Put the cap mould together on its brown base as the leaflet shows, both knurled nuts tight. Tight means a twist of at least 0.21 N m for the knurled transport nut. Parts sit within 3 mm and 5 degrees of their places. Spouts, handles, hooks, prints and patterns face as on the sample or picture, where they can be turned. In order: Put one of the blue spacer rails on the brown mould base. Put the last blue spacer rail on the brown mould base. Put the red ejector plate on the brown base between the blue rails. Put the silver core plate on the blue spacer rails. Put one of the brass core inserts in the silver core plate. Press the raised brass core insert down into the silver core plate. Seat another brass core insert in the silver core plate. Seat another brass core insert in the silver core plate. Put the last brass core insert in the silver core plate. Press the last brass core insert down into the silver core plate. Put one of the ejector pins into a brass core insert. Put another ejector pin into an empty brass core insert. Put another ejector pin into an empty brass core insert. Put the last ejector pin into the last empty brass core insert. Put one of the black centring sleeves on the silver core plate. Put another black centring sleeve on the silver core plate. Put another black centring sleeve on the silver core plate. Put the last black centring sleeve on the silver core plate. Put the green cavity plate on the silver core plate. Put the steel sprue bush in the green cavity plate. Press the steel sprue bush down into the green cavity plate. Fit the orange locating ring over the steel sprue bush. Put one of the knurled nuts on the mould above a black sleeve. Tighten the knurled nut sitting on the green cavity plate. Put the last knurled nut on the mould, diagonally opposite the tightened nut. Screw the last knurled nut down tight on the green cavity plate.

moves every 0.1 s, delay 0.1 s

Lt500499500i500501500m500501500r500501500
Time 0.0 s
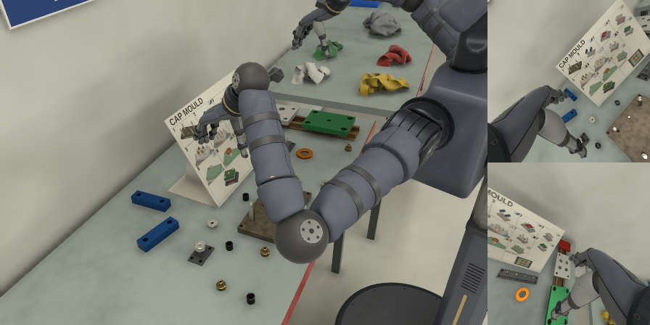C535 R544613556500600500428500569096t515488623i521606624m504606625r487607622l472604602e627585584 L481633459500600500572500431096t515512623i521394624m504394625r487393622l472396602e516632380

L497504500t500491501i500509501m500509500r500509500l500507504
L492510499t500488501i500513501m500512500r500512500l500509505
L486516499t500485501i500514501m500512500r500512500l501509504
L482520498t500487500i500512500m500512500r500512500l501510504
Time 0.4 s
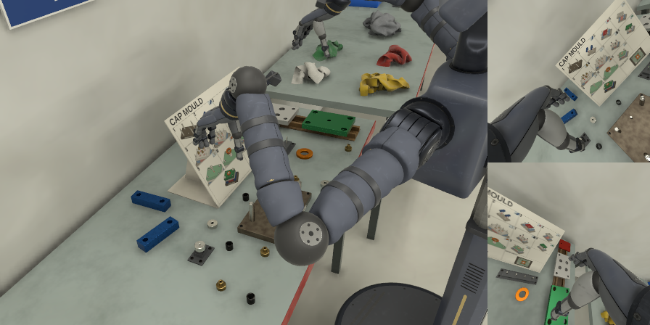C535 R544613556500600500428500569096t515488623i521606624m504606625r487607622l472604602e627585584 L478637459500600500572500431078t515500624i521408626m504406625r488405622l472404607e516636381

L478525498t500496500i500501500m500501500r500507500l500506502
L475530498t500485500i500507500m500505500r500506500l500506501
L471533498t500499500i500500499m500501500
L468536497t500487499i500507500m500505500
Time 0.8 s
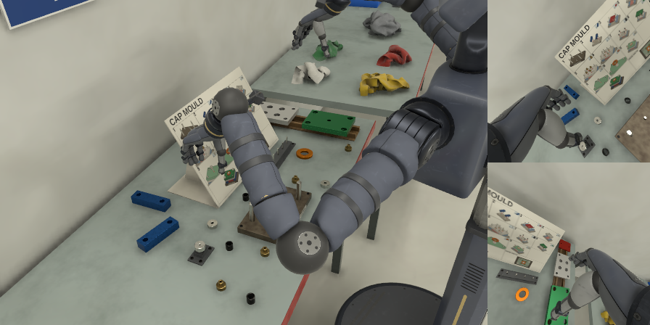C535 R544613556500600500428500569096t515488623i521606624m504606625r487607622l472604602e627585584 L467649458501600500572499431058t515487625i521416625m504412625r488414622l473413609e517643382

L467538497t500504500i500501500m500504500r500501500
L466539497i500500501
L466539497i500498500
L467538497
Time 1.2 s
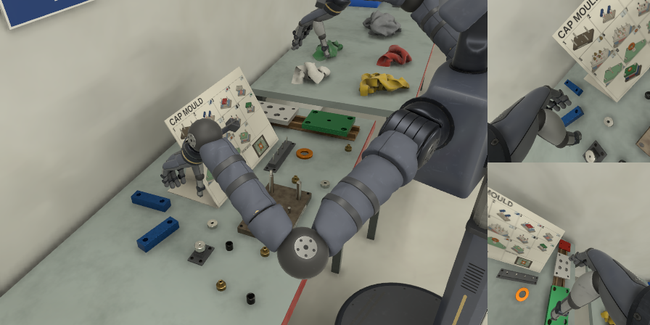C535 R544613556500600500428500569096t515488623i521606624m504606625r487607622l472604602e627585584 L453666457501600500572499431059t515490625i521416626m504416625r488415622l473413609e517648385

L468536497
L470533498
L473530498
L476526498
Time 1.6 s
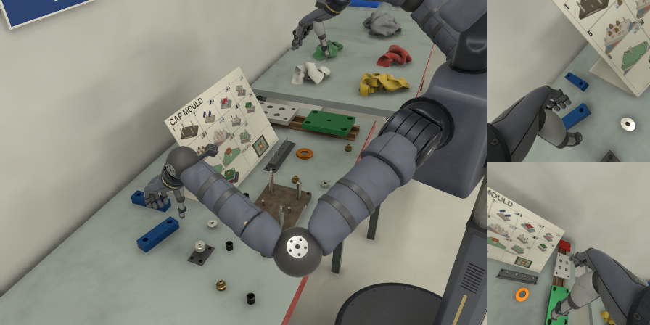C535 R544613556500600500428500569096t515488623i521606624m504606625r487607622l472604602e627585584 L440681456501600500572499431060t515491625i521416626m504416625r488415622l472413609e515653391

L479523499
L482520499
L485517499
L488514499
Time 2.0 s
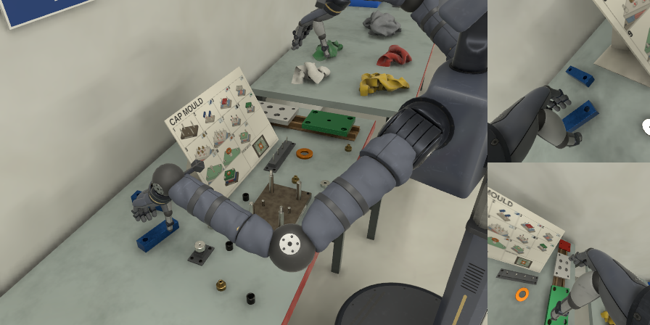C535 R544613556500600500428500569096t515488623i521606624m504606625r487607622l472604602e627585584 L432690456501600500572499431060t515491625i521416626m504416625r488415622l472413609e513656397

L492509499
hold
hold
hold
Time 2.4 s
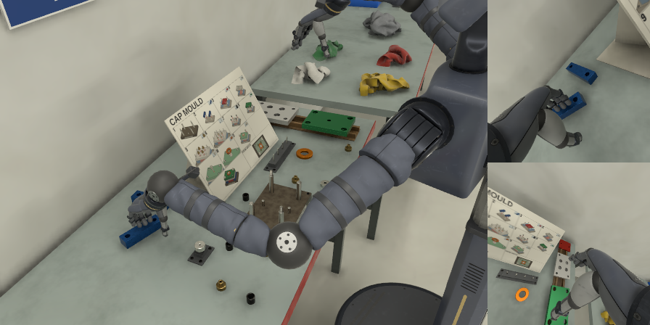C535 R544613556500600500428500569096t515488623i521606624m504606625r487607622l472604602e627585584 L430693456500600500572500431060t515491625i521416626m504416625r488415622l472413609e513657399

hold
L499493500
L497487501500501500500
L489490503500503500500
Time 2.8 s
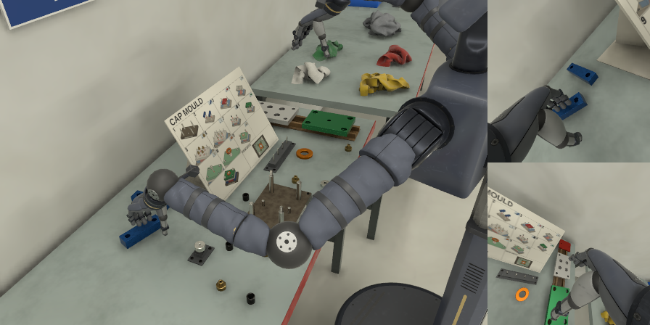C535 R544613556500600500428500569096t515488623i521606624m504606625r487607622l472604602e627585584 L429690456500600500572500431060t515491625i521416626m504416625r488415622l472413609e512656399

L482498505500504500500
L479504507500504500500
L480507507500504501500
L483508505500503501500
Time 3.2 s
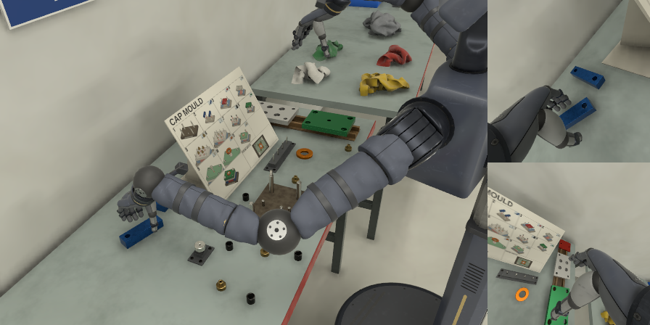C535 R544613556500600500428500569096t515488623i521606624m504606625r487607622l472604602e627585584 L421691459500600500568500426060t515491625i521416626m504416625r488415622l472413609e507655409

L487506503500502500500
L493503502
hold
hold
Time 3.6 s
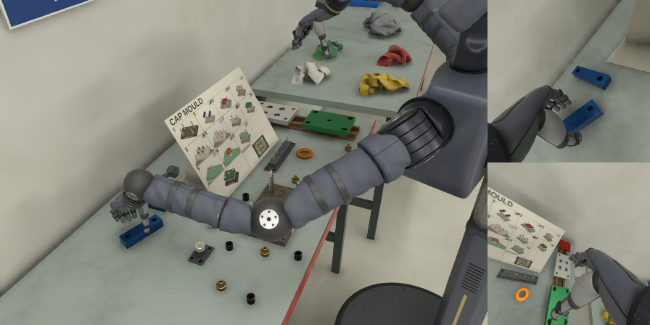C535 R544613556500600500428500569096t515488623i521606624m504606625r487607622l472604602e627585584 L417692460501600500566500425060t515491625i521416626m504416625r488415622l472413609e505654414

hold
hold
hold
L501506500500501501500t500493500i500508500m500509500r500508500l500510500
L501513500t500489500i500512500m500512500r500512500l500514500
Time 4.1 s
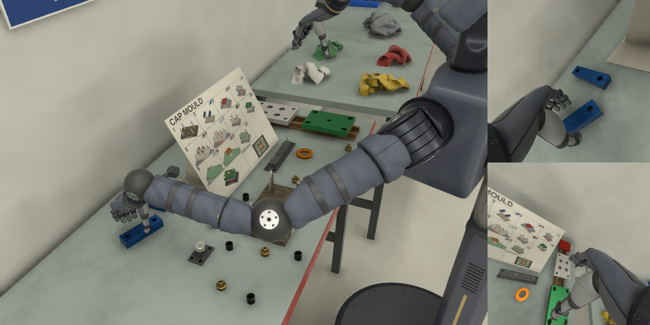C535 R544613556500600500428500569096t515488623i521606624m504606625r487607622l472604602e627585584 L417693460500600500566500425057t515489625i521417626m504418625r488417622l472416609e505654414

L501515500t500489500i500512500m500512500r500512500l500513500
L500512500t500489500i500513500m500512500r500512500l500511500
L500509500t500490500i500506500m500505500r500505500l500506500
L500505500t500496500i500501500m500505500r500505500l500504500
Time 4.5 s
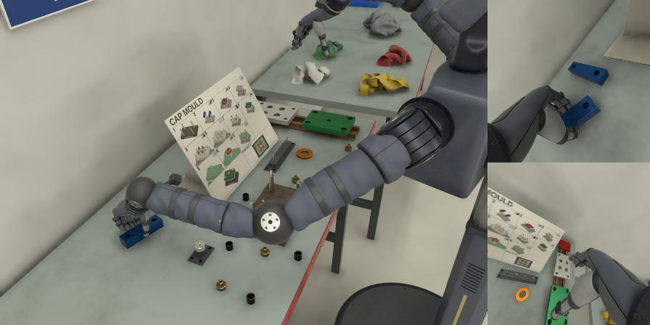C535 R544613556500600500428500569096t515488623i521606624m504606625r487607622l472604602e627585584 L417699460499600500566501425031t515478625i521431626m504432626r488432622l472432609e506656415

L501503500t500494498i500505499m500502499r500506500l500504500
L500503500t501482495i500512497m500506498
Lt503471490i499517495m500508497r500504499
Lt503469489i499517495m500508497r500505498
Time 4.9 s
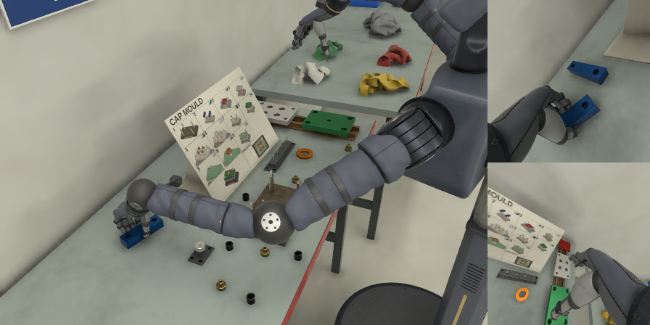C535 R544613556500600500428500569096t515488623i521606624m504606625r487607622l472604602e627585584 L417699460499600500566501425029t516477624i521433626m504433625r487435622l472436609e506656415

Lt502468489i499518495m500509497l500502500
Li500519494
L500501500r501504499
L501497500t501470489
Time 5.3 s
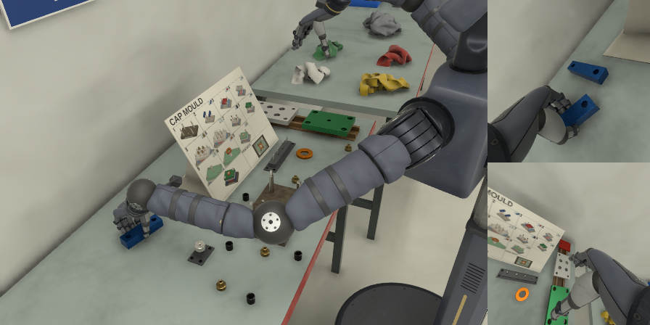C535 R544613556500600500428500569096t515488623i521606624m504606625r487607622l472604602e627585584 L417699460499600500566501425028t516476624i521432626m503434625r487435622l472437609e506656415

L502492501499501500500t501471490i499517494
L507486503500503500500t500473491i499516495m501508497
L514483505500506500500t500474492r500504499
L522483506500509500500t500475493i499515496m501507498
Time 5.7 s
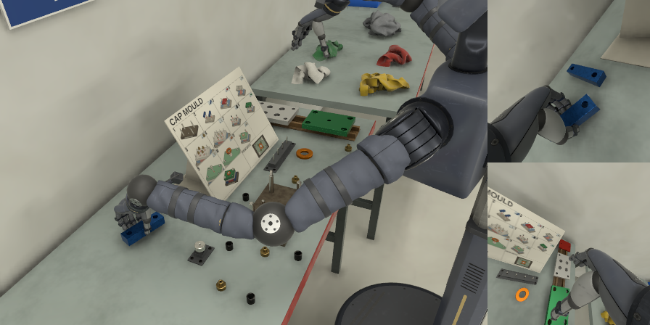C535 R544613556500600500428500569096t515488623i521606624m504606625r487607622l472604602e627585584 L420695461500600500562500422028t516476624i521432626m504433625r488435622l472437609e507656412

L528484508500511500500t500476493
L535485511500513500500
L540486513500515500500t499477493i500514496m500506498
L545486515500516500500
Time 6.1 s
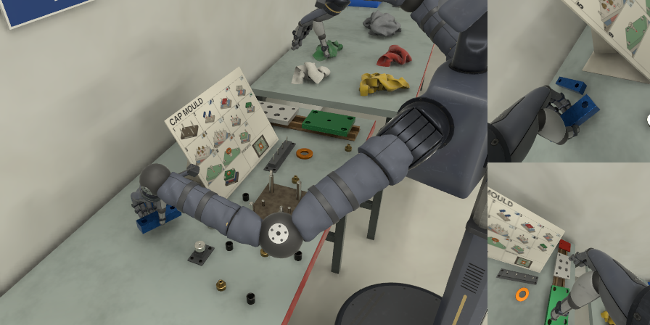C535 R544613556500600500428500569096t515488623i521606624m504606625r487607622l472604602e627585584 L435689465499600499546500411028t516476624i520432626m504433625r487435622l472437609e511657404

L548485516500517499500t499476493m500507498
L550485516500517499500t500475493i500515496
L550485516500518499500t500475492
L550486516500518499500
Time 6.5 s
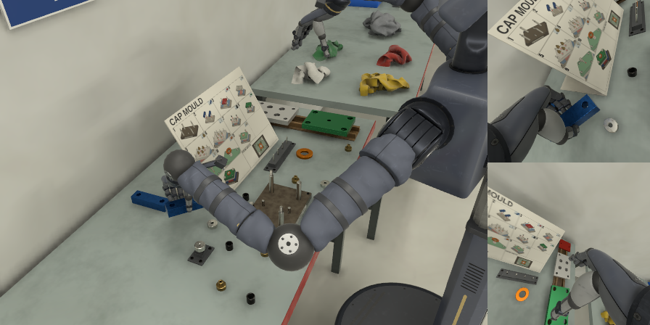C535 R544613556500600500428500569096t515488623i521606624m504606625r487607622l472604602e627585584 L456683471499600499522499403028t516477625i521433626m504434626r487435622l472437609e514657396

L549486516501518499500t499476493i499514496
L549486517501518499500
L549485516500517500500
L550485516500517500500
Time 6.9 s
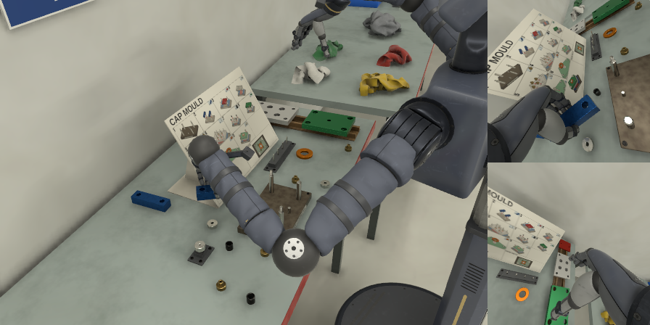C535 R544613556500600500428500569096t515488623i521606624m504606625r487607622l472604602e627585584 L477678477499600500496499400028t515477624i521433626m504433626r487435622l472437609e516657393

L550486516500517499500
L548486516500517499500
L546487516500517499500
L543488515500516499500
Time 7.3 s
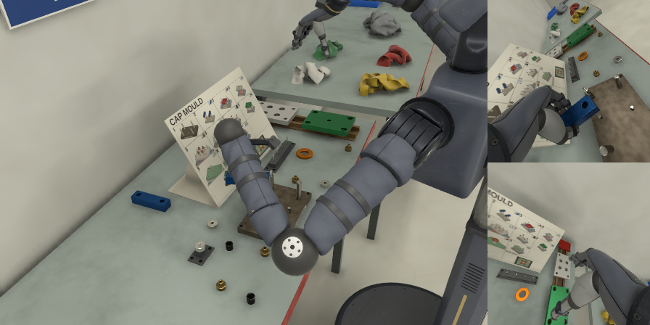C535 R544613556500600500428500569096t515488623i521606624m504606625r487607622l472604602e627585584 L498672483499600499471499404028t515477624i521433626m504433626r487435622l472437609e515657396

L539490513500514500500
L535492511500512500500
L531494510500511499500
L527498508500509499500
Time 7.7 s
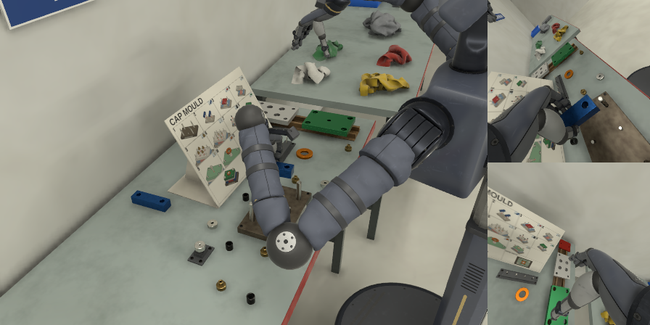C535 R544613556500600500428500569096t515488623i521606624m504606625r487607622l472604602e627585584 L513669488499600499454499411028t515477624i521433626m504433626r487435622l472437609e513659401

L521502507501507500500
L513506504501505500500
L506509502
L502507500500501499500
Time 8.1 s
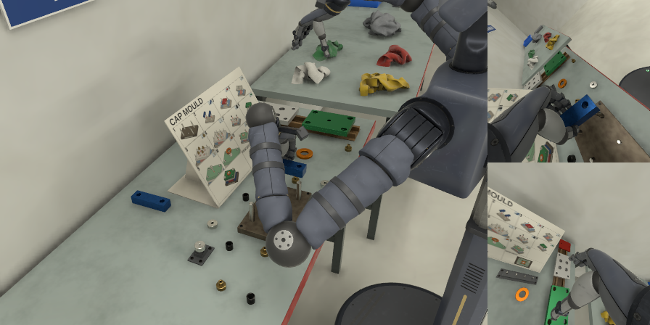C535 R544613556500600500428500569096t515488623i521606624m504606625r487607622l472604602e627585584 L519672490499600500447499415028t515477624i521433626m504433626r487435622l472437609e513661403

hold
hold
hold
L500500500
L499502500500499499500
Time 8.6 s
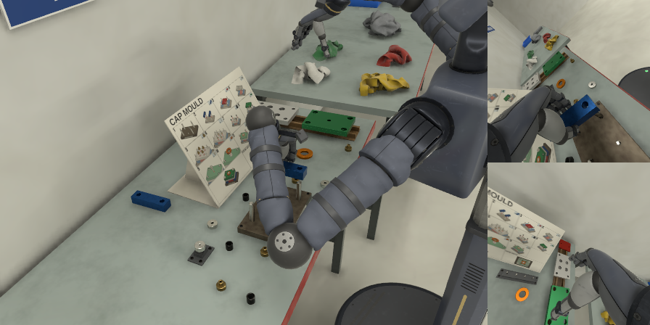C535 R544613556500600500428500569096t515488623i521606624m504606625r487607622l472604602e627585584 L519673490499600500447500415028t515477624i521433626m504433626r487435622l472437609e514662403

L499504500
L500505500t499477493
L501507500
L501508500
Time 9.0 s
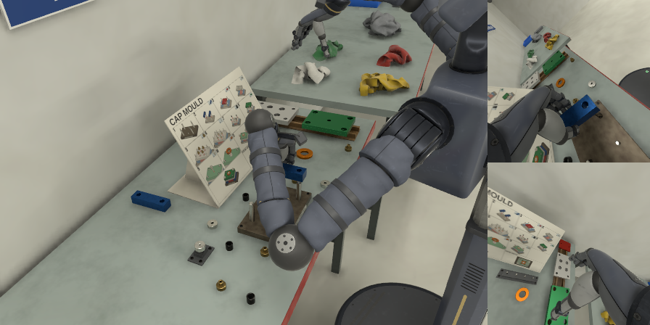C535 R544613556500600500428500569096t515488623i521606624m504606625r487607622l472604602e627585584 L519676490500600500447500415029t515477624i521433626m504434626r487435622l472437609e515663402

L500508500
L500509500
L501513500
L500517500
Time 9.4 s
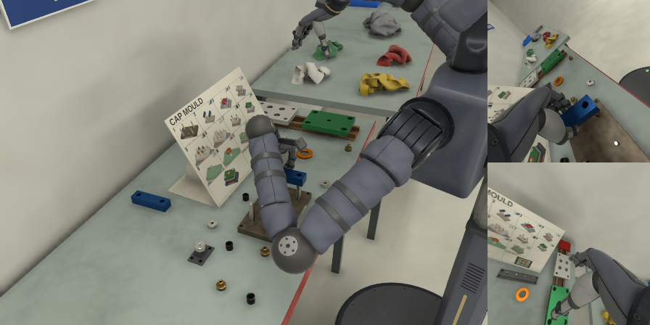C535 R544613556500600500428500569096t515488623i521606624m504606625r487607622l472604602e627585584 L519680490500600500447500415029t515477624i521433626m504434626r487435622l472437609e516664400

L500520500t499476493
L500520500
L500519500
L500517500
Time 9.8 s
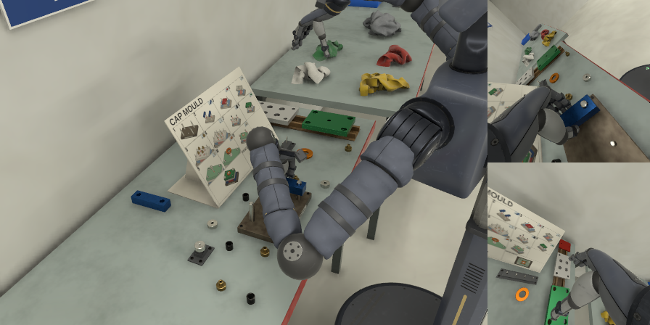C535 R544613556500600500428500569096t515488623i521606624m504606625r487607622l472604602e627585584 L519689490501600500447500415028t515477624i521433626m504434626r487435622l472437609e519666398

L500512500
L500508500
L500506500
L500505500
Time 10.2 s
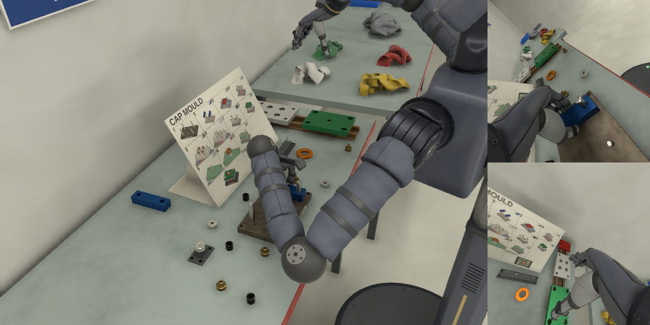C535 R544613556500600500428500569096t515488623i521606624m504606625r487607622l472604602e627585584 L519694490501600500447500415028t515477624i521433626m504434626r487435622l472437609e521667397

L500503500
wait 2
Lt499482495i500511497m500505498r501503499
L500500500t499494499i500504499m500502499r500501500
L500499500t500501500i500499500m500499500r500499500l500499500
L500498500t500502500i500498500m500498500r500498500l500497500
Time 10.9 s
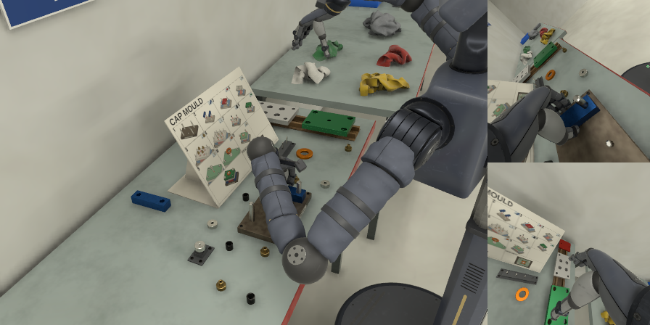C535 R544613556500600500428500569096t515488623i521606624m504606625r487607622l472604602e627585584 L519694490500600500447500415031t515478625i521432626m504433626r487434622l472437609e521668397

L500498500t500503500i500497500m500496500r500496500l500496500
L500498500t500503500i500496500m500496500r500495500l500495500
Lt500506500i500493500m500492500r500490500l500488500
Lt500503500l500488500
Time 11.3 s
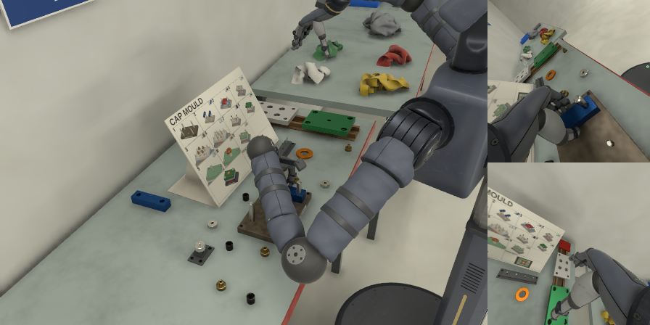C535 R544613556500600500428500569096t515488623i521606624m504606625r487607622l472604602e627585584 L519693490500600500447500415040t515482625i521427626m504427626r487428622l472430609e521667398

Lt500501500
L500499500
L499492500500499500500t500499500
L498485500500498500500
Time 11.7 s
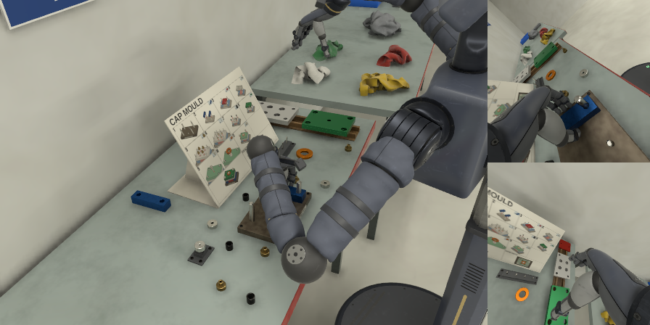C535 R544613556500600500428500569096t515488623i521606624m504606625r487607622l472604602e627585584 L519692490500600500448500415045t515483625i521423626m504423626r487423622l472421609e520667398

L492480502500495500500
L486478505500492500500
L480476507500490500500
L476475507500490500500
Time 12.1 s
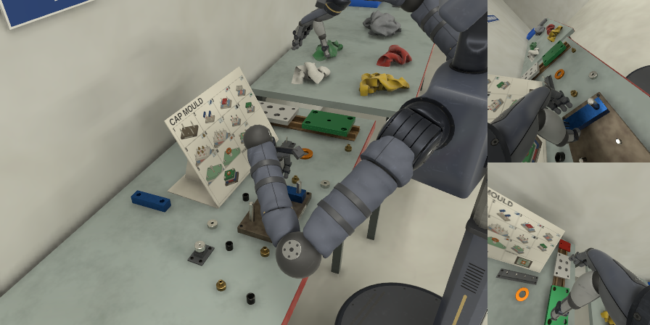C535 R544613556500600500428500569096t515488623i521606624m504606625r487607622l472604602e627585584 L514683492500600500457500410045t515483625i521423626m504423626r487423622l472421609e517664400

L476477507500490500500
L478479507500491500500
L481482506500492500500
L483485505500493501500
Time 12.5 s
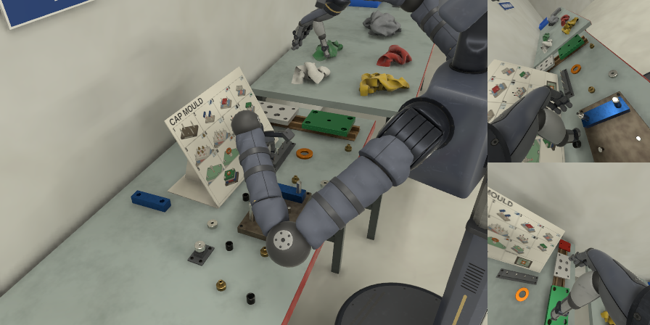C535 R544613556500600500428500569096t515488623i521606624m504606625r487607622l472604602e627585584 L504674495501600500470500405045t515483625i521423626m504423626r487423622l472421609e512661405

L486488504500494501500
L490491503500495500500
L494495502
hold
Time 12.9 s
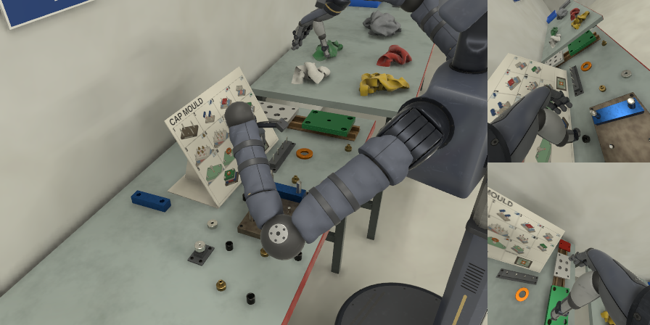C535 R544613556500600500428500569096t515488623i521606624m504606625r487607622l472604602e627585584 L499670496500600500476500403045t515483625i521423626m504423626r487423622l472421609e510660408

hold
hold
B503500504
B512500515
B524501531
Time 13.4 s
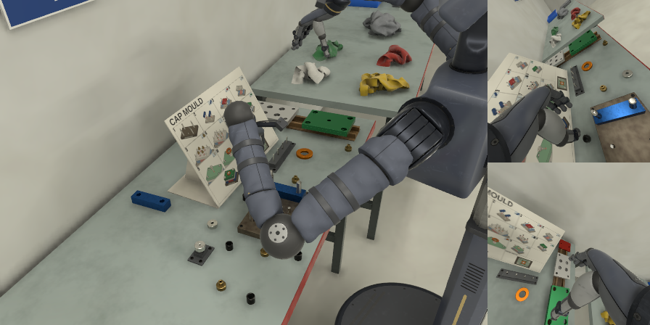C535 R543613556500600500427500569096t515488623i521606624m504606625r487607622l472604602e623585586 L499670496500600500477500403045t515483625i521423626m504423626r487423622l472421609e510660407

L497502501 B536501546
R494502501 L495503500 B546502557
B553503566
R498500499 B556504571
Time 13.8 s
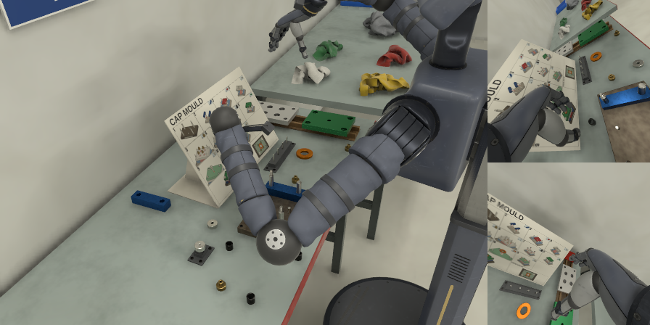C535 R518613553500600500418500557096t515488623i521606624m504606625r487607622l472604602e589585595 L482670487500600500491500400045t515483625i521423626m504423626r487423622l472421609e506660400

R499500498 B555504569
B552503565
B546503557
B538502547
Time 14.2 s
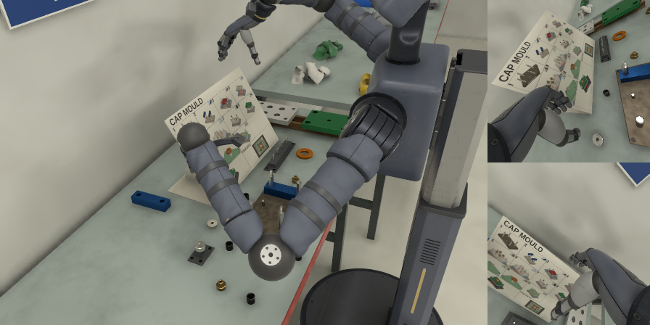C535 R482613543500600500408500539096t515488623i521606624m504606625r487607622l472604602e546585598 L462670471500600500512500401045t515483625i521423626m504423626r487423622l472421609e503660391

B527501532
R504498500 L503498500 B514501516
R505498502 L504498502
hold
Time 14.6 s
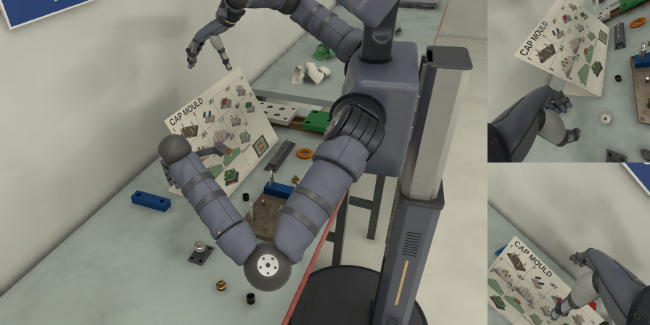C535 R468614537501600500405501532096t515488623i521606624m504606625r487607622l472604602e532585597 L454670463501600500520500402045t515483625i521423626m504423626r487423622l472421609e502660388

hold
L499500500
hold
hold
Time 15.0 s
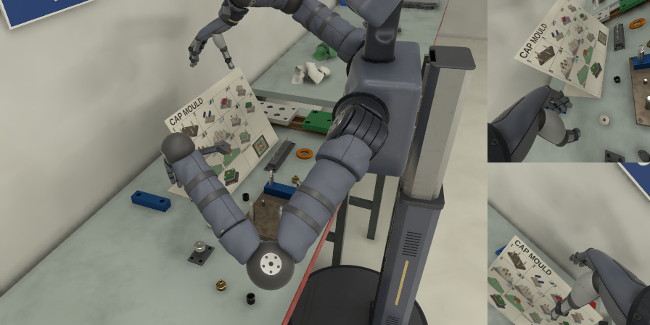C535 R470613537500600500405500532096t515488623i521606624m504606625r487607622l472604602e532585598 L455670464500600500520500402045t515483625i521423626m504423626r487423622l472421609e502660388

hold
L500500501 B500500500
L494504505500503500500t500508500i500492500m500492500r500493500l501494500
L487508510500507500500
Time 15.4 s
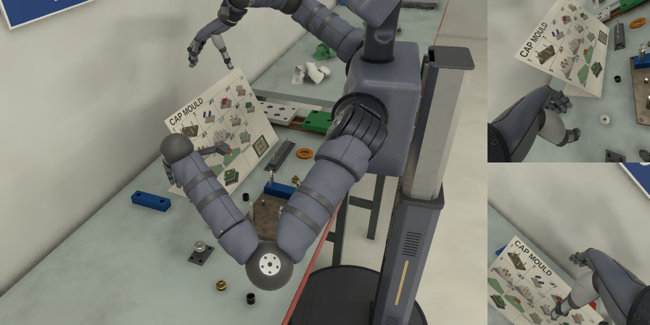C535 R470613537500600500405500532096t515488623i521606624m504606625r487607622l472604602e532585597 L454670464500600500519500402045t515483625i521423626m504423626r487422622l472421609e501660389

L480512515500511500500l501496500
L476514518500513500500l500497500
L471517521500515500500
L468519524500517501500
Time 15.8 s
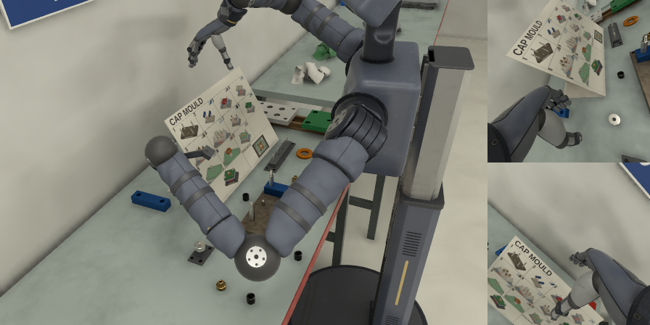C535 R469613537500600500405500532096t515488623i521606624m504606625r487607622l472604602e532585597 L445676471501600500503500400060t515491625i521416626m504416626r487416622l473414609e493662401

L466521526500518501500
L466521525500518501500
L468519523500517500500
L471517521500515501500
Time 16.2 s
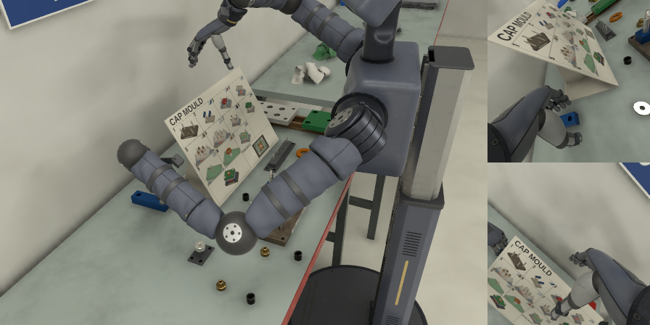C535 R469613537500600500405500532096t515488623i521606624m504606625r487607622l472604602e532585597 L431684482501600500476500403060t515491625i521416626m504415626r487416622l473413609e482659420

L475515518500513501500
L479513515500511501500
L483510512500509501500
L487508509500507501500
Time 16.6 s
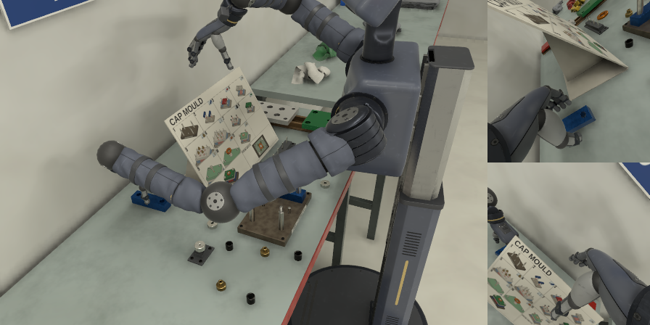C535 R469613537500600500405500532096t515488623i521606624m504606625r487607622l472604602e532585597 L421691490501600500458500409060t515491625i521416626m504415626r487416622l473413609e476651436

L492504505500504500500
hold
L500500500
hold
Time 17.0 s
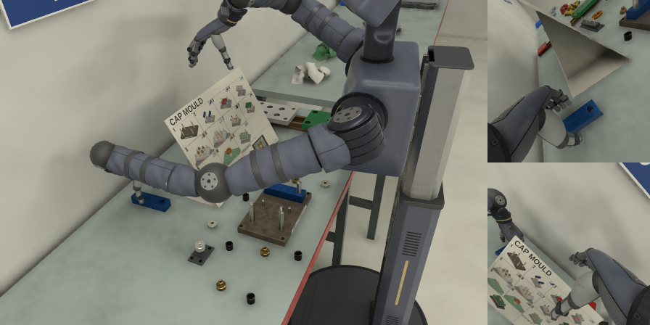C535 R469613537500600500405500532096t515488623i521606624m504606625r487607622l472604602e532585597 L418692492501600500454500411060t515491625i521416626m504415626r487416622l473413609e475648441

L500501500t500496500i500503500m500504500r500504500l500504500
L500507500500500501500t500488500i500511500m500512500r500512500l500512500
L500513501t500488500m500512500r500512499l500512500
L500515500t500489500i500512500m500513500r500513499l500511500
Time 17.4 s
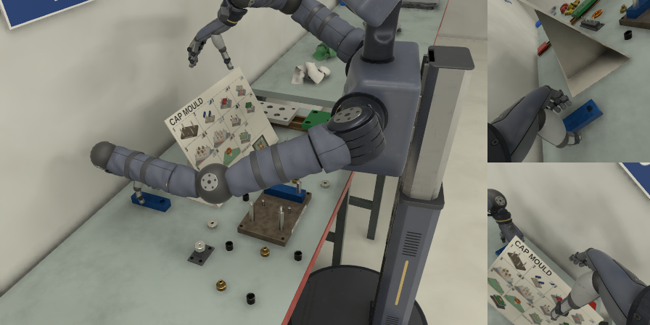C535 R469613537500600500405500532096t515488623i521606624m504606625r487607622l472604602e532585597 L418694492500600500454500411046t515484625i521423626m504423626r487424622l473422609e475649441

L500513500t500490500m500506500r500506500l500505500
L500509500t500496500i500507500m500506500r500505500l500505500
L500506500t500496499i500505499m500503499r500506500l500506500
L500504500t501484495i500510497m501505498r500503499
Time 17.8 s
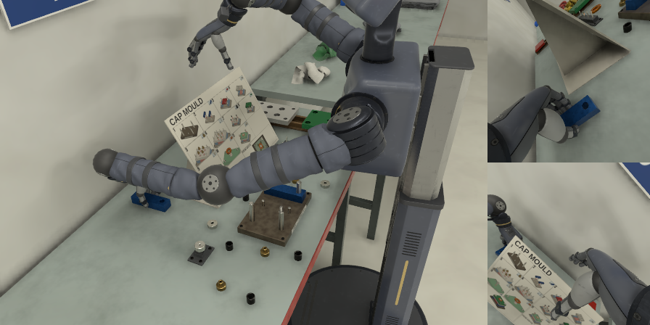C535 R470613537500600500405500532096t515488623i521606624m504606625r487607622l472604602e532585597 L418699492500600500454500411031t515477625i521431626m504432626r487432622l473431609e475650442

Lt502472490i499514495m501507497r500504499
Lt503468489i499515495m501507497r501504499
L500502500i499517495m500509497r501503499l500502500
Lr501504499
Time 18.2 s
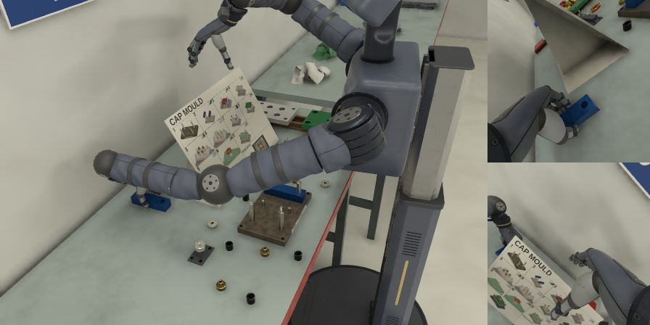C535 R470613537500600500405500532096t515488623i521606624m504606625r487607622l472604602e532585597 L418699492499600500453500411028t516475624i520432625m504433625r487434622l473435609e475650442

hold
L500501500t501470489
L500496500
L500490500
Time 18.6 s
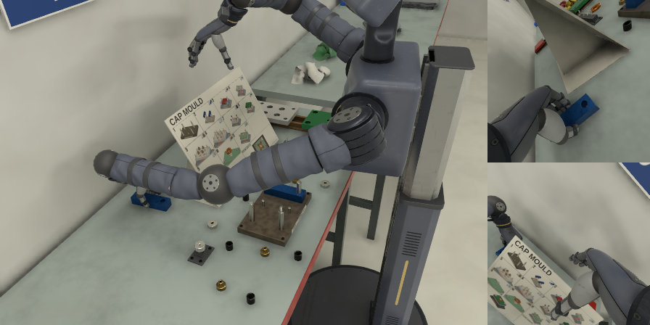C535 R470613537500600500405500532096t515488623i521606624m504606625r487607622l472604602e532585597 L418699492500600500453500411028t517475624i520432625m504433625r488434621l473436609e475650442

L501482500
L502476500
L503471499
L505465498
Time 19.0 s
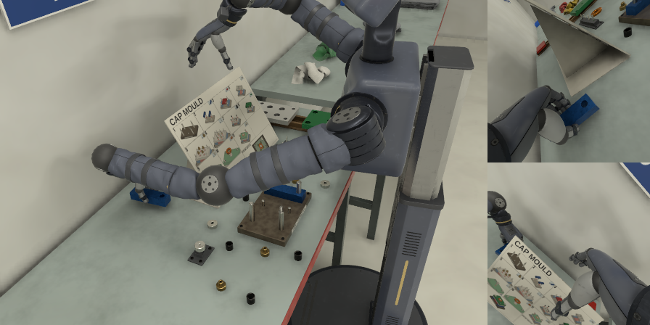C535 R469613537500600500405500532096t515488623i521606624m504606625r487607622l472604602e532585597 L419692492500600500454500411028t517475624i520431625m504433625r488434621l473436609e475648440

L510461496
L517459494500501500500
L527461490t500471490i500518495r500504499e504503473
L537467487500501500500e507503462
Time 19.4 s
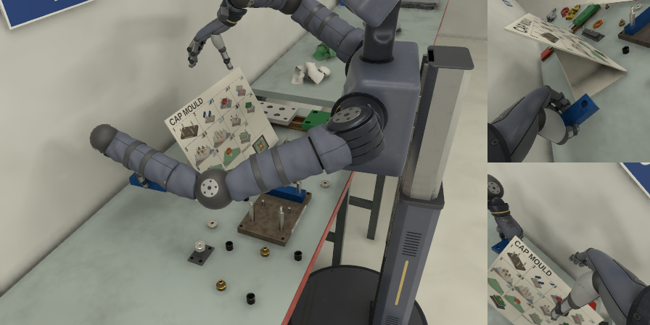C535 R469613537500600500405500532096t515488623i521606624m504606625r487607622l472604602e532585597 L424675490499600500453500412028t517475624i520431625m504433625r488434621l473436609e475648431

L545478484e512505454
L549489483500501499500t499472491i500517495m501508498e516505452
L551496482500502498500t499474491i500516495
L551498482t499474492
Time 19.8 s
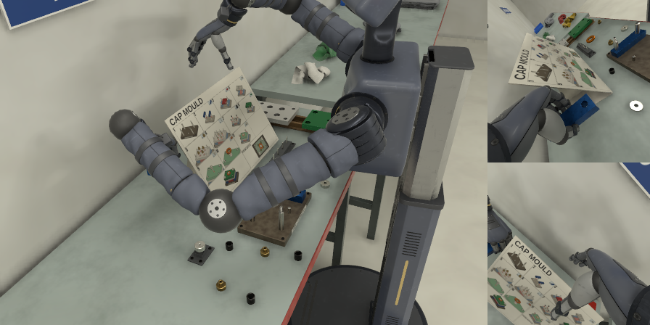C535 R469613537500600500405500532096t515488623i521606624m504606625r487607622l472604602e532585597 L443667482498600500452499412028t516475624i521432626m504433626r487434622l473436609e481651412

L551499483500501499500t499475492i500515496
L551499483500501499500t499476492i500514496m500507497
L551499483t499476493
L551499483500501499500t499475492
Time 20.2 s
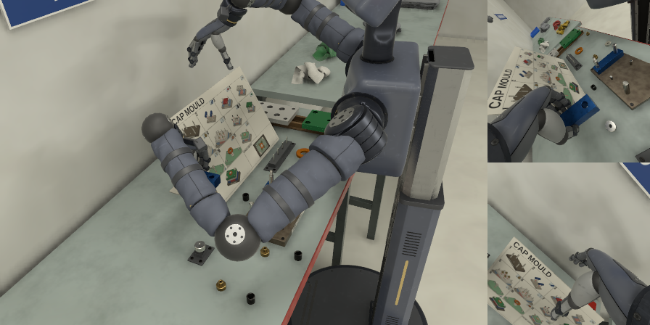C535 R469613537500600500405500532096t515488623i521606624m504606625r487607622l472604602e532585597 L464667474499600499450499413028t516476624i522432626m504433625r487434622l473436609e491654397

L550499483t499472491i499516496m500508498
L548499483501501499500t500471490i499516495m500508497
L544499485501501499500t500470490l500502500
L540500486500501499500t500471490
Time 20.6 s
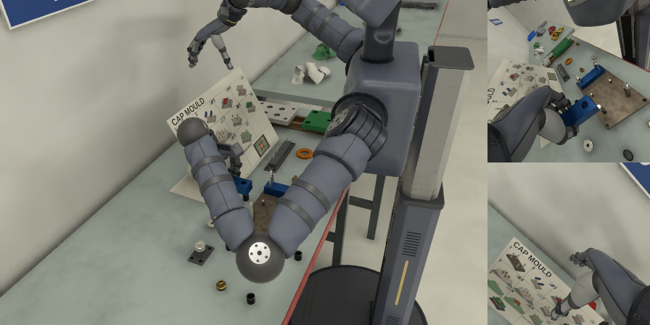C535 R469613537500600500405500532096t515488623i521606624m504606625r487607622l472604602e532585597 L485667466499600500449499414028t515476624i521432626m504433625r487434622l473436609e503651382

L535501488
L531502489500501499500t500472491l501500500e523487479
L526505491
L520507493500501500500
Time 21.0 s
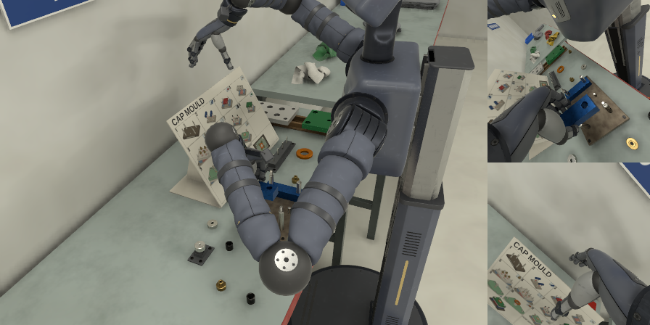C535 R469613537500600500405500532096t515488623i521606624m504606625r487607622l472604602e532585598 L500668461500600500448499415028t515476624i521432625m504433625r487434622l473437610e512645372

L512510496
L505511499
L501507500t500473491i500515496m501507498l500501499
hold
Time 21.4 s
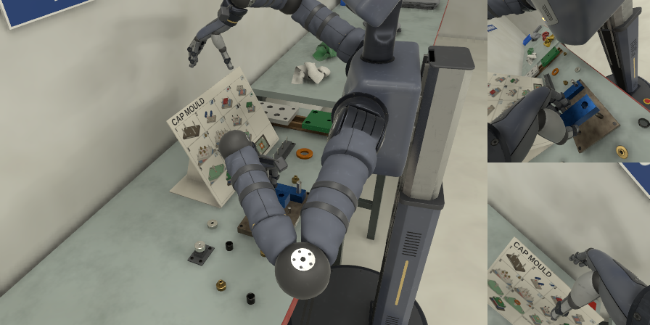C535 R469613537500600500405500532096t515488623i521606624m504606625r487607622l472604602e532585597 L504672459499600499447499415028t515476624i521432625m504433625r487434622l473437609e516643370

hold
hold
L500501500500499498500t500474492i499514496l500499500
L500503500
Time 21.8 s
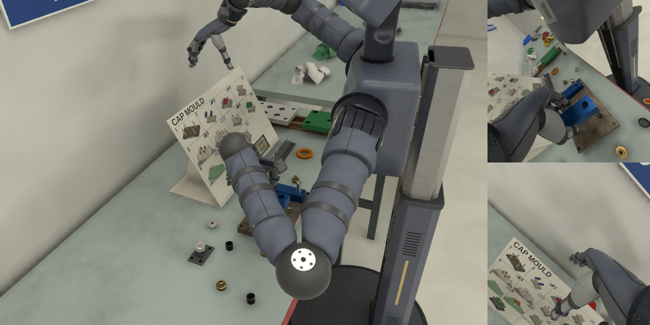C535 R469613537500600500405500532096t515488623i521606624m504606625r487607622l472604602e532585597 L504672459500600499447499415028t515476624i522432626m504433626r487434622l473437609e516643370

L500504500501499498500
L500505500
L500507500500500500500
L501508500t500475492
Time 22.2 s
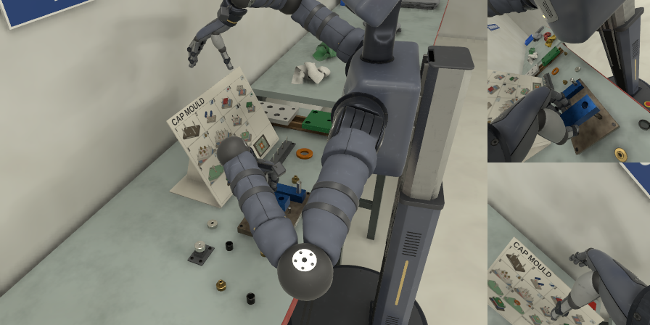C535 R469613537500600500405500532096t515488623i521606624m504606625r487607622l472604602e532585597 L504675459502600500448501414028t515476624i522432626m504433626r487434622l473436609e517643369

L500508501
L500509500
L500513500t500474492r500505498
L501517500
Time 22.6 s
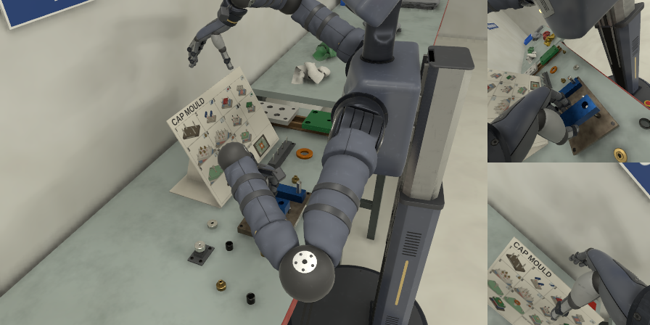C535 R469613537500600500405500532096t515488623i521606624m504606625r487607622l472604602e532585597 L504679459502600500448501415028t515476624i521432626m504433626r487434622l473436609e518644369

L501520500
L501520500
L501519501
L501518500
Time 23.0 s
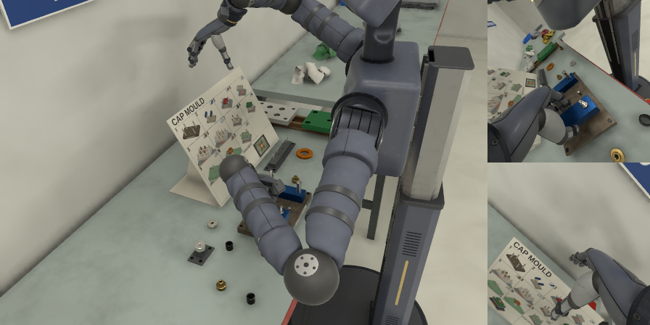C535 R469613537500600500405500532096t515488623i521606624m504606625r487607622l472604602e532585597 L504688459502600500448501414028t515476624i521432626m504433626r487434621l473436609e520647369

L500514500
L500510500
L501506500
L501504500
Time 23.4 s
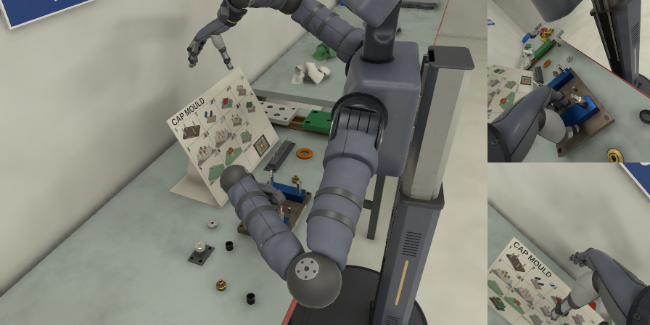C535 R469613537500600500405500532096t515488623i521606624m504606625r487607622l472604602e532585597 L504694459502600500448501415028t515476624i521432626m504433626r487434621l473436609e521648369

L500503500
hold
hold
hold
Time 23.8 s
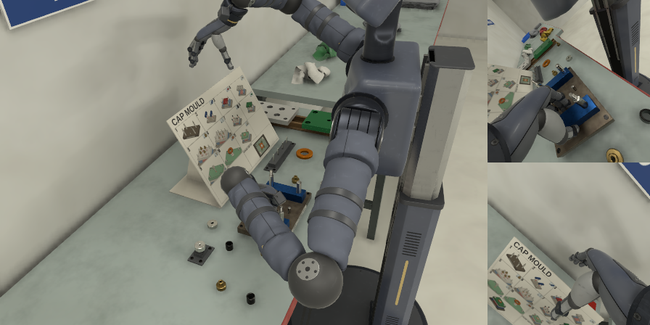C535 R470613537500600500405500532096t515488623i521606624m504606625r487607622l472604602e532585597 L504694459502600500448501415029t516477624i521432626m504433625r488434621l473436609e521649369

Lt500486497i500507498m500503499r501502499
L500502500t499500500i500501500m500501500r500501500
L500499500t500501500i500498500m500499500r500498500l500498500
L500497500t500502500i500497500m500497500r500497500l500497500
Lt500503500i500496500m500496500r500496500l500495500
Lt500506500i500493500m500492500r500491500l500488500
Lt500504500
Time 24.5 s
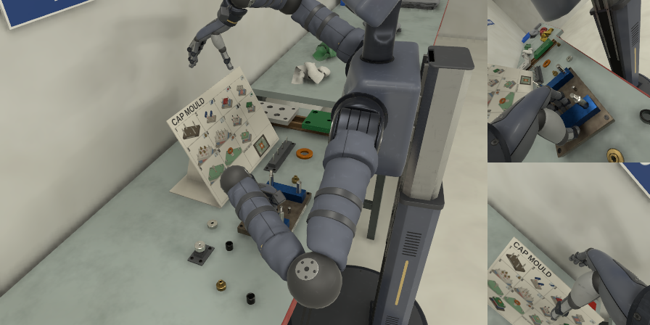C535 R469613537500600500405500532096t515488623i521606624m504606625r487607622l472604602e532585597 L504694459502600500448501415037t515480625i521428626m504429626r487430621l473432609e521648369

Ll500492500
L500498500
L500492500500499500500
L498485501500497500500t500499500
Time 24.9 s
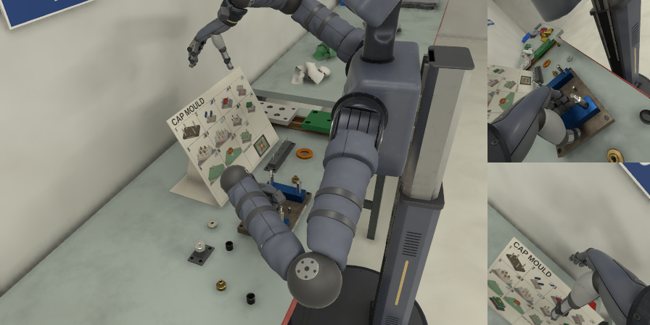C535 R469613537500600500405500532096t515488623i521606624m504606625r487607622l472604602e532585597 L504693459502600500448501414045t515483625i522423626m504424626r487424621l473422609e521648369

L493479504500492500500
L488476507500488500500
L483474509500485501500
L479472511500484501500
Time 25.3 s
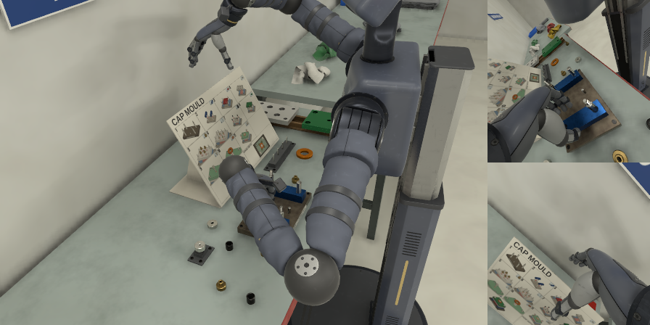C535 R470613537500600500405500532096t515488623i521606624m504606625r487607622l472604602e532585597 L501684461502600500460501408044t515483625i522423626m504424626r487424621l473421609e518646369

L477472512500483500500
L476473513500482500500
L477473513500482500500
L477473513500483501500
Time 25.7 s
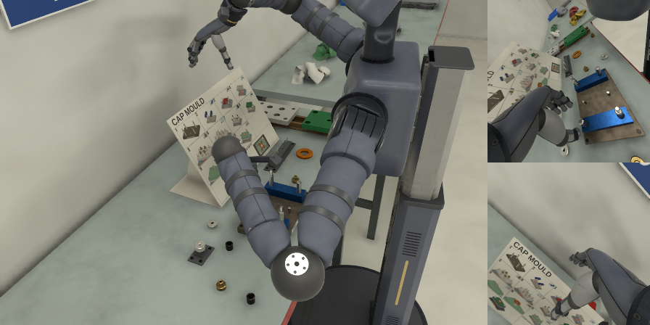C535 R469613537500600500405500532096t515488623i521606624m504606625r487607622l472604602e532585597 L491672467501600500485500401044t515483625i522423626m504424626r487424621l473421609e511648375

L478475512499484501500
L480478511500486501500
L483481509500488500500
L486483508500489500500
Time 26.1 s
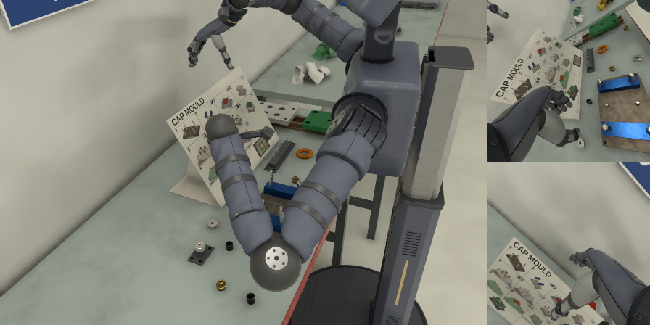C535 R469613537500600500405500532096t515488623i521606624m504606625r487607622l472604602e532585597 L482661472500600500507500400044t515483625i522423626m504424626r487424621l473421609e502649382

L488486506500491500500
L491490505500493501500
L495494503
hold
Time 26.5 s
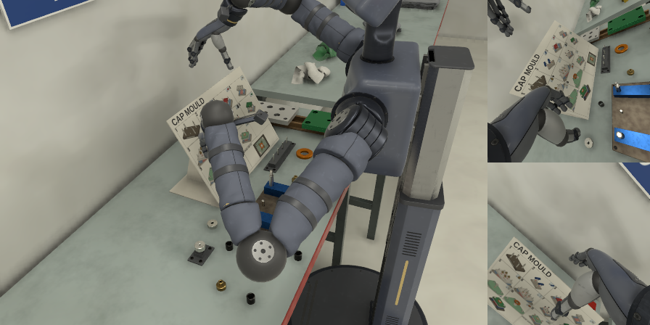C535 R469613537500600500405500532096t515488623i521606624m504606625r487607622l472604602e532585597 L477656475500600500520500402044t515483625i522423626m504424626r487424621l473421609e498649385

L500500500500500500500
hold
B500500499
B499500491
B497500475
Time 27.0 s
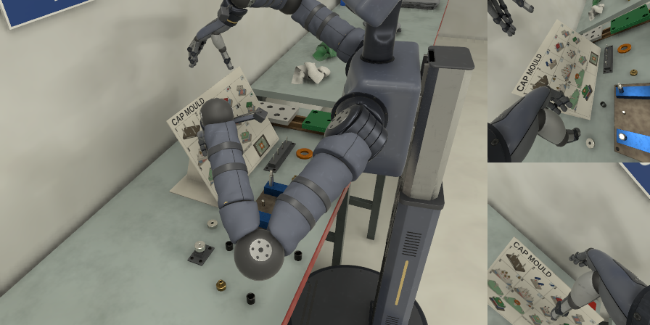C535 R470613538500600500405500532096t515488623i521606624m504606625r487607622l472604602e533585598 L477656475500600500519500402044t515483625i522423626m504424626r487424621l473421609e497649386

R501500501 B495500457
R502500503 L502499502 B493500444
B492500436
B492500433
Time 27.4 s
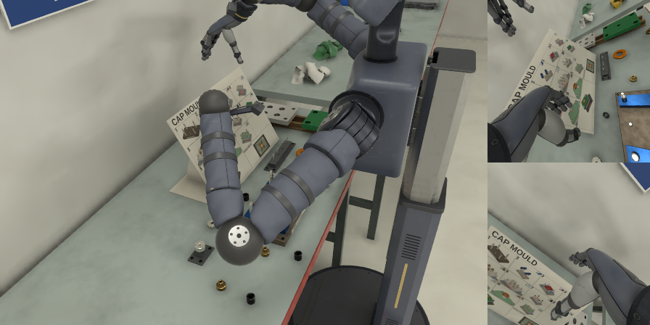C535 R481613554500600500411500546096t515488623i521606624m504606625r487607622l472604602e553585604 L479656491500600500504500400044t515483625i522423626m504424626r487424621l473421609e485649400

R501499500 L500500500 B493500436
B494500444
B495500456
R499500499 B496500472
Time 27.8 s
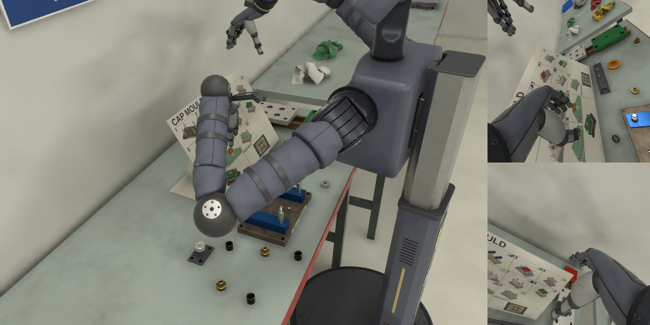C535 R497613570500600500421500561096t515488623i521606624m504606625r487607622l472604602e576585607 L484656509500600500487500401044t515483625i522423626m504424626r487424621l473421609e474649418

R499500498
R498500497 L499500497
hold
hold
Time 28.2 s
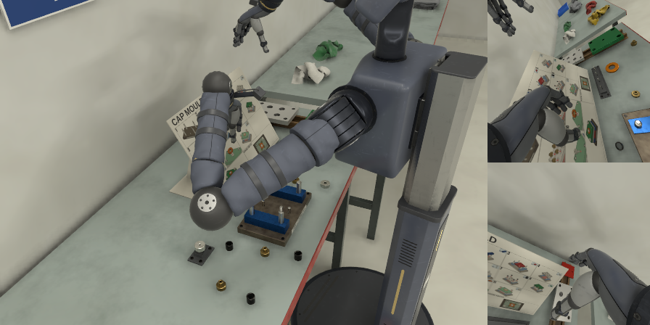C535 R498613571500600500422500562096t515488623i521606624m504606625r487607622l472604602e578585607 L484656510500600500485500401044t515483625i522423626m504424626r487424621l473421609e473649419

L501500501
hold
hold
hold
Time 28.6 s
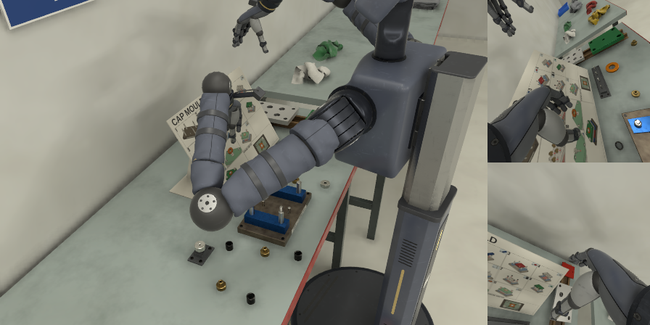C535 R499613571500600500422500562096t515488623i521606624m504606625r487607622l472604602e578585607 L484656510500600500485500401044t515483625i522423626m504424626r487424621l473421609e473649419

hold
hold
R499502498498500500500
R497504493494500501500
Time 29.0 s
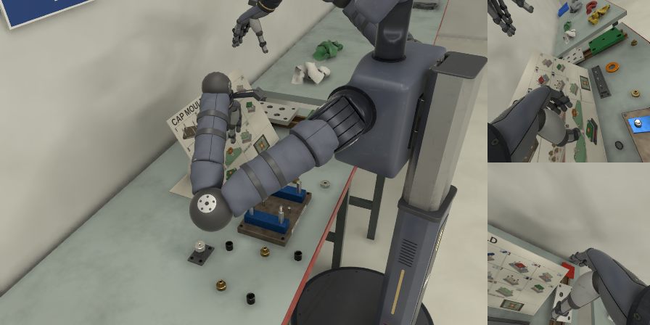C535 R498613571500600499422501562096t515488623i521606624m504606625r487607622l472604602e578586607 L484656510500600500485500401044t515483625i522423626m504424626r487424621l473421609e473649419

R495507488489501502500
R493509483485502502500e498507502
R491510479481503502500e497508502
R490509474477504502500e495512503
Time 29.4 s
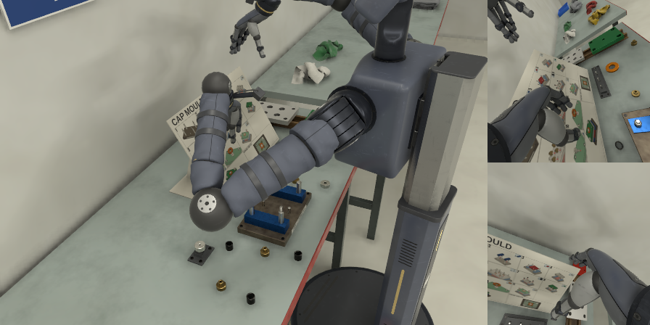C535 R495617563497598478423511563096t515488623i521606624m504606625r487607622l472604602e577589608 L484656510500600500485500401044t515483625i522423626m504424626r487424621l473421609e473649419

R489509470473505501500e494517504
R488507466468506500500e494519504
R488503464463508499500e495520504
R487497463459511497500e495524505
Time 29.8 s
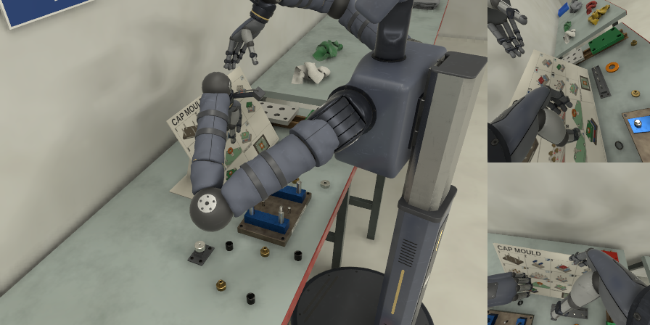C535 R489619547491577437429539558096t515488623i521606624m504606625r487607622l472604602e574596609 L484656510500600500485500401044t515483625i522423626m504424626r487424621l473421609e473649419

R487491465455513495500e494527504
R485485468452515492500e495529504
R482480475448517488500e495532503
R479475484444519484500e497533503
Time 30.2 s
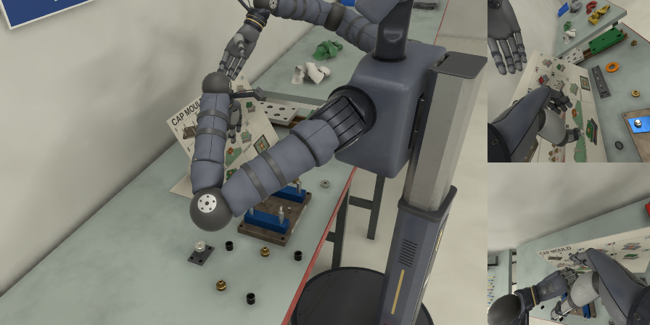C535 R482611532478520405445578529096t515488623i521606624m504606625r487607622l472604602e571609611 L484656510500600500485500401044t515483625i522423626m504424626r487424621l473421609e473649419

R476472496440519480500e498535502
R473472510438519476500
R469476525435519473500
R465484541432519470500
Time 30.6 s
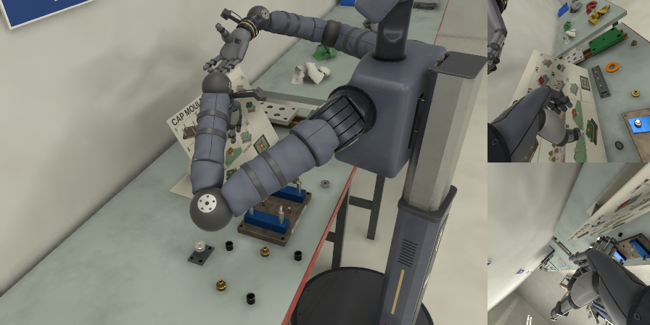C535 R469597537447451431473587459096t515488623i521606624m504606625r487607622l472604602e571624611 L484656510500600500485500401044t515483625i522423626m504424626r487424621l473421609e473649419

R469491546433516469500
R481487536440512473500
R494482524445508477500
R500484518447505478500
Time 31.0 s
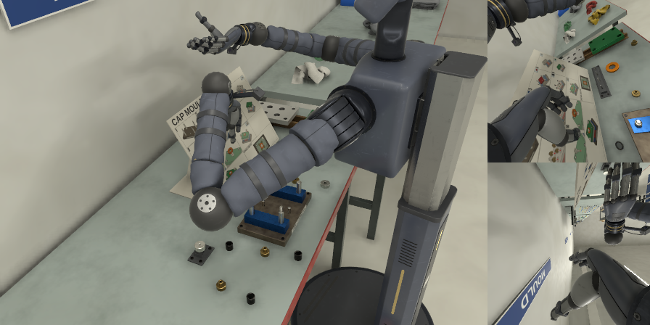C535 R459590555417445497485528405096t515488623i521606624m504606625r487607622l472604602e572633611 L484656510500600500485500401044t515483625i522423626m504424626r487424621l473421609e473649419

R501493518448504477500
R500502520448504477500
R501509522449505478500e506497504
R499506531456509481500e506491505
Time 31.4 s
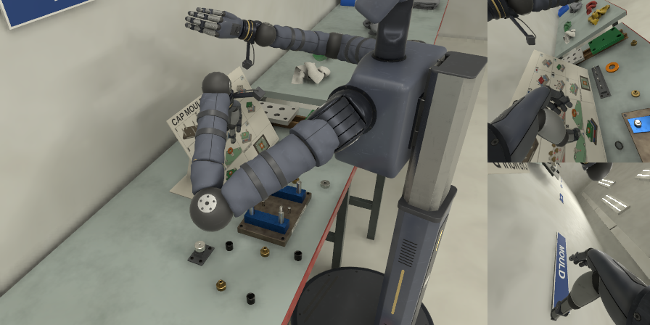C535 R459592565406487531476459412096t515488623i521606624m504606625r487607622l472604602e575631612 L484656510500600500485500401044t515483625i522423626m504424626r487424621l473421609e473649419

R497500540464513483500e505485505
R498500543469514483500e504483504
R502504540471514482500e505484504
R507509534472513481500
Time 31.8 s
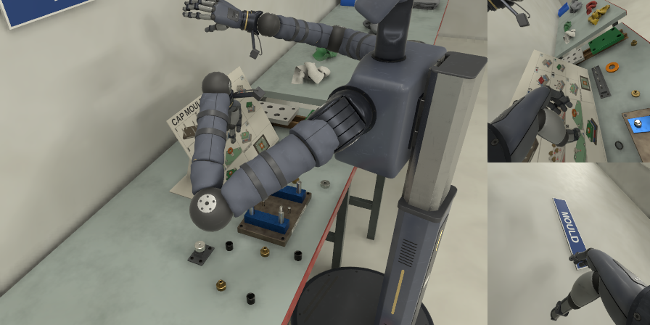C535 R459595583416530545448432448096t515488623i521606624m504606625r487607622l472604602e577624614 L484656510500600500485500401044t515483625i522423626m504424626r487424621l473421609e473649419

R511512527474511481500
R514513521476510481500
R517517521477511481500
R521524524477514481500
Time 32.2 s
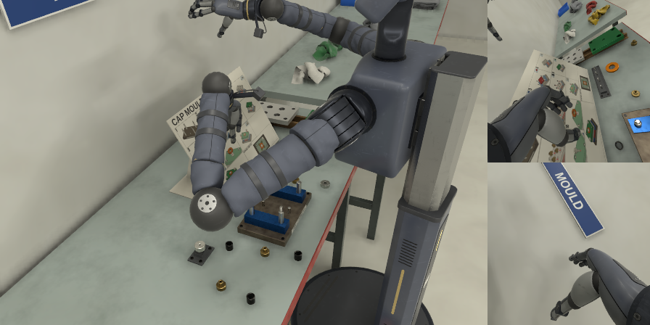C535 R466602593436566539424436485096t515488623i521606624m504606625r487607622l472604602e579618615 L484656510500600500485500401044t515483625i522423626m504424626r487424621l473421609e473649419

R525528525478516481500
R527528522479516481500
R528526517481514482500e504504502
R528523512484512483500
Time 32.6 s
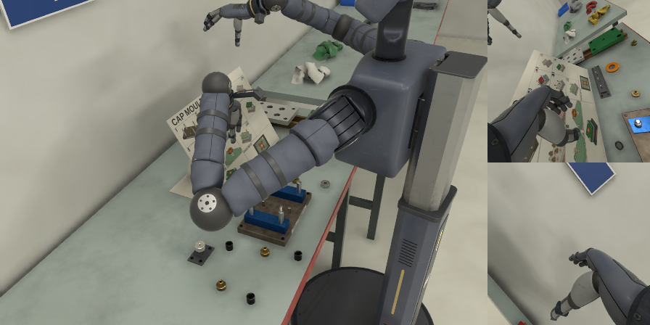C535 R479615601465590524411460521096t515488623i521606624m504606625r487607622l472604602e582618617 L484656510500600500485500401044t515483625i522423626m504424626r487424621l473421609e473648419

R528520508486511484500
R527517506488510486500
R524514505490508487500
R521511503491507489500e500503500
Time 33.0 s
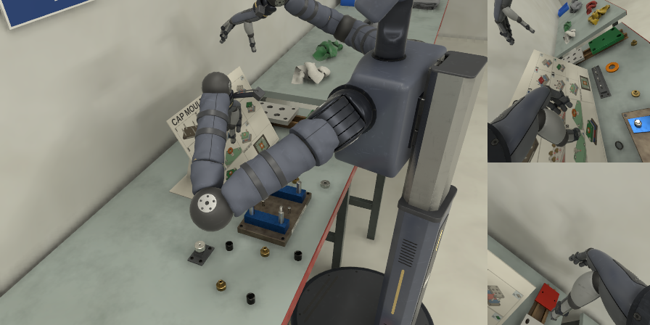C535 R491623603487599510409484539096t515488623i521606624m504606625r487607622l472604602e585618618 L484656510500600500485500401044t515483625i522423626m504424626r487424621l473421609e473648419

R518507502493506491500
R515506501495504492500
R511504500496503494500
R508503500497502496500
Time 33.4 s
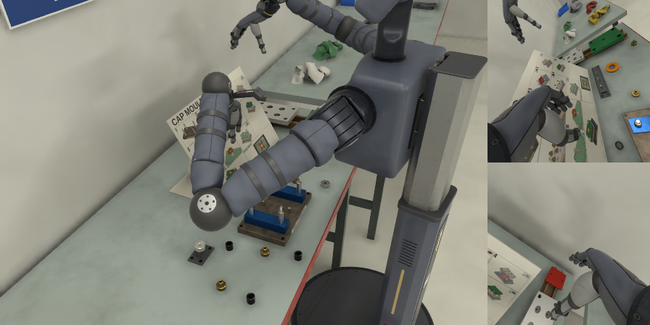C535 R498626603499600501411498546096t515488623i521606624m504606625r487607622l472604602e585619618 L484656510500600500485500401044t515483625i522423626m504424626r487424621l473421609e473649419

hold
hold
hold
R497507504
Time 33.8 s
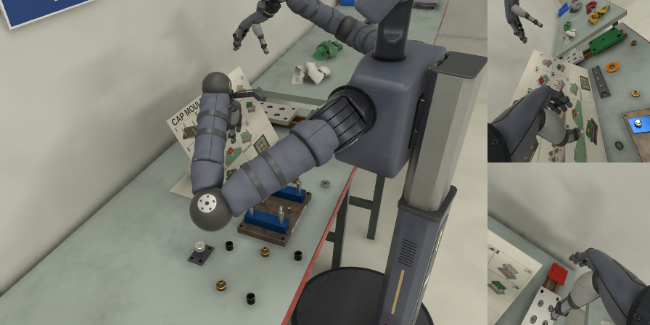C535 R499627603500600500412500547096t515488623i521606624m504606625r487607622l472604602e585619618 L484656510500600500485500401044t515483625i522423626m504424626r487424621l473421609e473649419

R494514509
R491522513500499500500
R488527516
R486533519500499500500
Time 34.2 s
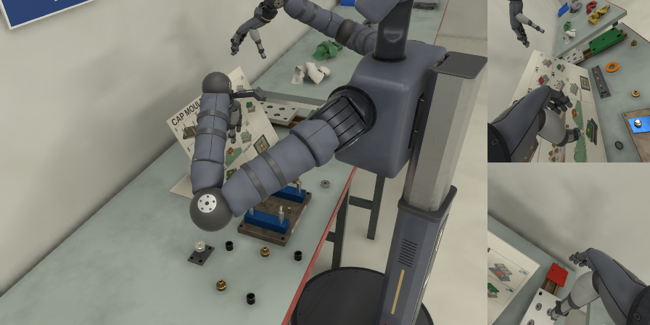C535 R496635609500600500411501546096t515488623i521606624m504606625r487607622l472604602e586624618 L484656510500600500485500401044t515483625i522423626m504424626r487424621l473421609e473649419

R484536522500498500500
R482540524
R481543526501499501500
R481545526501498501500
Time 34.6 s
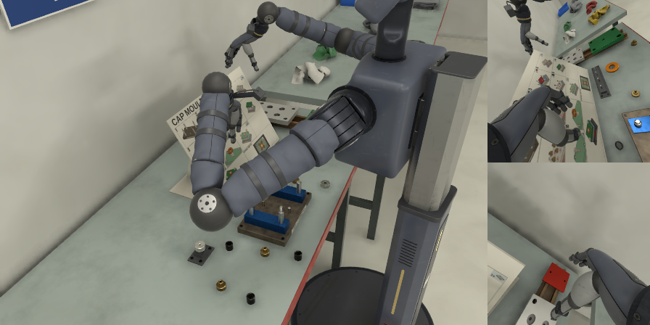C535 R488652619501600500410501544096t515488623i521606624m504606625r487607622l472604602e585632617 L484656510500600500485500401044t515483625i522423626m504424626r487424621l473421609e473649419

R481545526
R483543524500499500500
R485540521500499500500
R487537516500498501500e493510494
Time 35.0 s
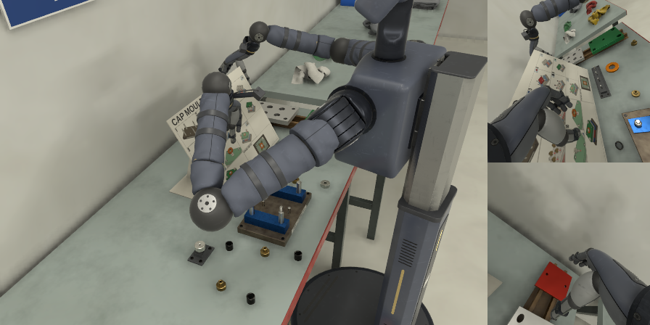C535 R481671630501600500409501542096t515488623i521606624m504606625r487607622l472604602e581639614 L484656510500600500485500401044t515483625i522423626m504424626r487424621l473421609e473649419

R489534513
R493531510501499501500
R495528507
R496522504
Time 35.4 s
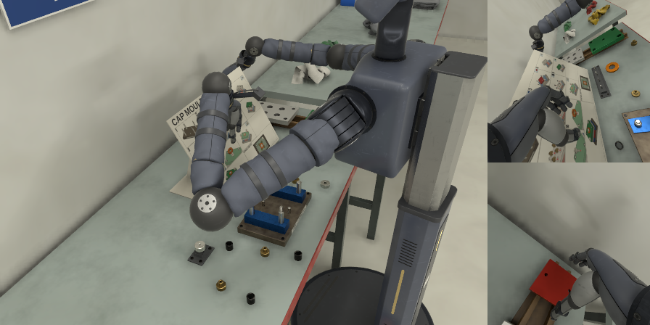C535 R478684634500600500409500540096t515488623i521606624m504606625r487607622l472604602e579643612 L484656510500600500485500401044t515483625i522423626m504424626r487424621l473421609e473649419

R498517502
R500510501
hold
hold
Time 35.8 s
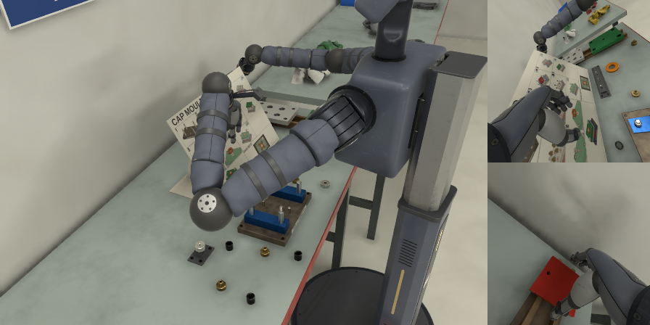C535 R477690635500600500409500540096t515488623i521606624m504606625r487607622l472604602e578645611 L484656510500600500485500401044t515483625i522423626m504424626r487424621l473421609e473649419

hold
R500505499
R500511499
R500513499
R500511500
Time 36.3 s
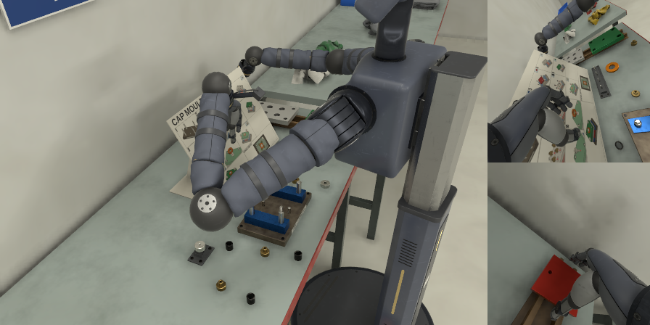C535 R477693635500600500409500541096t515488623i521606624m504606625r487607622l472604602e578647610 L484656510500600500485500401044t515483625i522423626m504424626r487424621l473421609e473649419

R500508500
R500505500
hold
hold
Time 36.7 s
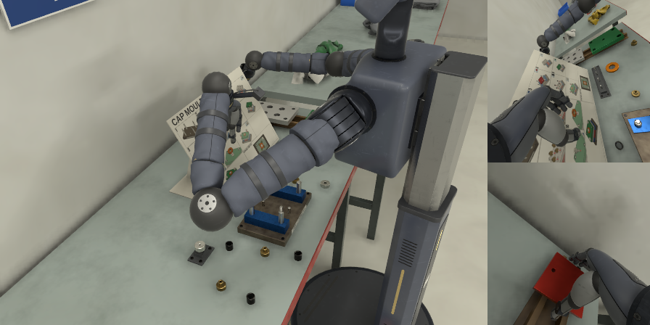C535 R477696635500600500409500541096t515488623i521606624m504606625r487607622l472604602e578648609 L484656510500600500485500401044t515483625i522423626m504424626r487424621l473421609e473649419

hold
Rt500508501i500492501m500492500r500492500l500494503
Rt500512501i500488501m500488500r500488500l500491505
Rt500512501i500487501m500488500r500488500
Rt500502500i500500501m500501500r500495500
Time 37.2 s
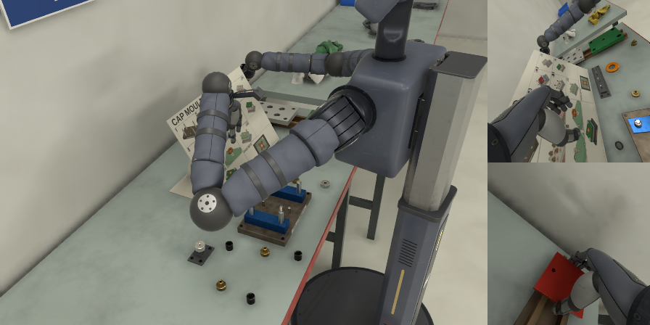C535 R477696635500600500409500540087t515495624i521597625m504596625r488596622l472597606e578648609 L484656510500600500485500401044t515483625i522423626m504424626r487424621l473421609e473649419

Rt500511502i500497501m500501500r500499500
Rt500520502i500491501m500498500r500498500
Rt500526502i499487501m500495500
Rr500496501
Rt500525500i500485501m500493500l501498501
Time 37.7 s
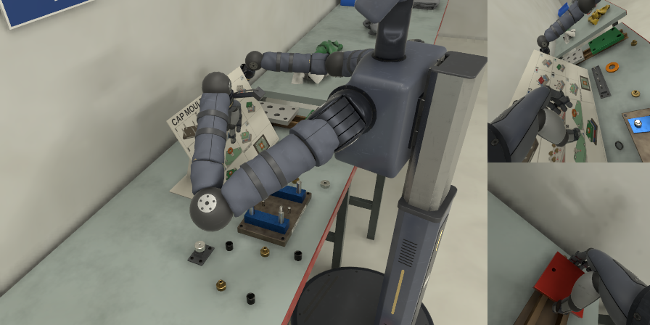C535 R477696635500600500409500541085t516498625i521598625m504598625r487597622l472595607e578648609 L484656510500600500485500401044t515483625i522423626m504424626r487424621l473421609e473649419

hold
Rr501497500
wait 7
Rr500496501
R501499499
hold
hold
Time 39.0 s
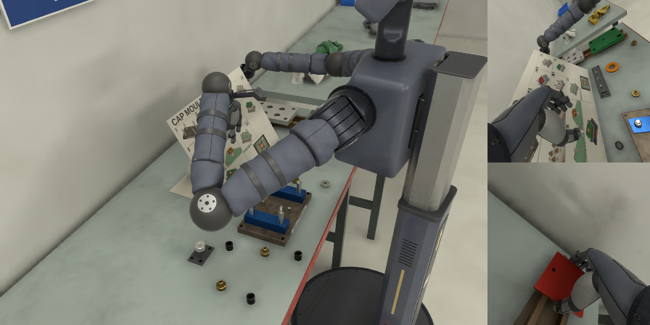C535 R477696635500600500409500540085t515498624i521597625m504597625r488597622l473593608e578648610 L484656510500600500485500401044t515483625i522423626m504424626r487424621l473421609e473649419

R500499500
R500498500
R500496500
R500494500
R501489499
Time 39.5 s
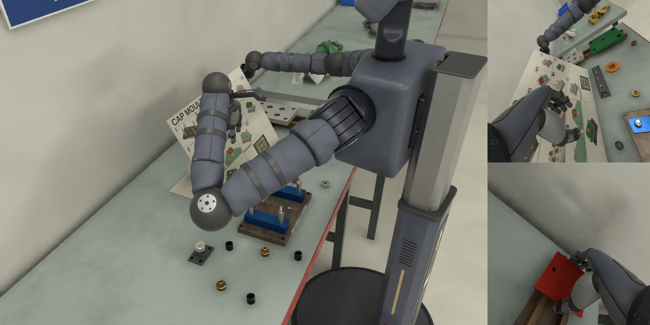C535 R477695635500600500409500541085t515498624i521597625m504597625r488596622l473593608e578647610 L484656510500600500485500401044t515483625i522423626m504424626r487424621l473421609e473649419

R503485498
R506483497
R508484496
R506489497
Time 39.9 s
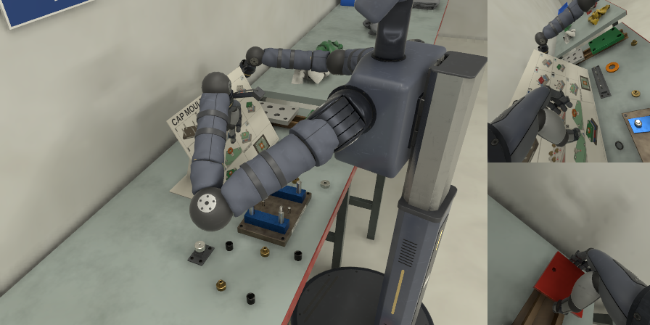C535 R479690634500600500409500541085t516498624i521597625m504597625r488596622l473593608e581646612 L484656510500600500485500401044t515483625i522423626m504424626r487424621l473421609e473649419

hold
hold
hold
hold
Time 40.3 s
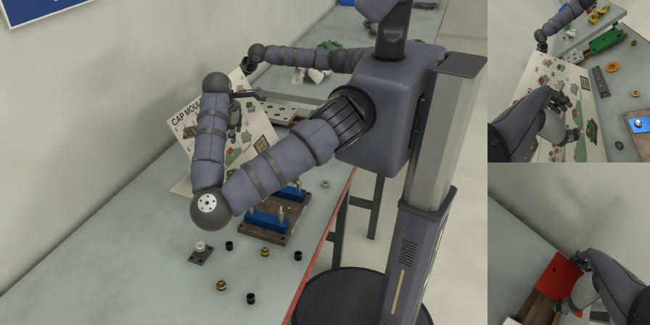C535 R480688633500600500409500541085t515498624i521597625m504597625r488596622l473593608e582646612 L484656510500600500485500401044t515483625i522423626m504424626r487424621l473421609e473649419

R508498497500499500500t499524501i499485502r500497500
R516498493500498500500
R523499490500498500500e524501510
R527499488500497499500
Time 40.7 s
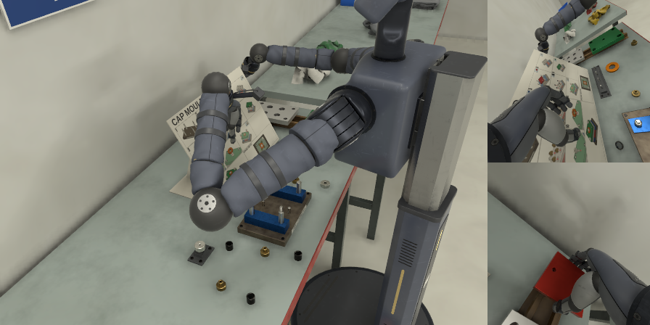C535 R484688631500600500408500539085t515497624i521597625m504597625r487597622l473593608e588646614 L484656510500600500485500401044t515483625i522423626m504424626r487424621l473421609e473649419

R532499486500496499500
R535499483500496500500
R539499482500495500500
R542498481500495499500
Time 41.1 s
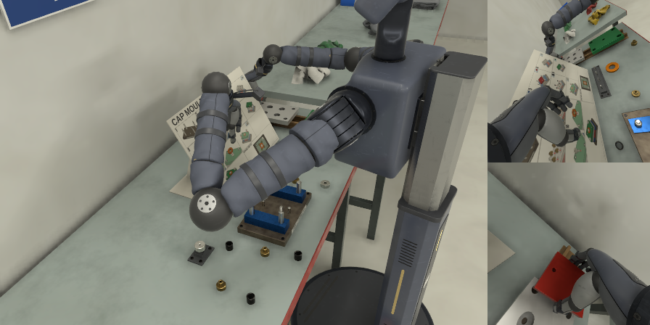C535 R498688624500600501406500534085t515497624i521597625m504597625r487597622l473593608e603647617 L484656510500600500485500401044t515483625i522423626m504424626r487424621l473421609e473649419

R542498481500495499500
R540499482500495499500
R537499483500496499500e536491502
R534499484500496499500e532489501
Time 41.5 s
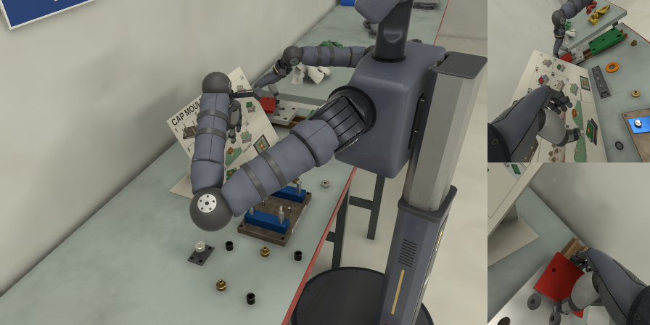C535 R515688616501600502404500527085t515497624i521597625m504597625r487597622l473593608e620645618 L484656510500600500485500401044t515483625i522423626m504424626r487424621l473421609e473649419

R530499486500496500500
R526500488500497500500
R521501490500498499500t501525501
R517503492500498499500
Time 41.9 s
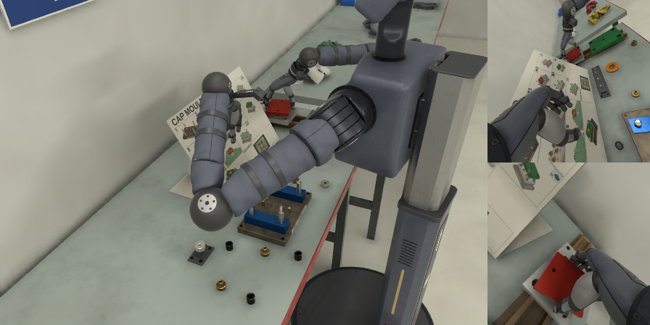C535 R527688610501600502402500522085t515497624i521597625m504597625r487597622l473593608e631642618 L484656510500600500485500401044t515483625i522423626m504424626r487424621l473421609e473649419

R513505494
R509505496500499500500
hold
R501500499
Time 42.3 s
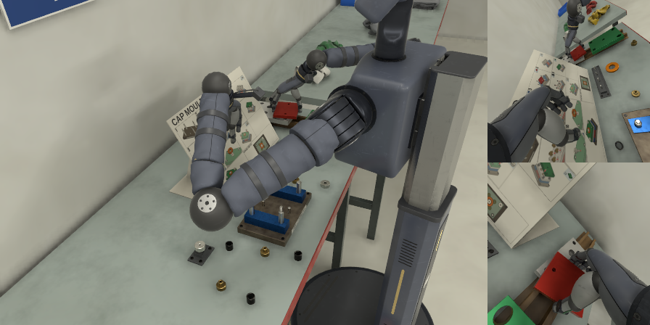C535 R532690608501600502402501520085t515498625i521597625m504597625r487597622l473593608e635641617 L484656510500600500485500401044t515483625i522423626m504424626r487424621l473421609e473649419

hold
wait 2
R500500500
R500501500
R500502500
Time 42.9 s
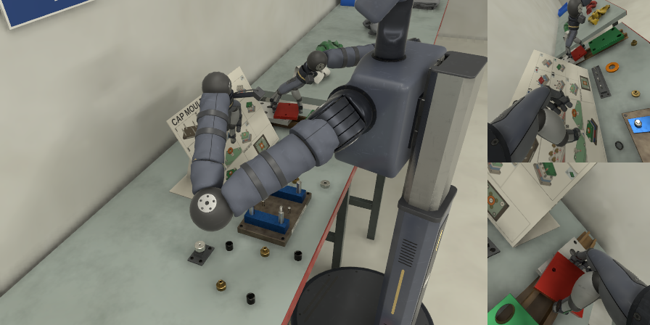C535 R532691608501600502402501520085t515497625i521597625m504597625r487597622l473593608e635641617 L484656510500600500485500401044t515483625i522423626m504424626r487424621l473421609e473649419

R501502500
hold
hold
R500499500500500500500
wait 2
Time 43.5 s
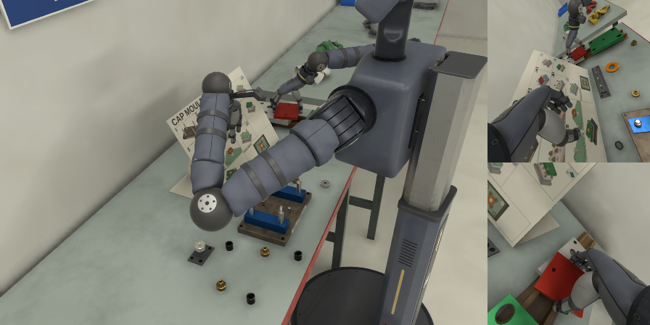C535 R532691608500600503402500520085t515498625i521597625m504597625r487597622l473593608e635641617 L484656510500600500485500401044t515483625i522423626m504424626r487424621l473421609e473649419

hold
R500500500t500521501i500487502m500494501
Rt500509501i500495501m500498500r500499500
Rt500499500i500501500m500501500r500501500
Rt500498500i500502500m500502500r500502500l500502499
Rt500498500i500502500m500503500r500503500l500503499
Rt500497500i500503500m500504500r500504500l500504498
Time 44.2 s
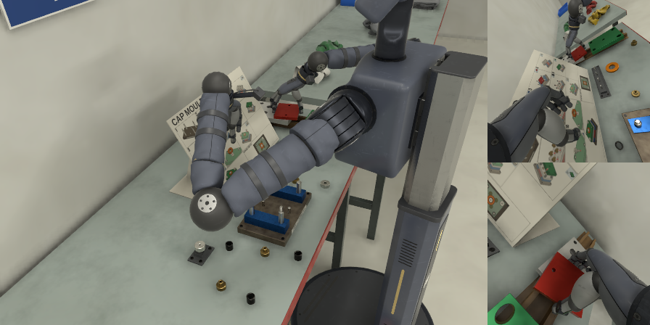C535 R532691608500600503402500520090t515495624i521600625m504599625r487598622l473593608e635641617 L484656510500600500485500401044t515483625i522423626m504424626r487424621l473421609e473649419

Rt500494499i500505499m500509500r500506500l499510495
Rt500494499i500504499m500507500r500506500l499510495
Rm500505500r500505500
Rm500501500
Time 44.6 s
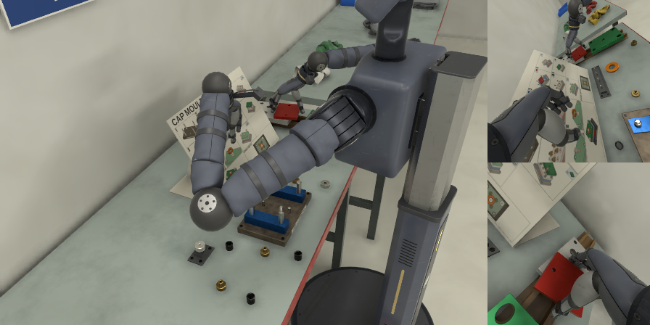C535 R532691608500600503402500520096t515489623i521605625m504607625r487605622l472602603e635641617 L484656510500600500485500401044t515483625i522423626m504424626r487424621l473421609e473649419

Ri500501500m500499500
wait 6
R500501500
R500502500500500499500
R500501500
R500500500
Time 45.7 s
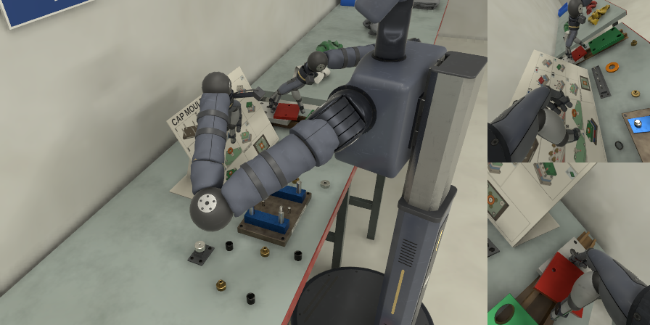C535 R532691608501600503402500520096t515488623i521604625m504607625r487607622l472605602e635641617 L484656510500600500485500401044t515483625i522423626m504424626r487424621l473421609e473649419

R500496500
R501491500
R501485500
R500482499
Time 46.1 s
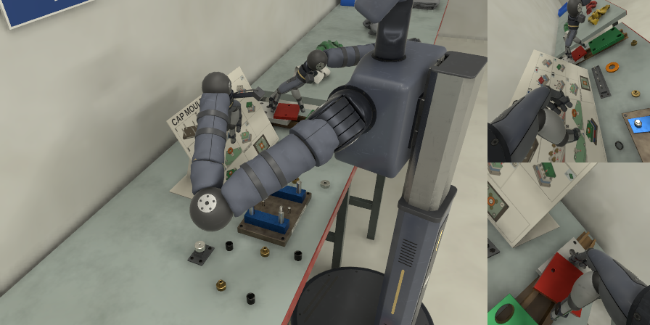C535 R533688608501600503402501520096t515488623i521604625m504606625r487607622l472605602e635640617 L484656510500600500485500401044t515483625i522423626m504424626r487424621l473421609e473649419

R499486500
hold
R500499500
hold
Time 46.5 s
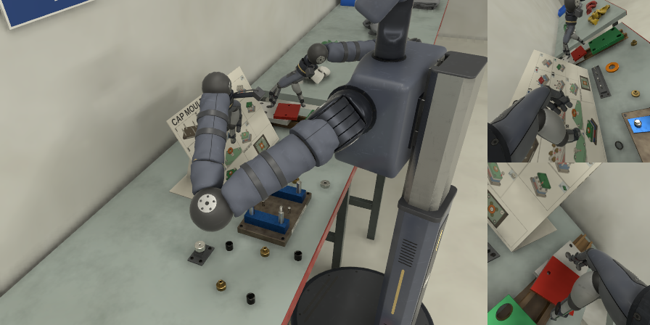C535 R532684608501600503402501520096t515488623i521604625m504606625r487607622l472605602e635639617 L484656510500600500485500401044t515483625i522423626m504424626r487424621l473421609e473649419

hold
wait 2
R500501501
hold
hold
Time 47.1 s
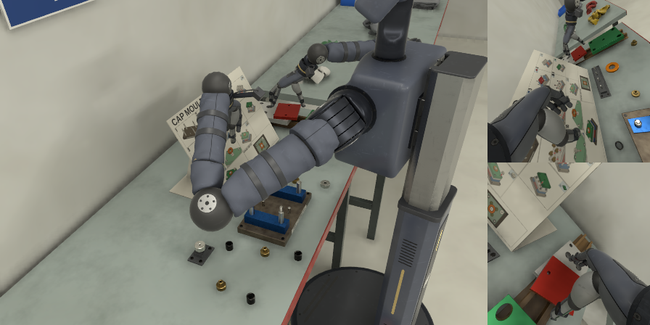C535 R532684608501600503402501520096t515488623i521604625m504606625r487607622l472605602e635639617 L484656510500600500485500401044t515483625i522423626m504424626r487424621l473421609e473649419

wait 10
Lt499501500i499499500m500501499
Lt499507501i498492501m500510495r500505499l500501500
Lt500517501i497482501m500523480r501521488l502515497
Lt500523499i495476498m501529462r502533468l505532484
Lt501522497i496482497m502520458r502528453l506536464
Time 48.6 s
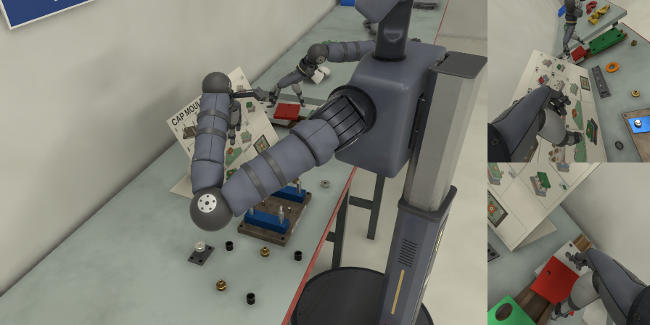C535 R532684608501600503402501520096t515488623i521604625m504606625r487607622l472605602e635639617 L484656510500600500485500401057t515498626i518405626m505448603r488447606l476440604e473649419

Li497489497r501514464l503522457
Lt500507499r501503482l501507472
Lm500500496
Lm500500498r501500498l501500498
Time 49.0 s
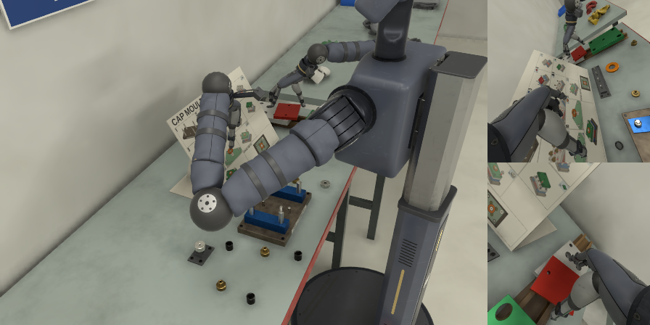C535 R532684608501600503402501520096t515488623i521604625m504606625r487607622l472605602e635639617 L484656510500600500485500401073t515513623i515394624m506456575r490461570l479462563e473649419

Lr500500498l501500498
Lr500500498
Ri499502499m500487500r500495501l500499500 Lr500500498
Ri497502499m500461491r500471499l501485506 Ll500500499
Ri495502499m502444468r502440477l505454502
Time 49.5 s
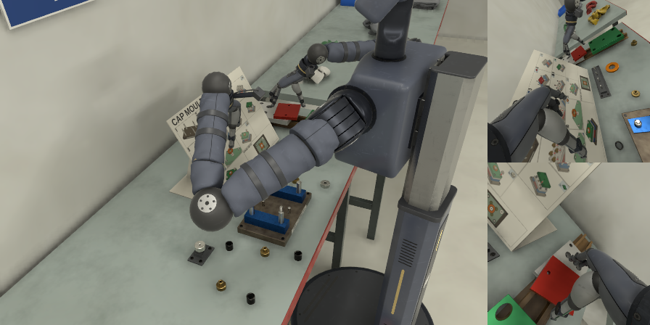C535 R532684608501600503402501520093t515488623i520604625m504588624r487596623l472600604e635639617 L484656510500600500485500401072t515512623i515394624m506456574r490461567l479462561e473649419

Rm502455454r503443451l507438477 Lr500499499l500499499
Rm503479462r499468451l505454454
Ri499500500l502482459
Rm500499494r501500492l500500480
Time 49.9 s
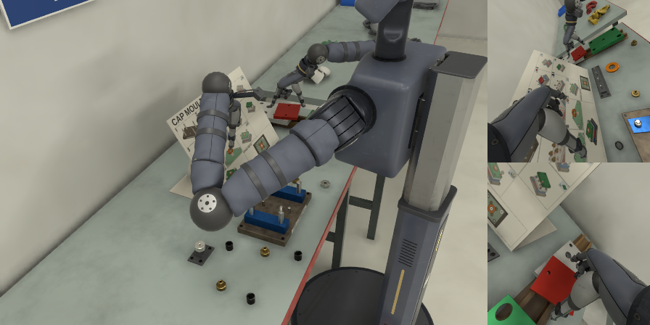C535 R532684608501600503402501520072t515488623i516606624m506544576r489540571l478537566e635639617 L484656510500600500485500401072t515512623i515394624m506456574r490460567l479461560e473649419

Rr501500498l501501496
Rm500500499r501500498l501500498
Rl500500498
Rt500505501i500499500r500500497l500501498 Lt500496501i500504501
R501500505496500501500t500515501i500490501 L503501505501497499500t500488502i500516502
R503501514491501502500t500516501i500488501 L506502513501493498500t500485501i500517501
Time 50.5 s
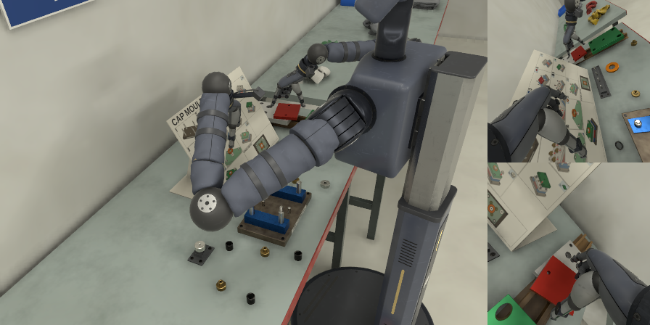C535 R532684608501600502402501520068t515491624i515604624m506544574r490540567l479539560e635639617 L484656510500600500486500401069t515510623i515397624m506456574r490460566l479461560e473649419

R506501522487502502500t500513500i500485501 L511504521501490498500i500513500
R507501527485502503500t500513500i500486500 L514505528502487497500i500512500
R506502528484502504500t500513500i500487500 L516506532503484496500i500512500
R506502527485503504500t500507500i500490500 L517507534503482496500t500498498i500506500
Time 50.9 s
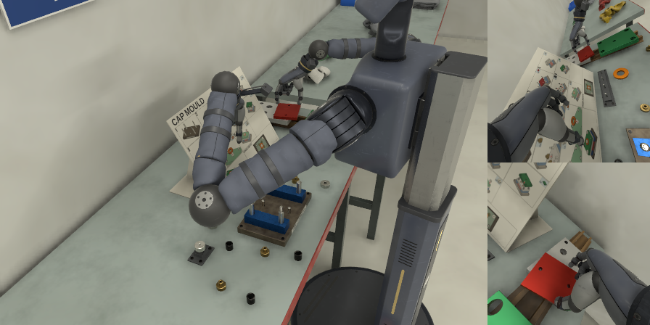C535 R535684617497598483403501522039t515510624i516584625m506544574r490540566l479539559e640637616 L489658520504600503502503400044t515495625i515417625m506456574r490460566l479461560e471654431

R505500524487503504500t500504500 L518507535503482496500t500490500i500504500
R504500519488502503500t499500500i500498500 L518507536504482496500t500488500
R502500512492501502500t500508499i500493499m500500498r500501499l500500499 L518507536504482496500t500497500i500505500r500500499
Rt500502500i499499500m499500500r500501500l500500501 L518507535503481496500t500501500i500501500
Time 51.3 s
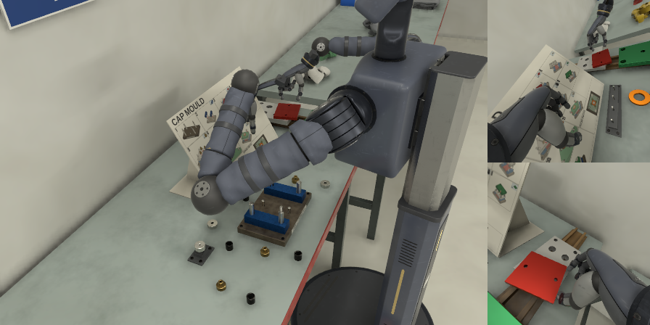C535 R537685626490593465403500526029t515516624i516577625m506544574r490540566l479539559e641637616 L498661535509599509529506405031t515486625i515423625m506456574r490460566l479461560e471660449

Rm500500501l500500501 L518507535503481496500t500501500i500501500
Rm500500501 L519507535503482496500t501487498i501511498m500500498r500500499l500500499
R501500500i500501500 L519508536503482496500t500495500i500499500m501500500r499500500l500501500
Rt500499500r500499500 L518508536503482496500m500500501l500501500
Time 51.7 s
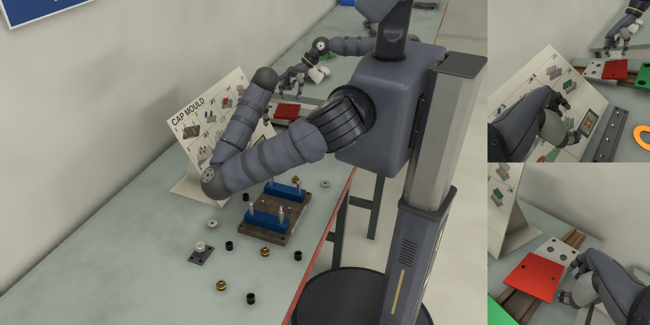C535 R537685626490593464403500526027t515518624i515576625m506544574r490541566l479539560e641637616 L506664551512598516554507416023t516481624i516430624m506456573r490460565l479461559e477665470

L518507535504481496500r500500501l500500501
L519507535504481496500l500499500e515498540
L519507535503482496500e509487539
L518507535503482496500e508482538
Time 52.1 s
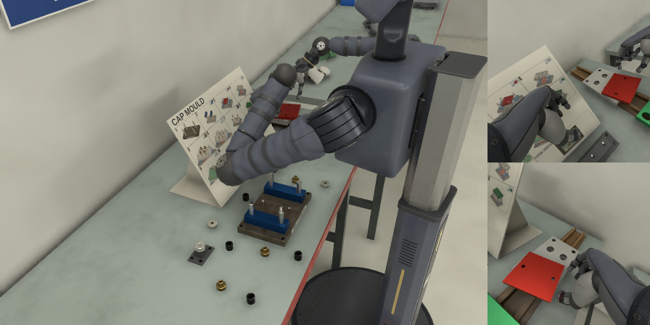C535 R537685626490593464403500526028t515517624i515576625m506544574r490540566l479539560e641637616 L514667566512596524576506435028t515483625i515424625m506456574r490460566l479461560e484664487

L518509535503482495500e511482537
R500500500 L518511535503482495500e514482535
L517515532503482496500e515483532
L516518529503483496500e516485529
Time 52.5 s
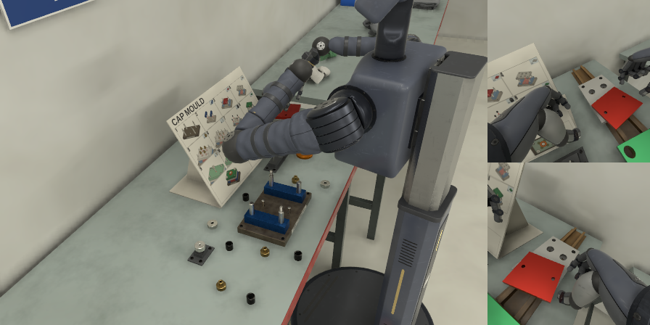C535 R537685626490593464403500526028t515517624i515576625m506544574r490540566l479539560e641637616 L523672582511594531591503458028t515483625i515424625m506456574r490460566l479461560e490657503

L512520523503486497500e513489521
L509521516503490498500e510493514
L505521509502494498500e504495507
L502519505e499493504
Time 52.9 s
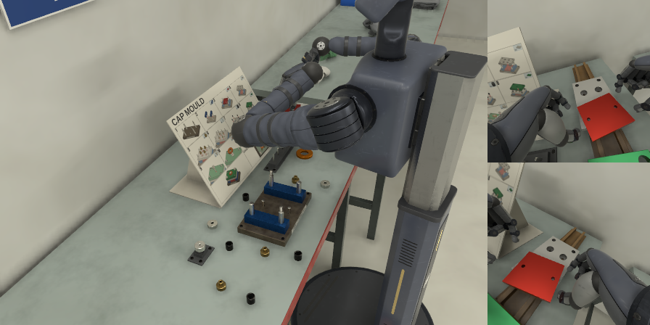C535 R537685626490593464403500526028t515517624i515576625m506544574r490540566l479539560e641637616 L528681591509593536597501475028t515483625i515424625m506456574r490460566l479461560e494653509

L501512502e497494501
hold
hold
hold
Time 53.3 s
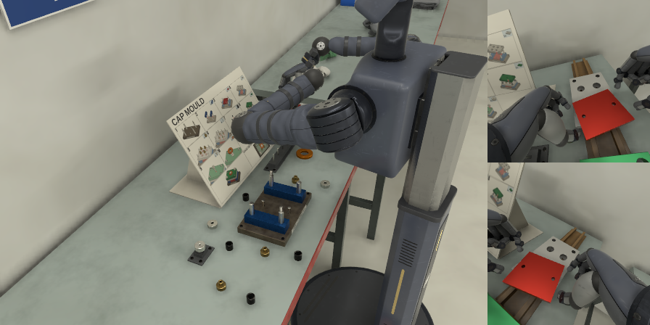C535 R537685626490593464403500526028t515517624i515576625m506544574r490540566l479539560e641637616 L528685592509593537597500476028t515483625i515424625m506456574r490460566l479461560e494652510

hold
R499506498 L500506501499500500500e499495502
R499512497 L500512502e498491503
R499514497 L500513502e499496501
R500512499 L500511501e500500500
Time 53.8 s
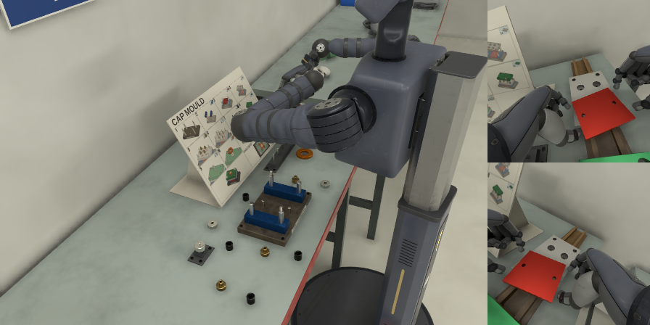C535 R537688625490593464403500526028t515517624i515576625m506544574r490540566l479539560e641638616 L528688592509593536597500476028t515483625i515424625m506456574r490460566l479461560e493650510

R500508499 L500508500e501503500
R499504498 L500504501
R499501496 L501501503
R499501494 L501500505
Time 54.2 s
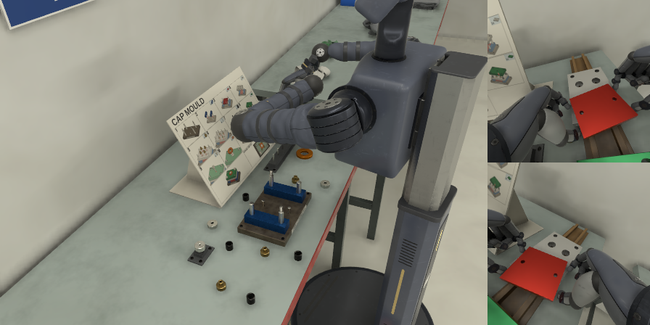C535 R536691625490593464403500526027t515517624i515576625m506544574r490540566l479539560e641639615 L528691593509593536597500476028t515483625i515424625m506456574r490460566l479461560e494650511

R499502493500500499500 L502500507
R498502492 L502500508
hold
Rt504499500 Lt504499500
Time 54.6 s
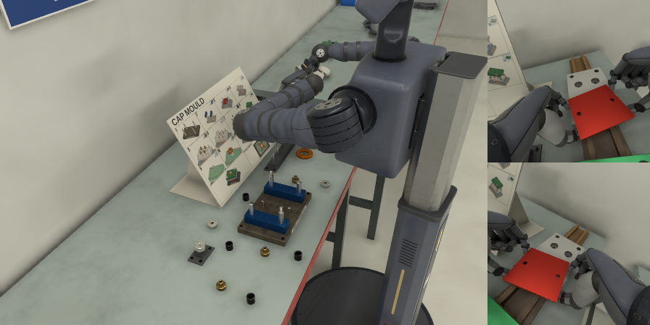C535 R536690623490593465404500527027t512518624i514576625m506544574r490540566l479539560e641639615 L528691594508593535597500477028t512483624i513423625m506456574r490460566l479461560e495650512

Rt505499501i502500501 Lt505499500
Rt506499501 Li503501501
R499502495 Lt506499500
R499499495t507498500i503500500 L502496505t507500500
R499495495 L502492505i503502500
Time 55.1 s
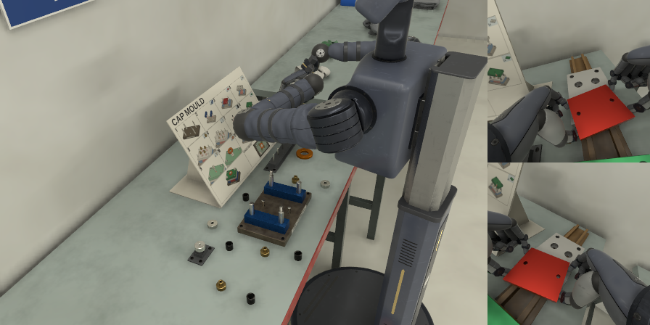C535 R536690623490593465404500527027t512518624i514577626m506543574r490540566l479539560e641639615 L528691594508593535597500477028t512482624i514423626m506456574r490460566l479461560e495650512

R498488494t508498500 L502486505t508500501i503502500
R499483493 L502482504t509500501
R499479492t509498501i503499501 L502477503i503502500e497481506
R498476492 L502474503t510499500i504502500e494471507
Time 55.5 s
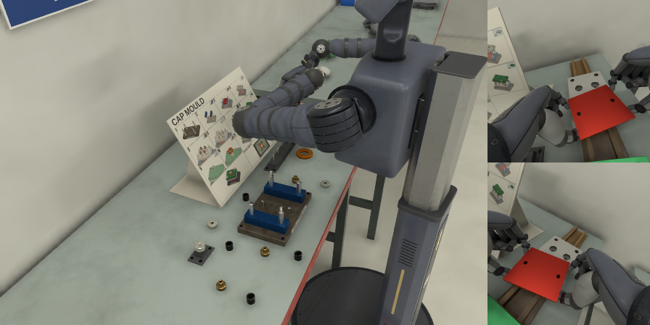C535 R536684624490593465404500527027t513518624i514577625m506544574r490540566l479539560e642637616 L528685594509593535597500477028t512483624i514423625m506456574r490460566l479461560e494646513

R498472493 L502469504e494464508
R498468493t510498500i503499500 L502466505t510499500i503503500e496466507
R498466492t510498500 L502464504t511499500i503503500e497464506
R498467491i504499500 L503465504e498461505
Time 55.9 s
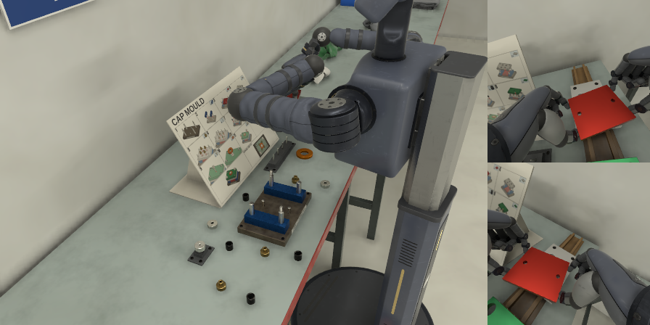C535 R536671624490593465404500527028t513517624i514576625m506544574r490540566l479539560e642634616 L528672594508593535597500477028t513483624i515423625m506456574r490460566l479461560e491632515

R498469491t511499500 L503468504e499460504
R498472491 L503471504t512498500e500464503
R498476491e497497502 L502474504e501469501
R498478492t511499500i503500500e496496502 L502476505e502476500
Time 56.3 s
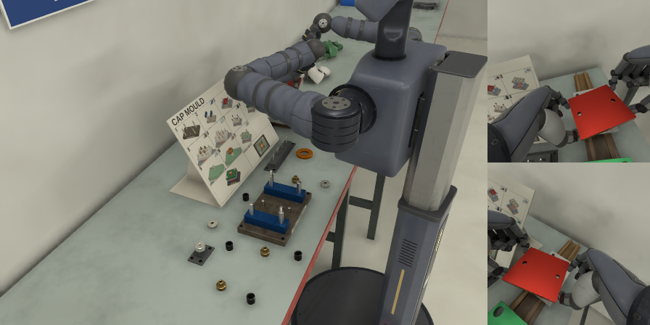C535 R536660624490593465404500527028t513517624i515576625m506544574r490540566l479539560e641631617 L528660594508593535597500477029t513484624i515423625m506456574r490460566l479461560e491616516

R498482491t512499500 L502480505t513498500e503482501
R498484491 L502482505t513497500e503485501
R498491491t512499501 L503489504t514497500e502492501
Le502496501
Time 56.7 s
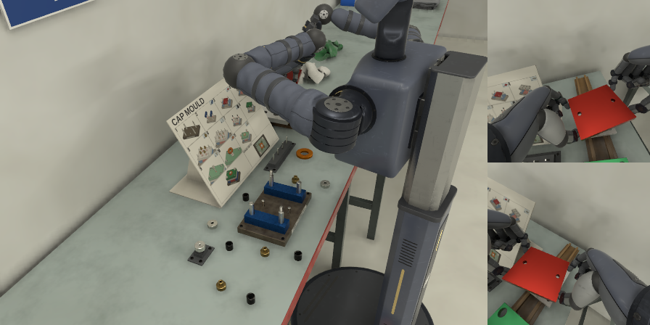C535 R536653624490593465404500527028t514517624i515577625m506544574r490540566l479539560e640629618 L528654594508593535597500477029t513483624i515423625m506456574r490460566l479461560e491610516

Rt513499501i503499501
Lt514497500
Lt515497500i502503500
B499500501
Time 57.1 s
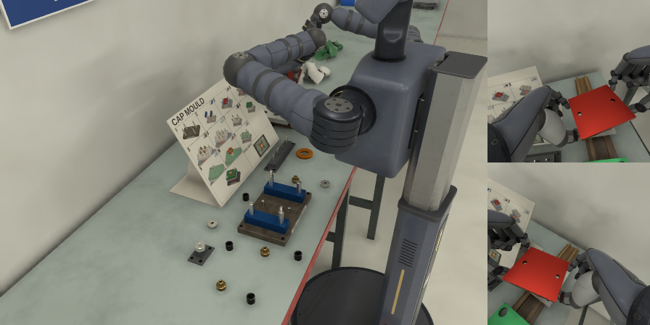C535 R536654624491593465404500527028t514517625i515576626m506544574r490540566l479539560e639630618 L528654594509593535597500477028t513483624i515423625m506456574r490460566l479461560e491610515

Rt514499499 B495500508
Lt515496500 B488500520
R497499489 L502498503t516496500 B479499535
L501497502 B471499548
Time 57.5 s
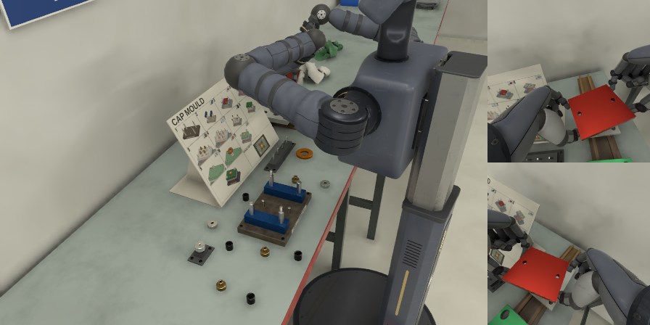C535 R532654619493593464402500521028t514517624i515576626m506544574r490540566l479539560e635630618 L526654588507594535598500482028t514483625i515424625m506456574r490460566l479461560e493610506

Rt515500500 Lt516496499 B464498557
R499498488 B459498565
Ri502499500 L502497504 B457497571
B456497573
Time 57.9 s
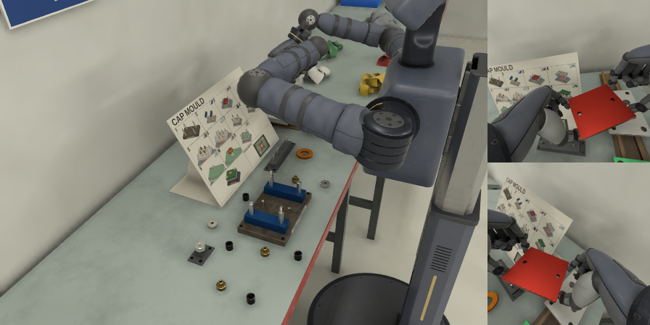C535 R521653594500593464400500502028t514517624i515576626m506544574r490540566l479539560e623630614 L521654563500593536600500501028t514483624i515423625m506456574r490460566l479461560e505610478

Rt516500500 Lt517496499 B457497570
B460498565
Ri502499500 Li502504501 B465498558
L500499507t517495499 B471499548
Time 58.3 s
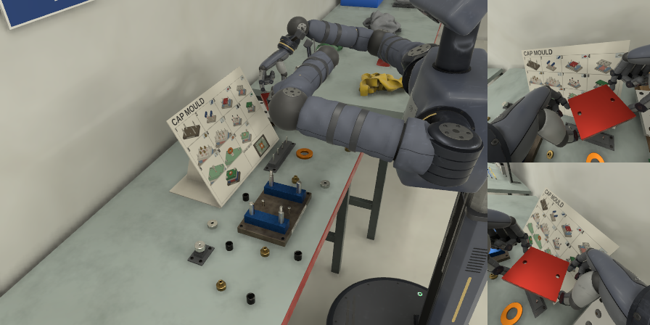C535 R516653568507593465402500482028t514517624i515576626m506544574r490540566l479539560e611630608 L522654538493593535598500521028t514483624i515423626m506456574r490460566l479461560e523610451

R501501493t517500500 B478499536
Lt518495499 B487499522
L499499508i503504499 B495500510
R502501494t517500500 B500500507
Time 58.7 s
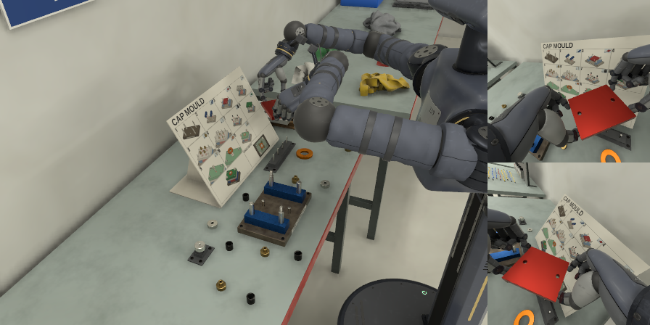C535 R516653559510593466403501474028t514517624i515576625m506544574r490540566l479539560e607630606 L524654529490593534596500528028t514483624i515424626m506456574r490460566l479461560e531610442

Li502504499 B501500514
R502500491 Lt518495499 B500500525
R502499488 B500500534
L499497502 B500500542
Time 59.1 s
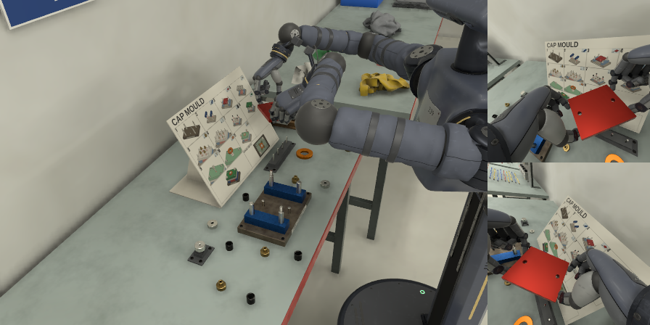C535 R510654553512593466405500468028t514517625i515576625m506544574r490540566l479539560e599630604 L520654523488594533594500534028t514483624i515424625m506456574r490460566l479461560e532610436

R502499489t518501500 Lt519495499 B500500548
Li502503500 B500500555
Ri503500499 B500500561
B500500567
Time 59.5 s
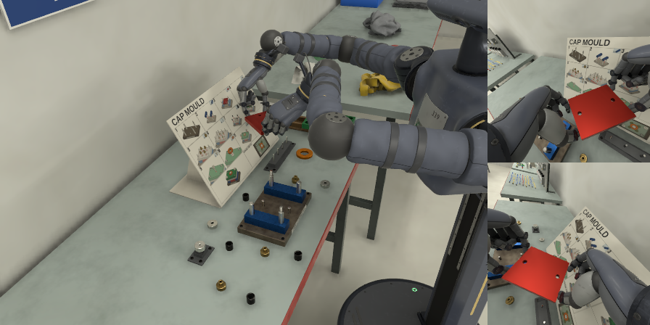C535 R498654532517593468411501454028t514517625i515576625m506544574r490540566l479539560e577630597 L512654504483594531588500548028t514483624i515424625m506456574r490460566l479461560e539610420

Rt517501499i502500500 L498498503i501503500 B500500572
R505499490 Lt518495499 B500500576
Rt517501499 B500500579
B500500582
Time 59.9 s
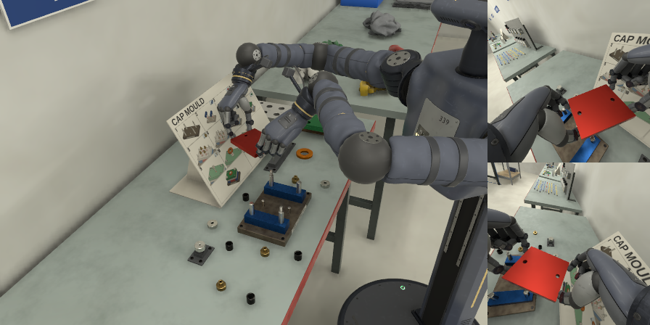C535 R487654499524593473424500435028t514517624i515577625m506544574r490540566l479539560e550630581 L507654476477593527575500566027t514483624i515424625m506456574r490460566l479461560e552610400

Rt517501499 B500500583
B500500584
B501500583
B501499582
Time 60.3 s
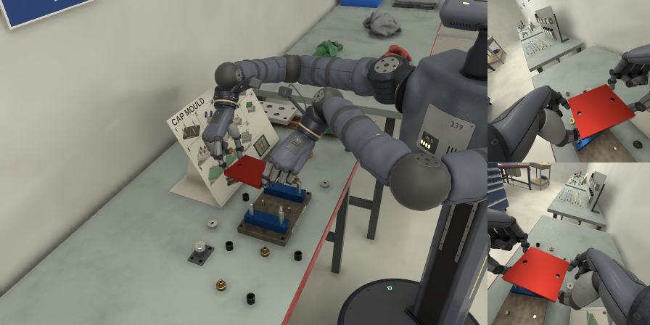C535 R484653462530593480443500418028t514517624i515577625m506544574r490540566l479539560e524630557 L509654444471593520556500583027t514482624i515424625m506456574r490460566l479461560e571610382

Rt516501500i501499501 Li502502499 B500499579
B500499575
B500499570
B500499566
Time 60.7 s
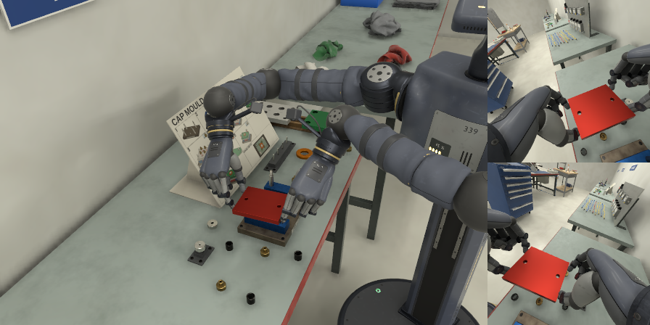C535 R489653428533593487463500407028t514517624i515577626m506544574r490540566l479539560e507630530 L518654417467593513536500593027t514482624i515423625m506456574r490460566l479461560e591610370

Lt517496499i502503500 B500499560
Ri502498500 L495498503 B500499553
Li502503501 B500499546
B501499539
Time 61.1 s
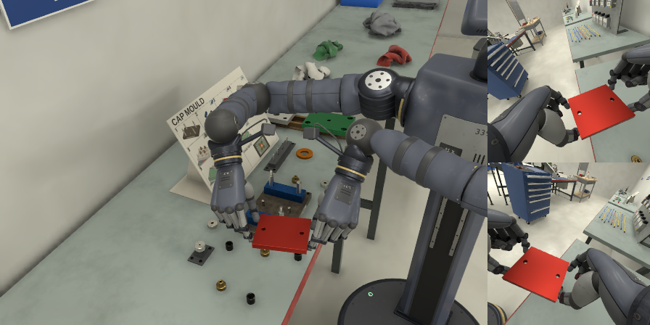C535 R497654405535593493478500402028t514517624i515577626m506544574r490540566l479539560e499630508 L528654399465593508520500598027t514482624i515423625m506456574r490460566l479461560e608610365

R508499500 B501499530
L494498503 B500499521
R508500500 Lt517497499 B500499513
L494498503 B499499505
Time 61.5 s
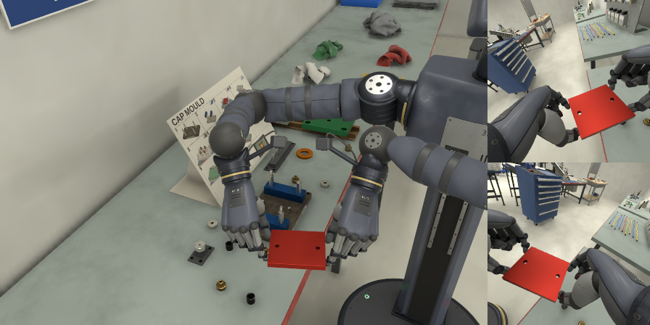C535 R502654396536593495485501401028t514517624i515576626m506544574r490540566l479539560e496630499 L533654391465593505513500599027t514482624i515424626m506456574r490460566l479461560e615610363

B490499500
Rt515501500 Lt517497500 B475499499
B460500495
B449500491
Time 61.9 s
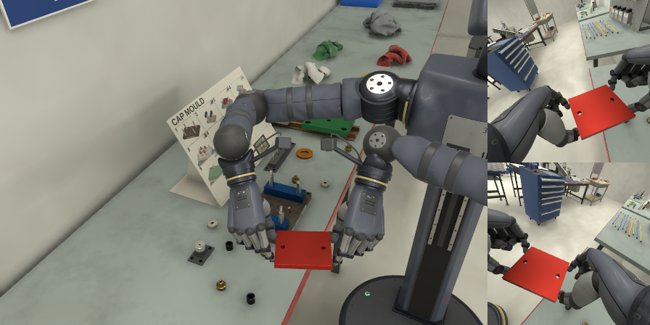C535 R507654401536593496486501401028t514517624i515577626m506544574r490540566l479539560e500630505 L538655397465594505511499599027t514482624i515424626m506456574r490460566l479461560e621610371

B443501492
B443501494
Ri502498499 B449501495
Lt516497499i501503499 B460501497
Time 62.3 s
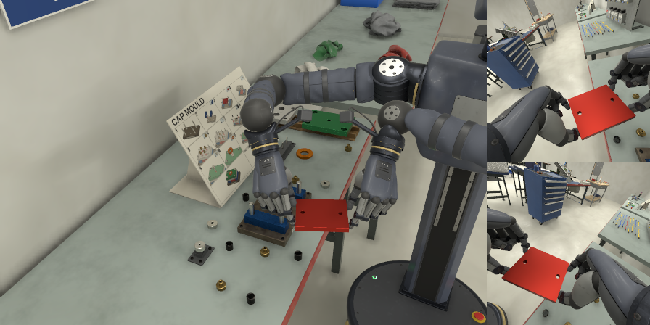C535 R520653424535593495486500401028t514517625i515576625m506544574r490540566l479539560e513630526 L551653420465593504512500599027t514482625i515424626m506456574r490460566l479461560e633610392

Rt515502499 B474501497
B489501497
Li502502500 B498501494
Ri502498501 B501501487
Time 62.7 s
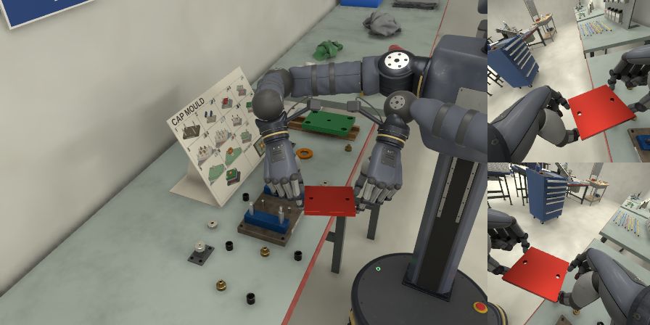C535 R522653432535593495484500401028t514517624i515576625m506544574r490540566l479539560e517630534 L553654427465593505514500599027t514483624i515424625m506456574r490460566l479461560e635610398

Rt506504500i501497500l500500499 B501501478
R509499502t503508500i501493500m500500498r500501498l500500498 L495497504 B500501467
R509498503t503511499i502489499m500500497r500500497l501500497 B499501457
Rt505507499i503490499m500500497r500500497 B499501448
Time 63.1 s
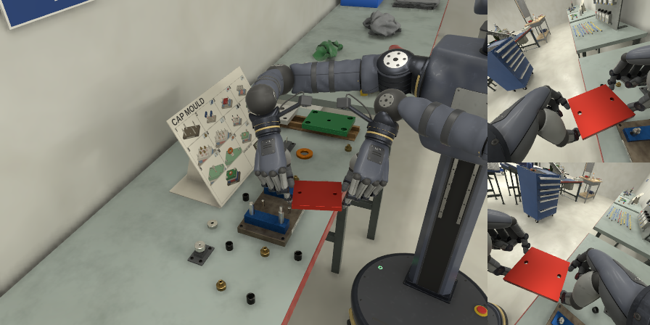C535 R516653444535593491475500403024t510522624i513578625m506544573r490540564l479539558e521630547 L546654437465593508523500597028t517483624i515425625m506456574r490460566l479461560e625610400

Rt506503500i502492499m500500497r500500497l501501497 Lt513497499 B500501441
R507500498t506499501i502494500m500500497r500500497 L495499501t512496499i502501501 B500501434
Rt506498501i502495500m500500497r500501498l500500498 Lt511496499 B500501429
R508500500499499499500t506497501i502496500l500500499 Li502500501 B500501424
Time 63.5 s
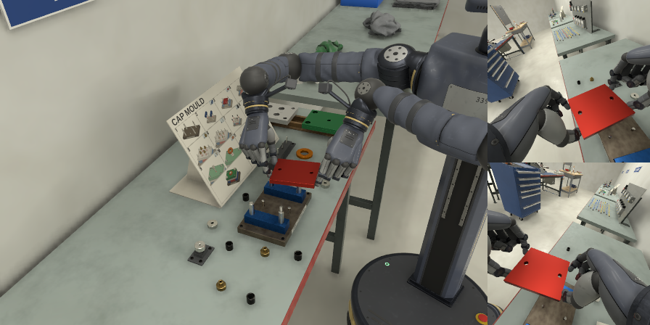C535 R507654472533593485456501410023t509523623i513577625m506544569r490540561l479540555e532630572 L535654459467593515541500591028t517483624i515425625m506456574r490460566l479461560e606610408

Ri502497500m500500501r500501501l500500501 B500501421
Rt506497501 L497498503t510496500 B500501419
Rt506496501m500500503r500500502l500500502 B500501419
Ri502498500 Lt509496500 B500501419
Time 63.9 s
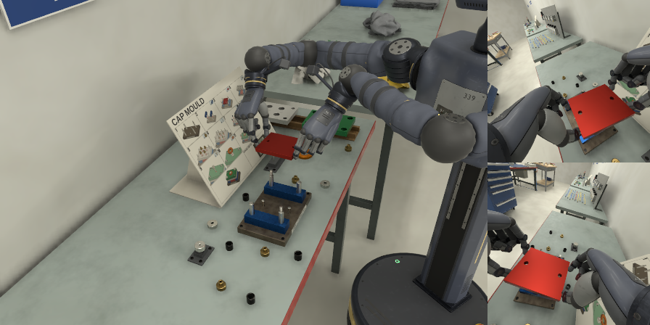C535 R505654508528593477435500424023t509522623i513577625m506544570r490541562l479540556e553630600 L529654489472593522561500579027t517483625i515424626m506456574r490460566l479461560e585610423

Rm500500502r500499502l500499502 Li502500500 B500501421
R507499495 Lt509496500 B500501425
Rm500500501 Lt508497500 B500501430
Rm500500501 Li502500500 B501501435
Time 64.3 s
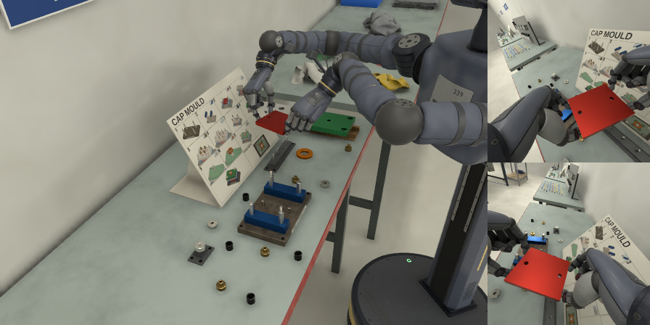C535 R510654542522593471420500440023t509522623i513577625m506543572r491540564l478539558e578630620 L529654518477593528577500563027t517482625i515424626m506456574r490460566l479461560e569610440

Rr500500501 B501501442
Rm500500501 Lt508497499 B500501450
L498498502t507497499 B500501459
R505499492 B500501469
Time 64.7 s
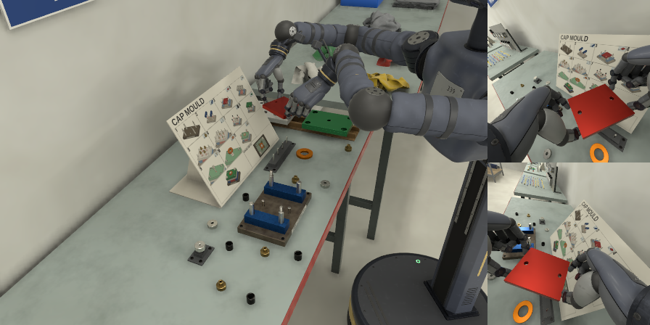C535 R518653563517593468412500453023t509522623i513577625m506543573r491540565l478539558e597630630 L533654537482593531586500551027t516482624i515423625m506456574r490460566l479461560e561610454

Rt506496501 Lt507498500 B501501479
R503500491 Lt507498500 B501501489
L497498501i502501500
Lt507499500
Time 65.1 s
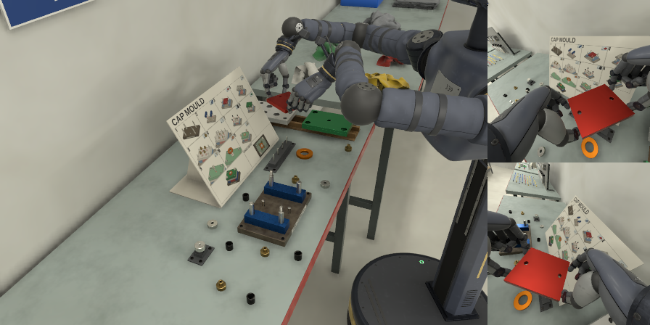C535 R520654568516593467410500457024t509521624i513577625m506543573r491540565l479539558e602630633 L534654541483593532588500547027t515482624i515423625m506456574r490460566l479461560e559610458

L499498503t507499500
Lt507499500
hold
hold
R501501485499496499500 L498499497501499501500t506499500 B500500500
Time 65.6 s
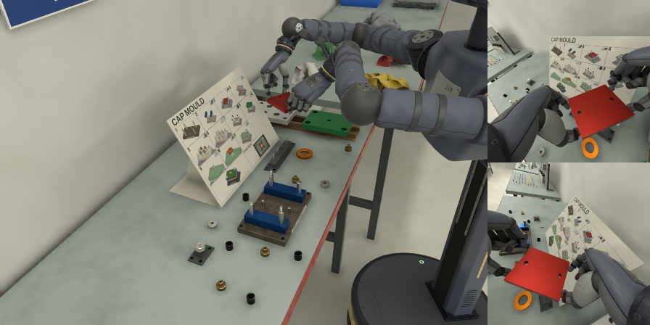C535 R520653568516593467410500457024t509521624i513577625m506543573r491540565l479539558e602630633 L534654541483593532588500547027t515482624i515424625m506456574r490460566l479461560e559610457

R499501477499495499500 L498500489501497501500
R498502469499494499500 L496501482501496501500
R497503465499493500500 L495502478501495500500i503501500
R495503461499492500500 L495503474501494500500
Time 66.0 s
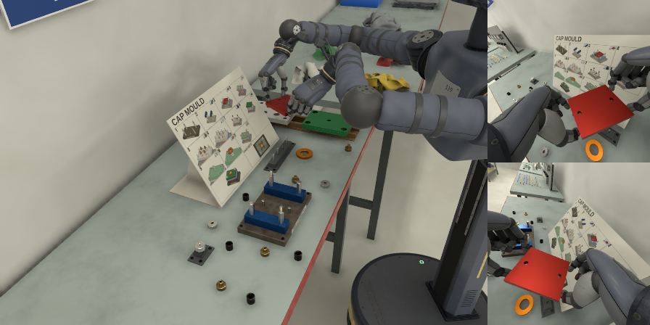C535 R518654561518593468412500452024t509521624i513577625m506543573r491540565l479539558e594633629 L533654535481593531586500552027t515482624i514423625m506456574r490460566l479461560e558611452

R494504457499491499500 L495503472501493501500e499502476
R494504453499490499500 L495503468501493501500e500501475
R493504450499489500500 L494503466501492501500t506500501e501500474
R493504449499489500500 L494503465501492501500i503502501
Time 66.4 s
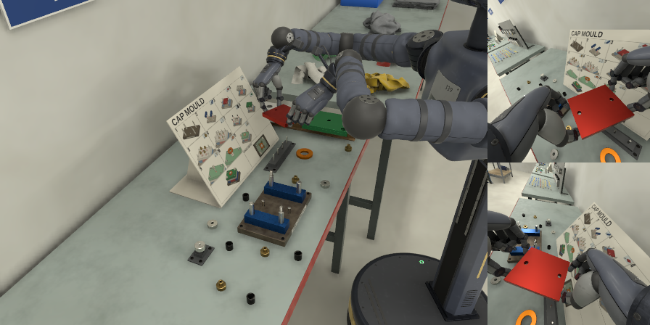C535 R514656545521593470418500443025t510520624i513577625m506543573r491540565l479539558e582636619 L532656521478593529579500561027t515482624i515423625m506456574r490460566l479461560e558612441

R494504449499489499500 L494503465501492501500
R494504449499490499500 L494504465501492501500
R494505449499490500500 L493504464501491501500i504502500e505501473
R495505449500489500500 L493503464501492501500e507491473
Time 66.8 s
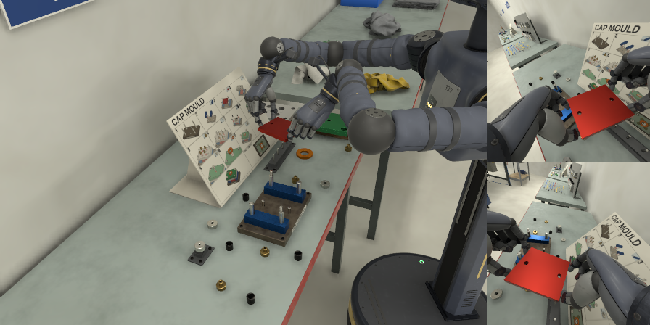C535 R508658527525593473426500433025t510520624i513577625m506543573r491540565l479539558e569639605 L529659504474593526571500571027t515482625i515424626m506456574r490460566l479461560e559614429

R495504449500489499500 L493503465501492501500t506500499e508488474
R495504449499489499500 L492503465501492501500e509494474
R496505449499489500500e480498457 L492504465501492501500e509501475
R496508449499490500500e483497456 L492507466500492501500e509504476
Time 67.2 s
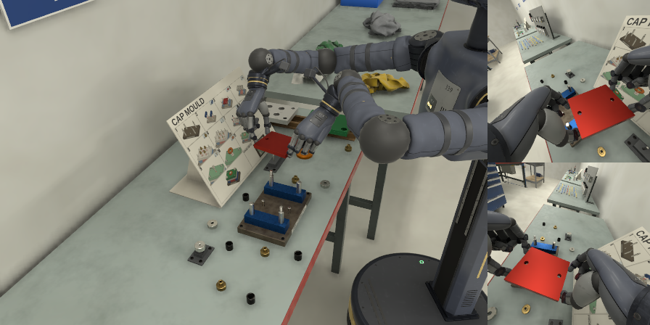C535 R503661508529593477436501423026t510520624i513577625m506543573r491540565l479539558e559639588 L527661488472593522561500579028t514483624i515424625m506456574r490460566l479461560e562611417

R496511451499490500500 L492510467500492501500e509506477
R498518455499489499500 L493516471501492501500e508510480
R499521460499490499500 L493520476501492501500t506500501e506511485
R500525467499491500500 L494524482501493502500
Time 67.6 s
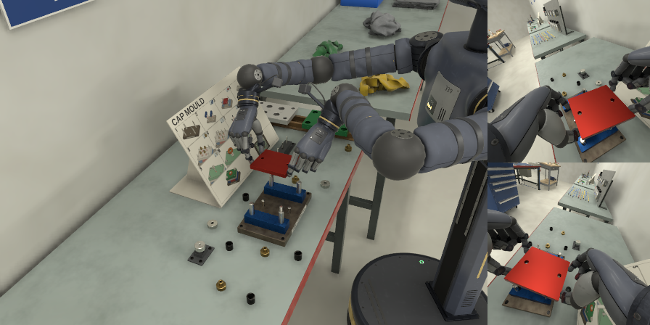C535 R499667491531593481446501416026t510520624i513577625m506543573r491540565l479539558e554638570 L525667474469593518550500586028t515483624i515424625m506456574r490460566l479461560e566615409

R502528474499491500500 L495526488500494502500
R504527482 L495525494500496501500
R505525487 L495524497
R506522491499498499500 L495521499501500502500i502501501
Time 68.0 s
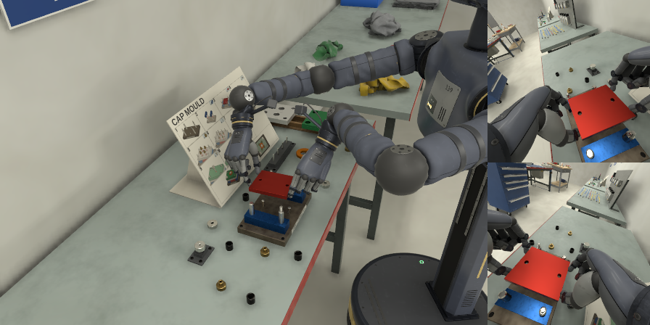C535 R497678483532593483452501412026t510520624i513577625m506543573r491540565l479539558e554642560 L524679468468594515543500590028t514483625i515424625m506456574r490460566l479461560e566622407

R506519493 L496517500t506499500
R507516494 L496514501t507499500
R506513495 L496511502
R506507495 L496506503i503500500
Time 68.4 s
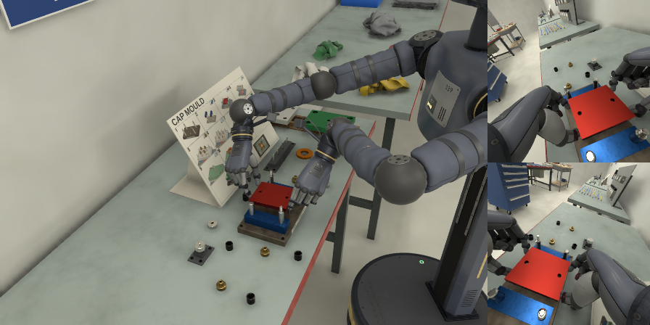C535 R497686482532593483452500412026t510520624i513577625m506543573r491540565l479539558e555645558 L524687467468593515543500590028t514483625i515424626m506456574r490460566l479461560e566626407

hold
hold
Li502501500
R507500496 L496498502
R510503495500499501500 L499502501502501503500
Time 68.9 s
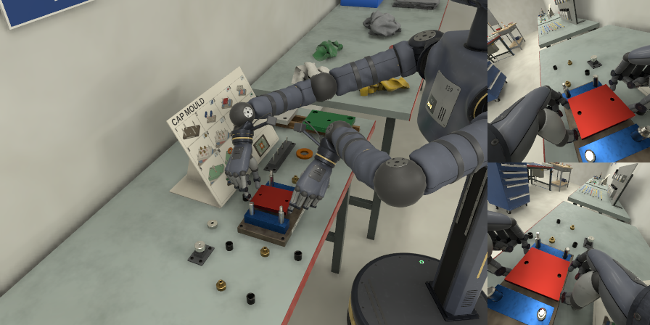C535 R497687482532593483453500412026t510519624i513577625m506543573r491540565l479539558e555645558 L524688467468593515543500590027t514482624i515424626m506456574r490460566l479461560e566627407

R514505495501499502500 L502506501502502504500i502501500
R513503495 L502504501
hold
hold
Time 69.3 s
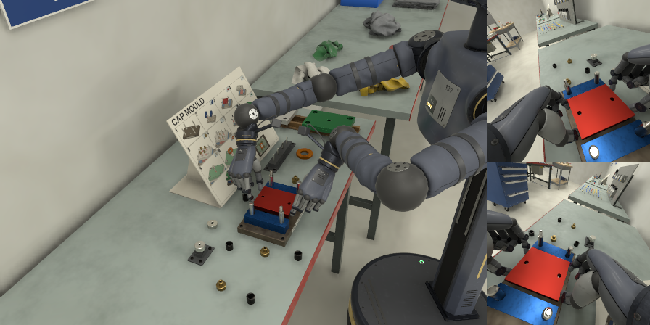C535 R499689481530594484452500412026t510519624i513577625m506543573r491540565l479539558e556647561 L526691467466592517544500590027t514483624i515424625m506456574r490460566l479461560e567628406

Li503500500
hold
R506501496499499499500 L495498502501501502500
R506503496 L495500502
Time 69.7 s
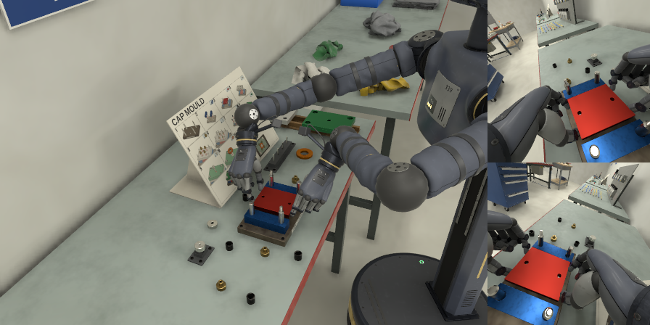C535 R499689482530594484452500412026t510519624i513577625m506543573r491540565l479539558e556647561 L526691467466592517544500590027t514482624i515424625m506456574r490460566l479461560e567629406

R506505496 L495502502i502501500
R506506495 L495503502
hold
hold
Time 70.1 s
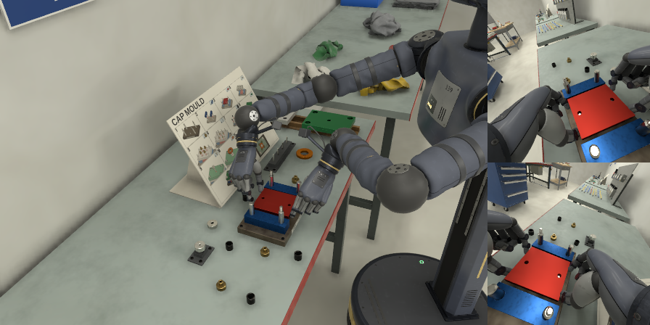C535 R499691482529594484451500413026t510519624i513577625m506543573r491540565l479539558e556648561 L525693467466592517545500589028t514483624i515424625m506456574r490460566l479461560e568630406

Lt507500500
hold
R506500496 L496498502
R506503496500499499500 L496501502
R507505496 L496504502
R506507496 L496505502
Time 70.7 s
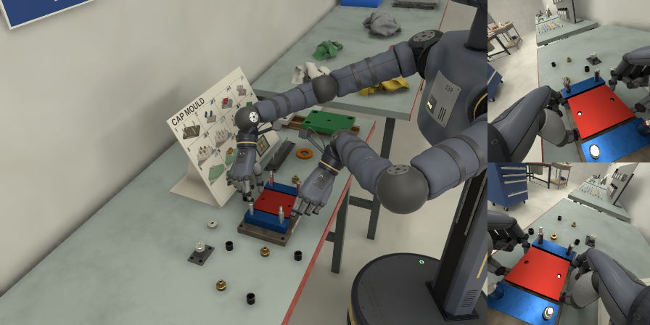C535 R499692482529594484451500413026t510519624i513577625m506543573r491540565l479539558e556649561 L525694467466592517545500589028t514483624i515424625m506456574r490460566l479461560e568631406

R506507496 L495505502
R506507496 L496504502
R506506495 L496504502t507499500i503500501
hold
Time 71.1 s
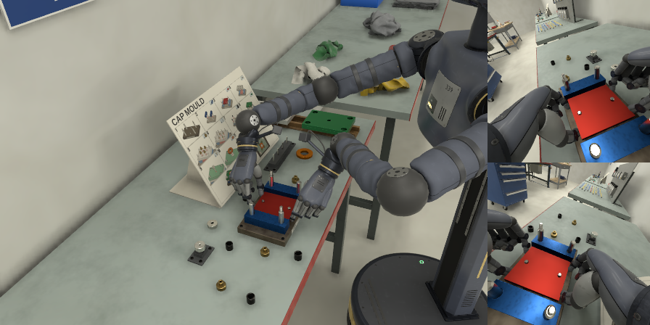C535 R499695482529594484451500413026t510520624i513577625m506543573r491540565l479539558e557650560 L526695467465592518545500589028t515483624i515424625m506456574r490460566l479461560e568632406

R506503496500498499500 L495504502501500501500
hold
hold
R502503498l500500501 L499504501t506503500i502496500
R498503500t505497500i502499500m500500501 L503504498t506504500i502495500
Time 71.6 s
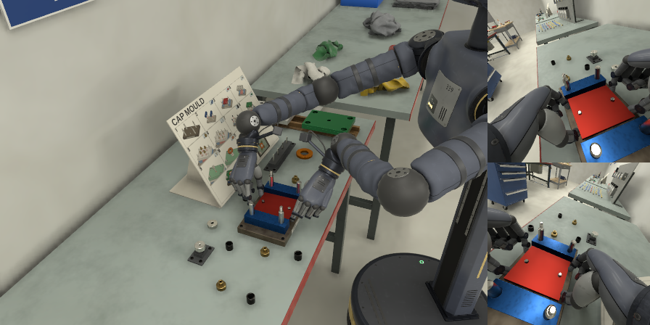C535 R499695482529594484451500413026t510520624i513577625m506543573r491540565l478539558e557650560 L526695467465592518545500589028t515483624i516424625m506456574r490460566l479461560e568632406

R494502502t504495500i501502500r499500501 L506503496t505505500i501495500
R491498504t503495500i501504500m500500501 L509500495t503505501i500494501
R492492504t501495500r500500501 L509495496t499503501i500495501
R495487503i500502500 L505489497t496500500
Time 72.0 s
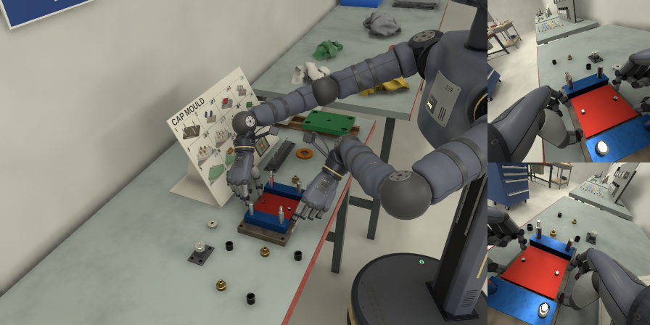C535 R496695483530594484453501412031t515515624i515579625m506543574r490540566l478539559e556648557 L528695465464592519545500589035t520488624i518418626m506456574r490460566l479461560e569632403

R498490502 L502490499t496499500i498501500
L501496500t497499500i497502499
Li498502499
hold
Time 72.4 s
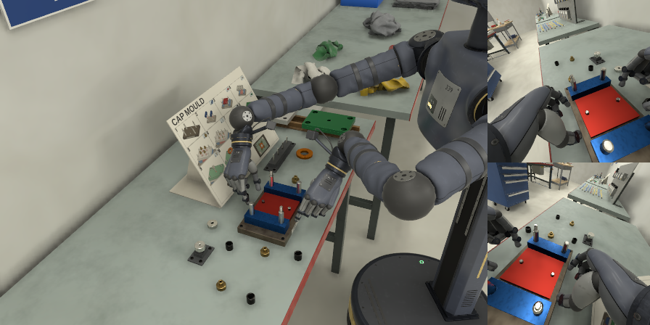C535 R495692483530594484453501412034t515513624i515580625m506543574r490540566l478539559e555647557 L529692465465592519545499589034t516487625i515419625m506456574r490460566l479461560e570631402

R500499500t500497500i500503500
R501491501
R502483504500501500500e497492511
R504478510501505500500i500501500
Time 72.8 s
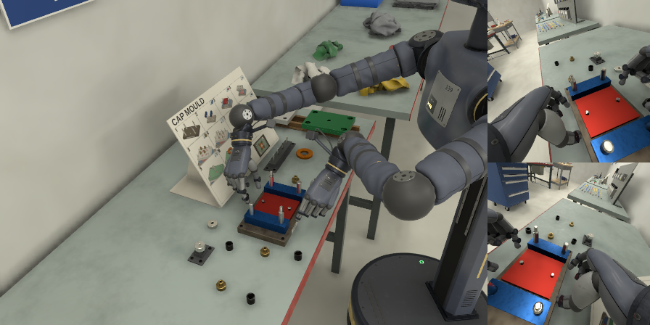C535 R495688484530594484452501412038t515510624i515583625m506543574r490540566l478539559e555645559 L529692465465592519545499589034t515487625i515419625m506456574r490460566l479461560e570631402

R507477517502509500500
R511480526502514500500
R513484532503517499500
R515490534503518499500
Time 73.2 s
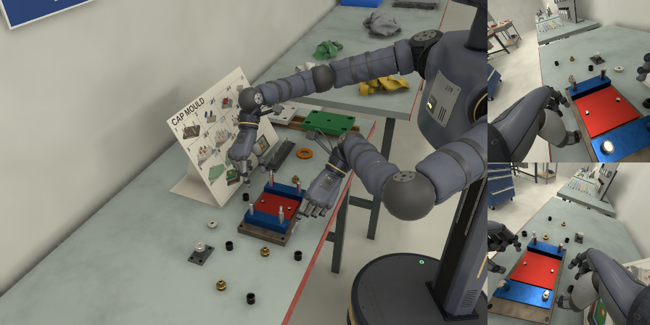C535 R500680494527595482436504423038t515510624i515583625m506543574r490540566l478539559e557644577 L529693465465592519545499589034t515487625i515419625m506456574r490460566l479461560e570631402

R516494534503518499500
R516496535504518499500
R515497535504518499500
R515498535503518499500e516493535
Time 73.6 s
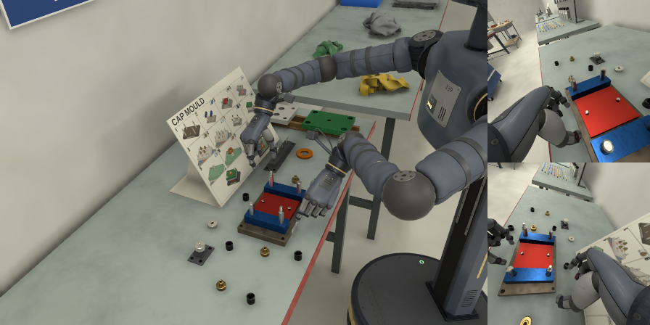C535 R506678509522596480418507443038t515510624i515583625m506543574r490540566l478539559e564643595 L529693465465592519545499589034t515487625i515419625m506456574r490460566l479461560e570631402

R515498535503518499500
R515498535504518500500
R515498535504518499500
R514498536504518499500
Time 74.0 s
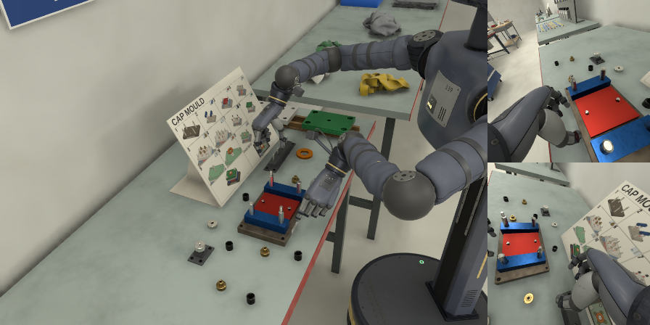C535 R513677524517596480406510468038t515510624i515583625m506543574r490540566l478539559e572641608 L529692465465592519545499589034t515487625i515419625m506456574r490460566l479461560e570631402

R512498536504518499500
R511498536504518499500
R511498536504518500500
R509498537504518500500
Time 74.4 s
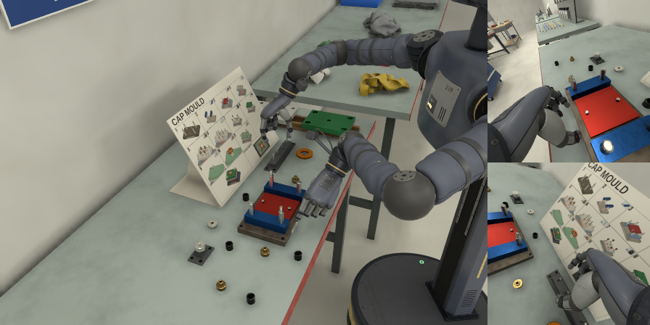C535 R518676540512597481401511495038t515510624i515583625m506543574r490540566l478539559e581638618 L529692465465592519545499589034t515487625i515419625m506456574r490460566l479461560e570631402

R508499537504518499500
R507498537503518499500e517491516
R505498538504518500500e516491514
R503498538504518500500e514492511
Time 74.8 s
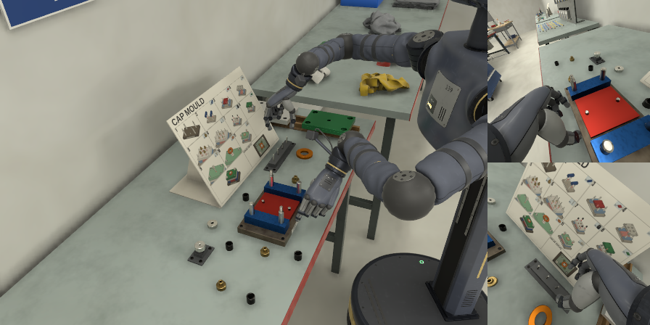C535 R521675556508598483403511523038t515510624i515583625m506543574r490540566l478539559e589635624 L529692465465592519545499589034t515487625i515419625m506456574r490460566l479461560e570631402

R502498537504518499500e513494510
R501498537504518499500e512494509
R500498538504518499500e511494508
R498498538504518500500e510496507
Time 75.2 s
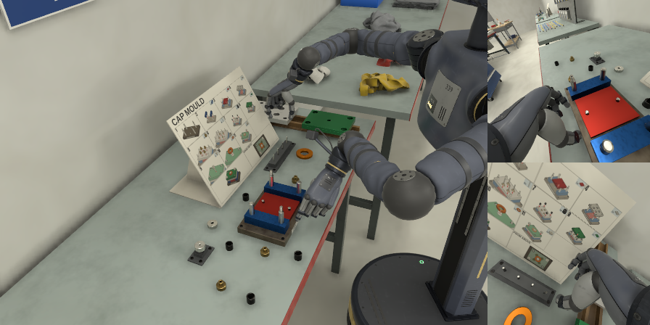C535 R522675572505599487413511549038t515510624i515583625m506543574r490540566l478539559e594632628 L529693465465592519545499589034t515487625i515419625m506456574r490460566l479461560e570631402

R497498537504519500500e508495506
R497498537504519500500
R496498537504518499500
R495499537504518499500
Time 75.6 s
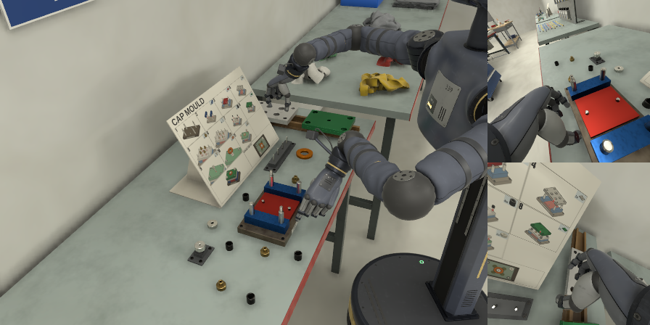C535 R521674589502600491430508571038t515510624i515583625m506543574r490540566l478539559e597630630 L529692465464592519545499589034t515487625i515419625m506456574r490460566l479461560e570631402

R495500537504518500500
R496503537504518500500
R497507536504518500500
R496513532503518500500
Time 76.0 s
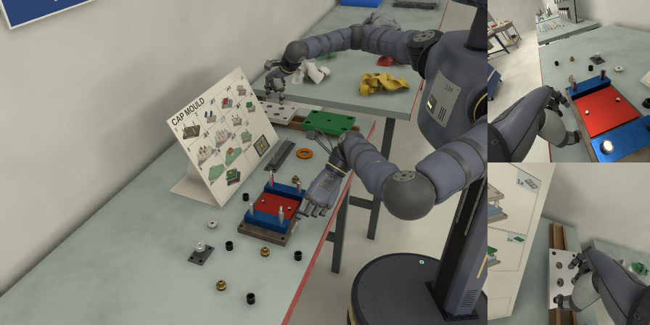C535 R519675605501600496452504588038t515510624i515583625m506543574r490540566l478539559e598631631 L529692465465592519545499589034t515487625i515419625m506456574r490460566l479461560e570631402

R497518528503516500500
R497522520503511500500
R499523513502506500500
R500521506
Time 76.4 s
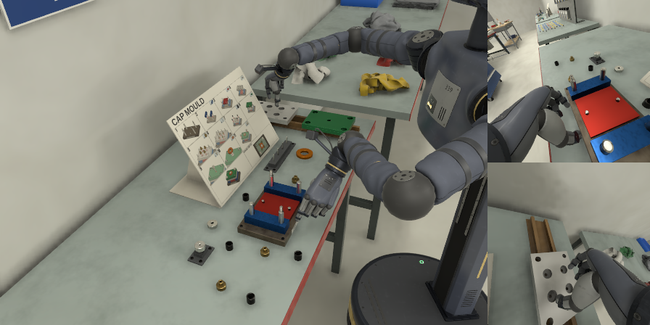C535 R519684614501600499468501595038t515510624i515583625m506543574r490540566l478539559e598633630 L529693465465592519545499589034t515487625i515419625m506456574r490460566l479461560e570631402

R500517502
R500510500
R500503500
R500500500
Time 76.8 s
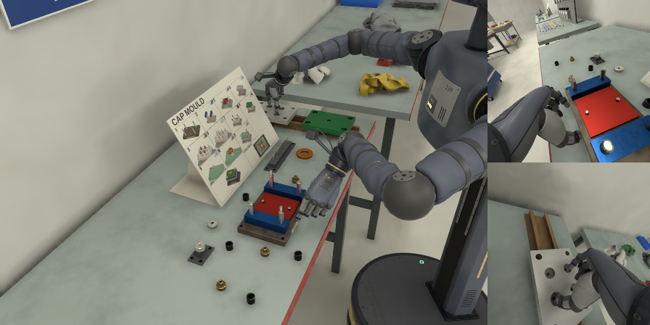C535 R519689615500600500468500595038t515510624i515583625m506543574r490540566l478539559e598635630 L529692465465592519545499589034t515487625i515419625m506456574r490460566l479461560e570631402

hold
R500500500t500502500i500499500
R501504501t500507500i500494500m500500499r500500499
R501509501500501500500t500501500i500498500m500500501r499500500
R501510501m500500501
R500509500i500502500r500500501
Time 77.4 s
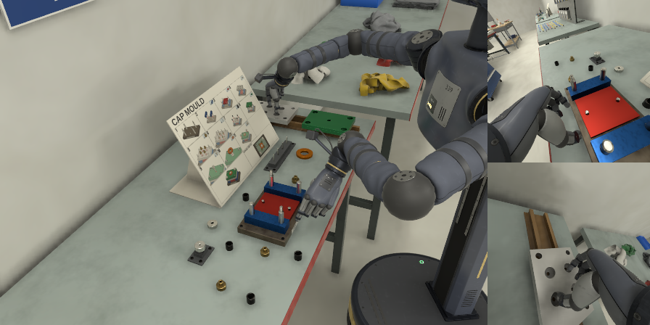C535 R519691615500600500469501595033t515513624i515580625m506543574r490540566l478539559e598636630 L529692465465592519545499589034t515487625i515419625m506456574r490460566l479461560e570631402

R500507500
R500505500
hold
hold
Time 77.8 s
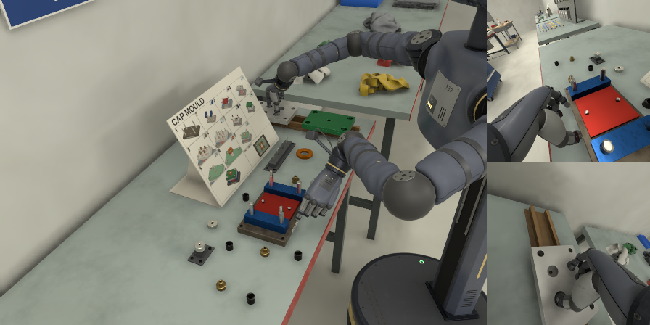C535 R519694615500600500469500595036t515511624i515582625m506543575r490540566l478539559e598636629 L529692465465592519545499589034t515487625i515419625m506456574r490460566l479461560e570631402

R500502500t500505500i500496500
Rt500506500i500495500
hold
Rt500504500i500495500
R501502500500500500500t500499500i500495500
Ri500495500
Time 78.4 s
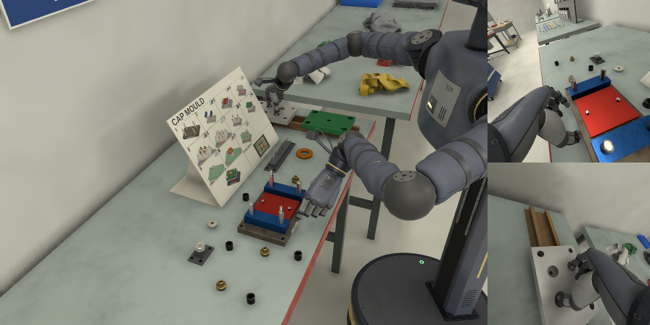C535 R519694616500600500469500595031t515515624i515579625m506543575r490540566l478539559e598636629 L529692465464592519545499589034t515487625i515419625m506456574r490460566l479461560e570631402

Ri500495500
Ri500495500
Ri500495500
Ri500494500
hold
Ri500493500
R501503499
Ri500492499
Ri500491499
Rt500501500i501495499
Rt501512499i502486497m500500498r500500498l501500499
Rt502523497i504475494m500500497r500500497l501500497
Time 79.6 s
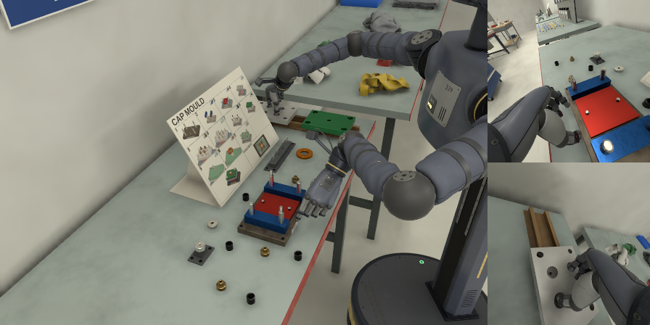C535 R519694616500600501469499595030t515514624i515575626m506543574r490540566l478539559e598636630 L529692465464592519545499589034t515487625i515419625m506456574r490460566l479461560e570631402

Rt502530493i504468490m500500497r500500497
Rm500500497r500500497l501500497
Rt502529493i505469490m500500497r500500497
Rm500500497r500500497l501501498
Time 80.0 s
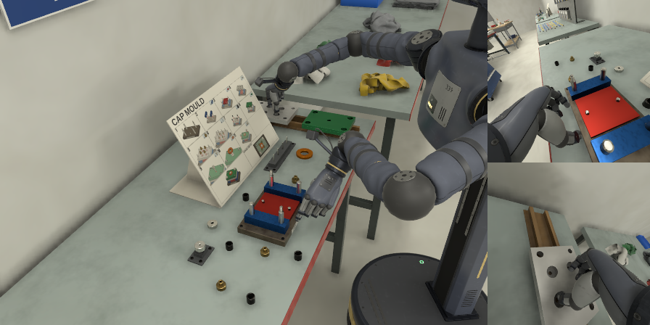C535 R519694616500600501469499595027t515516624i514574625m506543570r490540562l479539555e598636630 L529692465464592519545499589034t515487625i515419625m506456574r490460566l479461560e570631402

R500502499m500500497r500500497l500500498 L500499499500501500500
R500497499 L501493496498504499500e502490494
R500491499m500500497r500501497l500500498e500493501 L502487491497507498500e505484487
R500482499 L504480487496511498500e511480481
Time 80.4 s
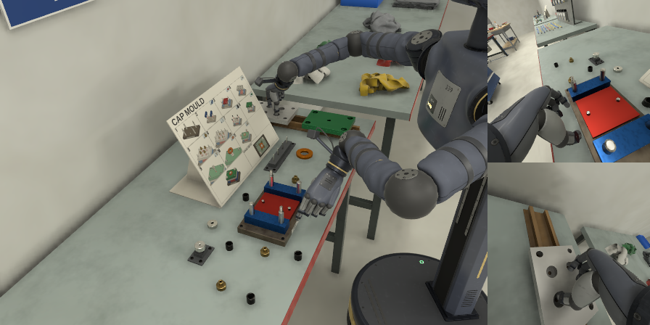C535 R519693616501600500469500595027t515516624i515573626m506543567r490540559l479539553e598635630 L530690463467593518550501587034t515487625i515419625m506456574r490460566l479461560e571627400

R500472499m500500497l500501499 L506475484496513497500e515478478
R501464498 L507471481495515497500e519476474
R501456498m500501498r499501499l500501499e500495501 L507470480495516496500e524476473
R501450498e498489501 L507470480494516496500e526477473
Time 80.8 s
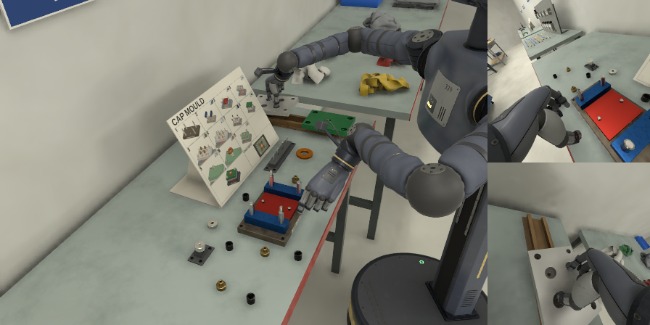C535 R519680615500600500469500595028t515516624i516573626m506544563r490541557l479540552e598632630 L532678456475595518568504574034t515487625i515419625m506456574r490460566l479461560e579618389

R501448497e496485500 L507470481494517496500e529479474
R501444495500498500500m500501500r500502499l500501499e495485499 L507470480494517496500e531481476
R502442492500496500500e493485498 L507470480495516497500
R503441490500491500500 L507470480495516497500
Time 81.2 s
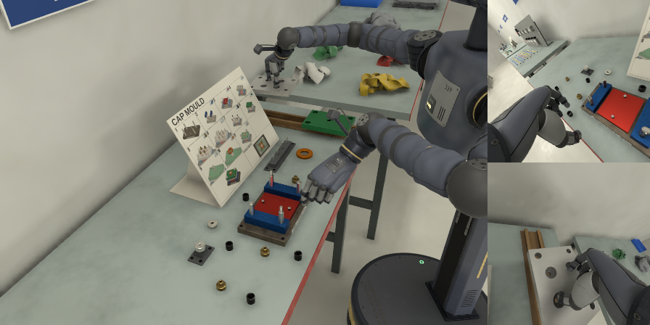C535 R519658614500600500466500594028t515516624i516573626m506545563r490543556l478542551e596626630 L535666447484598514584505555034t515487625i515419625m506456574r490460566l479461560e591609378

R504442487500487500500 L507470481494517496500
R505446482500485500500 L507470481494517496500
R506450475500485500500 L506470481494516496500
R508463464500485500500 L506471481494516496500
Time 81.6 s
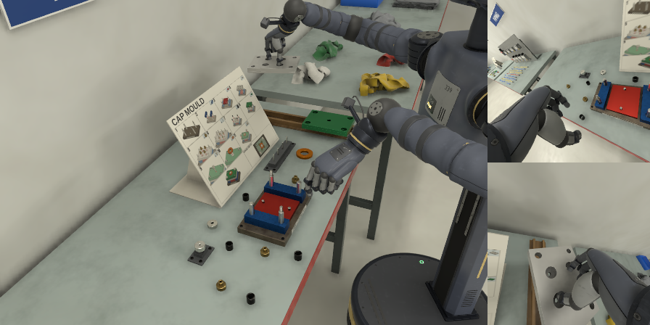C535 R520636606501600500447501585028t515516624i516573626m506545563r490543556l478542550e593620629 L538653439493599508595504532034t515487625i515419625m506456574r490460566l479461560e604606371

R510478454500485500500e493478495 L506473482495515497500
R512495449500486500500e495480496 L506476484496513497500
R512507448500486500500e494483495 L505480486496511497500
R512513448499485500500e490490492 L504484489496510498500
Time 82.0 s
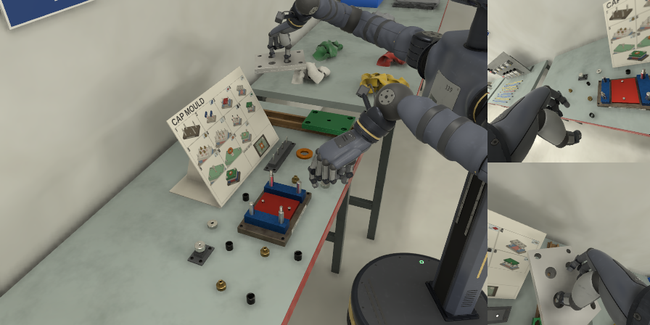C535 R525633586500600501430500572028t515516624i516573626m506545563r490543556l478542550e590612627 L540642432499600502599501512034t515487625i515419625m506456574r490460566l479461560e612605368

R511514448499485500500e487492490 L503487492497507499500
R510514447499485500500e483492486 L502493496499504499500
R509512447499485500500e480493483
R507511447499486500500 L501500499500500500500
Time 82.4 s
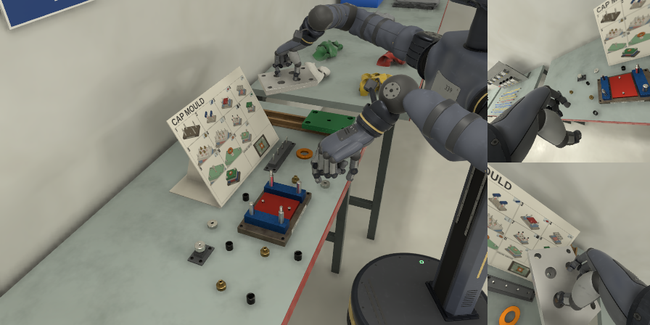C535 R528640563500600500416500554028t515516624i516573626m506545563r490543556l478542550e583609621 L540639430500600500600500505034t515487625i515419625m506456574r490460566l479461560e614605368

R504513447500486500500
R501513446500485500500
R499513447499485500500
R496512447499485500500e475503468
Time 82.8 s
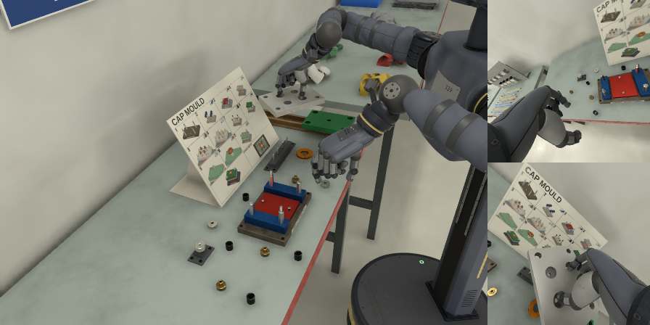C535 R528647540500600500406500535028t515516624i516573626m506545563r490543556l478542550e570610609 L540639430500600500600500505034t515487625i515419625m506456574r490460566l479461560e614605368

R494512447500485500500e476502466
R492511447500485500500e478502465
R490512448499485500500e481503465
R488512449499485501500t503529492e483507465
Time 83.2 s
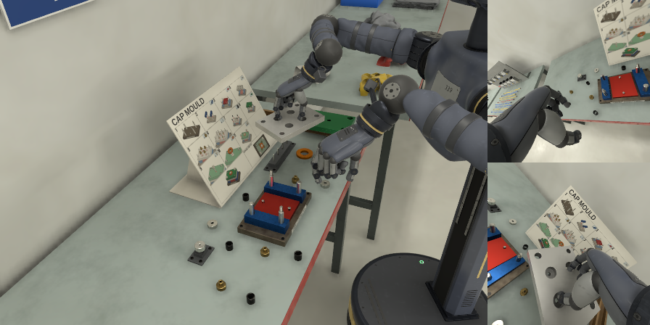C535 R524654517501600500401501513028t515516624i516573626m506545563r490543556l478542550e560611594 L540639430500600500600500505034t515487625i515419625m506456574r490460566l479461560e614605368

R487511449499486501500e484511463 L501499500
R487511449499486500500
R487511451499486500500
R488511455499486501500
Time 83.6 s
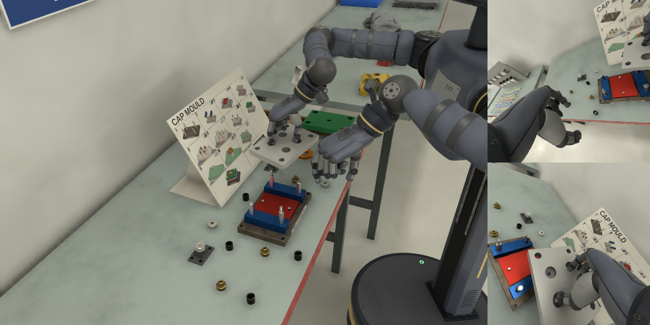C535 R518660495501600500400501492028t516516624i516573626m506545563r490543556l478542550e554616578 L540639430500600500600500505034t515487625i515419625m506456574r490460566l479461560e614604367

R489510459499488501500
R490509464499489501500
R492509469500490501500
R493509475500492501500
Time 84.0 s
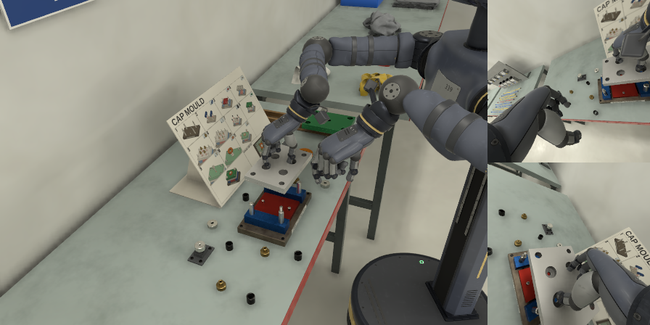C535 R513666479501600500403501475028t516516624i516573626m506545563r490543556l478542550e551620566 L540639430500600500600500505034t515487625i515419625m506456574r490460566l479461560e614604367

R495510481499494500500
R497511490499496500500
R499509496e500505497
R500504500
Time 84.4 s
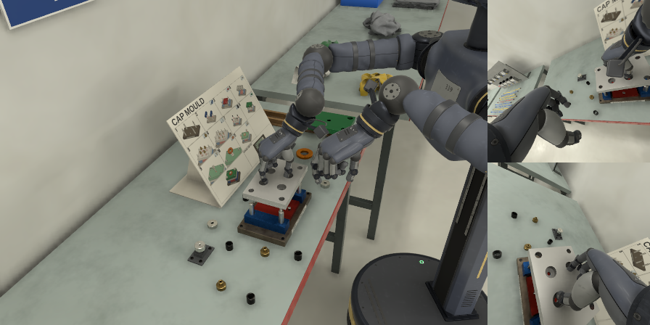C535 R511672473501600500405501469028t516516624i516573626m506545563r490543556l478542550e551624561 L540639430500600500600500505034t515487625i515419625m506456574r490460566l479461560e614605367

hold
hold
hold
R501497501500499500500
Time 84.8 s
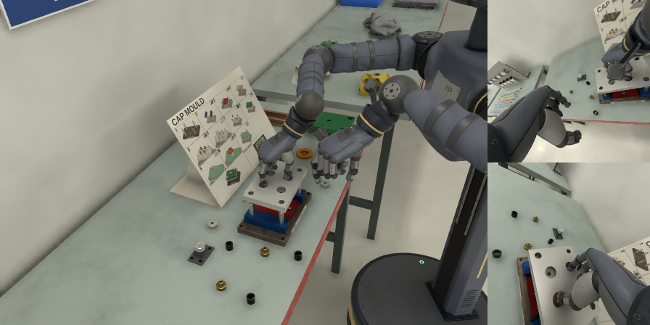C535 R511672474500600500405500469028t516516624i516573626m506545563r490543556l478542550e551624561 L540639430500600500600500505034t515487625i515419625m506456574r490460566l479461560e614605367

hold
L502499501
hold
L502499500
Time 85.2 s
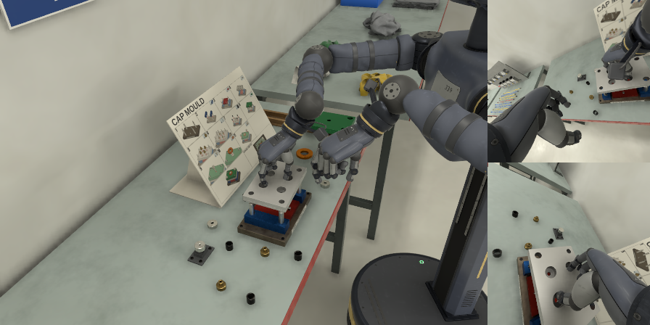C535 R511672474501600500405501468028t516516624i516573626m506545563r490543556l478542550e551624562 L541639430500600500600500505034t515487625i515419625m506456574r490460566l479461560e614605367

R501496500
hold
hold
R501497502498501500500
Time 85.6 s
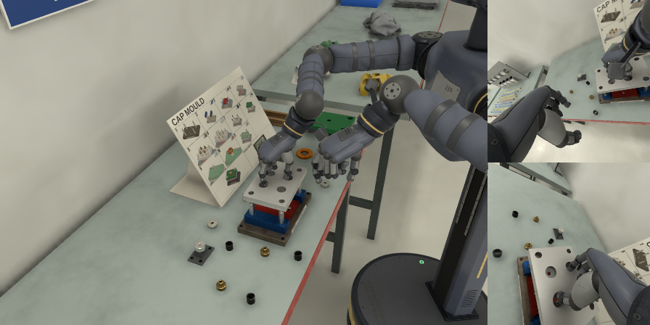C535 R511672474501600500405501468028t516516624i516573626m506545563r490543556l478542550e551624562 L541639430500600500600500505034t515487625i515419625m506456574r490460566l479461560e614605367

R501498503495501500500
R501500503495501500500
R501501502495501500500
R500503502
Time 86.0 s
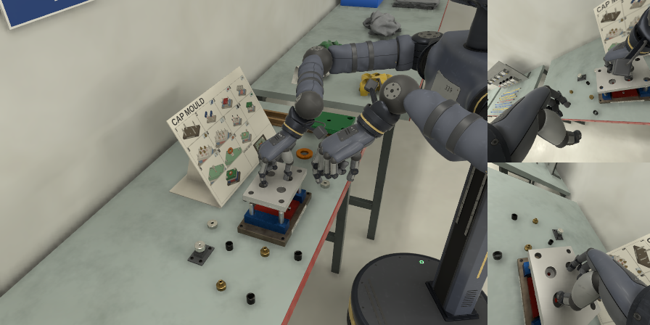C535 R511674474500600493405498469028t516516624i516573626m506545563r490543556l478542550e552627565 L541639430500600500600500505034t515487625i515419625m506456574r490460566l479461560e614605367

R501505501e500501501
R501503500e500499500
Re500499500
hold
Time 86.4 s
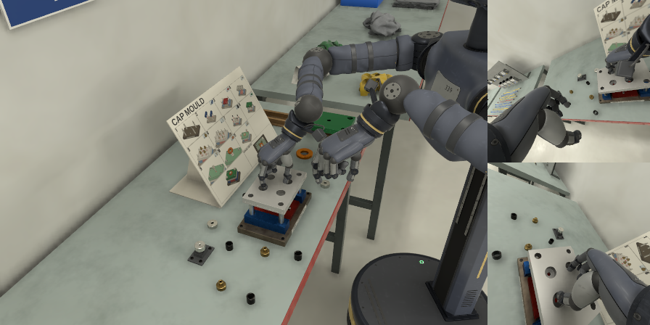C535 R511676474500600493405498470028t516516624i516573626m506545563r490543556l478542550e552627565 L541639430500600500600500505034t515487625i515419625m506456574r490460566l479461560e614605367

hold
hold
hold
R502496500
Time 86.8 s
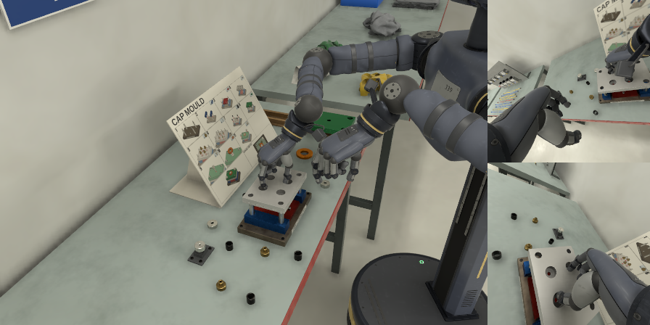C535 R511676474500600493405498470028t516516624i516573626m506545563r490543556l478542550e552628565 L541639430500600500600500505034t515487625i515419625m506456574r490460566l479461560e614605367

R502495500
hold
hold
hold
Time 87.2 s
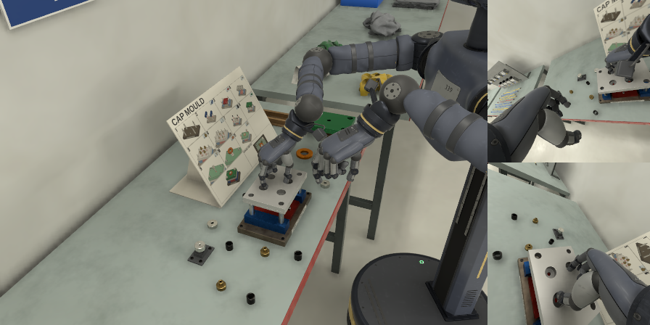C535 R511676474500600493405498470028t516516624i516573626m506545563r490543556l478542550e552627565 L541639430500600500600500505034t515487625i515419625m506456574r490460566l479461560e614605367

R501498501
R501500501
R501502501
R501503500
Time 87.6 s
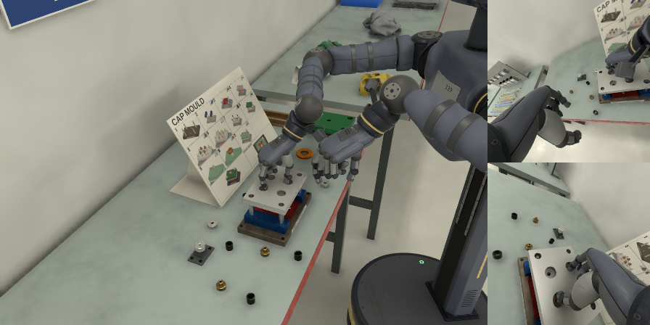C535 R511677475500600493405498469028t516516624i516573626m506545563r490543556l478542550e552628566 L541639430500600500600500505034t515487625i515419625m506456574r490460566l479461560e614605367

R501504500
R501505500
R501506501
R501507501
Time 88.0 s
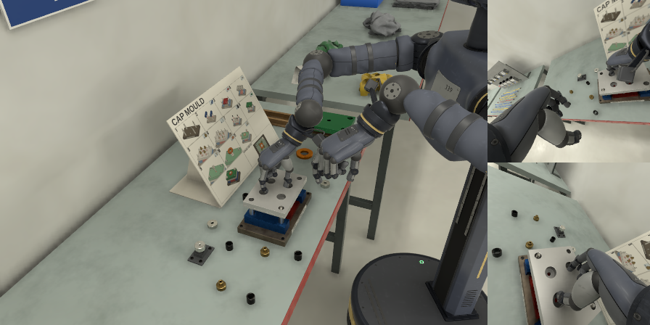C535 R511680474500600493405498469028t516516624i516573626m506545563r490543556l478542550e552630565 L541639430500600500600500505034t515487625i515419625m506456574r490460566l479461560e614605367

R501510501
R501513500
R501511500e501505500
R501507501e500502499
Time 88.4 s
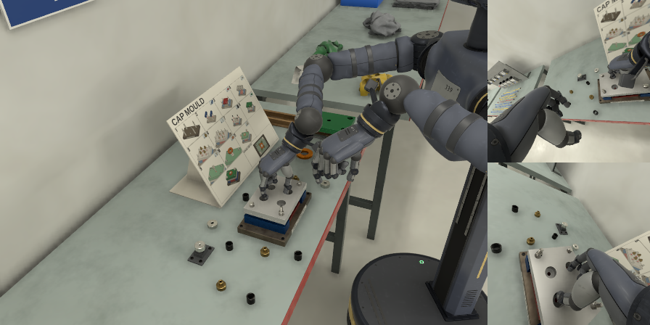C535 R511687474501600493405498469028t516516624i516573626m506545563r490543556l478542550e552633565 L541639430500600500600500505034t515487625i515419625m506456574r490460566l479461560e614605367

R501503501e500501500
R501502501e500501500
Re500501500
hold
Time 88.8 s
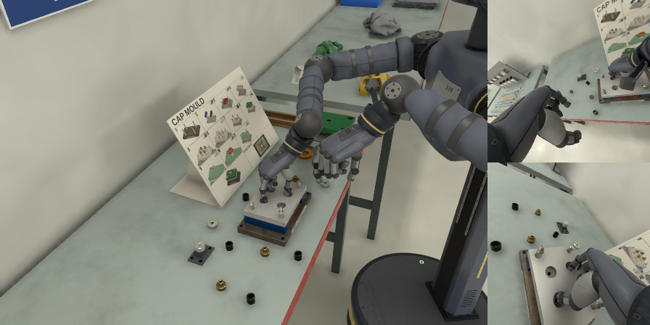C535 R511687474500600492405498469028t516516624i516573626m506545563r490543556l478542550e553634565 L541639430500600500600500505034t515487625i515419625m506456574r490460566l479461560e614605367

R500502500
hold
R501504500t501522496i502477494
Rt500508499i500492499
R500503501t500499500i500501500
R500500501t501498500i501502500
R500497501t501497500i501503500
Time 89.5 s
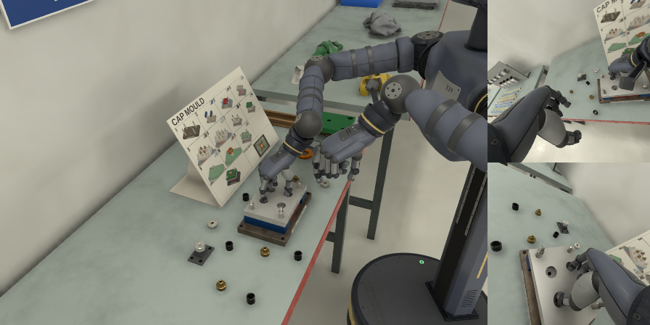C535 R511687474501600493405498469031t516514624i515576626m506545563r490543556l478542550e552634565 L541639430500600500600500505034t515487625i515419625m506456574r490460566l479461560e614605367

Rt500496500i500503500
Rt499496500i500506500m500499505r500498504l500498504
Rt499498500m500500506r500499503l500499503
Rt499500500m500500506r500498506l501498505
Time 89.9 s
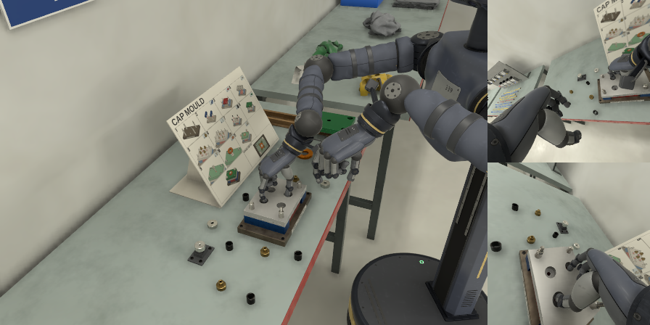C535 R511687475500600492405498469038t516510624i515581626m506544567r490542559l478540553e552633565 L541639430500600500600500505034t515487625i515419625m506456574r490460566l479461560e614605367

Rm500500506r500500504l501499503
Rt500501501m500499505r500500504
Rr500500502l500500502
R499500500t500501500i500499500r500500502
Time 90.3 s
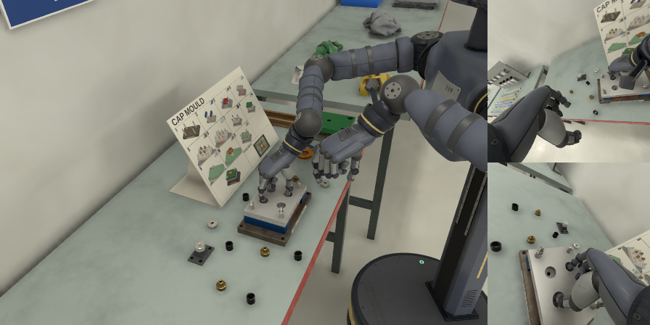C535 R511687475500600492405498470037t515511625i516582626m506544573r490541563l478539557e552634565 L541639430500600500600500505034t515487625i515419625m506456574r490460566l479461560e614605367

Rr500500502l500500502
R500500500
Rr500499501l501500502
Rr500499501
R500495501t500508500i500492500
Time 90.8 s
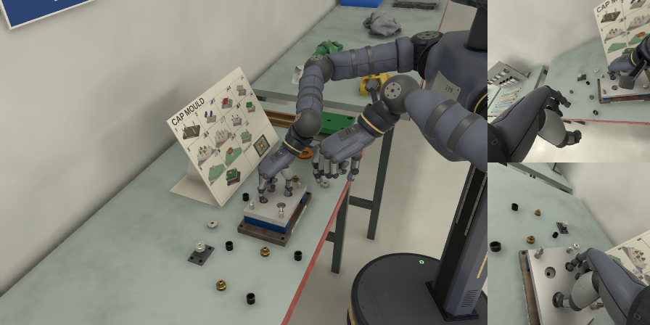C535 R511687475500600492405498470036t515512624i516582626m506544574r490540566l479539559e552634565 L541639430500600500600500505034t515487625i515419625m506456574r490460566l479461560e614605367

R500487501t500512500i500488500
R502478504t500502500i500498500
R505474510t500509499i500493499m500500499r500500498l500500499e499483511
R510475520501499500500t500510498i500491498m500500497r500500497l500500498
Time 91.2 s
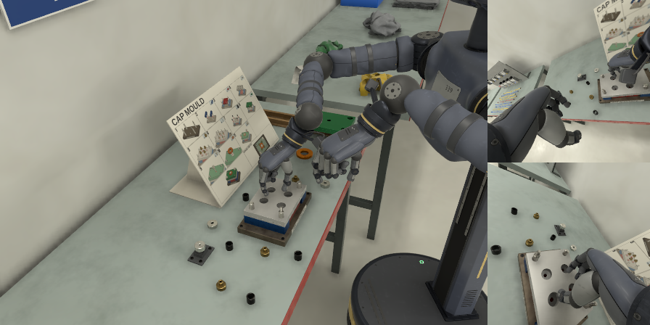C535 R512679476500600492405498469024t515520624i516573626m506544574r490540566l479539560e552629568 L541639430500600500600500505034t515487625i515419625m506456574r490460566l479461560e614605367

R515479532502499500500t500501500i500496500m500500501r500500501l500499500
R520486541503499500500t500501500i500496500m500500502r500500501l500500501
R522494547503500499500t501511498i502488497m500500499r500501499l500501499
R522503547503500499500t500500501i500502500m500500501r500500501l500501500e513497542
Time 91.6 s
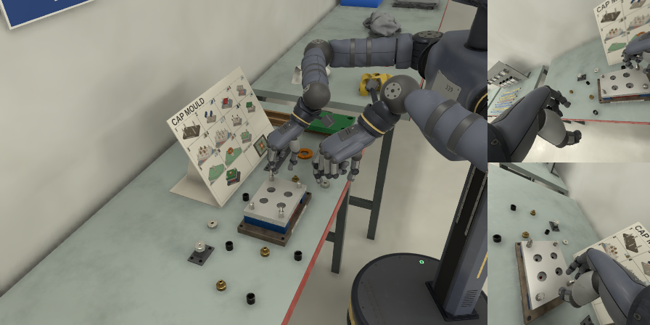C535 R520673493500600496405499469011t516527623i516563624m507544573r490540565l478539559e555625583 L541639430500600500600500505034t515487625i515419625m506456574r490460566l479461560e614605367

R521512544503499500500r500500501l500500501e515501540 Le501498500
R517520536503499500500i498509502e515507533
R513526527e513512523
R509530518502500499500e509513514
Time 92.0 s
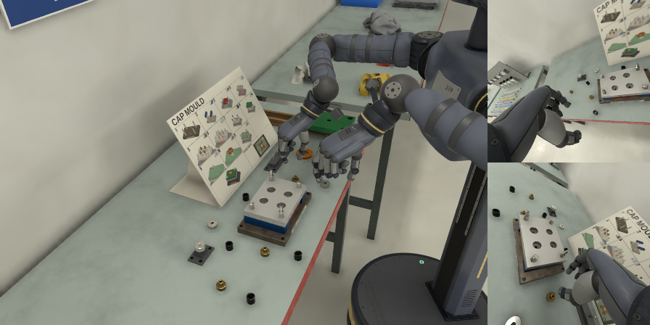C535 R528680508500600499405500468017t515524625i515570626m507543575r490540566l478539560e562628597 L541639430500600500600500505034t515487625i515419625m506456574r490460566l479461560e614604367

R505529510e506513508
R502526505e504513504
R501522502e502510501
R501515501e501507500
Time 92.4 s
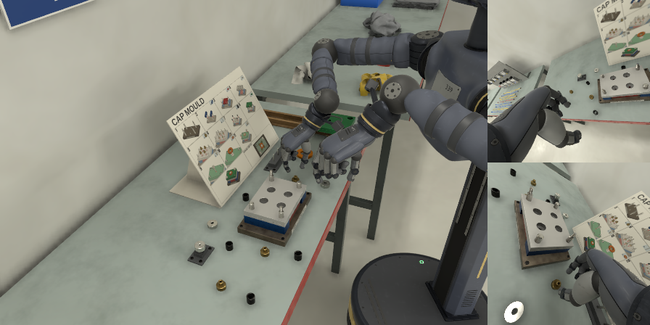C535 R529691511501600500405501468018t515524625i515570626m507543575r490540566l478539560e564633599 L541639430500600500600500505034t515487625i515419625m506456574r490460566l479461560e614604367

hold
R500501500
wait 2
R500504500500500501500t500507500i500494500
R500508500
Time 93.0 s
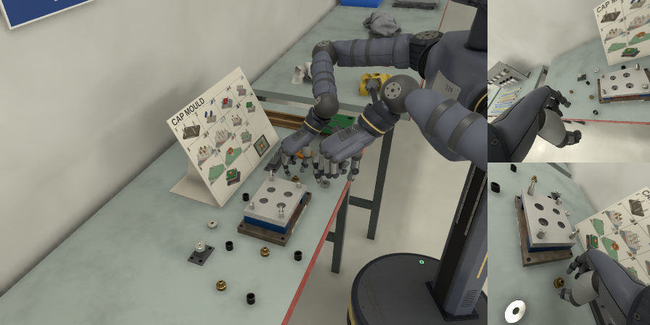C535 R529693511500600500405501468017t515524625i515570626m507543575r490540566l478539560e564634599 L541639430500600500600500505034t515487625i515419625m506456574r490460566l479461560e614604367

R500510501t500507500i501494500
R500508500t500506500i501494500
R500506500t500505500i501494500
R500503500t499505500i500494500
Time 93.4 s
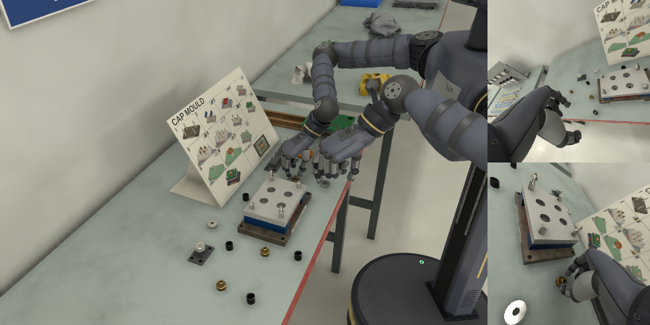C535 R529697511500600500405500468005t515533625i516562626m507543575r490540566l478539560e564636599 L541639430500600500600500505034t515487625i515419625m506456574r490460566l479461560e614604367

R500502500t500506500i501494500
Rt500503499i500496499
R500502500t501506498i501494498m500500497r500500498l501500498
R500503501r500500497
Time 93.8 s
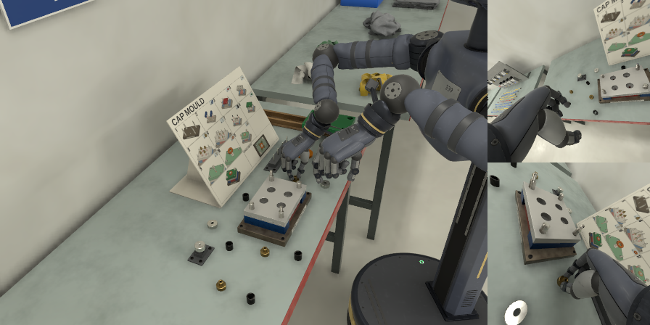C535 R529698511500600500405500468001t515535625i516559626m507543574r490540566l478539560e565637599 L541639430500600500600500505034t515487625i515419625m506456574r490460566l479461560e614604367

Ri501495498m500500497r500500497l501500497
Rm500500497r500500497
Rm500500497l500500498
hold
R500501500t501505498m500500498r500501498l500501498 Lt500497500i500504500
R500497500 Lt500489500i500511500
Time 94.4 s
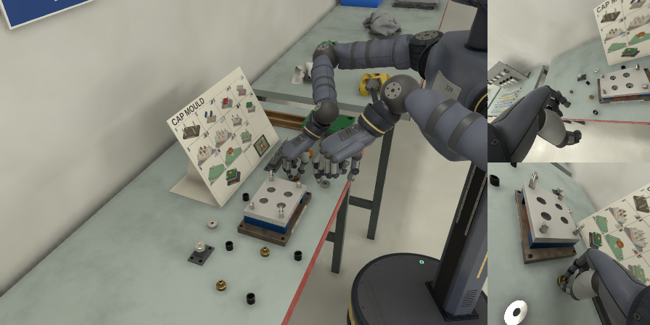C535 R529698511500600500405500468001t515535625i516558626m507544569r490540561l479539556e565637599 L541639430500600500600500505034t515487625i515420625m506456574r490460566l479461560e614604367

R500491499 L500500501t500493499i500507499m500500499r500500499l500500499
R497485496 L502503508500503500500t500499500i500501500m501500500r500499500l500501500
R495481492 L505506516500506500500t500499500i500501500m501500500
R491477487 L507510522500508500500t500488498i501512498m500500499r500500499l501500499
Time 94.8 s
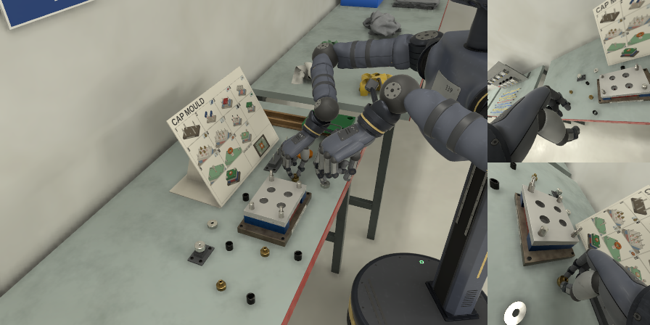C535 R528694510500600500405500468001t515535624i516558626m507544568r490541560l479540554e563635598 L542640432500600500600500503024t515481624i515426625m507456574r490460566l478461559e613604368

R488475483e489485484 L508512527500510500500t500497500i500502500m499500500r500501500l501500500
R485472478e487483478 L510515533500512500500t500494499i500504500
R482469474e487484475 L511517538500514500500t501486496i501513497m500500498r500499498l500499498
R480467471e487483471 L513519543500516500500t500497500i500503500m501500500r500499500l500499500
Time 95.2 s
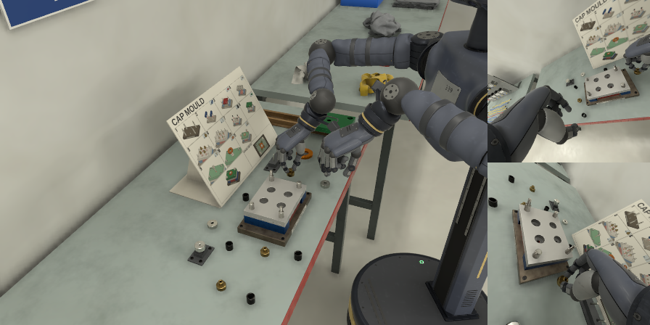C535 R523682502500600500405500468001t515535624i516558626m507544568r490541560l479540554e558628589 L546645445500600500599500487013t515473624i516433625m506456574r490460566l479461559e607603370

R480468470 L514520547500517500500t499506501i499494501m500500501r500500501l500500501
R480473470 L514520548501517500500
R480482472 L514520548501517500500t500506501
R483498476 L514521548500517500500e464499524
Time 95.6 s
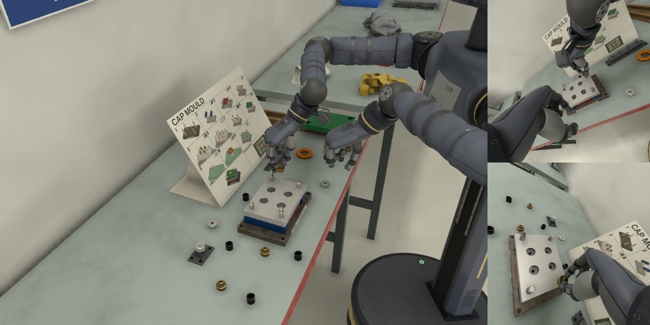C535 R514670490500600500405500468001t515535624i516558626m507544568r490541560l479540554e553623576 L552654464500600500593500463016t515475624i515431625m506456574r490460566l479461560e594603378

R487512481 L514521548500517500500e464499526
R492520490 L514520548501517500500
R497522496 L514520548501517500500
R500519499 L514520547500517500500
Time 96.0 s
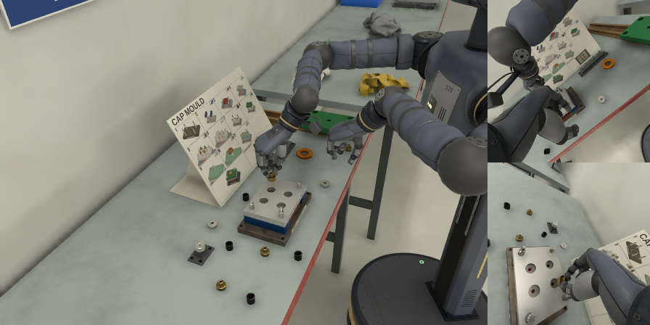C535 R509675483500600501405500468001t515535624i516558626m507544568r490541560l479540554e552626570 L558663485500600500580500440017t515476624i515431625m506456574r490460566l479461560e578605392

R500514500499500501500 L514521547500517500500e468509538
R500508500 L514521547501517500500
L514520548501517500500
L514520548500517500500
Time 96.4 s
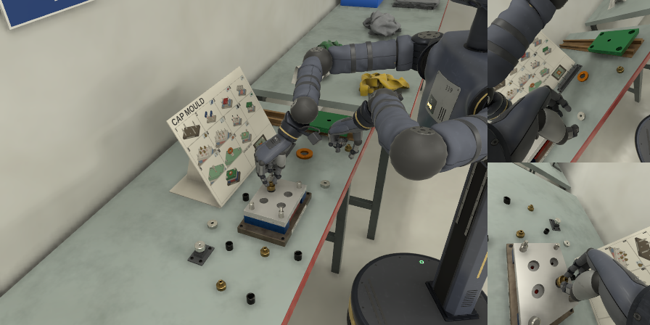C535 R508681483499600500405499468001t515535624i516558626m507544568r490541560l479540554e552629570 L565672505500600500562500422017t515476624i515431625m506456574r490460566l479461560e566610410

L514520547500517500500e480513546
L514520547501517500500e484512545
L514520546501517500500
L513519543501516500500
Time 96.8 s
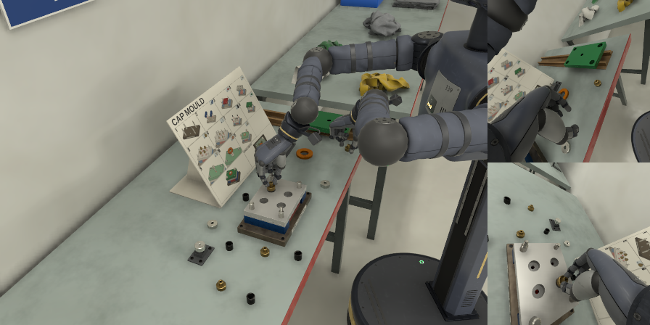C535 R508681483499600500405499468001t515535624i516558626m507544568r490541560l479540554e552629570 L571681526500600499540499409017t515476624i515431625m506456574r490460566l479461560e559615430

L512518540501515500500
L511516536501513500500
L510514532500511500500
L508511528500510501500e500512528
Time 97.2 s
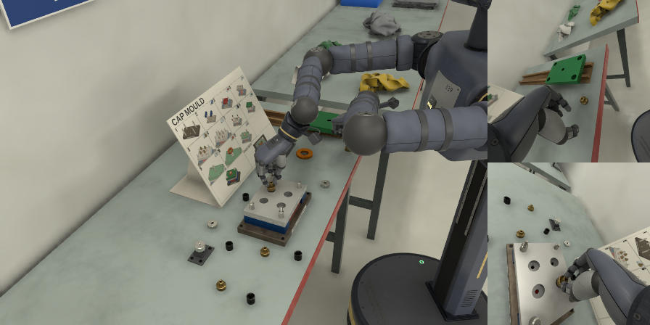C535 R508681483499600500405499468001t515535624i516558626m507544568r490541560l479540554e552629570 L577688542500600500520500402017t515476624i515431625m506456574r490460566l479461560e557620446

L507510525501509501500e501520520
L506508520501507500500e502524514
L504506515501505500500e503523511
L502504508500503500500e502515505
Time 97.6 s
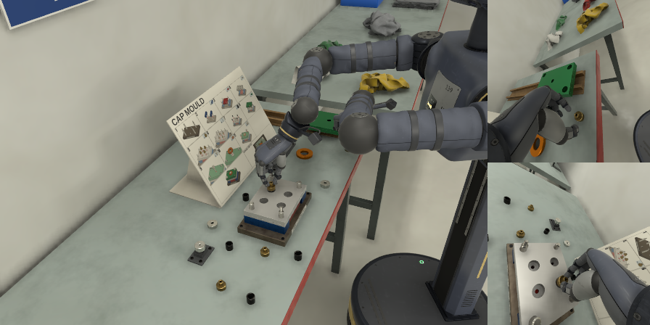C535 R509681483499600500405499468001t515535624i516558626m507544568r490541560l479540554e552629570 L580692552500600500508500400017t515476624i515431625m506456574r490460566l479461560e558629453

Le501506502
hold
hold
hold
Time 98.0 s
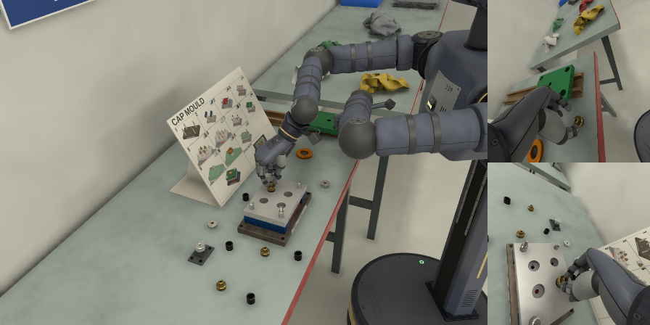C535 R509681483499600500405499468001t515535624i516558626m507544568r490541560l479540554e552629570 L580693553500600500506500400017t515476624i515431625m506456574r490460566l479461560e558630454

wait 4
R501501501500500501500
R501502501500500502500
R501504501500500502500
R501505500
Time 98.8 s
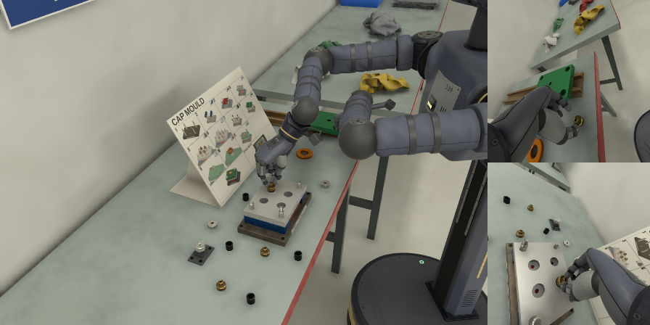C535 R509681483497600500405498468001t515535624i516558626m507544568r490541560l479540554e553629570 L580693553500600500506500400017t515476624i515431625m506456574r490460566l479461560e558630453

R500506500
R500506500
R500506500
R500506500 L499500500
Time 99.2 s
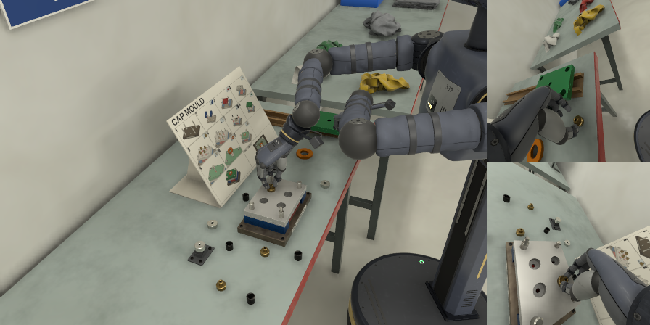C535 R509683483497600500405497468000t516536624i516558626m507544568r490541560l479540554e553631570 L580693553500600500506500400017t515476624i515431625m506456574r490460566l479461560e558630453

Re500499501
hold
hold
hold
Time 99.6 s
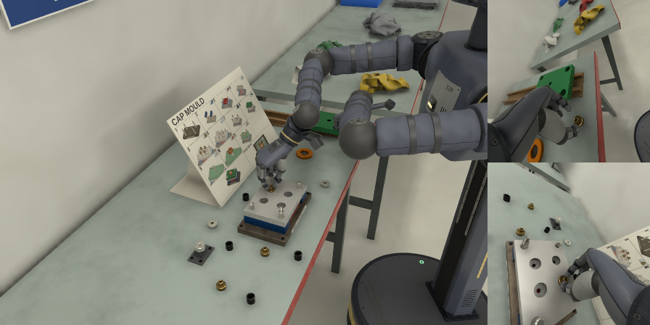C535 R509684483497600499405497468000t516536624i516558626m507544568r490541560l479540554e553630570 L580693553500600500506500400017t515476624i515431625m506456574r490460566l479461560e558630453

Rt500502499i500497499
R500502501t500499500i500499500
R500500501t500498500i500502500
R500496501t500497500i500503500
R502492501t500496500i500504500
R504489501t500495500i499506500m500500502r500500502l500500501
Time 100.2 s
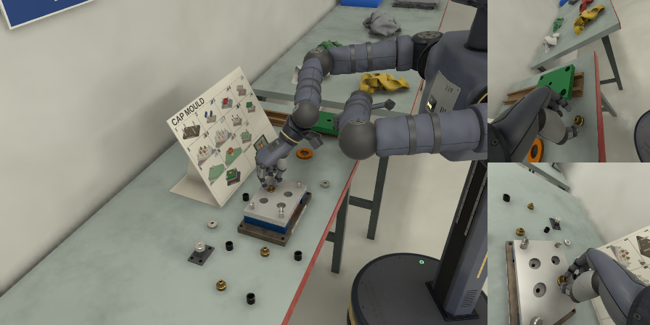C535 R509682483497600500405497468005t515532624i516561626m507544568r490541560l479540554e553629571 L580693553500600500506500400017t515476624i515431625m506456574r490460566l479461560e558630453

R508492502t500496500l500499502
R511497504m500501503l500499504
R509502504m500500502r500500502l501499503
R505506502m499500502l500500502
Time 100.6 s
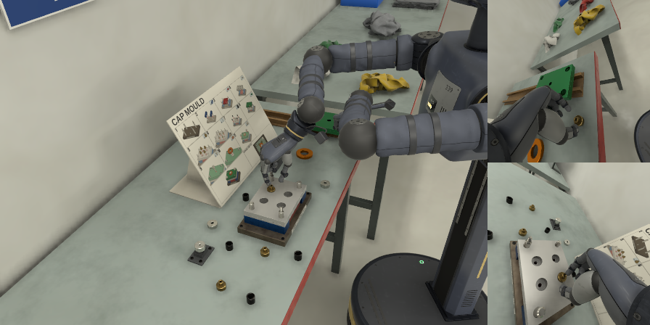C535 R513681485497600500405497468012t515529624i515566626m507544571r491541562l479539558e553629573 L580693553500600500506500400017t515476624i515431625m506456574r490460566l479461560e558630453

R502510500i500499500m499500502r500500502l500500502
R502515500t500499500m500500502r499500502
R501515501m500500502
Ri500497499r500500502
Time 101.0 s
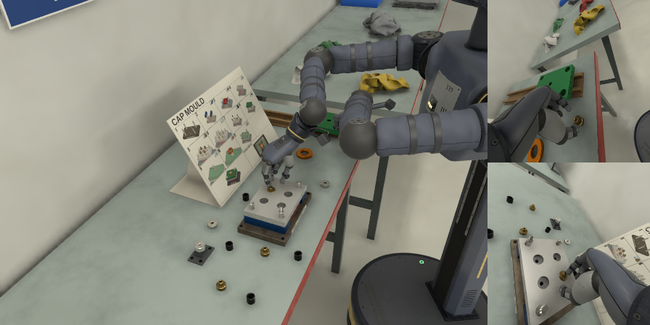C535 R513682484495600499405495468013t515528624i515568626m506544573r490541565l478539560e553630573 L580693553499600500506500400017t515476624i515431625m506456574r490460566l479461560e558630453

R502507501i501496499m500500501
R501499501e499494499
R501498500
R501498500i500496500
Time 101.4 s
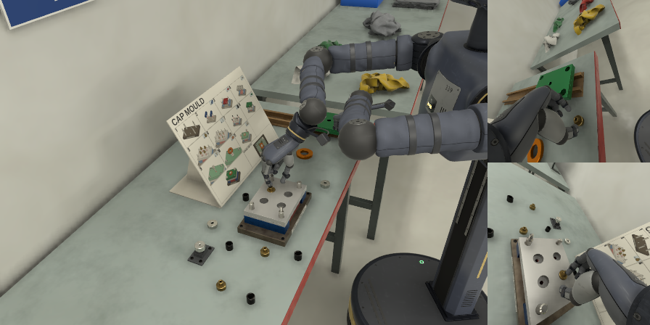C535 R513682485497600500405497468011t515528624i516565625m506544574r490541566l478539560e553629573 L580693553500600500506500400017t515476624i515431625m506456574r490460566l479461560e558630453

Ri499500500
hold
Ri500502500
R499505499
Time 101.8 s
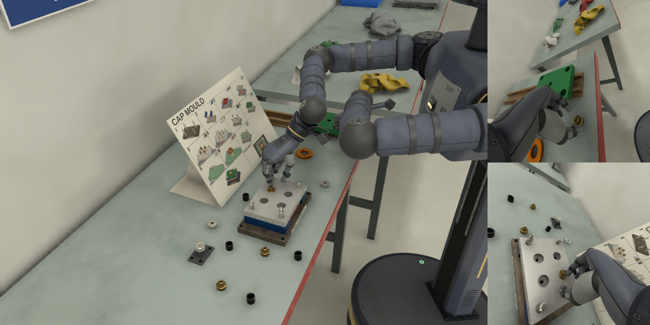C535 R513681485497600500405497468012t515528624i515565625m506544574r490541566l478539560e553629573 L580693553500600500506500400017t515476624i515431625m506456574r490460566l479461560e558630453

R499509498
R500513499
R500516500
R500518501
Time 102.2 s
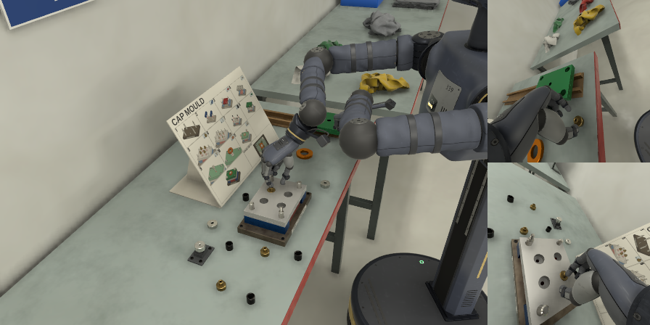C535 R512683484495600499405495468010t515528624i516562624m506544574r490541566l478539560e553630572 L580693553499600500506500400017t515476624i515431625m506456574r490460566l479461560e558630453

Ri499505502
R502507501i499506503
R502497501i499507503
R500495501i499506502
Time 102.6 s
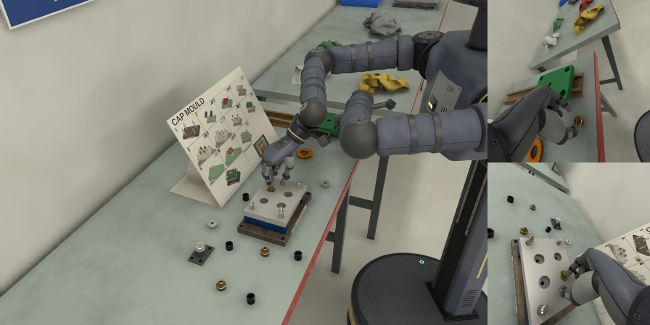C535 R513682484496600500405496468012t515528624i515565626m506544574r490541566l478539560e553630572 L580693553500600500506500400017t515476624i515431625m506456574r490460566l479461560e558631453

hold
Ri500500499
Ri501498499
hold
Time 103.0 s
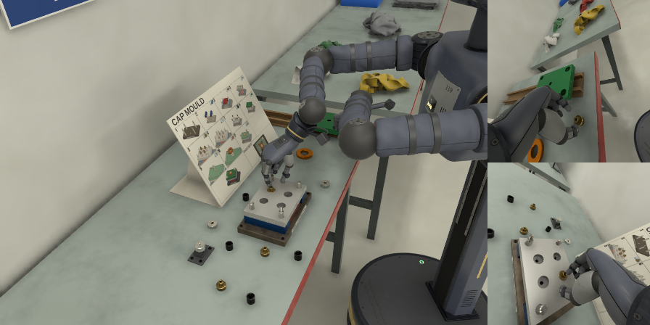C535 R513681484497600500405497468013t515528624i515567625m506544574r490541566l478539560e553629572 L580693553500600500506500400017t515476624i515431625m506456574r490460566l479461560e558630453

Ri500499500
L500503499t500495500i500504500
L501507499e501509497
L501509499t500495500e502515496
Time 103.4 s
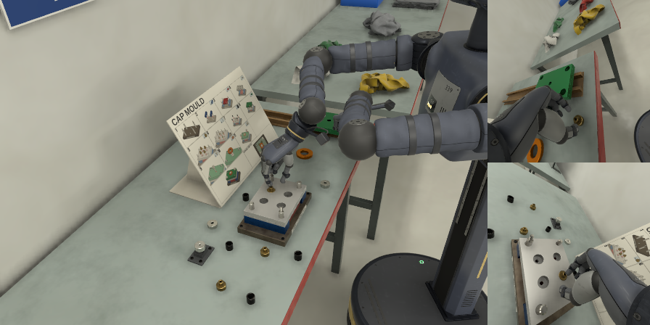C535 R513681484497600500405497468012t515528624i515566625m506544574r490541566l478539560e553629572 L580694553500600500506500400013t515472624i515433625m506456574r490460566l479461560e559632453

L500509500t500496500i500504500e503518497
L500507500t500497500e503516497
L500505500t500497500i500504500e503514498
Lt499496500i500504500e502511497
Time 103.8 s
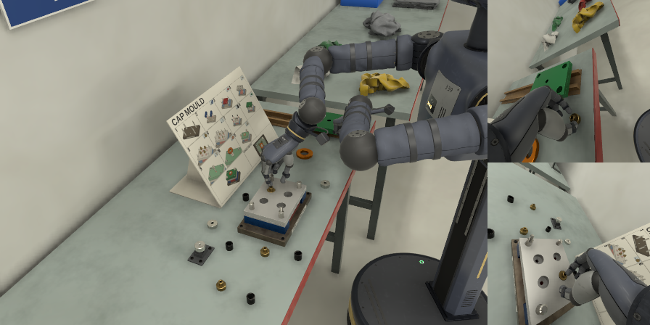C535 R513681484497600500405497468012t515528624i515566625m506544574r490541566l478539560e553629572 L580698553500600500506500400007t515468624i515437625m506456574r490460566l479461560e560639452

L500501500i500504500
L501501500t500496500i501504500e503511498
L501502500t500496500i500504500e504514497
L500503500t501500500i500501500e503510498
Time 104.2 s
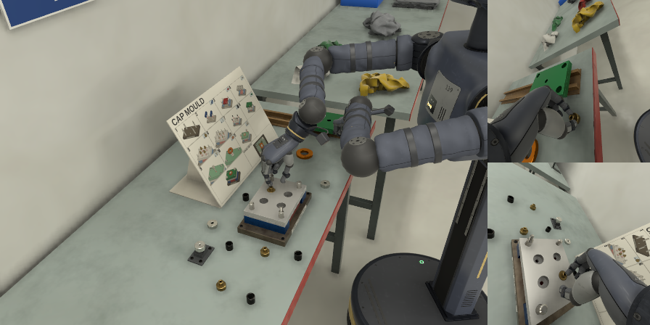C535 R513681484497600500405497468012t515528624i515566625m506544574r490541566l478539560e553629572 L580698553500600500506500400001t515465625i516441626m506456574r490460566l479461560e561643451

L500502500500500500500t501496499i501504499m500500499r500500499l500500499
Li501504498m500500497r500500497l500500497
Lt500494498i500505498
Li500504499m500500497r500500497l501500497
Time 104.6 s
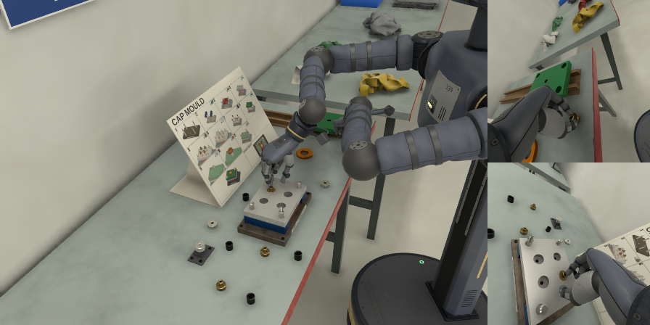C535 R513681484497600500405497468012t515528624i515566625m506544574r490541566l478539560e553629572 L580698553500600500506500400001t515465624i516442625m506456572r490460564l479461557e561644451

R500495501 L500499499m500500497r500500497l501499498
R500487503500501500500 L499494499e501504498
R500483511500502500500e501488510 L497489496i501505499m500500497r499499498l500499499e501505494
R501484523500504500500e503488520 L493486491e500503488
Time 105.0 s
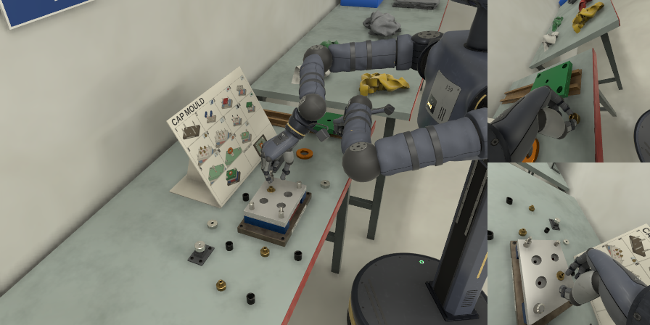C535 R513677486497600500405497469012t515528624i515566625m506544574r490541566l478539560e553627574 L580696552500600500506500400001t515464624i516441626m506456569r490460561l479460555e562645450

R502487534500505499500e506491528 L488485484
R502488542500505499500e510493537 L484486478
R502489549500506499500e514495542 L478486471
R502491553500507499500e517495542 L474486466
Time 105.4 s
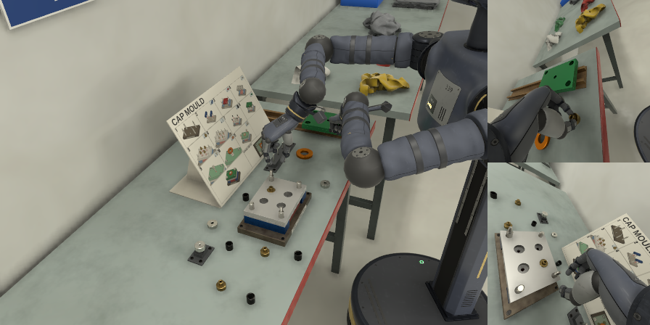C535 R514672504498600500403498477012t515528624i515566625m506544574r490541566l479539560e558624589 L572690543500600500506500400001t515464624i516442626m506456567r490459561l479460555e560642440

R502492553500507499500e520494542 L471485462
R503493550500507499500e521494538 L470486459
R503493545500506499500 L469486457
R502495541501505499500 L468486457500500500500
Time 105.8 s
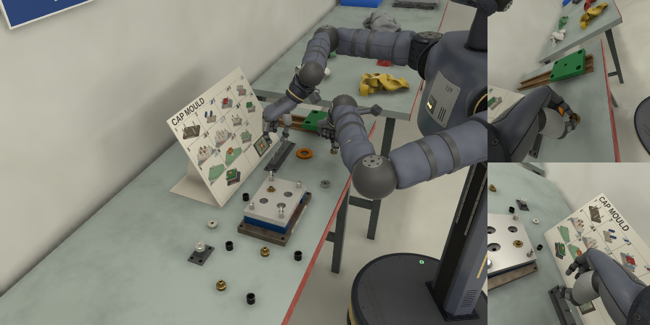C535 R516669525499600499401499487012t515528624i515566625m506544574r490541566l478539560e567621606 L559684526500600500506500400001t515464624i516442626m506456567r490459561l479460555e562637422

R501497536501504499500 L468485457
R501500530501504499500 L468486457
R501503524500504499500 L468486457
R501506518 L467486458
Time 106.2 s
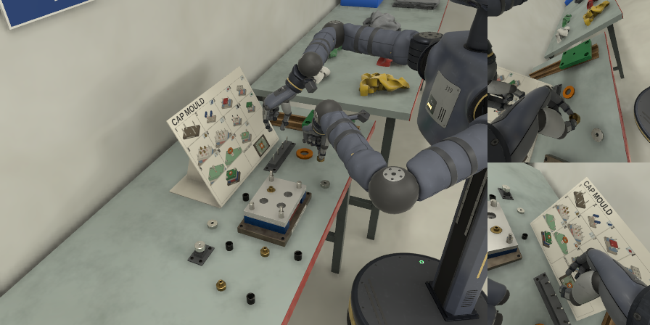C535 R517668539500600500400500493012t515528624i515566625m506544574r490541566l479539560e575622615 L545677508500600501506501400001t515464624i516442626m506456567r490459561l479460555e567634408

R501506511500501500500 L468486458
R500503504500501500500 L469487458e510491482
L470489460
L472492463
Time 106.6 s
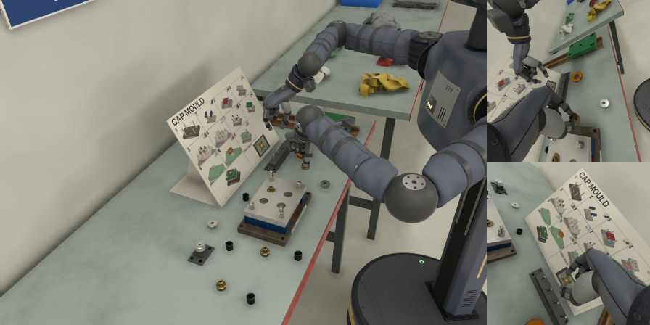C535 R517670542500600500400500494012t515528624i515566625m506544574r490541566l479539560e577622617 L531672491500600501506501400001t515464624i516442626m506456567r490459561l479460555e571631400

L476498467
L479505471
L484512479
L489518486
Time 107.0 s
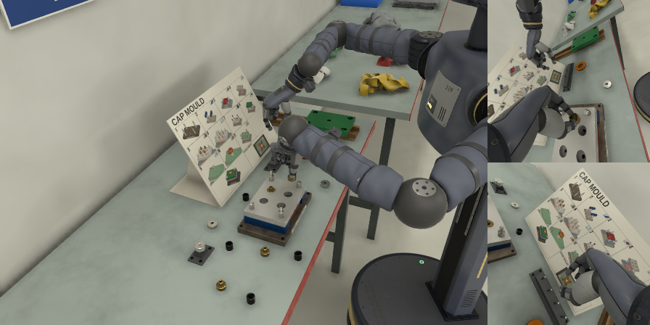C535 R517670542500600500400500495012t515528624i515566625m506544574r490541566l479539560e577622617 L521674479500600501506501400001t515464624i516442626m506456567r490459561l479460555e573632397

L494519492
L498517497
L500511500
L501505501500500501500
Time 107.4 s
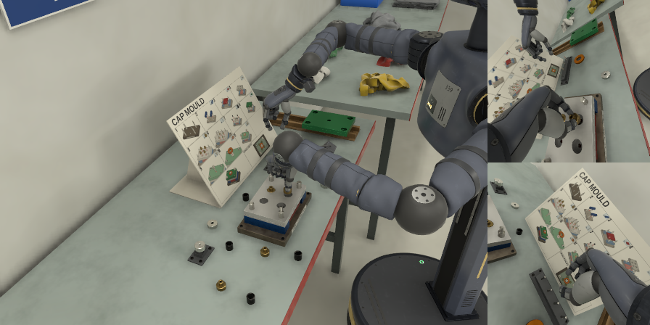C535 R517670541500600500400500494012t515528624i515566625m506544574r490541566l479539560e577622617 L520681477500600500506500400001t515464624i516442626m506456567r490459561l479460555e574636397

hold
L500500500
Lt501496499r500499499
L500501500501500500500
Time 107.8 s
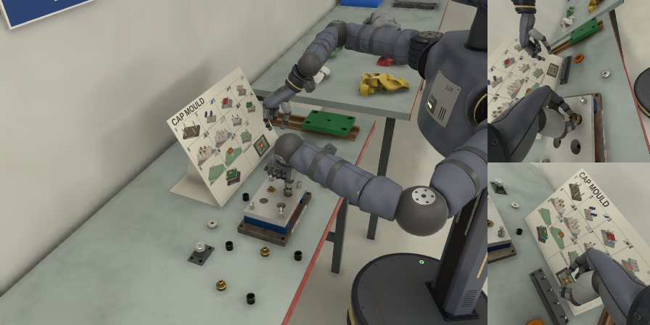C535 R517670541500600500400500494012t515528624i515566625m506544574r490541566l478539560e577622617 L520681477499600501506501400001t515464624i516442626m506456567r490459560l479460555e574636397

L501501499504500500500
L501503498505500500500
L501504499e503502497
L501505500e500498499
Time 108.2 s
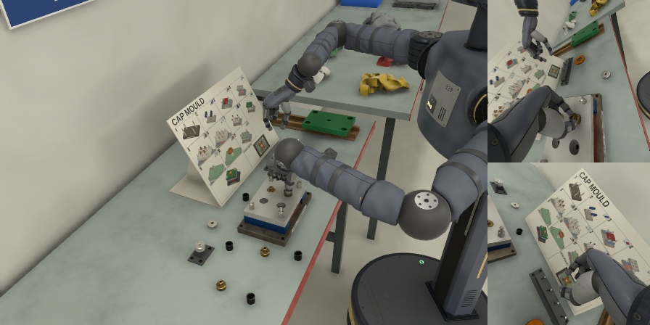C535 R517670541500600500400500494012t515528624i515566625m506544574r490541566l479539560e577622617 L520682477499600506506506400001t515465624i516442626m506456567r490459560l479460555e576638396

L500506500
L500506500
L500505500
L500503500
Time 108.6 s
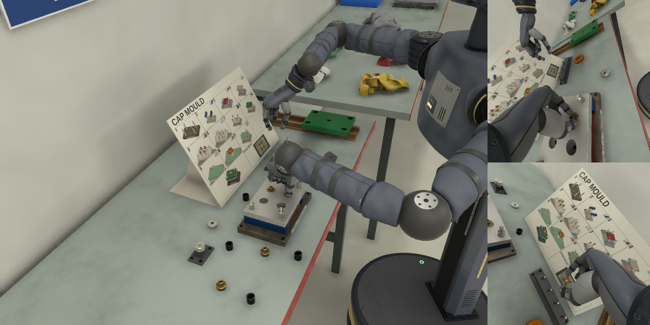C535 R517670542500600500400500494012t515528624i515566625m506544574r490541566l479539560e577622617 L520684477499600506506506400001t515465624i516442626m506456567r490459560l479460555e576638396

hold
hold
Lt500497499i500504498
L501501500t500499500i500501500
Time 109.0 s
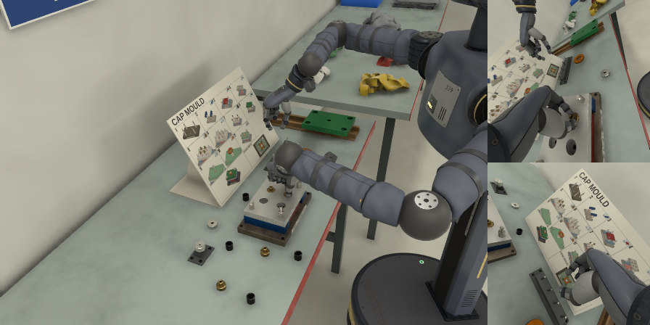C535 R517670542500600500400500494012t515528624i515566625m506544574r490541566l479539560e577622617 L520684477499600505506506400001t515464624i516442626m506456567r490459560l479460555e576638396

L501499500t500501500i500499500
L500496500t500502500i500498500
L500492499t500504500i500497500
L501490497t500505500i499496500
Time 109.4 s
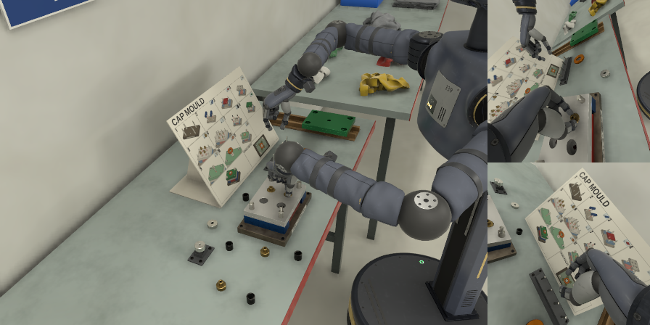C535 R517670542500600500400500494012t515528624i515566625m506544574r490541566l479539560e577622617 L520683477499600505506505400004t515467624i516439626m506456567r490459560l479460555e576637396

L502493492t500505500i499494500m500500502r500500502l500500502
L502498488i499496500m500501504r500502503
L502503490r500502503
L501506495m500501503r500501503l500500502
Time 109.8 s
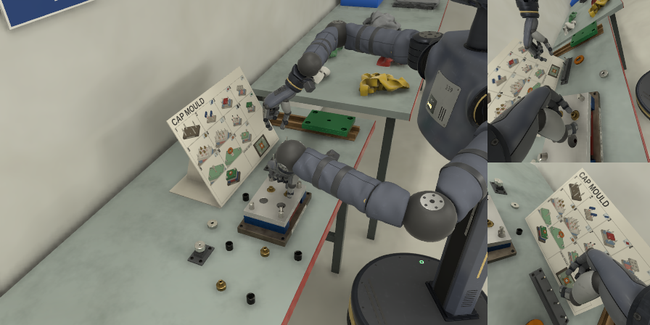C535 R517670541500600500400500494012t515528624i515566625m506544574r490541566l479539560e577622617 L521681473499600505506506400011t515471624i515434626m506457571r490460563l478460557e578637393

L500509498t500501500m500500502
L500511499m500500502r500500502
L500513499m500499502r500500502l500501501
L500514498i500499500
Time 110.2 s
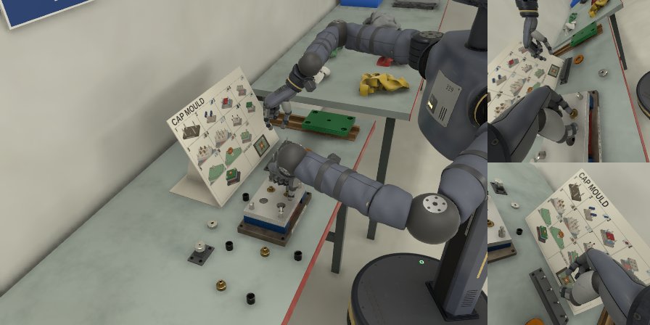C535 R517670542500600500400500494012t515528624i515566625m506544574r490541566l479539560e577622617 L521682473498600507506507400011t515472624i515436625m506457573r490460565l478460558e578638393

L500506498
L500499498l501500501
L500497499i500499500
Li500499500
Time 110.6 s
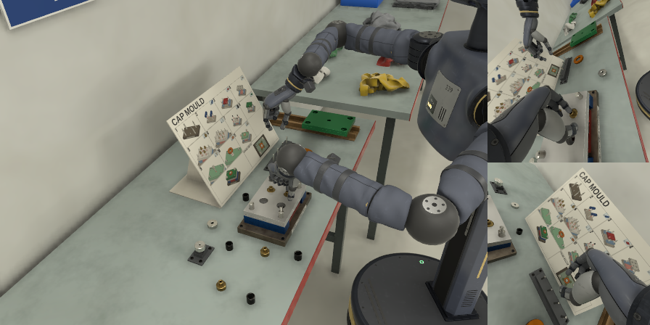C535 R516670542500600500400500494012t515528624i515566625m506544574r490541566l478539560e577622617 L521682472499600506506506400012t515472624i515434625m506456574r490460566l479461559e578638393

Li500500501
Li500501500
L500499500t500504500i500497500
L499492500
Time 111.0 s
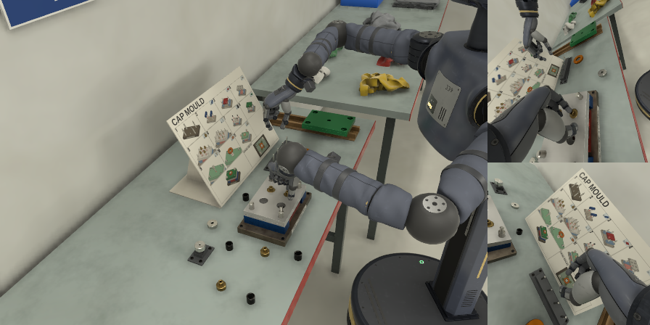C535 R517670542500600500400500494012t515528624i515566625m506544574r490541566l479539560e577622617 L521681472499600506506506400013t515473624i515434625m506456574r490460566l479461560e578637393

L499483498500499500500
L496477494500496500500
L491477487500493500500
L485484478500488500500e504487492
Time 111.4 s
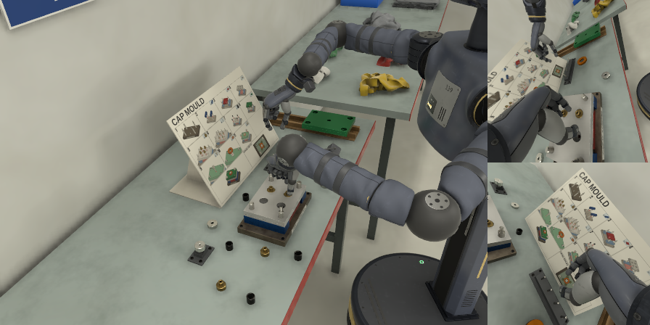C535 R517670542500600500400500494012t515528624i515566625m506544574r490541566l479539560e577622617 L519673470499600505511505401017t514476624i515430626m506456574r490460566l479461560e578634391

L480494472499484499500
L477502468499482499500
L478508469499481499500
L478512469499481500500
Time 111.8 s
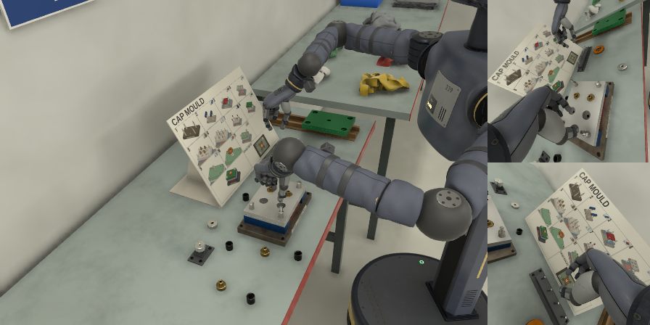C535 R517670541500600500400500494012t515528624i515566625m506544574r490541566l478539560e577622617 L509673457499600504537504407017t514476624i515430626m506456574r490460566l479461560e581631388

L479513470499482500500
L479513469500482500500
L478513469500481500500
L478513470499481500500
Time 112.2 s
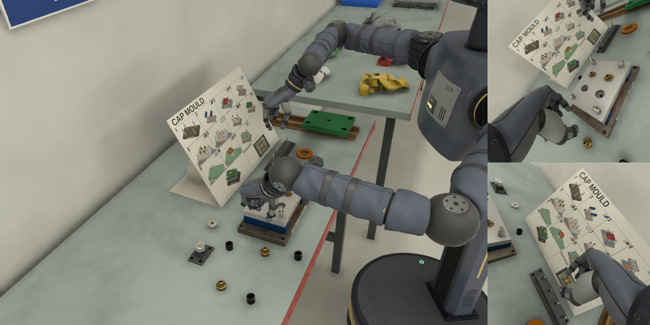C535 R517670541500600500400500494012t515528624i515566625m506544574r490541566l479539560e577622617 L499678444499600503561503421017t514476624i515430626m506456574r490460566l479461560e583633386

L479513471499482500500e499498500
L479513471499482500500
L479512470499481500500
L479513470499481499500
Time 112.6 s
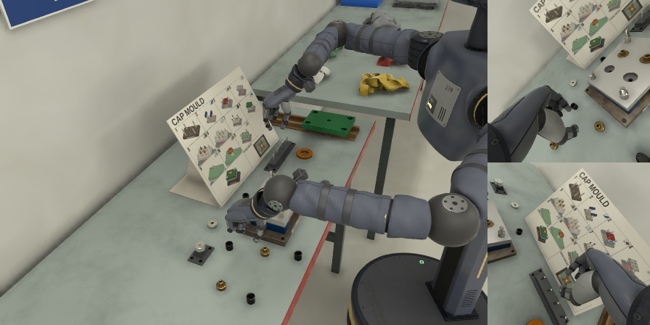C535 R517670542500600500400500494012t515528624i515566625m506544574r490541566l479539560e577622617 L490684431499600502580502440017t514476624i515430626m506456574r490460566l479461560e582633386

L478513470499482499500
L479512471499483500500
L480511473499483500500
L483510476499485500500
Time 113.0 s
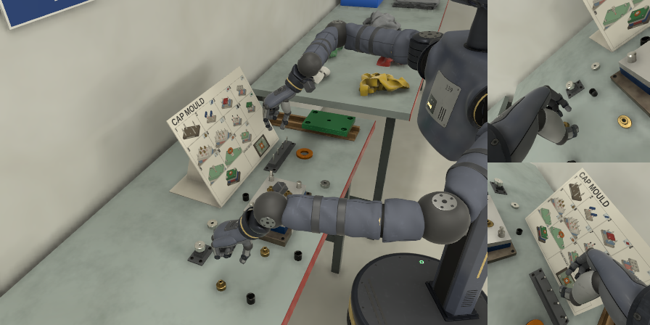C535 R517670541500600500400500494012t515528624i515566625m506544574r490541566l479539560e577622617 L481689419500600501593500463017t514476624i515430626m506456574r490460566l479461560e579634390

L485509479499487500500
L488508483499489500500
L490506487499492500500
L495503492499495500500
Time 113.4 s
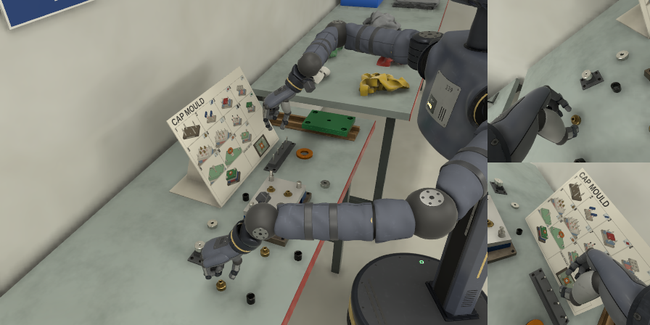C535 R517670541500600500400500494012t515528624i515566625m506544574r490541566l478539560e577622617 L475693411501600500598499479017t514476624i515430626m506456574r490460566l479461560e576635394

hold
hold
hold
hold
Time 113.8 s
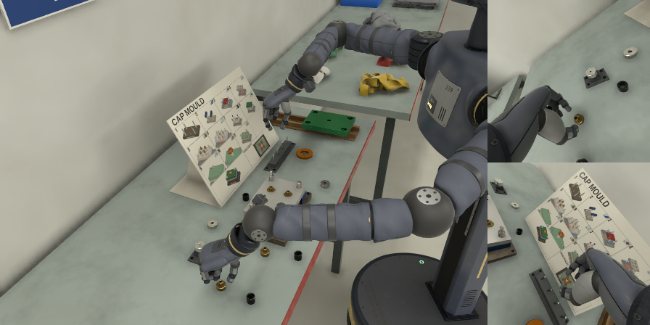C535 R517670541500600500400500494012t515528624i515566625m506544574r490541566l479539560e577622617 L475693411500600500598500481017t514476624i515430626m506456574r490460566l479461560e576635394

L499504501500501501500t501496500i500505500
L498508502
L499510502i500506500
L500508501t500497501i500506500
L500506500t500497501i501506500
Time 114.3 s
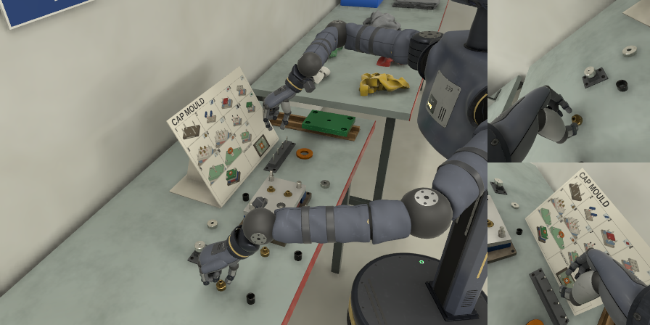C535 R517670541500600500400500494012t515528624i515566625m506544574r490541566l479539560e577622617 L474696411500600500598500480011t515472624i515436626m506456574r490460566l479461560e576637396

L500503500t500496500i501506500
Lt500494500i501506500
L500501501t499494500i500506500
L500502500t500497500i500505500
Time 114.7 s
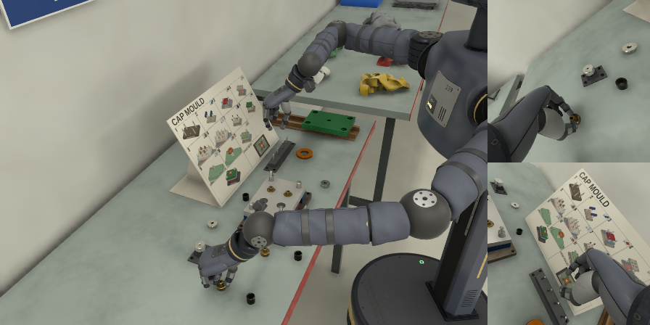C535 R517670541500600500400500494012t515528624i515566625m506544574r490541566l478539560e577622617 L474697411500600500598500480003t515468625i516443626m506456574r490460566l479461560e575637396

L500503500t501496498i501505498m500500499r500499499l500500499
Lt501495498i501506497m500500497r500500497l500500497
hold
Li501505498m500500497r500500497l500500498
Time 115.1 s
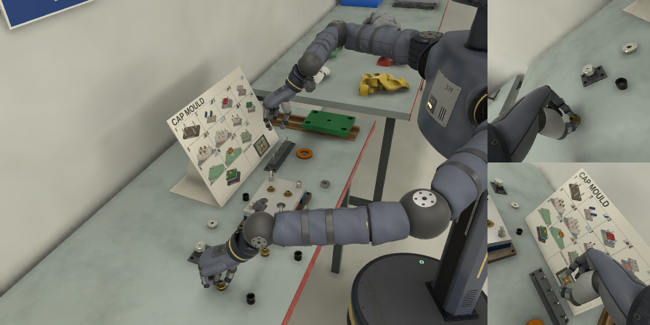C535 R517670542500600500400500494012t515528624i515566625m506544574r490541566l479539560e577622617 L474698411499600500598501480002t515467625i516444626m506456572r490460564l479460558e575637396

Lm500500497r500500497l500499498
L501501500
L501497500
L501492501m500500498r500499499l501500499e500493497
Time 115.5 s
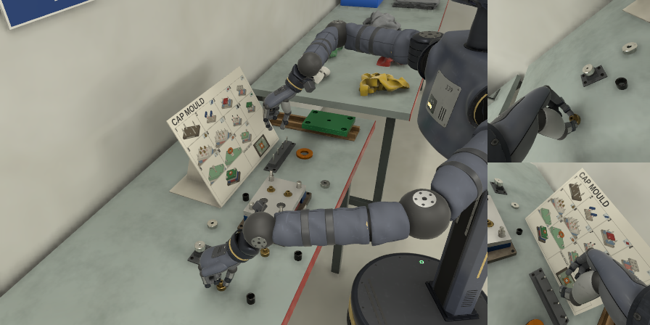C535 R517670542500600500400500494012t515528624i515566625m506544574r490541566l479539560e577622617 L474698411500600500598500480002t515467624i516444626m506456569r490460561l478459555e576637396

L502486506e503489494
L505483512
L509483519
L511482525
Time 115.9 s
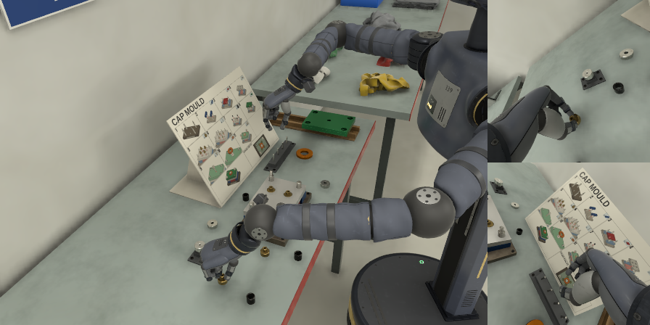C535 R517670541500600500400500494012t515528624i515566625m506544574r490541566l478539560e577622617 L476692415500600500598500480002t515467625i516444626m507456567r490460561l479459555e577633393

L514483531
L516482536
L518481541
L520480544
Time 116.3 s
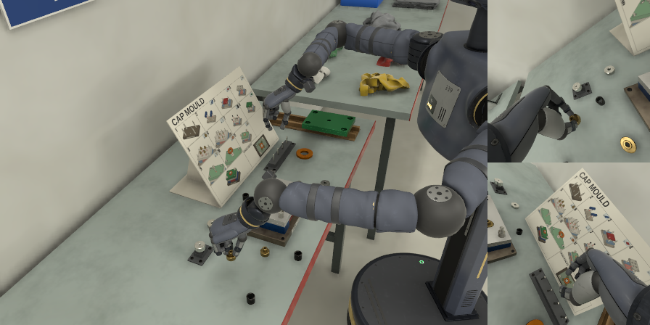C535 R517670541500600500400500494012t515528624i515566625m506544574r490541566l479539560e577622617 L482685429499600499598501480002t515467625i516444626m507456567r490460561l479459555e579629390

L520480545e498489501
L520481544e496488503
L519482544e494491506
L519484543500500500500e492492508
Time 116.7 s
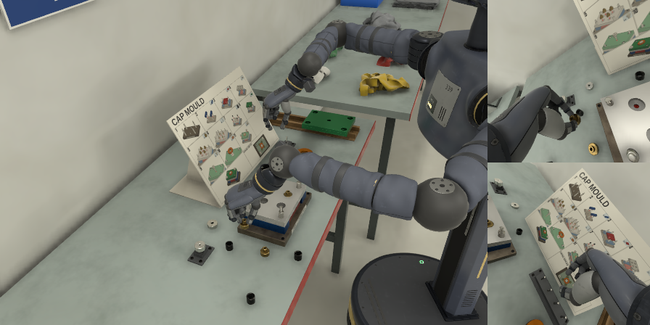C535 R517670541500600500400500494012t515528624i515566625m506544574r490541566l479539560e577622617 L491677447499600499598501480002t515467625i516444626m507456567r490460561l479459555e577625391

Re500498500 L517486540
L516491536
L514497532
L513507527
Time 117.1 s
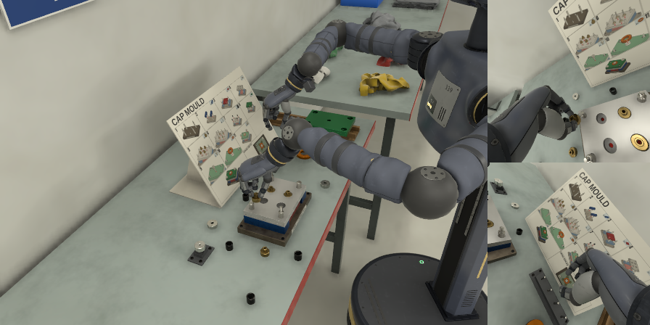C535 R517670541500600500400500494012t515528624i515566625m506544574r490541566l479539560e577622617 L499672464499600499598501480002t515467625i516444626m507456567r490460561l479459555e573623396

L509513518
L505518511
L502517504
L501514501
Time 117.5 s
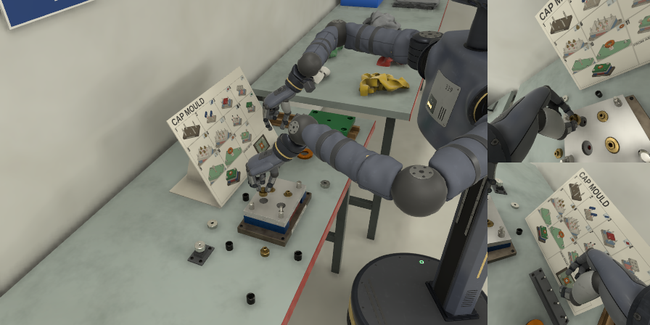C535 R517670542500600500400500494012t515528624i515566625m506544574r490541566l479539560e577622617 L502678471499600499598501480002t515467625i516444626m507456567r490460561l479459555e572626398

L500508500
hold
hold
hold
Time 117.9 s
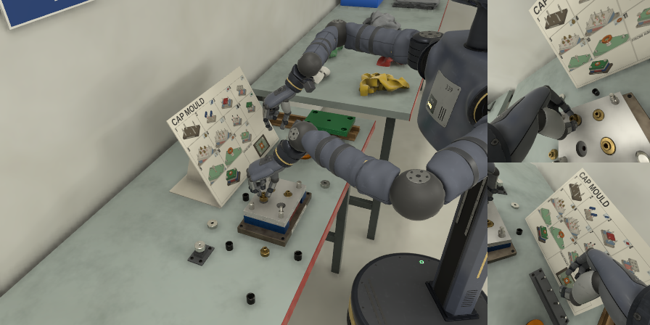C535 R517670542500600500400500494012t515528624i515566625m506544574r490541566l479539560e577622617 L502681471499600499598501480002t515467625i516444626m507456567r490460561l479459555e572627399

L500501499
L500503499
L500504499
L500504500
L500505500
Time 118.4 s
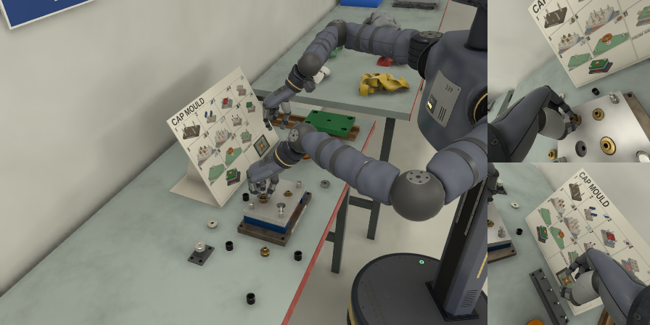C535 R517670541500600500400500494012t515528624i515566625m506544574r490541566l478539560e577622617 L502682471499600499598501480002t515467625i516444626m507456567r490460561l479459555e572628399

L500507500
L500506500
L500504500
hold
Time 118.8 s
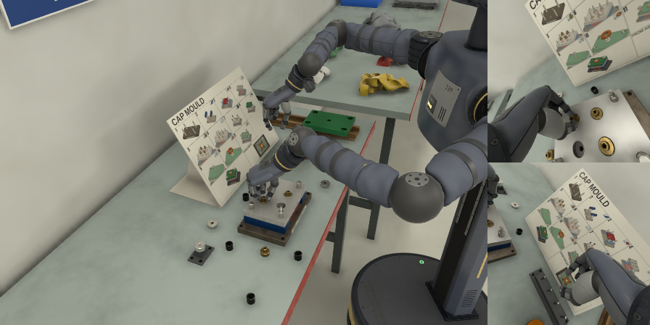C535 R517670541500600500400500494012t515528624i515566625m506544574r490541566l479539560e577622617 L502684471499600499598501480002t515467625i516444626m507456567r490460561l479459555e572629399

hold
hold
Lt501497499i500502499
L500500500t501500500i500499500
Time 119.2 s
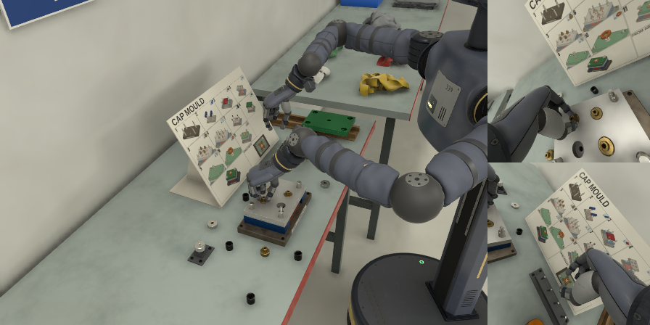C535 R517670542500600500400500494012t515528624i515566625m506544574r490541566l478539560e577622617 L502684471499600499598501480002t515467624i516444626m507456567r490460561l479459555e572629399

L500498500t500502500i500499500
L501495500t500503500i500498500
L502491499t500504500i500496500
L504490499t500505500i499492500m500500502r500500501l500500501
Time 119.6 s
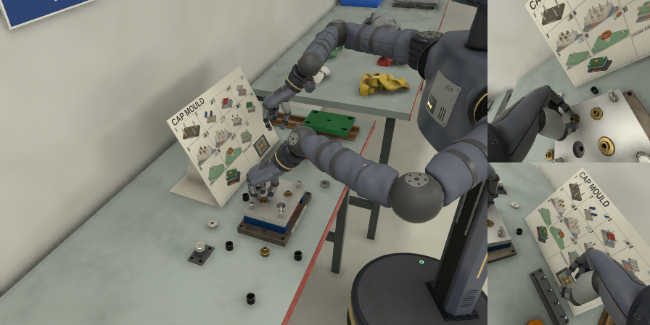C535 R517670542500600500400500494012t515528624i515566625m506544574r490541566l478539560e577622617 L502683471499600499598501480005t515469624i516442625m507456567r490460561l479459555e572629398

L509493499t500502500i499493500r500500502l500501502
L513497498m500500502l500502503
L511502498m500500502r500500502
L506506499m500500502r500500502l500500502
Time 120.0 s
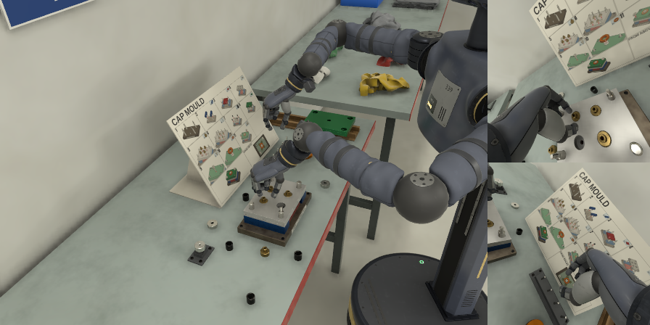C535 R517670542500600500400500494012t515528624i515566625m506544574r490541566l479539560e577622617 L506681470499600499598501480012t515472624i516435625m507456570r490460563l479461557e574628396

L503509500m500500502r500500502l500500502
L501510500m500500502r500500502
L501512500m500500502
L501512500m500500502
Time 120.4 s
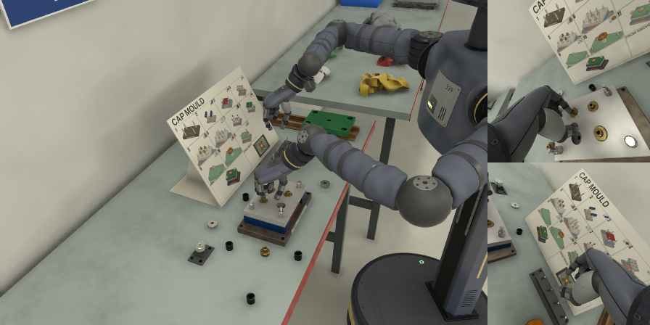C535 R517670542500600500400500494012t515528624i515566625m506544574r490541566l479539560e577622617 L507682470497600500598503480011t515472624i515436625m507456572r490460565l478461559e574629396

L501505500i500498501
L501498500
L501496500
L500497500i499498500
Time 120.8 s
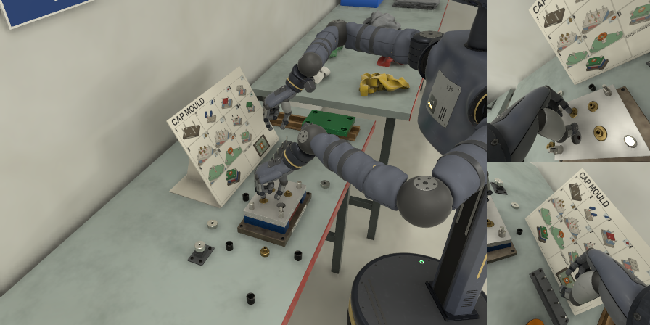C535 R517670541500600500400500494012t515528624i515566625m506544574r490541566l478539560e577622617 L507682470498600499598501480012t515472624i515434626m507456574r490460565l478461559e574629396

Li499500500e500495499
Li500501500
hold
L500499500t500504500i500497500
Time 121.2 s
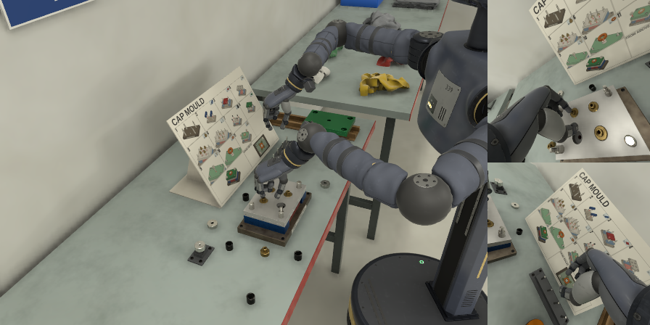C535 R517670542500600500400500494012t515528624i515566625m506544574r490541566l478539560e577622617 L507681470499600499598501480012t515472624i515434626m507456574r490460565l478461559e574628396

L500492498
L500484494
L498484483
L496487472501500500500
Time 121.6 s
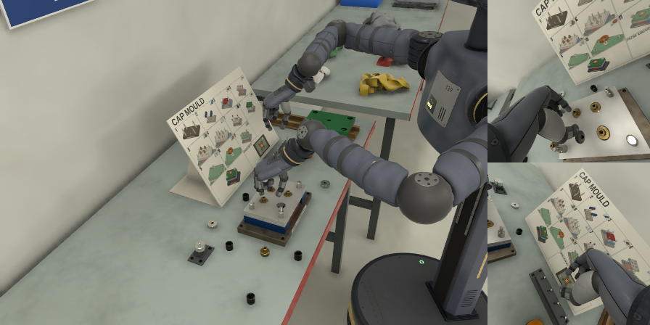C535 R517670542500600500400500494012t515528624i515566625m506544574r490541566l479539560e577622617 L507677468499600499598501480017t515476624i515431626m507456574r490460565l478461559e575626393

L494491461
L493495454
L493503453500500499500e520498481
L493511456e518500484
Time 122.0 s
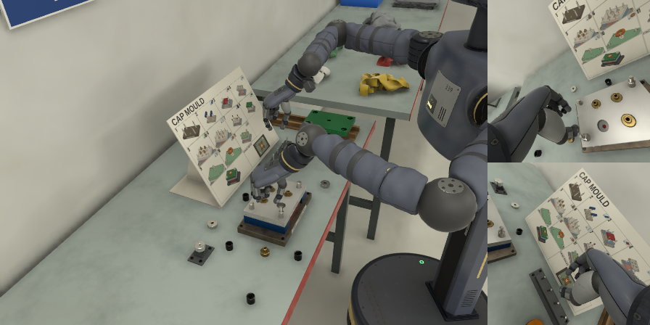C535 R517670541500600500400500494012t515528624i515566625m506544574r490541566l479539560e577621617 L504674451499600500598501480018t515476624i515431626m507456574r490460565l478461559e583625385

L494521465
L496528475
L498529485
L499528492
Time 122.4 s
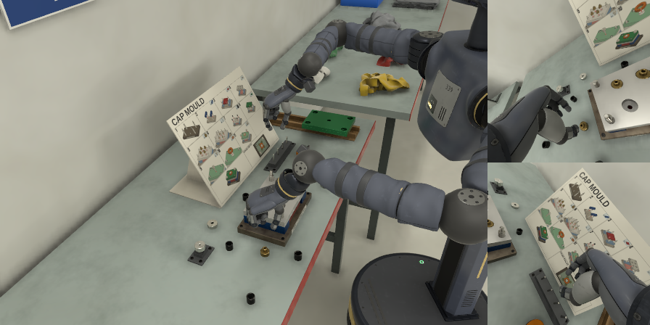C535 R517670541500600500400500494012t515528624i515566625m506544574r490541566l479539560e577622617 L501683438500600500598500480018t515476624i515431626m507456574r490460565l478461559e588628381

L500524497
L500519500
L500510500
hold
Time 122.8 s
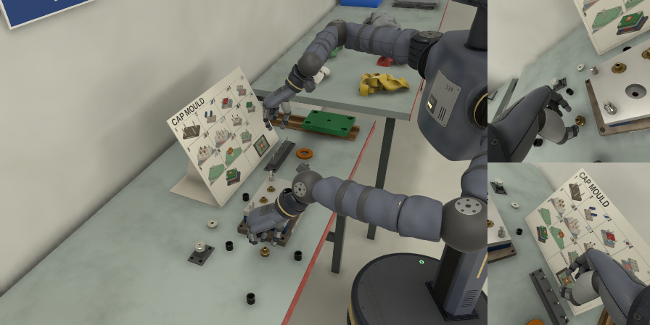C535 R517670542500600500400500494012t515528624i515566625m506544574r490541566l478539560e577622617 L501693436500600500598500480018t515476624i515431626m507456574r490460565l478461559e588632382

hold
hold
L500500500
L500502500t500494500i500507500
L500507501
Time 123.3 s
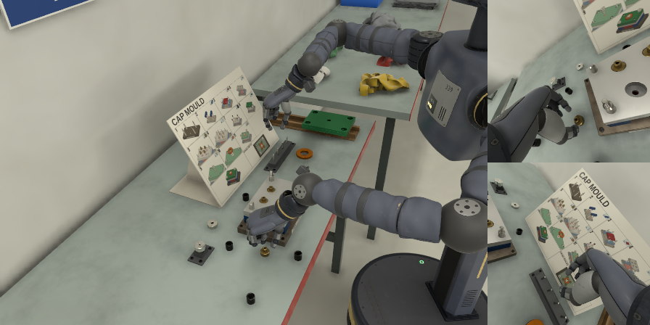C535 R517670541500600500400500494012t515528624i515566625m506544574r490541566l479539560e577622617 L501693436500600500598500480016t515475624i515432626m507456574r490460565l478461559e588632382

L501510501t500494500i501507500
L501509501t500495500i501507500
L500507500500499500500t500496500i501507500
L500505500t500496500i501507500
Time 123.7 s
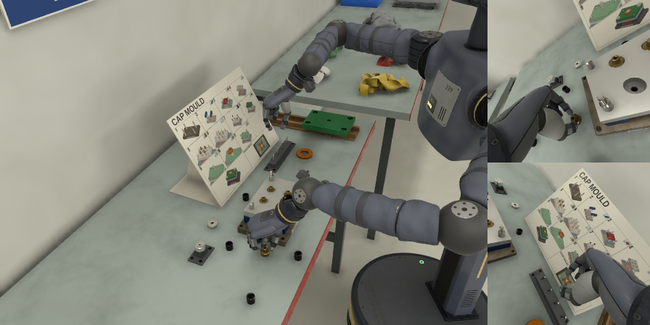C535 R517670541500600500400500494012t515528624i515566625m506544574r490541566l479539560e577622617 L501697436500600500598500481004t515468625i516442626m507456574r490460565l478461559e588634382

Lt500495500i501507499
L500501500t500497499i500505498
L500502500t501494498i501506497m500500498r500500498l501499498
L500503500m500500497r500500497
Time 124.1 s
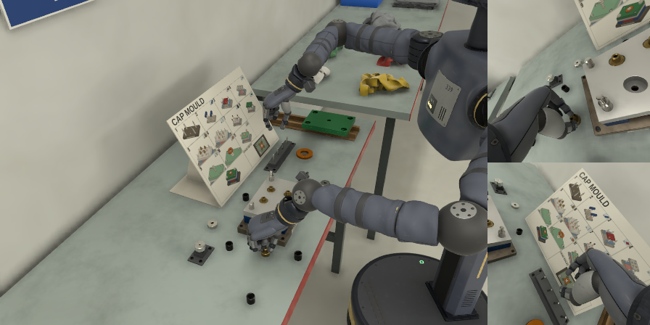C535 R517670542500600500400500494012t515528624i515566625m506544574r490541566l479539560e577622617 L501698436500600500598500481002t515467625i516444626m507456573r490460565l479461559e587634382

Lt501495498m500500497l501500497
Li501505499m500500497r500500497l500500498
hold
Lm500500497r499499498l500499498
hold
Rt500499501i500502501
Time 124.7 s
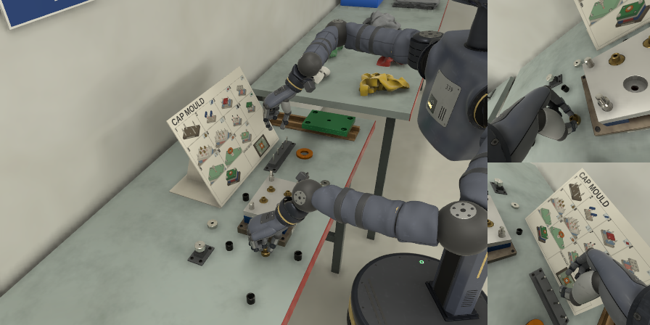C535 R517670542500600500400500494012t515528624i515566625m506544574r490541566l479539560e577622617 L501698437500600500598500481002t515468624i517445626m507456568r490459560l479460555e587634382

Rt499491502i499511502
Rt499477502i499525501
Rt500468499i500532498
Rt501471497i501525496
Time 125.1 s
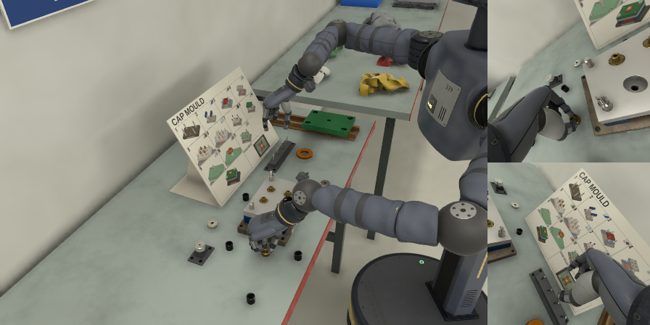C535 R517670542500600500400500494046t514506626i514591627m506544574r490541566l479539560e577622617 L501698437500600500598500481002t515468624i517445626m507456567r490459560l479460554e587634382

Rt501481497i501514497
hold
hold
hold
R502505505t500508501i500493501 L501497500
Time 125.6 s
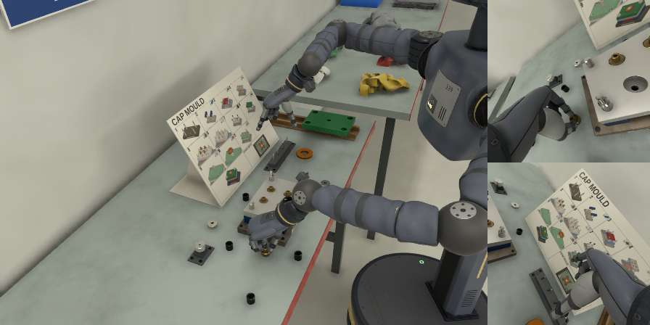C535 R517670542500600500400500494072t515488623i515605624m506544574r490541566l479539560e577622617 L501698437500600500598500481002t515468624i517445626m507456567r490459560l479460554e587634382

R505510510500500501500t500516501i500489501 L501491500e499492499
R507515515500500502500t500515499i500487501 L500483501
R509518517500500502500t500512493i500487491 L500477502
R510521520500500503500t500512486i500487486 L501472503500501500500
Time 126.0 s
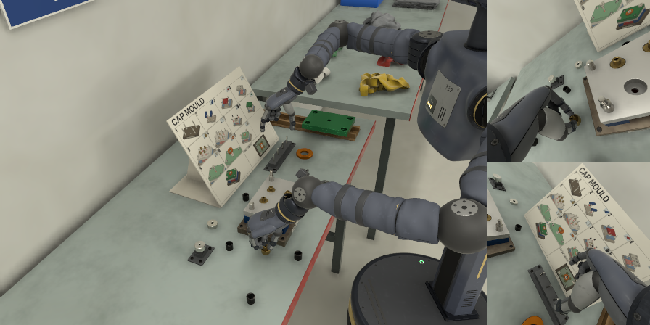C535 R519675546498600500400498494049t515504623i515592625m506544574r490541566l479539560e582624621 L501693437500600500598500481002t515467624i517444626m507456567r490459560l479460554e587631382

R510523522500499503500t501510485i501489484 L503468505500502500500
R510523522500499502500t501511489i501490490 L505463511500505500500
R510521520500500502500t501512495i501490496 L507461519500508500500
R508518517499500502500i501490499 L511466529500509500500
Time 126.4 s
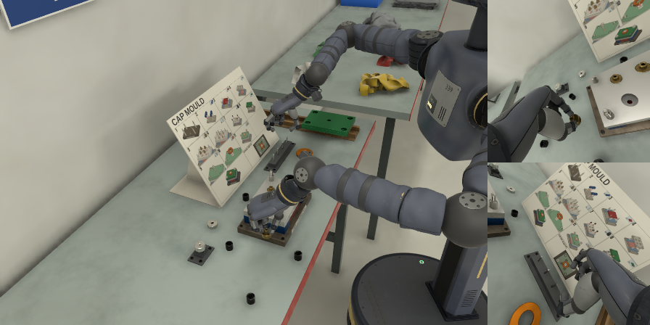C535 R523684555495600500400495494026t517518607i516575608m506544574r490541566l479539560e592627628 L503679440499600500597501476002t515467624i517444626m507456567r490459560l479460554e587625381

R507516515499500502500t501509499i501495500 L515473536500509500500e491486506
R506513513500500502500i501495500e513501507 L516484539500509500500
R505510511t499495500i500499500r500500499l500500499 L516495538500508500500
R503505506t500496500i500498500r500499500l501500500 L513506532500507500500
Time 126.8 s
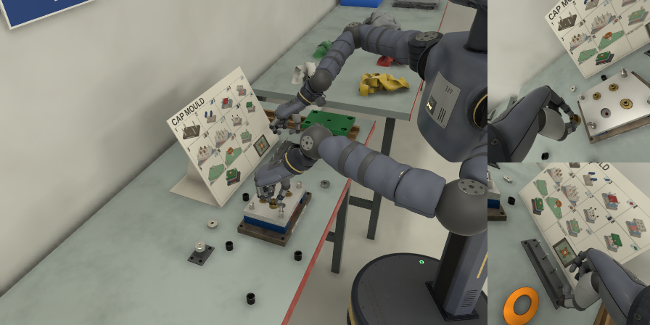C535 R526690561492600499401492494012t517528606i518567608m506544574r490541566l478539560e598628631 L509669455499600500593501463002t515467624i517444626m507456567r490459560l479460554e583621384

Rt500501500 L511515525500506500500
Rt501503500 L506518516500504500500
Rt500503500 L503520509
Rt500501499i500497499m500500499r500500499l500500499 L502518504
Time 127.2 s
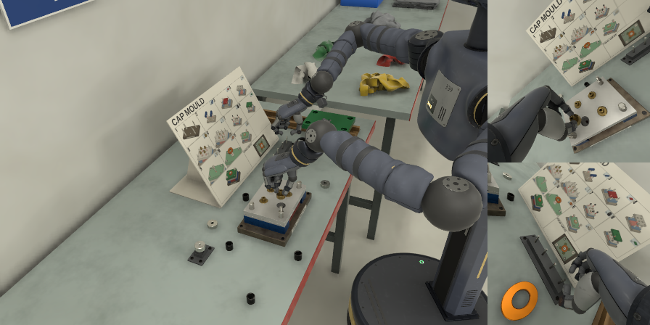C535 R527692562492600500401492494013t517527606i518566608m506544574r490540566l479539560e598628631 L514675465499600499590501456002t515467624i517444626m507456567r490459560l479460554e581625387

Rt500502500i500499500m500500501r500501500l499500500 L501515501t502494499
Rt500502500i500498500m500500499r500500499l500500499 L500508499
Rt500501501i500501501m500500501r499500500l500500501 L500503499
hold
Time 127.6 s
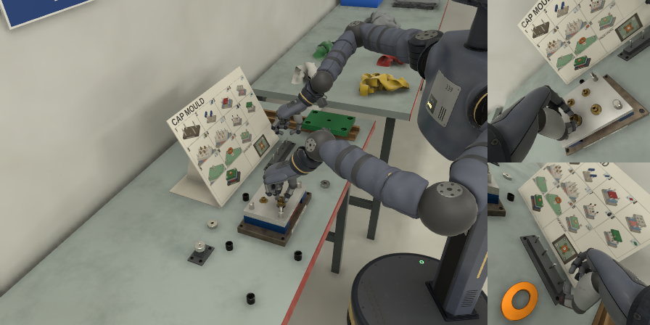C535 R527692562492600500401492494010t517529606i518564607m506544574r490540566l479539559e598628631 L514681465499600500590501456002t516467624i517444626m507456567r490459560l479460554e581627387

Ri500501500r500500501 L501500500500501500500
L500499500
hold
Rl500500499
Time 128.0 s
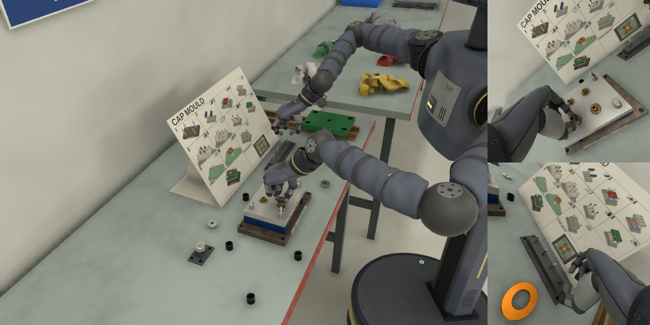C535 R527692562492600500401492494010t517529607i518565608m506544574r490540566l479539560e598628631 L514681465499600500590501456002t516467624i517444626m507456567r490459560l479460554e581627387

L500501500501500502500
L500502499502500503500
L500504499
L500504500
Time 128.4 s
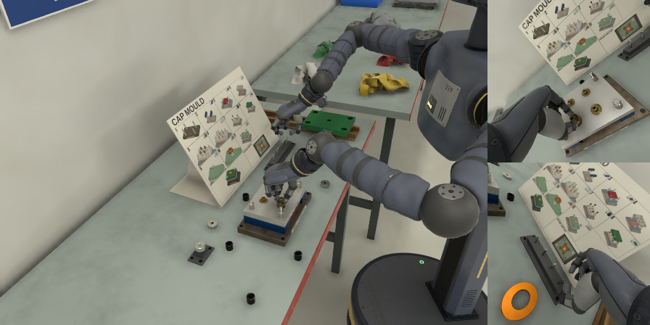C535 R527692562492600500401492494010t517529607i518565608m506544574r490540566l478539559e598628631 L514681465497600501590504456002t516467624i517444626m507456567r490459560l479460554e582628386

L500506500
L500506500
L500507500t500495499i500505498
L500507500
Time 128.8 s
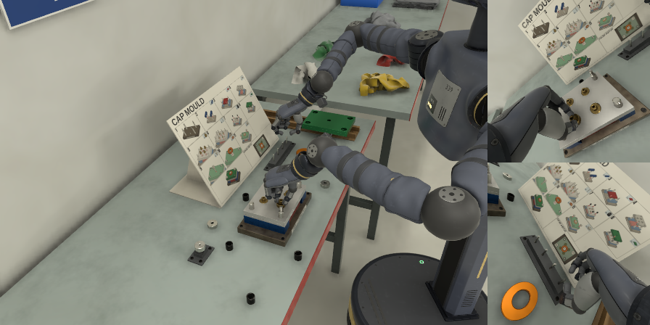C535 R527691562492600500401492494010t517529607i518565608m506544574r490540566l478539559e598628631 L514683465496600501589504455002t516467624i517444626m507456567r490459560l479460554e582629386

hold
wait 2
Lt500497499i500502499
L500502499t500499500i500499500
L500500499t500502500i500498500
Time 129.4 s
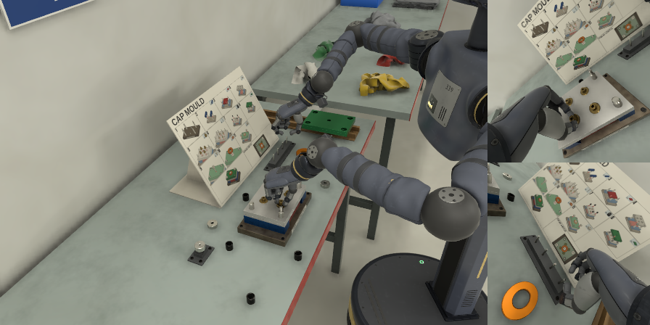C535 R527691562492600500401492494010t517529607i518565608m506544574r490540566l478539559e598628631 L514684465496600502589504455003t516468624i516444625m507456567r490459560l479460554e582629386

L500497499t500503500i500497500
L501492499t500504500i499496500
L504488499t500505500i499492500m500500502r500500501l500500501
L509491497t499502500i499493500r500500502l500501502
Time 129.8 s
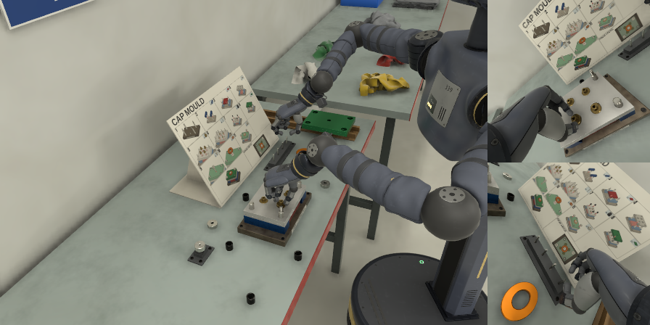C535 R527692562492600500401492494010t517529607i518565608m506544574r490540566l478539559e598628631 L514681465497600501590504456009t516472625i516439625m507456568r490459560l479460555e582628386

L513497495m500500502l501502503
L510503495m500500502r500500502l501501503
L506507497i500499500m499500502r500500502
L503511499m499500502r500500502l500500502
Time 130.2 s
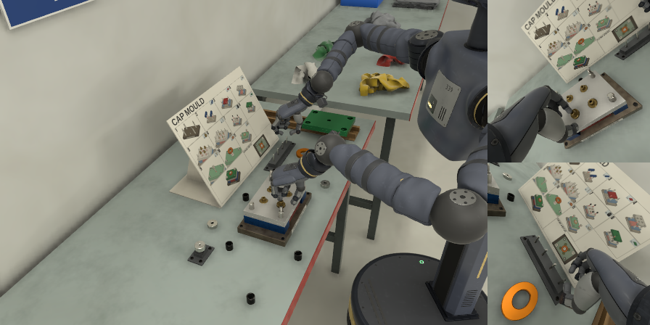C535 R527691562492600500401492494010t517529607i518565608m506544574r490540566l478539559e598628631 L518681463496600502589504456012t515473625i515434625m507456571r490459563l479461558e585628383

L502515499m500500502r500500502
L501516499m500500502r500500502l500500501
L501513498m500500502
L501506498i500502500m500500502
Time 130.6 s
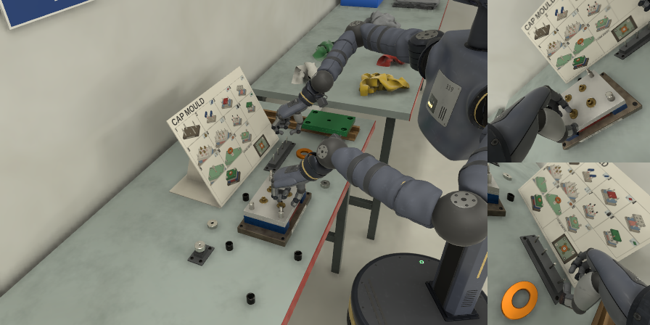C535 R527691562491600499401491494010t517529607i518565608m506544574r490540566l478539559e598628631 L518682463494600503589506455013t515473625i515432625m506456573r490459566l478461560e586629383

R498501499 L501499498i500503500
L501498498
L500498499i500504500
hold
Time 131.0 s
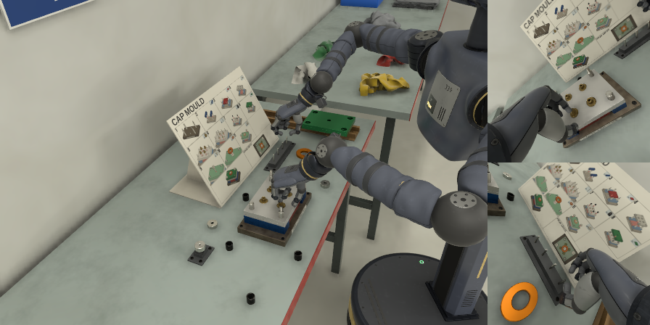C535 R526692562492600500401492494010t517529607i518565608m506544575r490540566l478539559e598628631 L518682463496600502590504456012t515473625i515435625m506456574r490459566l478461560e586629383

Li500501500
Li500499500
L500505501
L500509501
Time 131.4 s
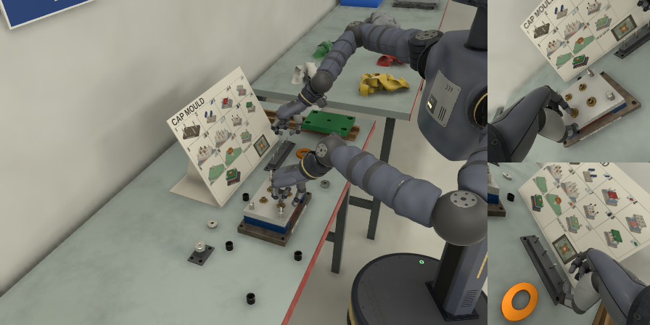C535 R526692562492600500401492494010t517529607i518565608m506544574r490540566l478539559e598628631 L518682463496600501590504456012t515473625i515435625m506456574r490459566l478461560e585629383

L501513500
L502518500
L501519500i500497501e499503501
Li500495502e499503501
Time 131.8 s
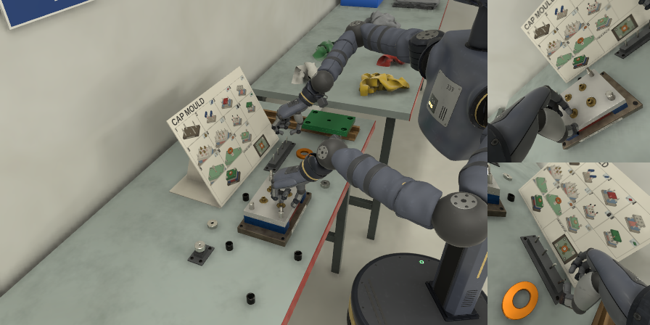C535 R527691562491600500401491494010t517529607i518565608m506544574r490540566l478539559e598628631 L518683463493600502589507456010t515473625i516439624m506456574r490459566l478461560e585629383

L502508499i499493502
L503497499i499492502
L501496500i499492502
L500497500
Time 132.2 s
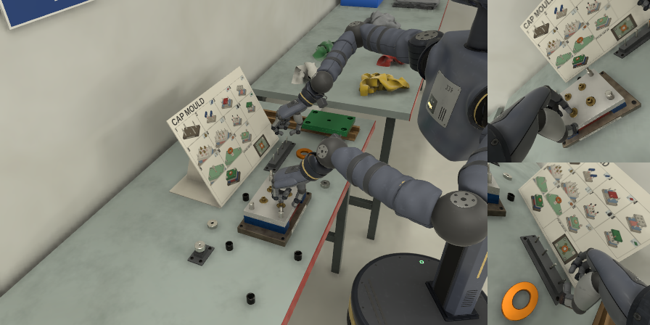C535 R526692562492600500401492494010t517529607i518565608m506544575r490540566l478539559e598628631 L518682463496600501590504456014t515473625i515432626m506456574r490459566l478461560e585629383

L501498500i500501500
Li500503499
Li500503499
hold
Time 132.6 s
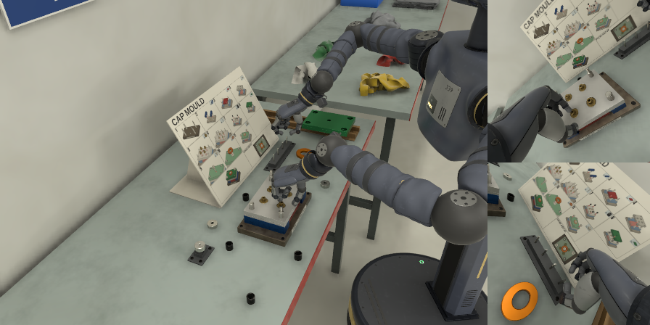C535 R527691562492600500401492494010t517529607i518565608m506544574r490540566l478539559e598628631 L519681463496600501590504456013t515473625i515433625m506456574r490459566l478461560e585628383

R498498497 Li500501500
R496494491
R492494482
R488498476
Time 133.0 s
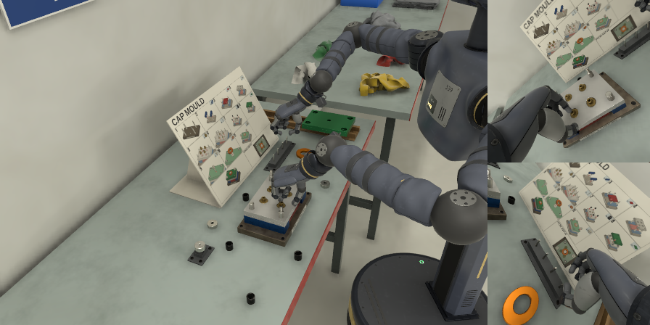C535 R525690558492600499401492494010t517529607i518565608m506544575r490540566l478539559e594629629 L519681463496600501590504456013t515473625i515434625m506456574r490459566l478461560e585628383

R487502472
R488503473
R490504477
R491504482e483502486
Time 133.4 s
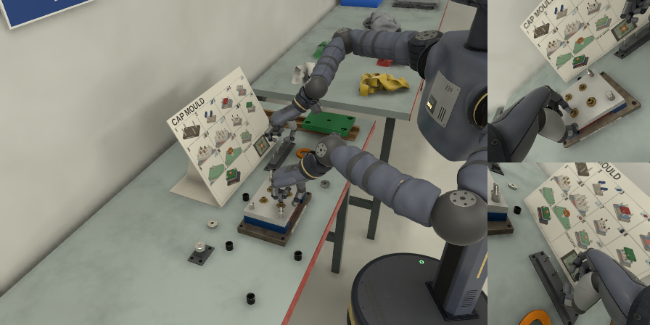C535 R519691547492600500401492494010t517529607i518565608m506544575r490540566l478539559e583632621 L518681463497600501590504456013t515473625i515434626m506456574r490459566l478461560e585628383

R494502488500500501500
R497500494
hold
hold
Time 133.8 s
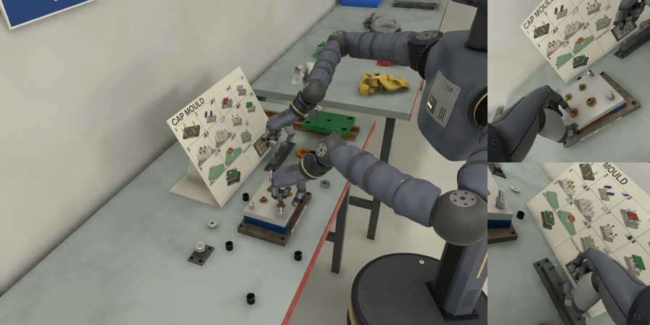C535 R517691544491600500401491494010t517529607i518565608m506544575r490540566l478539559e580632619 L518681463497600501590504456013t515473625i515434625m506456574r490459566l478461560e585628383

hold
R501505501t500505499i500495500
R501510501
R501511501i500495500
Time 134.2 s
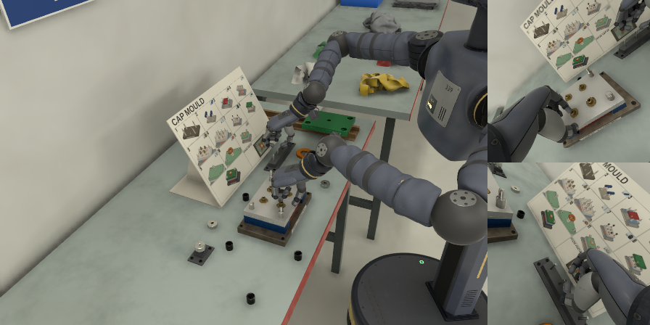C535 R518694544491600500401491494005t517532606i518562608m506544574r490540566l478539559e580633619 L518681463497600501590504456013t515473625i515434626m506456574r490459566l478461560e585628383

R501509500t500502500i500495500
R500506500i500495500
R500504500t500501500i500495500
R500502500t500502500i501495500
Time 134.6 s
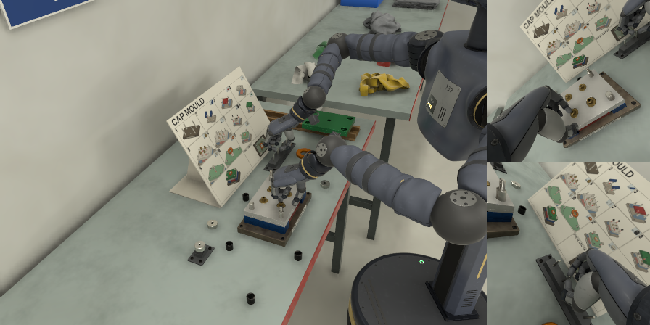C535 R518696544491600500401491494000t517535606i518556608m506544574r490540566l478539559e580634618 L518681463497600501590504456013t515473625i515434625m506456574r490459566l478461560e585628383

R500502500t500503500i501495499
Rt500503500
Rt500500499i500499499
Rt501502498i500497498m500500498r500500498l501500499
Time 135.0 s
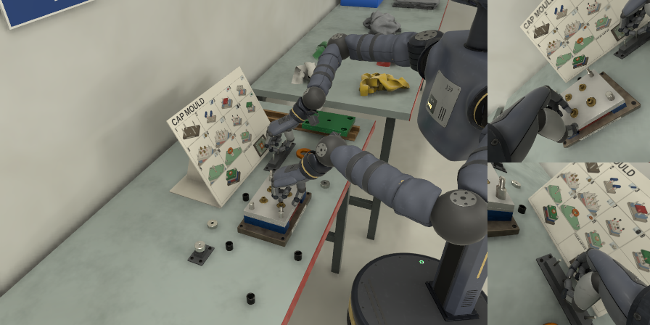C535 R518697544491600500401491494000t517536607i519553608m506544575r490540566l478539559e580635618 L518681463497600501590504456013t515473625i515434625m506456574r490459566l478461560e585628383

Rm500500497r500500497l501500497
Rt501503499m500500497r500500497
Rm500500497r500500497l500500497
R501499500t500503499m500500497r500500497 L500499500
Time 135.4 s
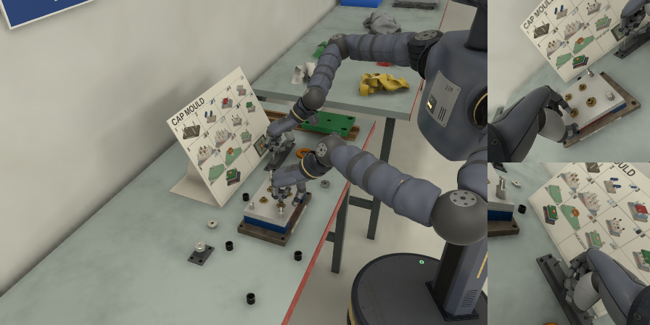C535 R518697544491600500401491494000t518536606i519552607m507544571r490540563l479539556e580635618 L518681463497600501590504456013t515473625i515434625m506456574r490459566l478461560e585628383

R501495500m500500497r500500497l500501498 L500493500
R500491500m500500497l500501498 L501487498
R500485500 L503484491500500499500
R500480499m500500497r500501498l500501499 L504483483
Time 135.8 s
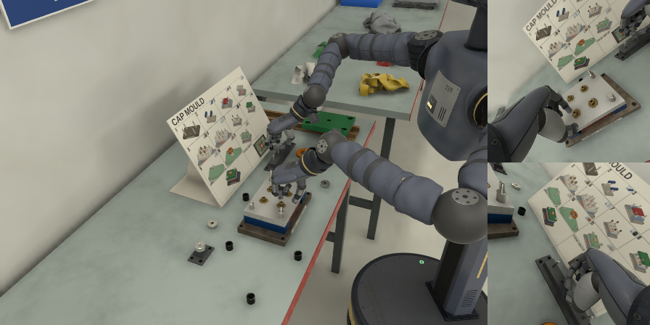C535 R518693544491600500401491494000t517536606i519552607m507544567r490540560l479540554e581633619 L519677462497600501590503456013t515473625i515434625m506456574r490459566l478461560e586626382

R499475494500497500500 L505486478499500499500
R498472486500494499500t500502499i500498500m500500499r500501499 L506489477499500498500
R497473475500492499500m500500501e486488489 L505491479
R495476465500491500500m500500502r500501501l501499501e480487483 L504493481
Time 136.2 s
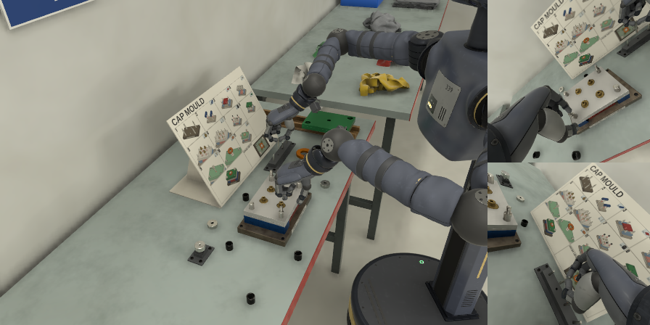C535 R517682539492600499401492486000t517536606i519553608m507544566r490541559l478541553e578629617 L521672452499600500590501456013t515473625i515434625m506456574r490459566l478461560e592623377

R494481457500489500500 L503495484500501499500
R493484452500488500500 L502496487
R493486450499488500500 L501498492
R493488449499488500500 L501499498
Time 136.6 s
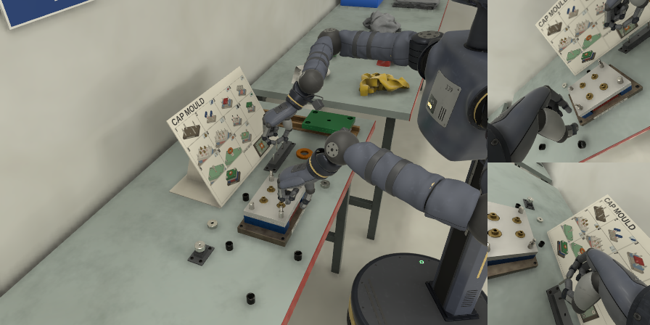C535 R514675519492600497405492470000t517536606i519553608m507544567r490542560l479540554e567626605 L522670447500600500589500455013t515473625i515434625m506456574r490459566l478461560e596623374

R493488450500489500500e478493464
R493489452500489501500e481492465
R494492456500490501500e485495467 Le499497500
R495496460500491500500e488500470
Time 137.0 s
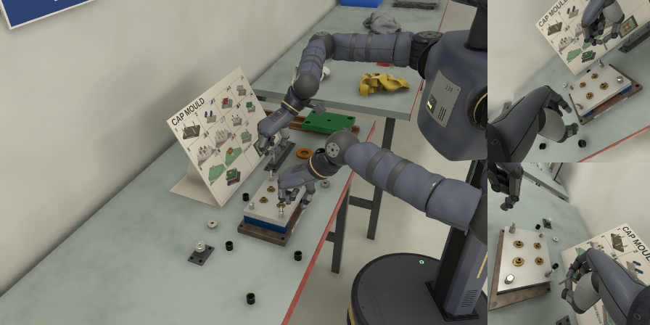C535 R510671498492600496411492455000t517536606i519553608m507544567r490542560l479540554e558624589 L522670447500600500589500455013t515473625i515434625m506456574r490459566l478461560e596622374

R495500465499492500500e490501471
R496506470499493500500
R497511478500495500500
R498515485500497500500
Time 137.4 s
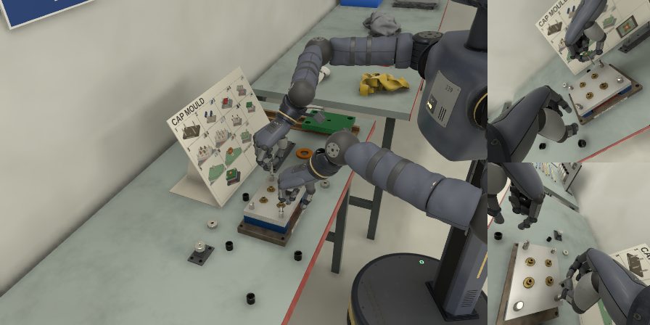C535 R508673485494600496416492446000t517536606i519553608m507544567r490542560l479540554e554625579 L522670447500600500589500455013t515473625i515434625m506456574r490459566l478461560e596622374

R499515493
R500513498499499501500
R500508501
hold
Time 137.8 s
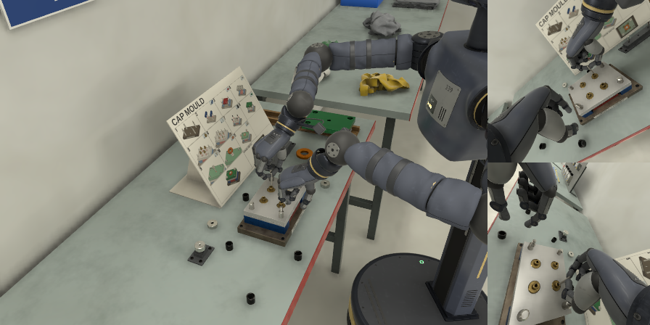C535 R507678483493600495417491444000t517536606i519553608m507544567r490542560l479540554e554628577 L522670447500600500589500455013t515473625i515434625m506456574r490459566l478461560e596622374

hold
R501500500
hold
R500501501497500501500
R499502501494500502500
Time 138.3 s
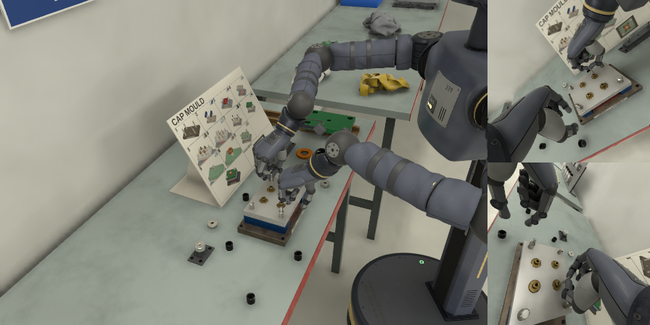C535 R508678483493600494417491444000t517536606i519553608m507544567r490542560l479540554e554629578 L522670447500600500589500455013t515473625i515434626m506456574r490459566l478461560e596622374

R499503501496500502500
R499504500
R500505500
R501505500
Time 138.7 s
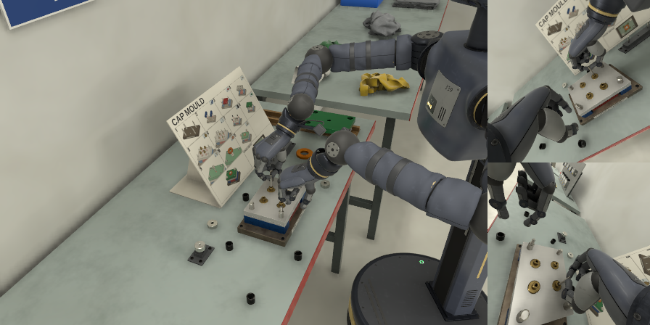C535 R507680483490599490418486445000t517536606i519553608m507544567r490542560l479540554e555631579 L522670447500600500589500455013t515473625i515434625m506456574r490459566l478461560e596622374

hold
hold
hold
R500500500
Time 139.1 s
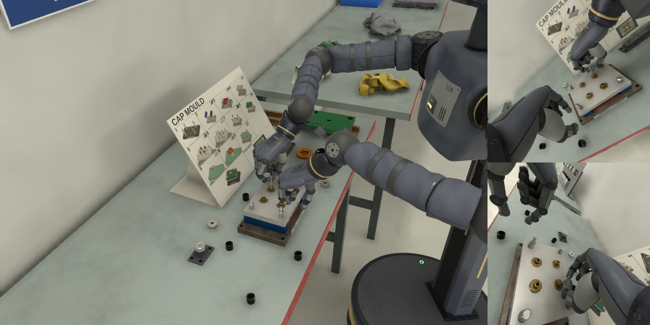C535 R507681483490599490418486445000t517536606i519553608m507544567r490542560l479540554e555632579 L522670447500600500589500455013t515473625i515434626m506456574r490459566l478461560e596622374

hold
R500504500
R500508500i501497498m500500501r499500501l500500501
R500510500
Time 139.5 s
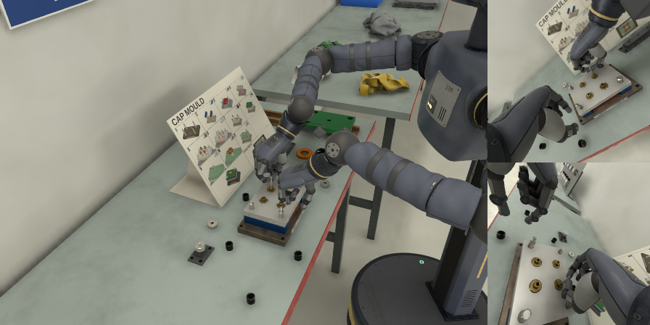C535 R507682483490599490418486445000t517536606i519553608m507544567r490542560l479540554e555633579 L522670447500600500589500455013t515473625i515434625m506456574r490459566l478461560e596622374

R500509500
R500507500
R500505500e500500500
Re500498501
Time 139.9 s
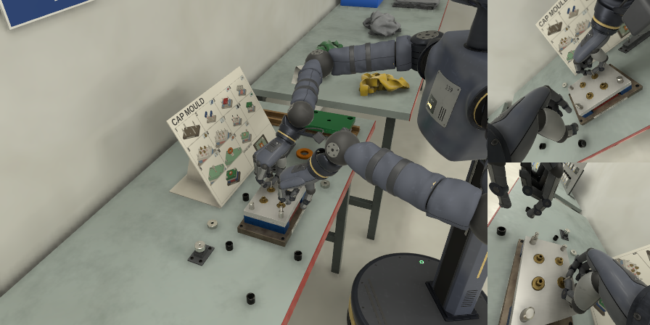C535 R507685483491599490418486445000t517536606i520552608m507544568r490541561l479540555e555634579 L522670447500600500589500455013t515473625i515434625m506456574r490459566l478461560e596622374

hold
hold
hold
hold
Rt500501500i500499499
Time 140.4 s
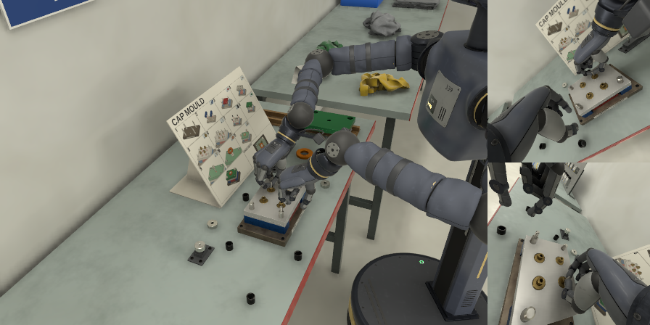C535 R507686483490599490418486445000t517536606i520552608m507544568r490541561l479540555e555634579 L522670447500600500589500455013t515473625i515434626m506456574r490459566l478461560e596622374

R500499500t499500500i500499500
R500498500t500498500i500502500
Rt500497500i500503500
Rt501496500i500504500
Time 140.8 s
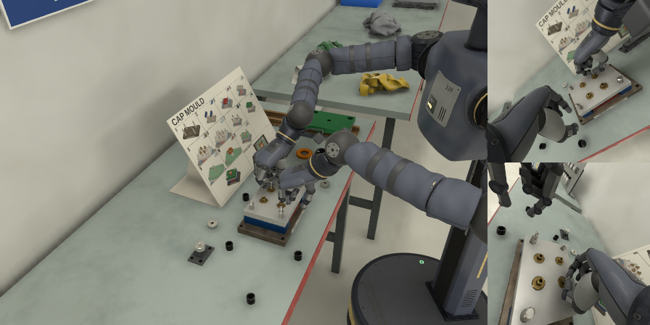C535 R507685483490599490418486445000t517534606i519554608m507544568r490541561l479540555e555634579 L522670447500600500589500455013t515473625i515434625m506456574r490459566l478461560e596622374

Rt500496500i499508500m500500502r500500501l500500501
Rt500499500m500500504r500500502l500500502
Rm500500504
Ri499501500m499500503r500500502l500500502
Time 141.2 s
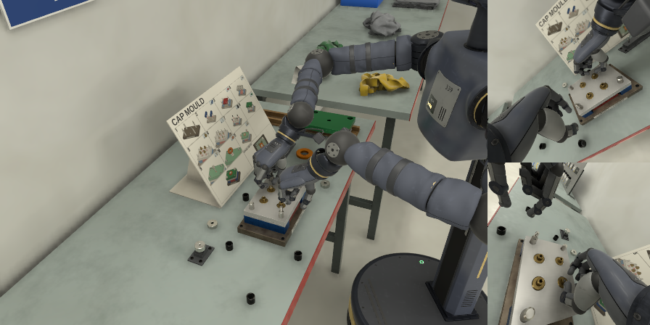C535 R507685483490599490418486445006t517532606i519562608m507544572r490541562l478540557e555634579 L522670447500600500589500455013t515473625i515434625m506456574r490459566l478461560e596622374

Rm499500502r500500502
R501498500t500497500i499503500r500500502
R501491500m500500501l501500501
R500484502r500499501
R501480510500501500500r500499501
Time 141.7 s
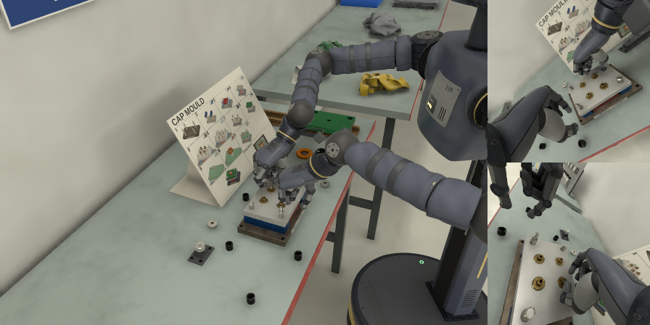C535 R507683483490599490418486445009t517530606i518564608m506544574r490541565l478540558e555632580 L522670447500600500589500455013t515473625i515434626m506456574r490459566l478461560e596622374

R503481519500502500500l500499501
R506488530500503500500
R507496539501504499500e511494532
R508504545501505499500e515497536
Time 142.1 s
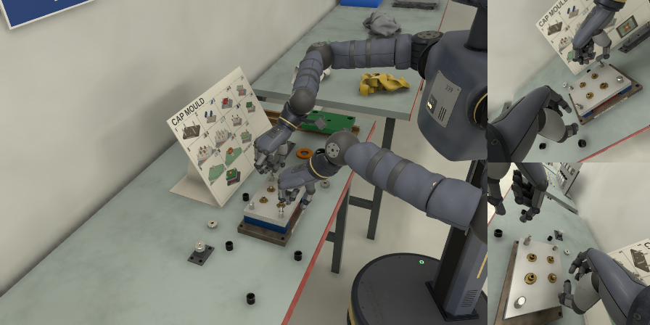C535 R509677493490599490416486448010t517529606i517565608m506544574r490540566l478539559e558629590 L522670447500600500589500455013t515473625i515434625m506456574r490459566l478461560e596622374

R509509548501505499500e519500538
R510513550501505499500e523504539
R509514550501505499500e525502538
R509514549502506499500
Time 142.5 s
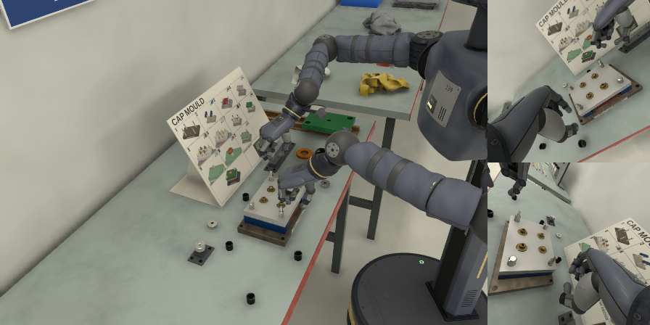C535 R514681513490599492412488455010t517529606i517565608m506544574r490540566l478539559e568630607 L522670447500600500589500455013t515473625i515434625m506456574r490459566l478461560e596622374

R509513548502506499500
R509512545501505499500
R508512541501504499500
R506510537501504499500
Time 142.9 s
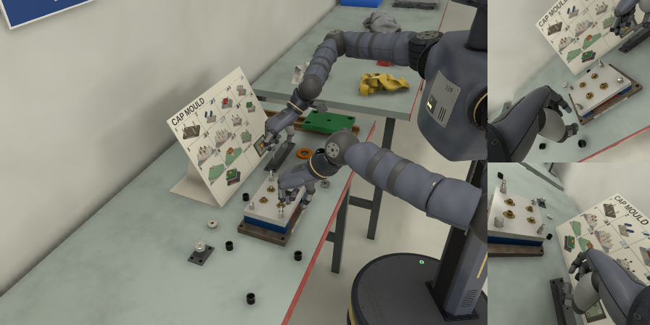C535 R518686534491599495408490462010t517529606i517565608m506544574r490540566l478539559e581631620 L522670447500600500589500455013t515473625i515434626m506456574r490459566l478461560e596622374

R506509533501503499500
R505508529501503500500e519494515
R505507525501503500500e517494513
R504505520e514499509
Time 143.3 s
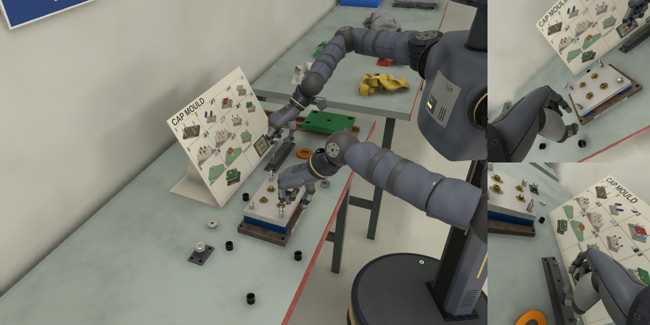C535 R521690547491600496406491466010t517529606i517565608m506544574r490540566l478539559e590629626 L522670447500600500589500455013t515473625i515434625m506456574r490459566l478461560e596622374

R503505516500502499500e512500508
R501503509
hold
R500500500
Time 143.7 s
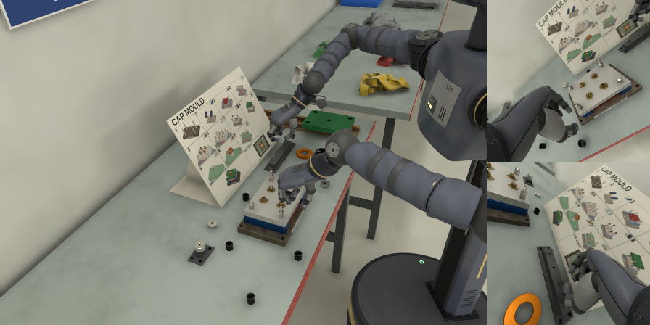C535 R522692553492600497406491468010t517529606i517565608m506544574r490540566l478539559e593629628 L522670447500600500589500455013t515473625i515434625m506456574r490459566l478461560e596622374

hold
Rt500504501i500495500
R500504500501500501500t500505500
R501509499i501495500
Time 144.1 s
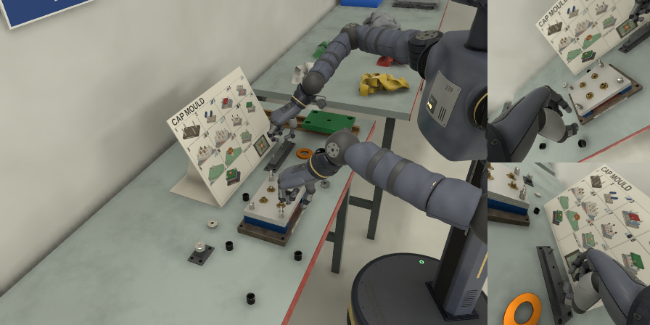C535 R522692553491600497406491468005t517532607i518562608m506544574r490540566l478539559e593629628 L522670447500600500589500455013t515473625i515434625m506456574r490459566l478461560e596622374

R501511499i501494500
R500509500t500501500i501494500
R500506500t500501500i500494499
R500503500t500502500i500494499
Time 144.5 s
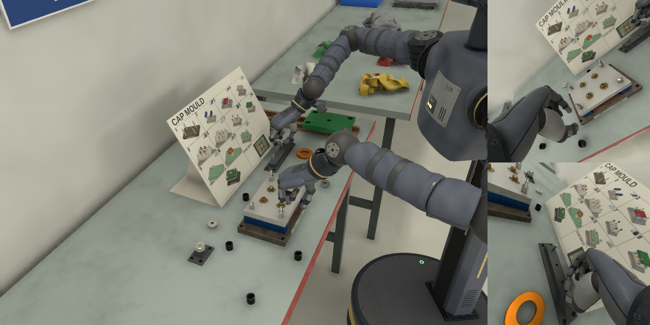C535 R522696553491600498406491468000t517535606i519555608m506543574r490540566l478539559e592631628 L522670447500600500589500455013t515473625i515434625m506456574r490459566l478461560e596622374

R500502500t500503500
Rt500499500i500499500
Rt501501499i501498499l501500499
Rt501503498i501497498m500500497r500500497l501500497
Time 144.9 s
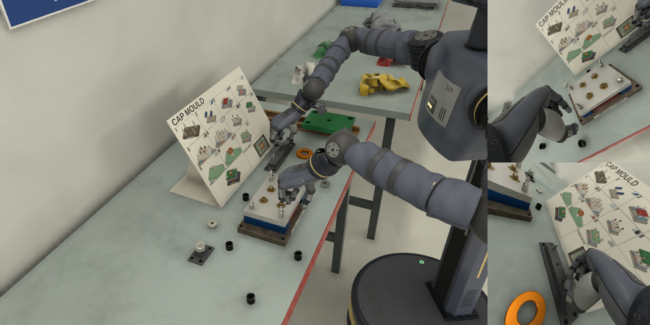C535 R522697553491600498406491468000t517535606i519553608m506543574r490540566l478539559e592631628 L522670447500600500589500455013t515473625i515434625m506456574r490459566l478461560e596622374

Rt501504498
Ri500497498m500500497r500500497l501500497
Rm500500497r500500497l501500498
Rt500503499m500500497l500501498
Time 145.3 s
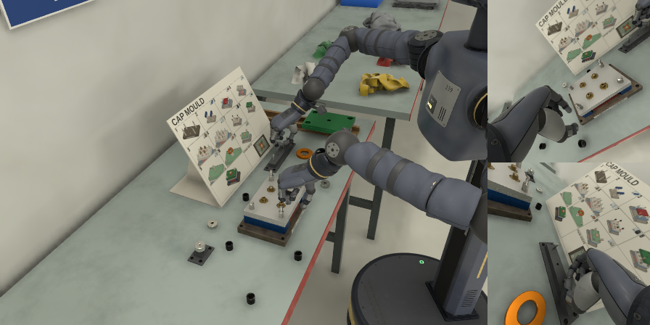C535 R522697553491600498406491468000t518536606i519552607m506544570r490540562l479539556e592631628 L522670447500600500589500455013t515473625i515434625m506456574r490459566l478461560e596622374

R500499500m500500497r500501497l500501498 L500498500
R500495500 L500491500
R500490500m500501498l500501499 L500483500
R501484499 L500477500
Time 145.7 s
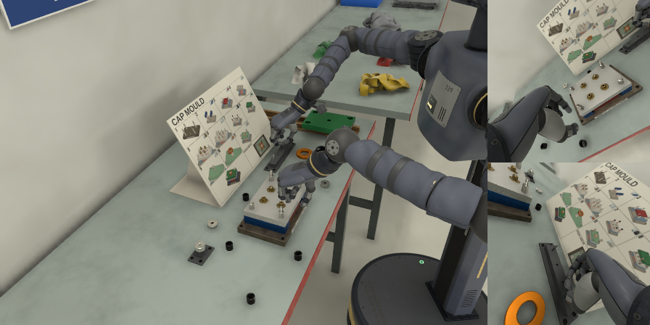C535 R522695553491600498406491468000t517536606i519552607m506544567r490541559l479540554e593630628 L522666447500600500589500455013t515473625i515434625m506456574r490459566l478461560e596621374

R501480496r500501499l500501499 L500475500
R500479485500502500500 L500477500
R499482471500503500500 L500483500
R499485460500504500500e468500477 L500491500
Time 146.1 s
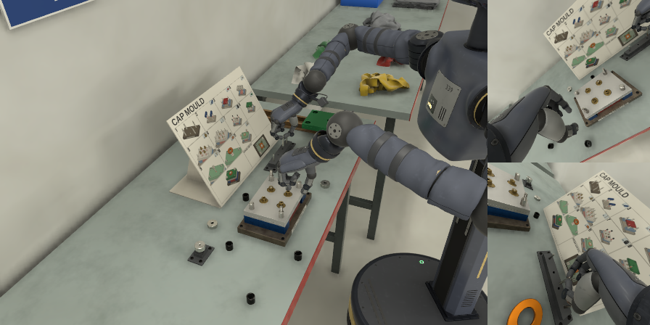C535 R522687547491600498405491470000t517536606i519552607m506545566r490542558l478541553e588629625 L522657447500600500589500455013t515473625i515434625m506456574r490459566l478461560e596618375

R499487453500504500500e462501468
R500488449500505500500e460502462
R500489447500505500500e460502456
R500489446500505500500
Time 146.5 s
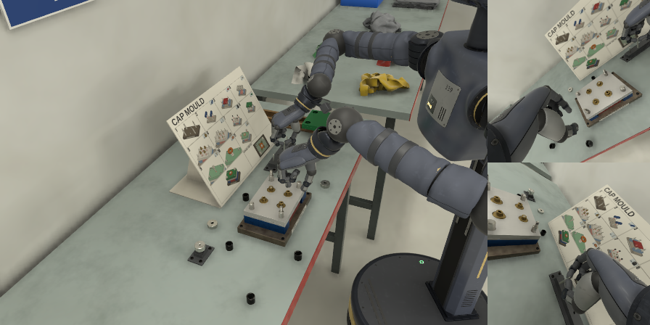C535 R521681525491600498403491477000t517536606i519552607m506545566r490542558l478541553e571630610 L522656447500600500589500455013t515473625i515434625m506456574r490459566l478461560e596617375

R500489445500505500500
R500489446500506500500
R500490448500505500500e475498445
R500491451500505500500e480495447
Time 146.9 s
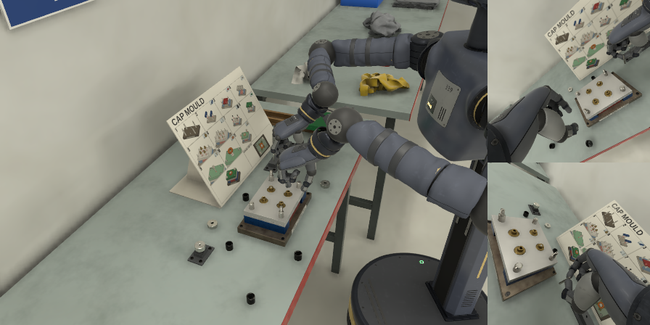C535 R520677502491600499402491485000t517536606i519552607m506545566r490542558l478541553e558630588 L522656447500600500589500455013t515473625i515434625m506456574r490459566l478461560e596617375

R500492455500504501500
R500494461500504501500
R500497466500503500500
R500500471500503500500
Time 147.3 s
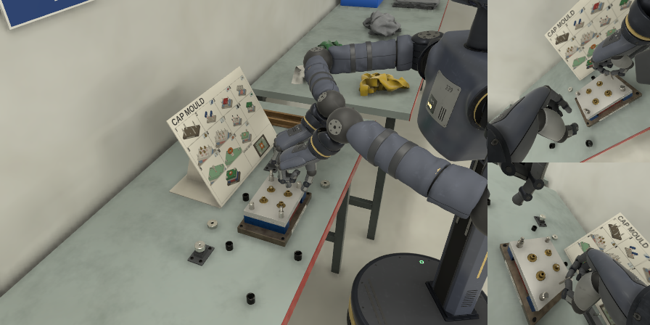C535 R520674485491600500401491491000t517536606i519552607m506545566r490542558l478541553e552630569 L522656447500600500589500455013t515473625i515434625m506456574r490459566l478461560e596618375

R500503476
R500508485
R500511494500501500500e500502493
R500508499
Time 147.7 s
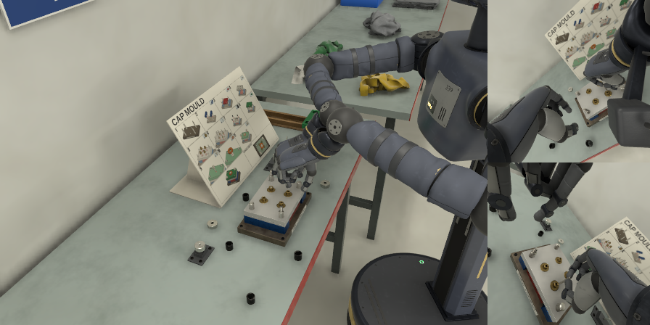C535 R520677478491600500401491493000t517536606i519552607m506545566r490542558l478541553e552631561 L522656447500600500589500455013t515473625i515434625m506456574r490459566l478461560e596618375

hold
hold
hold
R500501501498500500500
R499502502497500500500
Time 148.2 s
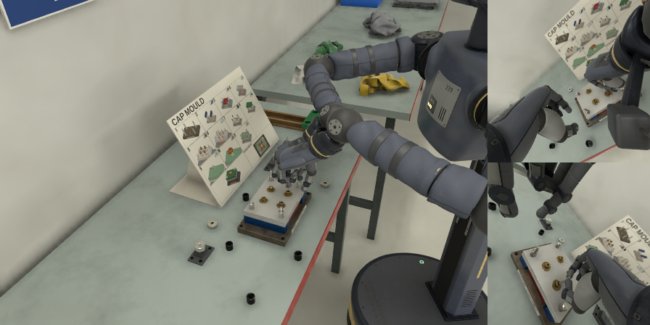C535 R519678477491600499401491494000t517536606i519552607m506545566r490542558l478541553e552632561 L522656447500600500589500455013t515473625i515434625m506456574r490459566l478461560e596618375

R499503502
R499503501499500500500
R500505500
R500505500
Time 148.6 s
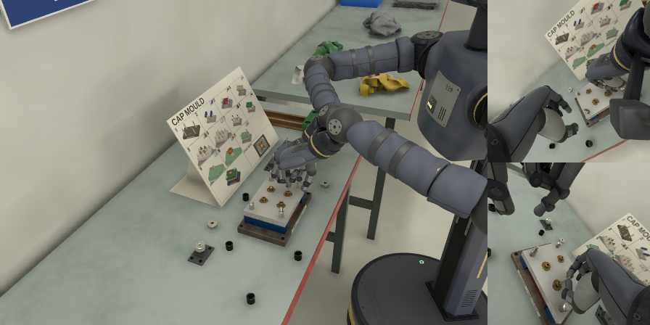C535 R519680478491600497401491494000t517536606i519552607m506545566r490542558l478541553e552633562 L522656447500600500589500455013t515473625i515434625m506456574r490459566l478461560e596618375

hold
hold
hold
R500504500
R500508500
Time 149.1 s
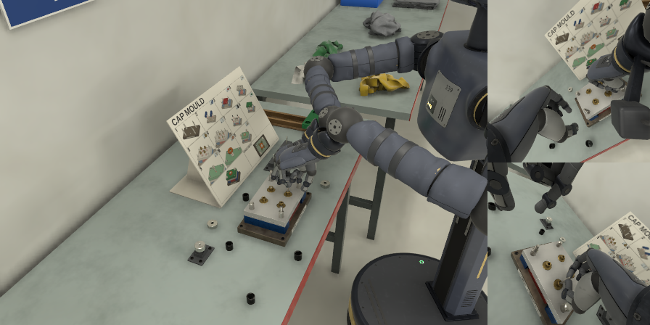C535 R519681478491600497401491494000t517536606i519552607m506545566r490542558l478541553e552634562 L522656447500600500589500455013t515473625i515434626m506456574r490459566l478461560e596618375

R501511500
R501510501
R500508501
R500505500
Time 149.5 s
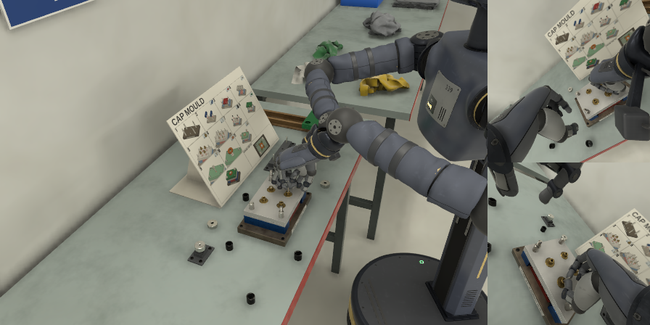C535 R519685478491600497401491494000t517536606i519552607m506545566r490542558l478541553e553636562 L522656447500600500589500455013t515473625i515434625m506456574r490459566l478461560e596618375

R500503500
hold
hold
hold
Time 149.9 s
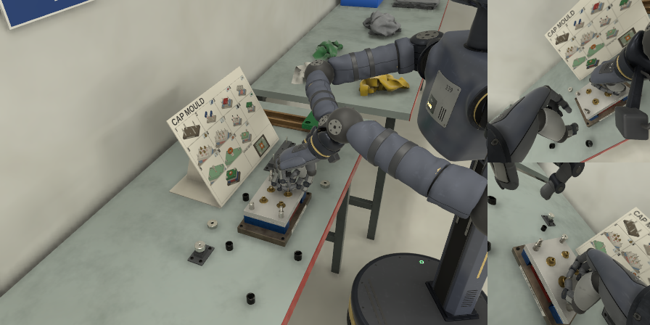C535 R519686478491600497401491494000t517536606i519552607m506545566r490542558l478541553e553637562 L522656447500600500589500455013t515473625i515434625m506456574r490459566l478461560e596618375

R500499500t500502499i500498499
R500498500t499500500i500499500
Rt500498500i500502500
R501498500t500497500i499503500
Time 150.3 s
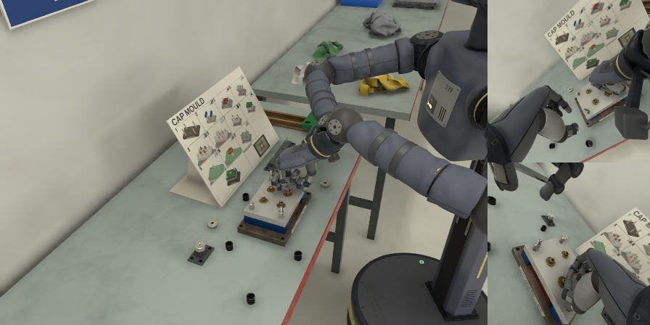C535 R519686478491600497401491494000t517535606i519553608m506545566r490542558l478541553e553636562 L522656447500600500589500455013t515473625i515434625m506456574r490459566l478461560e596618375

Rt501496501i500504499
R500499500t500496501i499507500m500500502r500500502l500500501
Rt500499500i499506500m500499505
Rl501497503
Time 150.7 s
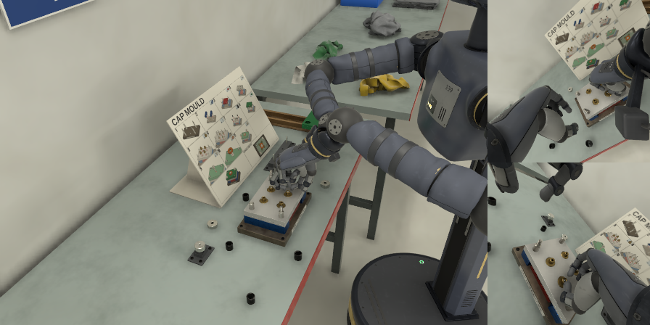C535 R519685478491600497401491494006t517531607i518560607m506544568r490542560l478541553e553636562 L522656447500600500589500455013t515473625i515434625m506456574r490459566l478461560e596618375

Ri500502500m500499505r500500502l501498504
R500499500t500497500i499504500l500499502
R500492501r500500502l500500502
R500484502m500500502r500500502l500500502
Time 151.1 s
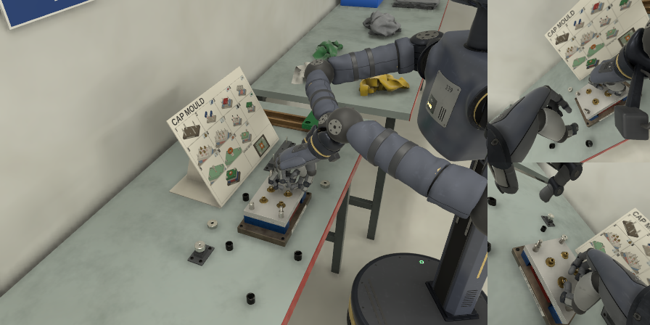C535 R519684478491600497401491494009t517529606i518564608m506543573r490542562l478539557e553636562 L522656447500600500589500455013t515473625i515434625m506456574r490459566l478461560e596618375

R501479510i500501500
R502480519r500500502l500500502e499486519
R502487531
R502495541r500499501
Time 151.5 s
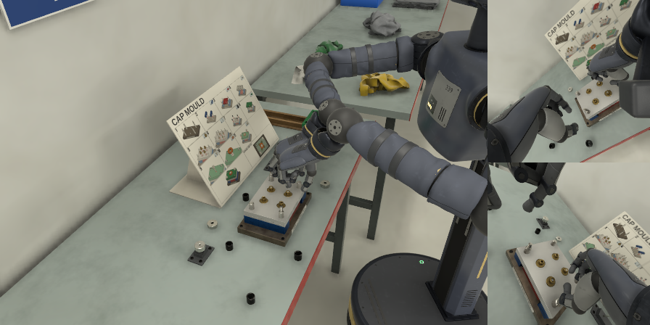C535 R520676486491600497401491494010t517529606i518565608m506543574r490542564l478539559e553631570 L522656447500600500589500455013t515473625i515434625m506456574r490459566l478461560e596618375

R503503548r500499501
R503508551501500499500e514502548
R504511551r500499501e517499548
R504511551501500500500
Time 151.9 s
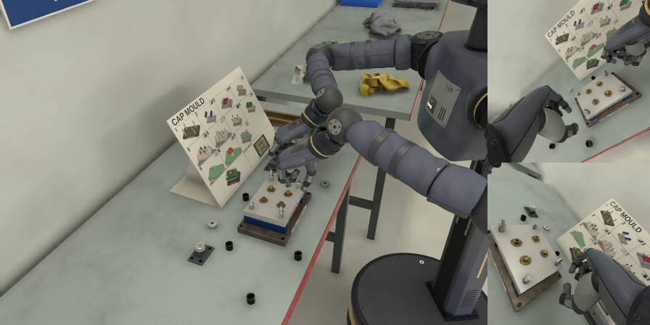C535 R522679507492600498401491494010t517529606i518565608m506543574r490540565l478539559e559632591 L522656447500600500589500455013t515473625i515434625m506456574r490459566l478461560e596618375

R503511552
R503512552
R504512551e532499544
R503511550e534496541
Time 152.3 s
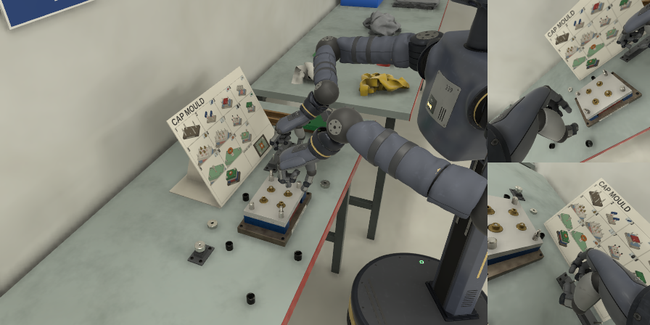C535 R524684529491600498401491494010t517529606i518565608m506543574r490540566l478539559e572632611 L522656447500600500589500455013t515473625i515434625m506456574r490459566l478461560e596618375

R503511548501500500500e534495536
R503511544
R503509539
R502508535
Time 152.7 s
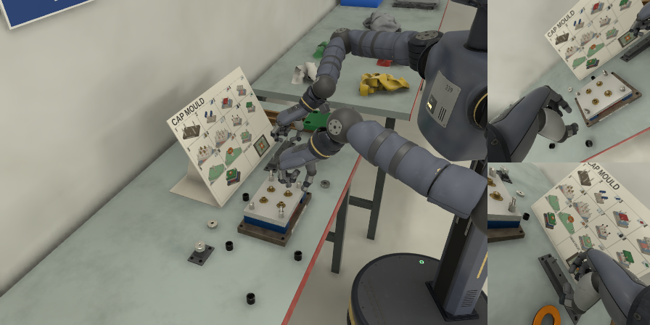C535 R525688548491600499401491493010t517529606i518565608m506543574r490540566l478539559e587631624 L522656447500600500589500455013t515473625i515434626m506456574r490459566l478461560e596618375

R502507530
R502506526
R501504522
R501503517
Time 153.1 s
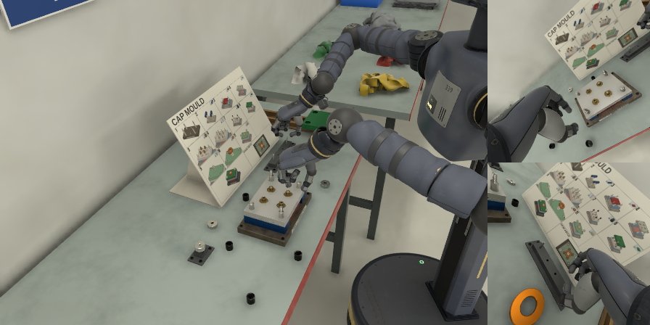C535 R526691560491600499401491493010t517529606i518565608m506543574r490540566l478539559e597629630 L522656447500600500589500455013t515473625i515434626m506456574r490459566l478461560e596618375

R501502509
R500501503
hold
hold
R500505499t500504500i500496500
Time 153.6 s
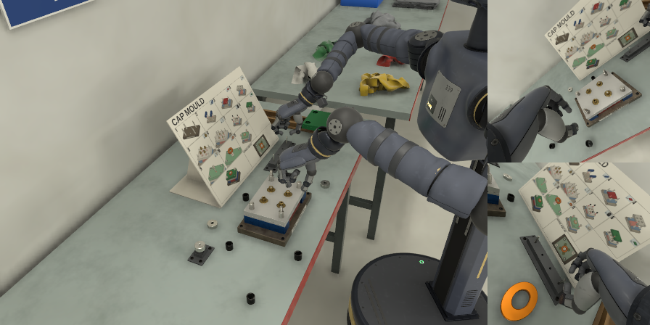C535 R527692562491600499401491493010t517529606i518565608m506543574r490540566l478539559e599629631 L522656447500600500589500455013t515473625i515434625m506456574r490459566l478461560e596618375

R500509499501500500500t500505500i500495500
R500510499
R500509500i500495500
R500507500t500501500i500495500
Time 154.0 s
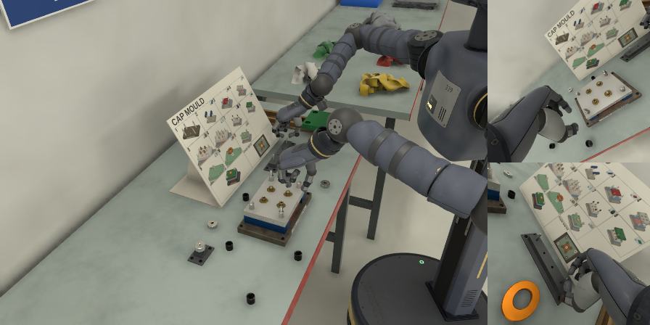C535 R526695562491600500401491493004t517533606i518561608m506543574r490540566l478539559e598630631 L522656447500600500589500455013t515473625i515434625m506456574r490459566l478461560e596618375

R500503500t500502500i500495500
R500501500t500503500i500495500
R500501500t500503500i500495500
Rt500503500i500496499
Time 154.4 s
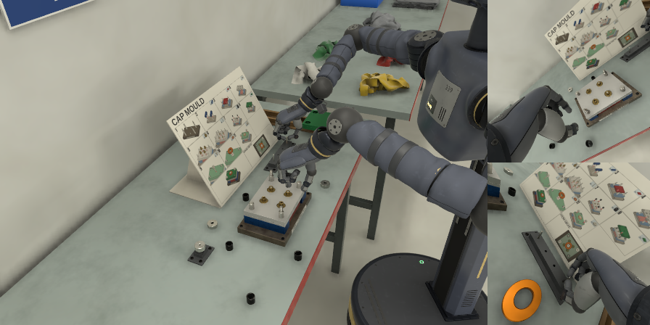C535 R526697562491600500401491493000t517536606i519555608m506543574r490540566l478539559e598631630 L522656447500600500589500455013t515473625i515434625m506456574r490459566l478461560e596618375

Rt500499500i500499499
Rt501501498i501497498m500500498r500501498l501500499
Rt501502498m500500497r500500497l501500497
Rt501504498i501496498m500500497r500500497
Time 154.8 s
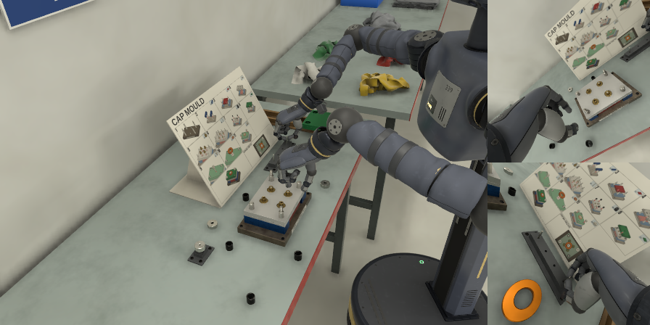C535 R526697562491600500401491493000t518536606i519553608m506543573r490540565l479539559e598631630 L522656447500600500589500455013t515473625i515434625m506456574r490459566l478461560e596618375

Rm500500497r500500497l501500497
Rm500500497r500500497 L500500498
R500496500t500503499i500497499m500500497r500500497l500500498 L501500492
R500490500m500500497r500501498l500501498 L501500485
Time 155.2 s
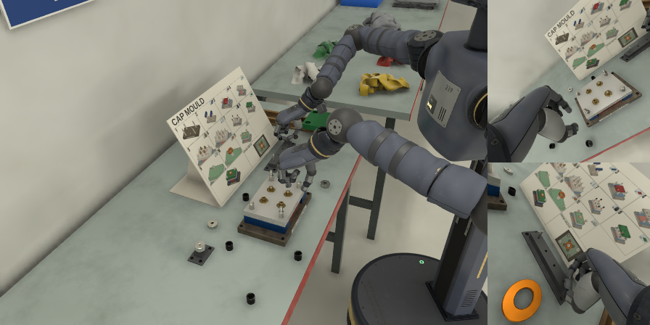C535 R526697562491600500401491493000t518536606i519552608m507543569r491540561l479539555e598631630 L522656446500600500589500455013t515473625i515434625m506456574r490459566l478461560e597618374

R501483499e500491501 L502499478e514497492
R500477497m500501498r499501499l500501499 L503499474
R498473491 L503500474
R496472482500500499500 L502501477
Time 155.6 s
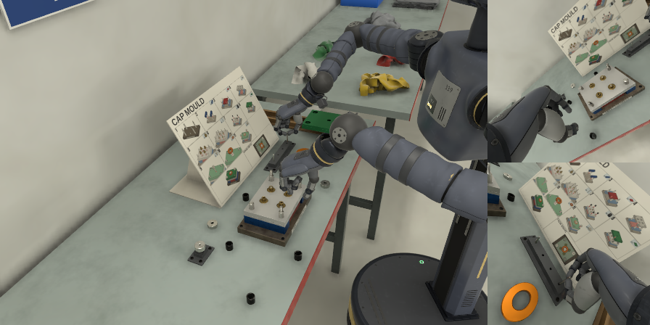C535 R526689561491600500401491494000t517536606i519552608m507544566r490541559l479540554e597627631 L523656437500600500589500455013t515473625i515434625m506456574r490459566l478461560e603617370

R492475469m500500499r500501499 L501500481
R489480459 L501500486
R488484452e456499466 L500500492
R488488448e456499462 L500500497
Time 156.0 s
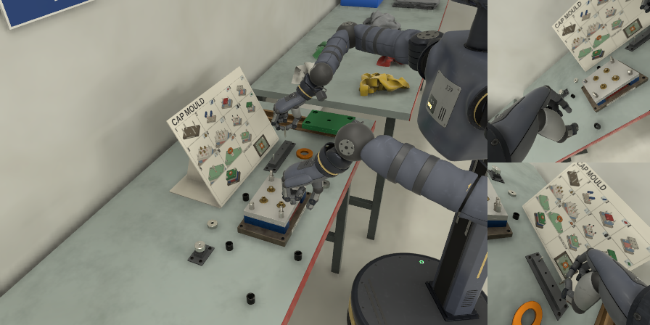C535 R522679547492600500401492493000t517536606i519552608m507544565r490542559l479540553e582627621 L523656429500600500589500455013t515473625i515434625m506456574r490459566l478461560e607618369

R487491447e458500457
R487492447e462500455
R487491446e466500453
R487491446e470500451 L500500500
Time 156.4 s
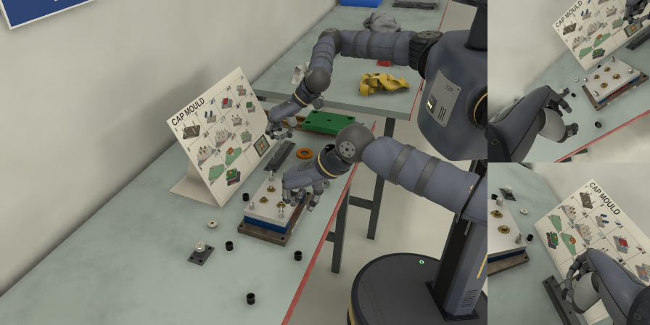C535 R516675524492600500401492493000t517536606i519552608m507544565r490542558l479540553e565627602 L523656429500600500589500455013t515473625i515434625m506456574r490459566l478461560e607618369

R487492446e474496450
R487492447
R488492448
R488492449
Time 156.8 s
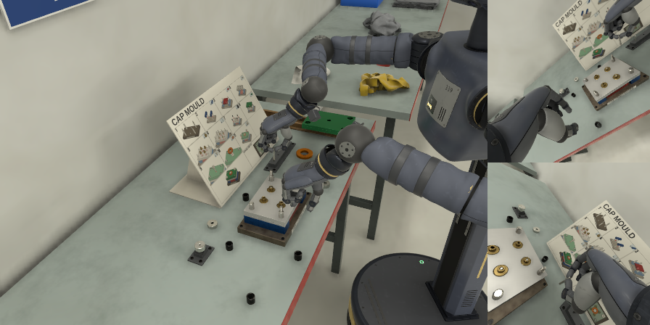C535 R510671501492600500401492494000t517536606i519552608m507544565r490542558l479540553e554625580 L523656429500600500589500455013t515473625i515434625m506456574r490459566l478461560e607618369

R488494452
R489497456e494495455
R491502462
R492506467
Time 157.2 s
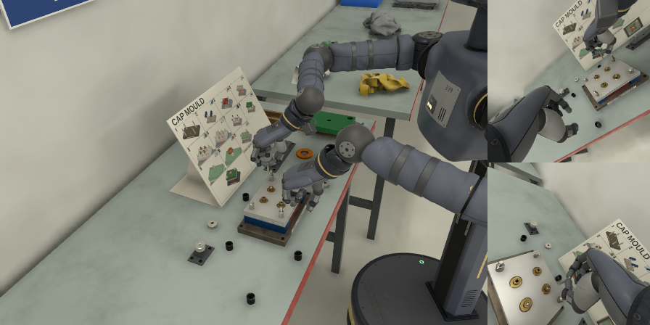C535 R505670481492600500401492494000t517536606i519552608m507544565r490542558l479540553e551624560 L523656429500600500589500455013t515473625i515434625m506456574r490459566l478461560e607619369

R495512476
R496516485
R498517493
R499515498
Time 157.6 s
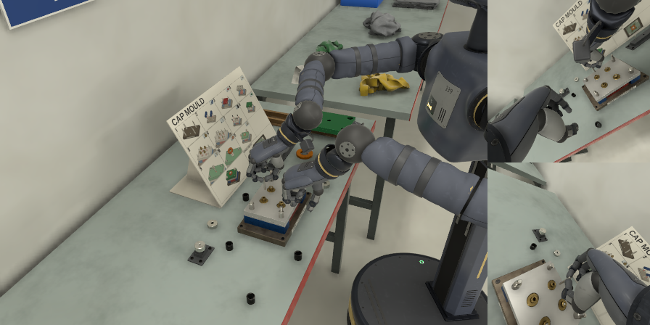C535 R502675472492600500401492493000t517536606i519552608m507544565r490542558l479540553e551628552 L523656429500600500589500455013t515473625i515434625m506456574r490459566l478461560e607618369

R500509500
hold
hold
R501500501499500502500
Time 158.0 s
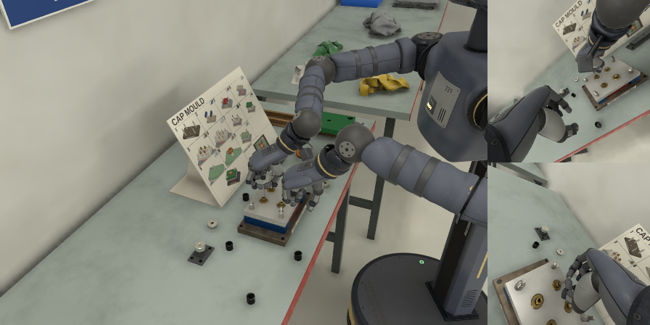C535 R502678472492600500401492494000t517536606i519552608m507544565r490542558l479540553e552629552 L523656429500600500589500455013t515473625i515434625m506456574r490459566l478461560e607618369

R501501502498500504500
R501502502498500503500
R500503501
R500504500
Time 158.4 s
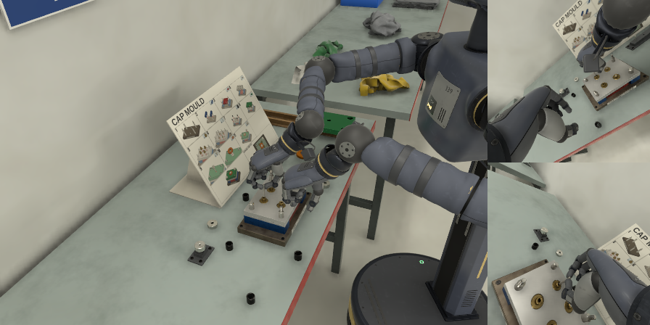C535 R502679472488599498401488494000t517536606i519552608m507544565r490542558l479540553e552630554 L523656429500600500589500455013t515473625i515434625m506456574r490459566l478461560e607618369

R500505500
hold
hold
hold
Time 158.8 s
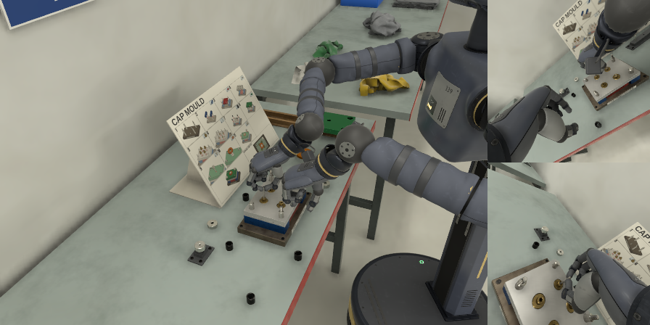C535 R502680472488599498401488494000t517536606i519552608m507544565r490542558l479540553e552631554 L523656429500600500589500455013t515473625i515434625m506456574r490459566l478461560e607618369

R500500500
R500502500
R500506500
R500509500
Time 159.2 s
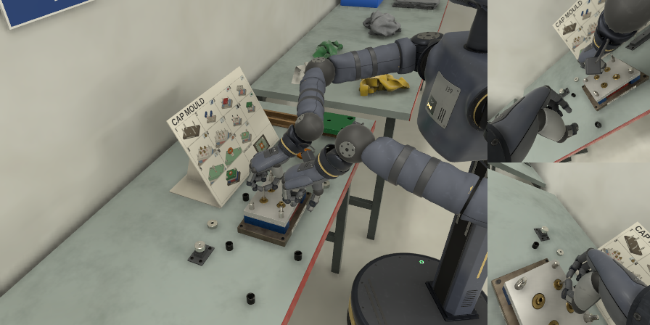C535 R502681472488599498401488494000t517536606i519552608m507544565r490542558l479540553e552632554 L523656429500600500589500455013t515473625i515434626m506456574r490459566l478461560e607618369

R500510500
R500509500e501502500
R500507500e501501500
R500504501
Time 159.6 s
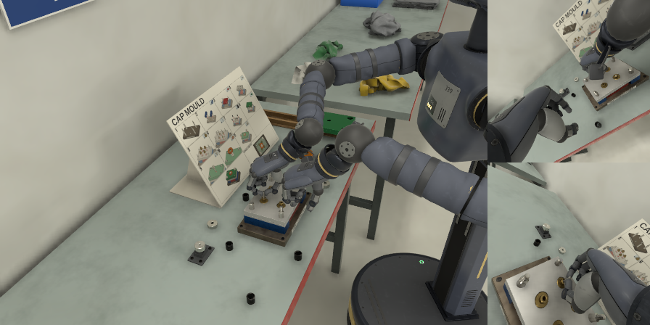C535 R502685472488599498401488494000t517536606i519552608m507544565r490542558l479540553e552633553 L523656429500600500589500455013t515473625i515434625m506456574r490459566l478461560e607618369

R501503501
hold
hold
R500499500
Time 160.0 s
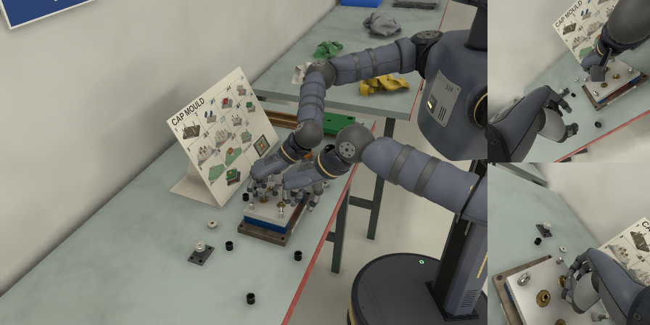C535 R502686472488599498401488494000t517536606i519552608m507544565r490542558l479540553e552634554 L523656429500600500589500455013t515473625i515434625m506456574r490459566l478461560e607618369

hold
hold
R500499500
hold
hold
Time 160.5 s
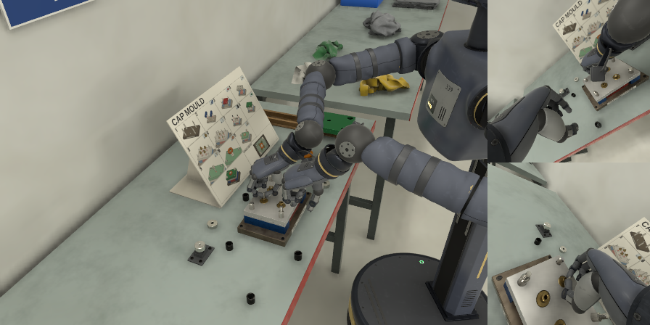C535 R502686472488599498401488494000t517536606i519552608m507544565r490542558l479540553e552634554 L523656429500600500589500455013t515473625i515434625m506456574r490459566l478461560e607618369

hold
R500499500t500501500i500498499
Rt500501500i500499500
R500498500t500499500i500502500
R500497500t500497500i500503500
Rt500496500i499504500
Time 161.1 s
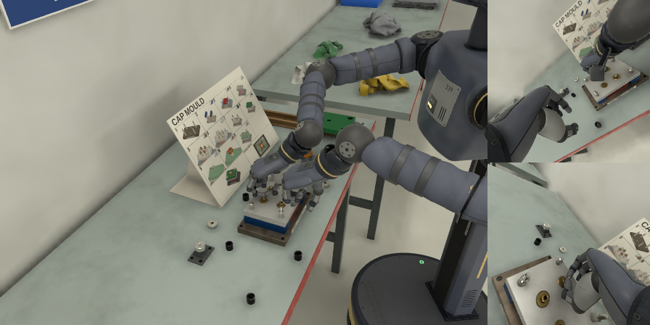C535 R502685472488599498401488494000t517535606i519554608m507544565r490542558l479540553e552633553 L523656429500600500589500455013t515473625i515434625m506456574r490459566l478461560e607618369

Rt500494500i499508500m500500502r500500502l500500502
Rt500498500m500499505r500500503l500500503
Rt500501500r500500504l500500503
Rm500500506
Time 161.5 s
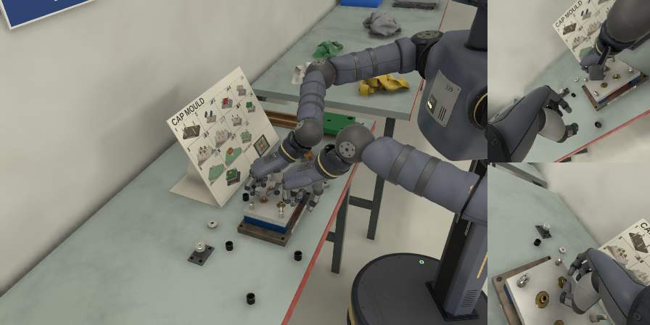C535 R502685472488599498401488494007t517531606i518561608m507543569r490542561l478540556e552633553 L523656429500600500589500455013t515473625i515434625m506456574r490459566l478461560e607618369

Rr500500502l500500502
Rr500500502
R501501501
Rm500500501l500499501
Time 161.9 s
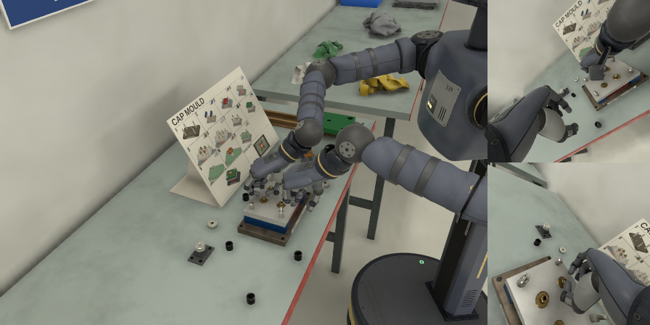C535 R502685472488599498401488494005t517532606i518562608m507544573r490542564l478540558e552633554 L523656429500600500589500455013t515473625i515434625m506456574r490459566l478461560e607618369

Rr500499501
hold
Rr500499501l501500501
R500496500t500496500i499503499r500499501
R500488500l501500501
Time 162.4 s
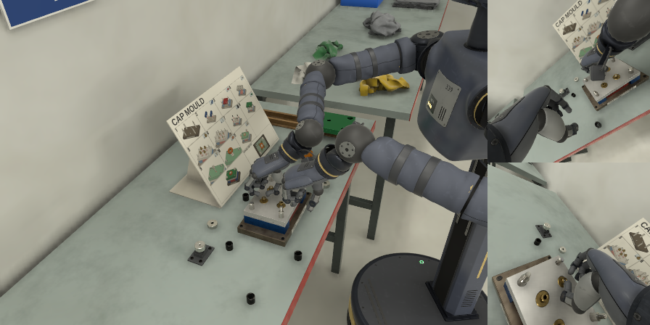C535 R502685472488599498401488494006t517532606i518563608m507543574r490540566l479539559e552633554 L523656429500600500589500455013t515473625i515434625m506456574r490459566l478461560e607618369

R500480502
R501474506i500501500
R502475515e497483515
R504480527
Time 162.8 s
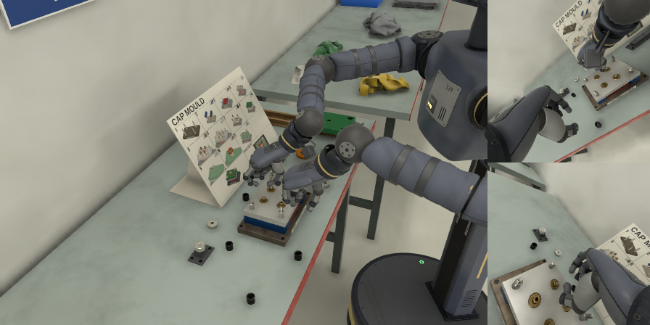C535 R503675475488599498401488494011t517529606i518565608m507543574r490540566l479539560e551628557 L523656429500600500589500455013t515473625i515434625m506456574r490459566l478461560e607618369

R505490538
R506502545501500499500
R507512548
R507517547e510506545
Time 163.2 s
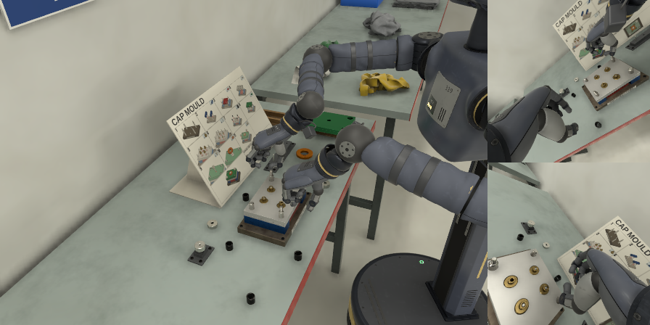C535 R506675493488599499401488494011t517529606i518565608m507543574r490540566l479539560e553628575 L523656429500600500589500455013t515473625i515434625m506456574r490459566l478461560e607618369

R507519546500500498500e513505545
R507518546e515505542
R507518545501500499500
R506516541
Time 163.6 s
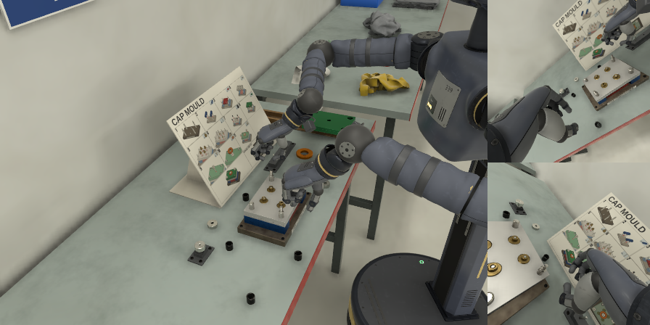C535 R509682513490599499401490494011t517529606i518565608m507543574r490540566l479539560e560630593 L523656429500600500589500455013t515473625i515434625m506456574r490459566l478461560e607618369

R506515537
R505514533500500499500
R504512529
R504510526501500499500e514499520
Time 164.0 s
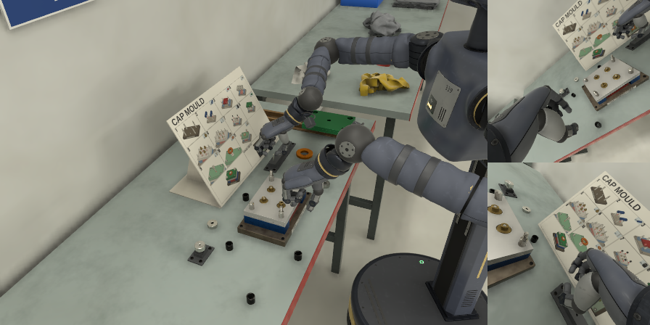C535 R512688527491600499401491494011t517529606i518565608m507543574r490540566l479539560e568633606 L523656429500600500589500455013t515473625i515434625m506456574r490459566l478461560e607618369

R503508521e511497515
R502507517
R502505512
R501502506
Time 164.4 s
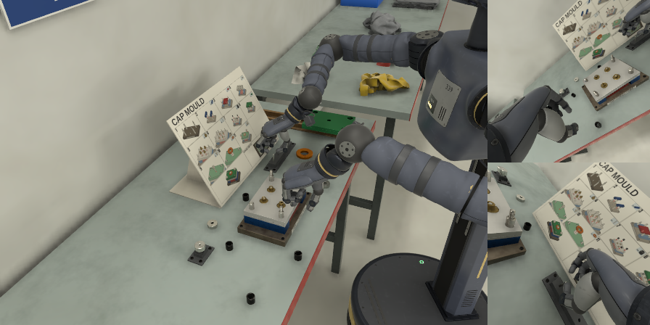C535 R513691535491600500401491493011t517529606i518565608m507543574r490540566l479539560e573632611 L523656429500600500589500455013t515473625i515434625m506456574r490459566l478461560e607618369

hold
hold
R500505499t500504500i500496500
R501510499t500505500i500495500
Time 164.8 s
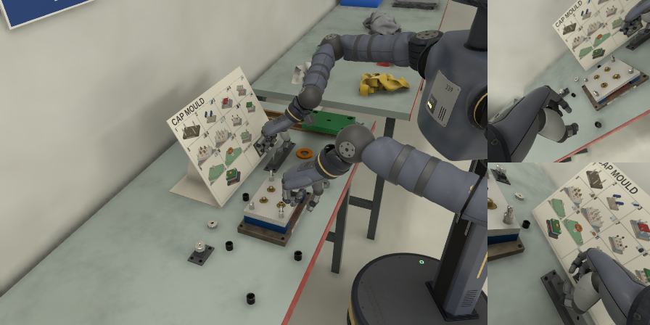C535 R513692535491600500401491493010t517529606i518565608m507543574r490540566l479539560e573633611 L523656429500600500589500455013t515473625i515434626m506456574r490459566l478461560e607618369

R501511500
R500508500i500495500
R500506500t500501500i500495500
R500504500t500501500i501495500
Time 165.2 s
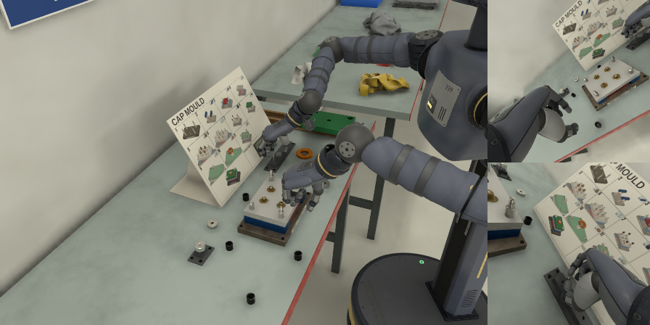C535 R513696535491600500401491493002t517534606i518558608m507543574r490540566l479539560e573635611 L523656429500600500589500455013t515473625i515434625m506456574r490459566l478461560e607618369

R500502500t500502500i501495500
R500501500t500503500i501495500
Rt500503500i500496500
Rt500499500i500499500
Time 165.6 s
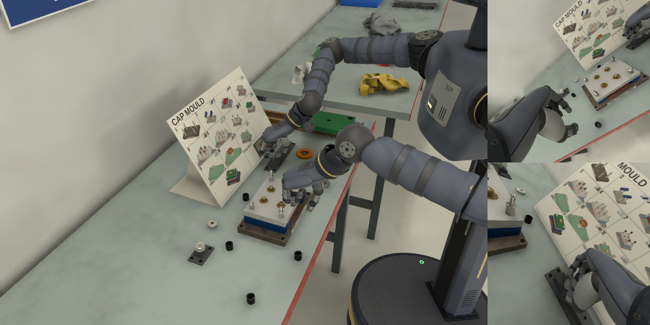C535 R513697535491600500401491493000t517536607i519553608m507543574r490540566l479539560e573635611 L523656429500600500589500455013t515473625i515434625m506456574r490459566l478461560e607618369

Rt500501498i500498498m500500499r500500499l500500499
Rt501502498i501497498m500500497r500500497l500500497
Rt501504498i501496498
Rm500500497r500500497l501500497
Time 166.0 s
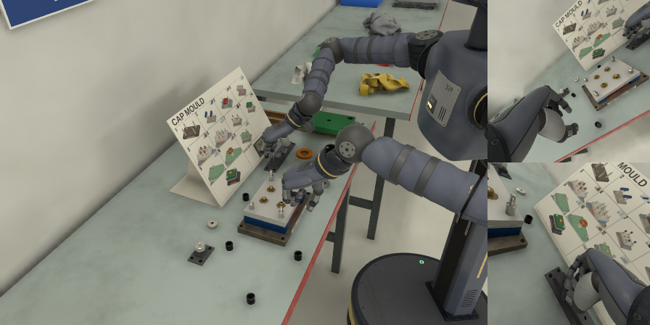C535 R513697535491600500401491493000t518536606i520552607m507544572r490540564l479539557e573635611 L523656429500600500589500455013t515473625i515434625m506456574r490459566l478461560e607618369

R500499500m500500497r500500497 L499501499t500503500i500496500
R500495500m500500497r500500497l500500498 L496505496t500507500i500493500
R500491500m500500497l500500498 L492511492
R500485499 L487516487499499500500i500496500
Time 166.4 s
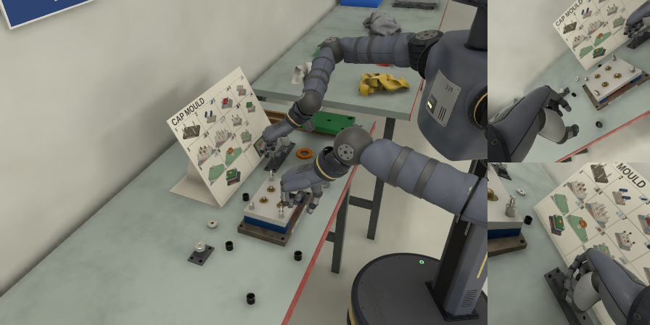C535 R513695535491600500401491493000t518536606i520552608m507544568r490540560l479540555e573634611 L521658428500600500589500455021t515478625i515428626m506456574r490459566l478461560e607619369

R500480497m500500498r500501499l500501498 L484520484
R501479487e491489492 L481524481500500500500
R501480474 L478528478
R501482463m500501499r499501499 L475531476
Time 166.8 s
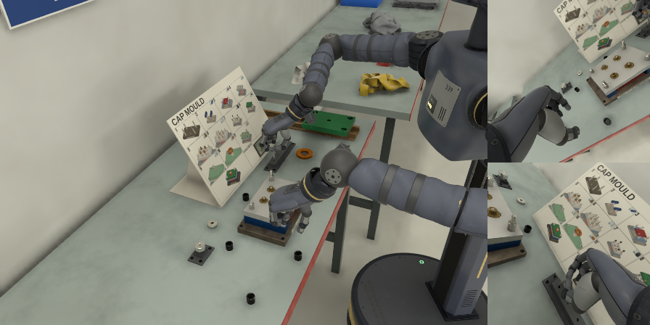C535 R513686530491600500401491493000t518536606i520552608m507544566r490541559l479540553e569631608 L513668420500600500589500455023t515480625i515427626m506456574r490459566l478461560e604622370

R501483456 L474533474
R501484452e476495459 L475532475e485509508
R502484449e477493455 L477529477e484509509
R503484448e480494452 L479525480e485510509
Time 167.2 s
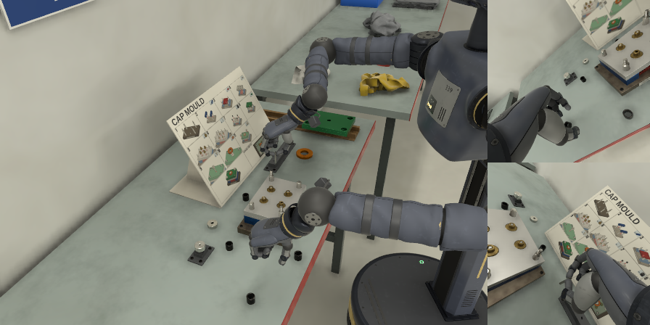C535 R513679509491600500401491494000t518536606i520552608m507545565r490541559l478541553e559629591 L502682410501600500589500455023t515480625i515427626m506456574r490459566l478461560e598627374

R502485448e483495451 L482523482500499500500e487509509
R502485449e487494451 L484520484e487509509
R502485450499500500500e490493451 L486517486
R502488453 L488514489499500501500
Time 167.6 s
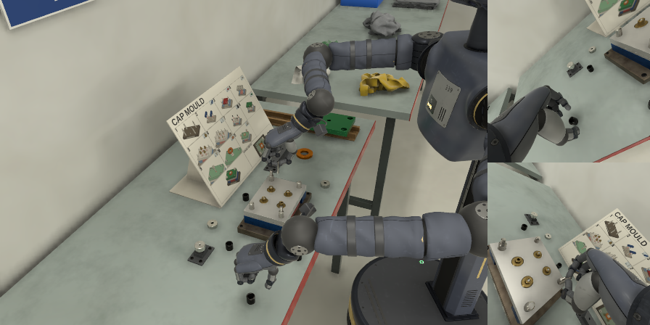C535 R513673487492600500401492494000t518536606i520552608m507545565r490541559l478541553e552626570 L494691403501600500590499456023t515480625i515427626m506456574r490459566l478461560e592631378

R502492458 L491511492
R502496463 L495506495
R501501467
R501509475
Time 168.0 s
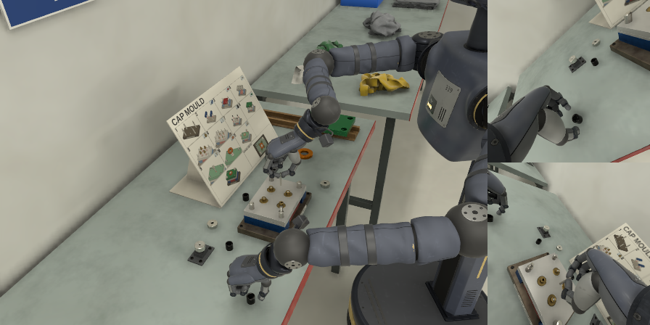C535 R514671470492600499401492494000t518536606i520552608m507545565r490541559l478541553e551626553 L492694400500600500590500456023t515480625i515427626m506456574r490459566l478461560e590633380

R501514484e502505483
R501516492e501504492
R500514498e501507498
R500509501e501506501
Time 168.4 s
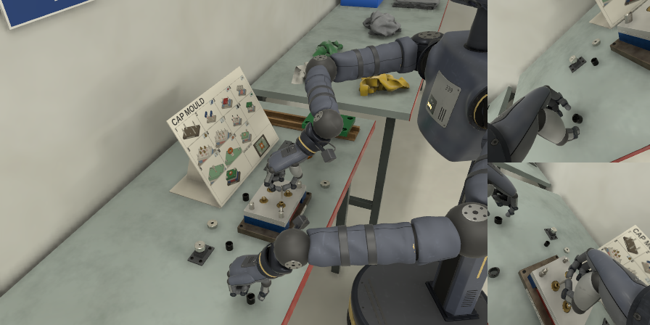C535 R514678466492600499401492494000t518536606i520552608m507545565r490541559l478541553e552629549 L492694400500600500590500456023t515480625i515427626m506456574r490459566l478461560e590633380

hold
hold
R500500500
hold
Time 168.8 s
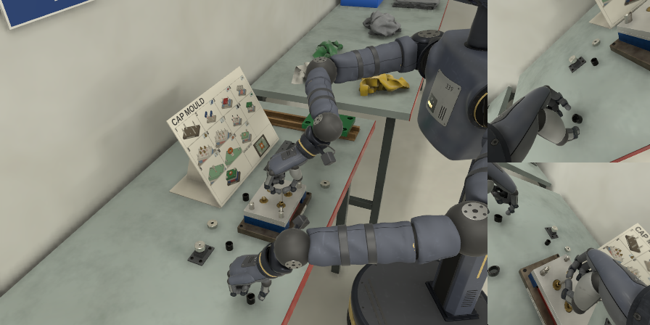C535 R514678466491600499401491494000t518536606i520552608m507545565r490541559l478541553e552629549 L492694400500600500590500456023t515480625i515427626m506456574r490459566l478461560e590632380

R499500500500500501500
R499501501
R500502501500500501500
R500504501
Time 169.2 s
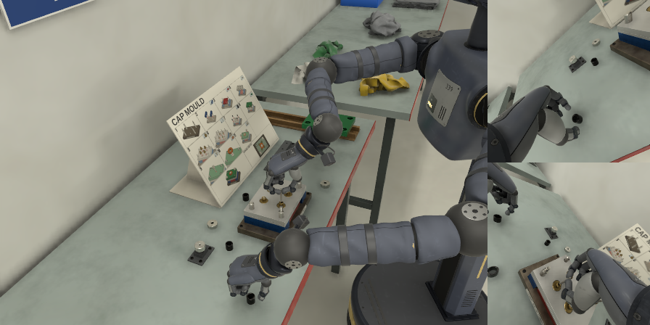C535 R513679466490600499401490494000t518536606i520552608m507545565r490541559l478541553e552630549 L492694400500600500590500456023t515480625i515427626m506456574r490459566l478461560e590632380

R500505501
R500505501
hold
hold
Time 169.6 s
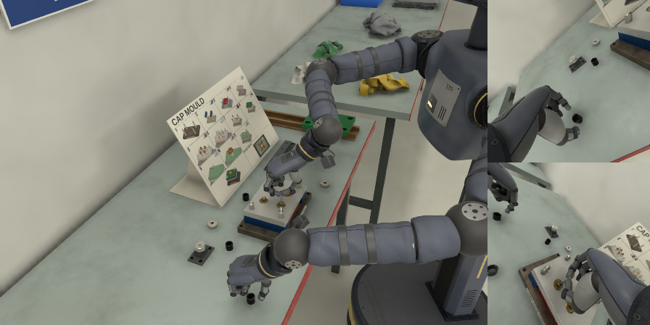C535 R513681466490600499401490494000t518536606i520552608m507545565r490541559l478541553e552631549 L492694400500600500590500456023t515480625i515427626m506456574r490459566l478461560e590632380

hold
R500504500
R500508500
R501510500
R501509500
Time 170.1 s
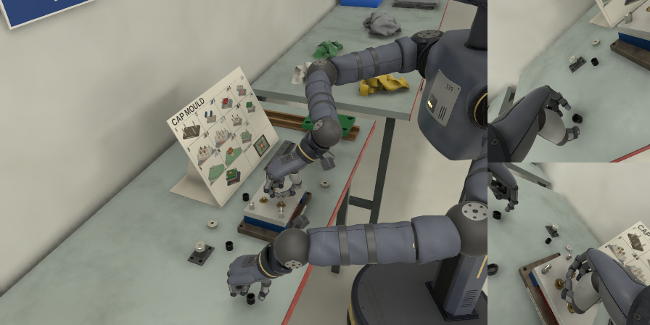C535 R513683466490600499401490494000t518536606i520552608m507545565r490541559l478541553e552632549 L492694400500600500590500456023t515480625i515427626m506456574r490459566l478461560e590632380

R500507500
R500505500
hold
hold
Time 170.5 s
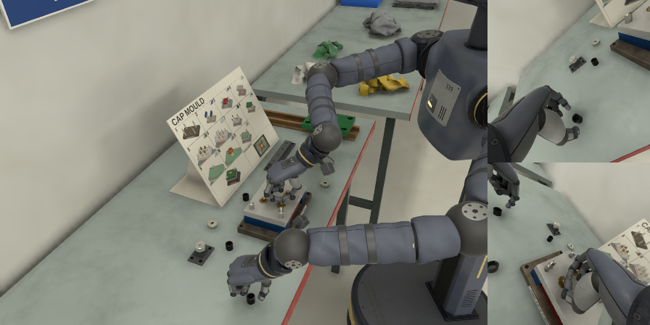C535 R513686466490600499401490494000t518536606i520552608m507545565r490541559l478541553e553634549 L492694400500600500590500456023t515480625i515427626m506456574r490459566l478461560e590632380

hold
Rt500502500i500498499
R500499500t500501500i500499500
R500498500t500498500i500502500
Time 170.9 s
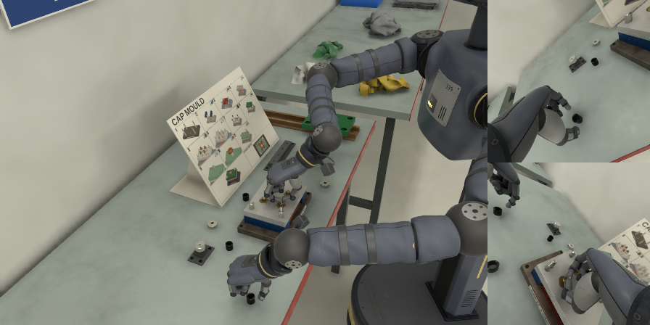C535 R513686466490600499401490494000t517536606i519552608m507545565r490541559l478541553e553634549 L492694400500600500590500456023t515480625i515427626m506456574r490459566l478461560e590632380

R500498500t500497500i500503500
Rt500496500i500504500
Rt500496501i499508500m500500502r500500502l500500502
Rt500499500m500499505r500498503l500499504
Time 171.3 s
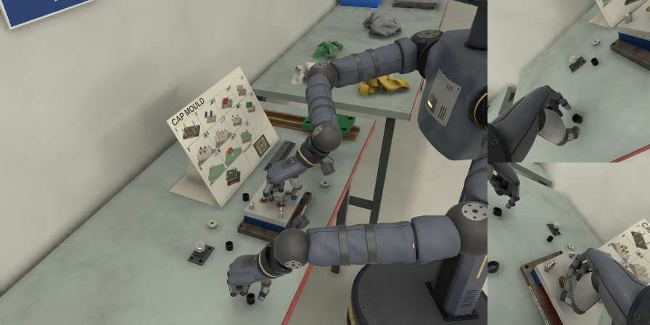C535 R513685466490600499401490494004t517532606i519557608m507545566r490541559l478541553e553633549 L492694400500600500590500456023t515480625i515427626m506456574r490459566l478461560e590632380

Rt500501500m500500506r501498503
Rm499500505r500499503l501499504
Rm499500504r500500502
Rr500500502
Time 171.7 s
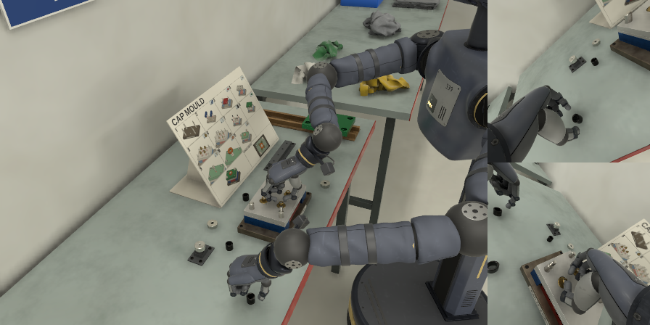C535 R513685466490600499401490494005t517532606i518562608m506544573r490539564l479539558e553633549 L492694400500600500590500456023t515480625i515427626m506456574r490459566l478461560e590632380

Rr500500502l500500501 L500501501t500493500i500505500
Rl500500501 L500505502
Rr500501501 L499509502t500494500i500506500
Rr500501501 L499510501t500495500i500506500
L500509501t500495500i500506500
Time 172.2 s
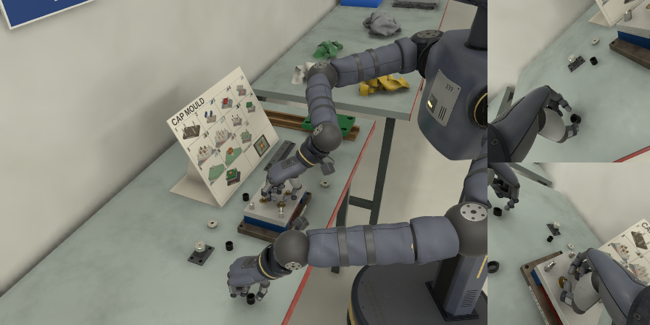C535 R513685466490600499401490494005t517532606i518562608m506544574r490540565l479539559e553633549 L492697401500600500590500456013t515473625i515432626m506456574r490459566l478461560e589634381

L500506501t500495500i500506500
L500503501t500495500i501506500
L500502500t500498499i500503499
Lt501494498i501507498m500500498r500500498l500499498
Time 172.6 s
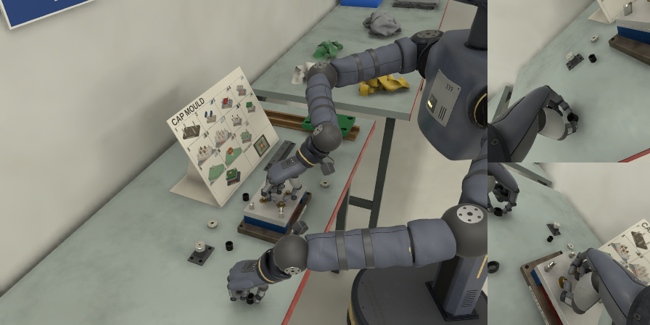C535 R513685466490600499401490494005t517532606i518562608m506544574r490540566l479539559e553633549 L491699401500600500590500456007t515469625i516438626m506456574r490459566l478461560e589635381

Lm500500497r500500497l501500497
Lt501492498m500500497r500500497l501500497
Li501506498m500500497r500500497l501499498
Lm500500497r500500497l500500498
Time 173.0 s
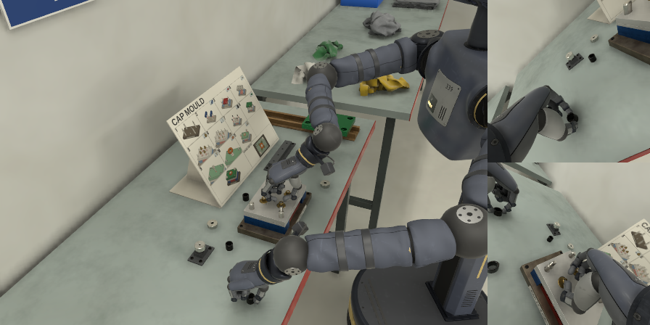C535 R513685466490600499401490494005t517532606i518562608m506544574r490540566l479539559e553633549 L491699401500600500590500456006t515469624i516438626m507456571r490459563l479461557e589635381

R500498500 Lm500500497l500500498
R500492500 Lm500500497r500499498l500499498
R500486500
R500482500e498489502
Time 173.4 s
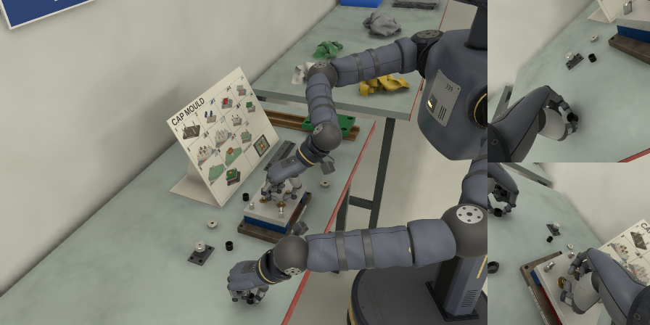C535 R513683466490600499401490494005t517532606i518562608m506544574r490540566l479539559e552632549 L491699401500600500590500456006t515469624i516438625m507456568r490459560l479460554e589635381

R500483501e498489501 Lm500500498r500499499l500500499
R500490501e499494501
R500497500e500498501
Re500499499
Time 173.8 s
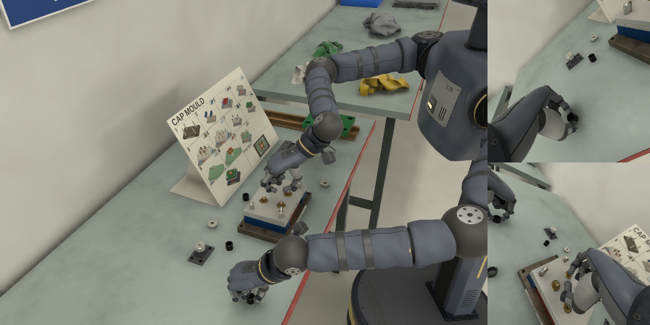C535 R513678466490600499401490494005t517532606i518562608m506544574r490540566l479539559e552629549 L492699401500600500590500456006t515469624i516438625m507456566r490458559l478459553e589635381

hold
Ri499500501
Rt501495506i498506508
Rt501485515i497521516
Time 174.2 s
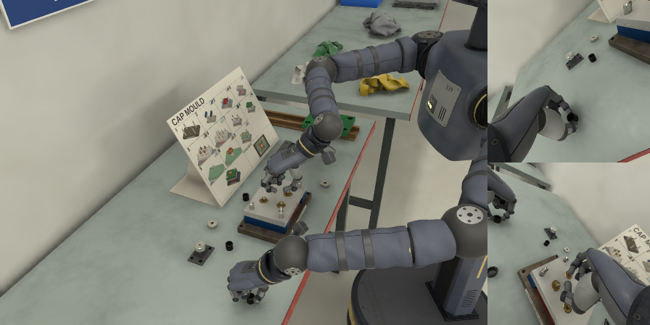C535 R513678466490600499401490494006t517532607i518562609m506544574r490540566l479539559e552629549 L492699401500600500590500456006t515469624i516438625m507456566r490458559l478459553e589635381

Rt501470517i497535514
Rt498463510i499531507
Rt498474503i500521499
Rt497487498
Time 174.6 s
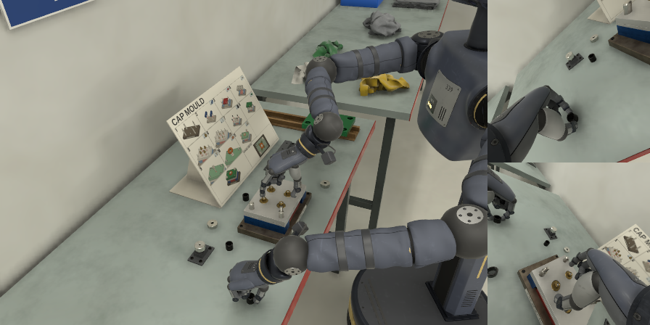C535 R513678466490600499401490494060t517497625i515600625m506544574r490540566l479539559e552629549 L491699401500600500590500456006t515469624i516438625m507456566r490458559l478459553e589635381

Rt498495498
hold
hold
Rt500499500
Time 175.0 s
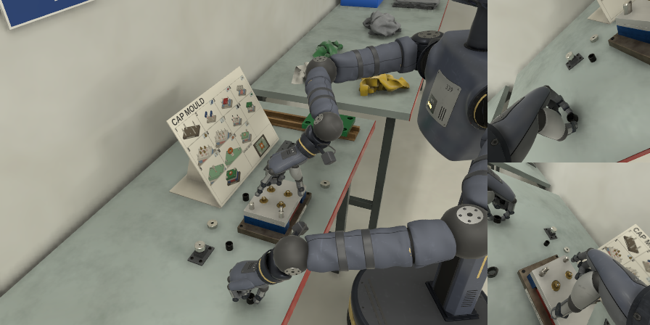C535 R513678466490600499401490494071t515488623i515606624m506544574r490540566l479539559e552629549 L491699401500600500590500456006t515469624i516438625m507456566r490458559l478459553e589635381

R499500501t500508502i500492502
R495498505500498500500t500518502i500482502 L500496501
R490495510500494499500 L501491502
R486492516501491498500t500511500i500489500 L502487506
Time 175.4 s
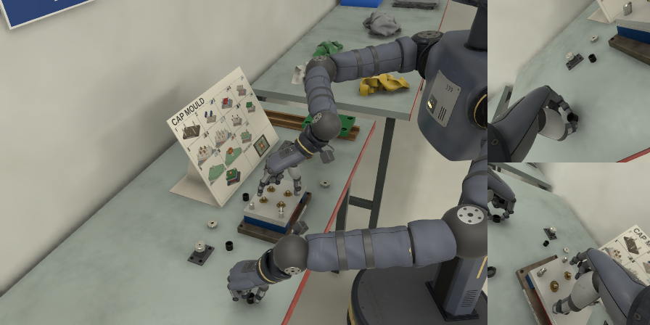C535 R511677468491600499401491490049t515503625i515590626m506544574r490540566l479539559e551628552 L492698401500600500590500456006t515469624i516438625m507456566r490458559l478459553e589634381

R482491520501489498500t500510500i500489500 L504485512501500500500
R478490524501487498500t500512500i500489500 L507483518
R475490527501485497500t500511500i500489500 L510481523
R472494529500484497500t500508500i500495500 L512480531
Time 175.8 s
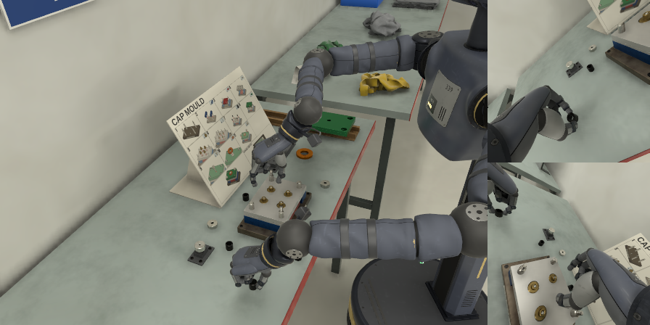C535 R503673478495600500404495471030t515516625i515577626m506544574r490540566l479539559e551626564 L495691408500600500590500456006t515469624i516438625m507456566r490458559l478459553e592631378

R472501530500484497500t500502500i500496500e502498526 L514480536
R475513527501484497500t500502500 L515479541
R479523522501484498500t500502499i500494499 L517478542e501488498
R486529514501489498500t500501500i500499500 L517479543501500500500e498488500
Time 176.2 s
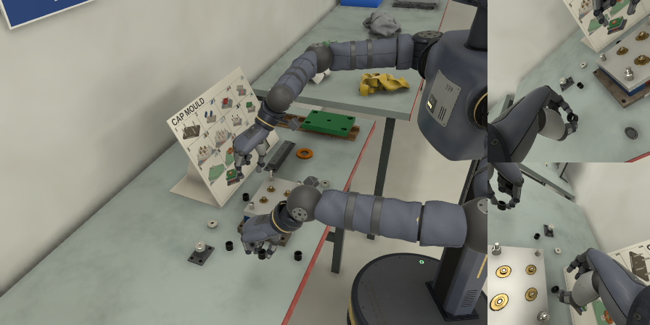C535 R492678489499600500414499449023t515520625i515573625m506544574r490540566l479539559e553628573 L501682425500600500590500456006t515468624i516438625m507456566r490458559l478459553e593626377

R491530509501494499500 L516479542e497490501
R496529504 L516481539e496492502
R498525502 L514482536500500500500
R500520501 L512486533
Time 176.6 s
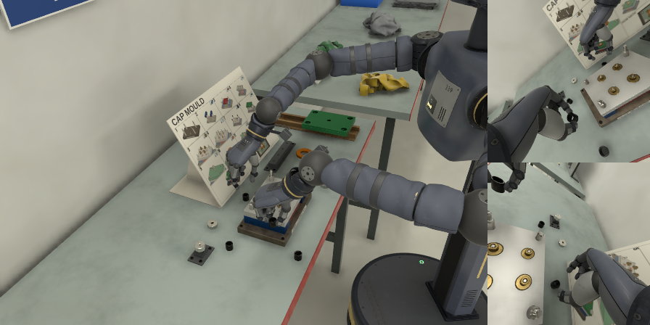C535 R490690492500600500417501444024t515520625i515573626m506544574r490540566l479539559e554634573 L508674441499600500590501456006t515468624i516438625m507456566r490458559l478459553e591623378

R500517501 L511489529
R500510500 L510493525501500500500
R500503500 L508497521
L506504513
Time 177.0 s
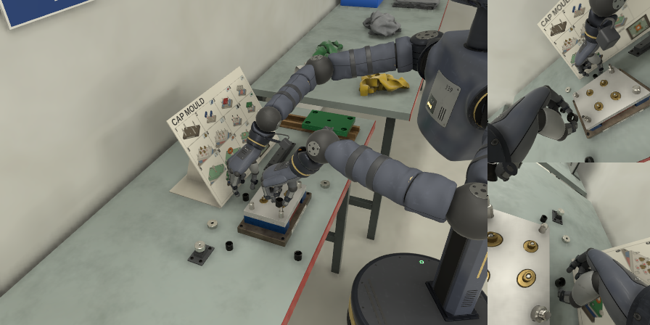C535 R490694492500600500417500445024t515520625i515573626m506544574r490540566l479539559e554636572 L513670452499600501590501456006t515468624i516438625m507456566r490458559l478459553e588622380

L503509506
L501508502
L500504500
hold
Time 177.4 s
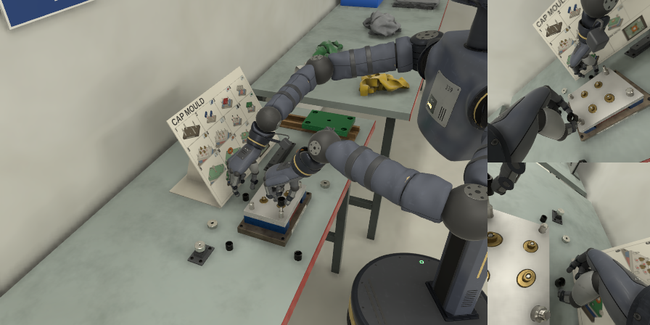C535 R490694492500600500417500445024t515520625i515573626m506544574r490540566l479539559e554636572 L514673454499600501590501456006t515468624i516438625m507456566r490458559l478459553e588623381

hold
L500501500499500500500
L500502500498500500500
L500504500
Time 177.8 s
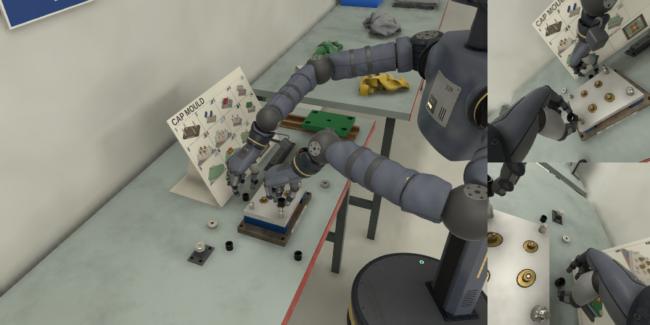C535 R490694492500600500417500445024t515520625i515573626m506544574r490540566l479539559e554636572 L514674454499600500590501456006t515468624i516438625m507456566r490458559l478459553e587623381

L500505500
L500507500
L500508500
L500509500
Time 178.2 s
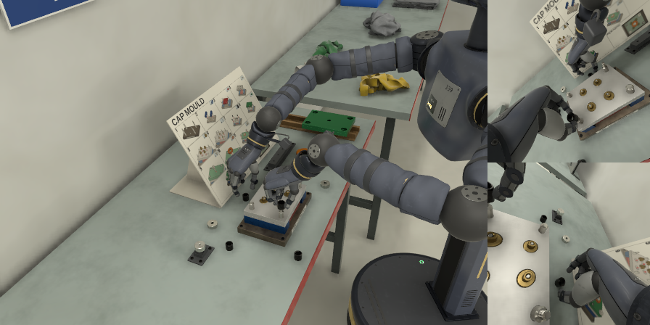C535 R490694492500600500417500445024t515520625i515573626m506544574r490540566l479539559e554636572 L514677454499600499590501456006t515468624i516438625m507456566r490458559l478459553e587624381

L500509500
L500508500e500501500
L500507500
L501507500
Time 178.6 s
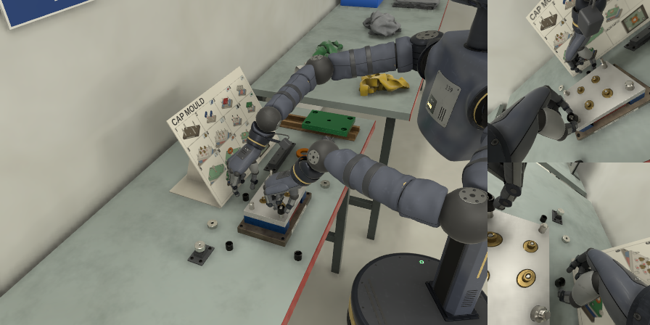C535 R490694492500600500417500445024t515520625i515573626m506544574r490540566l479539559e554636572 L513680454499600499590501456006t515468624i516438625m507456566r490458559l478459553e587625381

L501508500
L500507500
L500506500
hold
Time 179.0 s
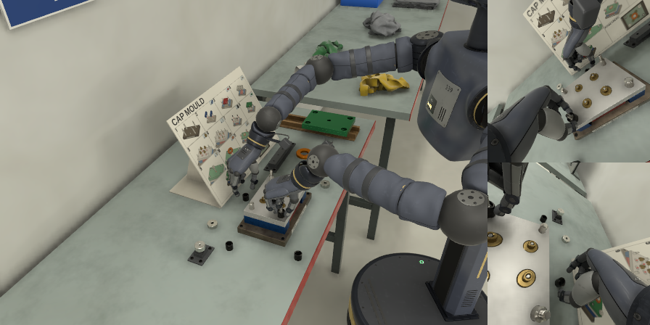C535 R490694492500600500417500445024t515520625i515573626m506544574r490540566l479539559e554636572 L513683454499600499590501456006t515468624i516438625m507456566r490458559l478459553e587627381

hold
hold
Lt501495499i500505499
L500499500t500498500i500502500
L500498500t500501500i500499500
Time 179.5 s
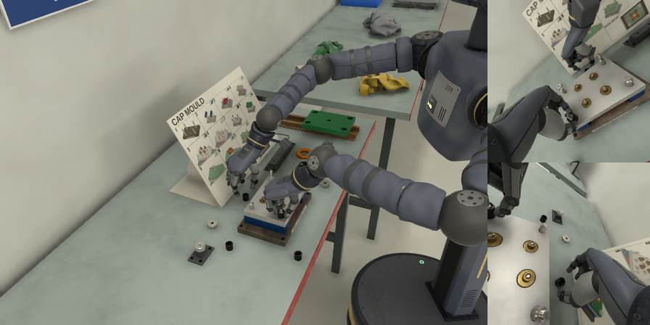C535 R490694492500600500417500445024t515520625i515573626m506544574r490540566l479539559e554636572 L514683454499600499590501456007t515469625i515438626m507456565r490458559l478459553e587627381

L500498500t500502500i500498500
Lt500503500i500497500
Lt500504500i500496500
Lt500505500i500495500m500500502r500500502l500500502
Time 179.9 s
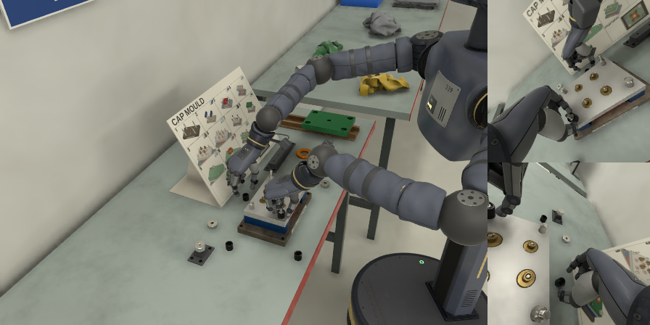C535 R490694492500600500417500445024t515520625i515573626m506544574r490540566l479539559e554636572 L514683454499600499590501456012t515472625i515434626m507456565r490458559l478459553e587627381

Lm500499504l500500503
Lm500500506r500503504l500500503
R500501500t500505500i500495500 Lm499500506r500502504l500500503
R501505500499500500500t500506500i500494500 Lm500501504r500502503
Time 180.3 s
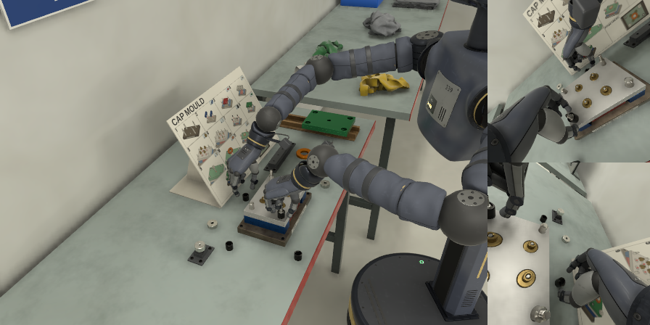C535 R490694492500600500417500445022t515521625i515572626m506544574r490540566l479539559e554636572 L514683454499600499590501456017t515475625i515430626m506456572r490460563l478460557e587627381

R501509500t500506500i500494500 Lm500500502r500500502
R500511500t500505500i500494500 Lm500500501r500500502l500500501
R500509500t500505500i500494500 Ll501501502
R500506500t500505500i500493500
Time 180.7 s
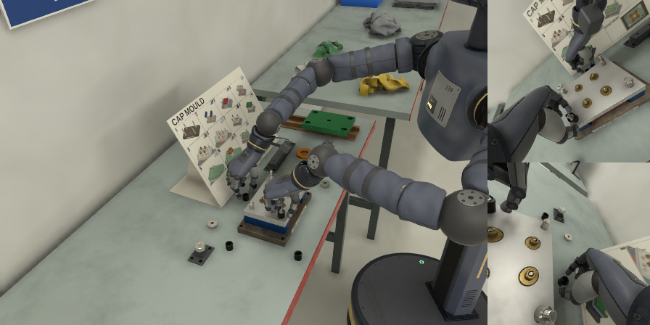C535 R490698492500600500417500445011t515528625i515565626m506544574r490540566l479539559e555639572 L513683454499600499590501456017t515475625i515430626m506456574r490460566l478460559e587627381

R500504500t500505500i500493500 Lm500500501
Rt500501500
R500502501t500505498i501494498
Rt500508497i501493497m500500497r500500497l500500497
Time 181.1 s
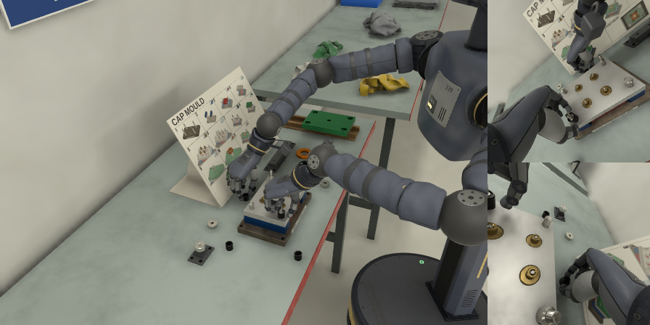C535 R490699492500600500417500445008t515529625i515560626m506544574r490540566l479539559e555639572 L514683454499600499590501456017t515475625i515430626m506456574r490460566l479461559e587627381

Rl501500497
Rt501509498i501493498m500500497r500500497
Ri501492498m500500497r500500497l501501498
R501499500m500500497l500500498 L500498500t500504500i500497500
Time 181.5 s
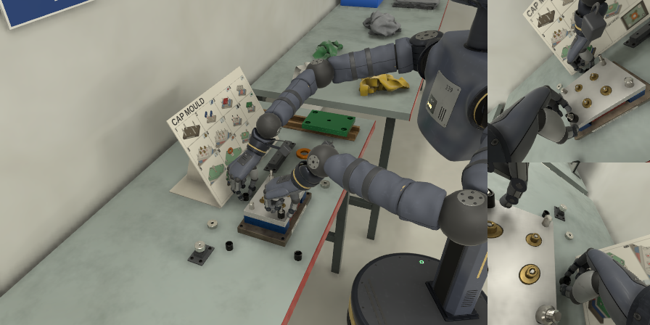C535 R490700492500600500417500445007t515531624i515560626m506544570r490540562l479539556e555640572 L514683454499600499590501456017t515475625i515430626m506456574r490460566l479461559e587627381

R501496500 L500491500
R500491500m500500497r500501498l500501498 L499486498
R500483500 L496496492
R502476500e497485503 L490510485
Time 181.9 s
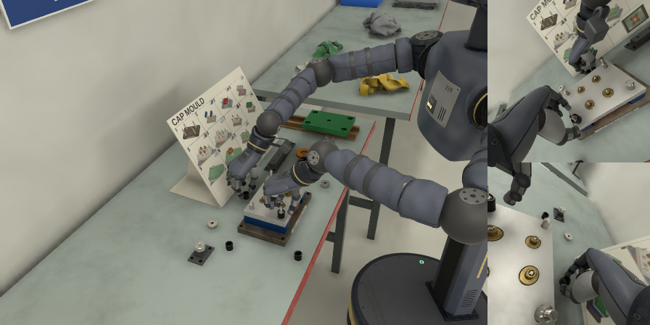C535 R490696492500600500417500445007t515530624i515560626m506545567r490541560l479540554e555638573 L513680452499600499590501456022t515479625i516427626m506456574r490460566l479461559e588626381

R505470500 L477516484
R509466500 L464515486
R516464502 L458512489e481503517
R522464503499500500500 L458510491500500500500
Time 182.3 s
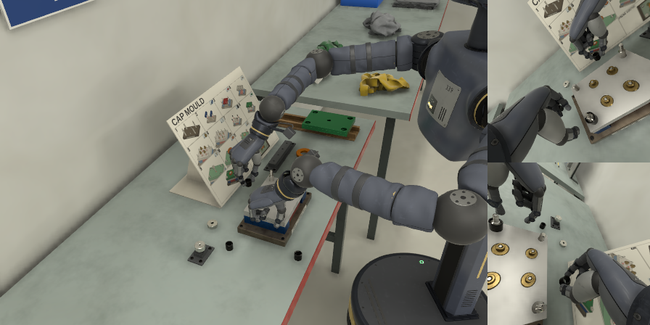C535 R494682492500600500417500445007t515531624i515560626m506544567r490541559l479541553e554630577 L499686446500600500590500456023t515479625i516427626m506456574r490460566l479461559e583628385

R527469503 L461508492
R528476502 L466508493
R526485502500500500500 L471509493
R523492502e503494511 L475510494500500500500
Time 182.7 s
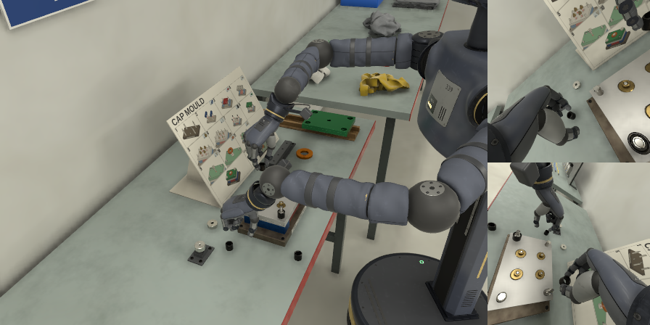C535 R505671493499600499417498445007t515531624i515560626m506544567r490541559l479541553e555626583 L484690444500600500590500456023t515479625i516427626m506456574r490460566l479461559e575631395

R515503502e502498507 L481511496
R506509501 L488511498
R501508500 L495508499
R500503499
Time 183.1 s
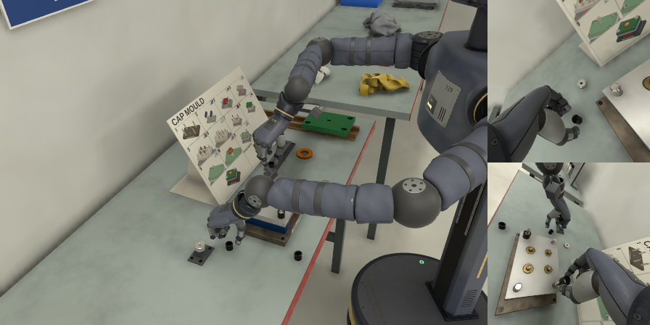C535 R509673494499600499417499445007t515531624i515560626m506544567r490541559l479541553e556626585 L478694443500600500590500455023t515479625i516427626m506456574r490460566l479461559e572634400

hold
L500499500
hold
hold
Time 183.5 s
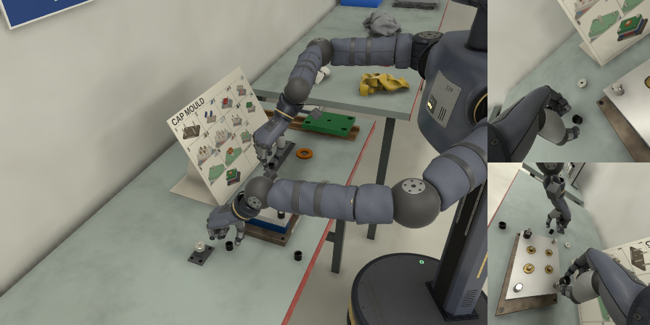C535 R509673494499600499417499445007t515531624i515560626m506544567r490541559l479541553e556626585 L478694443500600500590500456023t515479625i516427626m506456574r490460566l479461559e572634400

R500501501
R500503501500500501500
R500505501
R500506501
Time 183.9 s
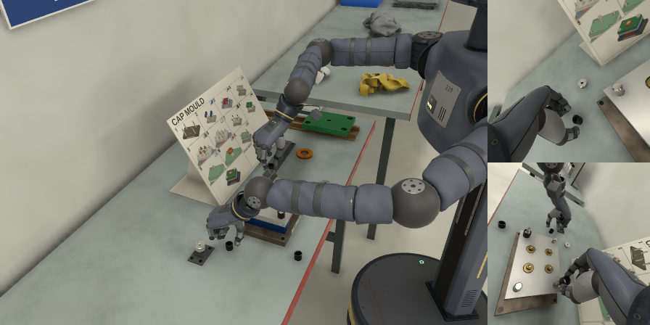C535 R509675494499600499417498445007t515531624i515560626m506544567r490541559l479541553e556627585 L478694443500600500590500456023t515479625i516427626m506456574r490460566l479461559e572634400

R500506500
R500507500
R501508500
R500508500
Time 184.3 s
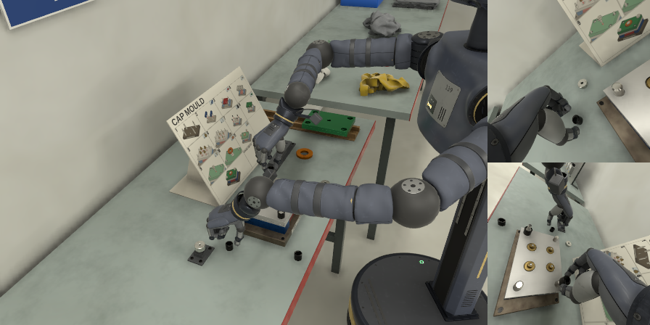C535 R509678494499600499417498445007t515531624i515560626m506544567r490541559l479541553e556629585 L478694443500600500590500456023t515479625i516427626m506456574r490460566l479461559e572634400

R500508500
R500508500
R500508500
R500508500
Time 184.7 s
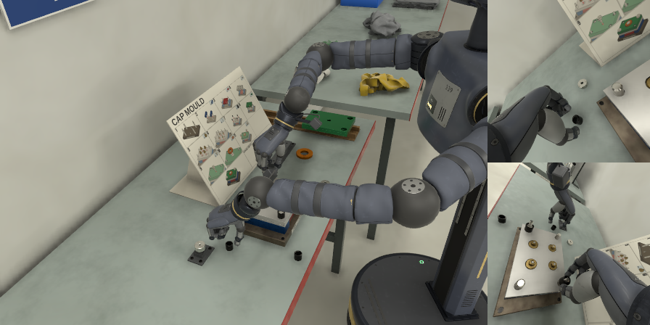C535 R509681494499600499417498445007t515530624i515560626m506544567r490541559l479541553e557631585 L478694443500600500590500456023t515479625i516427626m506456574r490460566l479461559e572634400

R500507500
R500506500
hold
hold
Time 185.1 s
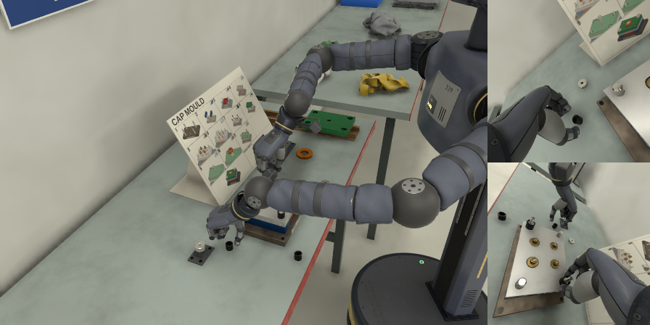C535 R509684494499600499417498445007t515530624i515560626m506544567r490541559l479541553e557632585 L478694443500600500590500456023t515479625i516427626m506456574r490460566l479461559e572634400

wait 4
Rt501508498i501493498m500500499r500501499
R500500500t500503499i500497499
R500499500t500499500i500501500m500500501r500499500
R500498500t500498500i500502500m500500501r500499501
Rt500497500i500503500
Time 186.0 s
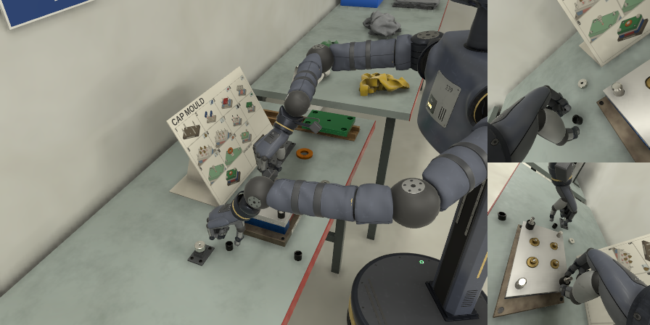C535 R509683494499600499417498445009t515529624i515562626m506545567r490541559l479541553e557632585 L478694443500600500590500456023t515479625i516427626m506456574r490460566l479461559e572634400

Rt500496500i499504500
Rt500495500i499508500m500500502r500500502l500500502
Rt500497500l500500503
Rt500499500i500503500m500500502r500500502
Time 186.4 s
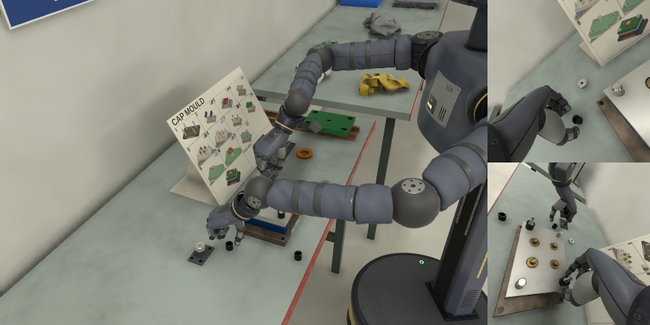C535 R509683494499600499417498445018t515524624i515569626m506545568r491541561l479541555e557632585 L478694443500600500590500456023t515479625i516427626m506456574r490460566l479461559e572634400

Rm500500502r500500502 Lt500494500i499505500
Rm500500502l500500502 L501505501t500493500i499506500
Rm500500502r500500502 L501509501t500494500i500507500
Rm500500502r499500502 L501511501t500495500i500507500
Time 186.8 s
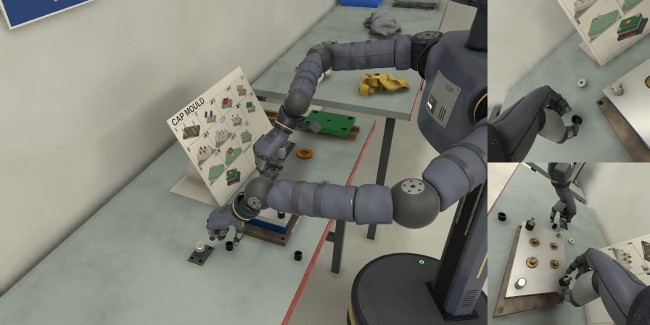C535 R509683494499600499417498445018t515524624i515569626m506544571r491541563l478541557e557632585 L478696443500600500590500456014t515473625i515433626m506456574r490460566l479461559e572635400

Rm500500502l500499501 L500510500t500495500i501507500
Rm500500502r500500502 L500507500t500495500i501507500
Rm500500502 L500503500t500498500
Rl501499501 L500502500t501496499i501506498m500500499
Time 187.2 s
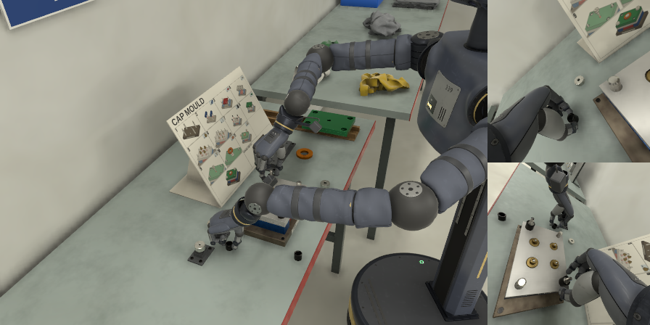C535 R509683494499600499417498445018t515524624i515569626m506544573r490541565l478540559e557632585 L478699443500600500590500456008t515470625i516439627m506456574r490460566l479461559e572636401

Rm500499501 Lt501493498i501507497m500500497r500500497l500500497
L500502500
Lt501491498i501508498m500500497r500500497
Lm500500497r500500497l500499498
Lm500500497l501499498
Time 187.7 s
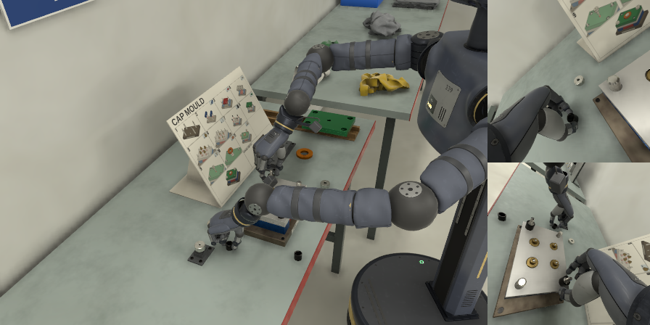C535 R509683494499600499417498445017t515524624i515569626m506543574r490541566l479539559e557632585 L478699443500600500590500456007t515470625i516440626m506456571r490460563l479460557e572637401

L501500500
L501496500m500500497r500499498l500500498
L501491500e500491497
L502484504
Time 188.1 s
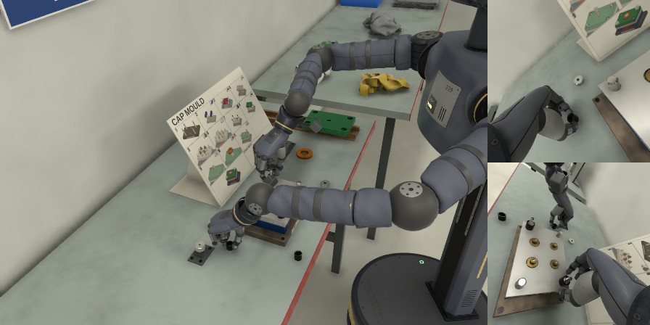C535 R509683494499600499417498445017t515524624i515569626m506543574r490541566l479539559e557632585 L479698443500600500590500456007t515470625i516440626m507456567r490460560l479459554e572635400

L506479509m500500499r499499499
L511476515
L514474518
L516473522
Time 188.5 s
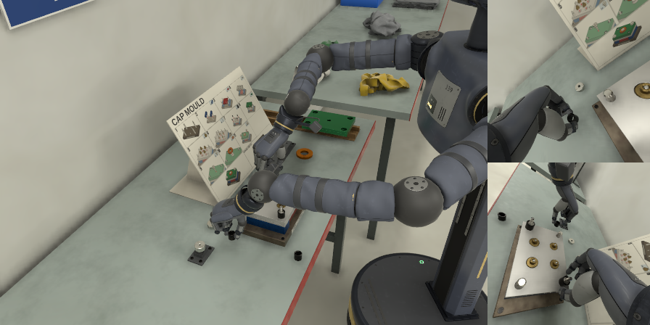C535 R509683494499600499417498445017t515524624i515569626m506543574r490541566l479539559e557632585 L482689447500600500590500456007t515470625i516440626m507456566r490459559l478460553e573630397

L518472525
L518474525501500501500
L517478523
L515484520
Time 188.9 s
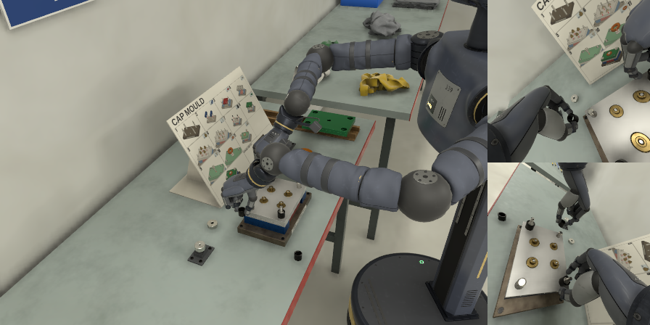C535 R509683494499600499417498445017t515524624i515569626m506543574r490541566l479539559e557632585 L489678457499600500590502456007t515470625i516440626m507456566r490459559l478460553e574625395

L512490517
L508500511e500496500
L504508505
L501508501
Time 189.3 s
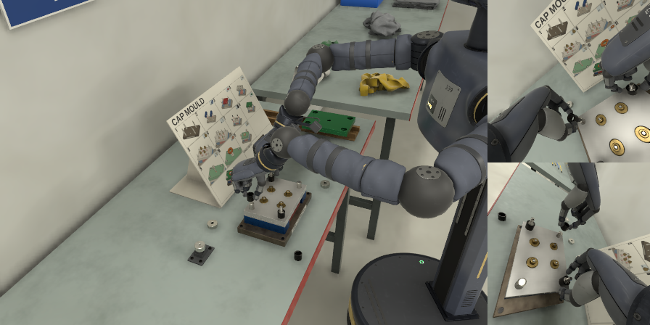C535 R509683494499600499417498445017t515524624i515569626m506543574r490541566l479539559e557632585 L494676463499600500590501456007t515470625i516440626m507456566r490459559l478460553e573623395

hold
hold
hold
L500501501
L500503501
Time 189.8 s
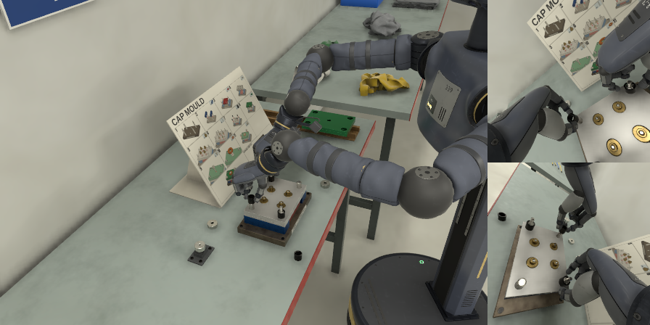C535 R509683494499600499417498445017t515524624i515569626m506543574r490541566l479539559e557632585 L494677463499600501590501456007t515470625i516440626m507456566r490459559l478460553e573624396

L500504501
L500505500
L500506500500500501500
L500507500
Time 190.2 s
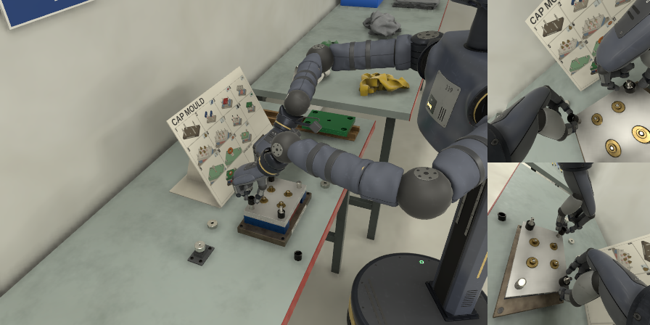C535 R509683494499600499417498445017t515524624i515569626m506543574r490541566l479539559e557632585 L494679464499600501590501456007t515470625i516440626m507456566r490459559l478460553e573625396

L500508500
L500508500
L500506500
L500504500
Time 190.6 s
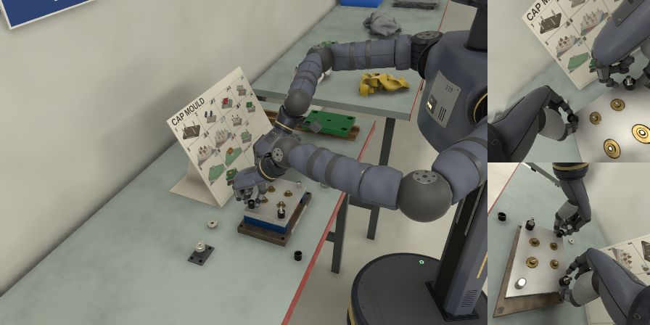C535 R509683494499600499417498445017t515524624i515569626m506543574r490541566l479539559e557632585 L494683464498600501590502456007t515470625i516440626m507456566r490459559l478460553e573627396

L500502500
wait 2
Lt501496499i500504499
L500500500t500499500i500500501
L500498500t500502500i500498500
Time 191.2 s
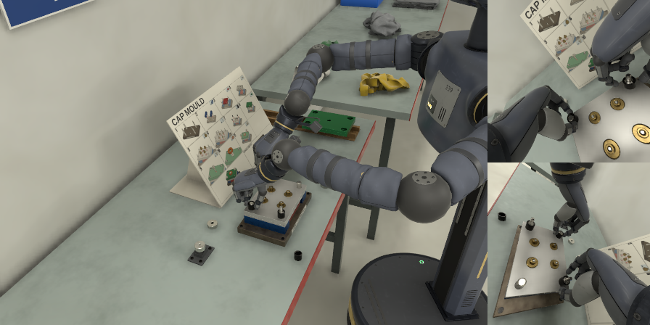C535 R509683494499600499417498445017t515524624i515569626m506543574r490541566l479539559e557632585 L494683464498600501590502456007t515470625i515439626m507456566r490459559l478460553e573627396

L500498500t500503500i500498499
L500498500t500504500i500497499
Lt500507500i499491500m500500502r500500502l500500502
Lt500503500i499493500r500500503l500500503
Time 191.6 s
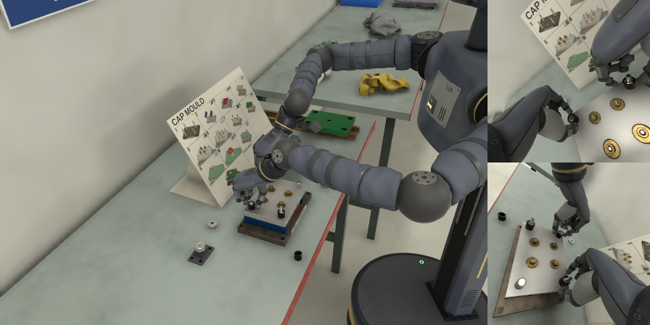C535 R509683494499600499417498445017t515524624i515569626m506543574r490541566l479539559e557632585 L494683464498600501590502456013t515474625i516436626m507456566r490459559l478460553e573626396

Lm500500502r500500504l500500503
Lm500500502r500499503
L500499500t500502500i500498500m500500502r500500502l500500502
L502492498t500504500i500497500m500500502r500500502
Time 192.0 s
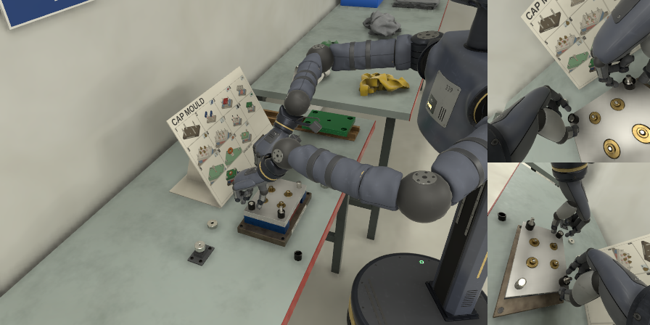C535 R509683494499600499417498445017t515524624i515569626m506543574r490541566l479539559e557632585 L494683464498600501590502456018t515476625i515430626m507456569r490459563l478460557e573626396

L505486495m500500502
L513489487m500500502l501500501
L521497478500500499500m499500502r500501501
L527503471m499500502l501501501e527497472
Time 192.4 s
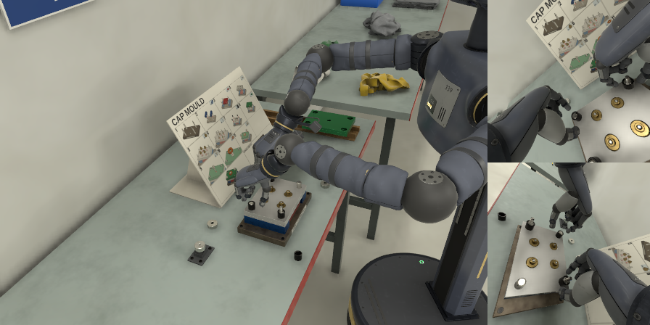C535 R509683494499600499417498445017t515524624i515569626m506543574r490541566l479539559e557632585 L498679460498600500590502456023t515480625i515427626m507456571r490459565l478460558e578625390

L531507467m500500502r500501501e532498470
L532511466500500499500m500500502e533500472
L532513466
L528513470
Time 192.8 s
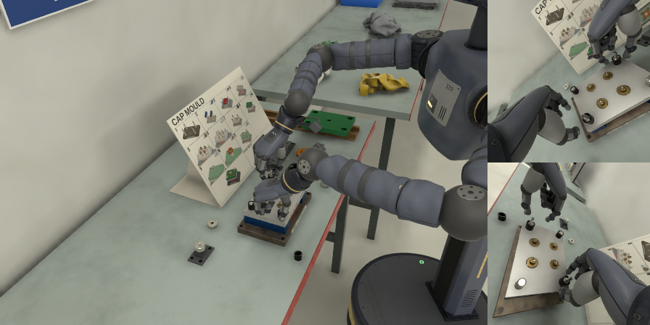C535 R509683494499600499417498445017t515524624i515569626m506543574r490541566l479539559e557632585 L510682445499600500590501456023t515480625i515427626m506456574r490460566l479461559e592625377

L525515473499500499500
L520516479
L515517484
L510518490
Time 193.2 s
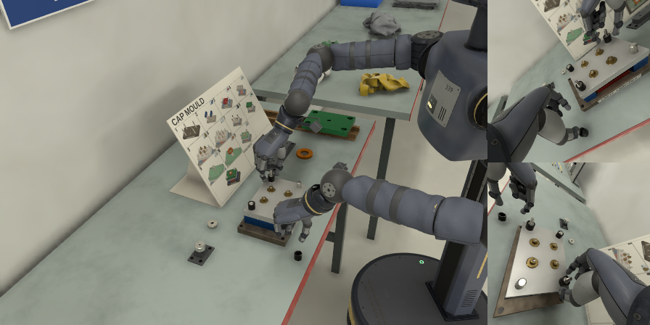C535 R509683494499600499417498445017t515524624i515569626m506543574r490541566l479539559e557632585 L520688434499600500590500456023t515480625i515427626m506456574r490460566l479461559e602626371

L506517494
L502510497
hold
hold
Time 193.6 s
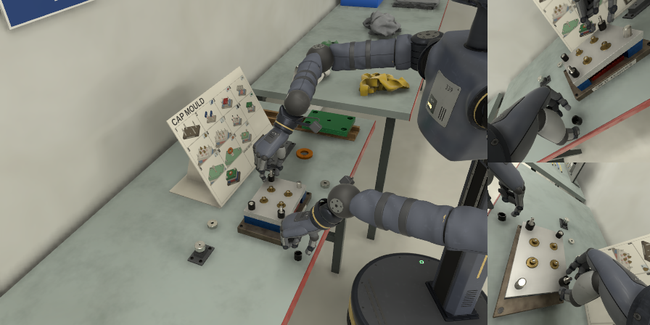C535 R509683494499600499417498445017t515524624i515569626m506543574r490541566l479539559e557632585 L522694432500600500590500456023t515480625i515427626m506456574r490460566l479461559e604628371

hold
hold
hold
L500499501
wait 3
L500505500t500493500i500507500
L500510499
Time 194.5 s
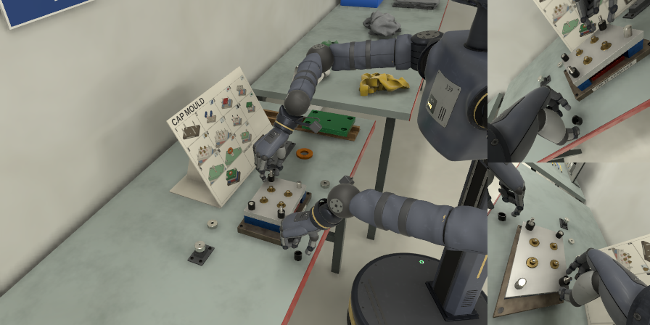C535 R509683494499600499417498445017t515524624i515569626m506543574r490541566l479539559e557632585 L522695432500600500590500456021t515478625i515428626m506456574r490460566l479461559e604628371

L500512499t500494500i500507500
L500510500t500494500i500507500
L501507501t500495500i500507500
L501504500t500495500i501507500
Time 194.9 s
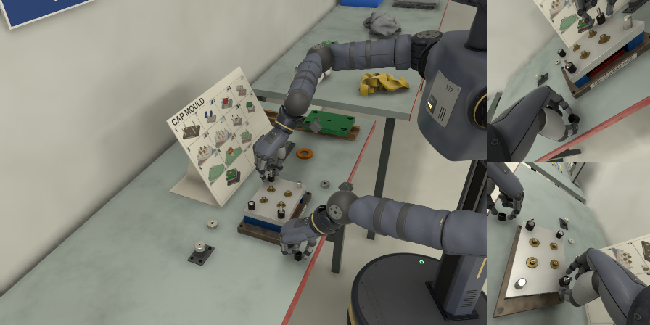C535 R509683494499600499417498445017t515524624i515569626m506543574r490541566l479539559e557632585 L522699432500600500590500456009t515470625i515437626m506456574r490460566l479461559e603630371

L500502500t500498499i501503499
Lt500494498i501507498m500500499r500500499l500500499
L500501500t501492497i501507497m500500497r500500497l500500497
Li501507498
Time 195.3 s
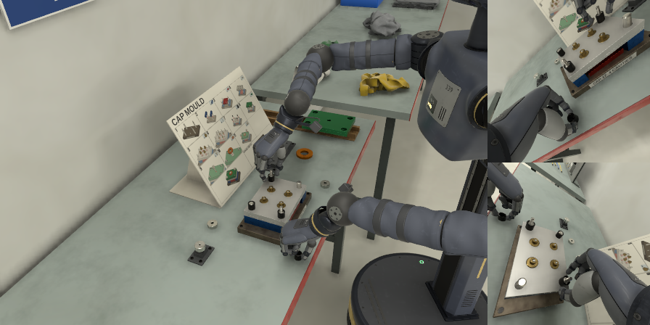C535 R509683494499600499417498445017t515524624i515569626m506543574r490541566l479539559e557632585 L522699432500600500590500456007t515470624i516439626m506456573r490460565l478461558e603630371

Lt501493498m500500497r500500497l501499497
Lm500500497r500500497
R500499501 Lm500500497l500499498
R500493502500501500500 L500496500
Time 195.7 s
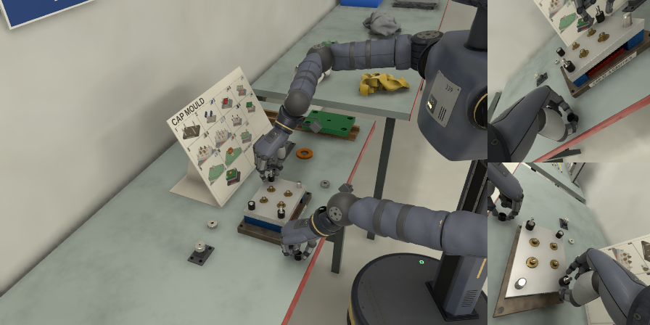C535 R509683494499600499417498445017t515524624i515569626m506543574r490541566l479539559e557632585 L522699432500600500590500456007t515469624i516439626m506456569r490460561l479460555e603630371

R499486504500502500500 L500490500m500500497r500499498l500500498
R497484512500505500500 L500484502
R495486522500508500500e504491514 L501479504
R493488531500510500500e507489521 L501475509m500500499r500499499
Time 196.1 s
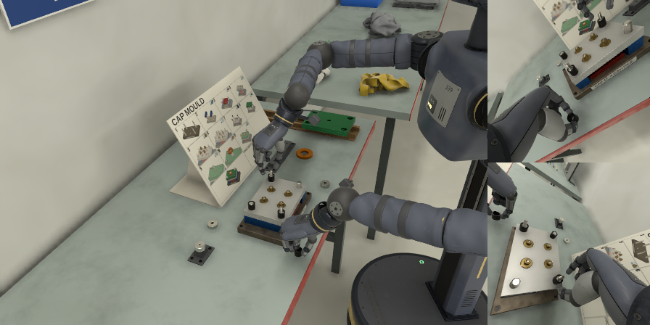C535 R508677499498600499413498451017t515524624i515569626m506543574r490541566l479539559e558629588 L522693432500600500590500456007t515469624i516439626m506456567r490459559l478460553e604628371

R492490537500512499500 L501472514500500499500e495488501
R491492541500513499500 L502472524
R489493543500514499500 L503473533
R490494542501513499500 L504478542
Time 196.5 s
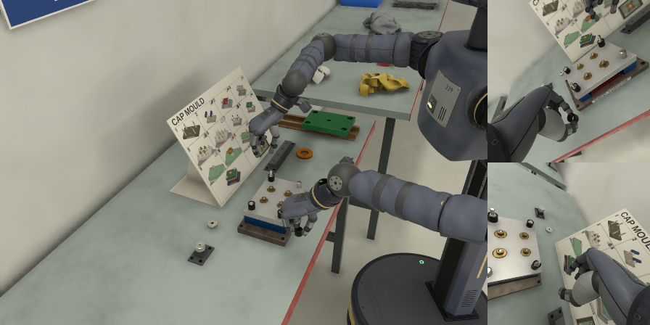C535 R504673516499600499405499468017t515524624i515569626m506543574r490541566l479539559e562626599 L523682442500600500590499456007t515469624i516439626m506456566r490458559l478460553e599624373

R491494539501512500500 L504482547
R492495535501511500500 L505487549
R492496530500510500500 L505490548e469496522
R493496526500509500500 L505491545e472495521
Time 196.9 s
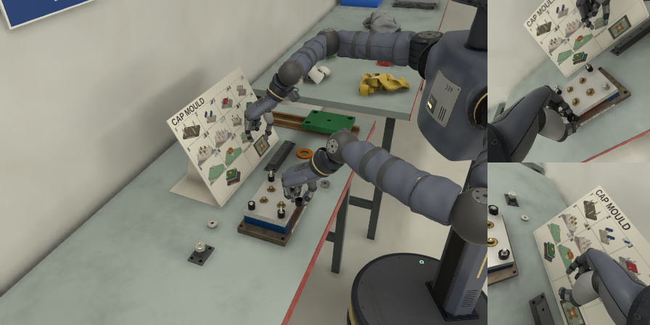C535 R501671532499600499401499484017t515524624i515569626m506543574r490541566l479539559e567625606 L526676462501600500590499456007t515469624i516439626m506456566r490458559l478460553e587623381

R494496523501507500500 L504493540e474496522
R496497518501506499500e504495506 L503495536500500501500
R497498514500505499500 L503497531
R498498508 L503500526
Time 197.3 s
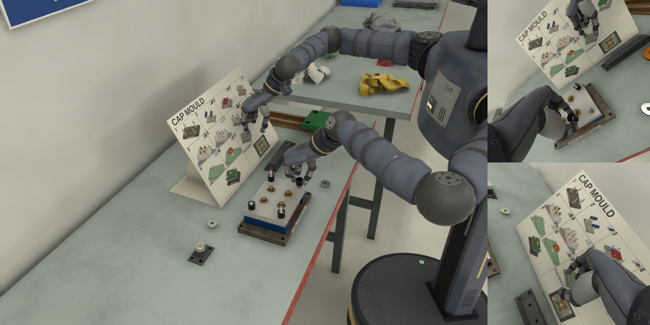C535 R499670540500600500400500494017t515524624i515569626m506543574r490541566l479539559e570623609 L528673478499600500590500456007t515469624i516439626m506456566r490458559l478460553e577622391

L503505521
L501508513
L500511505
L500508501
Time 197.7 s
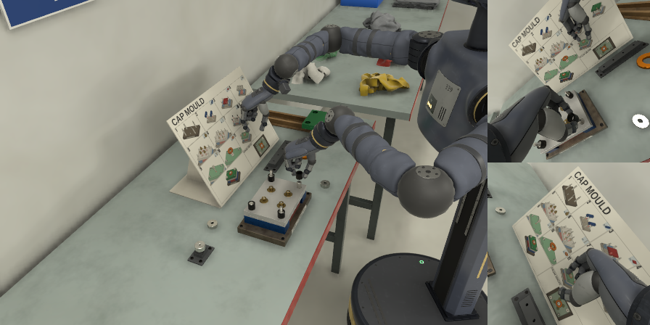C535 R499670541500600500400500494017t515524624i515569626m506543574r490541566l479539559e570623609 L528676484500600499590500456007t516469624i516439626m506456566r490458559l478460553e573624395

hold
hold
hold
L501501499501500502500
L502503499502500503500
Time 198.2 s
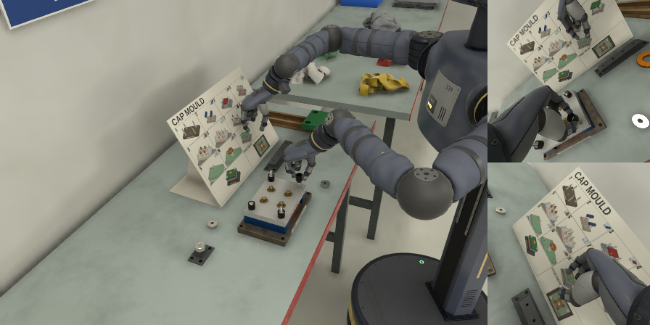C535 R499670541500600500400500494017t515524624i515569626m506543574r490541566l479539559e570623609 L528677484499600500590501456007t516469624i516439626m506456566r490458559l478460553e574625395

L502504499
L501505499500500501500
L500507500
L500508501
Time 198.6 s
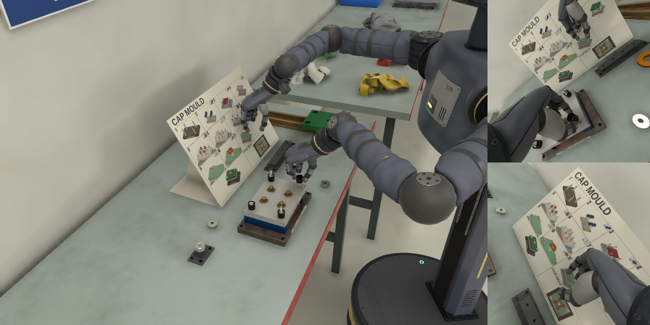C535 R499670540500600500400500494017t515524624i515569626m506543574r490541566l479539559e570623609 L529679484496600501590504456007t516469624i516439626m506456566r490458559l478460553e575627394

L500508500
L500507500
L500507500
L501505500
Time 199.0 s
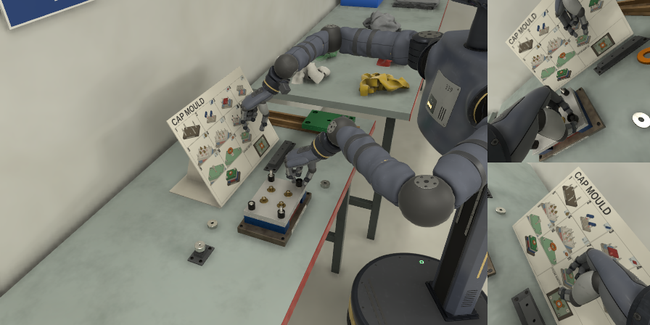C535 R499670541500600500400500494017t515524624i515569626m506543574r490541566l479539559e570623609 L529683484496600501590504456007t515469624i516439626m506456566r490458559l478460553e575629395

L500503500
hold
hold
hold
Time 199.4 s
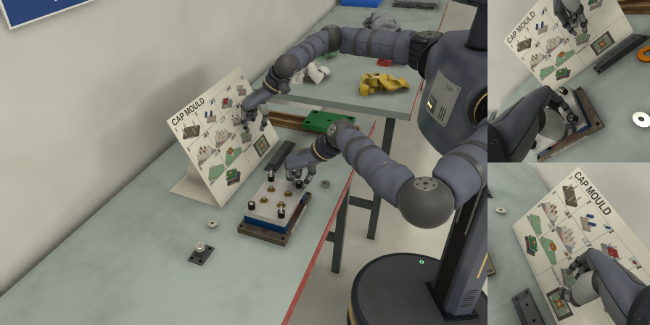C535 R499670541500600500400500494017t515524624i515569626m506543574r490541566l479539559e570623609 L529684484496600501590504456007t515469624i516439626m506456566r490458559l478460553e575629395

hold
hold
hold
hold
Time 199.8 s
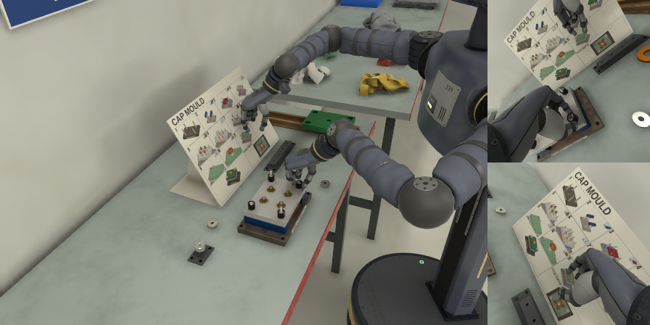C535 R499670541500600500400500494017t515524624i515569626m506543574r490541566l479539559e570623609 L529684484496600501590504456007t516469624i516439626m506456566r490458559l478460553e575629395

L500500500t500497500i500504499
L500499500t500499500i500501500
L501498500t500501500i500499500
L501497500t500502500i500497500
L500498500t500504500i500496500
Lt500506500i500492500m500500502r500500502l500500501
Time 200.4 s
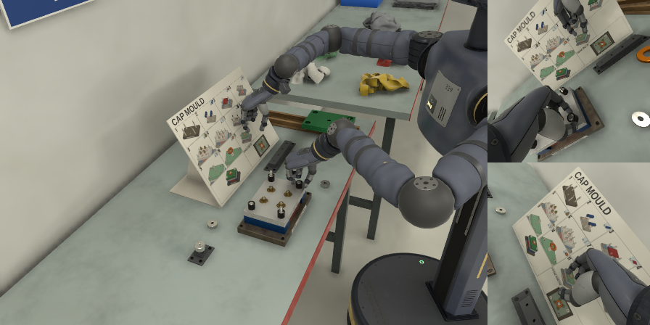C535 R499670541500600500400500494017t515524624i515569626m506543574r490541566l479539559e570623609 L529683484497600501590504456010t515471624i516436626m506456566r490458559l478460553e575629395

Lt500503500i500494500m500499503r500501504l500501504
Lt500502500i499497499m500499504r500501504
L500498500m500500502r500501505l501501504
L500491500m500500502r500500502
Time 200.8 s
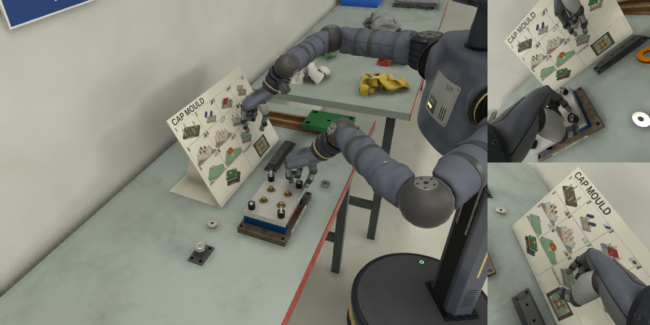C535 R499670541500600500400500494017t515524624i515569626m506543574r490541566l479539559e570623609 L529683484496600501590504456018t515475624i515430625m506455570r490460563l478461557e575629395

L500483500m500500502r500500502
L500478500m500500502l500500501
L501477500m500500502r500500501l500500501e499485500
L501479500r500500501l500500501e500486498
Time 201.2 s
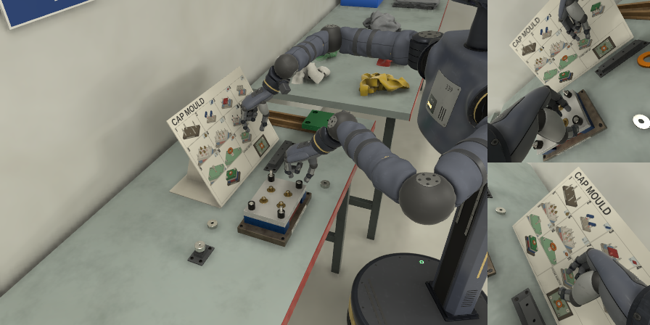C535 R499670541500600500400500494017t515524624i515569626m506543574r490541566l479539559e570623609 L529675484496600501590504456018t515476624i515430625m506455572r490460565l479461559e574624394

L500483500m500500502e500488498
L500491500e500493499
Lm500501501e500499500
Lm500501501
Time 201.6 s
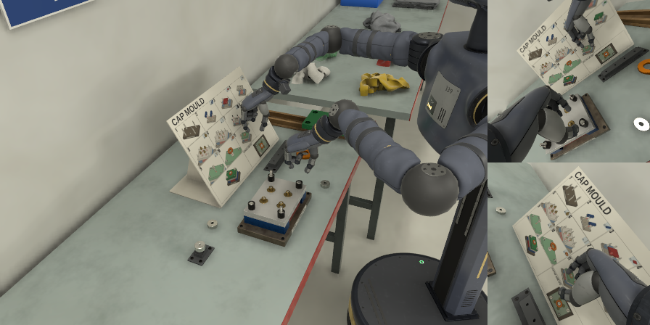C535 R499670541500600500400500494017t515524624i515569626m506543574r490541566l479539559e570624609 L529670484496600501590504456018t515476624i515430625m506456574r490460566l479461559e574621394

hold
hold
hold
B499500496
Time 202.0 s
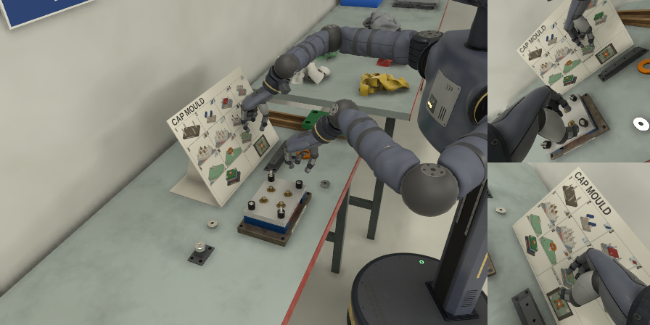C535 R499670541500600500400500494017t515524624i515569626m506543574r490541566l479539559e570623609 L529670484496600501590504456017t515476624i515430625m507457574r490460566l479461559e574621394

B496500485
B491500469
R502499502 L501499502 B486501454
R503499504 B482501441
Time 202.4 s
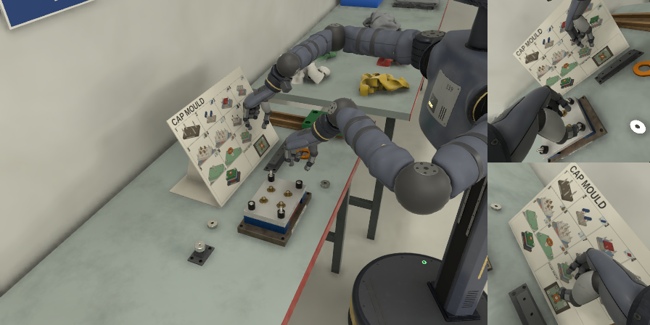C535 R504670549500600500400500500017t515524624i515569626m506543574r490541566l479539559e582623616 L530670491497600502587504451017t515476624i515430625m507457574r490460566l479461559e569621401

B480501434
L501499501500501500500 B479501430
B479501430
R500500499 B480501434
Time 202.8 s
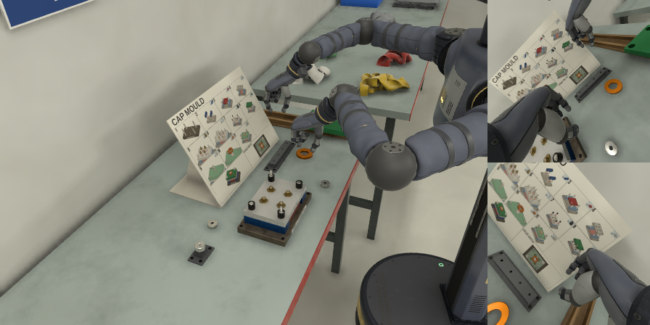C535 R526670579500600500402500520017t515524624i515569626m506543574r490541566l479539559e616623628 L539670517497600502575504434017t515476624i515430625m507457574r490460566l479461559e559621420

B483501442
B486501454
B490500468
R498500498 L498501498 B495500485
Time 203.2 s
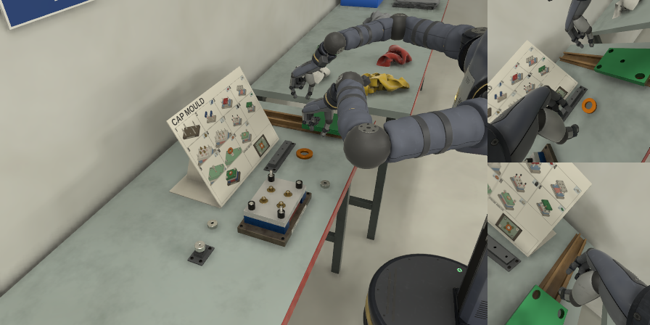C535 R547670599500600499407500536017t515524624i515569626m506543574r490541566l479539559e641623632 L551669535497600502563504422017t515476624i515430625m507457574r490460566l479461559e555621435

R497500497 L498501497500499500500
hold
hold
hold
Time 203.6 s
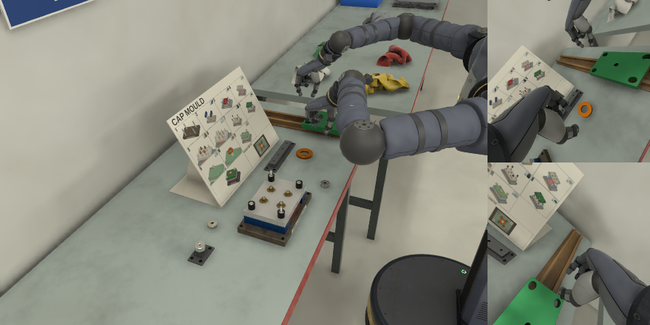C535 R548670599500600500407500537017t515524624i515569626m506543574r490541566l479539559e642623632 L551670536497600502563504422017t515476624i515430625m507457574r490460566l479461559e555621435

hold
hold
hold
R506504502498501501500 L501504506502498499500t500502500i500498500
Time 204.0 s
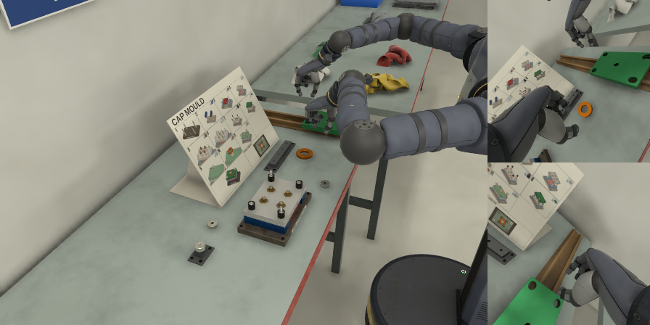C535 R549670599500600500407500537017t515524624i515569626m506543574r490541566l479539559e642623632 L551670536497600502563504422017t515476624i515430625m507457574r490460566l479461559e555621435

R514509504495501502500t500491500i500509500 L503507513503495497500t500511500i500490500
R521513507493502503500t500483500i500517500 L505510520504493496500t500519500i500482500
R526516508491502504500t500478500i500522499 L506512524505492495500t500521500i500480500
R529519509490502504500 L506515528507491494500
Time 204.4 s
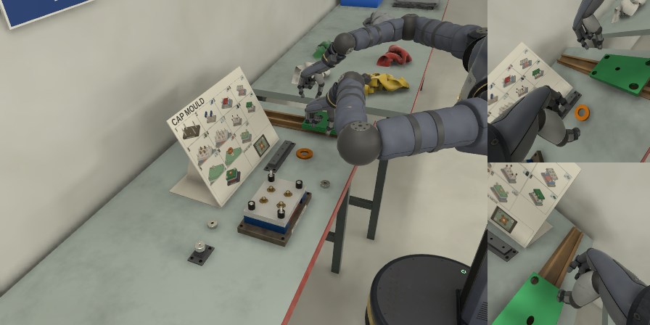C535 R555674601496600492408500539035t515512625i515582626m506543574r490541566l479539559e653627636 L553673542502600507569504427038t515489625i515416625m506457574r490460566l479461559e554626442

R531520509489503504500 L506516531508490493500
R531519509489503504500 L507517532508489493500e500518528
R529518508490503504500 L507517532508489493500
R526517507491502504500 L507516530507490494500
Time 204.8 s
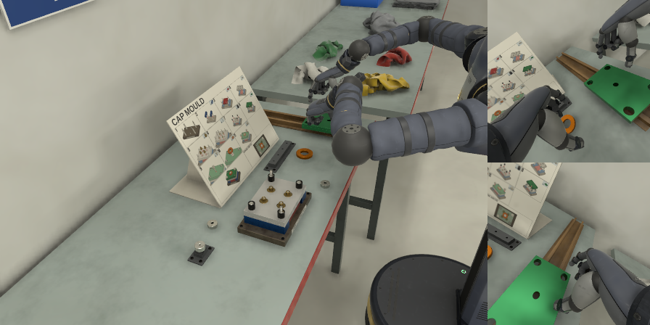C535 R568682604489597477410500543053t515500625i515593625m506543574r490541566l479539559e671630639 L556680556510598519579503439053t515500624i515407625m506457574r490460566l479461559e554634453

R522515506493502503500 L506515527506490494500
R517512505494502502500 L505513523506491495500
R514509504495501502500 L504511520505493496500
R508505502 L504509516504495497500
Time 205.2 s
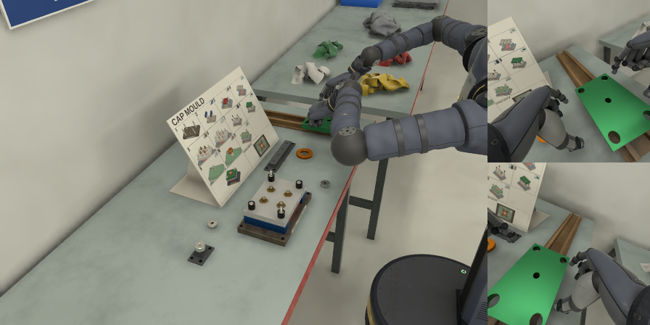C535 R576688606484593468411500546053t515500625i515593625m506543574r490541566l479539559e682629639 L559686567515595529587501451053t515500624i515407625m506457574r490460566l479461559e557642462

L503507513504496497500
L501504507
hold
L500500499500499500500
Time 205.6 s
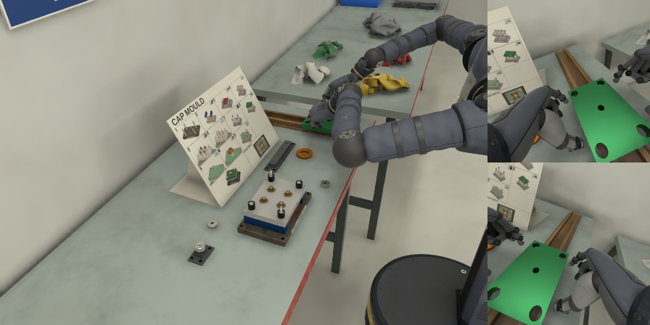C535 R578689606483593467411500546053t515500625i515593625m506543574r490541566l479539559e682629639 L560689572517593533589499455053t515500624i515407625m506457574r490460566l479461559e558645465

hold
hold
R500509499 L501509502500501501500e501501502
R499518498 L502518503e503506503
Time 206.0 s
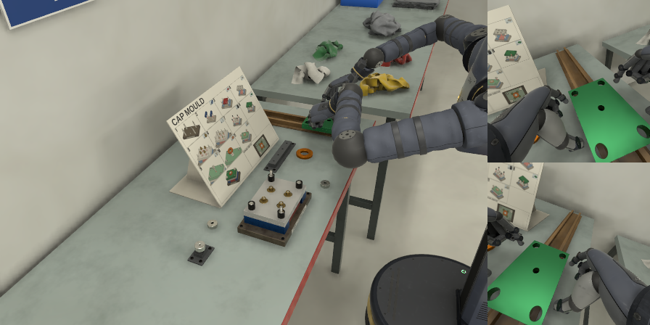C535 R578689606483593467411500546053t515500625i515593625m506543574r490541566l479539559e682630639 L561689572517593534590500456053t515500624i515407625m506457574r490460566l479461559e558645465

R499522498499500500500 L501521502e504510502
R499519499 L500518501e503509501
R500512498 L501512501
R499506497 L502507503
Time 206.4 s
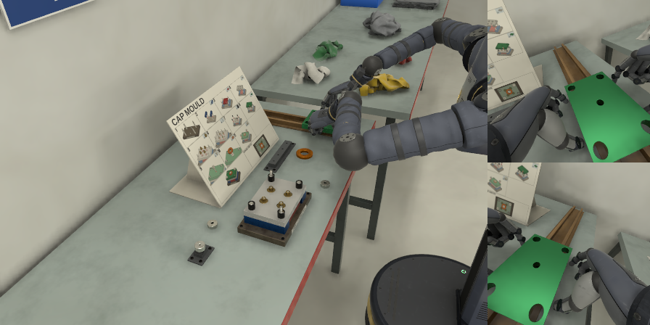C535 R577698605483593466411500546053t515500625i515593625m506543574r490541566l479539559e680633639 L561697573517593533589500455053t515500624i515407625m506457574r490460566l479461559e559648466

R498502494 L503503505
R496501493 L504501507
R495500490 L505500510
R495499488t503500500 L506499512
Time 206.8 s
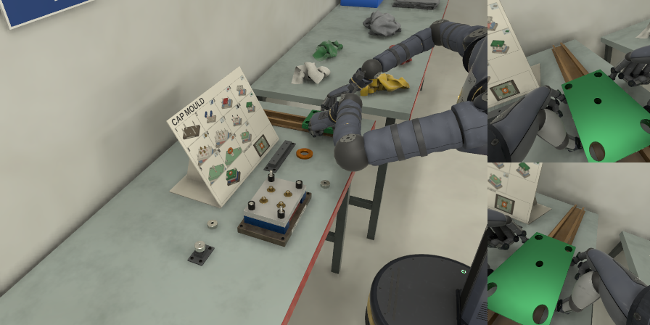C535 R576699604483593466411500546053t512500624i514593625m506543574r490541566l479539559e678634639 L562699575516593533589500455053t512500624i513407625m506457574r490460566l479461559e560649469

R496499489 L506498510t505499500
R496499490t508500500i504500501 L506498508i504500501
Rt510500501i505499502 Lt509500501i505500501
Rt511499501 Lt511500501i506501501
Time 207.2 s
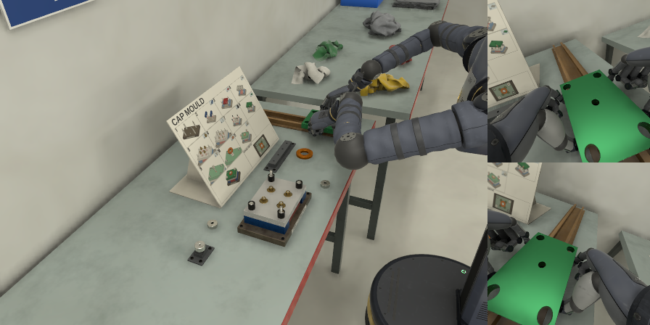C535 R576699603483593467412500547053t509501624i511595624m506543574r490541566l479539559e678634639 L562699576516593533590500457053t508499624i511405625m506457574r490460566l479461559e561650470

Rt512499501i506498502 Lt512500501
Rt511501501i506499501 Lt514500501i507502501
R497496490t507506501i504495501m500500499r500500499l500500499 L507495507t515500501i508502502
R497493490i504494501m500500497r500500497l500500497 L507492507t516500501
R497488488499497501500t507506501 L507487505502501500500t516500500i508503501
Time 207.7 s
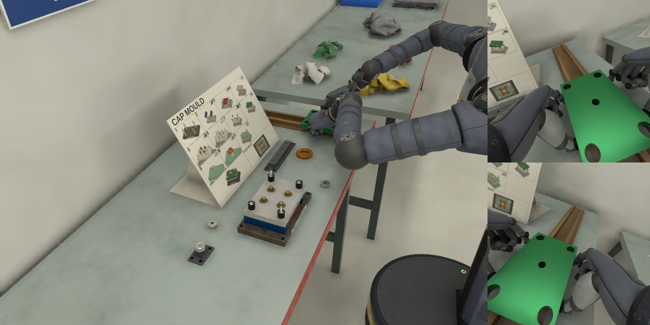C535 R576698603483593467412501547052t508502624i511595625m506543573r490541565l479539559e678634639 L562699576516593532590500457053t510499624i513406625m506457574r490460566l479461559e560649470

R497482485m500500497r500500497l501500497e495493501 L507481503t507497501i504504501
R497479480499496502500i504493501m500500497r500500497 L508478498501501500500t504493501i502506501m500500497r500500497l500499498
R497477476m500500497l500501498 L508477494501500499500l501500497
R496476473499495501500t508503501m500500497r500501498 L507475489t506494501m500500497r500500497l501500497e494487491
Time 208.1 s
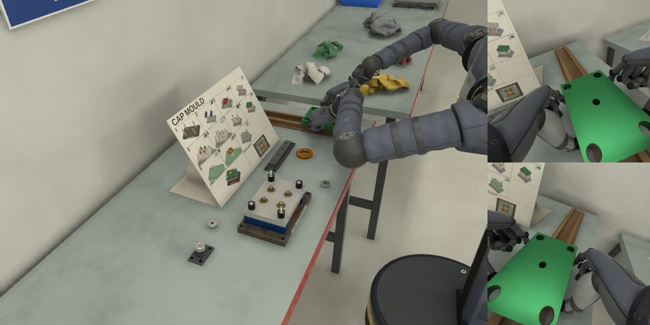C535 R575693601483593467411501546051t507504624i511595625m506543569r490540561l479539555e677632639 L562693574515593533591500458052t509498624i511406625m506457573r490460564l479461558e559647467

R496474470499495501500t508502501i504495501m500501498l500501499 L507473486502500500500t507495501m500500497r500500497l501500498e493485487
R496474468499495501500t508501501i504496501m500501500 L508473484502500500500m500500497r500500497l500500498
R497475468499495501500t508500501i504497501m500500502r499500501l500500501 L508474484501500500500
R497476470499494501500t509499501l500500502 L507476485501500500500m500500497r500499498l500499498
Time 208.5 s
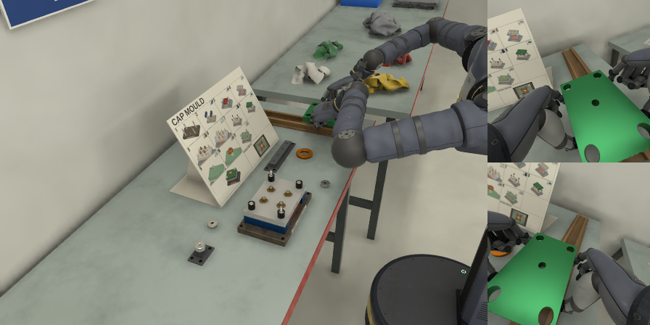C535 R574684592484593467410501544051t507503624i511594625m506544567r490541560l479540554e673631639 L562684565514593534592500462051t507497624i511406625m507457569r490460561l479461555e556642460

R497479472i504498501m500500503r500500502 L507478487
R498481473499495501500r500500502l501499502 L507480490501501500500
R498483475m500500502r500499502 L507482491m500499499r499499499
R498485477499496501500 L507485493
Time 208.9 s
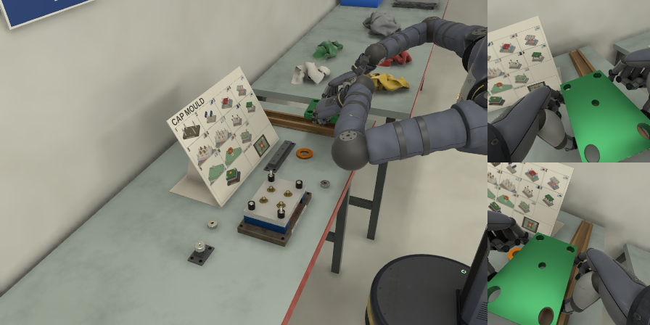C535 R574677585485593466409501541052t506503624i511595625m506544571r490541563l479540557e669630639 L562677557512593534594500465050t507497624i511406625m507456566r490459559l479460554e555639454

R498487480499496501500t509501501i504496501 L506486496502502500500
R499490484499496501500 L506490501
Rm500500499r500501499l500501499
hold
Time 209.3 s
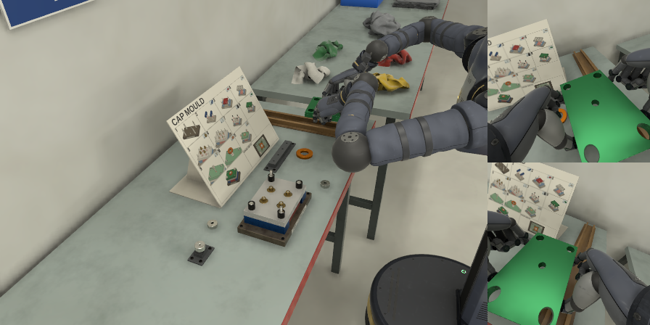C535 R573674581486593466408500540051t507503624i511594625m506544571r490540563l479539557e667629639 L562674554512593534594500466051t507496624i511406625m507456566r490458559l479460553e555638452

Ri504497501
Rt509499500i504498501l500500501 L506495506 B501500501
Rm500500501r500499501 B509500510
B522501527
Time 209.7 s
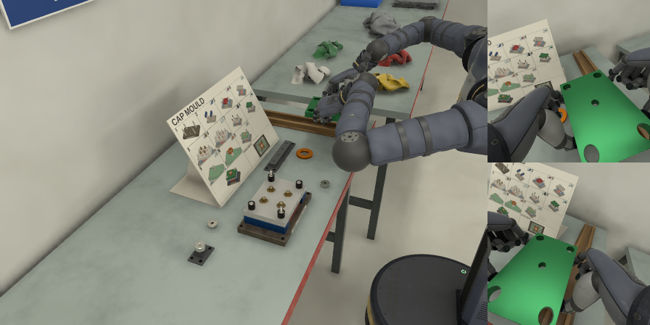C535 R573674581486593466408500540052t507503624i511595624m506544570r490541563l479540557e664630639 L562674554512593534594500466051t507496624i511406625m507456566r490458559l479460553e554638451

R496498490m500500502r500500501 L503497506 B536502546
R492500489r500500501l501499501 B546502557
B551503560
Rr500500501 B548503558
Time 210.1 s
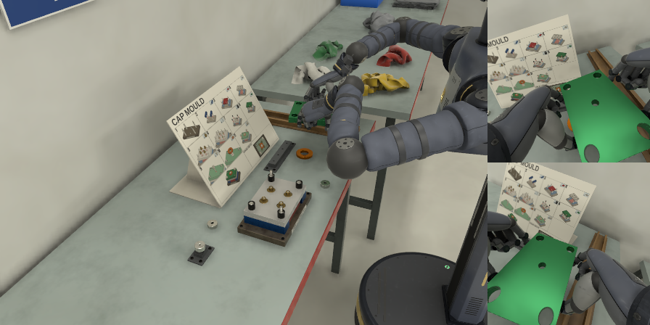C535 R547674572490593464404500527052t507502623i511594625m506544572r490540564l479539558e625630642 L540674543507593536598500479050t507496624i511406625m507456566r490458559l479460553e546638439

R503495489 L507495506 B539502548
Rm500500501 B525501530
L509493509501503501500 B510500512
R507494493t508498501
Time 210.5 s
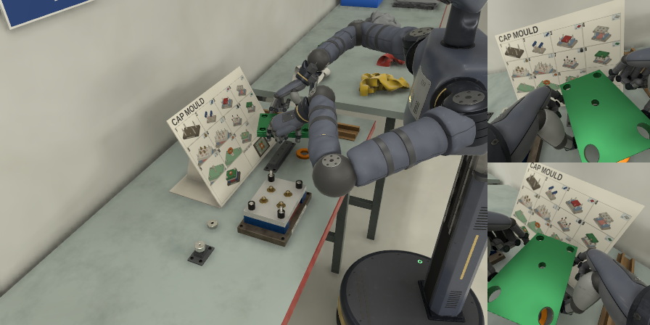C535 R524674559496593464401501514052t507503623i511595625m506544573r490540565l479539558e599630640 L520674530504593536600499492050t507496624i511406625m507456566r490458559l479460553e541638430

hold
L506495509
hold
Rl500500501
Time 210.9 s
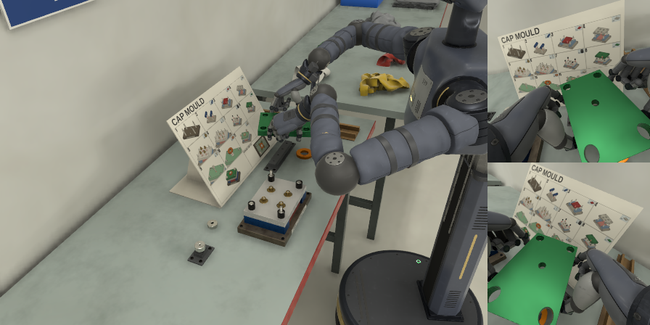C535 R526673561495593464401500515052t506502624i511594625m506544573r490540565l479539558e601630640 L522674531503593536600500492050t507496624i511406625m507456566r490458559l479460553e541638431

hold
hold
R500496483499493501500 L506494501502500501500
R496496475499489500500 L505495492502496500500
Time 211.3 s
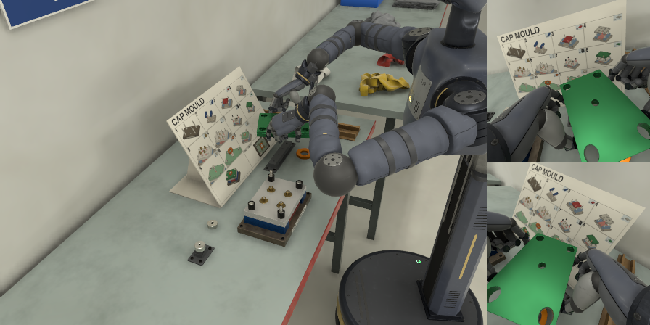C535 R525674560495593464401500514052t506502624i511594625m506544573r490540565l479539559e600630640 L522674531503593536600500492050t507496624i511406625m507456566r490458559l479460553e542638430

R493496468499487500500 L505495485501493500500
R493495464499485501500 L506495482501491501500
R492495461498483501500 L506494480501489501500
R492495459498482501500 L506494479501488501500
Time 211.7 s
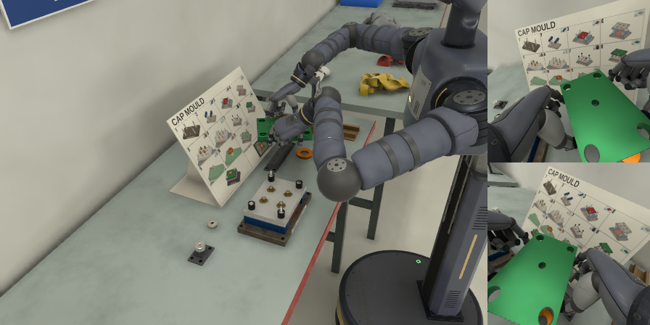C535 R521673551501593463400500498052t507502624i511594625m506544573r490540565l479539559e591631635 L523673521497593536600500508050t507496624i511406625m507456566r490458559l479460553e544639425

R492495457499481500500 L505495478501488501500e504498490
R492495456499481500500 L505495477501488501500e504497490
R493495455499482501500 L504495477501487501500e503497491
R494495455499482501500 L504495478501487501500
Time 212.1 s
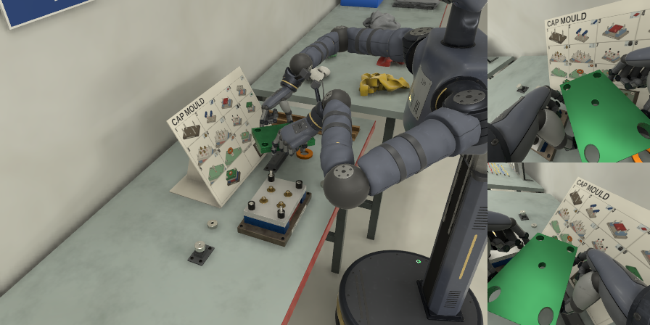C535 R516673537509593464403501476052t506502624i511594625m506544573r490540565l479539559e579632627 L524673508489593535596500529050t507496624i511406625m507456566r490458559l479460553e546639419

R494495455498481500500e471498471 L503494479501487501500
R495495455498481500500 L502494479501487501500
R495495455499482500500 L501495479501488501500
R496496454499482500500 L501495479501488501500e503494491
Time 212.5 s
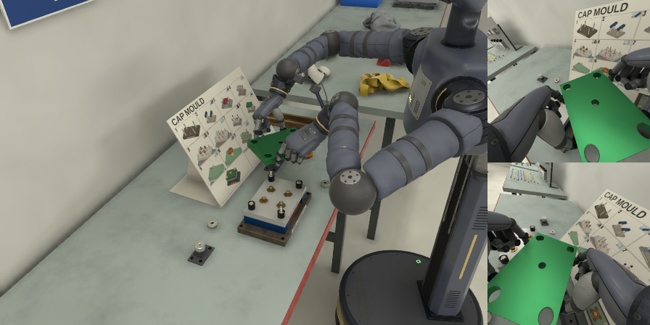C535 R511672523517593467411500455052t507502624i511595625m506544573r490540565l479539559e568632615 L525672496482593531587500550050t507496624i511406625m507456566r490458559l479460553e548639414

R497495453498481500500 L500494479501487501500e501486491
R498495454498481500500 L499494479501487501500e501482493
R498495454499482500500 L499495479500487502500e501481493
R499496454499482500500 L498495479500487502500e502484492
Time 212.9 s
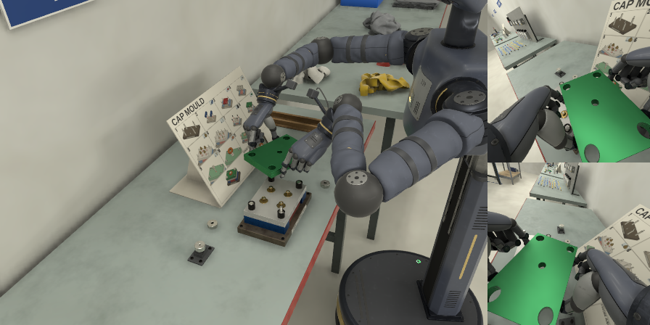C535 R506672508524593471423500436052t507502624i511595625m506544573r490540565l479539559e559633600 L525672485476593527574500568050t507496624i511406625m507456566r490458559l479460553e549633410

R500497454499481500500 L497495479501487501500e503484493
R501498455499482500500 L497496480501487501500e503486493
R502499458499483500500 L496498482501488501500e503486494
R503500461499484500500 L495499484501489502500e503486495
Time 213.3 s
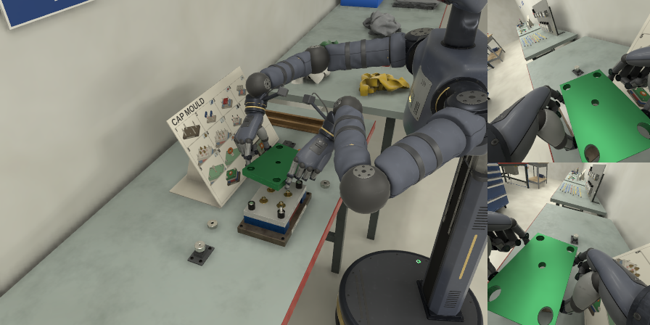C535 R502672492530593477439500421052t507502624i511595625m506544573r490540565l479539559e552634581 L526672474470593520557500582050t507496624i511406625m507456566r490458559l479460553e551628406

R504503466499486500500 L495501487500491502500e502490497
R506505472499488500500 L495502491500493502500e501493498
R508507480499490499500 L495505497501496501500e500497501
R509507488e500501486 L495506501501498501500
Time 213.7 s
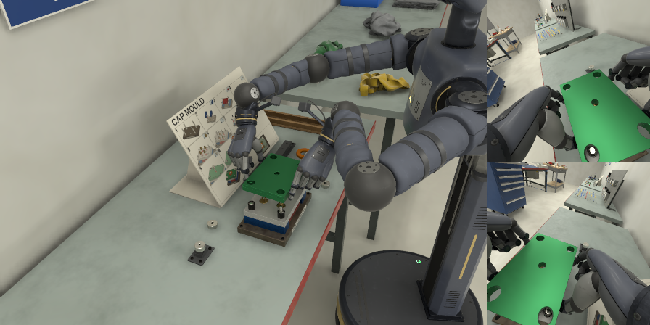C535 R499674482532593482451500413052t507502624i511595624m506544573r490540565l479539559e551634567 L525675468468593516545501589050t507496624i511406625m507456566r490458559l479460553e552626405

R510504492e500500495 L495503504
hold
hold
R511497493
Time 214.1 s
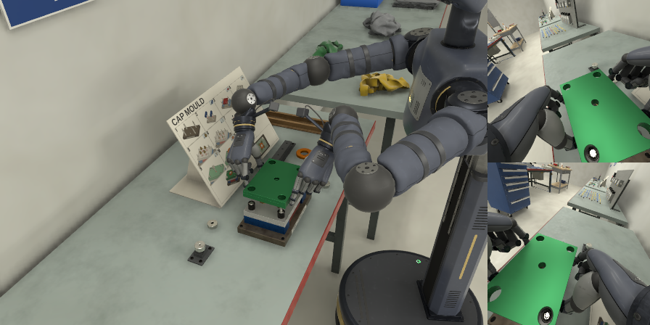C535 R499677481533593482452500412052t507502624i511595625m506544573r490540565l479539559e551634566 L525677468468593515543500590050t507496624i511406625m507456566r490458559l479460553e552627405

R510498493 L495496503
R510503493500496499500 L494501503
R509508492500496498500e500501490 L494506503501501500500
R509511491500496497500e500500488 L493508502501501499500
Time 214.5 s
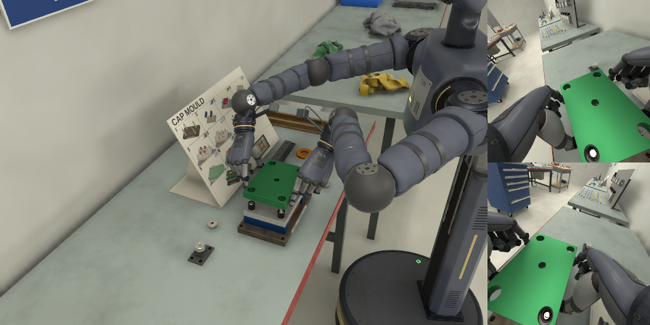C535 R499679481534592483452501412052t507502624i511595625m506544573r490540565l479539559e551635565 L525679467469594515543500590050t507496624i511406625m507456566r490458559l479460553e552628405

R509510491500496497500e501500489 L493506502501501500500
R509506492 L494502503501501501500
hold
hold
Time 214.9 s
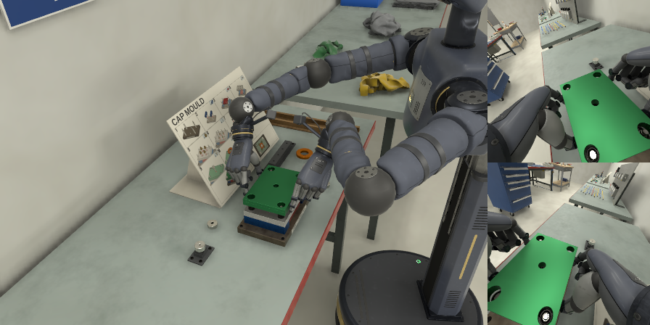C535 R498683481536592483453502412052t507502624i511595625m506544573r490540565l479539559e551635562 L525682467470594515542499591050t507496624i511406625m507456566r490458559l479460553e552629405

hold
R510498493 L494497503502502502500
R510499493500496500500 L494499503
R510501493 L494501503
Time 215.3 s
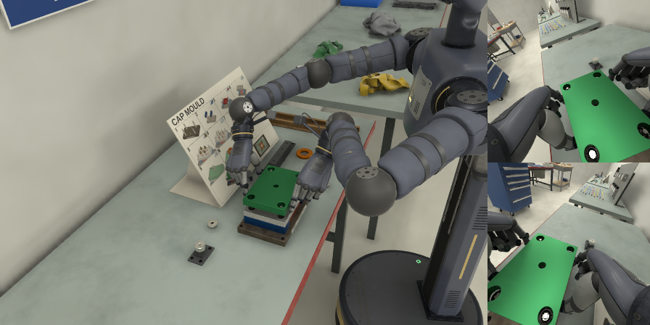C535 R498683481536592484453503412052t507502624i511595624m506544573r490540565l479539559e551635562 L525683467470594516543498590050t507496624i511406625m507456566r490458559l479460553e553629404

R510501493 L494501504
R510500494
hold
R510498493
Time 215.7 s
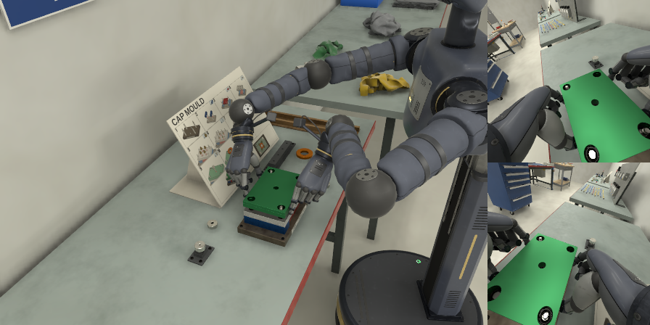C535 R498684481535592484453503412052t507502624i511595624m506544573r490540565l479539559e551636562 L525684467470594516542498591050t507496624i511406625m507456566r490458559l479460553e553630404

hold
R510498493 L495496503
R509500494t508498501i504499501r500500501 L496498503t508499501i504504501m500501502r500500501l500500501
R507502495t508496501i503500501m500500501 L498500502t508503501i504500501m500501505r500500503l500500503
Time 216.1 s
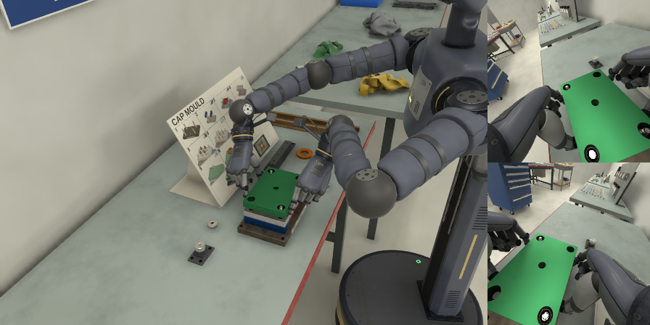C535 R498685481535592484454502411052t507502624i511595625m506544573r490540565l479539559e551636562 L525684467470594516542498591050t507496624i511406625m507456566r490458559l479460554e553630404

R505503496t508495501i503501501 L499500501t507506500i503498500m500501507r500501504l500501503
R503503497t508495500 L500501500501501501500t508507500i504498500m500500506
R502504498t509496500i504502501 L501501499t508507500i504498500r500500502l500500502
R501505498t510496500i505502500 L501501499t509506500i504498501r500500502
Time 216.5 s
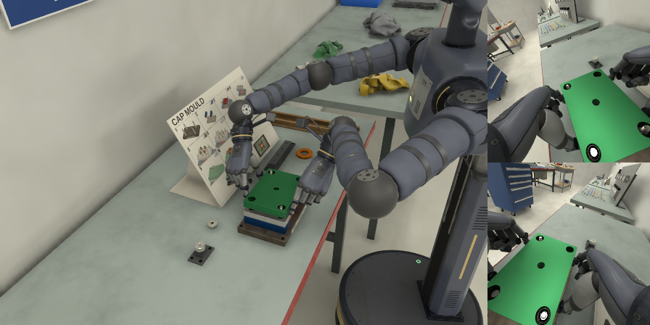C535 R498685481535592483455501411056t509498624i513595625m506544574r490540566l479539559e551636560 L526685467469594516543499590057t510502624i513404625m507457574r490459563l478460557e553631404

R501505498t510497500i505502500 L501501499t510504500i504499501r500500502l501500502
R502504498t506500500i503501500 L501500498r500500502
R501504499t503507501i501495501m500500498r500500499l500500499 L502499498t504498501i502503501l501501501
R500503499t501506501m500500497r500500497l500500498 L503499498t501493501i500506501m500500497r500500498l500500498
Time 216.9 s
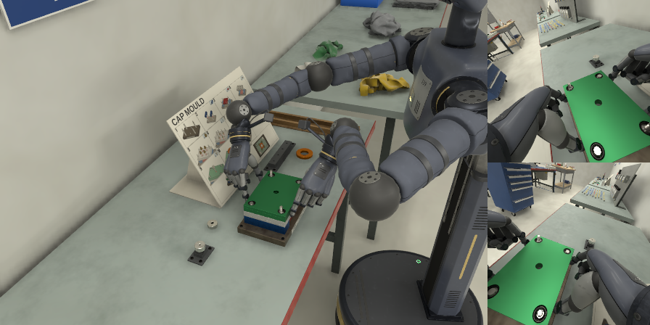C535 R496685482535592483455501411058t514498624i515597625m506544574r490540565l479539559e551636559 L527686466469593517544498590059t515504625i516404626m507457574r490459565l479461559e554631403

R498503500t501504501i500496501m500500497l501500497 L504499498r500500497
R497503501t501500500m500500497l501501498 L504499497m500500497r500500497l501500497
R497499502i499499500m500500499l500501499 L504496498i500502500m500500497r500500497l501499498
R497492502t500496499i499503499m500500504r500500502l500500502 L503492499t500505499i500495499m500500503r500501503l500501502
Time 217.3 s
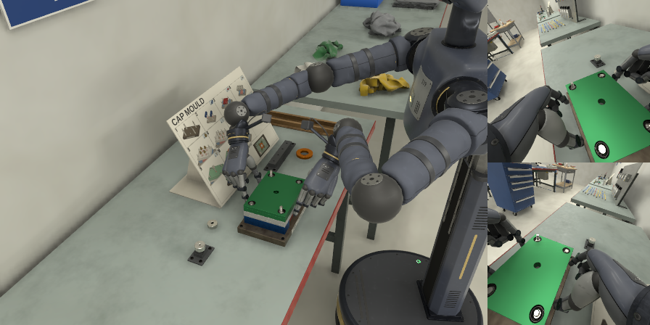C535 R495686482536592484456502410053t515501625i515593626m506544570r490540563l479540556e551636556 L529685465469593517544498590050t515497625i516409627m507456570r490459562l479460556e555631402

R498486502i500503499 L502486499r500501503l500501504
R499484502r500500502l500499502 L502484499l500501503
R499488501t500499500r500500502l500500502 L502489499r500500502
Rl500500501
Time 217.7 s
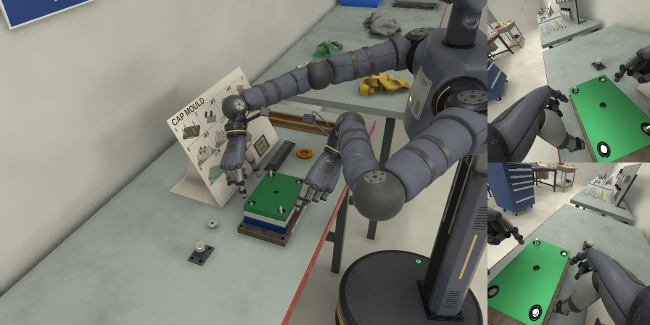C535 R495680482536592485456502410057t515497624i515596625m506544574r490540565l479539559e551633556 L530679465469593517543498590057t515502624i515404626m507457574r490460565l479461559e555629401

hold
hold
L498491500t500492500i500507500e499492500
L496482499t500488500i500510500e500488497
L488478496499501499500t500488500i500510500e502485496
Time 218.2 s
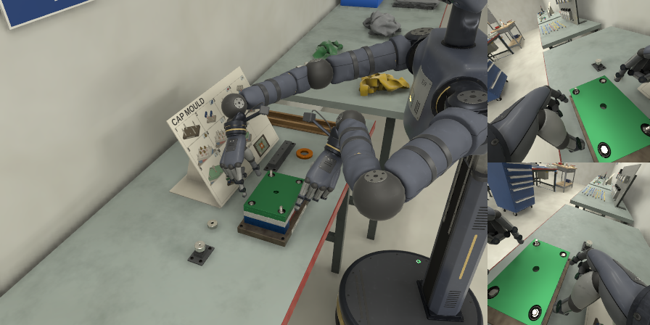C535 R494680482536592485456502410058t515497624i515596625m506544575r490540566l479539560e551633556 L529677465469593517543498590051t515498625i516408626m507456574r490460566l479461559e555626401

L479479492498503498500t500489500i500510500
L467484487497504496500t500501500i500505500
L458492483496505495500t500497500m500500499r500499499
L452500480496505494500t500499500i500502500m500500501r500499500
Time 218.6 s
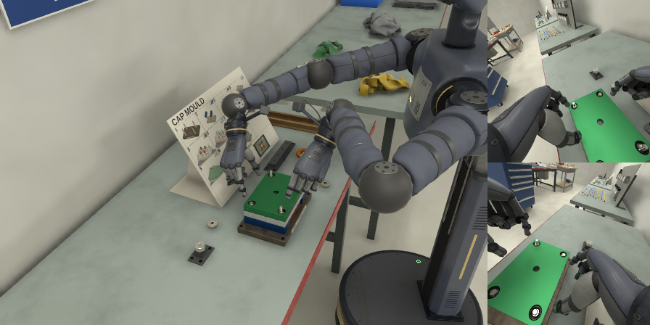C535 R495680482536592485456502410058t515497624i515596625m506544575r490540566l479539560e551633556 L518669461474595515547499588037t515489625i516419626m507456574r490460566l479461559e557621397

L449506479496506494500t500497500i500504500m500500501e502496498
L448508479495506495500t500496500e497495503
L448509480495506495500i500503499m500500499e493497507
L448509480495506494500t500493499i500506499m500500497r500500497l500499498e490499511
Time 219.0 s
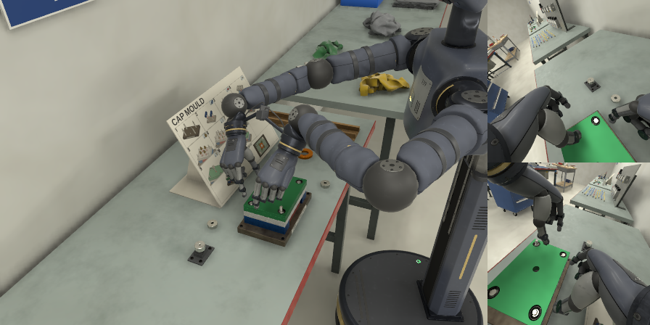C535 R494680482536592485456502410058t515497624i515596625m506544575r490540566l479539560e551633556 L497672452484598510555500584031t515485625i516422626m506456575r490459566l479461559e556619398

L448510480495506494500t500499500i499500500m499500500r500501500l500500501
L451511481496506495500m500500501l500500501
L455513482496505495500
L460514485496505496500i500499500
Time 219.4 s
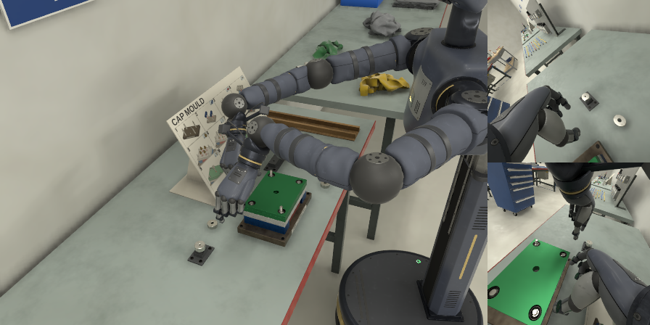C535 R494680482536592485456502410058t515497624i515596625m506544575r490540566l479539560e551633556 L475676444494600505562500579028t515483624i515423626m506457574r490460566l478461560e551621406

L466517488496505497500
L474520490497504498500
L481521493498502498500e491507516
L489521496498501499500e494506512
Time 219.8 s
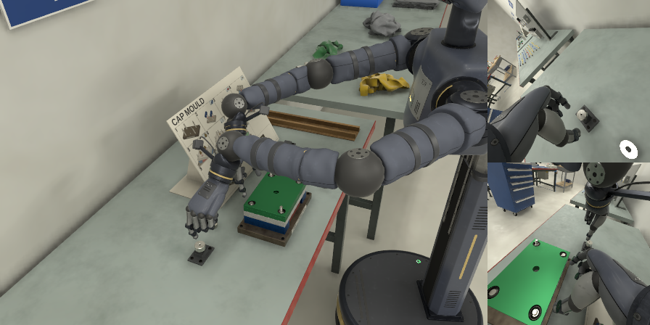C535 R494680482536592485456502410058t515497624i515596625m506544575r490540566l479539560e551633556 L462683439499600501566500575029t515483625i515423626m506456574r490460566l478461560e546624414

L495518498
L499511500
L500504500
hold
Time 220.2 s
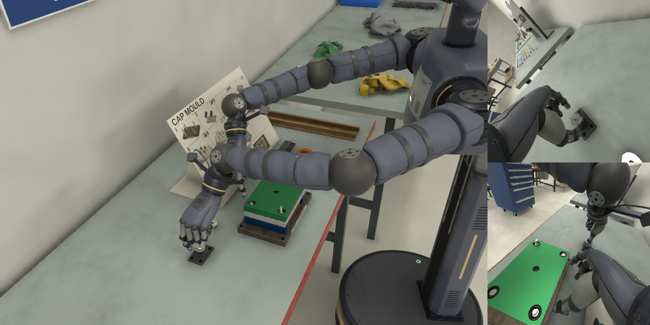C535 R494680482536592485456502410058t515497624i515596625m506544575r490540566l479539560e551633556 L460689438500600500567500574029t515483625i515423626m506456574r490460566l478461560e545626416

hold
L501504500t500495500i500505500
L501509500501500500500i500506500
L501511500t500495500i500506500
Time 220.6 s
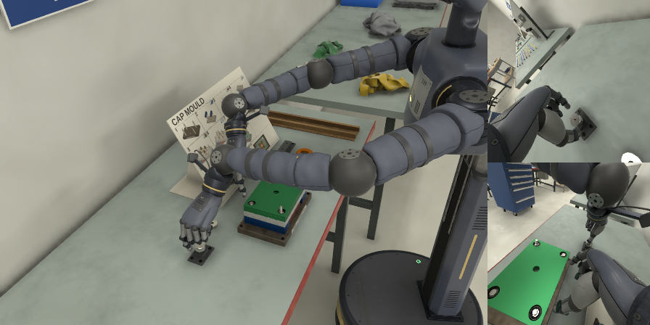C535 R495680482536592485456502410058t515497624i515596625m506544575r490540566l479539560e551633556 L460691438500600500567500574025t515481625i515425626m507456574r490460566l478461560e545627416

L500509500t500495500i500506500
L500506501i500506500
L500503501t499495500i500506500
L500502500t499495500i500506500
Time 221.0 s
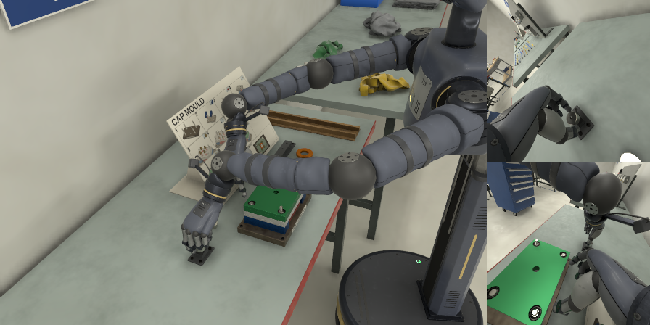C535 R494680482536592485456502410058t515497624i515596625m506544575r490540566l479539560e551633556 L460694438500600501567500574016t515476625i515433626m507456574r490460566l478461560e545628416

Lt500495500i501506500
Lt500498499i500504499
Lt501493498i501508498m500500499r500499499l501500499
Lt501488496i501512496m500500497r500500497l501500497
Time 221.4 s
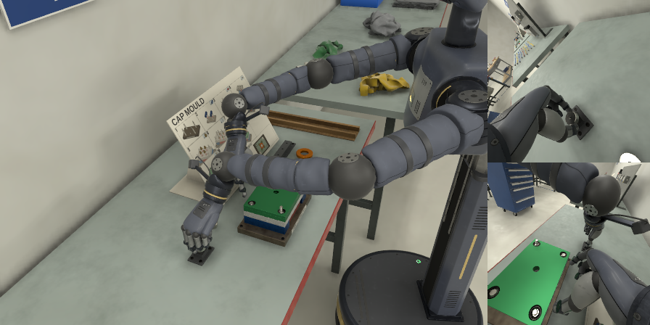C535 R495680482536592485456502410058t515497624i515596625m506544575r490540566l479539560e551633556 L460695438500600501567500574013t515474625i515436626m507456574r490460566l478461560e545628416

Lt502486496i502513496
Lt501485497i502514496m500500497r500500497l501500497
Lt501486497m500500497r500500497l501499497
R500498500t500505500i500495500 Lm500500497r500500497
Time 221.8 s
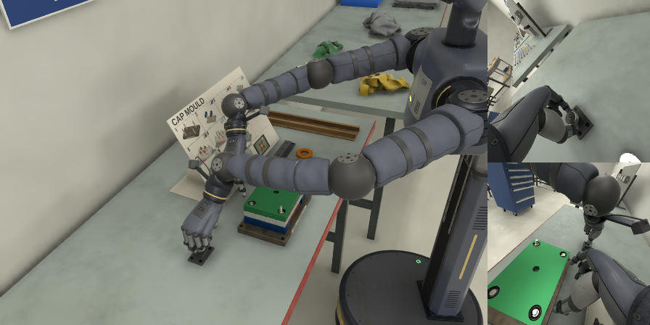C535 R494680482536592485456502410058t515497624i515596625m506544575r490540566l479539560e551633556 L460695438500600500567500574011t515473624i515437626m507456571r490460562l479461556e545628416

R500491500t500505501i500495501m500500499r500500499 L500496500m500500497r500500497l500500498
R501483502t500503500i500497500m500500499r499500500 L500490500m500500497r500500497l500500498
R506478508501500501500t500503500i500497500e497487523 L501483501
R511477517501500503500t500506500i500494500m500500497r500500497l500500498e496486539 L501478501m500500497r500499498l500499498
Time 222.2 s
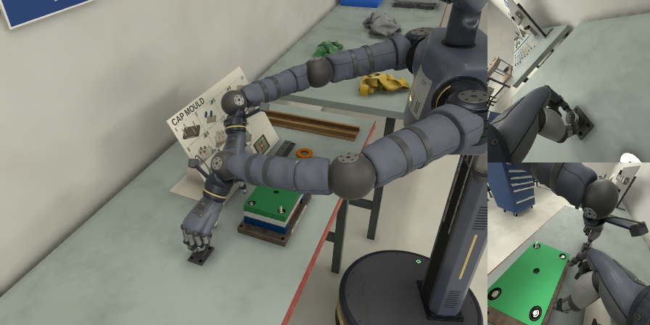C535 R495676483536592485456502410051t515502625i515591626m506544574r490540566l479539560e550630560 L460692438500600500567500574011t515473624i515437626m507456567r491460559l479460553e545627415

R518485527501500504500t500501500i500499500m500500501r501500500l501500500e500489554 L503472502500501500500
R524494536502501505500t500498500i500502500r500500501e505495562 L506467505500502500500
R529503541503500506500r500500502l500500501e511499564 L514465511500506500500m500499498r499499499l500499499
R532508543502500506500i500502500e515499561 L522467517500509500500
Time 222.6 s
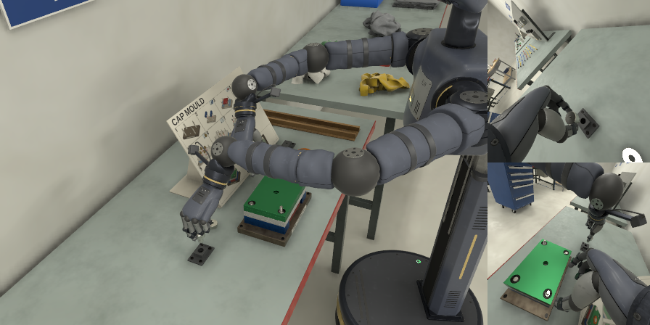C535 R503670495529595487455502411049t515503625i515590626m506544574r490540566l479539559e552627585 L462680439500600500569500573011t515473624i515437626m507456564r491459557l479459552e547621411

R533511543503500506500e520501558 L532474523499511501500
R532511543503499507500e522501552 L539482528499511501500r500498499e512489482
R532513543503499507500e525500549 L543490531500511500500e510492485
R531513543503499506500e528499546 L543494532500512499500e508495489
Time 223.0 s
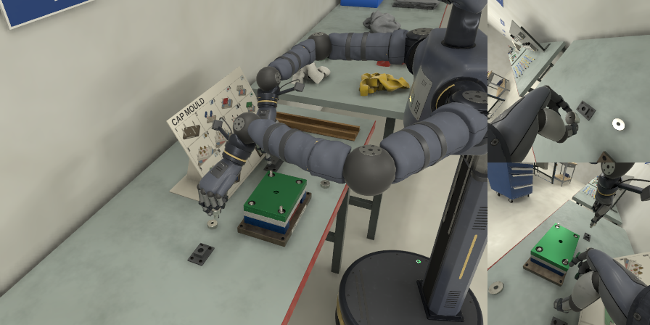C535 R516675514519598491455501411050t515502625i515591626m506544575r490540566l478539560e563627609 L476670449498600500579502561012t515473624i515437626m507455563r490458556l478459551e552616404

R531513543503500506500e531500543 L542497532500512499500e506498493
R530512543503500506500e534500541 L540497531500511500500e504498495
R529513540503500506500e535501537 L538499528500510500500e502499497
R526514537502499506500e535501531 L535499526500509499500e501500500
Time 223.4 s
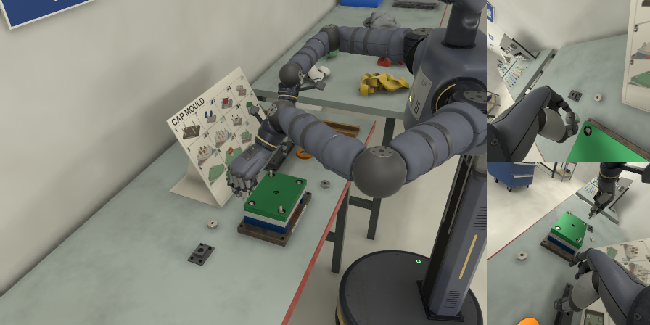C535 R530681532509599496455500411050t515502625i515591626m506544575r490540566l478539560e577627626 L494669462498600499588502547012t515473624i515437626m507455563r490457556l478459551e554616401

R523517532502499505500 L531501523500508499500e498501502
R519518527502500504500 L527502520500508500500e498499503
R515519520502500503500 L522505516500507500500
R511520515502500502500 L517507513500505499500
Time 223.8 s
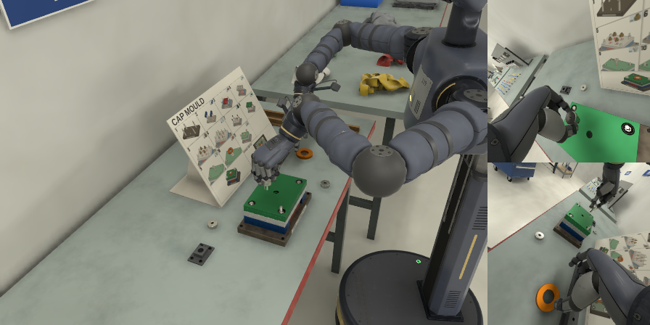C535 R539688545502600499455500411050t515502625i515591626m506544575r490540566l478539560e590629635 L507669471497600499594503535012t515473624i515437626m507455563r490457556l478459551e553616402

R506519509 L510510508500503499500
R503517505 L505512503500502500500
R501510502 L501508501
hold
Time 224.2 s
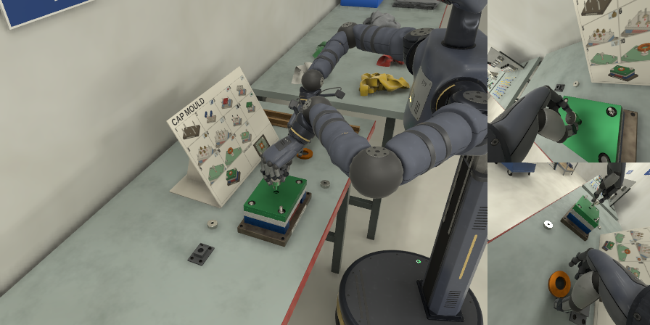C535 R541696549501600500455500411050t515502625i515591626m506544575r490540566l478539560e593631636 L511673474498600499595502531012t515473624i515437626m507455563r490457556l478459551e553618403

hold
hold
L501500499500500499500
L501501497501500498500
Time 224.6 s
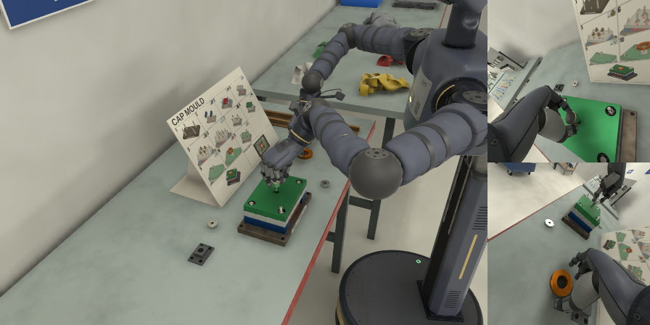C535 R542696549501600500455500411050t515502625i515591626m506544575r490540566l478539560e593631636 L511674474498600499595502531012t515473624i515437626m507455563r490457556l478459551e553618403

L500503498
L500504499
L500506500
L500507500
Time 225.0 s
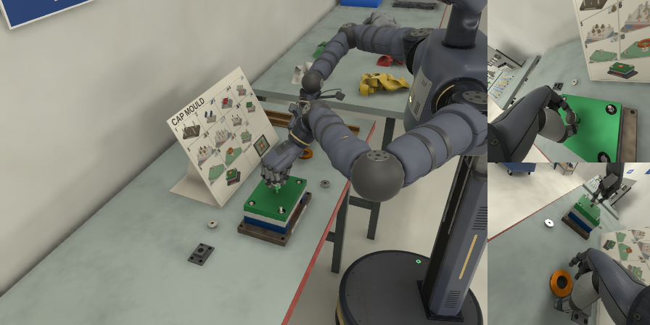C535 R542696549501600500455500411050t515502625i515591626m506544575r490540566l478539560e593631636 L511675474499600500595500531012t515473624i515437626m507455563r490457556l478459551e553619402

hold
hold
hold
L501505500
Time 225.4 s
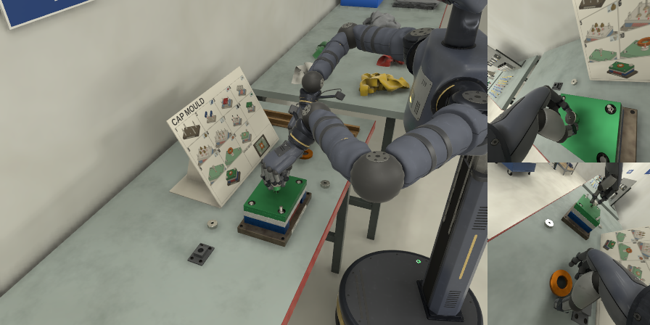C535 R542696549501600500455500411050t515502625i515591626m506544575r490540566l478539560e593631636 L511676474499600500595501531012t515473624i515437626m507455563r490457556l478459551e553619402

L501507500
L500508499
L500507499
hold
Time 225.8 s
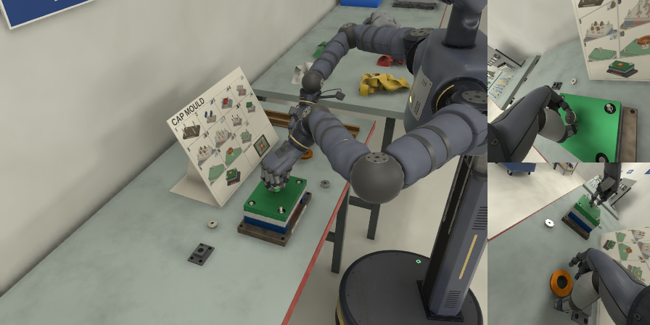C535 R542696549501600500455500411050t515502625i515591626m506544575r490540566l478539560e593631636 L511678474499600500595501531012t515472624i515437626m507455563r490457556l478459551e553620402

L501504500
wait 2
Lt500493498i501507498
L500502500t499500500i500501500
L500499500t500502500i500499500
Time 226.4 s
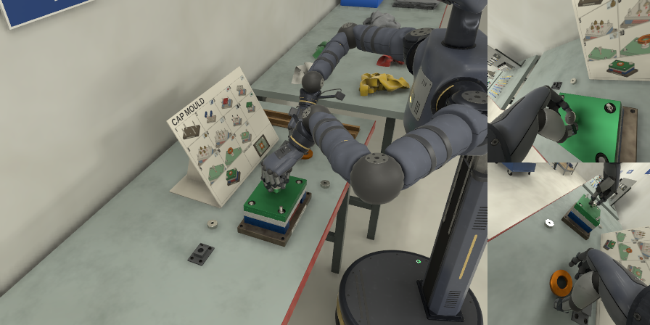C535 R542696549501600500455500411050t515502625i515591626m506544575r490540566l478539560e593631636 L511678474499600500595501531012t515473624i515436626m507455563r490457556l478459551e553620402

L501495500t500503500i500497500
L502489500t501503500i500496500
L505485501t500507500i500491500m500500502r500501502l500501501
L511489504t500504500i500493500m500501507r500503503l501503503
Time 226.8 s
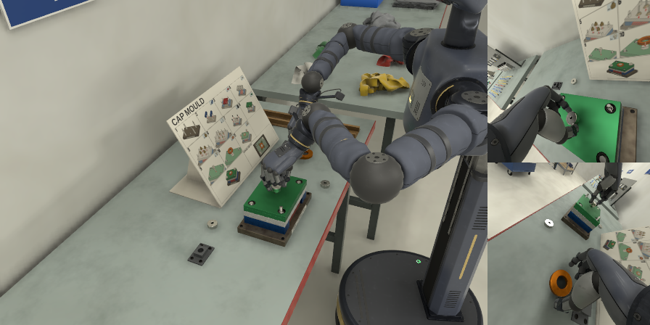C535 R541696549501600500455500411050t515502625i515591626m506544575r490540566l478539560e593631636 L512675474499600500595500531018t515476624i515432626m507455563r490457556l478459551e553619402

L516496506t500502500i500496499m500502508r500502506l500502505e498495502
L513504505m499501507r500501504
L507508503m499500504r500500503l500500502
L503513501m500500503r500500502l501500502
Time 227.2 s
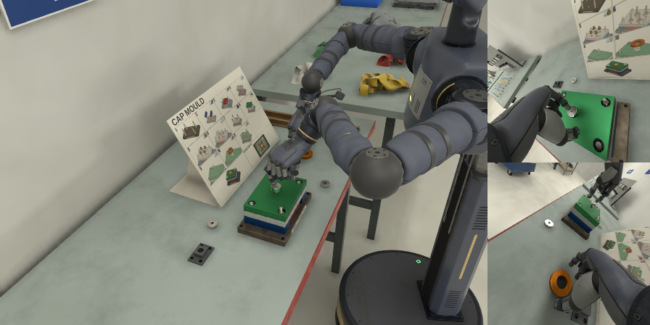C535 R542696549501600500455500411050t515502625i515591626m506544575r490540566l478539560e593630636 L517674475499600500595501531023t515480624i515426625m506457572r490460561l478461556e553618403

L502517500i500502500m500500502r500500502
L501516500r500500502l501500502
L502512500r500500502l500500502
L502505499i501503501r500500502
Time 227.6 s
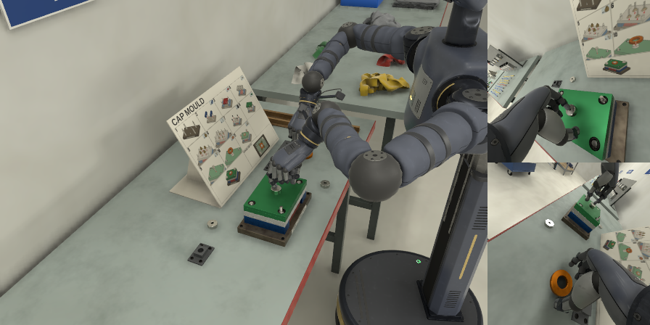C535 R542696549500600500455500411050t515502625i515591626m506544575r490540566l478539560e593630636 L517676476497600500595503531023t515480624i514426625m506457574r490460564l479461558e552620404

R498501500500500500500 L501498499r500500502l500500501
L500497499i501505501
hold
Li499500500
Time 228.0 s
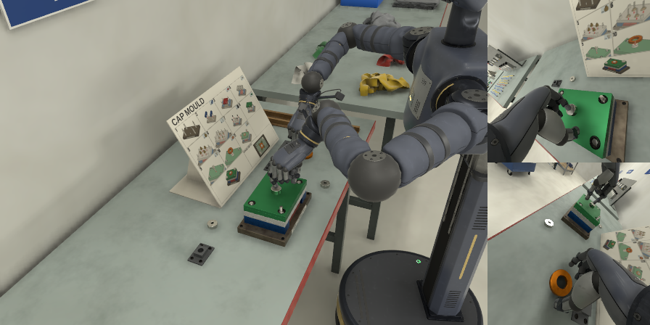C535 R541696549501600500455500411050t515502625i515591626m506544575r490540566l478539560e593630636 L518676476499600500595501531022t515480624i516428626m506457574r490460566l479461559e552619403

Li499499499
R500501500t500503500i500497500
R499505500t500504500i500496500 Li500499500
R500509500500500501500 Li500499500
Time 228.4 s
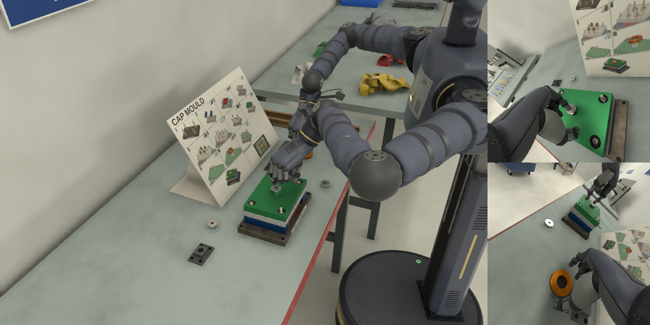C535 R541697549500600500455500411048t515504625i515589626m506544575r490540566l478539560e593631636 L518675476499600500595500531022t515480624i515428625m506457574r490460566l479461559e552619403

R500510500t500504500i500496500
R500508500t500504500i500496500
R500506500i500496500
R500504500t500503500i500496500
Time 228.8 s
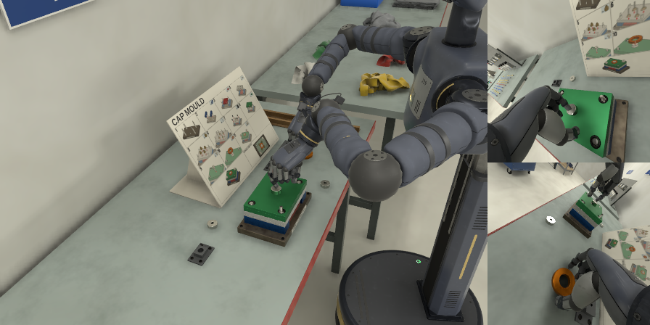C535 R541700549499600500455500411041t515508625i515584626m506544575r490540566l478539560e593632636 L518675476499600500595500531023t515480624i515427625m506457574r490460566l479461559e552619403

Rt500503500i500496500
R500503501i500495500
Rt500504500
hold
Ri500495500
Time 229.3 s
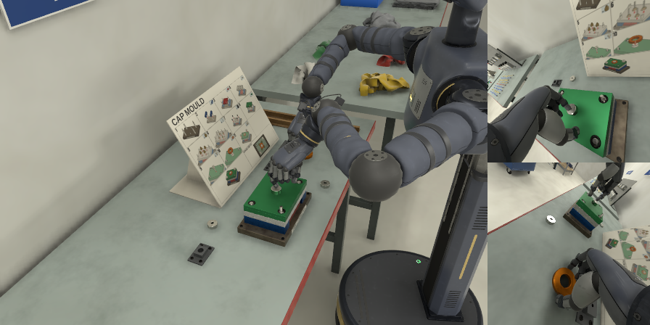C535 R541700548499600500455499411037t515510625i515581626m506544575r490540566l478539560e593632636 L518675475499600500595500531023t515480624i515427625m506457574r490460566l479461559e552619403

Rt500504500
Rt500499500
Rt500504500i500497500m500500499r500500499
Rt501508499i501492499m500500497r500500497l501500498
hold
Rt500509499i501491499m500500497r500500497l501501497
Rm500500497r500500497
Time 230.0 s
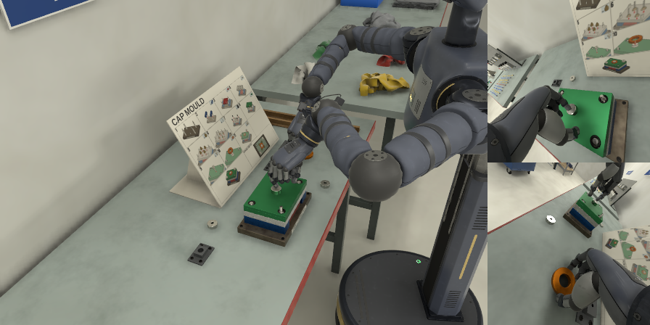C535 R541701549499600500455499411035t515512624i515579625m506544571r490540563l479539557e592632636 L518675476499600500595500531023t515480624i515427625m506457574r490460566l479461559e552619403

Rt500509500m500500497r500500497l501500498 L500498500t500504500i500496500
Rm500500497r500500497l500500498 L502492502t500505500i500495500
L504487505500501500500t500504500
Ri501491499m500500497r500501497l500500498 L512490512500503500500
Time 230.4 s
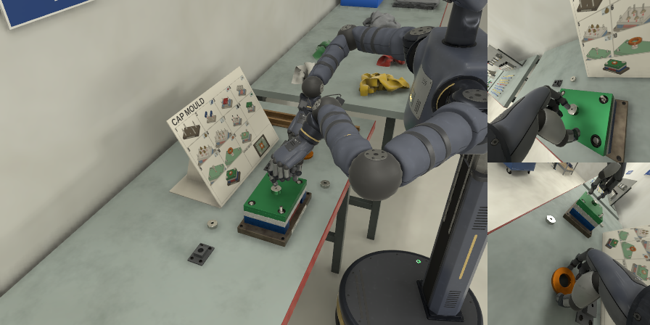C535 R541701549499600500455500411034t515512624i515579625m506544568r490540560l479540554e592632636 L519672476499600500595501531029t515484624i515423625m506457574r490460566l479461559e552618404

R501502501 L521496519500505500500e491494514
R501497501m500500497l500501498 L528502526500506500500
R500491499 L532506530500507500500
R497486493m500501498r499501499 L536510532500507499500
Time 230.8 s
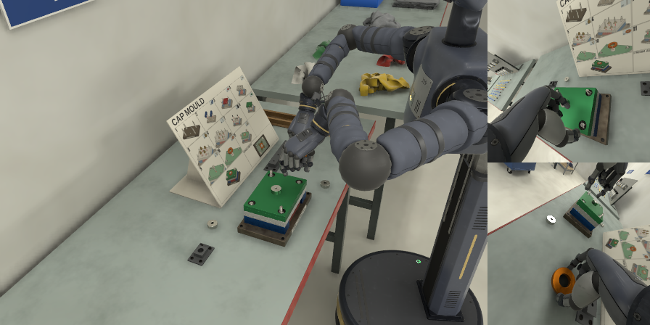C535 R541699549500600500455500411034t515512625i515579625m506544564r490541558l478541552e593632636 L530673486499600500597501522029t515484624i515422625m506457574r490460566l479461559e547618412

R495484487 L538512533500508499500
R493483480 L535517531500508499500
R490483473 L531521528500507500500
R487482466 L525525522500506500500
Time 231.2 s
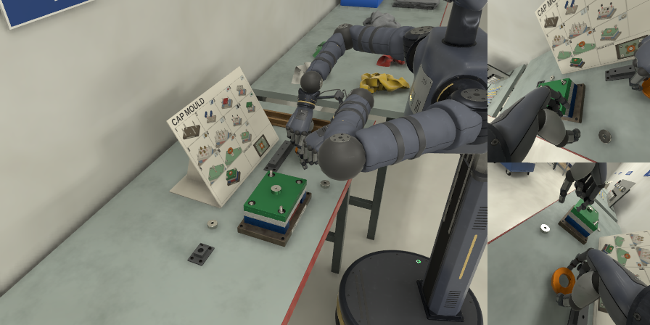C535 R538692541499600500455500411035t515512625i515579625m506545563r490542557l478541552e585631632 L545679499499600500599501512030t515484624i515422625m506457574r490460566l479461559e540624428

R485481461 L518527516500506500500e489481534
R484480456e464493468 L512528510
R483480454e464489464 L507525506500501499500
R483479453 L505522503
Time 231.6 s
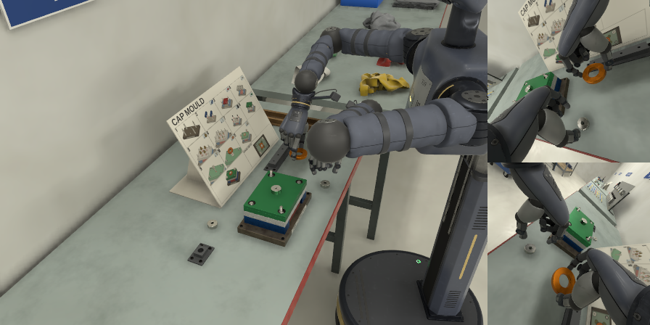C535 R531684523500600500455500411035t515512625i515579625m506545563r490542557l478541552e570628618 L551691505500600500600500506030t515484624i515422625m506457574r490460566l479461559e537623439

R483480452 L502517501
R482480453499500500500 L500510500
R483480454
R484480455
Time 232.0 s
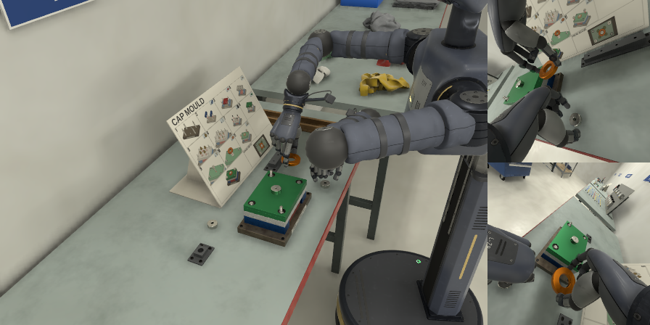C535 R523675503500600500455500411035t515512625i515579625m506545563r490542557l478541552e558625601 L552696505500600500600500506030t515484624i515422625m506457574r490460566l479461559e537626440

R484481456e483488457
R484484459500500500500e486487457
R485488462
R487493466
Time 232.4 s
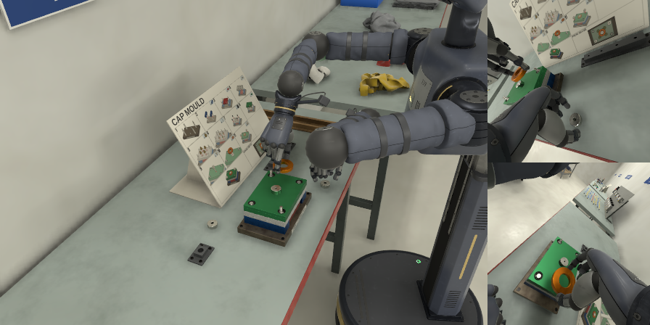C535 R515669485501600500455500411035t515512625i515579625m506545563r490542557l478541552e551621582 L552696505500600500600500506030t515484624i515422625m506457574r490460566l479461559e537626440

R489499470
R492507478
R495514485
R498516493
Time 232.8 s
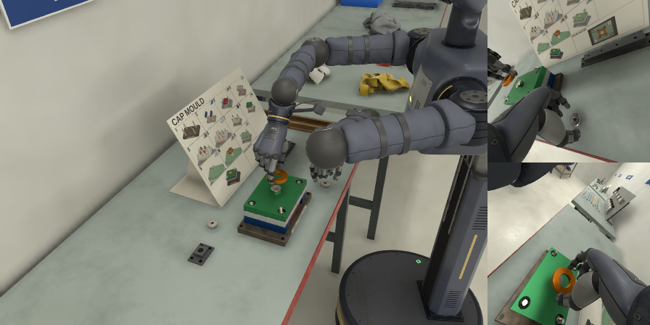C535 R511671475501600500455500411035t515512625i515579625m506545563r490542557l478541552e550623571 L552696505500600500600500506030t515484624i515422625m506457574r490460566l479461559e537626440

R499513498
R500508500
hold
hold
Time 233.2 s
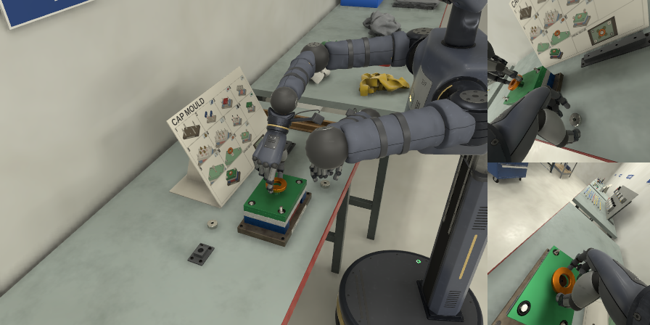C535 R511675474501600500455500411035t515512625i515579625m506545563r490542557l478541552e550625571 L552696505500600500600500506030t515484624i515422625m506457574r490460566l479461559e537626440

hold
R499501500
R498502500501500499500
R499504500
R500505500
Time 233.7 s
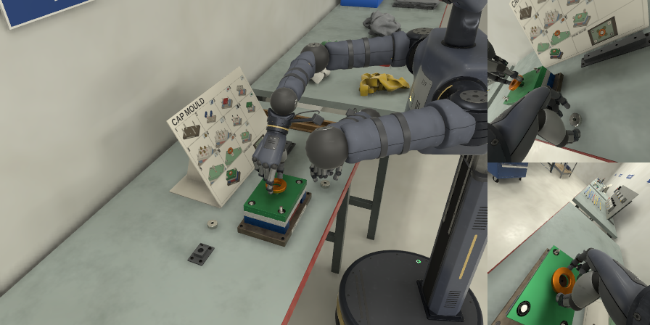C535 R511676474501600500455501411035t515512625i515579625m506545563r490542557l478541552e550626570 L552696505500600500600500506030t515484624i515422625m506457574r490460566l479461559e537626440

R501507500
R500508500
R500508500
R500506500
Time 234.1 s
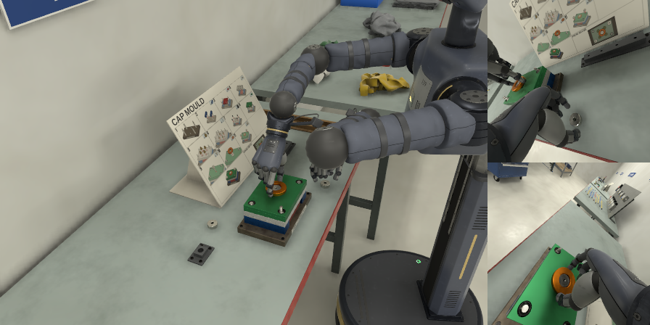C535 R511679474501600500455501411035t515512625i515579625m506545563r490542557l478541552e550628570 L552696505500600500600500506030t515484624i515422625m506457574r490460566l479461559e537626440

hold
hold
Rt501507500i500494500r500501499
R500500500t500502500i500498500r500501500
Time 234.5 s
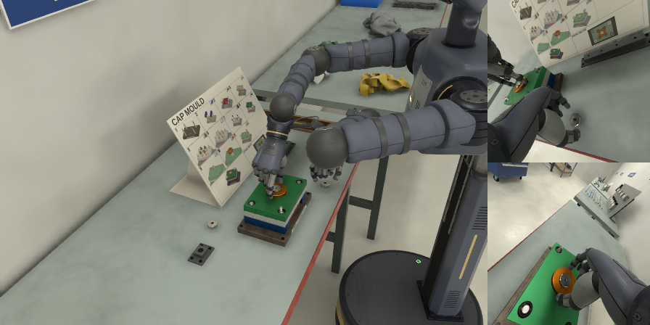C535 R511679474501600500455501411035t515512625i515579625m506545563r490542557l478541552e550628570 L552696505500600500600500506030t515484624i515422625m506457574r490460566l479461559e537626440

R500499501t500499500i500501500r500499500
R500498500t500498500i500502500r500499500
Rt500497500i500503500
R500498500t500495500i500504500
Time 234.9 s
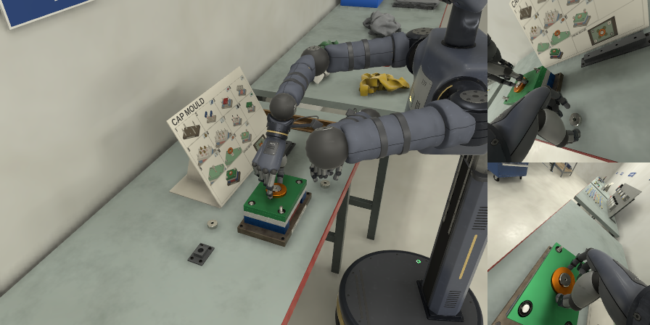C535 R511679474501600500455501411037t515510625i515581625m506545563r490541557l478541552e550628570 L552696505500600500600500506030t515484624i515422625m506457574r490460566l479461559e537626440

Rt500495500i500507500m500499505r500499504l501498502
Rm500498507l500499505
Rm500499507r500501505l500499505
Rm500500506r500500505 L500501500t500494500i500504500
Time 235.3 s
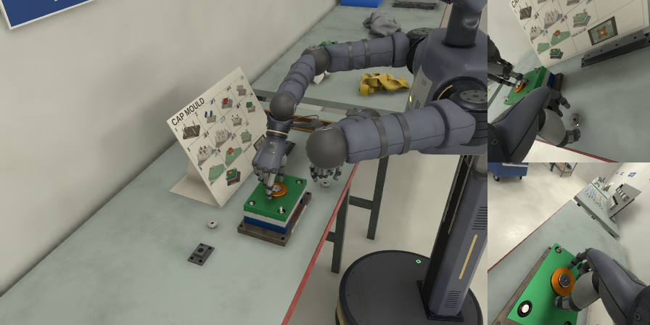C535 R511679474501600500455501411045t515505625i515588625m506543569r490540561l478539555e550627570 L552696505500600500600500506030t515484624i515422625m506457574r490460566l479461559e537626440

Rr500500504l501499502 L500505499i500505500
Rr500500502l501500502 L500509498500501501500t500494500i500505500
Rm500500501r500500502 L500509499t500495500i500505500
L500508500t500496500i500505500
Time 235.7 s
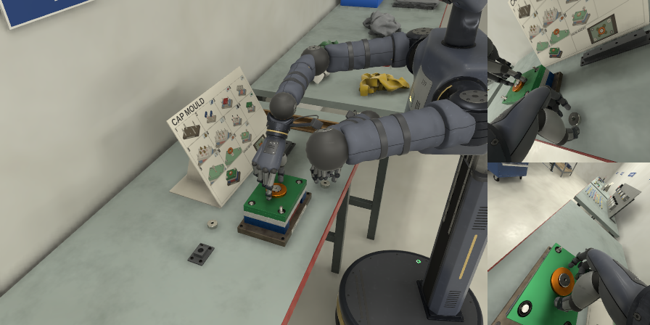C535 R511679474501600500455501411046t515505625i515588625m506543574r490541565l479539559e550627570 L552698504499600500600501505021t515478624i515427625m506457574r490460566l479461559e538628439

L500506500t500496500i500505500
L500504500t500496500i500505500
L500502500t500495500i500505500
L500502500t500495500i500505500
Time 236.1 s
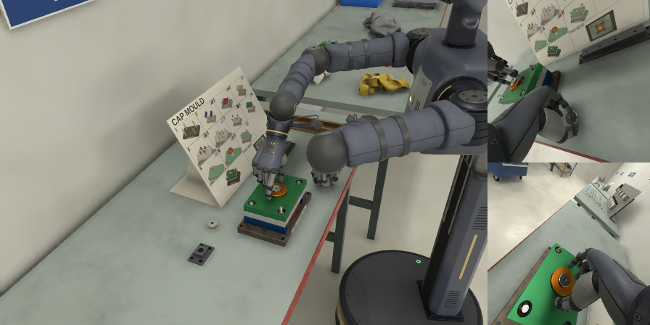C535 R511679474501600500455501411046t515505625i515588625m506543574r490540566l479539559e550627570 L552700504499600500600501505014t515474625i515433626m506457574r490460566l479461559e538629439

Lt500494500i500501500
Lt501495499i501505499
Lt501491497i501509497m500500497r500500497l500499498
Ll501500497
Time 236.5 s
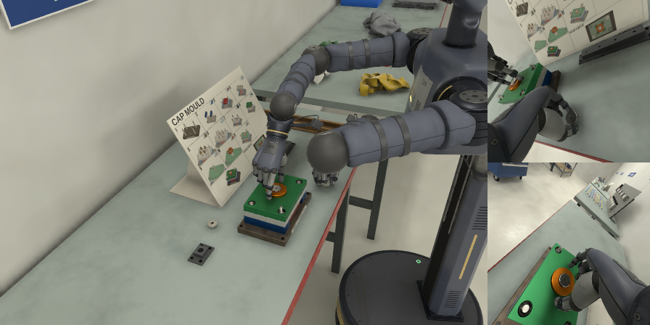C535 R511679474501600500455501411046t515505625i515588625m506543574r490540566l479539559e550627570 L552700504500600500600500505013t515473625i516434626m506457574r490460566l479461559e538629439

Lt501489498i500509498m500500497r500500497l501499497
Lt501489498m500500497r500500497l501499498
R500499500 Lm500500497r500500497l500500498
R500492502500501500500 Li501508498m500500497r500500497l500500498
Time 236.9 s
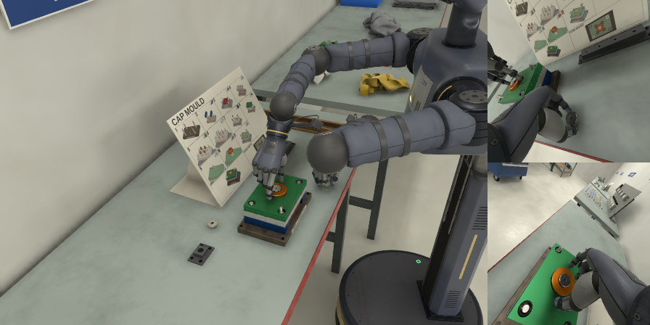C535 R511679474501600500455501411046t515505625i515588625m506543574r490540566l479539559e550627570 L552700505500600500600500505012t514473625i515436625m506457570r490460562l479460556e538629439

R501485507500502500500e499487507
R503485518500504500500 Lm500500497r500499497l500499498
R505489529500507500500
R507493540500509500500
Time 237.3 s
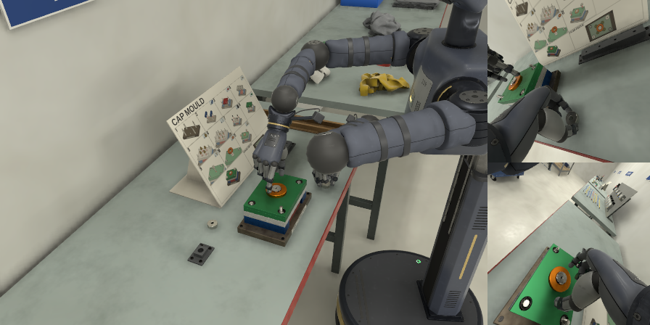C535 R512673479501600500451501413046t515505625i515588625m506543574r490540566l479539559e550623578 L552700504500600501600500505012t515473625i515436625m506456566r490459558l479460553e538629439

R509496546500510500500 L499501500m500499498r499499499l500499499
R510498551500510500500 L499497500
R511498554500511499500e517493550 L499491500
R511498556500512499500 L499483499e499486499
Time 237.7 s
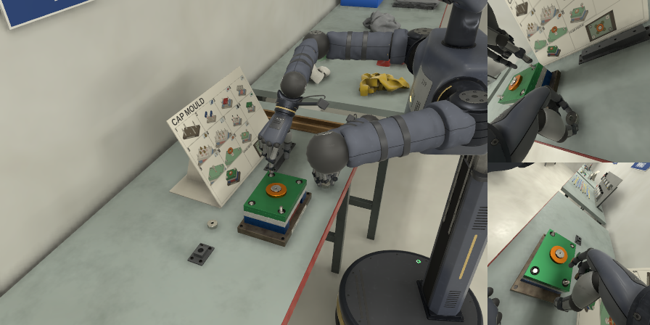C535 R516672499500600500439500421046t515505625i515588625m506543574r490540566l479539559e556621598 L552699504500600500600500505012t515473625i515435625m506456564r490458557l478459552e538628439

R512498556501512500500 L497477499
R512498555501511500500 L492472498
R511499555500511500500 L486470496
R510499555500512500500 L476469493
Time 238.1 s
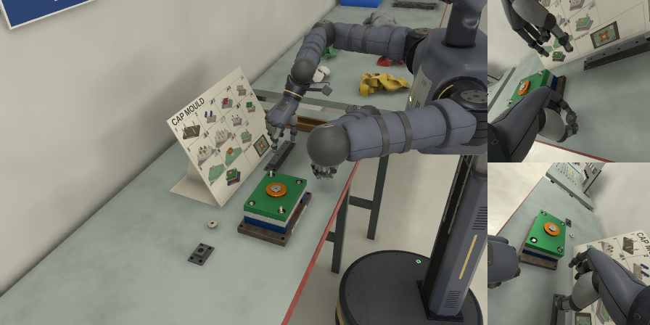C535 R522671523500600500426500433046t515505625i515588625m506543574r490540566l479539559e569620618 L549689504499600500600501505012t515473625i515435625m506455564r490458557l478458552e538620435

R510499554501512500500 L467470491500500499500e509472471
R511498551501510499500 L460474489
R510498547500509500500 L457478488
R508499542500509500500e534497525 L457482488
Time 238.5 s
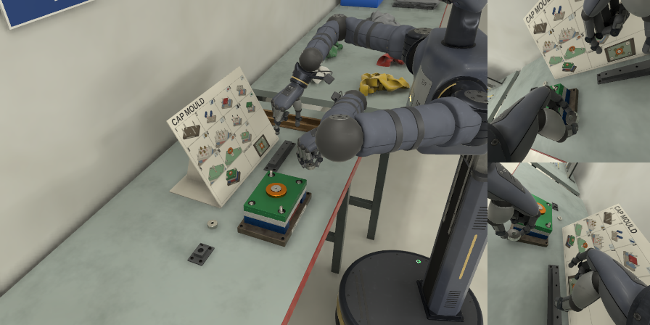C535 R527670546500600500416500446046t515505625i515588625m506543574r490540566l479539559e586620633 L534677500501600500600499505012t515473625i515435625m506455564r490458557l478458552e542611423

R507500537501508500500e531497520 L459486489
R506499532501507500500e526498516 L464490490
R506500528500506499500e524500512 L468492491
R505499522500505499500e519500509 L472496492501500500500
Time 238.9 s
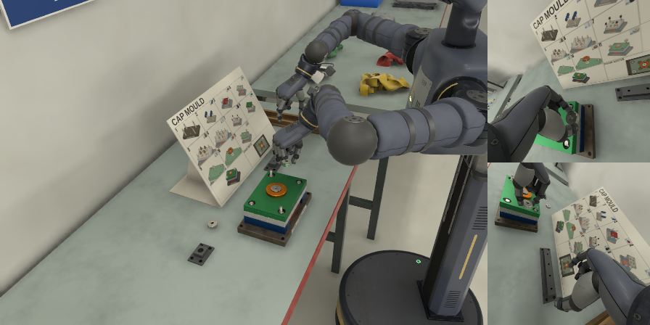C535 R530670561500600500410500457046t515505625i515588625m506543574r490540566l479539559e599619640 L517672496501600500600499505012t515472625i515435625m506455564r490458557l478458552e545608417

R503500517500503500500e515499507 L477500493
R501500509500502500500 L486506496
R501500503 L495510498
L499508499
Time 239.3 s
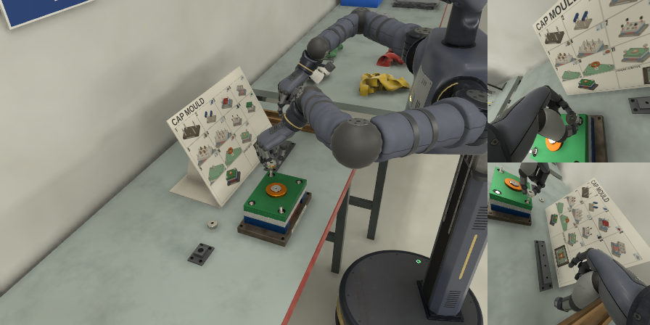C535 R532670567500600499408500461046t515505625i515588625m506543574r490540566l479539559e603619642 L509673494501600501600499505012t515472625i515435625m506455564r490458557l478458552e545610416

L500503500
hold
hold
L501501499
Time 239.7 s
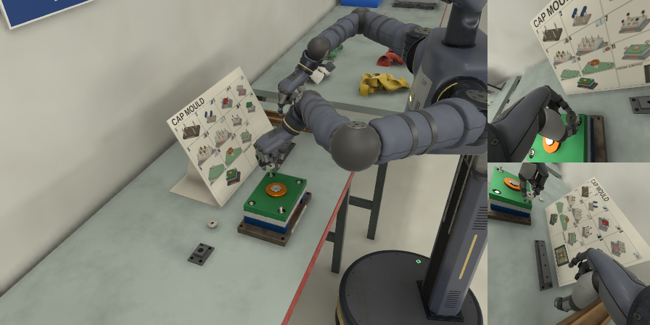C535 R532670567500600500408500461046t515505625i515588625m506543574r490540566l479539559e603619642 L509674494501600501600499505012t515472625i515435625m506455564r490458557l478458552e545610416

L502502499
L501504499
L501505500
L500506500
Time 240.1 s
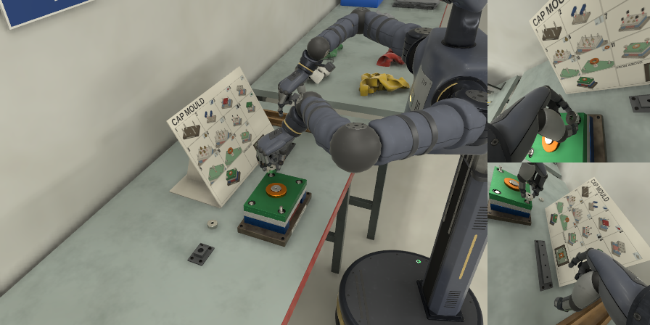C535 R532670567500600500408500461046t515505625i515588625m506543574r490540566l479539559e603619642 L509676494501600501600499505012t515472625i515435625m506455564r490458557l478458552e545611415

L500506500
L500506500
L500504500
hold
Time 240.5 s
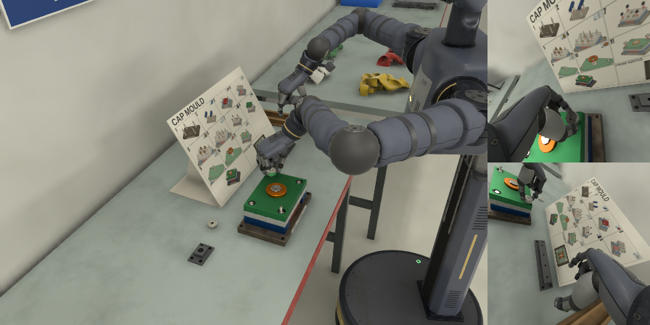C535 R532670567500600500408500461046t515505625i515588625m506543574r490540566l479539559e603619642 L509678494501600501600499505012t515472625i515435625m506455564r490458557l478458552e545613416

hold
Lt500495499i501504499
Lt500501500i500501500
Lt500502500i500499500
Lt500503500i500497500
L501501500t500503500i500496500
Lt500505500i500495500m500500502r500500502l500500502
L500500500t500503500m500501506l501502503
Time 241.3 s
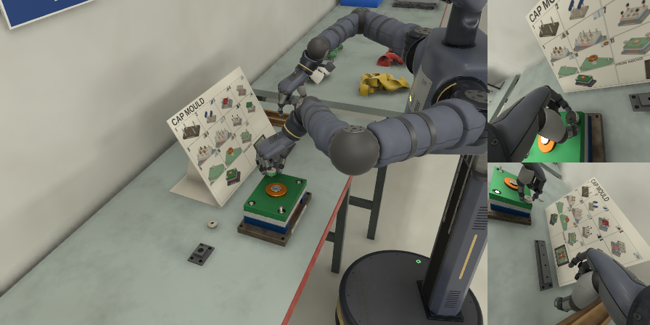C535 R532670567500600500408500461046t515505625i515588625m506543574r490540566l479539559e603619642 L510679494501600501600499505018t515476625i515431626m506455564r490458557l478458552e545613416

Lm500501507r500501506l500501502
Lm500500506l501502503
Lm500500504r500500504l501502503
L496499495500500502500r500500502l501501503
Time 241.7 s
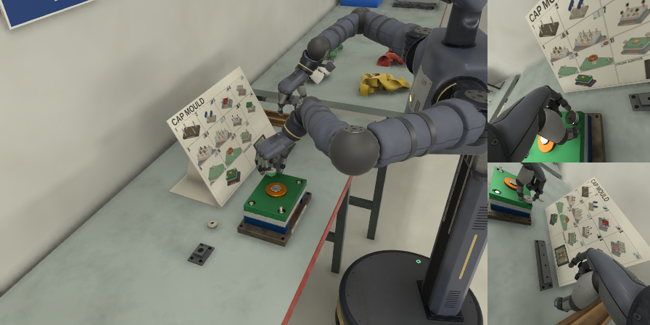C535 R532670567500600500408500461046t515505625i515588625m506543574r490540566l479539559e603619642 L509679494501600501600499505021t515479625i515428626m506456572r490459563l479461556e545613416

L487498486499500507500m500500502r500500502
L479498485498500508500l500500502e504497494
L473499494t500496499r500500501
L474500508t501493499
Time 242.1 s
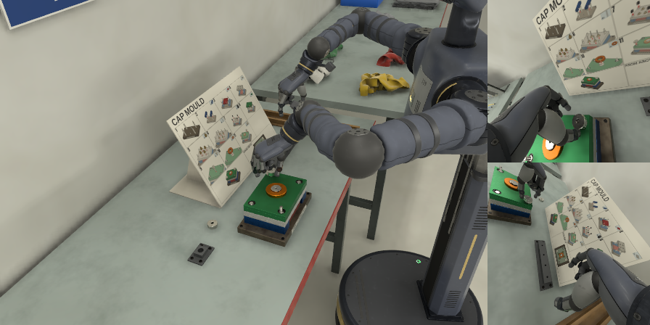C535 R532670567500600500408500461046t515505625i515588625m506543574r490540566l479539559e603619642 L503678489493600499600507505027t513484625i515428626m507457574r490459565l479461559e546612414

L485500521t503493499
L502500525t504496500
L518500520
L525500506t502502501
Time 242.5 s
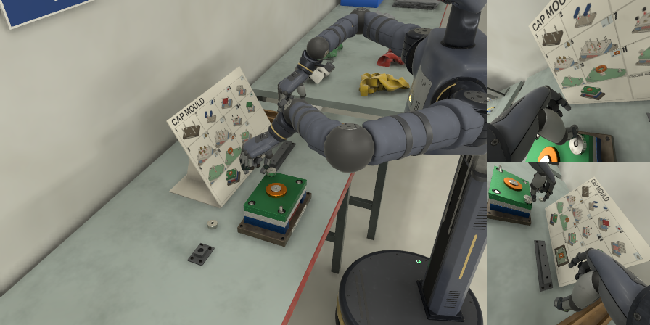C535 R532670567500600500408500461046t515505625i515588625m506543574r490540566l479539559e603619642 L499678497493600499600507505017t515474624i515428626m507457574r490459566l479461559e543613421

L524500490t500504501e505497490
L514501479t497507501e510496480
L499501474t494507500e511499479
L484501479t491503500e508500485
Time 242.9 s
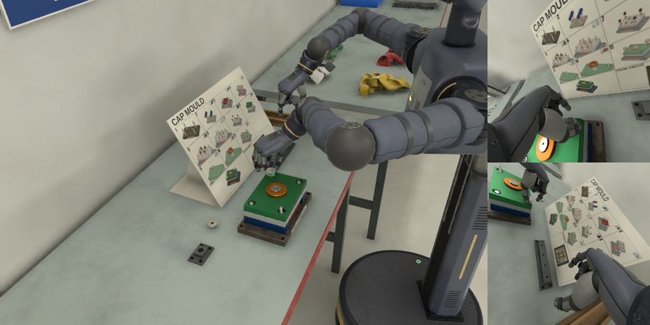C535 R532670568500600499408500461046t515505625i515588625m506543574r490540566l479539559e603619642 L507678493493600500600507505024t522481625i515428626m507457574r490459566l479461559e546613415

L472501491t492497499e501500498
L473501506t496492499e494502511
L484499521t501491499e490499519
L502499524
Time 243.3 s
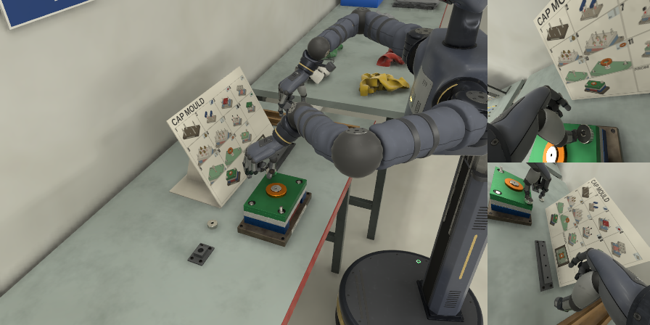C535 R532670567500600500408500461046t515505625i515588625m506543574r490540566l479539559e603619642 L498679491493600499600507505023t509480624i515428626m507457574r490459566l479461559e544613418

L518500519t505498500
L526500507t505503501
L526501491t504508502
L515501479t500511502
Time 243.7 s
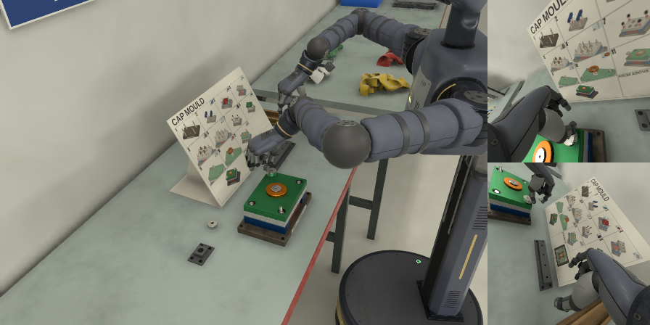C535 R532670568500600499408500461046t515505625i515588625m506543574r490540566l479539559e603620642 L505678498493600500600507505012t519469623i515428626m507457574r490459566l479461559e543613419

L499502473t495511502e511498479
L484502477t491506501
L473501490t491498500
L474501506t495492499
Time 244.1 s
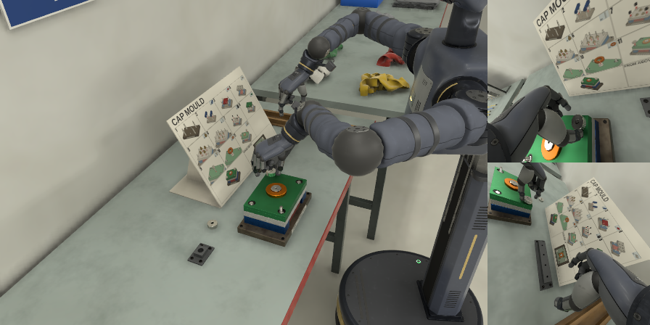C535 R532670567500600500408500461046t515505625i515588625m506543574r490540566l479539559e603619642 L503679489493600499600507505031t514488625i515428626m507457574r490459566l479461559e546613414

L484500521t500490499
L501499525t504490500
L517499521t507495500e493497516
L526500508t507501501
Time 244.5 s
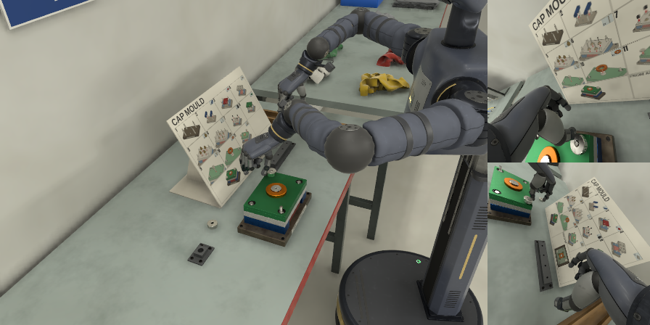C535 R532670567500600500408500461046t515505625i515588625m506543574r490540566l479539559e603619642 L499678497493600499600507505015t510472623i515428626m507457574r490459566l479461559e543613421

L526501492t505506501
L515501479t501510502
L499501472t497511501
L484501477t492507501
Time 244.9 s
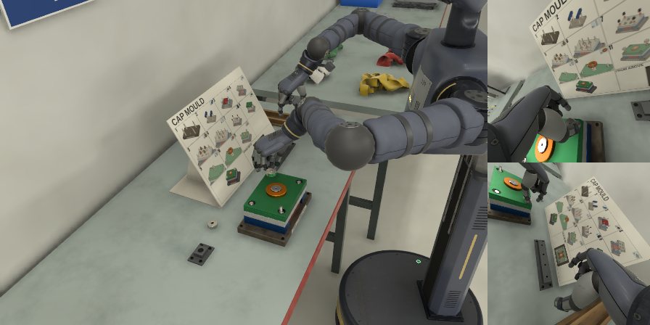C535 R532670568500600499408500461046t515505625i515588625m506543574r490540566l479539559e603619642 L507678494493600500600507505022t524479625i515428626m507457574r490459566l479461559e545613415

L473501489500499500500t492498500e501498499
L474501506t494491499
L484500521t499488499
L500499525t503489499
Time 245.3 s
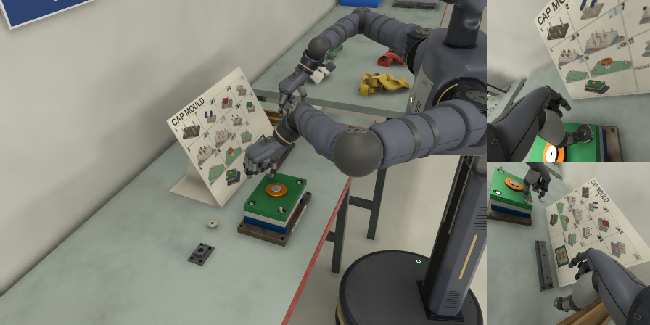C535 R532670567500600500408500461046t515505625i515588625m506543574r490540566l479539559e603619642 L498679491493600499600507506026t508483624i515428626m507457574r490459566l479461559e544613418

L517499521t507495500
L526500508t507500501
L526501492t505505502
L520501484500500498500t501509502e508496484
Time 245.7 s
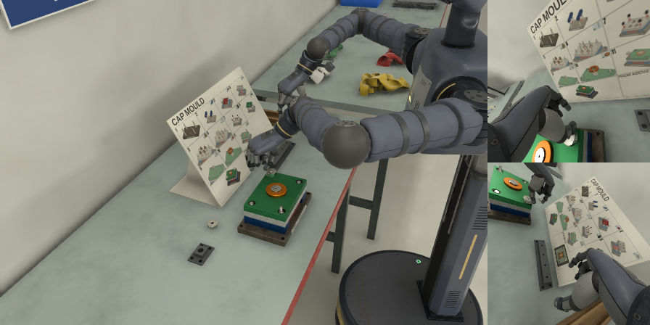C535 R532670568500600499408500461046t515505625i515588625m506543574r490540566l479539559e603619642 L505678498493600500600507505012t518469623i515428626m507457574r490459566l479461559e543613419

L513502487500500495500t496511502
L506502493500500494500t493508501
Lt495504500
Lt498500500
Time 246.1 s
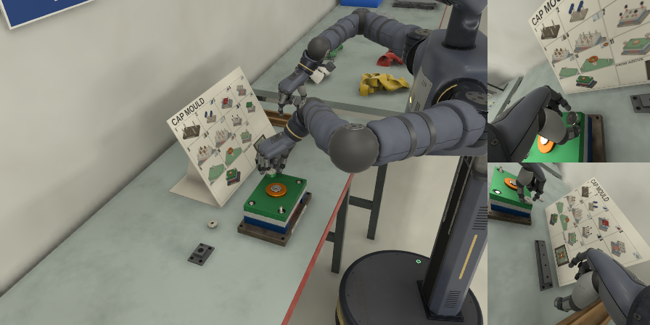C535 R532670567500600500408500461046t515505625i515588625m506543574r490540566l479539559e603620642 L509679494498600500600502505023t516480625i515428626m507457574r490459566l479461559e545612416

Lt499498500
hold
L496499495500500502500
L486499485500500505500
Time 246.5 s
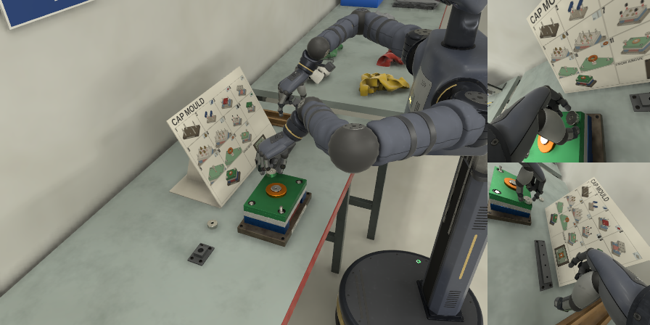C535 R532670567500600500408500461046t515505625i515588625m506543574r490540566l479539559e603620642 L509679494498600500600502505021t515479625i515428626m507457574r490459566l479461559e545612416

L478500485500500505500
L473500494t501497499
R499500500 L476500508t502494499
L485500522t504494499e489497521
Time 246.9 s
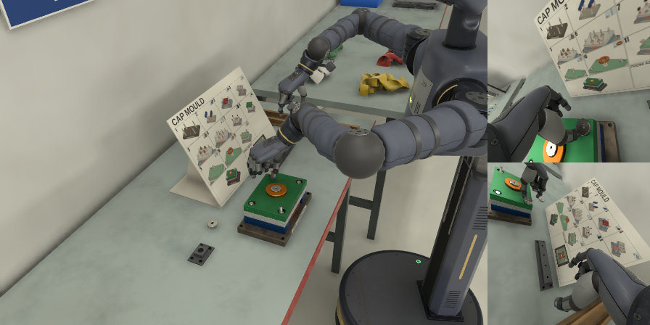C535 R532670567500600500408500461046t515505625i515588625m506543574r490540566l479539559e603620642 L500679489493600500600507505023t512481625i515428626m507457574r490459566l479461559e546613415

L501500525
L518499519
L525499505t501501501
L524500490t499504501
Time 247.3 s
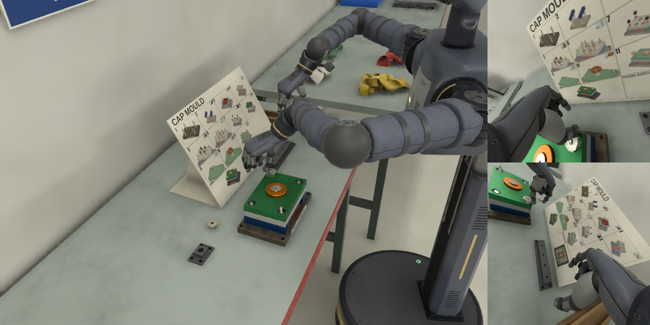C535 R532670568500600499408500461046t515505625i515588625m506543574r490540566l479539559e603620642 L502678498493600500600507505017t517474624i515428626m507457574r490459566l479461559e543613421

L513500479t498504501
L498501475t494505500
L483501480t492501500e507497488
L473501491t493496499
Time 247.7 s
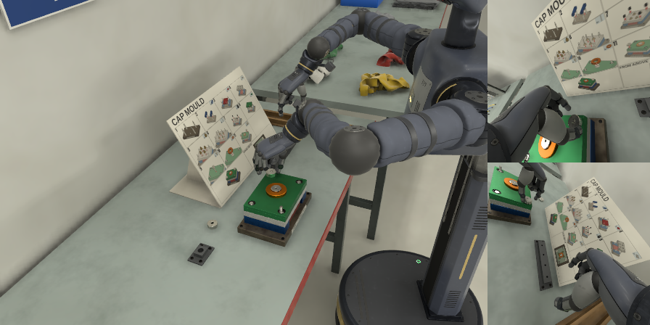C535 R532670567500600500408500461046t515505625i515588625m506543574r490540566l479539559e603619642 L506679491493600500600507505028t517485625i515428626m507457574r490459566l479461559e546613414

L474500507t497492499
L485500521t502491499
L501499524
L517499519t504498500
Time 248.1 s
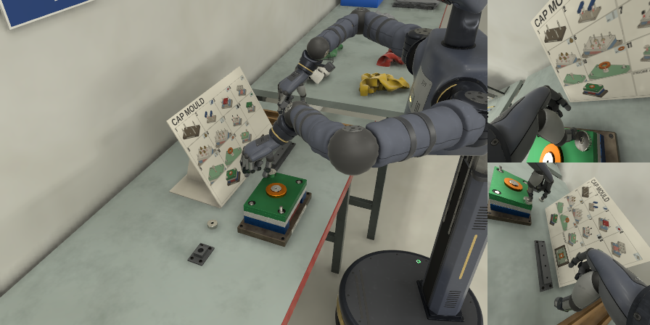C535 R531670567500600500408500461046t515505625i515588625m506543574r490540566l479539559e603619642 L498679495494600500600506505019t511476624i515428626m507457574r490459566l479461559e543613420

L525500505t503500501
L525501490t502505501e505496491
L520501484500499498500t499509502e507496486
L513501488500499495500t494511502
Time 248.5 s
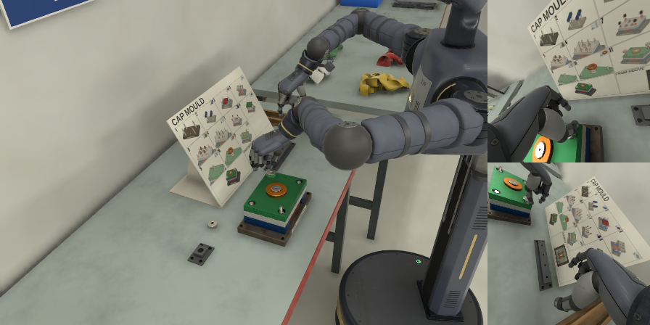C535 R532670568500600499408500461046t515505625i515588625m506543574r490540566l479539559e603619642 L507678496493600500600507505012t522470623i515428626m507457574r490459566l479461559e544612418

L507503493500500495500t491510501
Lt496504500
Lt499500500
L500499501t501498500
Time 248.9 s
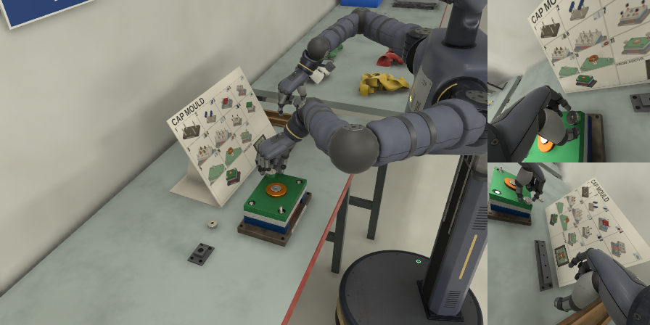C535 R532670567500600500408500461046t515505625i515588625m506543574r490540566l479539559e603619642 L509679494498600500600502506023t514481625i515428626m507457574r490459566l479461559e545612416

hold
L500499500499500499500t501493500i500506500
hold
L499500500t500494500i500506500
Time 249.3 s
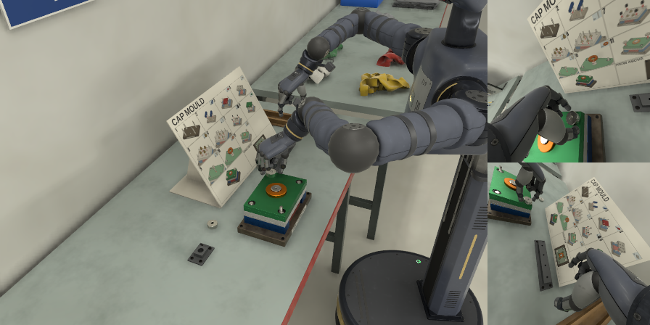C535 R532670567500600500408500461046t515505625i515588625m506543574r490540566l479539559e603619642 L510679494499600500600501505017t515476625i515431626m507457574r490459566l479461559e545612417

Lt500495500i500507500
Lt500495499i500505499
Lt500491497i501508497m500500497r500500498l500499498
L500500500500504500500t501490497i502510497r500500497l501499497
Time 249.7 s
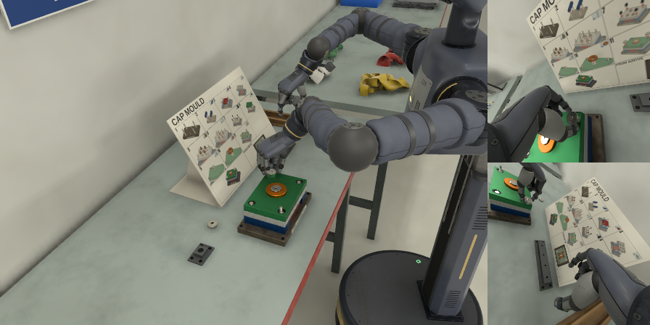C535 R532670567500600500408500461046t515505625i515588625m506543574r490540566l479539559e603619642 L509679494499600499600501505014t515474625i515434626m507456574r490459566l479461559e545612417

L500500500500512500500t500493498i501506498m500500497
L500499500500517500500t500494499i501504499m500500497r500500497l501499498
L500499500500519500500i501505499m500500497r500500497l500500498
L500500500500519500500m500500497l500500498
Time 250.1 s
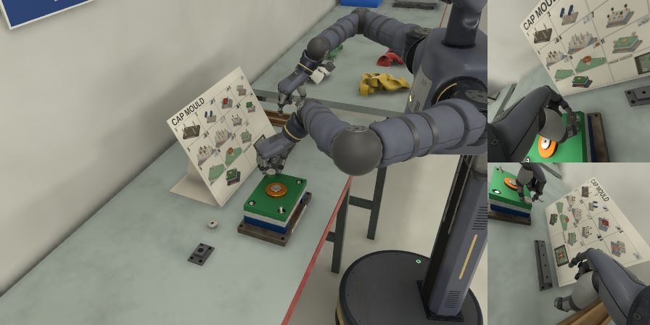C535 R532670567500600500408500461046t515505625i515588625m506543574r490540566l479539559e603619642 L509679494499600499599501488014t516474625i515434625m507456570r490459562l479460556e547612412

L500500499500519500500m500500497r500499498l500499498e509496487
L500500499501519500500t498492498i501506498r500499498
L500499499501518500500t498491498i501507498m500499498r500499498l500499499
L499499499500518500500i501508498m500499498r500499498l500499498
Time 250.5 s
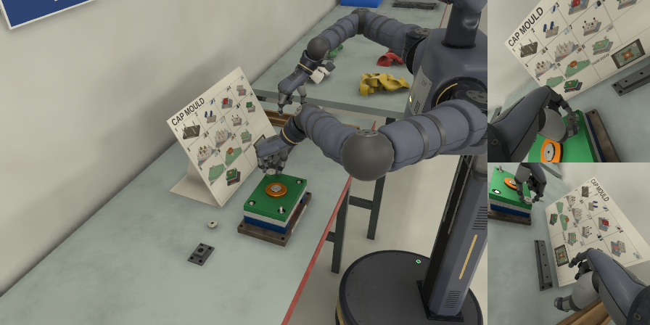C535 R532670567500600500408500461046t515505625i515588625m506543574r490540566l479539559e603619642 L510679494499600500592501460013t516473624i516435625m507456566r490459559l479459553e551611407

L500500500500519500500t499493498i501507498m500499498r500499498
L500500500500519500500t498496499i500504499m500500499
L500500500500519500500i500503499m500501501r500500501l501501501
L500500499500519500500m500501502l501501502
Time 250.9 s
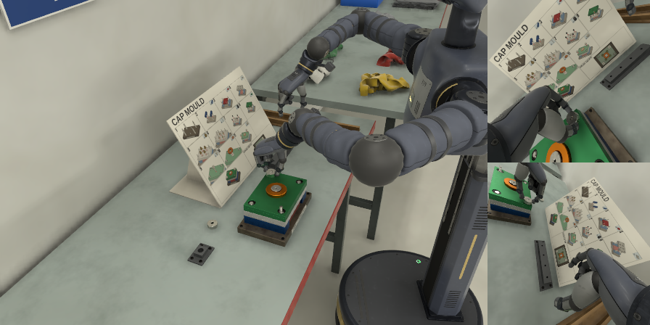C535 R532670567500600500408500461046t515505625i515588625m506543574r490540566l479539559e603619642 L509679494499600500577501437013t516473624i515435625m507455564r490458557l478458552e553611403

L500500499500519500500t498496499m500501503r500501502e503495497
L500500500500519500500l500501502
L500500500500519500500
L500500500500519500500
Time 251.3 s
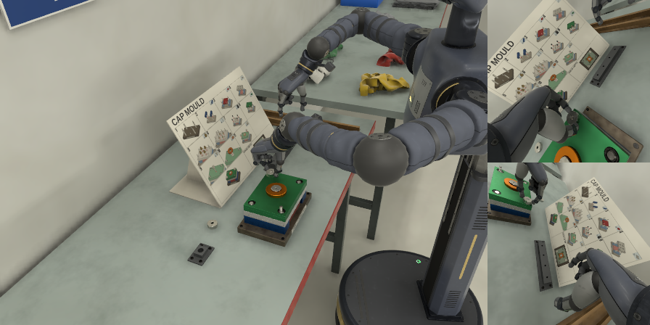C535 R532670567500600500408500461046t515505625i515588625m506543574r490540566l479539559e603619642 L509679494499600500557500418013t516473624i515434625m507457567r490459560l479460554e554610403

L500500500500519500500
L500500500500515500500
hold
Lt497495499i501506499
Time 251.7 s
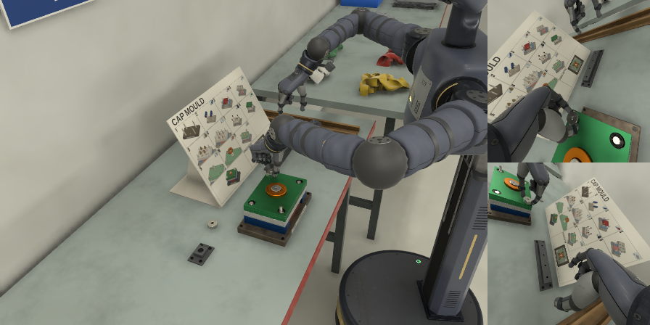C535 R532670567500600500408500461046t515505625i515588625m506543574r490540566l479539559e603619642 L509679494500600500536500407013t516473624i515433625m507457567r490459560l478460554e553612403

Lt497494499i501507499m500499499l500499499
Lt497493498i501508498m500499498r500499499
Lt498492498i502509498r500499498l500499498
Lt499484495i503517495
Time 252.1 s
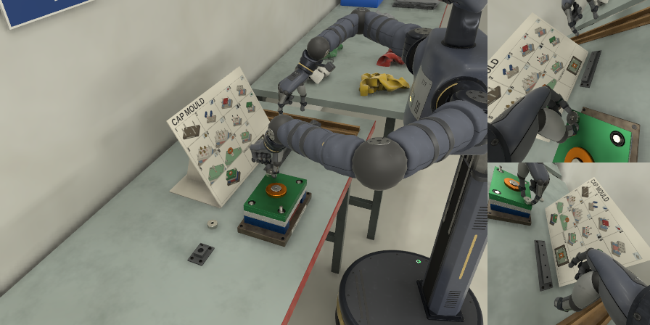C535 R532670567500600500408500461046t515505625i515588625m506543574r490540566l479539559e603619642 L509679494499600500536500407013t516473624i515434625m507456566r490458559l478459554e553612403

Lt500473490i505526490
L499500500500502500500t500469488i505531487m500500499r499500499
L500501500500505500500t501470488m500500498r499499499l501499499
L500502500500507500500r500499498
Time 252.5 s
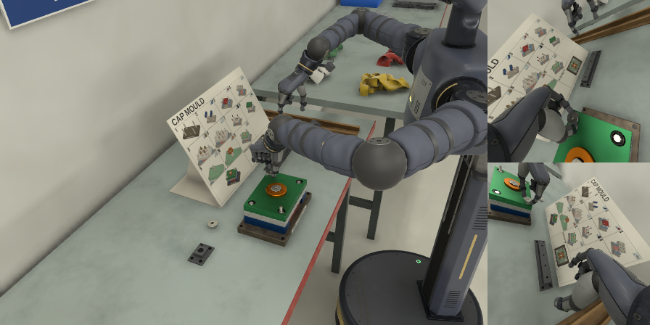C535 R532670567500600500408500461046t515505625i515588625m506543574r490540566l479539559e603619642 L509678494499600501535501406006t515468623i518439624m507456565r490458557l478459552e553612403

L501505499500507500500t504476490i502523489
L500505499500507500500t504475490i502524489m500499499r500500499l500500499e499502501
L500505499500508499500
L500505499500508499500
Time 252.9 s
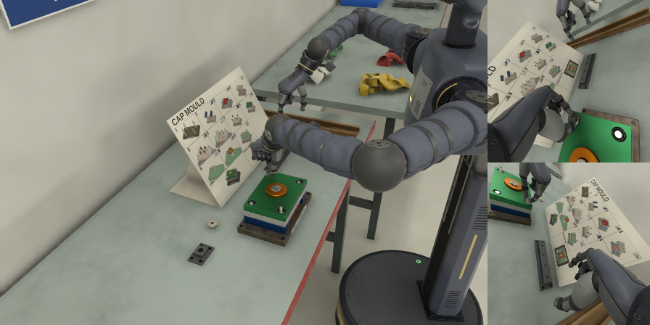C535 R532670567500600500408500461046t515505625i515588625m506543574r490540566l479539559e603619642 L509678494499600501525501403004t515466623i517440624m507455563r490457556l478458551e553613403

L500505499500508499500
L501505499499506500500
hold
hold
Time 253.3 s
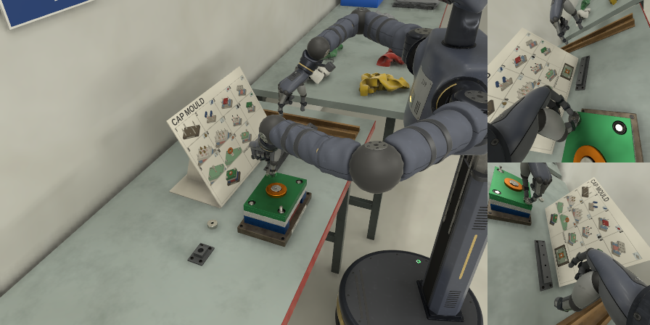C535 R532670567500600500408500461046t515505625i515588625m506543574r490540566l479539559e603619642 L509678494499600501516501401004t516466623i518440624m507455563r490457556l478458551e552614404

L500500500500500500500
hold
hold
hold
L500501500t502477490i502523489
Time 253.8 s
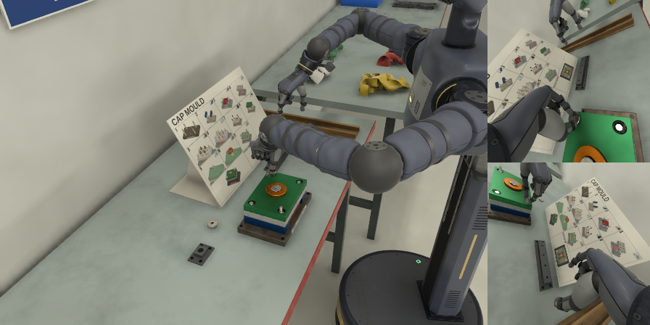C535 R532670567500600500408500461046t515505625i515588625m506543574r490540566l479539559e603619642 L509677494499600501517501401004t516466623i518440624m507455563r490457556l478458551e552614404

L500503500t501488496i501512495m500501504r500502502l500500502
L501505500500501499500t499505501i498496500m499501506r500502507l501503504
Lt499513501i496487501m499502508l501502506
Lt500515501i497485501m500501508l500501504
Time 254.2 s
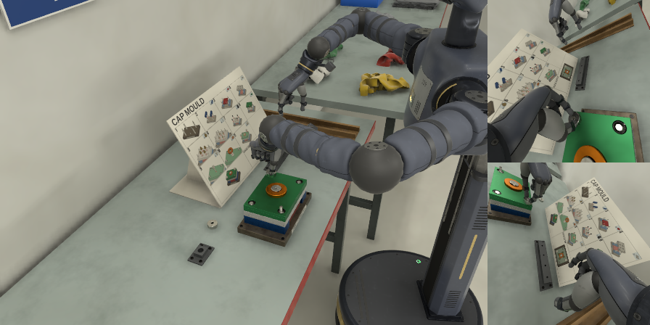C535 R532670567500600500408500461046t515505625i515588625m506543574r490540566l479539559e603619642 L509678494499600501516501401006t514467623i517437624m506456569r490459562l479461555e552615404

L500505499t501516502i498488501m500501504r500500502l500500502
Lt501516502i499497500m500500502r500500502l500500502
Lt501517502r500500502
Lt501515502m500499501r500500502l500500502
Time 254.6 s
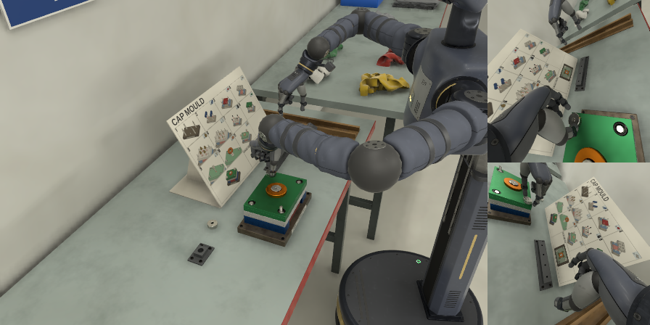C535 R532670567500600500408500461046t515505625i515588625m506543574r490540566l479539559e603619642 L509679494499600501516501401026t515483624i515426625m506457573r490459564l478460558e552615404

L500500499500500500500t500499500i500501500
L500498501t499493500l501500501
hold
L500499501
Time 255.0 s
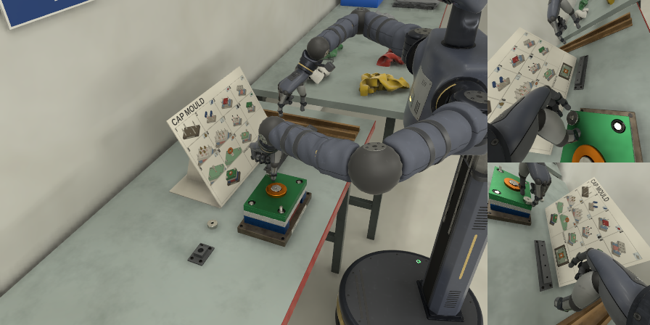C535 R532670567500600500408500461046t515505625i515588625m506543574r490540566l479539559e603619642 L509678494499600501516501401024t515481625i515427625m506456574r490459566l479461559e552615404

hold
Lt500499500
hold
hold
L501501500t500495500i500505500
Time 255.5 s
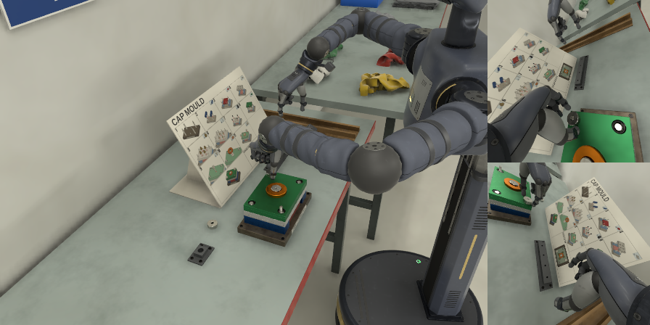C535 R532670567500600500408500461046t515505625i515588625m506543574r490540566l479539559e603619642 L509678494499600501516501401023t515479625i515427625m506456574r490459566l479461559e552615404

L501502500
L500502499t500495500i500505500
Lt500495500i500505500
L500500500t500500499i500505500
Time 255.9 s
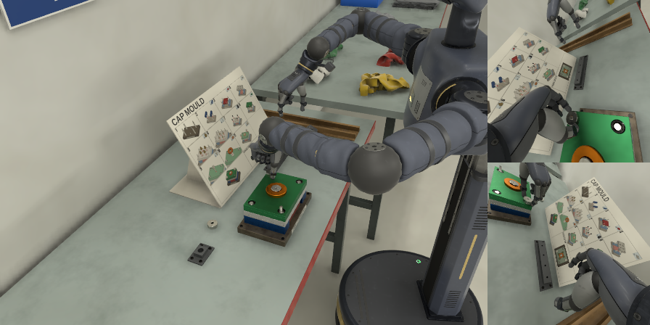C535 R532670567500600500408500461046t515505625i515588625m506543574r490540566l479539559e603619642 L509679494500600501516501401015t515474625i515432625m506456574r490459566l479461559e552615404

Lt500501500i500505500
Lt500493499i500505499
L500500500500501500500t501479495i502516495m500500497r500500498l500500498
L500500500500505500500t503468489i505526489r500500497
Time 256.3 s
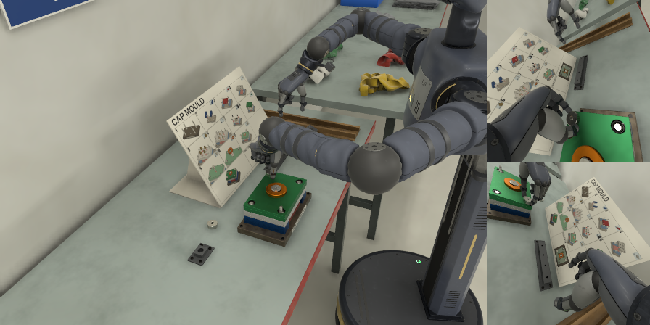C535 R532670567500600500408500461046t515505625i515588625m506543574r490540566l479539559e603619642 L509679494500600501515501401012t515473625i515436625m506456573r490459565l479461559e552615404

L500500500500510500500t503466487i505529487m500500497l500500497
L501500501500512500500i504531486m500500497r500500497
L502500501500513499500m500500497r500500497l501499498
L502500501500513500500m500500497l501499498
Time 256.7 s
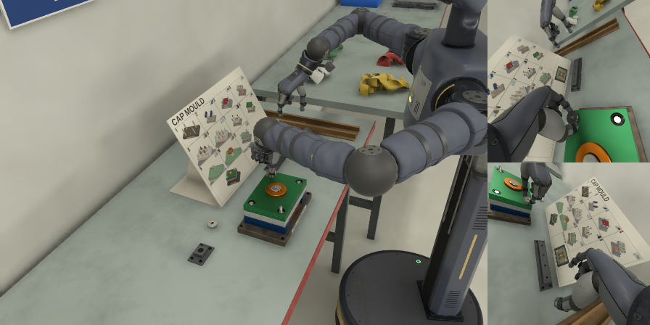C535 R532670567500600500408500461046t515505625i515588625m506543574r490540566l479539559e603619642 L509679494500600501500501400011t516472625i515436625m506456569r490459561l479460556e551618406

L500500500500513500500t503467486m500500497r500500497l500499498
L500500500500511500500
L501501501500509500500m500500497r500499497l500500498
L501500501500507500500e497499504
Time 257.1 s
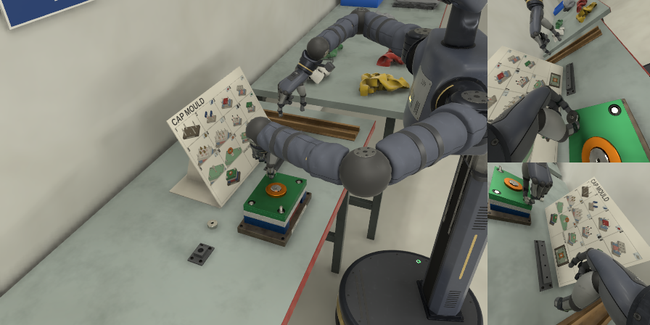C535 R532670567500600500408500461046t515505625i515588625m506543574r490540566l479539559e603619642 L509679494500600501484501401011t520472624i515436625m506456566r490459558l479459553e549620408

L501500500500507499500t498468486m500500497r500499498l500499498
L502501501500507499500
L502501501500508500500t496468487i506531486m500499498r499499499
L502500500500508500500
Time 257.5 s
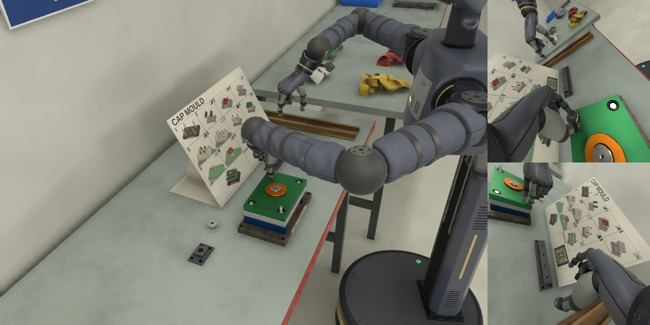C535 R532670567500600500408500461046t515505625i515588625m506543574r490540566l479539559e603619642 L509679494500600501474501403011t521471624i515436625m507456563r490458556l478458551e548621410

L502500500500507500500
L502501500500505500500
Lt495468487r500499499
hold
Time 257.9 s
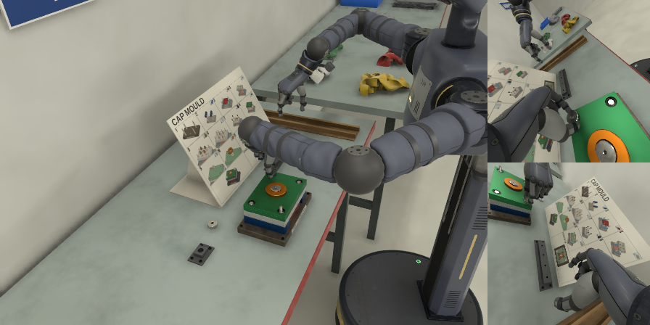C535 R532670567500600500408500461046t515505625i515588625m506543574r490540566l479539559e603619642 L509679494500600501468501405011t520472624i515436625m507455562r490457556l478458551e547621411

hold
L501501501500503500500t494468487i506532485
L500501501500506500500
L500501501500508500500
L500501501499508500500t492468487
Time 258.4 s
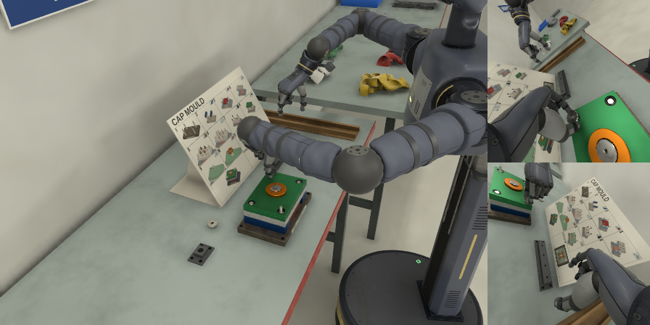C535 R532670567500600500408500461046t515505625i515588625m506543574r490540566l479539559e603619642 L509679494500600502463501407011t521472624i515436625m507455562r490457556l478458551e546622413

L500501500499508499500
L500501500500508499500
hold
hold
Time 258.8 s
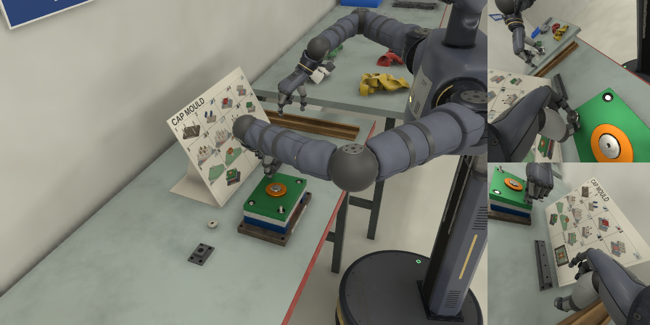C535 R532670567500600500408500461046t515505625i515588625m506543574r490540566l479539559e603619642 L509679494501600501454501411011t520472624i515436625m507455562r490457556l478458551e545623415

Lt491468487
hold
hold
L500501500500504501500t490468487i506533485
L500501500500507501500
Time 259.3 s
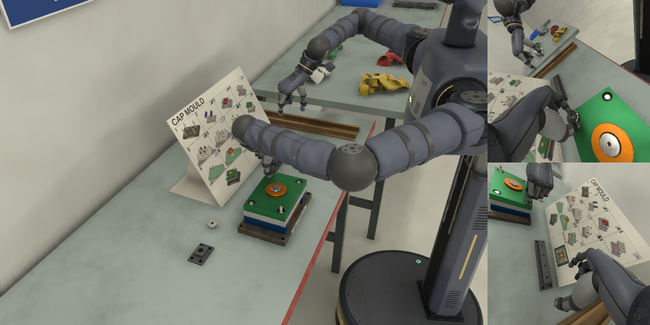C535 R532670567500600500408500461046t515505625i515588625m506543574r490540566l479539559e603619642 L509679494500600501453501412012t520472624i515436625m507455562r490457556l478458551e545623415

L500501500500508500500
L501501499499508499500t502471489
L501501495499507500500t513483494i505527487e496497507
L499499491500506500500t509494499i504524488
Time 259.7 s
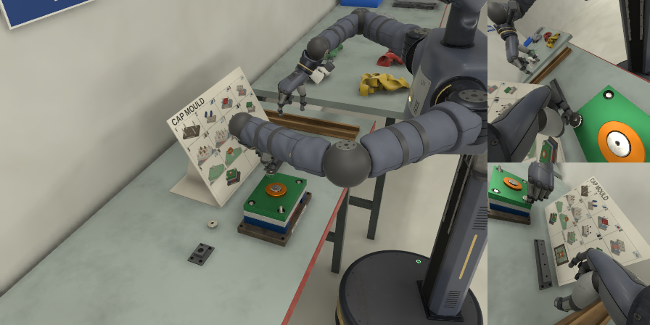C535 R532670568500600499408500461046t515505625i515588625m506543574r490540566l479539559e603619642 L509680497501600501443501418000t508446615i517445623m507455562r490457556l478458551e543623419

R500499496 L499499490500504500500t509493498
R500500497 L499500491t508492497i505526487
Lt508492496
Lt508491496i505528486
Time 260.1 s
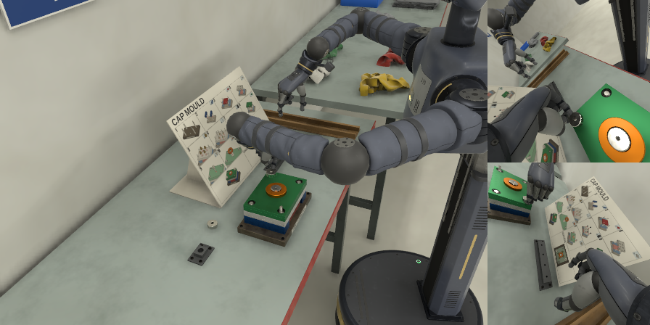C535 R532670568500600499408500461046t515505625i515588625m506543574r490540566l479539559e603619642 L509679497501600502440502420000t509445616i517444624m507455562r490457556l478458551e543623420

L501500497500500500500
hold
Lt508490494
Li505525487
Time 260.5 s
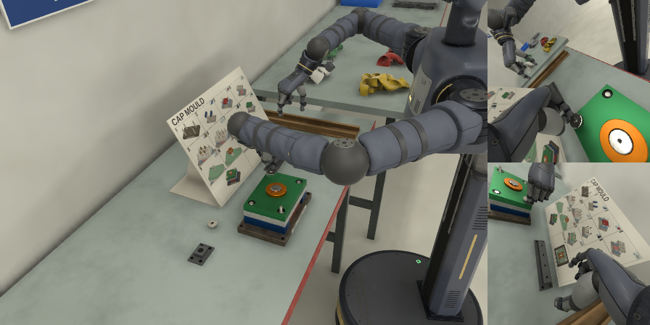C535 R532670567500600499408500461046t515505625i515588625m506543574r490540566l479539559e603619642 L510679497501600503440503420000t509446617i517447624m507455562r490457556l478458551e543623420

R501499499 Li506525487
L499500494t507495497i505519492m500500499r500499498l500499498
Lt507499498i505515494m500499498l500500499
L499499493t505508501i504505498m500500502r500501501l501501501
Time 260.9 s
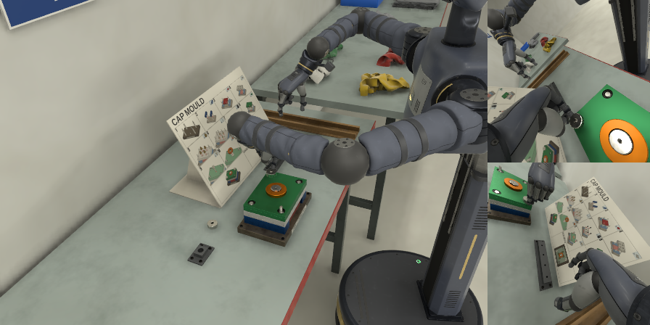C535 R532670568500600499408500461046t515505625i515588625m506543574r490540566l479539559e603619642 L510679498501600503440503420000t510447616i519446625m507454561r490456554l478458550e543623421

L500499490t501523505i500490502m500503507r500504505l502503504
L498499489t501530506i492480502m500502512r500503511l501503509
L498501489t501531507i494480501
L498503491t504528506i497488500m500499506
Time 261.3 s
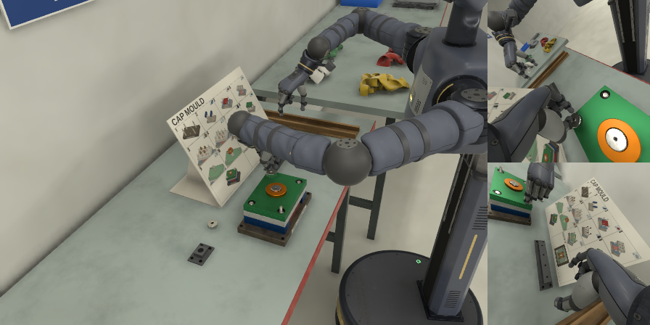C535 R532670567500600500408500461046t515505625i515588625m506543574r490540566l479539559e603619642 L510678495501600503440503420006t513464618i518429627m507457572r490460564l479461558e543622419

L498504492t504525506i497497500
Lr500500501
L500500498t500500501i499501499
Lt499493500i500501499
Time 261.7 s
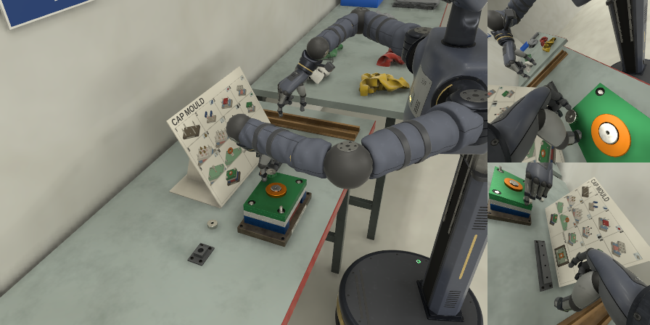C535 R532670567500600500408500461046t515505625i515588625m506543574r490540566l479539559e603619642 L509679493501600502440502420031t516487624i516426626m507456574r490460566l479461559e544623418

Lt499492500
L500500500500498500500i499501499
L499500500500492500500
L500500499500485500500
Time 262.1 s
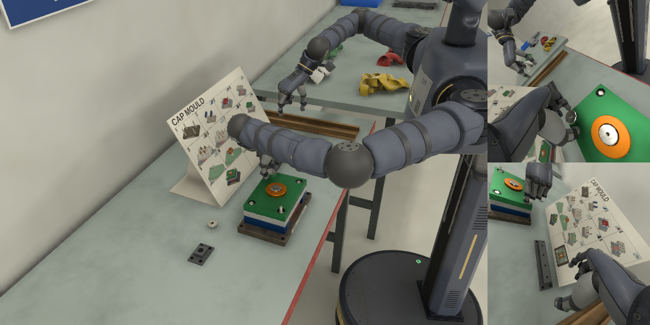C535 R532670567500600500408500461046t515505625i515588625m506543574r490540566l479539559e603619642 L509679493501600502444502417023t515479624i515428625m507456574r490460566l479461559e544623417

L500499499501482500500e509497484
L501499499501481500500
L500500500500481500500
L500501500500482500500
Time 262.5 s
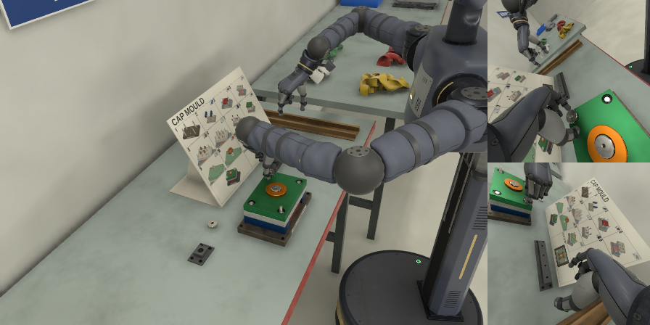C535 R532670567500600500408500461046t515505625i515588625m506543574r490540566l479539559e603618642 L509679493500600502469502405023t515479624i515427625m507456574r490460566l479461559e548622410

L500499500500482500500e508493487
L501499499500481500500
L501499499500481500500
L500499500500482501500
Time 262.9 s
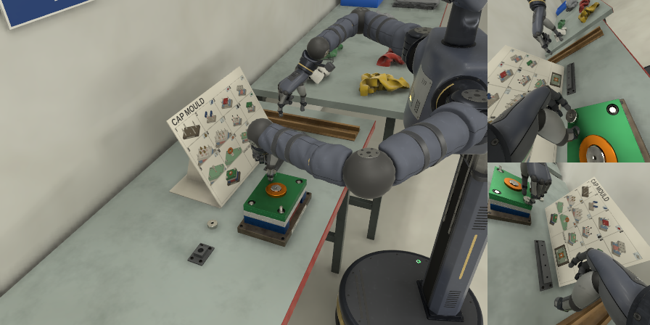C535 R532670567500600500408500461046t515505625i515588625m506543574r490540566l479539559e603619642 L509679493500600502496502400023t515479624i515427625m507456574r490460566l479461559e551619405

L500500501500482500500
L500500500500482500500e506488493
L500500500500482500500
L500499500500483500500
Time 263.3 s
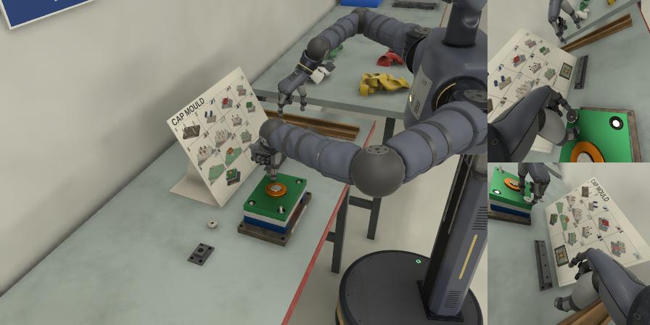C535 R532670567500600500408500461046t515505625i515588625m506543574r490540566l479539559e603619642 L509679493499600502523502403023t515479624i515427625m507456574r490460566l479461559e554614402

L500499500500490500500
hold
L500501500
L500501500500500500500
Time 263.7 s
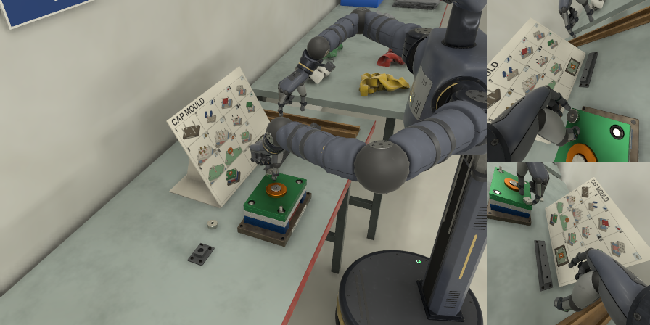C535 R532670567500600500408500461046t515505625i515588625m506543574r490540566l479539559e603619642 L509679493499600502531502405023t515479624i515427625m507456574r490460566l479461559e554613402

hold
L501500501t499496500i500503500
L501501503
L501502504500500499500t500496500i500503500
L500502503t500496500i500503500
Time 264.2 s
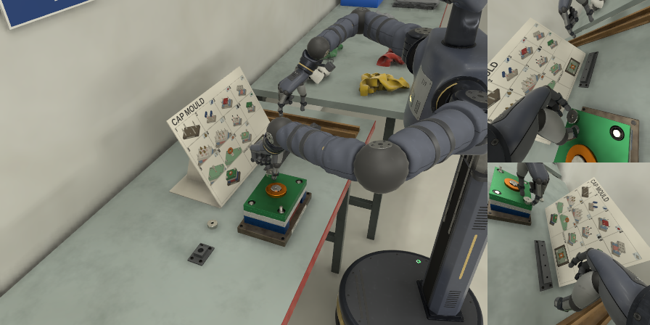C535 R532670567500600500408500461046t515505625i515588625m506543574r490540566l479539559e603619642 L510679494499600502531502405018t515476624i515430625m507456574r490460566l479461559e554613402

Lt500496500i500503500
Lt500501500i500503500
Li500503500
Li500504500
L500500500500501500500t501493499i501505499
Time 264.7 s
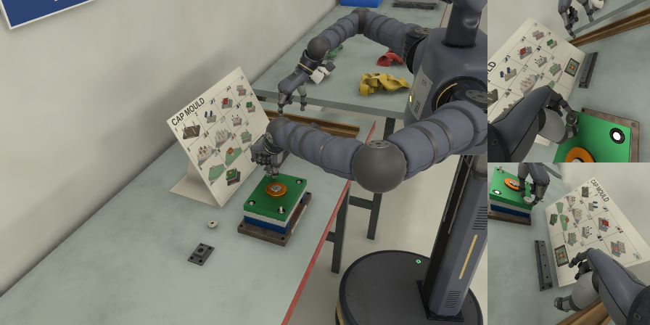C535 R532670567500600500408500461046t515505625i515588625m506543574r490540566l479539559e603619642 L509679494499600502531502405016t515476624i515433625m507456574r490460566l479461559e553613403

L500500500500505500500t502480495i503516495m500500497r500500498l500499498
L500500500500510500500t503469489i504526489r500500497l501500497
L500500500500512500500t503469488i504528488m500500497r500500497l501500497
L500500500500513500500t503469488i505529488m500500497r500500497l501499498
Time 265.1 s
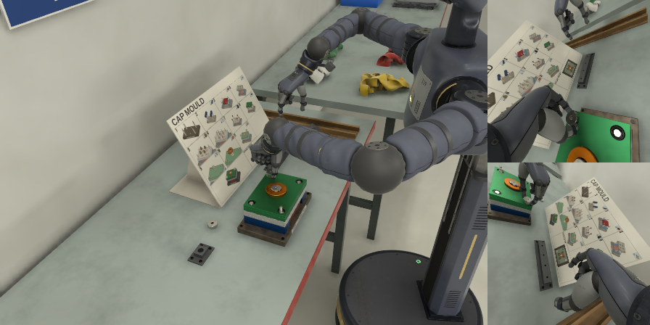C535 R532670567500600500408500461046t515505625i515588625m506543574r490540566l479539559e603619642 L510679494500600502522502402011t515472624i515436625m507456572r490460564l479461557e553616403

L500499500500513500500m500500497r500500497l501500498e496503505
L500499501500512500500m500500497r500500497l500500498
L500500500500510500500m500500497r500500497l500500498
L500500500500507500500
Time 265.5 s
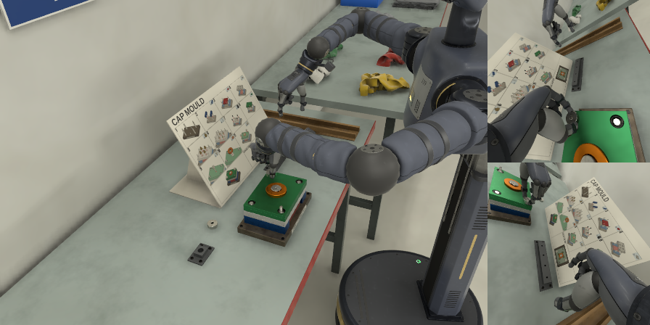C535 R532670567500600500408500461046t515505625i515588625m506543574r490540566l479539559e603619642 L509679494500600502504502400009t517471624i519437625m507456568r490460560l479461554e551617405

L500500500500504500500m500500497r500499497l500499498
hold
Li502528487m500500497l500499498
hold
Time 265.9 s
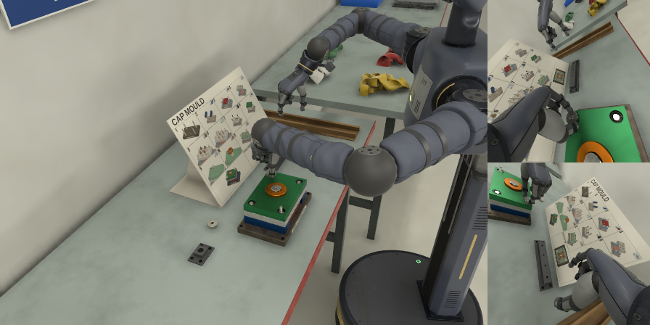C535 R532670567500600500408500461046t515505625i515588625m506543574r490540566l479539559e603619642 L509679494500600502499502400010t518471624i518436625m507456564r490459557l479459552e551618406

Lm500499498r500499499l500499499
hold
L499501500500502500500
L498501500500505500500r499498499
L498501500500506500500
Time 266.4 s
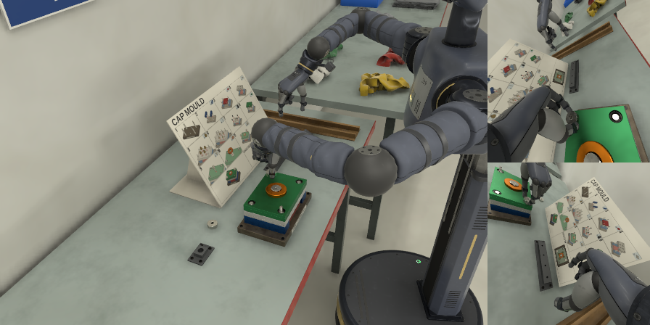C535 R532670567500600500408500461046t515505625i515588625m506543574r490540566l479539559e603619642 L510679494500600502497502400011t517471624i516436625m507455562r490458556l478458551e550618406

L498501500500507500500
L498501500500507500500
L499501500500507500500
L499501500500505500500
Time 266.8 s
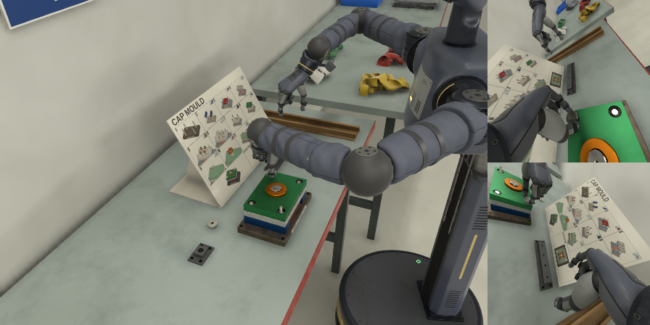C535 R532670567500600500408500461046t515505625i515588625m506543574r490540566l479539559e603619642 L509679494500600502487502401011t520471624i516436625m507455562r490457556l478458551e549620408

Lt497471488
L499501500500501500500
hold
hold
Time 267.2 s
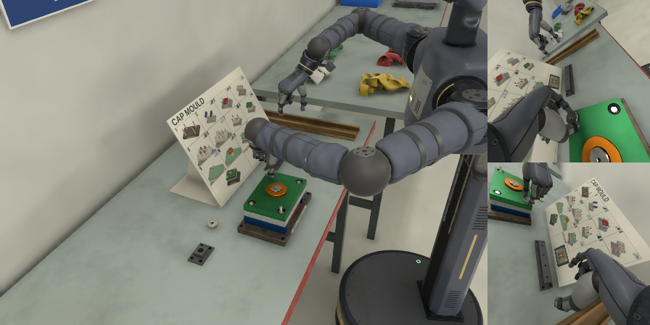C535 R532670567500600500408500461046t515505625i515588625m506543574r490540566l479539559e603619642 L509679494500600502484502401011t520471624i516436625m507455562r490457556l478458551e549620408

L498501500500502500500t495471489
L498501500500505500500
L497501500500507500500
L497501500500507500500
L498501500500507500500t493471488i505529486
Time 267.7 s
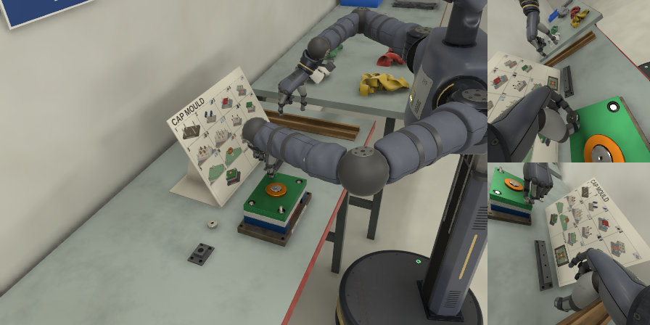C535 R532670567500600500408500461046t515505625i515588625m506543574r490540566l479539559e603619642 L509679494501600502477502403011t521471624i516436625m507455562r490457556l478458551e548621410

L498501500500507500500
L498501500500506501500
hold
Lt491471488i505529487
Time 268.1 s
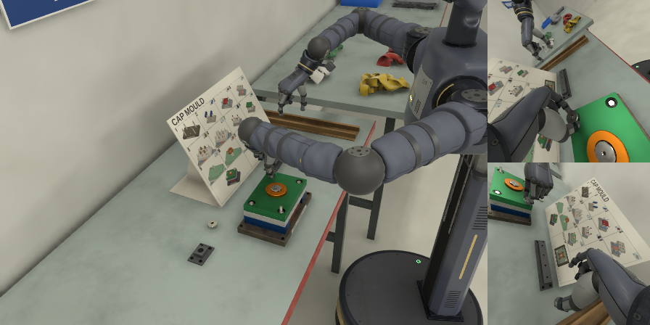C535 R532670567500600500408500461046t515505625i515588625m506543574r490540566l479539559e603619642 L509679494500600502469502405010t521471624i515436625m507455562r490457556l478458551e547622411

hold
hold
L499501500500503500500t490471488
L499501500500506500500
L499501500500507500500e496497506
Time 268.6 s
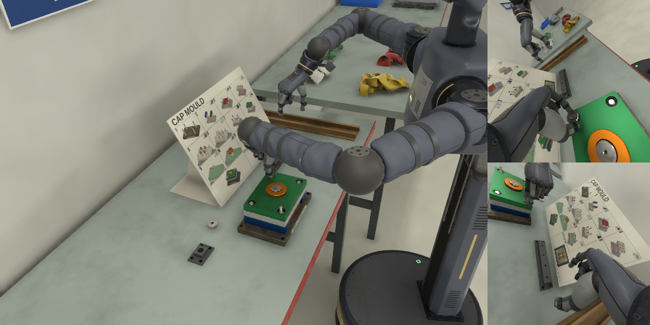C535 R532670567500600500408500461046t515505625i515588625m506543574r490540566l479539559e603619642 L509679494500600502467502406011t521471624i517436625m507455562r490457556l478458551e547622412

L499501500500508500500
L499501500500508500500t491471488i504530486
L499501500500508500500
L499501500500506500500
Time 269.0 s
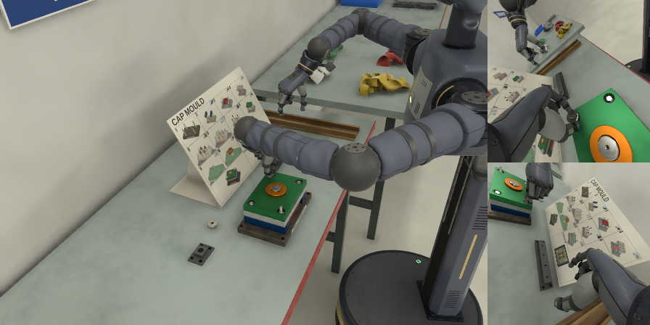C535 R532670567500600500408500461046t515505625i515588625m506543574r490540566l479539559e603620642 L509679494501600502458502409010t519470624i515436625m507455562r489457555l478458551e546622414

L498501500500504500500
hold
Lt490470488i506532486
hold
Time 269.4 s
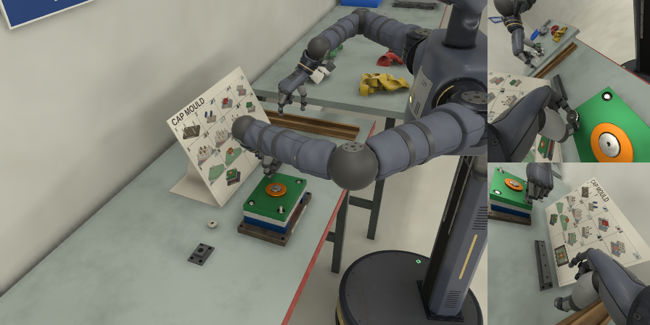C535 R532670567500600500408500461046t515505625i515588625m506543574r490540566l479539559e603620642 L509679494501600502454502411011t519471624i515435625m507455562r489457555l478458551e545622415

hold
L499501500500504500500t489470487i506533485
L500502500500507500500
L500502500500508500500
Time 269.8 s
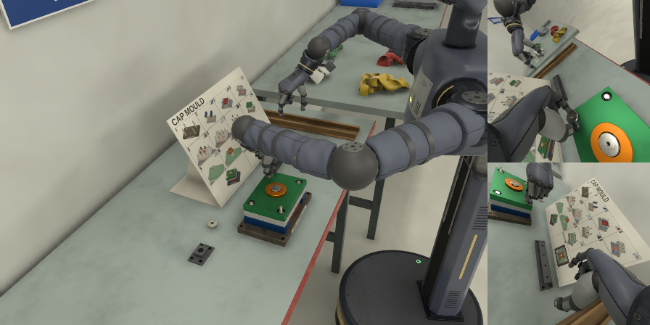C535 R532670567500600500408500461046t515505625i515588625m506543574r490540566l479539559e603620642 L509679494501600502452502412011t519471624i515435625m507455562r489457555l478458551e545622416

L500502500500507500500
L499502500500505500500
Lt488470487
hold
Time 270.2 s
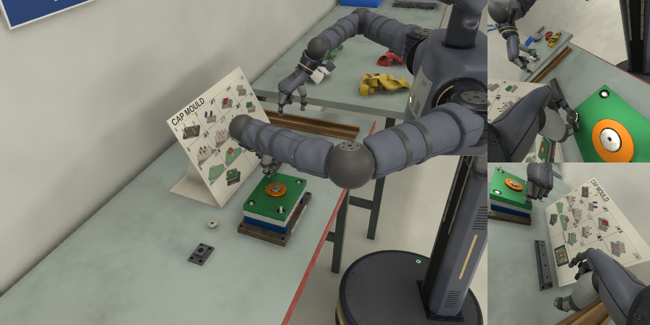C535 R532670567500600500408500461046t515505625i515588625m506543574r490540566l479539559e603620642 L509679494501600502446502416011t519471624i515435625m507455562r489457555l478458551e544622417

hold
L500501500t495485495i503518494
Lt501500500i500501500
L500500500t500501500i500499500
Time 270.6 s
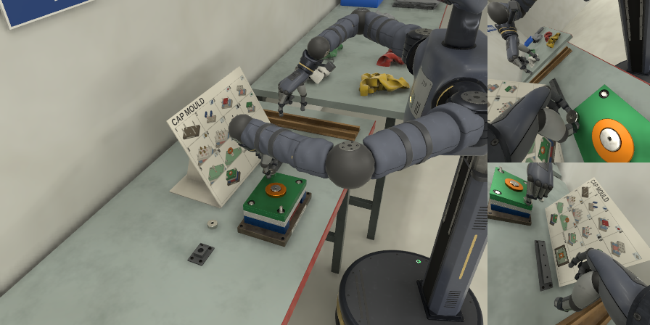C535 R532670567500600500408500461046t515505625i515588625m506543574r490540566l479539559e603620642 L509679494501600502446502416012t519471624i515435625m507455562r489457555l478458551e544622417

L501499500t499502500i500497500
Lt498503500i500497500
R500500499 L501498500t498507500i500494500m500501503r500501502l500501501
L501498500t497506500i500496500m500501506r501504504l501503503
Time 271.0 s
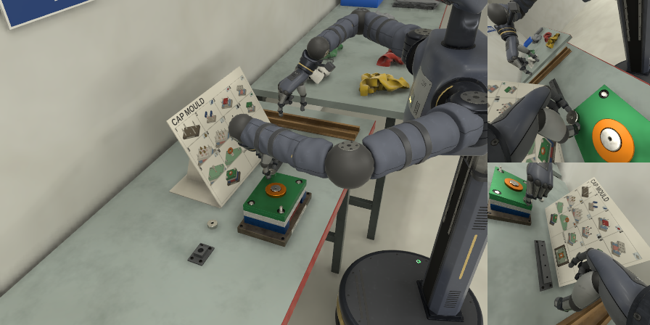C535 R532670567500600500408500461046t515505625i515588625m506543574r490540566l479539559e603620642 L509679494501600502445502417017t519475624i515431626m507455562r489457556l478458551e544622417

Lt497504500r500501505l500502505
Lt498501500m500500506r500501503l500501503
Lm499500506r500499505l500500502
L500499500t499503500i500496500l500500502
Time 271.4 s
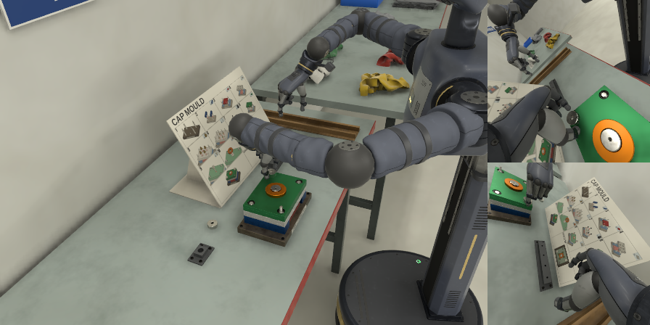C535 R532670567500600500408500461046t515505625i515588625m506543574r490540566l479539559e603620642 L509679494501600502445502417023t516480624i515427625m507456570r490459561l478461555e544622417

L499493499499499500500t499504500i500495500m500500503
R500500501 L496487497499497500500r500500502l501500502
L487490491500492500500t500502500l501500502
L478496485500488500500r500501501
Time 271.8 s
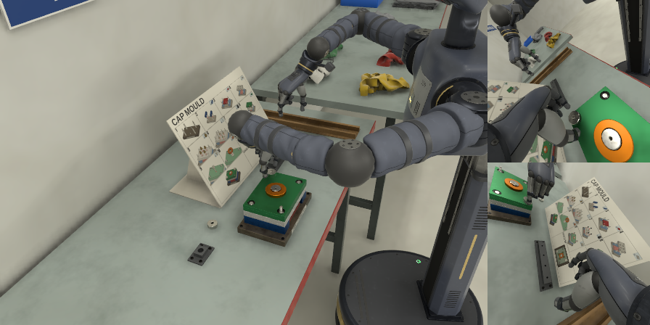C535 R532670567500600500408500461046t515505625i515588625m506543574r490540566l479539559e603620642 L508675493501600501448501415029t515483624i515423626m506456574r490459565l479461558e545621416

L472503480500485500500r500501501l500500502e503497494
L469507478500483500500l500500501
L467508477500482500500
L467510476499482500500
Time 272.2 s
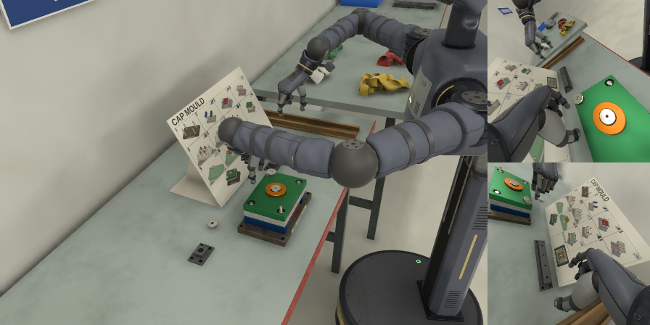C535 R532670567500600500408500461046t515505625i515588625m506543574r490540566l479539559e603620642 L496677485501600501469501405030t515484624i515422625m506456574r490460566l479461560e545621415

L467511476499482501500
L467512477499482501500
L468512478500482501500
L469513478500483500500
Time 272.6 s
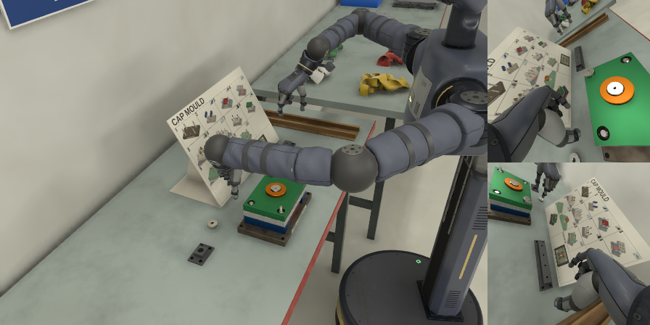C535 R532670567500600500408500461046t515505625i515588625m506543574r490540566l479539559e603620642 L481682475501600500495501400030t515484624i515422625m506456574r490460566l479461560e545624416

L472516480499484500500e496505509
L475517483499485501500
L481518487499487501500
L486519491500489501500
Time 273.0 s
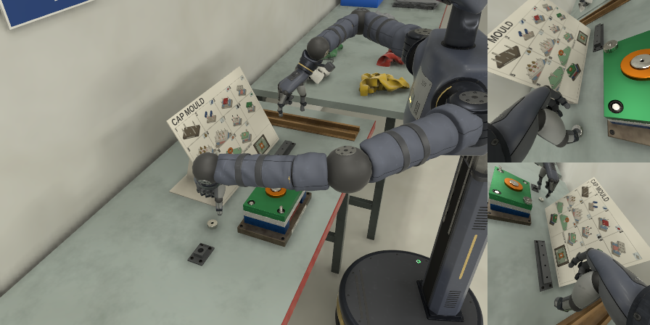C535 R532670567500600500408500461046t515505625i515588625m506543574r490540566l479539559e603620642 L469688467501600500519500402030t515484624i515422625m506456574r490460566l479461560e543627419

L491518494500491501500
L496515496500492500500
L499509499
hold
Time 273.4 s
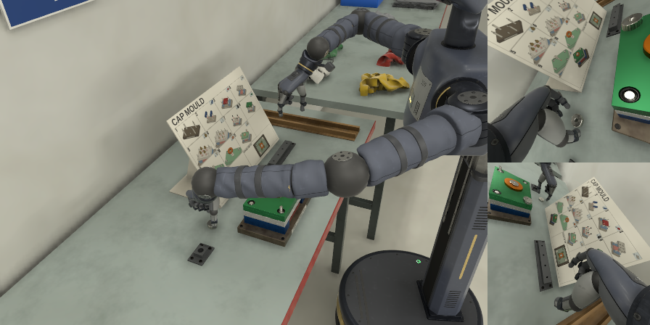C535 R532670567500600500408500461046t515505625i515588625m506543574r490540566l479539559e603620642 L466696465501600500531500405030t515484624i515422625m506456574r490460566l479461560e544631420

hold
hold
L500504500499500501500t500495500i500505500
L500509500
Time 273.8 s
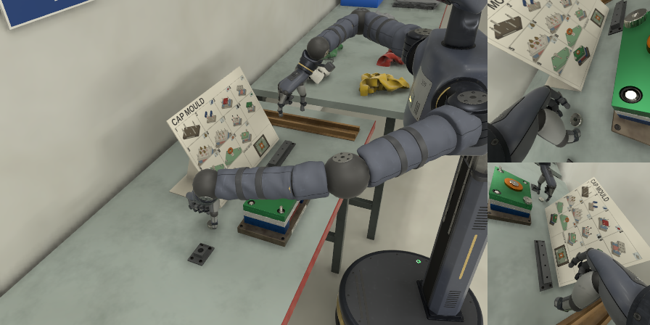C535 R532670567500600500408500461046t515505625i515588625m506543574r490540566l479539559e603620642 L466696465500600500531500405029t515484624i515423626m506456574r490460566l479461560e544631420

L501510500t500495500i500506500
L500508500t500496500i500506500
L500506500t500496500i500506500
Lt500496500i500506500
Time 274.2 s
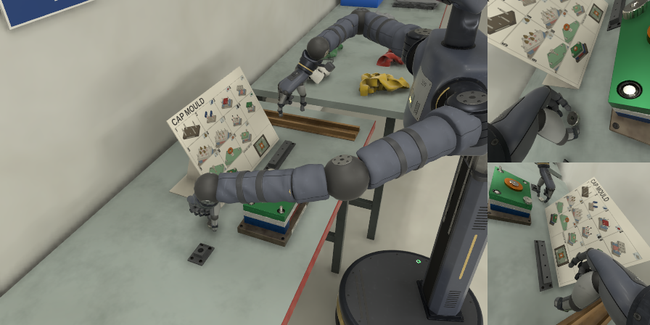C535 R532670567500600500408500461046t515505625i515588625m506543574r490540566l479539559e603620642 L466700465500600499531500405019t515478624i515430626m507456574r490460566l479461560e544633421

L500502500t499496500i500506500
Lt500496500i501506500
Lt500500499i501507500
L501503499t501497499i501506498
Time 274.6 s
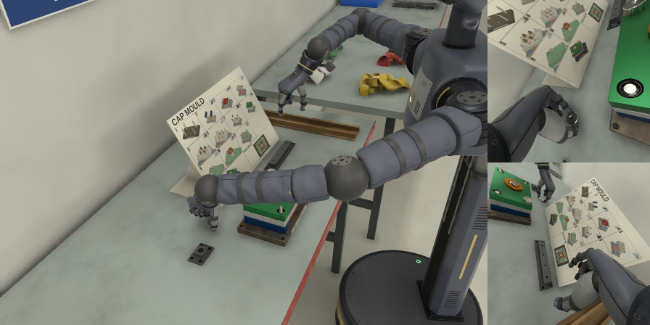C535 R532670567500600500408500461046t515505625i515588625m506543574r490540566l479539559e603620642 L466700466499600500531500405014t515474625i515434626m507456574r490460566l479461560e544633421

R500500499 L501503498t500492498i501509497m500500497r500500497l500500498
Lt501490498l501500497
Lm500500497r500500497
Lm500500497r500500497l501499497
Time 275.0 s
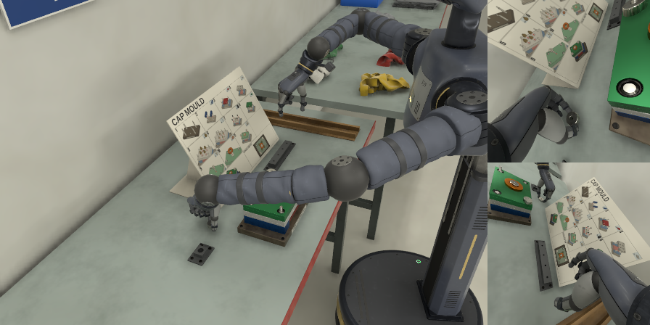C535 R532670567500600500408500461046t515505625i515588625m506543574r490540566l479539559e603620642 L466700465499600500531500405013t515474624i515436625m507456571r490460563l479461557e544633421

L500501499m500500497r500500497
L501497499t500492499m500500497r500500497l500500498
L501491499i501508498m500500497r500500497l500500498
L501482499
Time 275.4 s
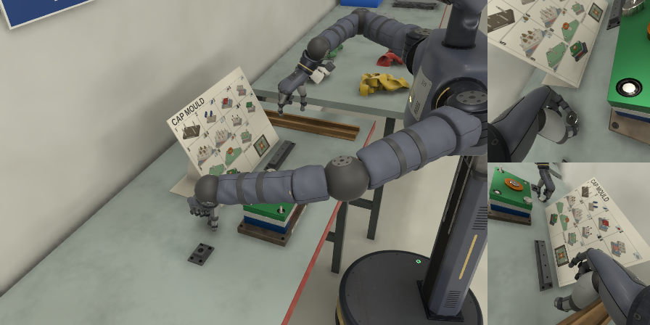C535 R532670567500600500408500461046t515505625i515588625m506543574r490540566l479539559e603620642 L466700465500600499531500405013t515474624i515436625m507456568r490460560l479460554e544632420

L502476500t500492498m500500497r500499498l500499498e502484492
L504470500500498500500e505480487
L509466499500495500500e508477480
Re499499500 L516464496500489500500m500499499r499499499l500499499e516473470
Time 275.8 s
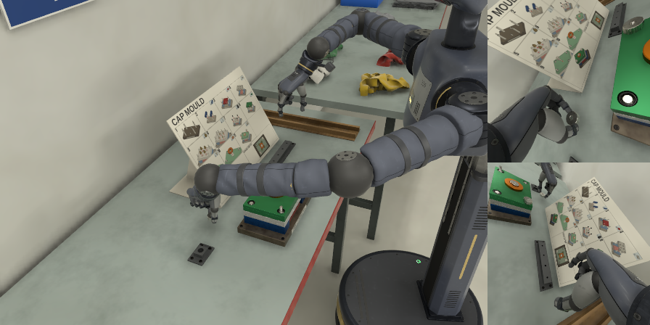C535 R532670567500600500408500461046t515505625i515588625m506543574r490540566l479539559e603620642 L467689465499600499533499406013t515474624i515436625m507456565r490459558l479459552e546624414

R501500500e499500500 L524465495500484499500e523471464
L532470493500482499500e530471462
L538476492501481499500e532474464
L542483492501481499500
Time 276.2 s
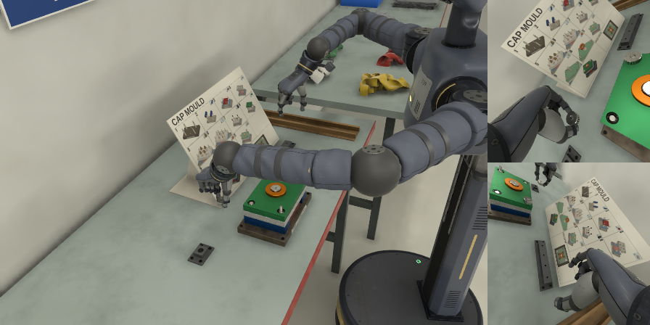C535 R532670567500600500408500461046t515505625i515588625m506543574r490540566l479539559e603620642 L478675462500600499554499416013t515474624i515436625m507455564r490458557l478458552e557612398

L544489493500481499500
L544494492500482499500
L542494492500483499500
L539496493500484499500
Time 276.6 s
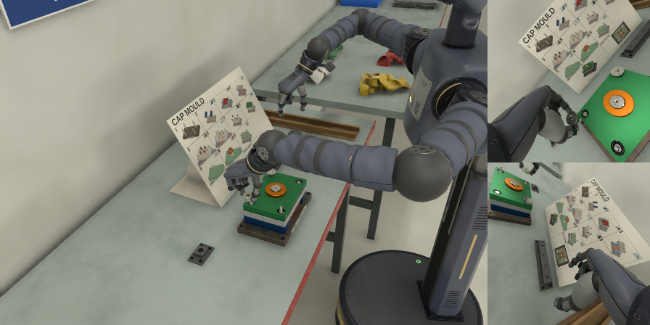C535 R532670567500600500408500461046t515505625i515588625m506543574r490540566l479539559e603620642 L497671458500600499575499434013t515474624i515436625m507455564r490458557l478458552e572608385

L534498494501485499500
L529502495500487499500
L523505495500490499500e515503492
L514509497500494499500e508501496
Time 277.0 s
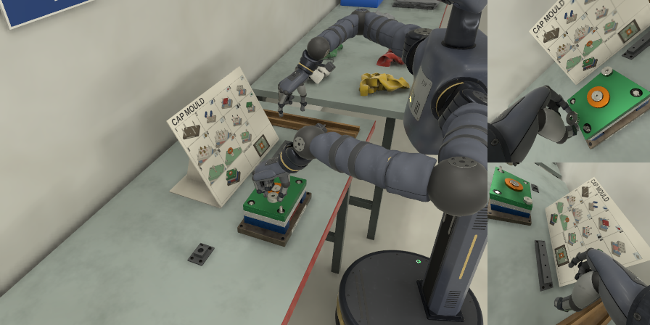C535 R532670567500600500408500461046t515505625i515588625m506543574r490540566l479539559e603620642 L511671455501600500587499451013t515474624i515436625m507455564r490458557l478458552e581610380

L506511499500497500500
L501508500
L500503500
hold
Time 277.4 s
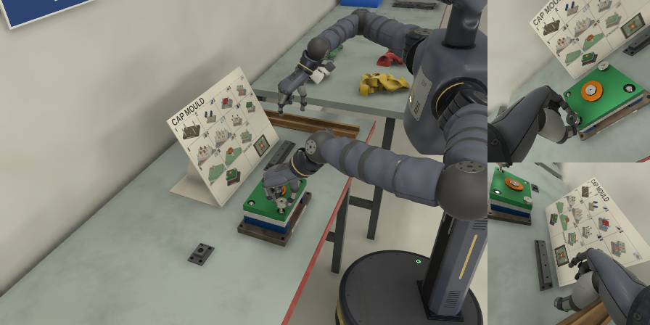C535 R532670567500600500408500461046t515505625i515588625m506543574r490540566l479539559e603620642 L513674454501600500589499455013t515474624i515436625m507455564r490458557l478458552e582610379

hold
L500501500499499499500
L499503500
L499504500500500499500
L500505500
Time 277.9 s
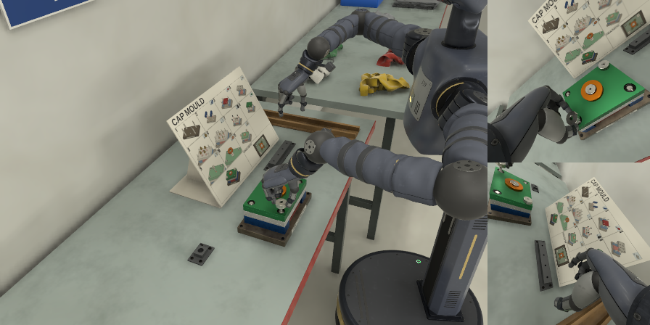C535 R532670567500600500408500461046t515505625i515588625m506543574r490540566l479539559e603620642 L513675454502600499589498455013t515474624i515436625m507455564r490458557l478458552e581610380

L500506500
L500506500
L500505500
L500504500
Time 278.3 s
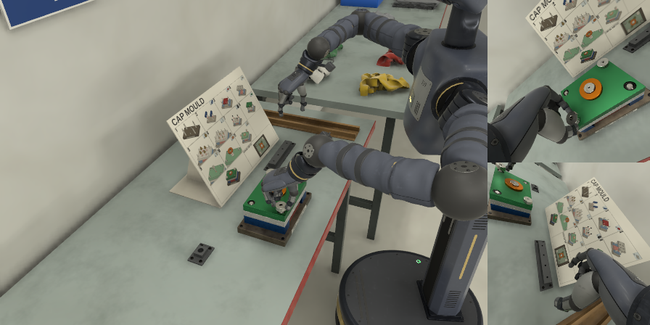C535 R532670567500600500408500461046t515505625i515588625m506543574r490540566l479539559e603620642 L513678454502600499589497455013t515474624i515436625m507455564r490458557l478458552e580611380

hold
L500501500
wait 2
Lt500494499i501506499r500499500
Lt500498500i500502500
Lt500501500i500499500r500501500
Lt500502500i500498500r500501500
Lt500503500i500497500
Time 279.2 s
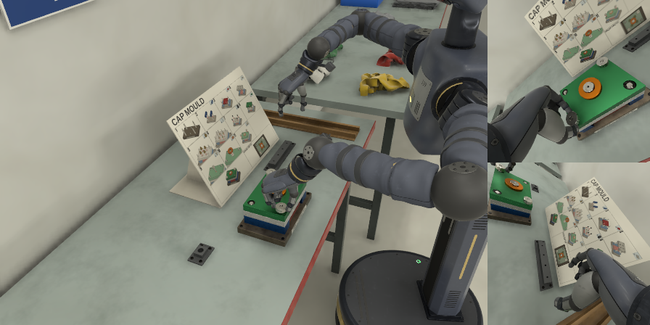C535 R532670567500600500408500461046t515505625i515588625m506543574r490540566l479539559e603620642 L513678454502600499589498455016t515476624i515435626m507455564r490459557l478458551e580611380

Lt500504500i500496500
Lt500503500i500495500m500501505r500501504l500501501
Lt500501500i500496500m500502507l501502505
Lt500499500m499501507
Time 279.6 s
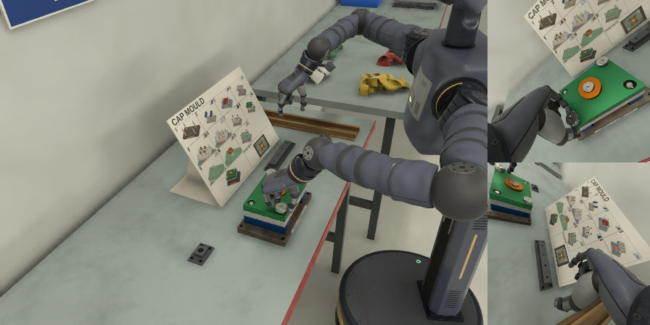C535 R532670567500600500408500461046t515505625i515588625m506543574r490540566l479539559e603620642 L513679454502600499589498455021t515479624i515429626m507456568r490460560l478460553e580611380

Lt500499500m499500505r500499504l500501503
L498500499500500501500m500500502l500500502
L489499495502498505500m500500502r500500504
L479499493503495508500m500500502r500500502l500500502
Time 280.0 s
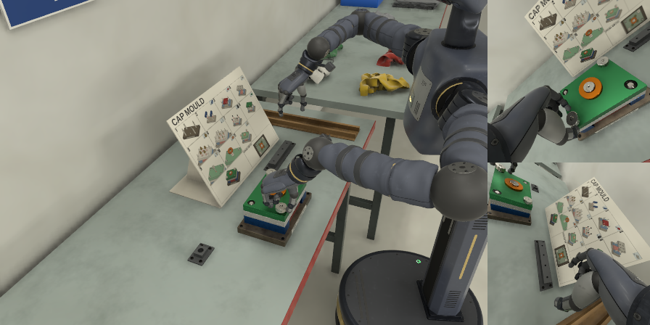C535 R532670567500600500408500461046t515505625i515588625m506543574r490540566l479539559e603620642 L511678453499600500590501456023t515480625i515428626m506457573r490459564l478461557e581612380

L474499500503494506500r500500502
L476500512501494503500t500495499r500500501l500500502
L487501522500494501500t502494500l501500501
L502500524500494500500t503496500e482495512
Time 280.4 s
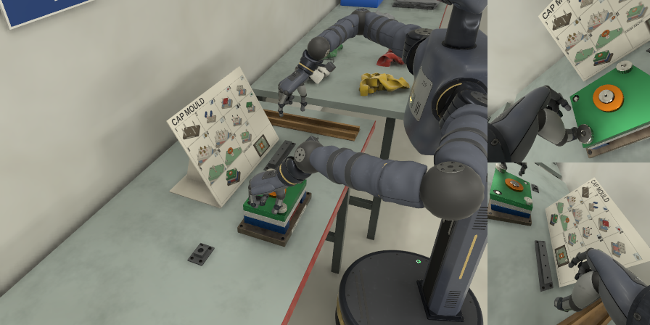C535 R532670567500600500408500461046t515505625i515588625m506543574r490540566l479539559e603620642 L502678457494600502593507464020t513478624i515428626m506457574r490459566l478461559e574611384

L518500515500494500500t503498500e495497504
L526499502500494501500t502501500
L523500487500494500500t500503500
R500499498 L514501477500494499500t498505501
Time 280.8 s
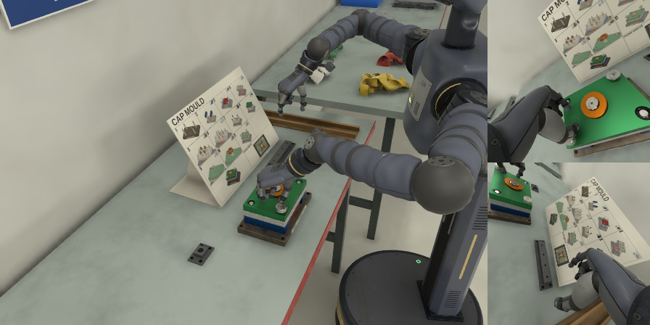C535 R532670567500600500408500461046t515505625i515588625m506543574r490540566l479539559e603620642 L510678459493600502596507472016t519474624i515428626m506457574r490459566l479461559e576612382

L498501474500494500500t496506501
L483501478500494500500t493504500
L474501491500494500500t492499499
L473500505500494500500t495494499
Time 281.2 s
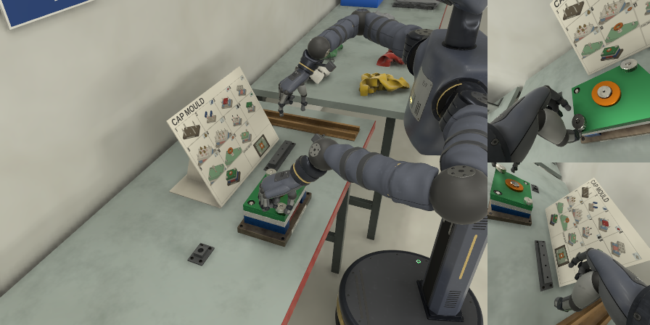C535 R532669567500600500408500461046t515505625i515588625m506543574r490540566l479539559e603620642 L506679451493600502598507482027t513484625i515428626m506457574r490459566l479461559e578613381

R499501502 L483500518499495500500t499494499
L497500524499495500500t502494500e477493515
L514500519500494500500t505497500e488495508
L524500509500494500500t506500501
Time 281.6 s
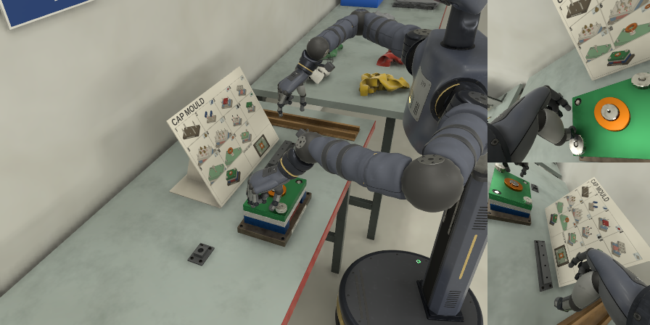C535 R532670567500600500408500461046t515505625i515588625m506543574r490540566l479539559e603620642 L504678458493600500599507489015t511472623i515428626m506457574r490459566l479461559e570610387

L526501494500494500500t506505501
L520502481500494500500t502509502
R500499498 L505502473500494500500t498510502
L490502473500494500500t492509501
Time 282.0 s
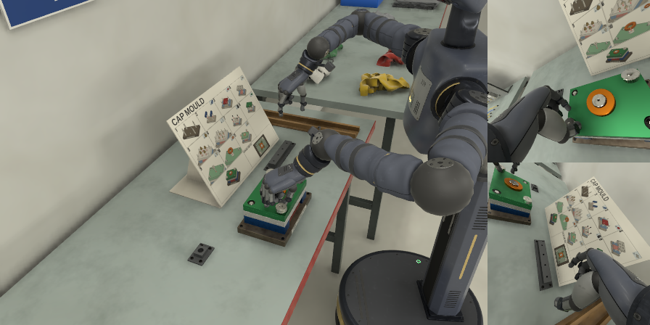C535 R532670568500600499408500461046t515505625i515588625m506543574r490540566l479539559e603620642 L511678454493600500600507498023t523481625i515428626m506457574r490459566l479461559e576612383

L477501484500494500500
L472501498500494500500t493494499
L479500513499494500500t498491499e474492518
R500501503 L492500523499494500500t501492500
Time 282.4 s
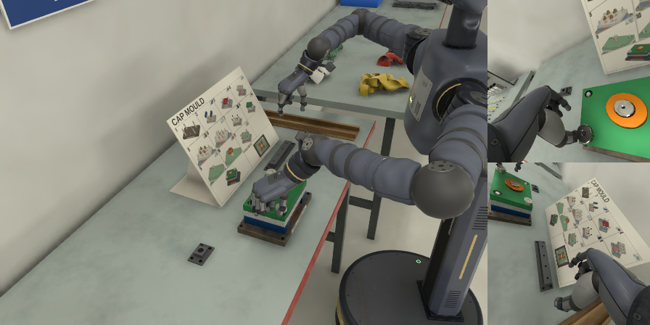C535 R531670567500600500408500461046t515505625i515588625m506543574r490540566l479539559e603620642 L502679451493600500600507507025t509482624i515428626m506457574r490459566l479461559e571611386

L509499523500494500500t505494500
L522500515500494500500t506499500
L527501500500494500500t506504501
L524502486500494499500t502508502
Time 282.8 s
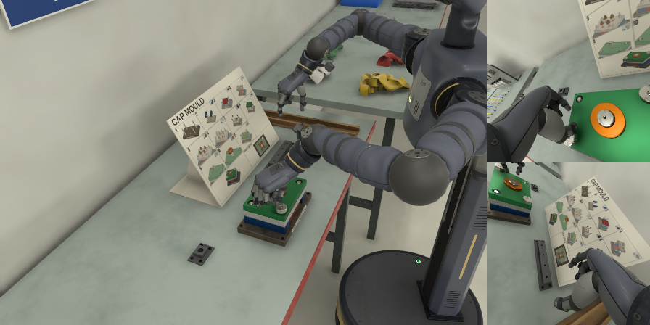C535 R532670568500600499408500461046t515505625i515588625m506543574r490540566l479539559e603620642 L508678457493600499598507516012t519470623i515428626m506457574r490459566l479461559e567611389

R501499498 L511502475500494499500t498510502
L496502471499494499500t493508501
L481501479499494500500t492501500e502497498
L473501492500494500500t493494499e488494509
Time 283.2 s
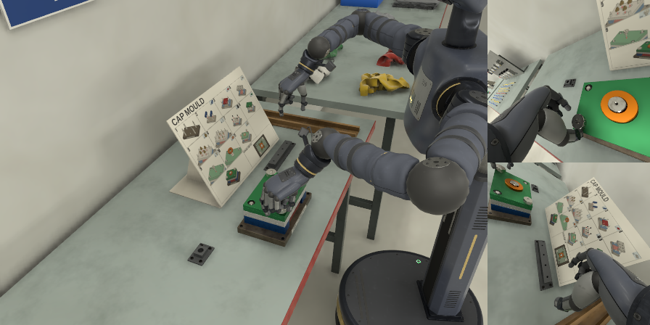C535 R532669567500600500408500461046t515505625i515588625m506543574r490540566l479539559e603620642 L508679448494600498597507524030t515487625i515428626m506457574r490459566l479461559e572612385

L477500509500494500500t497492499
L487500521500494500500t501491499
R500500502 L503500524500495500500t506493500
L518500519500495500500t507498500
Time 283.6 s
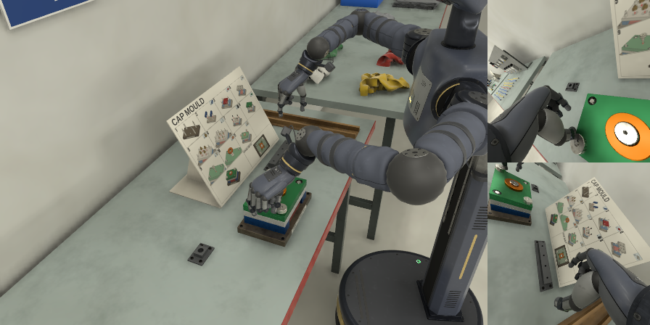C535 R532670567500600500408500461046t515505625i515588625m506543574r490540566l479539559e603620642 L503679454494600498594507532015t510473623i515428626m506457574r490459566l479461559e564610392

L526501506500494500500t506504501
L527501494500494499500t503509502
L520502491501496496500t498511502
R500500498 L512502493502498494500t494510501
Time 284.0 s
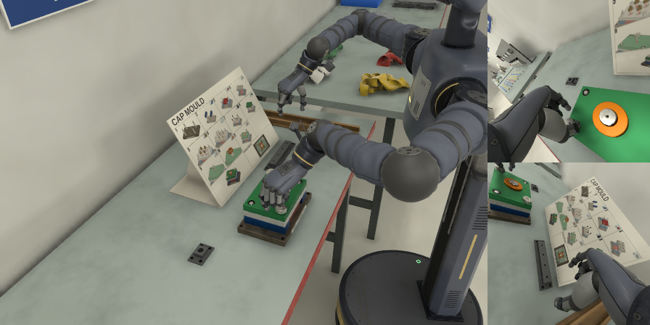C535 R532670568500600499408500461046t515505625i515588625m506543574r490540566l479539559e603620642 L512679454495600498592505539020t520477624i515428626m506457574r490459566l479461559e564611391

L505501498t494505500
L501501500t497500500e500496501
R500500501 Lt499498500
R501499501 L500499501
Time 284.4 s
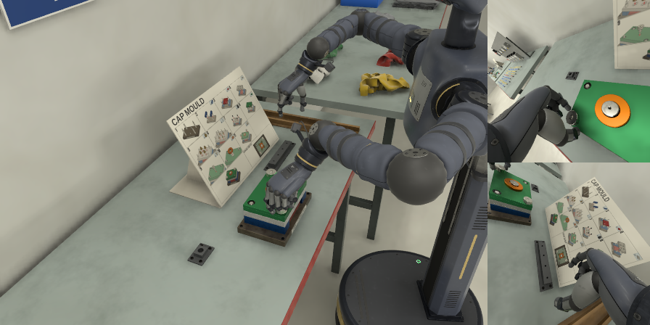C535 R532670567500600500408500461046t515505625i515588625m506543574r490540566l479539559e603620642 L513679454499600500592501540022t515480624i515428626m506457574r490459566l479461559e565610390

L499499499
L495499488498500502500t500499500
R500500500 L489499478497500505500
L480499481
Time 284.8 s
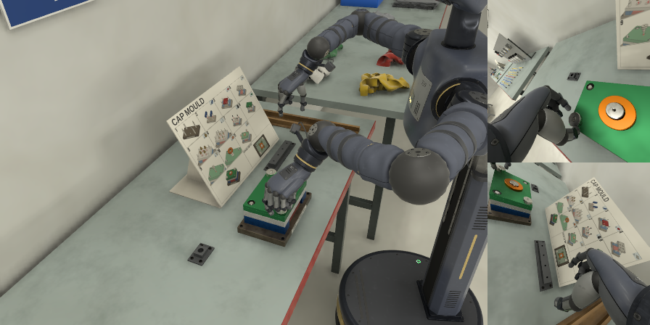C535 R532670567500600500408500461046t515505625i515588625m506543574r490540566l479539559e603620642 L511679449496600497592505540025t514482625i515428626m506457574r490459566l479461559e568611388

L474500491
L476500508t503493500
L485500521t504494500
L501500525t504498500e483495515
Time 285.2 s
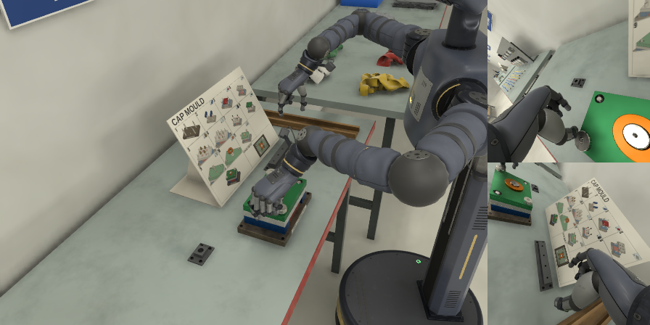C535 R532670567500600500408500461046t515505625i515588625m506543574r490540566l479539559e603620642 L502679451495600497592506540019t514476624i515428626m506457574r490459566l479461559e564611392

R501500501 L516500521t502501500e490496509
L525500507t500503500e502499498
L525500492t498504500e513502488
R500499498 L513500479t496504500e520501483
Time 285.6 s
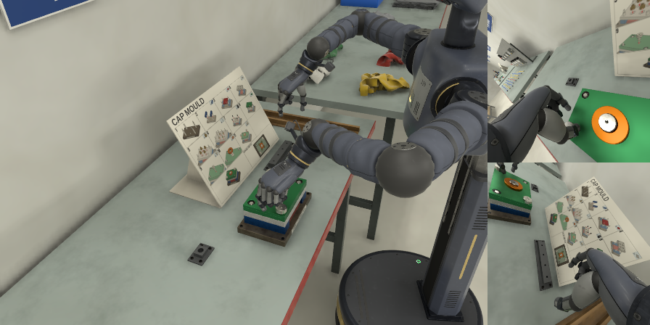C535 R532670568500600499408500461046t515505625i515588625m506543574r490540566l479539559e603620642 L510679455494600497592507540020t520478624i515428626m506457574r490459566l479461559e563610392

L499500473t493502500
L484500479t493497500
L473500490t496493499
L476501507t500494499
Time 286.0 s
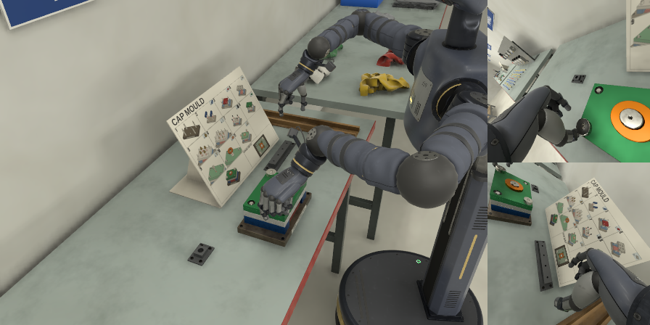C535 R532669567500600500408500461046t515505625i515588625m506543574r490540566l479539559e603620642 L506679447494600497591506540023t511481624i515428626m506457574r490459566l479461559e567610389

L485500521
R501501502 L502499525t503499500
L517499520
L525500506t502503501
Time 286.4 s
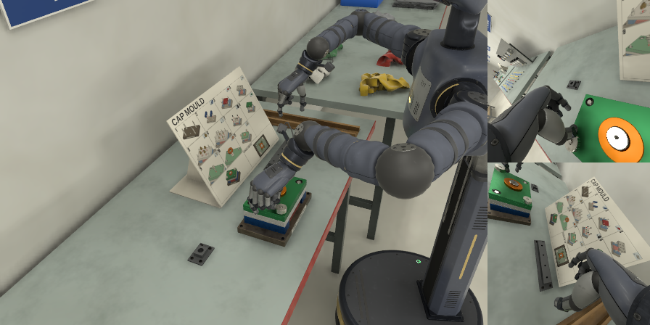C535 R532670567500600500408500461046t515505625i515588625m506543574r490540566l479539559e603620642 L505678455494600497591507540015t515472623i515428626m506457574r490459566l479461559e561610394

R501499499 L525501492t500507502e513499488
L515501479t497508502
L501501472t493506501
L485501477t492499499
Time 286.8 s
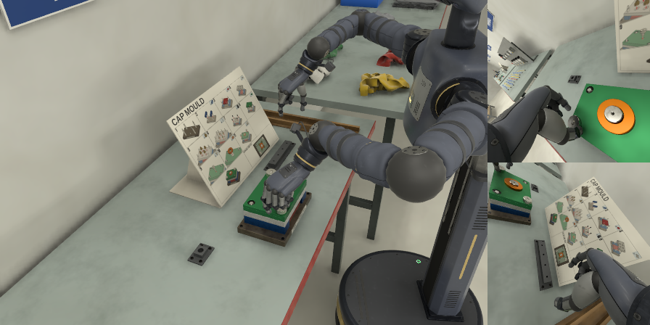C535 R532670568500600499408500461046t515505625i515588625m506543574r490540566l479539559e603620642 L511678450494600497592506540029t518486626i515428626m506457574r490459566l479461559e567611389

L474501488t494494499
L475500506t499491499
L484500521t503492499e479494518
L501499525
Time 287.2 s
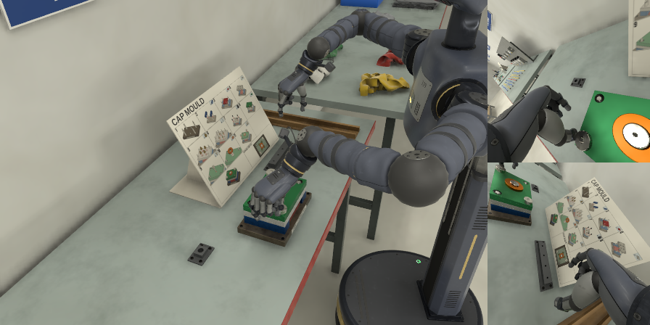C535 R532670567500600500408500461046t515505625i515588625m506543574r490540566l479539559e603620642 L502679450495600497592506540019t509476624i515428626m506457574r490459566l479461559e563610392

L516499521t506500500
L525500507t504503501
L527500495t502509502
L521501492501500497500t497513503
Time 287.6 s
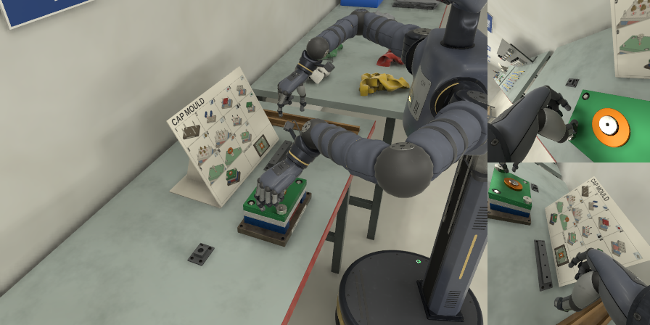C535 R531670568500600500408500461046t515505625i515588625m506543574r490540566l479539559e603620642 L509678455493600497591507540008t524465621i515428626m506457574r490459566l479461559e563610393

L515502495502500494500t491518503
L507502496502500495500t489514502
R499500499 Lt496503500
Lt500497500
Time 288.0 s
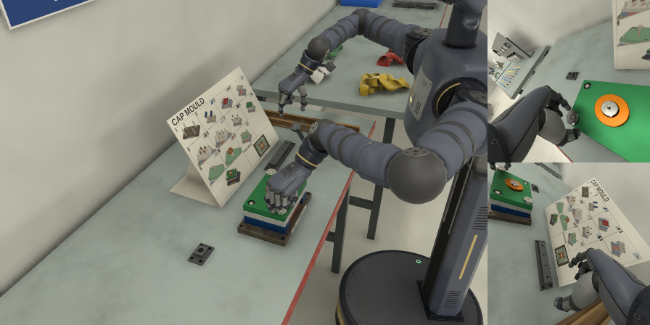C535 R532670567500600500408500461046t515505625i515588625m506543574r490540566l479539559e603620642 L514679454499600500592501540026t514483625i515428626m506457574r490459566l479461559e565610390

L499500501
L500500501t501493500i500505500
Lt500493500i500506500
L500501500499500501500t500494500i500507500
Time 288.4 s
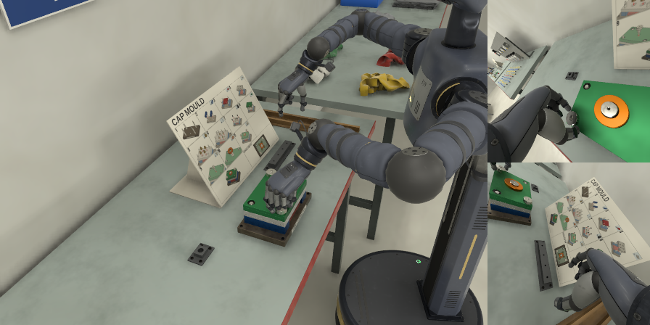C535 R532670567500600500408500461046t515505625i515588625m506543574r490540566l479539559e603620642 L513679454499600500592501540017t515476625i515432626m506457574r490459566l479461559e565610391

Lt500494500i500507500
Lt500497499i500503499
Lt501493498i501507498m500500499r500500499l500500499
L500500500500502500500t501489497i501511497m500500497r500500497l500500497
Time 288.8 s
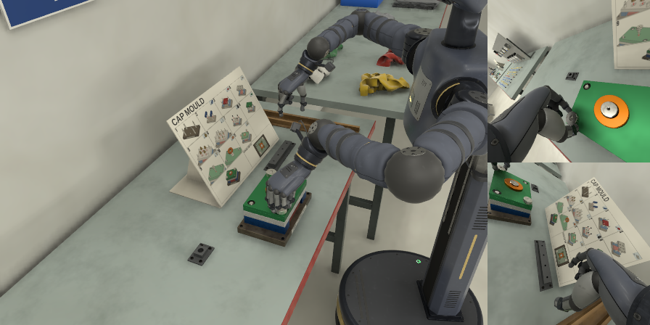C535 R532670567500600500408500461046t515505625i515588625m506543574r490540566l479539559e603620642 L513679454499600499592502540014t515474625i515434626m506457574r490459566l479461559e565610391

L500500500500508500500
L500500500500515500500m500500497r500500497l501500497
L500499500500518500500t501491498i502509498m500500497r500500497e515499489
L500499499500519500500t500492498i501507498m500500497l501499498
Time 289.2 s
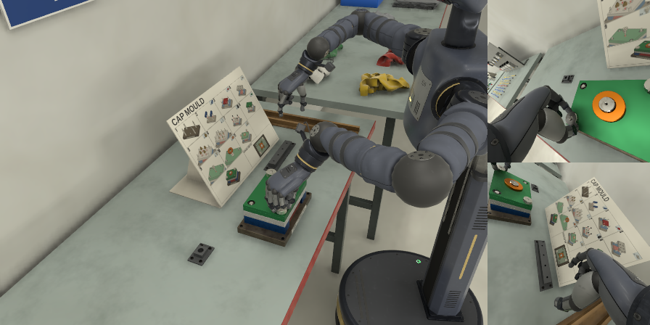C535 R532670567500600500408500461046t515505625i515588625m506543574r490540566l479539559e603620642 L513679454499600499597502522013t516474624i515435626m506456570r490460562l479461555e569610387

L500500500501519500500m500500497r500500497l500500498
L500500500501518500500i501507498m500500497l500499498
L500499500500518501500m500500497r500499498
L500499499500519501500t498492498i501508498l500499499
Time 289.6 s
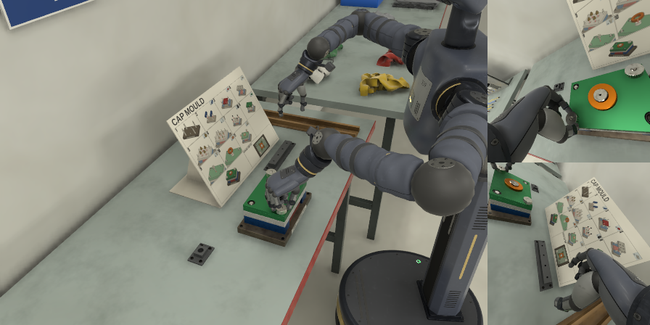C535 R532670567500600500408500461046t515505625i515588625m506543574r490540566l479539559e603620642 L513679454498600499600502495012t517473624i515435625m506456566r490459559l479459553e575612383

L500500500500519500500i501509498m500499498r500499498l500499499
L500500500500519500500t497491498m500499498l500499499
L500500500500519500500i502510497r500499498
L500500499500519500500t496490498l500500499e509497496
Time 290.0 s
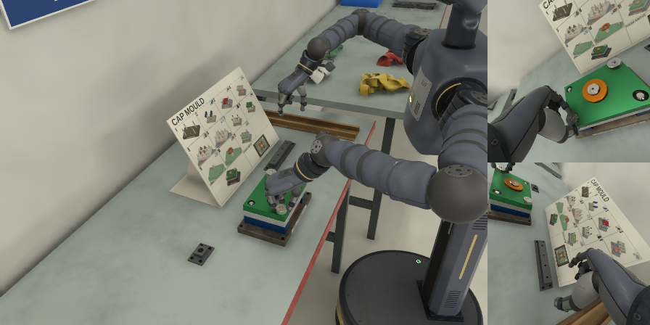C535 R532670567500600500408500461046t515505625i515588625m506543574r490540566l479539559e603620642 L513679454498600500594502467013t518473624i515435626m507455564r490458557l478458552e580613380

L500500499500519500500t495491498m500500499r499499499
L500500500500519500500
L500500499500519500500
L499500498500519500500
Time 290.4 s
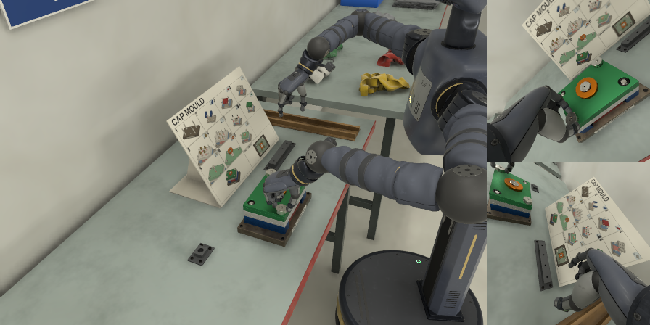C535 R532670567500600499408500461046t515505625i515588625m506543574r490540566l479539559e603620642 L514679455498600500582501442012t518473624i516436625m507455563r490458556l478459551e583612379

L499500497500519500500
L498500497500517500500t492491498r500499499
L498500497500511500500
hold
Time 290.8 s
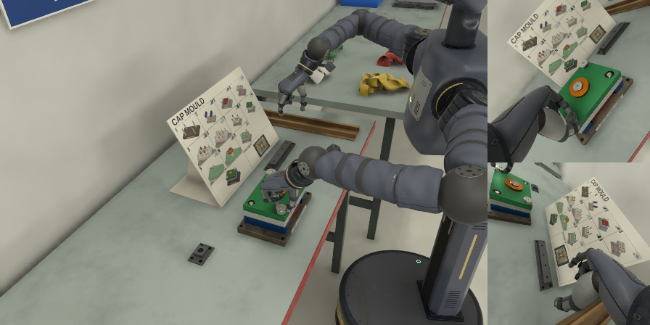C535 R532670567500600500408500461046t515505625i515588625m506543574r490540566l479539559e603620642 L514679454499600501567502425012t515473625i516436625m507455563r490457556l478458551e583612379

hold
Lt498490497
Lt499487496i502513496
L499501499t500477492i503522492m500500501r500501501l501500501
L498500498t502468487i505531486
L498500498500503500500
L498501499500506500500t502468487r500499499
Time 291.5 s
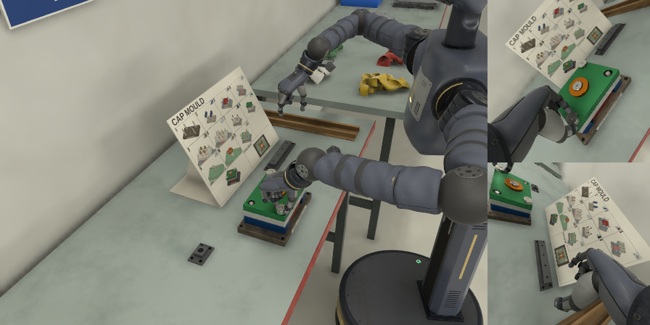C535 R532670567500600500408500461046t515505625i515588625m506543574r490540566l479539559e603620642 L513679454499600501566502425011t514472624i516436625m507455564r490458557l479459552e582613379

L498501499500507500500i505531486m500500499l500500499
L499501499500507500500
L499501499499507500500
L499501499499507500500
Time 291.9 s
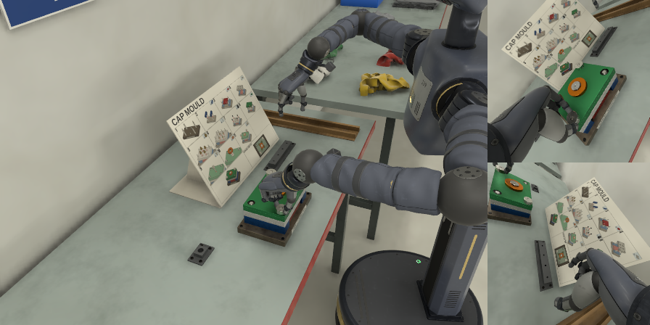C535 R532670567500600500408500461046t515505625i515588625m506543574r490540566l479539559e603620642 L513679454498600502558502418011t516472624i516436625m507455563r490457556l478458551e582613379

L499501499500507500500
L499501500500507500500
L499501500500505499500
hold
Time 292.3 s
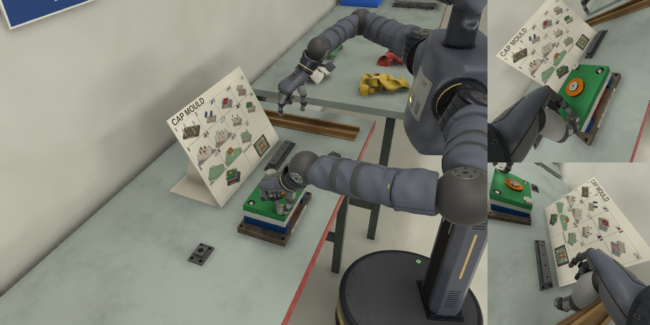C535 R532670567500600500408500461046t515505625i515588625m506543574r490540566l479539559e603620642 L513679454498600502550502413011t518472624i515436625m507455563r490457556l478459551e581613379

hold
L499501500499503500500t496469487
L499501499499506500500
L499501499500508500500
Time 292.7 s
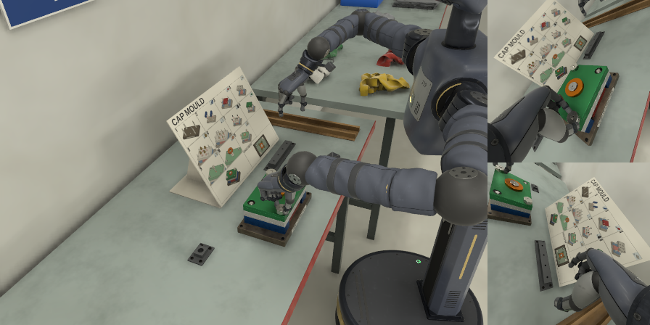C535 R532670567500600500408500461046t515505625i515588625m506543574r490540566l479539559e603620642 L513679454499600502547502412011t518472624i516436625m507455563r490457556l478459551e580613380

L499501500500508500500e496499502
L499501499500508500500
L499501499499508500500
L499501500499507499500t495469487
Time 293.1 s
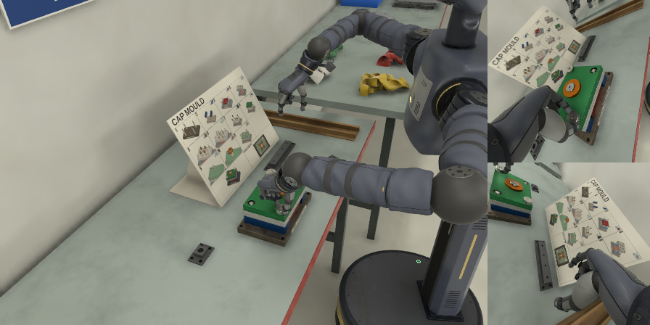C535 R532670567500600500408500461046t515505625i515588625m506543574r490540566l479539559e603620642 L513679454498600502537503407011t519471624i515436625m507455563r490457556l478459551e579613380

L499501500500507499500
L499501499500505500500
hold
Lt493469487i506532485
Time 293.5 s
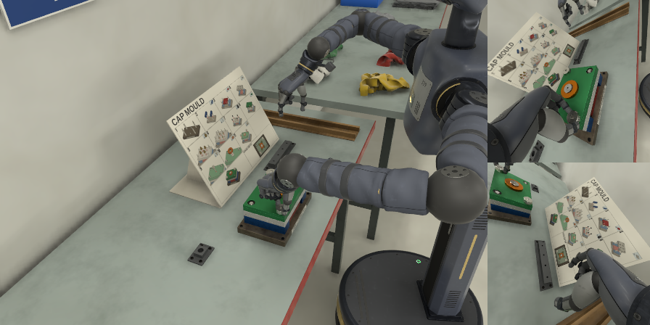C535 R532670567500600500408500461046t515505625i515588625m506543574r490540566l479539559e603620642 L513679454499600502530502405011t519471624i515436625m507455563r490457556l478459551e578614381

hold
hold
L499501499499504499500
L499501499499507500500
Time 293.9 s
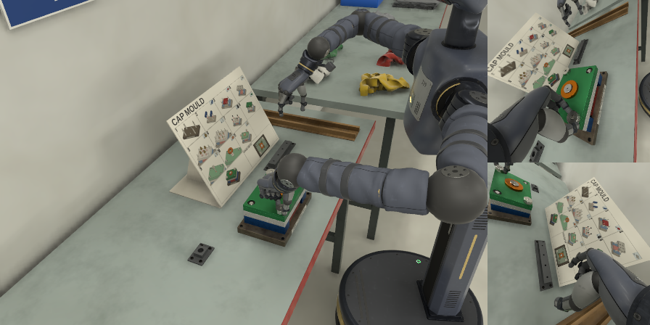C535 R532670567500600500408500461046t515505625i515588625m506543574r490540566l479539559e603620642 L513679454499600502530502405011t518471624i515436625m507455563r490457556l478459551e578614381

L499501499500508500500
L499501499500507500500
L499501499499507499500t492470487i506533485
L499501499499508499500
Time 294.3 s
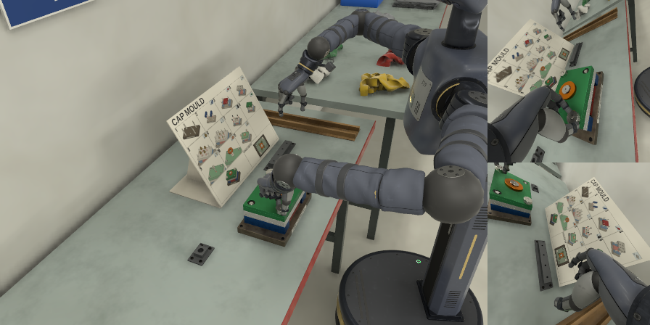C535 R532670567500600500408500461046t515505625i515588625m506543574r490540566l479539559e603620642 L513679454499600502520502402011t518471624i515436625m507455563r490457556l478459551e576614382

L499502499500508500500
L499501498500508500500
L499501499
hold
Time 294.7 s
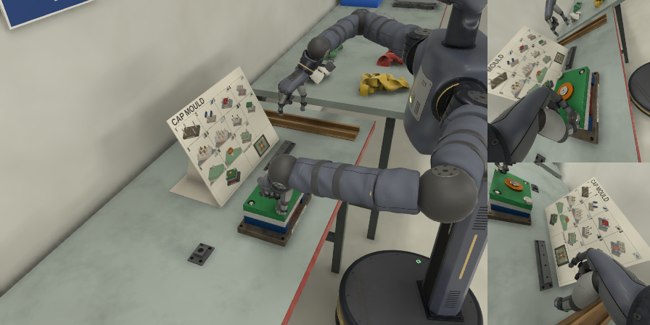C535 R532670567500600500408500461046t515505625i515588625m506543574r490540566l479539559e603620642 L513679454499600502511503401010t518471624i515435625m507455563r490457556l478459551e575615383

hold
L499502499499504500500t491470487e494497504
L499502499499507500500
L499502499499508500500
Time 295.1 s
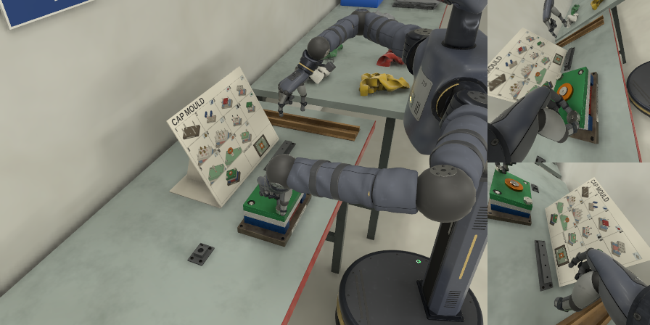C535 R532670567500600500408500461046t515505625i515588625m506543574r490540566l479539559e603620642 L513679454499600502508502400011t518471624i515435625m507455563r490457556l478459551e574614384

L499502499499508499500
L499502499499509499500
L499502499500509500500
L499502499500508500500t490470487i506534484
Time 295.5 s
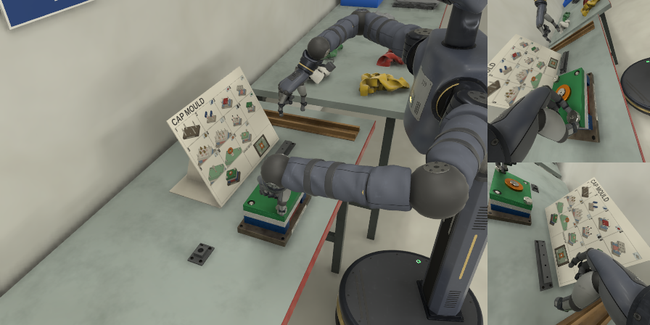C535 R532670567500600500408500461046t515505625i515588625m506543574r490540566l479539559e603620642 L513679454499600502497502400011t518471624i515435625m507455563r490457556l478459551e572614385

L499502499499508500500
hold
hold
L499502499499505499500
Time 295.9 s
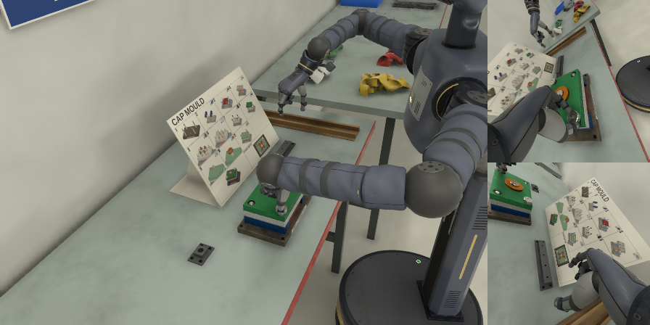C535 R532670567500600500408500461046t515505625i515588625m506543574r490540566l479539559e603620642 L513679454499600502490502401011t518471624i515435625m507455563r490457556l478459551e570614386

L499502499499507499500t489470487
R499500500 L499502499499508500500
L500502499500508500500
L499502499500506499500
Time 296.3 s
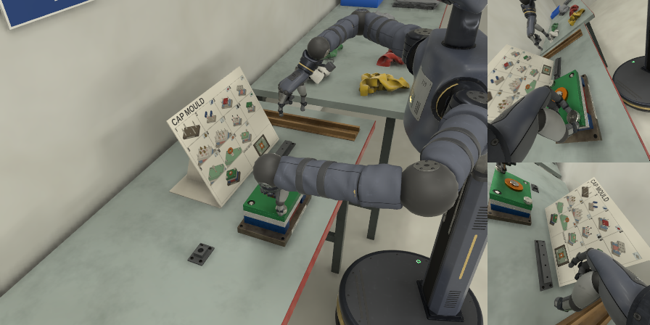C535 R532670567500600500408500461046t515505625i515588625m506543574r490540566l479539559e603620642 L513679454499600502482502402011t518471624i515435625m507455563r490457556l478459551e569615387

hold
Lt496474489i506535483
L502502494t512492497i504527487
Lt511497501i504525488
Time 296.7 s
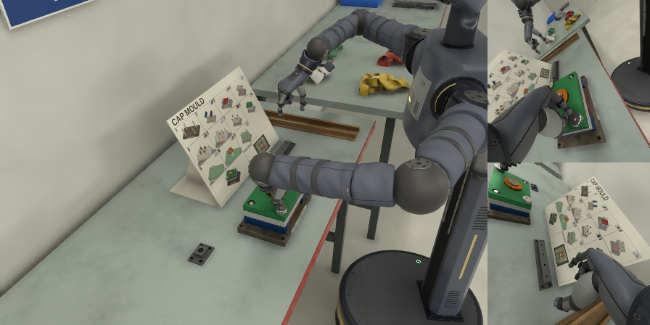C535 R532670568500600499408500461046t515505625i515588625m506543574r490540566l479539559e603620642 L512679456500600503478503402000t507445613i517444623m507455563r490457556l478459551e567615388

L502501490499500500500t508496500
Lt506503503i502518492m500500502r500501502l500500501
L502501493t503519507i500501498m500500504r500503504l501501503
L502500493t503530509i499488501m500503508r500502505l501502507
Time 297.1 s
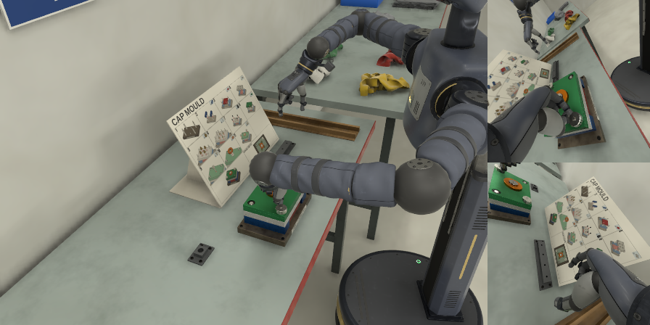C535 R532670568500600499408500461046t515505625i515588625m506543574r490540566l479539559e603620642 L513679456499600503478502402000t510446615i516442624m507455563r490458557l478459551e568615388

Lt505534509i499485501m500501509r500501508l500501505
L502502495t504536507i499486501l500501502
L501504499t505535505i500495500m499499503r500500504l500500502
Lt505531503m499500502
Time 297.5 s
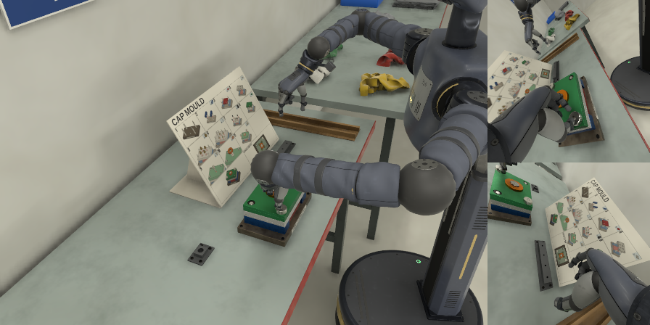C535 R532670567500600500408500461046t515505625i515588625m506543574r490540566l479539559e603620642 L513678454499600502479502402018t514474623i515426625m507456573r490460565l478460557e568615387

Lt500503501
R501499501 Lt498491500m500500501l500500501
L502499501t498488500
Lt499493500
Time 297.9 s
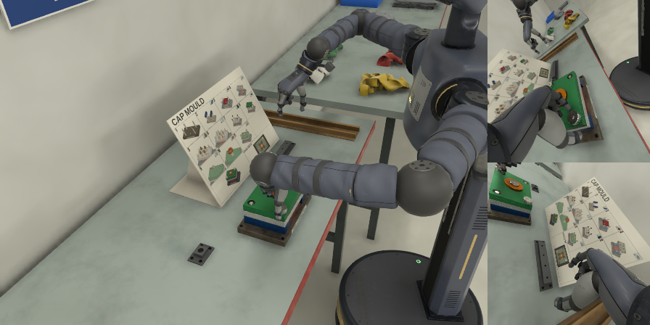C535 R532670567500600500408500461046t515505625i515588625m506543574r490540566l479539559e603620642 L513679454500600502478502402028t516484625i515427625m506457574r490460566l478460559e568615388

hold
hold
R500500499
hold
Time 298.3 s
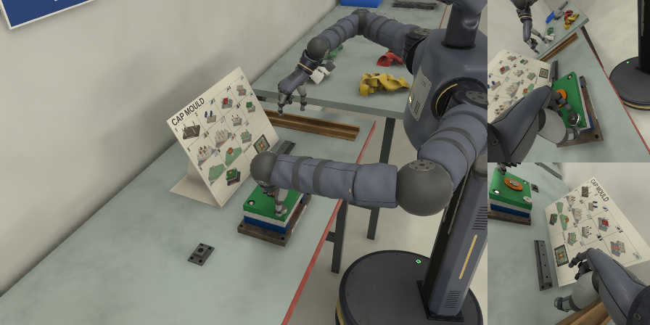C535 R532670567500600500408500461046t515505625i515588625m506543574r490540566l479539559e603620642 L513679455500600502478502402023t515480625i515427625m506457574r490460566l478460559e568615388

hold
L500492499t500503500i500497500
L502484499t500512500i500489500
R500500499 L509479499t500513500i500488500e508492495
L516477498e513490492
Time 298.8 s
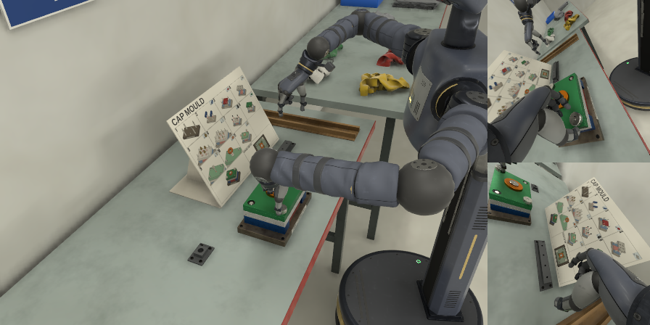C535 R532670567500600500408500461046t515505625i515588625m506543574r490540566l479539559e603620642 L514674454500600502478502402034t515487625i515420625m506457574r490460566l478460559e570613387

L523476497
L527477497
L527479498
R500500501 L526481498
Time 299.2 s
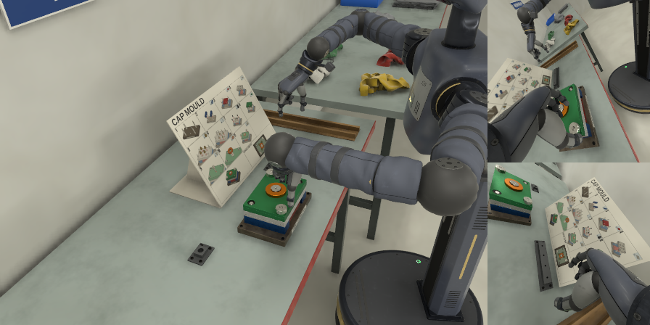C535 R532670567500600500408500461046t515505625i515588625m506543574r490540566l479539559e603620642 L524664453500600502478502402043t515493625i515414625m506456574r490460566l478460559e578611381

L522484498
L519487499
L516490499
L513492499
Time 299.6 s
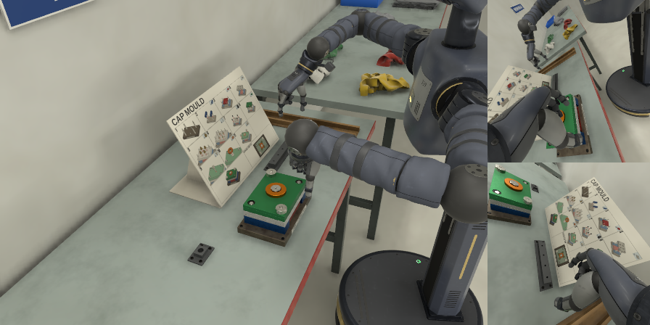C535 R532670567500600500408500461046t515505625i515588625m506543574r490540566l479539559e603620642 L533658452499600502478501402043t515493625i515414625m506456574r490460566l478460559e585612378

L507495499
hold
hold
hold
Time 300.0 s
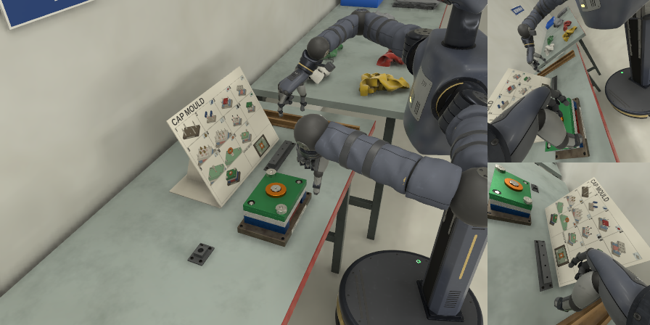C535 R532670567500600500408500461046t515505625i515588625m506543574r490540566l479539559e603620642 L536656452500600502478502402043t515493625i515414625m506456574r490460566l478460559e586612377

hold
hold
hold
hold
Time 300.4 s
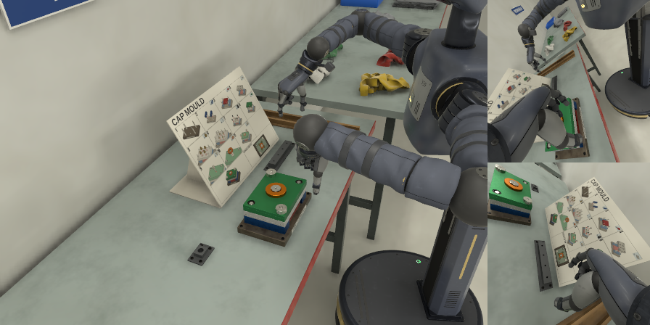C535 R532670567500600500408500461046t515505625i515588625m506543574r490540566l479539559e603620642 L536656452500600502478502402043t515493625i515414625m506456574r490460566l478460559e586612377

hold
hold
hold
hold
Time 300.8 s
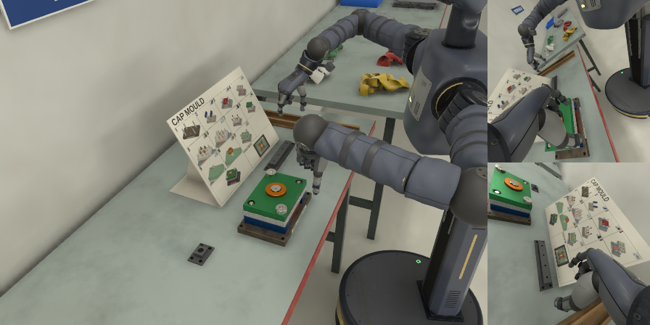C535 R532670567500600500408500461046t515505625i515588625m506543574r490540566l479539559e603620642 L535656452500600502478502402043t515493625i515414625m506456574r490460566l478460559e586612377

done
